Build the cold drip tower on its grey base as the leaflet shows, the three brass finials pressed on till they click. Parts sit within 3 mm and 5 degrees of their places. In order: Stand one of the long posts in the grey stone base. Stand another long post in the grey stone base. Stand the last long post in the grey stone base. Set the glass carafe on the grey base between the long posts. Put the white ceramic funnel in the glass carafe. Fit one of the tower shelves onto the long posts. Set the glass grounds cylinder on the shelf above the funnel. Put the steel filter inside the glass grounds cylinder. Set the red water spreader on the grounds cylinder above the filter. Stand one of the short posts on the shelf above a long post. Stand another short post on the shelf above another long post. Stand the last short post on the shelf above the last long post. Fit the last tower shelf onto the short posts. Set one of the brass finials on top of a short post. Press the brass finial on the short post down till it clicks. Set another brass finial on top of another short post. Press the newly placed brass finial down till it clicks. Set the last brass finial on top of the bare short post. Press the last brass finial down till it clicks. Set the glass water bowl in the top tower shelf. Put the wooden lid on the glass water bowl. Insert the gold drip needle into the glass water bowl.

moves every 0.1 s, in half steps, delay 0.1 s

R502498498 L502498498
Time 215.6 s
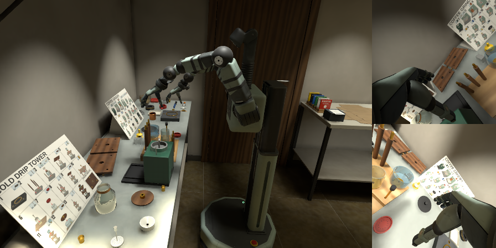C523 R480630638501600500400501505081t513490603i518589604m503590605r489590602e558568674 L454605541500600500600500495081t513510603i518411604m503411605r489410602e539535505

R503498493500498500500
R507496481500494498500
R513492457499484494500 L504500497
R523488429498474488500e483462472
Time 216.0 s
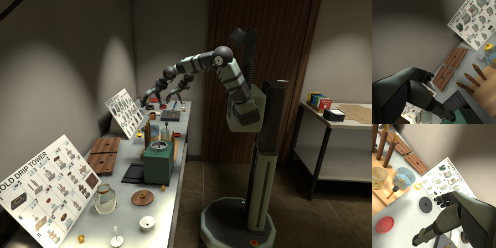C523 R481629634503600500400503499081t513490603i518589604m503590605r489590602e558566673 L454605541500600500600500495081t513510603i518411604m503411605r489410602e539535505

R536488405499464480500e479446457
R554492392502458473500e477440447
R575498389505452467500e476438437
R597502396508448460500e479434428
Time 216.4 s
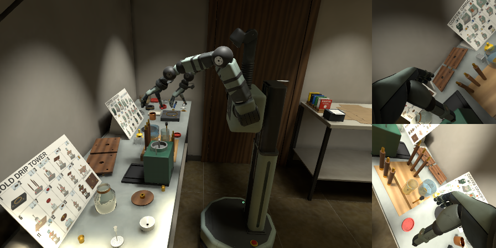C523 R493628612522597505407522469081t513490603i518589604m503590605r489590602e553553662 L454605541500600500600500495081t513510603i518411604m503411605r489410602e539535505

R617508408513446453500e481436418
R630510427518448447500e486440409
R634508448523452444500e489448405
R629504471525458443500e493456406
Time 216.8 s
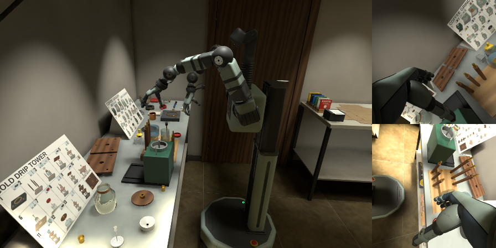C523 R520629598550581531440558445081t513490603i518589604m503590605r489590602e551540643 L454605541500600500600500495081t513510603i518411604m503411605r489410602e539535505

R620498491528466445500e496464412
R606492503529472451500e498474421
R584488509526478459500e500482433
R563486512521484468500e500488447
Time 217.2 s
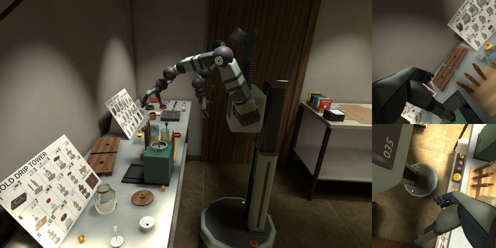C523 R543627598564550558478584451081t513490603i518589604m503590605r489590602e551534625 L454605541500600500600500495081t513510603i518411604m503411605r489410602e539535505

R542488510515490477500e498492464
R521494505506496489500e497498480
hold
hold
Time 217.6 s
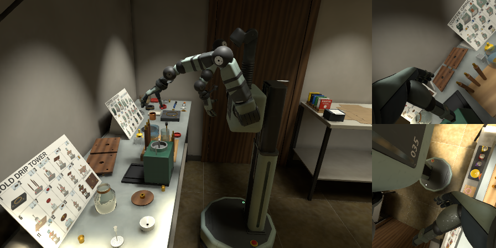C523 R549625600566539564490589456081t513490603i518589604m503590605r489590602e551533621 L454605541500600500600500495081t513510603i518411604m503411605r489410602e539535505

hold
hold
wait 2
R504498499
hold
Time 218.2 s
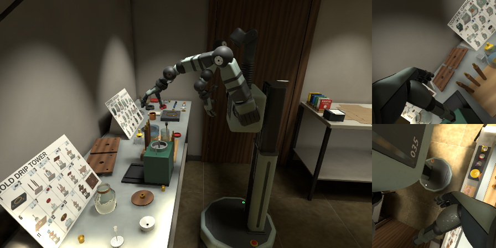C523 R549625600566539564490589456081t513490603i518589604m503590605r489590602e551533621 L454605541500600500600500495081t513510603i518411604m503411605r489410602e539535505

hold
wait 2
Lr500506501
Li501500500m501500500r500528499
Li502500500r501552479
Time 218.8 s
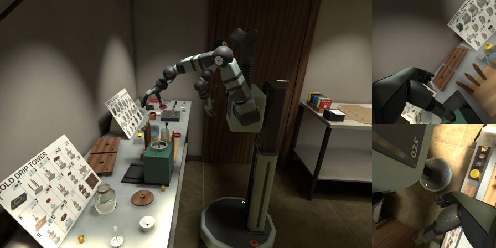C523 R549625600566539564490589456081t513490603i518589604m503590605r489590602e551533621 L454605541500600500600500495081t513510603i518411604m504411605r489418603e539535505

Lm502500500r502549457
Lr501529458
Lr500507472
Lr501499491
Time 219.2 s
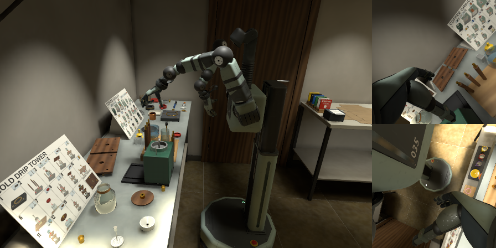C523 R549625600566539564490589456081t513490603i518589604m503590605r489590602e551533621 L454605541500600500600500495081t513510603i520411604m505411605r491467562e539535505

Lr500500496
L496504503500504500500t500497501i500506501m500503500
L483518509500512500500t500494501i500509501m500507500
L470532515500520500500t500491501i500512501m500510500
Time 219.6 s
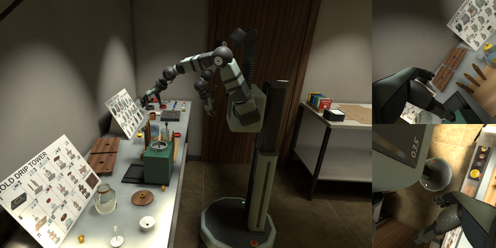C523 R549625600566540564489589456081t513490603i518589604m503590605r489590602e551533621 L452606542500600500600500491081t513508604i520416605m505413605r491466556e537536505

L461544520500526500500t500489501i500511500m500511500
L459550521500528502500t500489500i500511500m500511500
L465556520500526502500t500489500i500511500m500511500
L474554514500520502500t500490500i500504500m500511500
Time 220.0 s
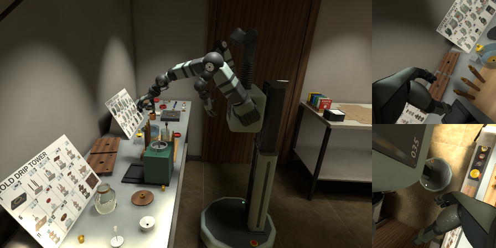C523 R548625600566539564490589456081t513490603i518589604m503590605r489590602e551533621 L443617546500600500596500472054t513495605i520430605m505427605r491467556e526544506

L489550508500510500500t500495500i500505500m500505500
L498536502t500496500m500505500
L504516499t500497500m500503500
Lt500496500
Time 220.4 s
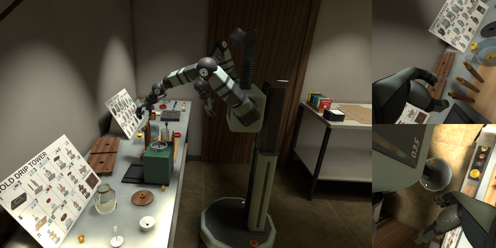C523 R549625600566539564490589456081t513490603i518589604m503590605r489590602e551533621 L441626547500600500595500467042t513489605i520435606m505434605r491467556e522547506

Li500502500r500500499
Lt500491499i500506499m500505499r500500498
Lt500500499i500501500m500501500r500500499
Lt500501500i500499500m500499500
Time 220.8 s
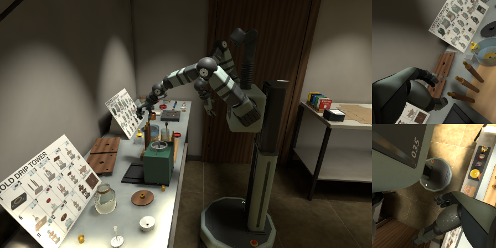C523 R549625600566539564490589456081t513490603i518589604m503590605r489590602e551533621 L442625547500600500595500467032t513483604i520439605m505438605r491467555e522547506

Lt500503500r500500501
hold
hold
L504520499
L502544502
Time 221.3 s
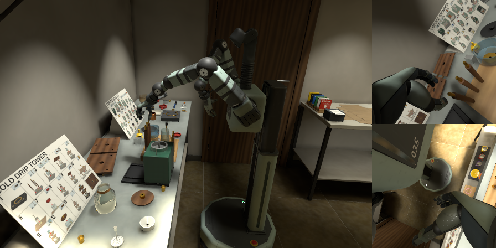C523 R549625600566539564490589456081t513490603i518589604m503590605r489590602e551533621 L442626547500600500595500467038t513486604i520436605m505435605r491467555e522548506

L502552502
L502548500
L502544498
L502544498
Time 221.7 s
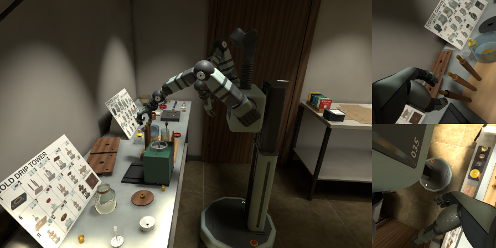C523 R549625600566539564490589456081t513490603i518589604m503590605r489590602e551533621 L442637547500600500595500467038t513486604i520436605m505435605r491467556e518552507

L502538500
L502530500
L502516500
hold
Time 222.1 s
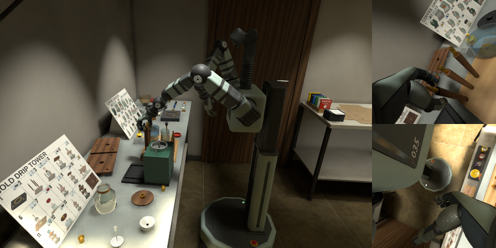C523 R549625600566539564490589456081t513490603i518589604m503590605r489590602e551533621 L442645547500600500595500468038t513486604i520436605m505435605r491467556e515555507

hold
Lt500498500i500502500m500502500
Lt500495500i500505500m500505500
L502498502t500491500i500508500m500508500
Lt500489500i500510500m500510500
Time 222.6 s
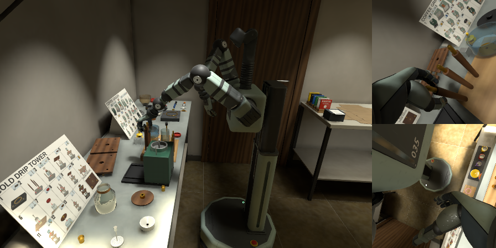C523 R549625600566539564490589456081t513490603i518589604m503590605r489590602e551533621 L442645547500600500595500467032t513483604i520439605m505438605r491467556e515555507

Lt500489500i500511500m500511500
Lt500497500i500505500m500505500
Lt500498500i500504500m500505500
Lt500498499m500501499
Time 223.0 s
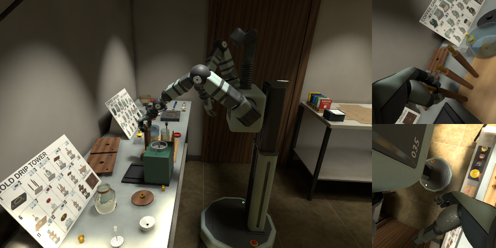C523 R549625600566539564490589456081t513490603i518589604m503590605r489590602e551533621 L442645547500600500595500467014t513475605i520449606m505448606r491467556e515555507

Lt501492497i500504498m500503498r500499498
Lt501487495i499506497m500505497r500500497
L502496500t501487496
L502482500m499506498r500500498
L502466500r500500498
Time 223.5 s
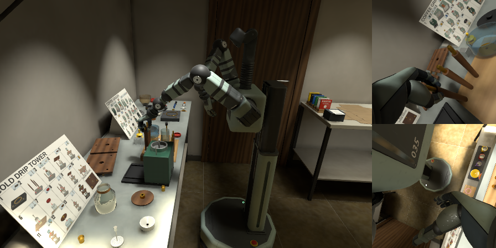C523 R549625600566539564490589456081t513490603i518589604m503590605r489590602e551533621 L442645547500600500595500467011t513472603i520450605m506448605r491466553e515555507

L504460497r500500498
L504458497r500500498
L502448500
L501436504500502500500r500499498
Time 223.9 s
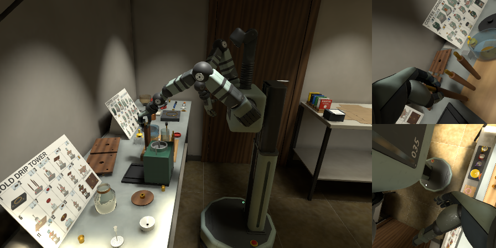C523 R549625600566539564490589456081t513490603i518589604m503590605r489590602e551533621 L442636547500600500595500467010t513472604i520450605m504448605r491466551e519550507

L499420508
R504500499 L498404511500504500500
L496396513r500499498
L496396515502504500500
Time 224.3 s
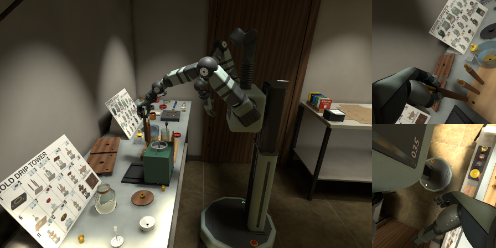C523 R549625600566539564490589456081t513490603i518589604m503590605r489590602e551533621 L441617549500600500594500465010t513472604i520450605m504448605r491465549e525545508

L497398517502506500500
L496398515
L496398513500504500500
L496406513500504500500
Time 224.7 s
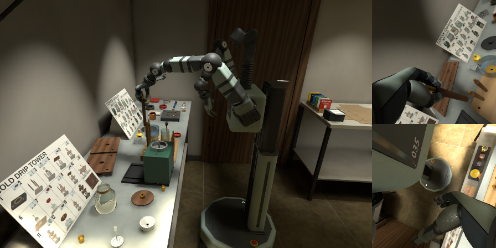C523 R549625600566539564490589456081t513490603i518589604m503590605r489590602e551533621 L439595552500600501593500462010t513472604i520450605m504448605r491465547e529542511

L498422512
L499442508500502502500
L501468504
hold
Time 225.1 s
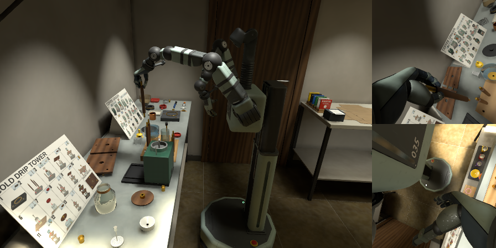C523 R549625600566539564490589456081t513490603i518589604m503590605r489590602e551533621 L438580555499600500592501460010t513472604i520450605m504448605r491465547e529543515

L504498497t500489496m501507497r500499499
hold
hold
hold
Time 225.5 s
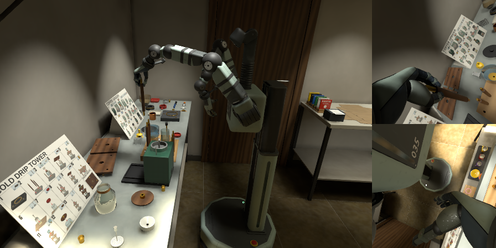C523 R549625600566539564490589456081t513490603i518589604m503590605r489590602e551533621 L438579555499600500592501460010t513472604i520450605m506448605r491464547e529543515

B500498499
B501492496
B503484492
R501500506500500500500 B505475487
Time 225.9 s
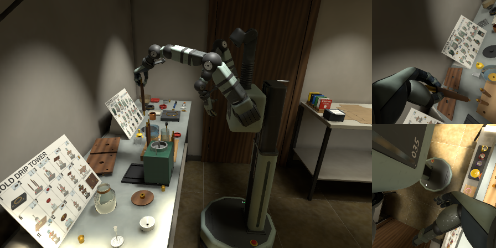C523 R549625601567539563489589456081t513490603i518589604m503590605r489590602e552533625 L438579557499600501592501460011t513472603i520450604m506448605r491464546e528543519

B506466483
B507459479
B508452476
B508447473
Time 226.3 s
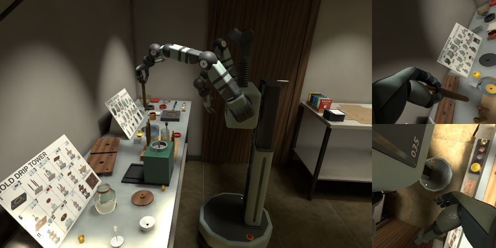C523 R549625620570539560487589457081t513490603i518589604m503590605r489590602e554533645 L436580582500600501589501455011t513472603i520450604m506448605r491464546e524543541

B509442471
B510439469
B510436467
B509435467
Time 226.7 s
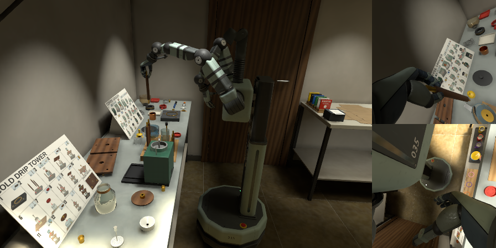C523 R552625646574539554483589458081t513490603i518589604m503590605r489590602e558533667 L437579617499600501585501448011t513472603i520450604m506448605r491464546e521543565

L504498501 B510435467
B510437468
B509439469
B509443471
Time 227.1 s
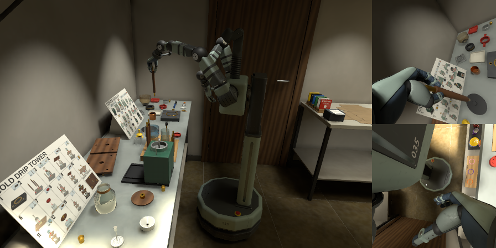C523 R560625683580539545479589460081t513490603i518589604m503590605r489590602e569533706 L442580667500600500579501439011t513472603i520450604m506448605r491464546e520543610

B509448473
B508454476
B506460480
B505467484
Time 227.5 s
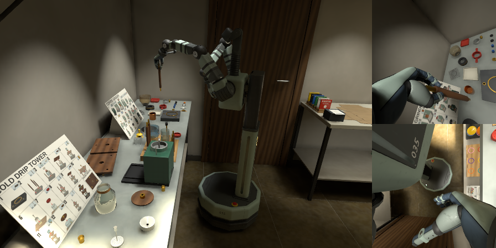C523 R568625707583539539476589462081t513490603i518589604m503590605r489590602e578533728 L449580701500600500574501433011t513472603i520450604m506448605r491464546e522543636

B504475487
B503484491
B501493496
hold
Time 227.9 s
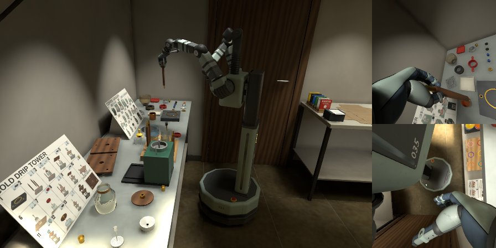C523 R572625717585539536474589462081t513490603i518589604m503590605r489590602e582533736 L453579715499600500572501430011t513472603i520450604m506448605r491464546e523543645

hold
hold
hold
Lt501489497i499504499
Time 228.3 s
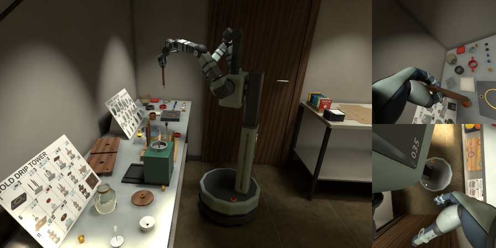C523 R572625716585539536475589463081t513490603i518589604m503590605r489590602e582533736 L453579714500600501572501430011t513472603i520450604m506448605r491464546e523543645

hold
hold
hold
L502526502500502500500
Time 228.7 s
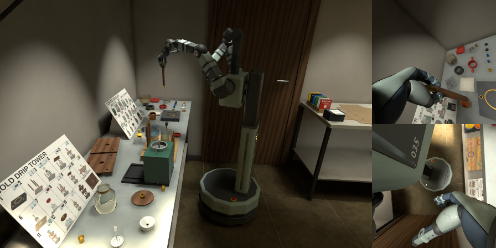C523 R572625717585539536475589463081t513490603i518589604m503590605r489590602e582533736 L453580715500600501571501430011t513472604i520450605m506448605r491464546e523543645

L500558510500504502500
L499582516500504502500
L499592520500504502500
L499596520500504502500
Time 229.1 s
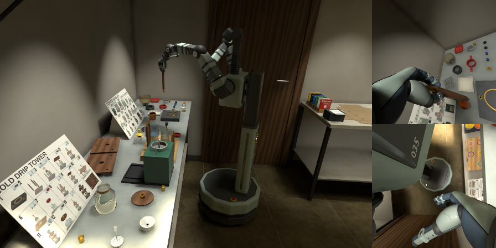C523 R572625717585539536474589463081t513490603i518589604m503590605r489590602e582533736 L452591717499600501570501429011t513472604i520450605m506448605r491464546e521544645

L499596518500506502500
L499598518500506502500
L499596518500504502500
L501594516500504502500
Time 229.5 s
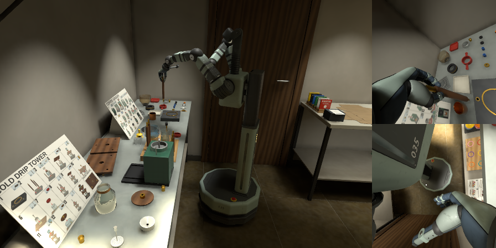C523 R572625717585539536475589463081t513490603i518589604m503590605r489590602e582533736 L452615722498600501567502426011t513472604i520450605m506448605r491464546e514552649

L500590512500504502500
L501574506
L502554502
L502528498
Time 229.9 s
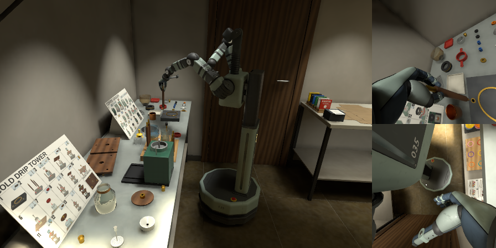C523 R572625717585539536475589463081t513490603i518589604m503590605r489590602e582533736 L451633725497600501565503424011t513472604i520450605m506448605r491464546e510559653

L502508498m499508496
hold
hold
L506504499
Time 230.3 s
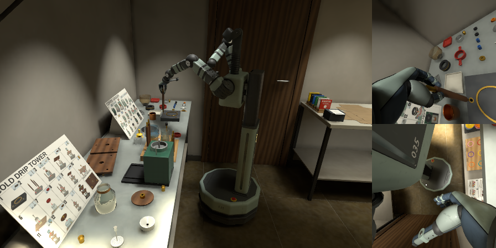C523 R572625717585539536474589463081t513490603i518589604m503590605r489590602e582533736 L451636725497600501565503424011t513473604i520450605m505449605r491464546e510559653

L510510498
L508514499
L506514499
L504514497
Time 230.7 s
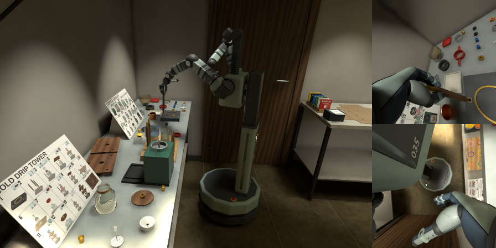C523 R572625717585539536475589463081t513490603i518589604m503590605r489590602e582533736 L452638725497600501565503424011t513473604i520450605m505449604r491464546e510560653

L502512498
hold
L502510498
L502510498
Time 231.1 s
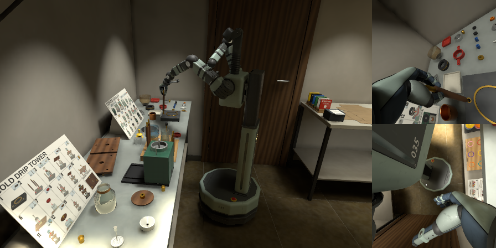C523 R572625717585539536474589463081t513490603i518589604m503590605r489590602e582533736 L453639725496600502565504424010t513473604i519450605m505449604r491464546e509561653

hold
hold
L503500495t500488496m500506498
L503492495
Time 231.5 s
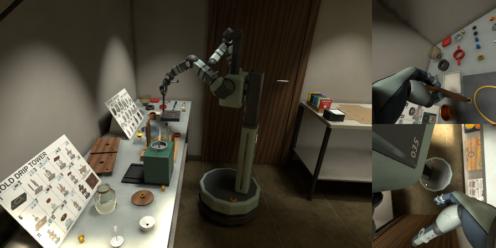C523 R572625717585539536474589463081t513490603i518589604m503590605r489590602e582533736 L453639725496600501565503424010t513473604i519450605m505449604r491464546e509561653

L502484498
L502478500
hold
L504492497
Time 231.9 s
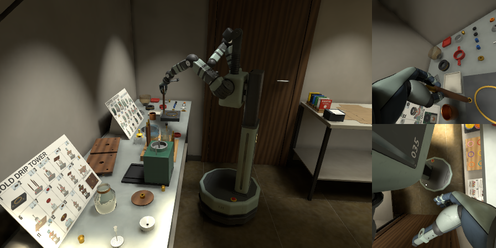C523 R572625717585539536475589463081t513490603i518589604m503590605r489590602e582533736 L453637725497600501565503424011t513473604i520450605m506448605r491464546e510559653

hold
hold
L498504500
L496510503
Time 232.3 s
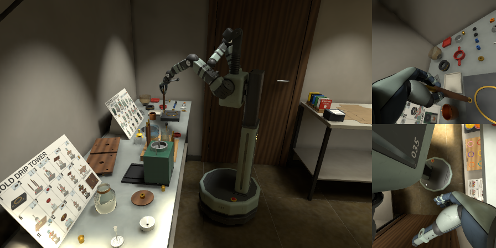C523 R572625717585539536475589463081t513490603i518589604m503590605r489590602e582533736 L452637725497600501565503424011t513473604i520450605m506448605r491464546e510559653

L498512500
L500512500
L502512498
L504510497
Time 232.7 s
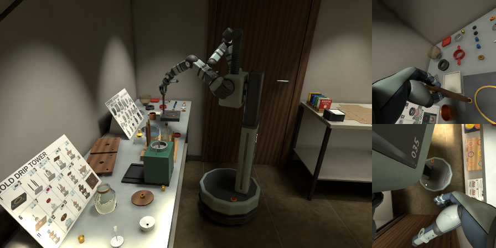C523 R572625717585539536475589463081t513490603i518589604m503590605r489590602e582533736 L452639726497600501565503424011t513472604i520450605m506448605r491464546e509561654

L504510497
L502510498
hold
hold
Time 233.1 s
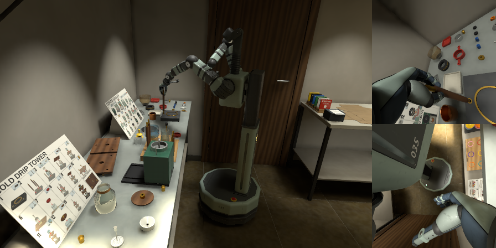C523 R572625717585539536474589463081t513490603i518589604m503590605r489590602e582533736 L452639725496600501565503424010t513472604i520450605m506449604r491464546e509561654

L504502497
L504494497
L502486498
L502482498
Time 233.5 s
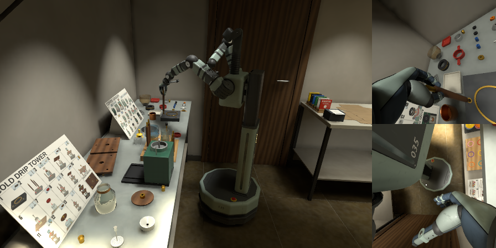C523 R572625717585539536475589463081t513490603i518589604m503590605r489590602e582533736 L452639725497600501565503424011t513472604i520450605m506448605r491464546e509561654

L504484497
hold
hold
Lt499489496i500504499m499507497
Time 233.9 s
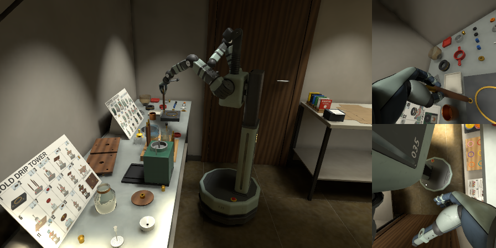C523 R572625717585539536474589463081t513490603i518589604m503590605r489590602e582533736 L452637725497600501565503424011t513472604i520450605m506448605r491464546e510560653

L500500500
L498504500
L498508498
L500512498
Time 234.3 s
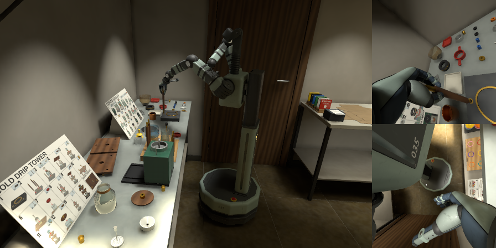C523 R572625717585539536475589463081t513490603i518589604m503590605r489590602e582533736 L452638725497600501565503424010t512472604i520450605m505448605r491464546e510561654

L502512498
L502510500
L504510497
L504510497
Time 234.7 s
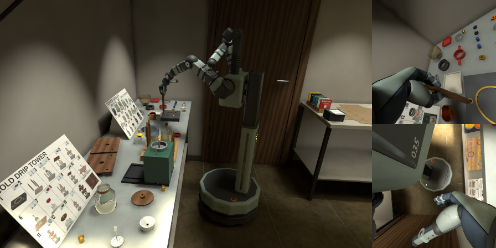C523 R572625717585539536474589463081t513490603i518589604m503590605r489590602e582532736 L451640726496600501565503424010t512472603i520450605m505448604r491464546e509561654

L502510498
hold
hold
L504502497
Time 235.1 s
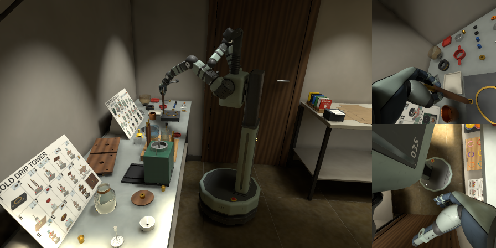C523 R572625717585539536474589463081t513490603i518589604m503590605r489590602e582533736 L451640726496600501565503424010t512472603i520450605m505448604r491464546e509562654

L504494497
L504486497
L502480498
hold
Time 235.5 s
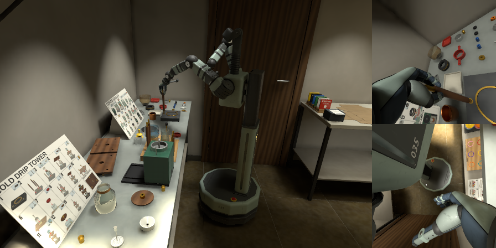C523 R572625717585539536475589463081t513490603i518589604m503590605r489590602e582533736 L451638726497600501565503424010t512472603i520450605m505448605r491464546e510560654

hold
hold
hold
L500502500
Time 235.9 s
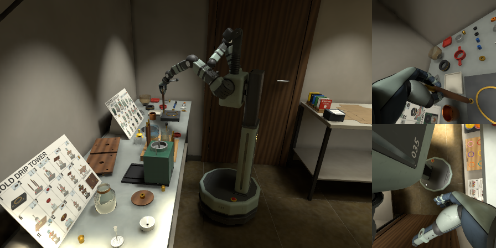C523 R572625717585539536474589463081t513490603i518589604m503590605r489590602e582533736 L451637726497600501565503424010t512472603i520450605m505448605r491464546e510560654

L498508502
L500510500
L500510500
L502510498
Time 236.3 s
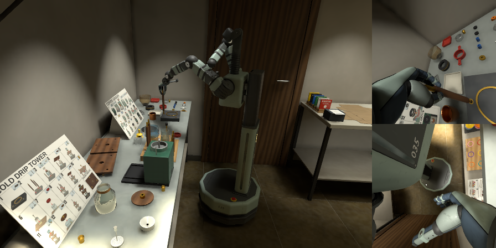C523 R572625717585539536475589463081t513490603i518589604m503590605r489590602e582533736 L451639726497600501565503424010t512472603i520450605m505448605r491464546e509562654

L502510498
hold
hold
hold
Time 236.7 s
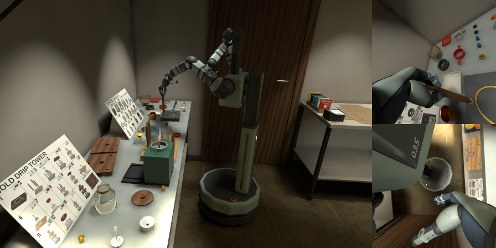C523 R572625717585539536475589463081t513490603i518589604m503590605r489590602e582533736 L451641726497600501565503424010t512472603i520450605m505448605r491464546e509563655

L508508497501500504500
L511518494503500506500t501489497i499504499
L511520494
L507516495503500504500
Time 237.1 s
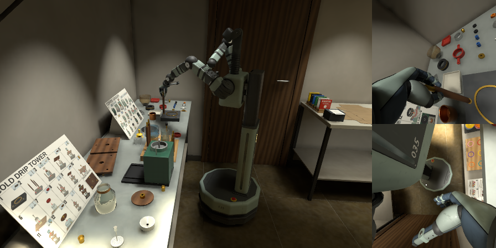C523 R572625717585539536475589463081t513490603i518589604m503590605r489590602e582533736 L452644725495600502565505424010t513472604i520450605m505448605r491464546e509562654

L505512495
L504508497
L502504498
hold
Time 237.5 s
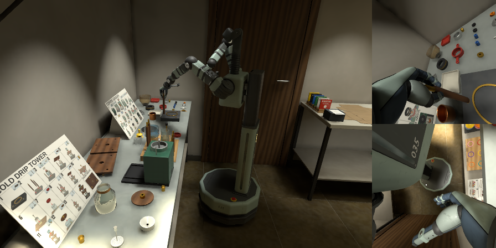C523 R572625717585539536475589463081t513490603i518589604m503590605r489590602e582533736 L453646725493600503565507424010t513472604i520450605m505448605r491464546e508563654

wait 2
Lt501492498m500506498
L502498500t500497499i500501499m500502499
Lt500501500i500499500m500499500
L502494498
L502476498t500501500i500499500m500499500
L502454498i500499500m500499500
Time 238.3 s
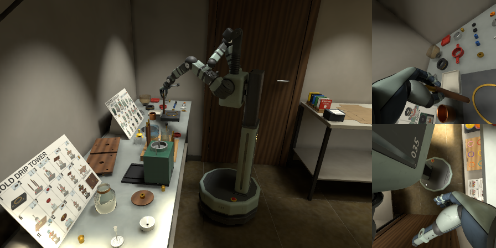C523 R572625717585539536475589463081t513490603i518589604m503590605r489590602e582533736 L453646725493600503565506424013t513474604i520449605m505446605r491464546e508563654

L502444500t500503500i500497500m500497500
L502442498t500507500i500491500m500493500r500501502
L501442494t500511500i500488500m500490500r500502505
L501444484500496498500r500502506e507478481
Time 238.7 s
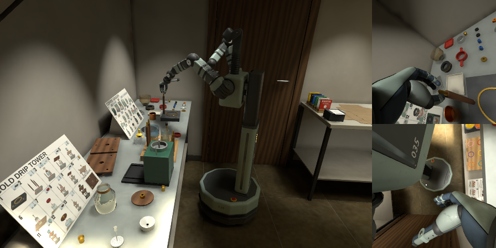C523 R572625717585539536474589463081t513490603i518589604m503590605r489590602e582533736 L452634725493600503565507424022t513478604i521444605m505442605r491464547e511558653

L500458451500484498500t500506500r500502506
L496474413500474500500m501498500r500501504
L496484395500468500500i499499500r500500503
L495490391500466498500
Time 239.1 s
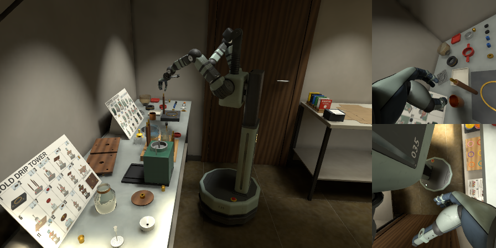C523 R572625717585539536475589463081t513490603i518589604m503590605r489590602e582533736 L452626709494600502577506437037t512485604i520436605m505435605r491466554e515548642

L493494390500466498500
L493494392500466500500
L495494393500466500500
L495494393502466498500
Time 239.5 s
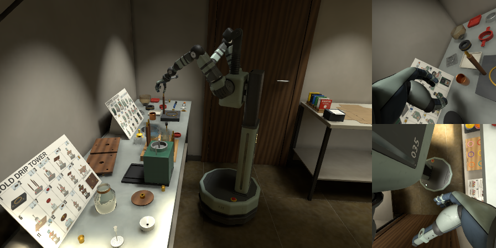C523 R572625717585539536475589463081t513490603i518589604m503590605r489590602e582533736 L450625685494600501591506459037t512485604i520436605m506435605r491466555e518541630

L495494391502466498500
L495494391500466498500
L495492391500466498500
L493492394500466498500
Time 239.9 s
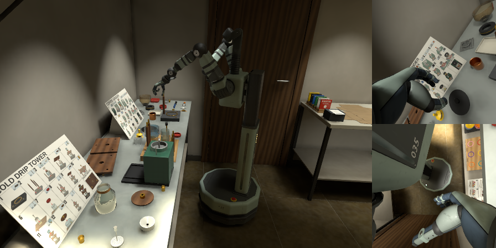C523 R572625717585539536475589463081t513490603i518589604m503590605r489590602e582533736 L448623662495600501599505484037t512485604i520436605m506435605r491466555e521538618

L493494394500466498500
L495494393500466498500
L495492393500466500500e508500458
L495494393500466500500e506502459
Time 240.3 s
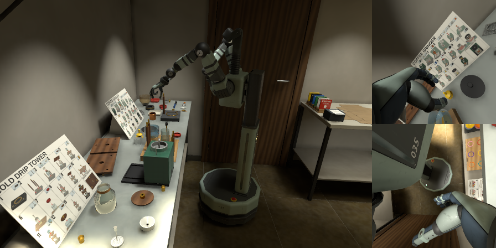C523 R572625717585539536475589463081t513490603i518589604m503590605r489590602e582533736 L447622638496600500599504509037t512485604i520436605m506435605r491466555e524537608

L495494393500464498500e507504465
L493494394500466498500
L494494396500466498500
L495492393500466500500
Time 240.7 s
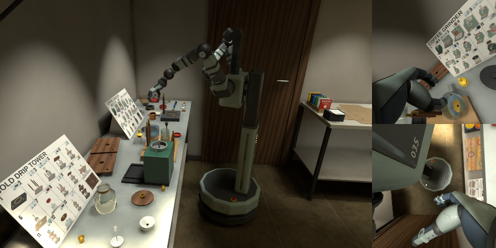C523 R572625717585539536475589463081t513490603i518589604m503590605r489590602e582533736 L445621617498600500595502532037t512485604i520436605m506435605r491466555e526538602

L495492393500466500500
L496492395500466498500
L496494395500466498500
L495494393500466498500
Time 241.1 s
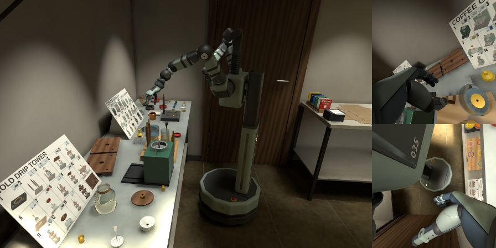C523 R572625717585539536475589463081t513490603i518589604m503590605r489590602e582533736 L443620594499600500583501555037t512485604i520436605m506435605r491466555e526540596

L493494394500466500500
L496494395500466500500
L496498399500466500500
L496506410500470500500
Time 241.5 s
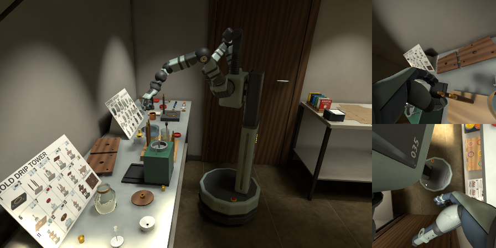C523 R572625717585539536475589463081t513490603i518589604m503590605r489590602e582533736 L442619570500600500566500575037t512485604i520436605m506435605r491466555e524543592

L498526439500480500500
L500540474500492500500
L503528493
L504508501
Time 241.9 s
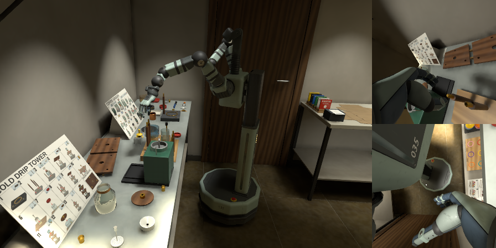C523 R572625717585539536475589463081t513490603i518589604m503590605r489590602e582533736 L441626559500600500557500582037t512485604i520436605m506435605r491466555e519548589

hold
hold
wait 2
L502498502
hold
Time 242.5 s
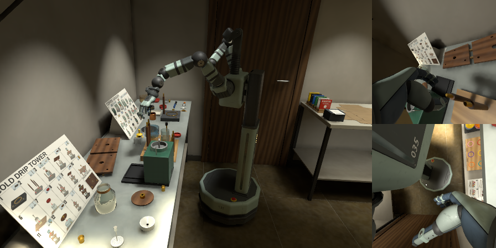C523 R572625717585539536475589463081t513490603i518589604m503590605r489590602e582533736 L441626559500600500557500582037t512485604i520436605m506435605r491466555e519548589

hold
L508518499500498500500
L512540496
L508548497
L504546499
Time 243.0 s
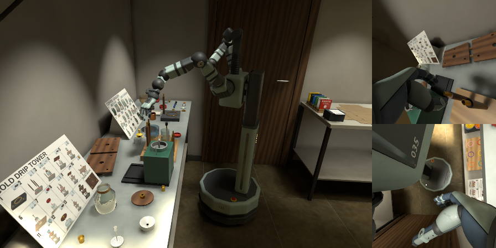C523 R572625717585539536475589463081t513490603i518589604m503590605r489590602e582533736 L442632558500600500556500583037t512485604i520436605m506435605r491466555e517551587

L502544502e482524489
L505544503e482524489
L504536501e483520495
L502528502e486518498
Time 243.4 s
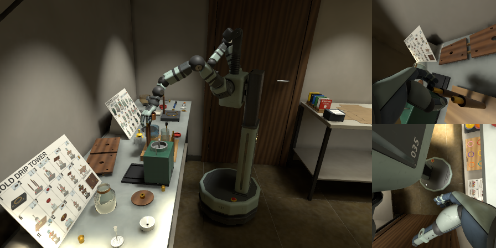C523 R572625717585539536475589463081t513490603i518589604m503590605r489590602e582532736 L442642558500600500556500583037t512485604i520436605m506435605r491466555e514555585

L502514502e490512500
Le494506501
hold
hold
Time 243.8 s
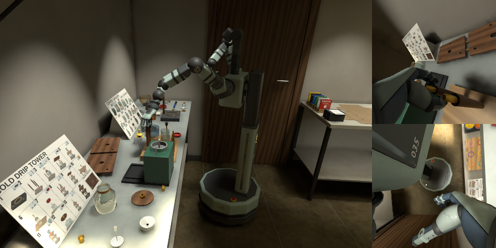C523 R572625717585539536475589463081t513490603i518589604m503590605r489590602e582533736 L442645558500600500556500583037t512485604i520436605m506435605r491466555e513556585

hold
L502498500
Lt500497500i500503500m500503500
Lt500494500i500507500m500507500
Lt500490500i500510500m500510500
Lt500490500i500511500m500511500
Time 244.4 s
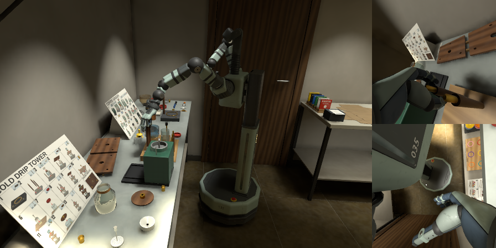C523 R572625717585539536475589463081t513490603i518589604m503590605r489590602e582533736 L442645558500600500556500583026t513480604i520442605m506441605r491466555e513556585

Lt500491500i500505500
Lt500498500i500505500m500505500
Li500504500m500504500
Lt500498499i500503499m500502499
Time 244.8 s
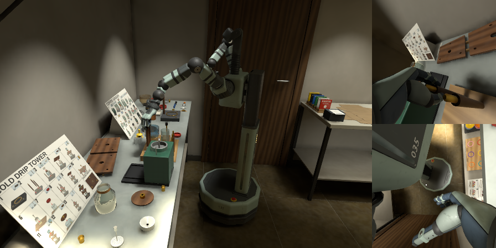C523 R572625717585539536475589463081t513490603i518589604m503590605r489590602e582533736 L442645558500600500556500583014t513475604i520448605m506448605r491466555e513556585

Lt501491497i499504498m499503498r500500498
Lt502486496i499504498m499504498
L502490502t501492498i500502499m500503499r500500498
L504478501i500504499m500504499r500500498
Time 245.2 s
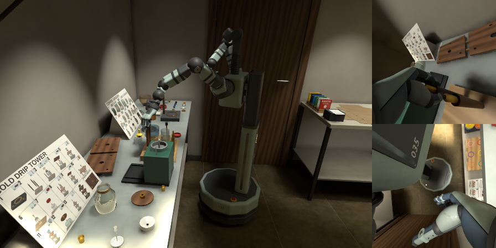C523 R572625717585539536475589463081t513490603i518589604m503590605r489590602e582533736 L442645558500600500556500583011t513473604i519449605m505449605r491466554e513556585

L504466501r500500498
L502464502t500493498i499505499m500505498r500500498
L502464502r500500498
L502466502t500491498i499505499m500505498r500500498
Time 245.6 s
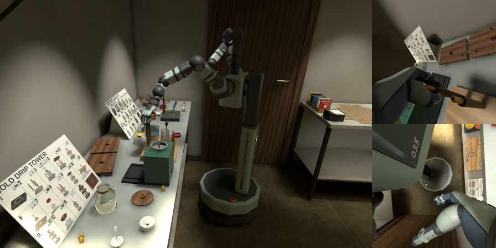C523 R572625717585539536475589463081t513490603i518589604m503590605r489590602e582533736 L442638558500600500556500583011t513473604i520450605m505449605r491466551e516553586

L502466502t500489497i499506498m500506498r500499498
L504466501t500488496m499507497r500499498
L504472501r500499498
Lt501488496r500499498
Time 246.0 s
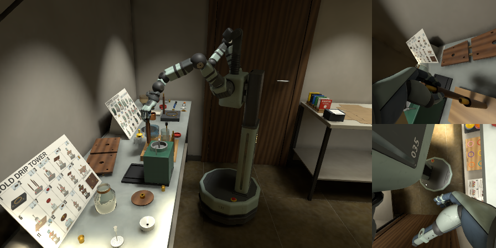C523 R572625717585539536475589463081t513490603i518589604m503590605r489590602e582533736 L442631559500600500556500583011t513473604i520450605m505449605r491465549e518550587

hold
L502498500
hold
R502496502 L504494501
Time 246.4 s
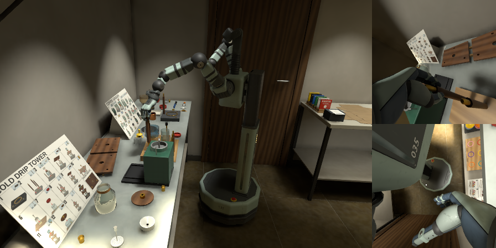C523 R572625717585539536475589463081t513490603i518589604m503590605r489590602e582533736 L442631558500600500556500583010t513473604i520450605m505449605r491464547e518550587

R504486501e496486499 L504484501e496490499
R504474501e494472499 L504470501e494474499
R504462501e496462499 L502458502e496464501
R502450502e504458497 L502450502e499460504
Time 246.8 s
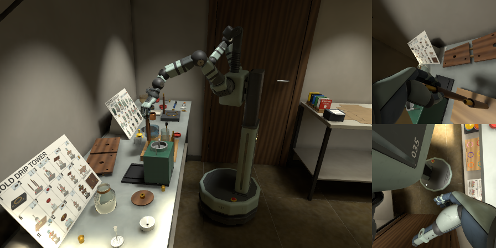C523 R572619717585539536475589463081t513490603i518589604m503590605r489590602e582527736 L442625558500600500556500583010t513473604i520450605m505449605r491464547e518545587

R502450502e504458499 L502448502e499458504
R504454501e502458498 L504450501e498460502
R504458499e498460498 L504454499e496460503
R502460500e496460499 L502458500e496462503
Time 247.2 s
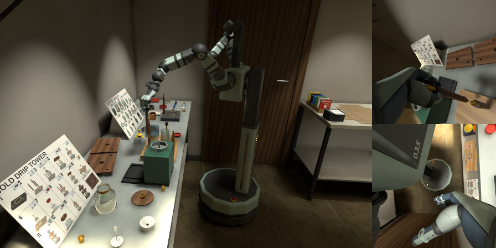C523 R572610717585539536475589463081t513490603i518589604m503590605r489590602e584520736 L442616558500600500556500583010t513473604i520450605m505449605r491464547e518538587

R502460502e496460499 L502460502e496464501
R502460502e496460499 L504460501e496462501
R504460501e496460499 L504458501e496462501
R504460501e496460499 L504454501e496462501
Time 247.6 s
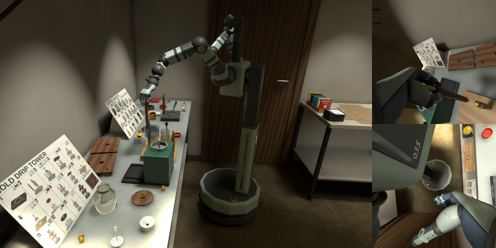C523 R572600717585539536475589463081t513490603i518589604m503590605r489590602e584509736 L442606558500600500556500583010t513473604i520450605m505449605r491464547e518526587

R502460502e496460499 L504456501e496462501
R502462502e494460499 L502460502e494464501
R502472502e486464500 L502470502e492466499
R504486501e486478500 L502484502t500488496e492480499
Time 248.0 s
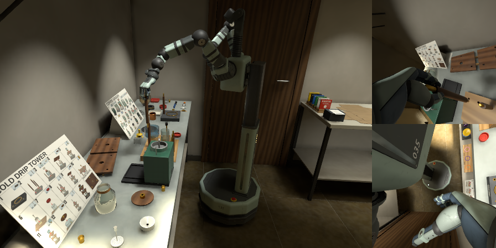C523 R572593717585539536474589463081t513490603i518589604m503590605r489590602e583502736 L442599558500600500556500583010t513473604i520450605m505449605r491464547e518520587

Re494494499 Le494496501
hold
L504494501
hold
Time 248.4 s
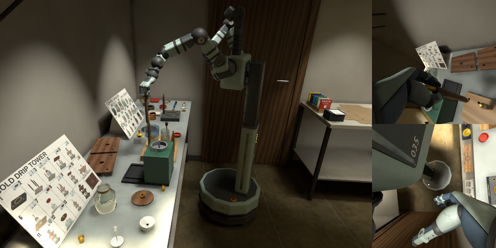C523 R572592717585539536475589463081t513490603i518589604m503590605r489590602e582500736 L442598558500600500556500583010t512473604i520450605m505449605r491464547e518517587

hold
L505474505
L506444511498502500500
L510428535498510500500
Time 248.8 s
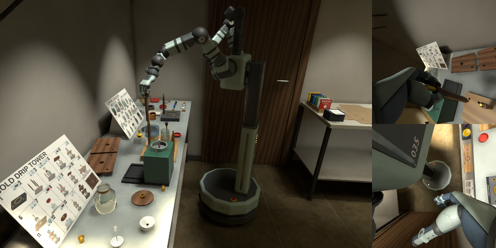C523 R572592717585539536475589463081t513490603i518589604m503590605r489590602e582500736 L442593559500600500557500582010t512473604i520450605m504449605r491464547e520515588

R504500501 L518432564500520500500
L524458587500528500500
L524488599500532500500
L523510604500534500500
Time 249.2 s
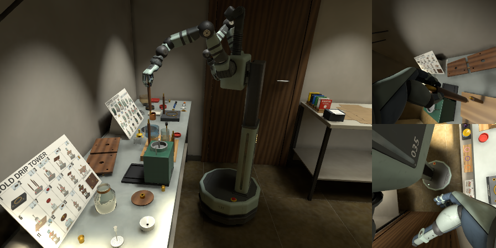C523 R572592717585539536474589463081t513490603i518589604m503590605r489590602e582500736 L446584577500600499571500570010t512473604i520450605m504449605r491464547e528507592

L523518604500536500500
L525518603502534500500e509492507
L525516605502534500500e504494510
L525516605500534500500e499494516
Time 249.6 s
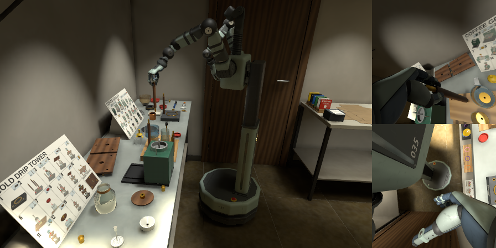C523 R572592717585539536475589463081t513490603i518589604m503590605r489590602e582500736 L450588600500600500587500549010t512473604i520450605m504449605r491464547e531505594

L525516605500534500500
L525518603500534500500
L525518603500534500500
L525518603502534500500
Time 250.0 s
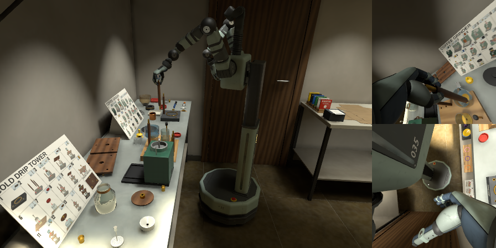C523 R572592717585539536475589463081t513490603i518589604m503590605r489590602e582500736 L455592620500600500596500528010t512473604i520450605m504449605r491464547e530504598

L525518605502534500500
L525516603500534500500
L525518605500534500500
L523518606502536500500
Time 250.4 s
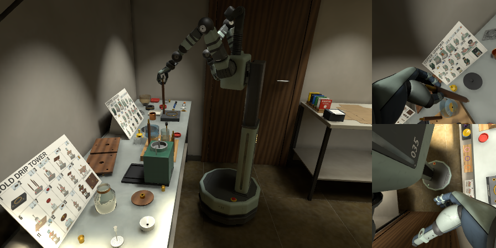C523 R572592717585539536475589463081t513490603i518589604m503590605r489590602e582500736 L460597646500600500600500499010t512473604i520450605m504449605r491464547e526503610

L523518604502534500500
L523516604502534502500
L525518603500534502500
L525518603500534500500
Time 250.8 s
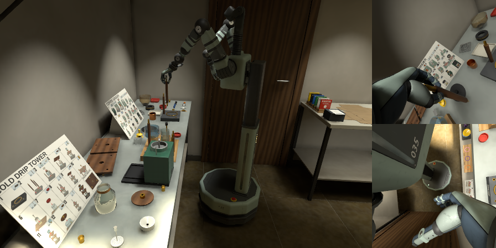C523 R572592717585539536475589463081t513490603i518589604m503590605r489590602e582500736 L465602669500600500596500473010t512473604i520450605m504449605r491464547e522505621

L525518603502534500500
L525518603502534500500
L523518604500534500500
L522516602500534500500e478530554
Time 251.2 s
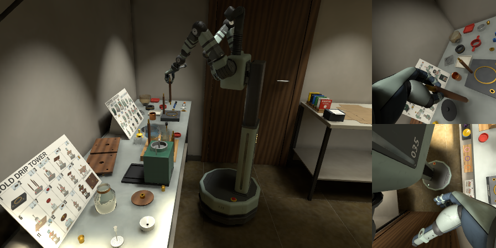C523 R572592717585539536475589463081t513490603i518589604m503590605r489590602e582500736 L469605689501600500588500452010t512473604i520450605m504449605r491464547e519508631

L525516603502534500500
L524518601502534500500
L525518603502534502500
L523518604502534502500
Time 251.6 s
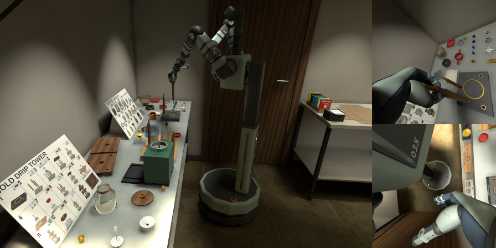C523 R572592717585539536475589463081t513490603i518589604m503590605r489590602e582499736 L474610715501600501570500429010t512473604i520450605m504449605r491464547e515517646

L522520602500534500500
L521532596500532500500
L520548588502530500500
L517568568502524500500
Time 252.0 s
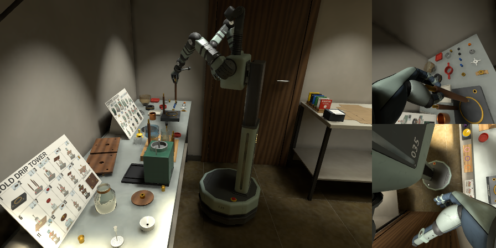C523 R572592717585539536474589463081t513490603i518589604m503590605r489590602e582499736 L479618737501600501551500414010t512473604i520450605m504449605r491464547e513529660

L509584545502516500500
L505580521
L503566506500502502500e479560509
L502540498e480542499
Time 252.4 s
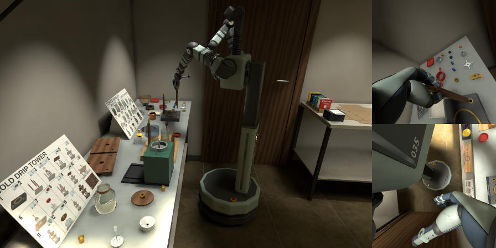C523 R572592717585539536475589463081t513490603i518589604m503590605r489590602e582499736 L480633743501600501544500410010t512473604i520450605m504449605r491464547e511540667

hold
L501498496502500500500t499489496i498506498m501507497
hold
L502498498
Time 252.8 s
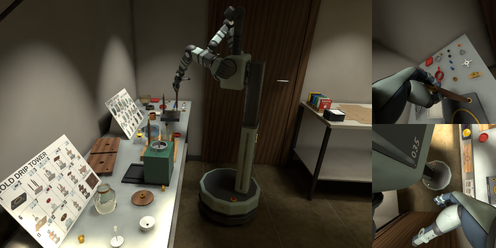C523 R572592717585539536474589463081t513490603i518589604m503590605r489590602e582499736 L480637743501600501544501410011t511473604i519451605m506449605r491464547e509545666

L502502502
L503506506
L503508506
L502510502t502487496i500505498m499506497
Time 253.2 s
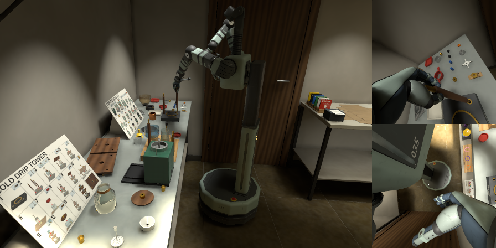C523 R572592717585539536475589463081t513490603i518589604m503590605r489590602e582499736 L480638745501600501544501410011t511474604i519451605m506449605r491464547e509547667

L502512498
L502512498
L503510495
L503510495
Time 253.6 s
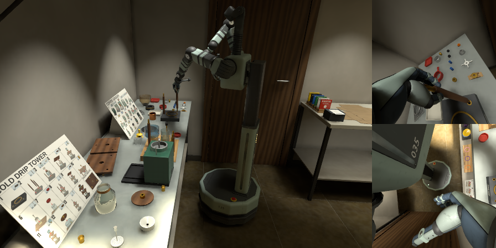C523 R572592717585539536474589463081t513490603i518589604m503590605r489590602e582499736 L480640745501600502544501410010t511473603i520451604m505449604r491464547e509548668

hold
hold
L503500495
L503492495
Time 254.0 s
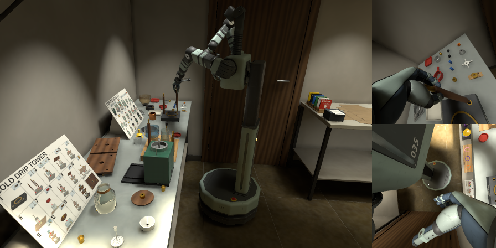C523 R572592717585539536475589463081t513490603i518589604m503590605r489590602e582500736 L480640745501600501544501410010t511473603i520451604m505449604r491464547e509548668

L504486497
L502480498
hold
hold
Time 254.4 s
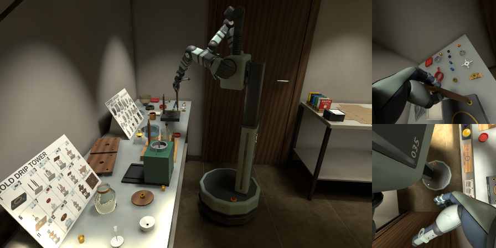C523 R572592717585539536475589463081t513490603i518589604m503590605r489590602e582500736 L480637745501600501544501410010t511473603i520451604m505449605r491464547e509546667

hold
L502498498
Lt503488496m500507497
hold
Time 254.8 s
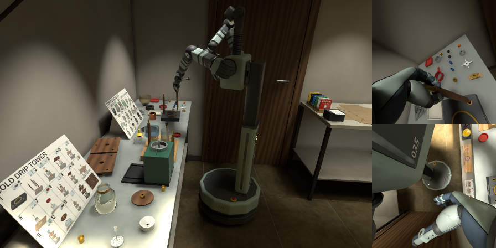C523 R572592717585539536474589463081t513490603i518589604m503590605r489590602e582499736 L480637745501600501544501410010t511473603i520451604m505449605r491464547e509546667

hold
L503496495
hold
L501498496
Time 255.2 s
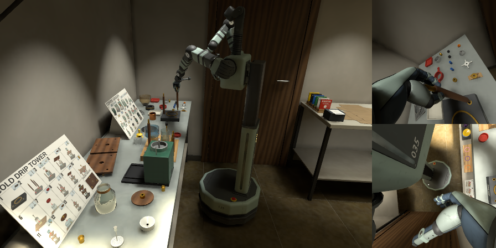C523 R572592717585539536475589463081t513490603i518589604m503590605r489590602e582499736 L481637744501600501544501410010t513473603i520451605m506449604r491464547e509546667

hold
hold
L495502497
L489506498
L491510497
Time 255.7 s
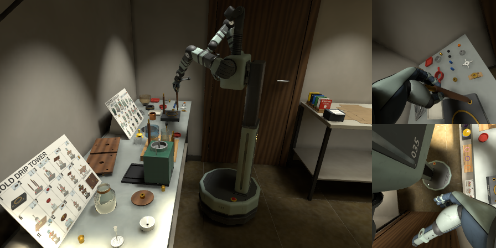C523 R572592717585539536474589463081t513490603i518589604m503590605r489590602e582499736 L479638744501600501544501410010t513473603i520451605m506449604r491464547e509547667

L497512496
L502514498
L502512498
L502506498
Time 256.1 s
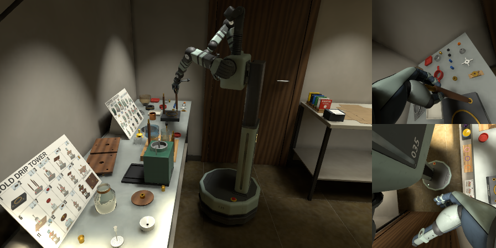C523 R572592717585539536475589463081t513490603i518589604m503590605r489590602e582499736 L479641744501600501544501410010t513473603i520451605m506449604r491464547e508549667

hold
L502498498
hold
L502500498
L507508495503500504500
L511516492503500508500t500488497e493510495
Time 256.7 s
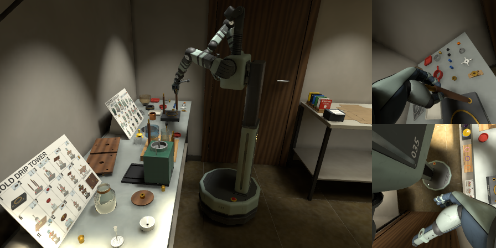C523 R572592717585539536475589463081t513490603i518589604m503590605r489590602e582499736 L479642744500600502544502410010t513473603i520451605m506449604r491464547e508550667

L511518490503500508500e491514493
L509514493e491516497
L505512495500502502500
L502508498
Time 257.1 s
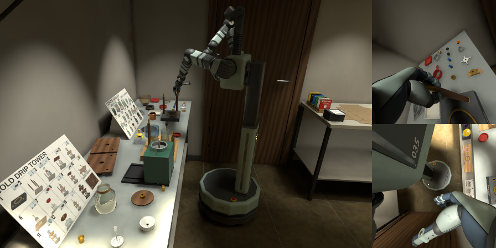C523 R572592717585539536474589463081t513490603i518589604m503590605r489590602e582500736 L481646743497600503544504410011t513473604i520451605m506449605r491464547e507552666

hold
Lt500490496i499504499m500505498
Lt500492497i499503499
hold
Lt500494498i499503499m500503499
Lt500498500i500501500m500501500
L502498498t500500501i500499500m500499500
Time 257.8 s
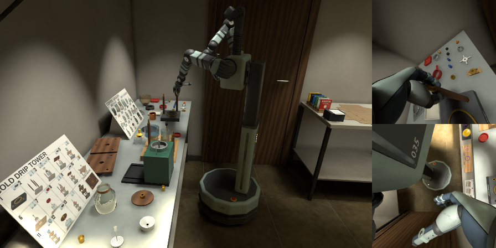C523 R572592717585539536475589463081t513490603i518589604m503590605r489590602e582500736 L481646743496600503543504410013t513475604i520450605m506449605r491464547e507552667

Lt500501500
L502494498i500499500m500499500
L502476498t500501499i500499500m500499500
R502498498 L502454498t500503500i500497500m500497500
L504444497t500507500i500492500m500492500r500501502
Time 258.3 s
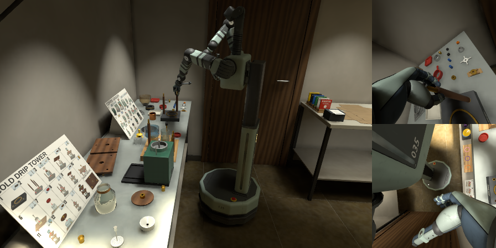C523 R572592717585539536475589463081t513490603i518589604m503590605r489590602e582500736 L481642743496600503543504410016t512476604i520448605m506447605r491464547e507549666

L504444497t500510500i500488500m500489500r500501504
L501444494t500508500r500501504
L497444484500498500500r500501505
L490456453500492500500i500497500m499498500r500501504
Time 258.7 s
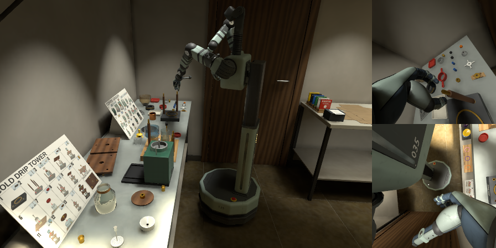C523 R572592717585539536474589463081t513490603i518589604m503590605r489590602e582500736 L480630742496600503544505410036t512485604i520437605m506436605r491465552e508539662

L485472417500486500500r500501504
L480484398502482498500
L479492392500482498500e477470429
L479494394500482498500
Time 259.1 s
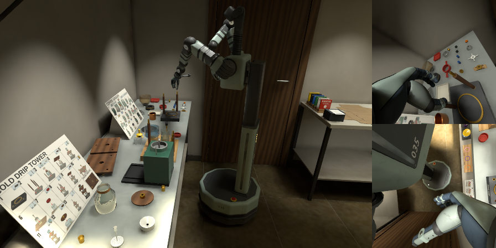C523 R572592717585539536474589463081t513490603i518589604m503590605r489590602e582499736 L476626722497600503554504416038t512486604i520435605m505436605r491466555e505530649

L477494396500482500500
L479496396500482500500
L479496396498482498500
L479494394498482498500
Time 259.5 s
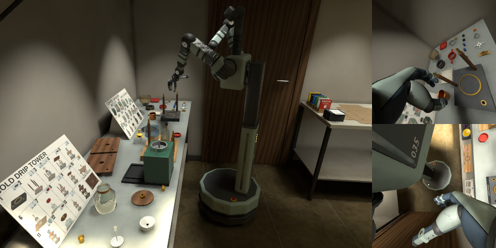C523 R572592717585539536475589463081t513490603i518589604m503590605r489590602e582499736 L471625699497600503566504425038t512486604i520435605m505436605r491466555e502525633

L479494394500482500500
L479494396500482500500
L479494396500482498500e503496418
L479494396500482498500e507500416
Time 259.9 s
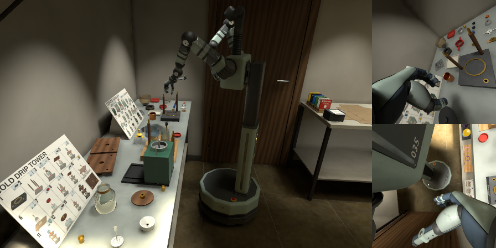C523 R572592717585539536475589463081t513490603i518589604m503590605r489590602e582499736 L467624679497600502574504433038t512486604i520435605m505436605r491466555e503522620

L479496396500482498500e513502419
L480496398498482498500e518504422
L480494398498482500500e522504424
L480494398500482500500
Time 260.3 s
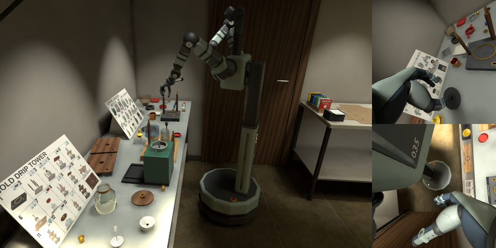C523 R572592717585539536475589463081t513490603i518589604m503590605r489590602e582500736 L461623653498600502584503446038t512486604i520435605m505436605r491466555e507523596

L480494398500482498500
L479494396500480498500
L479494396498480500500
L480494398498482500500
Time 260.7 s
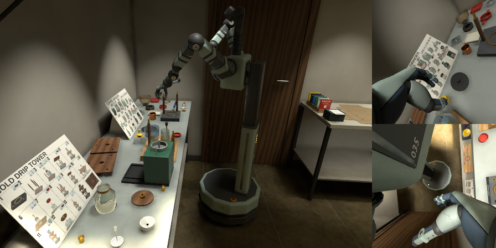C523 R572592717585539536475589463081t513490603i518589604m503590605r489590602e582500736 L456622630498600501591502458038t512486604i520435605m505436605r491466555e514525581

L480494398500482498500
L480494398500482498500
L480494398500482500500e522494484
L480494398500480500500e510478511
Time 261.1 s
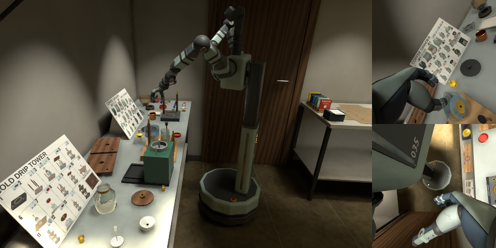C523 R572592717585539536475589463081t513490603i518589604m503590605r489590602e582500736 L451621607499600502596501471038t512486604i520435605m505436605r491466555e522525573

L478494398498480500500e500476524
L478494398498482498500e490482528
L480494398500482498500e482490529
L480500400500482500500e474502524
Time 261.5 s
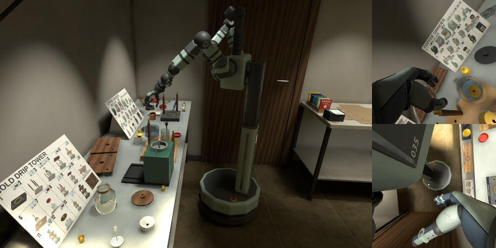C523 R572592717585539536475589463081t513490603i518589604m503590605r489590602e582500736 L446620584500600501599500485038t512486604i520435605m505436605r491466555e520521579

L484510409500482500500e468516517
L491526443e470526505
L498540476498496500500
L501528494
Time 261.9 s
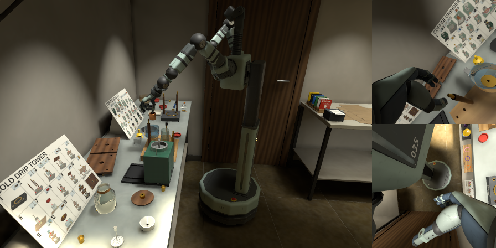C523 R572592717585539536475589463081t513490603i518589604m503590605r489590602e582500736 L443626571501600500600499493038t512486604i520435605m505436605r491466555e514526580

L502508500
hold
hold
hold
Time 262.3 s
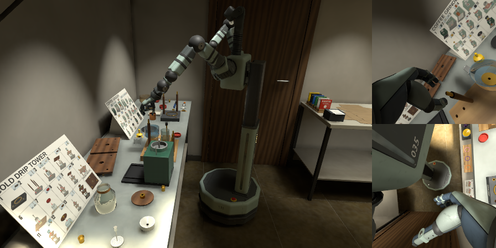C523 R572592717585539536475589463081t513490603i518589604m503590605r489590602e582500736 L443627570500600500600500493038t512486604i520435605m505436605r491466555e514527580

L502498502
L503498504
L503498506
L503498506
hold
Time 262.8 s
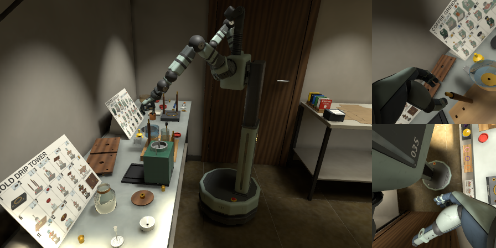C523 R572592717585539536475589463081t513490603i518589604m503590605r489590602e582500736 L443627571500600500600500493038t512486604i520435605m505436605r491466555e514527580

hold
hold
L501516496
L501536492
L501544494
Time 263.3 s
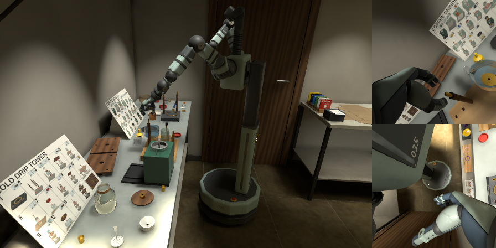C523 R572592717585539536475589463081t513490603i518589604m503590605r489590602e582500736 L443630570500600500600500493038t512486604i520435605m505436605r491466555e512530579

L502544500
L502542502500498502500
L502540502
L502534502
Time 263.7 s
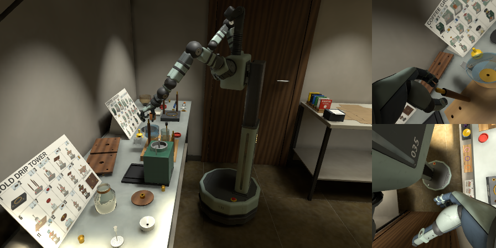C523 R572592717585539536475589463081t513490603i518589604m503590605r489590602e582500736 L443640570500600500600500494038t512486604i520435605m505436605r491466555e509537577

L502526502
L502514502
hold
hold
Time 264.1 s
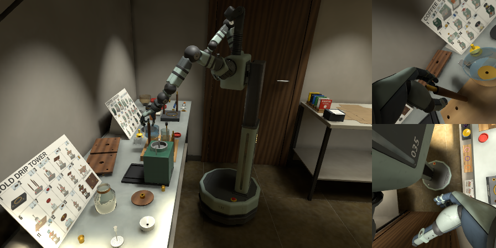C523 R572592717585539536475589463081t513490603i518589604m503590605r489590602e582500736 L443645570500600500600500494038t512486604i520435605m505436605r491466555e508540576

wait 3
L504496499
hold
hold
L504498501
hold
Lt500499500i500501500m500501500
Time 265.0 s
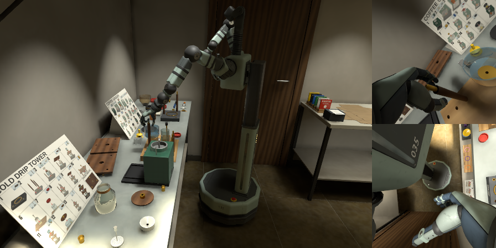C523 R572592717585539536475589463081t513490603i518589604m503590605r489590602e582500736 L443645570500600500600500494038t512486604i520435605m505436605r491466555e508540576

Lt500495500i500505500m500505500
L502498502t500492500i500508500m500508500
Lt500489500i500510500m500511500
Lt500490500i500511500m500511500
Lt500492500i500504500m500505500
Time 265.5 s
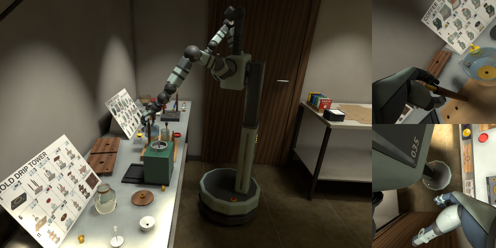C523 R572592717585539536475589463081t513490603i518589604m503590605r489590602e582500736 L443645570500600500600500494020t512477604i520444605m505445605r491466555e508540576

Lt500498500i500504500m500504500
Lt500501500i499501500m500501500
Lt501496498i499504499m500504498r500500499
Lt502490496i499506498m500505497r500500497
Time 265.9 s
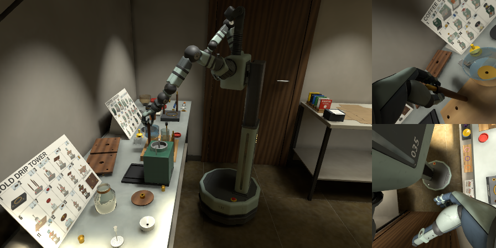C523 R572592717585539536475589463081t513490603i518589604m503590605r489590602e582500736 L443645570500600500600500494013t512475604i520448605m505449605r491466555e508540576

L502494502t502488496m500505497
L504480501t501488497i499506498m500505498
L504464499r500500498
L504458499i499507498r500500498
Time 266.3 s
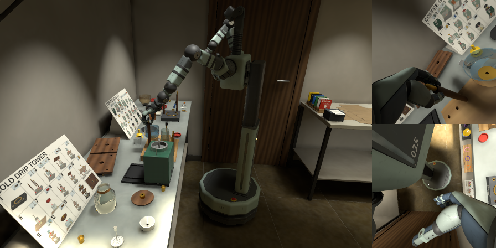C523 R572592717585539536475589463081t513490603i518589604m503590605r489590602e582500736 L443641570500600500600500494011t513473604i520449605m505450604r491466552e509537577

L504454501r500500498
L503444504500502500500r500500498
L505434507
L509418521500504500500r500499498e531446517
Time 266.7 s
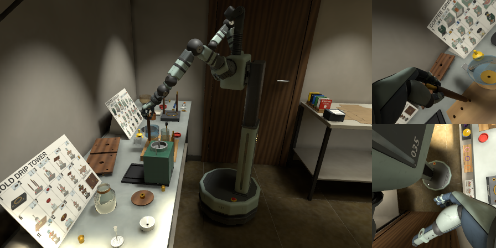C523 R572592717585539536475589463081t513490603i518589604m503590605r489590602e582500736 L443630570500600500600500493011t513473604i520449605m505450605r491466550e513528579

L514408538500508500500e530436536
L520418560500514500500e521438555
L525436579500518500500r500499498e513446567
L527458591500520500500e507458568
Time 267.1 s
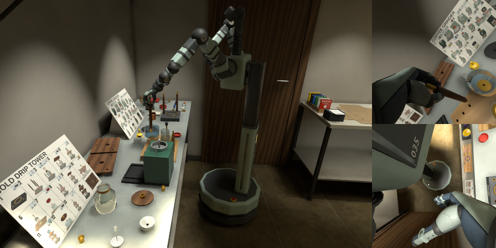C523 R572592717585539536475589463081t513490603i518589604m503590605r489590602e582500736 L446614580499600500599501485011t513473604i520449605m505450605r491465549e518518586

L530476599500522498500
L530490601500524498500
L530494601500524500500
L532494602500522500500
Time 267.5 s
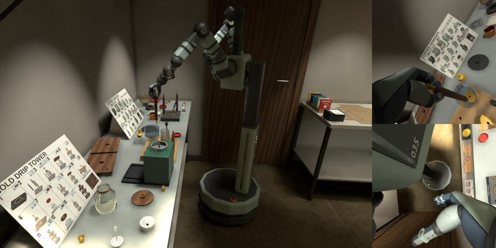C523 R572592717585539536475589463081t513490603i518589604m503590605r489590602e582500736 L452610604500600500594500467011t513473604i520449605m505450605r491465547e520509602

L532494602500522500500
L530494602500524500500
L530496602500524500500
L530496602502522500500
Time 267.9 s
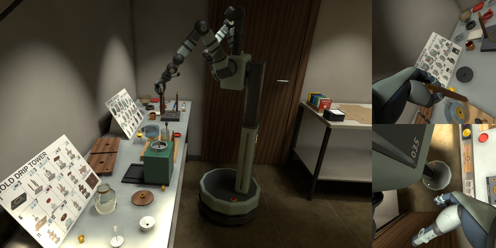C523 R572592717585539536475589463081t513490603i518589604m503590605r489590602e582500736 L458609624500600500588500453011t513473604i520449605m505450605r491465547e521506609

L530496601502522500500
L532494600500524500500
L532494600500524502500
L530494602500522502500
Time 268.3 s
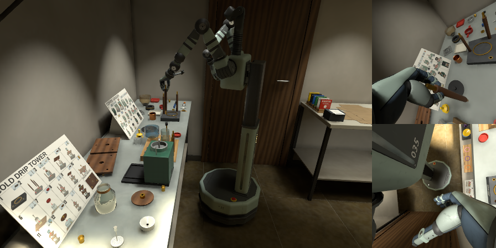C523 R572592717585539536475589463081t513490603i518589604m503590605r489590602e582500736 L465609649500600500577500436011t513473604i520449605m505450605r491465547e523504623

L530496602500522500500
L530496601500522500500
L530496601500522500500
L528494601500524500500
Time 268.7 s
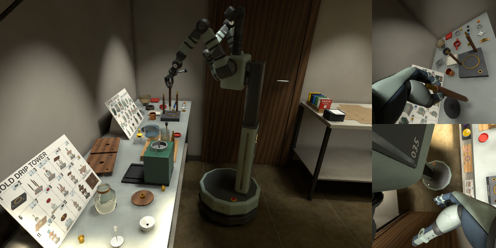C523 R572592717585539536475589463081t513490603i518589604m503590605r489590602e582500736 L470608669500600500567500426011t513473604i520449605m505450605r491465547e525504632

L530498601502524500500
L530508599502522500500e492518542
L527522595500520500500e485526547
L523544583500518500500
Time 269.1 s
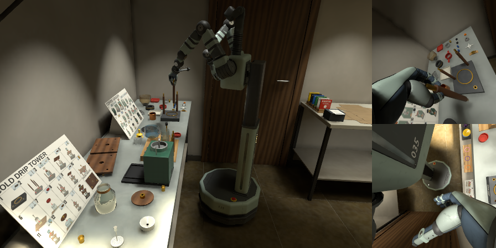C523 R572592717585539536474589463081t513490603i518589604m503590605r489590602e582500736 L476609691500600500553500415011t513473604i520449605m505450605r491465547e526507642

L521566570502516502500
L514582548502512502500
L508588527e452564532
L506578509500502500500e449558510
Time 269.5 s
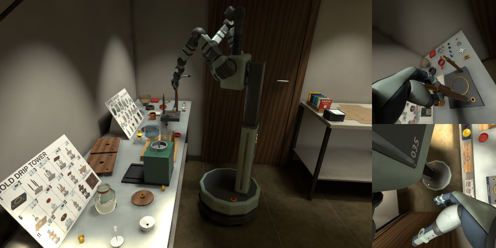C523 R572592717585539536475589463081t513490603i518589604m503590605r489590602e582500736 L480628705500600500544500410011t513473604i520449605m505450605r491465547e517521655

L502558500
L502530498
hold
hold
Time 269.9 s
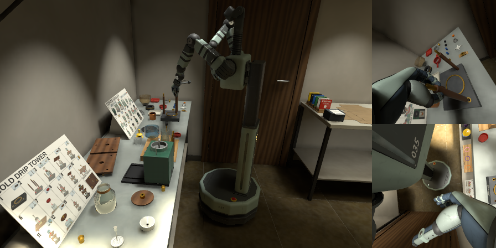C523 R572592717585539536475589463081t513490603i518589604m503590605r489590602e582499736 L480636706500600500544500410011t513473604i520449605m505450605r491465547e512527656

hold
hold
hold
L499500496m500504499r500499500
hold
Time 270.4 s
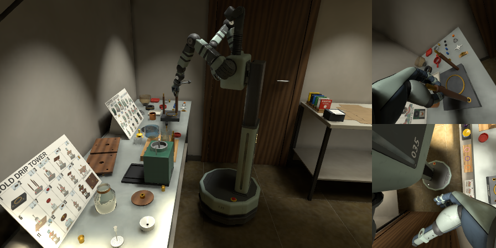C523 R572592717585539536475589463081t513490603i518589604m503590605r489590602e582500736 L480636706500600500544500410011t513473604i520449605m505450605r491465547e512527656

hold
L502498498
hold
hold
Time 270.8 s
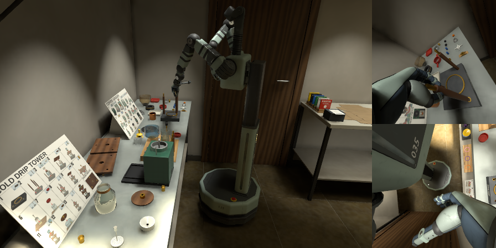C523 R572592717585539536475589463081t513490603i518589604m503590605r489590602e582500736 L480636705500600500544500410011t513473604i520449605m505450605r491464547e512527656

L498502502
L497506505
L497510505
L496510503
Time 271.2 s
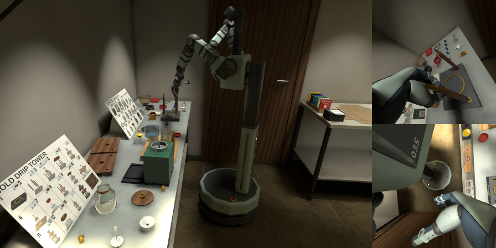C523 R572592717585539536475589463081t513490603i518589604m503590605r489590602e582500736 L479637706500600500544500410011t513473604i520449605m505450605r491464547e511528656

L498510500
L500510500
L502510500
L502508498
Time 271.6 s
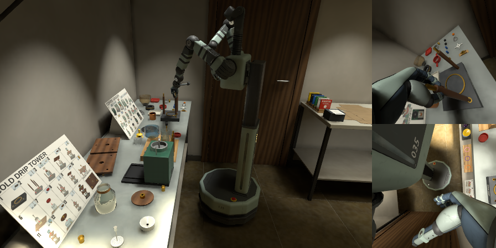C523 R572592717585539536475589463081t513490603i518589604m503590605r489590602e582500736 L478640706500600500544500410011t513473604i520449605m505450605r491464547e510531657

L502504498
hold
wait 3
L504498499
hold
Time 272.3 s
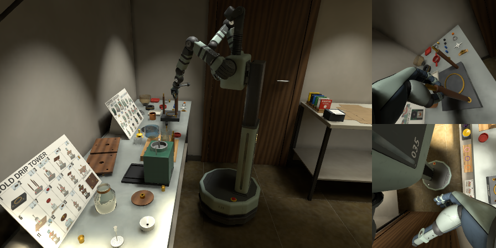C523 R572592717585539536475589463081t513490603i518589604m503590605r489590602e582500736 L478641706500600500544500410011t513473604i520449605m505450605r491464547e509531657

hold
hold
L505512493504502501500
L507526491505502503500
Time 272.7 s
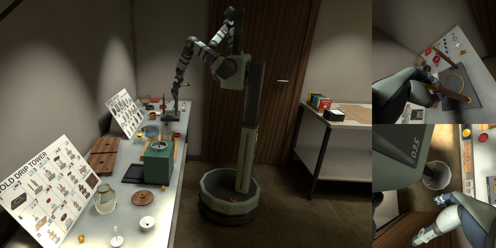C523 R572592717585539536474589463081t513490603i518589604m503590605r489590602e582500736 L479642706500600501543501410011t513473604i520449605m505450605r491464547e509532657

L505526491505500503500
L503516495
L502508498
hold
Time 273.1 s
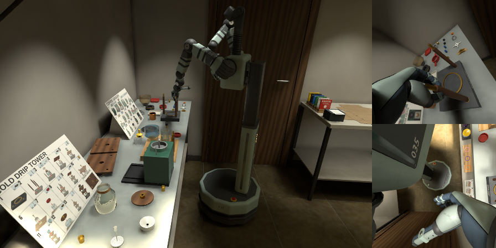C523 R572592717585539536475589463081t513490603i518589604m503590605r489590602e582500736 L479646705499600503543504410011t513473604i520449605m505450605r491464547e507535657

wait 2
Lt500492497i499505498m500504499
L502498500t500497499i500502499m500501499
Lt500501500i500499500m500499500
L502494500
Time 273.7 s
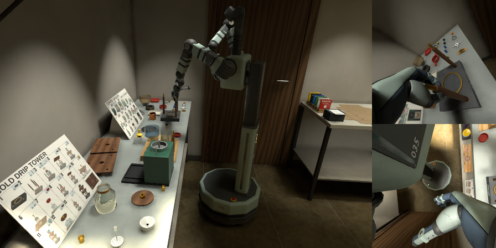C523 R572592717585539536475589463081t513490603i518589604m503590605r489590602e582500736 L479646705499600503543503410012t512473604i521449605m506450605r491464547e507535657

L502476498t500501500i500499500m500499500
L502458498t500501500i500499500m500499500
L504448497t500503500i500497500m500497500
L504446497t500507500i500493500m500492500r500501502
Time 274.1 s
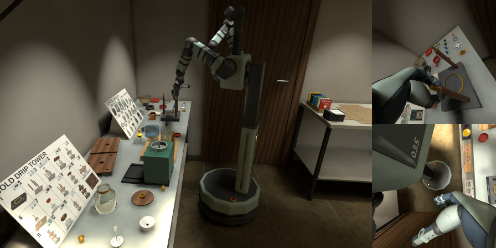C523 R572592717585539536475589463081t513490603i518589604m503590605r489590602e582500736 L479640705498600503543503410015t512475604i521447605m506448605r491464547e510529656

L502444498t500510500i499490500m500489500r500501504
L493446493500498500500t500512500i499489500m500487500r500501504
L469464471498492498500t500513500i499488500m500488500r500501505
L445484446498488498500t500513500i500488500m500488500r500501504
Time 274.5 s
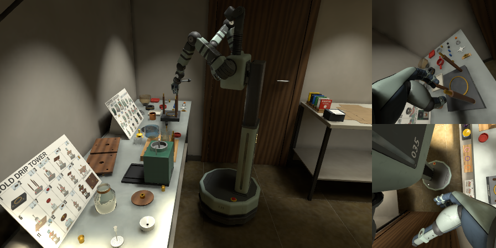C523 R572592717585539536474589463081t513490603i518589604m503590605r489590602e582500736 L478629704498600503544503410037t512485604i520436605m506436605r491465551e513522651

L430500432498484498500t500512500i500488500m500489500r500501504
L428510426498482498500t500512500i500489500m500488500
L428512428498484498500t501510500i500491500m500490500
L433510434498486500500t501506500i500494500
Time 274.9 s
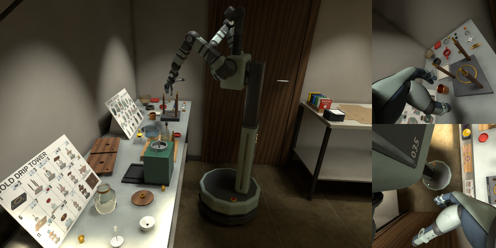C523 R572592717585539536475589463081t513490603i518589604m503590605r489590602e582500736 L465629691500600501554501416062t512498604i520423605m506424605r491466555e508523645

L447508444498486500500
L461504458500490500500
L480502477500494500500
hold
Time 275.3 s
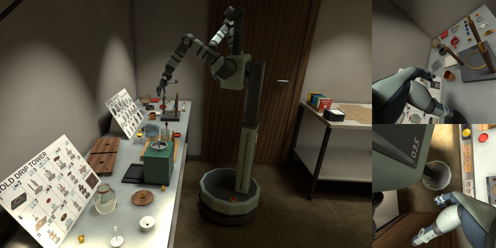C523 R572592717585539536475589463081t513490603i518589604m503590605r489590602e582500736 L452631679500600500561500421074t513504604i520417605m506417605r491466555e503527638

hold
L502498502
hold
B500503501
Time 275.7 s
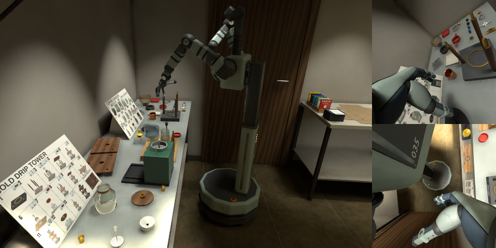C523 R572592717585539536475589463081t513490603i518589604m503590605r489590602e582500736 L451631678500600500562500422074t513504604i520417605m506417605r491466555e502527638

B499508503
B499514504
B499520506
B498525508
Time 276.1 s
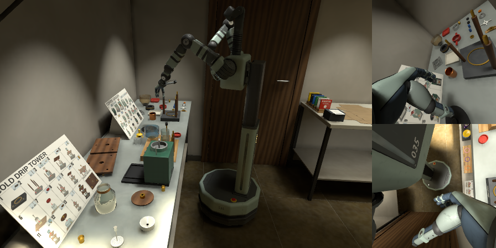C523 R571592715584539536475589462081t513490603i518589604m503590605r489590602e581500733 L450631675500600499563500422074t513504604i520417605m506417605r491466555e501527634

B498530510
B497535512
B497540513
B497545514
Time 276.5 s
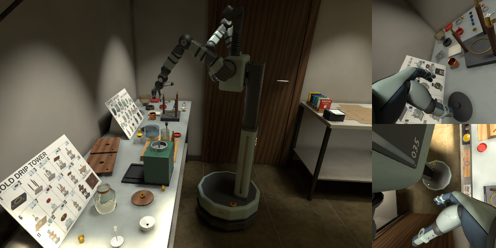C523 R564592699583539539476589462081t513490603i518589604m503590605r489590602e572500716 L445631655500600500565500424074t513504604i520417605m506417605r491466555e497527613

B496549516
B495553517
B495556518
B496559519
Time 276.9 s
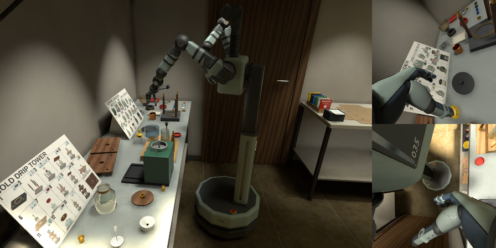C523 R555592676581539543478589460081t513490603i518589604m503590605r489590602e562500692 L438631626500600500569500428074t513504604i520417605m506417605r491466555e492527586

B495561520
B495563520
B494564521
B494565522
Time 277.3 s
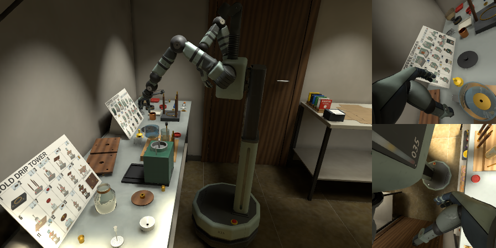C523 R545592647578539548480589459081t513490603i518589604m503590605r489590602e551499664 L432631590500600500573500432074t513504604i520417605m506417605r491466555e488527554

B494566522
B495567521
B495566521
B495565521
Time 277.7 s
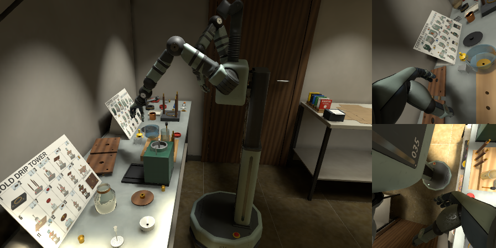C523 R538592616575539553483589458081t513490603i518589604m503590605r489590602e542499633 L428631552500600500578500437074t513504604i520417605m506417605r491466555e486527519

B495563521
B495561520
B495559519
B495556518
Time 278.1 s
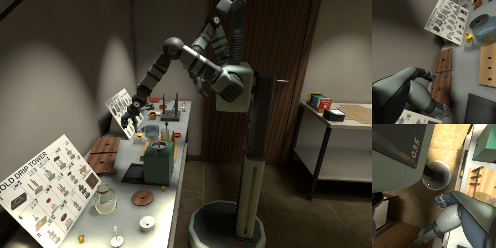C523 R532592589572539558486589457081t513490603i518589604m503590605r489590602e537500611 L426632519500600500581500441074t513504604i520417605m506417605r491466555e487527494

B495553517
B496549516
B497545515
B497541513
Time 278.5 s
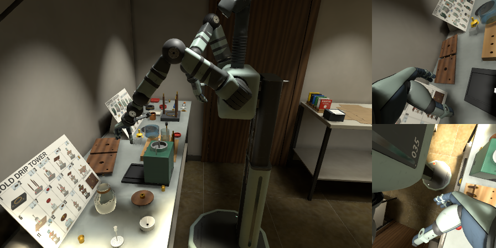C523 R529592561568539562488589457081t513490603i518589604m503590605r489590602e531499580 L427631484500600500584500446074t513504604i520417605m506417605r491466555e489527460

B497536511
B498530510
B498525509
B498520506
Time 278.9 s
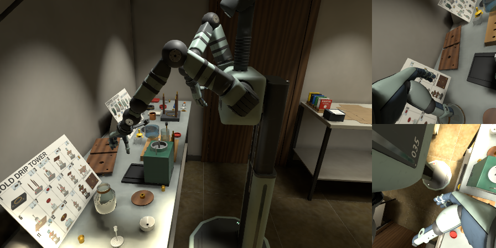C523 R527592544566539564490589456081t513490603i518589604m503590605r489590602e529499565 L428631464500600500586500449074t513504604i520417605m506417605r491466555e491527444

B499515504
B500509503
hold
hold
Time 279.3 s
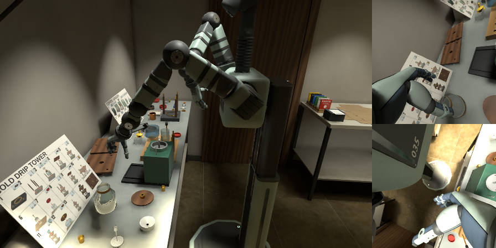C523 R527592538565539565490589456081t513490603i518589604m503590605r489590602e529500560 L429631457500600500587500450074t513504604i520417605m506417605r491466555e491527439

hold
hold
hold
hold
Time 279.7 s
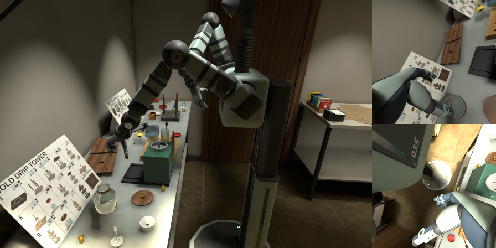C523 R527592539565539565490589456081t513490603i518589604m503590605r489590602e529500560 L428631458500600500587500450074t513504604i520417605m506417605r491466555e491527439

hold
hold
hold
L482506487500494500500
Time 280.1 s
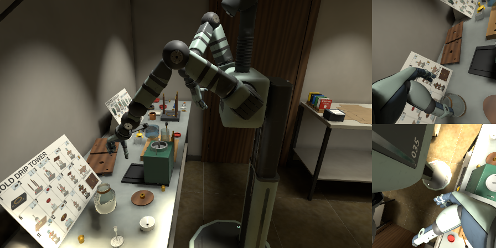C523 R526592538565539565490589456081t513490603i518589604m503590605r489590602e529500560 L428631457500600500587500450074t513504604i520417605m506417605r491466555e491527439

L461514470500486500500
L445524458500480500500
L440532453500478502500
L449548460500482502500
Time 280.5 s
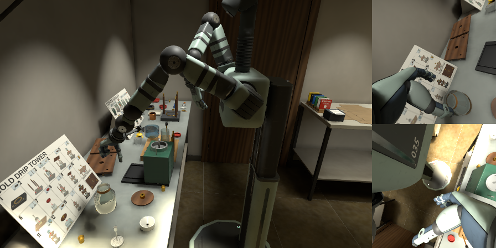C523 R527592539565539565490589456081t513490603i518589604m503590605r489590602e529500560 L421635452501600500591499458074t513504604i520417605m506417605r491466555e488532437

L465560473500488500500
L484556486
L495544497500498502500
L502524502
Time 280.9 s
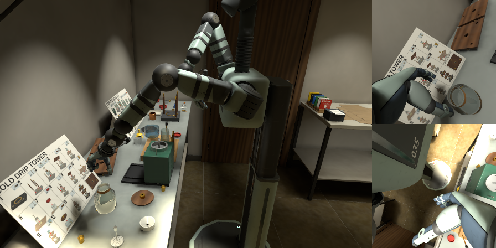C523 R526592538565539565490589456081t513490603i518589604m503590605r489590602e529499560 L412647445501600500594499467074t513504604i520417605m506417605r491466555e483546435

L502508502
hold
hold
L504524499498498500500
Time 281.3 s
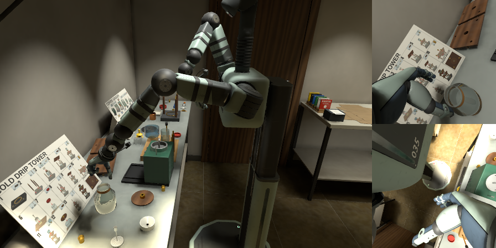C523 R527592538565539565490589456081t513490603i518589604m503590605r489590602e529499560 L412650445500600500594500467074t513504604i520417605m506417605r491466555e482549435

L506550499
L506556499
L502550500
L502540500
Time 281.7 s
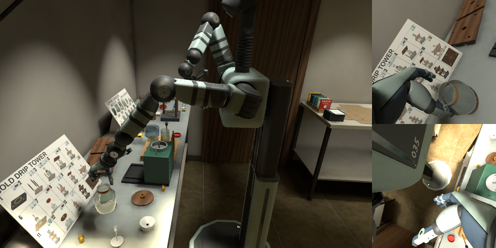C523 R526592538565539565490589456081t513490603i518589604m503590605r489590602e529500560 L412660445500600499595500468074t513504604i520417605m506417605r491466555e480558435

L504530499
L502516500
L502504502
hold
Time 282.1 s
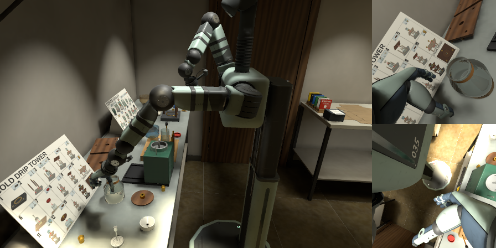C523 R527592538565539565490589456081t513490603i518589604m503590605r489590602e529499560 L412666445500600499595500468074t513504604i520417605m506417605r491466555e479562435

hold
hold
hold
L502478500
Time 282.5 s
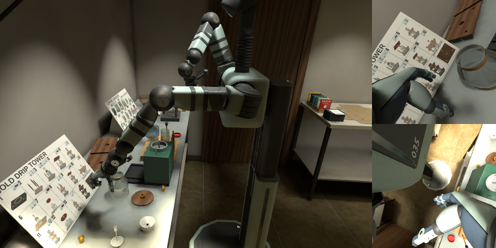C523 R527592538565539565490589456081t513490603i518589604m503590605r489590602e529499560 L413666445500600499595500468074t513504604i520417605m506417605r491466555e479562435

L502458502
L504444501
L507438505
L508426515
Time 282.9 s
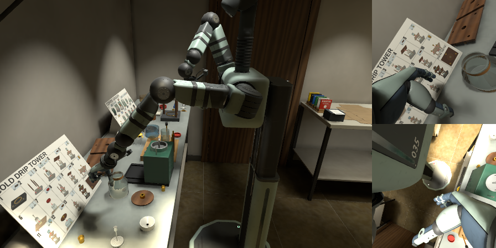C523 R526592538565539565490589456081t513490603i518589604m503590605r489590602e529500560 L413657445500600499595500468074t513504604i520417605m506417605r491466555e480555435

L512416526
L516414540
L520418549
L521420553
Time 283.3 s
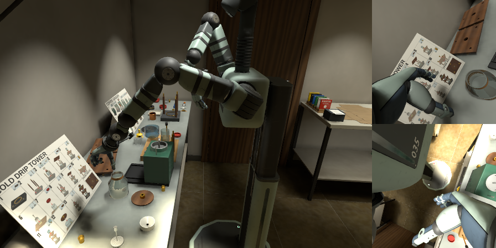C523 R527592538565539565490589456081t513490603i518589604m503590605r489590602e529500560 L415639452500600499595500468074t513504604i520417605m506417605r491466555e484540438

L521422553
L520424551
L520430547502502500500
L516442538
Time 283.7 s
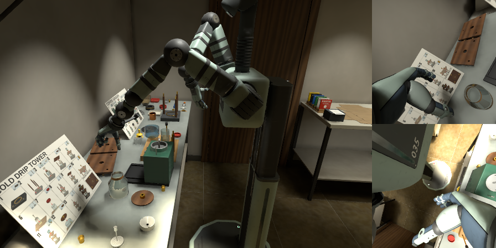C523 R527592539565539565490589456081t513490603i518589604m503590605r489590602e529500560 L419621464500600500595500468074t513504604i520417605m506417605r491466555e493523446

L513456528
L508476515
hold
hold
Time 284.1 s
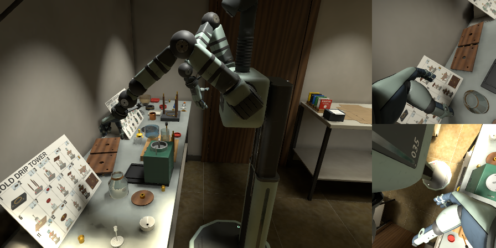C523 R527592539565539565490589456081t513490603i518589604m503590605r489590602e529500560 L421615468500600500595500467074t513504604i520417605m506417605r491466555e496520448

hold
hold
R504506499e498508498 L502506502e498510500
R504518499e498520498 L502518502e498522500
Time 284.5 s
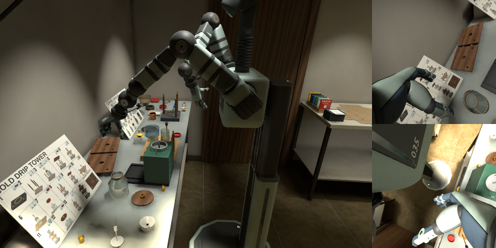C523 R527592538565539565490589456081t513490603i518589604m503590605r489590602e529500560 L421616468500600500595500467074t513504604i520417605m506417605r491466555e496520448

R502532500e498534498 L502530500e498536500
R502544500e495542497 L502542500e496544501
R502552500e489546494 L502552500e492550501
R502548500e491544495 L502548500e494548501
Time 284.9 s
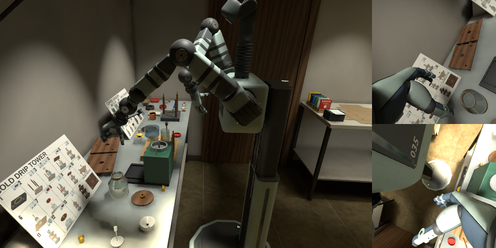C523 R527600538565539565490589456081t513490603i518589604m503590605r489590602e528506560 L421624468500600500595500467074t513504604i520417605m506417605r491466555e496526448

R502544502e495542497 L502542500e496546499
R504540501e498542498 L502538500e498544498
R504538499e498542498 L504538499e498544500
R502538500e498542498 L504538499e498544500
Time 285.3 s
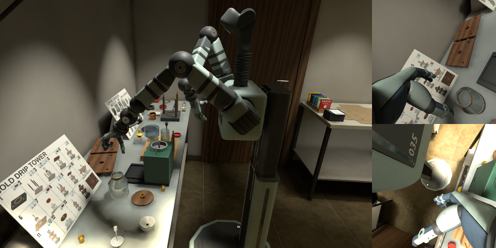C523 R527610539565539565490589456081t513490603i518589604m503590605r489590602e527515559 L421634468500600500595500467074t513504604i520417605m506417605r491466555e496536448

R502538500e500542498 L502538502e498544500
R502540500e500542498 L500538502e498544500
R502542500e498542498 L502540500e498544500
R502540500e498542498 L502538500e498544500
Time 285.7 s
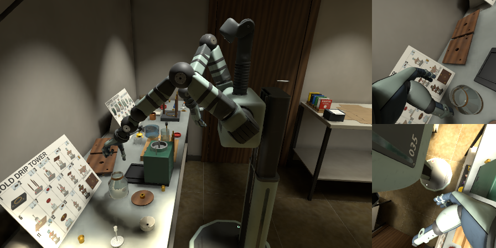C523 R526620538565539565490589456081t513490603i518589604m503590605r489590602e527527559 L421644468500600500595500467074t513504604i520417605m506417605r491466555e496547448

R502536500e500540500 L502536500e500542500
R502530500e506538501 L502528500e502538500
R504518499e508528501 L504518499e502528500
Le500512500
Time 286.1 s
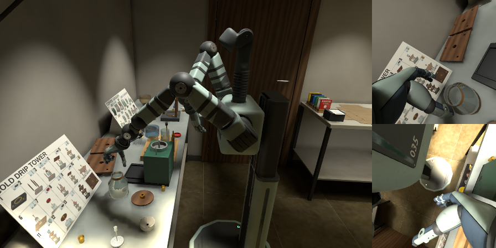C523 R526627539566539565490589456081t513490603i518589604m503590605r489590602e528533560 L421650468500600500595500467074t513504604i520417605m506417605r491466555e496554448

hold
hold
hold
hold
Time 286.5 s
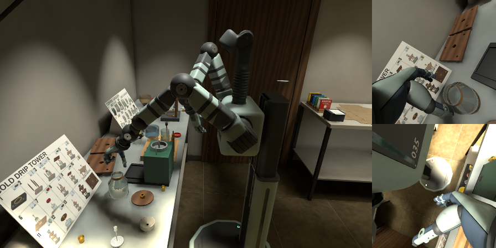C523 R527627538565539565490589456081t513490603i518589604m503590605r489590602e529534560 L421650468500600500595500467074t513504604i520417605m506417605r491466555e496555448

L500524500
R502500502 L498550500498498500500
L498558500
L500552500
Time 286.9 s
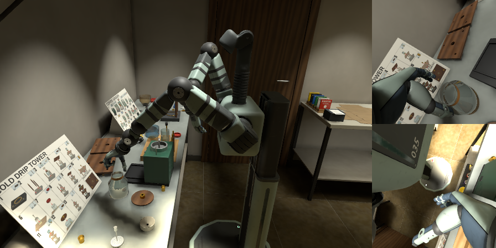C523 R527627539565539565490589456081t513490603i518589604m503590605r489590602e529534560 L420659468500600500595500468074t513504604i520417605m506417605r491466555e492560449

L502540500
L504530499
L504516499
hold
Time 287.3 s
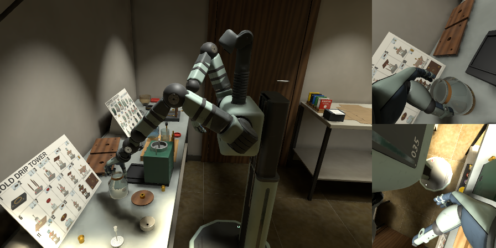C523 R527627539565539565490589456081t513490603i518589604m503590605r489590602e529534560 L420666468500600500595500468074t513504604i520417605m506417605r491466555e490564449

hold
Lt500497500i500501500m500501500
Lt500494500i500505500m500505500
Lt500494500
Lt499494500i500504500m500505500
Lt499494500i500504500m500505500
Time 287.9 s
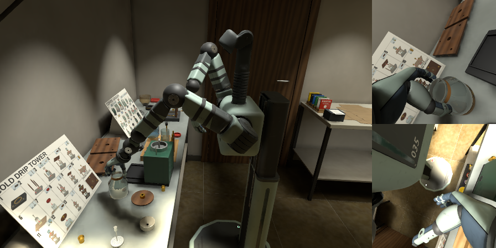C523 R527627539565539565490589456081t513490603i518589604m503590605r489590602e529534560 L420666468500600500595500468063t513498604i520422605m506422605r491466555e490564449

Lt500494500i500504500m500505500
Lt500494500i500504500m500505500
Lt500495500i500504500m500505500
Lt500499500i500504500m500505500
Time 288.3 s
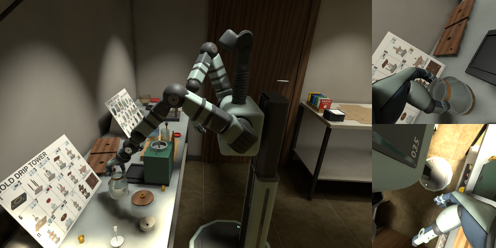C523 R527627539565539565490589456081t513490603i518589604m503590605r489590602e529534560 L420666468500600500595500468053t513493604i520427605m506428605r491466555e490564449

Li500504500m500505500
Lt500501500i500505500m500505500
Li500505500m500500499
Lt500498500i500500499m500501500
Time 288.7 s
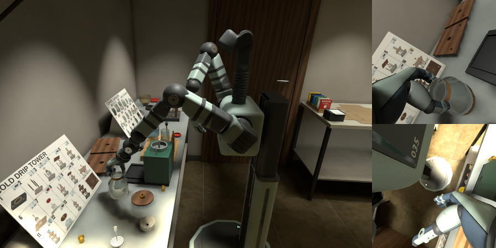C523 R526627539565539565490589456081t513490603i518589604m503590605r489590602e529534560 L420666468500600500595500468050t513494604i520431606m506431605r491466555e490564449

Lt501489500i500502500m500504499r500500499
Lt501481498i499506499m500508498r500500497
Lt501476497i499511500m499511498
L502496500t501478497i499511499m499511498
L500482502t502478497i499512499m500513498r500500498
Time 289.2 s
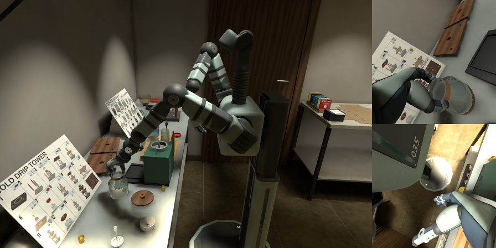C523 R527627539565539565490589456081t513490603i518589604m503590605r489590602e529534560 L420666468500600500595500468047t512491604i520431605m505431605r491466552e490564449

L500462502500502500500t502478496m500513497r500500498
L499436506r500500498
L498418511500504500500r500500498
L491410522500508500500
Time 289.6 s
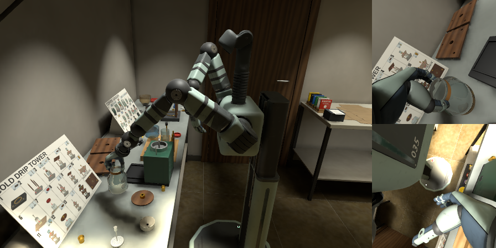C523 R527627539565539565490589456081t513490603i518589604m503590605r489590602e529534560 L420654469500600500594500466047t513491604i520431605m505432605r491466550e494557449

L487408530500512500500t501477496m500512497r500499498
L484410537500514500500
L480412538500514500500
L480412540500514500500r500499499
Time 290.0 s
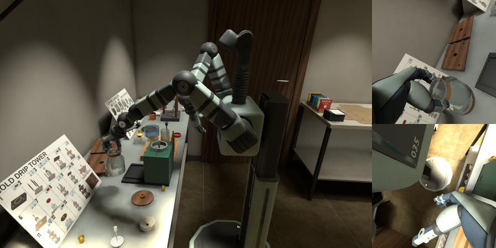C523 R527627539565539565490589456081t513490603i518589604m503590605r489590602e529534560 L416635477500600499590500457047t513491604i520431605m505432605r491465548e499552450

L482410541500516500500
L482412539500516500500
L482412539502514500500
L482414537502514500500
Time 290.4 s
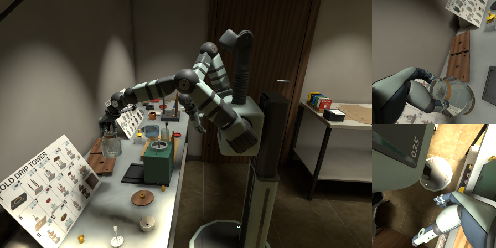C523 R527627539565539565490589456081t513490603i518589604m503590605r489590602e529534560 L411616486500600500585499447047t513491604i520431605m505432605r491464548e499552452

L483420535500514500500
L486434529500512502500
L491450522502508502500
L496472511
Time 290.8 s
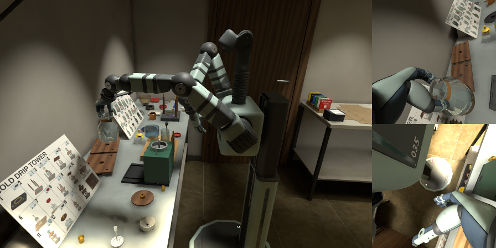C523 R526627539565539565490589456081t513490603i518589604m503590605r489590602e529534560 L407603492500600499580500440047t513491604i520431605m505432605r491464548e497555453

L500490502500502500500
hold
hold
hold
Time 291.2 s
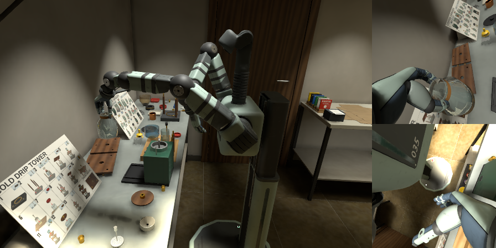C523 R527627539565539565490589456081t513490603i518589604m503590605r489590602e529534560 L407601493500600500579500439047t513491604i520431605m505432605r491464548e496556453

Lt500477496r500499499
L504498499 B500498499
B502493494
B503485487
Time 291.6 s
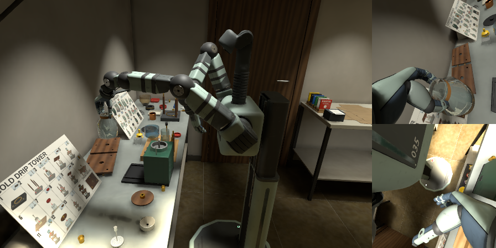C523 R527627539566539564490589456081t513490603i518589604m503590605r489590602e529534561 L407601494500600500579500439047t512491604i520431605m505432605r491463547e495556455

B505477480
B506470474
B507463468
B508456462
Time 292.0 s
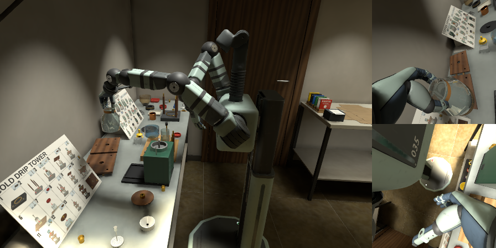C523 R528627556571539559487589457081t513490603i518589604m503590605r489590602e532534577 L405601520500600500574500433047t512491604i520431605m505432605r491463547e490557474

B510451458
B510446453
B510442450
B511438447
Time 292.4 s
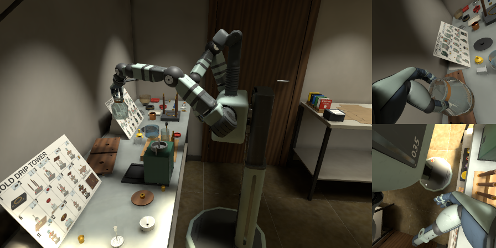C523 R534627585578539549481589459081t513490603i518589604m503590605r489590602e541534605 L407601567500600500564500423047t512491604i520431605m505432605r491463547e485556509

B512435444
R504500501 B512434442
B511433442
B511433443
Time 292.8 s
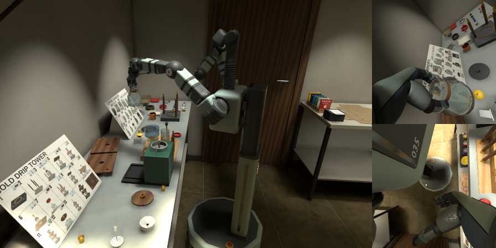C523 R547627620585539534474589463081t513490603i518589604m503590605r489590602e558534638 L419601624500600500550500413047t512491604i520431605m505432605r491463547e486556553

B511434443
B511436445
B511440448
B511444451
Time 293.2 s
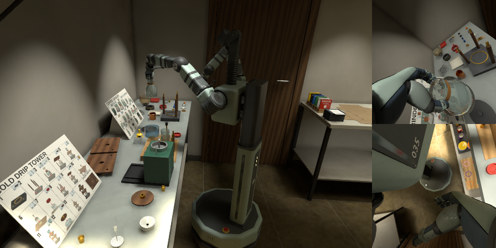C523 R566627651590539519468589468081t513490603i518589604m503590605r489590602e579534667 L440601677500600499534500406047t512491604i520431605m505432605r491463547e494556595

B510448455
B509453460
B508459465
B507466470
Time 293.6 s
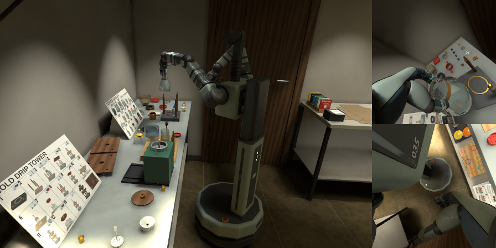C523 R582627672592539508464589472081t513490603i518589604m503590605r489590602e597534686 L461601713500600499522499403047t512491604i520431605m505432605r491463547e504556625

B505473476
B504480483
B503488490
hold
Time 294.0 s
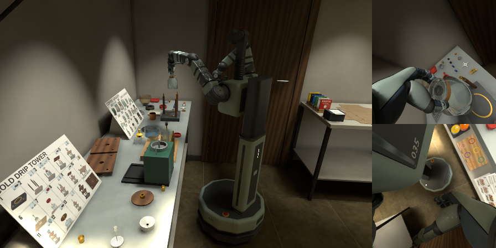C523 R591627680592539503463589474081t513490603i518589604m503590605r489590602e606534694 L472601728500600500517500401047t512491604i520431605m505432605r491463547e510556638

Lt502477496
hold
hold
hold
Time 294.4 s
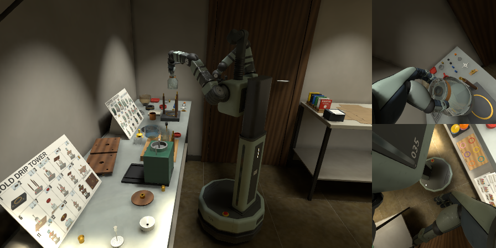C523 R590627679592539503463589475081t513490603i518589604m503590605r489590602e606534694 L471601727500600500517500401047t512491604i520431605m505432605r491463547e510556638

hold
hold
hold
L501502496
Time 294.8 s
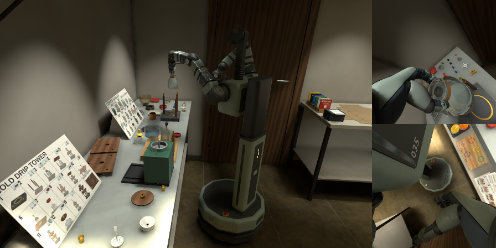C523 R590627680592539503463589474081t513490603i518589604m503590605r489590602e606534694 L472601728500600500517500401047t512491604i520431605m505432605r491463547e510556638

L499524494
L499550494
L497572492
L494586491500498500500
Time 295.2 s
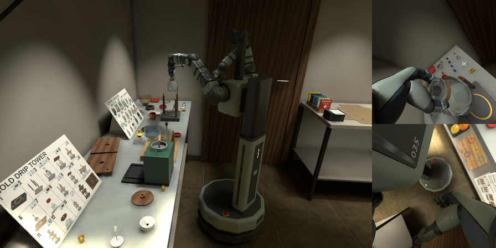C523 R590627680592539503463589474081t513490603i518589604m503590605r489590602e606534694 L471609727500600500517500401047t512491604i520431605m505432605r491463547e509557638

L494592491
L494592491
L496592490
L497590492500498500500
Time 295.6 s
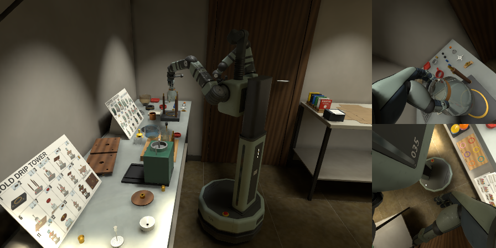C523 R590627680592539503463589474081t513490603i518589604m503590605r489590602e606534694 L469632725500600500518500402047t512491604i520431605m505432605r491463547e507562641

L497588492
L497582494
L499566496
L502548498
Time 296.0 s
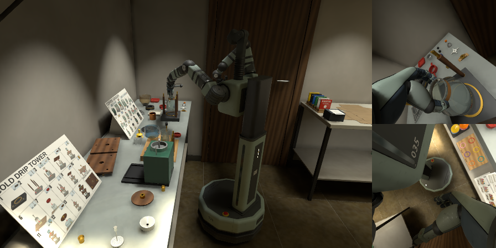C523 R590627680592539503463589474081t513490603i518589604m503590605r489590602e606534694 L468650725501600500518499402047t512491604i520431605m505432605r491463547e504570644

L502524498
hold
hold
hold
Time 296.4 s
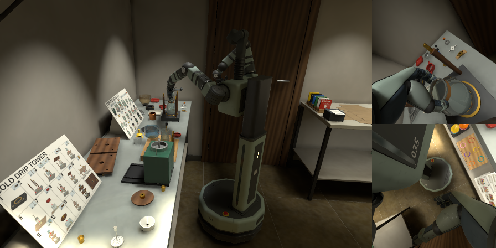C523 R590627680592539503463589474081t513490603i518589604m503590605r489590602e606534694 L469654725500600500518500402047t512491604i520431605m505432605r491463547e503572645

L502496498
L504500497
L506506499
L506510499
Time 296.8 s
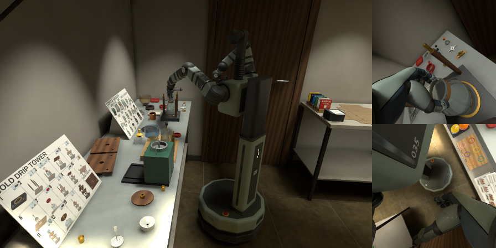C523 R590627680592539503463589474081t513490603i518589604m503590605r489590602e606534694 L469655725500600500519500402047t512491604i520431605m505432605r491463547e503572645

L504510497
L502510498
L502510498
L502508498
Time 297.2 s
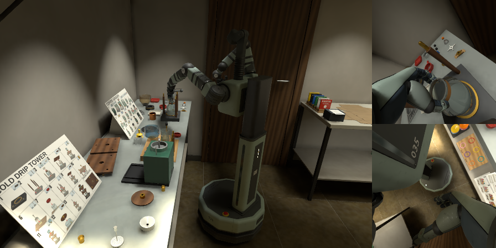C523 R590627680592539503463589474081t513490603i518589604m503590605r489590602e606534694 L469658725501600500519500402047t512491604i520431605m505432605r491463547e503573646

L502502498502498500500
hold
L502498498500500500500
hold
Lt501488499i499506500m500506499
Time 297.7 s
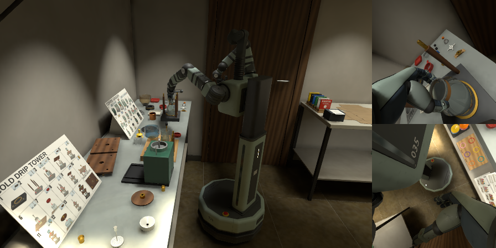C523 R590627680592539503463589474081t513490603i518589604m503590605r489590602e606534694 L469658725501600500519500402047t513491604i520431605m505432605r491463547e503574646

Lt499500500i500501500m500501500
Lt500501500i500499500m500499500
hold
L500486498t500500499i500499500m500499500
L502468498t500501500i500499500m500499500
L502450498t500505500i500495500m500495500
L501442496t500507500i500492500m500492500r500501504
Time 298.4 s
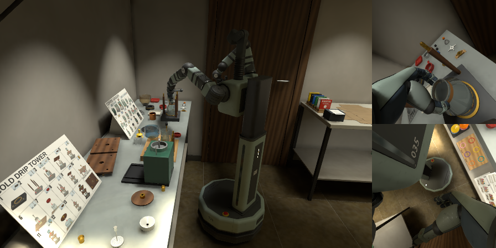C523 R590627680592539503463589474081t513490603i518589604m503590605r489590602e606534694 L469654725501600500519500402052t513494604i520429606m505430605r491463547e504570645

L498434488500498500500t500509500i500490500m500490500
L490422475500494500500t500509500i500489500m500489500r500501504
L479422459500490500500t500508500i500493500m500491500r500501504
L470434440500486500500t500504500i500496500r500501504
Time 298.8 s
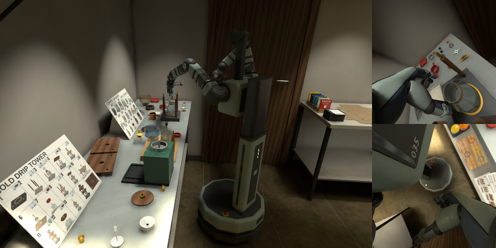C523 R590627680592539503463589474081t513490603i518589604m503590605r489590602e606534694 L468641722500600500521500402071t512503604i520418606m505420606r491464550e505563641

L464452427500482500500r500501504
L459468419500480500500
L459478417498480500500
L461482419498482500500
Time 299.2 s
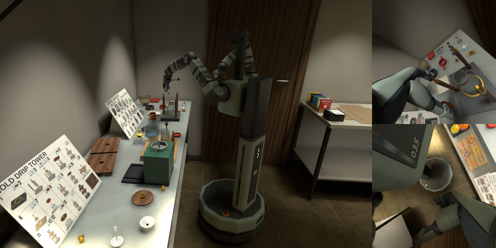C523 R590627680592539503463589474081t513490603i518589604m503590605r489590602e606534694 L459629705500600500535500406080t512507604i520415606m505414606r491466555e506550628

L465484431500484500500
L471486444500486500500
L484490464498490500500
L494494485
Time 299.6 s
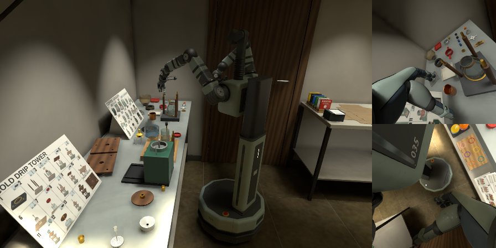C523 R590627680592539503463589475081t513490603i518589604m503590605r489590602e606534694 L451626692500600500546500411080t512507604i520415606m505414606r491466555e506546621

L502498498
hold
hold
hold
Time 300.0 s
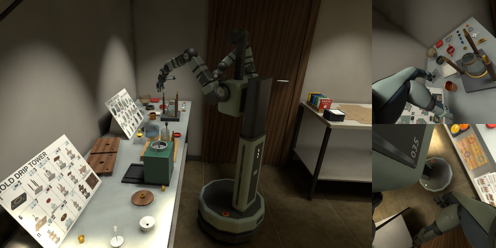C523 R590627680592539503463589474081t513490603i518589604m503590605r489590602e606534694 L451626691500600499547499412080t512507604i520415606m505414606r491466555e506546621

hold
B498504503
B494510509
B489517516
B485524523
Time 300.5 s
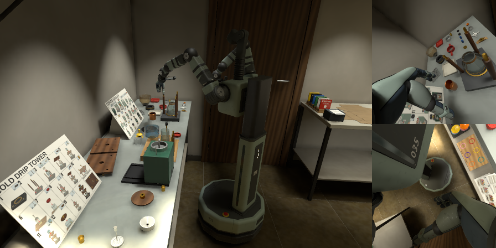C523 R589627678592539504463589473081t513490603i518589604m503590605r489590602e603534690 L449626686500600499548499412080t512507604i520415606m505414606r491466555e505546614

B481531529
B477537535
B473542540
B469546545
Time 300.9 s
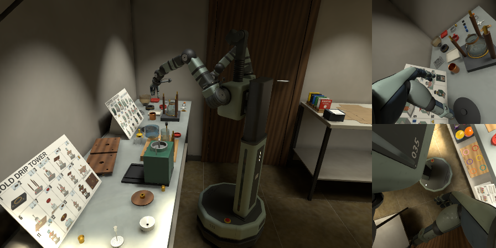C523 R581627662591539512465589471081t513490603i518589604m503590605r489590602e596534678 L441626660500600499555499417080t512507604i520415606m505414606r491466555e503546595

B467550548
B465554551
L501498496 B463556554
B461557556
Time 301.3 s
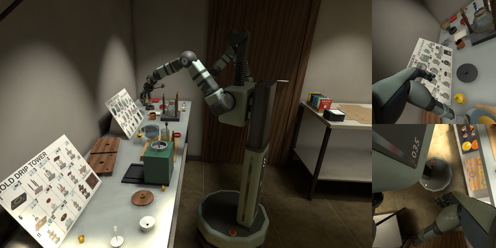C523 R570627634589539525470589466081t513490603i518589604m503590605r489590602e582534652 L432626612500600499567499425080t512507604i520415606m505414606r491466555e503546557

B461558556
B461558556
B462557555
B463556554
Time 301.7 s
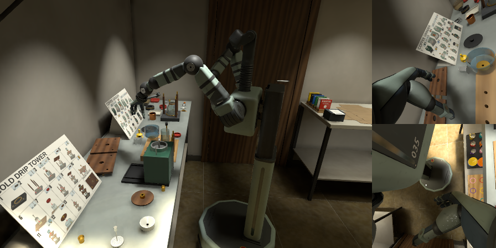C523 R562627595582539541477589461081t513490603i518589604m503590605r489590602e570534610 L431626546500600500580500440080t512507604i520415606m505414606r491466555e512546501

B465554552
B467549548
B470545543
B474541539
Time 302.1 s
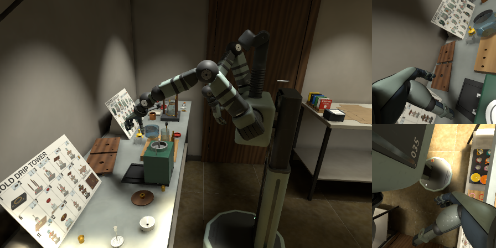C523 R561627566576539552483589459081t513490603i518589604m503590605r489590602e567534587 L438626500500600500587500451080t512507604i520415606m505414606r491466555e522546472

B477536534
B481529528
B486523522
B490517516
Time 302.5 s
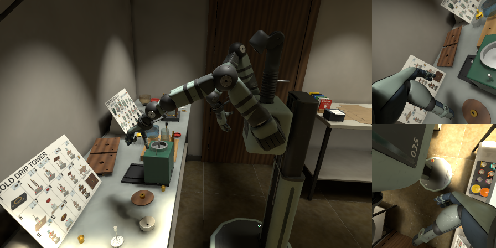C523 R564627542569539561487589457081t513490603i518589604m503590605r489590602e567534563 L449626463500600500592500461080t512507604i520415606m505414606r491466555e536546443

B494510509
hold
hold
hold
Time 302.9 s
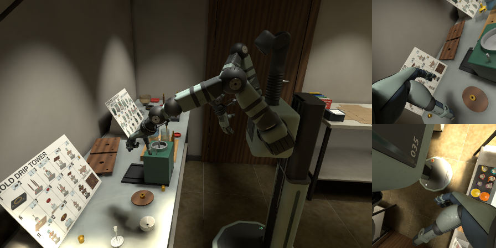C523 R564627538568539562488589457081t513490603i518589604m503590605r489590602e567535559 L451626456500600500593500464080t512507604i520415606m505414606r491466555e538546439

hold
hold
hold
hold
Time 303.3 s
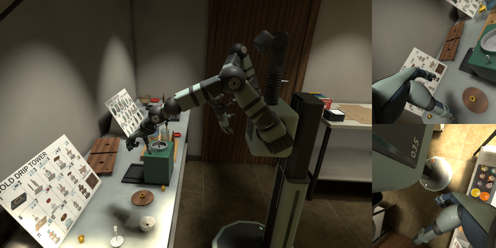C523 R564627538568539562488589456081t513490603i518589604m503590605r489590602e567534560 L451626456500600500593500463080t512507604i520415606m505414606r491466555e539546439

hold
L509520478500494500500
L516542451500488500500
L522558432500484500500
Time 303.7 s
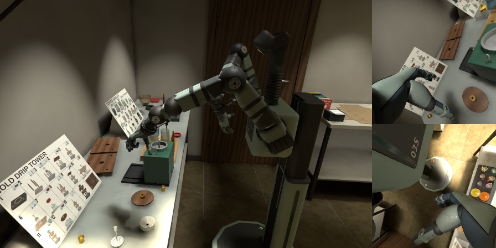C523 R564627539568539562488589456081t513490603i518589604m503590605r489590602e567534560 L452629453501600500594499466080t512507604i520415606m505414606r491466555e538547437

L522566424500482500500
L524568419500482500500
L524568419500482502500
L522570422500482502500
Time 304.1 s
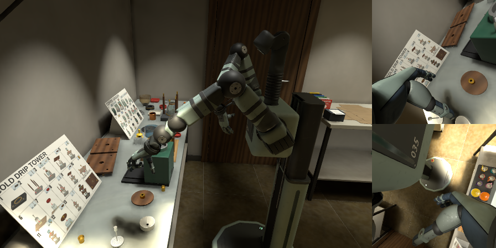C523 R564627538568539562488589456081t513490603i518589604m503590605r489590602e567534560 L457643436500600500598500479080t512507604i520415606m505414606r491466555e536550429

L523572426500482500500
L519578438500486500500
L513584455498490500500
L508576476498494500500
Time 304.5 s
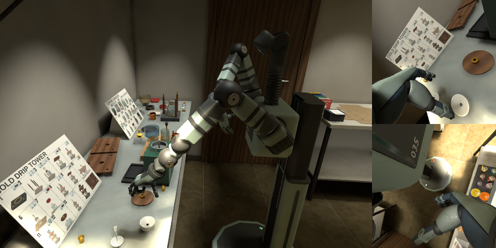C523 R564627538568539562488589456081t513490603i518589604m503590605r489590602e567534560 L461660421500600500600500491080t512507604i520415606m505414606r491466555e530560422

L505558491
L504530499
L502508502
hold
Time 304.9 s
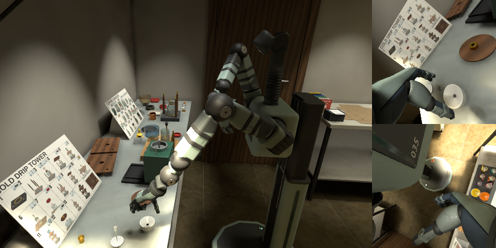C523 R564627538568539562488589456081t513490603i518589604m503590605r489590602e567534560 L462671418500600500600500493080t512507604i520415606m505414606r491466555e527565421

hold
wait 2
L503498504
L501498504
hold
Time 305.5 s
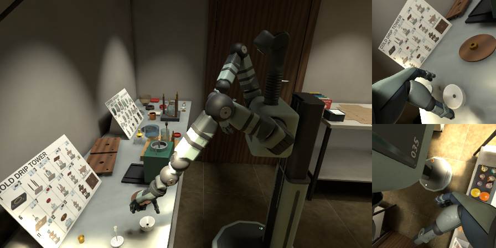C523 R564627538568539562488589456081t513490603i518589604m503590605r489590602e567534560 L462671419500600500600500493080t512507604i520415606m505414606r491466555e526565421

L502498502
hold
hold
L506522499
L508548497502498500500
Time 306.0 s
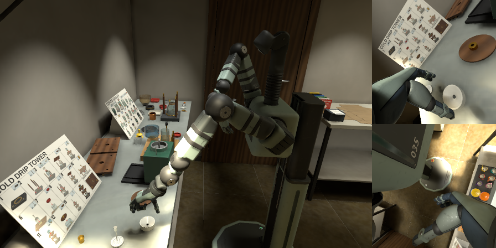C523 R564627538568539562488589456081t513490603i518589604m503590605r489590602e567534560 L462673419500600500600500492080t512507604i520415606m505414606r491466555e526566421

L506556497
L504550499500500502500
L502540502
L502530502
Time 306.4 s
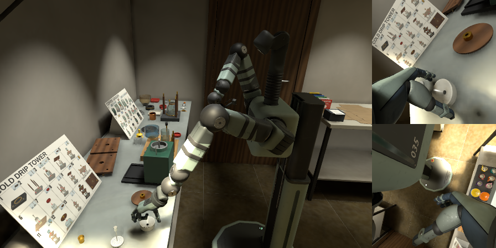C523 R564627538568539562488589457081t513490603i518589604m503590605r489590602e567534560 L462685418500600500600500493080t512507604i520415606m505414606r491466555e522575420

L502514502
hold
L502498502
hold
Lt500498500m500501499
Lt500494500i500502500m500504500
Li500502500m500505500
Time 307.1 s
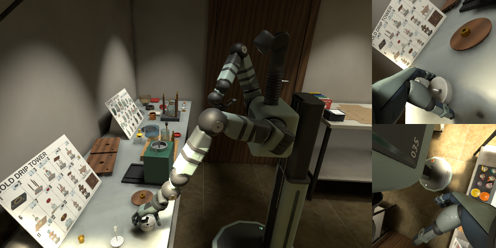C523 R564627538568539562488589456081t513490603i518589604m503590605r489590602e567534560 L463687418500600500600500493078t512506604i520415606m505415605r491466555e521577419

Lt500495500i500502499m500506500
Lt500495500i500499499m500505500
Lt500495500i500497498m500505500
Lt500495500i500493498m500505500
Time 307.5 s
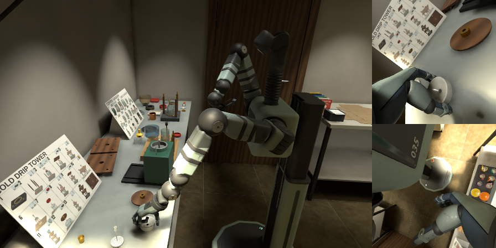C523 R564627538568539562488589456081t513490603i518589604m503590605r489590602e567534560 L463687418500600500600500493065t513499604i520421607m505421605r491466555e521577419

Lt500495500i500492498m500505500
Lt500495500m500505500
Lt500495500m500505500
Lt500499500m500501500
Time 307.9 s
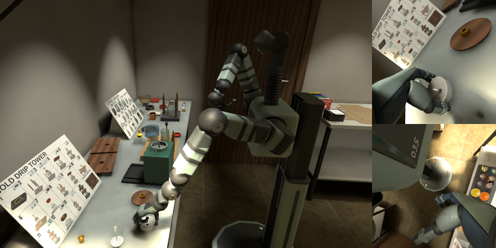C523 R564627538568539562488589456081t513490603i518589604m503590605r489590602e567534560 L463687418500600500600500493062t513495604i520415606m505426605r491466555e521577419

Lt500494500i500502501m500503500r500500499
Lt500488500i500506502m500505500r500500497
Lt501485499i500507502m500507499
L502496500m500508499
L502480500t500488499i500504501m500510499r500500498
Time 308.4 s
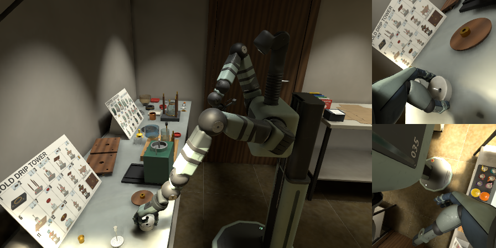C523 R564627538568539562488589456081t513490603i518589604m503590605r489590602e567534560 L463687418500600500600500493056t513491605i520419607m505425605r491466553e521577419

L500460502m500512498r500500498
L499438506t499488499i500503500r500500498
L495420509i500502500r500500498
L487408510
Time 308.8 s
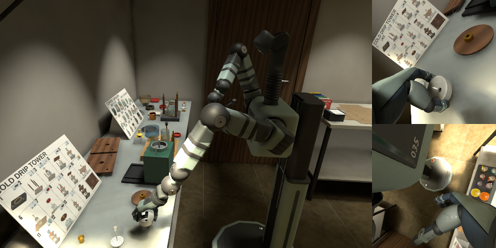C523 R564627538568539562488589457081t513490603i518589604m503590605r489590602e567534560 L462677419500600500600501493054t513491605i520422607m505426605r491466551e525568421

L480404515i500499500r500499498
L475406518
L473406519
L473406519t499488499i500501500r500499498
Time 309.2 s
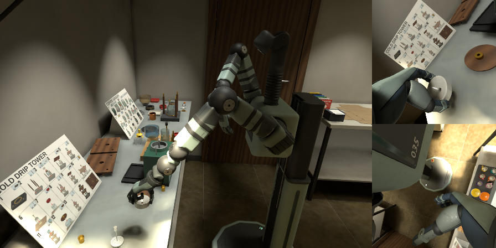C523 R564627538568539562488589456081t513490603i518589604m503590605r489590602e567534560 L457657422500600500600500493055t513491605i520421607m505425605r491465548e532556425

L473406521
L473408521500502498500
L475414518
L480430515
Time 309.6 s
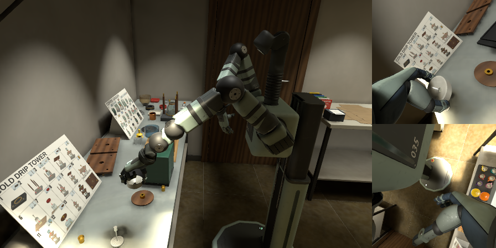C523 R564627538568539562488589456081t513490603i518589604m503590605r489590602e567534559 L450637426501600500600499492054t513491605i520422607m505425605r491464547e536550429

L485446510
L493470505
hold
L502498502
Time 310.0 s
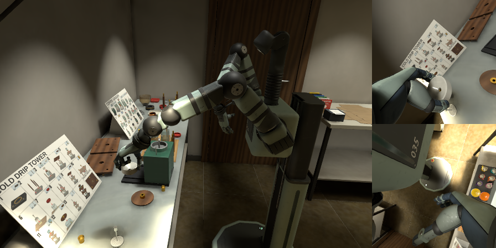C523 R564627538568539562488589456081t513490603i518589604m503590605r489590602e567534560 L447628427501600500600499492054t513491605i520422607m505425605r491464547e537549430

hold
hold
B502499496
B505497489
B509495480
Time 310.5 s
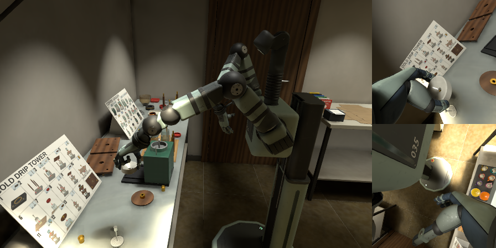C523 R564627539568539562488589457081t513490603i518589604m503590605r489590602e567534560 L447628429501600500600500491054t513491605i520422607m505425605r491464547e537549430

B513494472
B517492464
B520490457
B523488451
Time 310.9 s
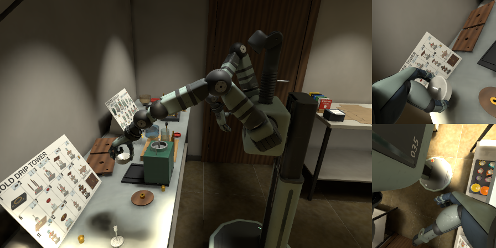C523 R563627546574539555484589458081t513490603i518589604m503590605r489590602e567535566 L435628448501600500598499482054t513491605i520422607m505425605r491464547e526549440

B526486444
B528485438
B531484433
B533482428
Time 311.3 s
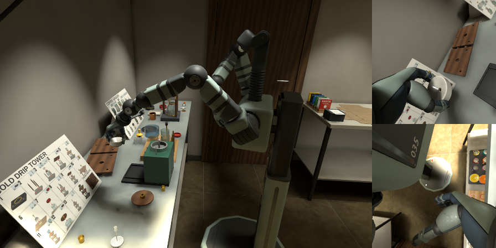C523 R562627561582539541477589461081t513490603i518589604m503590605r489590602e570534579 L419628487501600500594499465054t513491605i520422607m505425605r491464547e508549461

B534481424
B535480422
B536480420
L506496499500500502500 B537479418
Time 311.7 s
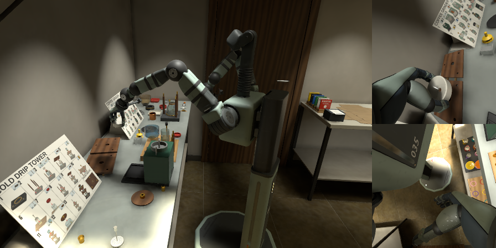C523 R565627583590539518468589469081t513490603i518589604m503590605r489590602e579534599 L407628548501600500581499442054t513491605i520422607m505425605r491464547e486549504

B538479417
B537479418
B537480419
B536480422
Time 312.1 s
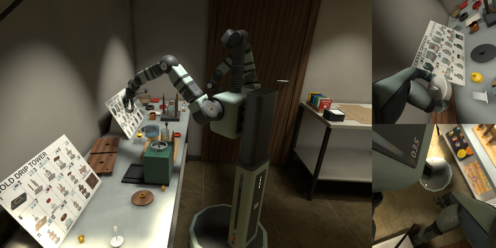C523 R573627602592539495461589478081t513490603i518589604m503590605r489590602e591534615 L412628608500600500564500423054t513491605i520422607m505425605r491464547e477549545

B535481424
B533482427
L504496499 B531483431
B529484436
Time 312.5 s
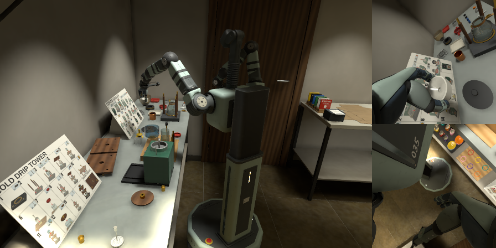C523 R584627617588539475457589487081t513490603i518589604m503590605r489590602e604534625 L429628659500600500545500411054t513491605i520422607m505425605r491464547e478549583

B526486442
B523487449
B520489456
B517491462
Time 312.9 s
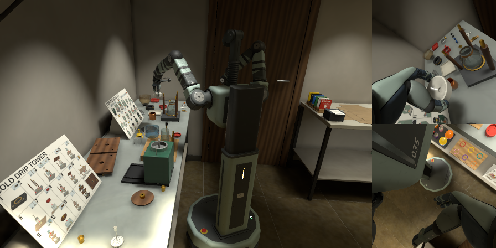C523 R595627626583539461455589494081t513490603i518589604m503590605r489590602e616534631 L448628692500600500531500405054t513491605i520422607m505425605r491464547e484549609

B514493469
B511495478
Lt498488499 B507497486
hold
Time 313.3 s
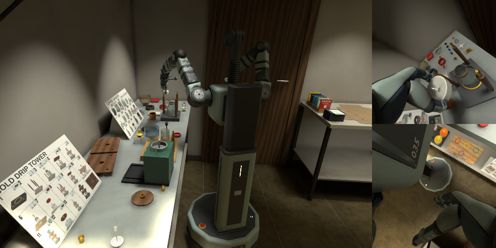C523 R600627629580539455455589497081t513490603i518589604m503590605r489590602e621534633 L458628706500600500524500403054t513491605i520422607m505425605r491464547e488549621

hold
hold
hold
hold
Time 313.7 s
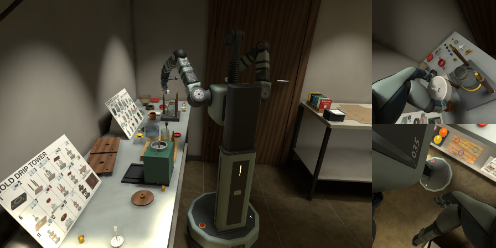C523 R600627629580539455455589498081t513490603i518589604m503590605r489590602e621534633 L458628705500600500523500403054t511491605i520422607m505425605r491464547e489549621

hold
hold
hold
hold
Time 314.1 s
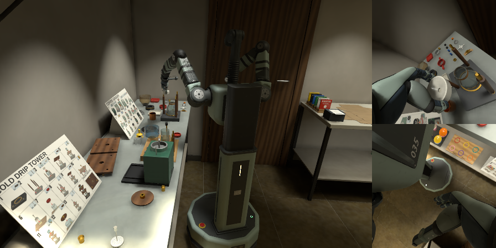C523 R600627629580539455455589497081t513490603i518589604m503590605r489590602e621534633 L458628706500600500523500403054t511491605i520422607m505425605r491464547e488549621

L515506520500502500500
L530516546502504498500
L541526564502506498500t501488499
L543534568502506498500
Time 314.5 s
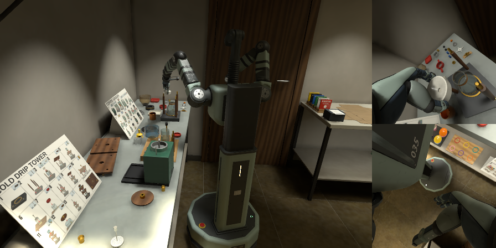C523 R600627629580539455455589497081t513490603i518589604m503590605r489590602e621534633 L463631714501600500521500402054t511491605i520422607m505425605r491464547e489554627

L537552557502506498500
L526564536
L515562516502502500500
L505548503
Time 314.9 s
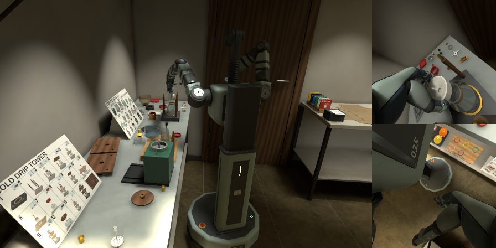C523 R600627629580539455455589497081t513490603i518589604m503590605r489590602e621534633 L469645724502600500518500402054t512491605i520422607m505426605r491464547e490565636

L500526498
hold
hold
hold
hold
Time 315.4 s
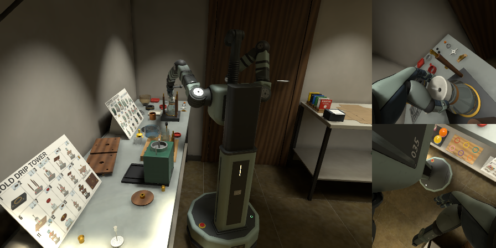C523 R600627629580539455455589497081t513490603i518589604m503590605r489590602e621534633 L469648724502600501518501402054t512491605i520422607m505426605r491464547e490567637

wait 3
L502504498
L504508497
L504512497
L504512497
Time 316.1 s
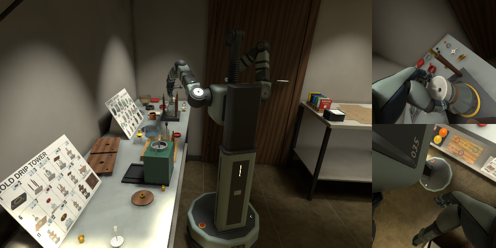C523 R600627629580539455455589497081t513490603i518589604m503590605r489590602e621534633 L469650724502600501518501402054t512491605i520422607m505426605r491464547e490568638

L502510498
L502508500
L502508498
L502508498
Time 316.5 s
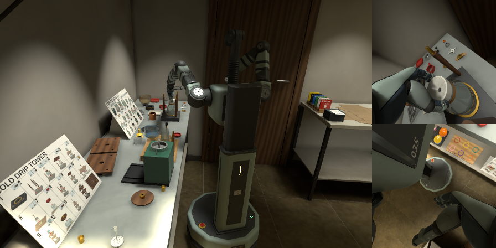C523 R600627629580539455455589497081t513490603i518589604m503590605r489590602e621534633 L469652724503600501518501402054t512491605i520422607m505426605r491464547e490569638

hold
L502500498
hold
L502500498500500498500
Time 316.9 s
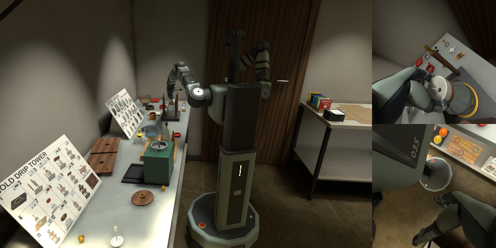C523 R600627629580539455455589498081t513490603i518589604m503590605r489590602e621534633 L469653724502600501518501402054t512491605i520422607m505426605r491464547e489569639

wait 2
L502498498t500491499m500508499
Lt500497500m500503500
Lt500501500m500499500
L502494498i500499500
L502482498t500501500i500498500
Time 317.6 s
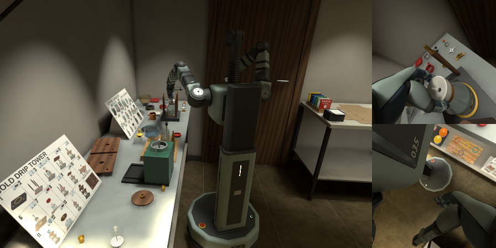C523 R600627629580539455455589497081t513490603i518589604m503590605r489590602e621534633 L469653724503600501518500402056t512492605i520422607m505425605r491464547e489570639

L502468498t500501500i500498500m500499500
L502460498t500503500i500497499m500497500
L502458498t500509500i500496499m500493500r500501502
L502460498t500514499i500494498m500490500r500501504
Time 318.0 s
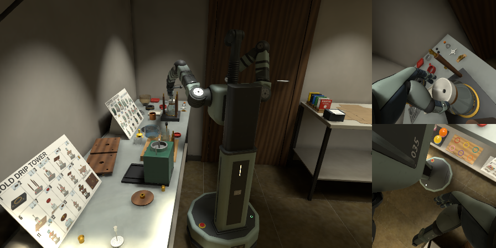C523 R600627629580539455455589497081t513490603i518589604m503590605r489590602e621534633 L469648724503600501517500402059t512493605i520420607m505423605r491464547e490567637

L502464498t500515499i500492498m500490500r500501504
L500480498i500493498m500493500r500501505
L500492498r500501505
hold
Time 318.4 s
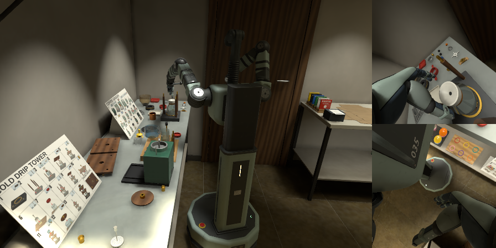C523 R600627629580539455455589497081t513490603i518589604m503590605r489590602e621534633 L469641724503600501517500402081t512509604i520414605m505412605r491465551e490563635

hold
Lr500500501
Lr500500501
Li499499500r500502512
Li498499500m499499500r499491533
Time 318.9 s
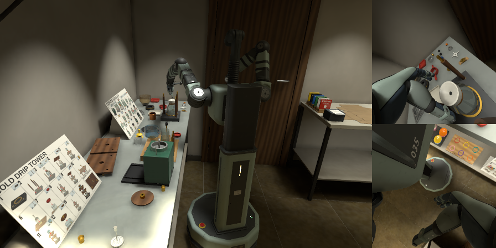C523 R600627629580539455455589497081t513490603i518589604m503590605r489590602e621534633 L469641724503600501518500402081t512510603i520411604m505411605r491466555e490563635

Lm498499500r498461546
Lr498445535
Lm499500500r499457516
Lr500474500
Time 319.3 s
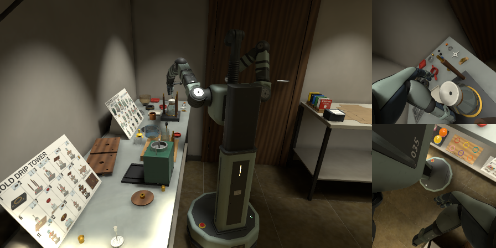C523 R600627629580539455455589497081t513490603i518589604m503590605r489590602e621534633 L469641724503600501518500402081t512510603i518411604m503410605r489427604e490563635

Lr500489498
hold
Lr500497500
hold
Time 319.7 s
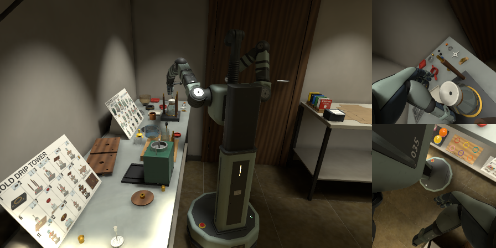C523 R600627629580539455455589497081t513490603i518589604m503590605r489590602e621534633 L469641724503600501518500402081t512510603i518411604m503410605r489410602e490563635

hold
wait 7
L499468494t500499501i500501501m500501500r500501500
L496436486500496500500t501500500i500501500
L483422468500490500500
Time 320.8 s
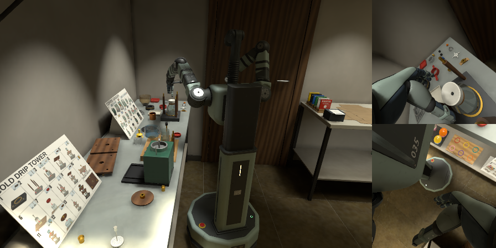C523 R600627629580539455455589497081t513490603i518589604m503590605r489590602e621534633 L469637723503600501518500402081t512510603i518411604m503411605r489410602e490562635

L470426450500486500500i500499500
L455444432500482500500
L443466422500478502500r500499500
L438482417500476500500t499500500
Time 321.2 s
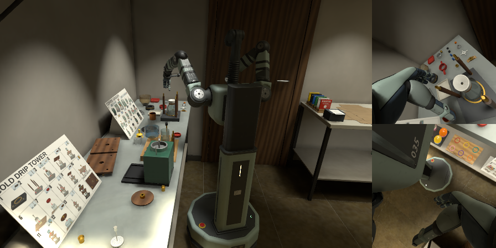C523 R600627629580539455455589497081t513490603i518589604m503590605r489590602e621534633 L461623712503600502530501404081t513511603i518412605m503411605r489411602e490551625

L440488416498474500500
L440492416498474500500
L442492416500476500500
L440492414498476500500
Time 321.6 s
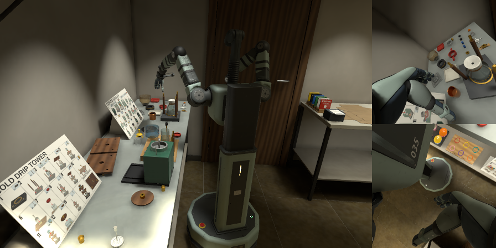C523 R600627629580539455455589497081t513490603i518589604m503590605r489590602e621535633 L445621691503600502549501413081t512510603i518411604m503411605r489410602e487542610

L440490414498474500500
L440490416498474500500
L440490416500474500500
L440490416500476502500
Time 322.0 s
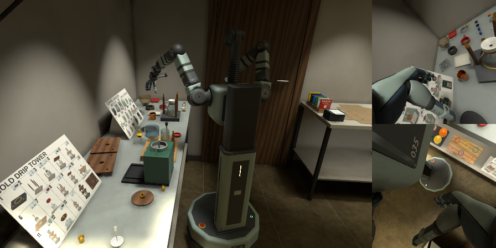C523 R600627629580539455455589497081t513490603i518589604m503590605r489590602e621535633 L431619673502600502566500424081t512510603i518411604m503411605r489410602e485539600

L442492416498476500500
L440492416498474500500
L440492416498474500500e504494485
L440492416500474500500e513496506
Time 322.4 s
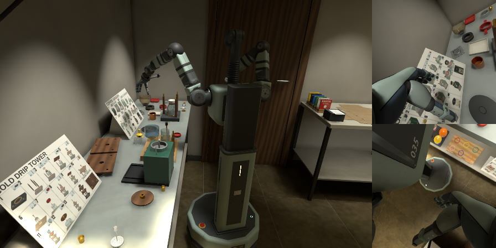C523 R600627629580539455455589498081t513490603i518589604m503590605r489590602e621535633 L418618655502600502579500438081t512510603i518411604m503411605r489410602e484538594

L440490416500474500500e513498516
L440490416498476502500e507502521
L440490416498476502500e500508524
L440490414500474500500e490512526
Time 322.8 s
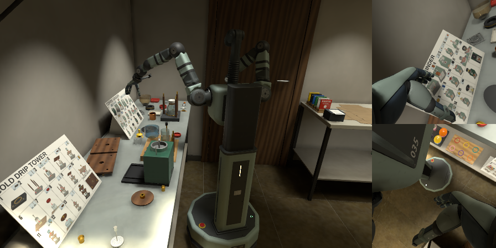C523 R600627629580539455455589497081t513490603i518589604m503590605r489590602e621535633 L404616636501600501589500454081t512510603i518411604m503411605r489410602e485538597

L440490416500474500500e481516521
L440492416500474500500e472516504
L440492414500474500500
L440490416500474500500
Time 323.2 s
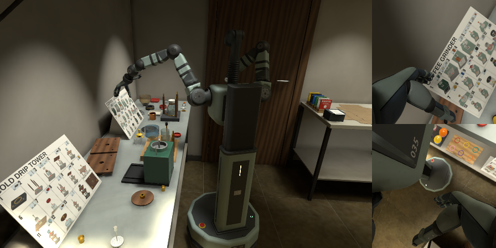C523 R600627629580539455455589497081t513490603i518589604m503590605r489590602e621535633 L390614618501600502596500473081t512510603i518411604m503411605r489410602e480541598

L442490416498474500500
L442490416498474502500
L440492416500476502500
L440502416500476500500
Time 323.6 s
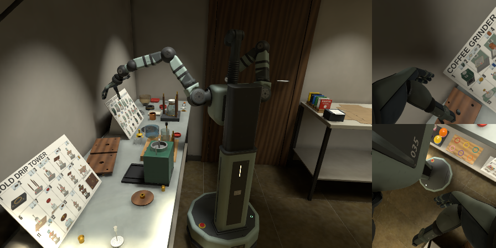C523 R600627629580539455455589497081t513490603i518589604m503590605r489590602e621535633 L377612600500600501600500491081t512511603i518411604m503411605r489410602e471545591

L442514416500474500500
L445532422498476502500
L451548431498480502500
L463570447500484500500
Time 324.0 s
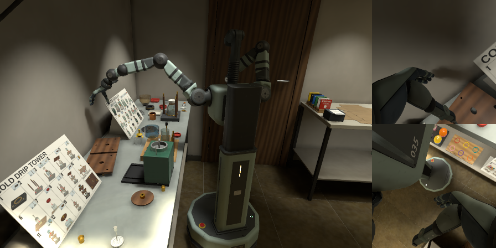C523 R600627629580539455455589498081t513490603i518589604m503590605r489590602e621535633 L364619583500600501600500509081t512511603i518411604m503411605r489410602e460555586

L474586462500488500500
L484594476500492502500
L494598489
L501602496
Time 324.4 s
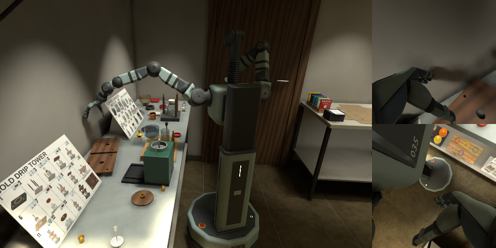C523 R600627629580539455455589498081t513490603i518589604m503590605r489590602e621535633 L360640578500600501599500515081t512511603i518411604m503411605r489410602e452566584

L502602498
L502600500
L502594500
L504576499
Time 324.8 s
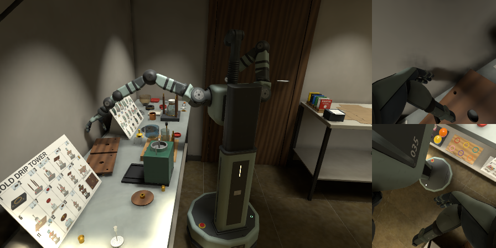C523 R600627629580539455455589498081t513490603i518589604m503590605r489590602e621535633 L359660577500600501599500515081t512511603i518411604m503411605r489410602e447575584

L504556499
L504528499
hold
hold
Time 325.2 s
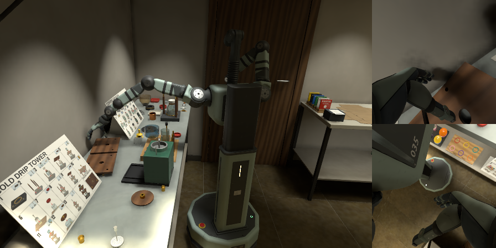C523 R600627629580539455455589498081t513490603i518589604m503590605r489590602e621535633 L360670577500600501599500515081t512511603i518411604m503411605r489410602e445583583

L502498500500498500500
L502498500
hold
hold
hold
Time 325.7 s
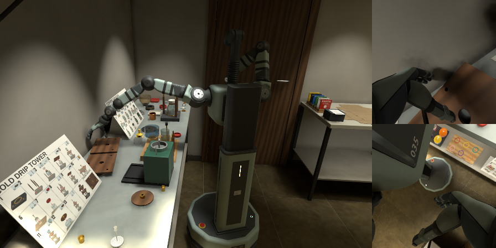C523 R600627629580539455455589497081t513490603i518589604m503590605r489590602e621535633 L359670577500600501599500516081t512511603i518411604m503411605r489410602e445583583

L504522497498500500500
L503546495
L503554495
L502546498
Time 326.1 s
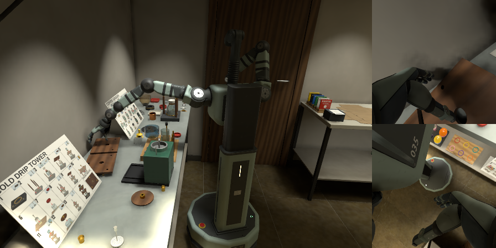C523 R600627629580539455455589498081t513490603i518589604m503590605r489590602e621535633 L360679577500600500599500516081t512511603i518411604m503411605r489410602e443589583

L504536497
L504526497
L504514497
hold
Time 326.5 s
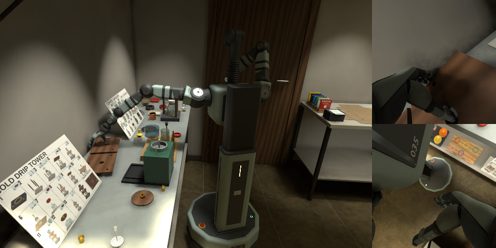C523 R600627629580539455455589498081t513490603i518589604m503590605r489590602e621535633 L360685577500600500599500516081t512511603i518411604m503411605r489410602e442594582

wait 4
L504496501
hold
hold
hold
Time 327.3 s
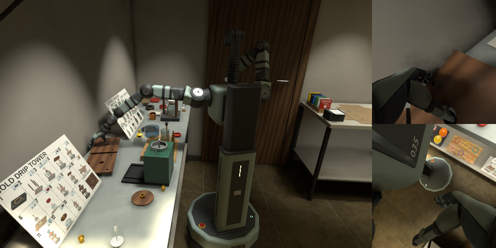C523 R600627629580539455455589497081t513490603i518589604m503590605r489590602e621535633 L360685577500600500599500516081t512510603i518411604m503411605r489410602e442594582

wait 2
Lt500492501i500505501m500503500r500503500
Lt500491501i500507501m500505500r500505500
Lt500491501i500507501
Lt500494500i500505500m500505500r500504500
Lt500499500i500499500m500505500r500504500
Li500499500m500505500r500504500
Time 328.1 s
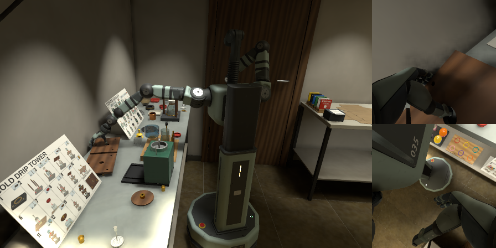C523 R600627629580539455455589497081t513490603i518589604m503590605r489590602e621535633 L360685577500600500599500516074t512503604i518416605m503418605r489417602e442594582

Lt500493501i500504501m500501500r500505500
Lt501479500i500512501m500504500r500502500
Lt502467498i499518501m500507500r500503500
Lt502463496i499519501m500509500r500504500
L504490499i499520501m500511500r500505501
L504476499r500506501
L502464500i500521501
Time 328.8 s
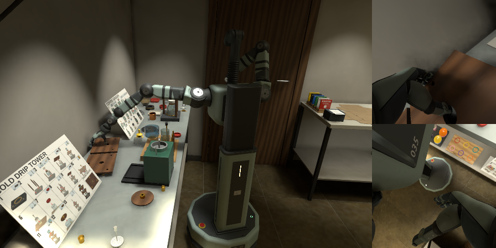C523 R599627629580539455455589497081t513490603i518589604m503590605r489590602e621535633 L360683577500600500599500516069t513500604i517418605m503418605r489418602e443592582

L504460497t500465496
L504466497
hold
L502492500500500498500
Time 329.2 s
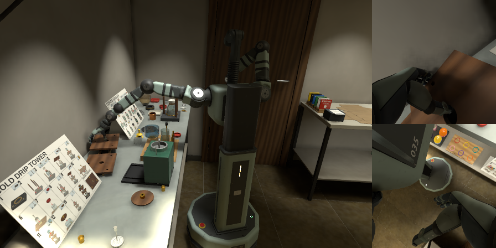C523 R600627629580539455455589497081t513490603i518589604m503590605r489590602e621535633 L360678577499600500599501516069t513500605i518418605m503418605r489418602e443588583

L502496498
hold
R504498499 L504492499
R504488499e496488503 L504484499e500490502
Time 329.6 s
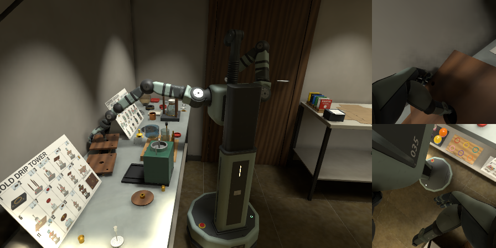C523 R599627629580539455455589497081t513490603i518589604m503590605r489590602e621534633 L360677577500600500599500516069t513500605i518418605m503418605r489418602e443588583

R504474497e496474503 L504470499e500478500
R504462497e496462503 L504458497t499465496r501505501e500464500
R504454497e498458498 L504448497e500456500
R502448500e501456494 L504442499e502452500
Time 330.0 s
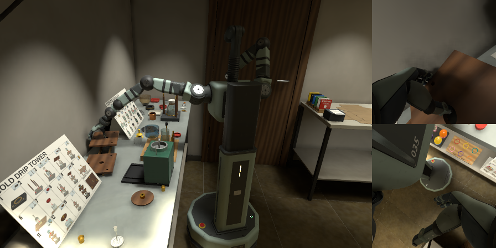C523 R600619629580539455455589498081t513490603i518589604m503590605r489590602e621527632 L360669577500600500599500516069t512500605i518418605m503418605r489417602e443580583

R502452500e499458496 L504448499e500458500
R504458499e496460501 L504456497e500464500
R504460497e496460503 L502458498e498464500
R504458497e496458501 L504454497e500460500
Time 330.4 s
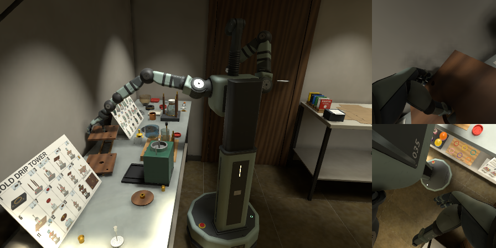C523 R600609629580539455455589498081t513490603i518589604m503590605r489590602e622518632 L360660577500600500599500516069t512500604i518418605m503417605r490417602e444571583

R504458497e496458503 L504454497e500460498
R504458499e496458503 L504454499e500460498
R504460499e494460503 L504456499e500462500
R502458500e496460501 L504452499e500460500
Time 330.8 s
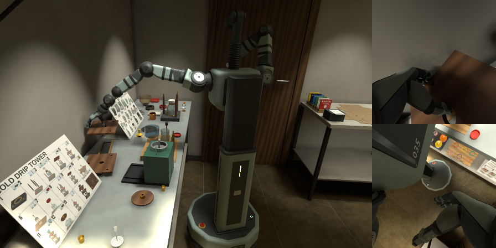C523 R600601629580539455455589498081t513490603i518589604m503590605r489590602e622511632 L360651577500600500599500516069t512500604i518418605m503417605r490417602e444563583

R502460498e496460503 L504454497e500462500
R504466497e493462507 L504462497e498468498
R504476497e490468512 L504474497e497478496
hold
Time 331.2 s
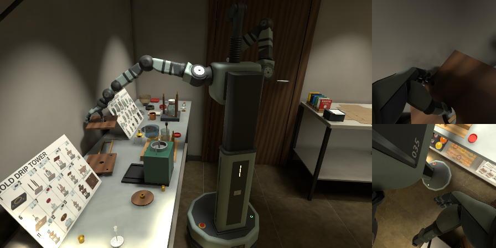C523 R600593629580539455455589498081t513490603i518589604m503590605r489590602e621502632 L360643577500600500599500516069t512500604i518418605m503417605r490417602e444555583

L502494500
hold
hold
hold
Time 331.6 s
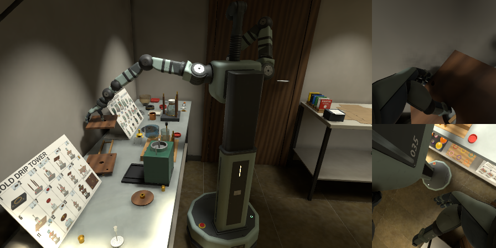C523 R599592629580539455455589497081t513490603i518589604m503590605r489590602e621500633 L360643577500600500599500516069t512500604i518418605m503417605r490417602e443553583

L504464499
L506432499
L511410504500502500500
L518402513500504500500
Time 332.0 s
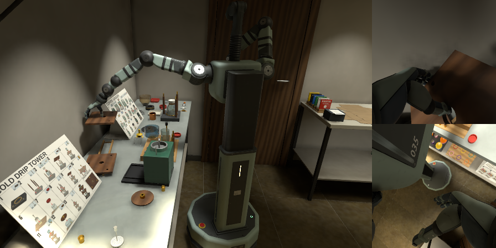C523 R599592629580539455455589497081t513490603i518589604m503590605r489590602e621500633 L360632578500600500599500515069t512500604i518418605m503417605r490417602e446544585

L533406529500506500500
L547424543500510498500
L560452557500514498500t502466496
L568480568500516500500
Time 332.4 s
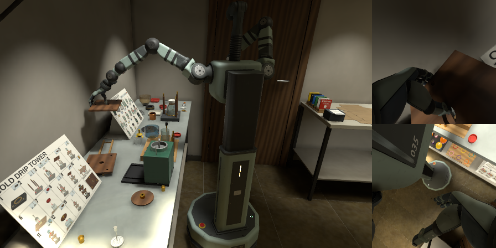C523 R600592629580539455455589497081t513490603i518589604m503590605r489590602e621500633 L369616587500600500600500508069t512500604i518418605m503417605r490417602e454528591

L570506574500516500500
L570520572500516498500
L570528570500516498500
L570530568500514500500
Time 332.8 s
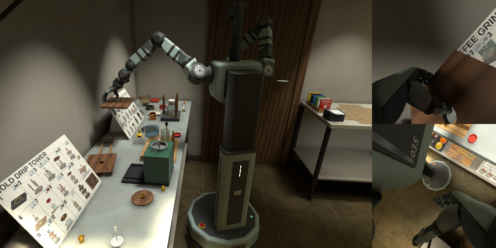C523 R599592629580539455455589497081t513490603i518589604m503590605r489590602e621500633 L384620603500600499600500496069t512500604i518418605m503418605r490417602e461523599

L570530570502514500500
L570528570502516498500
L570528570500516498500
L568528568500516500500
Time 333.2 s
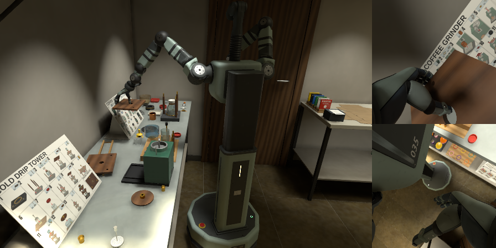C523 R599592629580539455455589497081t513490603i518589604m503590605r489590602e621500633 L397627617500600500599500486069t513500604i518418605m503418605r490417603e464522606

L568530570500516500500
L570530570500516500500
L570528568500514500500
L570528568502514498500
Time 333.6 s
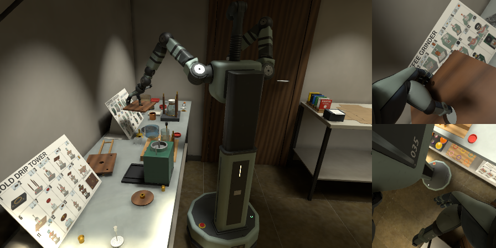C523 R599592629580539455455589497081t513490603i518589604m503590605r489590602e621500633 L413635635499600500596500473069t513500604i518418605m503418605r490417603e471525618

L568528568500516498500
L563526563500514500500
L553522552500512500500
L539516538500510500500
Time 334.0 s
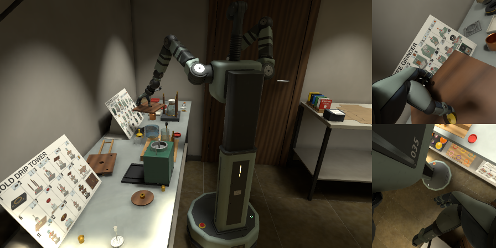C523 R600592629580539455455589497081t513490603i518589604m503590605r489590602e621500633 L426642649500600500593500463069t513500604i518418605m503418605r490417603e476529627

L524506521
hold
hold
hold
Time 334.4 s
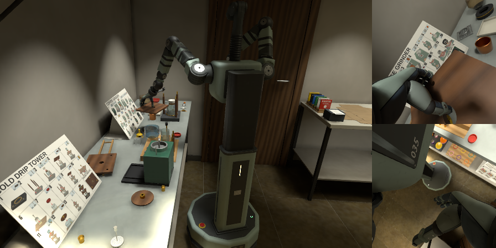C523 R599592629580539455455589498081t513490603i518589604m503590605r489590602e621500633 L429643651500600500592500461069t513500604i518418605m503418605r490417603e478530629

hold
hold
B501498502
B503493508
B507486516
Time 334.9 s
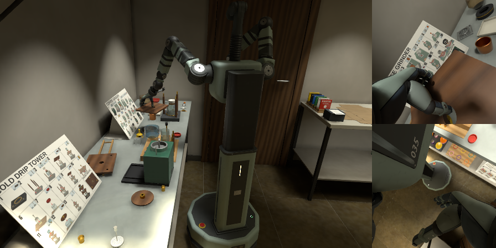C523 R599592629580539455455589497081t513490603i518589604m503590605r489590602e621500634 L429643651500600500592500462069t513500604i518418605m503418605r490417603e478530629

B511479525
Lt500466496m501511500r500505500 B515472533
B518465540
B522460547
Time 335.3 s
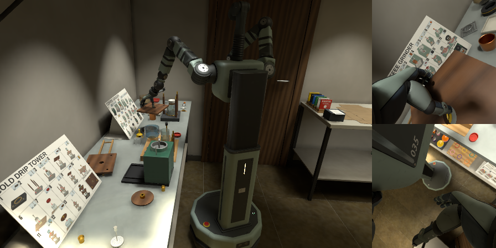C523 R603592637583539461455589494081t513490603i518589604m503590605r489590602e624500643 L431643647500600500595500468069t513500604i518418605m503418605r490417602e482530629

B525455554
B528450559
B530446564
B532443568
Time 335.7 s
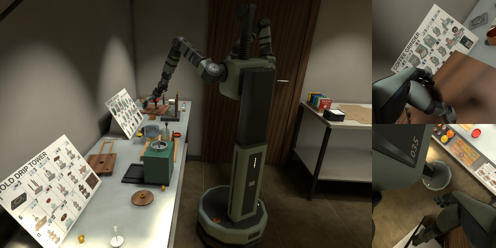C523 R608592660589539477457589486081t513490603i518589604m503590605r489590602e628500673 L438643638500600500599500486069t512500604i518418605m504418605r489417602e492530630

B533441571
B534440572
B535439573
B535439572
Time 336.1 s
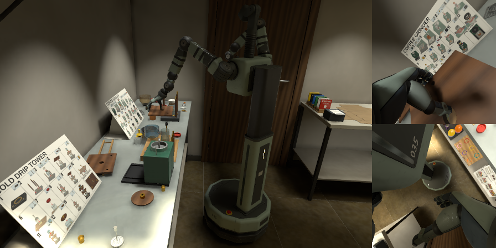C523 R610592684592539494460589478081t513490603i518589604m503590605r489590602e627500697 L447643630500600500600500505069t512500604i518418605m504418605r489417602e500530631

B534441571
L502498500 B533443569
B531445566
B529448561
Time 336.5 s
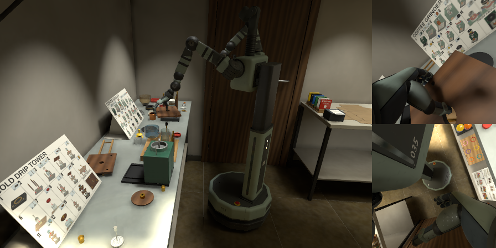C523 R605592715591539516467589469081t513490603i518589604m503590605r489590602e618500734 L460643623500600500596500529069t512500604i518418605m504418605r489417602e512530638

B526453555
B523458550
B519463544
B516470536
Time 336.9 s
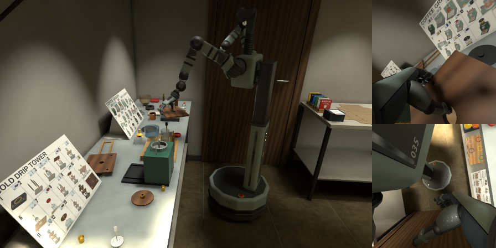C523 R598592735587539531472589464081t513490603i518589604m503590605r489590602e608500755 L469643621500600500590500544069t512500604i518418605m504418605r489417602e519530643

Lr500506501 B513476528
B509483520
B504490511
hold
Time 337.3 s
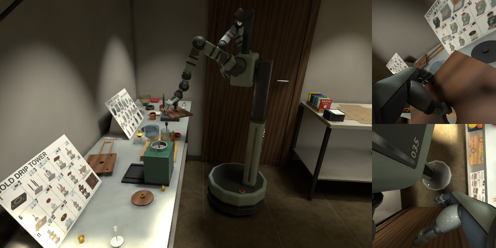C523 R593592744584539537475589462081t513490603i518589604m503590605r489590602e603500763 L474643620500600500586500551069t512500604i518418605m504418605r489417602e521530645

hold
hold
hold
hold
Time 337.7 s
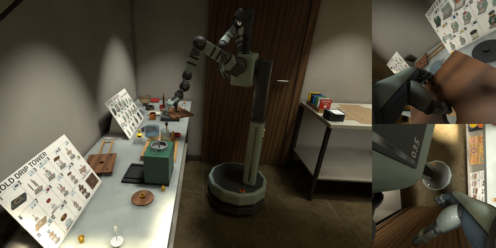C523 R593592743584539538475589462081t513490603i518589604m503590605r489590602e603500762 L474643619500600500586500551069t512500604i518418605m504418605r489417602e521530645

hold
hold
hold
hold
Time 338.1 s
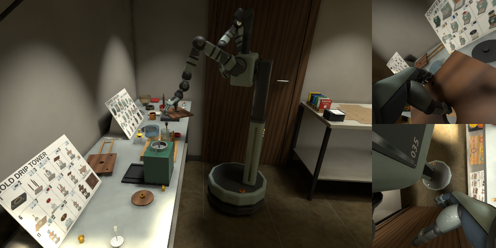C523 R593592743584539538475589462081t513490603i518589604m503590605r489590602e603500762 L474643619500600500586500551069t512500604i518418605m504418605r489417602e521530645

hold
L499474520500502500500
L497452543500506500500
L493454572500512500500
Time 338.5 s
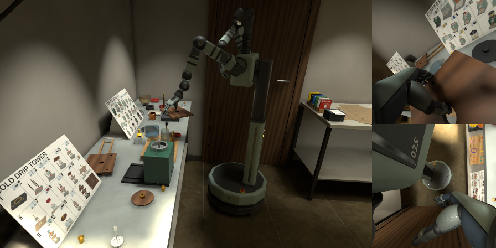C523 R593592743584539538475589462081t513490603i518589604m503590605r489590602e603500762 L474641620500600500586500551069t512500604i518418605m504418605r489417602e522529646

L491468595500514498500
L486474603500516498500
L482476606500516500500
L484476604500516500500
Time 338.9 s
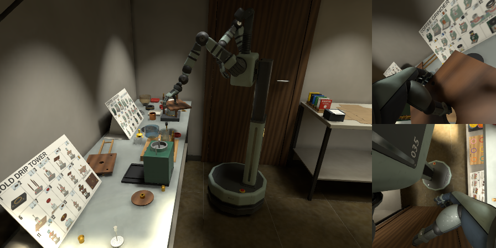C523 R593592743584539538475589462081t513490603i518589604m503590605r489590602e603500762 L471633642501600500591500541069t512500604i518418605m504418605r489417602e528523660

L486476603500516500500
L488474603500516500500
L488474605502516500500
L486476605502516498500
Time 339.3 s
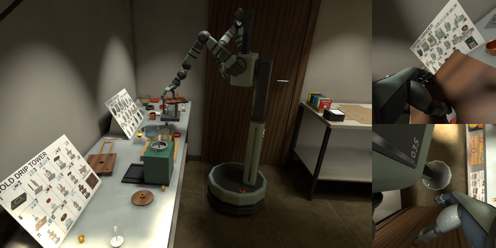C523 R593592743584539538475589462081t513490603i518589604m503590605r489590602e603500762 L467629665500600500596500529069t512500604i518418605m504418605r489417602e532522670

L484476604500516498500
L484476604500516500500
L486476605500516500500
L486476605502516500500
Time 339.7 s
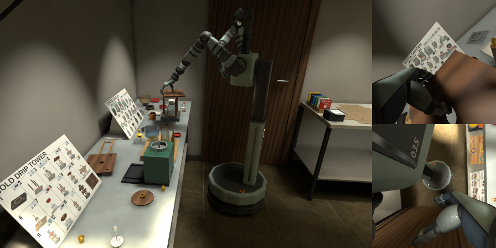C523 R593592743584539538475589462081t513490603i518589604m503590605r489590602e603500762 L463625685501600499598499519069t512500604i518418605m504418605r489417602e535523677

L486476603502516500500
L486476603500516500500e496528525
L488480601500516500500t502467496i499522500m500511500r501506501e487534518
L488506589502514500500e479550522
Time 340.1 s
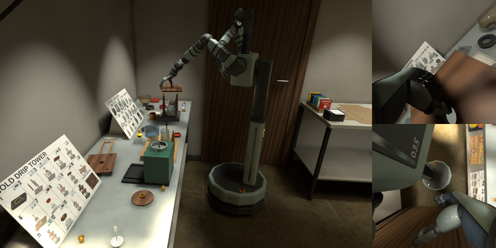C523 R593592743584539538475589462081t513490603i518589604m503590605r489590602e603500762 L460620709501600499600499507069t512500604i518418605m504418605r489417602e536528684

L489536571502512500500e478564528
L494552541e479562520
L498550512500502500500e476548504
L502528498e483528497
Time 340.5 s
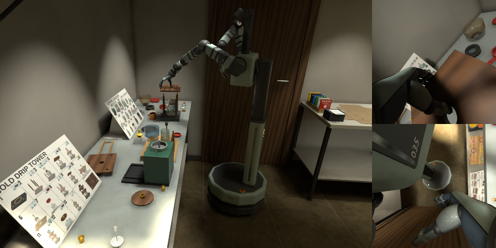C523 R593592744584539538475589462081t513490603i518589604m503590605r489590602e603500763 L457628725501600499600499498069t513500604i518419605m503418605r490418603e531541689

L503506495
hold
hold
hold
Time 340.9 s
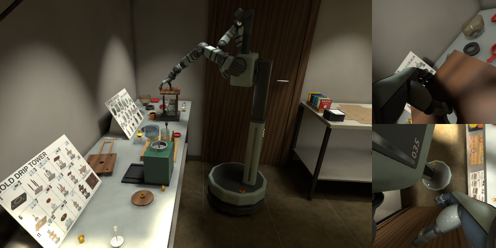C523 R593592743584539538475589462081t513490603i518589604m503590605r489590602e603500763 L457631725501600499600499498069t513500604i518419605m503418605r490418603e530542689

hold
L501498496
L501498494t500466496i500521501r501505500
hold
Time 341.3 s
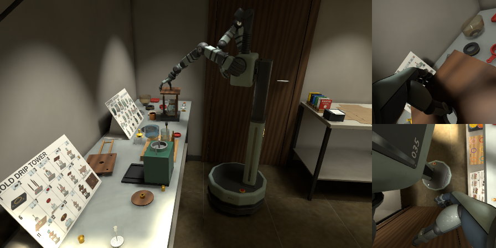C523 R593592744584539538475589462081t513490603i518589604m503590605r489590602e603500763 L457631725501600499600499498069t513500604i518419605m503418605r490418603e530542688

hold
hold
L502508502500502498500
L503520504500504498500
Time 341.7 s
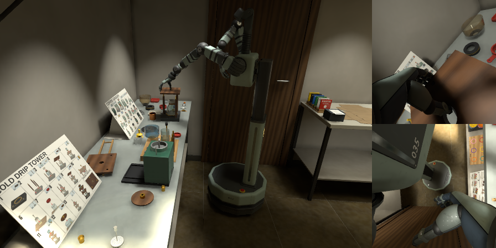C523 R593592743584539538475589462081t513490603i518589604m503590605r489590602e603500763 L457631724501600499600499498069t513500604i518419605m504418605r490418602e530543688

L502520502
L502514500
L502512500
L504512497
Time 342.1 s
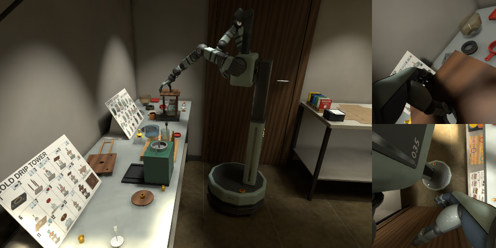C523 R593592743584539538475589462081t513490603i518589604m503590605r489590602e603500763 L457635725502600499600498496069t513500604i518419605m504418605r490418602e529545689

L504518497
L502524498
L502522500
L502514498
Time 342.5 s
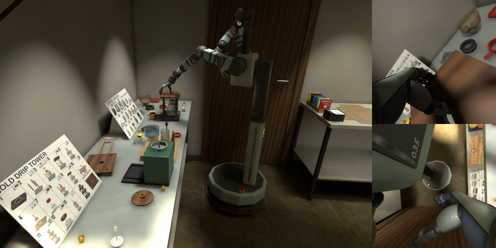C523 R593592743584539538475589462081t513490603i518589604m503590605r489590602e603500763 L457641725502600499600498496069t513500604i518419605m504418605r490418602e528550690

L502504498
hold
hold
hold
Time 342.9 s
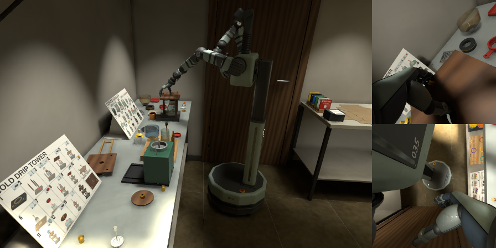C523 R593592743584539538475589462081t513490603i518589604m503590605r489590602e603500763 L457642725502600499600498496069t513500604i518419605m504418605r490418602e528550690

L502498498500500500500t499474499i500516501m500508500r500504501
Lt499491501i500505501m500503500r500501500
L504496497t500501500i500499500m500499500r500499500
L504492499
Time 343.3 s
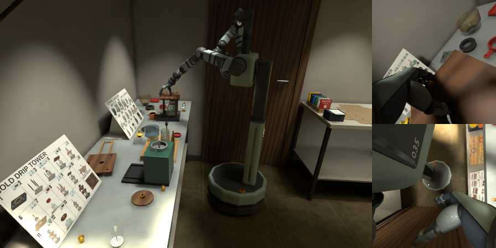C523 R593592743584539538475589462081t513490603i518589604m503590605r489590602e603500763 L457642725501600499600499496071t513502604i518418605m504418605r490417602e528550690

L504474499i500499500m500499500r500499500
L504454497t500499500i500499500m500499500r500499500
L504446497t500502500i500497500m500497500r500497500
L504450497t500508499i500495499m500494500r500494500
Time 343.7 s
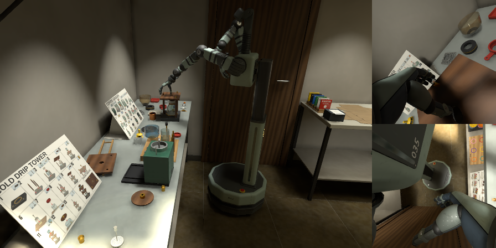C523 R593592743584539538475589462081t513490603i518589604m503590605r489590602e603500763 L457634725502600499600498496074t513502604i518416605m504416605r490416602e530544689

L502468498i500495499
Li500498500
Lm500499500
Lm500501500
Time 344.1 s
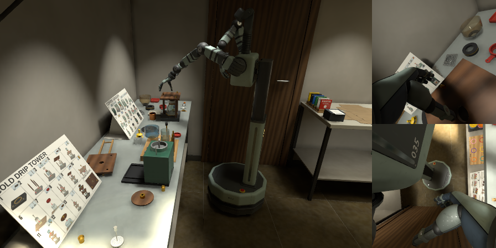C523 R593592743584539538475589462081t513490603i518589604m503590605r489590602e603500763 L457630725502600499600498496081t513510603i518412605m504411605r490411602e530542688

Lm500501500r500501500
Lr500502500
Lr499517500
Li501498499m501499500r500543488
Li502498499m502499500r502552463
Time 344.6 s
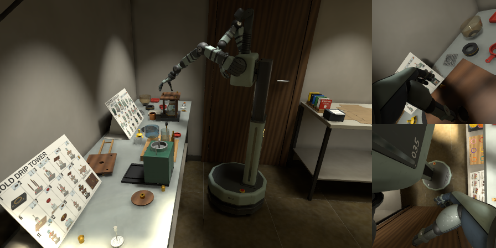C523 R593592743584539538475589462081t513490603i518589604m503590605r489590602e603500763 L457630725502600499600498496081t513510603i518413605m504411605r489429602e530542688

Lr502537455
Lr502514465
hold
Lr500500495
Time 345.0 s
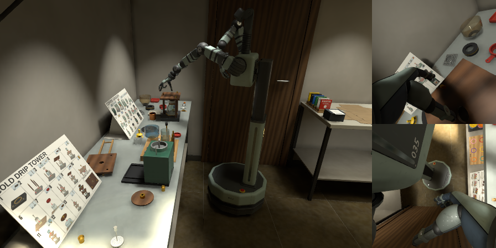C523 R593592743584539538475589462081t513490603i518589604m503590605r489590602e603500763 L457630725502600499600498496081t513510603i520415605m505411605r492466557e530542688

hold
hold
Lt500501500
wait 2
L505500467500498500500t500495502i500501500m500502500
L505502432500494500500t500499501i500499500m499500500
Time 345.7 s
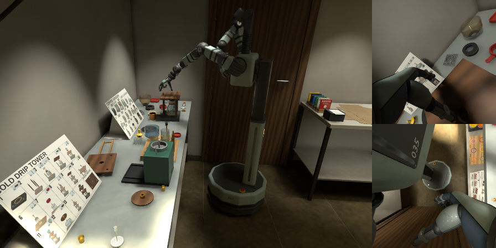C523 R593592744584539538475589462081t513490603i518589604m503590605r489590602e603500762 L457631723502600499600498497081t513510603i520415606m505411605r491466556e530541687

L508504408500490502500t500491502i500502500m500504500r500500499
L508508395500490502500t500498501i500497499m500501500r501500500
L507508392500490500500i500499500r501500500
L507506394500490500500t500491502i500501500m500505500r500500499
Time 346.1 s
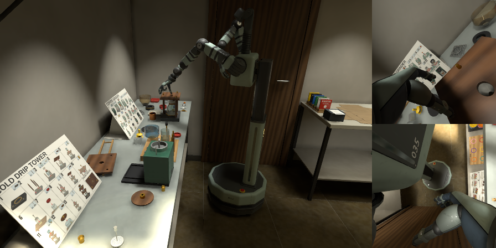C523 R593592743584539538475589462081t513490603i518589604m503590605r489590602e603500763 L458632701501600500600499504077t513505605i520417606m505413605r492466555e527533677

L510508395500490500500t500479502i500508501m500511500r500500497
L509508393500488500500t500474502i500512502m500514501
L507506394500488500500t500507499i500495499m500498500r500500501
L507506394500490500500t500517498i500492498
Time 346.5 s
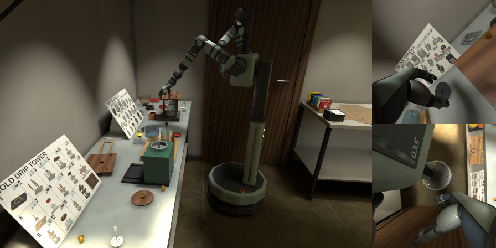C523 R593592743584539538475589462081t513490603i518589604m503590605r489590602e603500763 L460634678501600500599499513049t513486607i520425608m505424606r492466553e525529665

L507508394500490500500
L509508393500490500500
L509506393500490500500
L507506394500488500500
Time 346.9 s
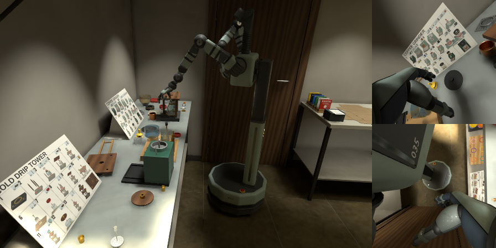C523 R593592743584539538475589462081t513490603i518589604m503590605r489590602e603500763 L461636654501600500598499520077t513505605i520416605m505416605r492466555e523527652

L508508395500488500500
L510508395500490500500
L510506395500490500500
L507506394500488502500
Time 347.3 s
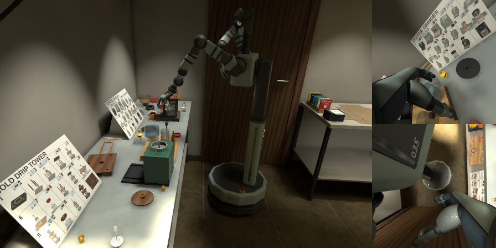C523 R593592743584539538475589462081t513490603i518589604m503590605r489590602e603500763 L463638634501600500596499528077t513506605i520416605m505416605r492466555e523528641

L508506395500488502500
L508508395500490500500
L508506395500490500500
L510508395500488500500
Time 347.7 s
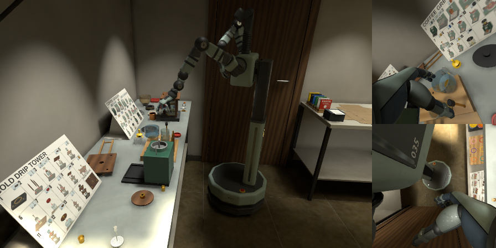C523 R593592743584539538475589462081t513490603i518589604m503590605r489590602e603500763 L464640607500600500593499536077t513506605i520416605m505416605r492466555e524531625

L510512399500488500500
L508520410500490502500
L505534442
L504542475498498500500
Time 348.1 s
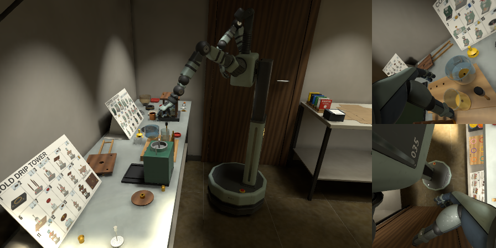C523 R593592743584539538475589462081t513490603i518589604m503590605r489590602e603500763 L465643589500600501590500543077t513506605i520416605m505416605r492466555e525536616

L503528495
hold
hold
hold
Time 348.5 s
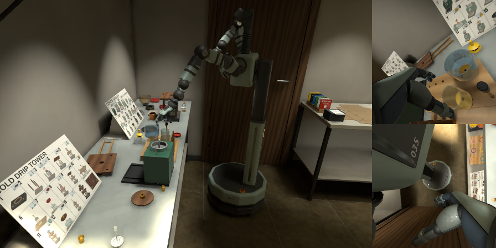C523 R593592743584539538475589462081t513490603i518589604m503590605r489590602e603500763 L465649588500600500590500543077t513506605i520416605m505416605r492466555e523541614

hold
L502498500
hold
L501498504
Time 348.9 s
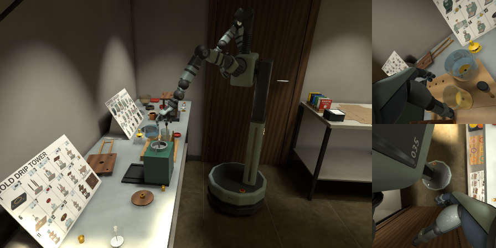C523 R593592743584539538475589462081t513490603i518589604m503590605r489590602e603500763 L465649588500600500590500543077t513506605i520416605m505416605r492466555e523541614

hold
hold
hold
L508522499
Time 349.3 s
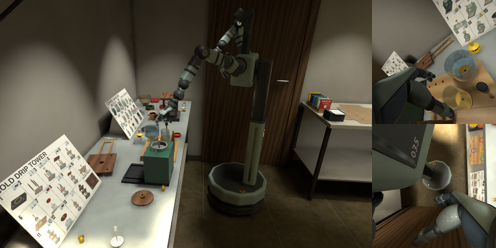C523 R593592743584539538475589462081t513490603i518589604m503590605r489590602e603500763 L465649588500600500590500543077t513506605i520416605m505416605r492466555e523541614

L512546498502498502500
L510554498
L504548499
L502540502
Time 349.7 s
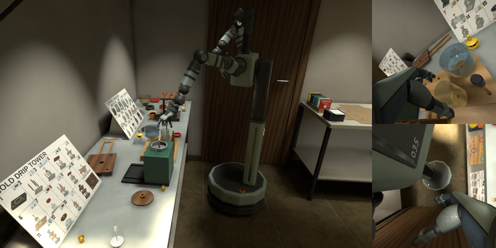C523 R593592743584539538475589462081t513490603i518589604m503590605r489590602e603500763 L466660588500600501590500544077t513506605i520416605m505416605r492466555e521550613

L503528504
L502514502
hold
L504498501
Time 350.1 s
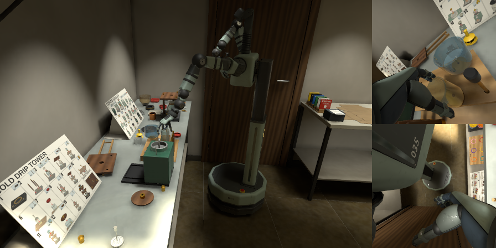C523 R593592743584539538475589462081t513490603i518589604m503590605r489590602e603500763 L466664588500600501590500544077t513506605i520416605m505416605r492466555e520554613

hold
Lt500499500i500502500m500501500
Lt500496500i500505500m500505500
Lt500496500
Lt500496500i500504500m500505500
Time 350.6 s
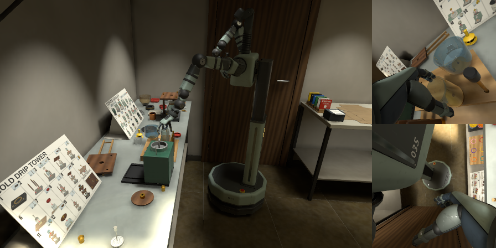C523 R593592743584539538475589462081t513490603i518589604m503590605r489590602e603500763 L466664588500600501590500544072t513503605i519419605m505418605r492466555e520554613

Lt500496500i500504500m500505500
Lt500496500i500505500m500505500
Lm500505500
Lt500497500i500505500m500505500
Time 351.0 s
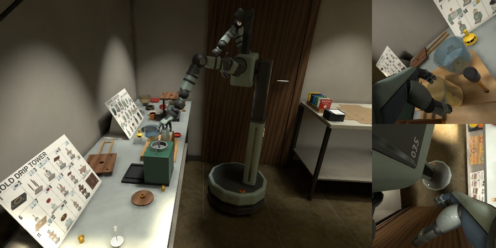C523 R593592743584539538475589462081t513490603i518589604m503590605r489590602e603500763 L466664588500600501590500544060t513498605i519425605m505425605r492466555e520554613

Lt500497500i500505500m500505500
Lt500497500m500505500
Lt500497500i501500500m500505500
Lt500498500i500501500m500501500
Lt500489500i500505500m500505499r500500499
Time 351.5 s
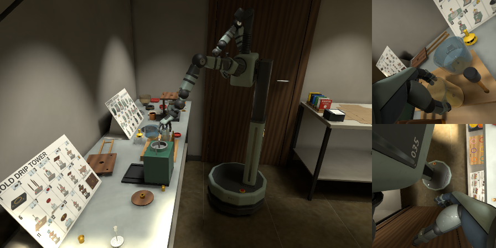C523 R593592743584539538475589462081t513490603i518589604m503590605r489590602e603500763 L466664588500600501590500544054t513496605i520428605m505429606r492466555e520554613

Lt500481499i499510500m500509498r500500497
L502494502t501479498i499511499m500511497
L502480502t501478498i499512499m500512498
L502466502r500500498
L502458502t501478497r500500498
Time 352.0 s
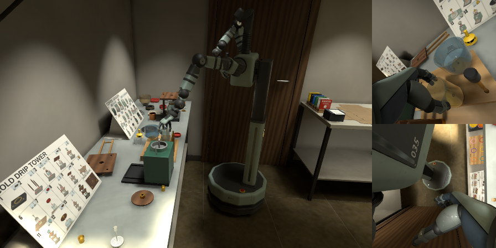C523 R593592743584539538475589462081t513490603i518589604m503590605r489590602e603500763 L466662588500600501590500544051t513494605i520430605m505430605r492466552e520551613

L502454502r500500498
L502448502
L502440502r500500498
L503420506500502500500
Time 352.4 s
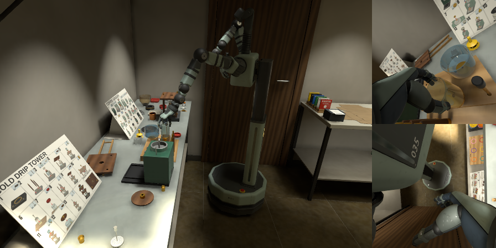C523 R593592743584539538475589462081t513490603i518589604m503590605r489590602e603500763 L466652588500600501590500544051t513494605i520430606m505430605r492466550e523542614

L504404514498504500500
L504400528498508500500r500499498
L507404541500512500500
L505414558500516500500
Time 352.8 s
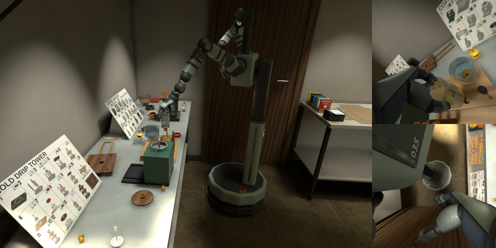C523 R593592743584539538475589462081t513490603i518589604m503590605r489590602e603500763 L466632592499600500592501540051t513494605i520430606m505430605r492465548e530525619

L505426572500520500500
L504444587500524498500r499499500
L505458594500526498500
L506472598500526500500
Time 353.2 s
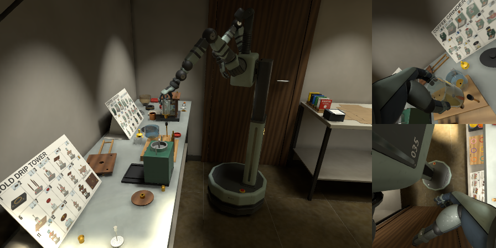C523 R593592743584539538475589462081t513490603i518589604m503590605r489590602e603500762 L467618609500600500597500524051t513494605i520430606m505430605r491465547e536515628

L506480602500528500500
L506484602500528500500
L506484604500528500500
L506484604500528500500
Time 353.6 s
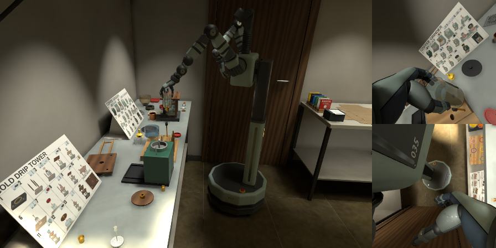C523 R593592743584539538475589462081t513490603i518589604m503590605r489590602e603500762 L467614631500600500600500504051t513494605i520430606m505430605r491464547e538511637

L506484602502530500500
L506486602502530500500
L506486602500528500500
L506484602500528500500
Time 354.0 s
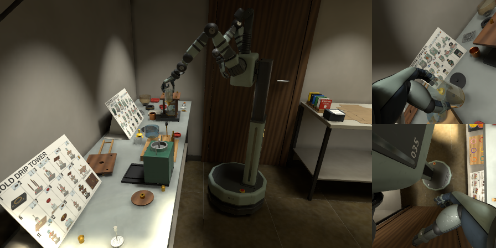C523 R593592743584539538475589462081t513490603i518589604m503590605r489590602e603500762 L468612654500600501598500482051t513494605i520430606m505430605r491464547e539510645

L506484602500528500500
L504484603500528502500
L506484602500528502500
L506484602500528500500
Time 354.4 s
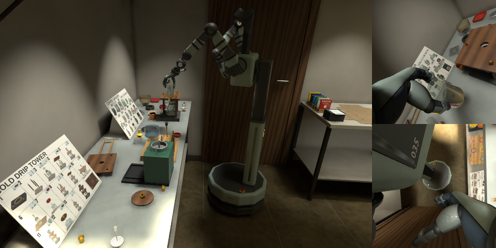C523 R593592743584539538475589462081t513490603i518589604m503590605r489590602e603500762 L469609673500600500593500464051t513494605i520430606m505430605r491464547e539510652

L506484602502528500500
L504484601502528500500
L504486603500528500500
L506486602500528500500
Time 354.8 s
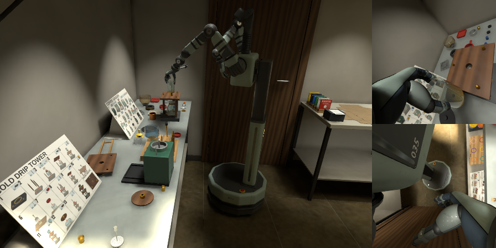C523 R593592743584539538475589462081t513490603i518589604m503590605r489590602e603500762 L469606696501600500583500445051t513494605i520430606m505430605r491464547e539512661

L506486600500528500500
L505494594502528502500
L505508584502524502500
L504528550500514500500
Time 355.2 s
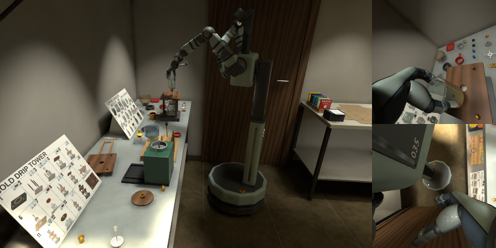C523 R593592743584539538475589462081t513490603i518589604m503590605r489590602e603500762 L470605720501600500568500427051t513494605i520430606m505430605r491464547e536518671

L503540518
L502528500
L501508496
hold
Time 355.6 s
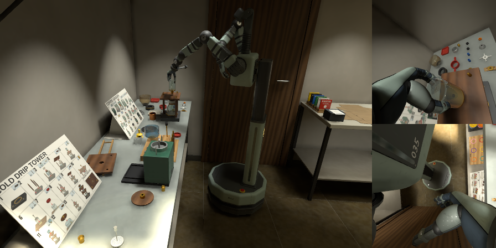C523 R593592743584539538475589462081t513490603i518589604m503590605r489590602e603500763 L470612725501600500565499424051t513494605i520430606m505430605r491464547e534522673

L504498497
hold
L498504498502500500500
L495512497504500497500
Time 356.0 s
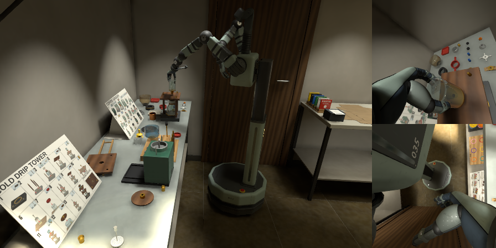C523 R593592743584539538475589462081t513490603i518589604m503590605r489590602e603500763 L470612725501600500565500424051t513494605i520430606m505430605r491464547e534522673

L497514494
L499512496
L502512500
L502516500
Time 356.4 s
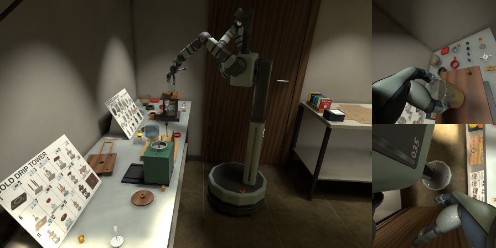C523 R593592743584539538475589462081t513490603i518589604m503590605r489590602e603500762 L469615724502600502565500424051t513494605i520430606m505430605r491464547e531525673

L502522500
L502526500
L502524500
L502516498
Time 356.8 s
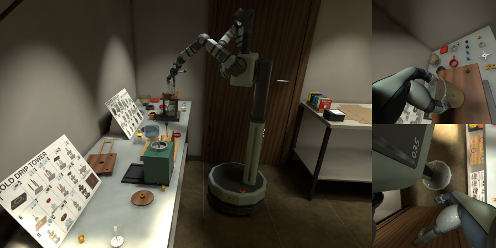C523 R593592743584539538475589462081t513490603i518589604m503590605r489590602e603500762 L469621725502600502565500424051t513494605i520430606m505430605r491464547e529528674

L504506497
hold
hold
hold
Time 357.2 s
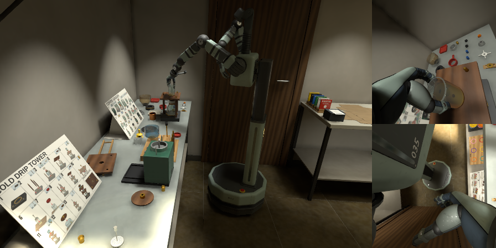C523 R593592743584539538475589462081t513490603i518589604m503590605r489590602e603500763 L469622724502600502565500424051t513494605i520430606m505430605r491464547e529528674

Lt500484498i500508499m500509498
Lt500494500i500503500m500503500
Lt500501500i500499500m500499500
L502494500
L502480500i500499500m500499500
L502462500t500501500i500499500m500499500
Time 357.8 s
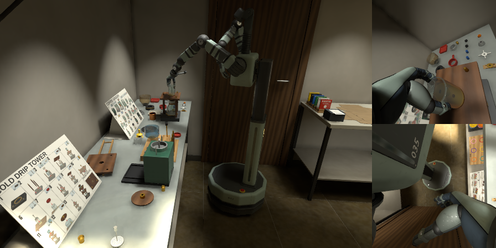C523 R593592743584539538475589462081t513490603i518589604m503590605r489590602e603500763 L469622724502600502565500424055t513496605i520429606m505429606r491464547e529528674

L504454497t500502500i500497500m500497500
L504452497t500506500i500493500m500492500r500501502
L504454499t500508500i500491500m500490500r500501504
L502458500t500505500r500501504
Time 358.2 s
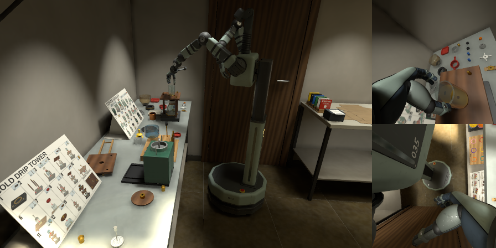C523 R593592743584539538475589462081t513490603i518589604m503590605r489590602e603500762 L469612724502600502565500424063t513500605i520424606m505424606r491465548e533522672

L502474500i500496500r501501505
L502490500r501501504
Lr500501504
Lr500500502
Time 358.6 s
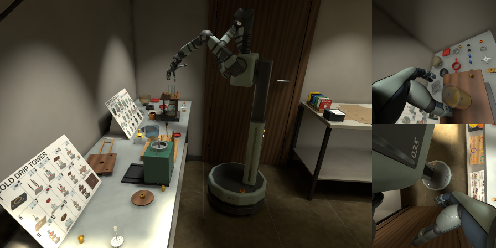C523 R593592743584539538475589462081t513490603i518589604m503590605r489590602e603500762 L469608725502600502565500424072t513503605i520418606m505418606r492466554e534521671

hold
hold
L504498497
hold
hold
L502500498
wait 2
B500501501
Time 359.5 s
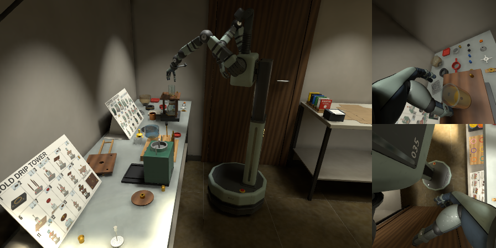C523 R593592743584539538475589462081t513490603i518589604m503590605r489590602e603500763 L469608724502600502565500424072t513503605i520418606m505418606r492466555e534521671

B501505502
B503510505
B504515508
B505520511
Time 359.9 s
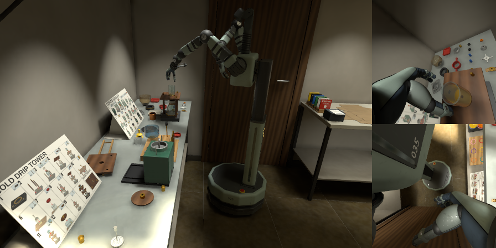C523 R591592741583540538475589462081t513490603i518589604m503590605r489590602e599500759 L468608721502600501566500425072t513503605i520418606m505418606r492466555e532521667

B506525513
B507530516
B508534518
B509538521
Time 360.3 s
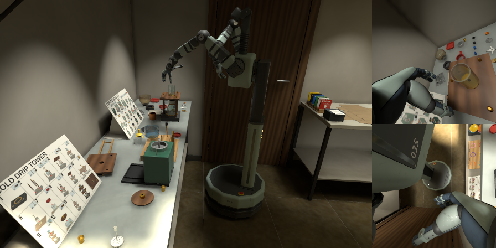C523 R583592732582539542477589461081t513490603i518589604m503590605r489590602e592500751 L460608707502600502568500427072t513503605i520418606m505418606r492466555e527521657

B510542523
B510547525
B511551527
B512554529
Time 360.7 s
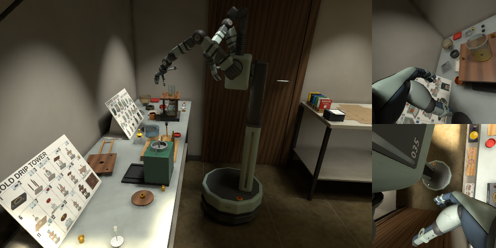C523 R570592714579539547480589459081t513490603i518589604m503590605r489590602e577500733 L449608681502600502573500432072t513503605i520418606m505418606r492466555e519521635

B513557531
B513559532
B514562533
B514564534
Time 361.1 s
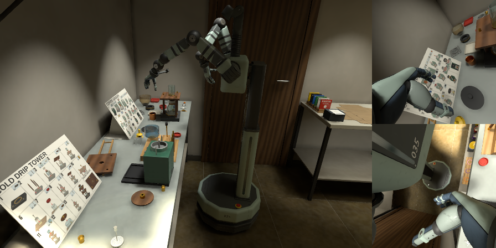C523 R551592684574539555484589458081t513490603i518589604m503590605r489590602e554500701 L434608638502600502580500440072t513503605i520418606m505418606r492466555e508521596

B514567536
B515568536
B515568537
B515568537
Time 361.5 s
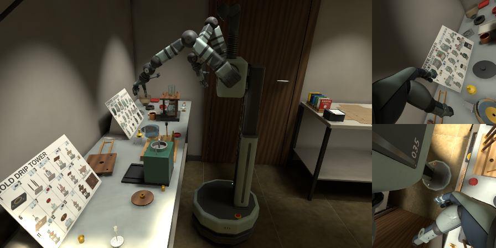C523 R535592651567539563489589456081t513490603i518589604m503590605r489590602e536500668 L424608593501600502586500449072t513503605i520418606m505418606r492466555e502521559

B515569537
B515569537
B515568537
B515567536
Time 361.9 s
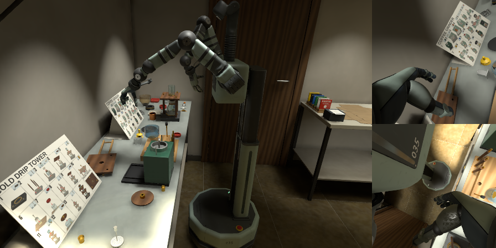C523 R523592616560539570494589455081t513490603i518589604m503590605r489590602e522500633 L419608545501600502591500459072t513503605i520418606m505418606r492466555e500521520

B514567535
B514565534
B514562534
B513559532
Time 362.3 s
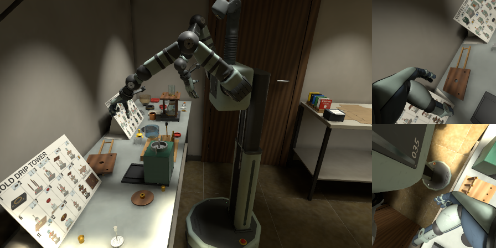C523 R515592581552539576499589455081t513490603i518589604m503590605r489590602e512500598 L419608499501600503595500469072t513503605i520418606m505418606r492466555e503521484

B512557530
B512554529
B512550527
B511546525
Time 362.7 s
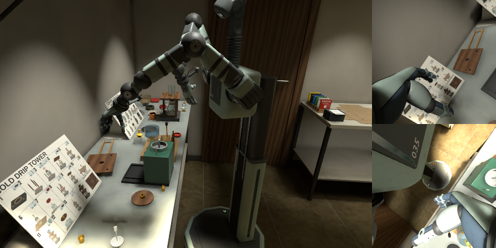C523 R511592554545539580502589455081t513490603i518589604m503590605r489590602e508500576 L423608465501600503597500477072t513503605i520418606m505418606r492466555e506521461

B510543523
B509539521
B508534518
B507529516
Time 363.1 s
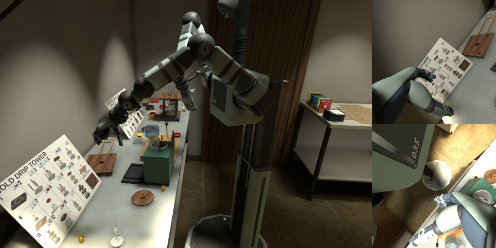C523 R510592530540539583506589455081t513490603i518589604m503590605r489590602e505500552 L428608435500600503599500484072t513503605i520418606m505418606r492466555e512521437

B506525514
B504520511
B503515508
B502509505
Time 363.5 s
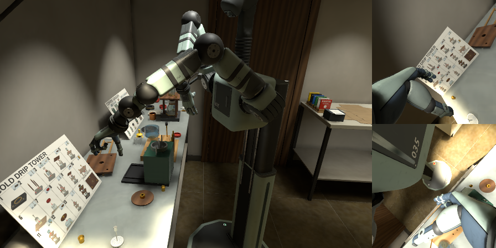C523 R510592515536539585508589456081t513490603i518589604m503590605r489590602e504500536 L433608417500600503599500489072t513503605i520418606m505418606r492466555e516521422

B502504502
hold
hold
hold
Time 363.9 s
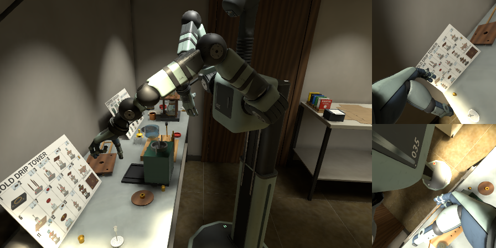C523 R510592514535539585508589456081t513490603i518589604m503590605r489590602e504500534 L433608415500600503599500489072t513503605i520418606m505418606r492466555e516521420

hold
hold
L506524489500494500500t500498500i500501500m500502500
L507550481498488500500t500494500i500505500m500505500
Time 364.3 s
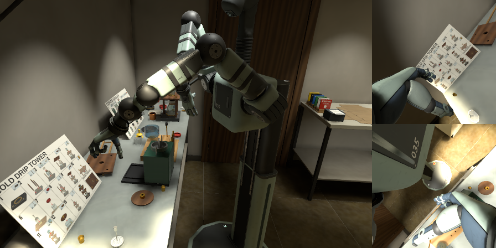C523 R510592514535539585508589456081t513490603i518589604m503590605r489590602e504500534 L433608414500600503599500490072t513503605i520418606m505418606r492466555e516521420

L508572472498486500500t500491500i500508500m500509500
L509582468498484500500t500489500i500510500m500511500
L511586466498480500500t500489500i500510500m500511500
L511586466498480500500t500489500i500510500m500511500
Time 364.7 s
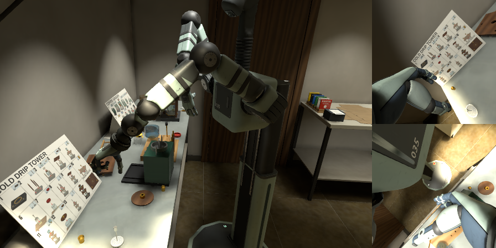C523 R510592514535539585508589456081t513490603i518589604m503590605r489590602e504500534 L434623409500600501600500500057t513495605i520426606m505426606r492466555e512528418

L511588468498482500500t499490500i500510500m500505500
L509588470498484502500t499497500i500505500m500506500
L507586479500486502500t500497500i500504500m500504500
L506582485500490500500i500502499m500502499
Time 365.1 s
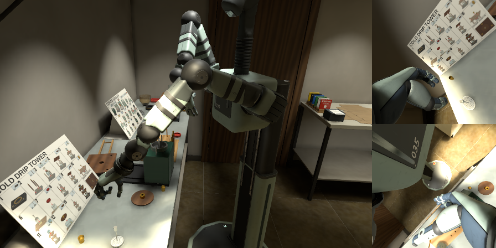C523 R510592514535539585508589456081t513490603i518589604m503590605r489590602e504500534 L436645401500600501599500515035t512484605i520437606m505436606r492466555e505544414

L503568493t501491499i499506499m500504499r500500499
L502550500t500498500i500501500m500501500r500500501
L504526501t500495499i500503500m500504500r500500499
Lt500503500i500498500m500499500r500500501
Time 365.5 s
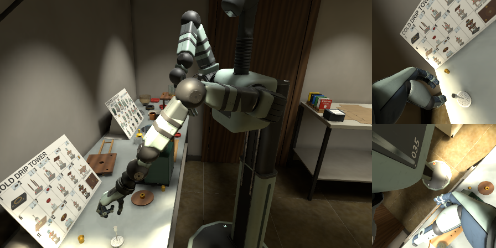C523 R510592513535539585508589456081t513490603i518589604m503590605r489590602e504500534 L437658400500600501598500518026t513480604i520441605m505440605r492466555e503553413

L502498502m500499500
Li500498500
hold
hold
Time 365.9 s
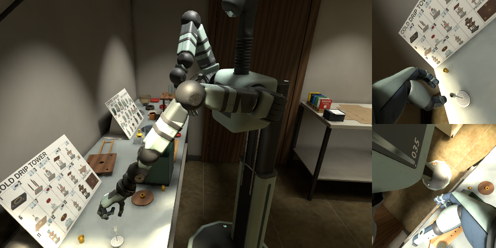C523 R510592514535539585508589456081t513490603i518589604m503590605r489590602e504500534 L437659400500600501598500518030t513482604i520440605m505439605r492466556e503553413

hold
L500498500
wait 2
L502498502
hold
L502512502
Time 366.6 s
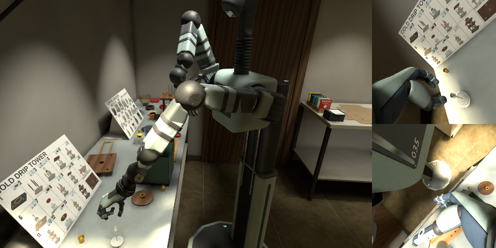C523 R510592514535539585508589456081t513490603i518589604m503590605r489590602e504500534 L437659400500600501598500518030t513482604i520440605m505439605r492466556e502553413

L504536501498500500500
L506554501
L504556501
L504548499
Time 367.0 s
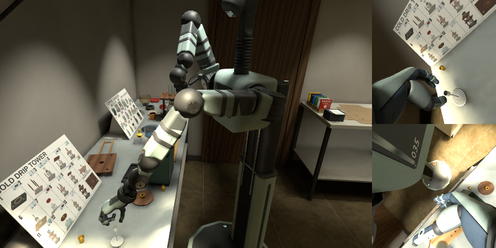C523 R510592514535539585508589456081t513490603i518589604m503590605r489590602e504500534 L437669400500600500598500517030t513482604i520440605m505439605r492466556e501562413

L502536500
L502522502
L502508502
L502500502
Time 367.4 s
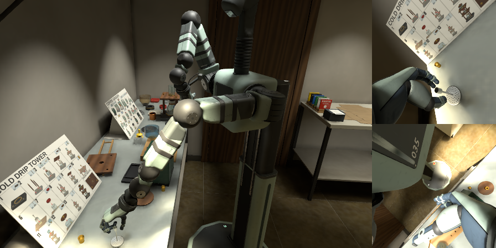C523 R510592514535539585508589456081t513490603i518589604m503590605r489590602e504500534 L437675400500600500598500517030t513482604i520440605m505439605r492466556e501568413

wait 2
Lt500496500i500503500m500503500
Lt500493500i500506500m500507500
Lt500490500i500509500m500510500
Lt500492500i500508500m500508500
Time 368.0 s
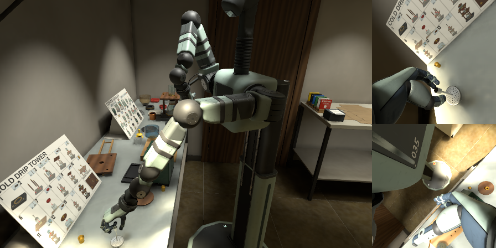C523 R510592514535539585508589456081t513490603i518589604m503590605r489590602e504500534 L437675400500600500598500517019t513476604i520445605m505445605r492466556e501568413

Lt500496499i500502499m500502499r500500499
Lt500501500i500501500m500501500r500500499
Lt499498500i500503500m500503500r500501500
Li500503501r500500501
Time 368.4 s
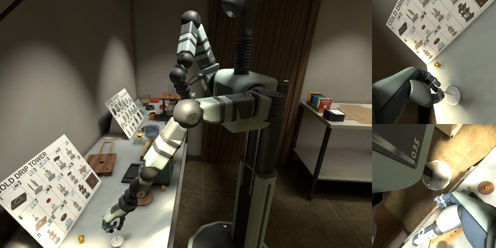C523 R510592514535539585508589456081t513490603i518589604m503590605r489590602e504500534 L437675400500600500598500517012t513473604i520448605m505449605r492466555e501568413

Lt500496500i500504500
Lt501495499m500502499r500500499
Lt501491497i499504498m500504498r500500498
Lt501487495i499506497m500507497
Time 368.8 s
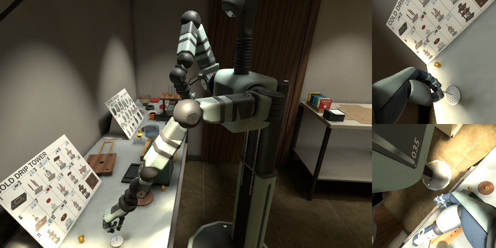C523 R510592514535539585508589456081t513490603i518589604m503590605r489590602e504500534 L437675400500600500598500517006t513470604i520451605m505452605r492466555e501568413

L502488500r500500497
L502470502i499506498
L501446504r500500498
L499424508500502500500r500500498
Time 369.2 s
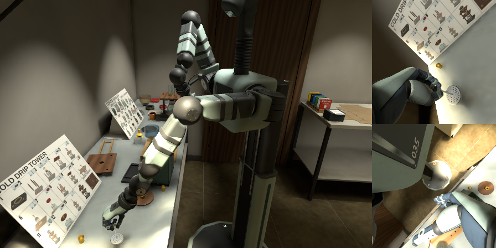C523 R510592513535539585508589456081t513490603i518589604m503590605r489590602e504500534 L437670400500600500598500517004t513469604i520452605m506452605r492466552e501565413

L496408515500504500500r500500498
L491402522500506500500
L488402526500508500500r500500498
L484400529500510500500
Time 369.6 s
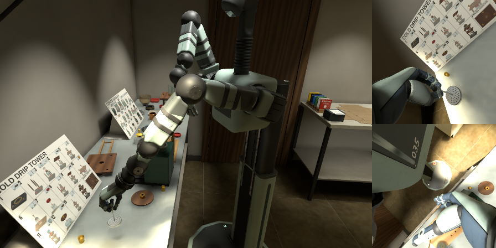C523 R510592514535539585508589456081t513490603i518589604m503590605r489590602e504500534 L435648404499600500599501513004t513469604i520452605m506452605r492466550e504545416

L485400531500510500500
L485402531500510500500r500499498
L487402530500510500500
L487402530500510500500
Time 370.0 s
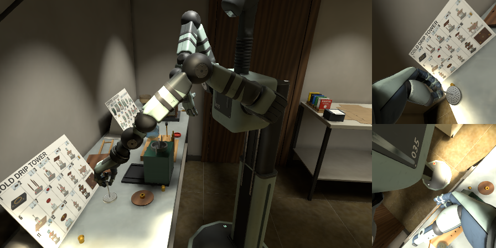C523 R510592514535539585508589456081t513490603i518589604m503590605r489590602e504500534 L431627410499600500600501506004t513469604i520452605m506452605r492466548e509531421

L484402529500510498500
L484400529500510500500r500499499
L486402529500510500500
L486406529500510500500
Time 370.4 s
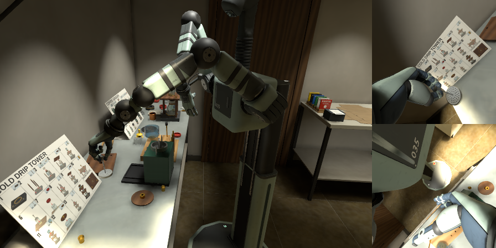C523 R510592514535539585508589456081t513490603i518589604m503590605r489590602e504500534 L428608416499600499600501499004t513469604i520452605m506452605r492465547e513524424

L488416526502508500500
L491432520502506500500
L494456511500504500500
L499482506
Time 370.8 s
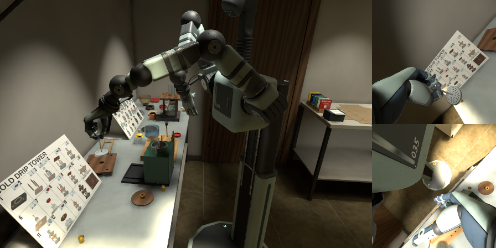C523 R510592514535539585508589456081t513490603i518589604m503590605r489590602e504500534 L425591421500600500600500493004t513469603i520452605m506452605r492464547e517518426

hold
L502498500
hold
hold
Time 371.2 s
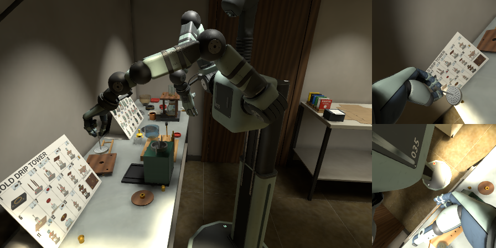C523 R510592514535539585508589456081t513490603i518589604m503590605r489590602e504500534 L424591421500600500600500493004t513469603i520452605m506452605r492464547e517518427

hold
hold
L504500501
hold
L504498499
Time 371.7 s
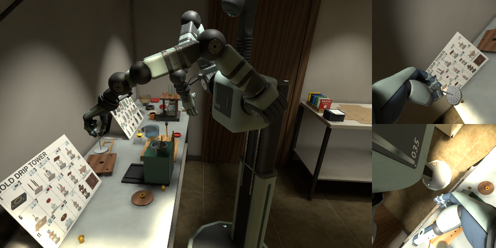C523 R510592514535539585508589456081t513490603i518589604m503590605r489590602e504500534 L425591421500600500600500493004t513469603i520452605m506452605r492464547e517518427

hold
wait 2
B499497498
B498492495
B496487492
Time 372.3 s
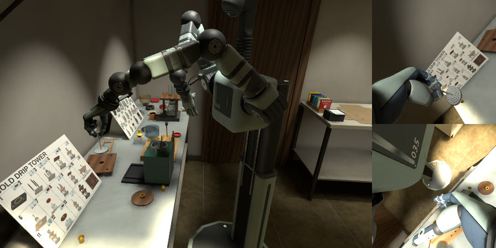C523 R510592514535539585508589456081t513490603i518589604m503590605r489590602e504500535 L425591421500600500600500493004t513469603i520452605m506452605r492464547e517518427

Lt500490497m499507497r500499500 B495482489
L502496510 B493477485
B491471482
B489466479
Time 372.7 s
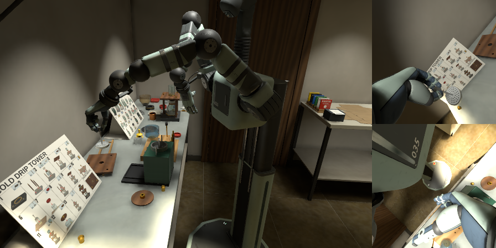C523 R510592526539539584506589455081t513490603i518589604m503590605r489590602e506500549 L421591436500600500599500489004t513469604i520452605m505453605r492464547e514518441

B488462476
Lt499490497i499505499m500505498 B487458473
Lt499491497i499504499m500504498 B486454470
B484450468
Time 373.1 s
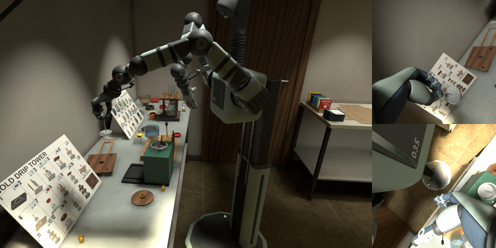C523 R512592548545539580503589455081t513490603i518589604m503590605r489590602e509500573 L417591466500600500598500481003t513469604i520452605m505453605r492463547e509518465

Lt499495498i499503498m500503498 B483447466
Lt499497499i499502499m500502499r500501501 B481444464
Lt500498499 B481441463
Lt500495499r500501502 B480438461
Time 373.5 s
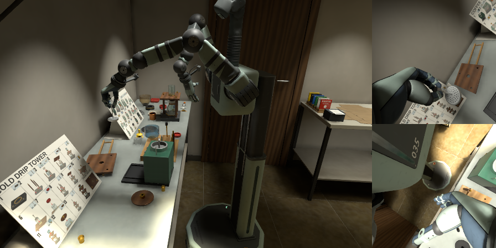C523 R518592579553539575498589455081t513490603i518589604m503590605r489590602e518500605 L414591507500600500596500471005t512470604i520452605m505453605r492464547e505518497

Lt500494498i499503499r500500501 B479437460
Lt500493498m500503499 B478436459
Lr500499499 B478435458
Lt500494498 B479434458
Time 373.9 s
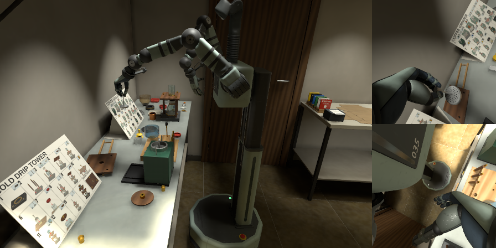C523 R528592614562539568492589455081t513490603i518589604m503590605r489590602e532500640 L416591556500600500591500459005t512469604i520452605m505453605r492464548e506518534

B478433458
Lt500495498m500503498 B478434458
B478435458
B479436459
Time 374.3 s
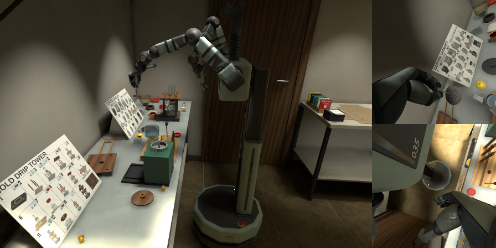C523 R541592645569539560487589457081t513490603i518589604m503590605r489590602e546500666 L424591600500600500586500449005t512469604i520452605m505453605r492464547e510518563

Lt500493498 B480438460
Lm500504499 B480439461
Lt501492498i499504499 B481442463
B482445465
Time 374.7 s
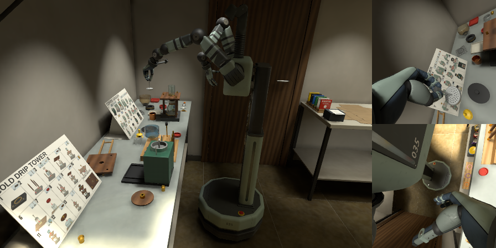C523 R560592676576539551482589458081t513490603i518589604m503590605r489590602e566500696 L437591646500600500579500439004t512469604i520452605m505453604r492464547e518518599

B483448467
Lt500494498 B484451469
Li499503499m500503498 B486455471
Lt500495499 B487459474
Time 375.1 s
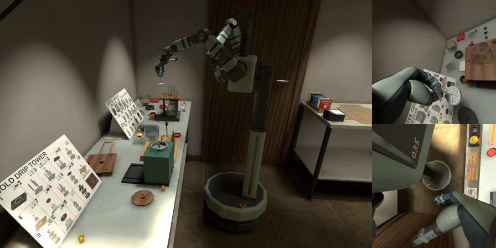C523 R578592701581539543478589460081t513490603i518589604m503590605r489590602e587500720 L453591683500600500573500431004t512469604i520452605m505453605r492464547e529518628

Lt500496499m500502499 B489463477
Li500502499r500501501 B490467479
B492473482
B493478486
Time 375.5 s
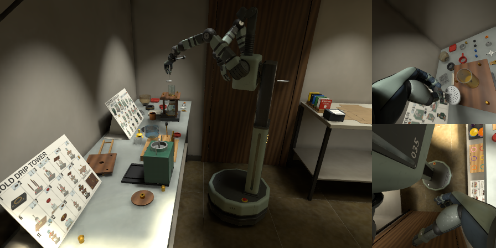C523 R594592718584539537475589462081t513490603i518589604m503590605r489590602e605500738 L468591711500600500567500426005t512470604i520452605m505453605r492464548e539518652

B495483490
B496488493
B498493496
hold
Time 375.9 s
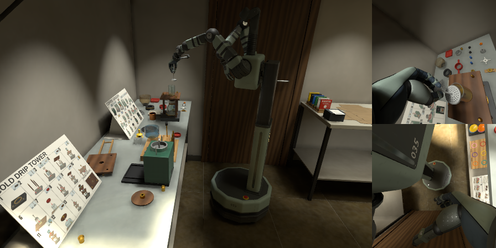C523 R600592724585539534474589463081t513490603i518589604m503590605r489590602e611500743 L474591720500600500565500424005t512470604i520452605m505453605r492464548e543518658

hold
hold
hold
hold
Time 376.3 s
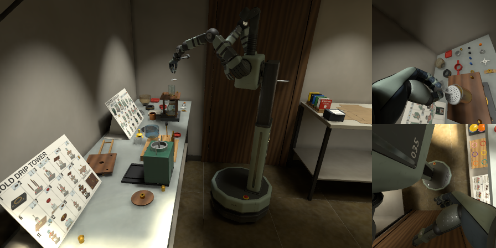C523 R600592724585539534474589463081t513490603i518589604m503590605r489590602e611500743 L474591720500600500565500424005t512470604i520452605m505453605r492464548e543518658

hold
hold
hold
hold
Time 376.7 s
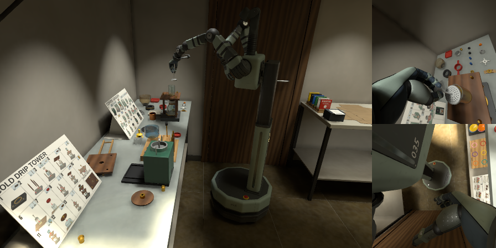C523 R600592724585539534474589463081t513490603i518589604m503590605r489590602e611500743 L474591721500600500565500424005t512470604i520452605m505453605r492464548e543518658

L483510511503502506500
L469522521506504509500
L477538518505502507500
L493544505
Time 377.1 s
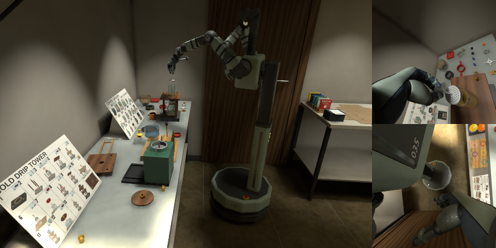C523 R600592724585539534474589463081t513490603i518589604m503590605r489590602e611500743 L469596724495600503563505423005t512470604i520452605m505453605r492464548e539523660

L502528500
L504506497
hold
hold
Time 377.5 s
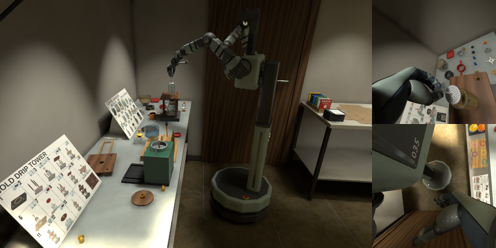C523 R600592724585539534474589463081t513490603i518589604m503590605r489590602e611500743 L469600724495600503563506423005t512470604i520452605m505453605r492464548e539525661

L503504495
L505512493
L505514495
L504512497
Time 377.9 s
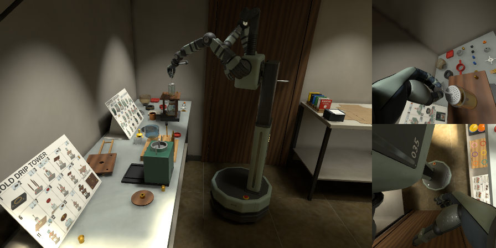C523 R600592724585539534474589463081t513490603i518589604m503590605r489590602e611500743 L470602723495600503563506423005t512470604i520452605m505453605r492464548e538525661

L504512497
L504512497
L502508500
hold
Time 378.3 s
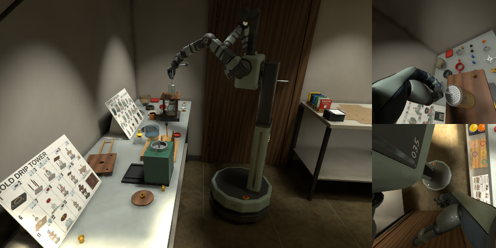C523 R600592724585539534474589463081t513490603i518589604m503590605r489590602e611500743 L470604723495600503563506423005t512470604i520452605m505453605r492464548e538526661

hold
hold
L502508500498502498500
L500518500495502495500
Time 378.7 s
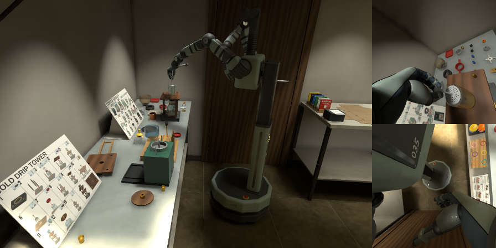C523 R600592724585539534474589463081t513490603i518589604m503590605r489590602e611500743 L470605723495600503563505423005t512470604i520452605m505453605r492464548e538526661

L498528502495500495500
L498530502
L502534500500500498500
L502534498
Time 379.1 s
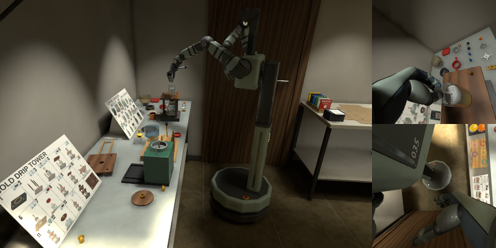C523 R600592724585539534474589463081t513490603i518589604m503590605r489590602e611500743 L469611724498600500563501422005t512470604i520452605m505453605r492464548e535530663

L502536498
L502536498
L502530498
L502522498
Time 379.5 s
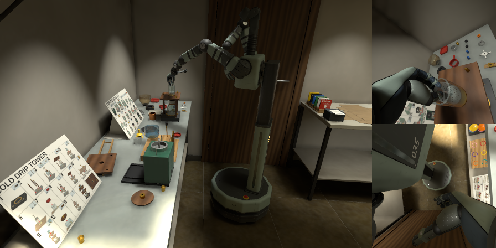C523 R600592724585539534474589463081t513490603i518589604m503590605r489590602e611500743 L469619724499600500563501422005t512470604i520452605m505453605r492464548e533535664

L502510500
hold
L504500497
hold
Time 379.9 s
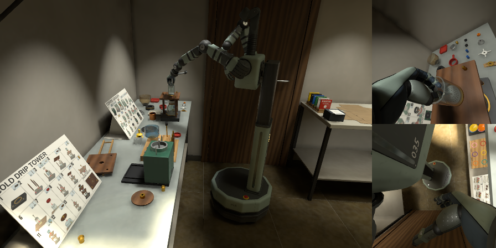C523 R600592724585539534474589463081t513490603i518589604m503590605r489590602e611500743 L469622724499600500563501422005t512470604i520452605m505453605r492464548e533537665

hold
hold
L500496500t500498500i500501500m500501500
Lt500501500i500499500m500499500
L502496498
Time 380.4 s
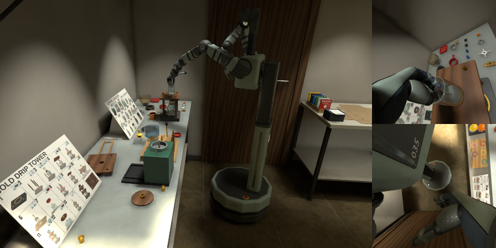C523 R600592724585539534474589463081t513490603i518589604m503590605r489590602e611500743 L469621724499600500563501422006t512471605i520451605m505453605r492464548e533537665

L504484497t500501500i500499500m500499500
L504468497t500501500i500499500m500498500
L504458497t500503500i500497500m500497500
L504458499m500496500r500500501
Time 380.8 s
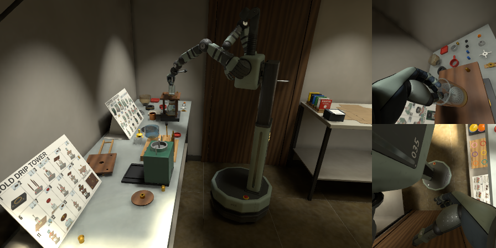C523 R600592724585539534474589463081t513490603i518589604m503590605r489590602e611500743 L469616724499600500563501422009t512472605i520450605m505451605r492464548e534533664

L502460500r500501504
L502466498r500501505
L502478498m500499500r500501505
Lm500499500
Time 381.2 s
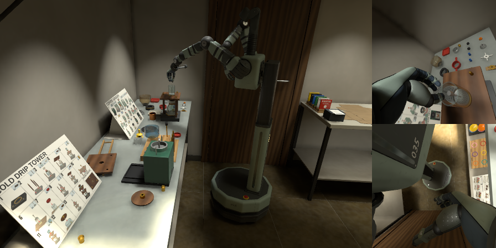C523 R600592724585539534474589463081t513490603i518589604m503590605r489590602e611500743 L469609724498600500563501422014t512474605i520447605m505448605r492466552e535530663

L502498500r500501502
hold
L504494497t500502500i500498500m500498500r500500501
L504474485500498500500t500505500i500495500m500495500
L505458469500496500500t501508500i500491500m500492500
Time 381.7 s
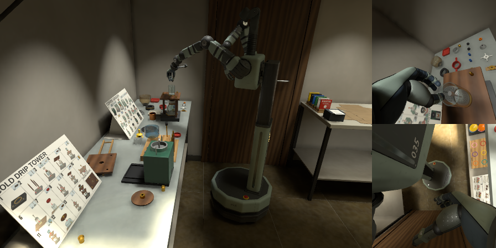C523 R600592724585539534474589463081t513490603i518589604m503590605r489590602e611500743 L469607723499600500563501423018t512476605i520446605m505445605r492466555e536528662

L511484442500490500500t501511500i500489500m500490500
L515524419500486500500t500512500i500488500m500489500
L514548409500486500500t500512500i500489500m500488500
L512554409500486500500t500512500i500489500m500488500
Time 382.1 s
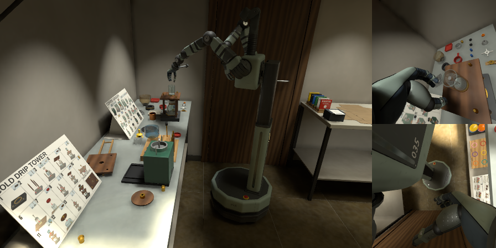C523 R601592724585539534474589463081t513490603i518589604m503590605r489590602e611500743 L471608710499600500569501428040t513487605i520434605m505435605r492466555e538522657

L510556411500486500500t500512500i500489500m500488500
L512556413500486498500t500512500i500488500m500488500
L514556413498486498500t500512499i499491500m500489500
L514554411498486500500i499494500
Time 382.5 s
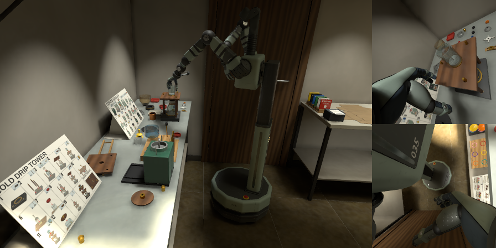C523 R600592724585539534474589463081t513490603i518589604m503590605r489590602e611500743 L474622688499600500577501437072t512503605i520418605m505418605r492466555e535521649

L514554411500486500500t500504500i500496500
L514556413500486500500
L512556413500486500500
L512554413500486500500
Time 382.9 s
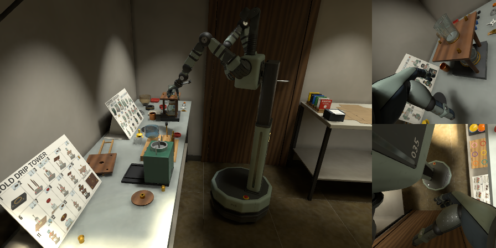C523 R600592724585539534474589463081t513490603i518589604m503590605r489590602e611500743 L476634669499600500584501446080t512507604i520414605m505415605r492466555e529525641

L514556413500486500500
L514556413500486500500
L514554413500486498500
L512554413500486498500
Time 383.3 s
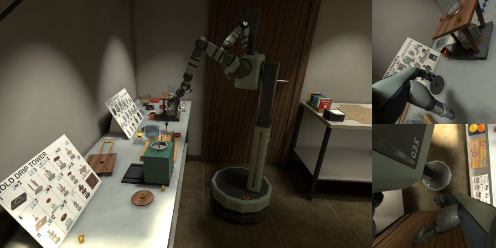C523 R600592724585539534474589463081t513490603i518589604m503590605r489590602e611500743 L479645652499600500589500454080t512507604i520414605m505415605r492466555e524530634

L513556415500486500500
L513560417500486500500
L509568432500488500500
L509576452500492500500
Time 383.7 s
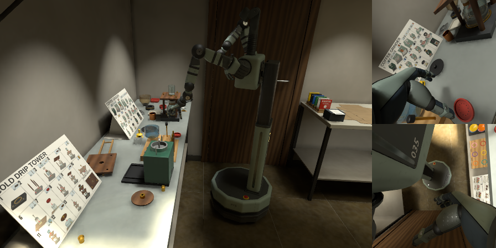C523 R600592724585539534474589463081t513490603i518589604m503590605r489590602e611500743 L481661632500600500593500464080t512507604i520414605m505415605r492466555e518545622

L506570475
L505556491
L502530500
hold
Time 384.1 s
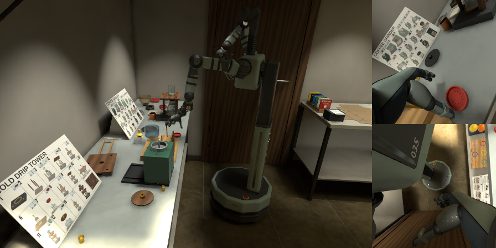C523 R600592724585539534474589463081t513490603i518589604m503590605r489590602e611500743 L482673628500600500594500465080t512507604i520414605m505415605r492466555e515556620

hold
hold
hold
hold
hold
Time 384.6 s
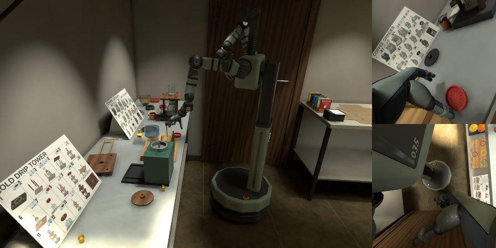C523 R600592724585539534474589463081t513490603i518589604m503590605r489590602e611500743 L482673628500600500594500466080t512507604i520414605m505415605r492466555e515557620

L503496504
hold
L502498502
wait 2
L510522498500498502500
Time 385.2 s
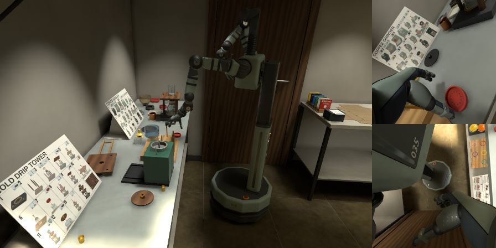C523 R600592724585539534474589463081t513490603i518589604m503590605r489590602e611500743 L482673628500600500594500465080t512507604i520414605m505415605r492466555e515556620

L518546497
L516554497
L508550499
L504540499
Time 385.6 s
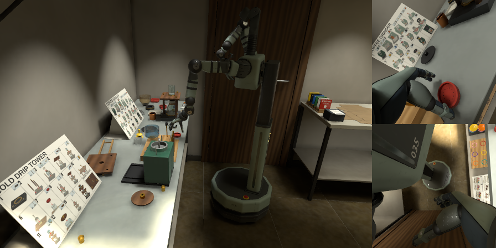C523 R600592724585539534474589463081t513490603i518589604m503590605r489590602e611500743 L484681628500600500594500466080t512507604i520414605m505415605r492466555e514564620

L502528502
L502514502
hold
hold
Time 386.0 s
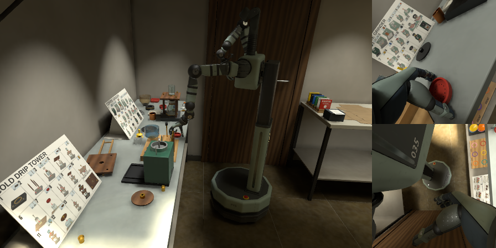C523 R600592724585539534474589463081t513490603i518589604m503590605r489590602e611500743 L484688628500600500594500466080t512507604i520414605m505415605r492466555e514571620

Lt500498500i500501500m500502500
Lt500495500i500505500m500505500
Lt500495500m500505500
Lt500495500i500504500m500505500
Lt500496500i500504500m500505500
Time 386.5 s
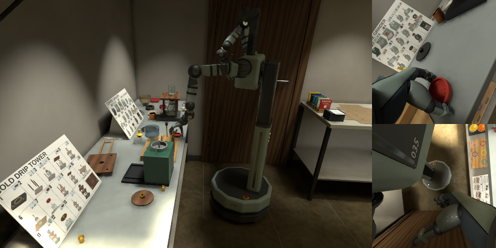C523 R600592724585539534474589463081t513490603i518589604m503590605r489590602e611500743 L484688628500600500594500466069t513501605i520419605m505420605r492466555e514571620

Lt500495500i500504500m500505500
Lt500495500i500504500m500505500
Lt500495500i500504500m500505500
Lt500495500i500504500m500505500
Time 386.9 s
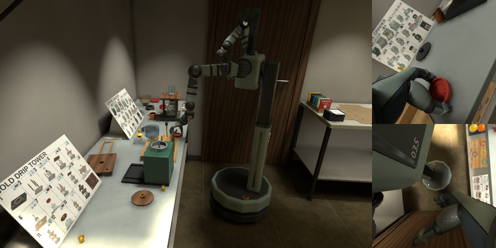C523 R600592724585539534474589463081t513490603i518589604m503590605r489590602e611500743 L484688628500600500594500466059t513496605i520424605m505425605r492466555e514571620

Lt500495500i500504500m500505500
Lt500501500i500504500m501500500
Lt500499500i499500500m500501500
Lt500493500i500502500m500503500r500500499
Lt501486499i500504500m500506499r500500497
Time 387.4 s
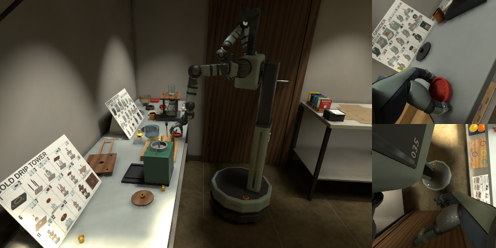C523 R600592724585539534474589463081t513490603i518589604m503590605r489590602e611500743 L484688628500600500594500466057t513496604i520427605m506427605r492466555e514571620

L502496502t501483499i500506500m500507499
L502480502t501485499i499507500
L502458502t500485499i499508500m500509499r500500498
L503434506r500500498
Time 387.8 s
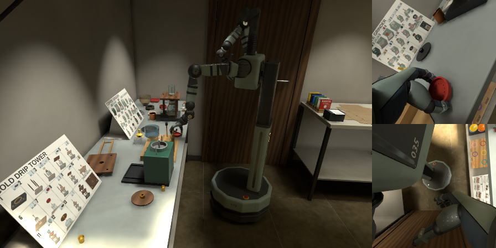C523 R600592724585539534474589463081t513490603i518589604m503590605r489590602e611500743 L484685628499600500594500466053t513493604i520427605m505427605r492466552e514567620

L502414512500502500500r500500498
L500404524500504500500
L498404537500506500500r500500498
L494408550500508500500
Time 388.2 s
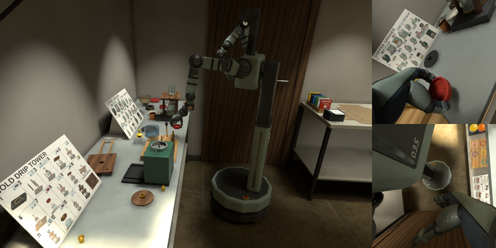C523 R600592724585539534474589463081t513490603i518589604m503590605r489590602e611500743 L484667632499600500593501465053t513494604i520427606m505428605r492466550e517548622

L491416560500510498500
L491424570500512498500r500499498
L490432579500512500500
L489438585500512500500
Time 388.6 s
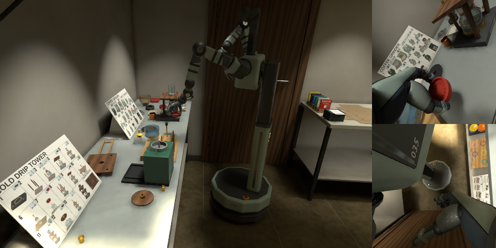C523 R600592724585539534474589463081t513490603i518589604m503590605r489590602e611500743 L481650646500600500590500457053t513494604i520427606m505428605r492465548e523533630

L489442587500514500500
L488442587500514500500r500499499
L488442587500514500500
L489442587500514502500
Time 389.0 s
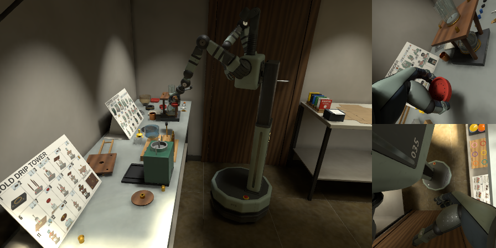C523 R600592724585539534474589463081t513490603i518589604m503590605r489590602e611500743 L479639662500600500586500449053t513494604i520427606m505428605r492465547e527527638

L489442587500514502500
L488442587500514500500
L487444585500512500500
L487444585500512500500
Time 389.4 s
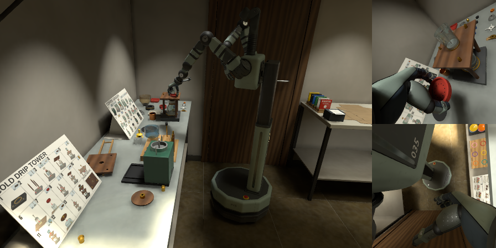C523 R600592724585539534474589463081t513490603i518589604m503590605r489590602e611500743 L475625684500600500580500439053t513494604i520427606m505428605r492464547e534521648

L488442587500514500500
L489442587500514502500
L489442585502514502500
L487442585502514500500
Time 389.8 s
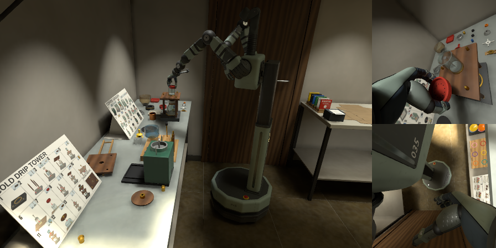C523 R600592724585539534474589463081t513490603i518589604m503590605r489590602e611500743 L472613703499600500573500432053t513494604i520427606m505428605r492464547e538521655

L487448585500512500500
L490478579500512500500
L490510566500510500500
L494534539502506502500
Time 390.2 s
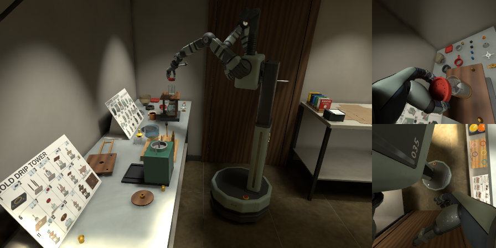C523 R600592724585539534474589463081t513490603i518589604m503590605r489590602e611500743 L469605719500600500567500426053t513494604i520427606m505428605r492464547e537526660

L500544514502502502500
L502530500
hold
hold
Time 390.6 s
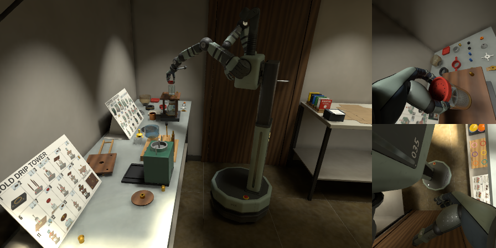C523 R600592724585539534474589463081t513490603i518589604m503590605r489590602e611500743 L468613725500600501565501424053t513494604i520427606m505428605r492464547e534533664

hold
hold
hold
L501500496
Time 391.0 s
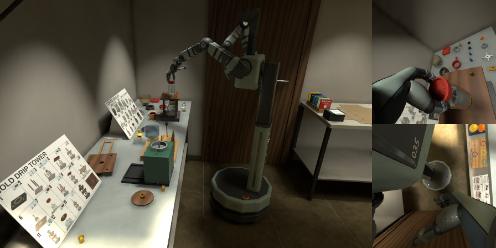C523 R600592724585539534474589463081t513490603i518589604m503590605r489590602e611500743 L468613725500600501565501424053t513494604i520427606m505428605r492464547e534533664

hold
hold
hold
L505504495
L507512495500502500500
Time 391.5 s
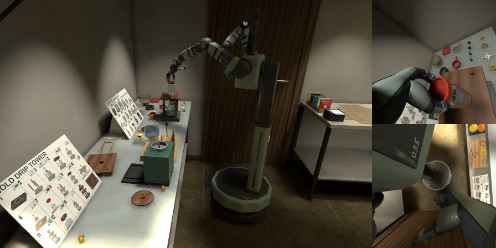C523 R600592724585539534474589463081t513490603i518589604m503590605r489590602e611500743 L468613725500600501565501424053t513494604i520427606m505428605r492464547e534533663

L505516495
L504516497
L502512498
L504512497
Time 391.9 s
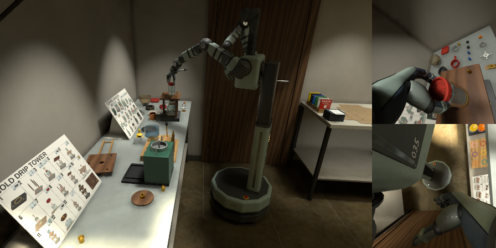C523 R600592724585539534474589463081t513490603i518589604m503590605r489590602e611500743 L469616724500600501564501423053t513494604i520427606m505428605r492464547e533534664

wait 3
L502498500t500488499i499506500m500506499
Lt500496500i500502500m500502500
Lt500501500i500499500m500499500
L502494498
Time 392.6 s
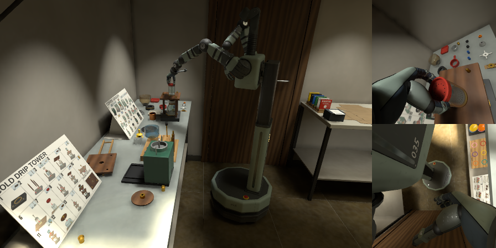C523 R600592724585539534474589463081t513490603i518589604m503590605r489590602e611500743 L469618724500600501564501423054t512494604i520427605m505428605r492464547e533535664

L502476498i500499500m500499500
L502456498t500501500i500499500m500499500
L504446497t500503500i500497500m500497500
L504450497t500507500i500493500m500493500r500501502
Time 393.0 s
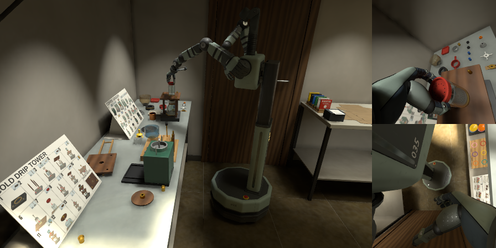C523 R600592724585539534474589463081t513490603i518589604m503590605r489590602e611500743 L469612724500600501564501423058t512496604i520425605m505426605r492464547e535531663

L504468499t500508500i500492500m500492500r500502505
L502488500i500495500r500503506
Lr500502505
Lr500500504
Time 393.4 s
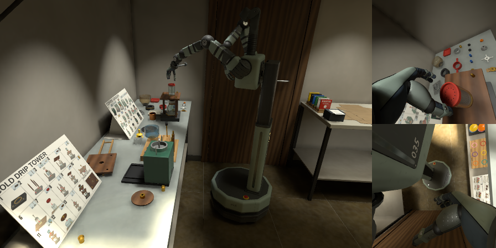C523 R600592724585539534474589463081t513490603i518589604m503590605r489590602e611500743 L469606724500600501564501423073t512504604i520418606m505418605r492467552e536529662

L503500491t500498500i500501500m500502500r500499503
L505504467500496500500t500494500i500504500m500505500
L506508436500490500500t500491500i500508500m500509500
L508512412500486500500t500489500i500510500m500511500
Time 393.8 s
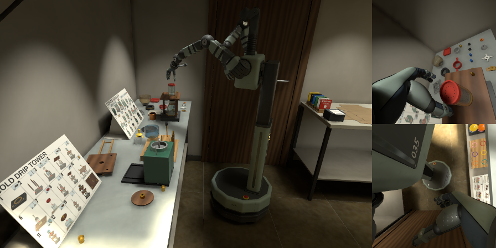C523 R600592724585539534474589463081t513490603i518589604m503590605r489590602e611500743 L469607719500600501566501425067t512501604i520420606m505421605r492466555e536526659

L508516397500486500500t500489500i500511500m500511500
L507516394500486500500t500490500i500510500m500505500
L507516394500484500500t500496500i500504500m500505500
L510518395500484500500t500496500i500504500m500504500
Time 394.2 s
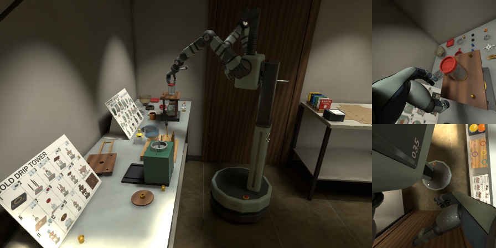C523 R600592724585539534474589463081t513490603i518589604m503590605r489590602e611500743 L471611697499600501574501433044t512489605i520433606m505431605r492466555e537518649

L510518395500486500500i500502500m500503500
L510516395500486498500t500501500
L510516395498484498500t500499500i500502500m500501500
L508516395498484500500i500501500
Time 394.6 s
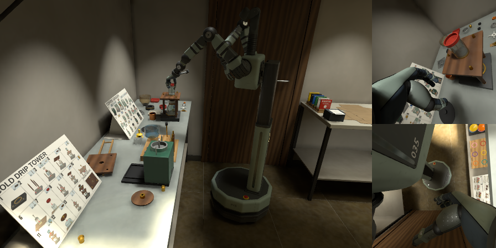C523 R600592724585539534474589463081t513490603i518589604m503590605r489590602e611500743 L472615674500600501581501442040t513487605i520435606m505435605r492466555e537515638

L508516395500486500500
L510516395500486500500
L510516395500484500500
L508516395500484500500
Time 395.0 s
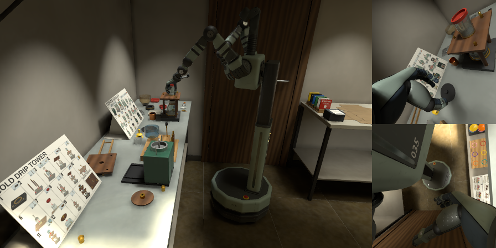C523 R600592724585539534474589463081t513490603i518589604m503590605r489590602e611500743 L473618651499600501588501452038t513486605i520436606m505435605r492466555e537514625

L508516397500484498500
L508516397500484498500
L510516397500484500500
L510516395498484500500
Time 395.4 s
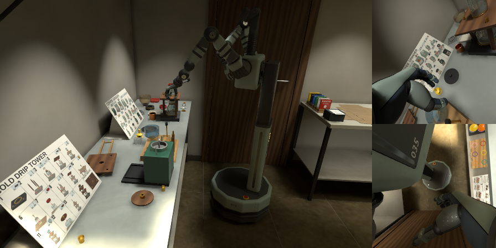C523 R600592724585539534474589463081t513490603i518589604m503590605r489590602e611500743 L475622628500600501593500463038t513486605i520436606m505435605r492466555e537516612

L508516395498486500500
L508516397500486500500
L508516397500484500500
L510516397500484500500
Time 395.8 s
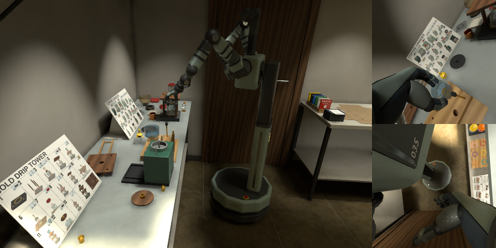C523 R600592724585539534474589463081t513490603i518589604m503590605r489590602e611500743 L476626605500600501596500474038t513486605i520436606m505435605r492466555e538520600

L508516397500484500500
L508516395500484500500
L508520399500484500500
L508538412498486500500
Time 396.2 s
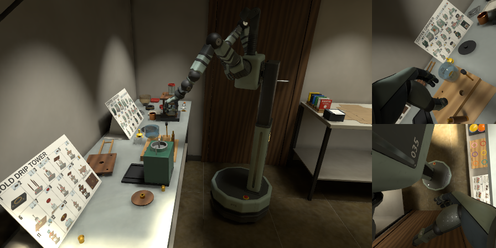C523 R600592724585539534474589463081t513490603i518589604m503590605r489590602e611500743 L477630584500600501599500484038t513486605i520436606m505435605r492466555e539524592

L507556430498490500500
L504560459500494500500
L502552486
L504530499
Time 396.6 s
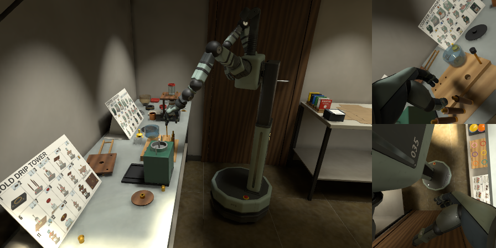C523 R600592724585539534474589463081t513490603i518589604m503590605r489590602e611500743 L478641569501600501600499491038t513486605i520436606m505435605r492466555e537535583

hold
hold
hold
hold
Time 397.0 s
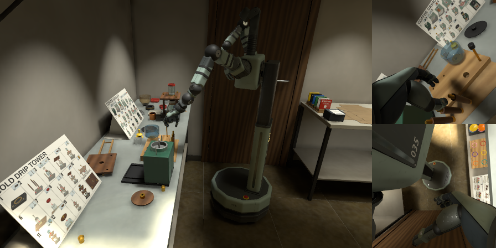C523 R600592724585539534474589463081t513490603i518589604m503590605r489590602e611500743 L479645569501600500600500492038t513486605i520436606m505435605r492466555e536538582

hold
hold
L503498504
hold
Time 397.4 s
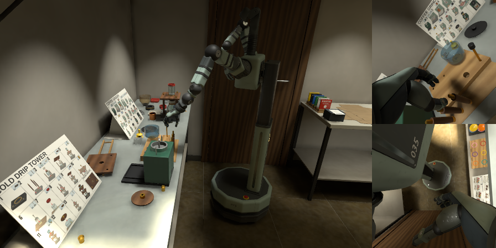C523 R600592724585539534474589463081t513490603i518589604m503590605r489590602e611500743 L479645569501600501600499492038t513486605i520436606m505435605r492466555e536538582

hold
hold
L510516498498500502500
L516534497
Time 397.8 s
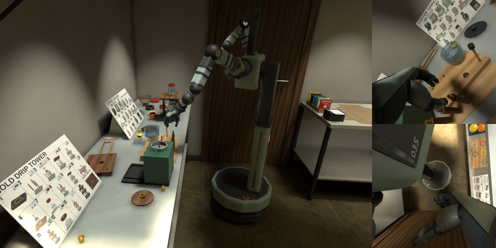C523 R600592724585539534474589463081t513490603i518589604m503590605r489590602e611500743 L479645569500600500600500492038t513486605i520436606m505435605r492466555e536539582

L512542498
L504540499e501538480
L504540499
L504538501
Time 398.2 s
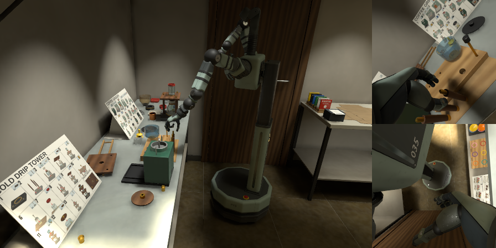C523 R600592724585539534474589463081t513490603i518589604m503590605r489590602e611500743 L480653568500600500600500492038t513486605i520436606m505435605r492466555e536545579

L502532502
L502524502
L502512502
hold
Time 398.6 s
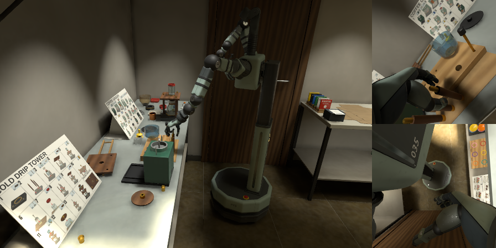C523 R600592724585539534474589463081t513490603i518589604m503590605r489590602e611500743 L480661568500600500600500492038t513486605i520436606m505435605r492466555e536552576

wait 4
L502496502
hold
hold
hold
Lt500497500i500505500m500504500
Lt500493500i500508500m500507500
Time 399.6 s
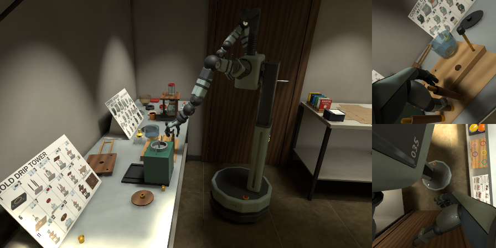C523 R600592724585539534474589463081t513490603i518589604m503590605r489590602e611500743 L480661569500600500600500492038t513486605i520436606m505436605r492466555e536552576

Lt500490500i500511500m500510500
Lt500488500i500507500m500511500
Lt500490500i500507500m500506500
Lt500496500m500505500
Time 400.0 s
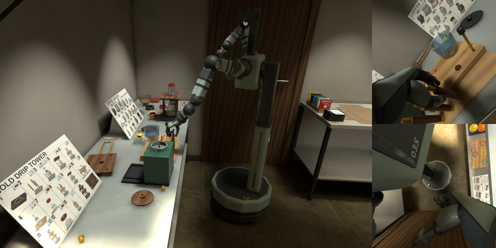C523 R600592724585539534474589463081t513490603i518589604m503590605r489590602e611500743 L480661569500600500600500492019t513477605i520446606m505445606r492466555e536552576

Lt500500499i500502499m500501499
Lt501496498i499503498m500503498
Lt501490497i499504498m500504498r500500498
Lt501488496i499505498m500505498
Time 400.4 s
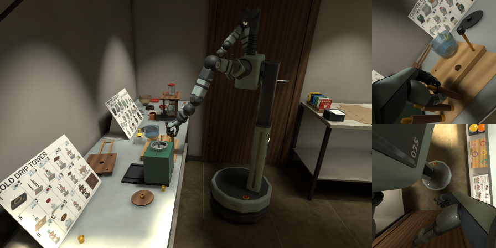C523 R600592724585539534474589463081t513490603i518589604m503590605r489590602e611500743 L480661569500600500600500492013t513474604i520448605m505449605r492466555e536552576

L504490501t501489497r500500497
L504474501i499506499
L502464502r500500498
L502462502r500500498
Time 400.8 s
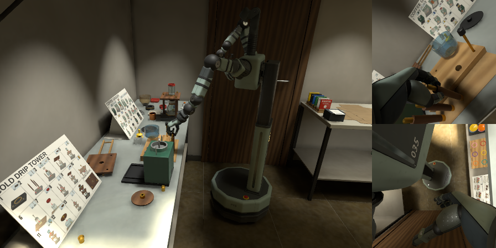C523 R600592724585539534474589463081t513490603i518589604m503590605r489590602e611500743 L480658569500600500600500492011t513473604i520448605m505449605r492466552e536548577

L502462502i499506498r500500498
L502460500
L504450499r500500498
L504432499
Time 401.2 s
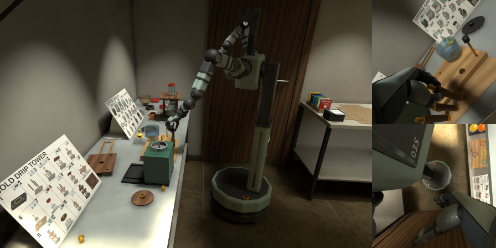C523 R600592724585539534474589463081t513490603i518589604m503590605r489590602e611500743 L480650569500600500600500492011t513473604i520449605m505449605r492466550e537541580

L504420501
L504416501r500499498
L504424501
L502438502
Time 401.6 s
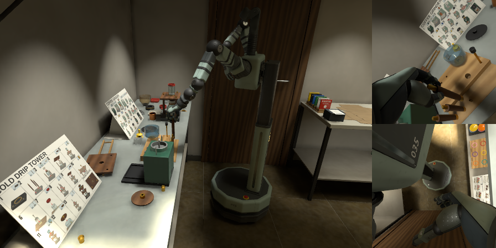C523 R600592724585539534474589463081t513490603i518589604m503590605r489590602e611500743 L481633569499600500600501492011t513473604i520449605m505449605r492465548e540528586

L502460500
L502480500r499499499
L502494500
hold
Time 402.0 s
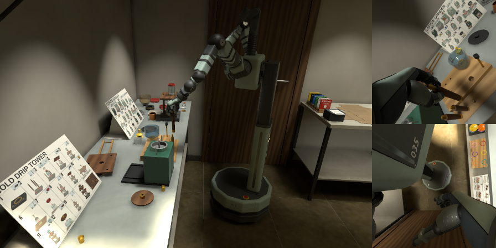C523 R600592724585539534474589463081t513490603i518589604m503590605r489590602e611500743 L481626569500600500600500492011t513473604i520449605m505449605r491464547e542524588

hold
hold
hold
B507497500
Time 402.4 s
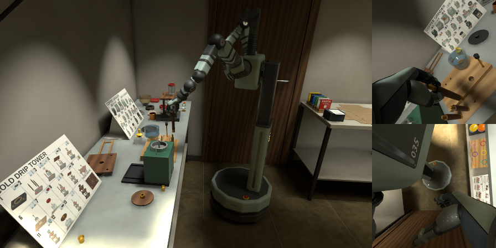C523 R600592724585539534474589463081t513490603i518589604m503590605r489590602e611500743 L481626568500600500600500492011t513473604i520449605m505449605r491464546e542524588

B515493500
B518492500
B512495499
hold
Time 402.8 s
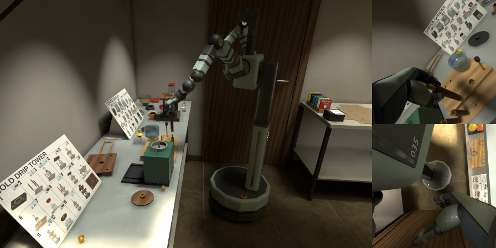C523 R596592729585539534474589463081t513490603i518589604m503590605r489590602e606500748 L476626573500600500600500492011t513473604i520449605m505449605r491464546e537524593

hold
hold
hold
hold
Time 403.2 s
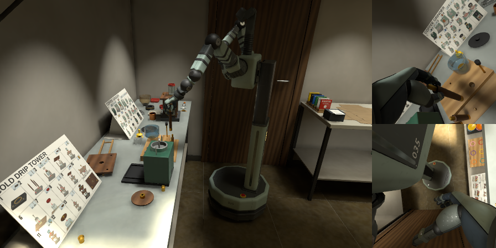C523 R597592728585539534473589464081t513490603i518589604m503590605r489590602e607500748 L477626573499600500600501492011t513473604i520449605m505449605r491464546e538525593

hold
hold
hold
hold
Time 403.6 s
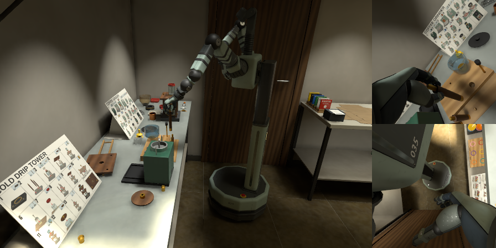C523 R595592729586539534474589463081t513490603i518589604m503590605r489590602e606500748 L475626574500600500600500491011t513473604i520449605m505449605r491464546e537524593

L502490528500502500500
L496482561500506500500
L489476587500510500500
L487476599500510500500
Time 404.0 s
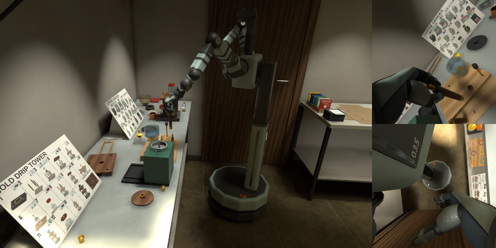C523 R596592728585539534474589463081t513490603i518589604m503590605r489590602e607500748 L475624582500600500599500489011t513473604i520449605m505449605r491464546e537521599

L488474601500510500500m500503499
L489474599500510502500
L491474599502510502500
L491474599502510500500
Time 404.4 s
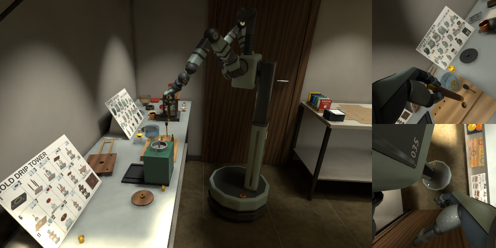C523 R596592729586539534474589463081t513490603i518589604m503590605r489590602e607500748 L471619604499600500598501481011t513473604i520449605m506449605r491464546e536515611

L490474601500510500500
L488474603500510500500
L488474601500510502500
R502500502 L489472599500510502500
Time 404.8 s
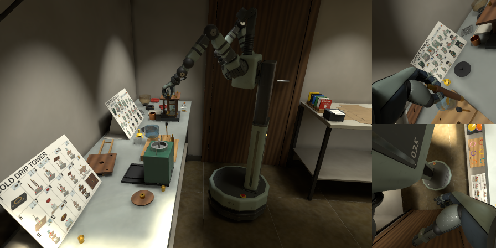C523 R596592729585539534474589463081t513490603i518589604m503590605r489590602e607500748 L468614626499600501596501474011t513473604i520449605m506449605r491464546e536511624

L489474599500510500500
L489474599502510500500
L487474599502510502500
L488472601500510502500
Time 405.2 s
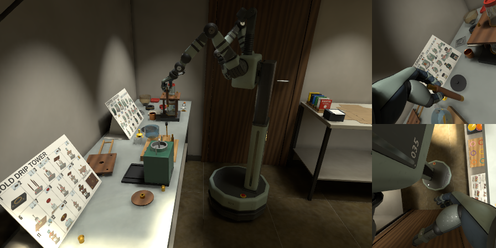C523 R596592729585539534474589463081t513490603i518589604m503590605r489590602e606500748 L465609648499600502594501466011t513473604i520449605m506449605r491464546e537510636

L489474599500510502500
L490474601502510502500
L487474599502510502500
L487474599500510502500
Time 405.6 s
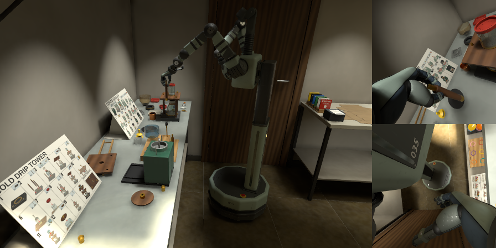C523 R596592729585539534474589463081t513490603i518589604m503590605r489590602e607500748 L462604670498600503591503459011t513473604i520449605m506449605r491464546e538511646

L489474599500510500500
L489472599500510500500
L487474597502510502500
L487474597502510502500
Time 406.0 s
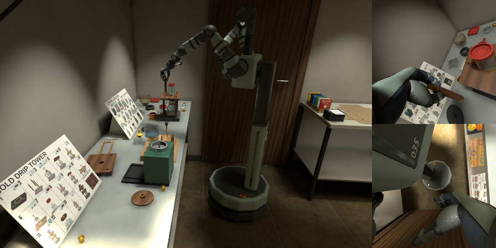C523 R596592729585539534474589463081t513490603i518589604m503590605r489590602e607500748 L459599692499600503588502452011t513473604i520449605m506449605r491464546e538515656

L487474599502510502500
L489476597500510502500
L488486593500508500500
L491500582502508500500
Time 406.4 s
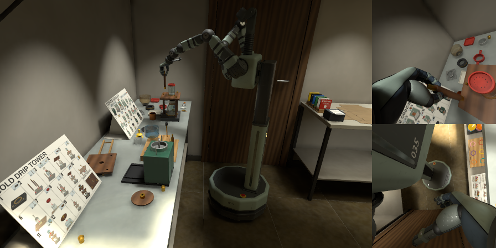C523 R596592729585539534474589463081t513490603i518589604m503590605r489590602e607500748 L456594714498600503584503446011t513473604i520449605m506449605r491464546e535523665

L496524551502506502500
L499540516
L502528500
hold
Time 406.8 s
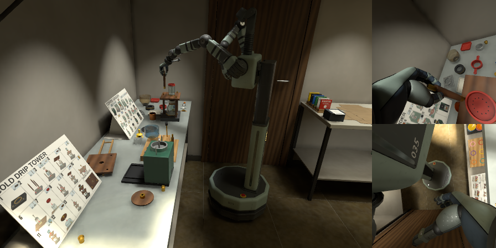C523 R596592729585539534474589463081t513490603i518589604m503590605r489590602e607500748 L454600724498600504582503443011t513473604i520449605m506449605r491464546e532529668

L503498495
hold
hold
hold
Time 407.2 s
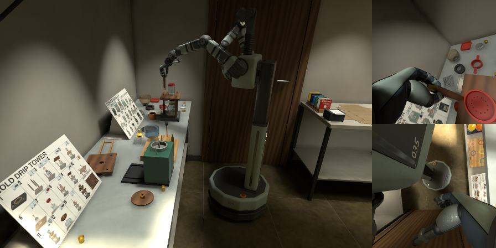C523 R596592729585539534474589463081t513490603i518589604m503590605r489590602e607500748 L454600723498600504582504443011t513473604i520449605m506449605r491464546e532529668

L502500498
L501500496
hold
hold
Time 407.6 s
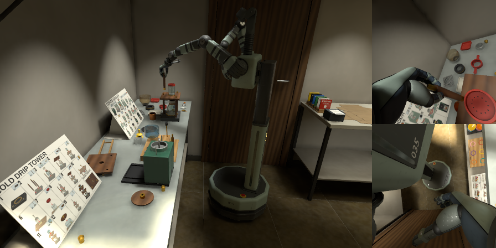C523 R596592729585539534474589463081t513490603i518589604m503590605r489590602e607500748 L454600723498600504582504443011t513473604i520449605m506449605r491464546e532529668

hold
L496512503
L491526506
L491528506
L494524503
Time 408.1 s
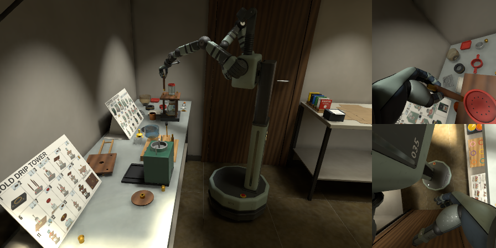C523 R596592729585539534474589463081t513490603i518589604m503590605r489590602e607500748 L453603724498600504582504443011t513473604i520449605m506449605r491464546e531532669

L500518500
L502514500
L504512497
L504510497
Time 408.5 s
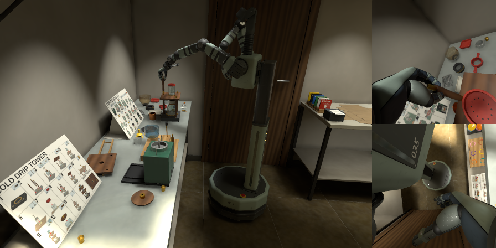C523 R596592729585539534474589463081t513490603i518589604m503590605r489590602e607500748 L452609725498600504582504443011t513473604i520449605m506449605r491464546e529535670

L502506498
hold
hold
hold
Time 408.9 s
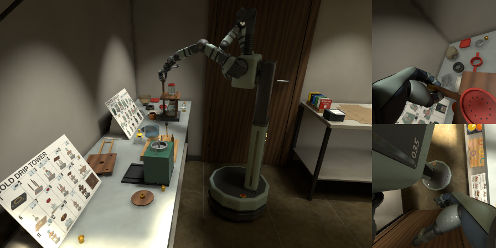C523 R596592729585539534474589463081t513490603i518589604m503590605r489590602e607500748 L452610725498600504582504443011t513473604i520449605m506449605r491464546e529536670

hold
hold
hold
L504496499t502491497i499506498m499504499
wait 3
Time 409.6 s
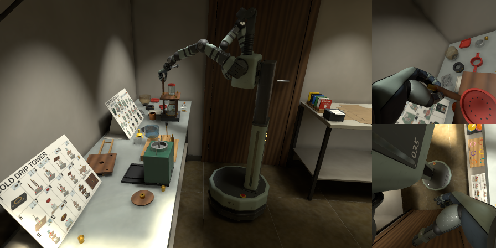C523 R596592729585539534474589463081t513490603i518589604m503590605r489590602e607500748 L452610725498600504582504443011t513473604i520449605m505450605r491464546e529536670

L504504497
L504508497
L502510498
L502510498
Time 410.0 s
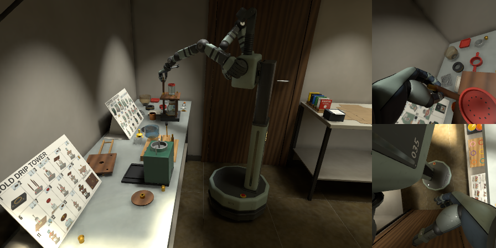C523 R596592729585539534474589463081t513490603i518589604m503590605r489590602e607500748 L452611725498600504582504443011t513473604i520449605m505450605r491464546e529536670

hold
hold
hold
hold
hold
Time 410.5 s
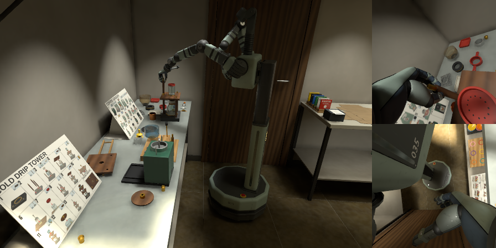C523 R596592729585539534474589463081t513490603i518589604m503590605r489590602e607500748 L452612725498600504582504443011t513473604i520449605m505450605r491464546e529537670

L502502500
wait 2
L504500497t500493498i499505498m500502499
Lt500498500i500502500m500501500
Lt500501500i500499500m500499500
L502496498
L502478498t500501500i500499500m500499500
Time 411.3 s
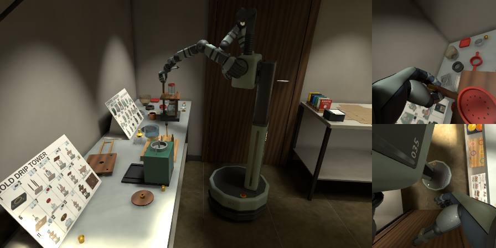C523 R596592729585539534474589463081t513490603i518589604m503590605r489590602e607500748 L452612725498600504582504443013t513474604i521448606m505449605r491464546e529537670

L502456500t500501500i500499500m500499500
L504444499t500503500i500497500m500497500
L506442497t500507500i500493500m500492500r500501503
L506444487500498500500t500510500i499490500m500489500r500501504
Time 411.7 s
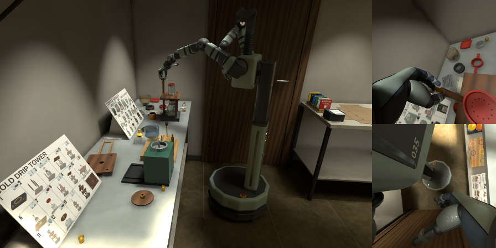C523 R596592729586539534474589463081t513490603i518589604m503590605r489590602e607500748 L452605725498600504582504443015t513475604i521446605m505448605r491464546e530533669

L505450471500494500500t500509500i499491500m500490500r501501504
L510476438498490500500r501501505
L514504409498486500500r500501505
L516518396500484498500r500501504
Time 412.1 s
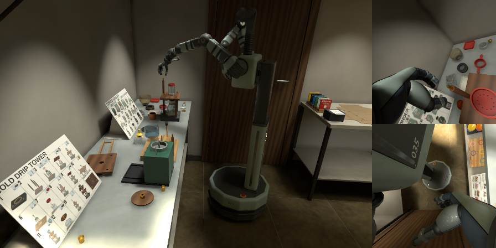C523 R596592729585539534474589463081t513490603i518589604m503590605r489590602e607500748 L453596718498600503584504447036t513485604i520436606m505437605r492465551e534525666

L518520396500482498500m501499500
L516520396500482500500r500500501
L516520396500484500500
L516520396498484498500
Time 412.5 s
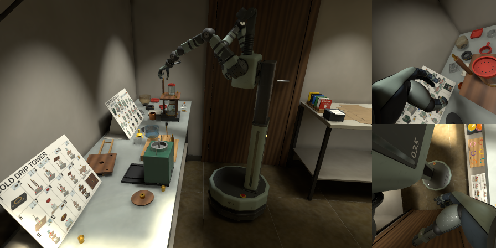C523 R596592729585539534474589463081t513490603i518589604m503590605r489590602e607500748 L456600695498600503591504458038t513486604i520436606m505435605r492466555e537516657

L516520396498482498500
L516520398500482498500
L518520398500484500500
L518520398498484500500
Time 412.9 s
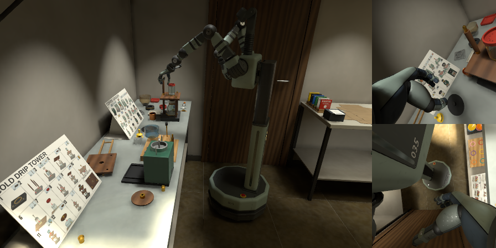C523 R596592729585539534474589463081t513490603i518589604m503590605r489590602e607500748 L460605670498600503596502472038t513486604i520436606m506435605r491466555e538511646

L516520398498482498500
L516522398500482498500
L516520398500482500500
L516520398498484500500
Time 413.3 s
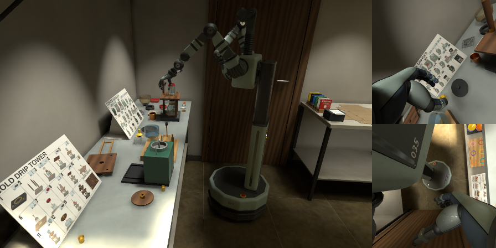C523 R596592729585539534474589463081t513490603i518589604m503590605r489590602e607500748 L463610647498600502599502485038t513486604i520436606m506435605r491466555e537511636

L516520398500484498500
L517520400500482498500
L517520400498482500500
L518520398498484500500
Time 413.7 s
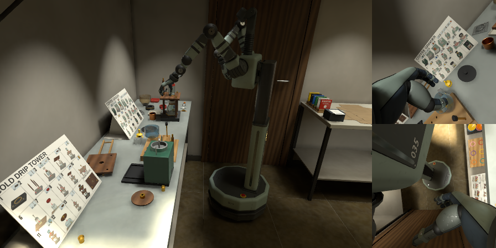C523 R596592729585539534474589463081t513490603i518589604m503590605r489590602e606500748 L466615625499600501600501498038t513486604i520436606m506435605r491466555e536512625

L519520400500484500500
L516520398500482500500
L516518398500482500500
L517518400500482500500
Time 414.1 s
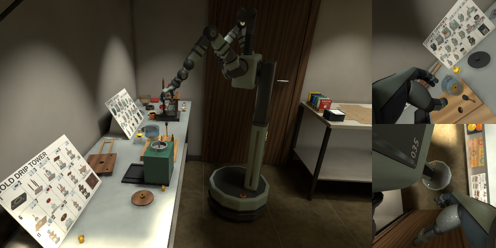C523 R596592729585539534474589463081t513490603i518589604m503590605r489590602e606500748 L469619605499600501600501509038t513486604i520436606m506435605r491466555e535514615

L517520400498482498500
L517520400498484498500
L517520400500484500500
L516518398500482500500
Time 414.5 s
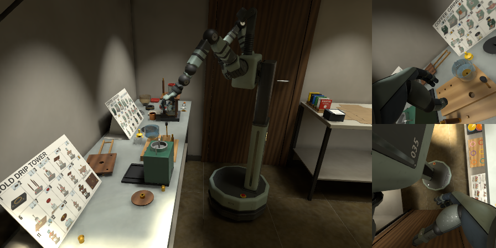C523 R596592729585539534474589463081t513490603i518589604m503590605r489590602e606500748 L473624579500600500597500523038t513486604i520436606m506435605r491466555e535521602

L516518398500482500500
L516520398498482500500
L517524402498482500500
L515542417500486500500
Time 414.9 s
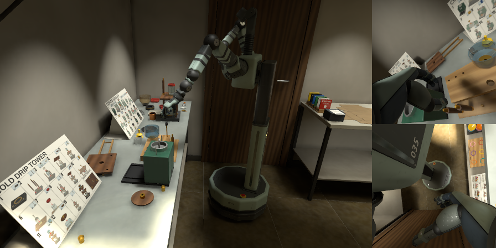C523 R596592729585539534474589463081t513490603i518589604m503590605r489590602e606500748 L476629557500600500593500536038t513486604i520436606m506435605r491466555e535528592

L512558435500490500500
L508560462498494500500
L504552485498496500500
L504530499
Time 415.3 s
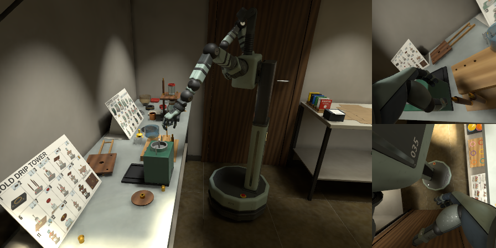C523 R596592729585539534474589463081t513490603i518589604m503590605r489590602e606500748 L477641545500600500591500542038t513486604i520436606m506435605r491466555e534540584

hold
hold
L502496502
L502500500
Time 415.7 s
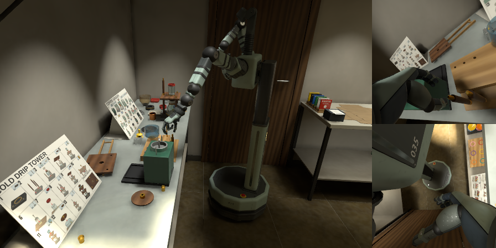C523 R596592729585539534474589463081t513490603i518589604m503590605r489590602e607500748 L478644545500600500590500543038t513486604i520436606m506435605r491466555e533541584

L510518500
L518536501500502502500
L514542502
L506540501
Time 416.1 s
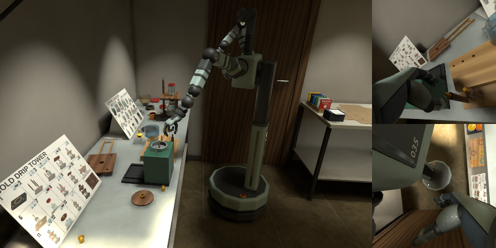C523 R596592729585539534474589463081t513490603i518589604m503590605r489590602e606500748 L480649545500600500591500542038t513486604i520436606m506435605r491466555e533546581

L502540502
L502540502
L502534502
L502526502
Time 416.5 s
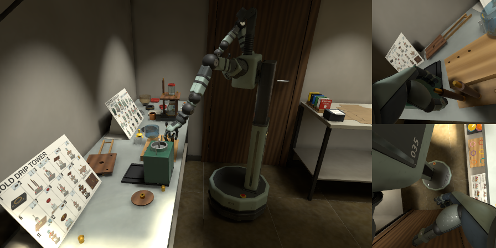C523 R596592729585539534474589463081t513490603i518589604m503590605r489590602e606500748 L480658545500600500591500542038t513486604i520436606m506435605r491466555e533552579

L502512500
hold
hold
hold
hold
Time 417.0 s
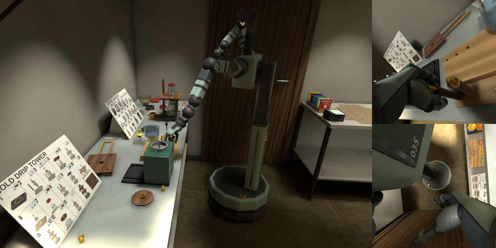C523 R596592729585539534474589463081t513490603i518589604m503590605r489590602e607500748 L480661545500600500591500542038t513486604i520436606m506435605r491466555e534555578

hold
L503496504
hold
L503496504
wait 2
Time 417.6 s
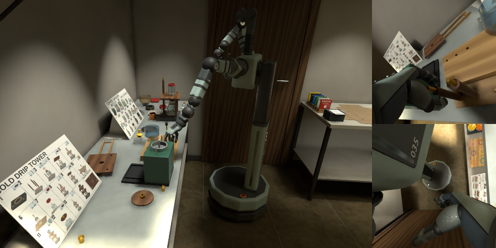C523 R596592729585539534474589463081t513490603i518589604m503590605r489590602e606500748 L479661545500600500591501542038t513486604i520436606m506435605r491466555e534555578

L506498499
L508498497502498500500
L506498499
hold
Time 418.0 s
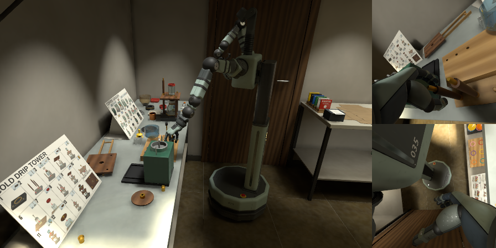C523 R596592729585539534474589463081t513490603i518589604m503590605r489590602e606500748 L480661545500600501590500543038t513486604i520436606m506435605r491466555e534555578

hold
L502498502t500497500i500504500m500503500
Lt500493500i500507500m500507500
Lt500490500i500510500m500510500
Lt500489500i500511500m500511500
Lt500490500i500506500m500505500
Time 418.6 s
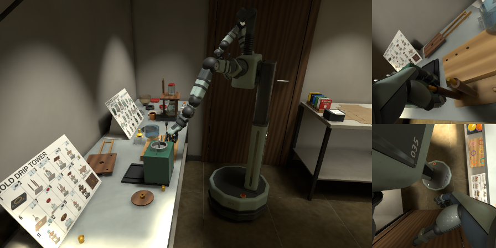C523 R596592729585539534474589463081t513490603i518589604m503590605r489590602e606500748 L480661545500600501590500543020t513477604i520445606m506444605r491466555e534555578

Lt500497500i500506500m500505500
Lt500502500i500502500m500502500
Lt500499499i500504499m499503499
Lt501493498i499505498m499504498r500500498
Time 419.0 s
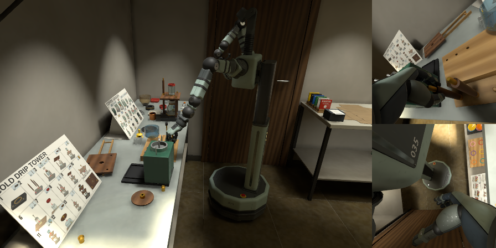C523 R596592729585539534474589463081t513490603i518589604m503590605r489590602e606500748 L480661545500600501590500543014t513476604i520449606m506448605r491466555e534555578

Lt501490497
L502488502t501490497i499504498m500504498r500500497
L502472502i499505499m500504499
L502460502r500500498
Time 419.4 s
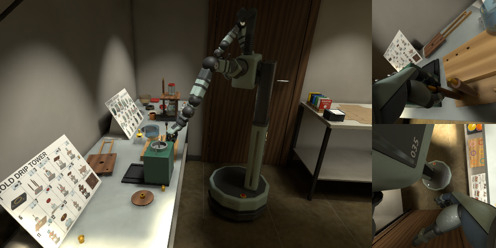C523 R596592729586539534474589463081t513490603i518589604m503590605r489590602e606500748 L480659545500600501590500543011t513473604i520450605m505449605r491466552e534553579

L502456502r500500498
L504452501t500494499i499504499m500503499r500500498
L504446499r500500498
L502432500t500493498i499505498r500499498
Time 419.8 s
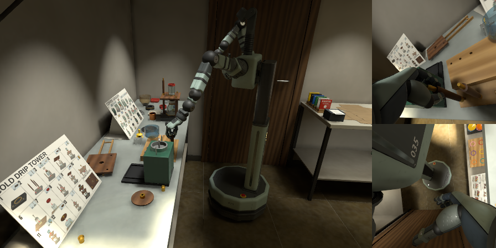C523 R596592729586539534474589463081t513490603i518589604m503590605r489590602e606500748 L480649545500600501590500543012t513474604i520450606m505449605r491466550e533544582

L502412502500500498500t501491498m500504498r500499498e512438524
L503398506t501490497r500499498
L504392512500502500500
L503394522500506500500m500504498r500499499e512432549
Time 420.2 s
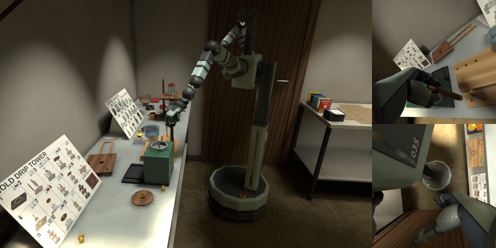C523 R596592729586539534474589463081t513490603i518589604m503590605r489590602e607500748 L480628546500600500591500542011t513474604i520450605m505449605r491465548e537529589

L504400536500508500500r500499499e505438560
L502412552500512500500
L503424568500516500500e511450567
L505436582500520500500e506456574
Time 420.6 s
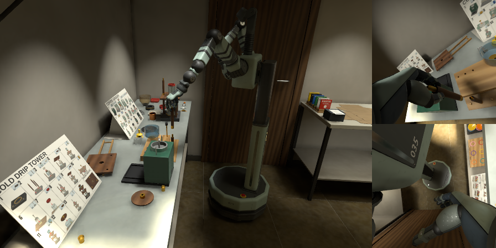C523 R596592729586539534474589463081t513490603i518589604m503590605r489590602e606500748 L480611555500600500593500536011t513473604i520450605m505449605r491464547e539519599

L505450594500522498500
L504462599500522500500
L504474603500522500500
L504480605500524500500t501493498
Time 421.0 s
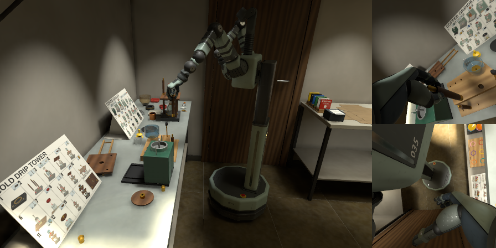C523 R596592729585539534474589463081t513490603i518589604m503590605r489590602e606500748 L480601578500600500598500518011t513473604i520450605m505449605r491464547e542508618

L502480603502524500500t501494499i500504499m500503499
L502480603502524500500
L504480605500524500500
L504480605500524500500
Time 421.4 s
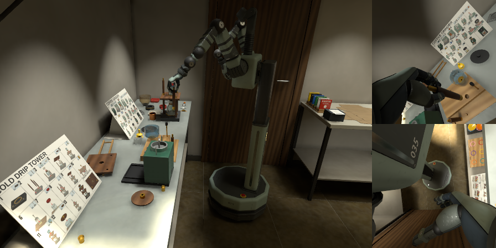C523 R596592729585539534474589463081t513490603i518589604m503590605r489590602e606500748 L480597598500600500600500502012t513474604i520450606m505449605r491464547e545505627

L504478605500524500500
L504480605500524500500
L502480605500524500500
L502480603500524500500
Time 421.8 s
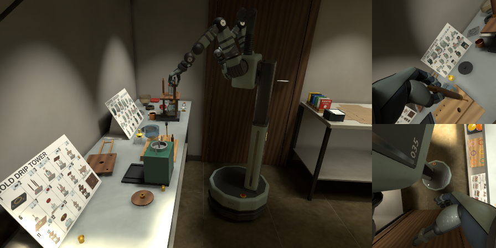C523 R596592729585539534474589463081t513490603i518589604m503590605r489590602e606500748 L480594621500600500599500484012t513474604i520450606m505449605r491464547e551502639

L502480603500524500500e518502552
L504480603502524500500e518504550
L504480605502524500500
L502480603500524500500e519502529
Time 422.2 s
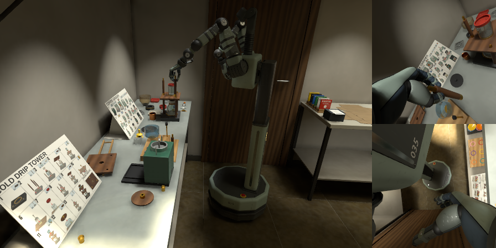C523 R596592729585539534474589463081t513490603i518589604m503590605r489590602e606500748 L480589647501600500593499464012t513474604i520450606m505449605r491464547e557502652

L502480603500524500500e516502524
L502480603500524500500
L502480603502524500500
L502482603502524500500
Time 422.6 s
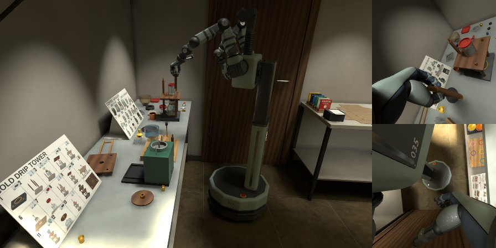C523 R596592729585539534474589463081t513490603i518589604m503590605r489590602e606500748 L480586667501600499586499450012t513474604i520450606m505449605r491464547e560503657

L502482603500524502500e500506510
L502480603500524502500e494504503
L504478603502524500500e486506502
L504480603502524500500e478508500
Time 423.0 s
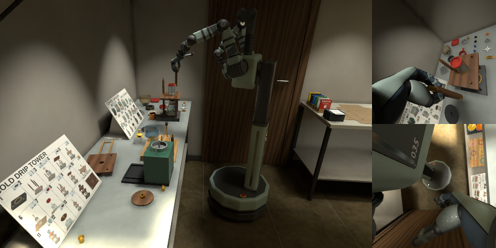C523 R596592729585539534474589463081t513490603i518589604m503590605r489590602e607500748 L481581693501600499574499433012t513474604i520450606m505449605r491464547e559504660

L502480603500522500500e473514506
L502480603500522500500
L502482603502524500500
L502486603502524502500
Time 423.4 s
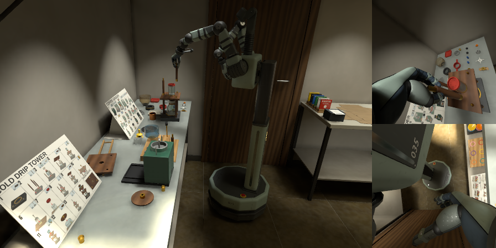C523 R596592729585539534474589463081t513490603i518589604m503590605r489590602e606500748 L481578716502600499561498421012t513474604i520450606m505449605r491464547e553508663

L502494603502524502500
L503516597500524500500t501491497i499505498
L501544585500520500500m500504498
L502568564502514500500t501490496
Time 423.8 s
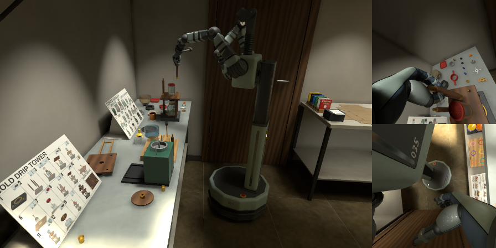C523 R596592729585539534474589463081t513490603i518589604m503590605r489590602e607500748 L481582737501600499547498412011t513473604i520450605m505449605r491464547e544519671

L502584540502510502500t501490497
L503584520t501492498m500503499e474540516
L503568504t501494498i499504499e476526502
L503544495500500500500t501493498
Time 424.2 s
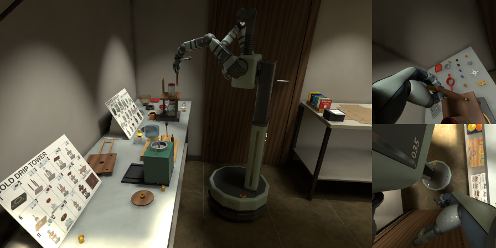C523 R596592729585539534474589463081t513490603i518589604m503590605r489590602e607500748 L481598744501600499543499410011t513474604i520450605m505449605r491464547e540526675

L503518495t501494498
hold
L502498498
hold
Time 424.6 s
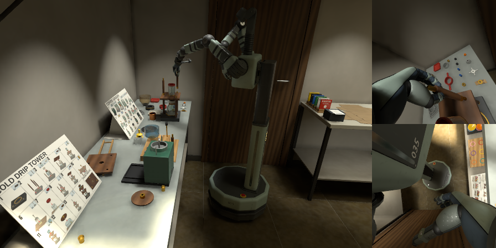C523 R596592729585539534474589463081t513490603i518589604m503590605r489590602e607500748 L481602743501600499543499410012t513474604i520450605m505449605r491464547e538528675

hold
hold
L501500494
hold
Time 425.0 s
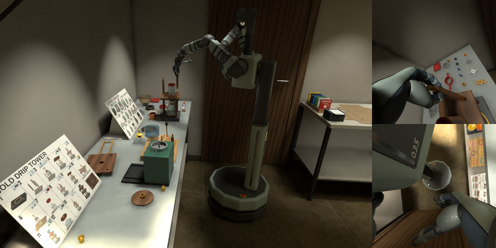C523 R596592729585539534474589463081t513490603i518589604m503590605r489590602e607500748 L481602743501600499543499410012t513474604i520450605m505449605r491464547e538528675

hold
hold
L502510502
L501522506
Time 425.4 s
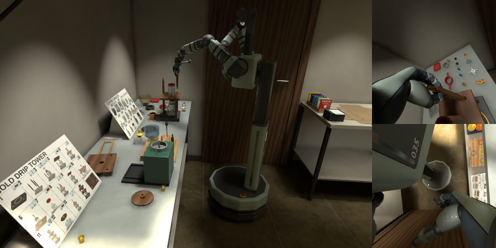C523 R596592729585539534474589463081t513490603i518589604m503590605r489590602e607500748 L481602743501600499543499410012t513474604i520450605m505449605r491464547e538528675

L501524506
L502518502
L502514500e487510496
L504510497e487508492
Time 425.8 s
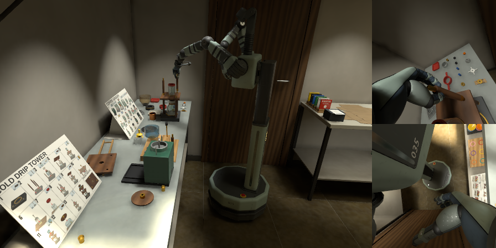C523 R596592729585539534474589463081t513490603i518589604m503590605r489590602e607500748 L480608744501600499543499409012t513474604i520450605m505449605r491464547e537531676

L502508498
L502508498
L502506498
hold
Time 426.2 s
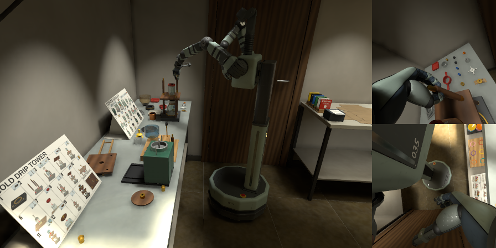C523 R596592729585539534474589463081t513490603i518589604m503590605r489590602e607500748 L480610744501600499543499410012t513474604i520450605m505449605r491464547e536532675

hold
hold
L503502495502500502500
L505506493504500501500
L503508493504500501500
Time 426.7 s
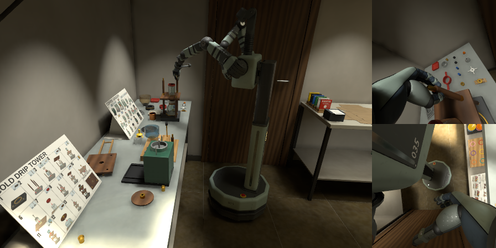C523 R596592729585539534474589463081t513490603i518589604m503590605r489590602e607500748 L481611744501600500543500410012t513474604i520450605m505449605r491464547e536532675

L503506493504500501500
L503504495
hold
hold
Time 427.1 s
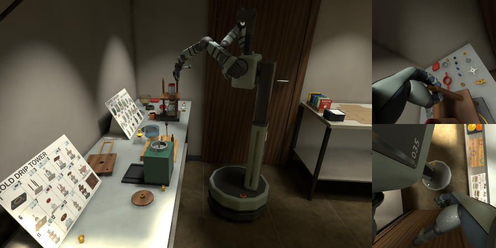C523 R596592729585539534474589463081t513490603i518589604m503590605r489590602e607500748 L481612743500600502543502410012t513474604i520450605m505449605r491464547e536532675

Lt501495499i499503499m500502499
Lt500498500i500501500m500501500
Lt500501500i500499500m500499500
L502494498
L502476498t500501500i500499500m500499500
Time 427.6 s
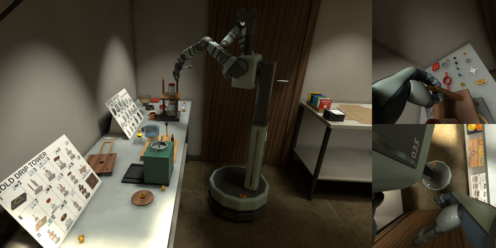C523 R596592729585539534474589463081t513490603i518589604m503590605r489590602e607500748 L481612743500600502543502410014t513475604i520449606m505449605r491464547e536532675

L502454498t500501500i500499500m500499500
L504444497t500503500i500497500m500497500
L503444495t500507500i500491500m500492500r500501502
L501446482500496500500t500510500i500488500m500489500r500502505
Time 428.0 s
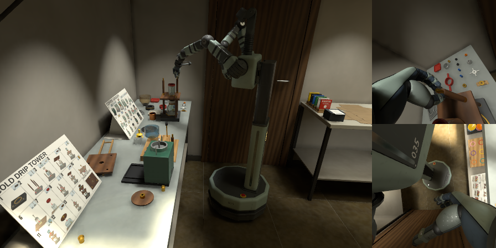C523 R596592729585539534474589463081t513490603i518589604m503590605r489590602e607500748 L481603743500600502543502410018t513477604i520447606m506446605r491464547e538527673

L500452464500492500500i500490500m500490500r500502506
L500478433500482500500r500501505
L501506405500474500500r500500504
L501520392500470500500
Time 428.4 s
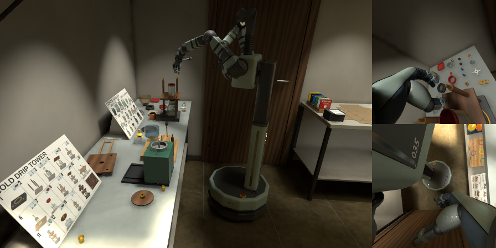C523 R596592729585539534474589463081t513490603i518589604m503590605r489590602e607500748 L480596733500600502552502414037t513486604i520436606m506436605r491466553e543517666

L501522392500470498500
L499522393500470498500r500500501
L499522393498470500500
L499522395498470500500
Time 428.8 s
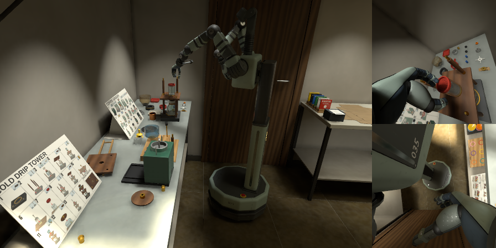C523 R596592729585539534474589463081t513490603i518589604m503590605r489590602e607500748 L480601709500600503570502429038t513486604i520436606m506435605r491466555e546510659

L499520395500472500500
L499520395500472498500
L501520394498470498500
L499522395498470500500
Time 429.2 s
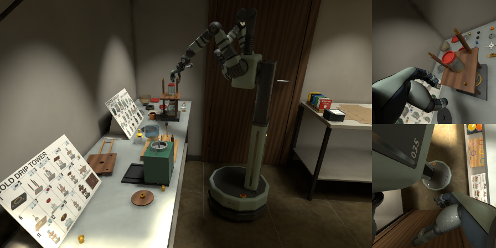C523 R596592729585539534474589463081t513490603i518589604m503590605r489590602e607500748 L479605689500600503582502443038t513486604i520436606m506435605r491466555e546508653

L499522395500470500500
L499522395500470498500
L501520394498470498500
L501520394498470500500
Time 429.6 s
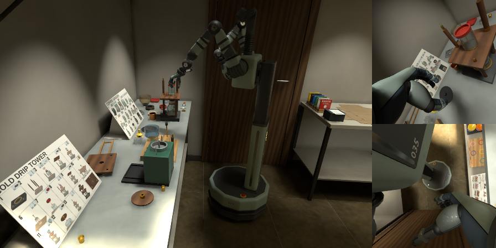C523 R596592729585539534474589463081t513490603i518589604m503590605r489590602e607500748 L479610666500600502593501464038t513486604i520436606m506435605r491466555e545506645

L499520395500470500500
L499522395500470500500
L499522395500470500500
L500522397498470500500
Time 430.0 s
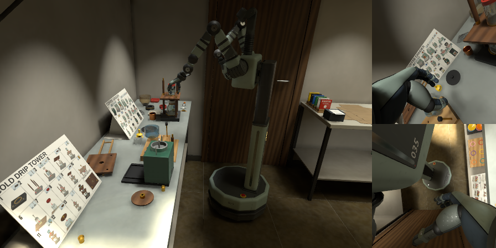C523 R596592729585539534474589463081t513490603i518589604m503590605r489590602e607500748 L479615640500600502599501489038t513486604i520436606m506435605r491466555e540508633

L500522397498470500500
L500520397500470500500
L500520397500470500500
L502520396500470498500
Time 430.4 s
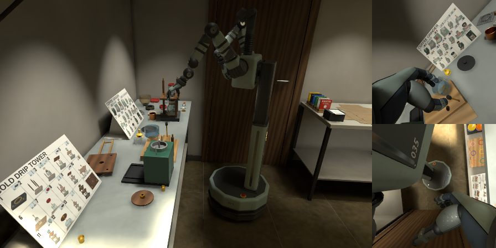C523 R596592729585539534474589463081t513490603i518589604m503590605r489590602e607500748 L478620617499600501599500512038t513486604i520436606m506435605r491466555e536511624

L499520395498470498500
L499520395498470500500
L500520397500470500500
L502520398500470500500
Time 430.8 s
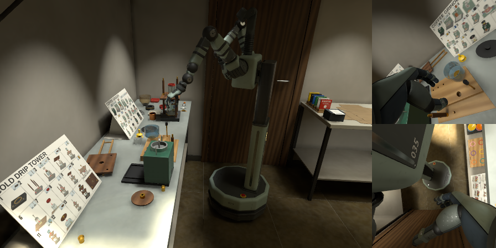C523 R596592729585539534474589463081t513490603i518589604m503590605r489590602e607500748 L477625593500600501594500534038t513486604i520436606m506435605r491466555e533517614

L502520396500470500500
L500520397498470500500
L500524399498470500500
L500542413498474500500
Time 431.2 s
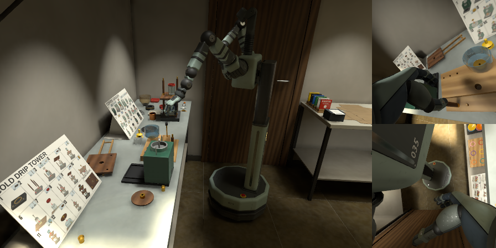C523 R596592729585539534474589463081t513490603i518589604m503590605r489590602e607500748 L477630570500600501584499554038t513486604i520436606m506435605r491466555e530524605

L501558433500480500500
L502562461500488500500
L502554486
L502530500498500502500
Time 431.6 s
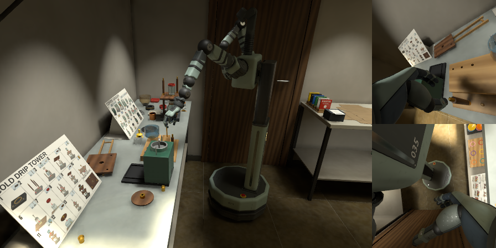C523 R596592729585539534474589463081t513490603i518589604m503590605r489590602e607500748 L477641558501600501577499564038t513486604i520436606m506435605r491466555e526534599

hold
hold
hold
hold
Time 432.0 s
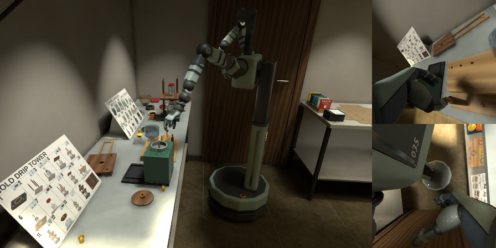C523 R596592729585539534474589463081t513490603i518589604m503590605r489590602e607500748 L477645558500600500577500564038t513486604i520436606m506435605r491466555e525537597

hold
hold
L503498504
hold
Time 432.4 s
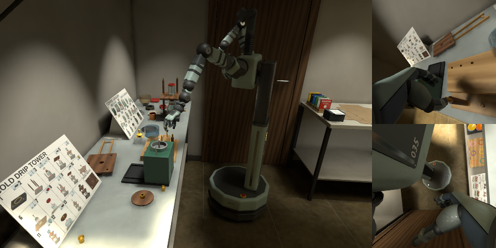C523 R596592729585539534474589463081t513490603i518589604m503590605r489590602e607500748 L477645557500600500577500564038t513486604i520436606m506435605r491466555e525537598

hold
hold
L516512497
L527528494500498500500
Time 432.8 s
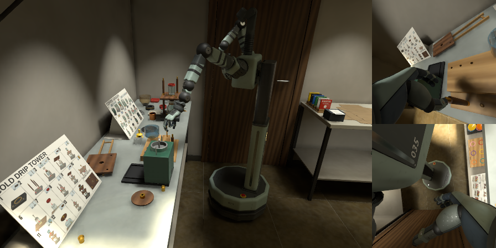C523 R596592729585539534474589463081t513490603i518589604m503590605r489590602e607500748 L477645558500600500577500564038t513486604i520436606m506435605r491466555e525538597

L521538493
L508540499
L502540502
L502540502
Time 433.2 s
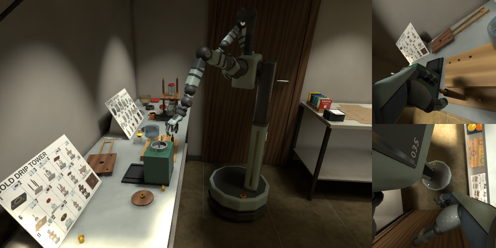C523 R596592729585539534474589463081t513490603i518589604m503590605r489590602e607500748 L480654557500600500576499565038t513486604i520436606m506435605r491466555e524545594

L502534502
L502526502
L502514502
hold
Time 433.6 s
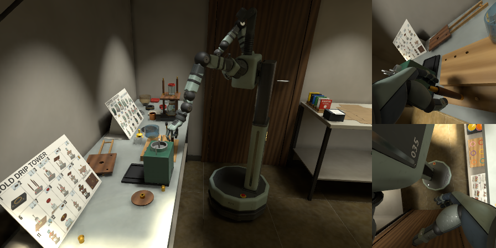C523 R596592729585539534474589463081t513490603i518589604m503590605r489590602e607500748 L480662557500600500576500565038t513486604i520436606m506435605r491466555e523550593

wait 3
Lt500499500i500503499m500502500
Lt500495500i500506500m500505500
Lt500492500i500509500m500508500
Lt500489500i500511500m500510500
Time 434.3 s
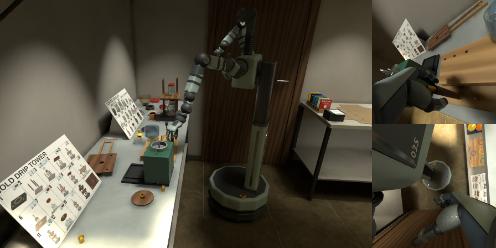C523 R596592729585539534474589463081t513490603i518589604m503590605r489590602e607500748 L480662557500600500576500565035t513485604i520438605m506437605r491466555e523550593

Lt500490500i500506500m500511500
Lt500491500i499506500m500505500
Lt500498500m500505500
Lt500502500i500501500m500501500
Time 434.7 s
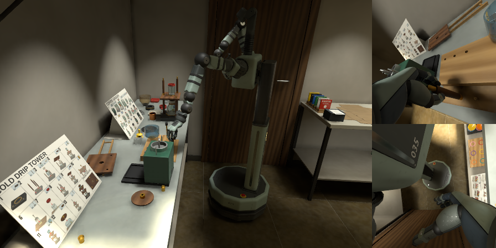C523 R596592729585539534474589463081t513490603i518589604m503590605r489590602e607500748 L480662557500600500576500565014t513474604i520447605m506448605r491466555e523550593

Lt500498499i500502499m500503499r500500499
Lt501491497i499503498m499504498r500500497
L502496500t501489497i499504499
L502480500i499504499m500504498
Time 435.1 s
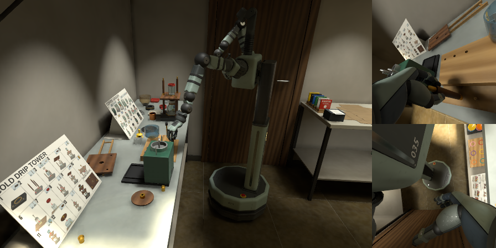C523 R596592729585539534474589463081t513490603i518589604m503590605r489590602e607500748 L480662557500600500576500565013t513475604i520449605m505449605r491466554e523550593

L502464502i499506498m500505498r500500498
L504458501r500500498
L504456501r500500498
L504450501t500491497r500500498
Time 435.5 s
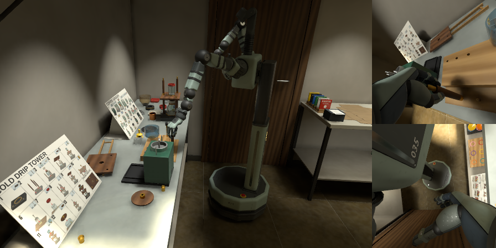C523 R596592729586539534474589463081t513490603i518589604m503590605r489590602e607500748 L480656557500600500576500565011t513473604i520449605m505450605r491466552e524545594

L503440506500502500500
L503426522500506500500i500505499r500499498
L502414540500512500500
L504420562500518500500
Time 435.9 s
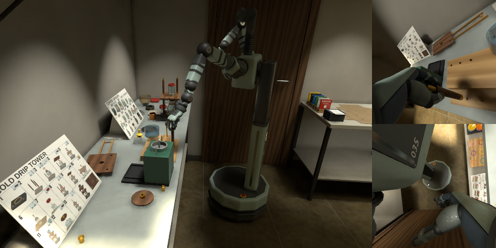C523 R596592729586539534474589463081t513490603i518589604m503590605r489590602e607500748 L480641560500600500578500562011t513473604i520449605m505450605r491465549e528530601

L505436582500524500500r500499498
L503452593498528500500
L502464599500532500500
L502468601500532498500
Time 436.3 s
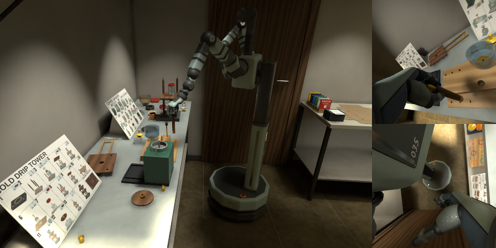C523 R596592729585539534474589463081t513490603i518589604m503590605r489590602e607500748 L480629575500600500587500549011t513473604i521449605m505450605r491464547e531521609

L502468603500532500500
L502470603500532500500
L504470603500530500500
L504470603500530500500
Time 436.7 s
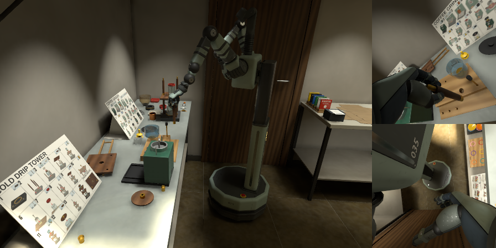C523 R596592729586539534474589463081t513490603i518589604m503590605r489590602e607500748 L480623597500600499596500527011t513473604i521449605m505450605r491464547e535513619

L502468603502532500500
L502468601502532500500
L502470601500530500500
L502470603500530500500
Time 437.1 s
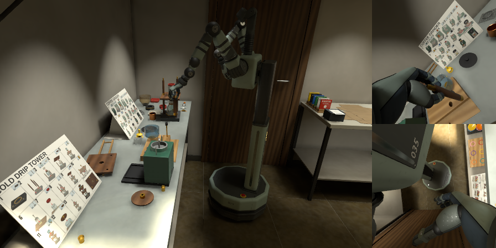C523 R596592729585539534474589463081t513490603i518589604m503590605r489590602e607500748 L480616623500600500600500501011t513473604i521449605m505450605r491464547e541507631

L502470603500532500500
L502468601500532500500
L502468601500532500500
L502470601500530500500
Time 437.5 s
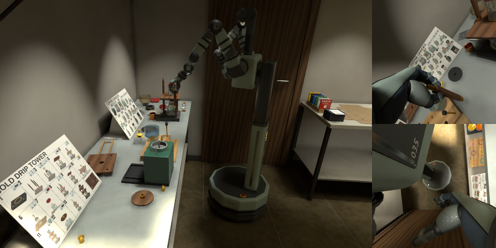C523 R596592729585539534474589463081t513490603i518589604m503590605r489590602e607500748 L480609645500600499597500477011t513473604i521449605m505450605r491464547e546505640

L502470601500530500500
L502470603502532500500
L502470603502532500500
L502470601500530500500
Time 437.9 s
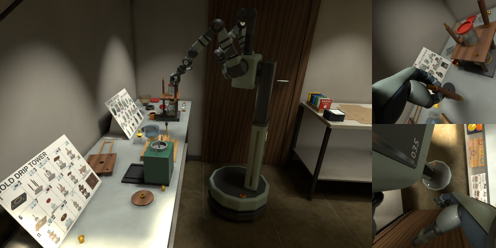C523 R596592729585539534474589463081t513490603i518589604m503590605r489590602e607500748 L480604665500600499590499457011t513473604i521449605m505450605r491464547e549504646

L502470601500530500500i498506498
L502470601500532500500
L502470599500532502500
L501478597502530502500
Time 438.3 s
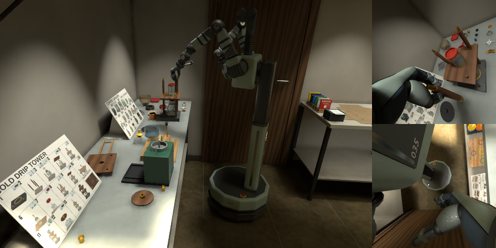C523 R596592729585539534474589463081t513490603i518589604m503590605r489590602e607500748 L480597690500600499576499435011t513473604i520449605m505450605r491464547e550506654

L502494587502526500500
L503520554500516500500
L501540518500506500500
L502530502
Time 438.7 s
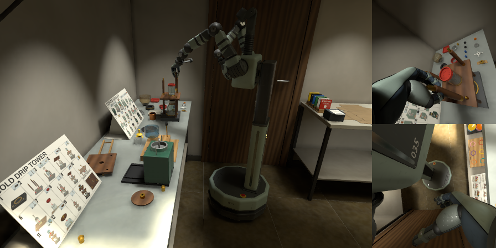C523 R596592729585539534474589463081t513490603i518589604m503590605r489590602e607500748 L480599706500600499565499424011t512473604i520449605m505450605r491464547e545511659

hold
hold
hold
hold
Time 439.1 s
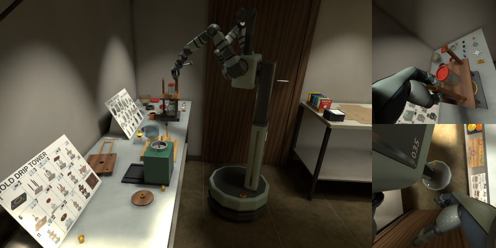C523 R596592729585539534474589463081t513490603i518589604m503590605r489590602e607500748 L480602706500600499564499424011t512473604i520449605m505450605r491464547e545511659

hold
L498514502
L499526504
L499528504
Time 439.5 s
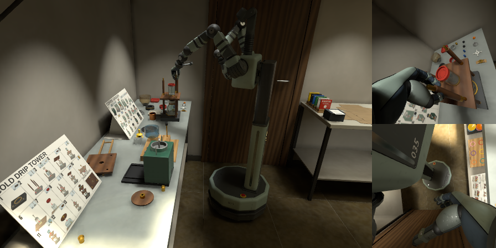C523 R596592729585539534474589463081t513490603i518589604m503590605r489590602e607500748 L479604706500600499565499424011t512473604i520449605m505450605r491464547e543513660

L501522504
L502516502
L502512500
L502512498
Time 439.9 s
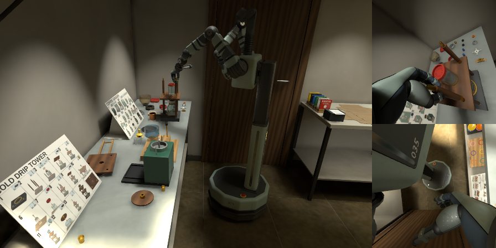C523 R596592729585539534474589463081t513490603i518589604m503590605r489590602e607500748 L479609707500600499565499424011t512473604i520449605m505450605r491464547e541515662

L502510498
L502506498
hold
hold
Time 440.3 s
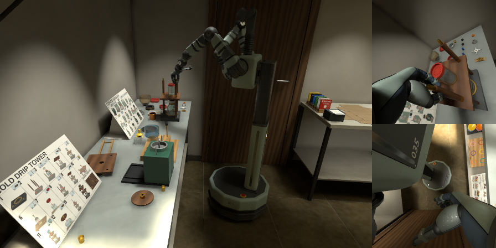C523 R596592729585539534474589463081t513490603i518589604m503590605r489590602e607500748 L479611707500600499565499424011t512473604i520449605m505450605r491464547e541516662

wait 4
L504498497
hold
hold
hold
L502500498502500502500
L503502495504500501500
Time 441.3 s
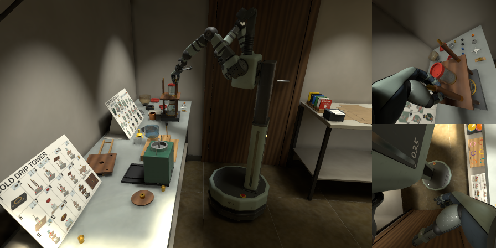C523 R596592729585539534474589463081t513490603i518589604m503590605r489590602e607500748 L479611707500600499565500424011t512473604i520449605m505450605r491464547e541516662

L503504493504500501500
L503504495504500501500
L503506495504500501500
L503506495504500501500
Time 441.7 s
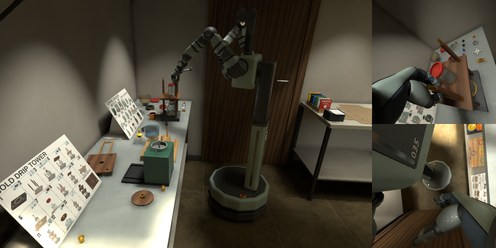C523 R596592729585539534474589463081t513490603i518589604m503590605r489590602e607500748 L479612706499600503565503424011t512473604i520449605m505450605r491464547e540516660

hold
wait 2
Lt500495499i500503499m500502499
L502498498t500501500i500501500m500501500
Li500499500m500499500
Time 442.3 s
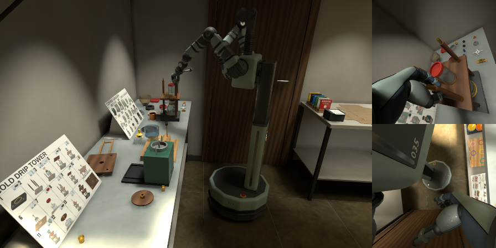C523 R596592729585539534474589463081t513490603i518589604m503590605r489590602e607500748 L479612706499600504565504424012t512474604i520449605m505450605r491464547e539516660

L502496500m500499500
L502480500t500501500i500498500m500498500
L502464500
L504454499t500505500i500495500m500495500
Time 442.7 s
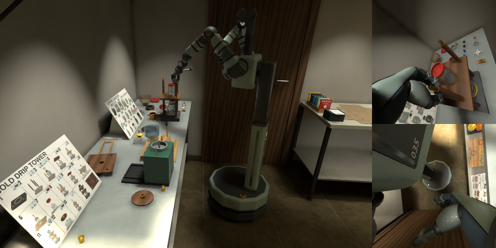C523 R596592729586539534474589463081t513490603i518589604m503590605r489590602e607500748 L479609706499600504565504424015t512476604i520447605m505448605r491464547e541514659

L504452499t500509500i500490500m500490500r500501504
L502452498t500512500i500488500m500487500r500502505
L502454498t500513501i500487500m500487500r500502507
L502454500t500513501i500488500m500488500
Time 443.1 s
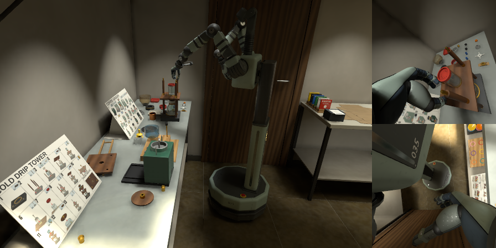C523 R596592729585539534474589463081t513490603i518589604m503590605r489590602e607500748 L479599705499600504565504424038t512487604i520435606m505436605r492466552e545510657

L502458500t500513500i500488500m500488500r500500503
L502474500t501512500i500489500m500488500r500500502
L502490500t501512500i500489500m500488500
Lt500512499i500490500m500488500
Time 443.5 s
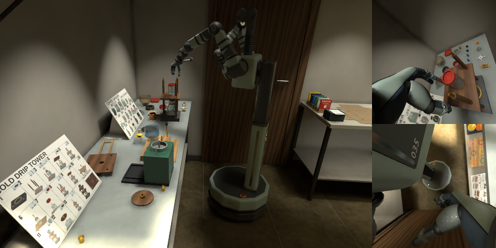C523 R596592729585539534474589463081t513490603i518589604m503590605r489590602e607500748 L479593706499600504565504424064t512500605i520423606m505423605r491466555e547508655

Li500490499m500489500
Lt500505499m500493500
B499502498
B496507494
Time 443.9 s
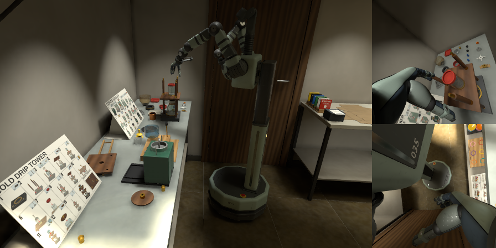C523 R596592729586539534474589463081t513490603i518589604m503590605r489590602e607500747 L479593706499600504564504424081t513510603i520412605m505411605r492466555e547508655

B492512490
B489517486
B486522481
B483527477
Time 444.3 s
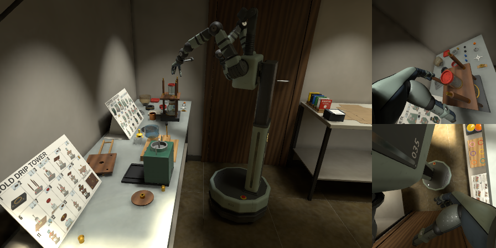C523 R600592722587539530472589464081t513490603i518589604m503590605r489590602e611500740 L482593704499600504561504421081t513511603i520412605m505411605r492466555e548508650

B480531474
B477536470
B475540466
B473544463
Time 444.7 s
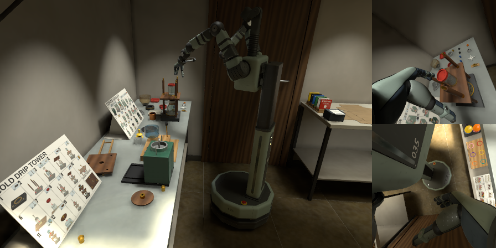C523 R606592706589539522469589467081t513490603i518589604m503590605r489590602e619500722 L487593698499600504554504416081t513511603i520412605m505411605r492466555e548508639

B471548460
B469551457
B468554455
B466556453
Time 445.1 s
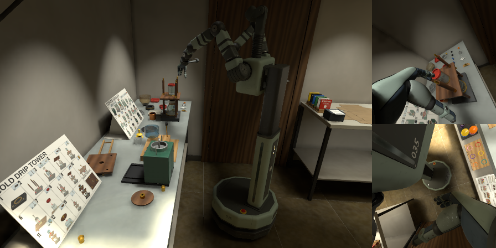C523 R613592681591539511465589471081t513490603i518589604m503590605r489590602e628500696 L494593689500600504542504410081t513511603i520412605m505411605r492466555e546508623

B465558451
B464560449
B463562448
B463563448
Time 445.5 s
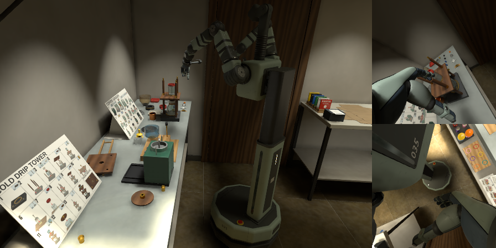C523 R616592656592539498461589476081t513490603i518589604m503590605r489590602e633500673 L500593680500600504530504405081t513511603i520412605m505411605r492466555e543508609

B463563448
B463563448
B463562448
B463561449
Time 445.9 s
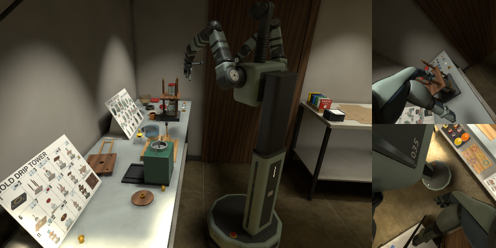C523 R615592621590539482458589484081t513490603i518589604m503590605r489590602e634500631 L505593665501600504512504401081t513511603i520412605m505411605r492466555e534508586

B464559450
B465558451
B467555453
B468553456
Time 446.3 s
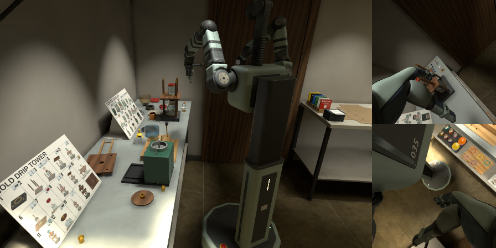C523 R611592596587539470456589489081t513490603i518589604m503590605r489590602e632500607 L507593654502600504499504400081t513511603i520412605m505411605r492466555e527508574

B470550458
B472547461
B474543464
B476538467
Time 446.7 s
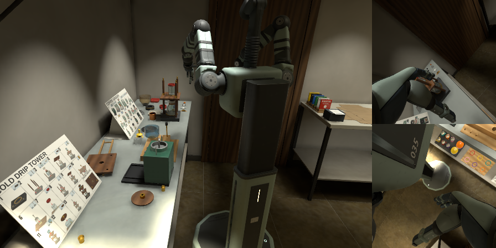C523 R602592571582539458455589496081t513490603i518589604m503590605r489590602e623500575 L507593643502600504485504401081t513511603i520412605m505411605r492466555e515508559

B478534471
B481530475
B484525479
B487520482
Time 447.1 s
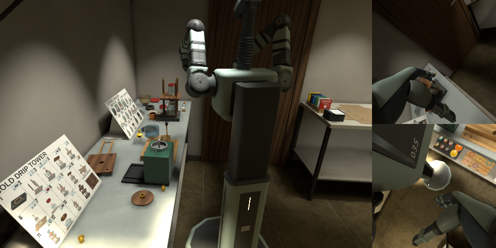C523 R596592557579539452455589499081t513490603i518589604m503590605r489590602e617500560 L507593636503600504478504403081t513511603i520412605m505411605r492466555e508508552

B490515487
B493510491
B497505496
hold
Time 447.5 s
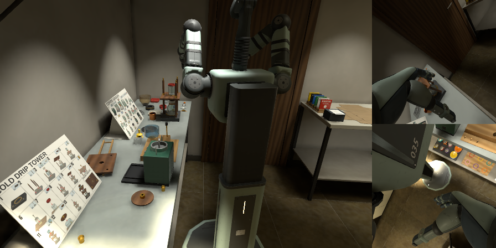C523 R593592552577539450455589500081t513490603i518589604m503590605r489590602e615500554 L507593634503600503475504403081t513511603i520412605m505411605r492466555e506508550

hold
hold
hold
hold
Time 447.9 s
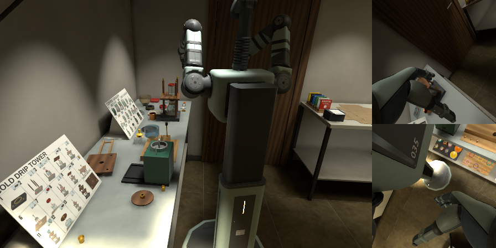C523 R594592552577539450455589500081t513490603i518589604m503590605r489590602e615500554 L507593634503600503475504403081t513511603i520412605m505411605r492466555e505508549

hold
hold
hold
hold
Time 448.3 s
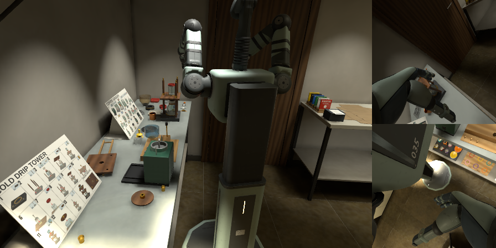C523 R594592552577539450455589500081t513490603i518589604m503590605r489590602e615500554 L507593634503600503475504403081t513511603i520412605m505411605r492466555e505508549

Lr500500501
Li499499499m499500500r500501514
Li498499499r499488535
Lm498500500r498463545
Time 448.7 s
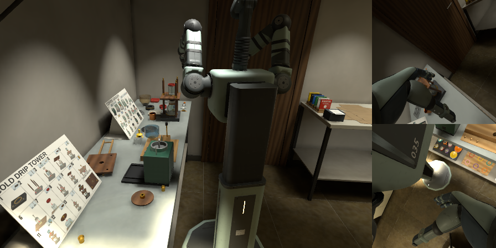C523 R594592552577539450455589500081t513490603i518589604m503590605r489590602e615500554 L507593634503600503475504403081t513511603i519414605m505411605r491468570e505508549

Lr498450534
Lr499454514
Li500496499r500477501
Lr500487498
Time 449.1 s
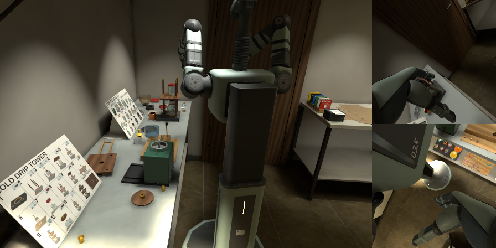C523 R594592552577539450455589500081t513490603i518589604m503590605r489590602e615500554 L507593634503600503475504403081t513511603i518414605m503411605r489416603e505508549

L495500493500498500500
L476510477500490500500r500496499
L453520461500480500500
L435528450500474500500
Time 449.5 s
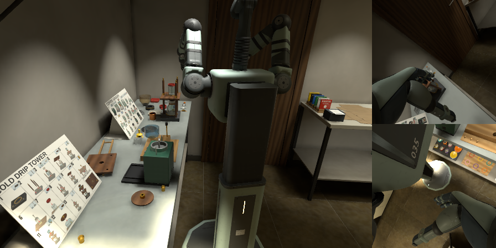C523 R594592552577539450455589500081t513490603i518589604m503590605r489590602e615500554 L504595631503600503480504402081t513511603i518412604m503411605r489410602e505507548

L424534441500470500500
L422536440500470500500
L424536439498468500500
L424536439498468500500
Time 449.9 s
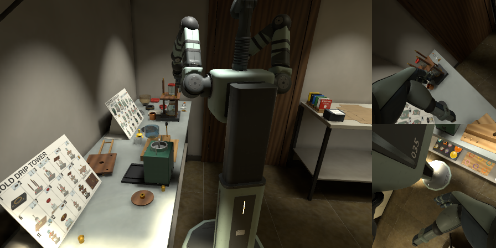C523 R594592552577539450455589500081t513490603i518589604m503590605r489590602e615500554 L485603618502600504506503400081t513511603i518412604m503411605r490410602e500505544

L424536441500468500500
L424534441500470500500
L424534439498470500500
L424536439498468500500
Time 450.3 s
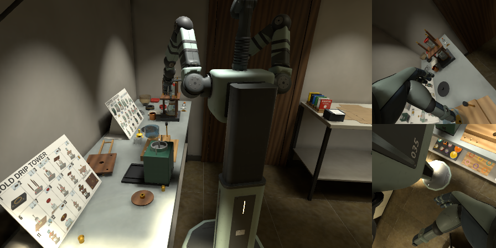C523 R594592552577539450455589500081t513490603i518589604m503590605r489590602e615500554 L468611605501600504529503404081t513511603i518412604m503411605r490410602e493506544

L424536439498468500500
L426534441500468500500
L426536441500468500500
L424536441498468500500
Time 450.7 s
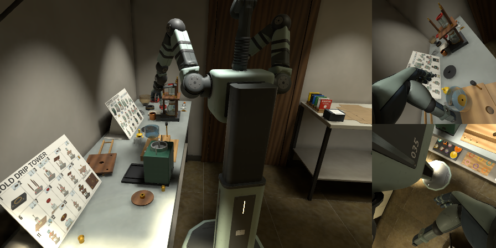C523 R594592552577539450455589500081t513490603i518589604m503590605r489590602e615500554 L453618594501600503549503413081t513511603i518412604m503411605r490410602e486508544

L424534441498468500500
L424534441500470500500
L424534441500470500500
L424536439500468500500
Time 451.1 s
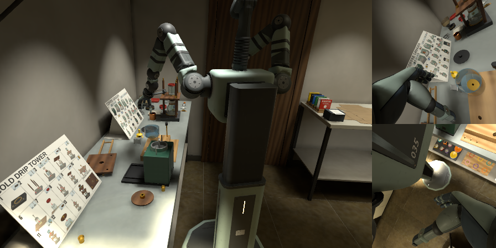C523 R593592552577539450455589500081t513490603i518589604m503590605r489590602e615500554 L434627579501600503570501429081t513511603i518412604m503411605r490410602e472514544

L426534441500468500500
L426534441498468500500
L426534441498468500500
L426534441500468500500
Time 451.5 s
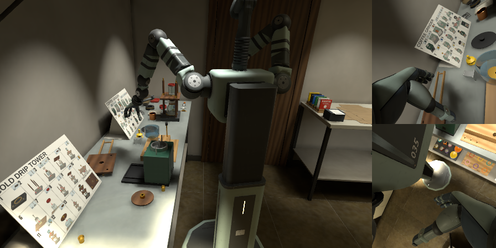C523 R593592552577539450455589500081t513490603i518589604m503590605r489590602e615500554 L417635566500600502585501447081t513511603i518412604m503411605r490410602e462522542

L426534441500468500500
L424534439498468500500
L424534441498468500500
L426534441500468502500
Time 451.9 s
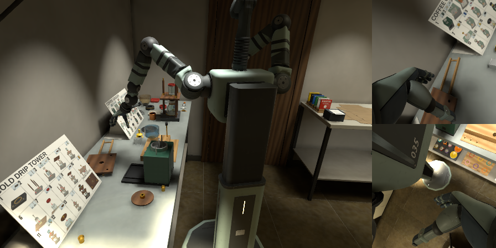C523 R593592552577539450455589500081t513490603i518589604m503590605r489590602e615500554 L402642555500600501594500467081t513511603i518412604m503411605r490410602e454529541

L426534443500468502500
L426534441498468500500
L426534441500468500500
L426534441500468500500
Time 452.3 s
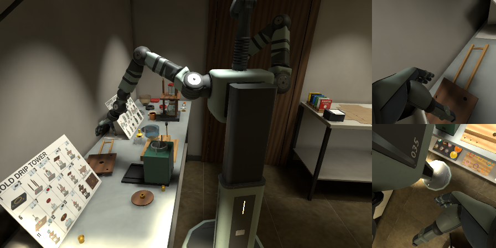C523 R593592552577539450455589500081t513490603i518589604m503590605r489590602e615500554 L383651541500600501600500493081t513511603i518412604m503411605r490410602e444542535

L428540443498470500500
L442556455498476502500
L458566466500482502500
L477562481500490500500
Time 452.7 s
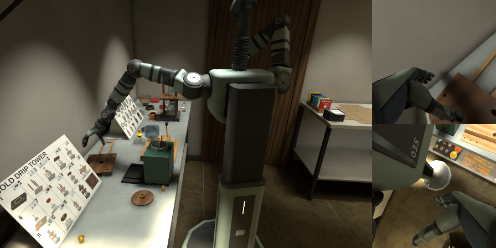C523 R593592552577539450455589500081t513490603i518589604m503590605r489590602e615500554 L369663531500600500599500512081t513511603i518412604m503411605r490410602e437559530

L493548491
L502526498500500502500
hold
hold
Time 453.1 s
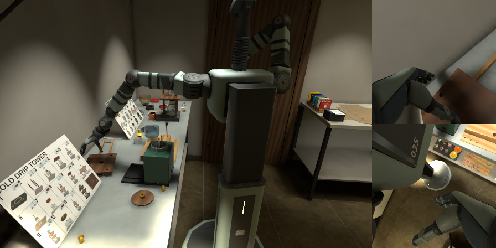C523 R593592552577539450455589500081t513490603i518589604m503590605r489590602e615500554 L368670530500600500599500513081t513511603i518412604m503411605r490410602e436566529

hold
hold
hold
L504498499
hold
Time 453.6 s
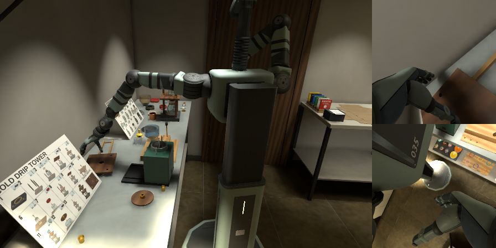C523 R593592552577539450455589500081t513490603i518589604m503590605r489590602e615500554 L368670530500600500599500513081t513511603i518412604m503411605r490410602e436566529

L504496499
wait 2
L503496495
L502484486500498500500
L502474473
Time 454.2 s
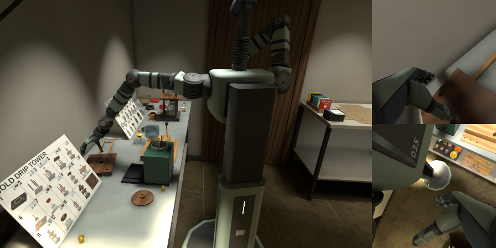C523 R593592552577539450455589500081t513490603i518589604m503590605r489590602e615500554 L368670530500600500599500513081t513511603i518412604m503411605r490410602e436566529

L502476463500498500500
L504488461
L502508475500498500500
L501522492
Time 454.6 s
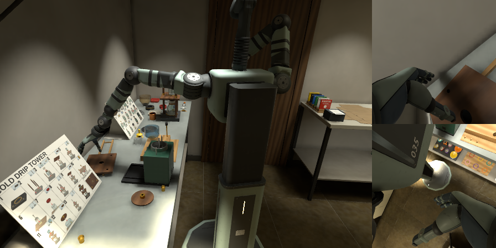C523 R593592552577539450455589500081t513490603i518589604m503590605r489590602e615500554 L368666523500600500599500515081t513511603i518412604m503411605r490410602e436561526

L502516498
hold
hold
hold
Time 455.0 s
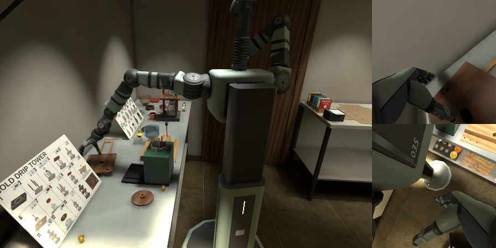C523 R593592552577539450455589500081t513490603i518589604m503590605r489590602e615500554 L368670522500600500599500515081t513511603i518412604m503411605r490410602e435564525

hold
hold
L502524500
L502548502
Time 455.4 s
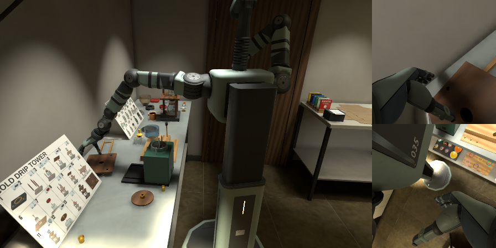C523 R593592552577539450455589500081t513490603i518589604m503590605r489590602e615500554 L368670522500600500599500515081t513511603i518412604m503411605r490410602e435567525

L500554498
L500550498502500502500
L504540497
L504528499
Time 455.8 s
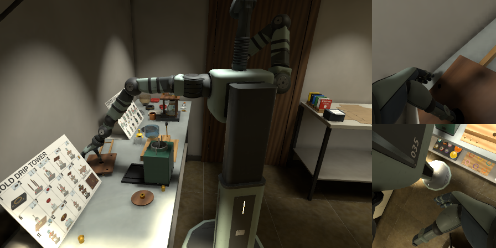C523 R593592552577539450455589500081t513490603i518589604m503590605r489590602e615500554 L368682522500600500599500515081t513511603i518412604m503411605r490410602e436578525

L504514499
hold
L502498500
hold
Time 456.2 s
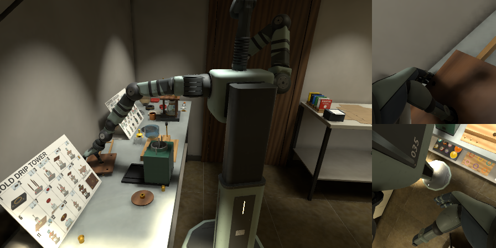C523 R593592552577539450455589500081t513490603i518589604m503590605r489590602e615500554 L368685522500600501599500515081t513511603i518412604m503411605r490410602e436581526

hold
Lt500494502i500502501m500501500r500502500
Lt500490501i500505501m500505500r500505500
L502496500t500491501r500505500
Lt500498500i500505500m500505500r500505500
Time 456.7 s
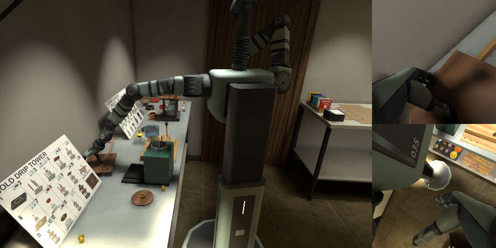C523 R593592552577539450455589500081t513490603i518589604m503590605r489590602e615500554 L368685523500600501599500515076t513503605i518416606m503414605r490414602e436581526

Lt500503500i500501500m500505500r500505500
Li500499500m500505500r500505500
Lt500501500m500505500r500505500
Lt500493501i500504500m500501500r500501500
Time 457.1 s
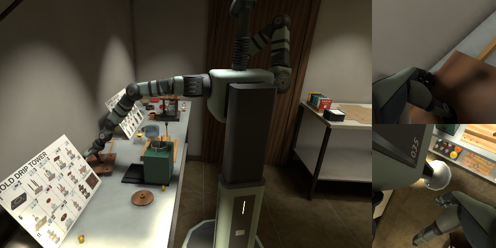C523 R593592552577539450455589500081t513490603i518589604m503590605r489590602e615500554 L368685523500600501599500515077t513507604i518416605m503419605r490419602e436581526

Lt500479502i499512501m500504500r500503500
Lt501467501i499518501m500507500r500505501
L502494500t501466499i499518501m500510500r500506501
L502478500i500519501m500511500r500507501
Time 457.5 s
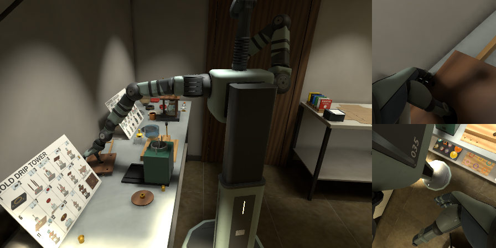C523 R593592552577539450455589500081t513490603i518589604m503590605r489590602e615500554 L368685523500600501599500515070t513502605i517419605m503419605r489419602e436581526

L504456499
L507432505t500468498e494430501
Re496500501 L510412515500502500500t499468498e500416510
L515402528e507410519
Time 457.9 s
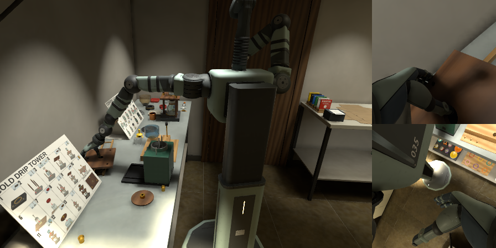C523 R593592552577539450455589500081t513490603i518589604m503590605r489590602e615500554 L369672524499600500599501515070t514502605i517419606m503419605r489419602e435566526

L521404541500502498500e517414528
L525410553500504498500
L528418562500504500500
L531424568500506500500
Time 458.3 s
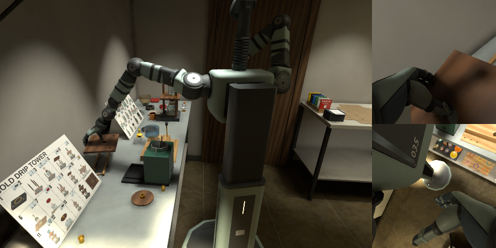C523 R593592552577539450455589500081t513490603i518589604m503590605r489590602e615500554 L374653536499600501599501512069t514502605i517420606m503419605r489420602e441548533

L531428570
L532428572500504500500t498468498r501506500
L534428574500506498500
L534428574500506498500
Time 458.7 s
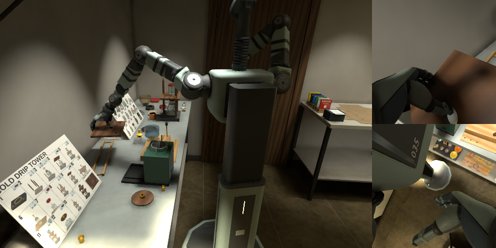C523 R593592552577539450455589500081t513490603i518589604m503590605r489590602e615500554 L380639552500600500600500509069t513502605i517420606m503419605r489419602e449536540

L534428572500506500500
L533428570500506500500
L533430570
L532428572500504500500
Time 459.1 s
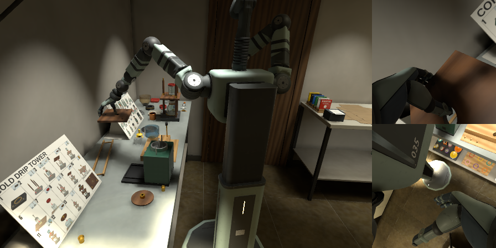C523 R593592552577539450455589500081t513490603i518589604m503590605r489590602e615500554 L386625566499600500600501505070t512502605i518420606m503419605r490419602e456528543

L532428572500506500500
L531428570500506500500
L534430572502506498500
L534428572502506498500
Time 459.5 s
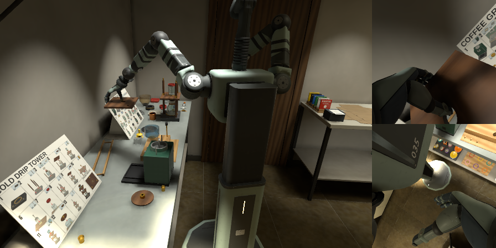C523 R593592552577539450455589500081t513490603i518589604m503590605r489590602e615500554 L393611582499600500600501501070t512502605i518420606m503419605r490419602e466522547

L534428572500504500500
L533430568500504500500
L530434564500504500500
L525444555500504500500
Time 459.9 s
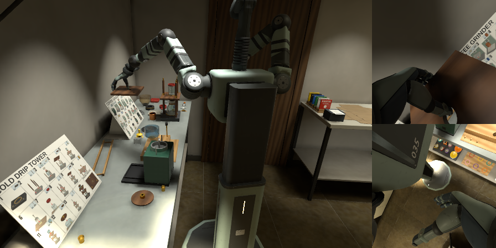C523 R593592552577539450455589500081t513490603i518589604m503590605r489590602e615500554 L400594600499600500600501497070t512502605i518420606m503419605r490419602e476519552

L520458539500504498500
L511476518
L505490503
hold
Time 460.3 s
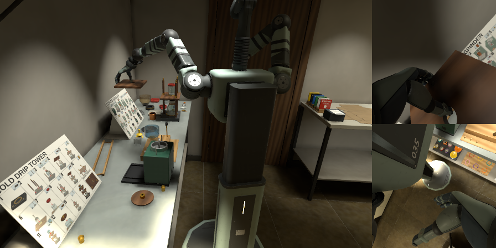C523 R593592552577539450455589500081t513490603i518589604m503590605r489590602e615500554 L402589606500600500600500495070t512502605i518420606m503419605r490419602e478520554

hold
hold
hold
B501499500
B506496500
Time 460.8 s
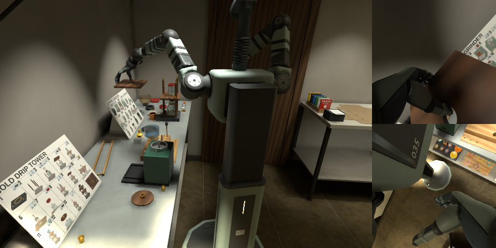C523 R593592552577539450455589500081t513490603i518589604m503590605r489590602e615500554 L402589606500600500600500495070t512502605i518420606m503419605r490419602e478520554

B512491500
B518487500
B524482500
B530478500
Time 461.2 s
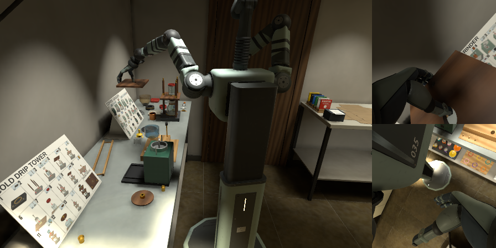C523 R597592560577539450455589501081t513490603i518589604m503590605r489590602e619500562 L406589614500600500600500495070t512502605i518420606m503419605r490419602e482520563

B535474501
B539471501
B543468500
B547466500
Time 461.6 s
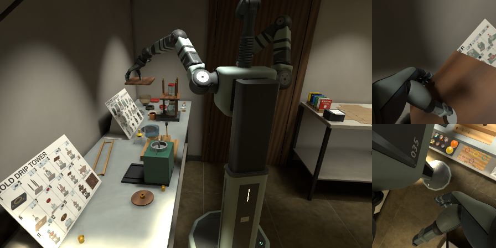C523 R605592577577539450455589500081t513490603i518589604m503590605r489590602e626500576 L414589630500600500600500496070t512502605i518420606m503419605r490419602e489520576

B550464500
Lt501468499m501511500r500507501 B552461501
B554460501
B555459500
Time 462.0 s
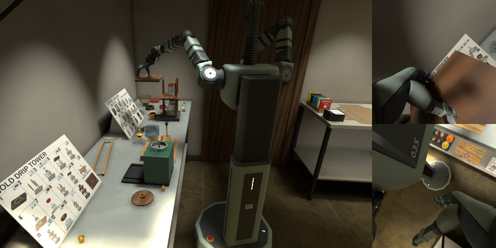C523 R617592601577539450455589500081t513490603i518589604m503590605r489590602e637500600 L426589654500600500600500496070t512502605i518420606m503419605r490419602e500520600

B555459500
B555460501
B554461501
B552462500
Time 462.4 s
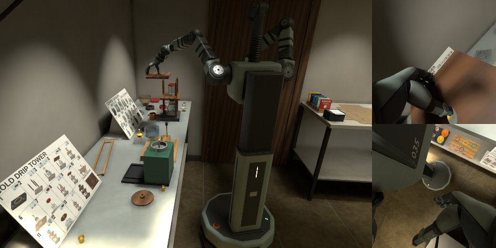C523 R632592632577539450455589500081t513490603i518589604m503590605r489590602e654500633 L441589684500600500600500496070t513502605i518420606m504420606r489420602e516520633

B549463500
B546466500
B542469500
B538472500
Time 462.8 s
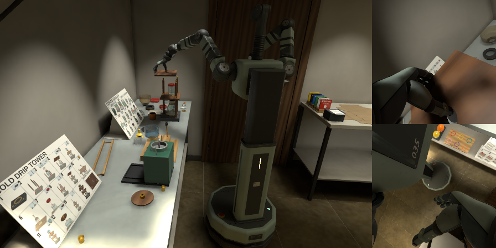C523 R644592655577539450455589500081t513490603i518589604m503590605r489590602e665500656 L452589707500600500600500496070t513502605i518420606m504420606r489420602e528520656

B534475501
B528479501
B522483500
B517488500
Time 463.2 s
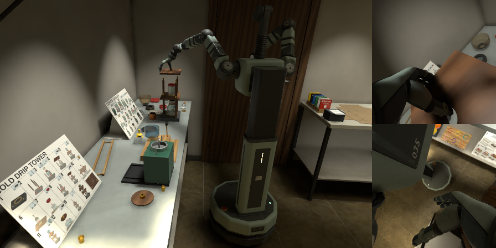C523 R650592669577539450455589500081t513490603i518589604m503590605r489590602e672500670 L459589721500600500600500496070t513502605i518420606m504420606r489420602e535519670

B511492500
hold
hold
hold
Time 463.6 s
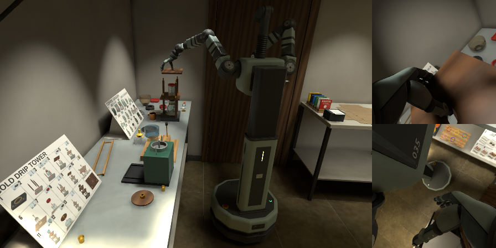C523 R652592672577539450455589500081t513490603i518589604m503590605r489590602e674500673 L461589724500600500600500496070t513502605i518420606m504420606r489420602e536519673

hold
hold
hold
hold
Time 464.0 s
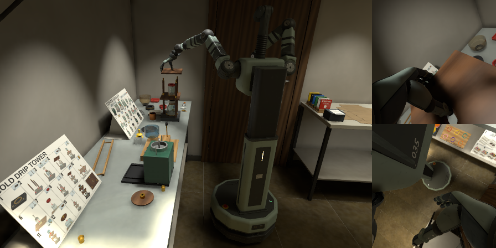C523 R651592672577539450455589500081t513490603i518589604m503590605r489590602e673500673 L460589724500600500600500496070t513502605i518420606m504420606r489420602e536520673

hold
hold
hold
L490506500502500500500
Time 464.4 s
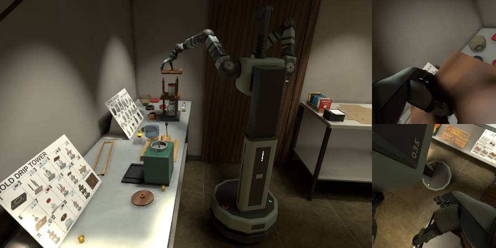C523 R652592672577539450455589500081t513490603i518589604m503590605r489590602e673500673 L460589724500600500600500496070t513502605i518420606m504420606r489420602e536520673

L480516503
L484528501502502498500
L496532499
L504518497
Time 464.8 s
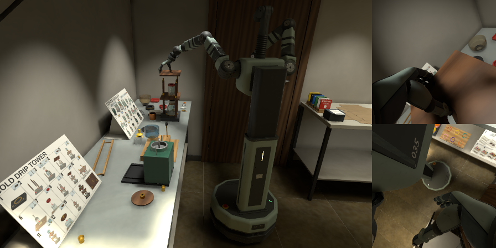C523 R651592672577539450455589500081t513490603i518589604m503590605r489590602e673500674 L457595725501600501600499495070t513502605i518420606m504420606r489420602e532523674

L506502497
hold
hold
hold
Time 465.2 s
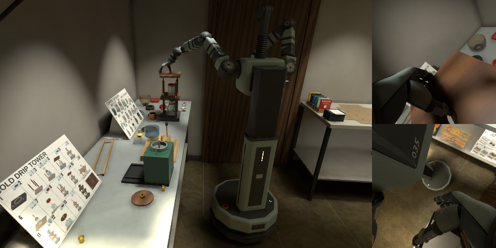C523 R652592672577539450455589500081t513490603i518589604m503590605r489590602e673500673 L457596724501600501600499495070t513502605i518420606m504420606r489420602e532524674

hold
L504504497498500500500
L503510495
L506512497
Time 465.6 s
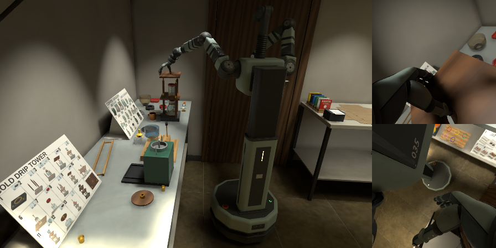C523 R652592672577539450455589500081t513490603i518589604m503590605r489590602e673500674 L457598724500600500600500495070t513502605i518420606m504420606r489420602e532524675

L504512497
L504512497
L503514495
L504520497
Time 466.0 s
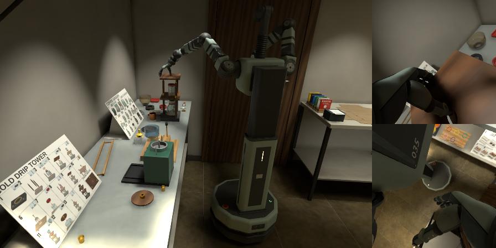C523 R652592672577539450455589500081t513490603i518589604m503590605r489590602e673500673 L457601724501600500600499495070t513502605i518420606m504420606r489420602e532526676

L502524498
L504526497
L504530497498500498500
L502530498
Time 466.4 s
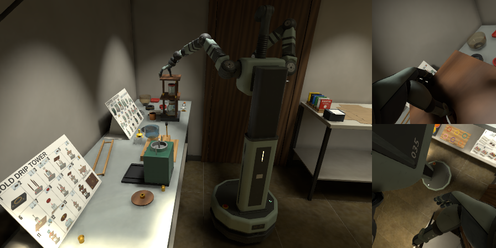C523 R653592671577539450455589500081t513490603i518589604m503590605r489590602e673500674 L457603724498600501600502495070t513502605i518420606m504420606r489420602e531527677

Lt501466498m500509499r500504500
hold
hold
L501514496
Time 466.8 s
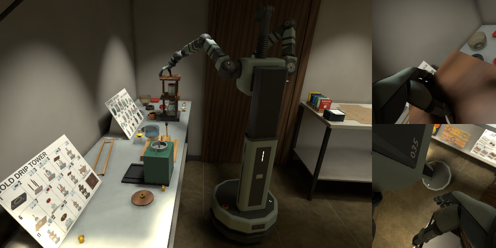C523 R652592672577539450455589500081t513490603i518589604m503590605r489590602e673500674 L457603725498600501600502495070t513502605i518420606m503419605r489419602e531527677

L501504496
L499494496
L501482496
L503472495
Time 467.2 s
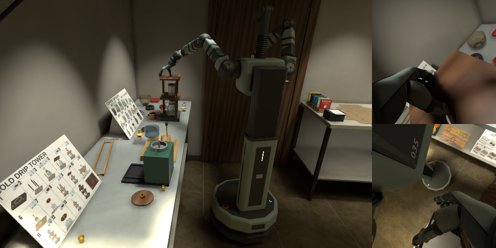C523 R651592672577539450455589500081t513490603i518589604m503590605r489590602e673500674 L457602725500600500600500495070t513502605i518420606m503419605r489419602e532526676

L503468495
L505476495
hold
hold
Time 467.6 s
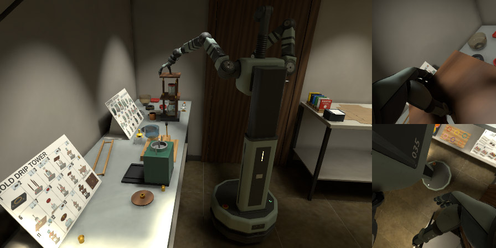C523 R652592672577539450455589500081t513490603i518589604m503590605r489590602e673500673 L457598724500600500600500495070t513502605i518419606m503419605r489419602e532524675

hold
L502498500
hold
L504498499502500500500
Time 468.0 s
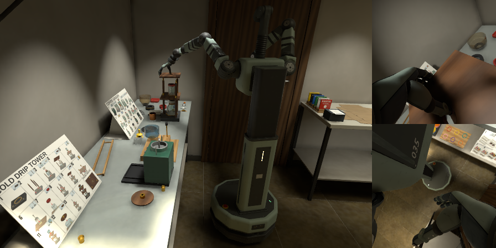C523 R651592672577539450455589500081t513490603i518589604m503590605r489590602e673500673 L457598724500600500600500495070t513502605i518419606m503419605r489419602e532525675

L502502502504500501500
L502508502504500501500
L502512500
L502512498502500500500
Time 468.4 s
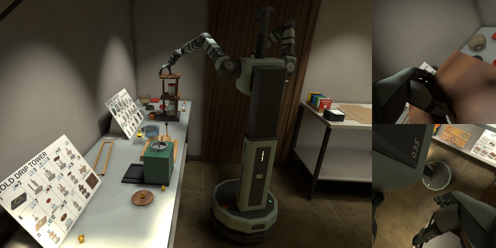C523 R652592672577539450455589500081t513490603i518589604m503590605r489590602e673500673 L457600725499600502600501495070t513502605i518419606m503419605r489419602e532525675

L504512497
L504518497
L504524497
L504520497
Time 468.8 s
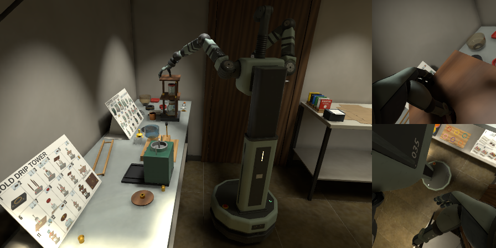C523 R652592672577539450455589500081t513490603i518589604m503590605r489590602e673500673 L456605725499600503600501495070t513502605i518419606m503419605r489419602e531527676

L504514497
hold
L504498497
hold
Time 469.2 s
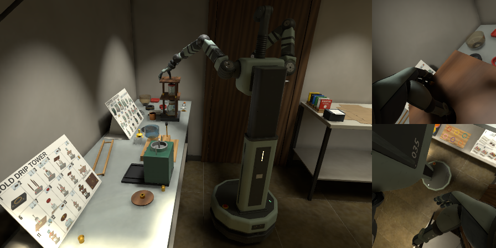C523 R652592672577539450455589500081t513490603i518589604m503590605r489590602e673500673 L456608725499600503600501495070t513502605i518419606m503419605r489419602e530528677

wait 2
Lt500475500i500514501m500507500
Lt500492501i500505501m500502500r500501500
Lt500501500i500499500m500499500r500499500
L504492497
L504478497i500499500m500499500r500499500
L502464498t500500501m500499500r500499500
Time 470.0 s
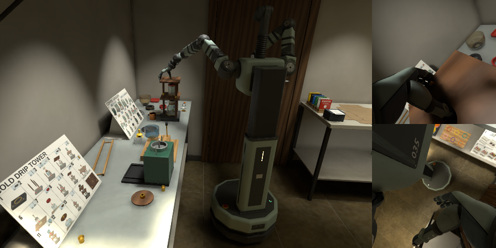C523 R652592672577539450455589500081t513490603i518589604m503590605r489590602e673500673 L457608725499600503600501495074t513504605i518418605m503418605r489418602e530528677

L502458498t500502500i500498500m500497500r500497500
L504458497t500505499i500495499m500494500r500494500
L504458497
L504464497r500496500
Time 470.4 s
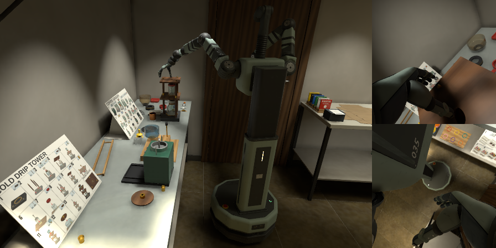C523 R652592672577539450455589500081t513490603i518589604m503590605r489590602e673500674 L456599725499600503600501495078t513506605i518415605m503415605r489415602e531525675

L502478498
L502490498t500501500
Lt500501500
hold
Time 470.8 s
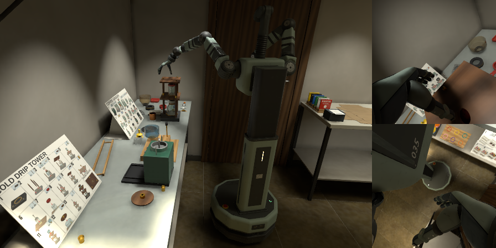C523 R652592672577539450455589500081t513490603i518589604m503590605r489590602e673500674 L456595725500600503600501495081t513509604i518413605m503412605r489411602e532523674

hold
B503501500
B509501500
B515502500
B521503500
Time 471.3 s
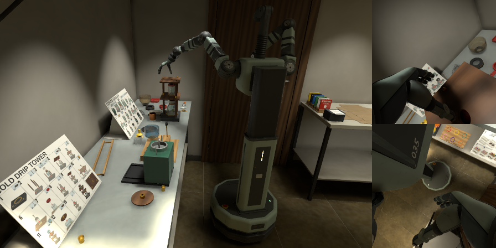C523 R651592673577539450455589500081t513490603i518589604m503590605r489590602e672500677 L456594727499600503600501495081t513509604i518413605m503412605r489411602e531524677

B527505499
B532505499
B537506499
B542507500
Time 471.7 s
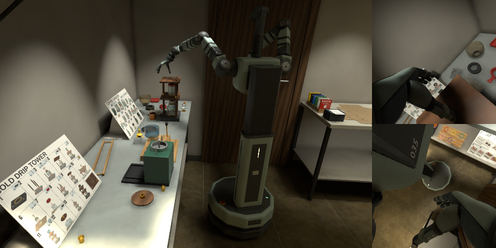C523 R647592686577539450455589500081t513490603i518589604m503590605r489590602e667500690 L452595740500600503600501495081t513509604i518413605m503412605r489411602e527524691

B545507500
B548508499
B551508499
B554509499
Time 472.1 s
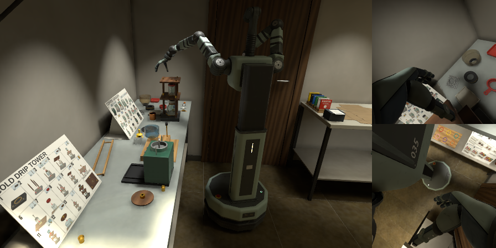C523 R641592702577539450455589500081t513490603i518589604m503590605r489590602e662500704 L446595756499600503600501495081t513509604i518413605m503412605r489411602e521523705

B555509499
B555509499
L504498497 B555508500
B554508500
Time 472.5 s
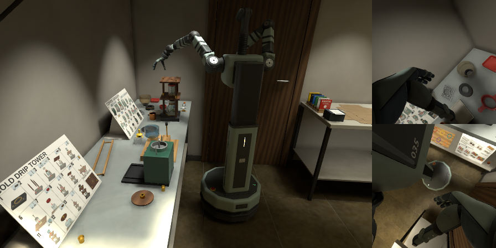C523 R632592728577539450455589500081t513490603i518589604m503590605r489590602e653500733 L437595783500600503600501494081t513509604i518413605m503412605r489411602e512523734

B553509499
B550509499
B547508499
B544507499
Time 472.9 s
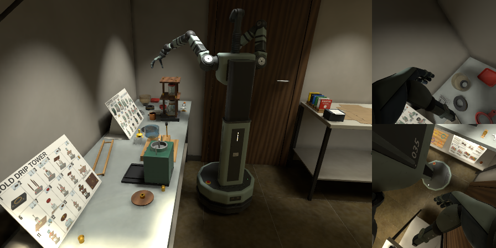C523 R625592747577539450455589500081t513490603i518589604m503590605r489590602e647500749 L431595803499600503600501494081t513509604i518413605m503412605r489411602e506523750

B541506499
B536505500
B530505500
B524504500
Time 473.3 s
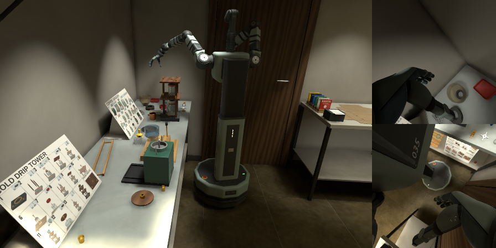C523 R619592766577539449455589500081t513490603i518589604m503590605r489590602e640500769 L424595822500600503600501494081t513509604i518413605m503412605r489411602e499523771

B519503500
B513502500
B507501500
hold
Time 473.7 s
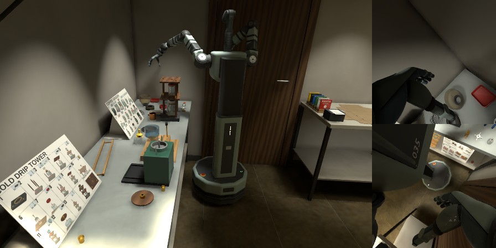C523 R616592773577539449455589501081t513490603i518589604m503590605r489590602e638500775 L422595829500600503600501494081t513509604i518413605m503412605r489411602e497523776

hold
hold
hold
hold
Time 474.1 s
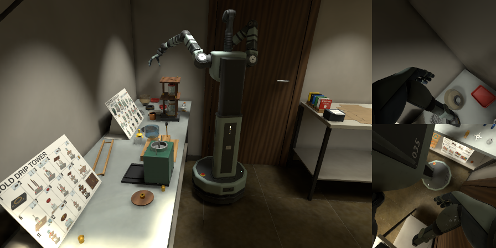C523 R617592773577539450455589501081t513490603i518589604m503590605r489590602e638500775 L422594828499600503600501494081t513509604i518413605m503412605r489411602e497523777

hold
Li500499500r500501500
Lt500501500i501499500r500518501
Li502499500m501499501r501545488
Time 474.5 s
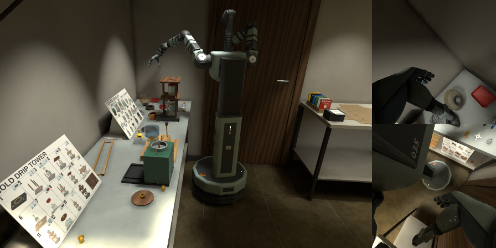C523 R616592773577539449455589500081t513490603i518589604m503590605r489590602e638500775 L422595829500600503600501494081t513509604i518412604m503412605r489412602e497523777

Lm502499501r502552467
Lm502499500r502537454
hold
hold
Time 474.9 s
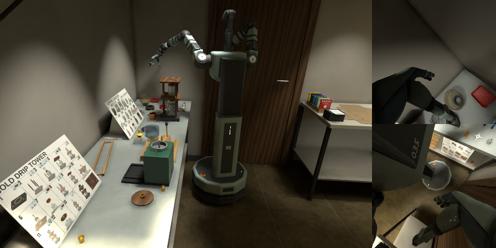C523 R617592773577539449455589501081t513490603i518589604m503590605r489590602e638500775 L422595829500600503600501494081t513510603i520411604m505411605r491467566e497523777

Lr500499495
L506500497500502500500t500495501i500502500m500502500
L516520499500512500500t500491501i500505501m500506500
L527544504500522500500t500489501i500508501m500509500
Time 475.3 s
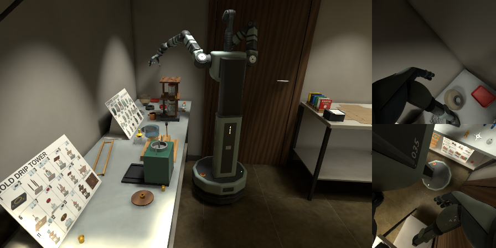C523 R617592773577539449455589501081t513490603i518589604m503590605r489590602e638500775 L422595829500600503600501492081t513508604i520413605m505411605r491466556e497523776

L535564507500530502500t500489500i500509500m500511500
L540576510498534502500t500489500i500511500m500511500
L542580510498536500500t500489500i500511500m500511500
L544580509500538500500t500494500i500511500m500511500
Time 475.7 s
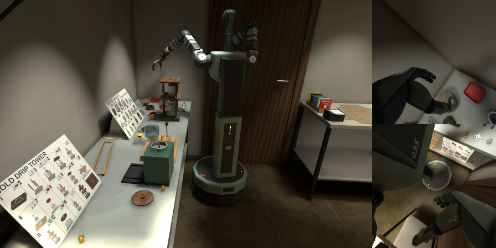C523 R617592773577539449455589501081t513490603i518589604m503590605r489590602e638500775 L430610831500600502595501470057t513494605i520424605m505424605r491466556e496525777

L544578509500538500500t500495500i500505500m500505500
L544578509500536500500t500499500i500501500
L542578510500536500500t500492499i500502500m500502500r500500499
L542580510500538500500t499500500i500501500m500501500
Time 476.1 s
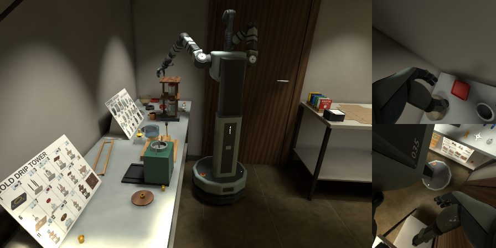C523 R617592773577539449455589501081t513490603i518589604m503590605r489590602e638500775 L439628833500600501583501444045t513489605i520431605m505431605r491466556e493531781

L542580510500538500500t500497500i500503500m500503500
L542578510500536500500t500503500i500501500m500501500r501500500
L542578510500536500500
L542578510500536502500
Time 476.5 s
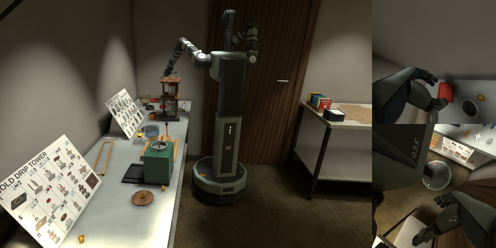C523 R616592773577539449455589501081t513490603i518589604m503590605r489590602e638500775 L448646836500600501564500423041t513487604i520434605m505433605r492466555e491542785

L540580508500536502500
L535580507500530500500
L523572502500518500500
L510556500500508500500
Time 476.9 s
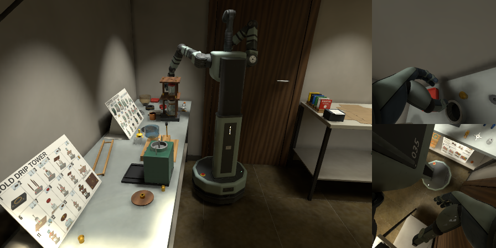C523 R617592773577539449455589501081t513490603i518589604m503590605r489590602e638500775 L456664837500600500544500410042t513488604i520434605m505433605r492466555e490557789

L504530499
hold
hold
hold
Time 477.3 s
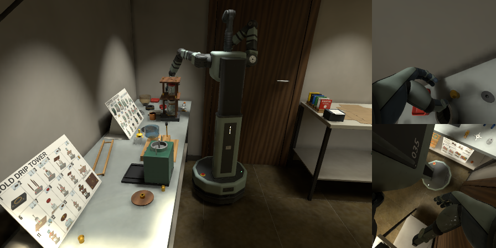C523 R616592773577539449455589501081t513490603i518589604m503590605r489590602e638500775 L456670838500600500542500409042t513488604i520434605m505433605r492466555e489561789

hold
hold
L504524499
L506550501
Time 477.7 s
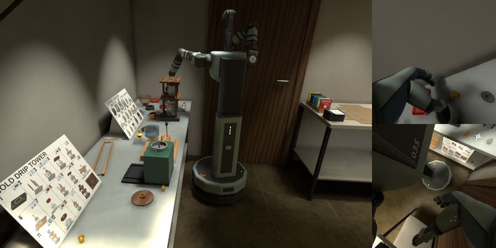C523 R617592773577539449455589501081t513490603i518589604m503590605r489590602e638500775 L456671838500600500542500409042t513488604i520434605m505433605r492466555e489561789

L504558499
L504552499
L502542498
L502530500
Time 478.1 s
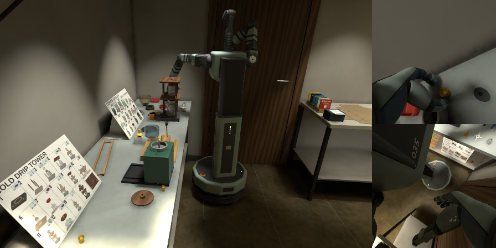C523 R616592773577539449455589501081t513490603i518589604m503590605r489590602e638500775 L457683838500600500542500409042t513488604i520434605m505433605r492466555e489572790

L502516498
hold
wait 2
Lt500496500i500503500m500503500
Lt500493500i500507500m500507500
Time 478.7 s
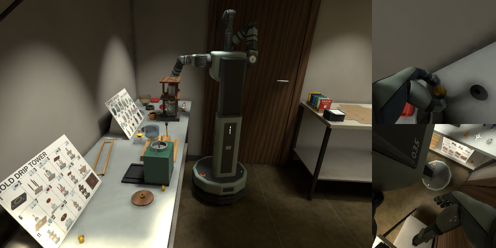C523 R617592773577539449455589501081t513490603i518589604m503590605r489590602e638500775 L457686838500600500542500409042t513488604i520434605m505433605r492466555e489577789

Lt500490500i500510500m500510500
Lt500489500i500511500m500511500
Lt500490500i500505500m500505500
Lt500497500i500506500m500505500
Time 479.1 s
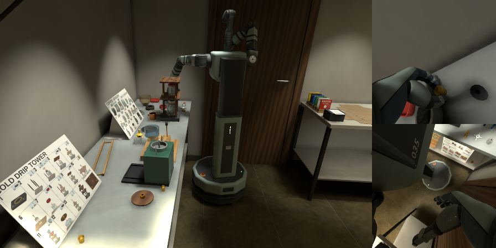C523 R617592773577539449455589501081t513490603i518589604m503590605r489590602e638500775 L457686838500600500542500409019t513477604i520445606m505445605r492466555e489577789

Lt500502500i500502500m500501500
Lt500498499i500504499m500502499
Lt501492497i499504498m500503498r499500497
Lt501495499i500502499m500501499
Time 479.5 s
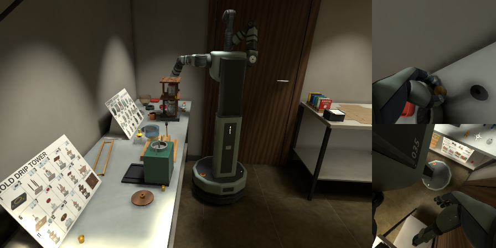C523 R617592773577539449455589501081t513490603i518589604m503590605r489590602e638500775 L457686838500600500542500409017t512477604i520447605m505447604r492466555e489577789

L502488500t501495499i500503499m500502500
L504474499t500495499i500505499r500500498
L504464497t500493499m500503499r500500498
L502462498i499505499m500503499r500500498
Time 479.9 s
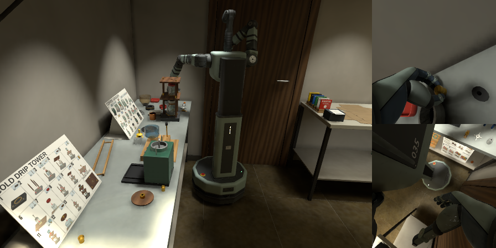C523 R616592773577539449455589501081t513490603i518589604m503590605r489590602e638500775 L457682838500600500542500409016t512476604i520447605m505447605r491466551e489573790

L502470500t501492499i499505499m500504499r500500498
Lt501492498i499506499r500499498
Lt502490497i499506498r500499498
L502498498t502489497i499507498m500505498r500499498
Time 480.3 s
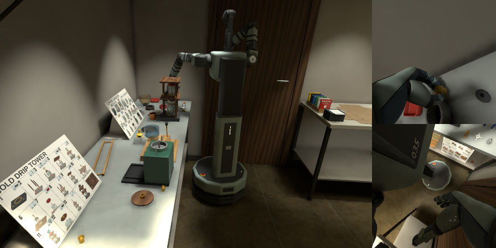C523 R617592773577539449455589501081t513490603i518589604m503590605r489590602e638500775 L457679838500600500542500409015t512476604i520447606m505448605r491465549e489569790

Lt502488497r500499498
L502480498
L502450498
L504422497
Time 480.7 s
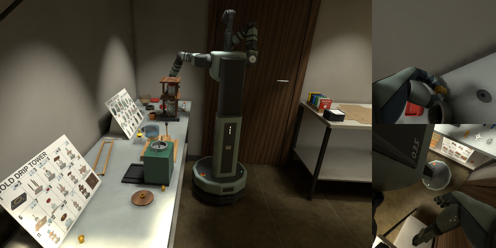C523 R616592773577539449455589501081t513490603i518589604m503590605r489590602e638500775 L456676838500600500542500409015t513475604i521447605m506448605r491464547e489568790

L504404497
L504396497
L504394497
L502394498
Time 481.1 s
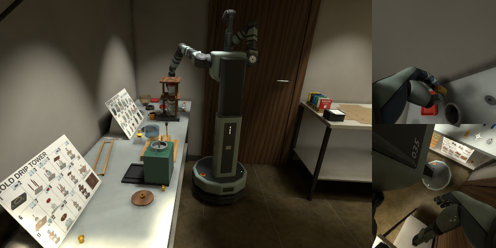C523 R617592773577539449455589501081t513490603i518589604m503590605r489590602e638500775 L457653838500600500542500409015t513475604i521447605m506448605r491464547e491545787

L502394498
L502394498500502500500
L502394498e528432471
L504392497e532436471
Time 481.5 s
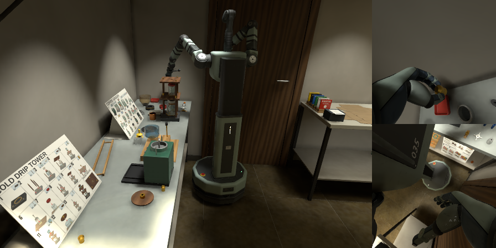C523 R616592773577539449455589501081t513490603i518589604m503590605r489590602e638500775 L457630838500600501542500409015t513475604i521447605m506448605r491464547e496528780

L504392499e529440465
L502394500
L502394498
L502394498
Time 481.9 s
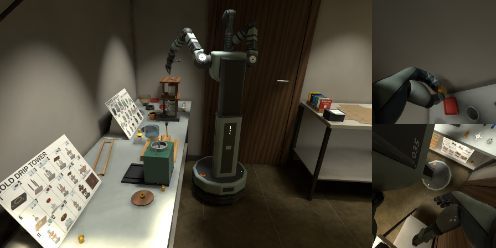C523 R617592773577539449455589501081t513490603i518589604m503590605r489590602e638500775 L457607838500600500542500409015t513475604i521447605m506448605r491464547e502515771

L504398497
L502410498
L502426498
L502452498
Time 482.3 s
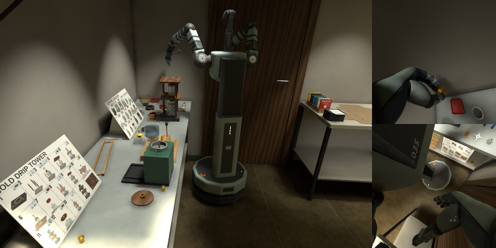C523 R617592773577539449455589501081t513490603i518589604m503590605r489590602e638500775 L457588838500600500542500409015t513475604i521447605m506448605r491464547e506508764

L502478500
L502494500
hold
hold
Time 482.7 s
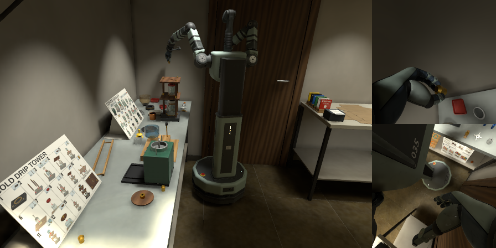C523 R616592773577539449455589501081t513490603i518589604m503590605r489590602e638500775 L457585838500600500542500409015t513475604i521447605m506448605r491464547e507508763

hold
hold
L503498495
hold
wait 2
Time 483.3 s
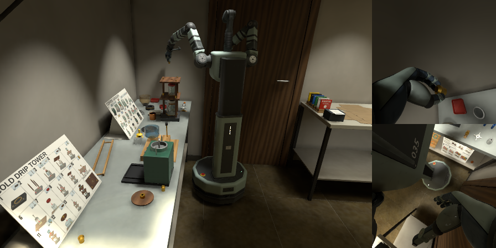C523 R617592773577539449455589501081t513490603i518589604m503590605r489590602e638500775 L457585838500600500542500409015t513475604i521447605m506448605r491464547e507507763

B498500500
B493502500
B484505500
B475507500
B468509500
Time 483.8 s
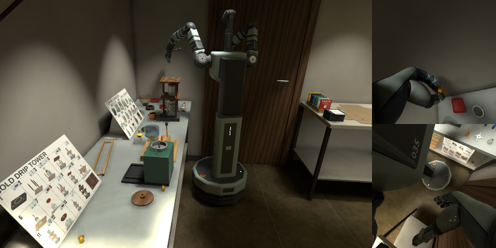C523 R616592771577539449455589500081t513490603i518589604m503590605r489590602e638500771 L457586836500600500542500409015t513475604i521447605m506448605r491464547e506507759

B461511501
B454512501
B448514501
Lm499506498 B443516500
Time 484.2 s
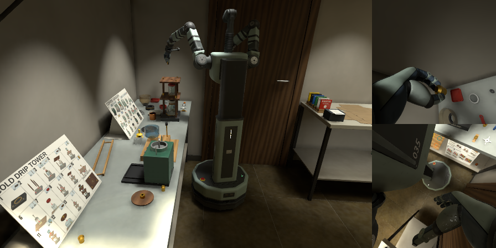C523 R614592750577539450455589501081t513490603i518589604m503590605r489590602e636500748 L454585814500600500542500409015t513475604i521447605m506448605r491464547e504507736

B439517500
B437517501
B434518501
B433518501
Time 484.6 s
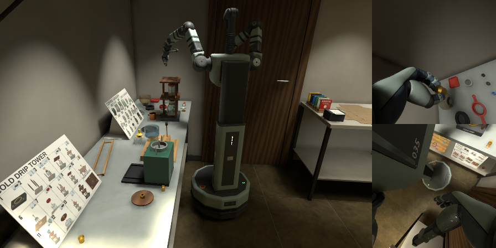C523 R612592722577539450455589500081t513490603i518589604m503590605r489590602e633500720 L451585786500600500542500409015t513475604i521447605m505449605r491464547e501507707

B433518501
Lt501493498i498505498m501503498 B434518501
B436518500
B440517500
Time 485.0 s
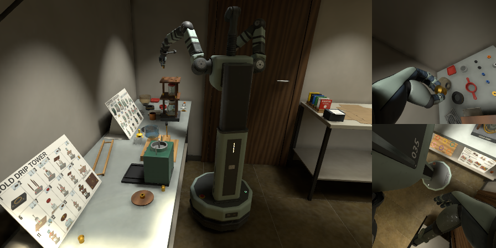C523 R609592691577539450455589500081t513490603i518589604m503590605r489590602e630500690 L448585755500600500542500409015t513476604i520447605m505449605r491464547e498507677

Lt501491498i499505499 B444515501
B449514501
B455513500
B462511500
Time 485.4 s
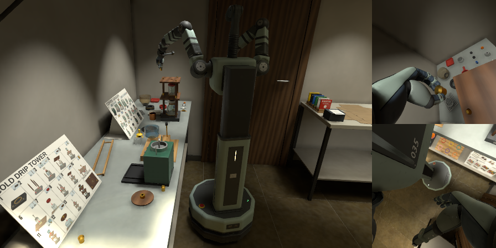C523 R606592667577539450455589500081t513490603i518589604m503590605r489590602e627500667 L446585730500600500542500409016t513476605i519447606m506449604r491464547e496508654

Lt500490497 B469508500
Lt500489497i499507498m499504498 B477506500
Lt501487496m499505498 B485504500
B493502500
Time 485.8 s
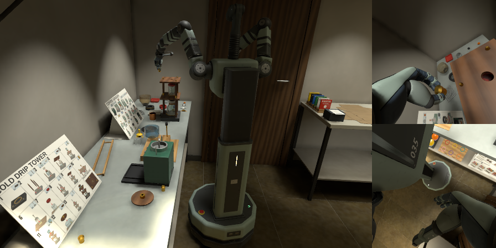C523 R605592654577539450455589500081t513490603i518589604m503590605r489590602e627500656 L445585717500600500542500409015t513476604i519447606m505449604r491464547e495508643

Lt501492498i500505499m500503499
Lt500492498
hold
Li499506498
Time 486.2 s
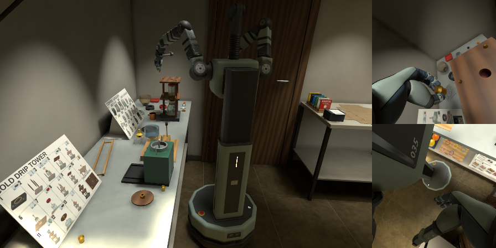C523 R605592654577539450455589500081t513490603i518589604m503590605r489590602e627500655 L445585717500600500542500409015t513476604i520447606m505449604r491464547e495508642

hold
hold
hold
hold
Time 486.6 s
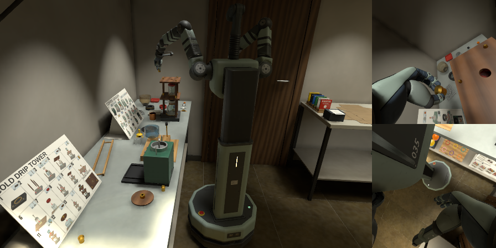C523 R605592653577539450455589500081t513490603i518589604m503590605r489590602e627500655 L445585716500600500542500409015t512476604i520447606m505449604r491464547e495507642

L515502518
L530506534
L535520539
L532536535500502502500
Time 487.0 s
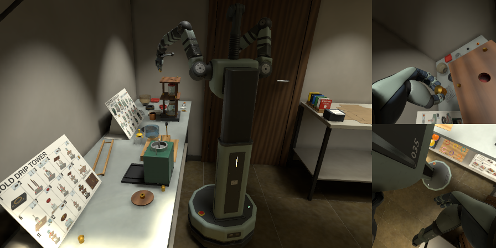C523 R605592653577539450455589500081t513490603i518589604m503590605r489590602e627500655 L448586720500600500542500409015t512476604i520447606m505449604r491464547e496508644

L520542521
L507538505500500500500
L499522496
hold
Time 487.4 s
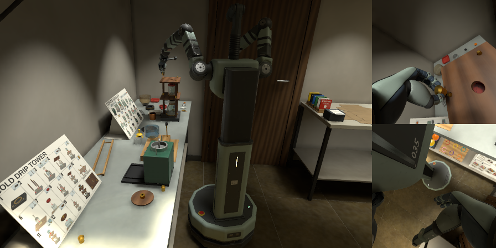C523 R605592653577539450455589500081t513490603i518589604m503590605r489590602e627500655 L452595726499600500542500409015t512476604i520447606m505449604r491464547e497512650

hold
L504496497
hold
L504502497500500498500
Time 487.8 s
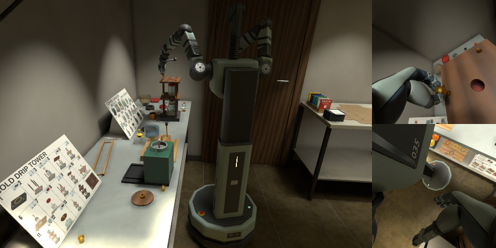C523 R605592653577539450455589500081t513490603i518589604m503590605r489590602e627500655 L451596725500600500542500409015t512476604i520447606m505449604r491464547e497513651

L504506497
L501510496501500496500
L501510496
L504510497
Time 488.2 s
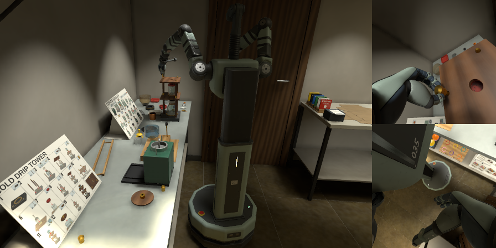C523 R605592653577539450455589500081t513490603i518589604m503590605r489590602e627500655 L452598725502600500542499409015t512476604i520447606m505449604r491464547e495513651

L504510497
L504510497
L504508497
L502504498
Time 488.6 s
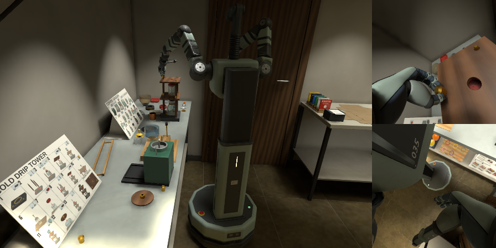C523 R605592653577539450455589500081t513490603i518589604m503590605r489590602e627500655 L452600725502600500542499409015t512476604i520447606m505448604r491464547e495514652

hold
hold
hold
Lt501496499i499503499m500502499
Lt500501500i500501500m500501500
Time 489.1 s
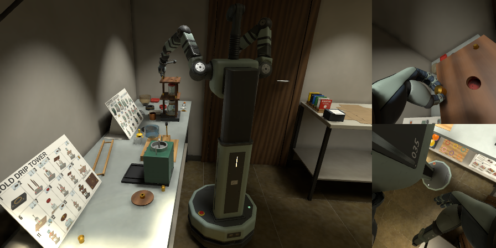C523 R605592653577539450455589500081t513490603i518589604m503590605r489590602e627500655 L452601725502600500542499409015t512476604i520447606m505448604r491464547e495514652

Li500499500m500499500
hold
Lt500501500i500499500m500498500
Li500498500m500498500
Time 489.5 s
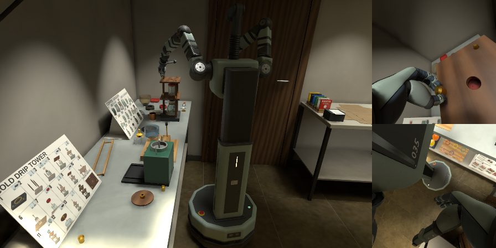C523 R605592653577539450455589500081t513490603i518589604m503590605r489590602e627500655 L452601725502600500542499409019t512478605i520446606m505447605r491464547e495514652

Lt500505500i500494500m500494500
Li500493500m500493500r500501504
Li500495500
Lr500500505
Lr500501505
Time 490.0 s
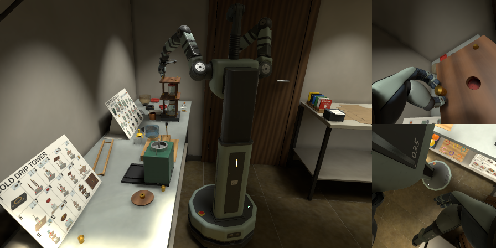C523 R605592653577539450455589500081t513490603i518589604m503590605r489590602e627500655 L452601725502600500542499409030t512482604i520439606m505440605r491465550e495514652

hold
L504492497m500500501r500501503
L504478497t501500500
L503468495
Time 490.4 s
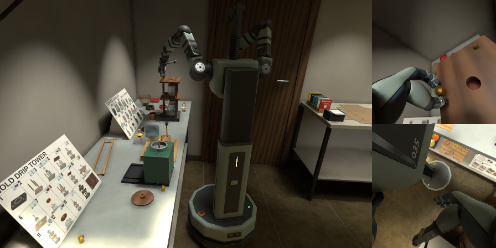C523 R605592653577539450455589500081t513490603i518589604m503590605r489590602e627500655 L452600725502600500542499409031t512482604i520439606m505439605r491466555e495514652

L503466495
L501474496
hold
hold
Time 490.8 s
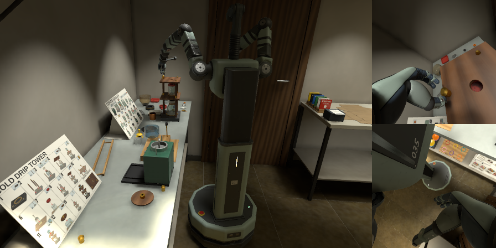C523 R605592653577539450455589500081t513490603i518589604m503590605r489590602e627500655 L452594725502600500542500409031t513482604i520439606m505440606r491466555e496512649

hold
hold
hold
Lt513495500i500492500m500496501r500501501
Lt534478494i501471497m500479503r500501514
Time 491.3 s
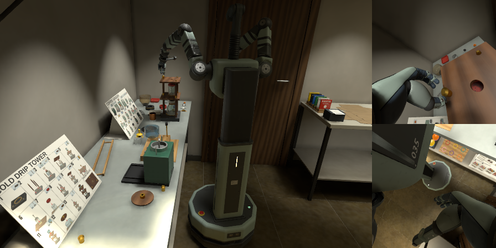C523 R605592653577539450455589500081t513490603i518589604m503590605r489590602e627500655 L452594725502600500542499409031t513482605i520439606m505439606r491466555e496512649

Lt543460481i502451485m500458499r498479540
L504498497t532448467i502453479m499447487r495435540
Lt503446461i501468479m498457482r494417517
Lt492464472i500485487m499475484r496433492
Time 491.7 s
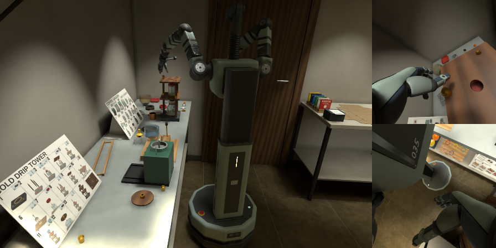C523 R605592653577539450455589500081t513490603i518589604m503590605r489590602e627500655 L452594725502600500542499409036t560441583i522390591m505393602r488432601e496512649

Lt492484487i500496497m499489491
Lt496499500i497505506m500499500r500491493
Lt497511508i492532521m499535515r500513508
Lt490523512i491559523m500575502r503558511
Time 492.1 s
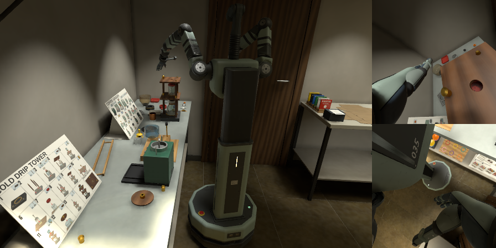C523 R605592653577539450455589500081t513490603i518589604m503590605r489590602e627500655 L452594724502600500542499409023t551416564i521384587m504377592r486383587e496512649

Lt480534508i495568514m501581472r506580483
Lt473537497m502553461r506566462
Lt479527494i501524498r504530458
hold
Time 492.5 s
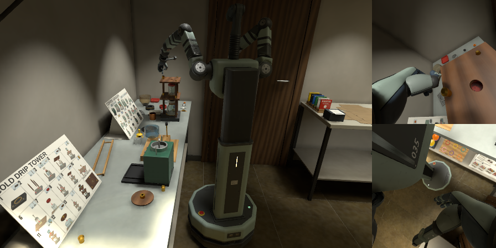C523 R605592653577539450455589500081t513490603i518589604m503590605r489590602e627500655 L452594725502600500542499409000t532446574i514449607m504461576r491461579e496512649

Lt495506499m500501495
L502498498502500500500t498502499i500503499m500500495r500500497
L501500496509500503500i500503499r500500499
L501500496517500503500t499501499i500503499
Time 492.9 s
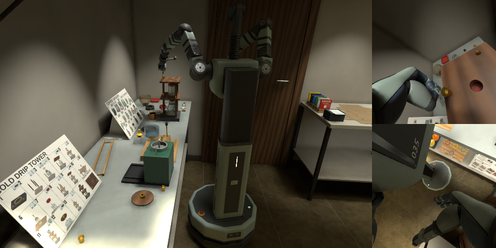C523 R605592653577539450455589500081t513490603i518589604m503590605r489590602e627500655 L452594725502600502542501409000t520461569i514457605m505463563r492466556e496511648

L501500494525500504500t499501499
L501502492527500504500t499501499
L501506494523500504500
L502506498519500503500t499500500
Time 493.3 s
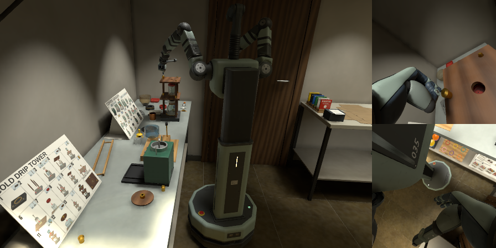C523 R605592653577539450455589500081t513490603i518589604m503590605r489590602e627500655 L452595724499599517542516410000t519463568i514460605m505463562r492466556e494510646

L502512498511500502500t499500500
L502516498
L502516498
L502514498
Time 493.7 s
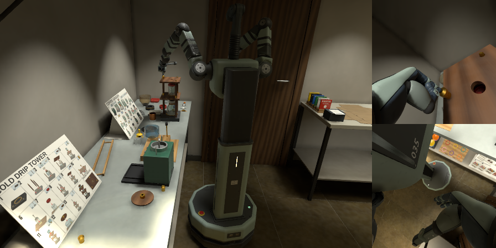C523 R605592653577539450455589500081t513490603i518589604m503590605r489590602e627500655 L451597724498597526541524412000t518463568i515461604m505463562r492466556e492511646

L503520495
L502524498
L502524498i500498501
hold
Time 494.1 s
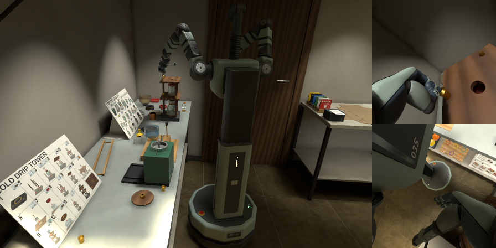C523 R606592653577539450455589500081t513490603i518589604m503590605r489590602e627500655 L452598724497596527541526413000t518463568i514460605m505463562r492466556e492512646

hold
Li500501500
hold
hold
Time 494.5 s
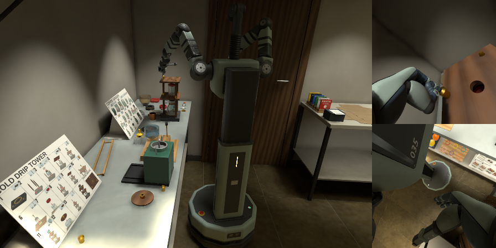C523 R606592653577539450455589500081t513490603i518589604m503590605r489590602e626500655 L452598725497596527541526413000t518463568i514458605m505463562r492466556e492512647

L499514496
L499500496493500497500i500499500
L500488498493500497500
L500476498495500497500
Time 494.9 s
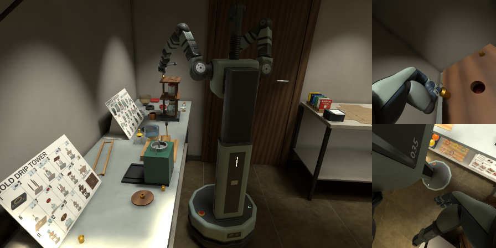C523 R605592653577539450455589500081t513490603i518589604m503590605r489590602e627500655 L451597724498597525542523412000t518463568i515461604m505463562r492466556e492511646

L501474496i500498501
Li500499501
hold
hold
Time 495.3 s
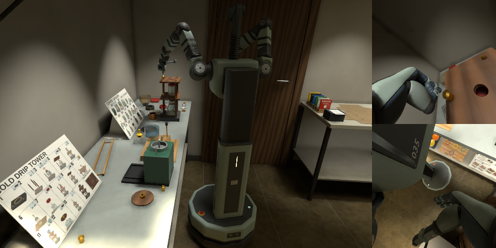C523 R605592653577539450455589500081t513490603i518589604m503590605r489590602e627500655 L451594724499597524542522412000t518463568i515460604m505463562r492466556e493510644

hold
hold
hold
L502498498
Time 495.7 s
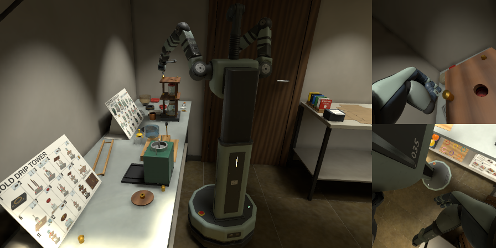C523 R605592653577539450455589500081t513490603i518589604m503590605r489590602e627500655 L451594725499597523542522412000t518463568i515460604m505463562r492466556e493510644

hold
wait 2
Li499499500
Lt500500509i499490503m500500506
Lt498510528i500472504m499496521
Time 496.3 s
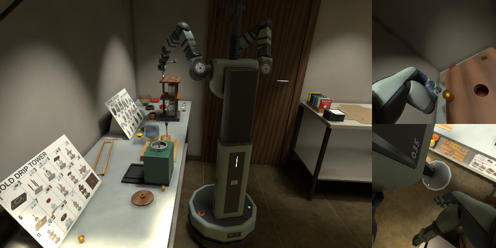C523 R605592653577539450455589500081t513490603i518589604m503590605r489590602e627500655 L451594725499597523542522412000t518463568i515460604m505463562r492466556e493510645

Lt496532536i503463502m499475538
Lt496543527i504465498m501456536
Lt497538512i505474497m502452523
Lt498523500i503483496m500471508
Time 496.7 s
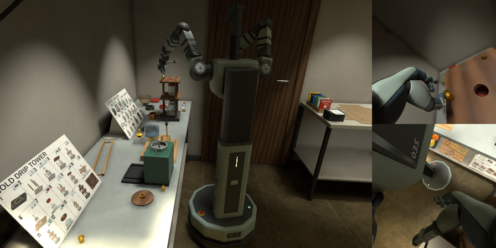C523 R605592653577539450455589500081t513490603i518589604m503590605r489590602e627500655 L451594725499597523542522412052t514494605i517424608m505435603r492466556e493510645

Lt499511498m500484500
hold
hold
L502500498498500500500t500499501i501501501m500499500
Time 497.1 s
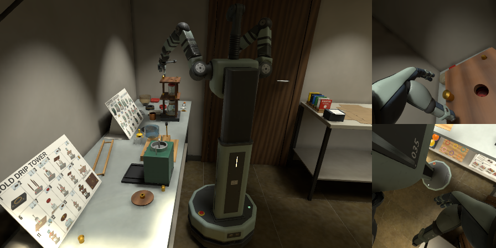C523 R605592653577539450455589500081t513490603i518589604m503590605r489590602e627500655 L451594725499597523542522412081t513510603i519411604m505412605r492466556e493510645

L504502499492500499500t500491501i500507501m500504500
L504504501486500498500t500487501i500511501m500508500
L504506501484500499500t500488501i500511500m500511500
L504506501484500499500m500511500
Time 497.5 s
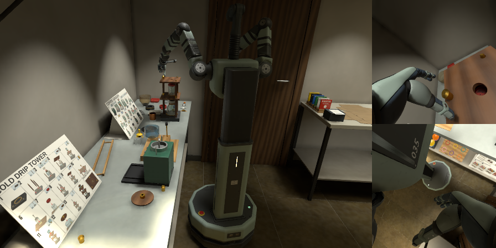C523 R605592653577539450455589500081t513490603i518589604m503590605r489590602e627500655 L451595725500599516542515410072t512503604i519421607m505416605r492466556e494511647

L504506501484500499500i500505499m500511500
L502508502484500499500t500497498i500507500m500511500
L502512500486500498500t500494499i500510500m500512500
L504516499489500498500t500491500i500511500m500511500
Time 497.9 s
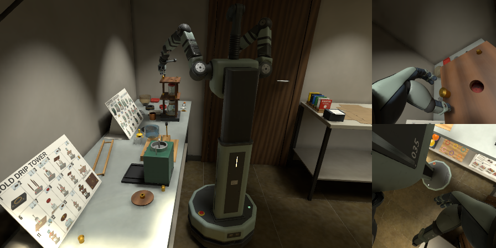C523 R605592653577539450455589500081t513490603i518589604m503590605r489590602e627500655 L452597725501600505542504409056t513496605i520427605m505428605r492466556e495512649

L504516499t500489500i500505500m500505500
L502514498498500500500t500491500i500505500m500503500
L502508498t500497500
Lt500497500
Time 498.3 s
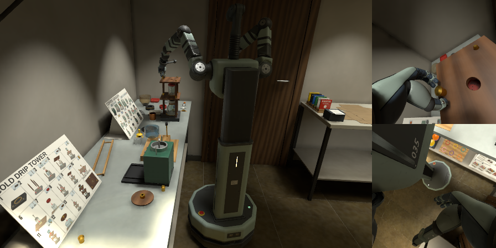C523 R605592653577539450455589500081t513490603i518589604m503590605r489590602e627500655 L452601725502600500542499409035t513485605i520437605m505438605r492466556e495515652

Lt500497500i500502500m500503500r500500499
Lt500499500i500501500m500501500r499500500
Lt500499500r499500500
Lm500499500r500500501
Lt500496500i500503500m500504500
Lt500495500i500505500m500505500r501500500
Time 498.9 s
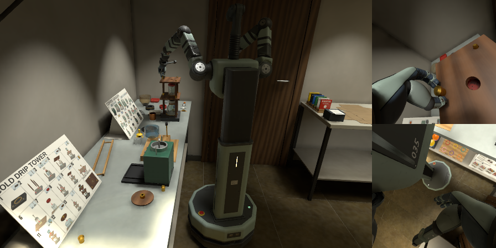C523 R605592653577539450455589500081t513490603i518589604m503590605r489590602e627500655 L452601725502600500542499409031t513483605i520439605m505439605r491466556e495515652

Lt500495500m500505500
Lt500495500i500505500m500505500
Lt500495500i500505500m500505500
Lt500495500
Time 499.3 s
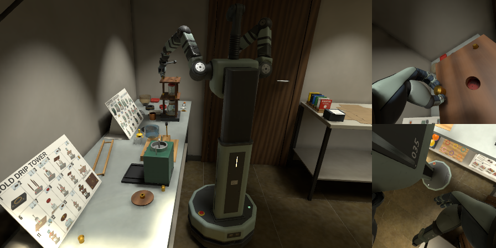C523 R605592653577539450455589500081t513490603i518589604m503590605r489590602e627500655 L452601725502600500542499409018t513477605i520445605m505446606r492466556e495515652

Lt500496499i500501499m500501499
Lt501492497i500502499m500503498r500500497
L502496498
L502490498t501491497i499505499m500505498
L502488498t500492498r500500498
L504490497r500500498
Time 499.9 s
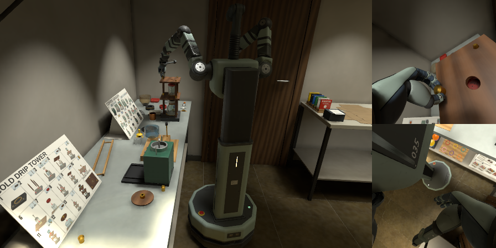C523 R605592653577539450455589500081t513490603i518589604m503590605r489590602e627500655 L452601725502600500542499409016t513475604i520446605m505446605r492466553e495515652

Lr500500498
Lr500500498
L502494498
L502496498r500500498
L502502498
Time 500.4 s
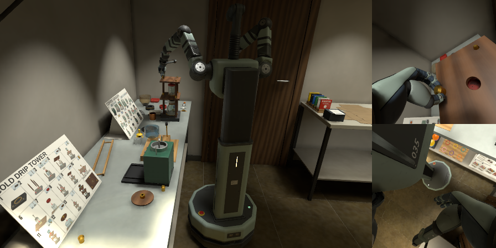C523 R605592653577539450455589500081t513490603i518589604m503590605r489590602e627500655 L452600725502600500542499409016t513476604i520447605m505447605r492466550e495514652

L502504498
Lr499499498
hold
hold
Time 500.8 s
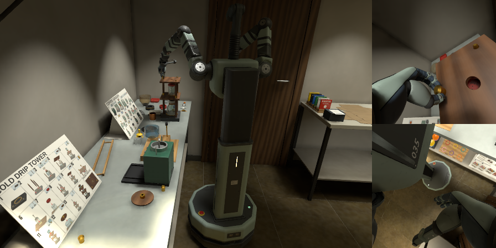C523 R605592653577539450455589500081t513490603i518589604m503590605r489590602e627500655 L452601725502600500542499409016t513476604i520447605m505447605r492466548e495515652

Lt500495499i500502499m500502499r501500500
L502494498t501500500i500501500m500501500r501501501
Lt500501500i500499500m500499500
L502492498m500499500
L504480497t500501500i500499500m500498500
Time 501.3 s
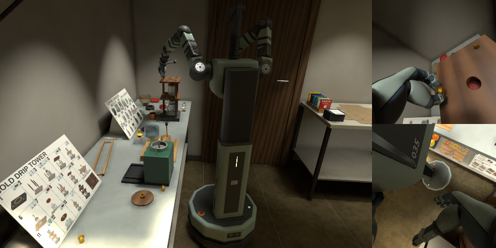C523 R605592653577539450455589500081t513490603i518589604m503590605r489590602e627500655 L451600725502600500542499409019t513477605i520445605m506446605r492466548e495514652

L504466497i500498500
L504458497t500505500i500495500m500495500
L504456497t500508500i500491500m500491500r500500504
L502456498t500510500i500490500m500489500
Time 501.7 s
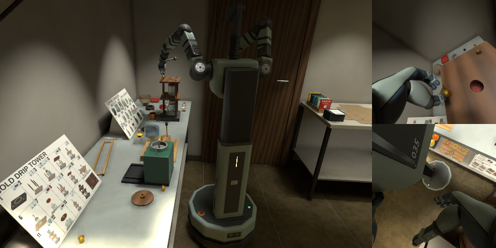C523 R605592653577539450455589500081t513490603i518589604m503590605r489590602e627500655 L452594725502600500542499409024t513480605i520442605m506443605r492466548e496512650

L502462498r500501505
L502476498r499500504
hold
hold
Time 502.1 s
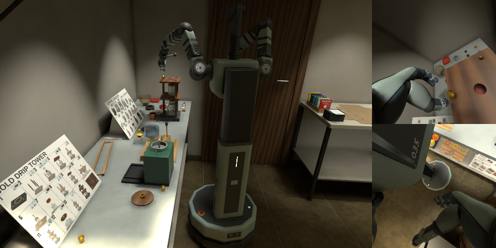C523 R605592653577539450455589500081t513490603i518589604m503590605r489590602e627500655 L452587725502600500542499409042t513488605i520434605m506433605r491467554e497510647

hold
hold
L504498497 B499500504
B496500511
B493501520
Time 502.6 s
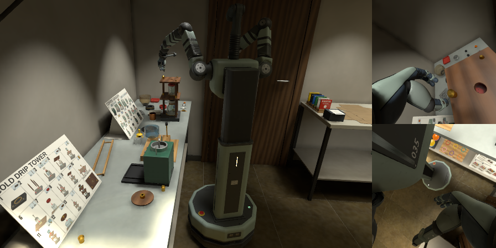C523 R605592653578539451455589499081t513490603i518589604m503590605r489590602e626500655 L450588723502600500543499410042t513488605i520434605m506433605r491466555e496510645

B490501528
B487501536
B484501543
B482502550
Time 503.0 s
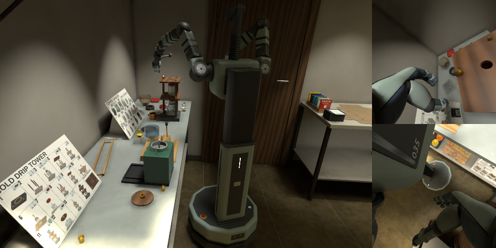C523 R600592651582539458455589496081t513490603i518589604m503590605r489590602e623500655 L440587707502600500551499414042t513488605i520434605m506433605r491466555e494510636

B480502556
B478501562
B476501567
B475502572
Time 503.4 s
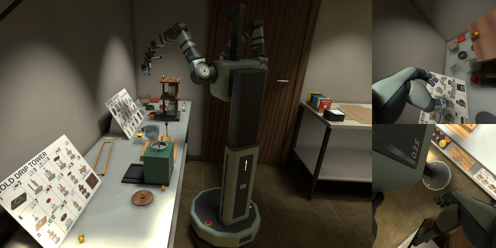C523 R591592645589539476457589487081t513490603i518589604m503590605r489590602e611500653 L423588667502600500567499426042t513488605i520434605m506433605r491466555e490510606

B474502575
B472501578
B471501581
B471501582
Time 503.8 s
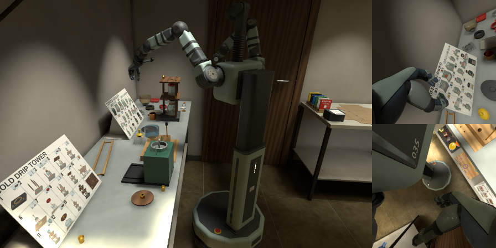C523 R581592636592539497461589477081t513490603i518589604m503590605r489590602e599500648 L413588618502600501583499444042t513488605i520434605m506433605r491466555e492510574

B471501583
B471502582
B471502581
B472501579
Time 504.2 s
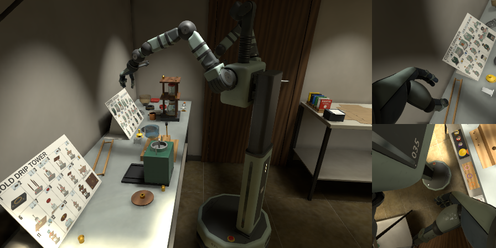C523 R575592624590539520468589468081t513490603i518589604m503590605r489590602e589500640 L416587564502600501594499467042t513488605i520434605m506433605r491466555e503510542

B473501576
B474502572
B476502568
B478501563
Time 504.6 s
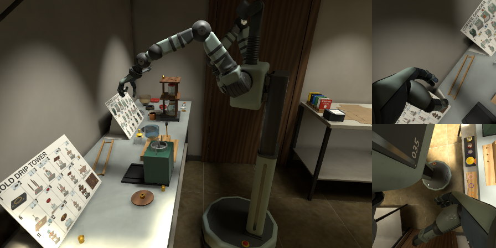C523 R572592613584539538475589462081t513490603i518589604m503590605r489590602e583500634 L428587524501600502599499486042t513488605i520434605m506433605r491466555e516510522

B480501557
B482501551
B484501545
B487501537
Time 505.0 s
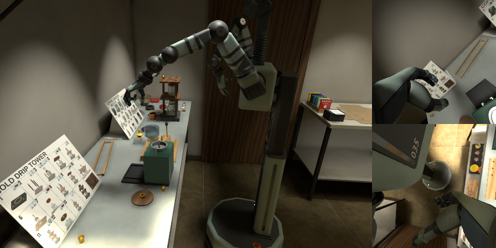C523 R570592603576539552483589458081t513490603i518589604m503590605r489590602e577500624 L445587489501600502600499504042t513488605i520434605m506433605r491466555e535510501

B490501529
B492501522
B495501513
B498500505
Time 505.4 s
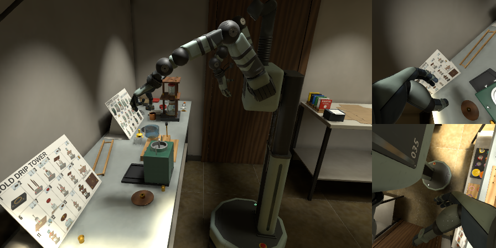C523 R571592600572539558486589457081t513490603i518589604m503590605r489590602e575500621 L454587477501600502599499511042t513488605i520434605m506433605r491466555e542510495

hold
hold
hold
hold
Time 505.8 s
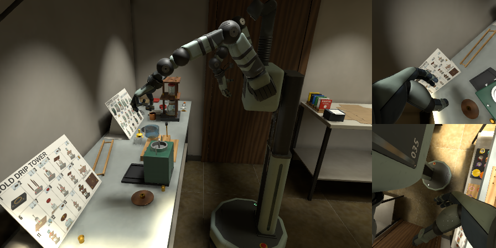C523 R570592600572539558486589457081t513490603i518589604m503590605r489590602e576500621 L454588477501600502599499511042t513488605i520434605m506433605r491466555e542510495

hold
L512530498500502500500
L520564499500504500500
L524588498500506500500
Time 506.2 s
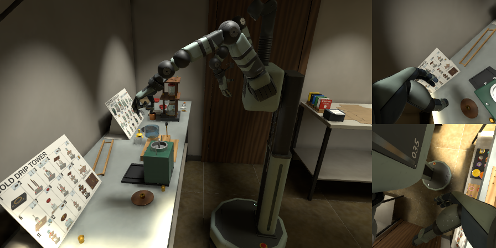C523 R571592600572539558486589457081t513490603i518589604m503590605r489590602e576500621 L456594476501600502600499510042t513488605i520434605m506433605r491466555e541511494

L526598498498508500500
L530604497498508500500
L532604497498508502500
L530602497500508502500
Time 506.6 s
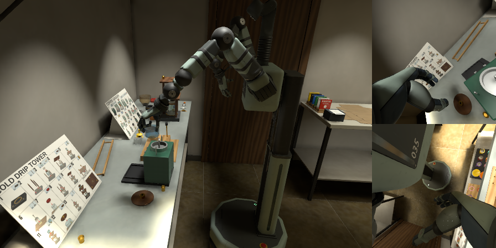C523 R570592600572539558486589457081t513490603i518589604m503590605r489590602e576500621 L461617476501600501600499504042t513488605i520434605m506433605r491466555e534518491

L530602497500508500500
L530602497498508500500
L530604497498508502500
L528602498500508502500
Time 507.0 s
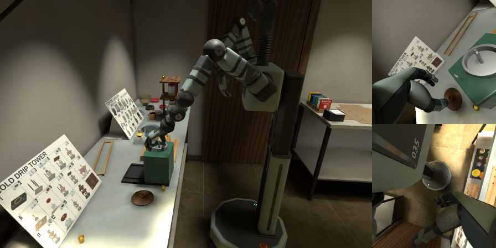C523 R570592600572539558486589457081t513490603i518589604m503590605r489590602e576500621 L468640475500600500600500498042t513488605i520434605m506433605r491466555e525531486

L528602496500508500500
L522602497
L516598499498504500500
L511580502
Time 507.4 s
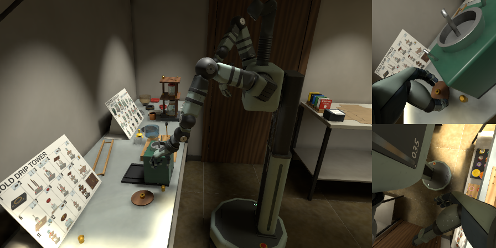C523 R570592600572539558486589457081t513490603i518589604m503590605r489590602e576500621 L472663474501600500600499494042t513488605i520434605m506433605r491466555e518549482

L504558501500500502500
L502532500
hold
hold
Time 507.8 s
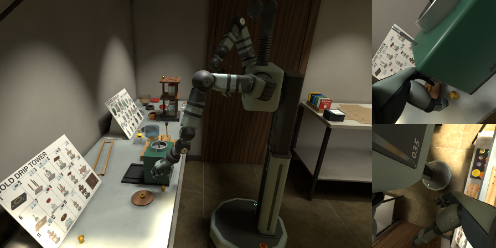C523 R570592600572539558486589457081t513490603i518589604m503590605r489590602e576500621 L472671474500600500600500494042t513488605i520434605m506433605r491466555e517557481

hold
hold
L502498502
L505512503
L507536505
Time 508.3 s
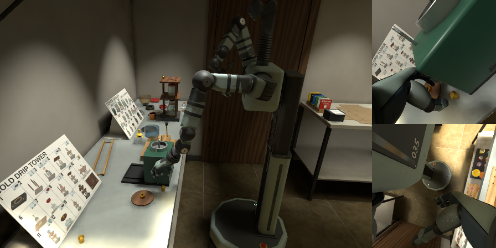C523 R570592600572539558486589457081t513490603i518589604m503590605r489590602e576500621 L472671474500600500600500494042t513488605i520434605m506433605r491466555e517558482

L507550505
L505550503
L502544502
L502536502
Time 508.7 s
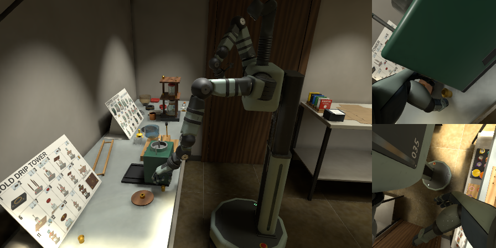C523 R570592600572539558486589457081t513490603i518589604m503590605r489590602e576500621 L473682474500600500600500493042t513488605i520434605m506433605r491466555e516569482

L502522502
hold
hold
hold
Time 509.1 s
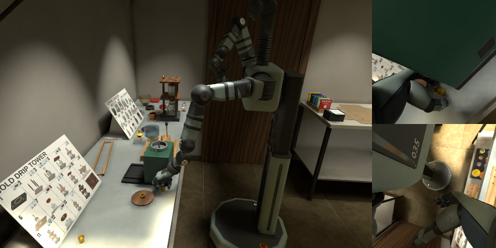C523 R570592600572539558486589457081t513490603i518589604m503590605r489590602e576500621 L473686474500600500600500493042t513488605i520434605m506433605r491466555e516572482

L502498502
Lt500497500i500502500m500502500
Lt500493500i500505500m500505500
Lt500490500i500509500m500509500
Lt500489500i500511500m500511500
hold
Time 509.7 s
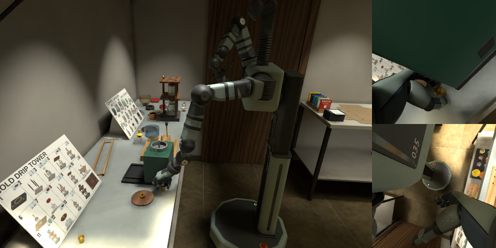C523 R570592600572539558486589457081t513490603i518589604m503590605r489590602e576500621 L473686474500600500600500493032t513483605i520438605m506438605r491466555e516572482

Lt500496499i500502499m500502499
Lt500491498i499504499m500504499r500499498
Lt501488496i499506498m499505498r500500497
L502494502
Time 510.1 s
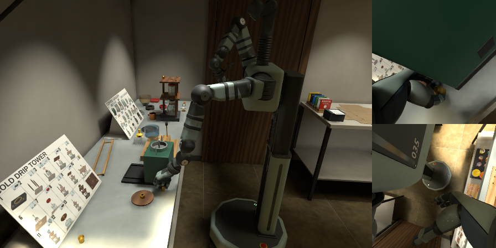C523 R570592600572539558486589457081t513490603i518589604m503590605r489590602e576500621 L473686474500600500600500493018t513475604i520445605m506444605r491466555e516572482

L502478502i499506498m500506498r500500498
L500458502m500506498r500500498
L502434502r500500498
L502414502r500500498
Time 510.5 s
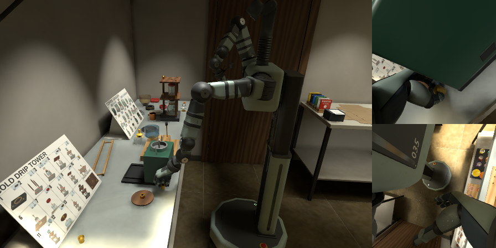C523 R570592600572539558486589457081t513490603i518589604m503590605r489590602e576500621 L473680474500600500600500493016t513474604i519446605m505446605r491466551e516564482

L502402502
L504398501500502498500r500499498
L503396504
L501396506
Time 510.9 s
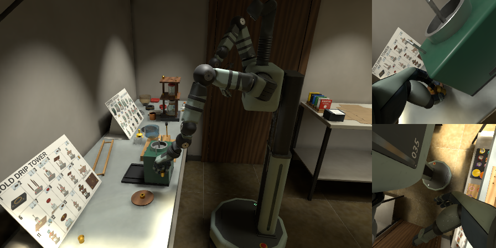C523 R570592600572539558486589457081t513490603i518589604m503590605r489590602e576500621 L473662474500600500600500493016t513474604i519446605m505446605r491466549e519549482

L500398512500502500500t500490497r500499498
L501400520500504500500
L499400531500506500500
L496404541500506500500
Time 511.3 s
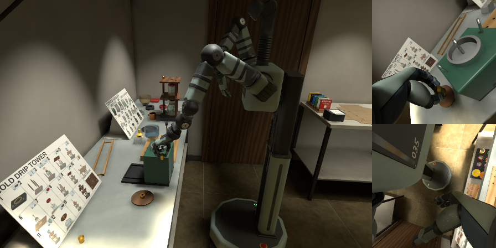C523 R570592600572539558486589457081t513490603i518589604m503590605r489590602e576500621 L473637478500600500600500491015t513474604i519446605m505446605r491464547e529526487

L494410552500508500500
L491416560500510500500
L491424568500512498500
L492430576500514498500
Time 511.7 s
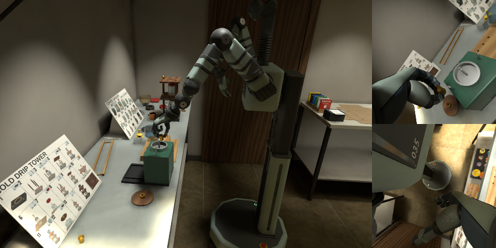C523 R570592600572539558486589457081t513490603i518589604m503590605r489590602e576500621 L471618489500600500599500484015t513474604i519446605m505446605r491464547e537514497

L489434581500516500500
L489440583500516500500
L489442585500514500500
L489442585500514500500
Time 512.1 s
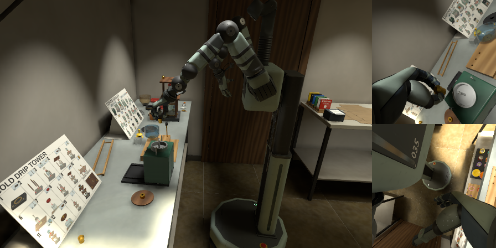C523 R570592600572539558486589457081t513490603i518589604m503590605r489590602e576500621 L468605507501600500596499473015t513474604i519446605m505446605r491464547e544508506

L489442583500516502500
L490448577500514502500
L492456564500512500500
L494466550500508500500
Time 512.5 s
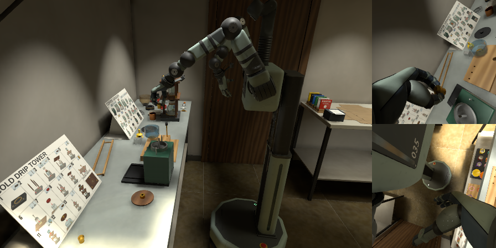C523 R570592600572539558486589457081t513490603i518589604m503590605r489590602e576500621 L465593524500600500593500463015t513474604i519446605m505446605r491464547e547507513

L498480527502504500500
hold
hold
hold
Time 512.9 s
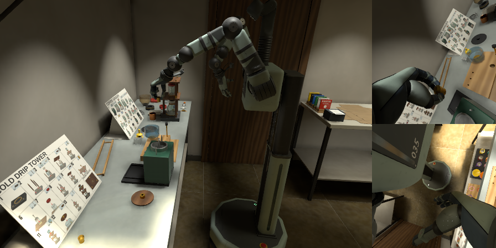C523 R570592600572539558486589457081t513490603i518589604m503590605r489590602e576500621 L464590529501600500592499460015t513474604i519446605m505446605r491464547e548506514

hold
hold
B502498497
B506492488
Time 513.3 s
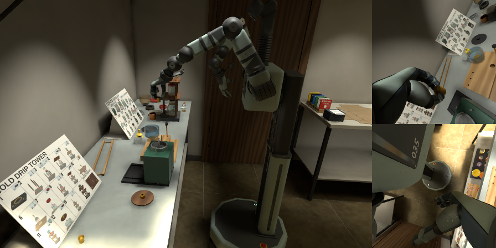C523 R570592600572539558486589457081t513490603i518589604m503590605r489590602e576500621 L464590529501600500592500460015t513474604i519446605m505446605r491464547e548506514

B513483476
L498500511498500500500 B519474464
B525465452
B530458442
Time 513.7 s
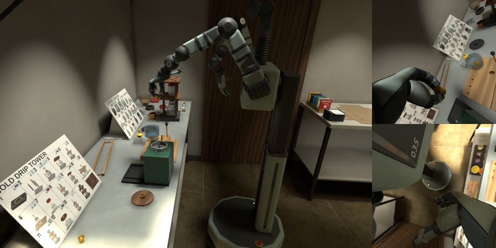C523 R570592611576539551482589459081t513490603i518589604m503590605r489590602e577500636 L458590550500600500588500452015t513474604i519446605m505446605r491464547e538507533

B533453435
B535449430
B537446427
B537445426
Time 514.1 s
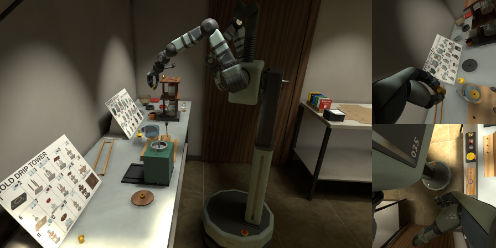C523 R571592644585539535474589463081t513490603i518589604m503590605r489590602e584500666 L449590606501600500577499436015t513474604i519446605m505446605r491464547e524506573

B536447427
B534450431
B532454436
B528459444
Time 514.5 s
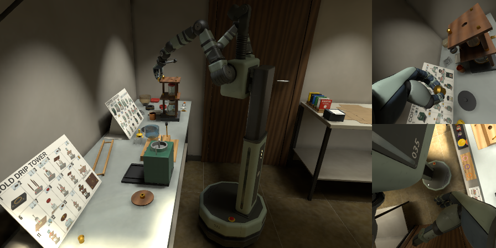C523 R579592672590539518467589469081t513490603i518589604m503590605r489590602e594500688 L452590659500600499563499422015t513474604i519446605m505446605r491464547e520506606

L503496491 B523467455
B518475466
B512485478
B505494490
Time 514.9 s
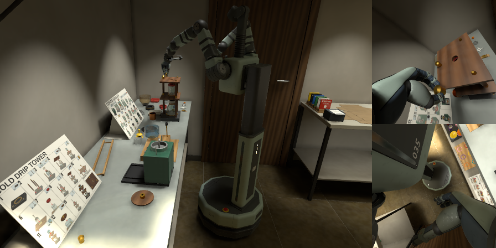C523 R590592694592539504463589474081t513490603i518589604m503590605r489590602e607500707 L463590700500600499550499414015t513474604i519446605m505446605r491464547e521506638

hold
Lt500491498m500506497r500499500
hold
hold
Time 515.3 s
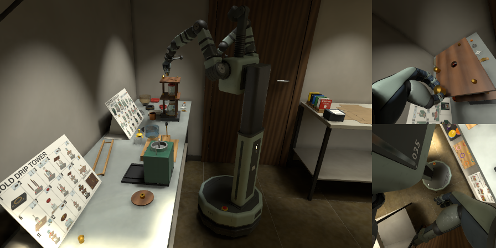C523 R590592693592539503463589475081t513490603i518589604m503590605r489590602e607500707 L463590700500600500550500413016t512475604i519446605m505446604r491464547e521506638

hold
L515496528500506500500
L524494549500512500500
L531494566500516502500
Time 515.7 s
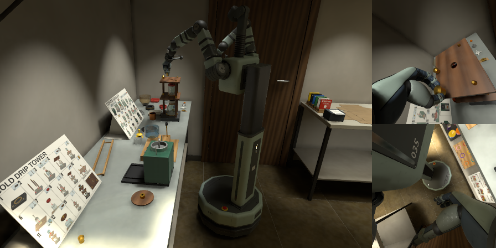C523 R590592694592539503463589474081t513490603i518589604m503590605r489590602e607500707 L464590705500600500547499412016t512475604i519447604m505447604r491463547e521508641

L537492579502518502500
L540492587502518500500
L540492589500520500500
L540492587500520502500
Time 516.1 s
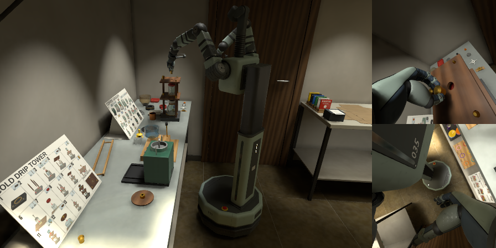C523 R590592694592539503463589474081t513490603i518589604m503590605r489590602e607500707 L472588723500600500534500406016t512475604i519447604m505447604r491463547e520513649

L538494585502518502500
L534506576502518502500
L530520562502516500500
L518532536
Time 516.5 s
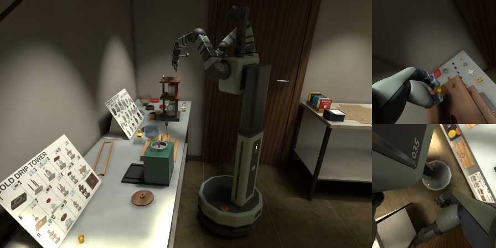C523 R590592694592539503463589474081t513490603i518589604m503590605r489590602e607500707 L480589741499600500521500402016t512475604i519447604m505447604r491463547e518522657

L506538511
L500526498500500502500t501489497i500504499m500505498
hold
hold
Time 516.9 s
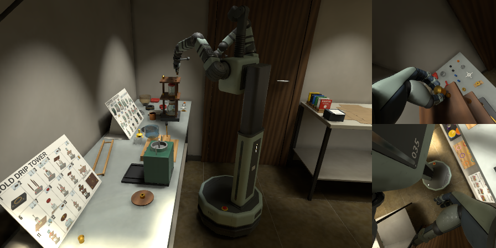C523 R590592694592539503463589474081t513490603i518589604m503590605r489590602e607500707 L481596744499600500519500402016t512475604i520447604m505447604r491463547e518525660

hold
hold
L502498498
L501500496499500496500
L501502494495502493500
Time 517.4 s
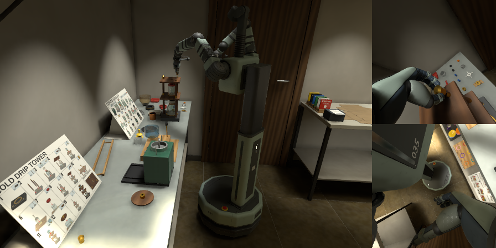C523 R590592694592539503463589474081t513490603i518589604m503590605r489590602e607500707 L481596744499600500519500402016t512475604i520447604m505447604r491463547e518525660

L499502492495502493500
L499500494497500496500
hold
hold
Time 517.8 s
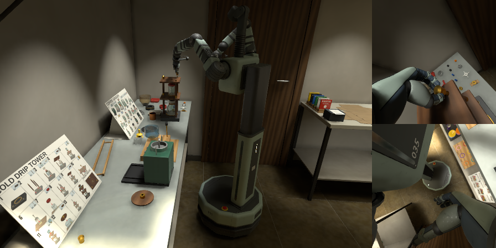C523 R590592694592539503463589474081t513490603i518589604m503590605r489590602e607500707 L481597743503600497518497402016t512475604i520447604m505447604r491463547e516526659

hold
hold
L499498494
hold
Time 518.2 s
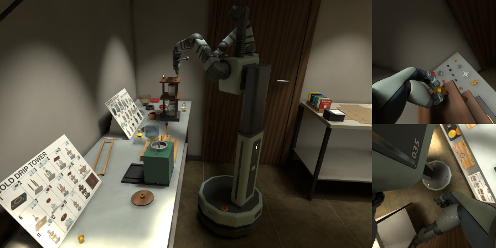C523 R591592694592539503463589474081t513490603i518589604m503590605r489590602e607500707 L481596743503600497518497402016t512475604i520447604m505447604r491463547e516526659

L501498494
hold
hold
hold
L502504500
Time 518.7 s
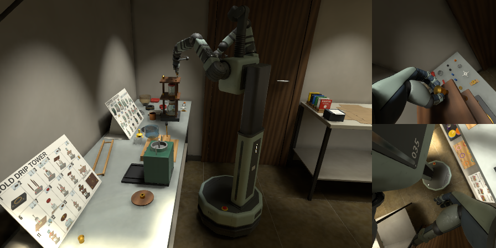C523 R590592694592539503463589474081t513490603i518589604m503590605r489590602e607500707 L481596743503600497518497402016t512475604i520447604m505447604r491463547e516526659

L502510502500498500500
L502512502
L502512500
L501512496
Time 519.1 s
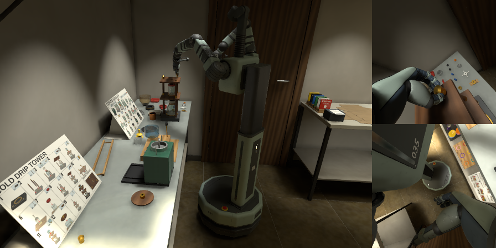C523 R590592694592539503463589474081t513490603i518589604m503590605r489590602e607500707 L481599743503600497519497402016t512475604i520447604m505447604r491463547e516527660

L501510496
hold
L502500498t502489497i499505499m500504499
hold
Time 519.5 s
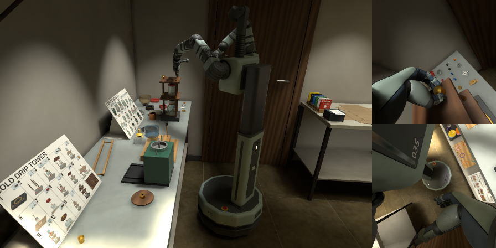C523 R590592694592539503463589474081t513490603i518589604m503590605r489590602e607500707 L481601743503600497519497402016t512475604i520447605m505447604r491463547e516528661

hold
Lt501495499i500503499m500503499
Lt499500500i500500499m500501500
Lt500501500m500500499
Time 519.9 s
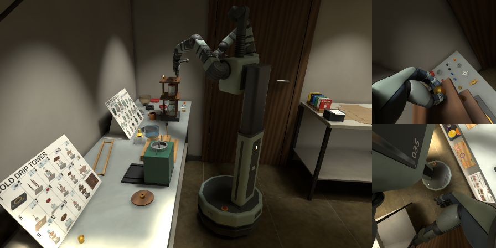C523 R590592694592539503463589474081t513490603i518589604m503590605r489590602e607500707 L481601743503600497519497402017t513476604i520446605m505446605r491463547e516528661

Li500499500m500499500
Lt500501500i500499501m500499500
Li500498501m500498500
Lt500504500i500496500m500495500
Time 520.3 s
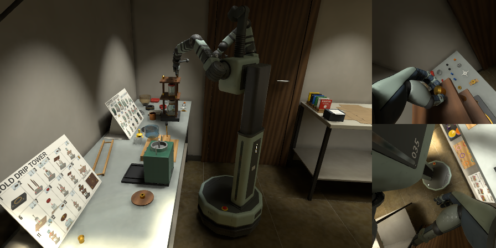C523 R590592694592539503463589474081t513490603i518589604m503590605r489590602e607500707 L481601743503600497519497402020t513477604i520445605m505445605r491463547e516528661

hold
Lt500504500m500497500r500501502
Li500498500r500501504
Lm500499501r500501504
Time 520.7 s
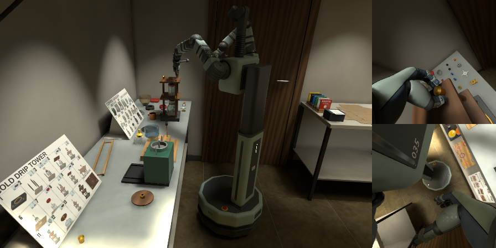C523 R590592694592539503463589474081t513490603i518589604m503590605r489590602e607500707 L481601743503600497519497402027t512481604i520441605m505440605r491464548e516528661

Li500498501r500501505
L502492498r500501504
L500480498r500501504
L499470496
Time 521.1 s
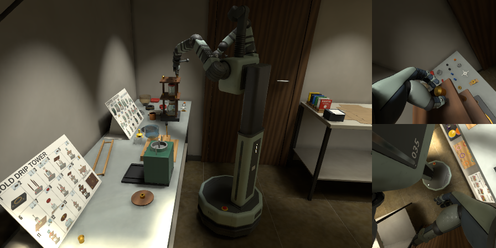C523 R590592694592539503463589474081t513490603i518589604m503590605r489590602e607500707 L481600743503600497519497402029t512481604i520439606m505439605r491465553e516528660

L499468494
L497474496
hold
hold
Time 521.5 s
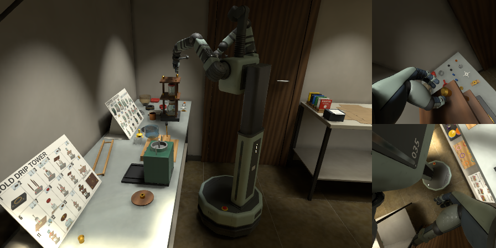C523 R590592694592539503463589474081t513490603i518589604m503590605r489590602e607500707 L480594743503600497519497402029t512481604i520439606m505439605r491466555e516526659

L502500498
hold
Lt504499500i500497500m500499500
Lt524489498i501481499m500490502r500501506
Lt540471488i502463493m500471502r499494529
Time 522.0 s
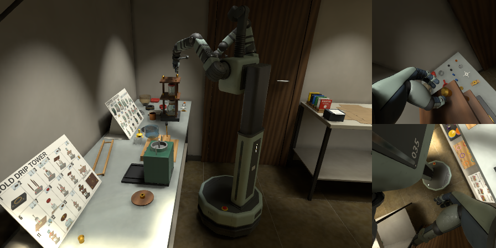C523 R590592694592539503463589474081t513490603i518589604m503590605r489590602e607500707 L480594743503600497519497402030t514481605i520438606m505439606r491466555e516526659

Lt541454474i502448479m499447492r496459545
Lt520446463i501459478m498448484r494421528
Lt498455467i500479486m498461479r495418500
Lt489472478i500493493m499481485r498446481
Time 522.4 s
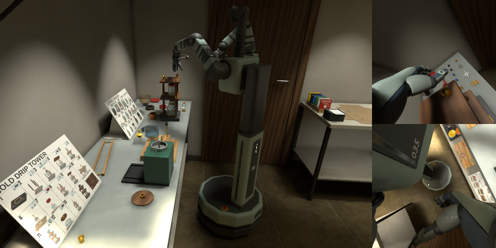C523 R590592694592539503463589474081t513490603i518589604m503590605r489590602e607500707 L480594743503600497519497402035t560433577i522385588m504385598r486414602e516526659

Lt491488490i499501501m500493494
Lt496503503i494518514m499515510r500502501
Lt494518511i491546523m499561515r502540518
Lt486531512i494568518m501585488r505577502
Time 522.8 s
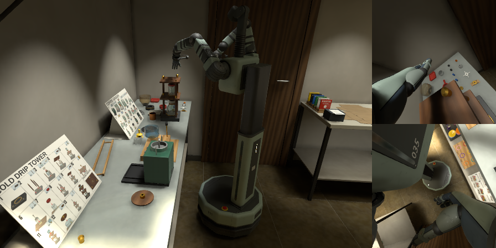C523 R590592694592539503463589474081t513490603i518589604m503590605r489590602e607500707 L480594743503600497519497402017t549416565i519391593m503381595r485383586e516526659

Lt475539502i498561507m502571464r506577471
Lt476531496i500538498m503535460r504549459
Lt483520494r502515470
Lt492509497i500505499m500501493
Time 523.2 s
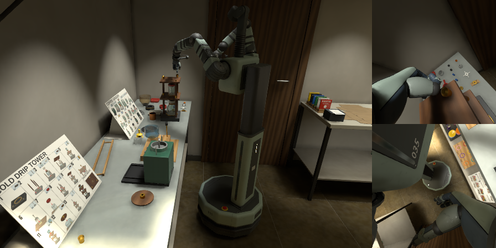C523 R590592694592539503463589474081t513490603i518589604m503590605r489590602e607500707 L480594743503600497519497402000t528451572i514455606m505462570r491464570e516526659

Lt495504498i500502499m500500497r500501494
L501500496504500501500t498502498i500502499r500500495
L501500494512500500500i500501500
L501502494522500499500t499501498
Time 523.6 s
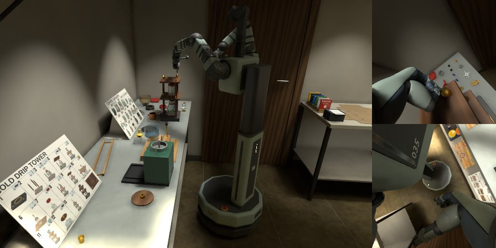C523 R590592694592539503463589474081t513490603i518589604m503590605r489590602e607500707 L480595743503600499519499402000t519462569i514459604m505463562r492467556e516525658

L501502492528500498500t499501499
L501504492526500498500
L501504494522500499500
L501508496514500500500
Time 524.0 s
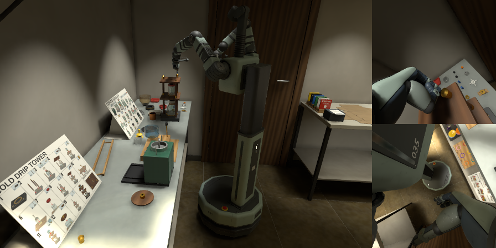C523 R590592694592539503463589474081t513490603i518589604m503590605r489590602e607500707 L480595743504599516519515403000t518463567i514460605m505463562r492466555e514522655

L502514498506500499500
L502518498
L502516498
L501518496
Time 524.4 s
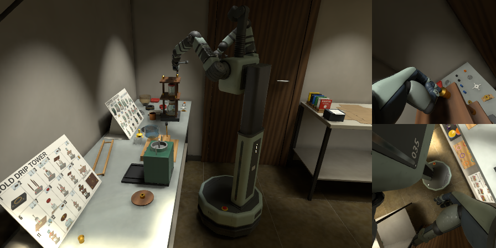C523 R590592694592539503463589474081t513490603i518589604m503590605r489590602e607500707 L480597743504597523519522404000t518463567i514460605m505463562r492466555e513523655

L501524496
L501528496
hold
hold
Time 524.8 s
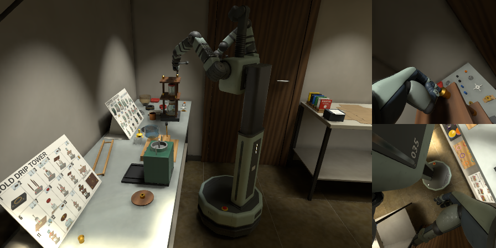C523 R591592693592539503463589474081t513490603i518589604m503590605r489590602e607500707 L480598743504597525519523405000t518463567i514460605m505463562r492466555e512523655

L502512498493500497500
L502498498
L500486498494498499500
L502476498496498499500
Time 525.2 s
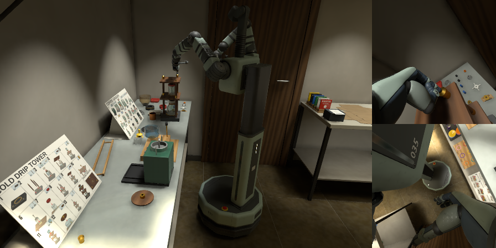C523 R590592694592539503463589474081t513490603i518589604m503590605r489590602e607500707 L480598743505597522520520404000t518463567i514460605m505463562r492466555e513523654

L506478497
hold
hold
hold
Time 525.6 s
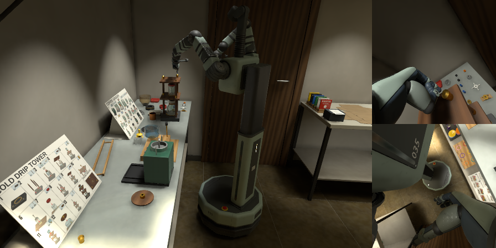C523 R591592694592539503463589474081t513490603i518589604m503590605r489590602e607500707 L480594742506598521520519404000t518463567i514460605m505463562r492466555e513522654

hold
hold
L502498498
L502498498
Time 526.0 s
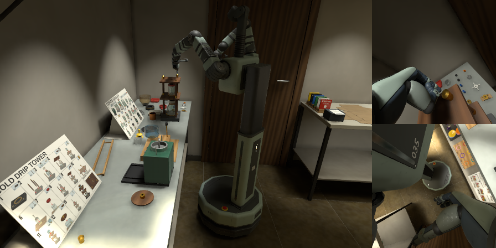C523 R590592694592539503463589474081t513490603i518589604m503590605r489590602e607500707 L480595743506598520520519404000t518463567i514460605m505463562r492466555e513522654

hold
hold
hold
Lt500500502i500497501m500500501
Lt499502515i499485503m499499510
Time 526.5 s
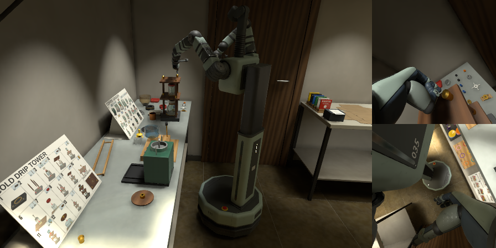C523 R590592694592539503463589474081t513490603i518589604m503590605r489590602e607500707 L480595743506598520520519404000t518463568i514459605m505463562r492466555e513522654

Lt497516532i500473504m499488529
Lt496535535i502460501m499469540
Lt496544522i504466498m501451532
Lt498533507i503478497m501462516
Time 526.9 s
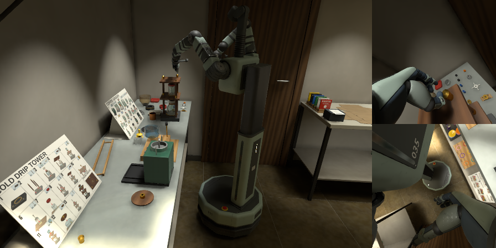C523 R590592694592539503463589474081t513490603i518589604m503590605r489590602e607500707 L480595743506598520520519404048t514491605i516423607m504438602r492466555e513522654

Lt499518499i504487497m501473503
Lt499508498
hold
hold
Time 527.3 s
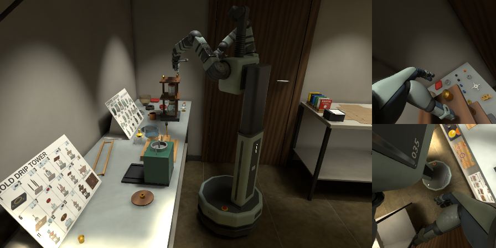C523 R590592694592539503463589474081t513490603i518589604m503590605r489590602e607500707 L480595743506598520520519404081t513509603i519411604m505411605r492466555e513522654

L502502500492502501500t500494501i500502501m500502500
L502506502486502502500t500490502i500506501m500506500
L502506502484500503500t500487501i500509501m500509500
L502506502482500503500t500487501i500510501m500511500
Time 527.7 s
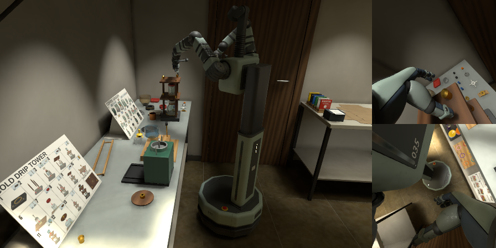C523 R590592694592539503463589474081t513490603i518589604m503590605r489590602e607500707 L480596743505599514519513403076t512503604i519415605m505415605r492466555e514523655

L504506499482500503500t500488500i500510500m500511500
L504508499484500503500t500489500i500511500m500511500
L502510500486500502500t500489500i500509500m500511500
L502516500490500502500t500496500i500509500m500511500
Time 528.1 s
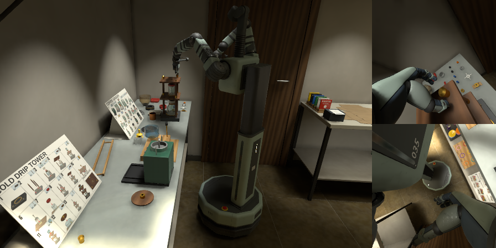C523 R590592694592539503463589474081t513490603i518589604m503590605r489590602e607500707 L480598743503600501519500402049t512489605i519428606m505428605r492466555e515525659

L502518498494500501500t500497500i500509500m500505500
L502514498t500497500i500504500m500505500
L502508498i500505500m500503500
Li500502499m500503499
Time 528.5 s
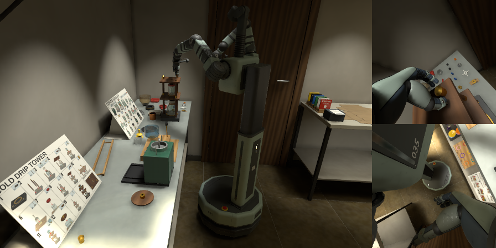C523 R590592694592539503463589474081t513490603i518589604m503590605r489590602e607500707 L480601743502600497519497402034t512484605i519437606m505437606r492466555e515528661

Lt501493499i500506499m500505499r500499498
Lt500499500i501501500m500501500r500499500
Lr500500501
Li500498500
Li500499500
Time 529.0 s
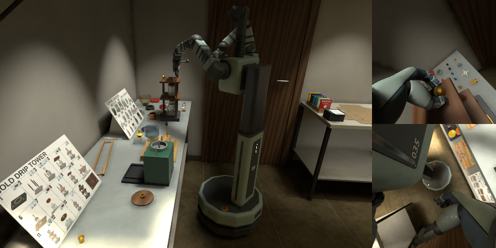C523 R590592694592539503463589474081t513490603i518589604m503590605r489590602e607500707 L480601743502600497519497402030t513482605i520439605m505439605r492466556e515528661

L501496496
hold
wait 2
Lt500495500i500504500m500504500
Lt500494500i500505500m500505500
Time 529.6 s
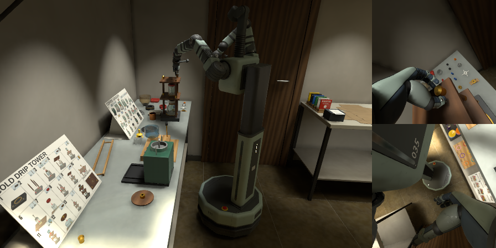C523 R590592694592539503463589474081t513490603i518589604m503590605r489590602e607500707 L480601743502600497519497402030t512482605i520439605m505439605r492466556e515528661

Lt500494500i500505500m500505500
Lt500495500i500505500m500505500
Lt500498500m500503500
Lt500496498i500502499m500502499r500500499
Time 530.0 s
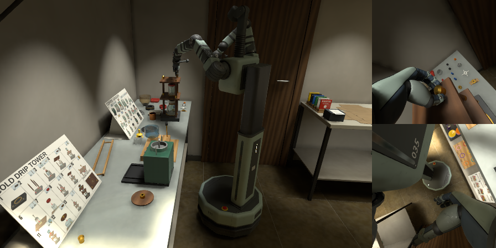C523 R590592694592539503463589474081t513490603i518589604m503590605r489590602e607500707 L480601743502600497519497402018t513476605i520445606m505445605r492466556e515528661

Lt501491497i499503498m500503498r500500497
Li499503499
L502496498i499504499m500503499
L502490498r500500498
L502488498r500500498
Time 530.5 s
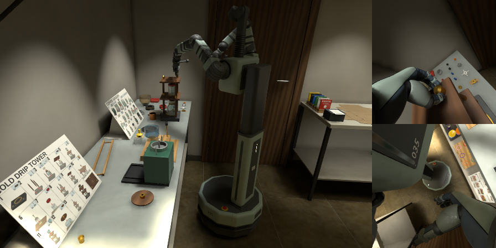C523 R590592694592539503463589474081t513490603i518589604m503590605r489590602e607500707 L480601743503600497519497402016t513474604i520445605m505446605r492466553e515528661

Lr500500498
hold
Lr500500498
hold
L504498497
L504502497r500499498
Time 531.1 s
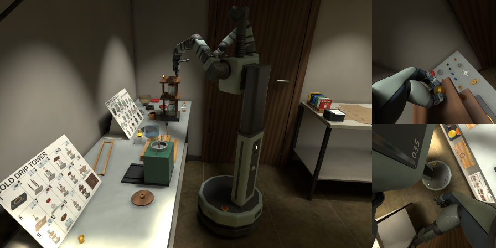C523 R590592694592539503463589474081t513490603i518589604m503590605r489590602e607500707 L480600743503600497519497402016t513475604i520445605m505446605r492466550e516528660

L504504497
hold
hold
Lt500493498r500499499
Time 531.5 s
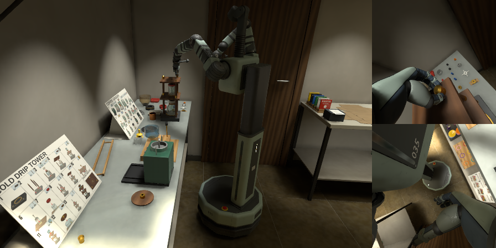C523 R590592694592539503463589474081t513490603i518589604m503590605r489590602e607500707 L481601743502600497519497402016t513475604i520445605m505446605r492465548e516528661

hold
Lt500496499i500502499m500502499
L502496498t501500500i500500501m500501500r500501501
L502494498t500501500i500499500m500499500r500501501
Li500499500
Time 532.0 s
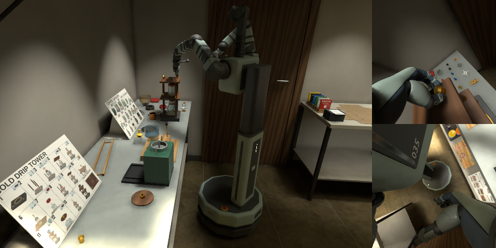C523 R590592694592539503463589474081t513490603i518589604m503590605r489590602e607500707 L481601743502600497519497402018t513476604i520445606m505445605r492465548e516528661

L501488496t500501500m500498500
L501474496t500501500i500498500m500498500
L502462498t500505500i500495500m500495500
L502456498t500509500i500491500m500492500r500501503
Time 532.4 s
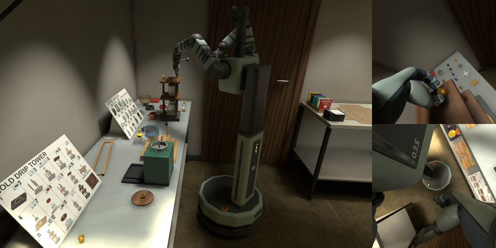C523 R590592694592539503463589474081t513490603i518589604m503590605r489590602e607500707 L481597743502600497519497402021t512477604i520443605m505443605r492465548e516527660

L501456496t500510500i500491500m500491500r500501505
L501458496
L502468498r500500504
Lt500502500r500500503
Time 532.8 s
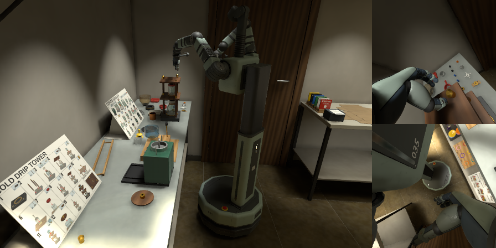C523 R590592694592539503463589474081t513490603i518589604m503590605r489590602e607500707 L481588743502600497519497402040t512487604i520434605m505434605r492466553e516524658

L502496498
hold
hold
B499502501
B496509505
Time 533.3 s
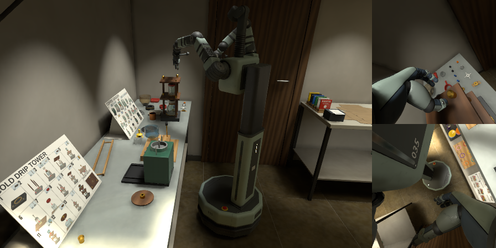C523 R590592694592539503463589474081t513490603i518589604m503590605r489590602e607500707 L481587743502600497519497402041t512487604i520434605m505434605r492466555e516524657

B492518511
B487527516
B483536521
B479544525
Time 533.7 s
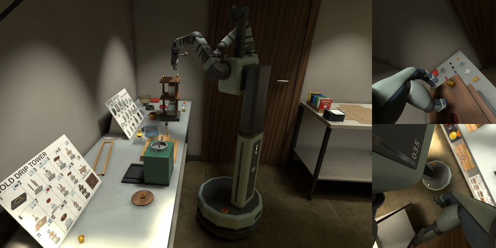C523 R587593688592539505463589473081t513490603i518589604m503590605r489590602e602500700 L475588734502600497522496402041t512487604i520434605m505434605r492466555e513523648

B476550528
B474554532
B472557534
B471559535
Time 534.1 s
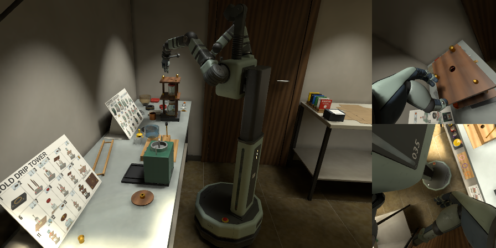C523 R574592663591539514466589470081t513490603i518589604m503590605r489590602e589500678 L459587699503600497530497405041t512487604i520434605m505434605r492466555e505523618

B470561535
B471560535
B472557534
B474553532
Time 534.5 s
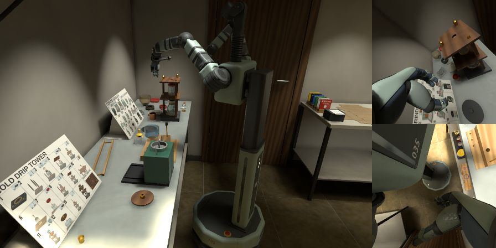C523 R562592632589539523469589467081t513490603i518589604m503590605r489590602e575500650 L444587656503600498540497408041t512487604i520434605m505434605r492466555e498523581

B476548528
B480542524
B483535520
B488526516
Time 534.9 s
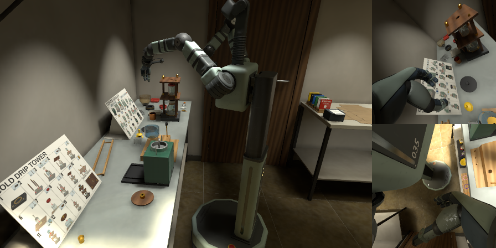C523 R554592604586539532473589464081t513490603i518589604m503590605r489590602e565500621 L434587616503600498548497413041t512488604i520434605m505434605r492466555e495524545

B492517510
B497508505
B499505503
B499510506
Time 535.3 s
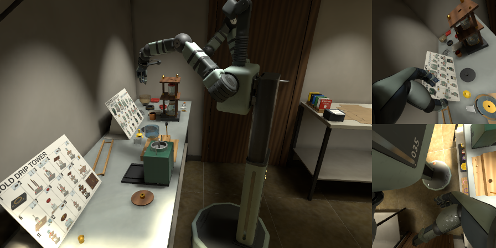C523 R552592596585539534474589464081t513490603i518589604m503590605r489590602e563500615 L432587605503600498551497414041t512488604i520434605m505434605r492466555e495524537

B498520511
B498530516
B497539521
B495546525
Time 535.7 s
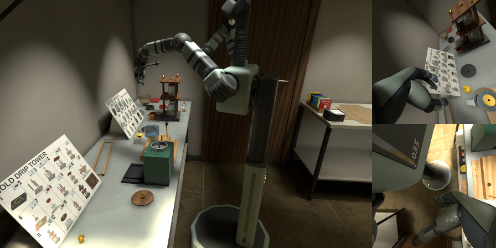C523 R547592588584539537475589462081t513490603i518589604m503590605r489590602e555500603 L427587592503600498554496416041t512488604i520434605m505434605r492466555e491523522

B494551528
B494556531
B494560534
B494562535
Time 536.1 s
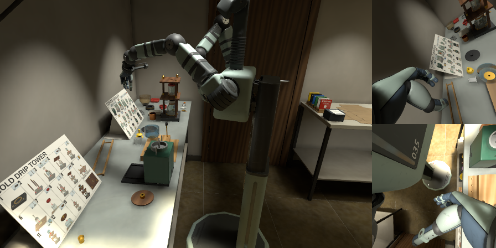C523 R536592562580539545479589460081t513490603i518589604m503590605r489590602e542500577 L415587556503600498561497421041t512488604i520434605m505434605r492466555e486523491

B493563535
B493563535
B493561534
B494557532
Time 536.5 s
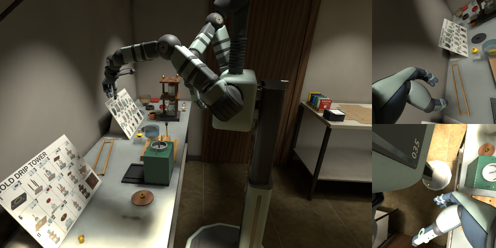C523 R526592534576539552483589458081t513490603i518589604m503590605r489590602e533500554 L407588516504600499569497427041t512488604i520434605m505434605r492466555e483523464

B495553530
B495547526
B496540522
B497532518
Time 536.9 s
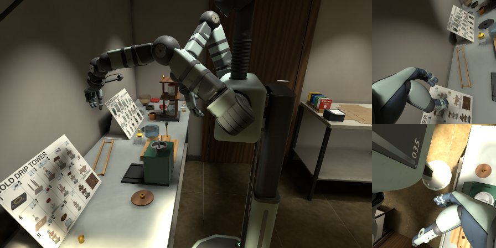C523 R519592504570539559487589457081t513490603i518589604m503590605r489590602e523500523 L402587475504600500575497434041t512488604i520434605m505434605r492466555e484524428

B498523513
B499514508
hold
hold
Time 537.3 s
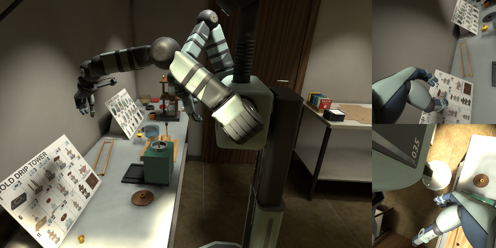C523 R517592493568539562488589457081t513490603i518589604m503590605r489590602e521500515 L402587460504600500578497437041t512488604i520434605m505434605r492466555e484524419

hold
hold
hold
hold
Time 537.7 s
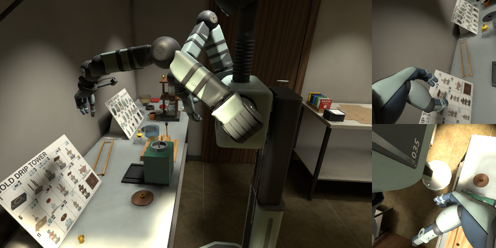C523 R517592495568539562488589456081t513490603i518589604m503590605r489590602e521500515 L402587462504600499578497437041t512488604i520434605m505434605r492466555e484524419

hold
hold
hold
L503522481500494500500
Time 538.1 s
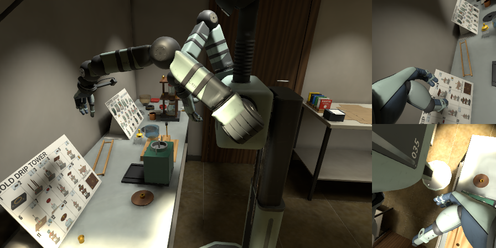C523 R517592494568539562488589456081t513490603i518589604m503590605r489590602e521500515 L401587461504600499578497437041t512488604i520434605m505434605r492466555e484524419

L503548457500488500500
L505566441500484502500
L505574432500482502500
L505578430500482502500
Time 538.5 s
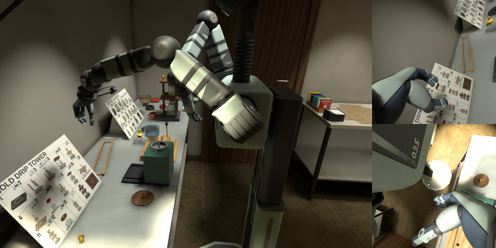C523 R517592494568539562488589456081t513490603i518589604m503590605r489590602e521500515 L402599452503600500583497445041t512488604i520434605m505434605r492466555e484523417

L503578431498482502500
L503580431498480502500
L505578432500480500500
L505578432500480500500
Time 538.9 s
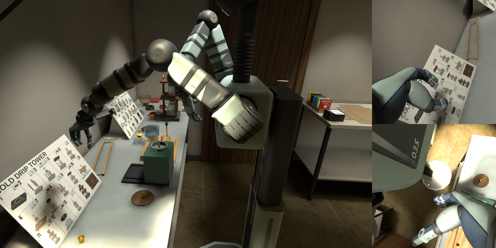C523 R517592494568539562488589456081t513490603i518589604m503590605r489590602e521500515 L402616437502600500590498457041t512488604i520434605m505434605r492466555e480527414

L505578432500480502500
L503578431498480502500
L503578431498482502500
L503578433500482502500
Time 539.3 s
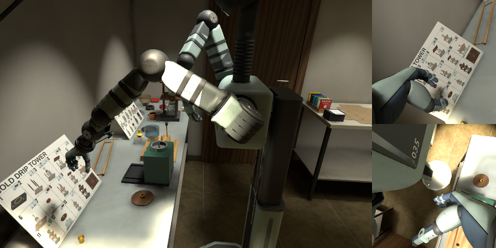C523 R517592494568539562488589456081t513490603i518589604m503590605r489590602e521500515 L403634422501600500596499471041t512488604i520434605m505434605r492466555e474535409

L505578432500480502500
L504578435500480502500
L504580437498482502500
L502584449498486502500
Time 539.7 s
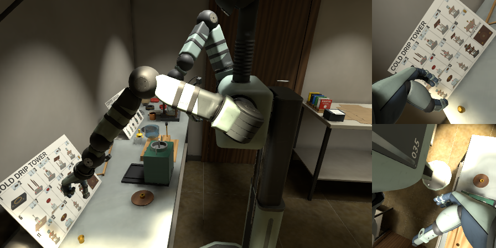C523 R517592494568539562488589456081t513490603i518589604m503590605r489590602e521500515 L403651407500600500599500486041t512488604i520434605m505434605r492466555e468548403

L503586465500490500500
L503576481500494500500
L503556493
L502530500
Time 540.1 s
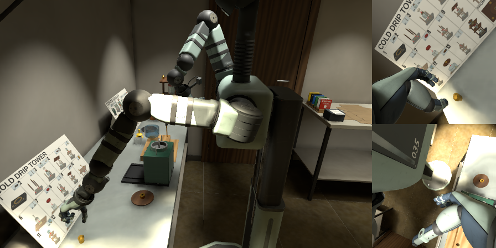C523 R517592494568539562488589457081t513490603i518589604m503590605r489590602e521500515 L403669400500600500600500492041t512488604i520434605m505434605r492466555e466562400

hold
hold
hold
hold
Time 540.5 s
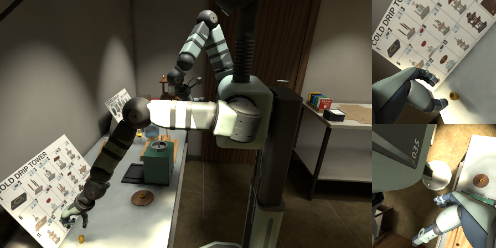C523 R517592494568539562488589456081t513490603i518589604m503590605r489590602e521500515 L403671400500600500600500492041t512488604i520434605m505434605r492466555e466563400

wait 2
L500498502
hold
L502498502
hold
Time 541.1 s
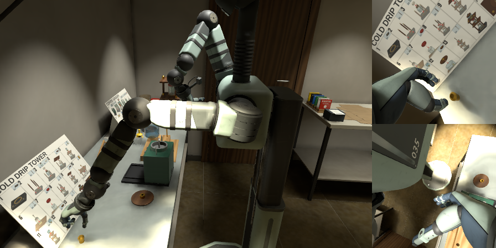C523 R517592494568539562488589456081t513490603i518589604m503590605r489590602e521500515 L403671400500600500600500492041t512488604i520434605m505434605r492466555e466563400

hold
L506524499
L510548498
L508556499
L502548500
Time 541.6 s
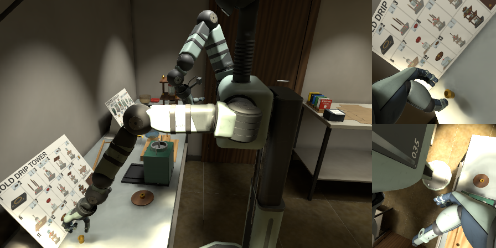C523 R517592494568539562488589456081t513490603i518589604m503590605r489590602e521500515 L404680400500600500600500492041t512488604i520434605m505434605r492466555e465571400

L502540500
L502530500
L504516499
hold
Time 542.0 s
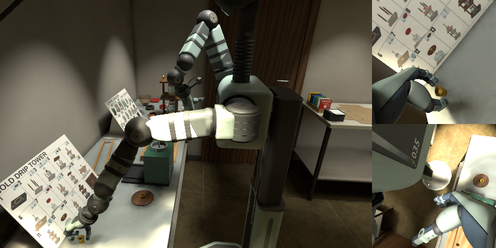C523 R517592494568539562488589456081t513490603i518589604m503590605r489590602e521500515 L404687400500600500600500492041t512488604i520434605m505434605r492466555e466578399

hold
Lt500498500i500502500m500502500
Lt500494500i500505500m500505500
L500498502t500491500i500508500m500508500
Lt500489500i500510500m500510500
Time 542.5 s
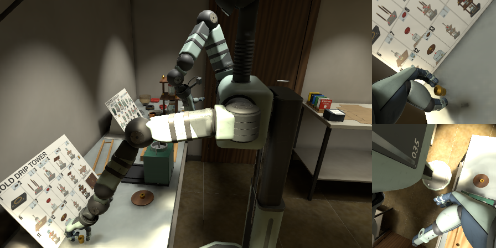C523 R517592494568539562488589456081t513490603i518589604m503590605r489590602e521500515 L404687400500600500600500492035t512485604i520437605m505437605r492466555e466578399

Li500508500m500508500
Lt501497500i500502500m500502500
Lt501492498i499504499m500504499r500500498
Lt501488497i499506499m500505498
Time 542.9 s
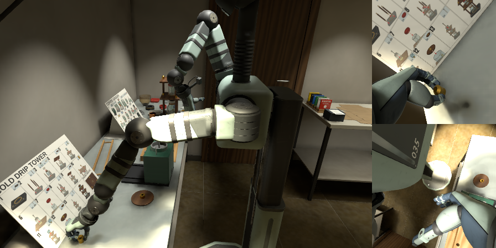C523 R517592494568539562488589456081t513490603i518589604m503590605r489590602e521500515 L404687400500600500600500492019t513476604i520444605m505444605r492466555e466579399

L502494500m500506498r500500497
L502480500i499506498m500506498
L504460499t501490497i499507498m500506498r500500498
L507436503t501489497r500500498
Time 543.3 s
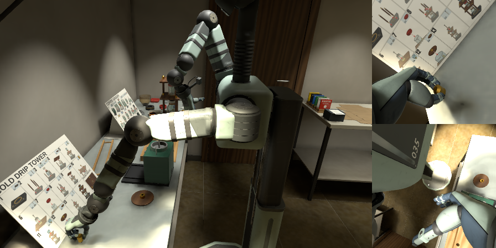C523 R517592494568539562488589457081t513490603i518589604m503590605r489590602e521500515 L404684400500600500600500492015t513474604i520446605m505446605r492466552e466577399

L507416505r500500498
L507404505
L509400505500502500500r500500498
L511400504
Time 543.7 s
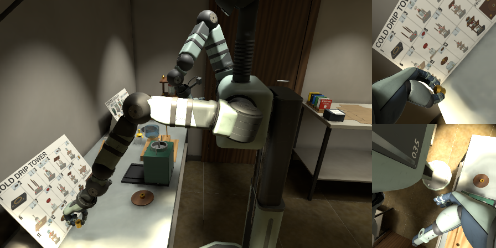C523 R517592494568539562488589457081t513490603i518589604m503590605r489590602e521500515 L405663401499600500600501492015t513474604i520446605m505446605r492466550e467555401

L509398505
L509398507500502500500r500499499
L509398507
L509398505
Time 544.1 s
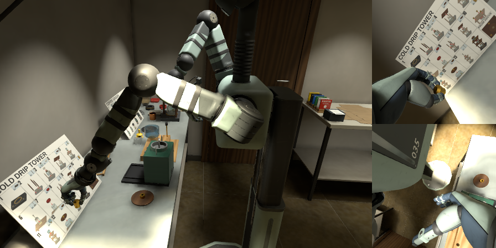C523 R517592494568539562488589457081t513490603i518589604m503590605r489590602e521500515 L407641402499600500600501490015t513474604i520446605m505447605r492466548e473536402

L509398505502502498500e540432508
L509400505r500499499
L509398505500502500500
L509398505
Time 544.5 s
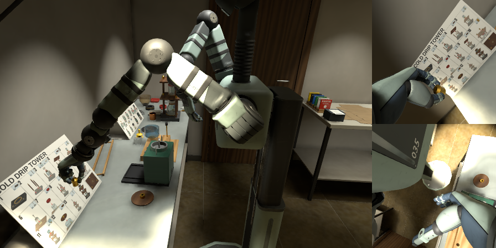C523 R517592494568539562488589457081t513490603i518589604m503590605r489590602e521500515 L408619403500600500599500489015t513474604i520446605m505447605r492465547e483521403

L509398505500502500500
L509402505
L509408505
L507422503
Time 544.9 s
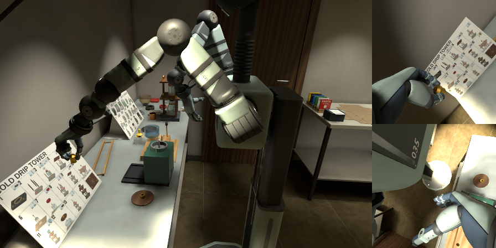C523 R517592494568539562488589457081t513490603i518589604m503590605r489590602e521500515 L409598404499600500599501488015t513474604i520446605m505447605r492464547e494510403

L507442503500502500500
L504468501
hold
hold
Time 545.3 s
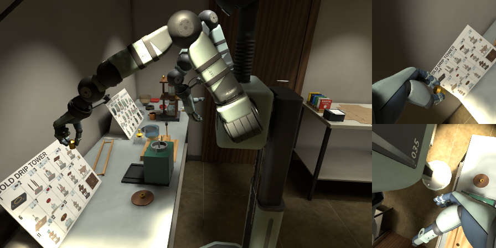C523 R517592494568539562488589456081t513490603i518589604m503590605r489590602e521500515 L410590404500600500599501488015t513474604i520446605m505447605r492464547e497508403

hold
hold
B500497499
B501493497
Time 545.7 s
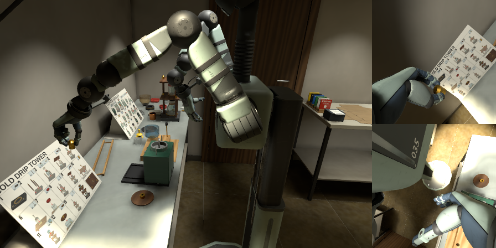C523 R517592494568539562488589457081t513490603i518589604m503590605r489590602e521500516 L410591404500600501599500487015t513474604i520446605m505447605r492464547e497508404

B502488494
B502482491
B503477489
B503473487
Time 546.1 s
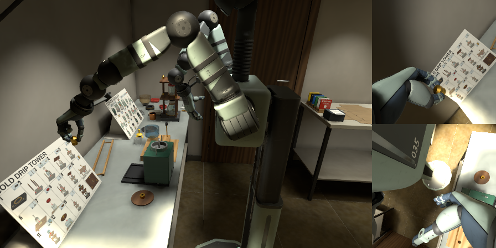C523 R518592501570539560487589457081t513490603i518589604m503590605r489590602e522500521 L409591413500600501599500485015t513474604i520446605m505447605r492464547e496508409

B504468484
B504463482
B505459480
B505455478
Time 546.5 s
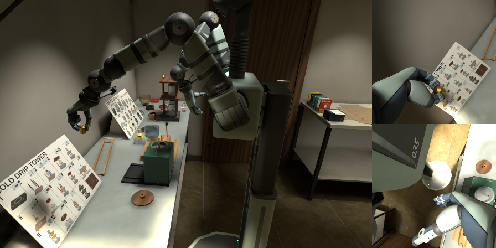C523 R521592520573539556485589458081t513490603i518589604m503590605r489590602e526500542 L406591439500600501598501480015t513474604i520446605m505447605r492464547e494508432

B505451476
B506447474
B506444472
B506442471
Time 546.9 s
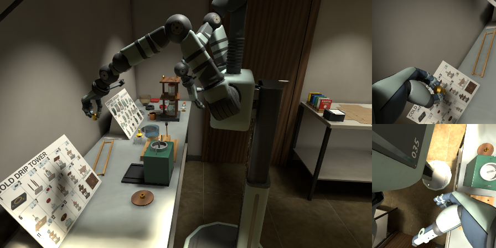C523 R526592547577539550481589459081t513490603i518589604m503590605r489590602e533500567 L406591475500600501596500472015t513474604i520446605m505447605r492464547e492508460

B506439470
B507436469
B507434468
B507433467
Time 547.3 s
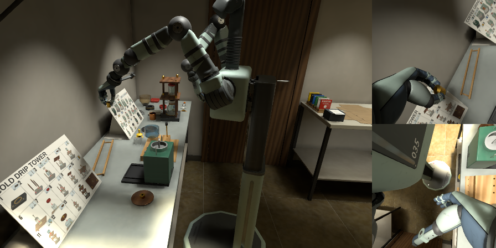C523 R535592577582539543478589461081t513490603i518589604m503590605r489590602e544500597 L409591517500600501593500463015t513474604i520446605m505447605r492464547e493508495

B506432466
B507431466
B507431466
B507431466
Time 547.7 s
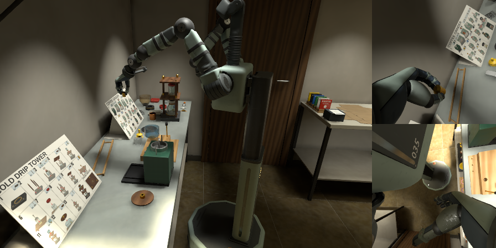C523 R549592610586539534474589463081t513490603i518589604m503590605r489590602e560500629 L417590563500600501589500454015t513474604i520446605m505447605r492464547e498507532

B507431466
B507432467
B507433467
B507434468
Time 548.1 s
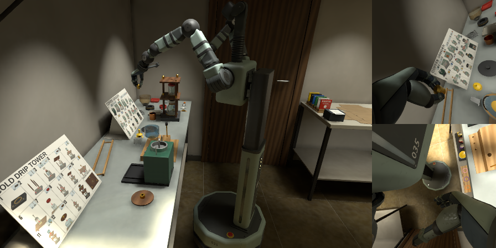C523 R563592637588539526470589466081t513490603i518589604m503590605r489590602e573500651 L427591602500600500584500446015t513474604i520446605m505447605r492464547e505508559

B506436468
B506439470
B506442471
B506444473
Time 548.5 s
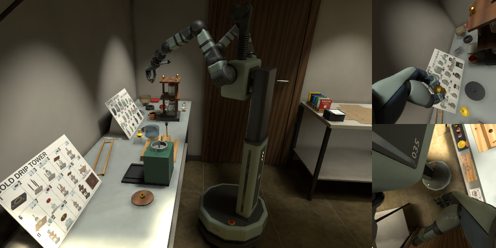C523 R583592667590539517467589469081t513490603i518589604m503590605r489590602e597500683 L444590647500600500578500437015t513474604i520446605m505447605r492464547e518507600

B506447474
B505451476
B505455478
B505459480
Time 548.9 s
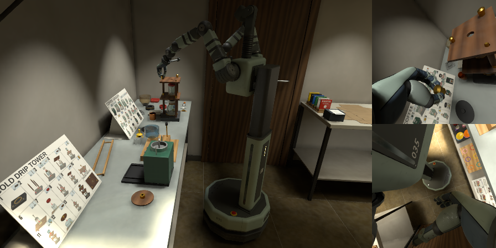C523 R599592687591539510465589472081t513490603i518589604m503590605r489590602e614500701 L459590677500600500573500432015t513474604i520446605m505447605r492464547e529508624

B504463482
B503467484
B503472486
B503477488
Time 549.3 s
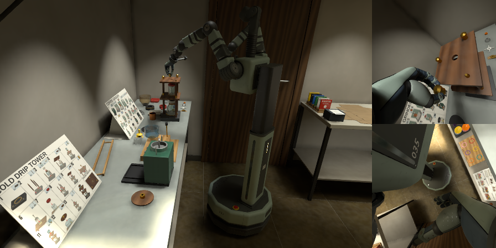C523 R610592698592539506463589473081t513490603i518589604m503590605r489590602e624500711 L469590695500600500570500428015t513474604i520446605m505447605r492464547e536508637

B503482491
B502488494
B501493496
hold
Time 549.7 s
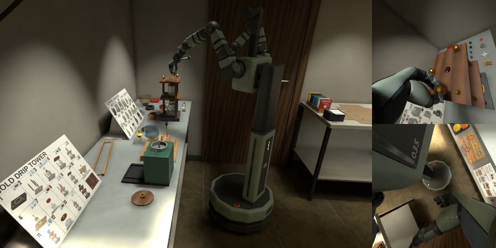C523 R615592705592539503463589474081t513490603i518589604m503590605r489590602e632500718 L475590705500600500568500427015t513474604i520446605m505447605r492464547e541508647

hold
Lm500504499r500499499
hold
hold
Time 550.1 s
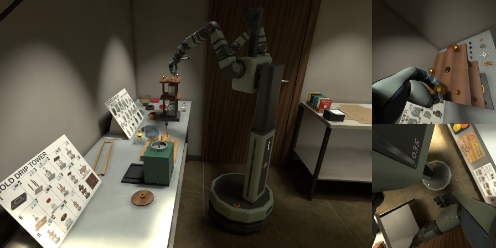C523 R615592704592539503463589474081t513490603i518589604m503590605r489590602e632500718 L475590704500600501568501427015t513474604i520446605m505446605r492464547e541508647

hold
hold
hold
L506498497
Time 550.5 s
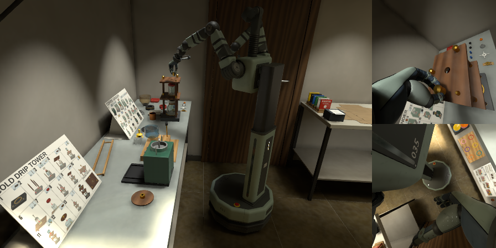C523 R615592704592539503463589474081t513490603i518589604m503590605r489590602e632500718 L475591704500600501568500427015t513474604i520446605m505446605r492463546e541508647

L518498501502506498500
L531502505502512498500
L525518504
L512532502
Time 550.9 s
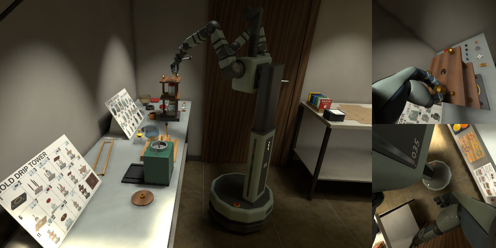C523 R615592704592539503463589474081t513490603i518589604m503590605r489590602e632500718 L479592705501600501564500423015t513474604i520446605m505446605r492463546e542507647

L504526499500502498500
hold
hold
L504498497
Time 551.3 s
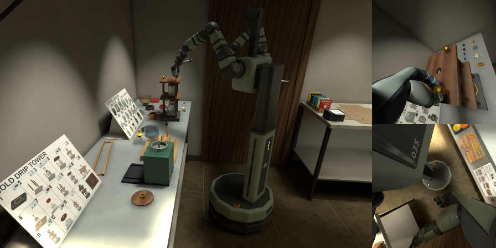C523 R615592704592539503463589474081t513490603i518589604m503590605r489590602e632500718 L479596705502600501563500423015t513474604i520446605m505446605r492463546e540508648

hold
hold
L502504500500500502500
L502510500501498504500
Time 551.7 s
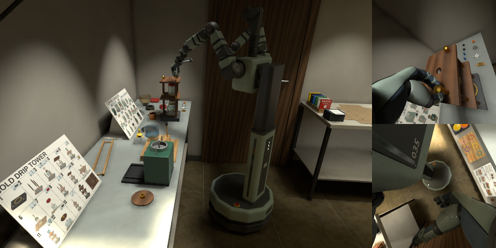C523 R615592704592539503463589474081t513490603i518589604m503590605r489590602e632500718 L480596705501600501563500423015t513474604i520446605m505446605r492463546e540508648

L502512500
L502510500
L502510500
L502510500
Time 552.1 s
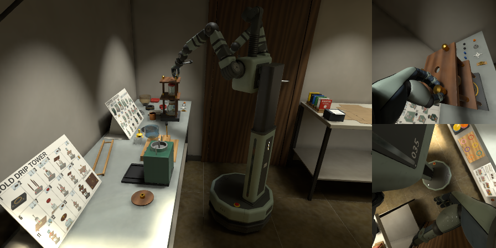C523 R615592704592539503463589474081t513490603i518589604m503590605r489590602e632500718 L479599706500600502564501423015t513474604i520446605m505446605r492463546e540509649

L502510498
L502510498
hold
hold
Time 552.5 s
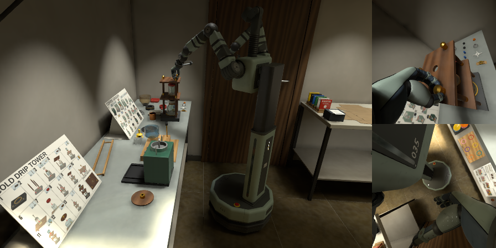C523 R615592704592539503463589474081t513490603i518589604m503590605r489590602e632500718 L479601705500600501564501423015t513474604i520446605m505446605r492463546e539510650

hold
L502500500t500492498i500505499m500504499
Lt500497500i500502500m500501500
Lt500501500i500499500m500499500
hold
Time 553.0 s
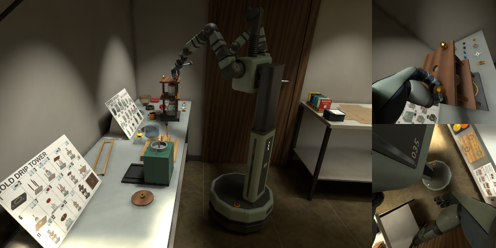C523 R615592704592539503463589474081t513490603i518589604m503590605r489590602e632500718 L479601706500600502564501423016t513475605i520446605m505446605r492463546e539510650

Lt500501500i500499500m500499500
Li500499500m500499500
Lt500503500i500496500m500496500
Lt500506500i500495500m500494500r500501503
Lm500495500r500502505
Lr500502506
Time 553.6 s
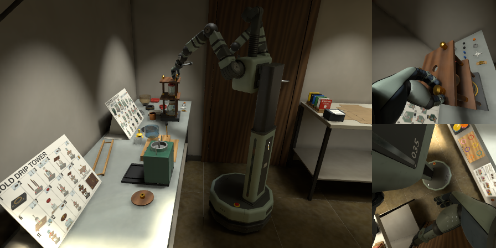C523 R615592704592539503463589474081t513490603i518589604m503590605r489590602e632500718 L479601706500600501564501423026t512480605i520441605m505441605r492464548e539510650

Lr500502505
Lr500501504
L502496498r500500503
L502484498r500500502
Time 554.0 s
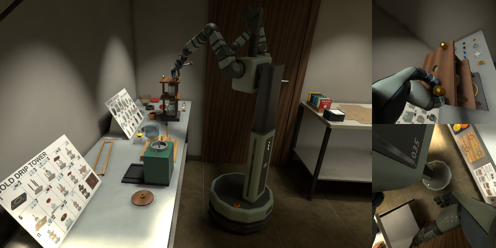C523 R615592704592539503463589474081t513490603i518589604m503590605r489590602e632500718 L479601706500600502564501423030t512482605i520439605m505439605r492466554e539510650

L502472498
L502468498
L500468498
L500480498
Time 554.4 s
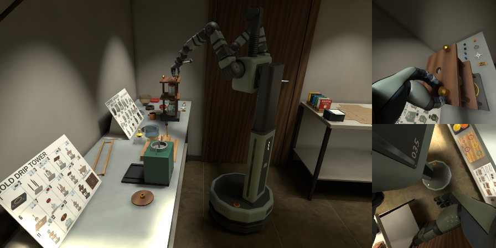C523 R615592704592539503463589474081t513490603i518589604m503590605r489590602e632500718 L479595705500600502564501423030t512482605i520439605m505439605r492466555e541508648

hold
hold
hold
hold
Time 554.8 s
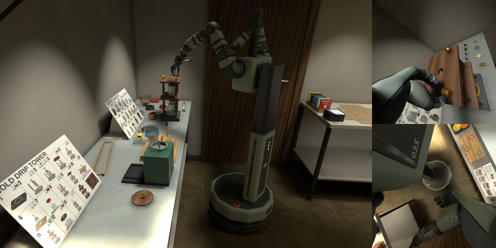C523 R615592704592539503463589474081t513490603i518589604m503590605r489590602e632500718 L479595705500600501564501423030t512482605i520439605m505439605r492466555e541508648

L504498497
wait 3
Lt504498500i500496500
Lt525486498i501481499m500490502r500501506
Lt541469488i502461493m500473502r499493528
Lt541454473i502453484m499445490r496459545
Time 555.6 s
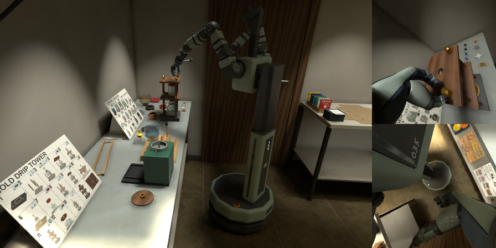C523 R615592704592539503463589474081t513490603i518589604m503590605r489590602e632500718 L479594705500600502564501423032t526477605i521429606m505434607r492467558e541508648

Lt519447463i501462481m499445481r494421528
Lt496455466i500478484m499460479r495421503
Lt489473480i500490491
Lt495491493i499499499m499495496
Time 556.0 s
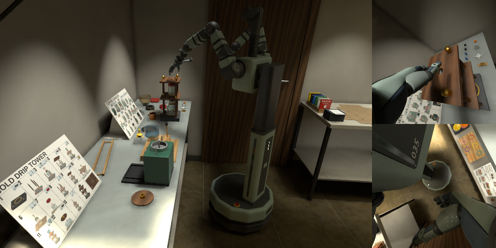C523 R615592704592539503463589474081t513490603i518589604m503590605r489590602e632500718 L479594705500600501564501423028t556420567i522385587m504375590r486391593e541508648

Lt497505505i495518514m499517512r500503502
Lt494518511i491547523m499558517r502535514
Lt483530510i494567518m501584490r504573500
Lt474538501i497559507m502571466r505574469
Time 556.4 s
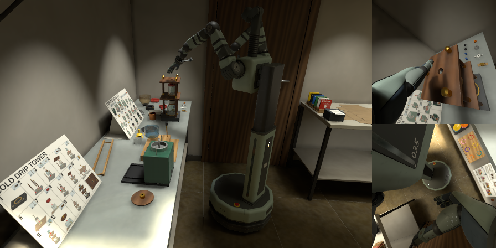C523 R615592704592539503463589474081t513490603i518589604m503590605r489590602e632500718 L479594705500600502564501423012t549420570i517399598m503392601r486392593e541508648

Lt475533496m503537461r505548456
Lt483520495
Lt492509497i500502499
Lt497503497i500502499m500500495r500501496
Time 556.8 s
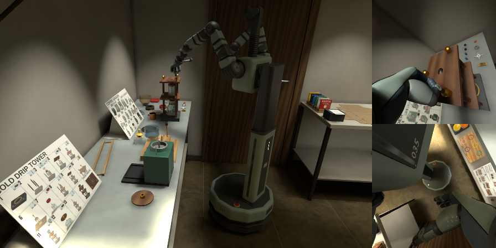C523 R615592704592539503463589474081t513490603i518589604m503590605r489590602e632500718 L479594705500600502564501423000t521460571i514457606m505463566r492466558e541508648

L502500498505500503500t499502498
L503500495511500506500t498502498i500502500
L503500495518500509500
L503502493524500512500i500502500
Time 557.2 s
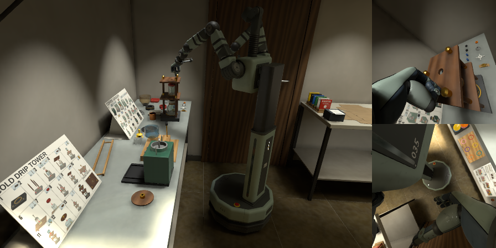C523 R615592704592539503463589474081t513490603i518589604m503590605r489590602e632500718 L479595705497600507564507423000t519462568i514458605m505463562r492467556e541507646

L503504493524500510500
L503506495520502509500
L502510498513500506500
L502514500
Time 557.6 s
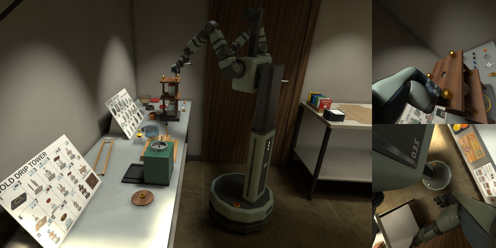C523 R615592704592539503463589474081t513490603i518589604m503590605r489590602e632500718 L479595705490597522563523425000t518463567i515460604m505463562r492467556e539507643

L504516499
L504514499
L504520497
L502524498i500498501
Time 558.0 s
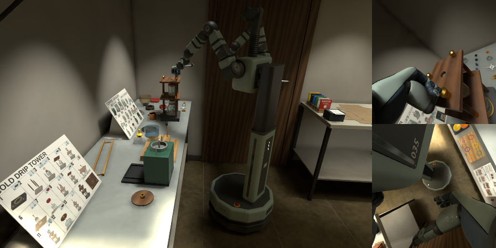C523 R615592704592539503463589474081t513490603i518589604m503590605r489590602e632500718 L479597705488596525563527427000t518463567i515460604m505463562r492467556e537508644

L502526498
L502526498
hold
hold
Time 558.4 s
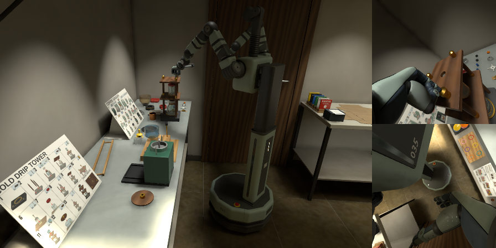C523 R616592704592539503463589474081t513490603i518589604m503590605r489590602e631500718 L479598705488596526562528427000t518463567i515459605m505463562r492467556e537508644

L502512498
L502500498493502495500
L500488498495502495500i499500500
L502476498497500496500
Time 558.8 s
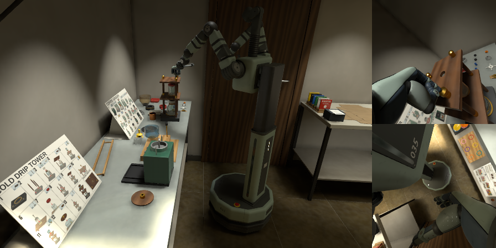C523 R615592704592539503463589474081t513490603i518589604m503590605r489590602e631500718 L479597705490597524562524426000t518463567i515459605m505463562r492467556e537508643

L504478497i500501500
hold
hold
hold
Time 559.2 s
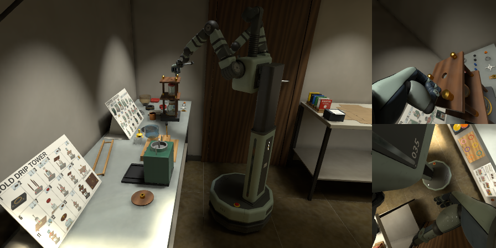C523 R615592704592539503463589474081t513490603i518589604m503590605r489590602e632500718 L479594705491597523563523426000t518463567i514460605m505463562r492467556e539507642

hold
hold
hold
hold
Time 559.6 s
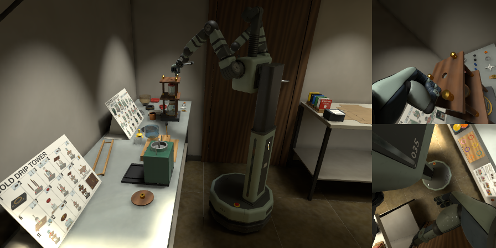C523 R615592704592539503463589474081t513490603i518589604m503590605r489590602e632500718 L479595705491597523563523426000t518463567i515460605m505463562r492467556e539507642

L502498500
hold
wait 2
Lt500500502i500497501m500500501
Lt499502515i499485503m500500510
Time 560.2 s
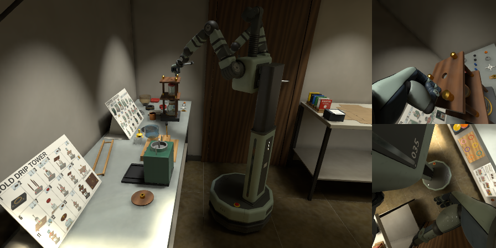C523 R615592704592539503463589474081t513490603i518589604m503590605r489590602e632500718 L479595705491597523563523426000t518463567i515460605m505463562r492467556e539507642

Lt497516532i500469503m499488529
Lt496536535i503461501m499469540
Lt496544523i505466498m500451533
Lt498533507i505478496m501461516
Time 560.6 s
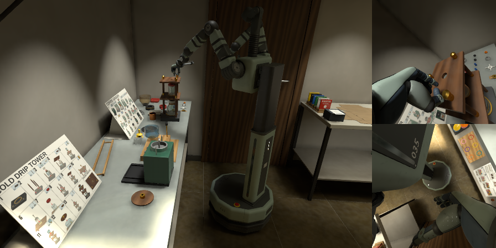C523 R615592704592539503463589474081t513490603i518589604m503590605r489590602e632500718 L479595705491597523563523426034t515483602i515426608m504447597r492467556e539507642

Lt499518498i504489497m501476502
Lt499507498m501489499
hold
Lm500496500
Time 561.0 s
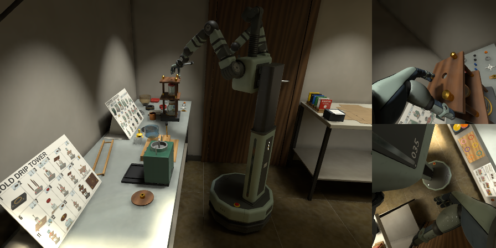C523 R615592704592539503463589474081t513490603i518589604m503590605r489590602e632500718 L479595705491597523563523426081t513508604i520412605m505414605r492467556e539507642

Lt500496501i500501500m500501500
L502500500494500499500t500492501i500505501m500506500
L502504500487500496500t500489501i500508501m500509500
L504506501485500494500t500489500i500510501m500511500
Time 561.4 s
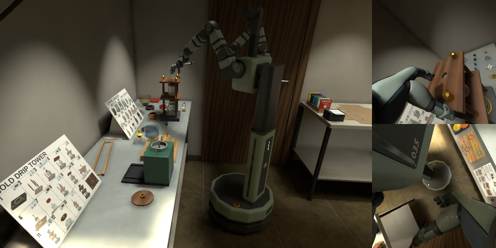C523 R615592704592539503463589474081t513490603i518589604m503590605r489590602e632500718 L479595705492598520563520425078t512505605i520414605m505415605r492467556e539507644

L503506504485500492500t500489500i500510500m500511500
L502506502485500492500t500489500i500511500m500511500
L502506502485500494500t500489500i500511500m500511500
L502510502487500496500t500494500i500511500m500512500
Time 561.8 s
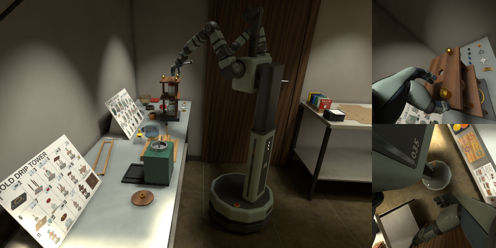C523 R615592704592539503463589474081t513490603i518589604m503590605r489590602e632500718 L479597705497600508564508423051t512491605i520427605m505428605r492467556e540508647

L502516502489500496500t500495500i500510500m500505500
L502516500493500497500t500497500i500505500m500505500
L502516498t500497500i500504500m500503500
L502510498t501500500i500501500m500501500
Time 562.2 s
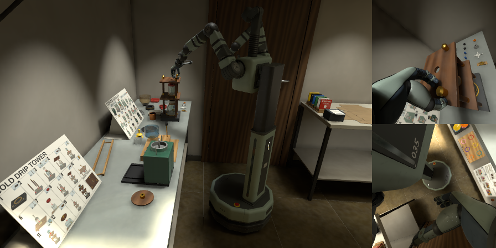C523 R615592704592539503463589474081t513490603i518589604m503590605r489590602e632500718 L479600706500600502564501423036t512485605i520437606m505436605r492467556e539510650

Lt500496499i500504499m500502499r500500499
Lt500499500i500501500m500501500r500499500
Lt500498500i500501500
Lt500495500i500502500m500503500r500500499
Lt500499500i500499500m500501500r500501500
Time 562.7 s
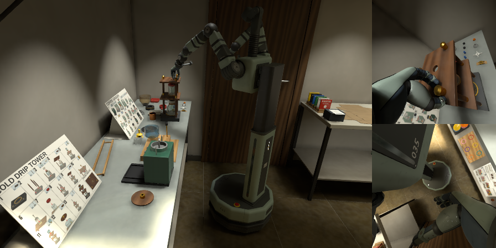C523 R615592704592539503463589474081t513490603i518589604m503590605r489590602e632500718 L479601706500600502564501423030t513482604i520440605m505439605r492466555e539510650

Lt500498500i500502500m500502500
Lt500497500i500505500m500505500r500500501
Lt500496500i500505500
Lt500496500i500505500m500505500
Lt500496500i500504500m500505500
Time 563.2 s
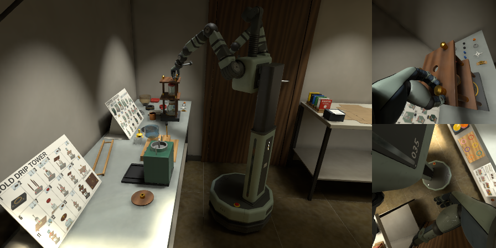C523 R615592704592539503463589474081t513490603i518589604m503590605r489590602e632500718 L479601706500600502564501423021t513478604i520445605m505444605r492466556e539510650

Lt500496500
Lt499500500i500501500m501500500
Lt500496499i499502499m500501499r500500499
Lt501492497i499504498m500503498r500500497
Li499504499
L504496497t501492498i499505499m500504499
L502490500r500500498
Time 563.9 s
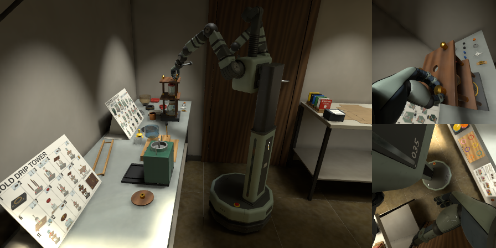C523 R615592704592539503463589474081t513490603i518589604m503590605r489590602e632500718 L479601706500600502564501423016t513476604i520447605m505447605r492466554e539510650

L502488500r500500498
Lr500500498
hold
Lr500500498
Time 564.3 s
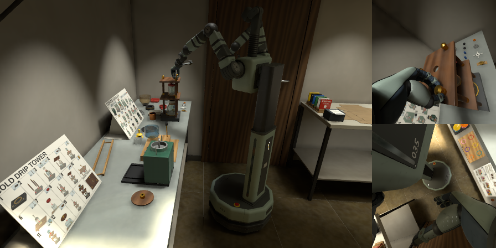C523 R615592704592539503463589474081t513490603i518589604m503590605r489590602e632500718 L479600706500600502564501423016t513476604i520447605m505447605r492466550e539510649

hold
L504498497
L504502497r500499498
L504506497
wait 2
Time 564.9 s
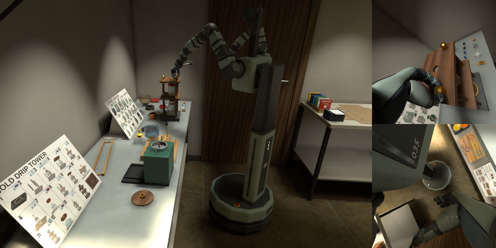C523 R615592704592539503463589474081t513490603i518589604m503590605r489590602e632500718 L479601706500600502564501423016t513476604i520447605m505447605r492465548e539510650

L502498498r500499499
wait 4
L504496497t500495499i500503499m500502499
Lt500499500i500501500m500501500
L502496498t500501500i500499500m500499500
L502492498
L502480498t500501500i500499500m500499500
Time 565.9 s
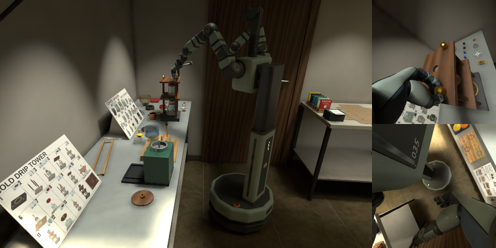C523 R615592704592539503463589474081t513490603i518589604m503590605r489590602e632500718 L479601705500600502564501423018t513477605i520446606m505447605r492464547e539510650

L504468499t500501500i500499500m500499500
L504462499t500504500i500495500m500495500
L502460500t500508500i500492500m500491500r500501504
L502462498t500511500i500489500m500489500
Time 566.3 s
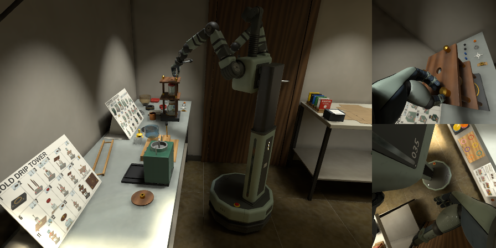C523 R615592704592539503463589474081t513490603i518589604m503590605r489590602e632500718 L479594705500600502564501423023t513479604i520443606m505444605r492464547e542507647

L502466498t500512500i500489500m500488500r500500505
L502480498t500512500i500489500m500488500r500501505
Lt500512500i500489500m500488500
Lt500512500i500488500m500488500r500501503
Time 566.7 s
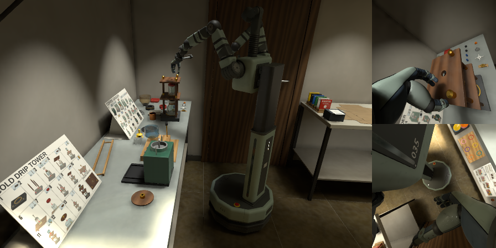C523 R615592704592539503463589474081t513490603i518589604m503590605r489590602e632500718 L479589705500600502564501423050t513493605i520430606m505429605r492466553e543506645

Lt500512500i500488500m500488500
Lt500510499i500493500m500490500
Lt500509498i499493498m500492499r500500501
Lt500512495i499487494m499489496r499500511
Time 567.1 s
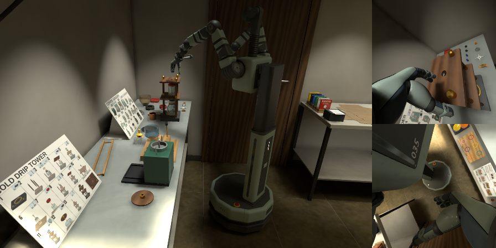C523 R615592704592539503463589474081t513490603i518589604m503590605r489590602e632500718 L479589705500600502564501423077t512506604i520417606m506416606r492466555e543506645

Lt500518491i498482491m499483492r498482534
Lt500520488i498478487m498482490r497445539
Lt499515489i499485489m498483489r499427522
Lt500508493i499490492m499489492r500442503
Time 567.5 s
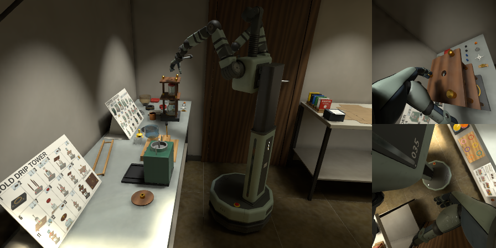C523 R615592704592539503463589474081t513490603i518589604m503590605r489590602e632500718 L479589705500600502564501423081t512526595i518397595m504398597r489438596e543506645

Lt500503496
Lt501501498r500487493
L501500496500498500500t500499500i500501501m500502501r500498500
L494510475500492500500t500496504i500505504m500505504
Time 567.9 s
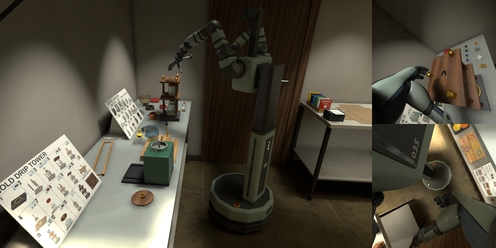C523 R615592704592539503463589474081t513490603i518589604m503590605r489590602e632500718 L479589705500600502564501423081t513531589i517390590m503390591r490392590e543506645

L484522448500484500500t500498502i500501501m500501501
L476532425500478500500m500500501r500500501
L471538409500476500500t500499501i501500500m500499500r499500500
L469542406498474500500t500498501i500503502m500502501
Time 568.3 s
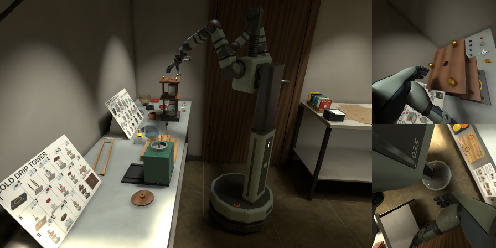C523 R615592704592539503463589474081t513490603i518589604m503590605r489590602e632500718 L475594693500600501573501432081t513529592i517392591m503392593r490393592e541505642

L469542408498472500500t500500499i500501501m500502501r500501500
L469542408500472500500t500500499
L469542408500474500500t500497502i500501501m500501501
L469540408498474500500t500499502
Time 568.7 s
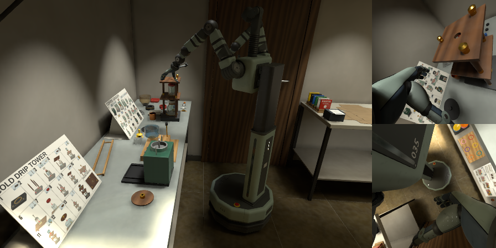C523 R615592704592539503463589474081t513490603i518589604m503590605r489590602e632500718 L468604673500600501586501448081t513528592i518393593m503393594r490394592e535507637

L471540405498472500500t500499501i500502501
L471542405500472500500t500502499
L471542407500472500500t500501500
L469540408500474500500
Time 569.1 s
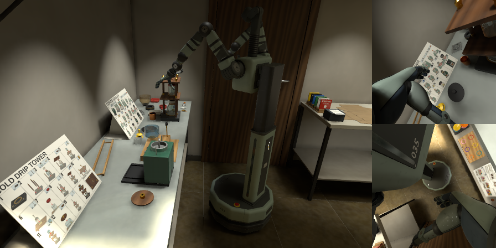C523 R615592704592539503463589474081t513490603i518589604m503590605r489590602e632500718 L460613652500600501595500467081t513527593i518395594m503394595r490394592e526511631

L469540408500474500500
L469540408498472500500
L469540410498472500500
L471540409500474500500
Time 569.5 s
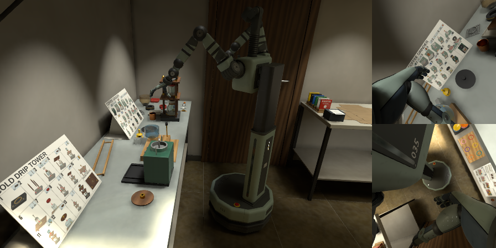C523 R615592704592539503463589474081t513490603i518589604m503590605r489590602e632500718 L453622632500600500599500487081t513527594i518395594m503394595r490394592e517517625

L471540409500474500500
L469542408500472500500
L471544409498472502500
L476556425498478502500
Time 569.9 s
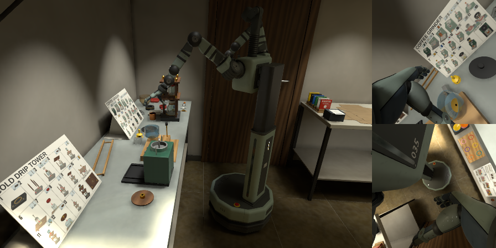C523 R615592704592539503463589474081t513490603i518589604m503590605r489590602e632500718 L446632611501600500600499508081t513527594i518395594m503394595r490394592e509527617

L481568442500482500500
L490568465
L498556486500496502500
L502532498
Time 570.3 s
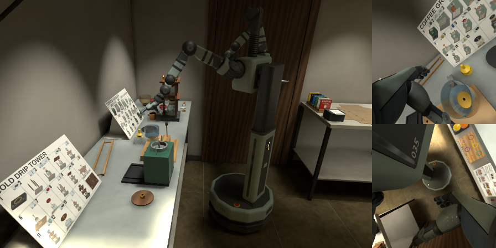C523 R615592704592539503463589474081t513490603i518589604m503590605r489590602e632500718 L442646600501600500598499519081t513527594i518395594m503394595r490394592e502539613

hold
L504498501
hold
hold
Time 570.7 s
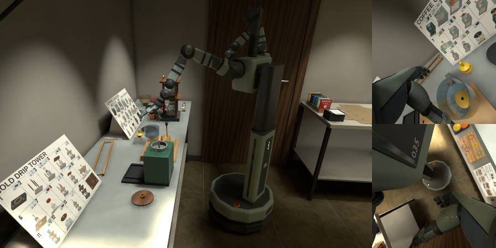C523 R615592704592539503463589474081t513490603i518589604m503590605r489590602e632500718 L442649600500600500598500519081t513527594i518395594m503394595r490394592e502540613

hold
L502498502
L503496504
hold
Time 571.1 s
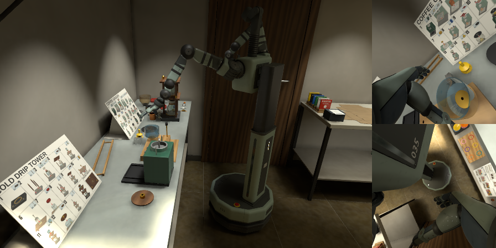C523 R615592704592539503463589474081t513490603i518589604m503590605r489590602e632500718 L442649600500600500598500519081t513527594i518395594m503394595r490394592e502540613

hold
L504498499
hold
L504510499
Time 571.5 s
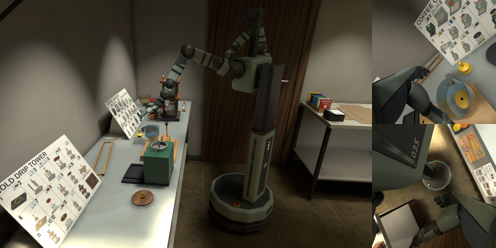C523 R615592704592539503463589474081t513490603i518589604m503590605r489590602e632500718 L442649601500600500598500519081t513527594i518395594m503394595r490394592e502540613

L506534497
L505550495
L505552495
L504546499
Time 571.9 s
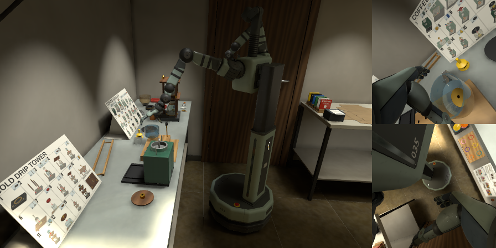C523 R615592704592539503463589474081t513490603i518589604m503590605r489590602e632500718 L443657600500600500598500519081t513527594i518395594m503394595r490394592e500546613

L502536500500500500500
L502524502
L504510501
hold
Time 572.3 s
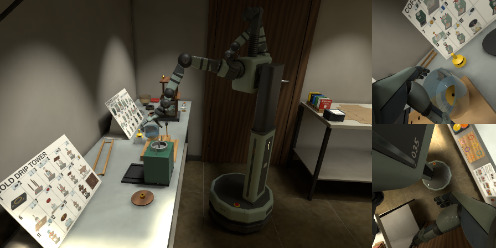C523 R615592704592539503463589474081t513490603i518589604m503590605r489590602e632500718 L443665600500600500598500519081t513527594i518395594m503394595r490394592e498554613

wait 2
Lt500499500m500502501r500501501
Lt500495503i500503503m500505504r500504503
hold
Li500504503m500505504r500505504
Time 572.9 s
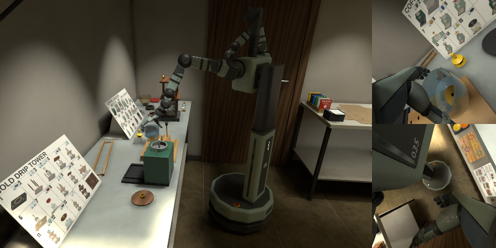C523 R615592704592539503463589474081t513490603i518589604m503590605r489590602e632500718 L443665600500600500598500519081t513525595i518396595m503397597r490396593e498554613

Li500505504m500505504r500504503
Lt500498501i500505503m500506503r500504503
Lt500498501i500505503m500506503r500505503
Lt500497502i500507504m500506503r500505503
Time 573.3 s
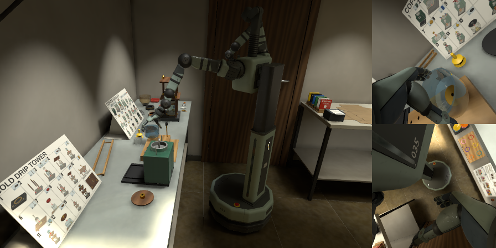C523 R615592704592539503463589474081t513490603i518589604m503590605r489590602e632500718 L443665600500600500598500519081t513521597i517403599m504404602r490402598e498554613

Lt500497502i500505503m500505503r500505503
Lt500497502i500499500m500505503r500505503
Lt500497502m500502501r500505503
Lt500496502i500506503r500506502
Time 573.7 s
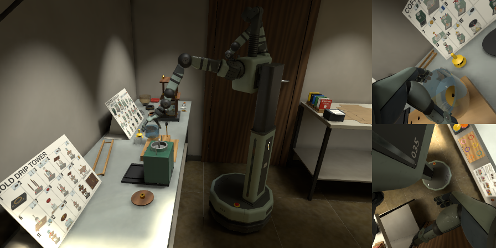C523 R615592704592539503463589474081t513490603i518589604m503590605r489590602e632500718 L443665600500600500598500519081t512518599i518403600m503407604r490408601e498554613

Lt500489503i500513504m500504500
Lt501482504i500517505m500507500
L504498499t501483504
L502484500t500482504i499516505m500511502r500503500
L502468500r500504501
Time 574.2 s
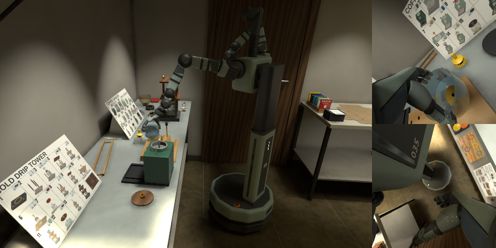C523 R615592704592539503463589474081t513490603i518589604m503590605r489590602e632500718 L443665600500600500598500519081t513514601i518407602m503408604r490412602e498554613

L502456502
L504452501
L504442501
L505432503500502500500
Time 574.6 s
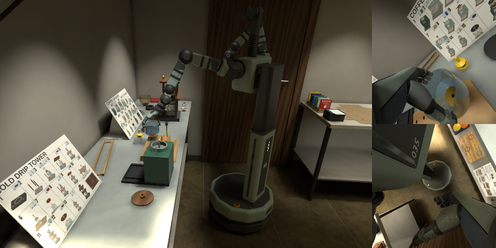C523 R615592704592539503463589474081t513490603i518589604m503590605r489590602e632500718 L443657600500600500598500519081t514514601i518407602m503408604r490413602e500547613

L504416514500504500500t497483503
L508402523498506500500
L512398539498510500500
L516404550500512500500
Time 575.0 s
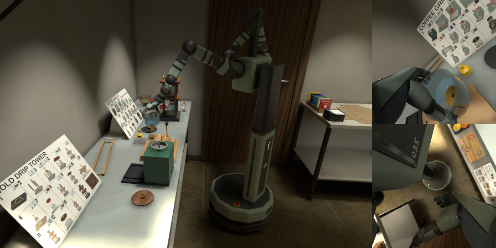C523 R615592704592539503463589474081t513490603i518589604m503590605r489590602e632500718 L443640603500600500599500516081t513514601i518406602m503408605r490413603e506532615

L518414564500516500500
L518422574500518500500
L519432584500520500500
L522440590500522500500
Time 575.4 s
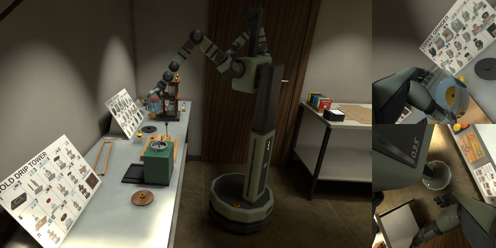C523 R615592704592539503463589474081t513490603i518589604m503590605r489590602e632500718 L447620619500600500600500503081t513514601i518406602m503408605r489413603e518516623

L524444589500522500500t497485503i499517505m502510501
L524444589500522500500
L523442592500522500500
L523442592500522500500
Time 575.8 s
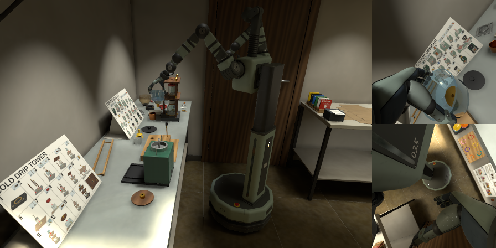C523 R615592704592539503463589474081t513490603i518589604m503590605r489590602e632500718 L451608639500600499599500486081t512514601i518406602m503408605r490413603e528509630

L522442590500522500500
L522444590500522500500
L523442592502522500500
L522444590502522500500
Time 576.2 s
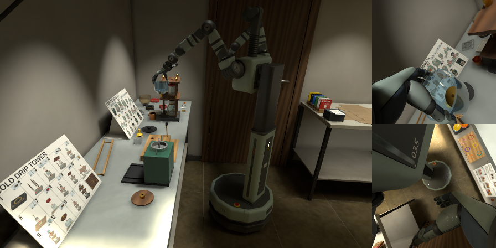C523 R615592704592539503463589474081t513490603i518589604m503590605r489590602e632500718 L455596659500600499595500470081t512514601i518406602m504408605r490413603e536506635

L522442590500522500500
L524442589500522500500
L525442591500522500500
L522444590500522500500
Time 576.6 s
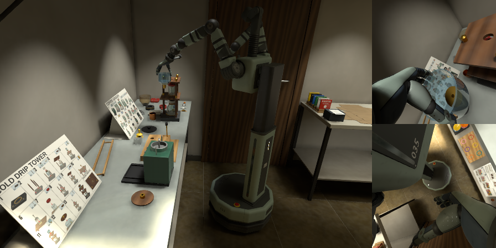C523 R615592704592539503463589474081t513490603i518589604m503590605r489590602e632500718 L460584679501600499589499454081t512514601i518406602m504408605r490413603e541505640

L522444590502522502500
L522444590502522502500
L522442590500522500500t499485503r501504501
L522444590500522500500
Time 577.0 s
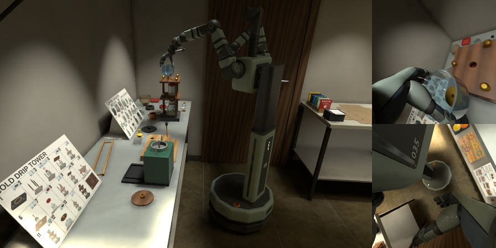C523 R615592704592539503463589474081t513490603i518589604m503590605r489590602e632500718 L464574697500600500581500442081t512514601i518406602m504408605r490413603e542505643

L523452592502524500500
L523466592502522500500
L520508576500518500500
L515554556500514500500
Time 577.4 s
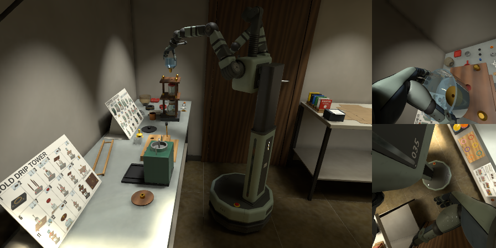C523 R615592704592539503463589474081t513490603i518589604m503590605r489590602e632500718 L469565719500600499569499427081t512514601i518406602m504408605r490413603e538512652

L509568529
L503558508502502502500
L503534495
Lt499486503i498517505
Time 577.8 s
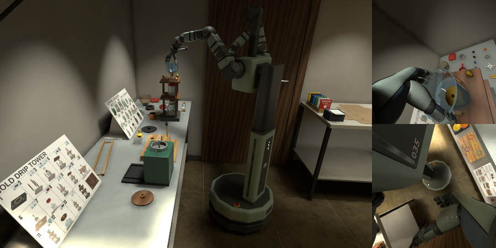C523 R615592704592539503463589474081t513490603i518589604m503590605r489590602e632500718 L470579725500600500565499424081t512514601i518406602m504408605r490413603e537515655

hold
hold
L500500500502500498500
L496502499504500497500
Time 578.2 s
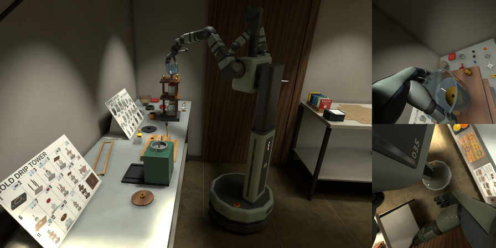C523 R615592704592539503463589474081t513490603i518589604m503590605r489590602e632500718 L470579725500600500565500424081t513514601i518406602m504408605r490413603e536515655

L495504497504500497500
L499506496
L502508498502500500500
L504510497
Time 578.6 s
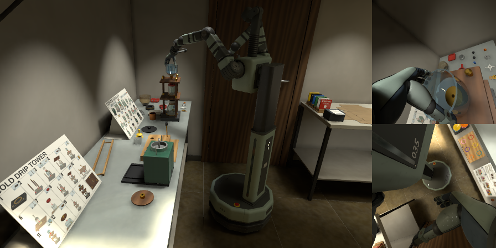C523 R615592704592539503463589474081t513490603i518589604m503590605r489590602e632500718 L469580725502600502565500424081t513514601i518406602m504408605r490413603e535516655

L504512497
L504516497
L502522500
L502524500
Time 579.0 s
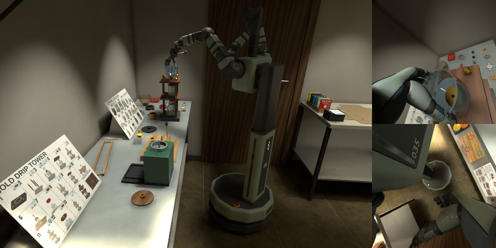C523 R615592704592539503463589474081t513490603i518589604m503590605r489590602e632500718 L469584725502600502565501424081t513514601i518406602m504408605r490413603e534517655

L504520497
L504512497
hold
hold
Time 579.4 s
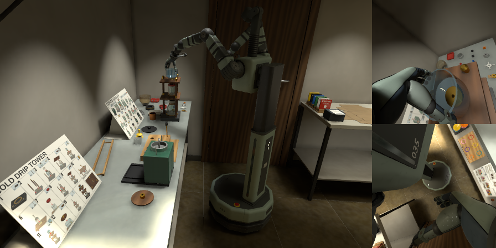C523 R615592704592539503463589474081t513490603i518589604m503590605r489590602e632500718 L469589725502600503565501424081t513515601i518406602m504408605r490413603e534518656

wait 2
L502500498t499494502i499509503m501505501r500502501
L502498498t500499500i500501500m500500501r500500501
Lt500501500i500499500m500499500r500499500
L502494500t500500499m500499499
L504480499t500501500i500500499r500499499
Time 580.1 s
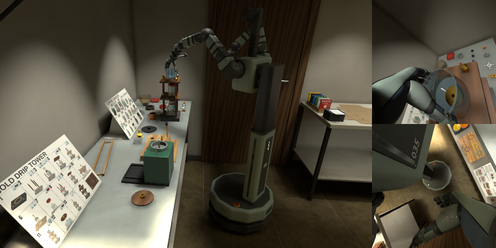C523 R615592704592539503463589474081t513490603i518589604m503590605r489590602e632500718 L469589725502600503565501424081t513516600i518404601m503407605r490412603e534518656

L504462497t500501499i500500499m500499498r500498499
L504452497t503505497i500495496m500495496r500494497
L504452497t503508495i500492495m500490494r500487493
L502452498t501506496
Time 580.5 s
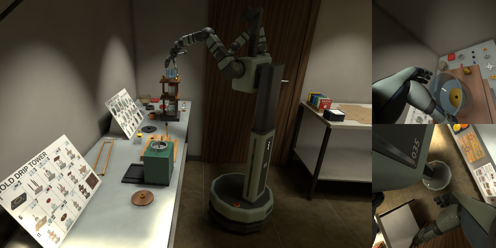C523 R615592704592539503463589474081t513490603i518589604m503590605r489590602e632500718 L469581725502600503565501424081t514519599i518402599m503404602r490408601e535516654

L502458498t497503498m500495497r500492495
L502474500t497500499i500499499r500496497
hold
hold
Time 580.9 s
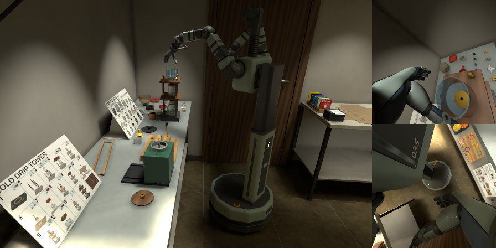C523 R615592704592539503463589474081t513490603i518589604m503590605r489590602e632500718 L469574725502600502565501424081t513524596i518397596m503397598r490398595e535515653

hold
Lt501500500
hold
L503498495
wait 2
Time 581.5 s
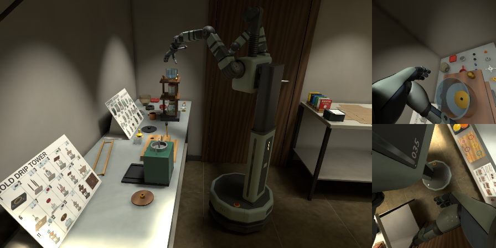C523 R615592704592539503463589474081t513490603i518589604m503590605r489590602e632500718 L469574725502600502565501424081t512523596i518397596m503397598r490397594e535515653

hold
B500502502
B499507507
B498515515
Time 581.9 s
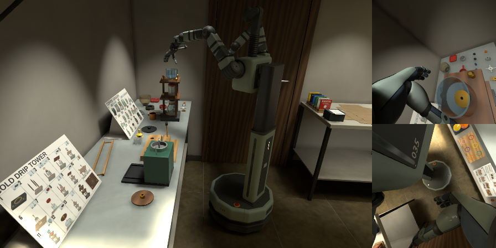C523 R615592704592539504463589474081t513490603i518589604m503590605r489590602e631500717 L469574724502600502565501424081t512523596i518397596m503397598r490397594e535514653

B497524523
B495532530
B494539537
B493545544
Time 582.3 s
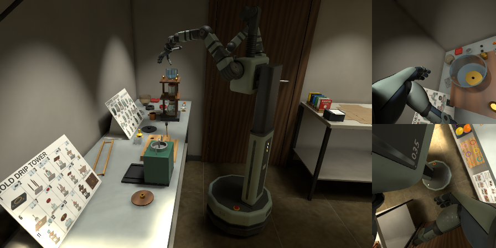C523 R601592692591539512465589471081t513490603i518589604m503590605r489590602e616500706 L453574698502600502572501431081t512523596i518397596m503397598r490397594e526514633

B492550549
B490555553
B490558556
B489561560
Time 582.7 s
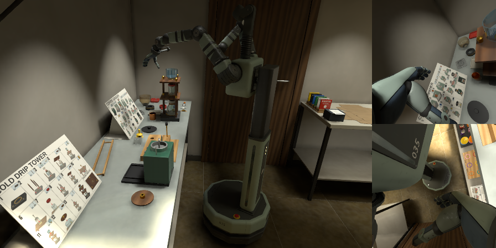C523 R583592672589539524470589466081t513490603i518589604m503590605r489590602e599500691 L436574658501600502581500441081t512523596i518397596m503397598r490397594e518514608

B489562562
B489563562
B489563561
B489561559
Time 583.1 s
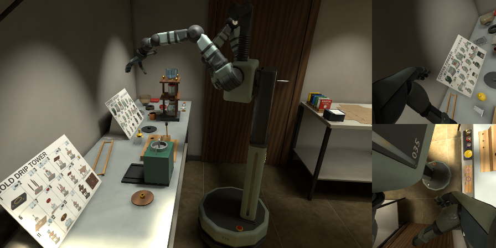C523 R561592636582539542478589461081t513490603i518589604m503590605r489590602e570500656 L420574592501600503591501460081t512523596i518397596m503397598r490397594e511514556

L506498501 B489558557
B490554553
B492550549
B493544543
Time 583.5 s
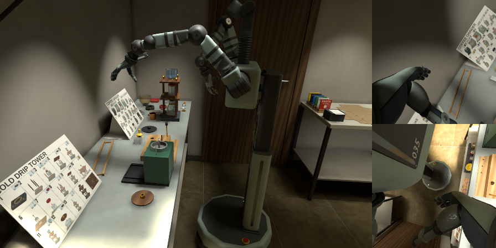C523 R549592605574539555484589458081t513490603i518589604m503590605r489590602e555500627 L418574539500600503597501475081t512523596i518397596m503397598r490397594e513514519

B494538537
B495531530
B497524523
B498516515
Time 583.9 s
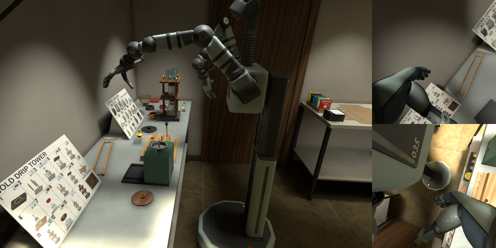C523 R545592587568539562488589457081t513490603i518589604m503590605r489590602e549500609 L420574508500600503599501484081t512523596i518397596m503397598r490397594e517514498

B499507508
hold
hold
hold
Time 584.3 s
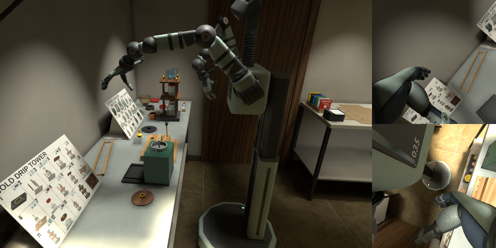C523 R544592586567539563489589456081t513490603i518589604m503590605r489590602e548500607 L421574505500600503599501486081t512523596i518397596m503397598r490397594e518514495

hold
hold
hold
hold
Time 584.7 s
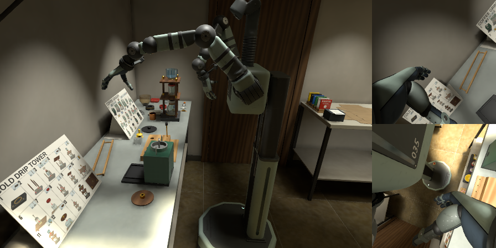C523 R544592585567539563489589456081t513490603i518589604m503590605r489590602e548500607 L421574504500600503599501486081t512523596i518397596m503397598r490397594e518514495

hold
hold
Lt500500501i500502501
Lt501497503i501505504m500503502r500512504
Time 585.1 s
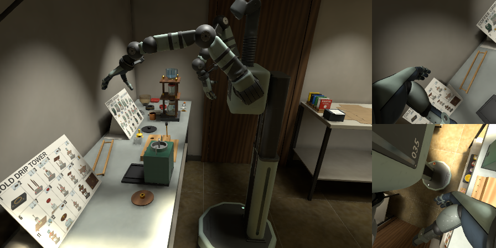C523 R544592585567539563489589456081t513490603i518589604m503590605r489590602e548500606 L421574505500600503599501486081t513523596i518397596m503397598r490397594e518514495

Lt500492505i501509506m501507504r500544501
Lt502489506i502510506m502511506r501565478
Lt501490505i501510505m502510506r502555461
Li501506503m501507504r502527463
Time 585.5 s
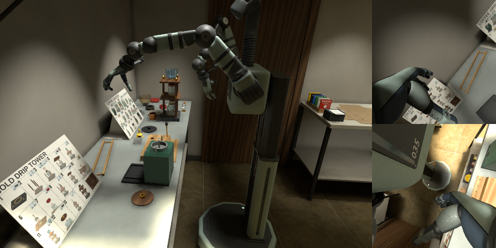C523 R544592585567539563489589456081t513490603i518589604m503590605r489590602e548500606 L421574505500600503599501486081t514514602i520408603m505407603r490460578e518514495

Lt499497502r501507478
hold
Lr500501496
hold
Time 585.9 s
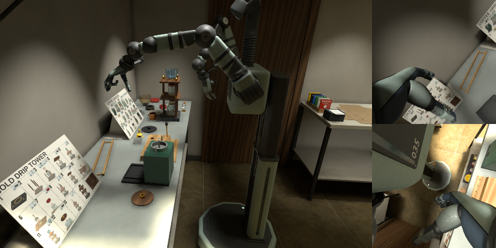C523 R544592585567539563489589456081t513490603i518589604m503590605r489590602e548500607 L421574505500600503599501486081t513511603i520411604m505410605r491466557e518514495

L507508495t500496501i500506501m500503500
L513530482500502500500t500493501i500510501m500506500
L521554468500504500500t500490501i500512501m500510500
L528572459498506500500t500489501i500511500m500511500
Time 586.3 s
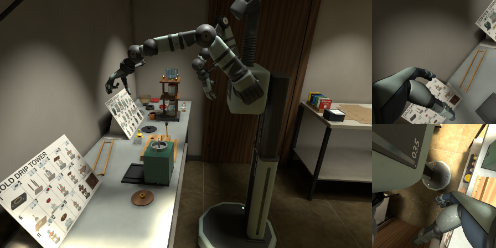C523 R544592585567539563489589456081t513490603i518589604m503590605r489590602e548500607 L423580501500600503599501484075t513506604i520420605m505416605r491466556e518514493

L531580453498506500500i500511500m500511500
L531584453500506500500i500505500m500511500
L531582453500506500500t499496498i500505500m500507500
L531582453498506500500t499493499i500504500m500505500
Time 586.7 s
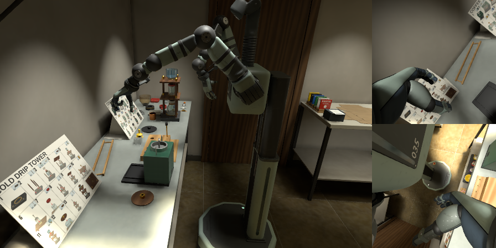C523 R544592585567539563489589456081t513490603i518589604m503590605r489590602e548500607 L429598491500600502598501480055t513497605i520429605m505429605r491466556e516516488

L531584455498506500500t499500500i500502500m500501500
L531584453498506500500t500493500i500506500m500506499r500500499
L531582455500506500500t500498500i500501500m500502500r500499500
L531582455500504500500t500496500m500502500r500499500
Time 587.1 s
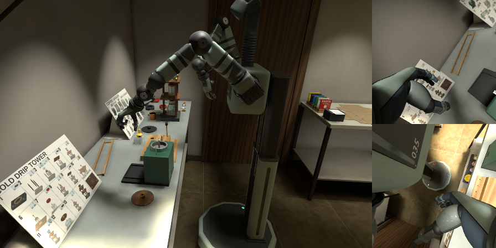C523 R544592585567539563489589456081t513490603i518589604m503590605r489590602e548500607 L435615482500600501597500476046t512492605i520434605m505432605r491466555e513520483

L531582455500506500500t500497500i500501500m500501500r500500501
L531584453498506500500t500498500i500499500m500500501
L531584453498506500500
L531582455500506500500m500499500
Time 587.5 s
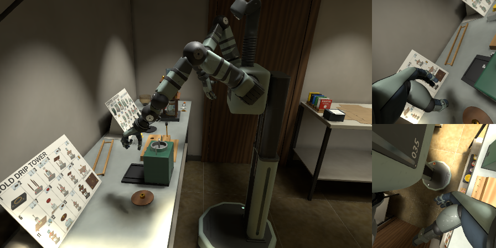C523 R544592585567539563489589456081t513490603i518589604m503590605r489590602e548500607 L441633471500600501596500472042t512489605i520434605m505433605r491466556e507529475

L529582455500506500500
L529584455498504500500
L526584461498504500500
L520586471
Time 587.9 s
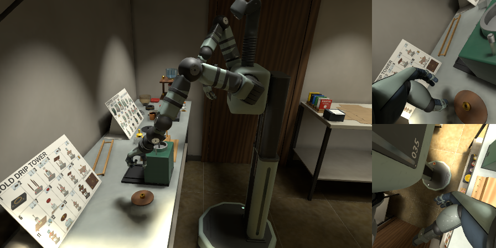C523 R544592585567539563489589456081t513490603i518589604m503590605r489590602e548500607 L448655460500600500595500468043t512488605i520433605m505433605r491466556e502547464

L513582482500502500500
L507568493
L504546499
L502520502
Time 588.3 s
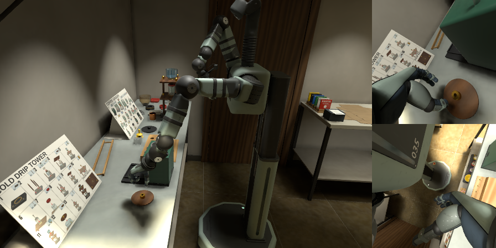C523 R544592585567539563489589456081t513490603i518589604m503590605r489590602e548500607 L450670457501600500594499467043t512488605i520433605m505433605r491466556e500561461

hold
hold
hold
L502498502
hold
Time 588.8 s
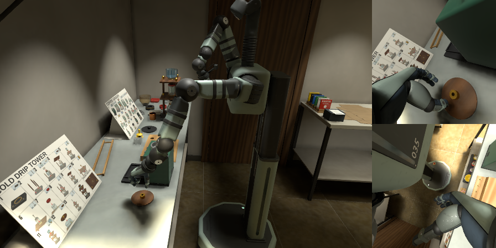C523 R544592585567539563489589456081t513490603i518589604m503590605r489590602e548500607 L450670457500600500594500467043t512488605i520433605m505433605r491466556e500562461

L501498504
hold
hold
hold
L507522503
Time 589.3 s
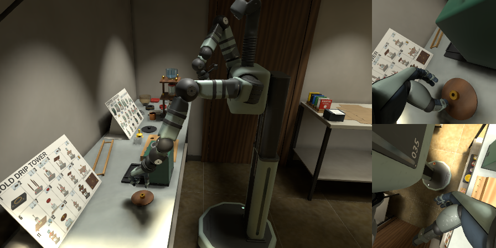C523 R544592585567539563489589456081t513490603i518589604m503590605r489590602e548500606 L450670457500600500594500467043t512488605i520433605m505433605r491466556e500562461

L509546505500500502500
L509556503
L504550501
L502540502
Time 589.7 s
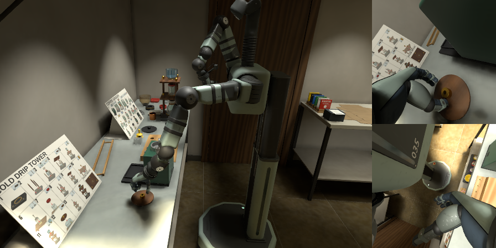C523 R544592585567539563489589456081t513490603i518589604m503590605r489590602e548500606 L451681458500600500594500467043t512488605i520433605m505433605r491466556e500572461

L502528502
L502514502
hold
hold
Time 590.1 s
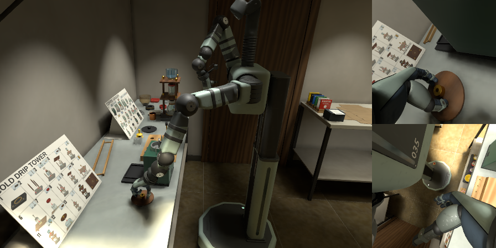C523 R544592585567539563489589456081t513490603i518589604m503590605r489590602e548500607 L451686458500600500594500467043t512488605i520433605m505433605r491466556e501576461

Lt500498500i500502500m500501500
Lt500495500i500505500m500505500
L503498504t500491500i500509500m500508500
Lt500489500i500511500m500511500
Lt500489500i500510500m500511500
Lt500496499i500502499m500502499r500500499
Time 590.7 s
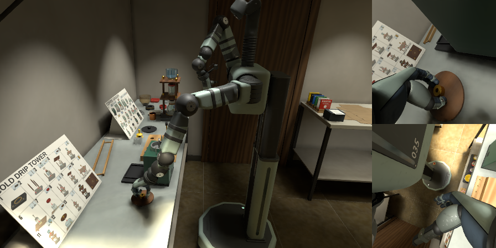C523 R544592585567539563489589456081t513490603i518589604m503590605r489590602e548500606 L451686458500600500594500467024t512479605i520443605m505442605r491466556e501576461

Lt501492498i499503499m500503499r500500497
Lt501490496i499504498m500503498
L502494502t501491498
L502478502i499507499m500504499r500500498
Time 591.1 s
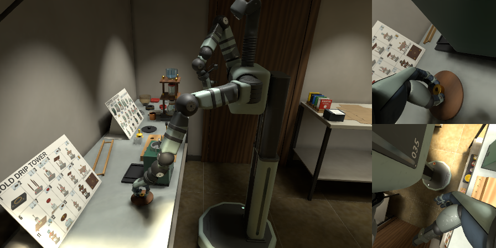C523 R544592585567539563489589456081t513490603i518589604m503590605r489590602e548500606 L451686458500600500594500467017t513474604i520444605m505445604r491466553e501576461

L502456502r500500498
L503432504t501492498r500500498
L501412506t501490497m500504499r500500498
L500398510500502500500
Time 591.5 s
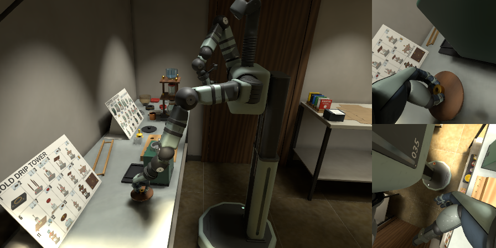C523 R544592585567539563489589456081t513490603i518589604m503590605r489590602e548500607 L451675458499600500594501467017t513475604i519445605m505446604r491466551e500563462

L501394516i500507498r500500498
L498396525500502498500
L495398531500502498500r500499498
L492400538500504500500
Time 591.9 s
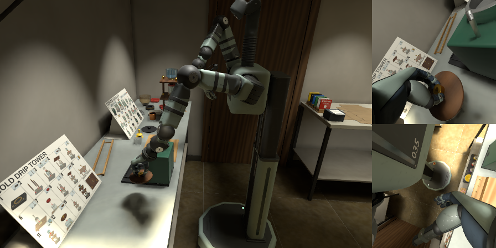C523 R544592585567539563489589456081t513490603i518589604m503590605r489590602e548500606 L450653462500600500594500466016t513475604i520446605m505446605r491466549e503542466

L491404544
L490406552500504500500
L489410558500504500500r500499499
L485414561500504500500
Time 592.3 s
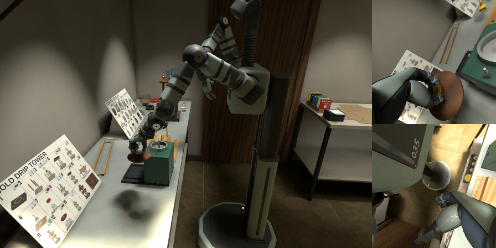C523 R544592585567539563489589456081t513490603i518589604m503590605r489590602e548500606 L447634470499600500593501464016t512475604i521446605m505446605r491465548e508530472

L484416565500504500500
L484416565500504500500
L484418567500506500500
L484418565500506500500
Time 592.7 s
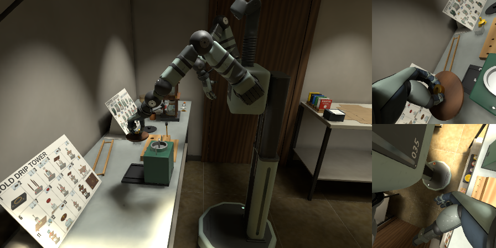C523 R544592585567539563489589456081t513490603i518589604m503590605r489590602e548500606 L443614486499600500592501460016t512475604i521446605m505446605r491464547e516517484

L484418565500504500500
L486418567500504500500
L484418567500504500500
L484418565500504500500
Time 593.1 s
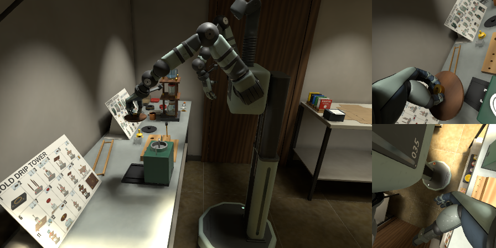C523 R544592585567539563489589456081t513490603i518589604m503590605r489590602e548500606 L439596501500600500590500457016t512475604i521446605m505446605r491464547e522511492

L484418565500506500500
L486420565
L487424561500504500500
L490436550500504502500
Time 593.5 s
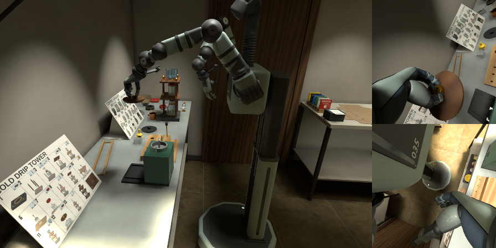C523 R544592585567539563489589456081t513490603i518589604m503590605r489590602e548500606 L435579515500600500589500454016t512475604i521446605m505446605r491464547e525509497

L492452538
L497474519502502500500
L501490504
hold
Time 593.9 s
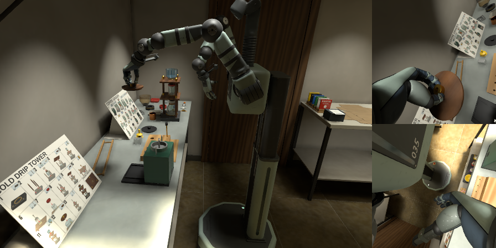C523 R544592586567539563489589456081t513490603i518589604m503590605r489590602e548500606 L433571522500600500588500452016t512475604i521446605m505446605r491464547e525509498

Lt502491498i498507498m500505498
hold
hold
L504500499
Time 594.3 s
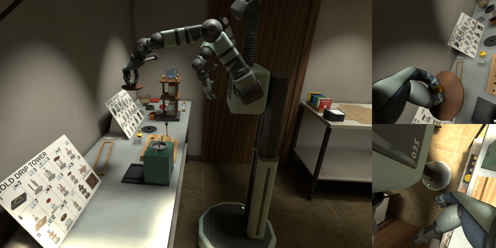C523 R544592585567539563489589456081t513490603i518589604m503590605r489590602e548500606 L433571522500600500588500452016t513476604i520446605m505447604r491464547e525509498

hold
hold
hold
L504498499 B500499500
B500494498
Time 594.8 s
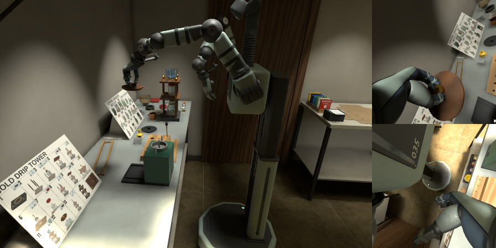C523 R544592585567539563489589456081t513490603i518589604m503590605r489590602e548500607 L433571521500600500588500452016t513476604i520446605m505447604r491464547e525509498

Lt500490497m500503499 B500488496
B500481493
L504496510498500500500 B500475491
B500469489
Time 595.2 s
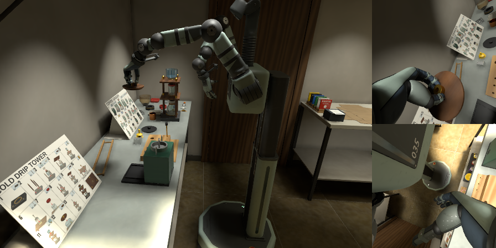C523 R545592590568539562489589457081t513490603i518589604m503590605r489590602e549500612 L433571527500600501587501451016t513476604i520446605m506447604r491464547e525509503

B500464488
B500459486
B500454484
B500450482
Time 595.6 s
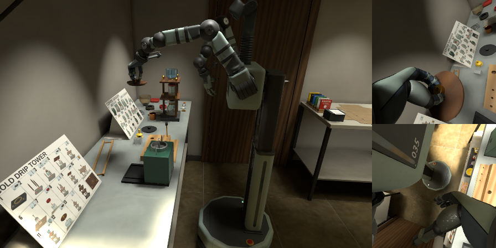C523 R549592610570539559487589457081t513490603i518589604m503590605r489590602e554500634 L434571552500600500585500447016t513475604i520446605m506447604r491464547e524509527

B499446480
B499442479
B499439479
B499437478
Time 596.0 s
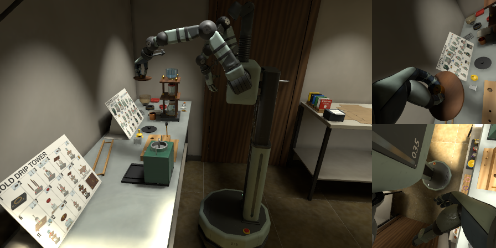C523 R554592633574539555484589458081t513490603i518589604m503590605r489590602e560500654 L437571581500600500582500443016t513475604i520446605m506447604r491464547e525509548

B499435477
B499434477
B499434477
B499434476
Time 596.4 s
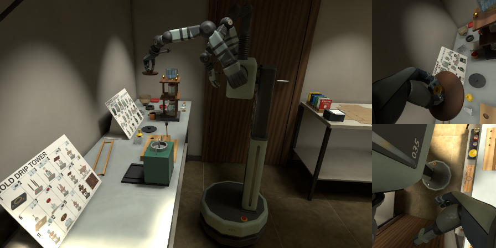C523 R564592668578539549481589459081t513490603i518589604m503590605r489590602e573500692 L443571625500600500577500437016t513475604i520446605m506447604r491464547e530509589

B499434476
L504498499 B500435477
B500438478
B499440479
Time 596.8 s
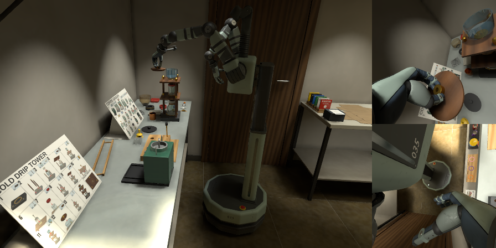C523 R574592694581539544478589460081t513490603i518589604m503590605r489590602e583500714 L451571660500600500573500432016t513475604i520446605m506447604r491464547e534509614

B499443480
B500447481
B500451483
B500455484
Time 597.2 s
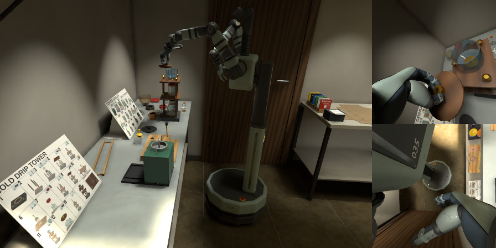C523 R586592720583539539476589462081t513490603i518589604m503590605r489590602e596500739 L461571693500600500569500427016t513475604i520446605m506447604r491464547e540509642

Li500506498m499504498 B500461486
B500466488
B500471490
B500477492
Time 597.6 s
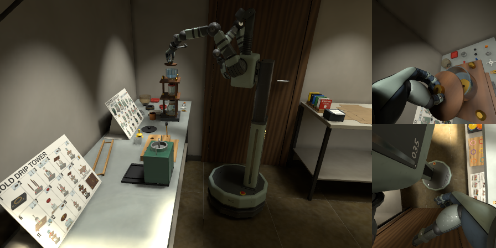C523 R596592740585539535474589463081t513490603i518589604m503590605r489590602e607500759 L470571719500600500565500424016t512475604i520446605m505447604r491464547e547509666

B500484494
B500490496
hold
hold
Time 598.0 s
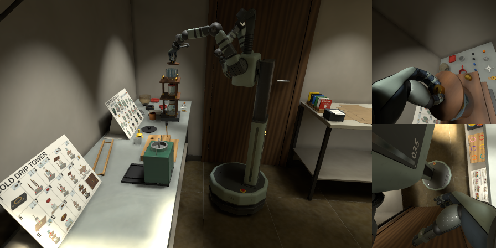C523 R599592746585539534474589463081t513490603i518589604m503590605r489590602e610500763 L473571727500600500564500423016t512475604i521446605m505447604r491464547e549509671

hold
hold
hold
hold
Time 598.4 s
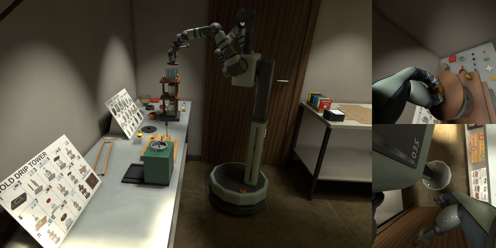C523 R599592745585539534474589463081t513490603i518589604m503590605r489590602e610500764 L472571726500600500564500423016t512475604i521446605m505447604r491464547e549509671

hold
hold
hold
L488488490502500500500
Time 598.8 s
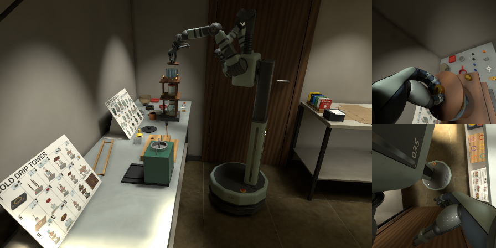C523 R599592745585539534474589463081t513490603i518589604m503590605r489590602e610500764 L473571726500600500564500423016t512475604i521446605m505447604r491464547e549509671

L477482483506500497500
L484504486
L495530493
L502524500
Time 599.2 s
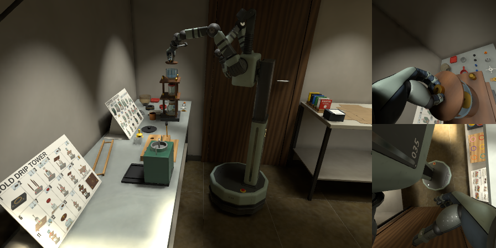C523 R599592745585539534474589463081t513490603i518589604m503590605r489590602e610500764 L469571724502600503564501423016t512475604i521446605m505447604r491464547e545511669

L504506501
hold
hold
L502512500
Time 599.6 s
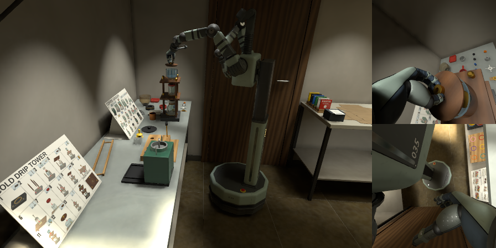C523 R599592745585539534474589463081t513490603i518589604m503590605r489590602e610500764 L469573724501600502564501423016t512475604i521446605m505447604r491464547e545511669

L502526500498498502500
L502528500
L502520502
L504516499
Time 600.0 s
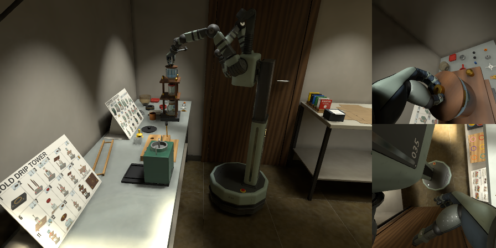C523 R599592745585539534474589463081t513490603i518589604m503590605r489590602e610500764 L469578724500600502565501424016t512475604i521446605m505447604r491464547e545512671

L504512499
L502510500
L502510500
L504506497
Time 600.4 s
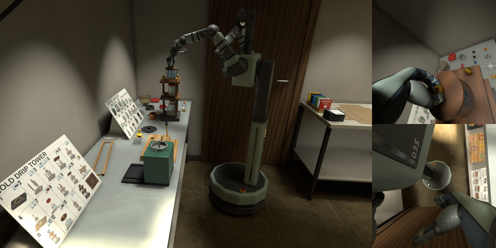C523 R599592745585539534474589463081t513490603i518589604m503590605r489590602e610500764 L469581724500600502565501424016t512475604i521446605m505447604r491464547e544512671

hold
hold
hold
L502496500
hold
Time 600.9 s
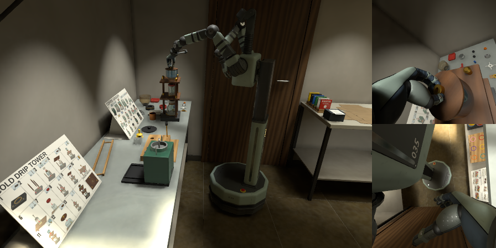C523 R599592745585539534474589463081t513490603i518589604m503590605r489590602e610500764 L469582724500600502565501424016t512475604i521446605m505447604r491464547e544512671

L504498499t501491498i498507498m501504499
L506500499
L504500499
hold
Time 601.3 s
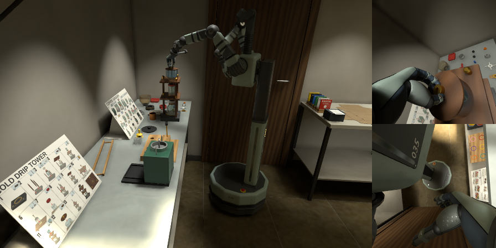C523 R599592745585539534474589463081t513490603i518589604m503590605r489590602e610500764 L469582724500600502565501424016t512476604i520446605m506447604r491464547e544512672

hold
Lt501492498i499505499m500503499
L502498500t500497500i500502500m500501500
Lt500501500i500499500m500499500
L504494499
L504476497t500501500i500499500m500499500
L503454495i500499500m500499500
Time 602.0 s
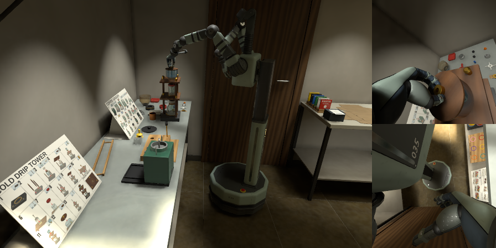C523 R599592745585539534474589463081t513490603i518589604m503590605r489590602e610500764 L469581724501600502565501424019t512478605i520445605m506446604r491464547e545512671

L503440481500496500500t500503500i500497500m500497500
L502444463500490500500t500506500i500493500m500492501r500501503
L502480435498482500500t500508500i500492500m500491501r500502505
L500524411498478500500i500493500r500502506
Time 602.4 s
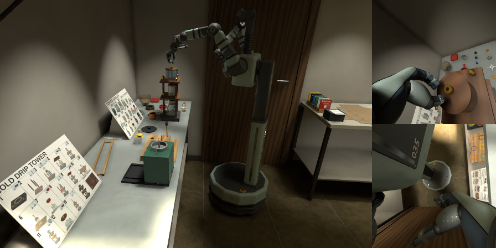C523 R599592745585539534474589463081t513490603i518589604m503590605r489590602e610500764 L469570719500600502569501427028t512481605i520441605m506441605r491465549e549507667

L499546403500476500500m500496500r500501505
L497552403500476500500
L497554403500474500500r500500502
L499552403498474500500t501500500
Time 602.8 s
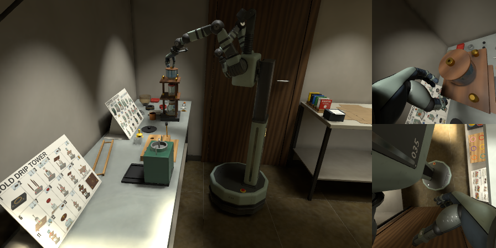C523 R599592745585539534474589463081t513490603i518589604m503590605r489590602e610500764 L468580698500600501581501441038t512486605i520435605m506436605r492466554e551505661

L501550405498476500500
L501550405500476500500
L499552405500474500500
L499552405498474500500
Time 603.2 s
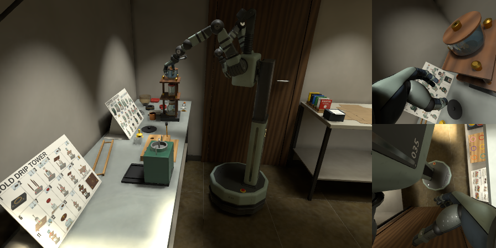C523 R599592745585539534474589463081t513490603i518589604m503590605r489590602e610500764 L468592677500600501591501458038t513486605i520435605m506436605r492466555e549505656

L499552405498476500500
L499552405500476500500
L499552407500476500500
L499550405498476500500
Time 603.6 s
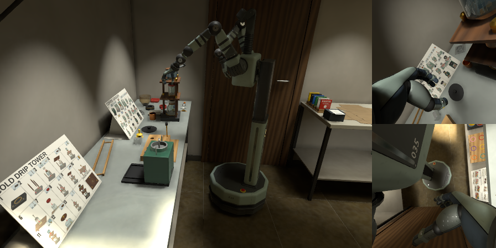C523 R599592745585539534474589463081t513490603i518589604m503590605r489590602e610500764 L467603656500600501597501476038t513486605i520435605m506436605r492466555e543509648

L501550405498474500500
L499550407500474500500
L499550407500476500500
L499550405500476500500
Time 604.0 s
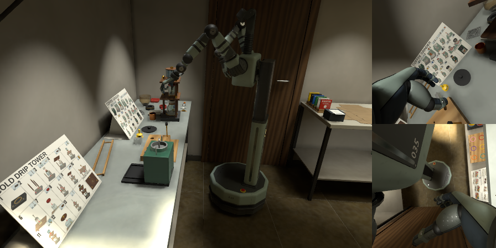C523 R599592745585539534474589463081t513490603i518589604m503590605r489590602e610500764 L466615635500600500600500494038t513486605i520435605m506436605r492466555e536515640

L499550407500474500500
L500554411498476500500
L500566425498480500500
L501576443498484500500
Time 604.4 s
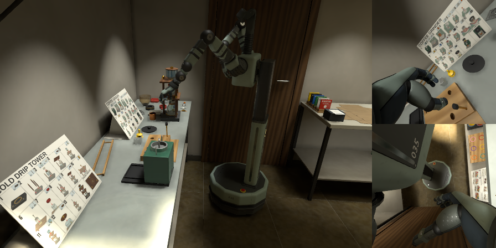C523 R599592745585539534474589463081t513490603i518589604m503590605r489590602e610500764 L466625617500600500599500511038t513486605i520435605m506436605r492466555e531521633

L501570467
L500556488500496502500
L502530500
L504508501
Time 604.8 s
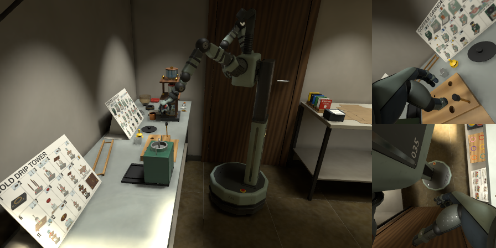C523 R599592745585539534474589463081t513490603i518589604m503590605r489590602e610500764 L465641608500600500598500518038t513486605i520435605m506436605r492466555e525533627

hold
hold
hold
hold
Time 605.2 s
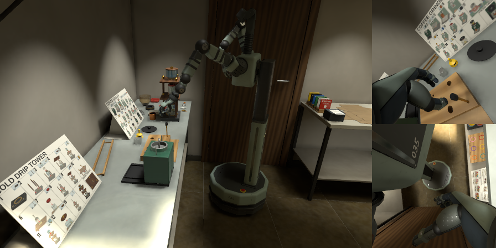C523 R599592745585539534474589463081t513490603i518589604m503590605r489590602e610500764 L466642608500600500598500519038t513486605i520435605m506436605r492466555e524534627

L500498502
L501496504
L503496504
hold
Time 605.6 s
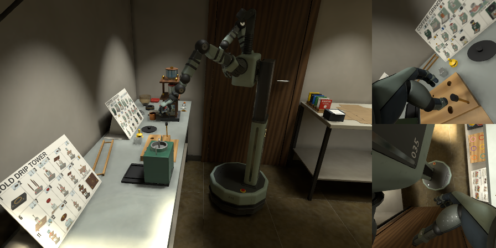C523 R599592745585539534474589463081t513490603i518589604m503590605r489590602e610500764 L465642608500600500598500519038t513486605i520435605m506436605r492466555e524534627

hold
hold
L508524499
L512548498
L510556498
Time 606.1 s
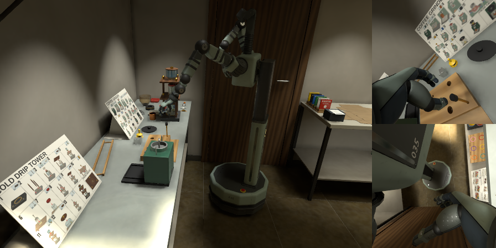C523 R599592745585539534474589463081t513490603i518589604m503590605r489590602e610500764 L466644608500600500598500518038t513486605i520435605m506436605r492466555e523536627

L506552497
L504542499
L504532501500500500500
L504516501
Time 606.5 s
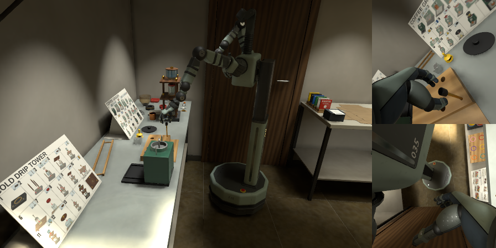C523 R599592745585539534474589463081t513490603i518589604m503590605r489590602e610500764 L467656608500600500598500518038t513486605i520435605m506436605r492466555e520545625

hold
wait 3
Lt500496500i500503500m500503500
Lt500493500i500507500m500507500
Lt500490500i500510500m500510500
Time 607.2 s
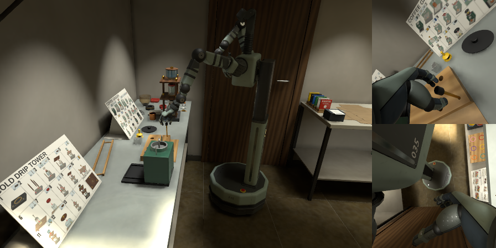C523 R599592745585539534474589463081t513490603i518589604m503590605r489590602e610500764 L467658608500600500598500518035t513484605i520437605m506437605r492466555e519547625

Lt500488500i500511500m500511500
Lt500498500i500501500m500501500
L502498502t500494498i499503499m499503499r500500499
Lt500491497i499505498m499505498r500500497
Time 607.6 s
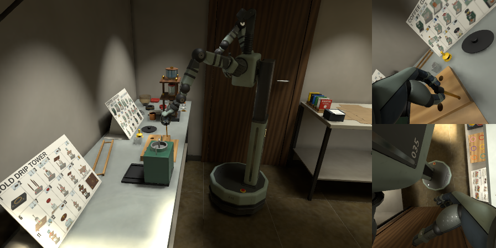C523 R599592745585539534474589463081t513490603i518589604m503590605r489590602e610500764 L467658608500600500598500518017t513475605i520445605m506446605r492466555e519547625

Li499506499
Lt500504501i500498501m500499501r500500501
Lt501500500i500499500m500499500
Lt501495498i500502499m500501499r500499500
Lt501492498i500504499m500504499r500500497
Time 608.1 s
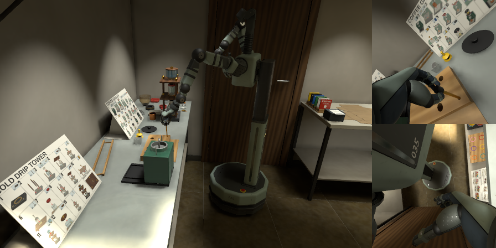C523 R599592745585539534474589463081t513490603i518589604m503590605r489590602e610500764 L467658608500600500598500518015t513474604i519446605m505447605r492466555e519547625

L502488502r500500497
L502472500t500495499r500500498
L504460501t500495499i499504499m500503499r500500498
L504456501r500500498
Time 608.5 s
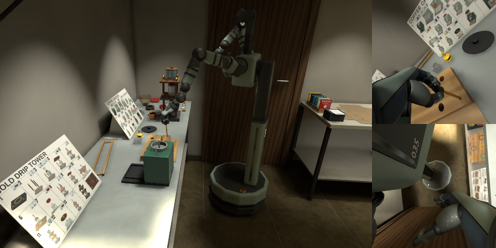C523 R599592745586539534474589463081t513490603i518589604m503590605r489590602e610500764 L467656608500600500598500518012t513472604i520447605m505448605r492466552e520545625

L502452502t500494499r500500498
L503448504m500503499r500499498
L503434516500504500500
L503418532500508500500
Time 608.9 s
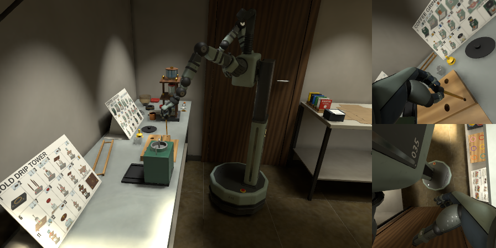C523 R599592745586539534474589463081t513490603i518589604m503590605r489590602e610500764 L467644608500600500598500518012t513472604i519447605m505449605r491466549e525533627

L506412552500510500500t501493498i500505499m500504499r500499498
L507418568500512500500
L506424576500514500500
L504426578500516500500
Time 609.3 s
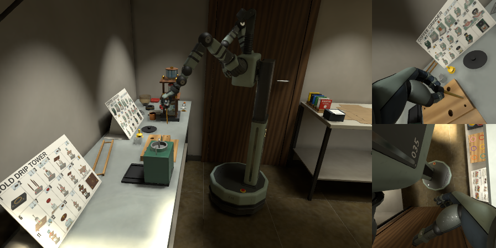C523 R599592745585539534474589463081t513490603i518589604m503590605r489590602e610500764 L467626621500600500600500510011t513472604i520447605m505449605r491464547e532519636

L504428578500516500500
L504428578502516500500
L504426576502514500500
L504424578500514500500
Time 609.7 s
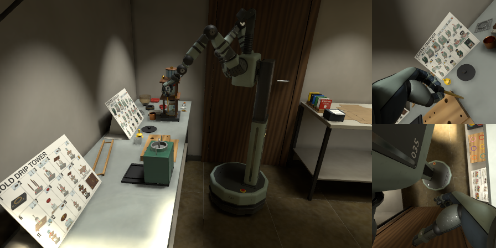C523 R599592745586539534474589463081t513490603i518589604m503590605r489590602e610500764 L468611638500600501600500498011t513472604i520448605m505449605r491464547e542510645

L506426578500516500500
L505428580500516502500
L504428578500514502500
L504426578500514500500
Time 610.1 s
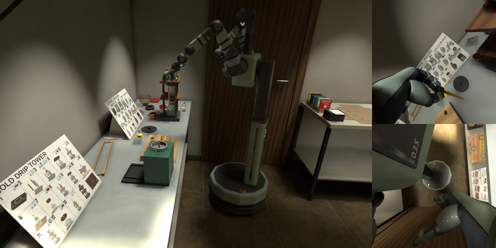C523 R599592745585539534474589463081t513490603i518589604m503590605r489590602e610500764 L468597653499600500599501488011t513472604i520448605m505449605r491464547e549505651

L504426578502516500500
L504426576502516500500
L504426576500516500500
L504426578500516502500
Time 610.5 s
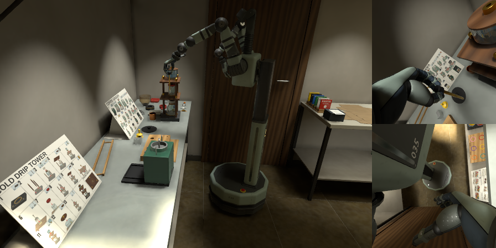C523 R599592745585539534474589463081t513490603i518589604m503590605r489590602e610500764 L468581670499600501597501477011t513472604i520448605m505449605r491464547e557501656

L504426578502514502500
L504426578502514500500
L504428578500516500500
L504428576500516502500
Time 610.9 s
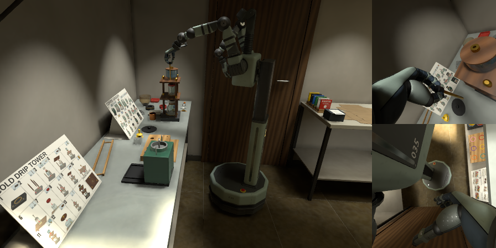C523 R599592745585539534474589463081t513490603i518589604m503590605r489590602e610500764 L469563690499600501593501464011t513472604i520448605m505449605r491464547e561500661

L504428576502514502500
L506426576502514500500
L506426576500516500500
L504428576500516502500
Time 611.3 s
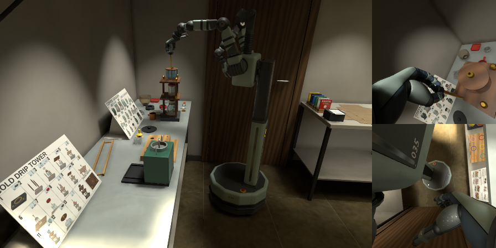C523 R599592745585539534474589463081t513490603i518589604m503590605r489590602e610500764 L469550705499600502589502455011t513472604i520448605m505449605r491464547e560501664

L504444574502514502500
L503474572502514500500
L505508554502512500500
L504536526
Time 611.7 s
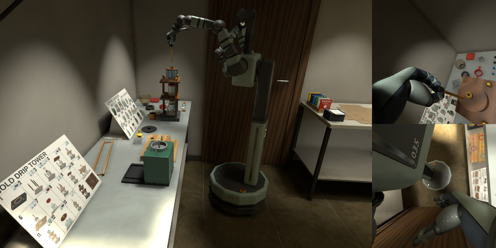C523 R599592745585539534474589463081t513490603i518589604m503590605r489590602e610500764 L469539723499600502583502444011t513472604i520448605m505449605r491464547e552507669

L503538504
L503518495500500502500
hold
hold
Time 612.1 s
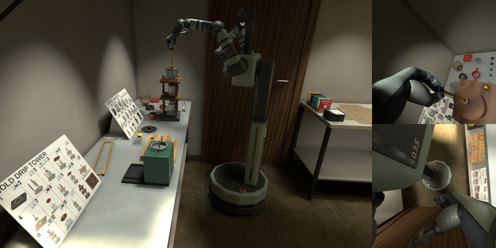C523 R599592745585539534474589463081t513490603i518589604m503590605r489590602e610500764 L470545725498600503582503443011t513472604i520448605m505449605r491464547e553506670

hold
hold
hold
hold
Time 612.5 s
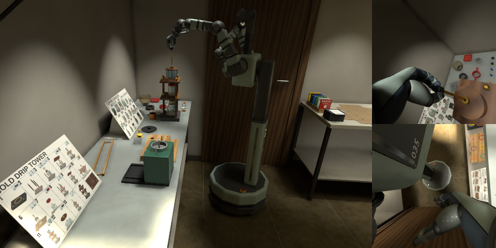C523 R599592745585539534474589463081t513490603i518589604m503590605r489590602e610500764 L469545725498600503582503443011t513472604i520448605m505449605r491464547e553506670

L504500497
hold
hold
hold
L502504498
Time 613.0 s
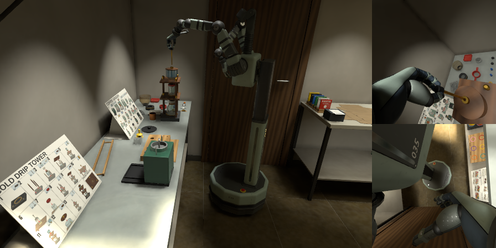C523 R599592745585539534474589463081t513490603i518589604m503590605r489590602e610500764 L469545725498600503582503443011t513472604i520448605m505449605r491464547e553506670

L499510496
L499514496
L501516496
L504514497
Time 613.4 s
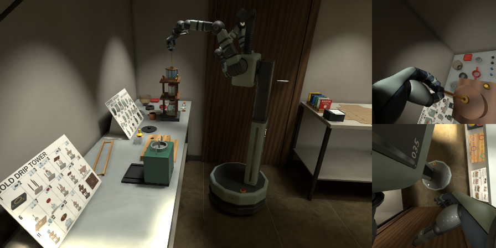C523 R599592745585539534474589463081t513490603i518589604m503590605r489590602e610500764 L469549724498600503582503443011t513472604i520448605m505449605r491464547e553506670

L504510499
L504506499
hold
hold
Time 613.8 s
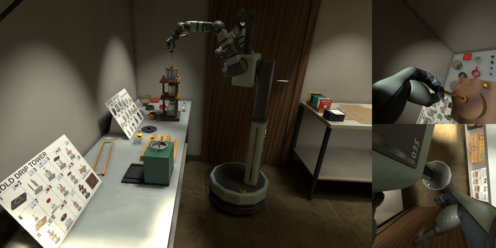C523 R599592745585539534474589463081t513490603i518589604m503590605r489590602e610500764 L469550724498600503582503443011t513472604i520448605m505449605r491464547e553506670

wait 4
L504498497
hold
hold
hold
L504510499
L504520499
L504526499498498502500
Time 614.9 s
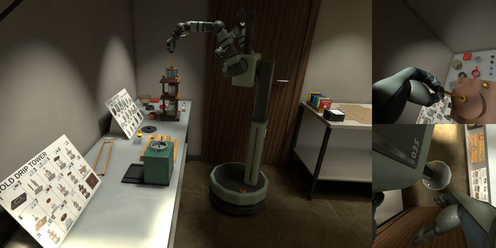C523 R599592745585539534474589463081t513490603i518589604m503590605r489590602e610500764 L469553724498600503582503443011t513472604i520448605m505449605r491464547e554506671

L504528499
L504530499
L504534499
L502538498
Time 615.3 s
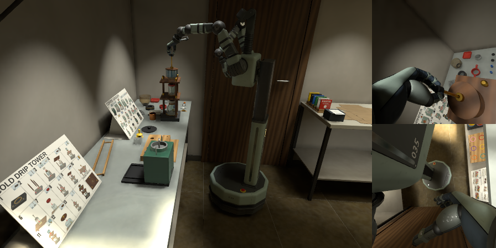C523 R599592745585539534474589463081t513490603i518589604m503590605r489590602e610500764 L470560724498600502583503444011t513472604i520448605m505449605r491464547e554506672

L502538498t502492498i499504499m500504498r500499500
L502536498
L504536499
L504536499
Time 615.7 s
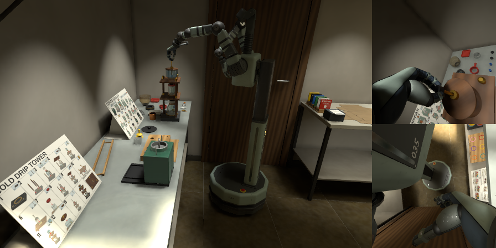C523 R599592745585539534474589463081t513490603i518589604m503590605r489590602e610500764 L469568724497600502583503444011t514472604i520447605m505450605r491463547e554507674

L504536497
L502534498
L502532500
L502524500
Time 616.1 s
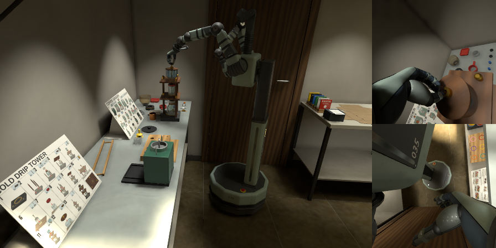C523 R599592745585539534474589463081t513490603i518589604m503590605r489590602e610500764 L469575724498600502583503444011t514472604i520447605m505450605r491463547e553508675

L504516497
Lt499492498m500503499
hold
L502500500
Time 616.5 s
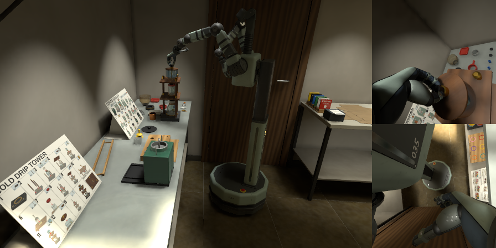C523 R599592745585539534474589463081t513490603i518589604m503590605r489590602e610500764 L470578724497600502583504444011t514472604i520447605m505449605r491463547e552509676

hold
hold
L500500500
L496500501
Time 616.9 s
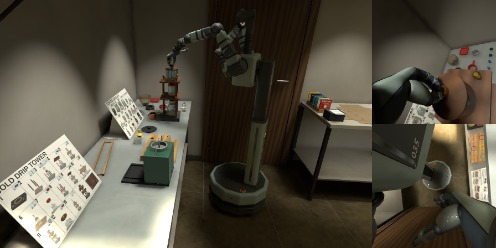C523 R599592745585539534474589463081t513490603i518589604m503590605r489590602e610500764 L469578724498600502583503444011t513472604i520447605m505449605r491463547e552509676

hold
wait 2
L500500498
hold
hold
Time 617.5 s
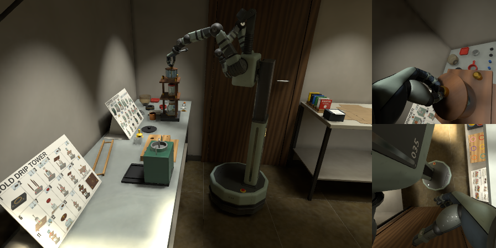C523 R599592745585539534474589463081t513490603i518589604m503590605r489590602e610500764 L469578724498600502583503444011t513472605i520447605m505449605r491463547e551510676

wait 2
Le485500480
Le476498461
Le471502458
Le469506460
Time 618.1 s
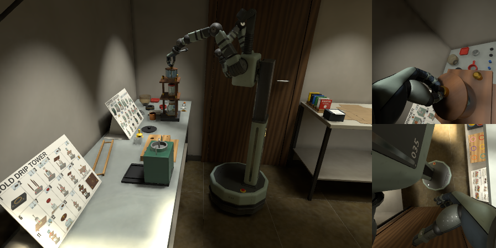C523 R599592745585539534474589463081t513490603i518589604m503590605r489590602e610500764 L469578724497600502583503444011t513472605i520447605m505449605r491463547e547509669

L502500500e470510462
L502500500500502500500e468514467
L502500500e466516467
Le465520471
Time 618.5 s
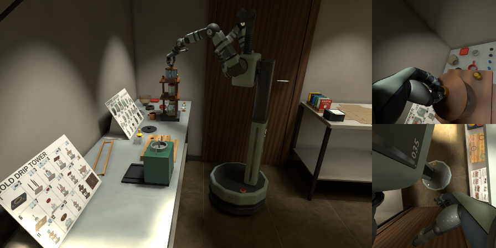C523 R599592745585539534474589463081t513490603i518589604m503590605r489590602e610500764 L468578724498600502582503443011t513472605i520447605m505449605r491463547e541511661

L502500500e465524473
L502498500e466528477
Le466530479
Le467532483
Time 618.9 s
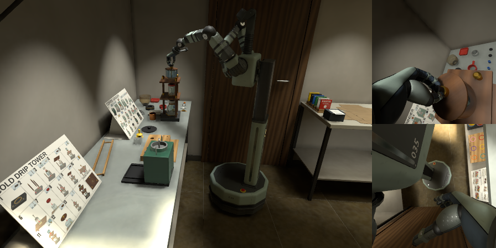C523 R599592745585539534474589463081t513490603i518589604m503590605r489590602e610500764 L468578724498600503582503443011t513472605i520447605m505449605r491463547e534517655

Le467534485
Le468536489
Lt500495498i499503499m500502499e474532492
L504496499t500499500i500501500m500501500
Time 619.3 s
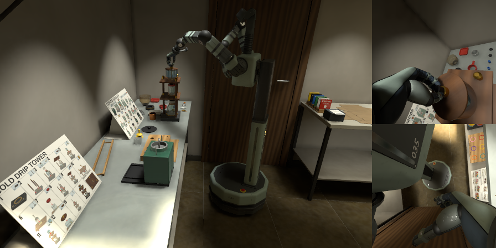C523 R599592745585539534474589463081t513490603i518589604m503590605r489590602e610500764 L468578724498600502583503444011t513472605i520447605m505449605r491463547e529522652

L504496499t500501500i500499500m500499500
hold
L504492499t500501500i500499500m500499500
L504476499i500499500m500499500
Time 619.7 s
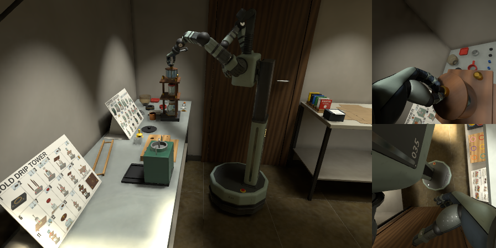C523 R599592745585539534474589463081t513490603i518589604m503590605r489590602e610500764 L468578724498600502583503444014t513474605i520446606m505448605r491463547e528524651

L504458499t500504500i500496500m500496500
L508450497t500507500i500493500m500492500r500501503
L520452489t500508500i500493500m500491500r500502505
L546468470r500502505
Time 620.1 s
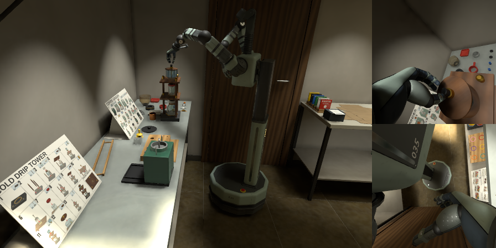C523 R599592745585539534474589463081t513490603i518589604m503590605r489590602e610500764 L469569724497600502583503444024t513478605i520441606m505443605r492464548e531520651

L568484455r500502505e512486435
L577492447r500501504e513492427
L577498447e516494433
L573500452e519496438
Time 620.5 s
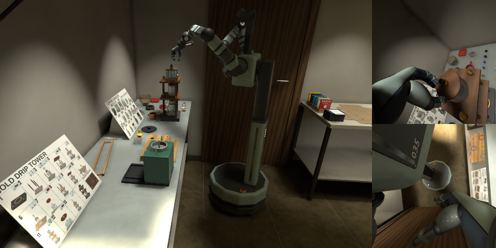C523 R599592745585539534474589463081t513490603i518589604m503590605r489590602e610500764 L483566714497600503583504444032t513482605i520438606m505438605r492466554e535517636

L568500457r500500501e518498449
L555500467498500500500e514500459
L541500477
L520500489
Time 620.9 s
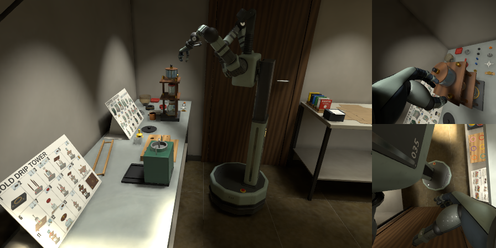C523 R599592745585539534474589463081t513490603i518589604m503590605r489590602e610500764 L496566706497600503583504444032t513483605i520438606m505438605r492466555e538517626

hold
hold
hold
L504498499
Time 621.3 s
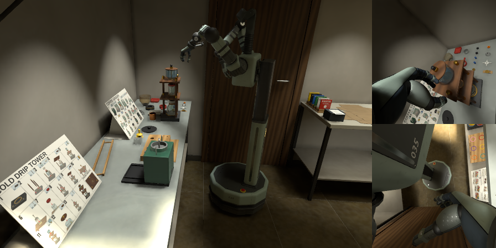C523 R599592745585539534474589463081t513490603i518589604m503590605r489590602e610500764 L497566705498600502583503444032t513483605i520438606m505438605r492466555e538517626

hold
hold
L504496501
hold
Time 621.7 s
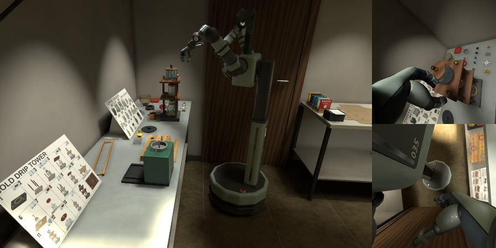C523 R599592745585539534474589463081t513490603i518589604m503590605r489590602e610500764 L498566705498600502583503444032t513483605i520438606m505438605r492466555e538517626

hold
hold
L504500499
hold
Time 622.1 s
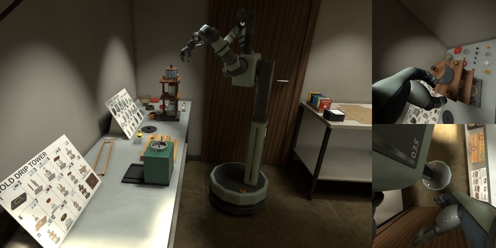C523 R599592745585539534474589463081t513490603i518589604m503590605r489590602e610500764 L498566705498600502583503444032t513483605i520438606m505438605r492466555e538516626

hold
hold
hold
hold
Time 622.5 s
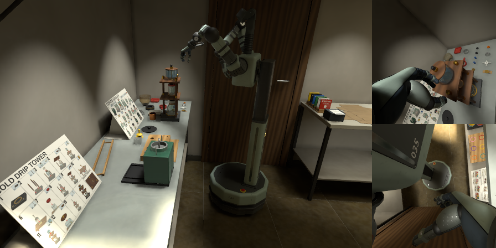C523 R599592745585539534474589463081t513490603i518589604m503590605r489590602e610500764 L498566705498600502583503444032t513483605i520438606m505438605r492466555e538516626

done
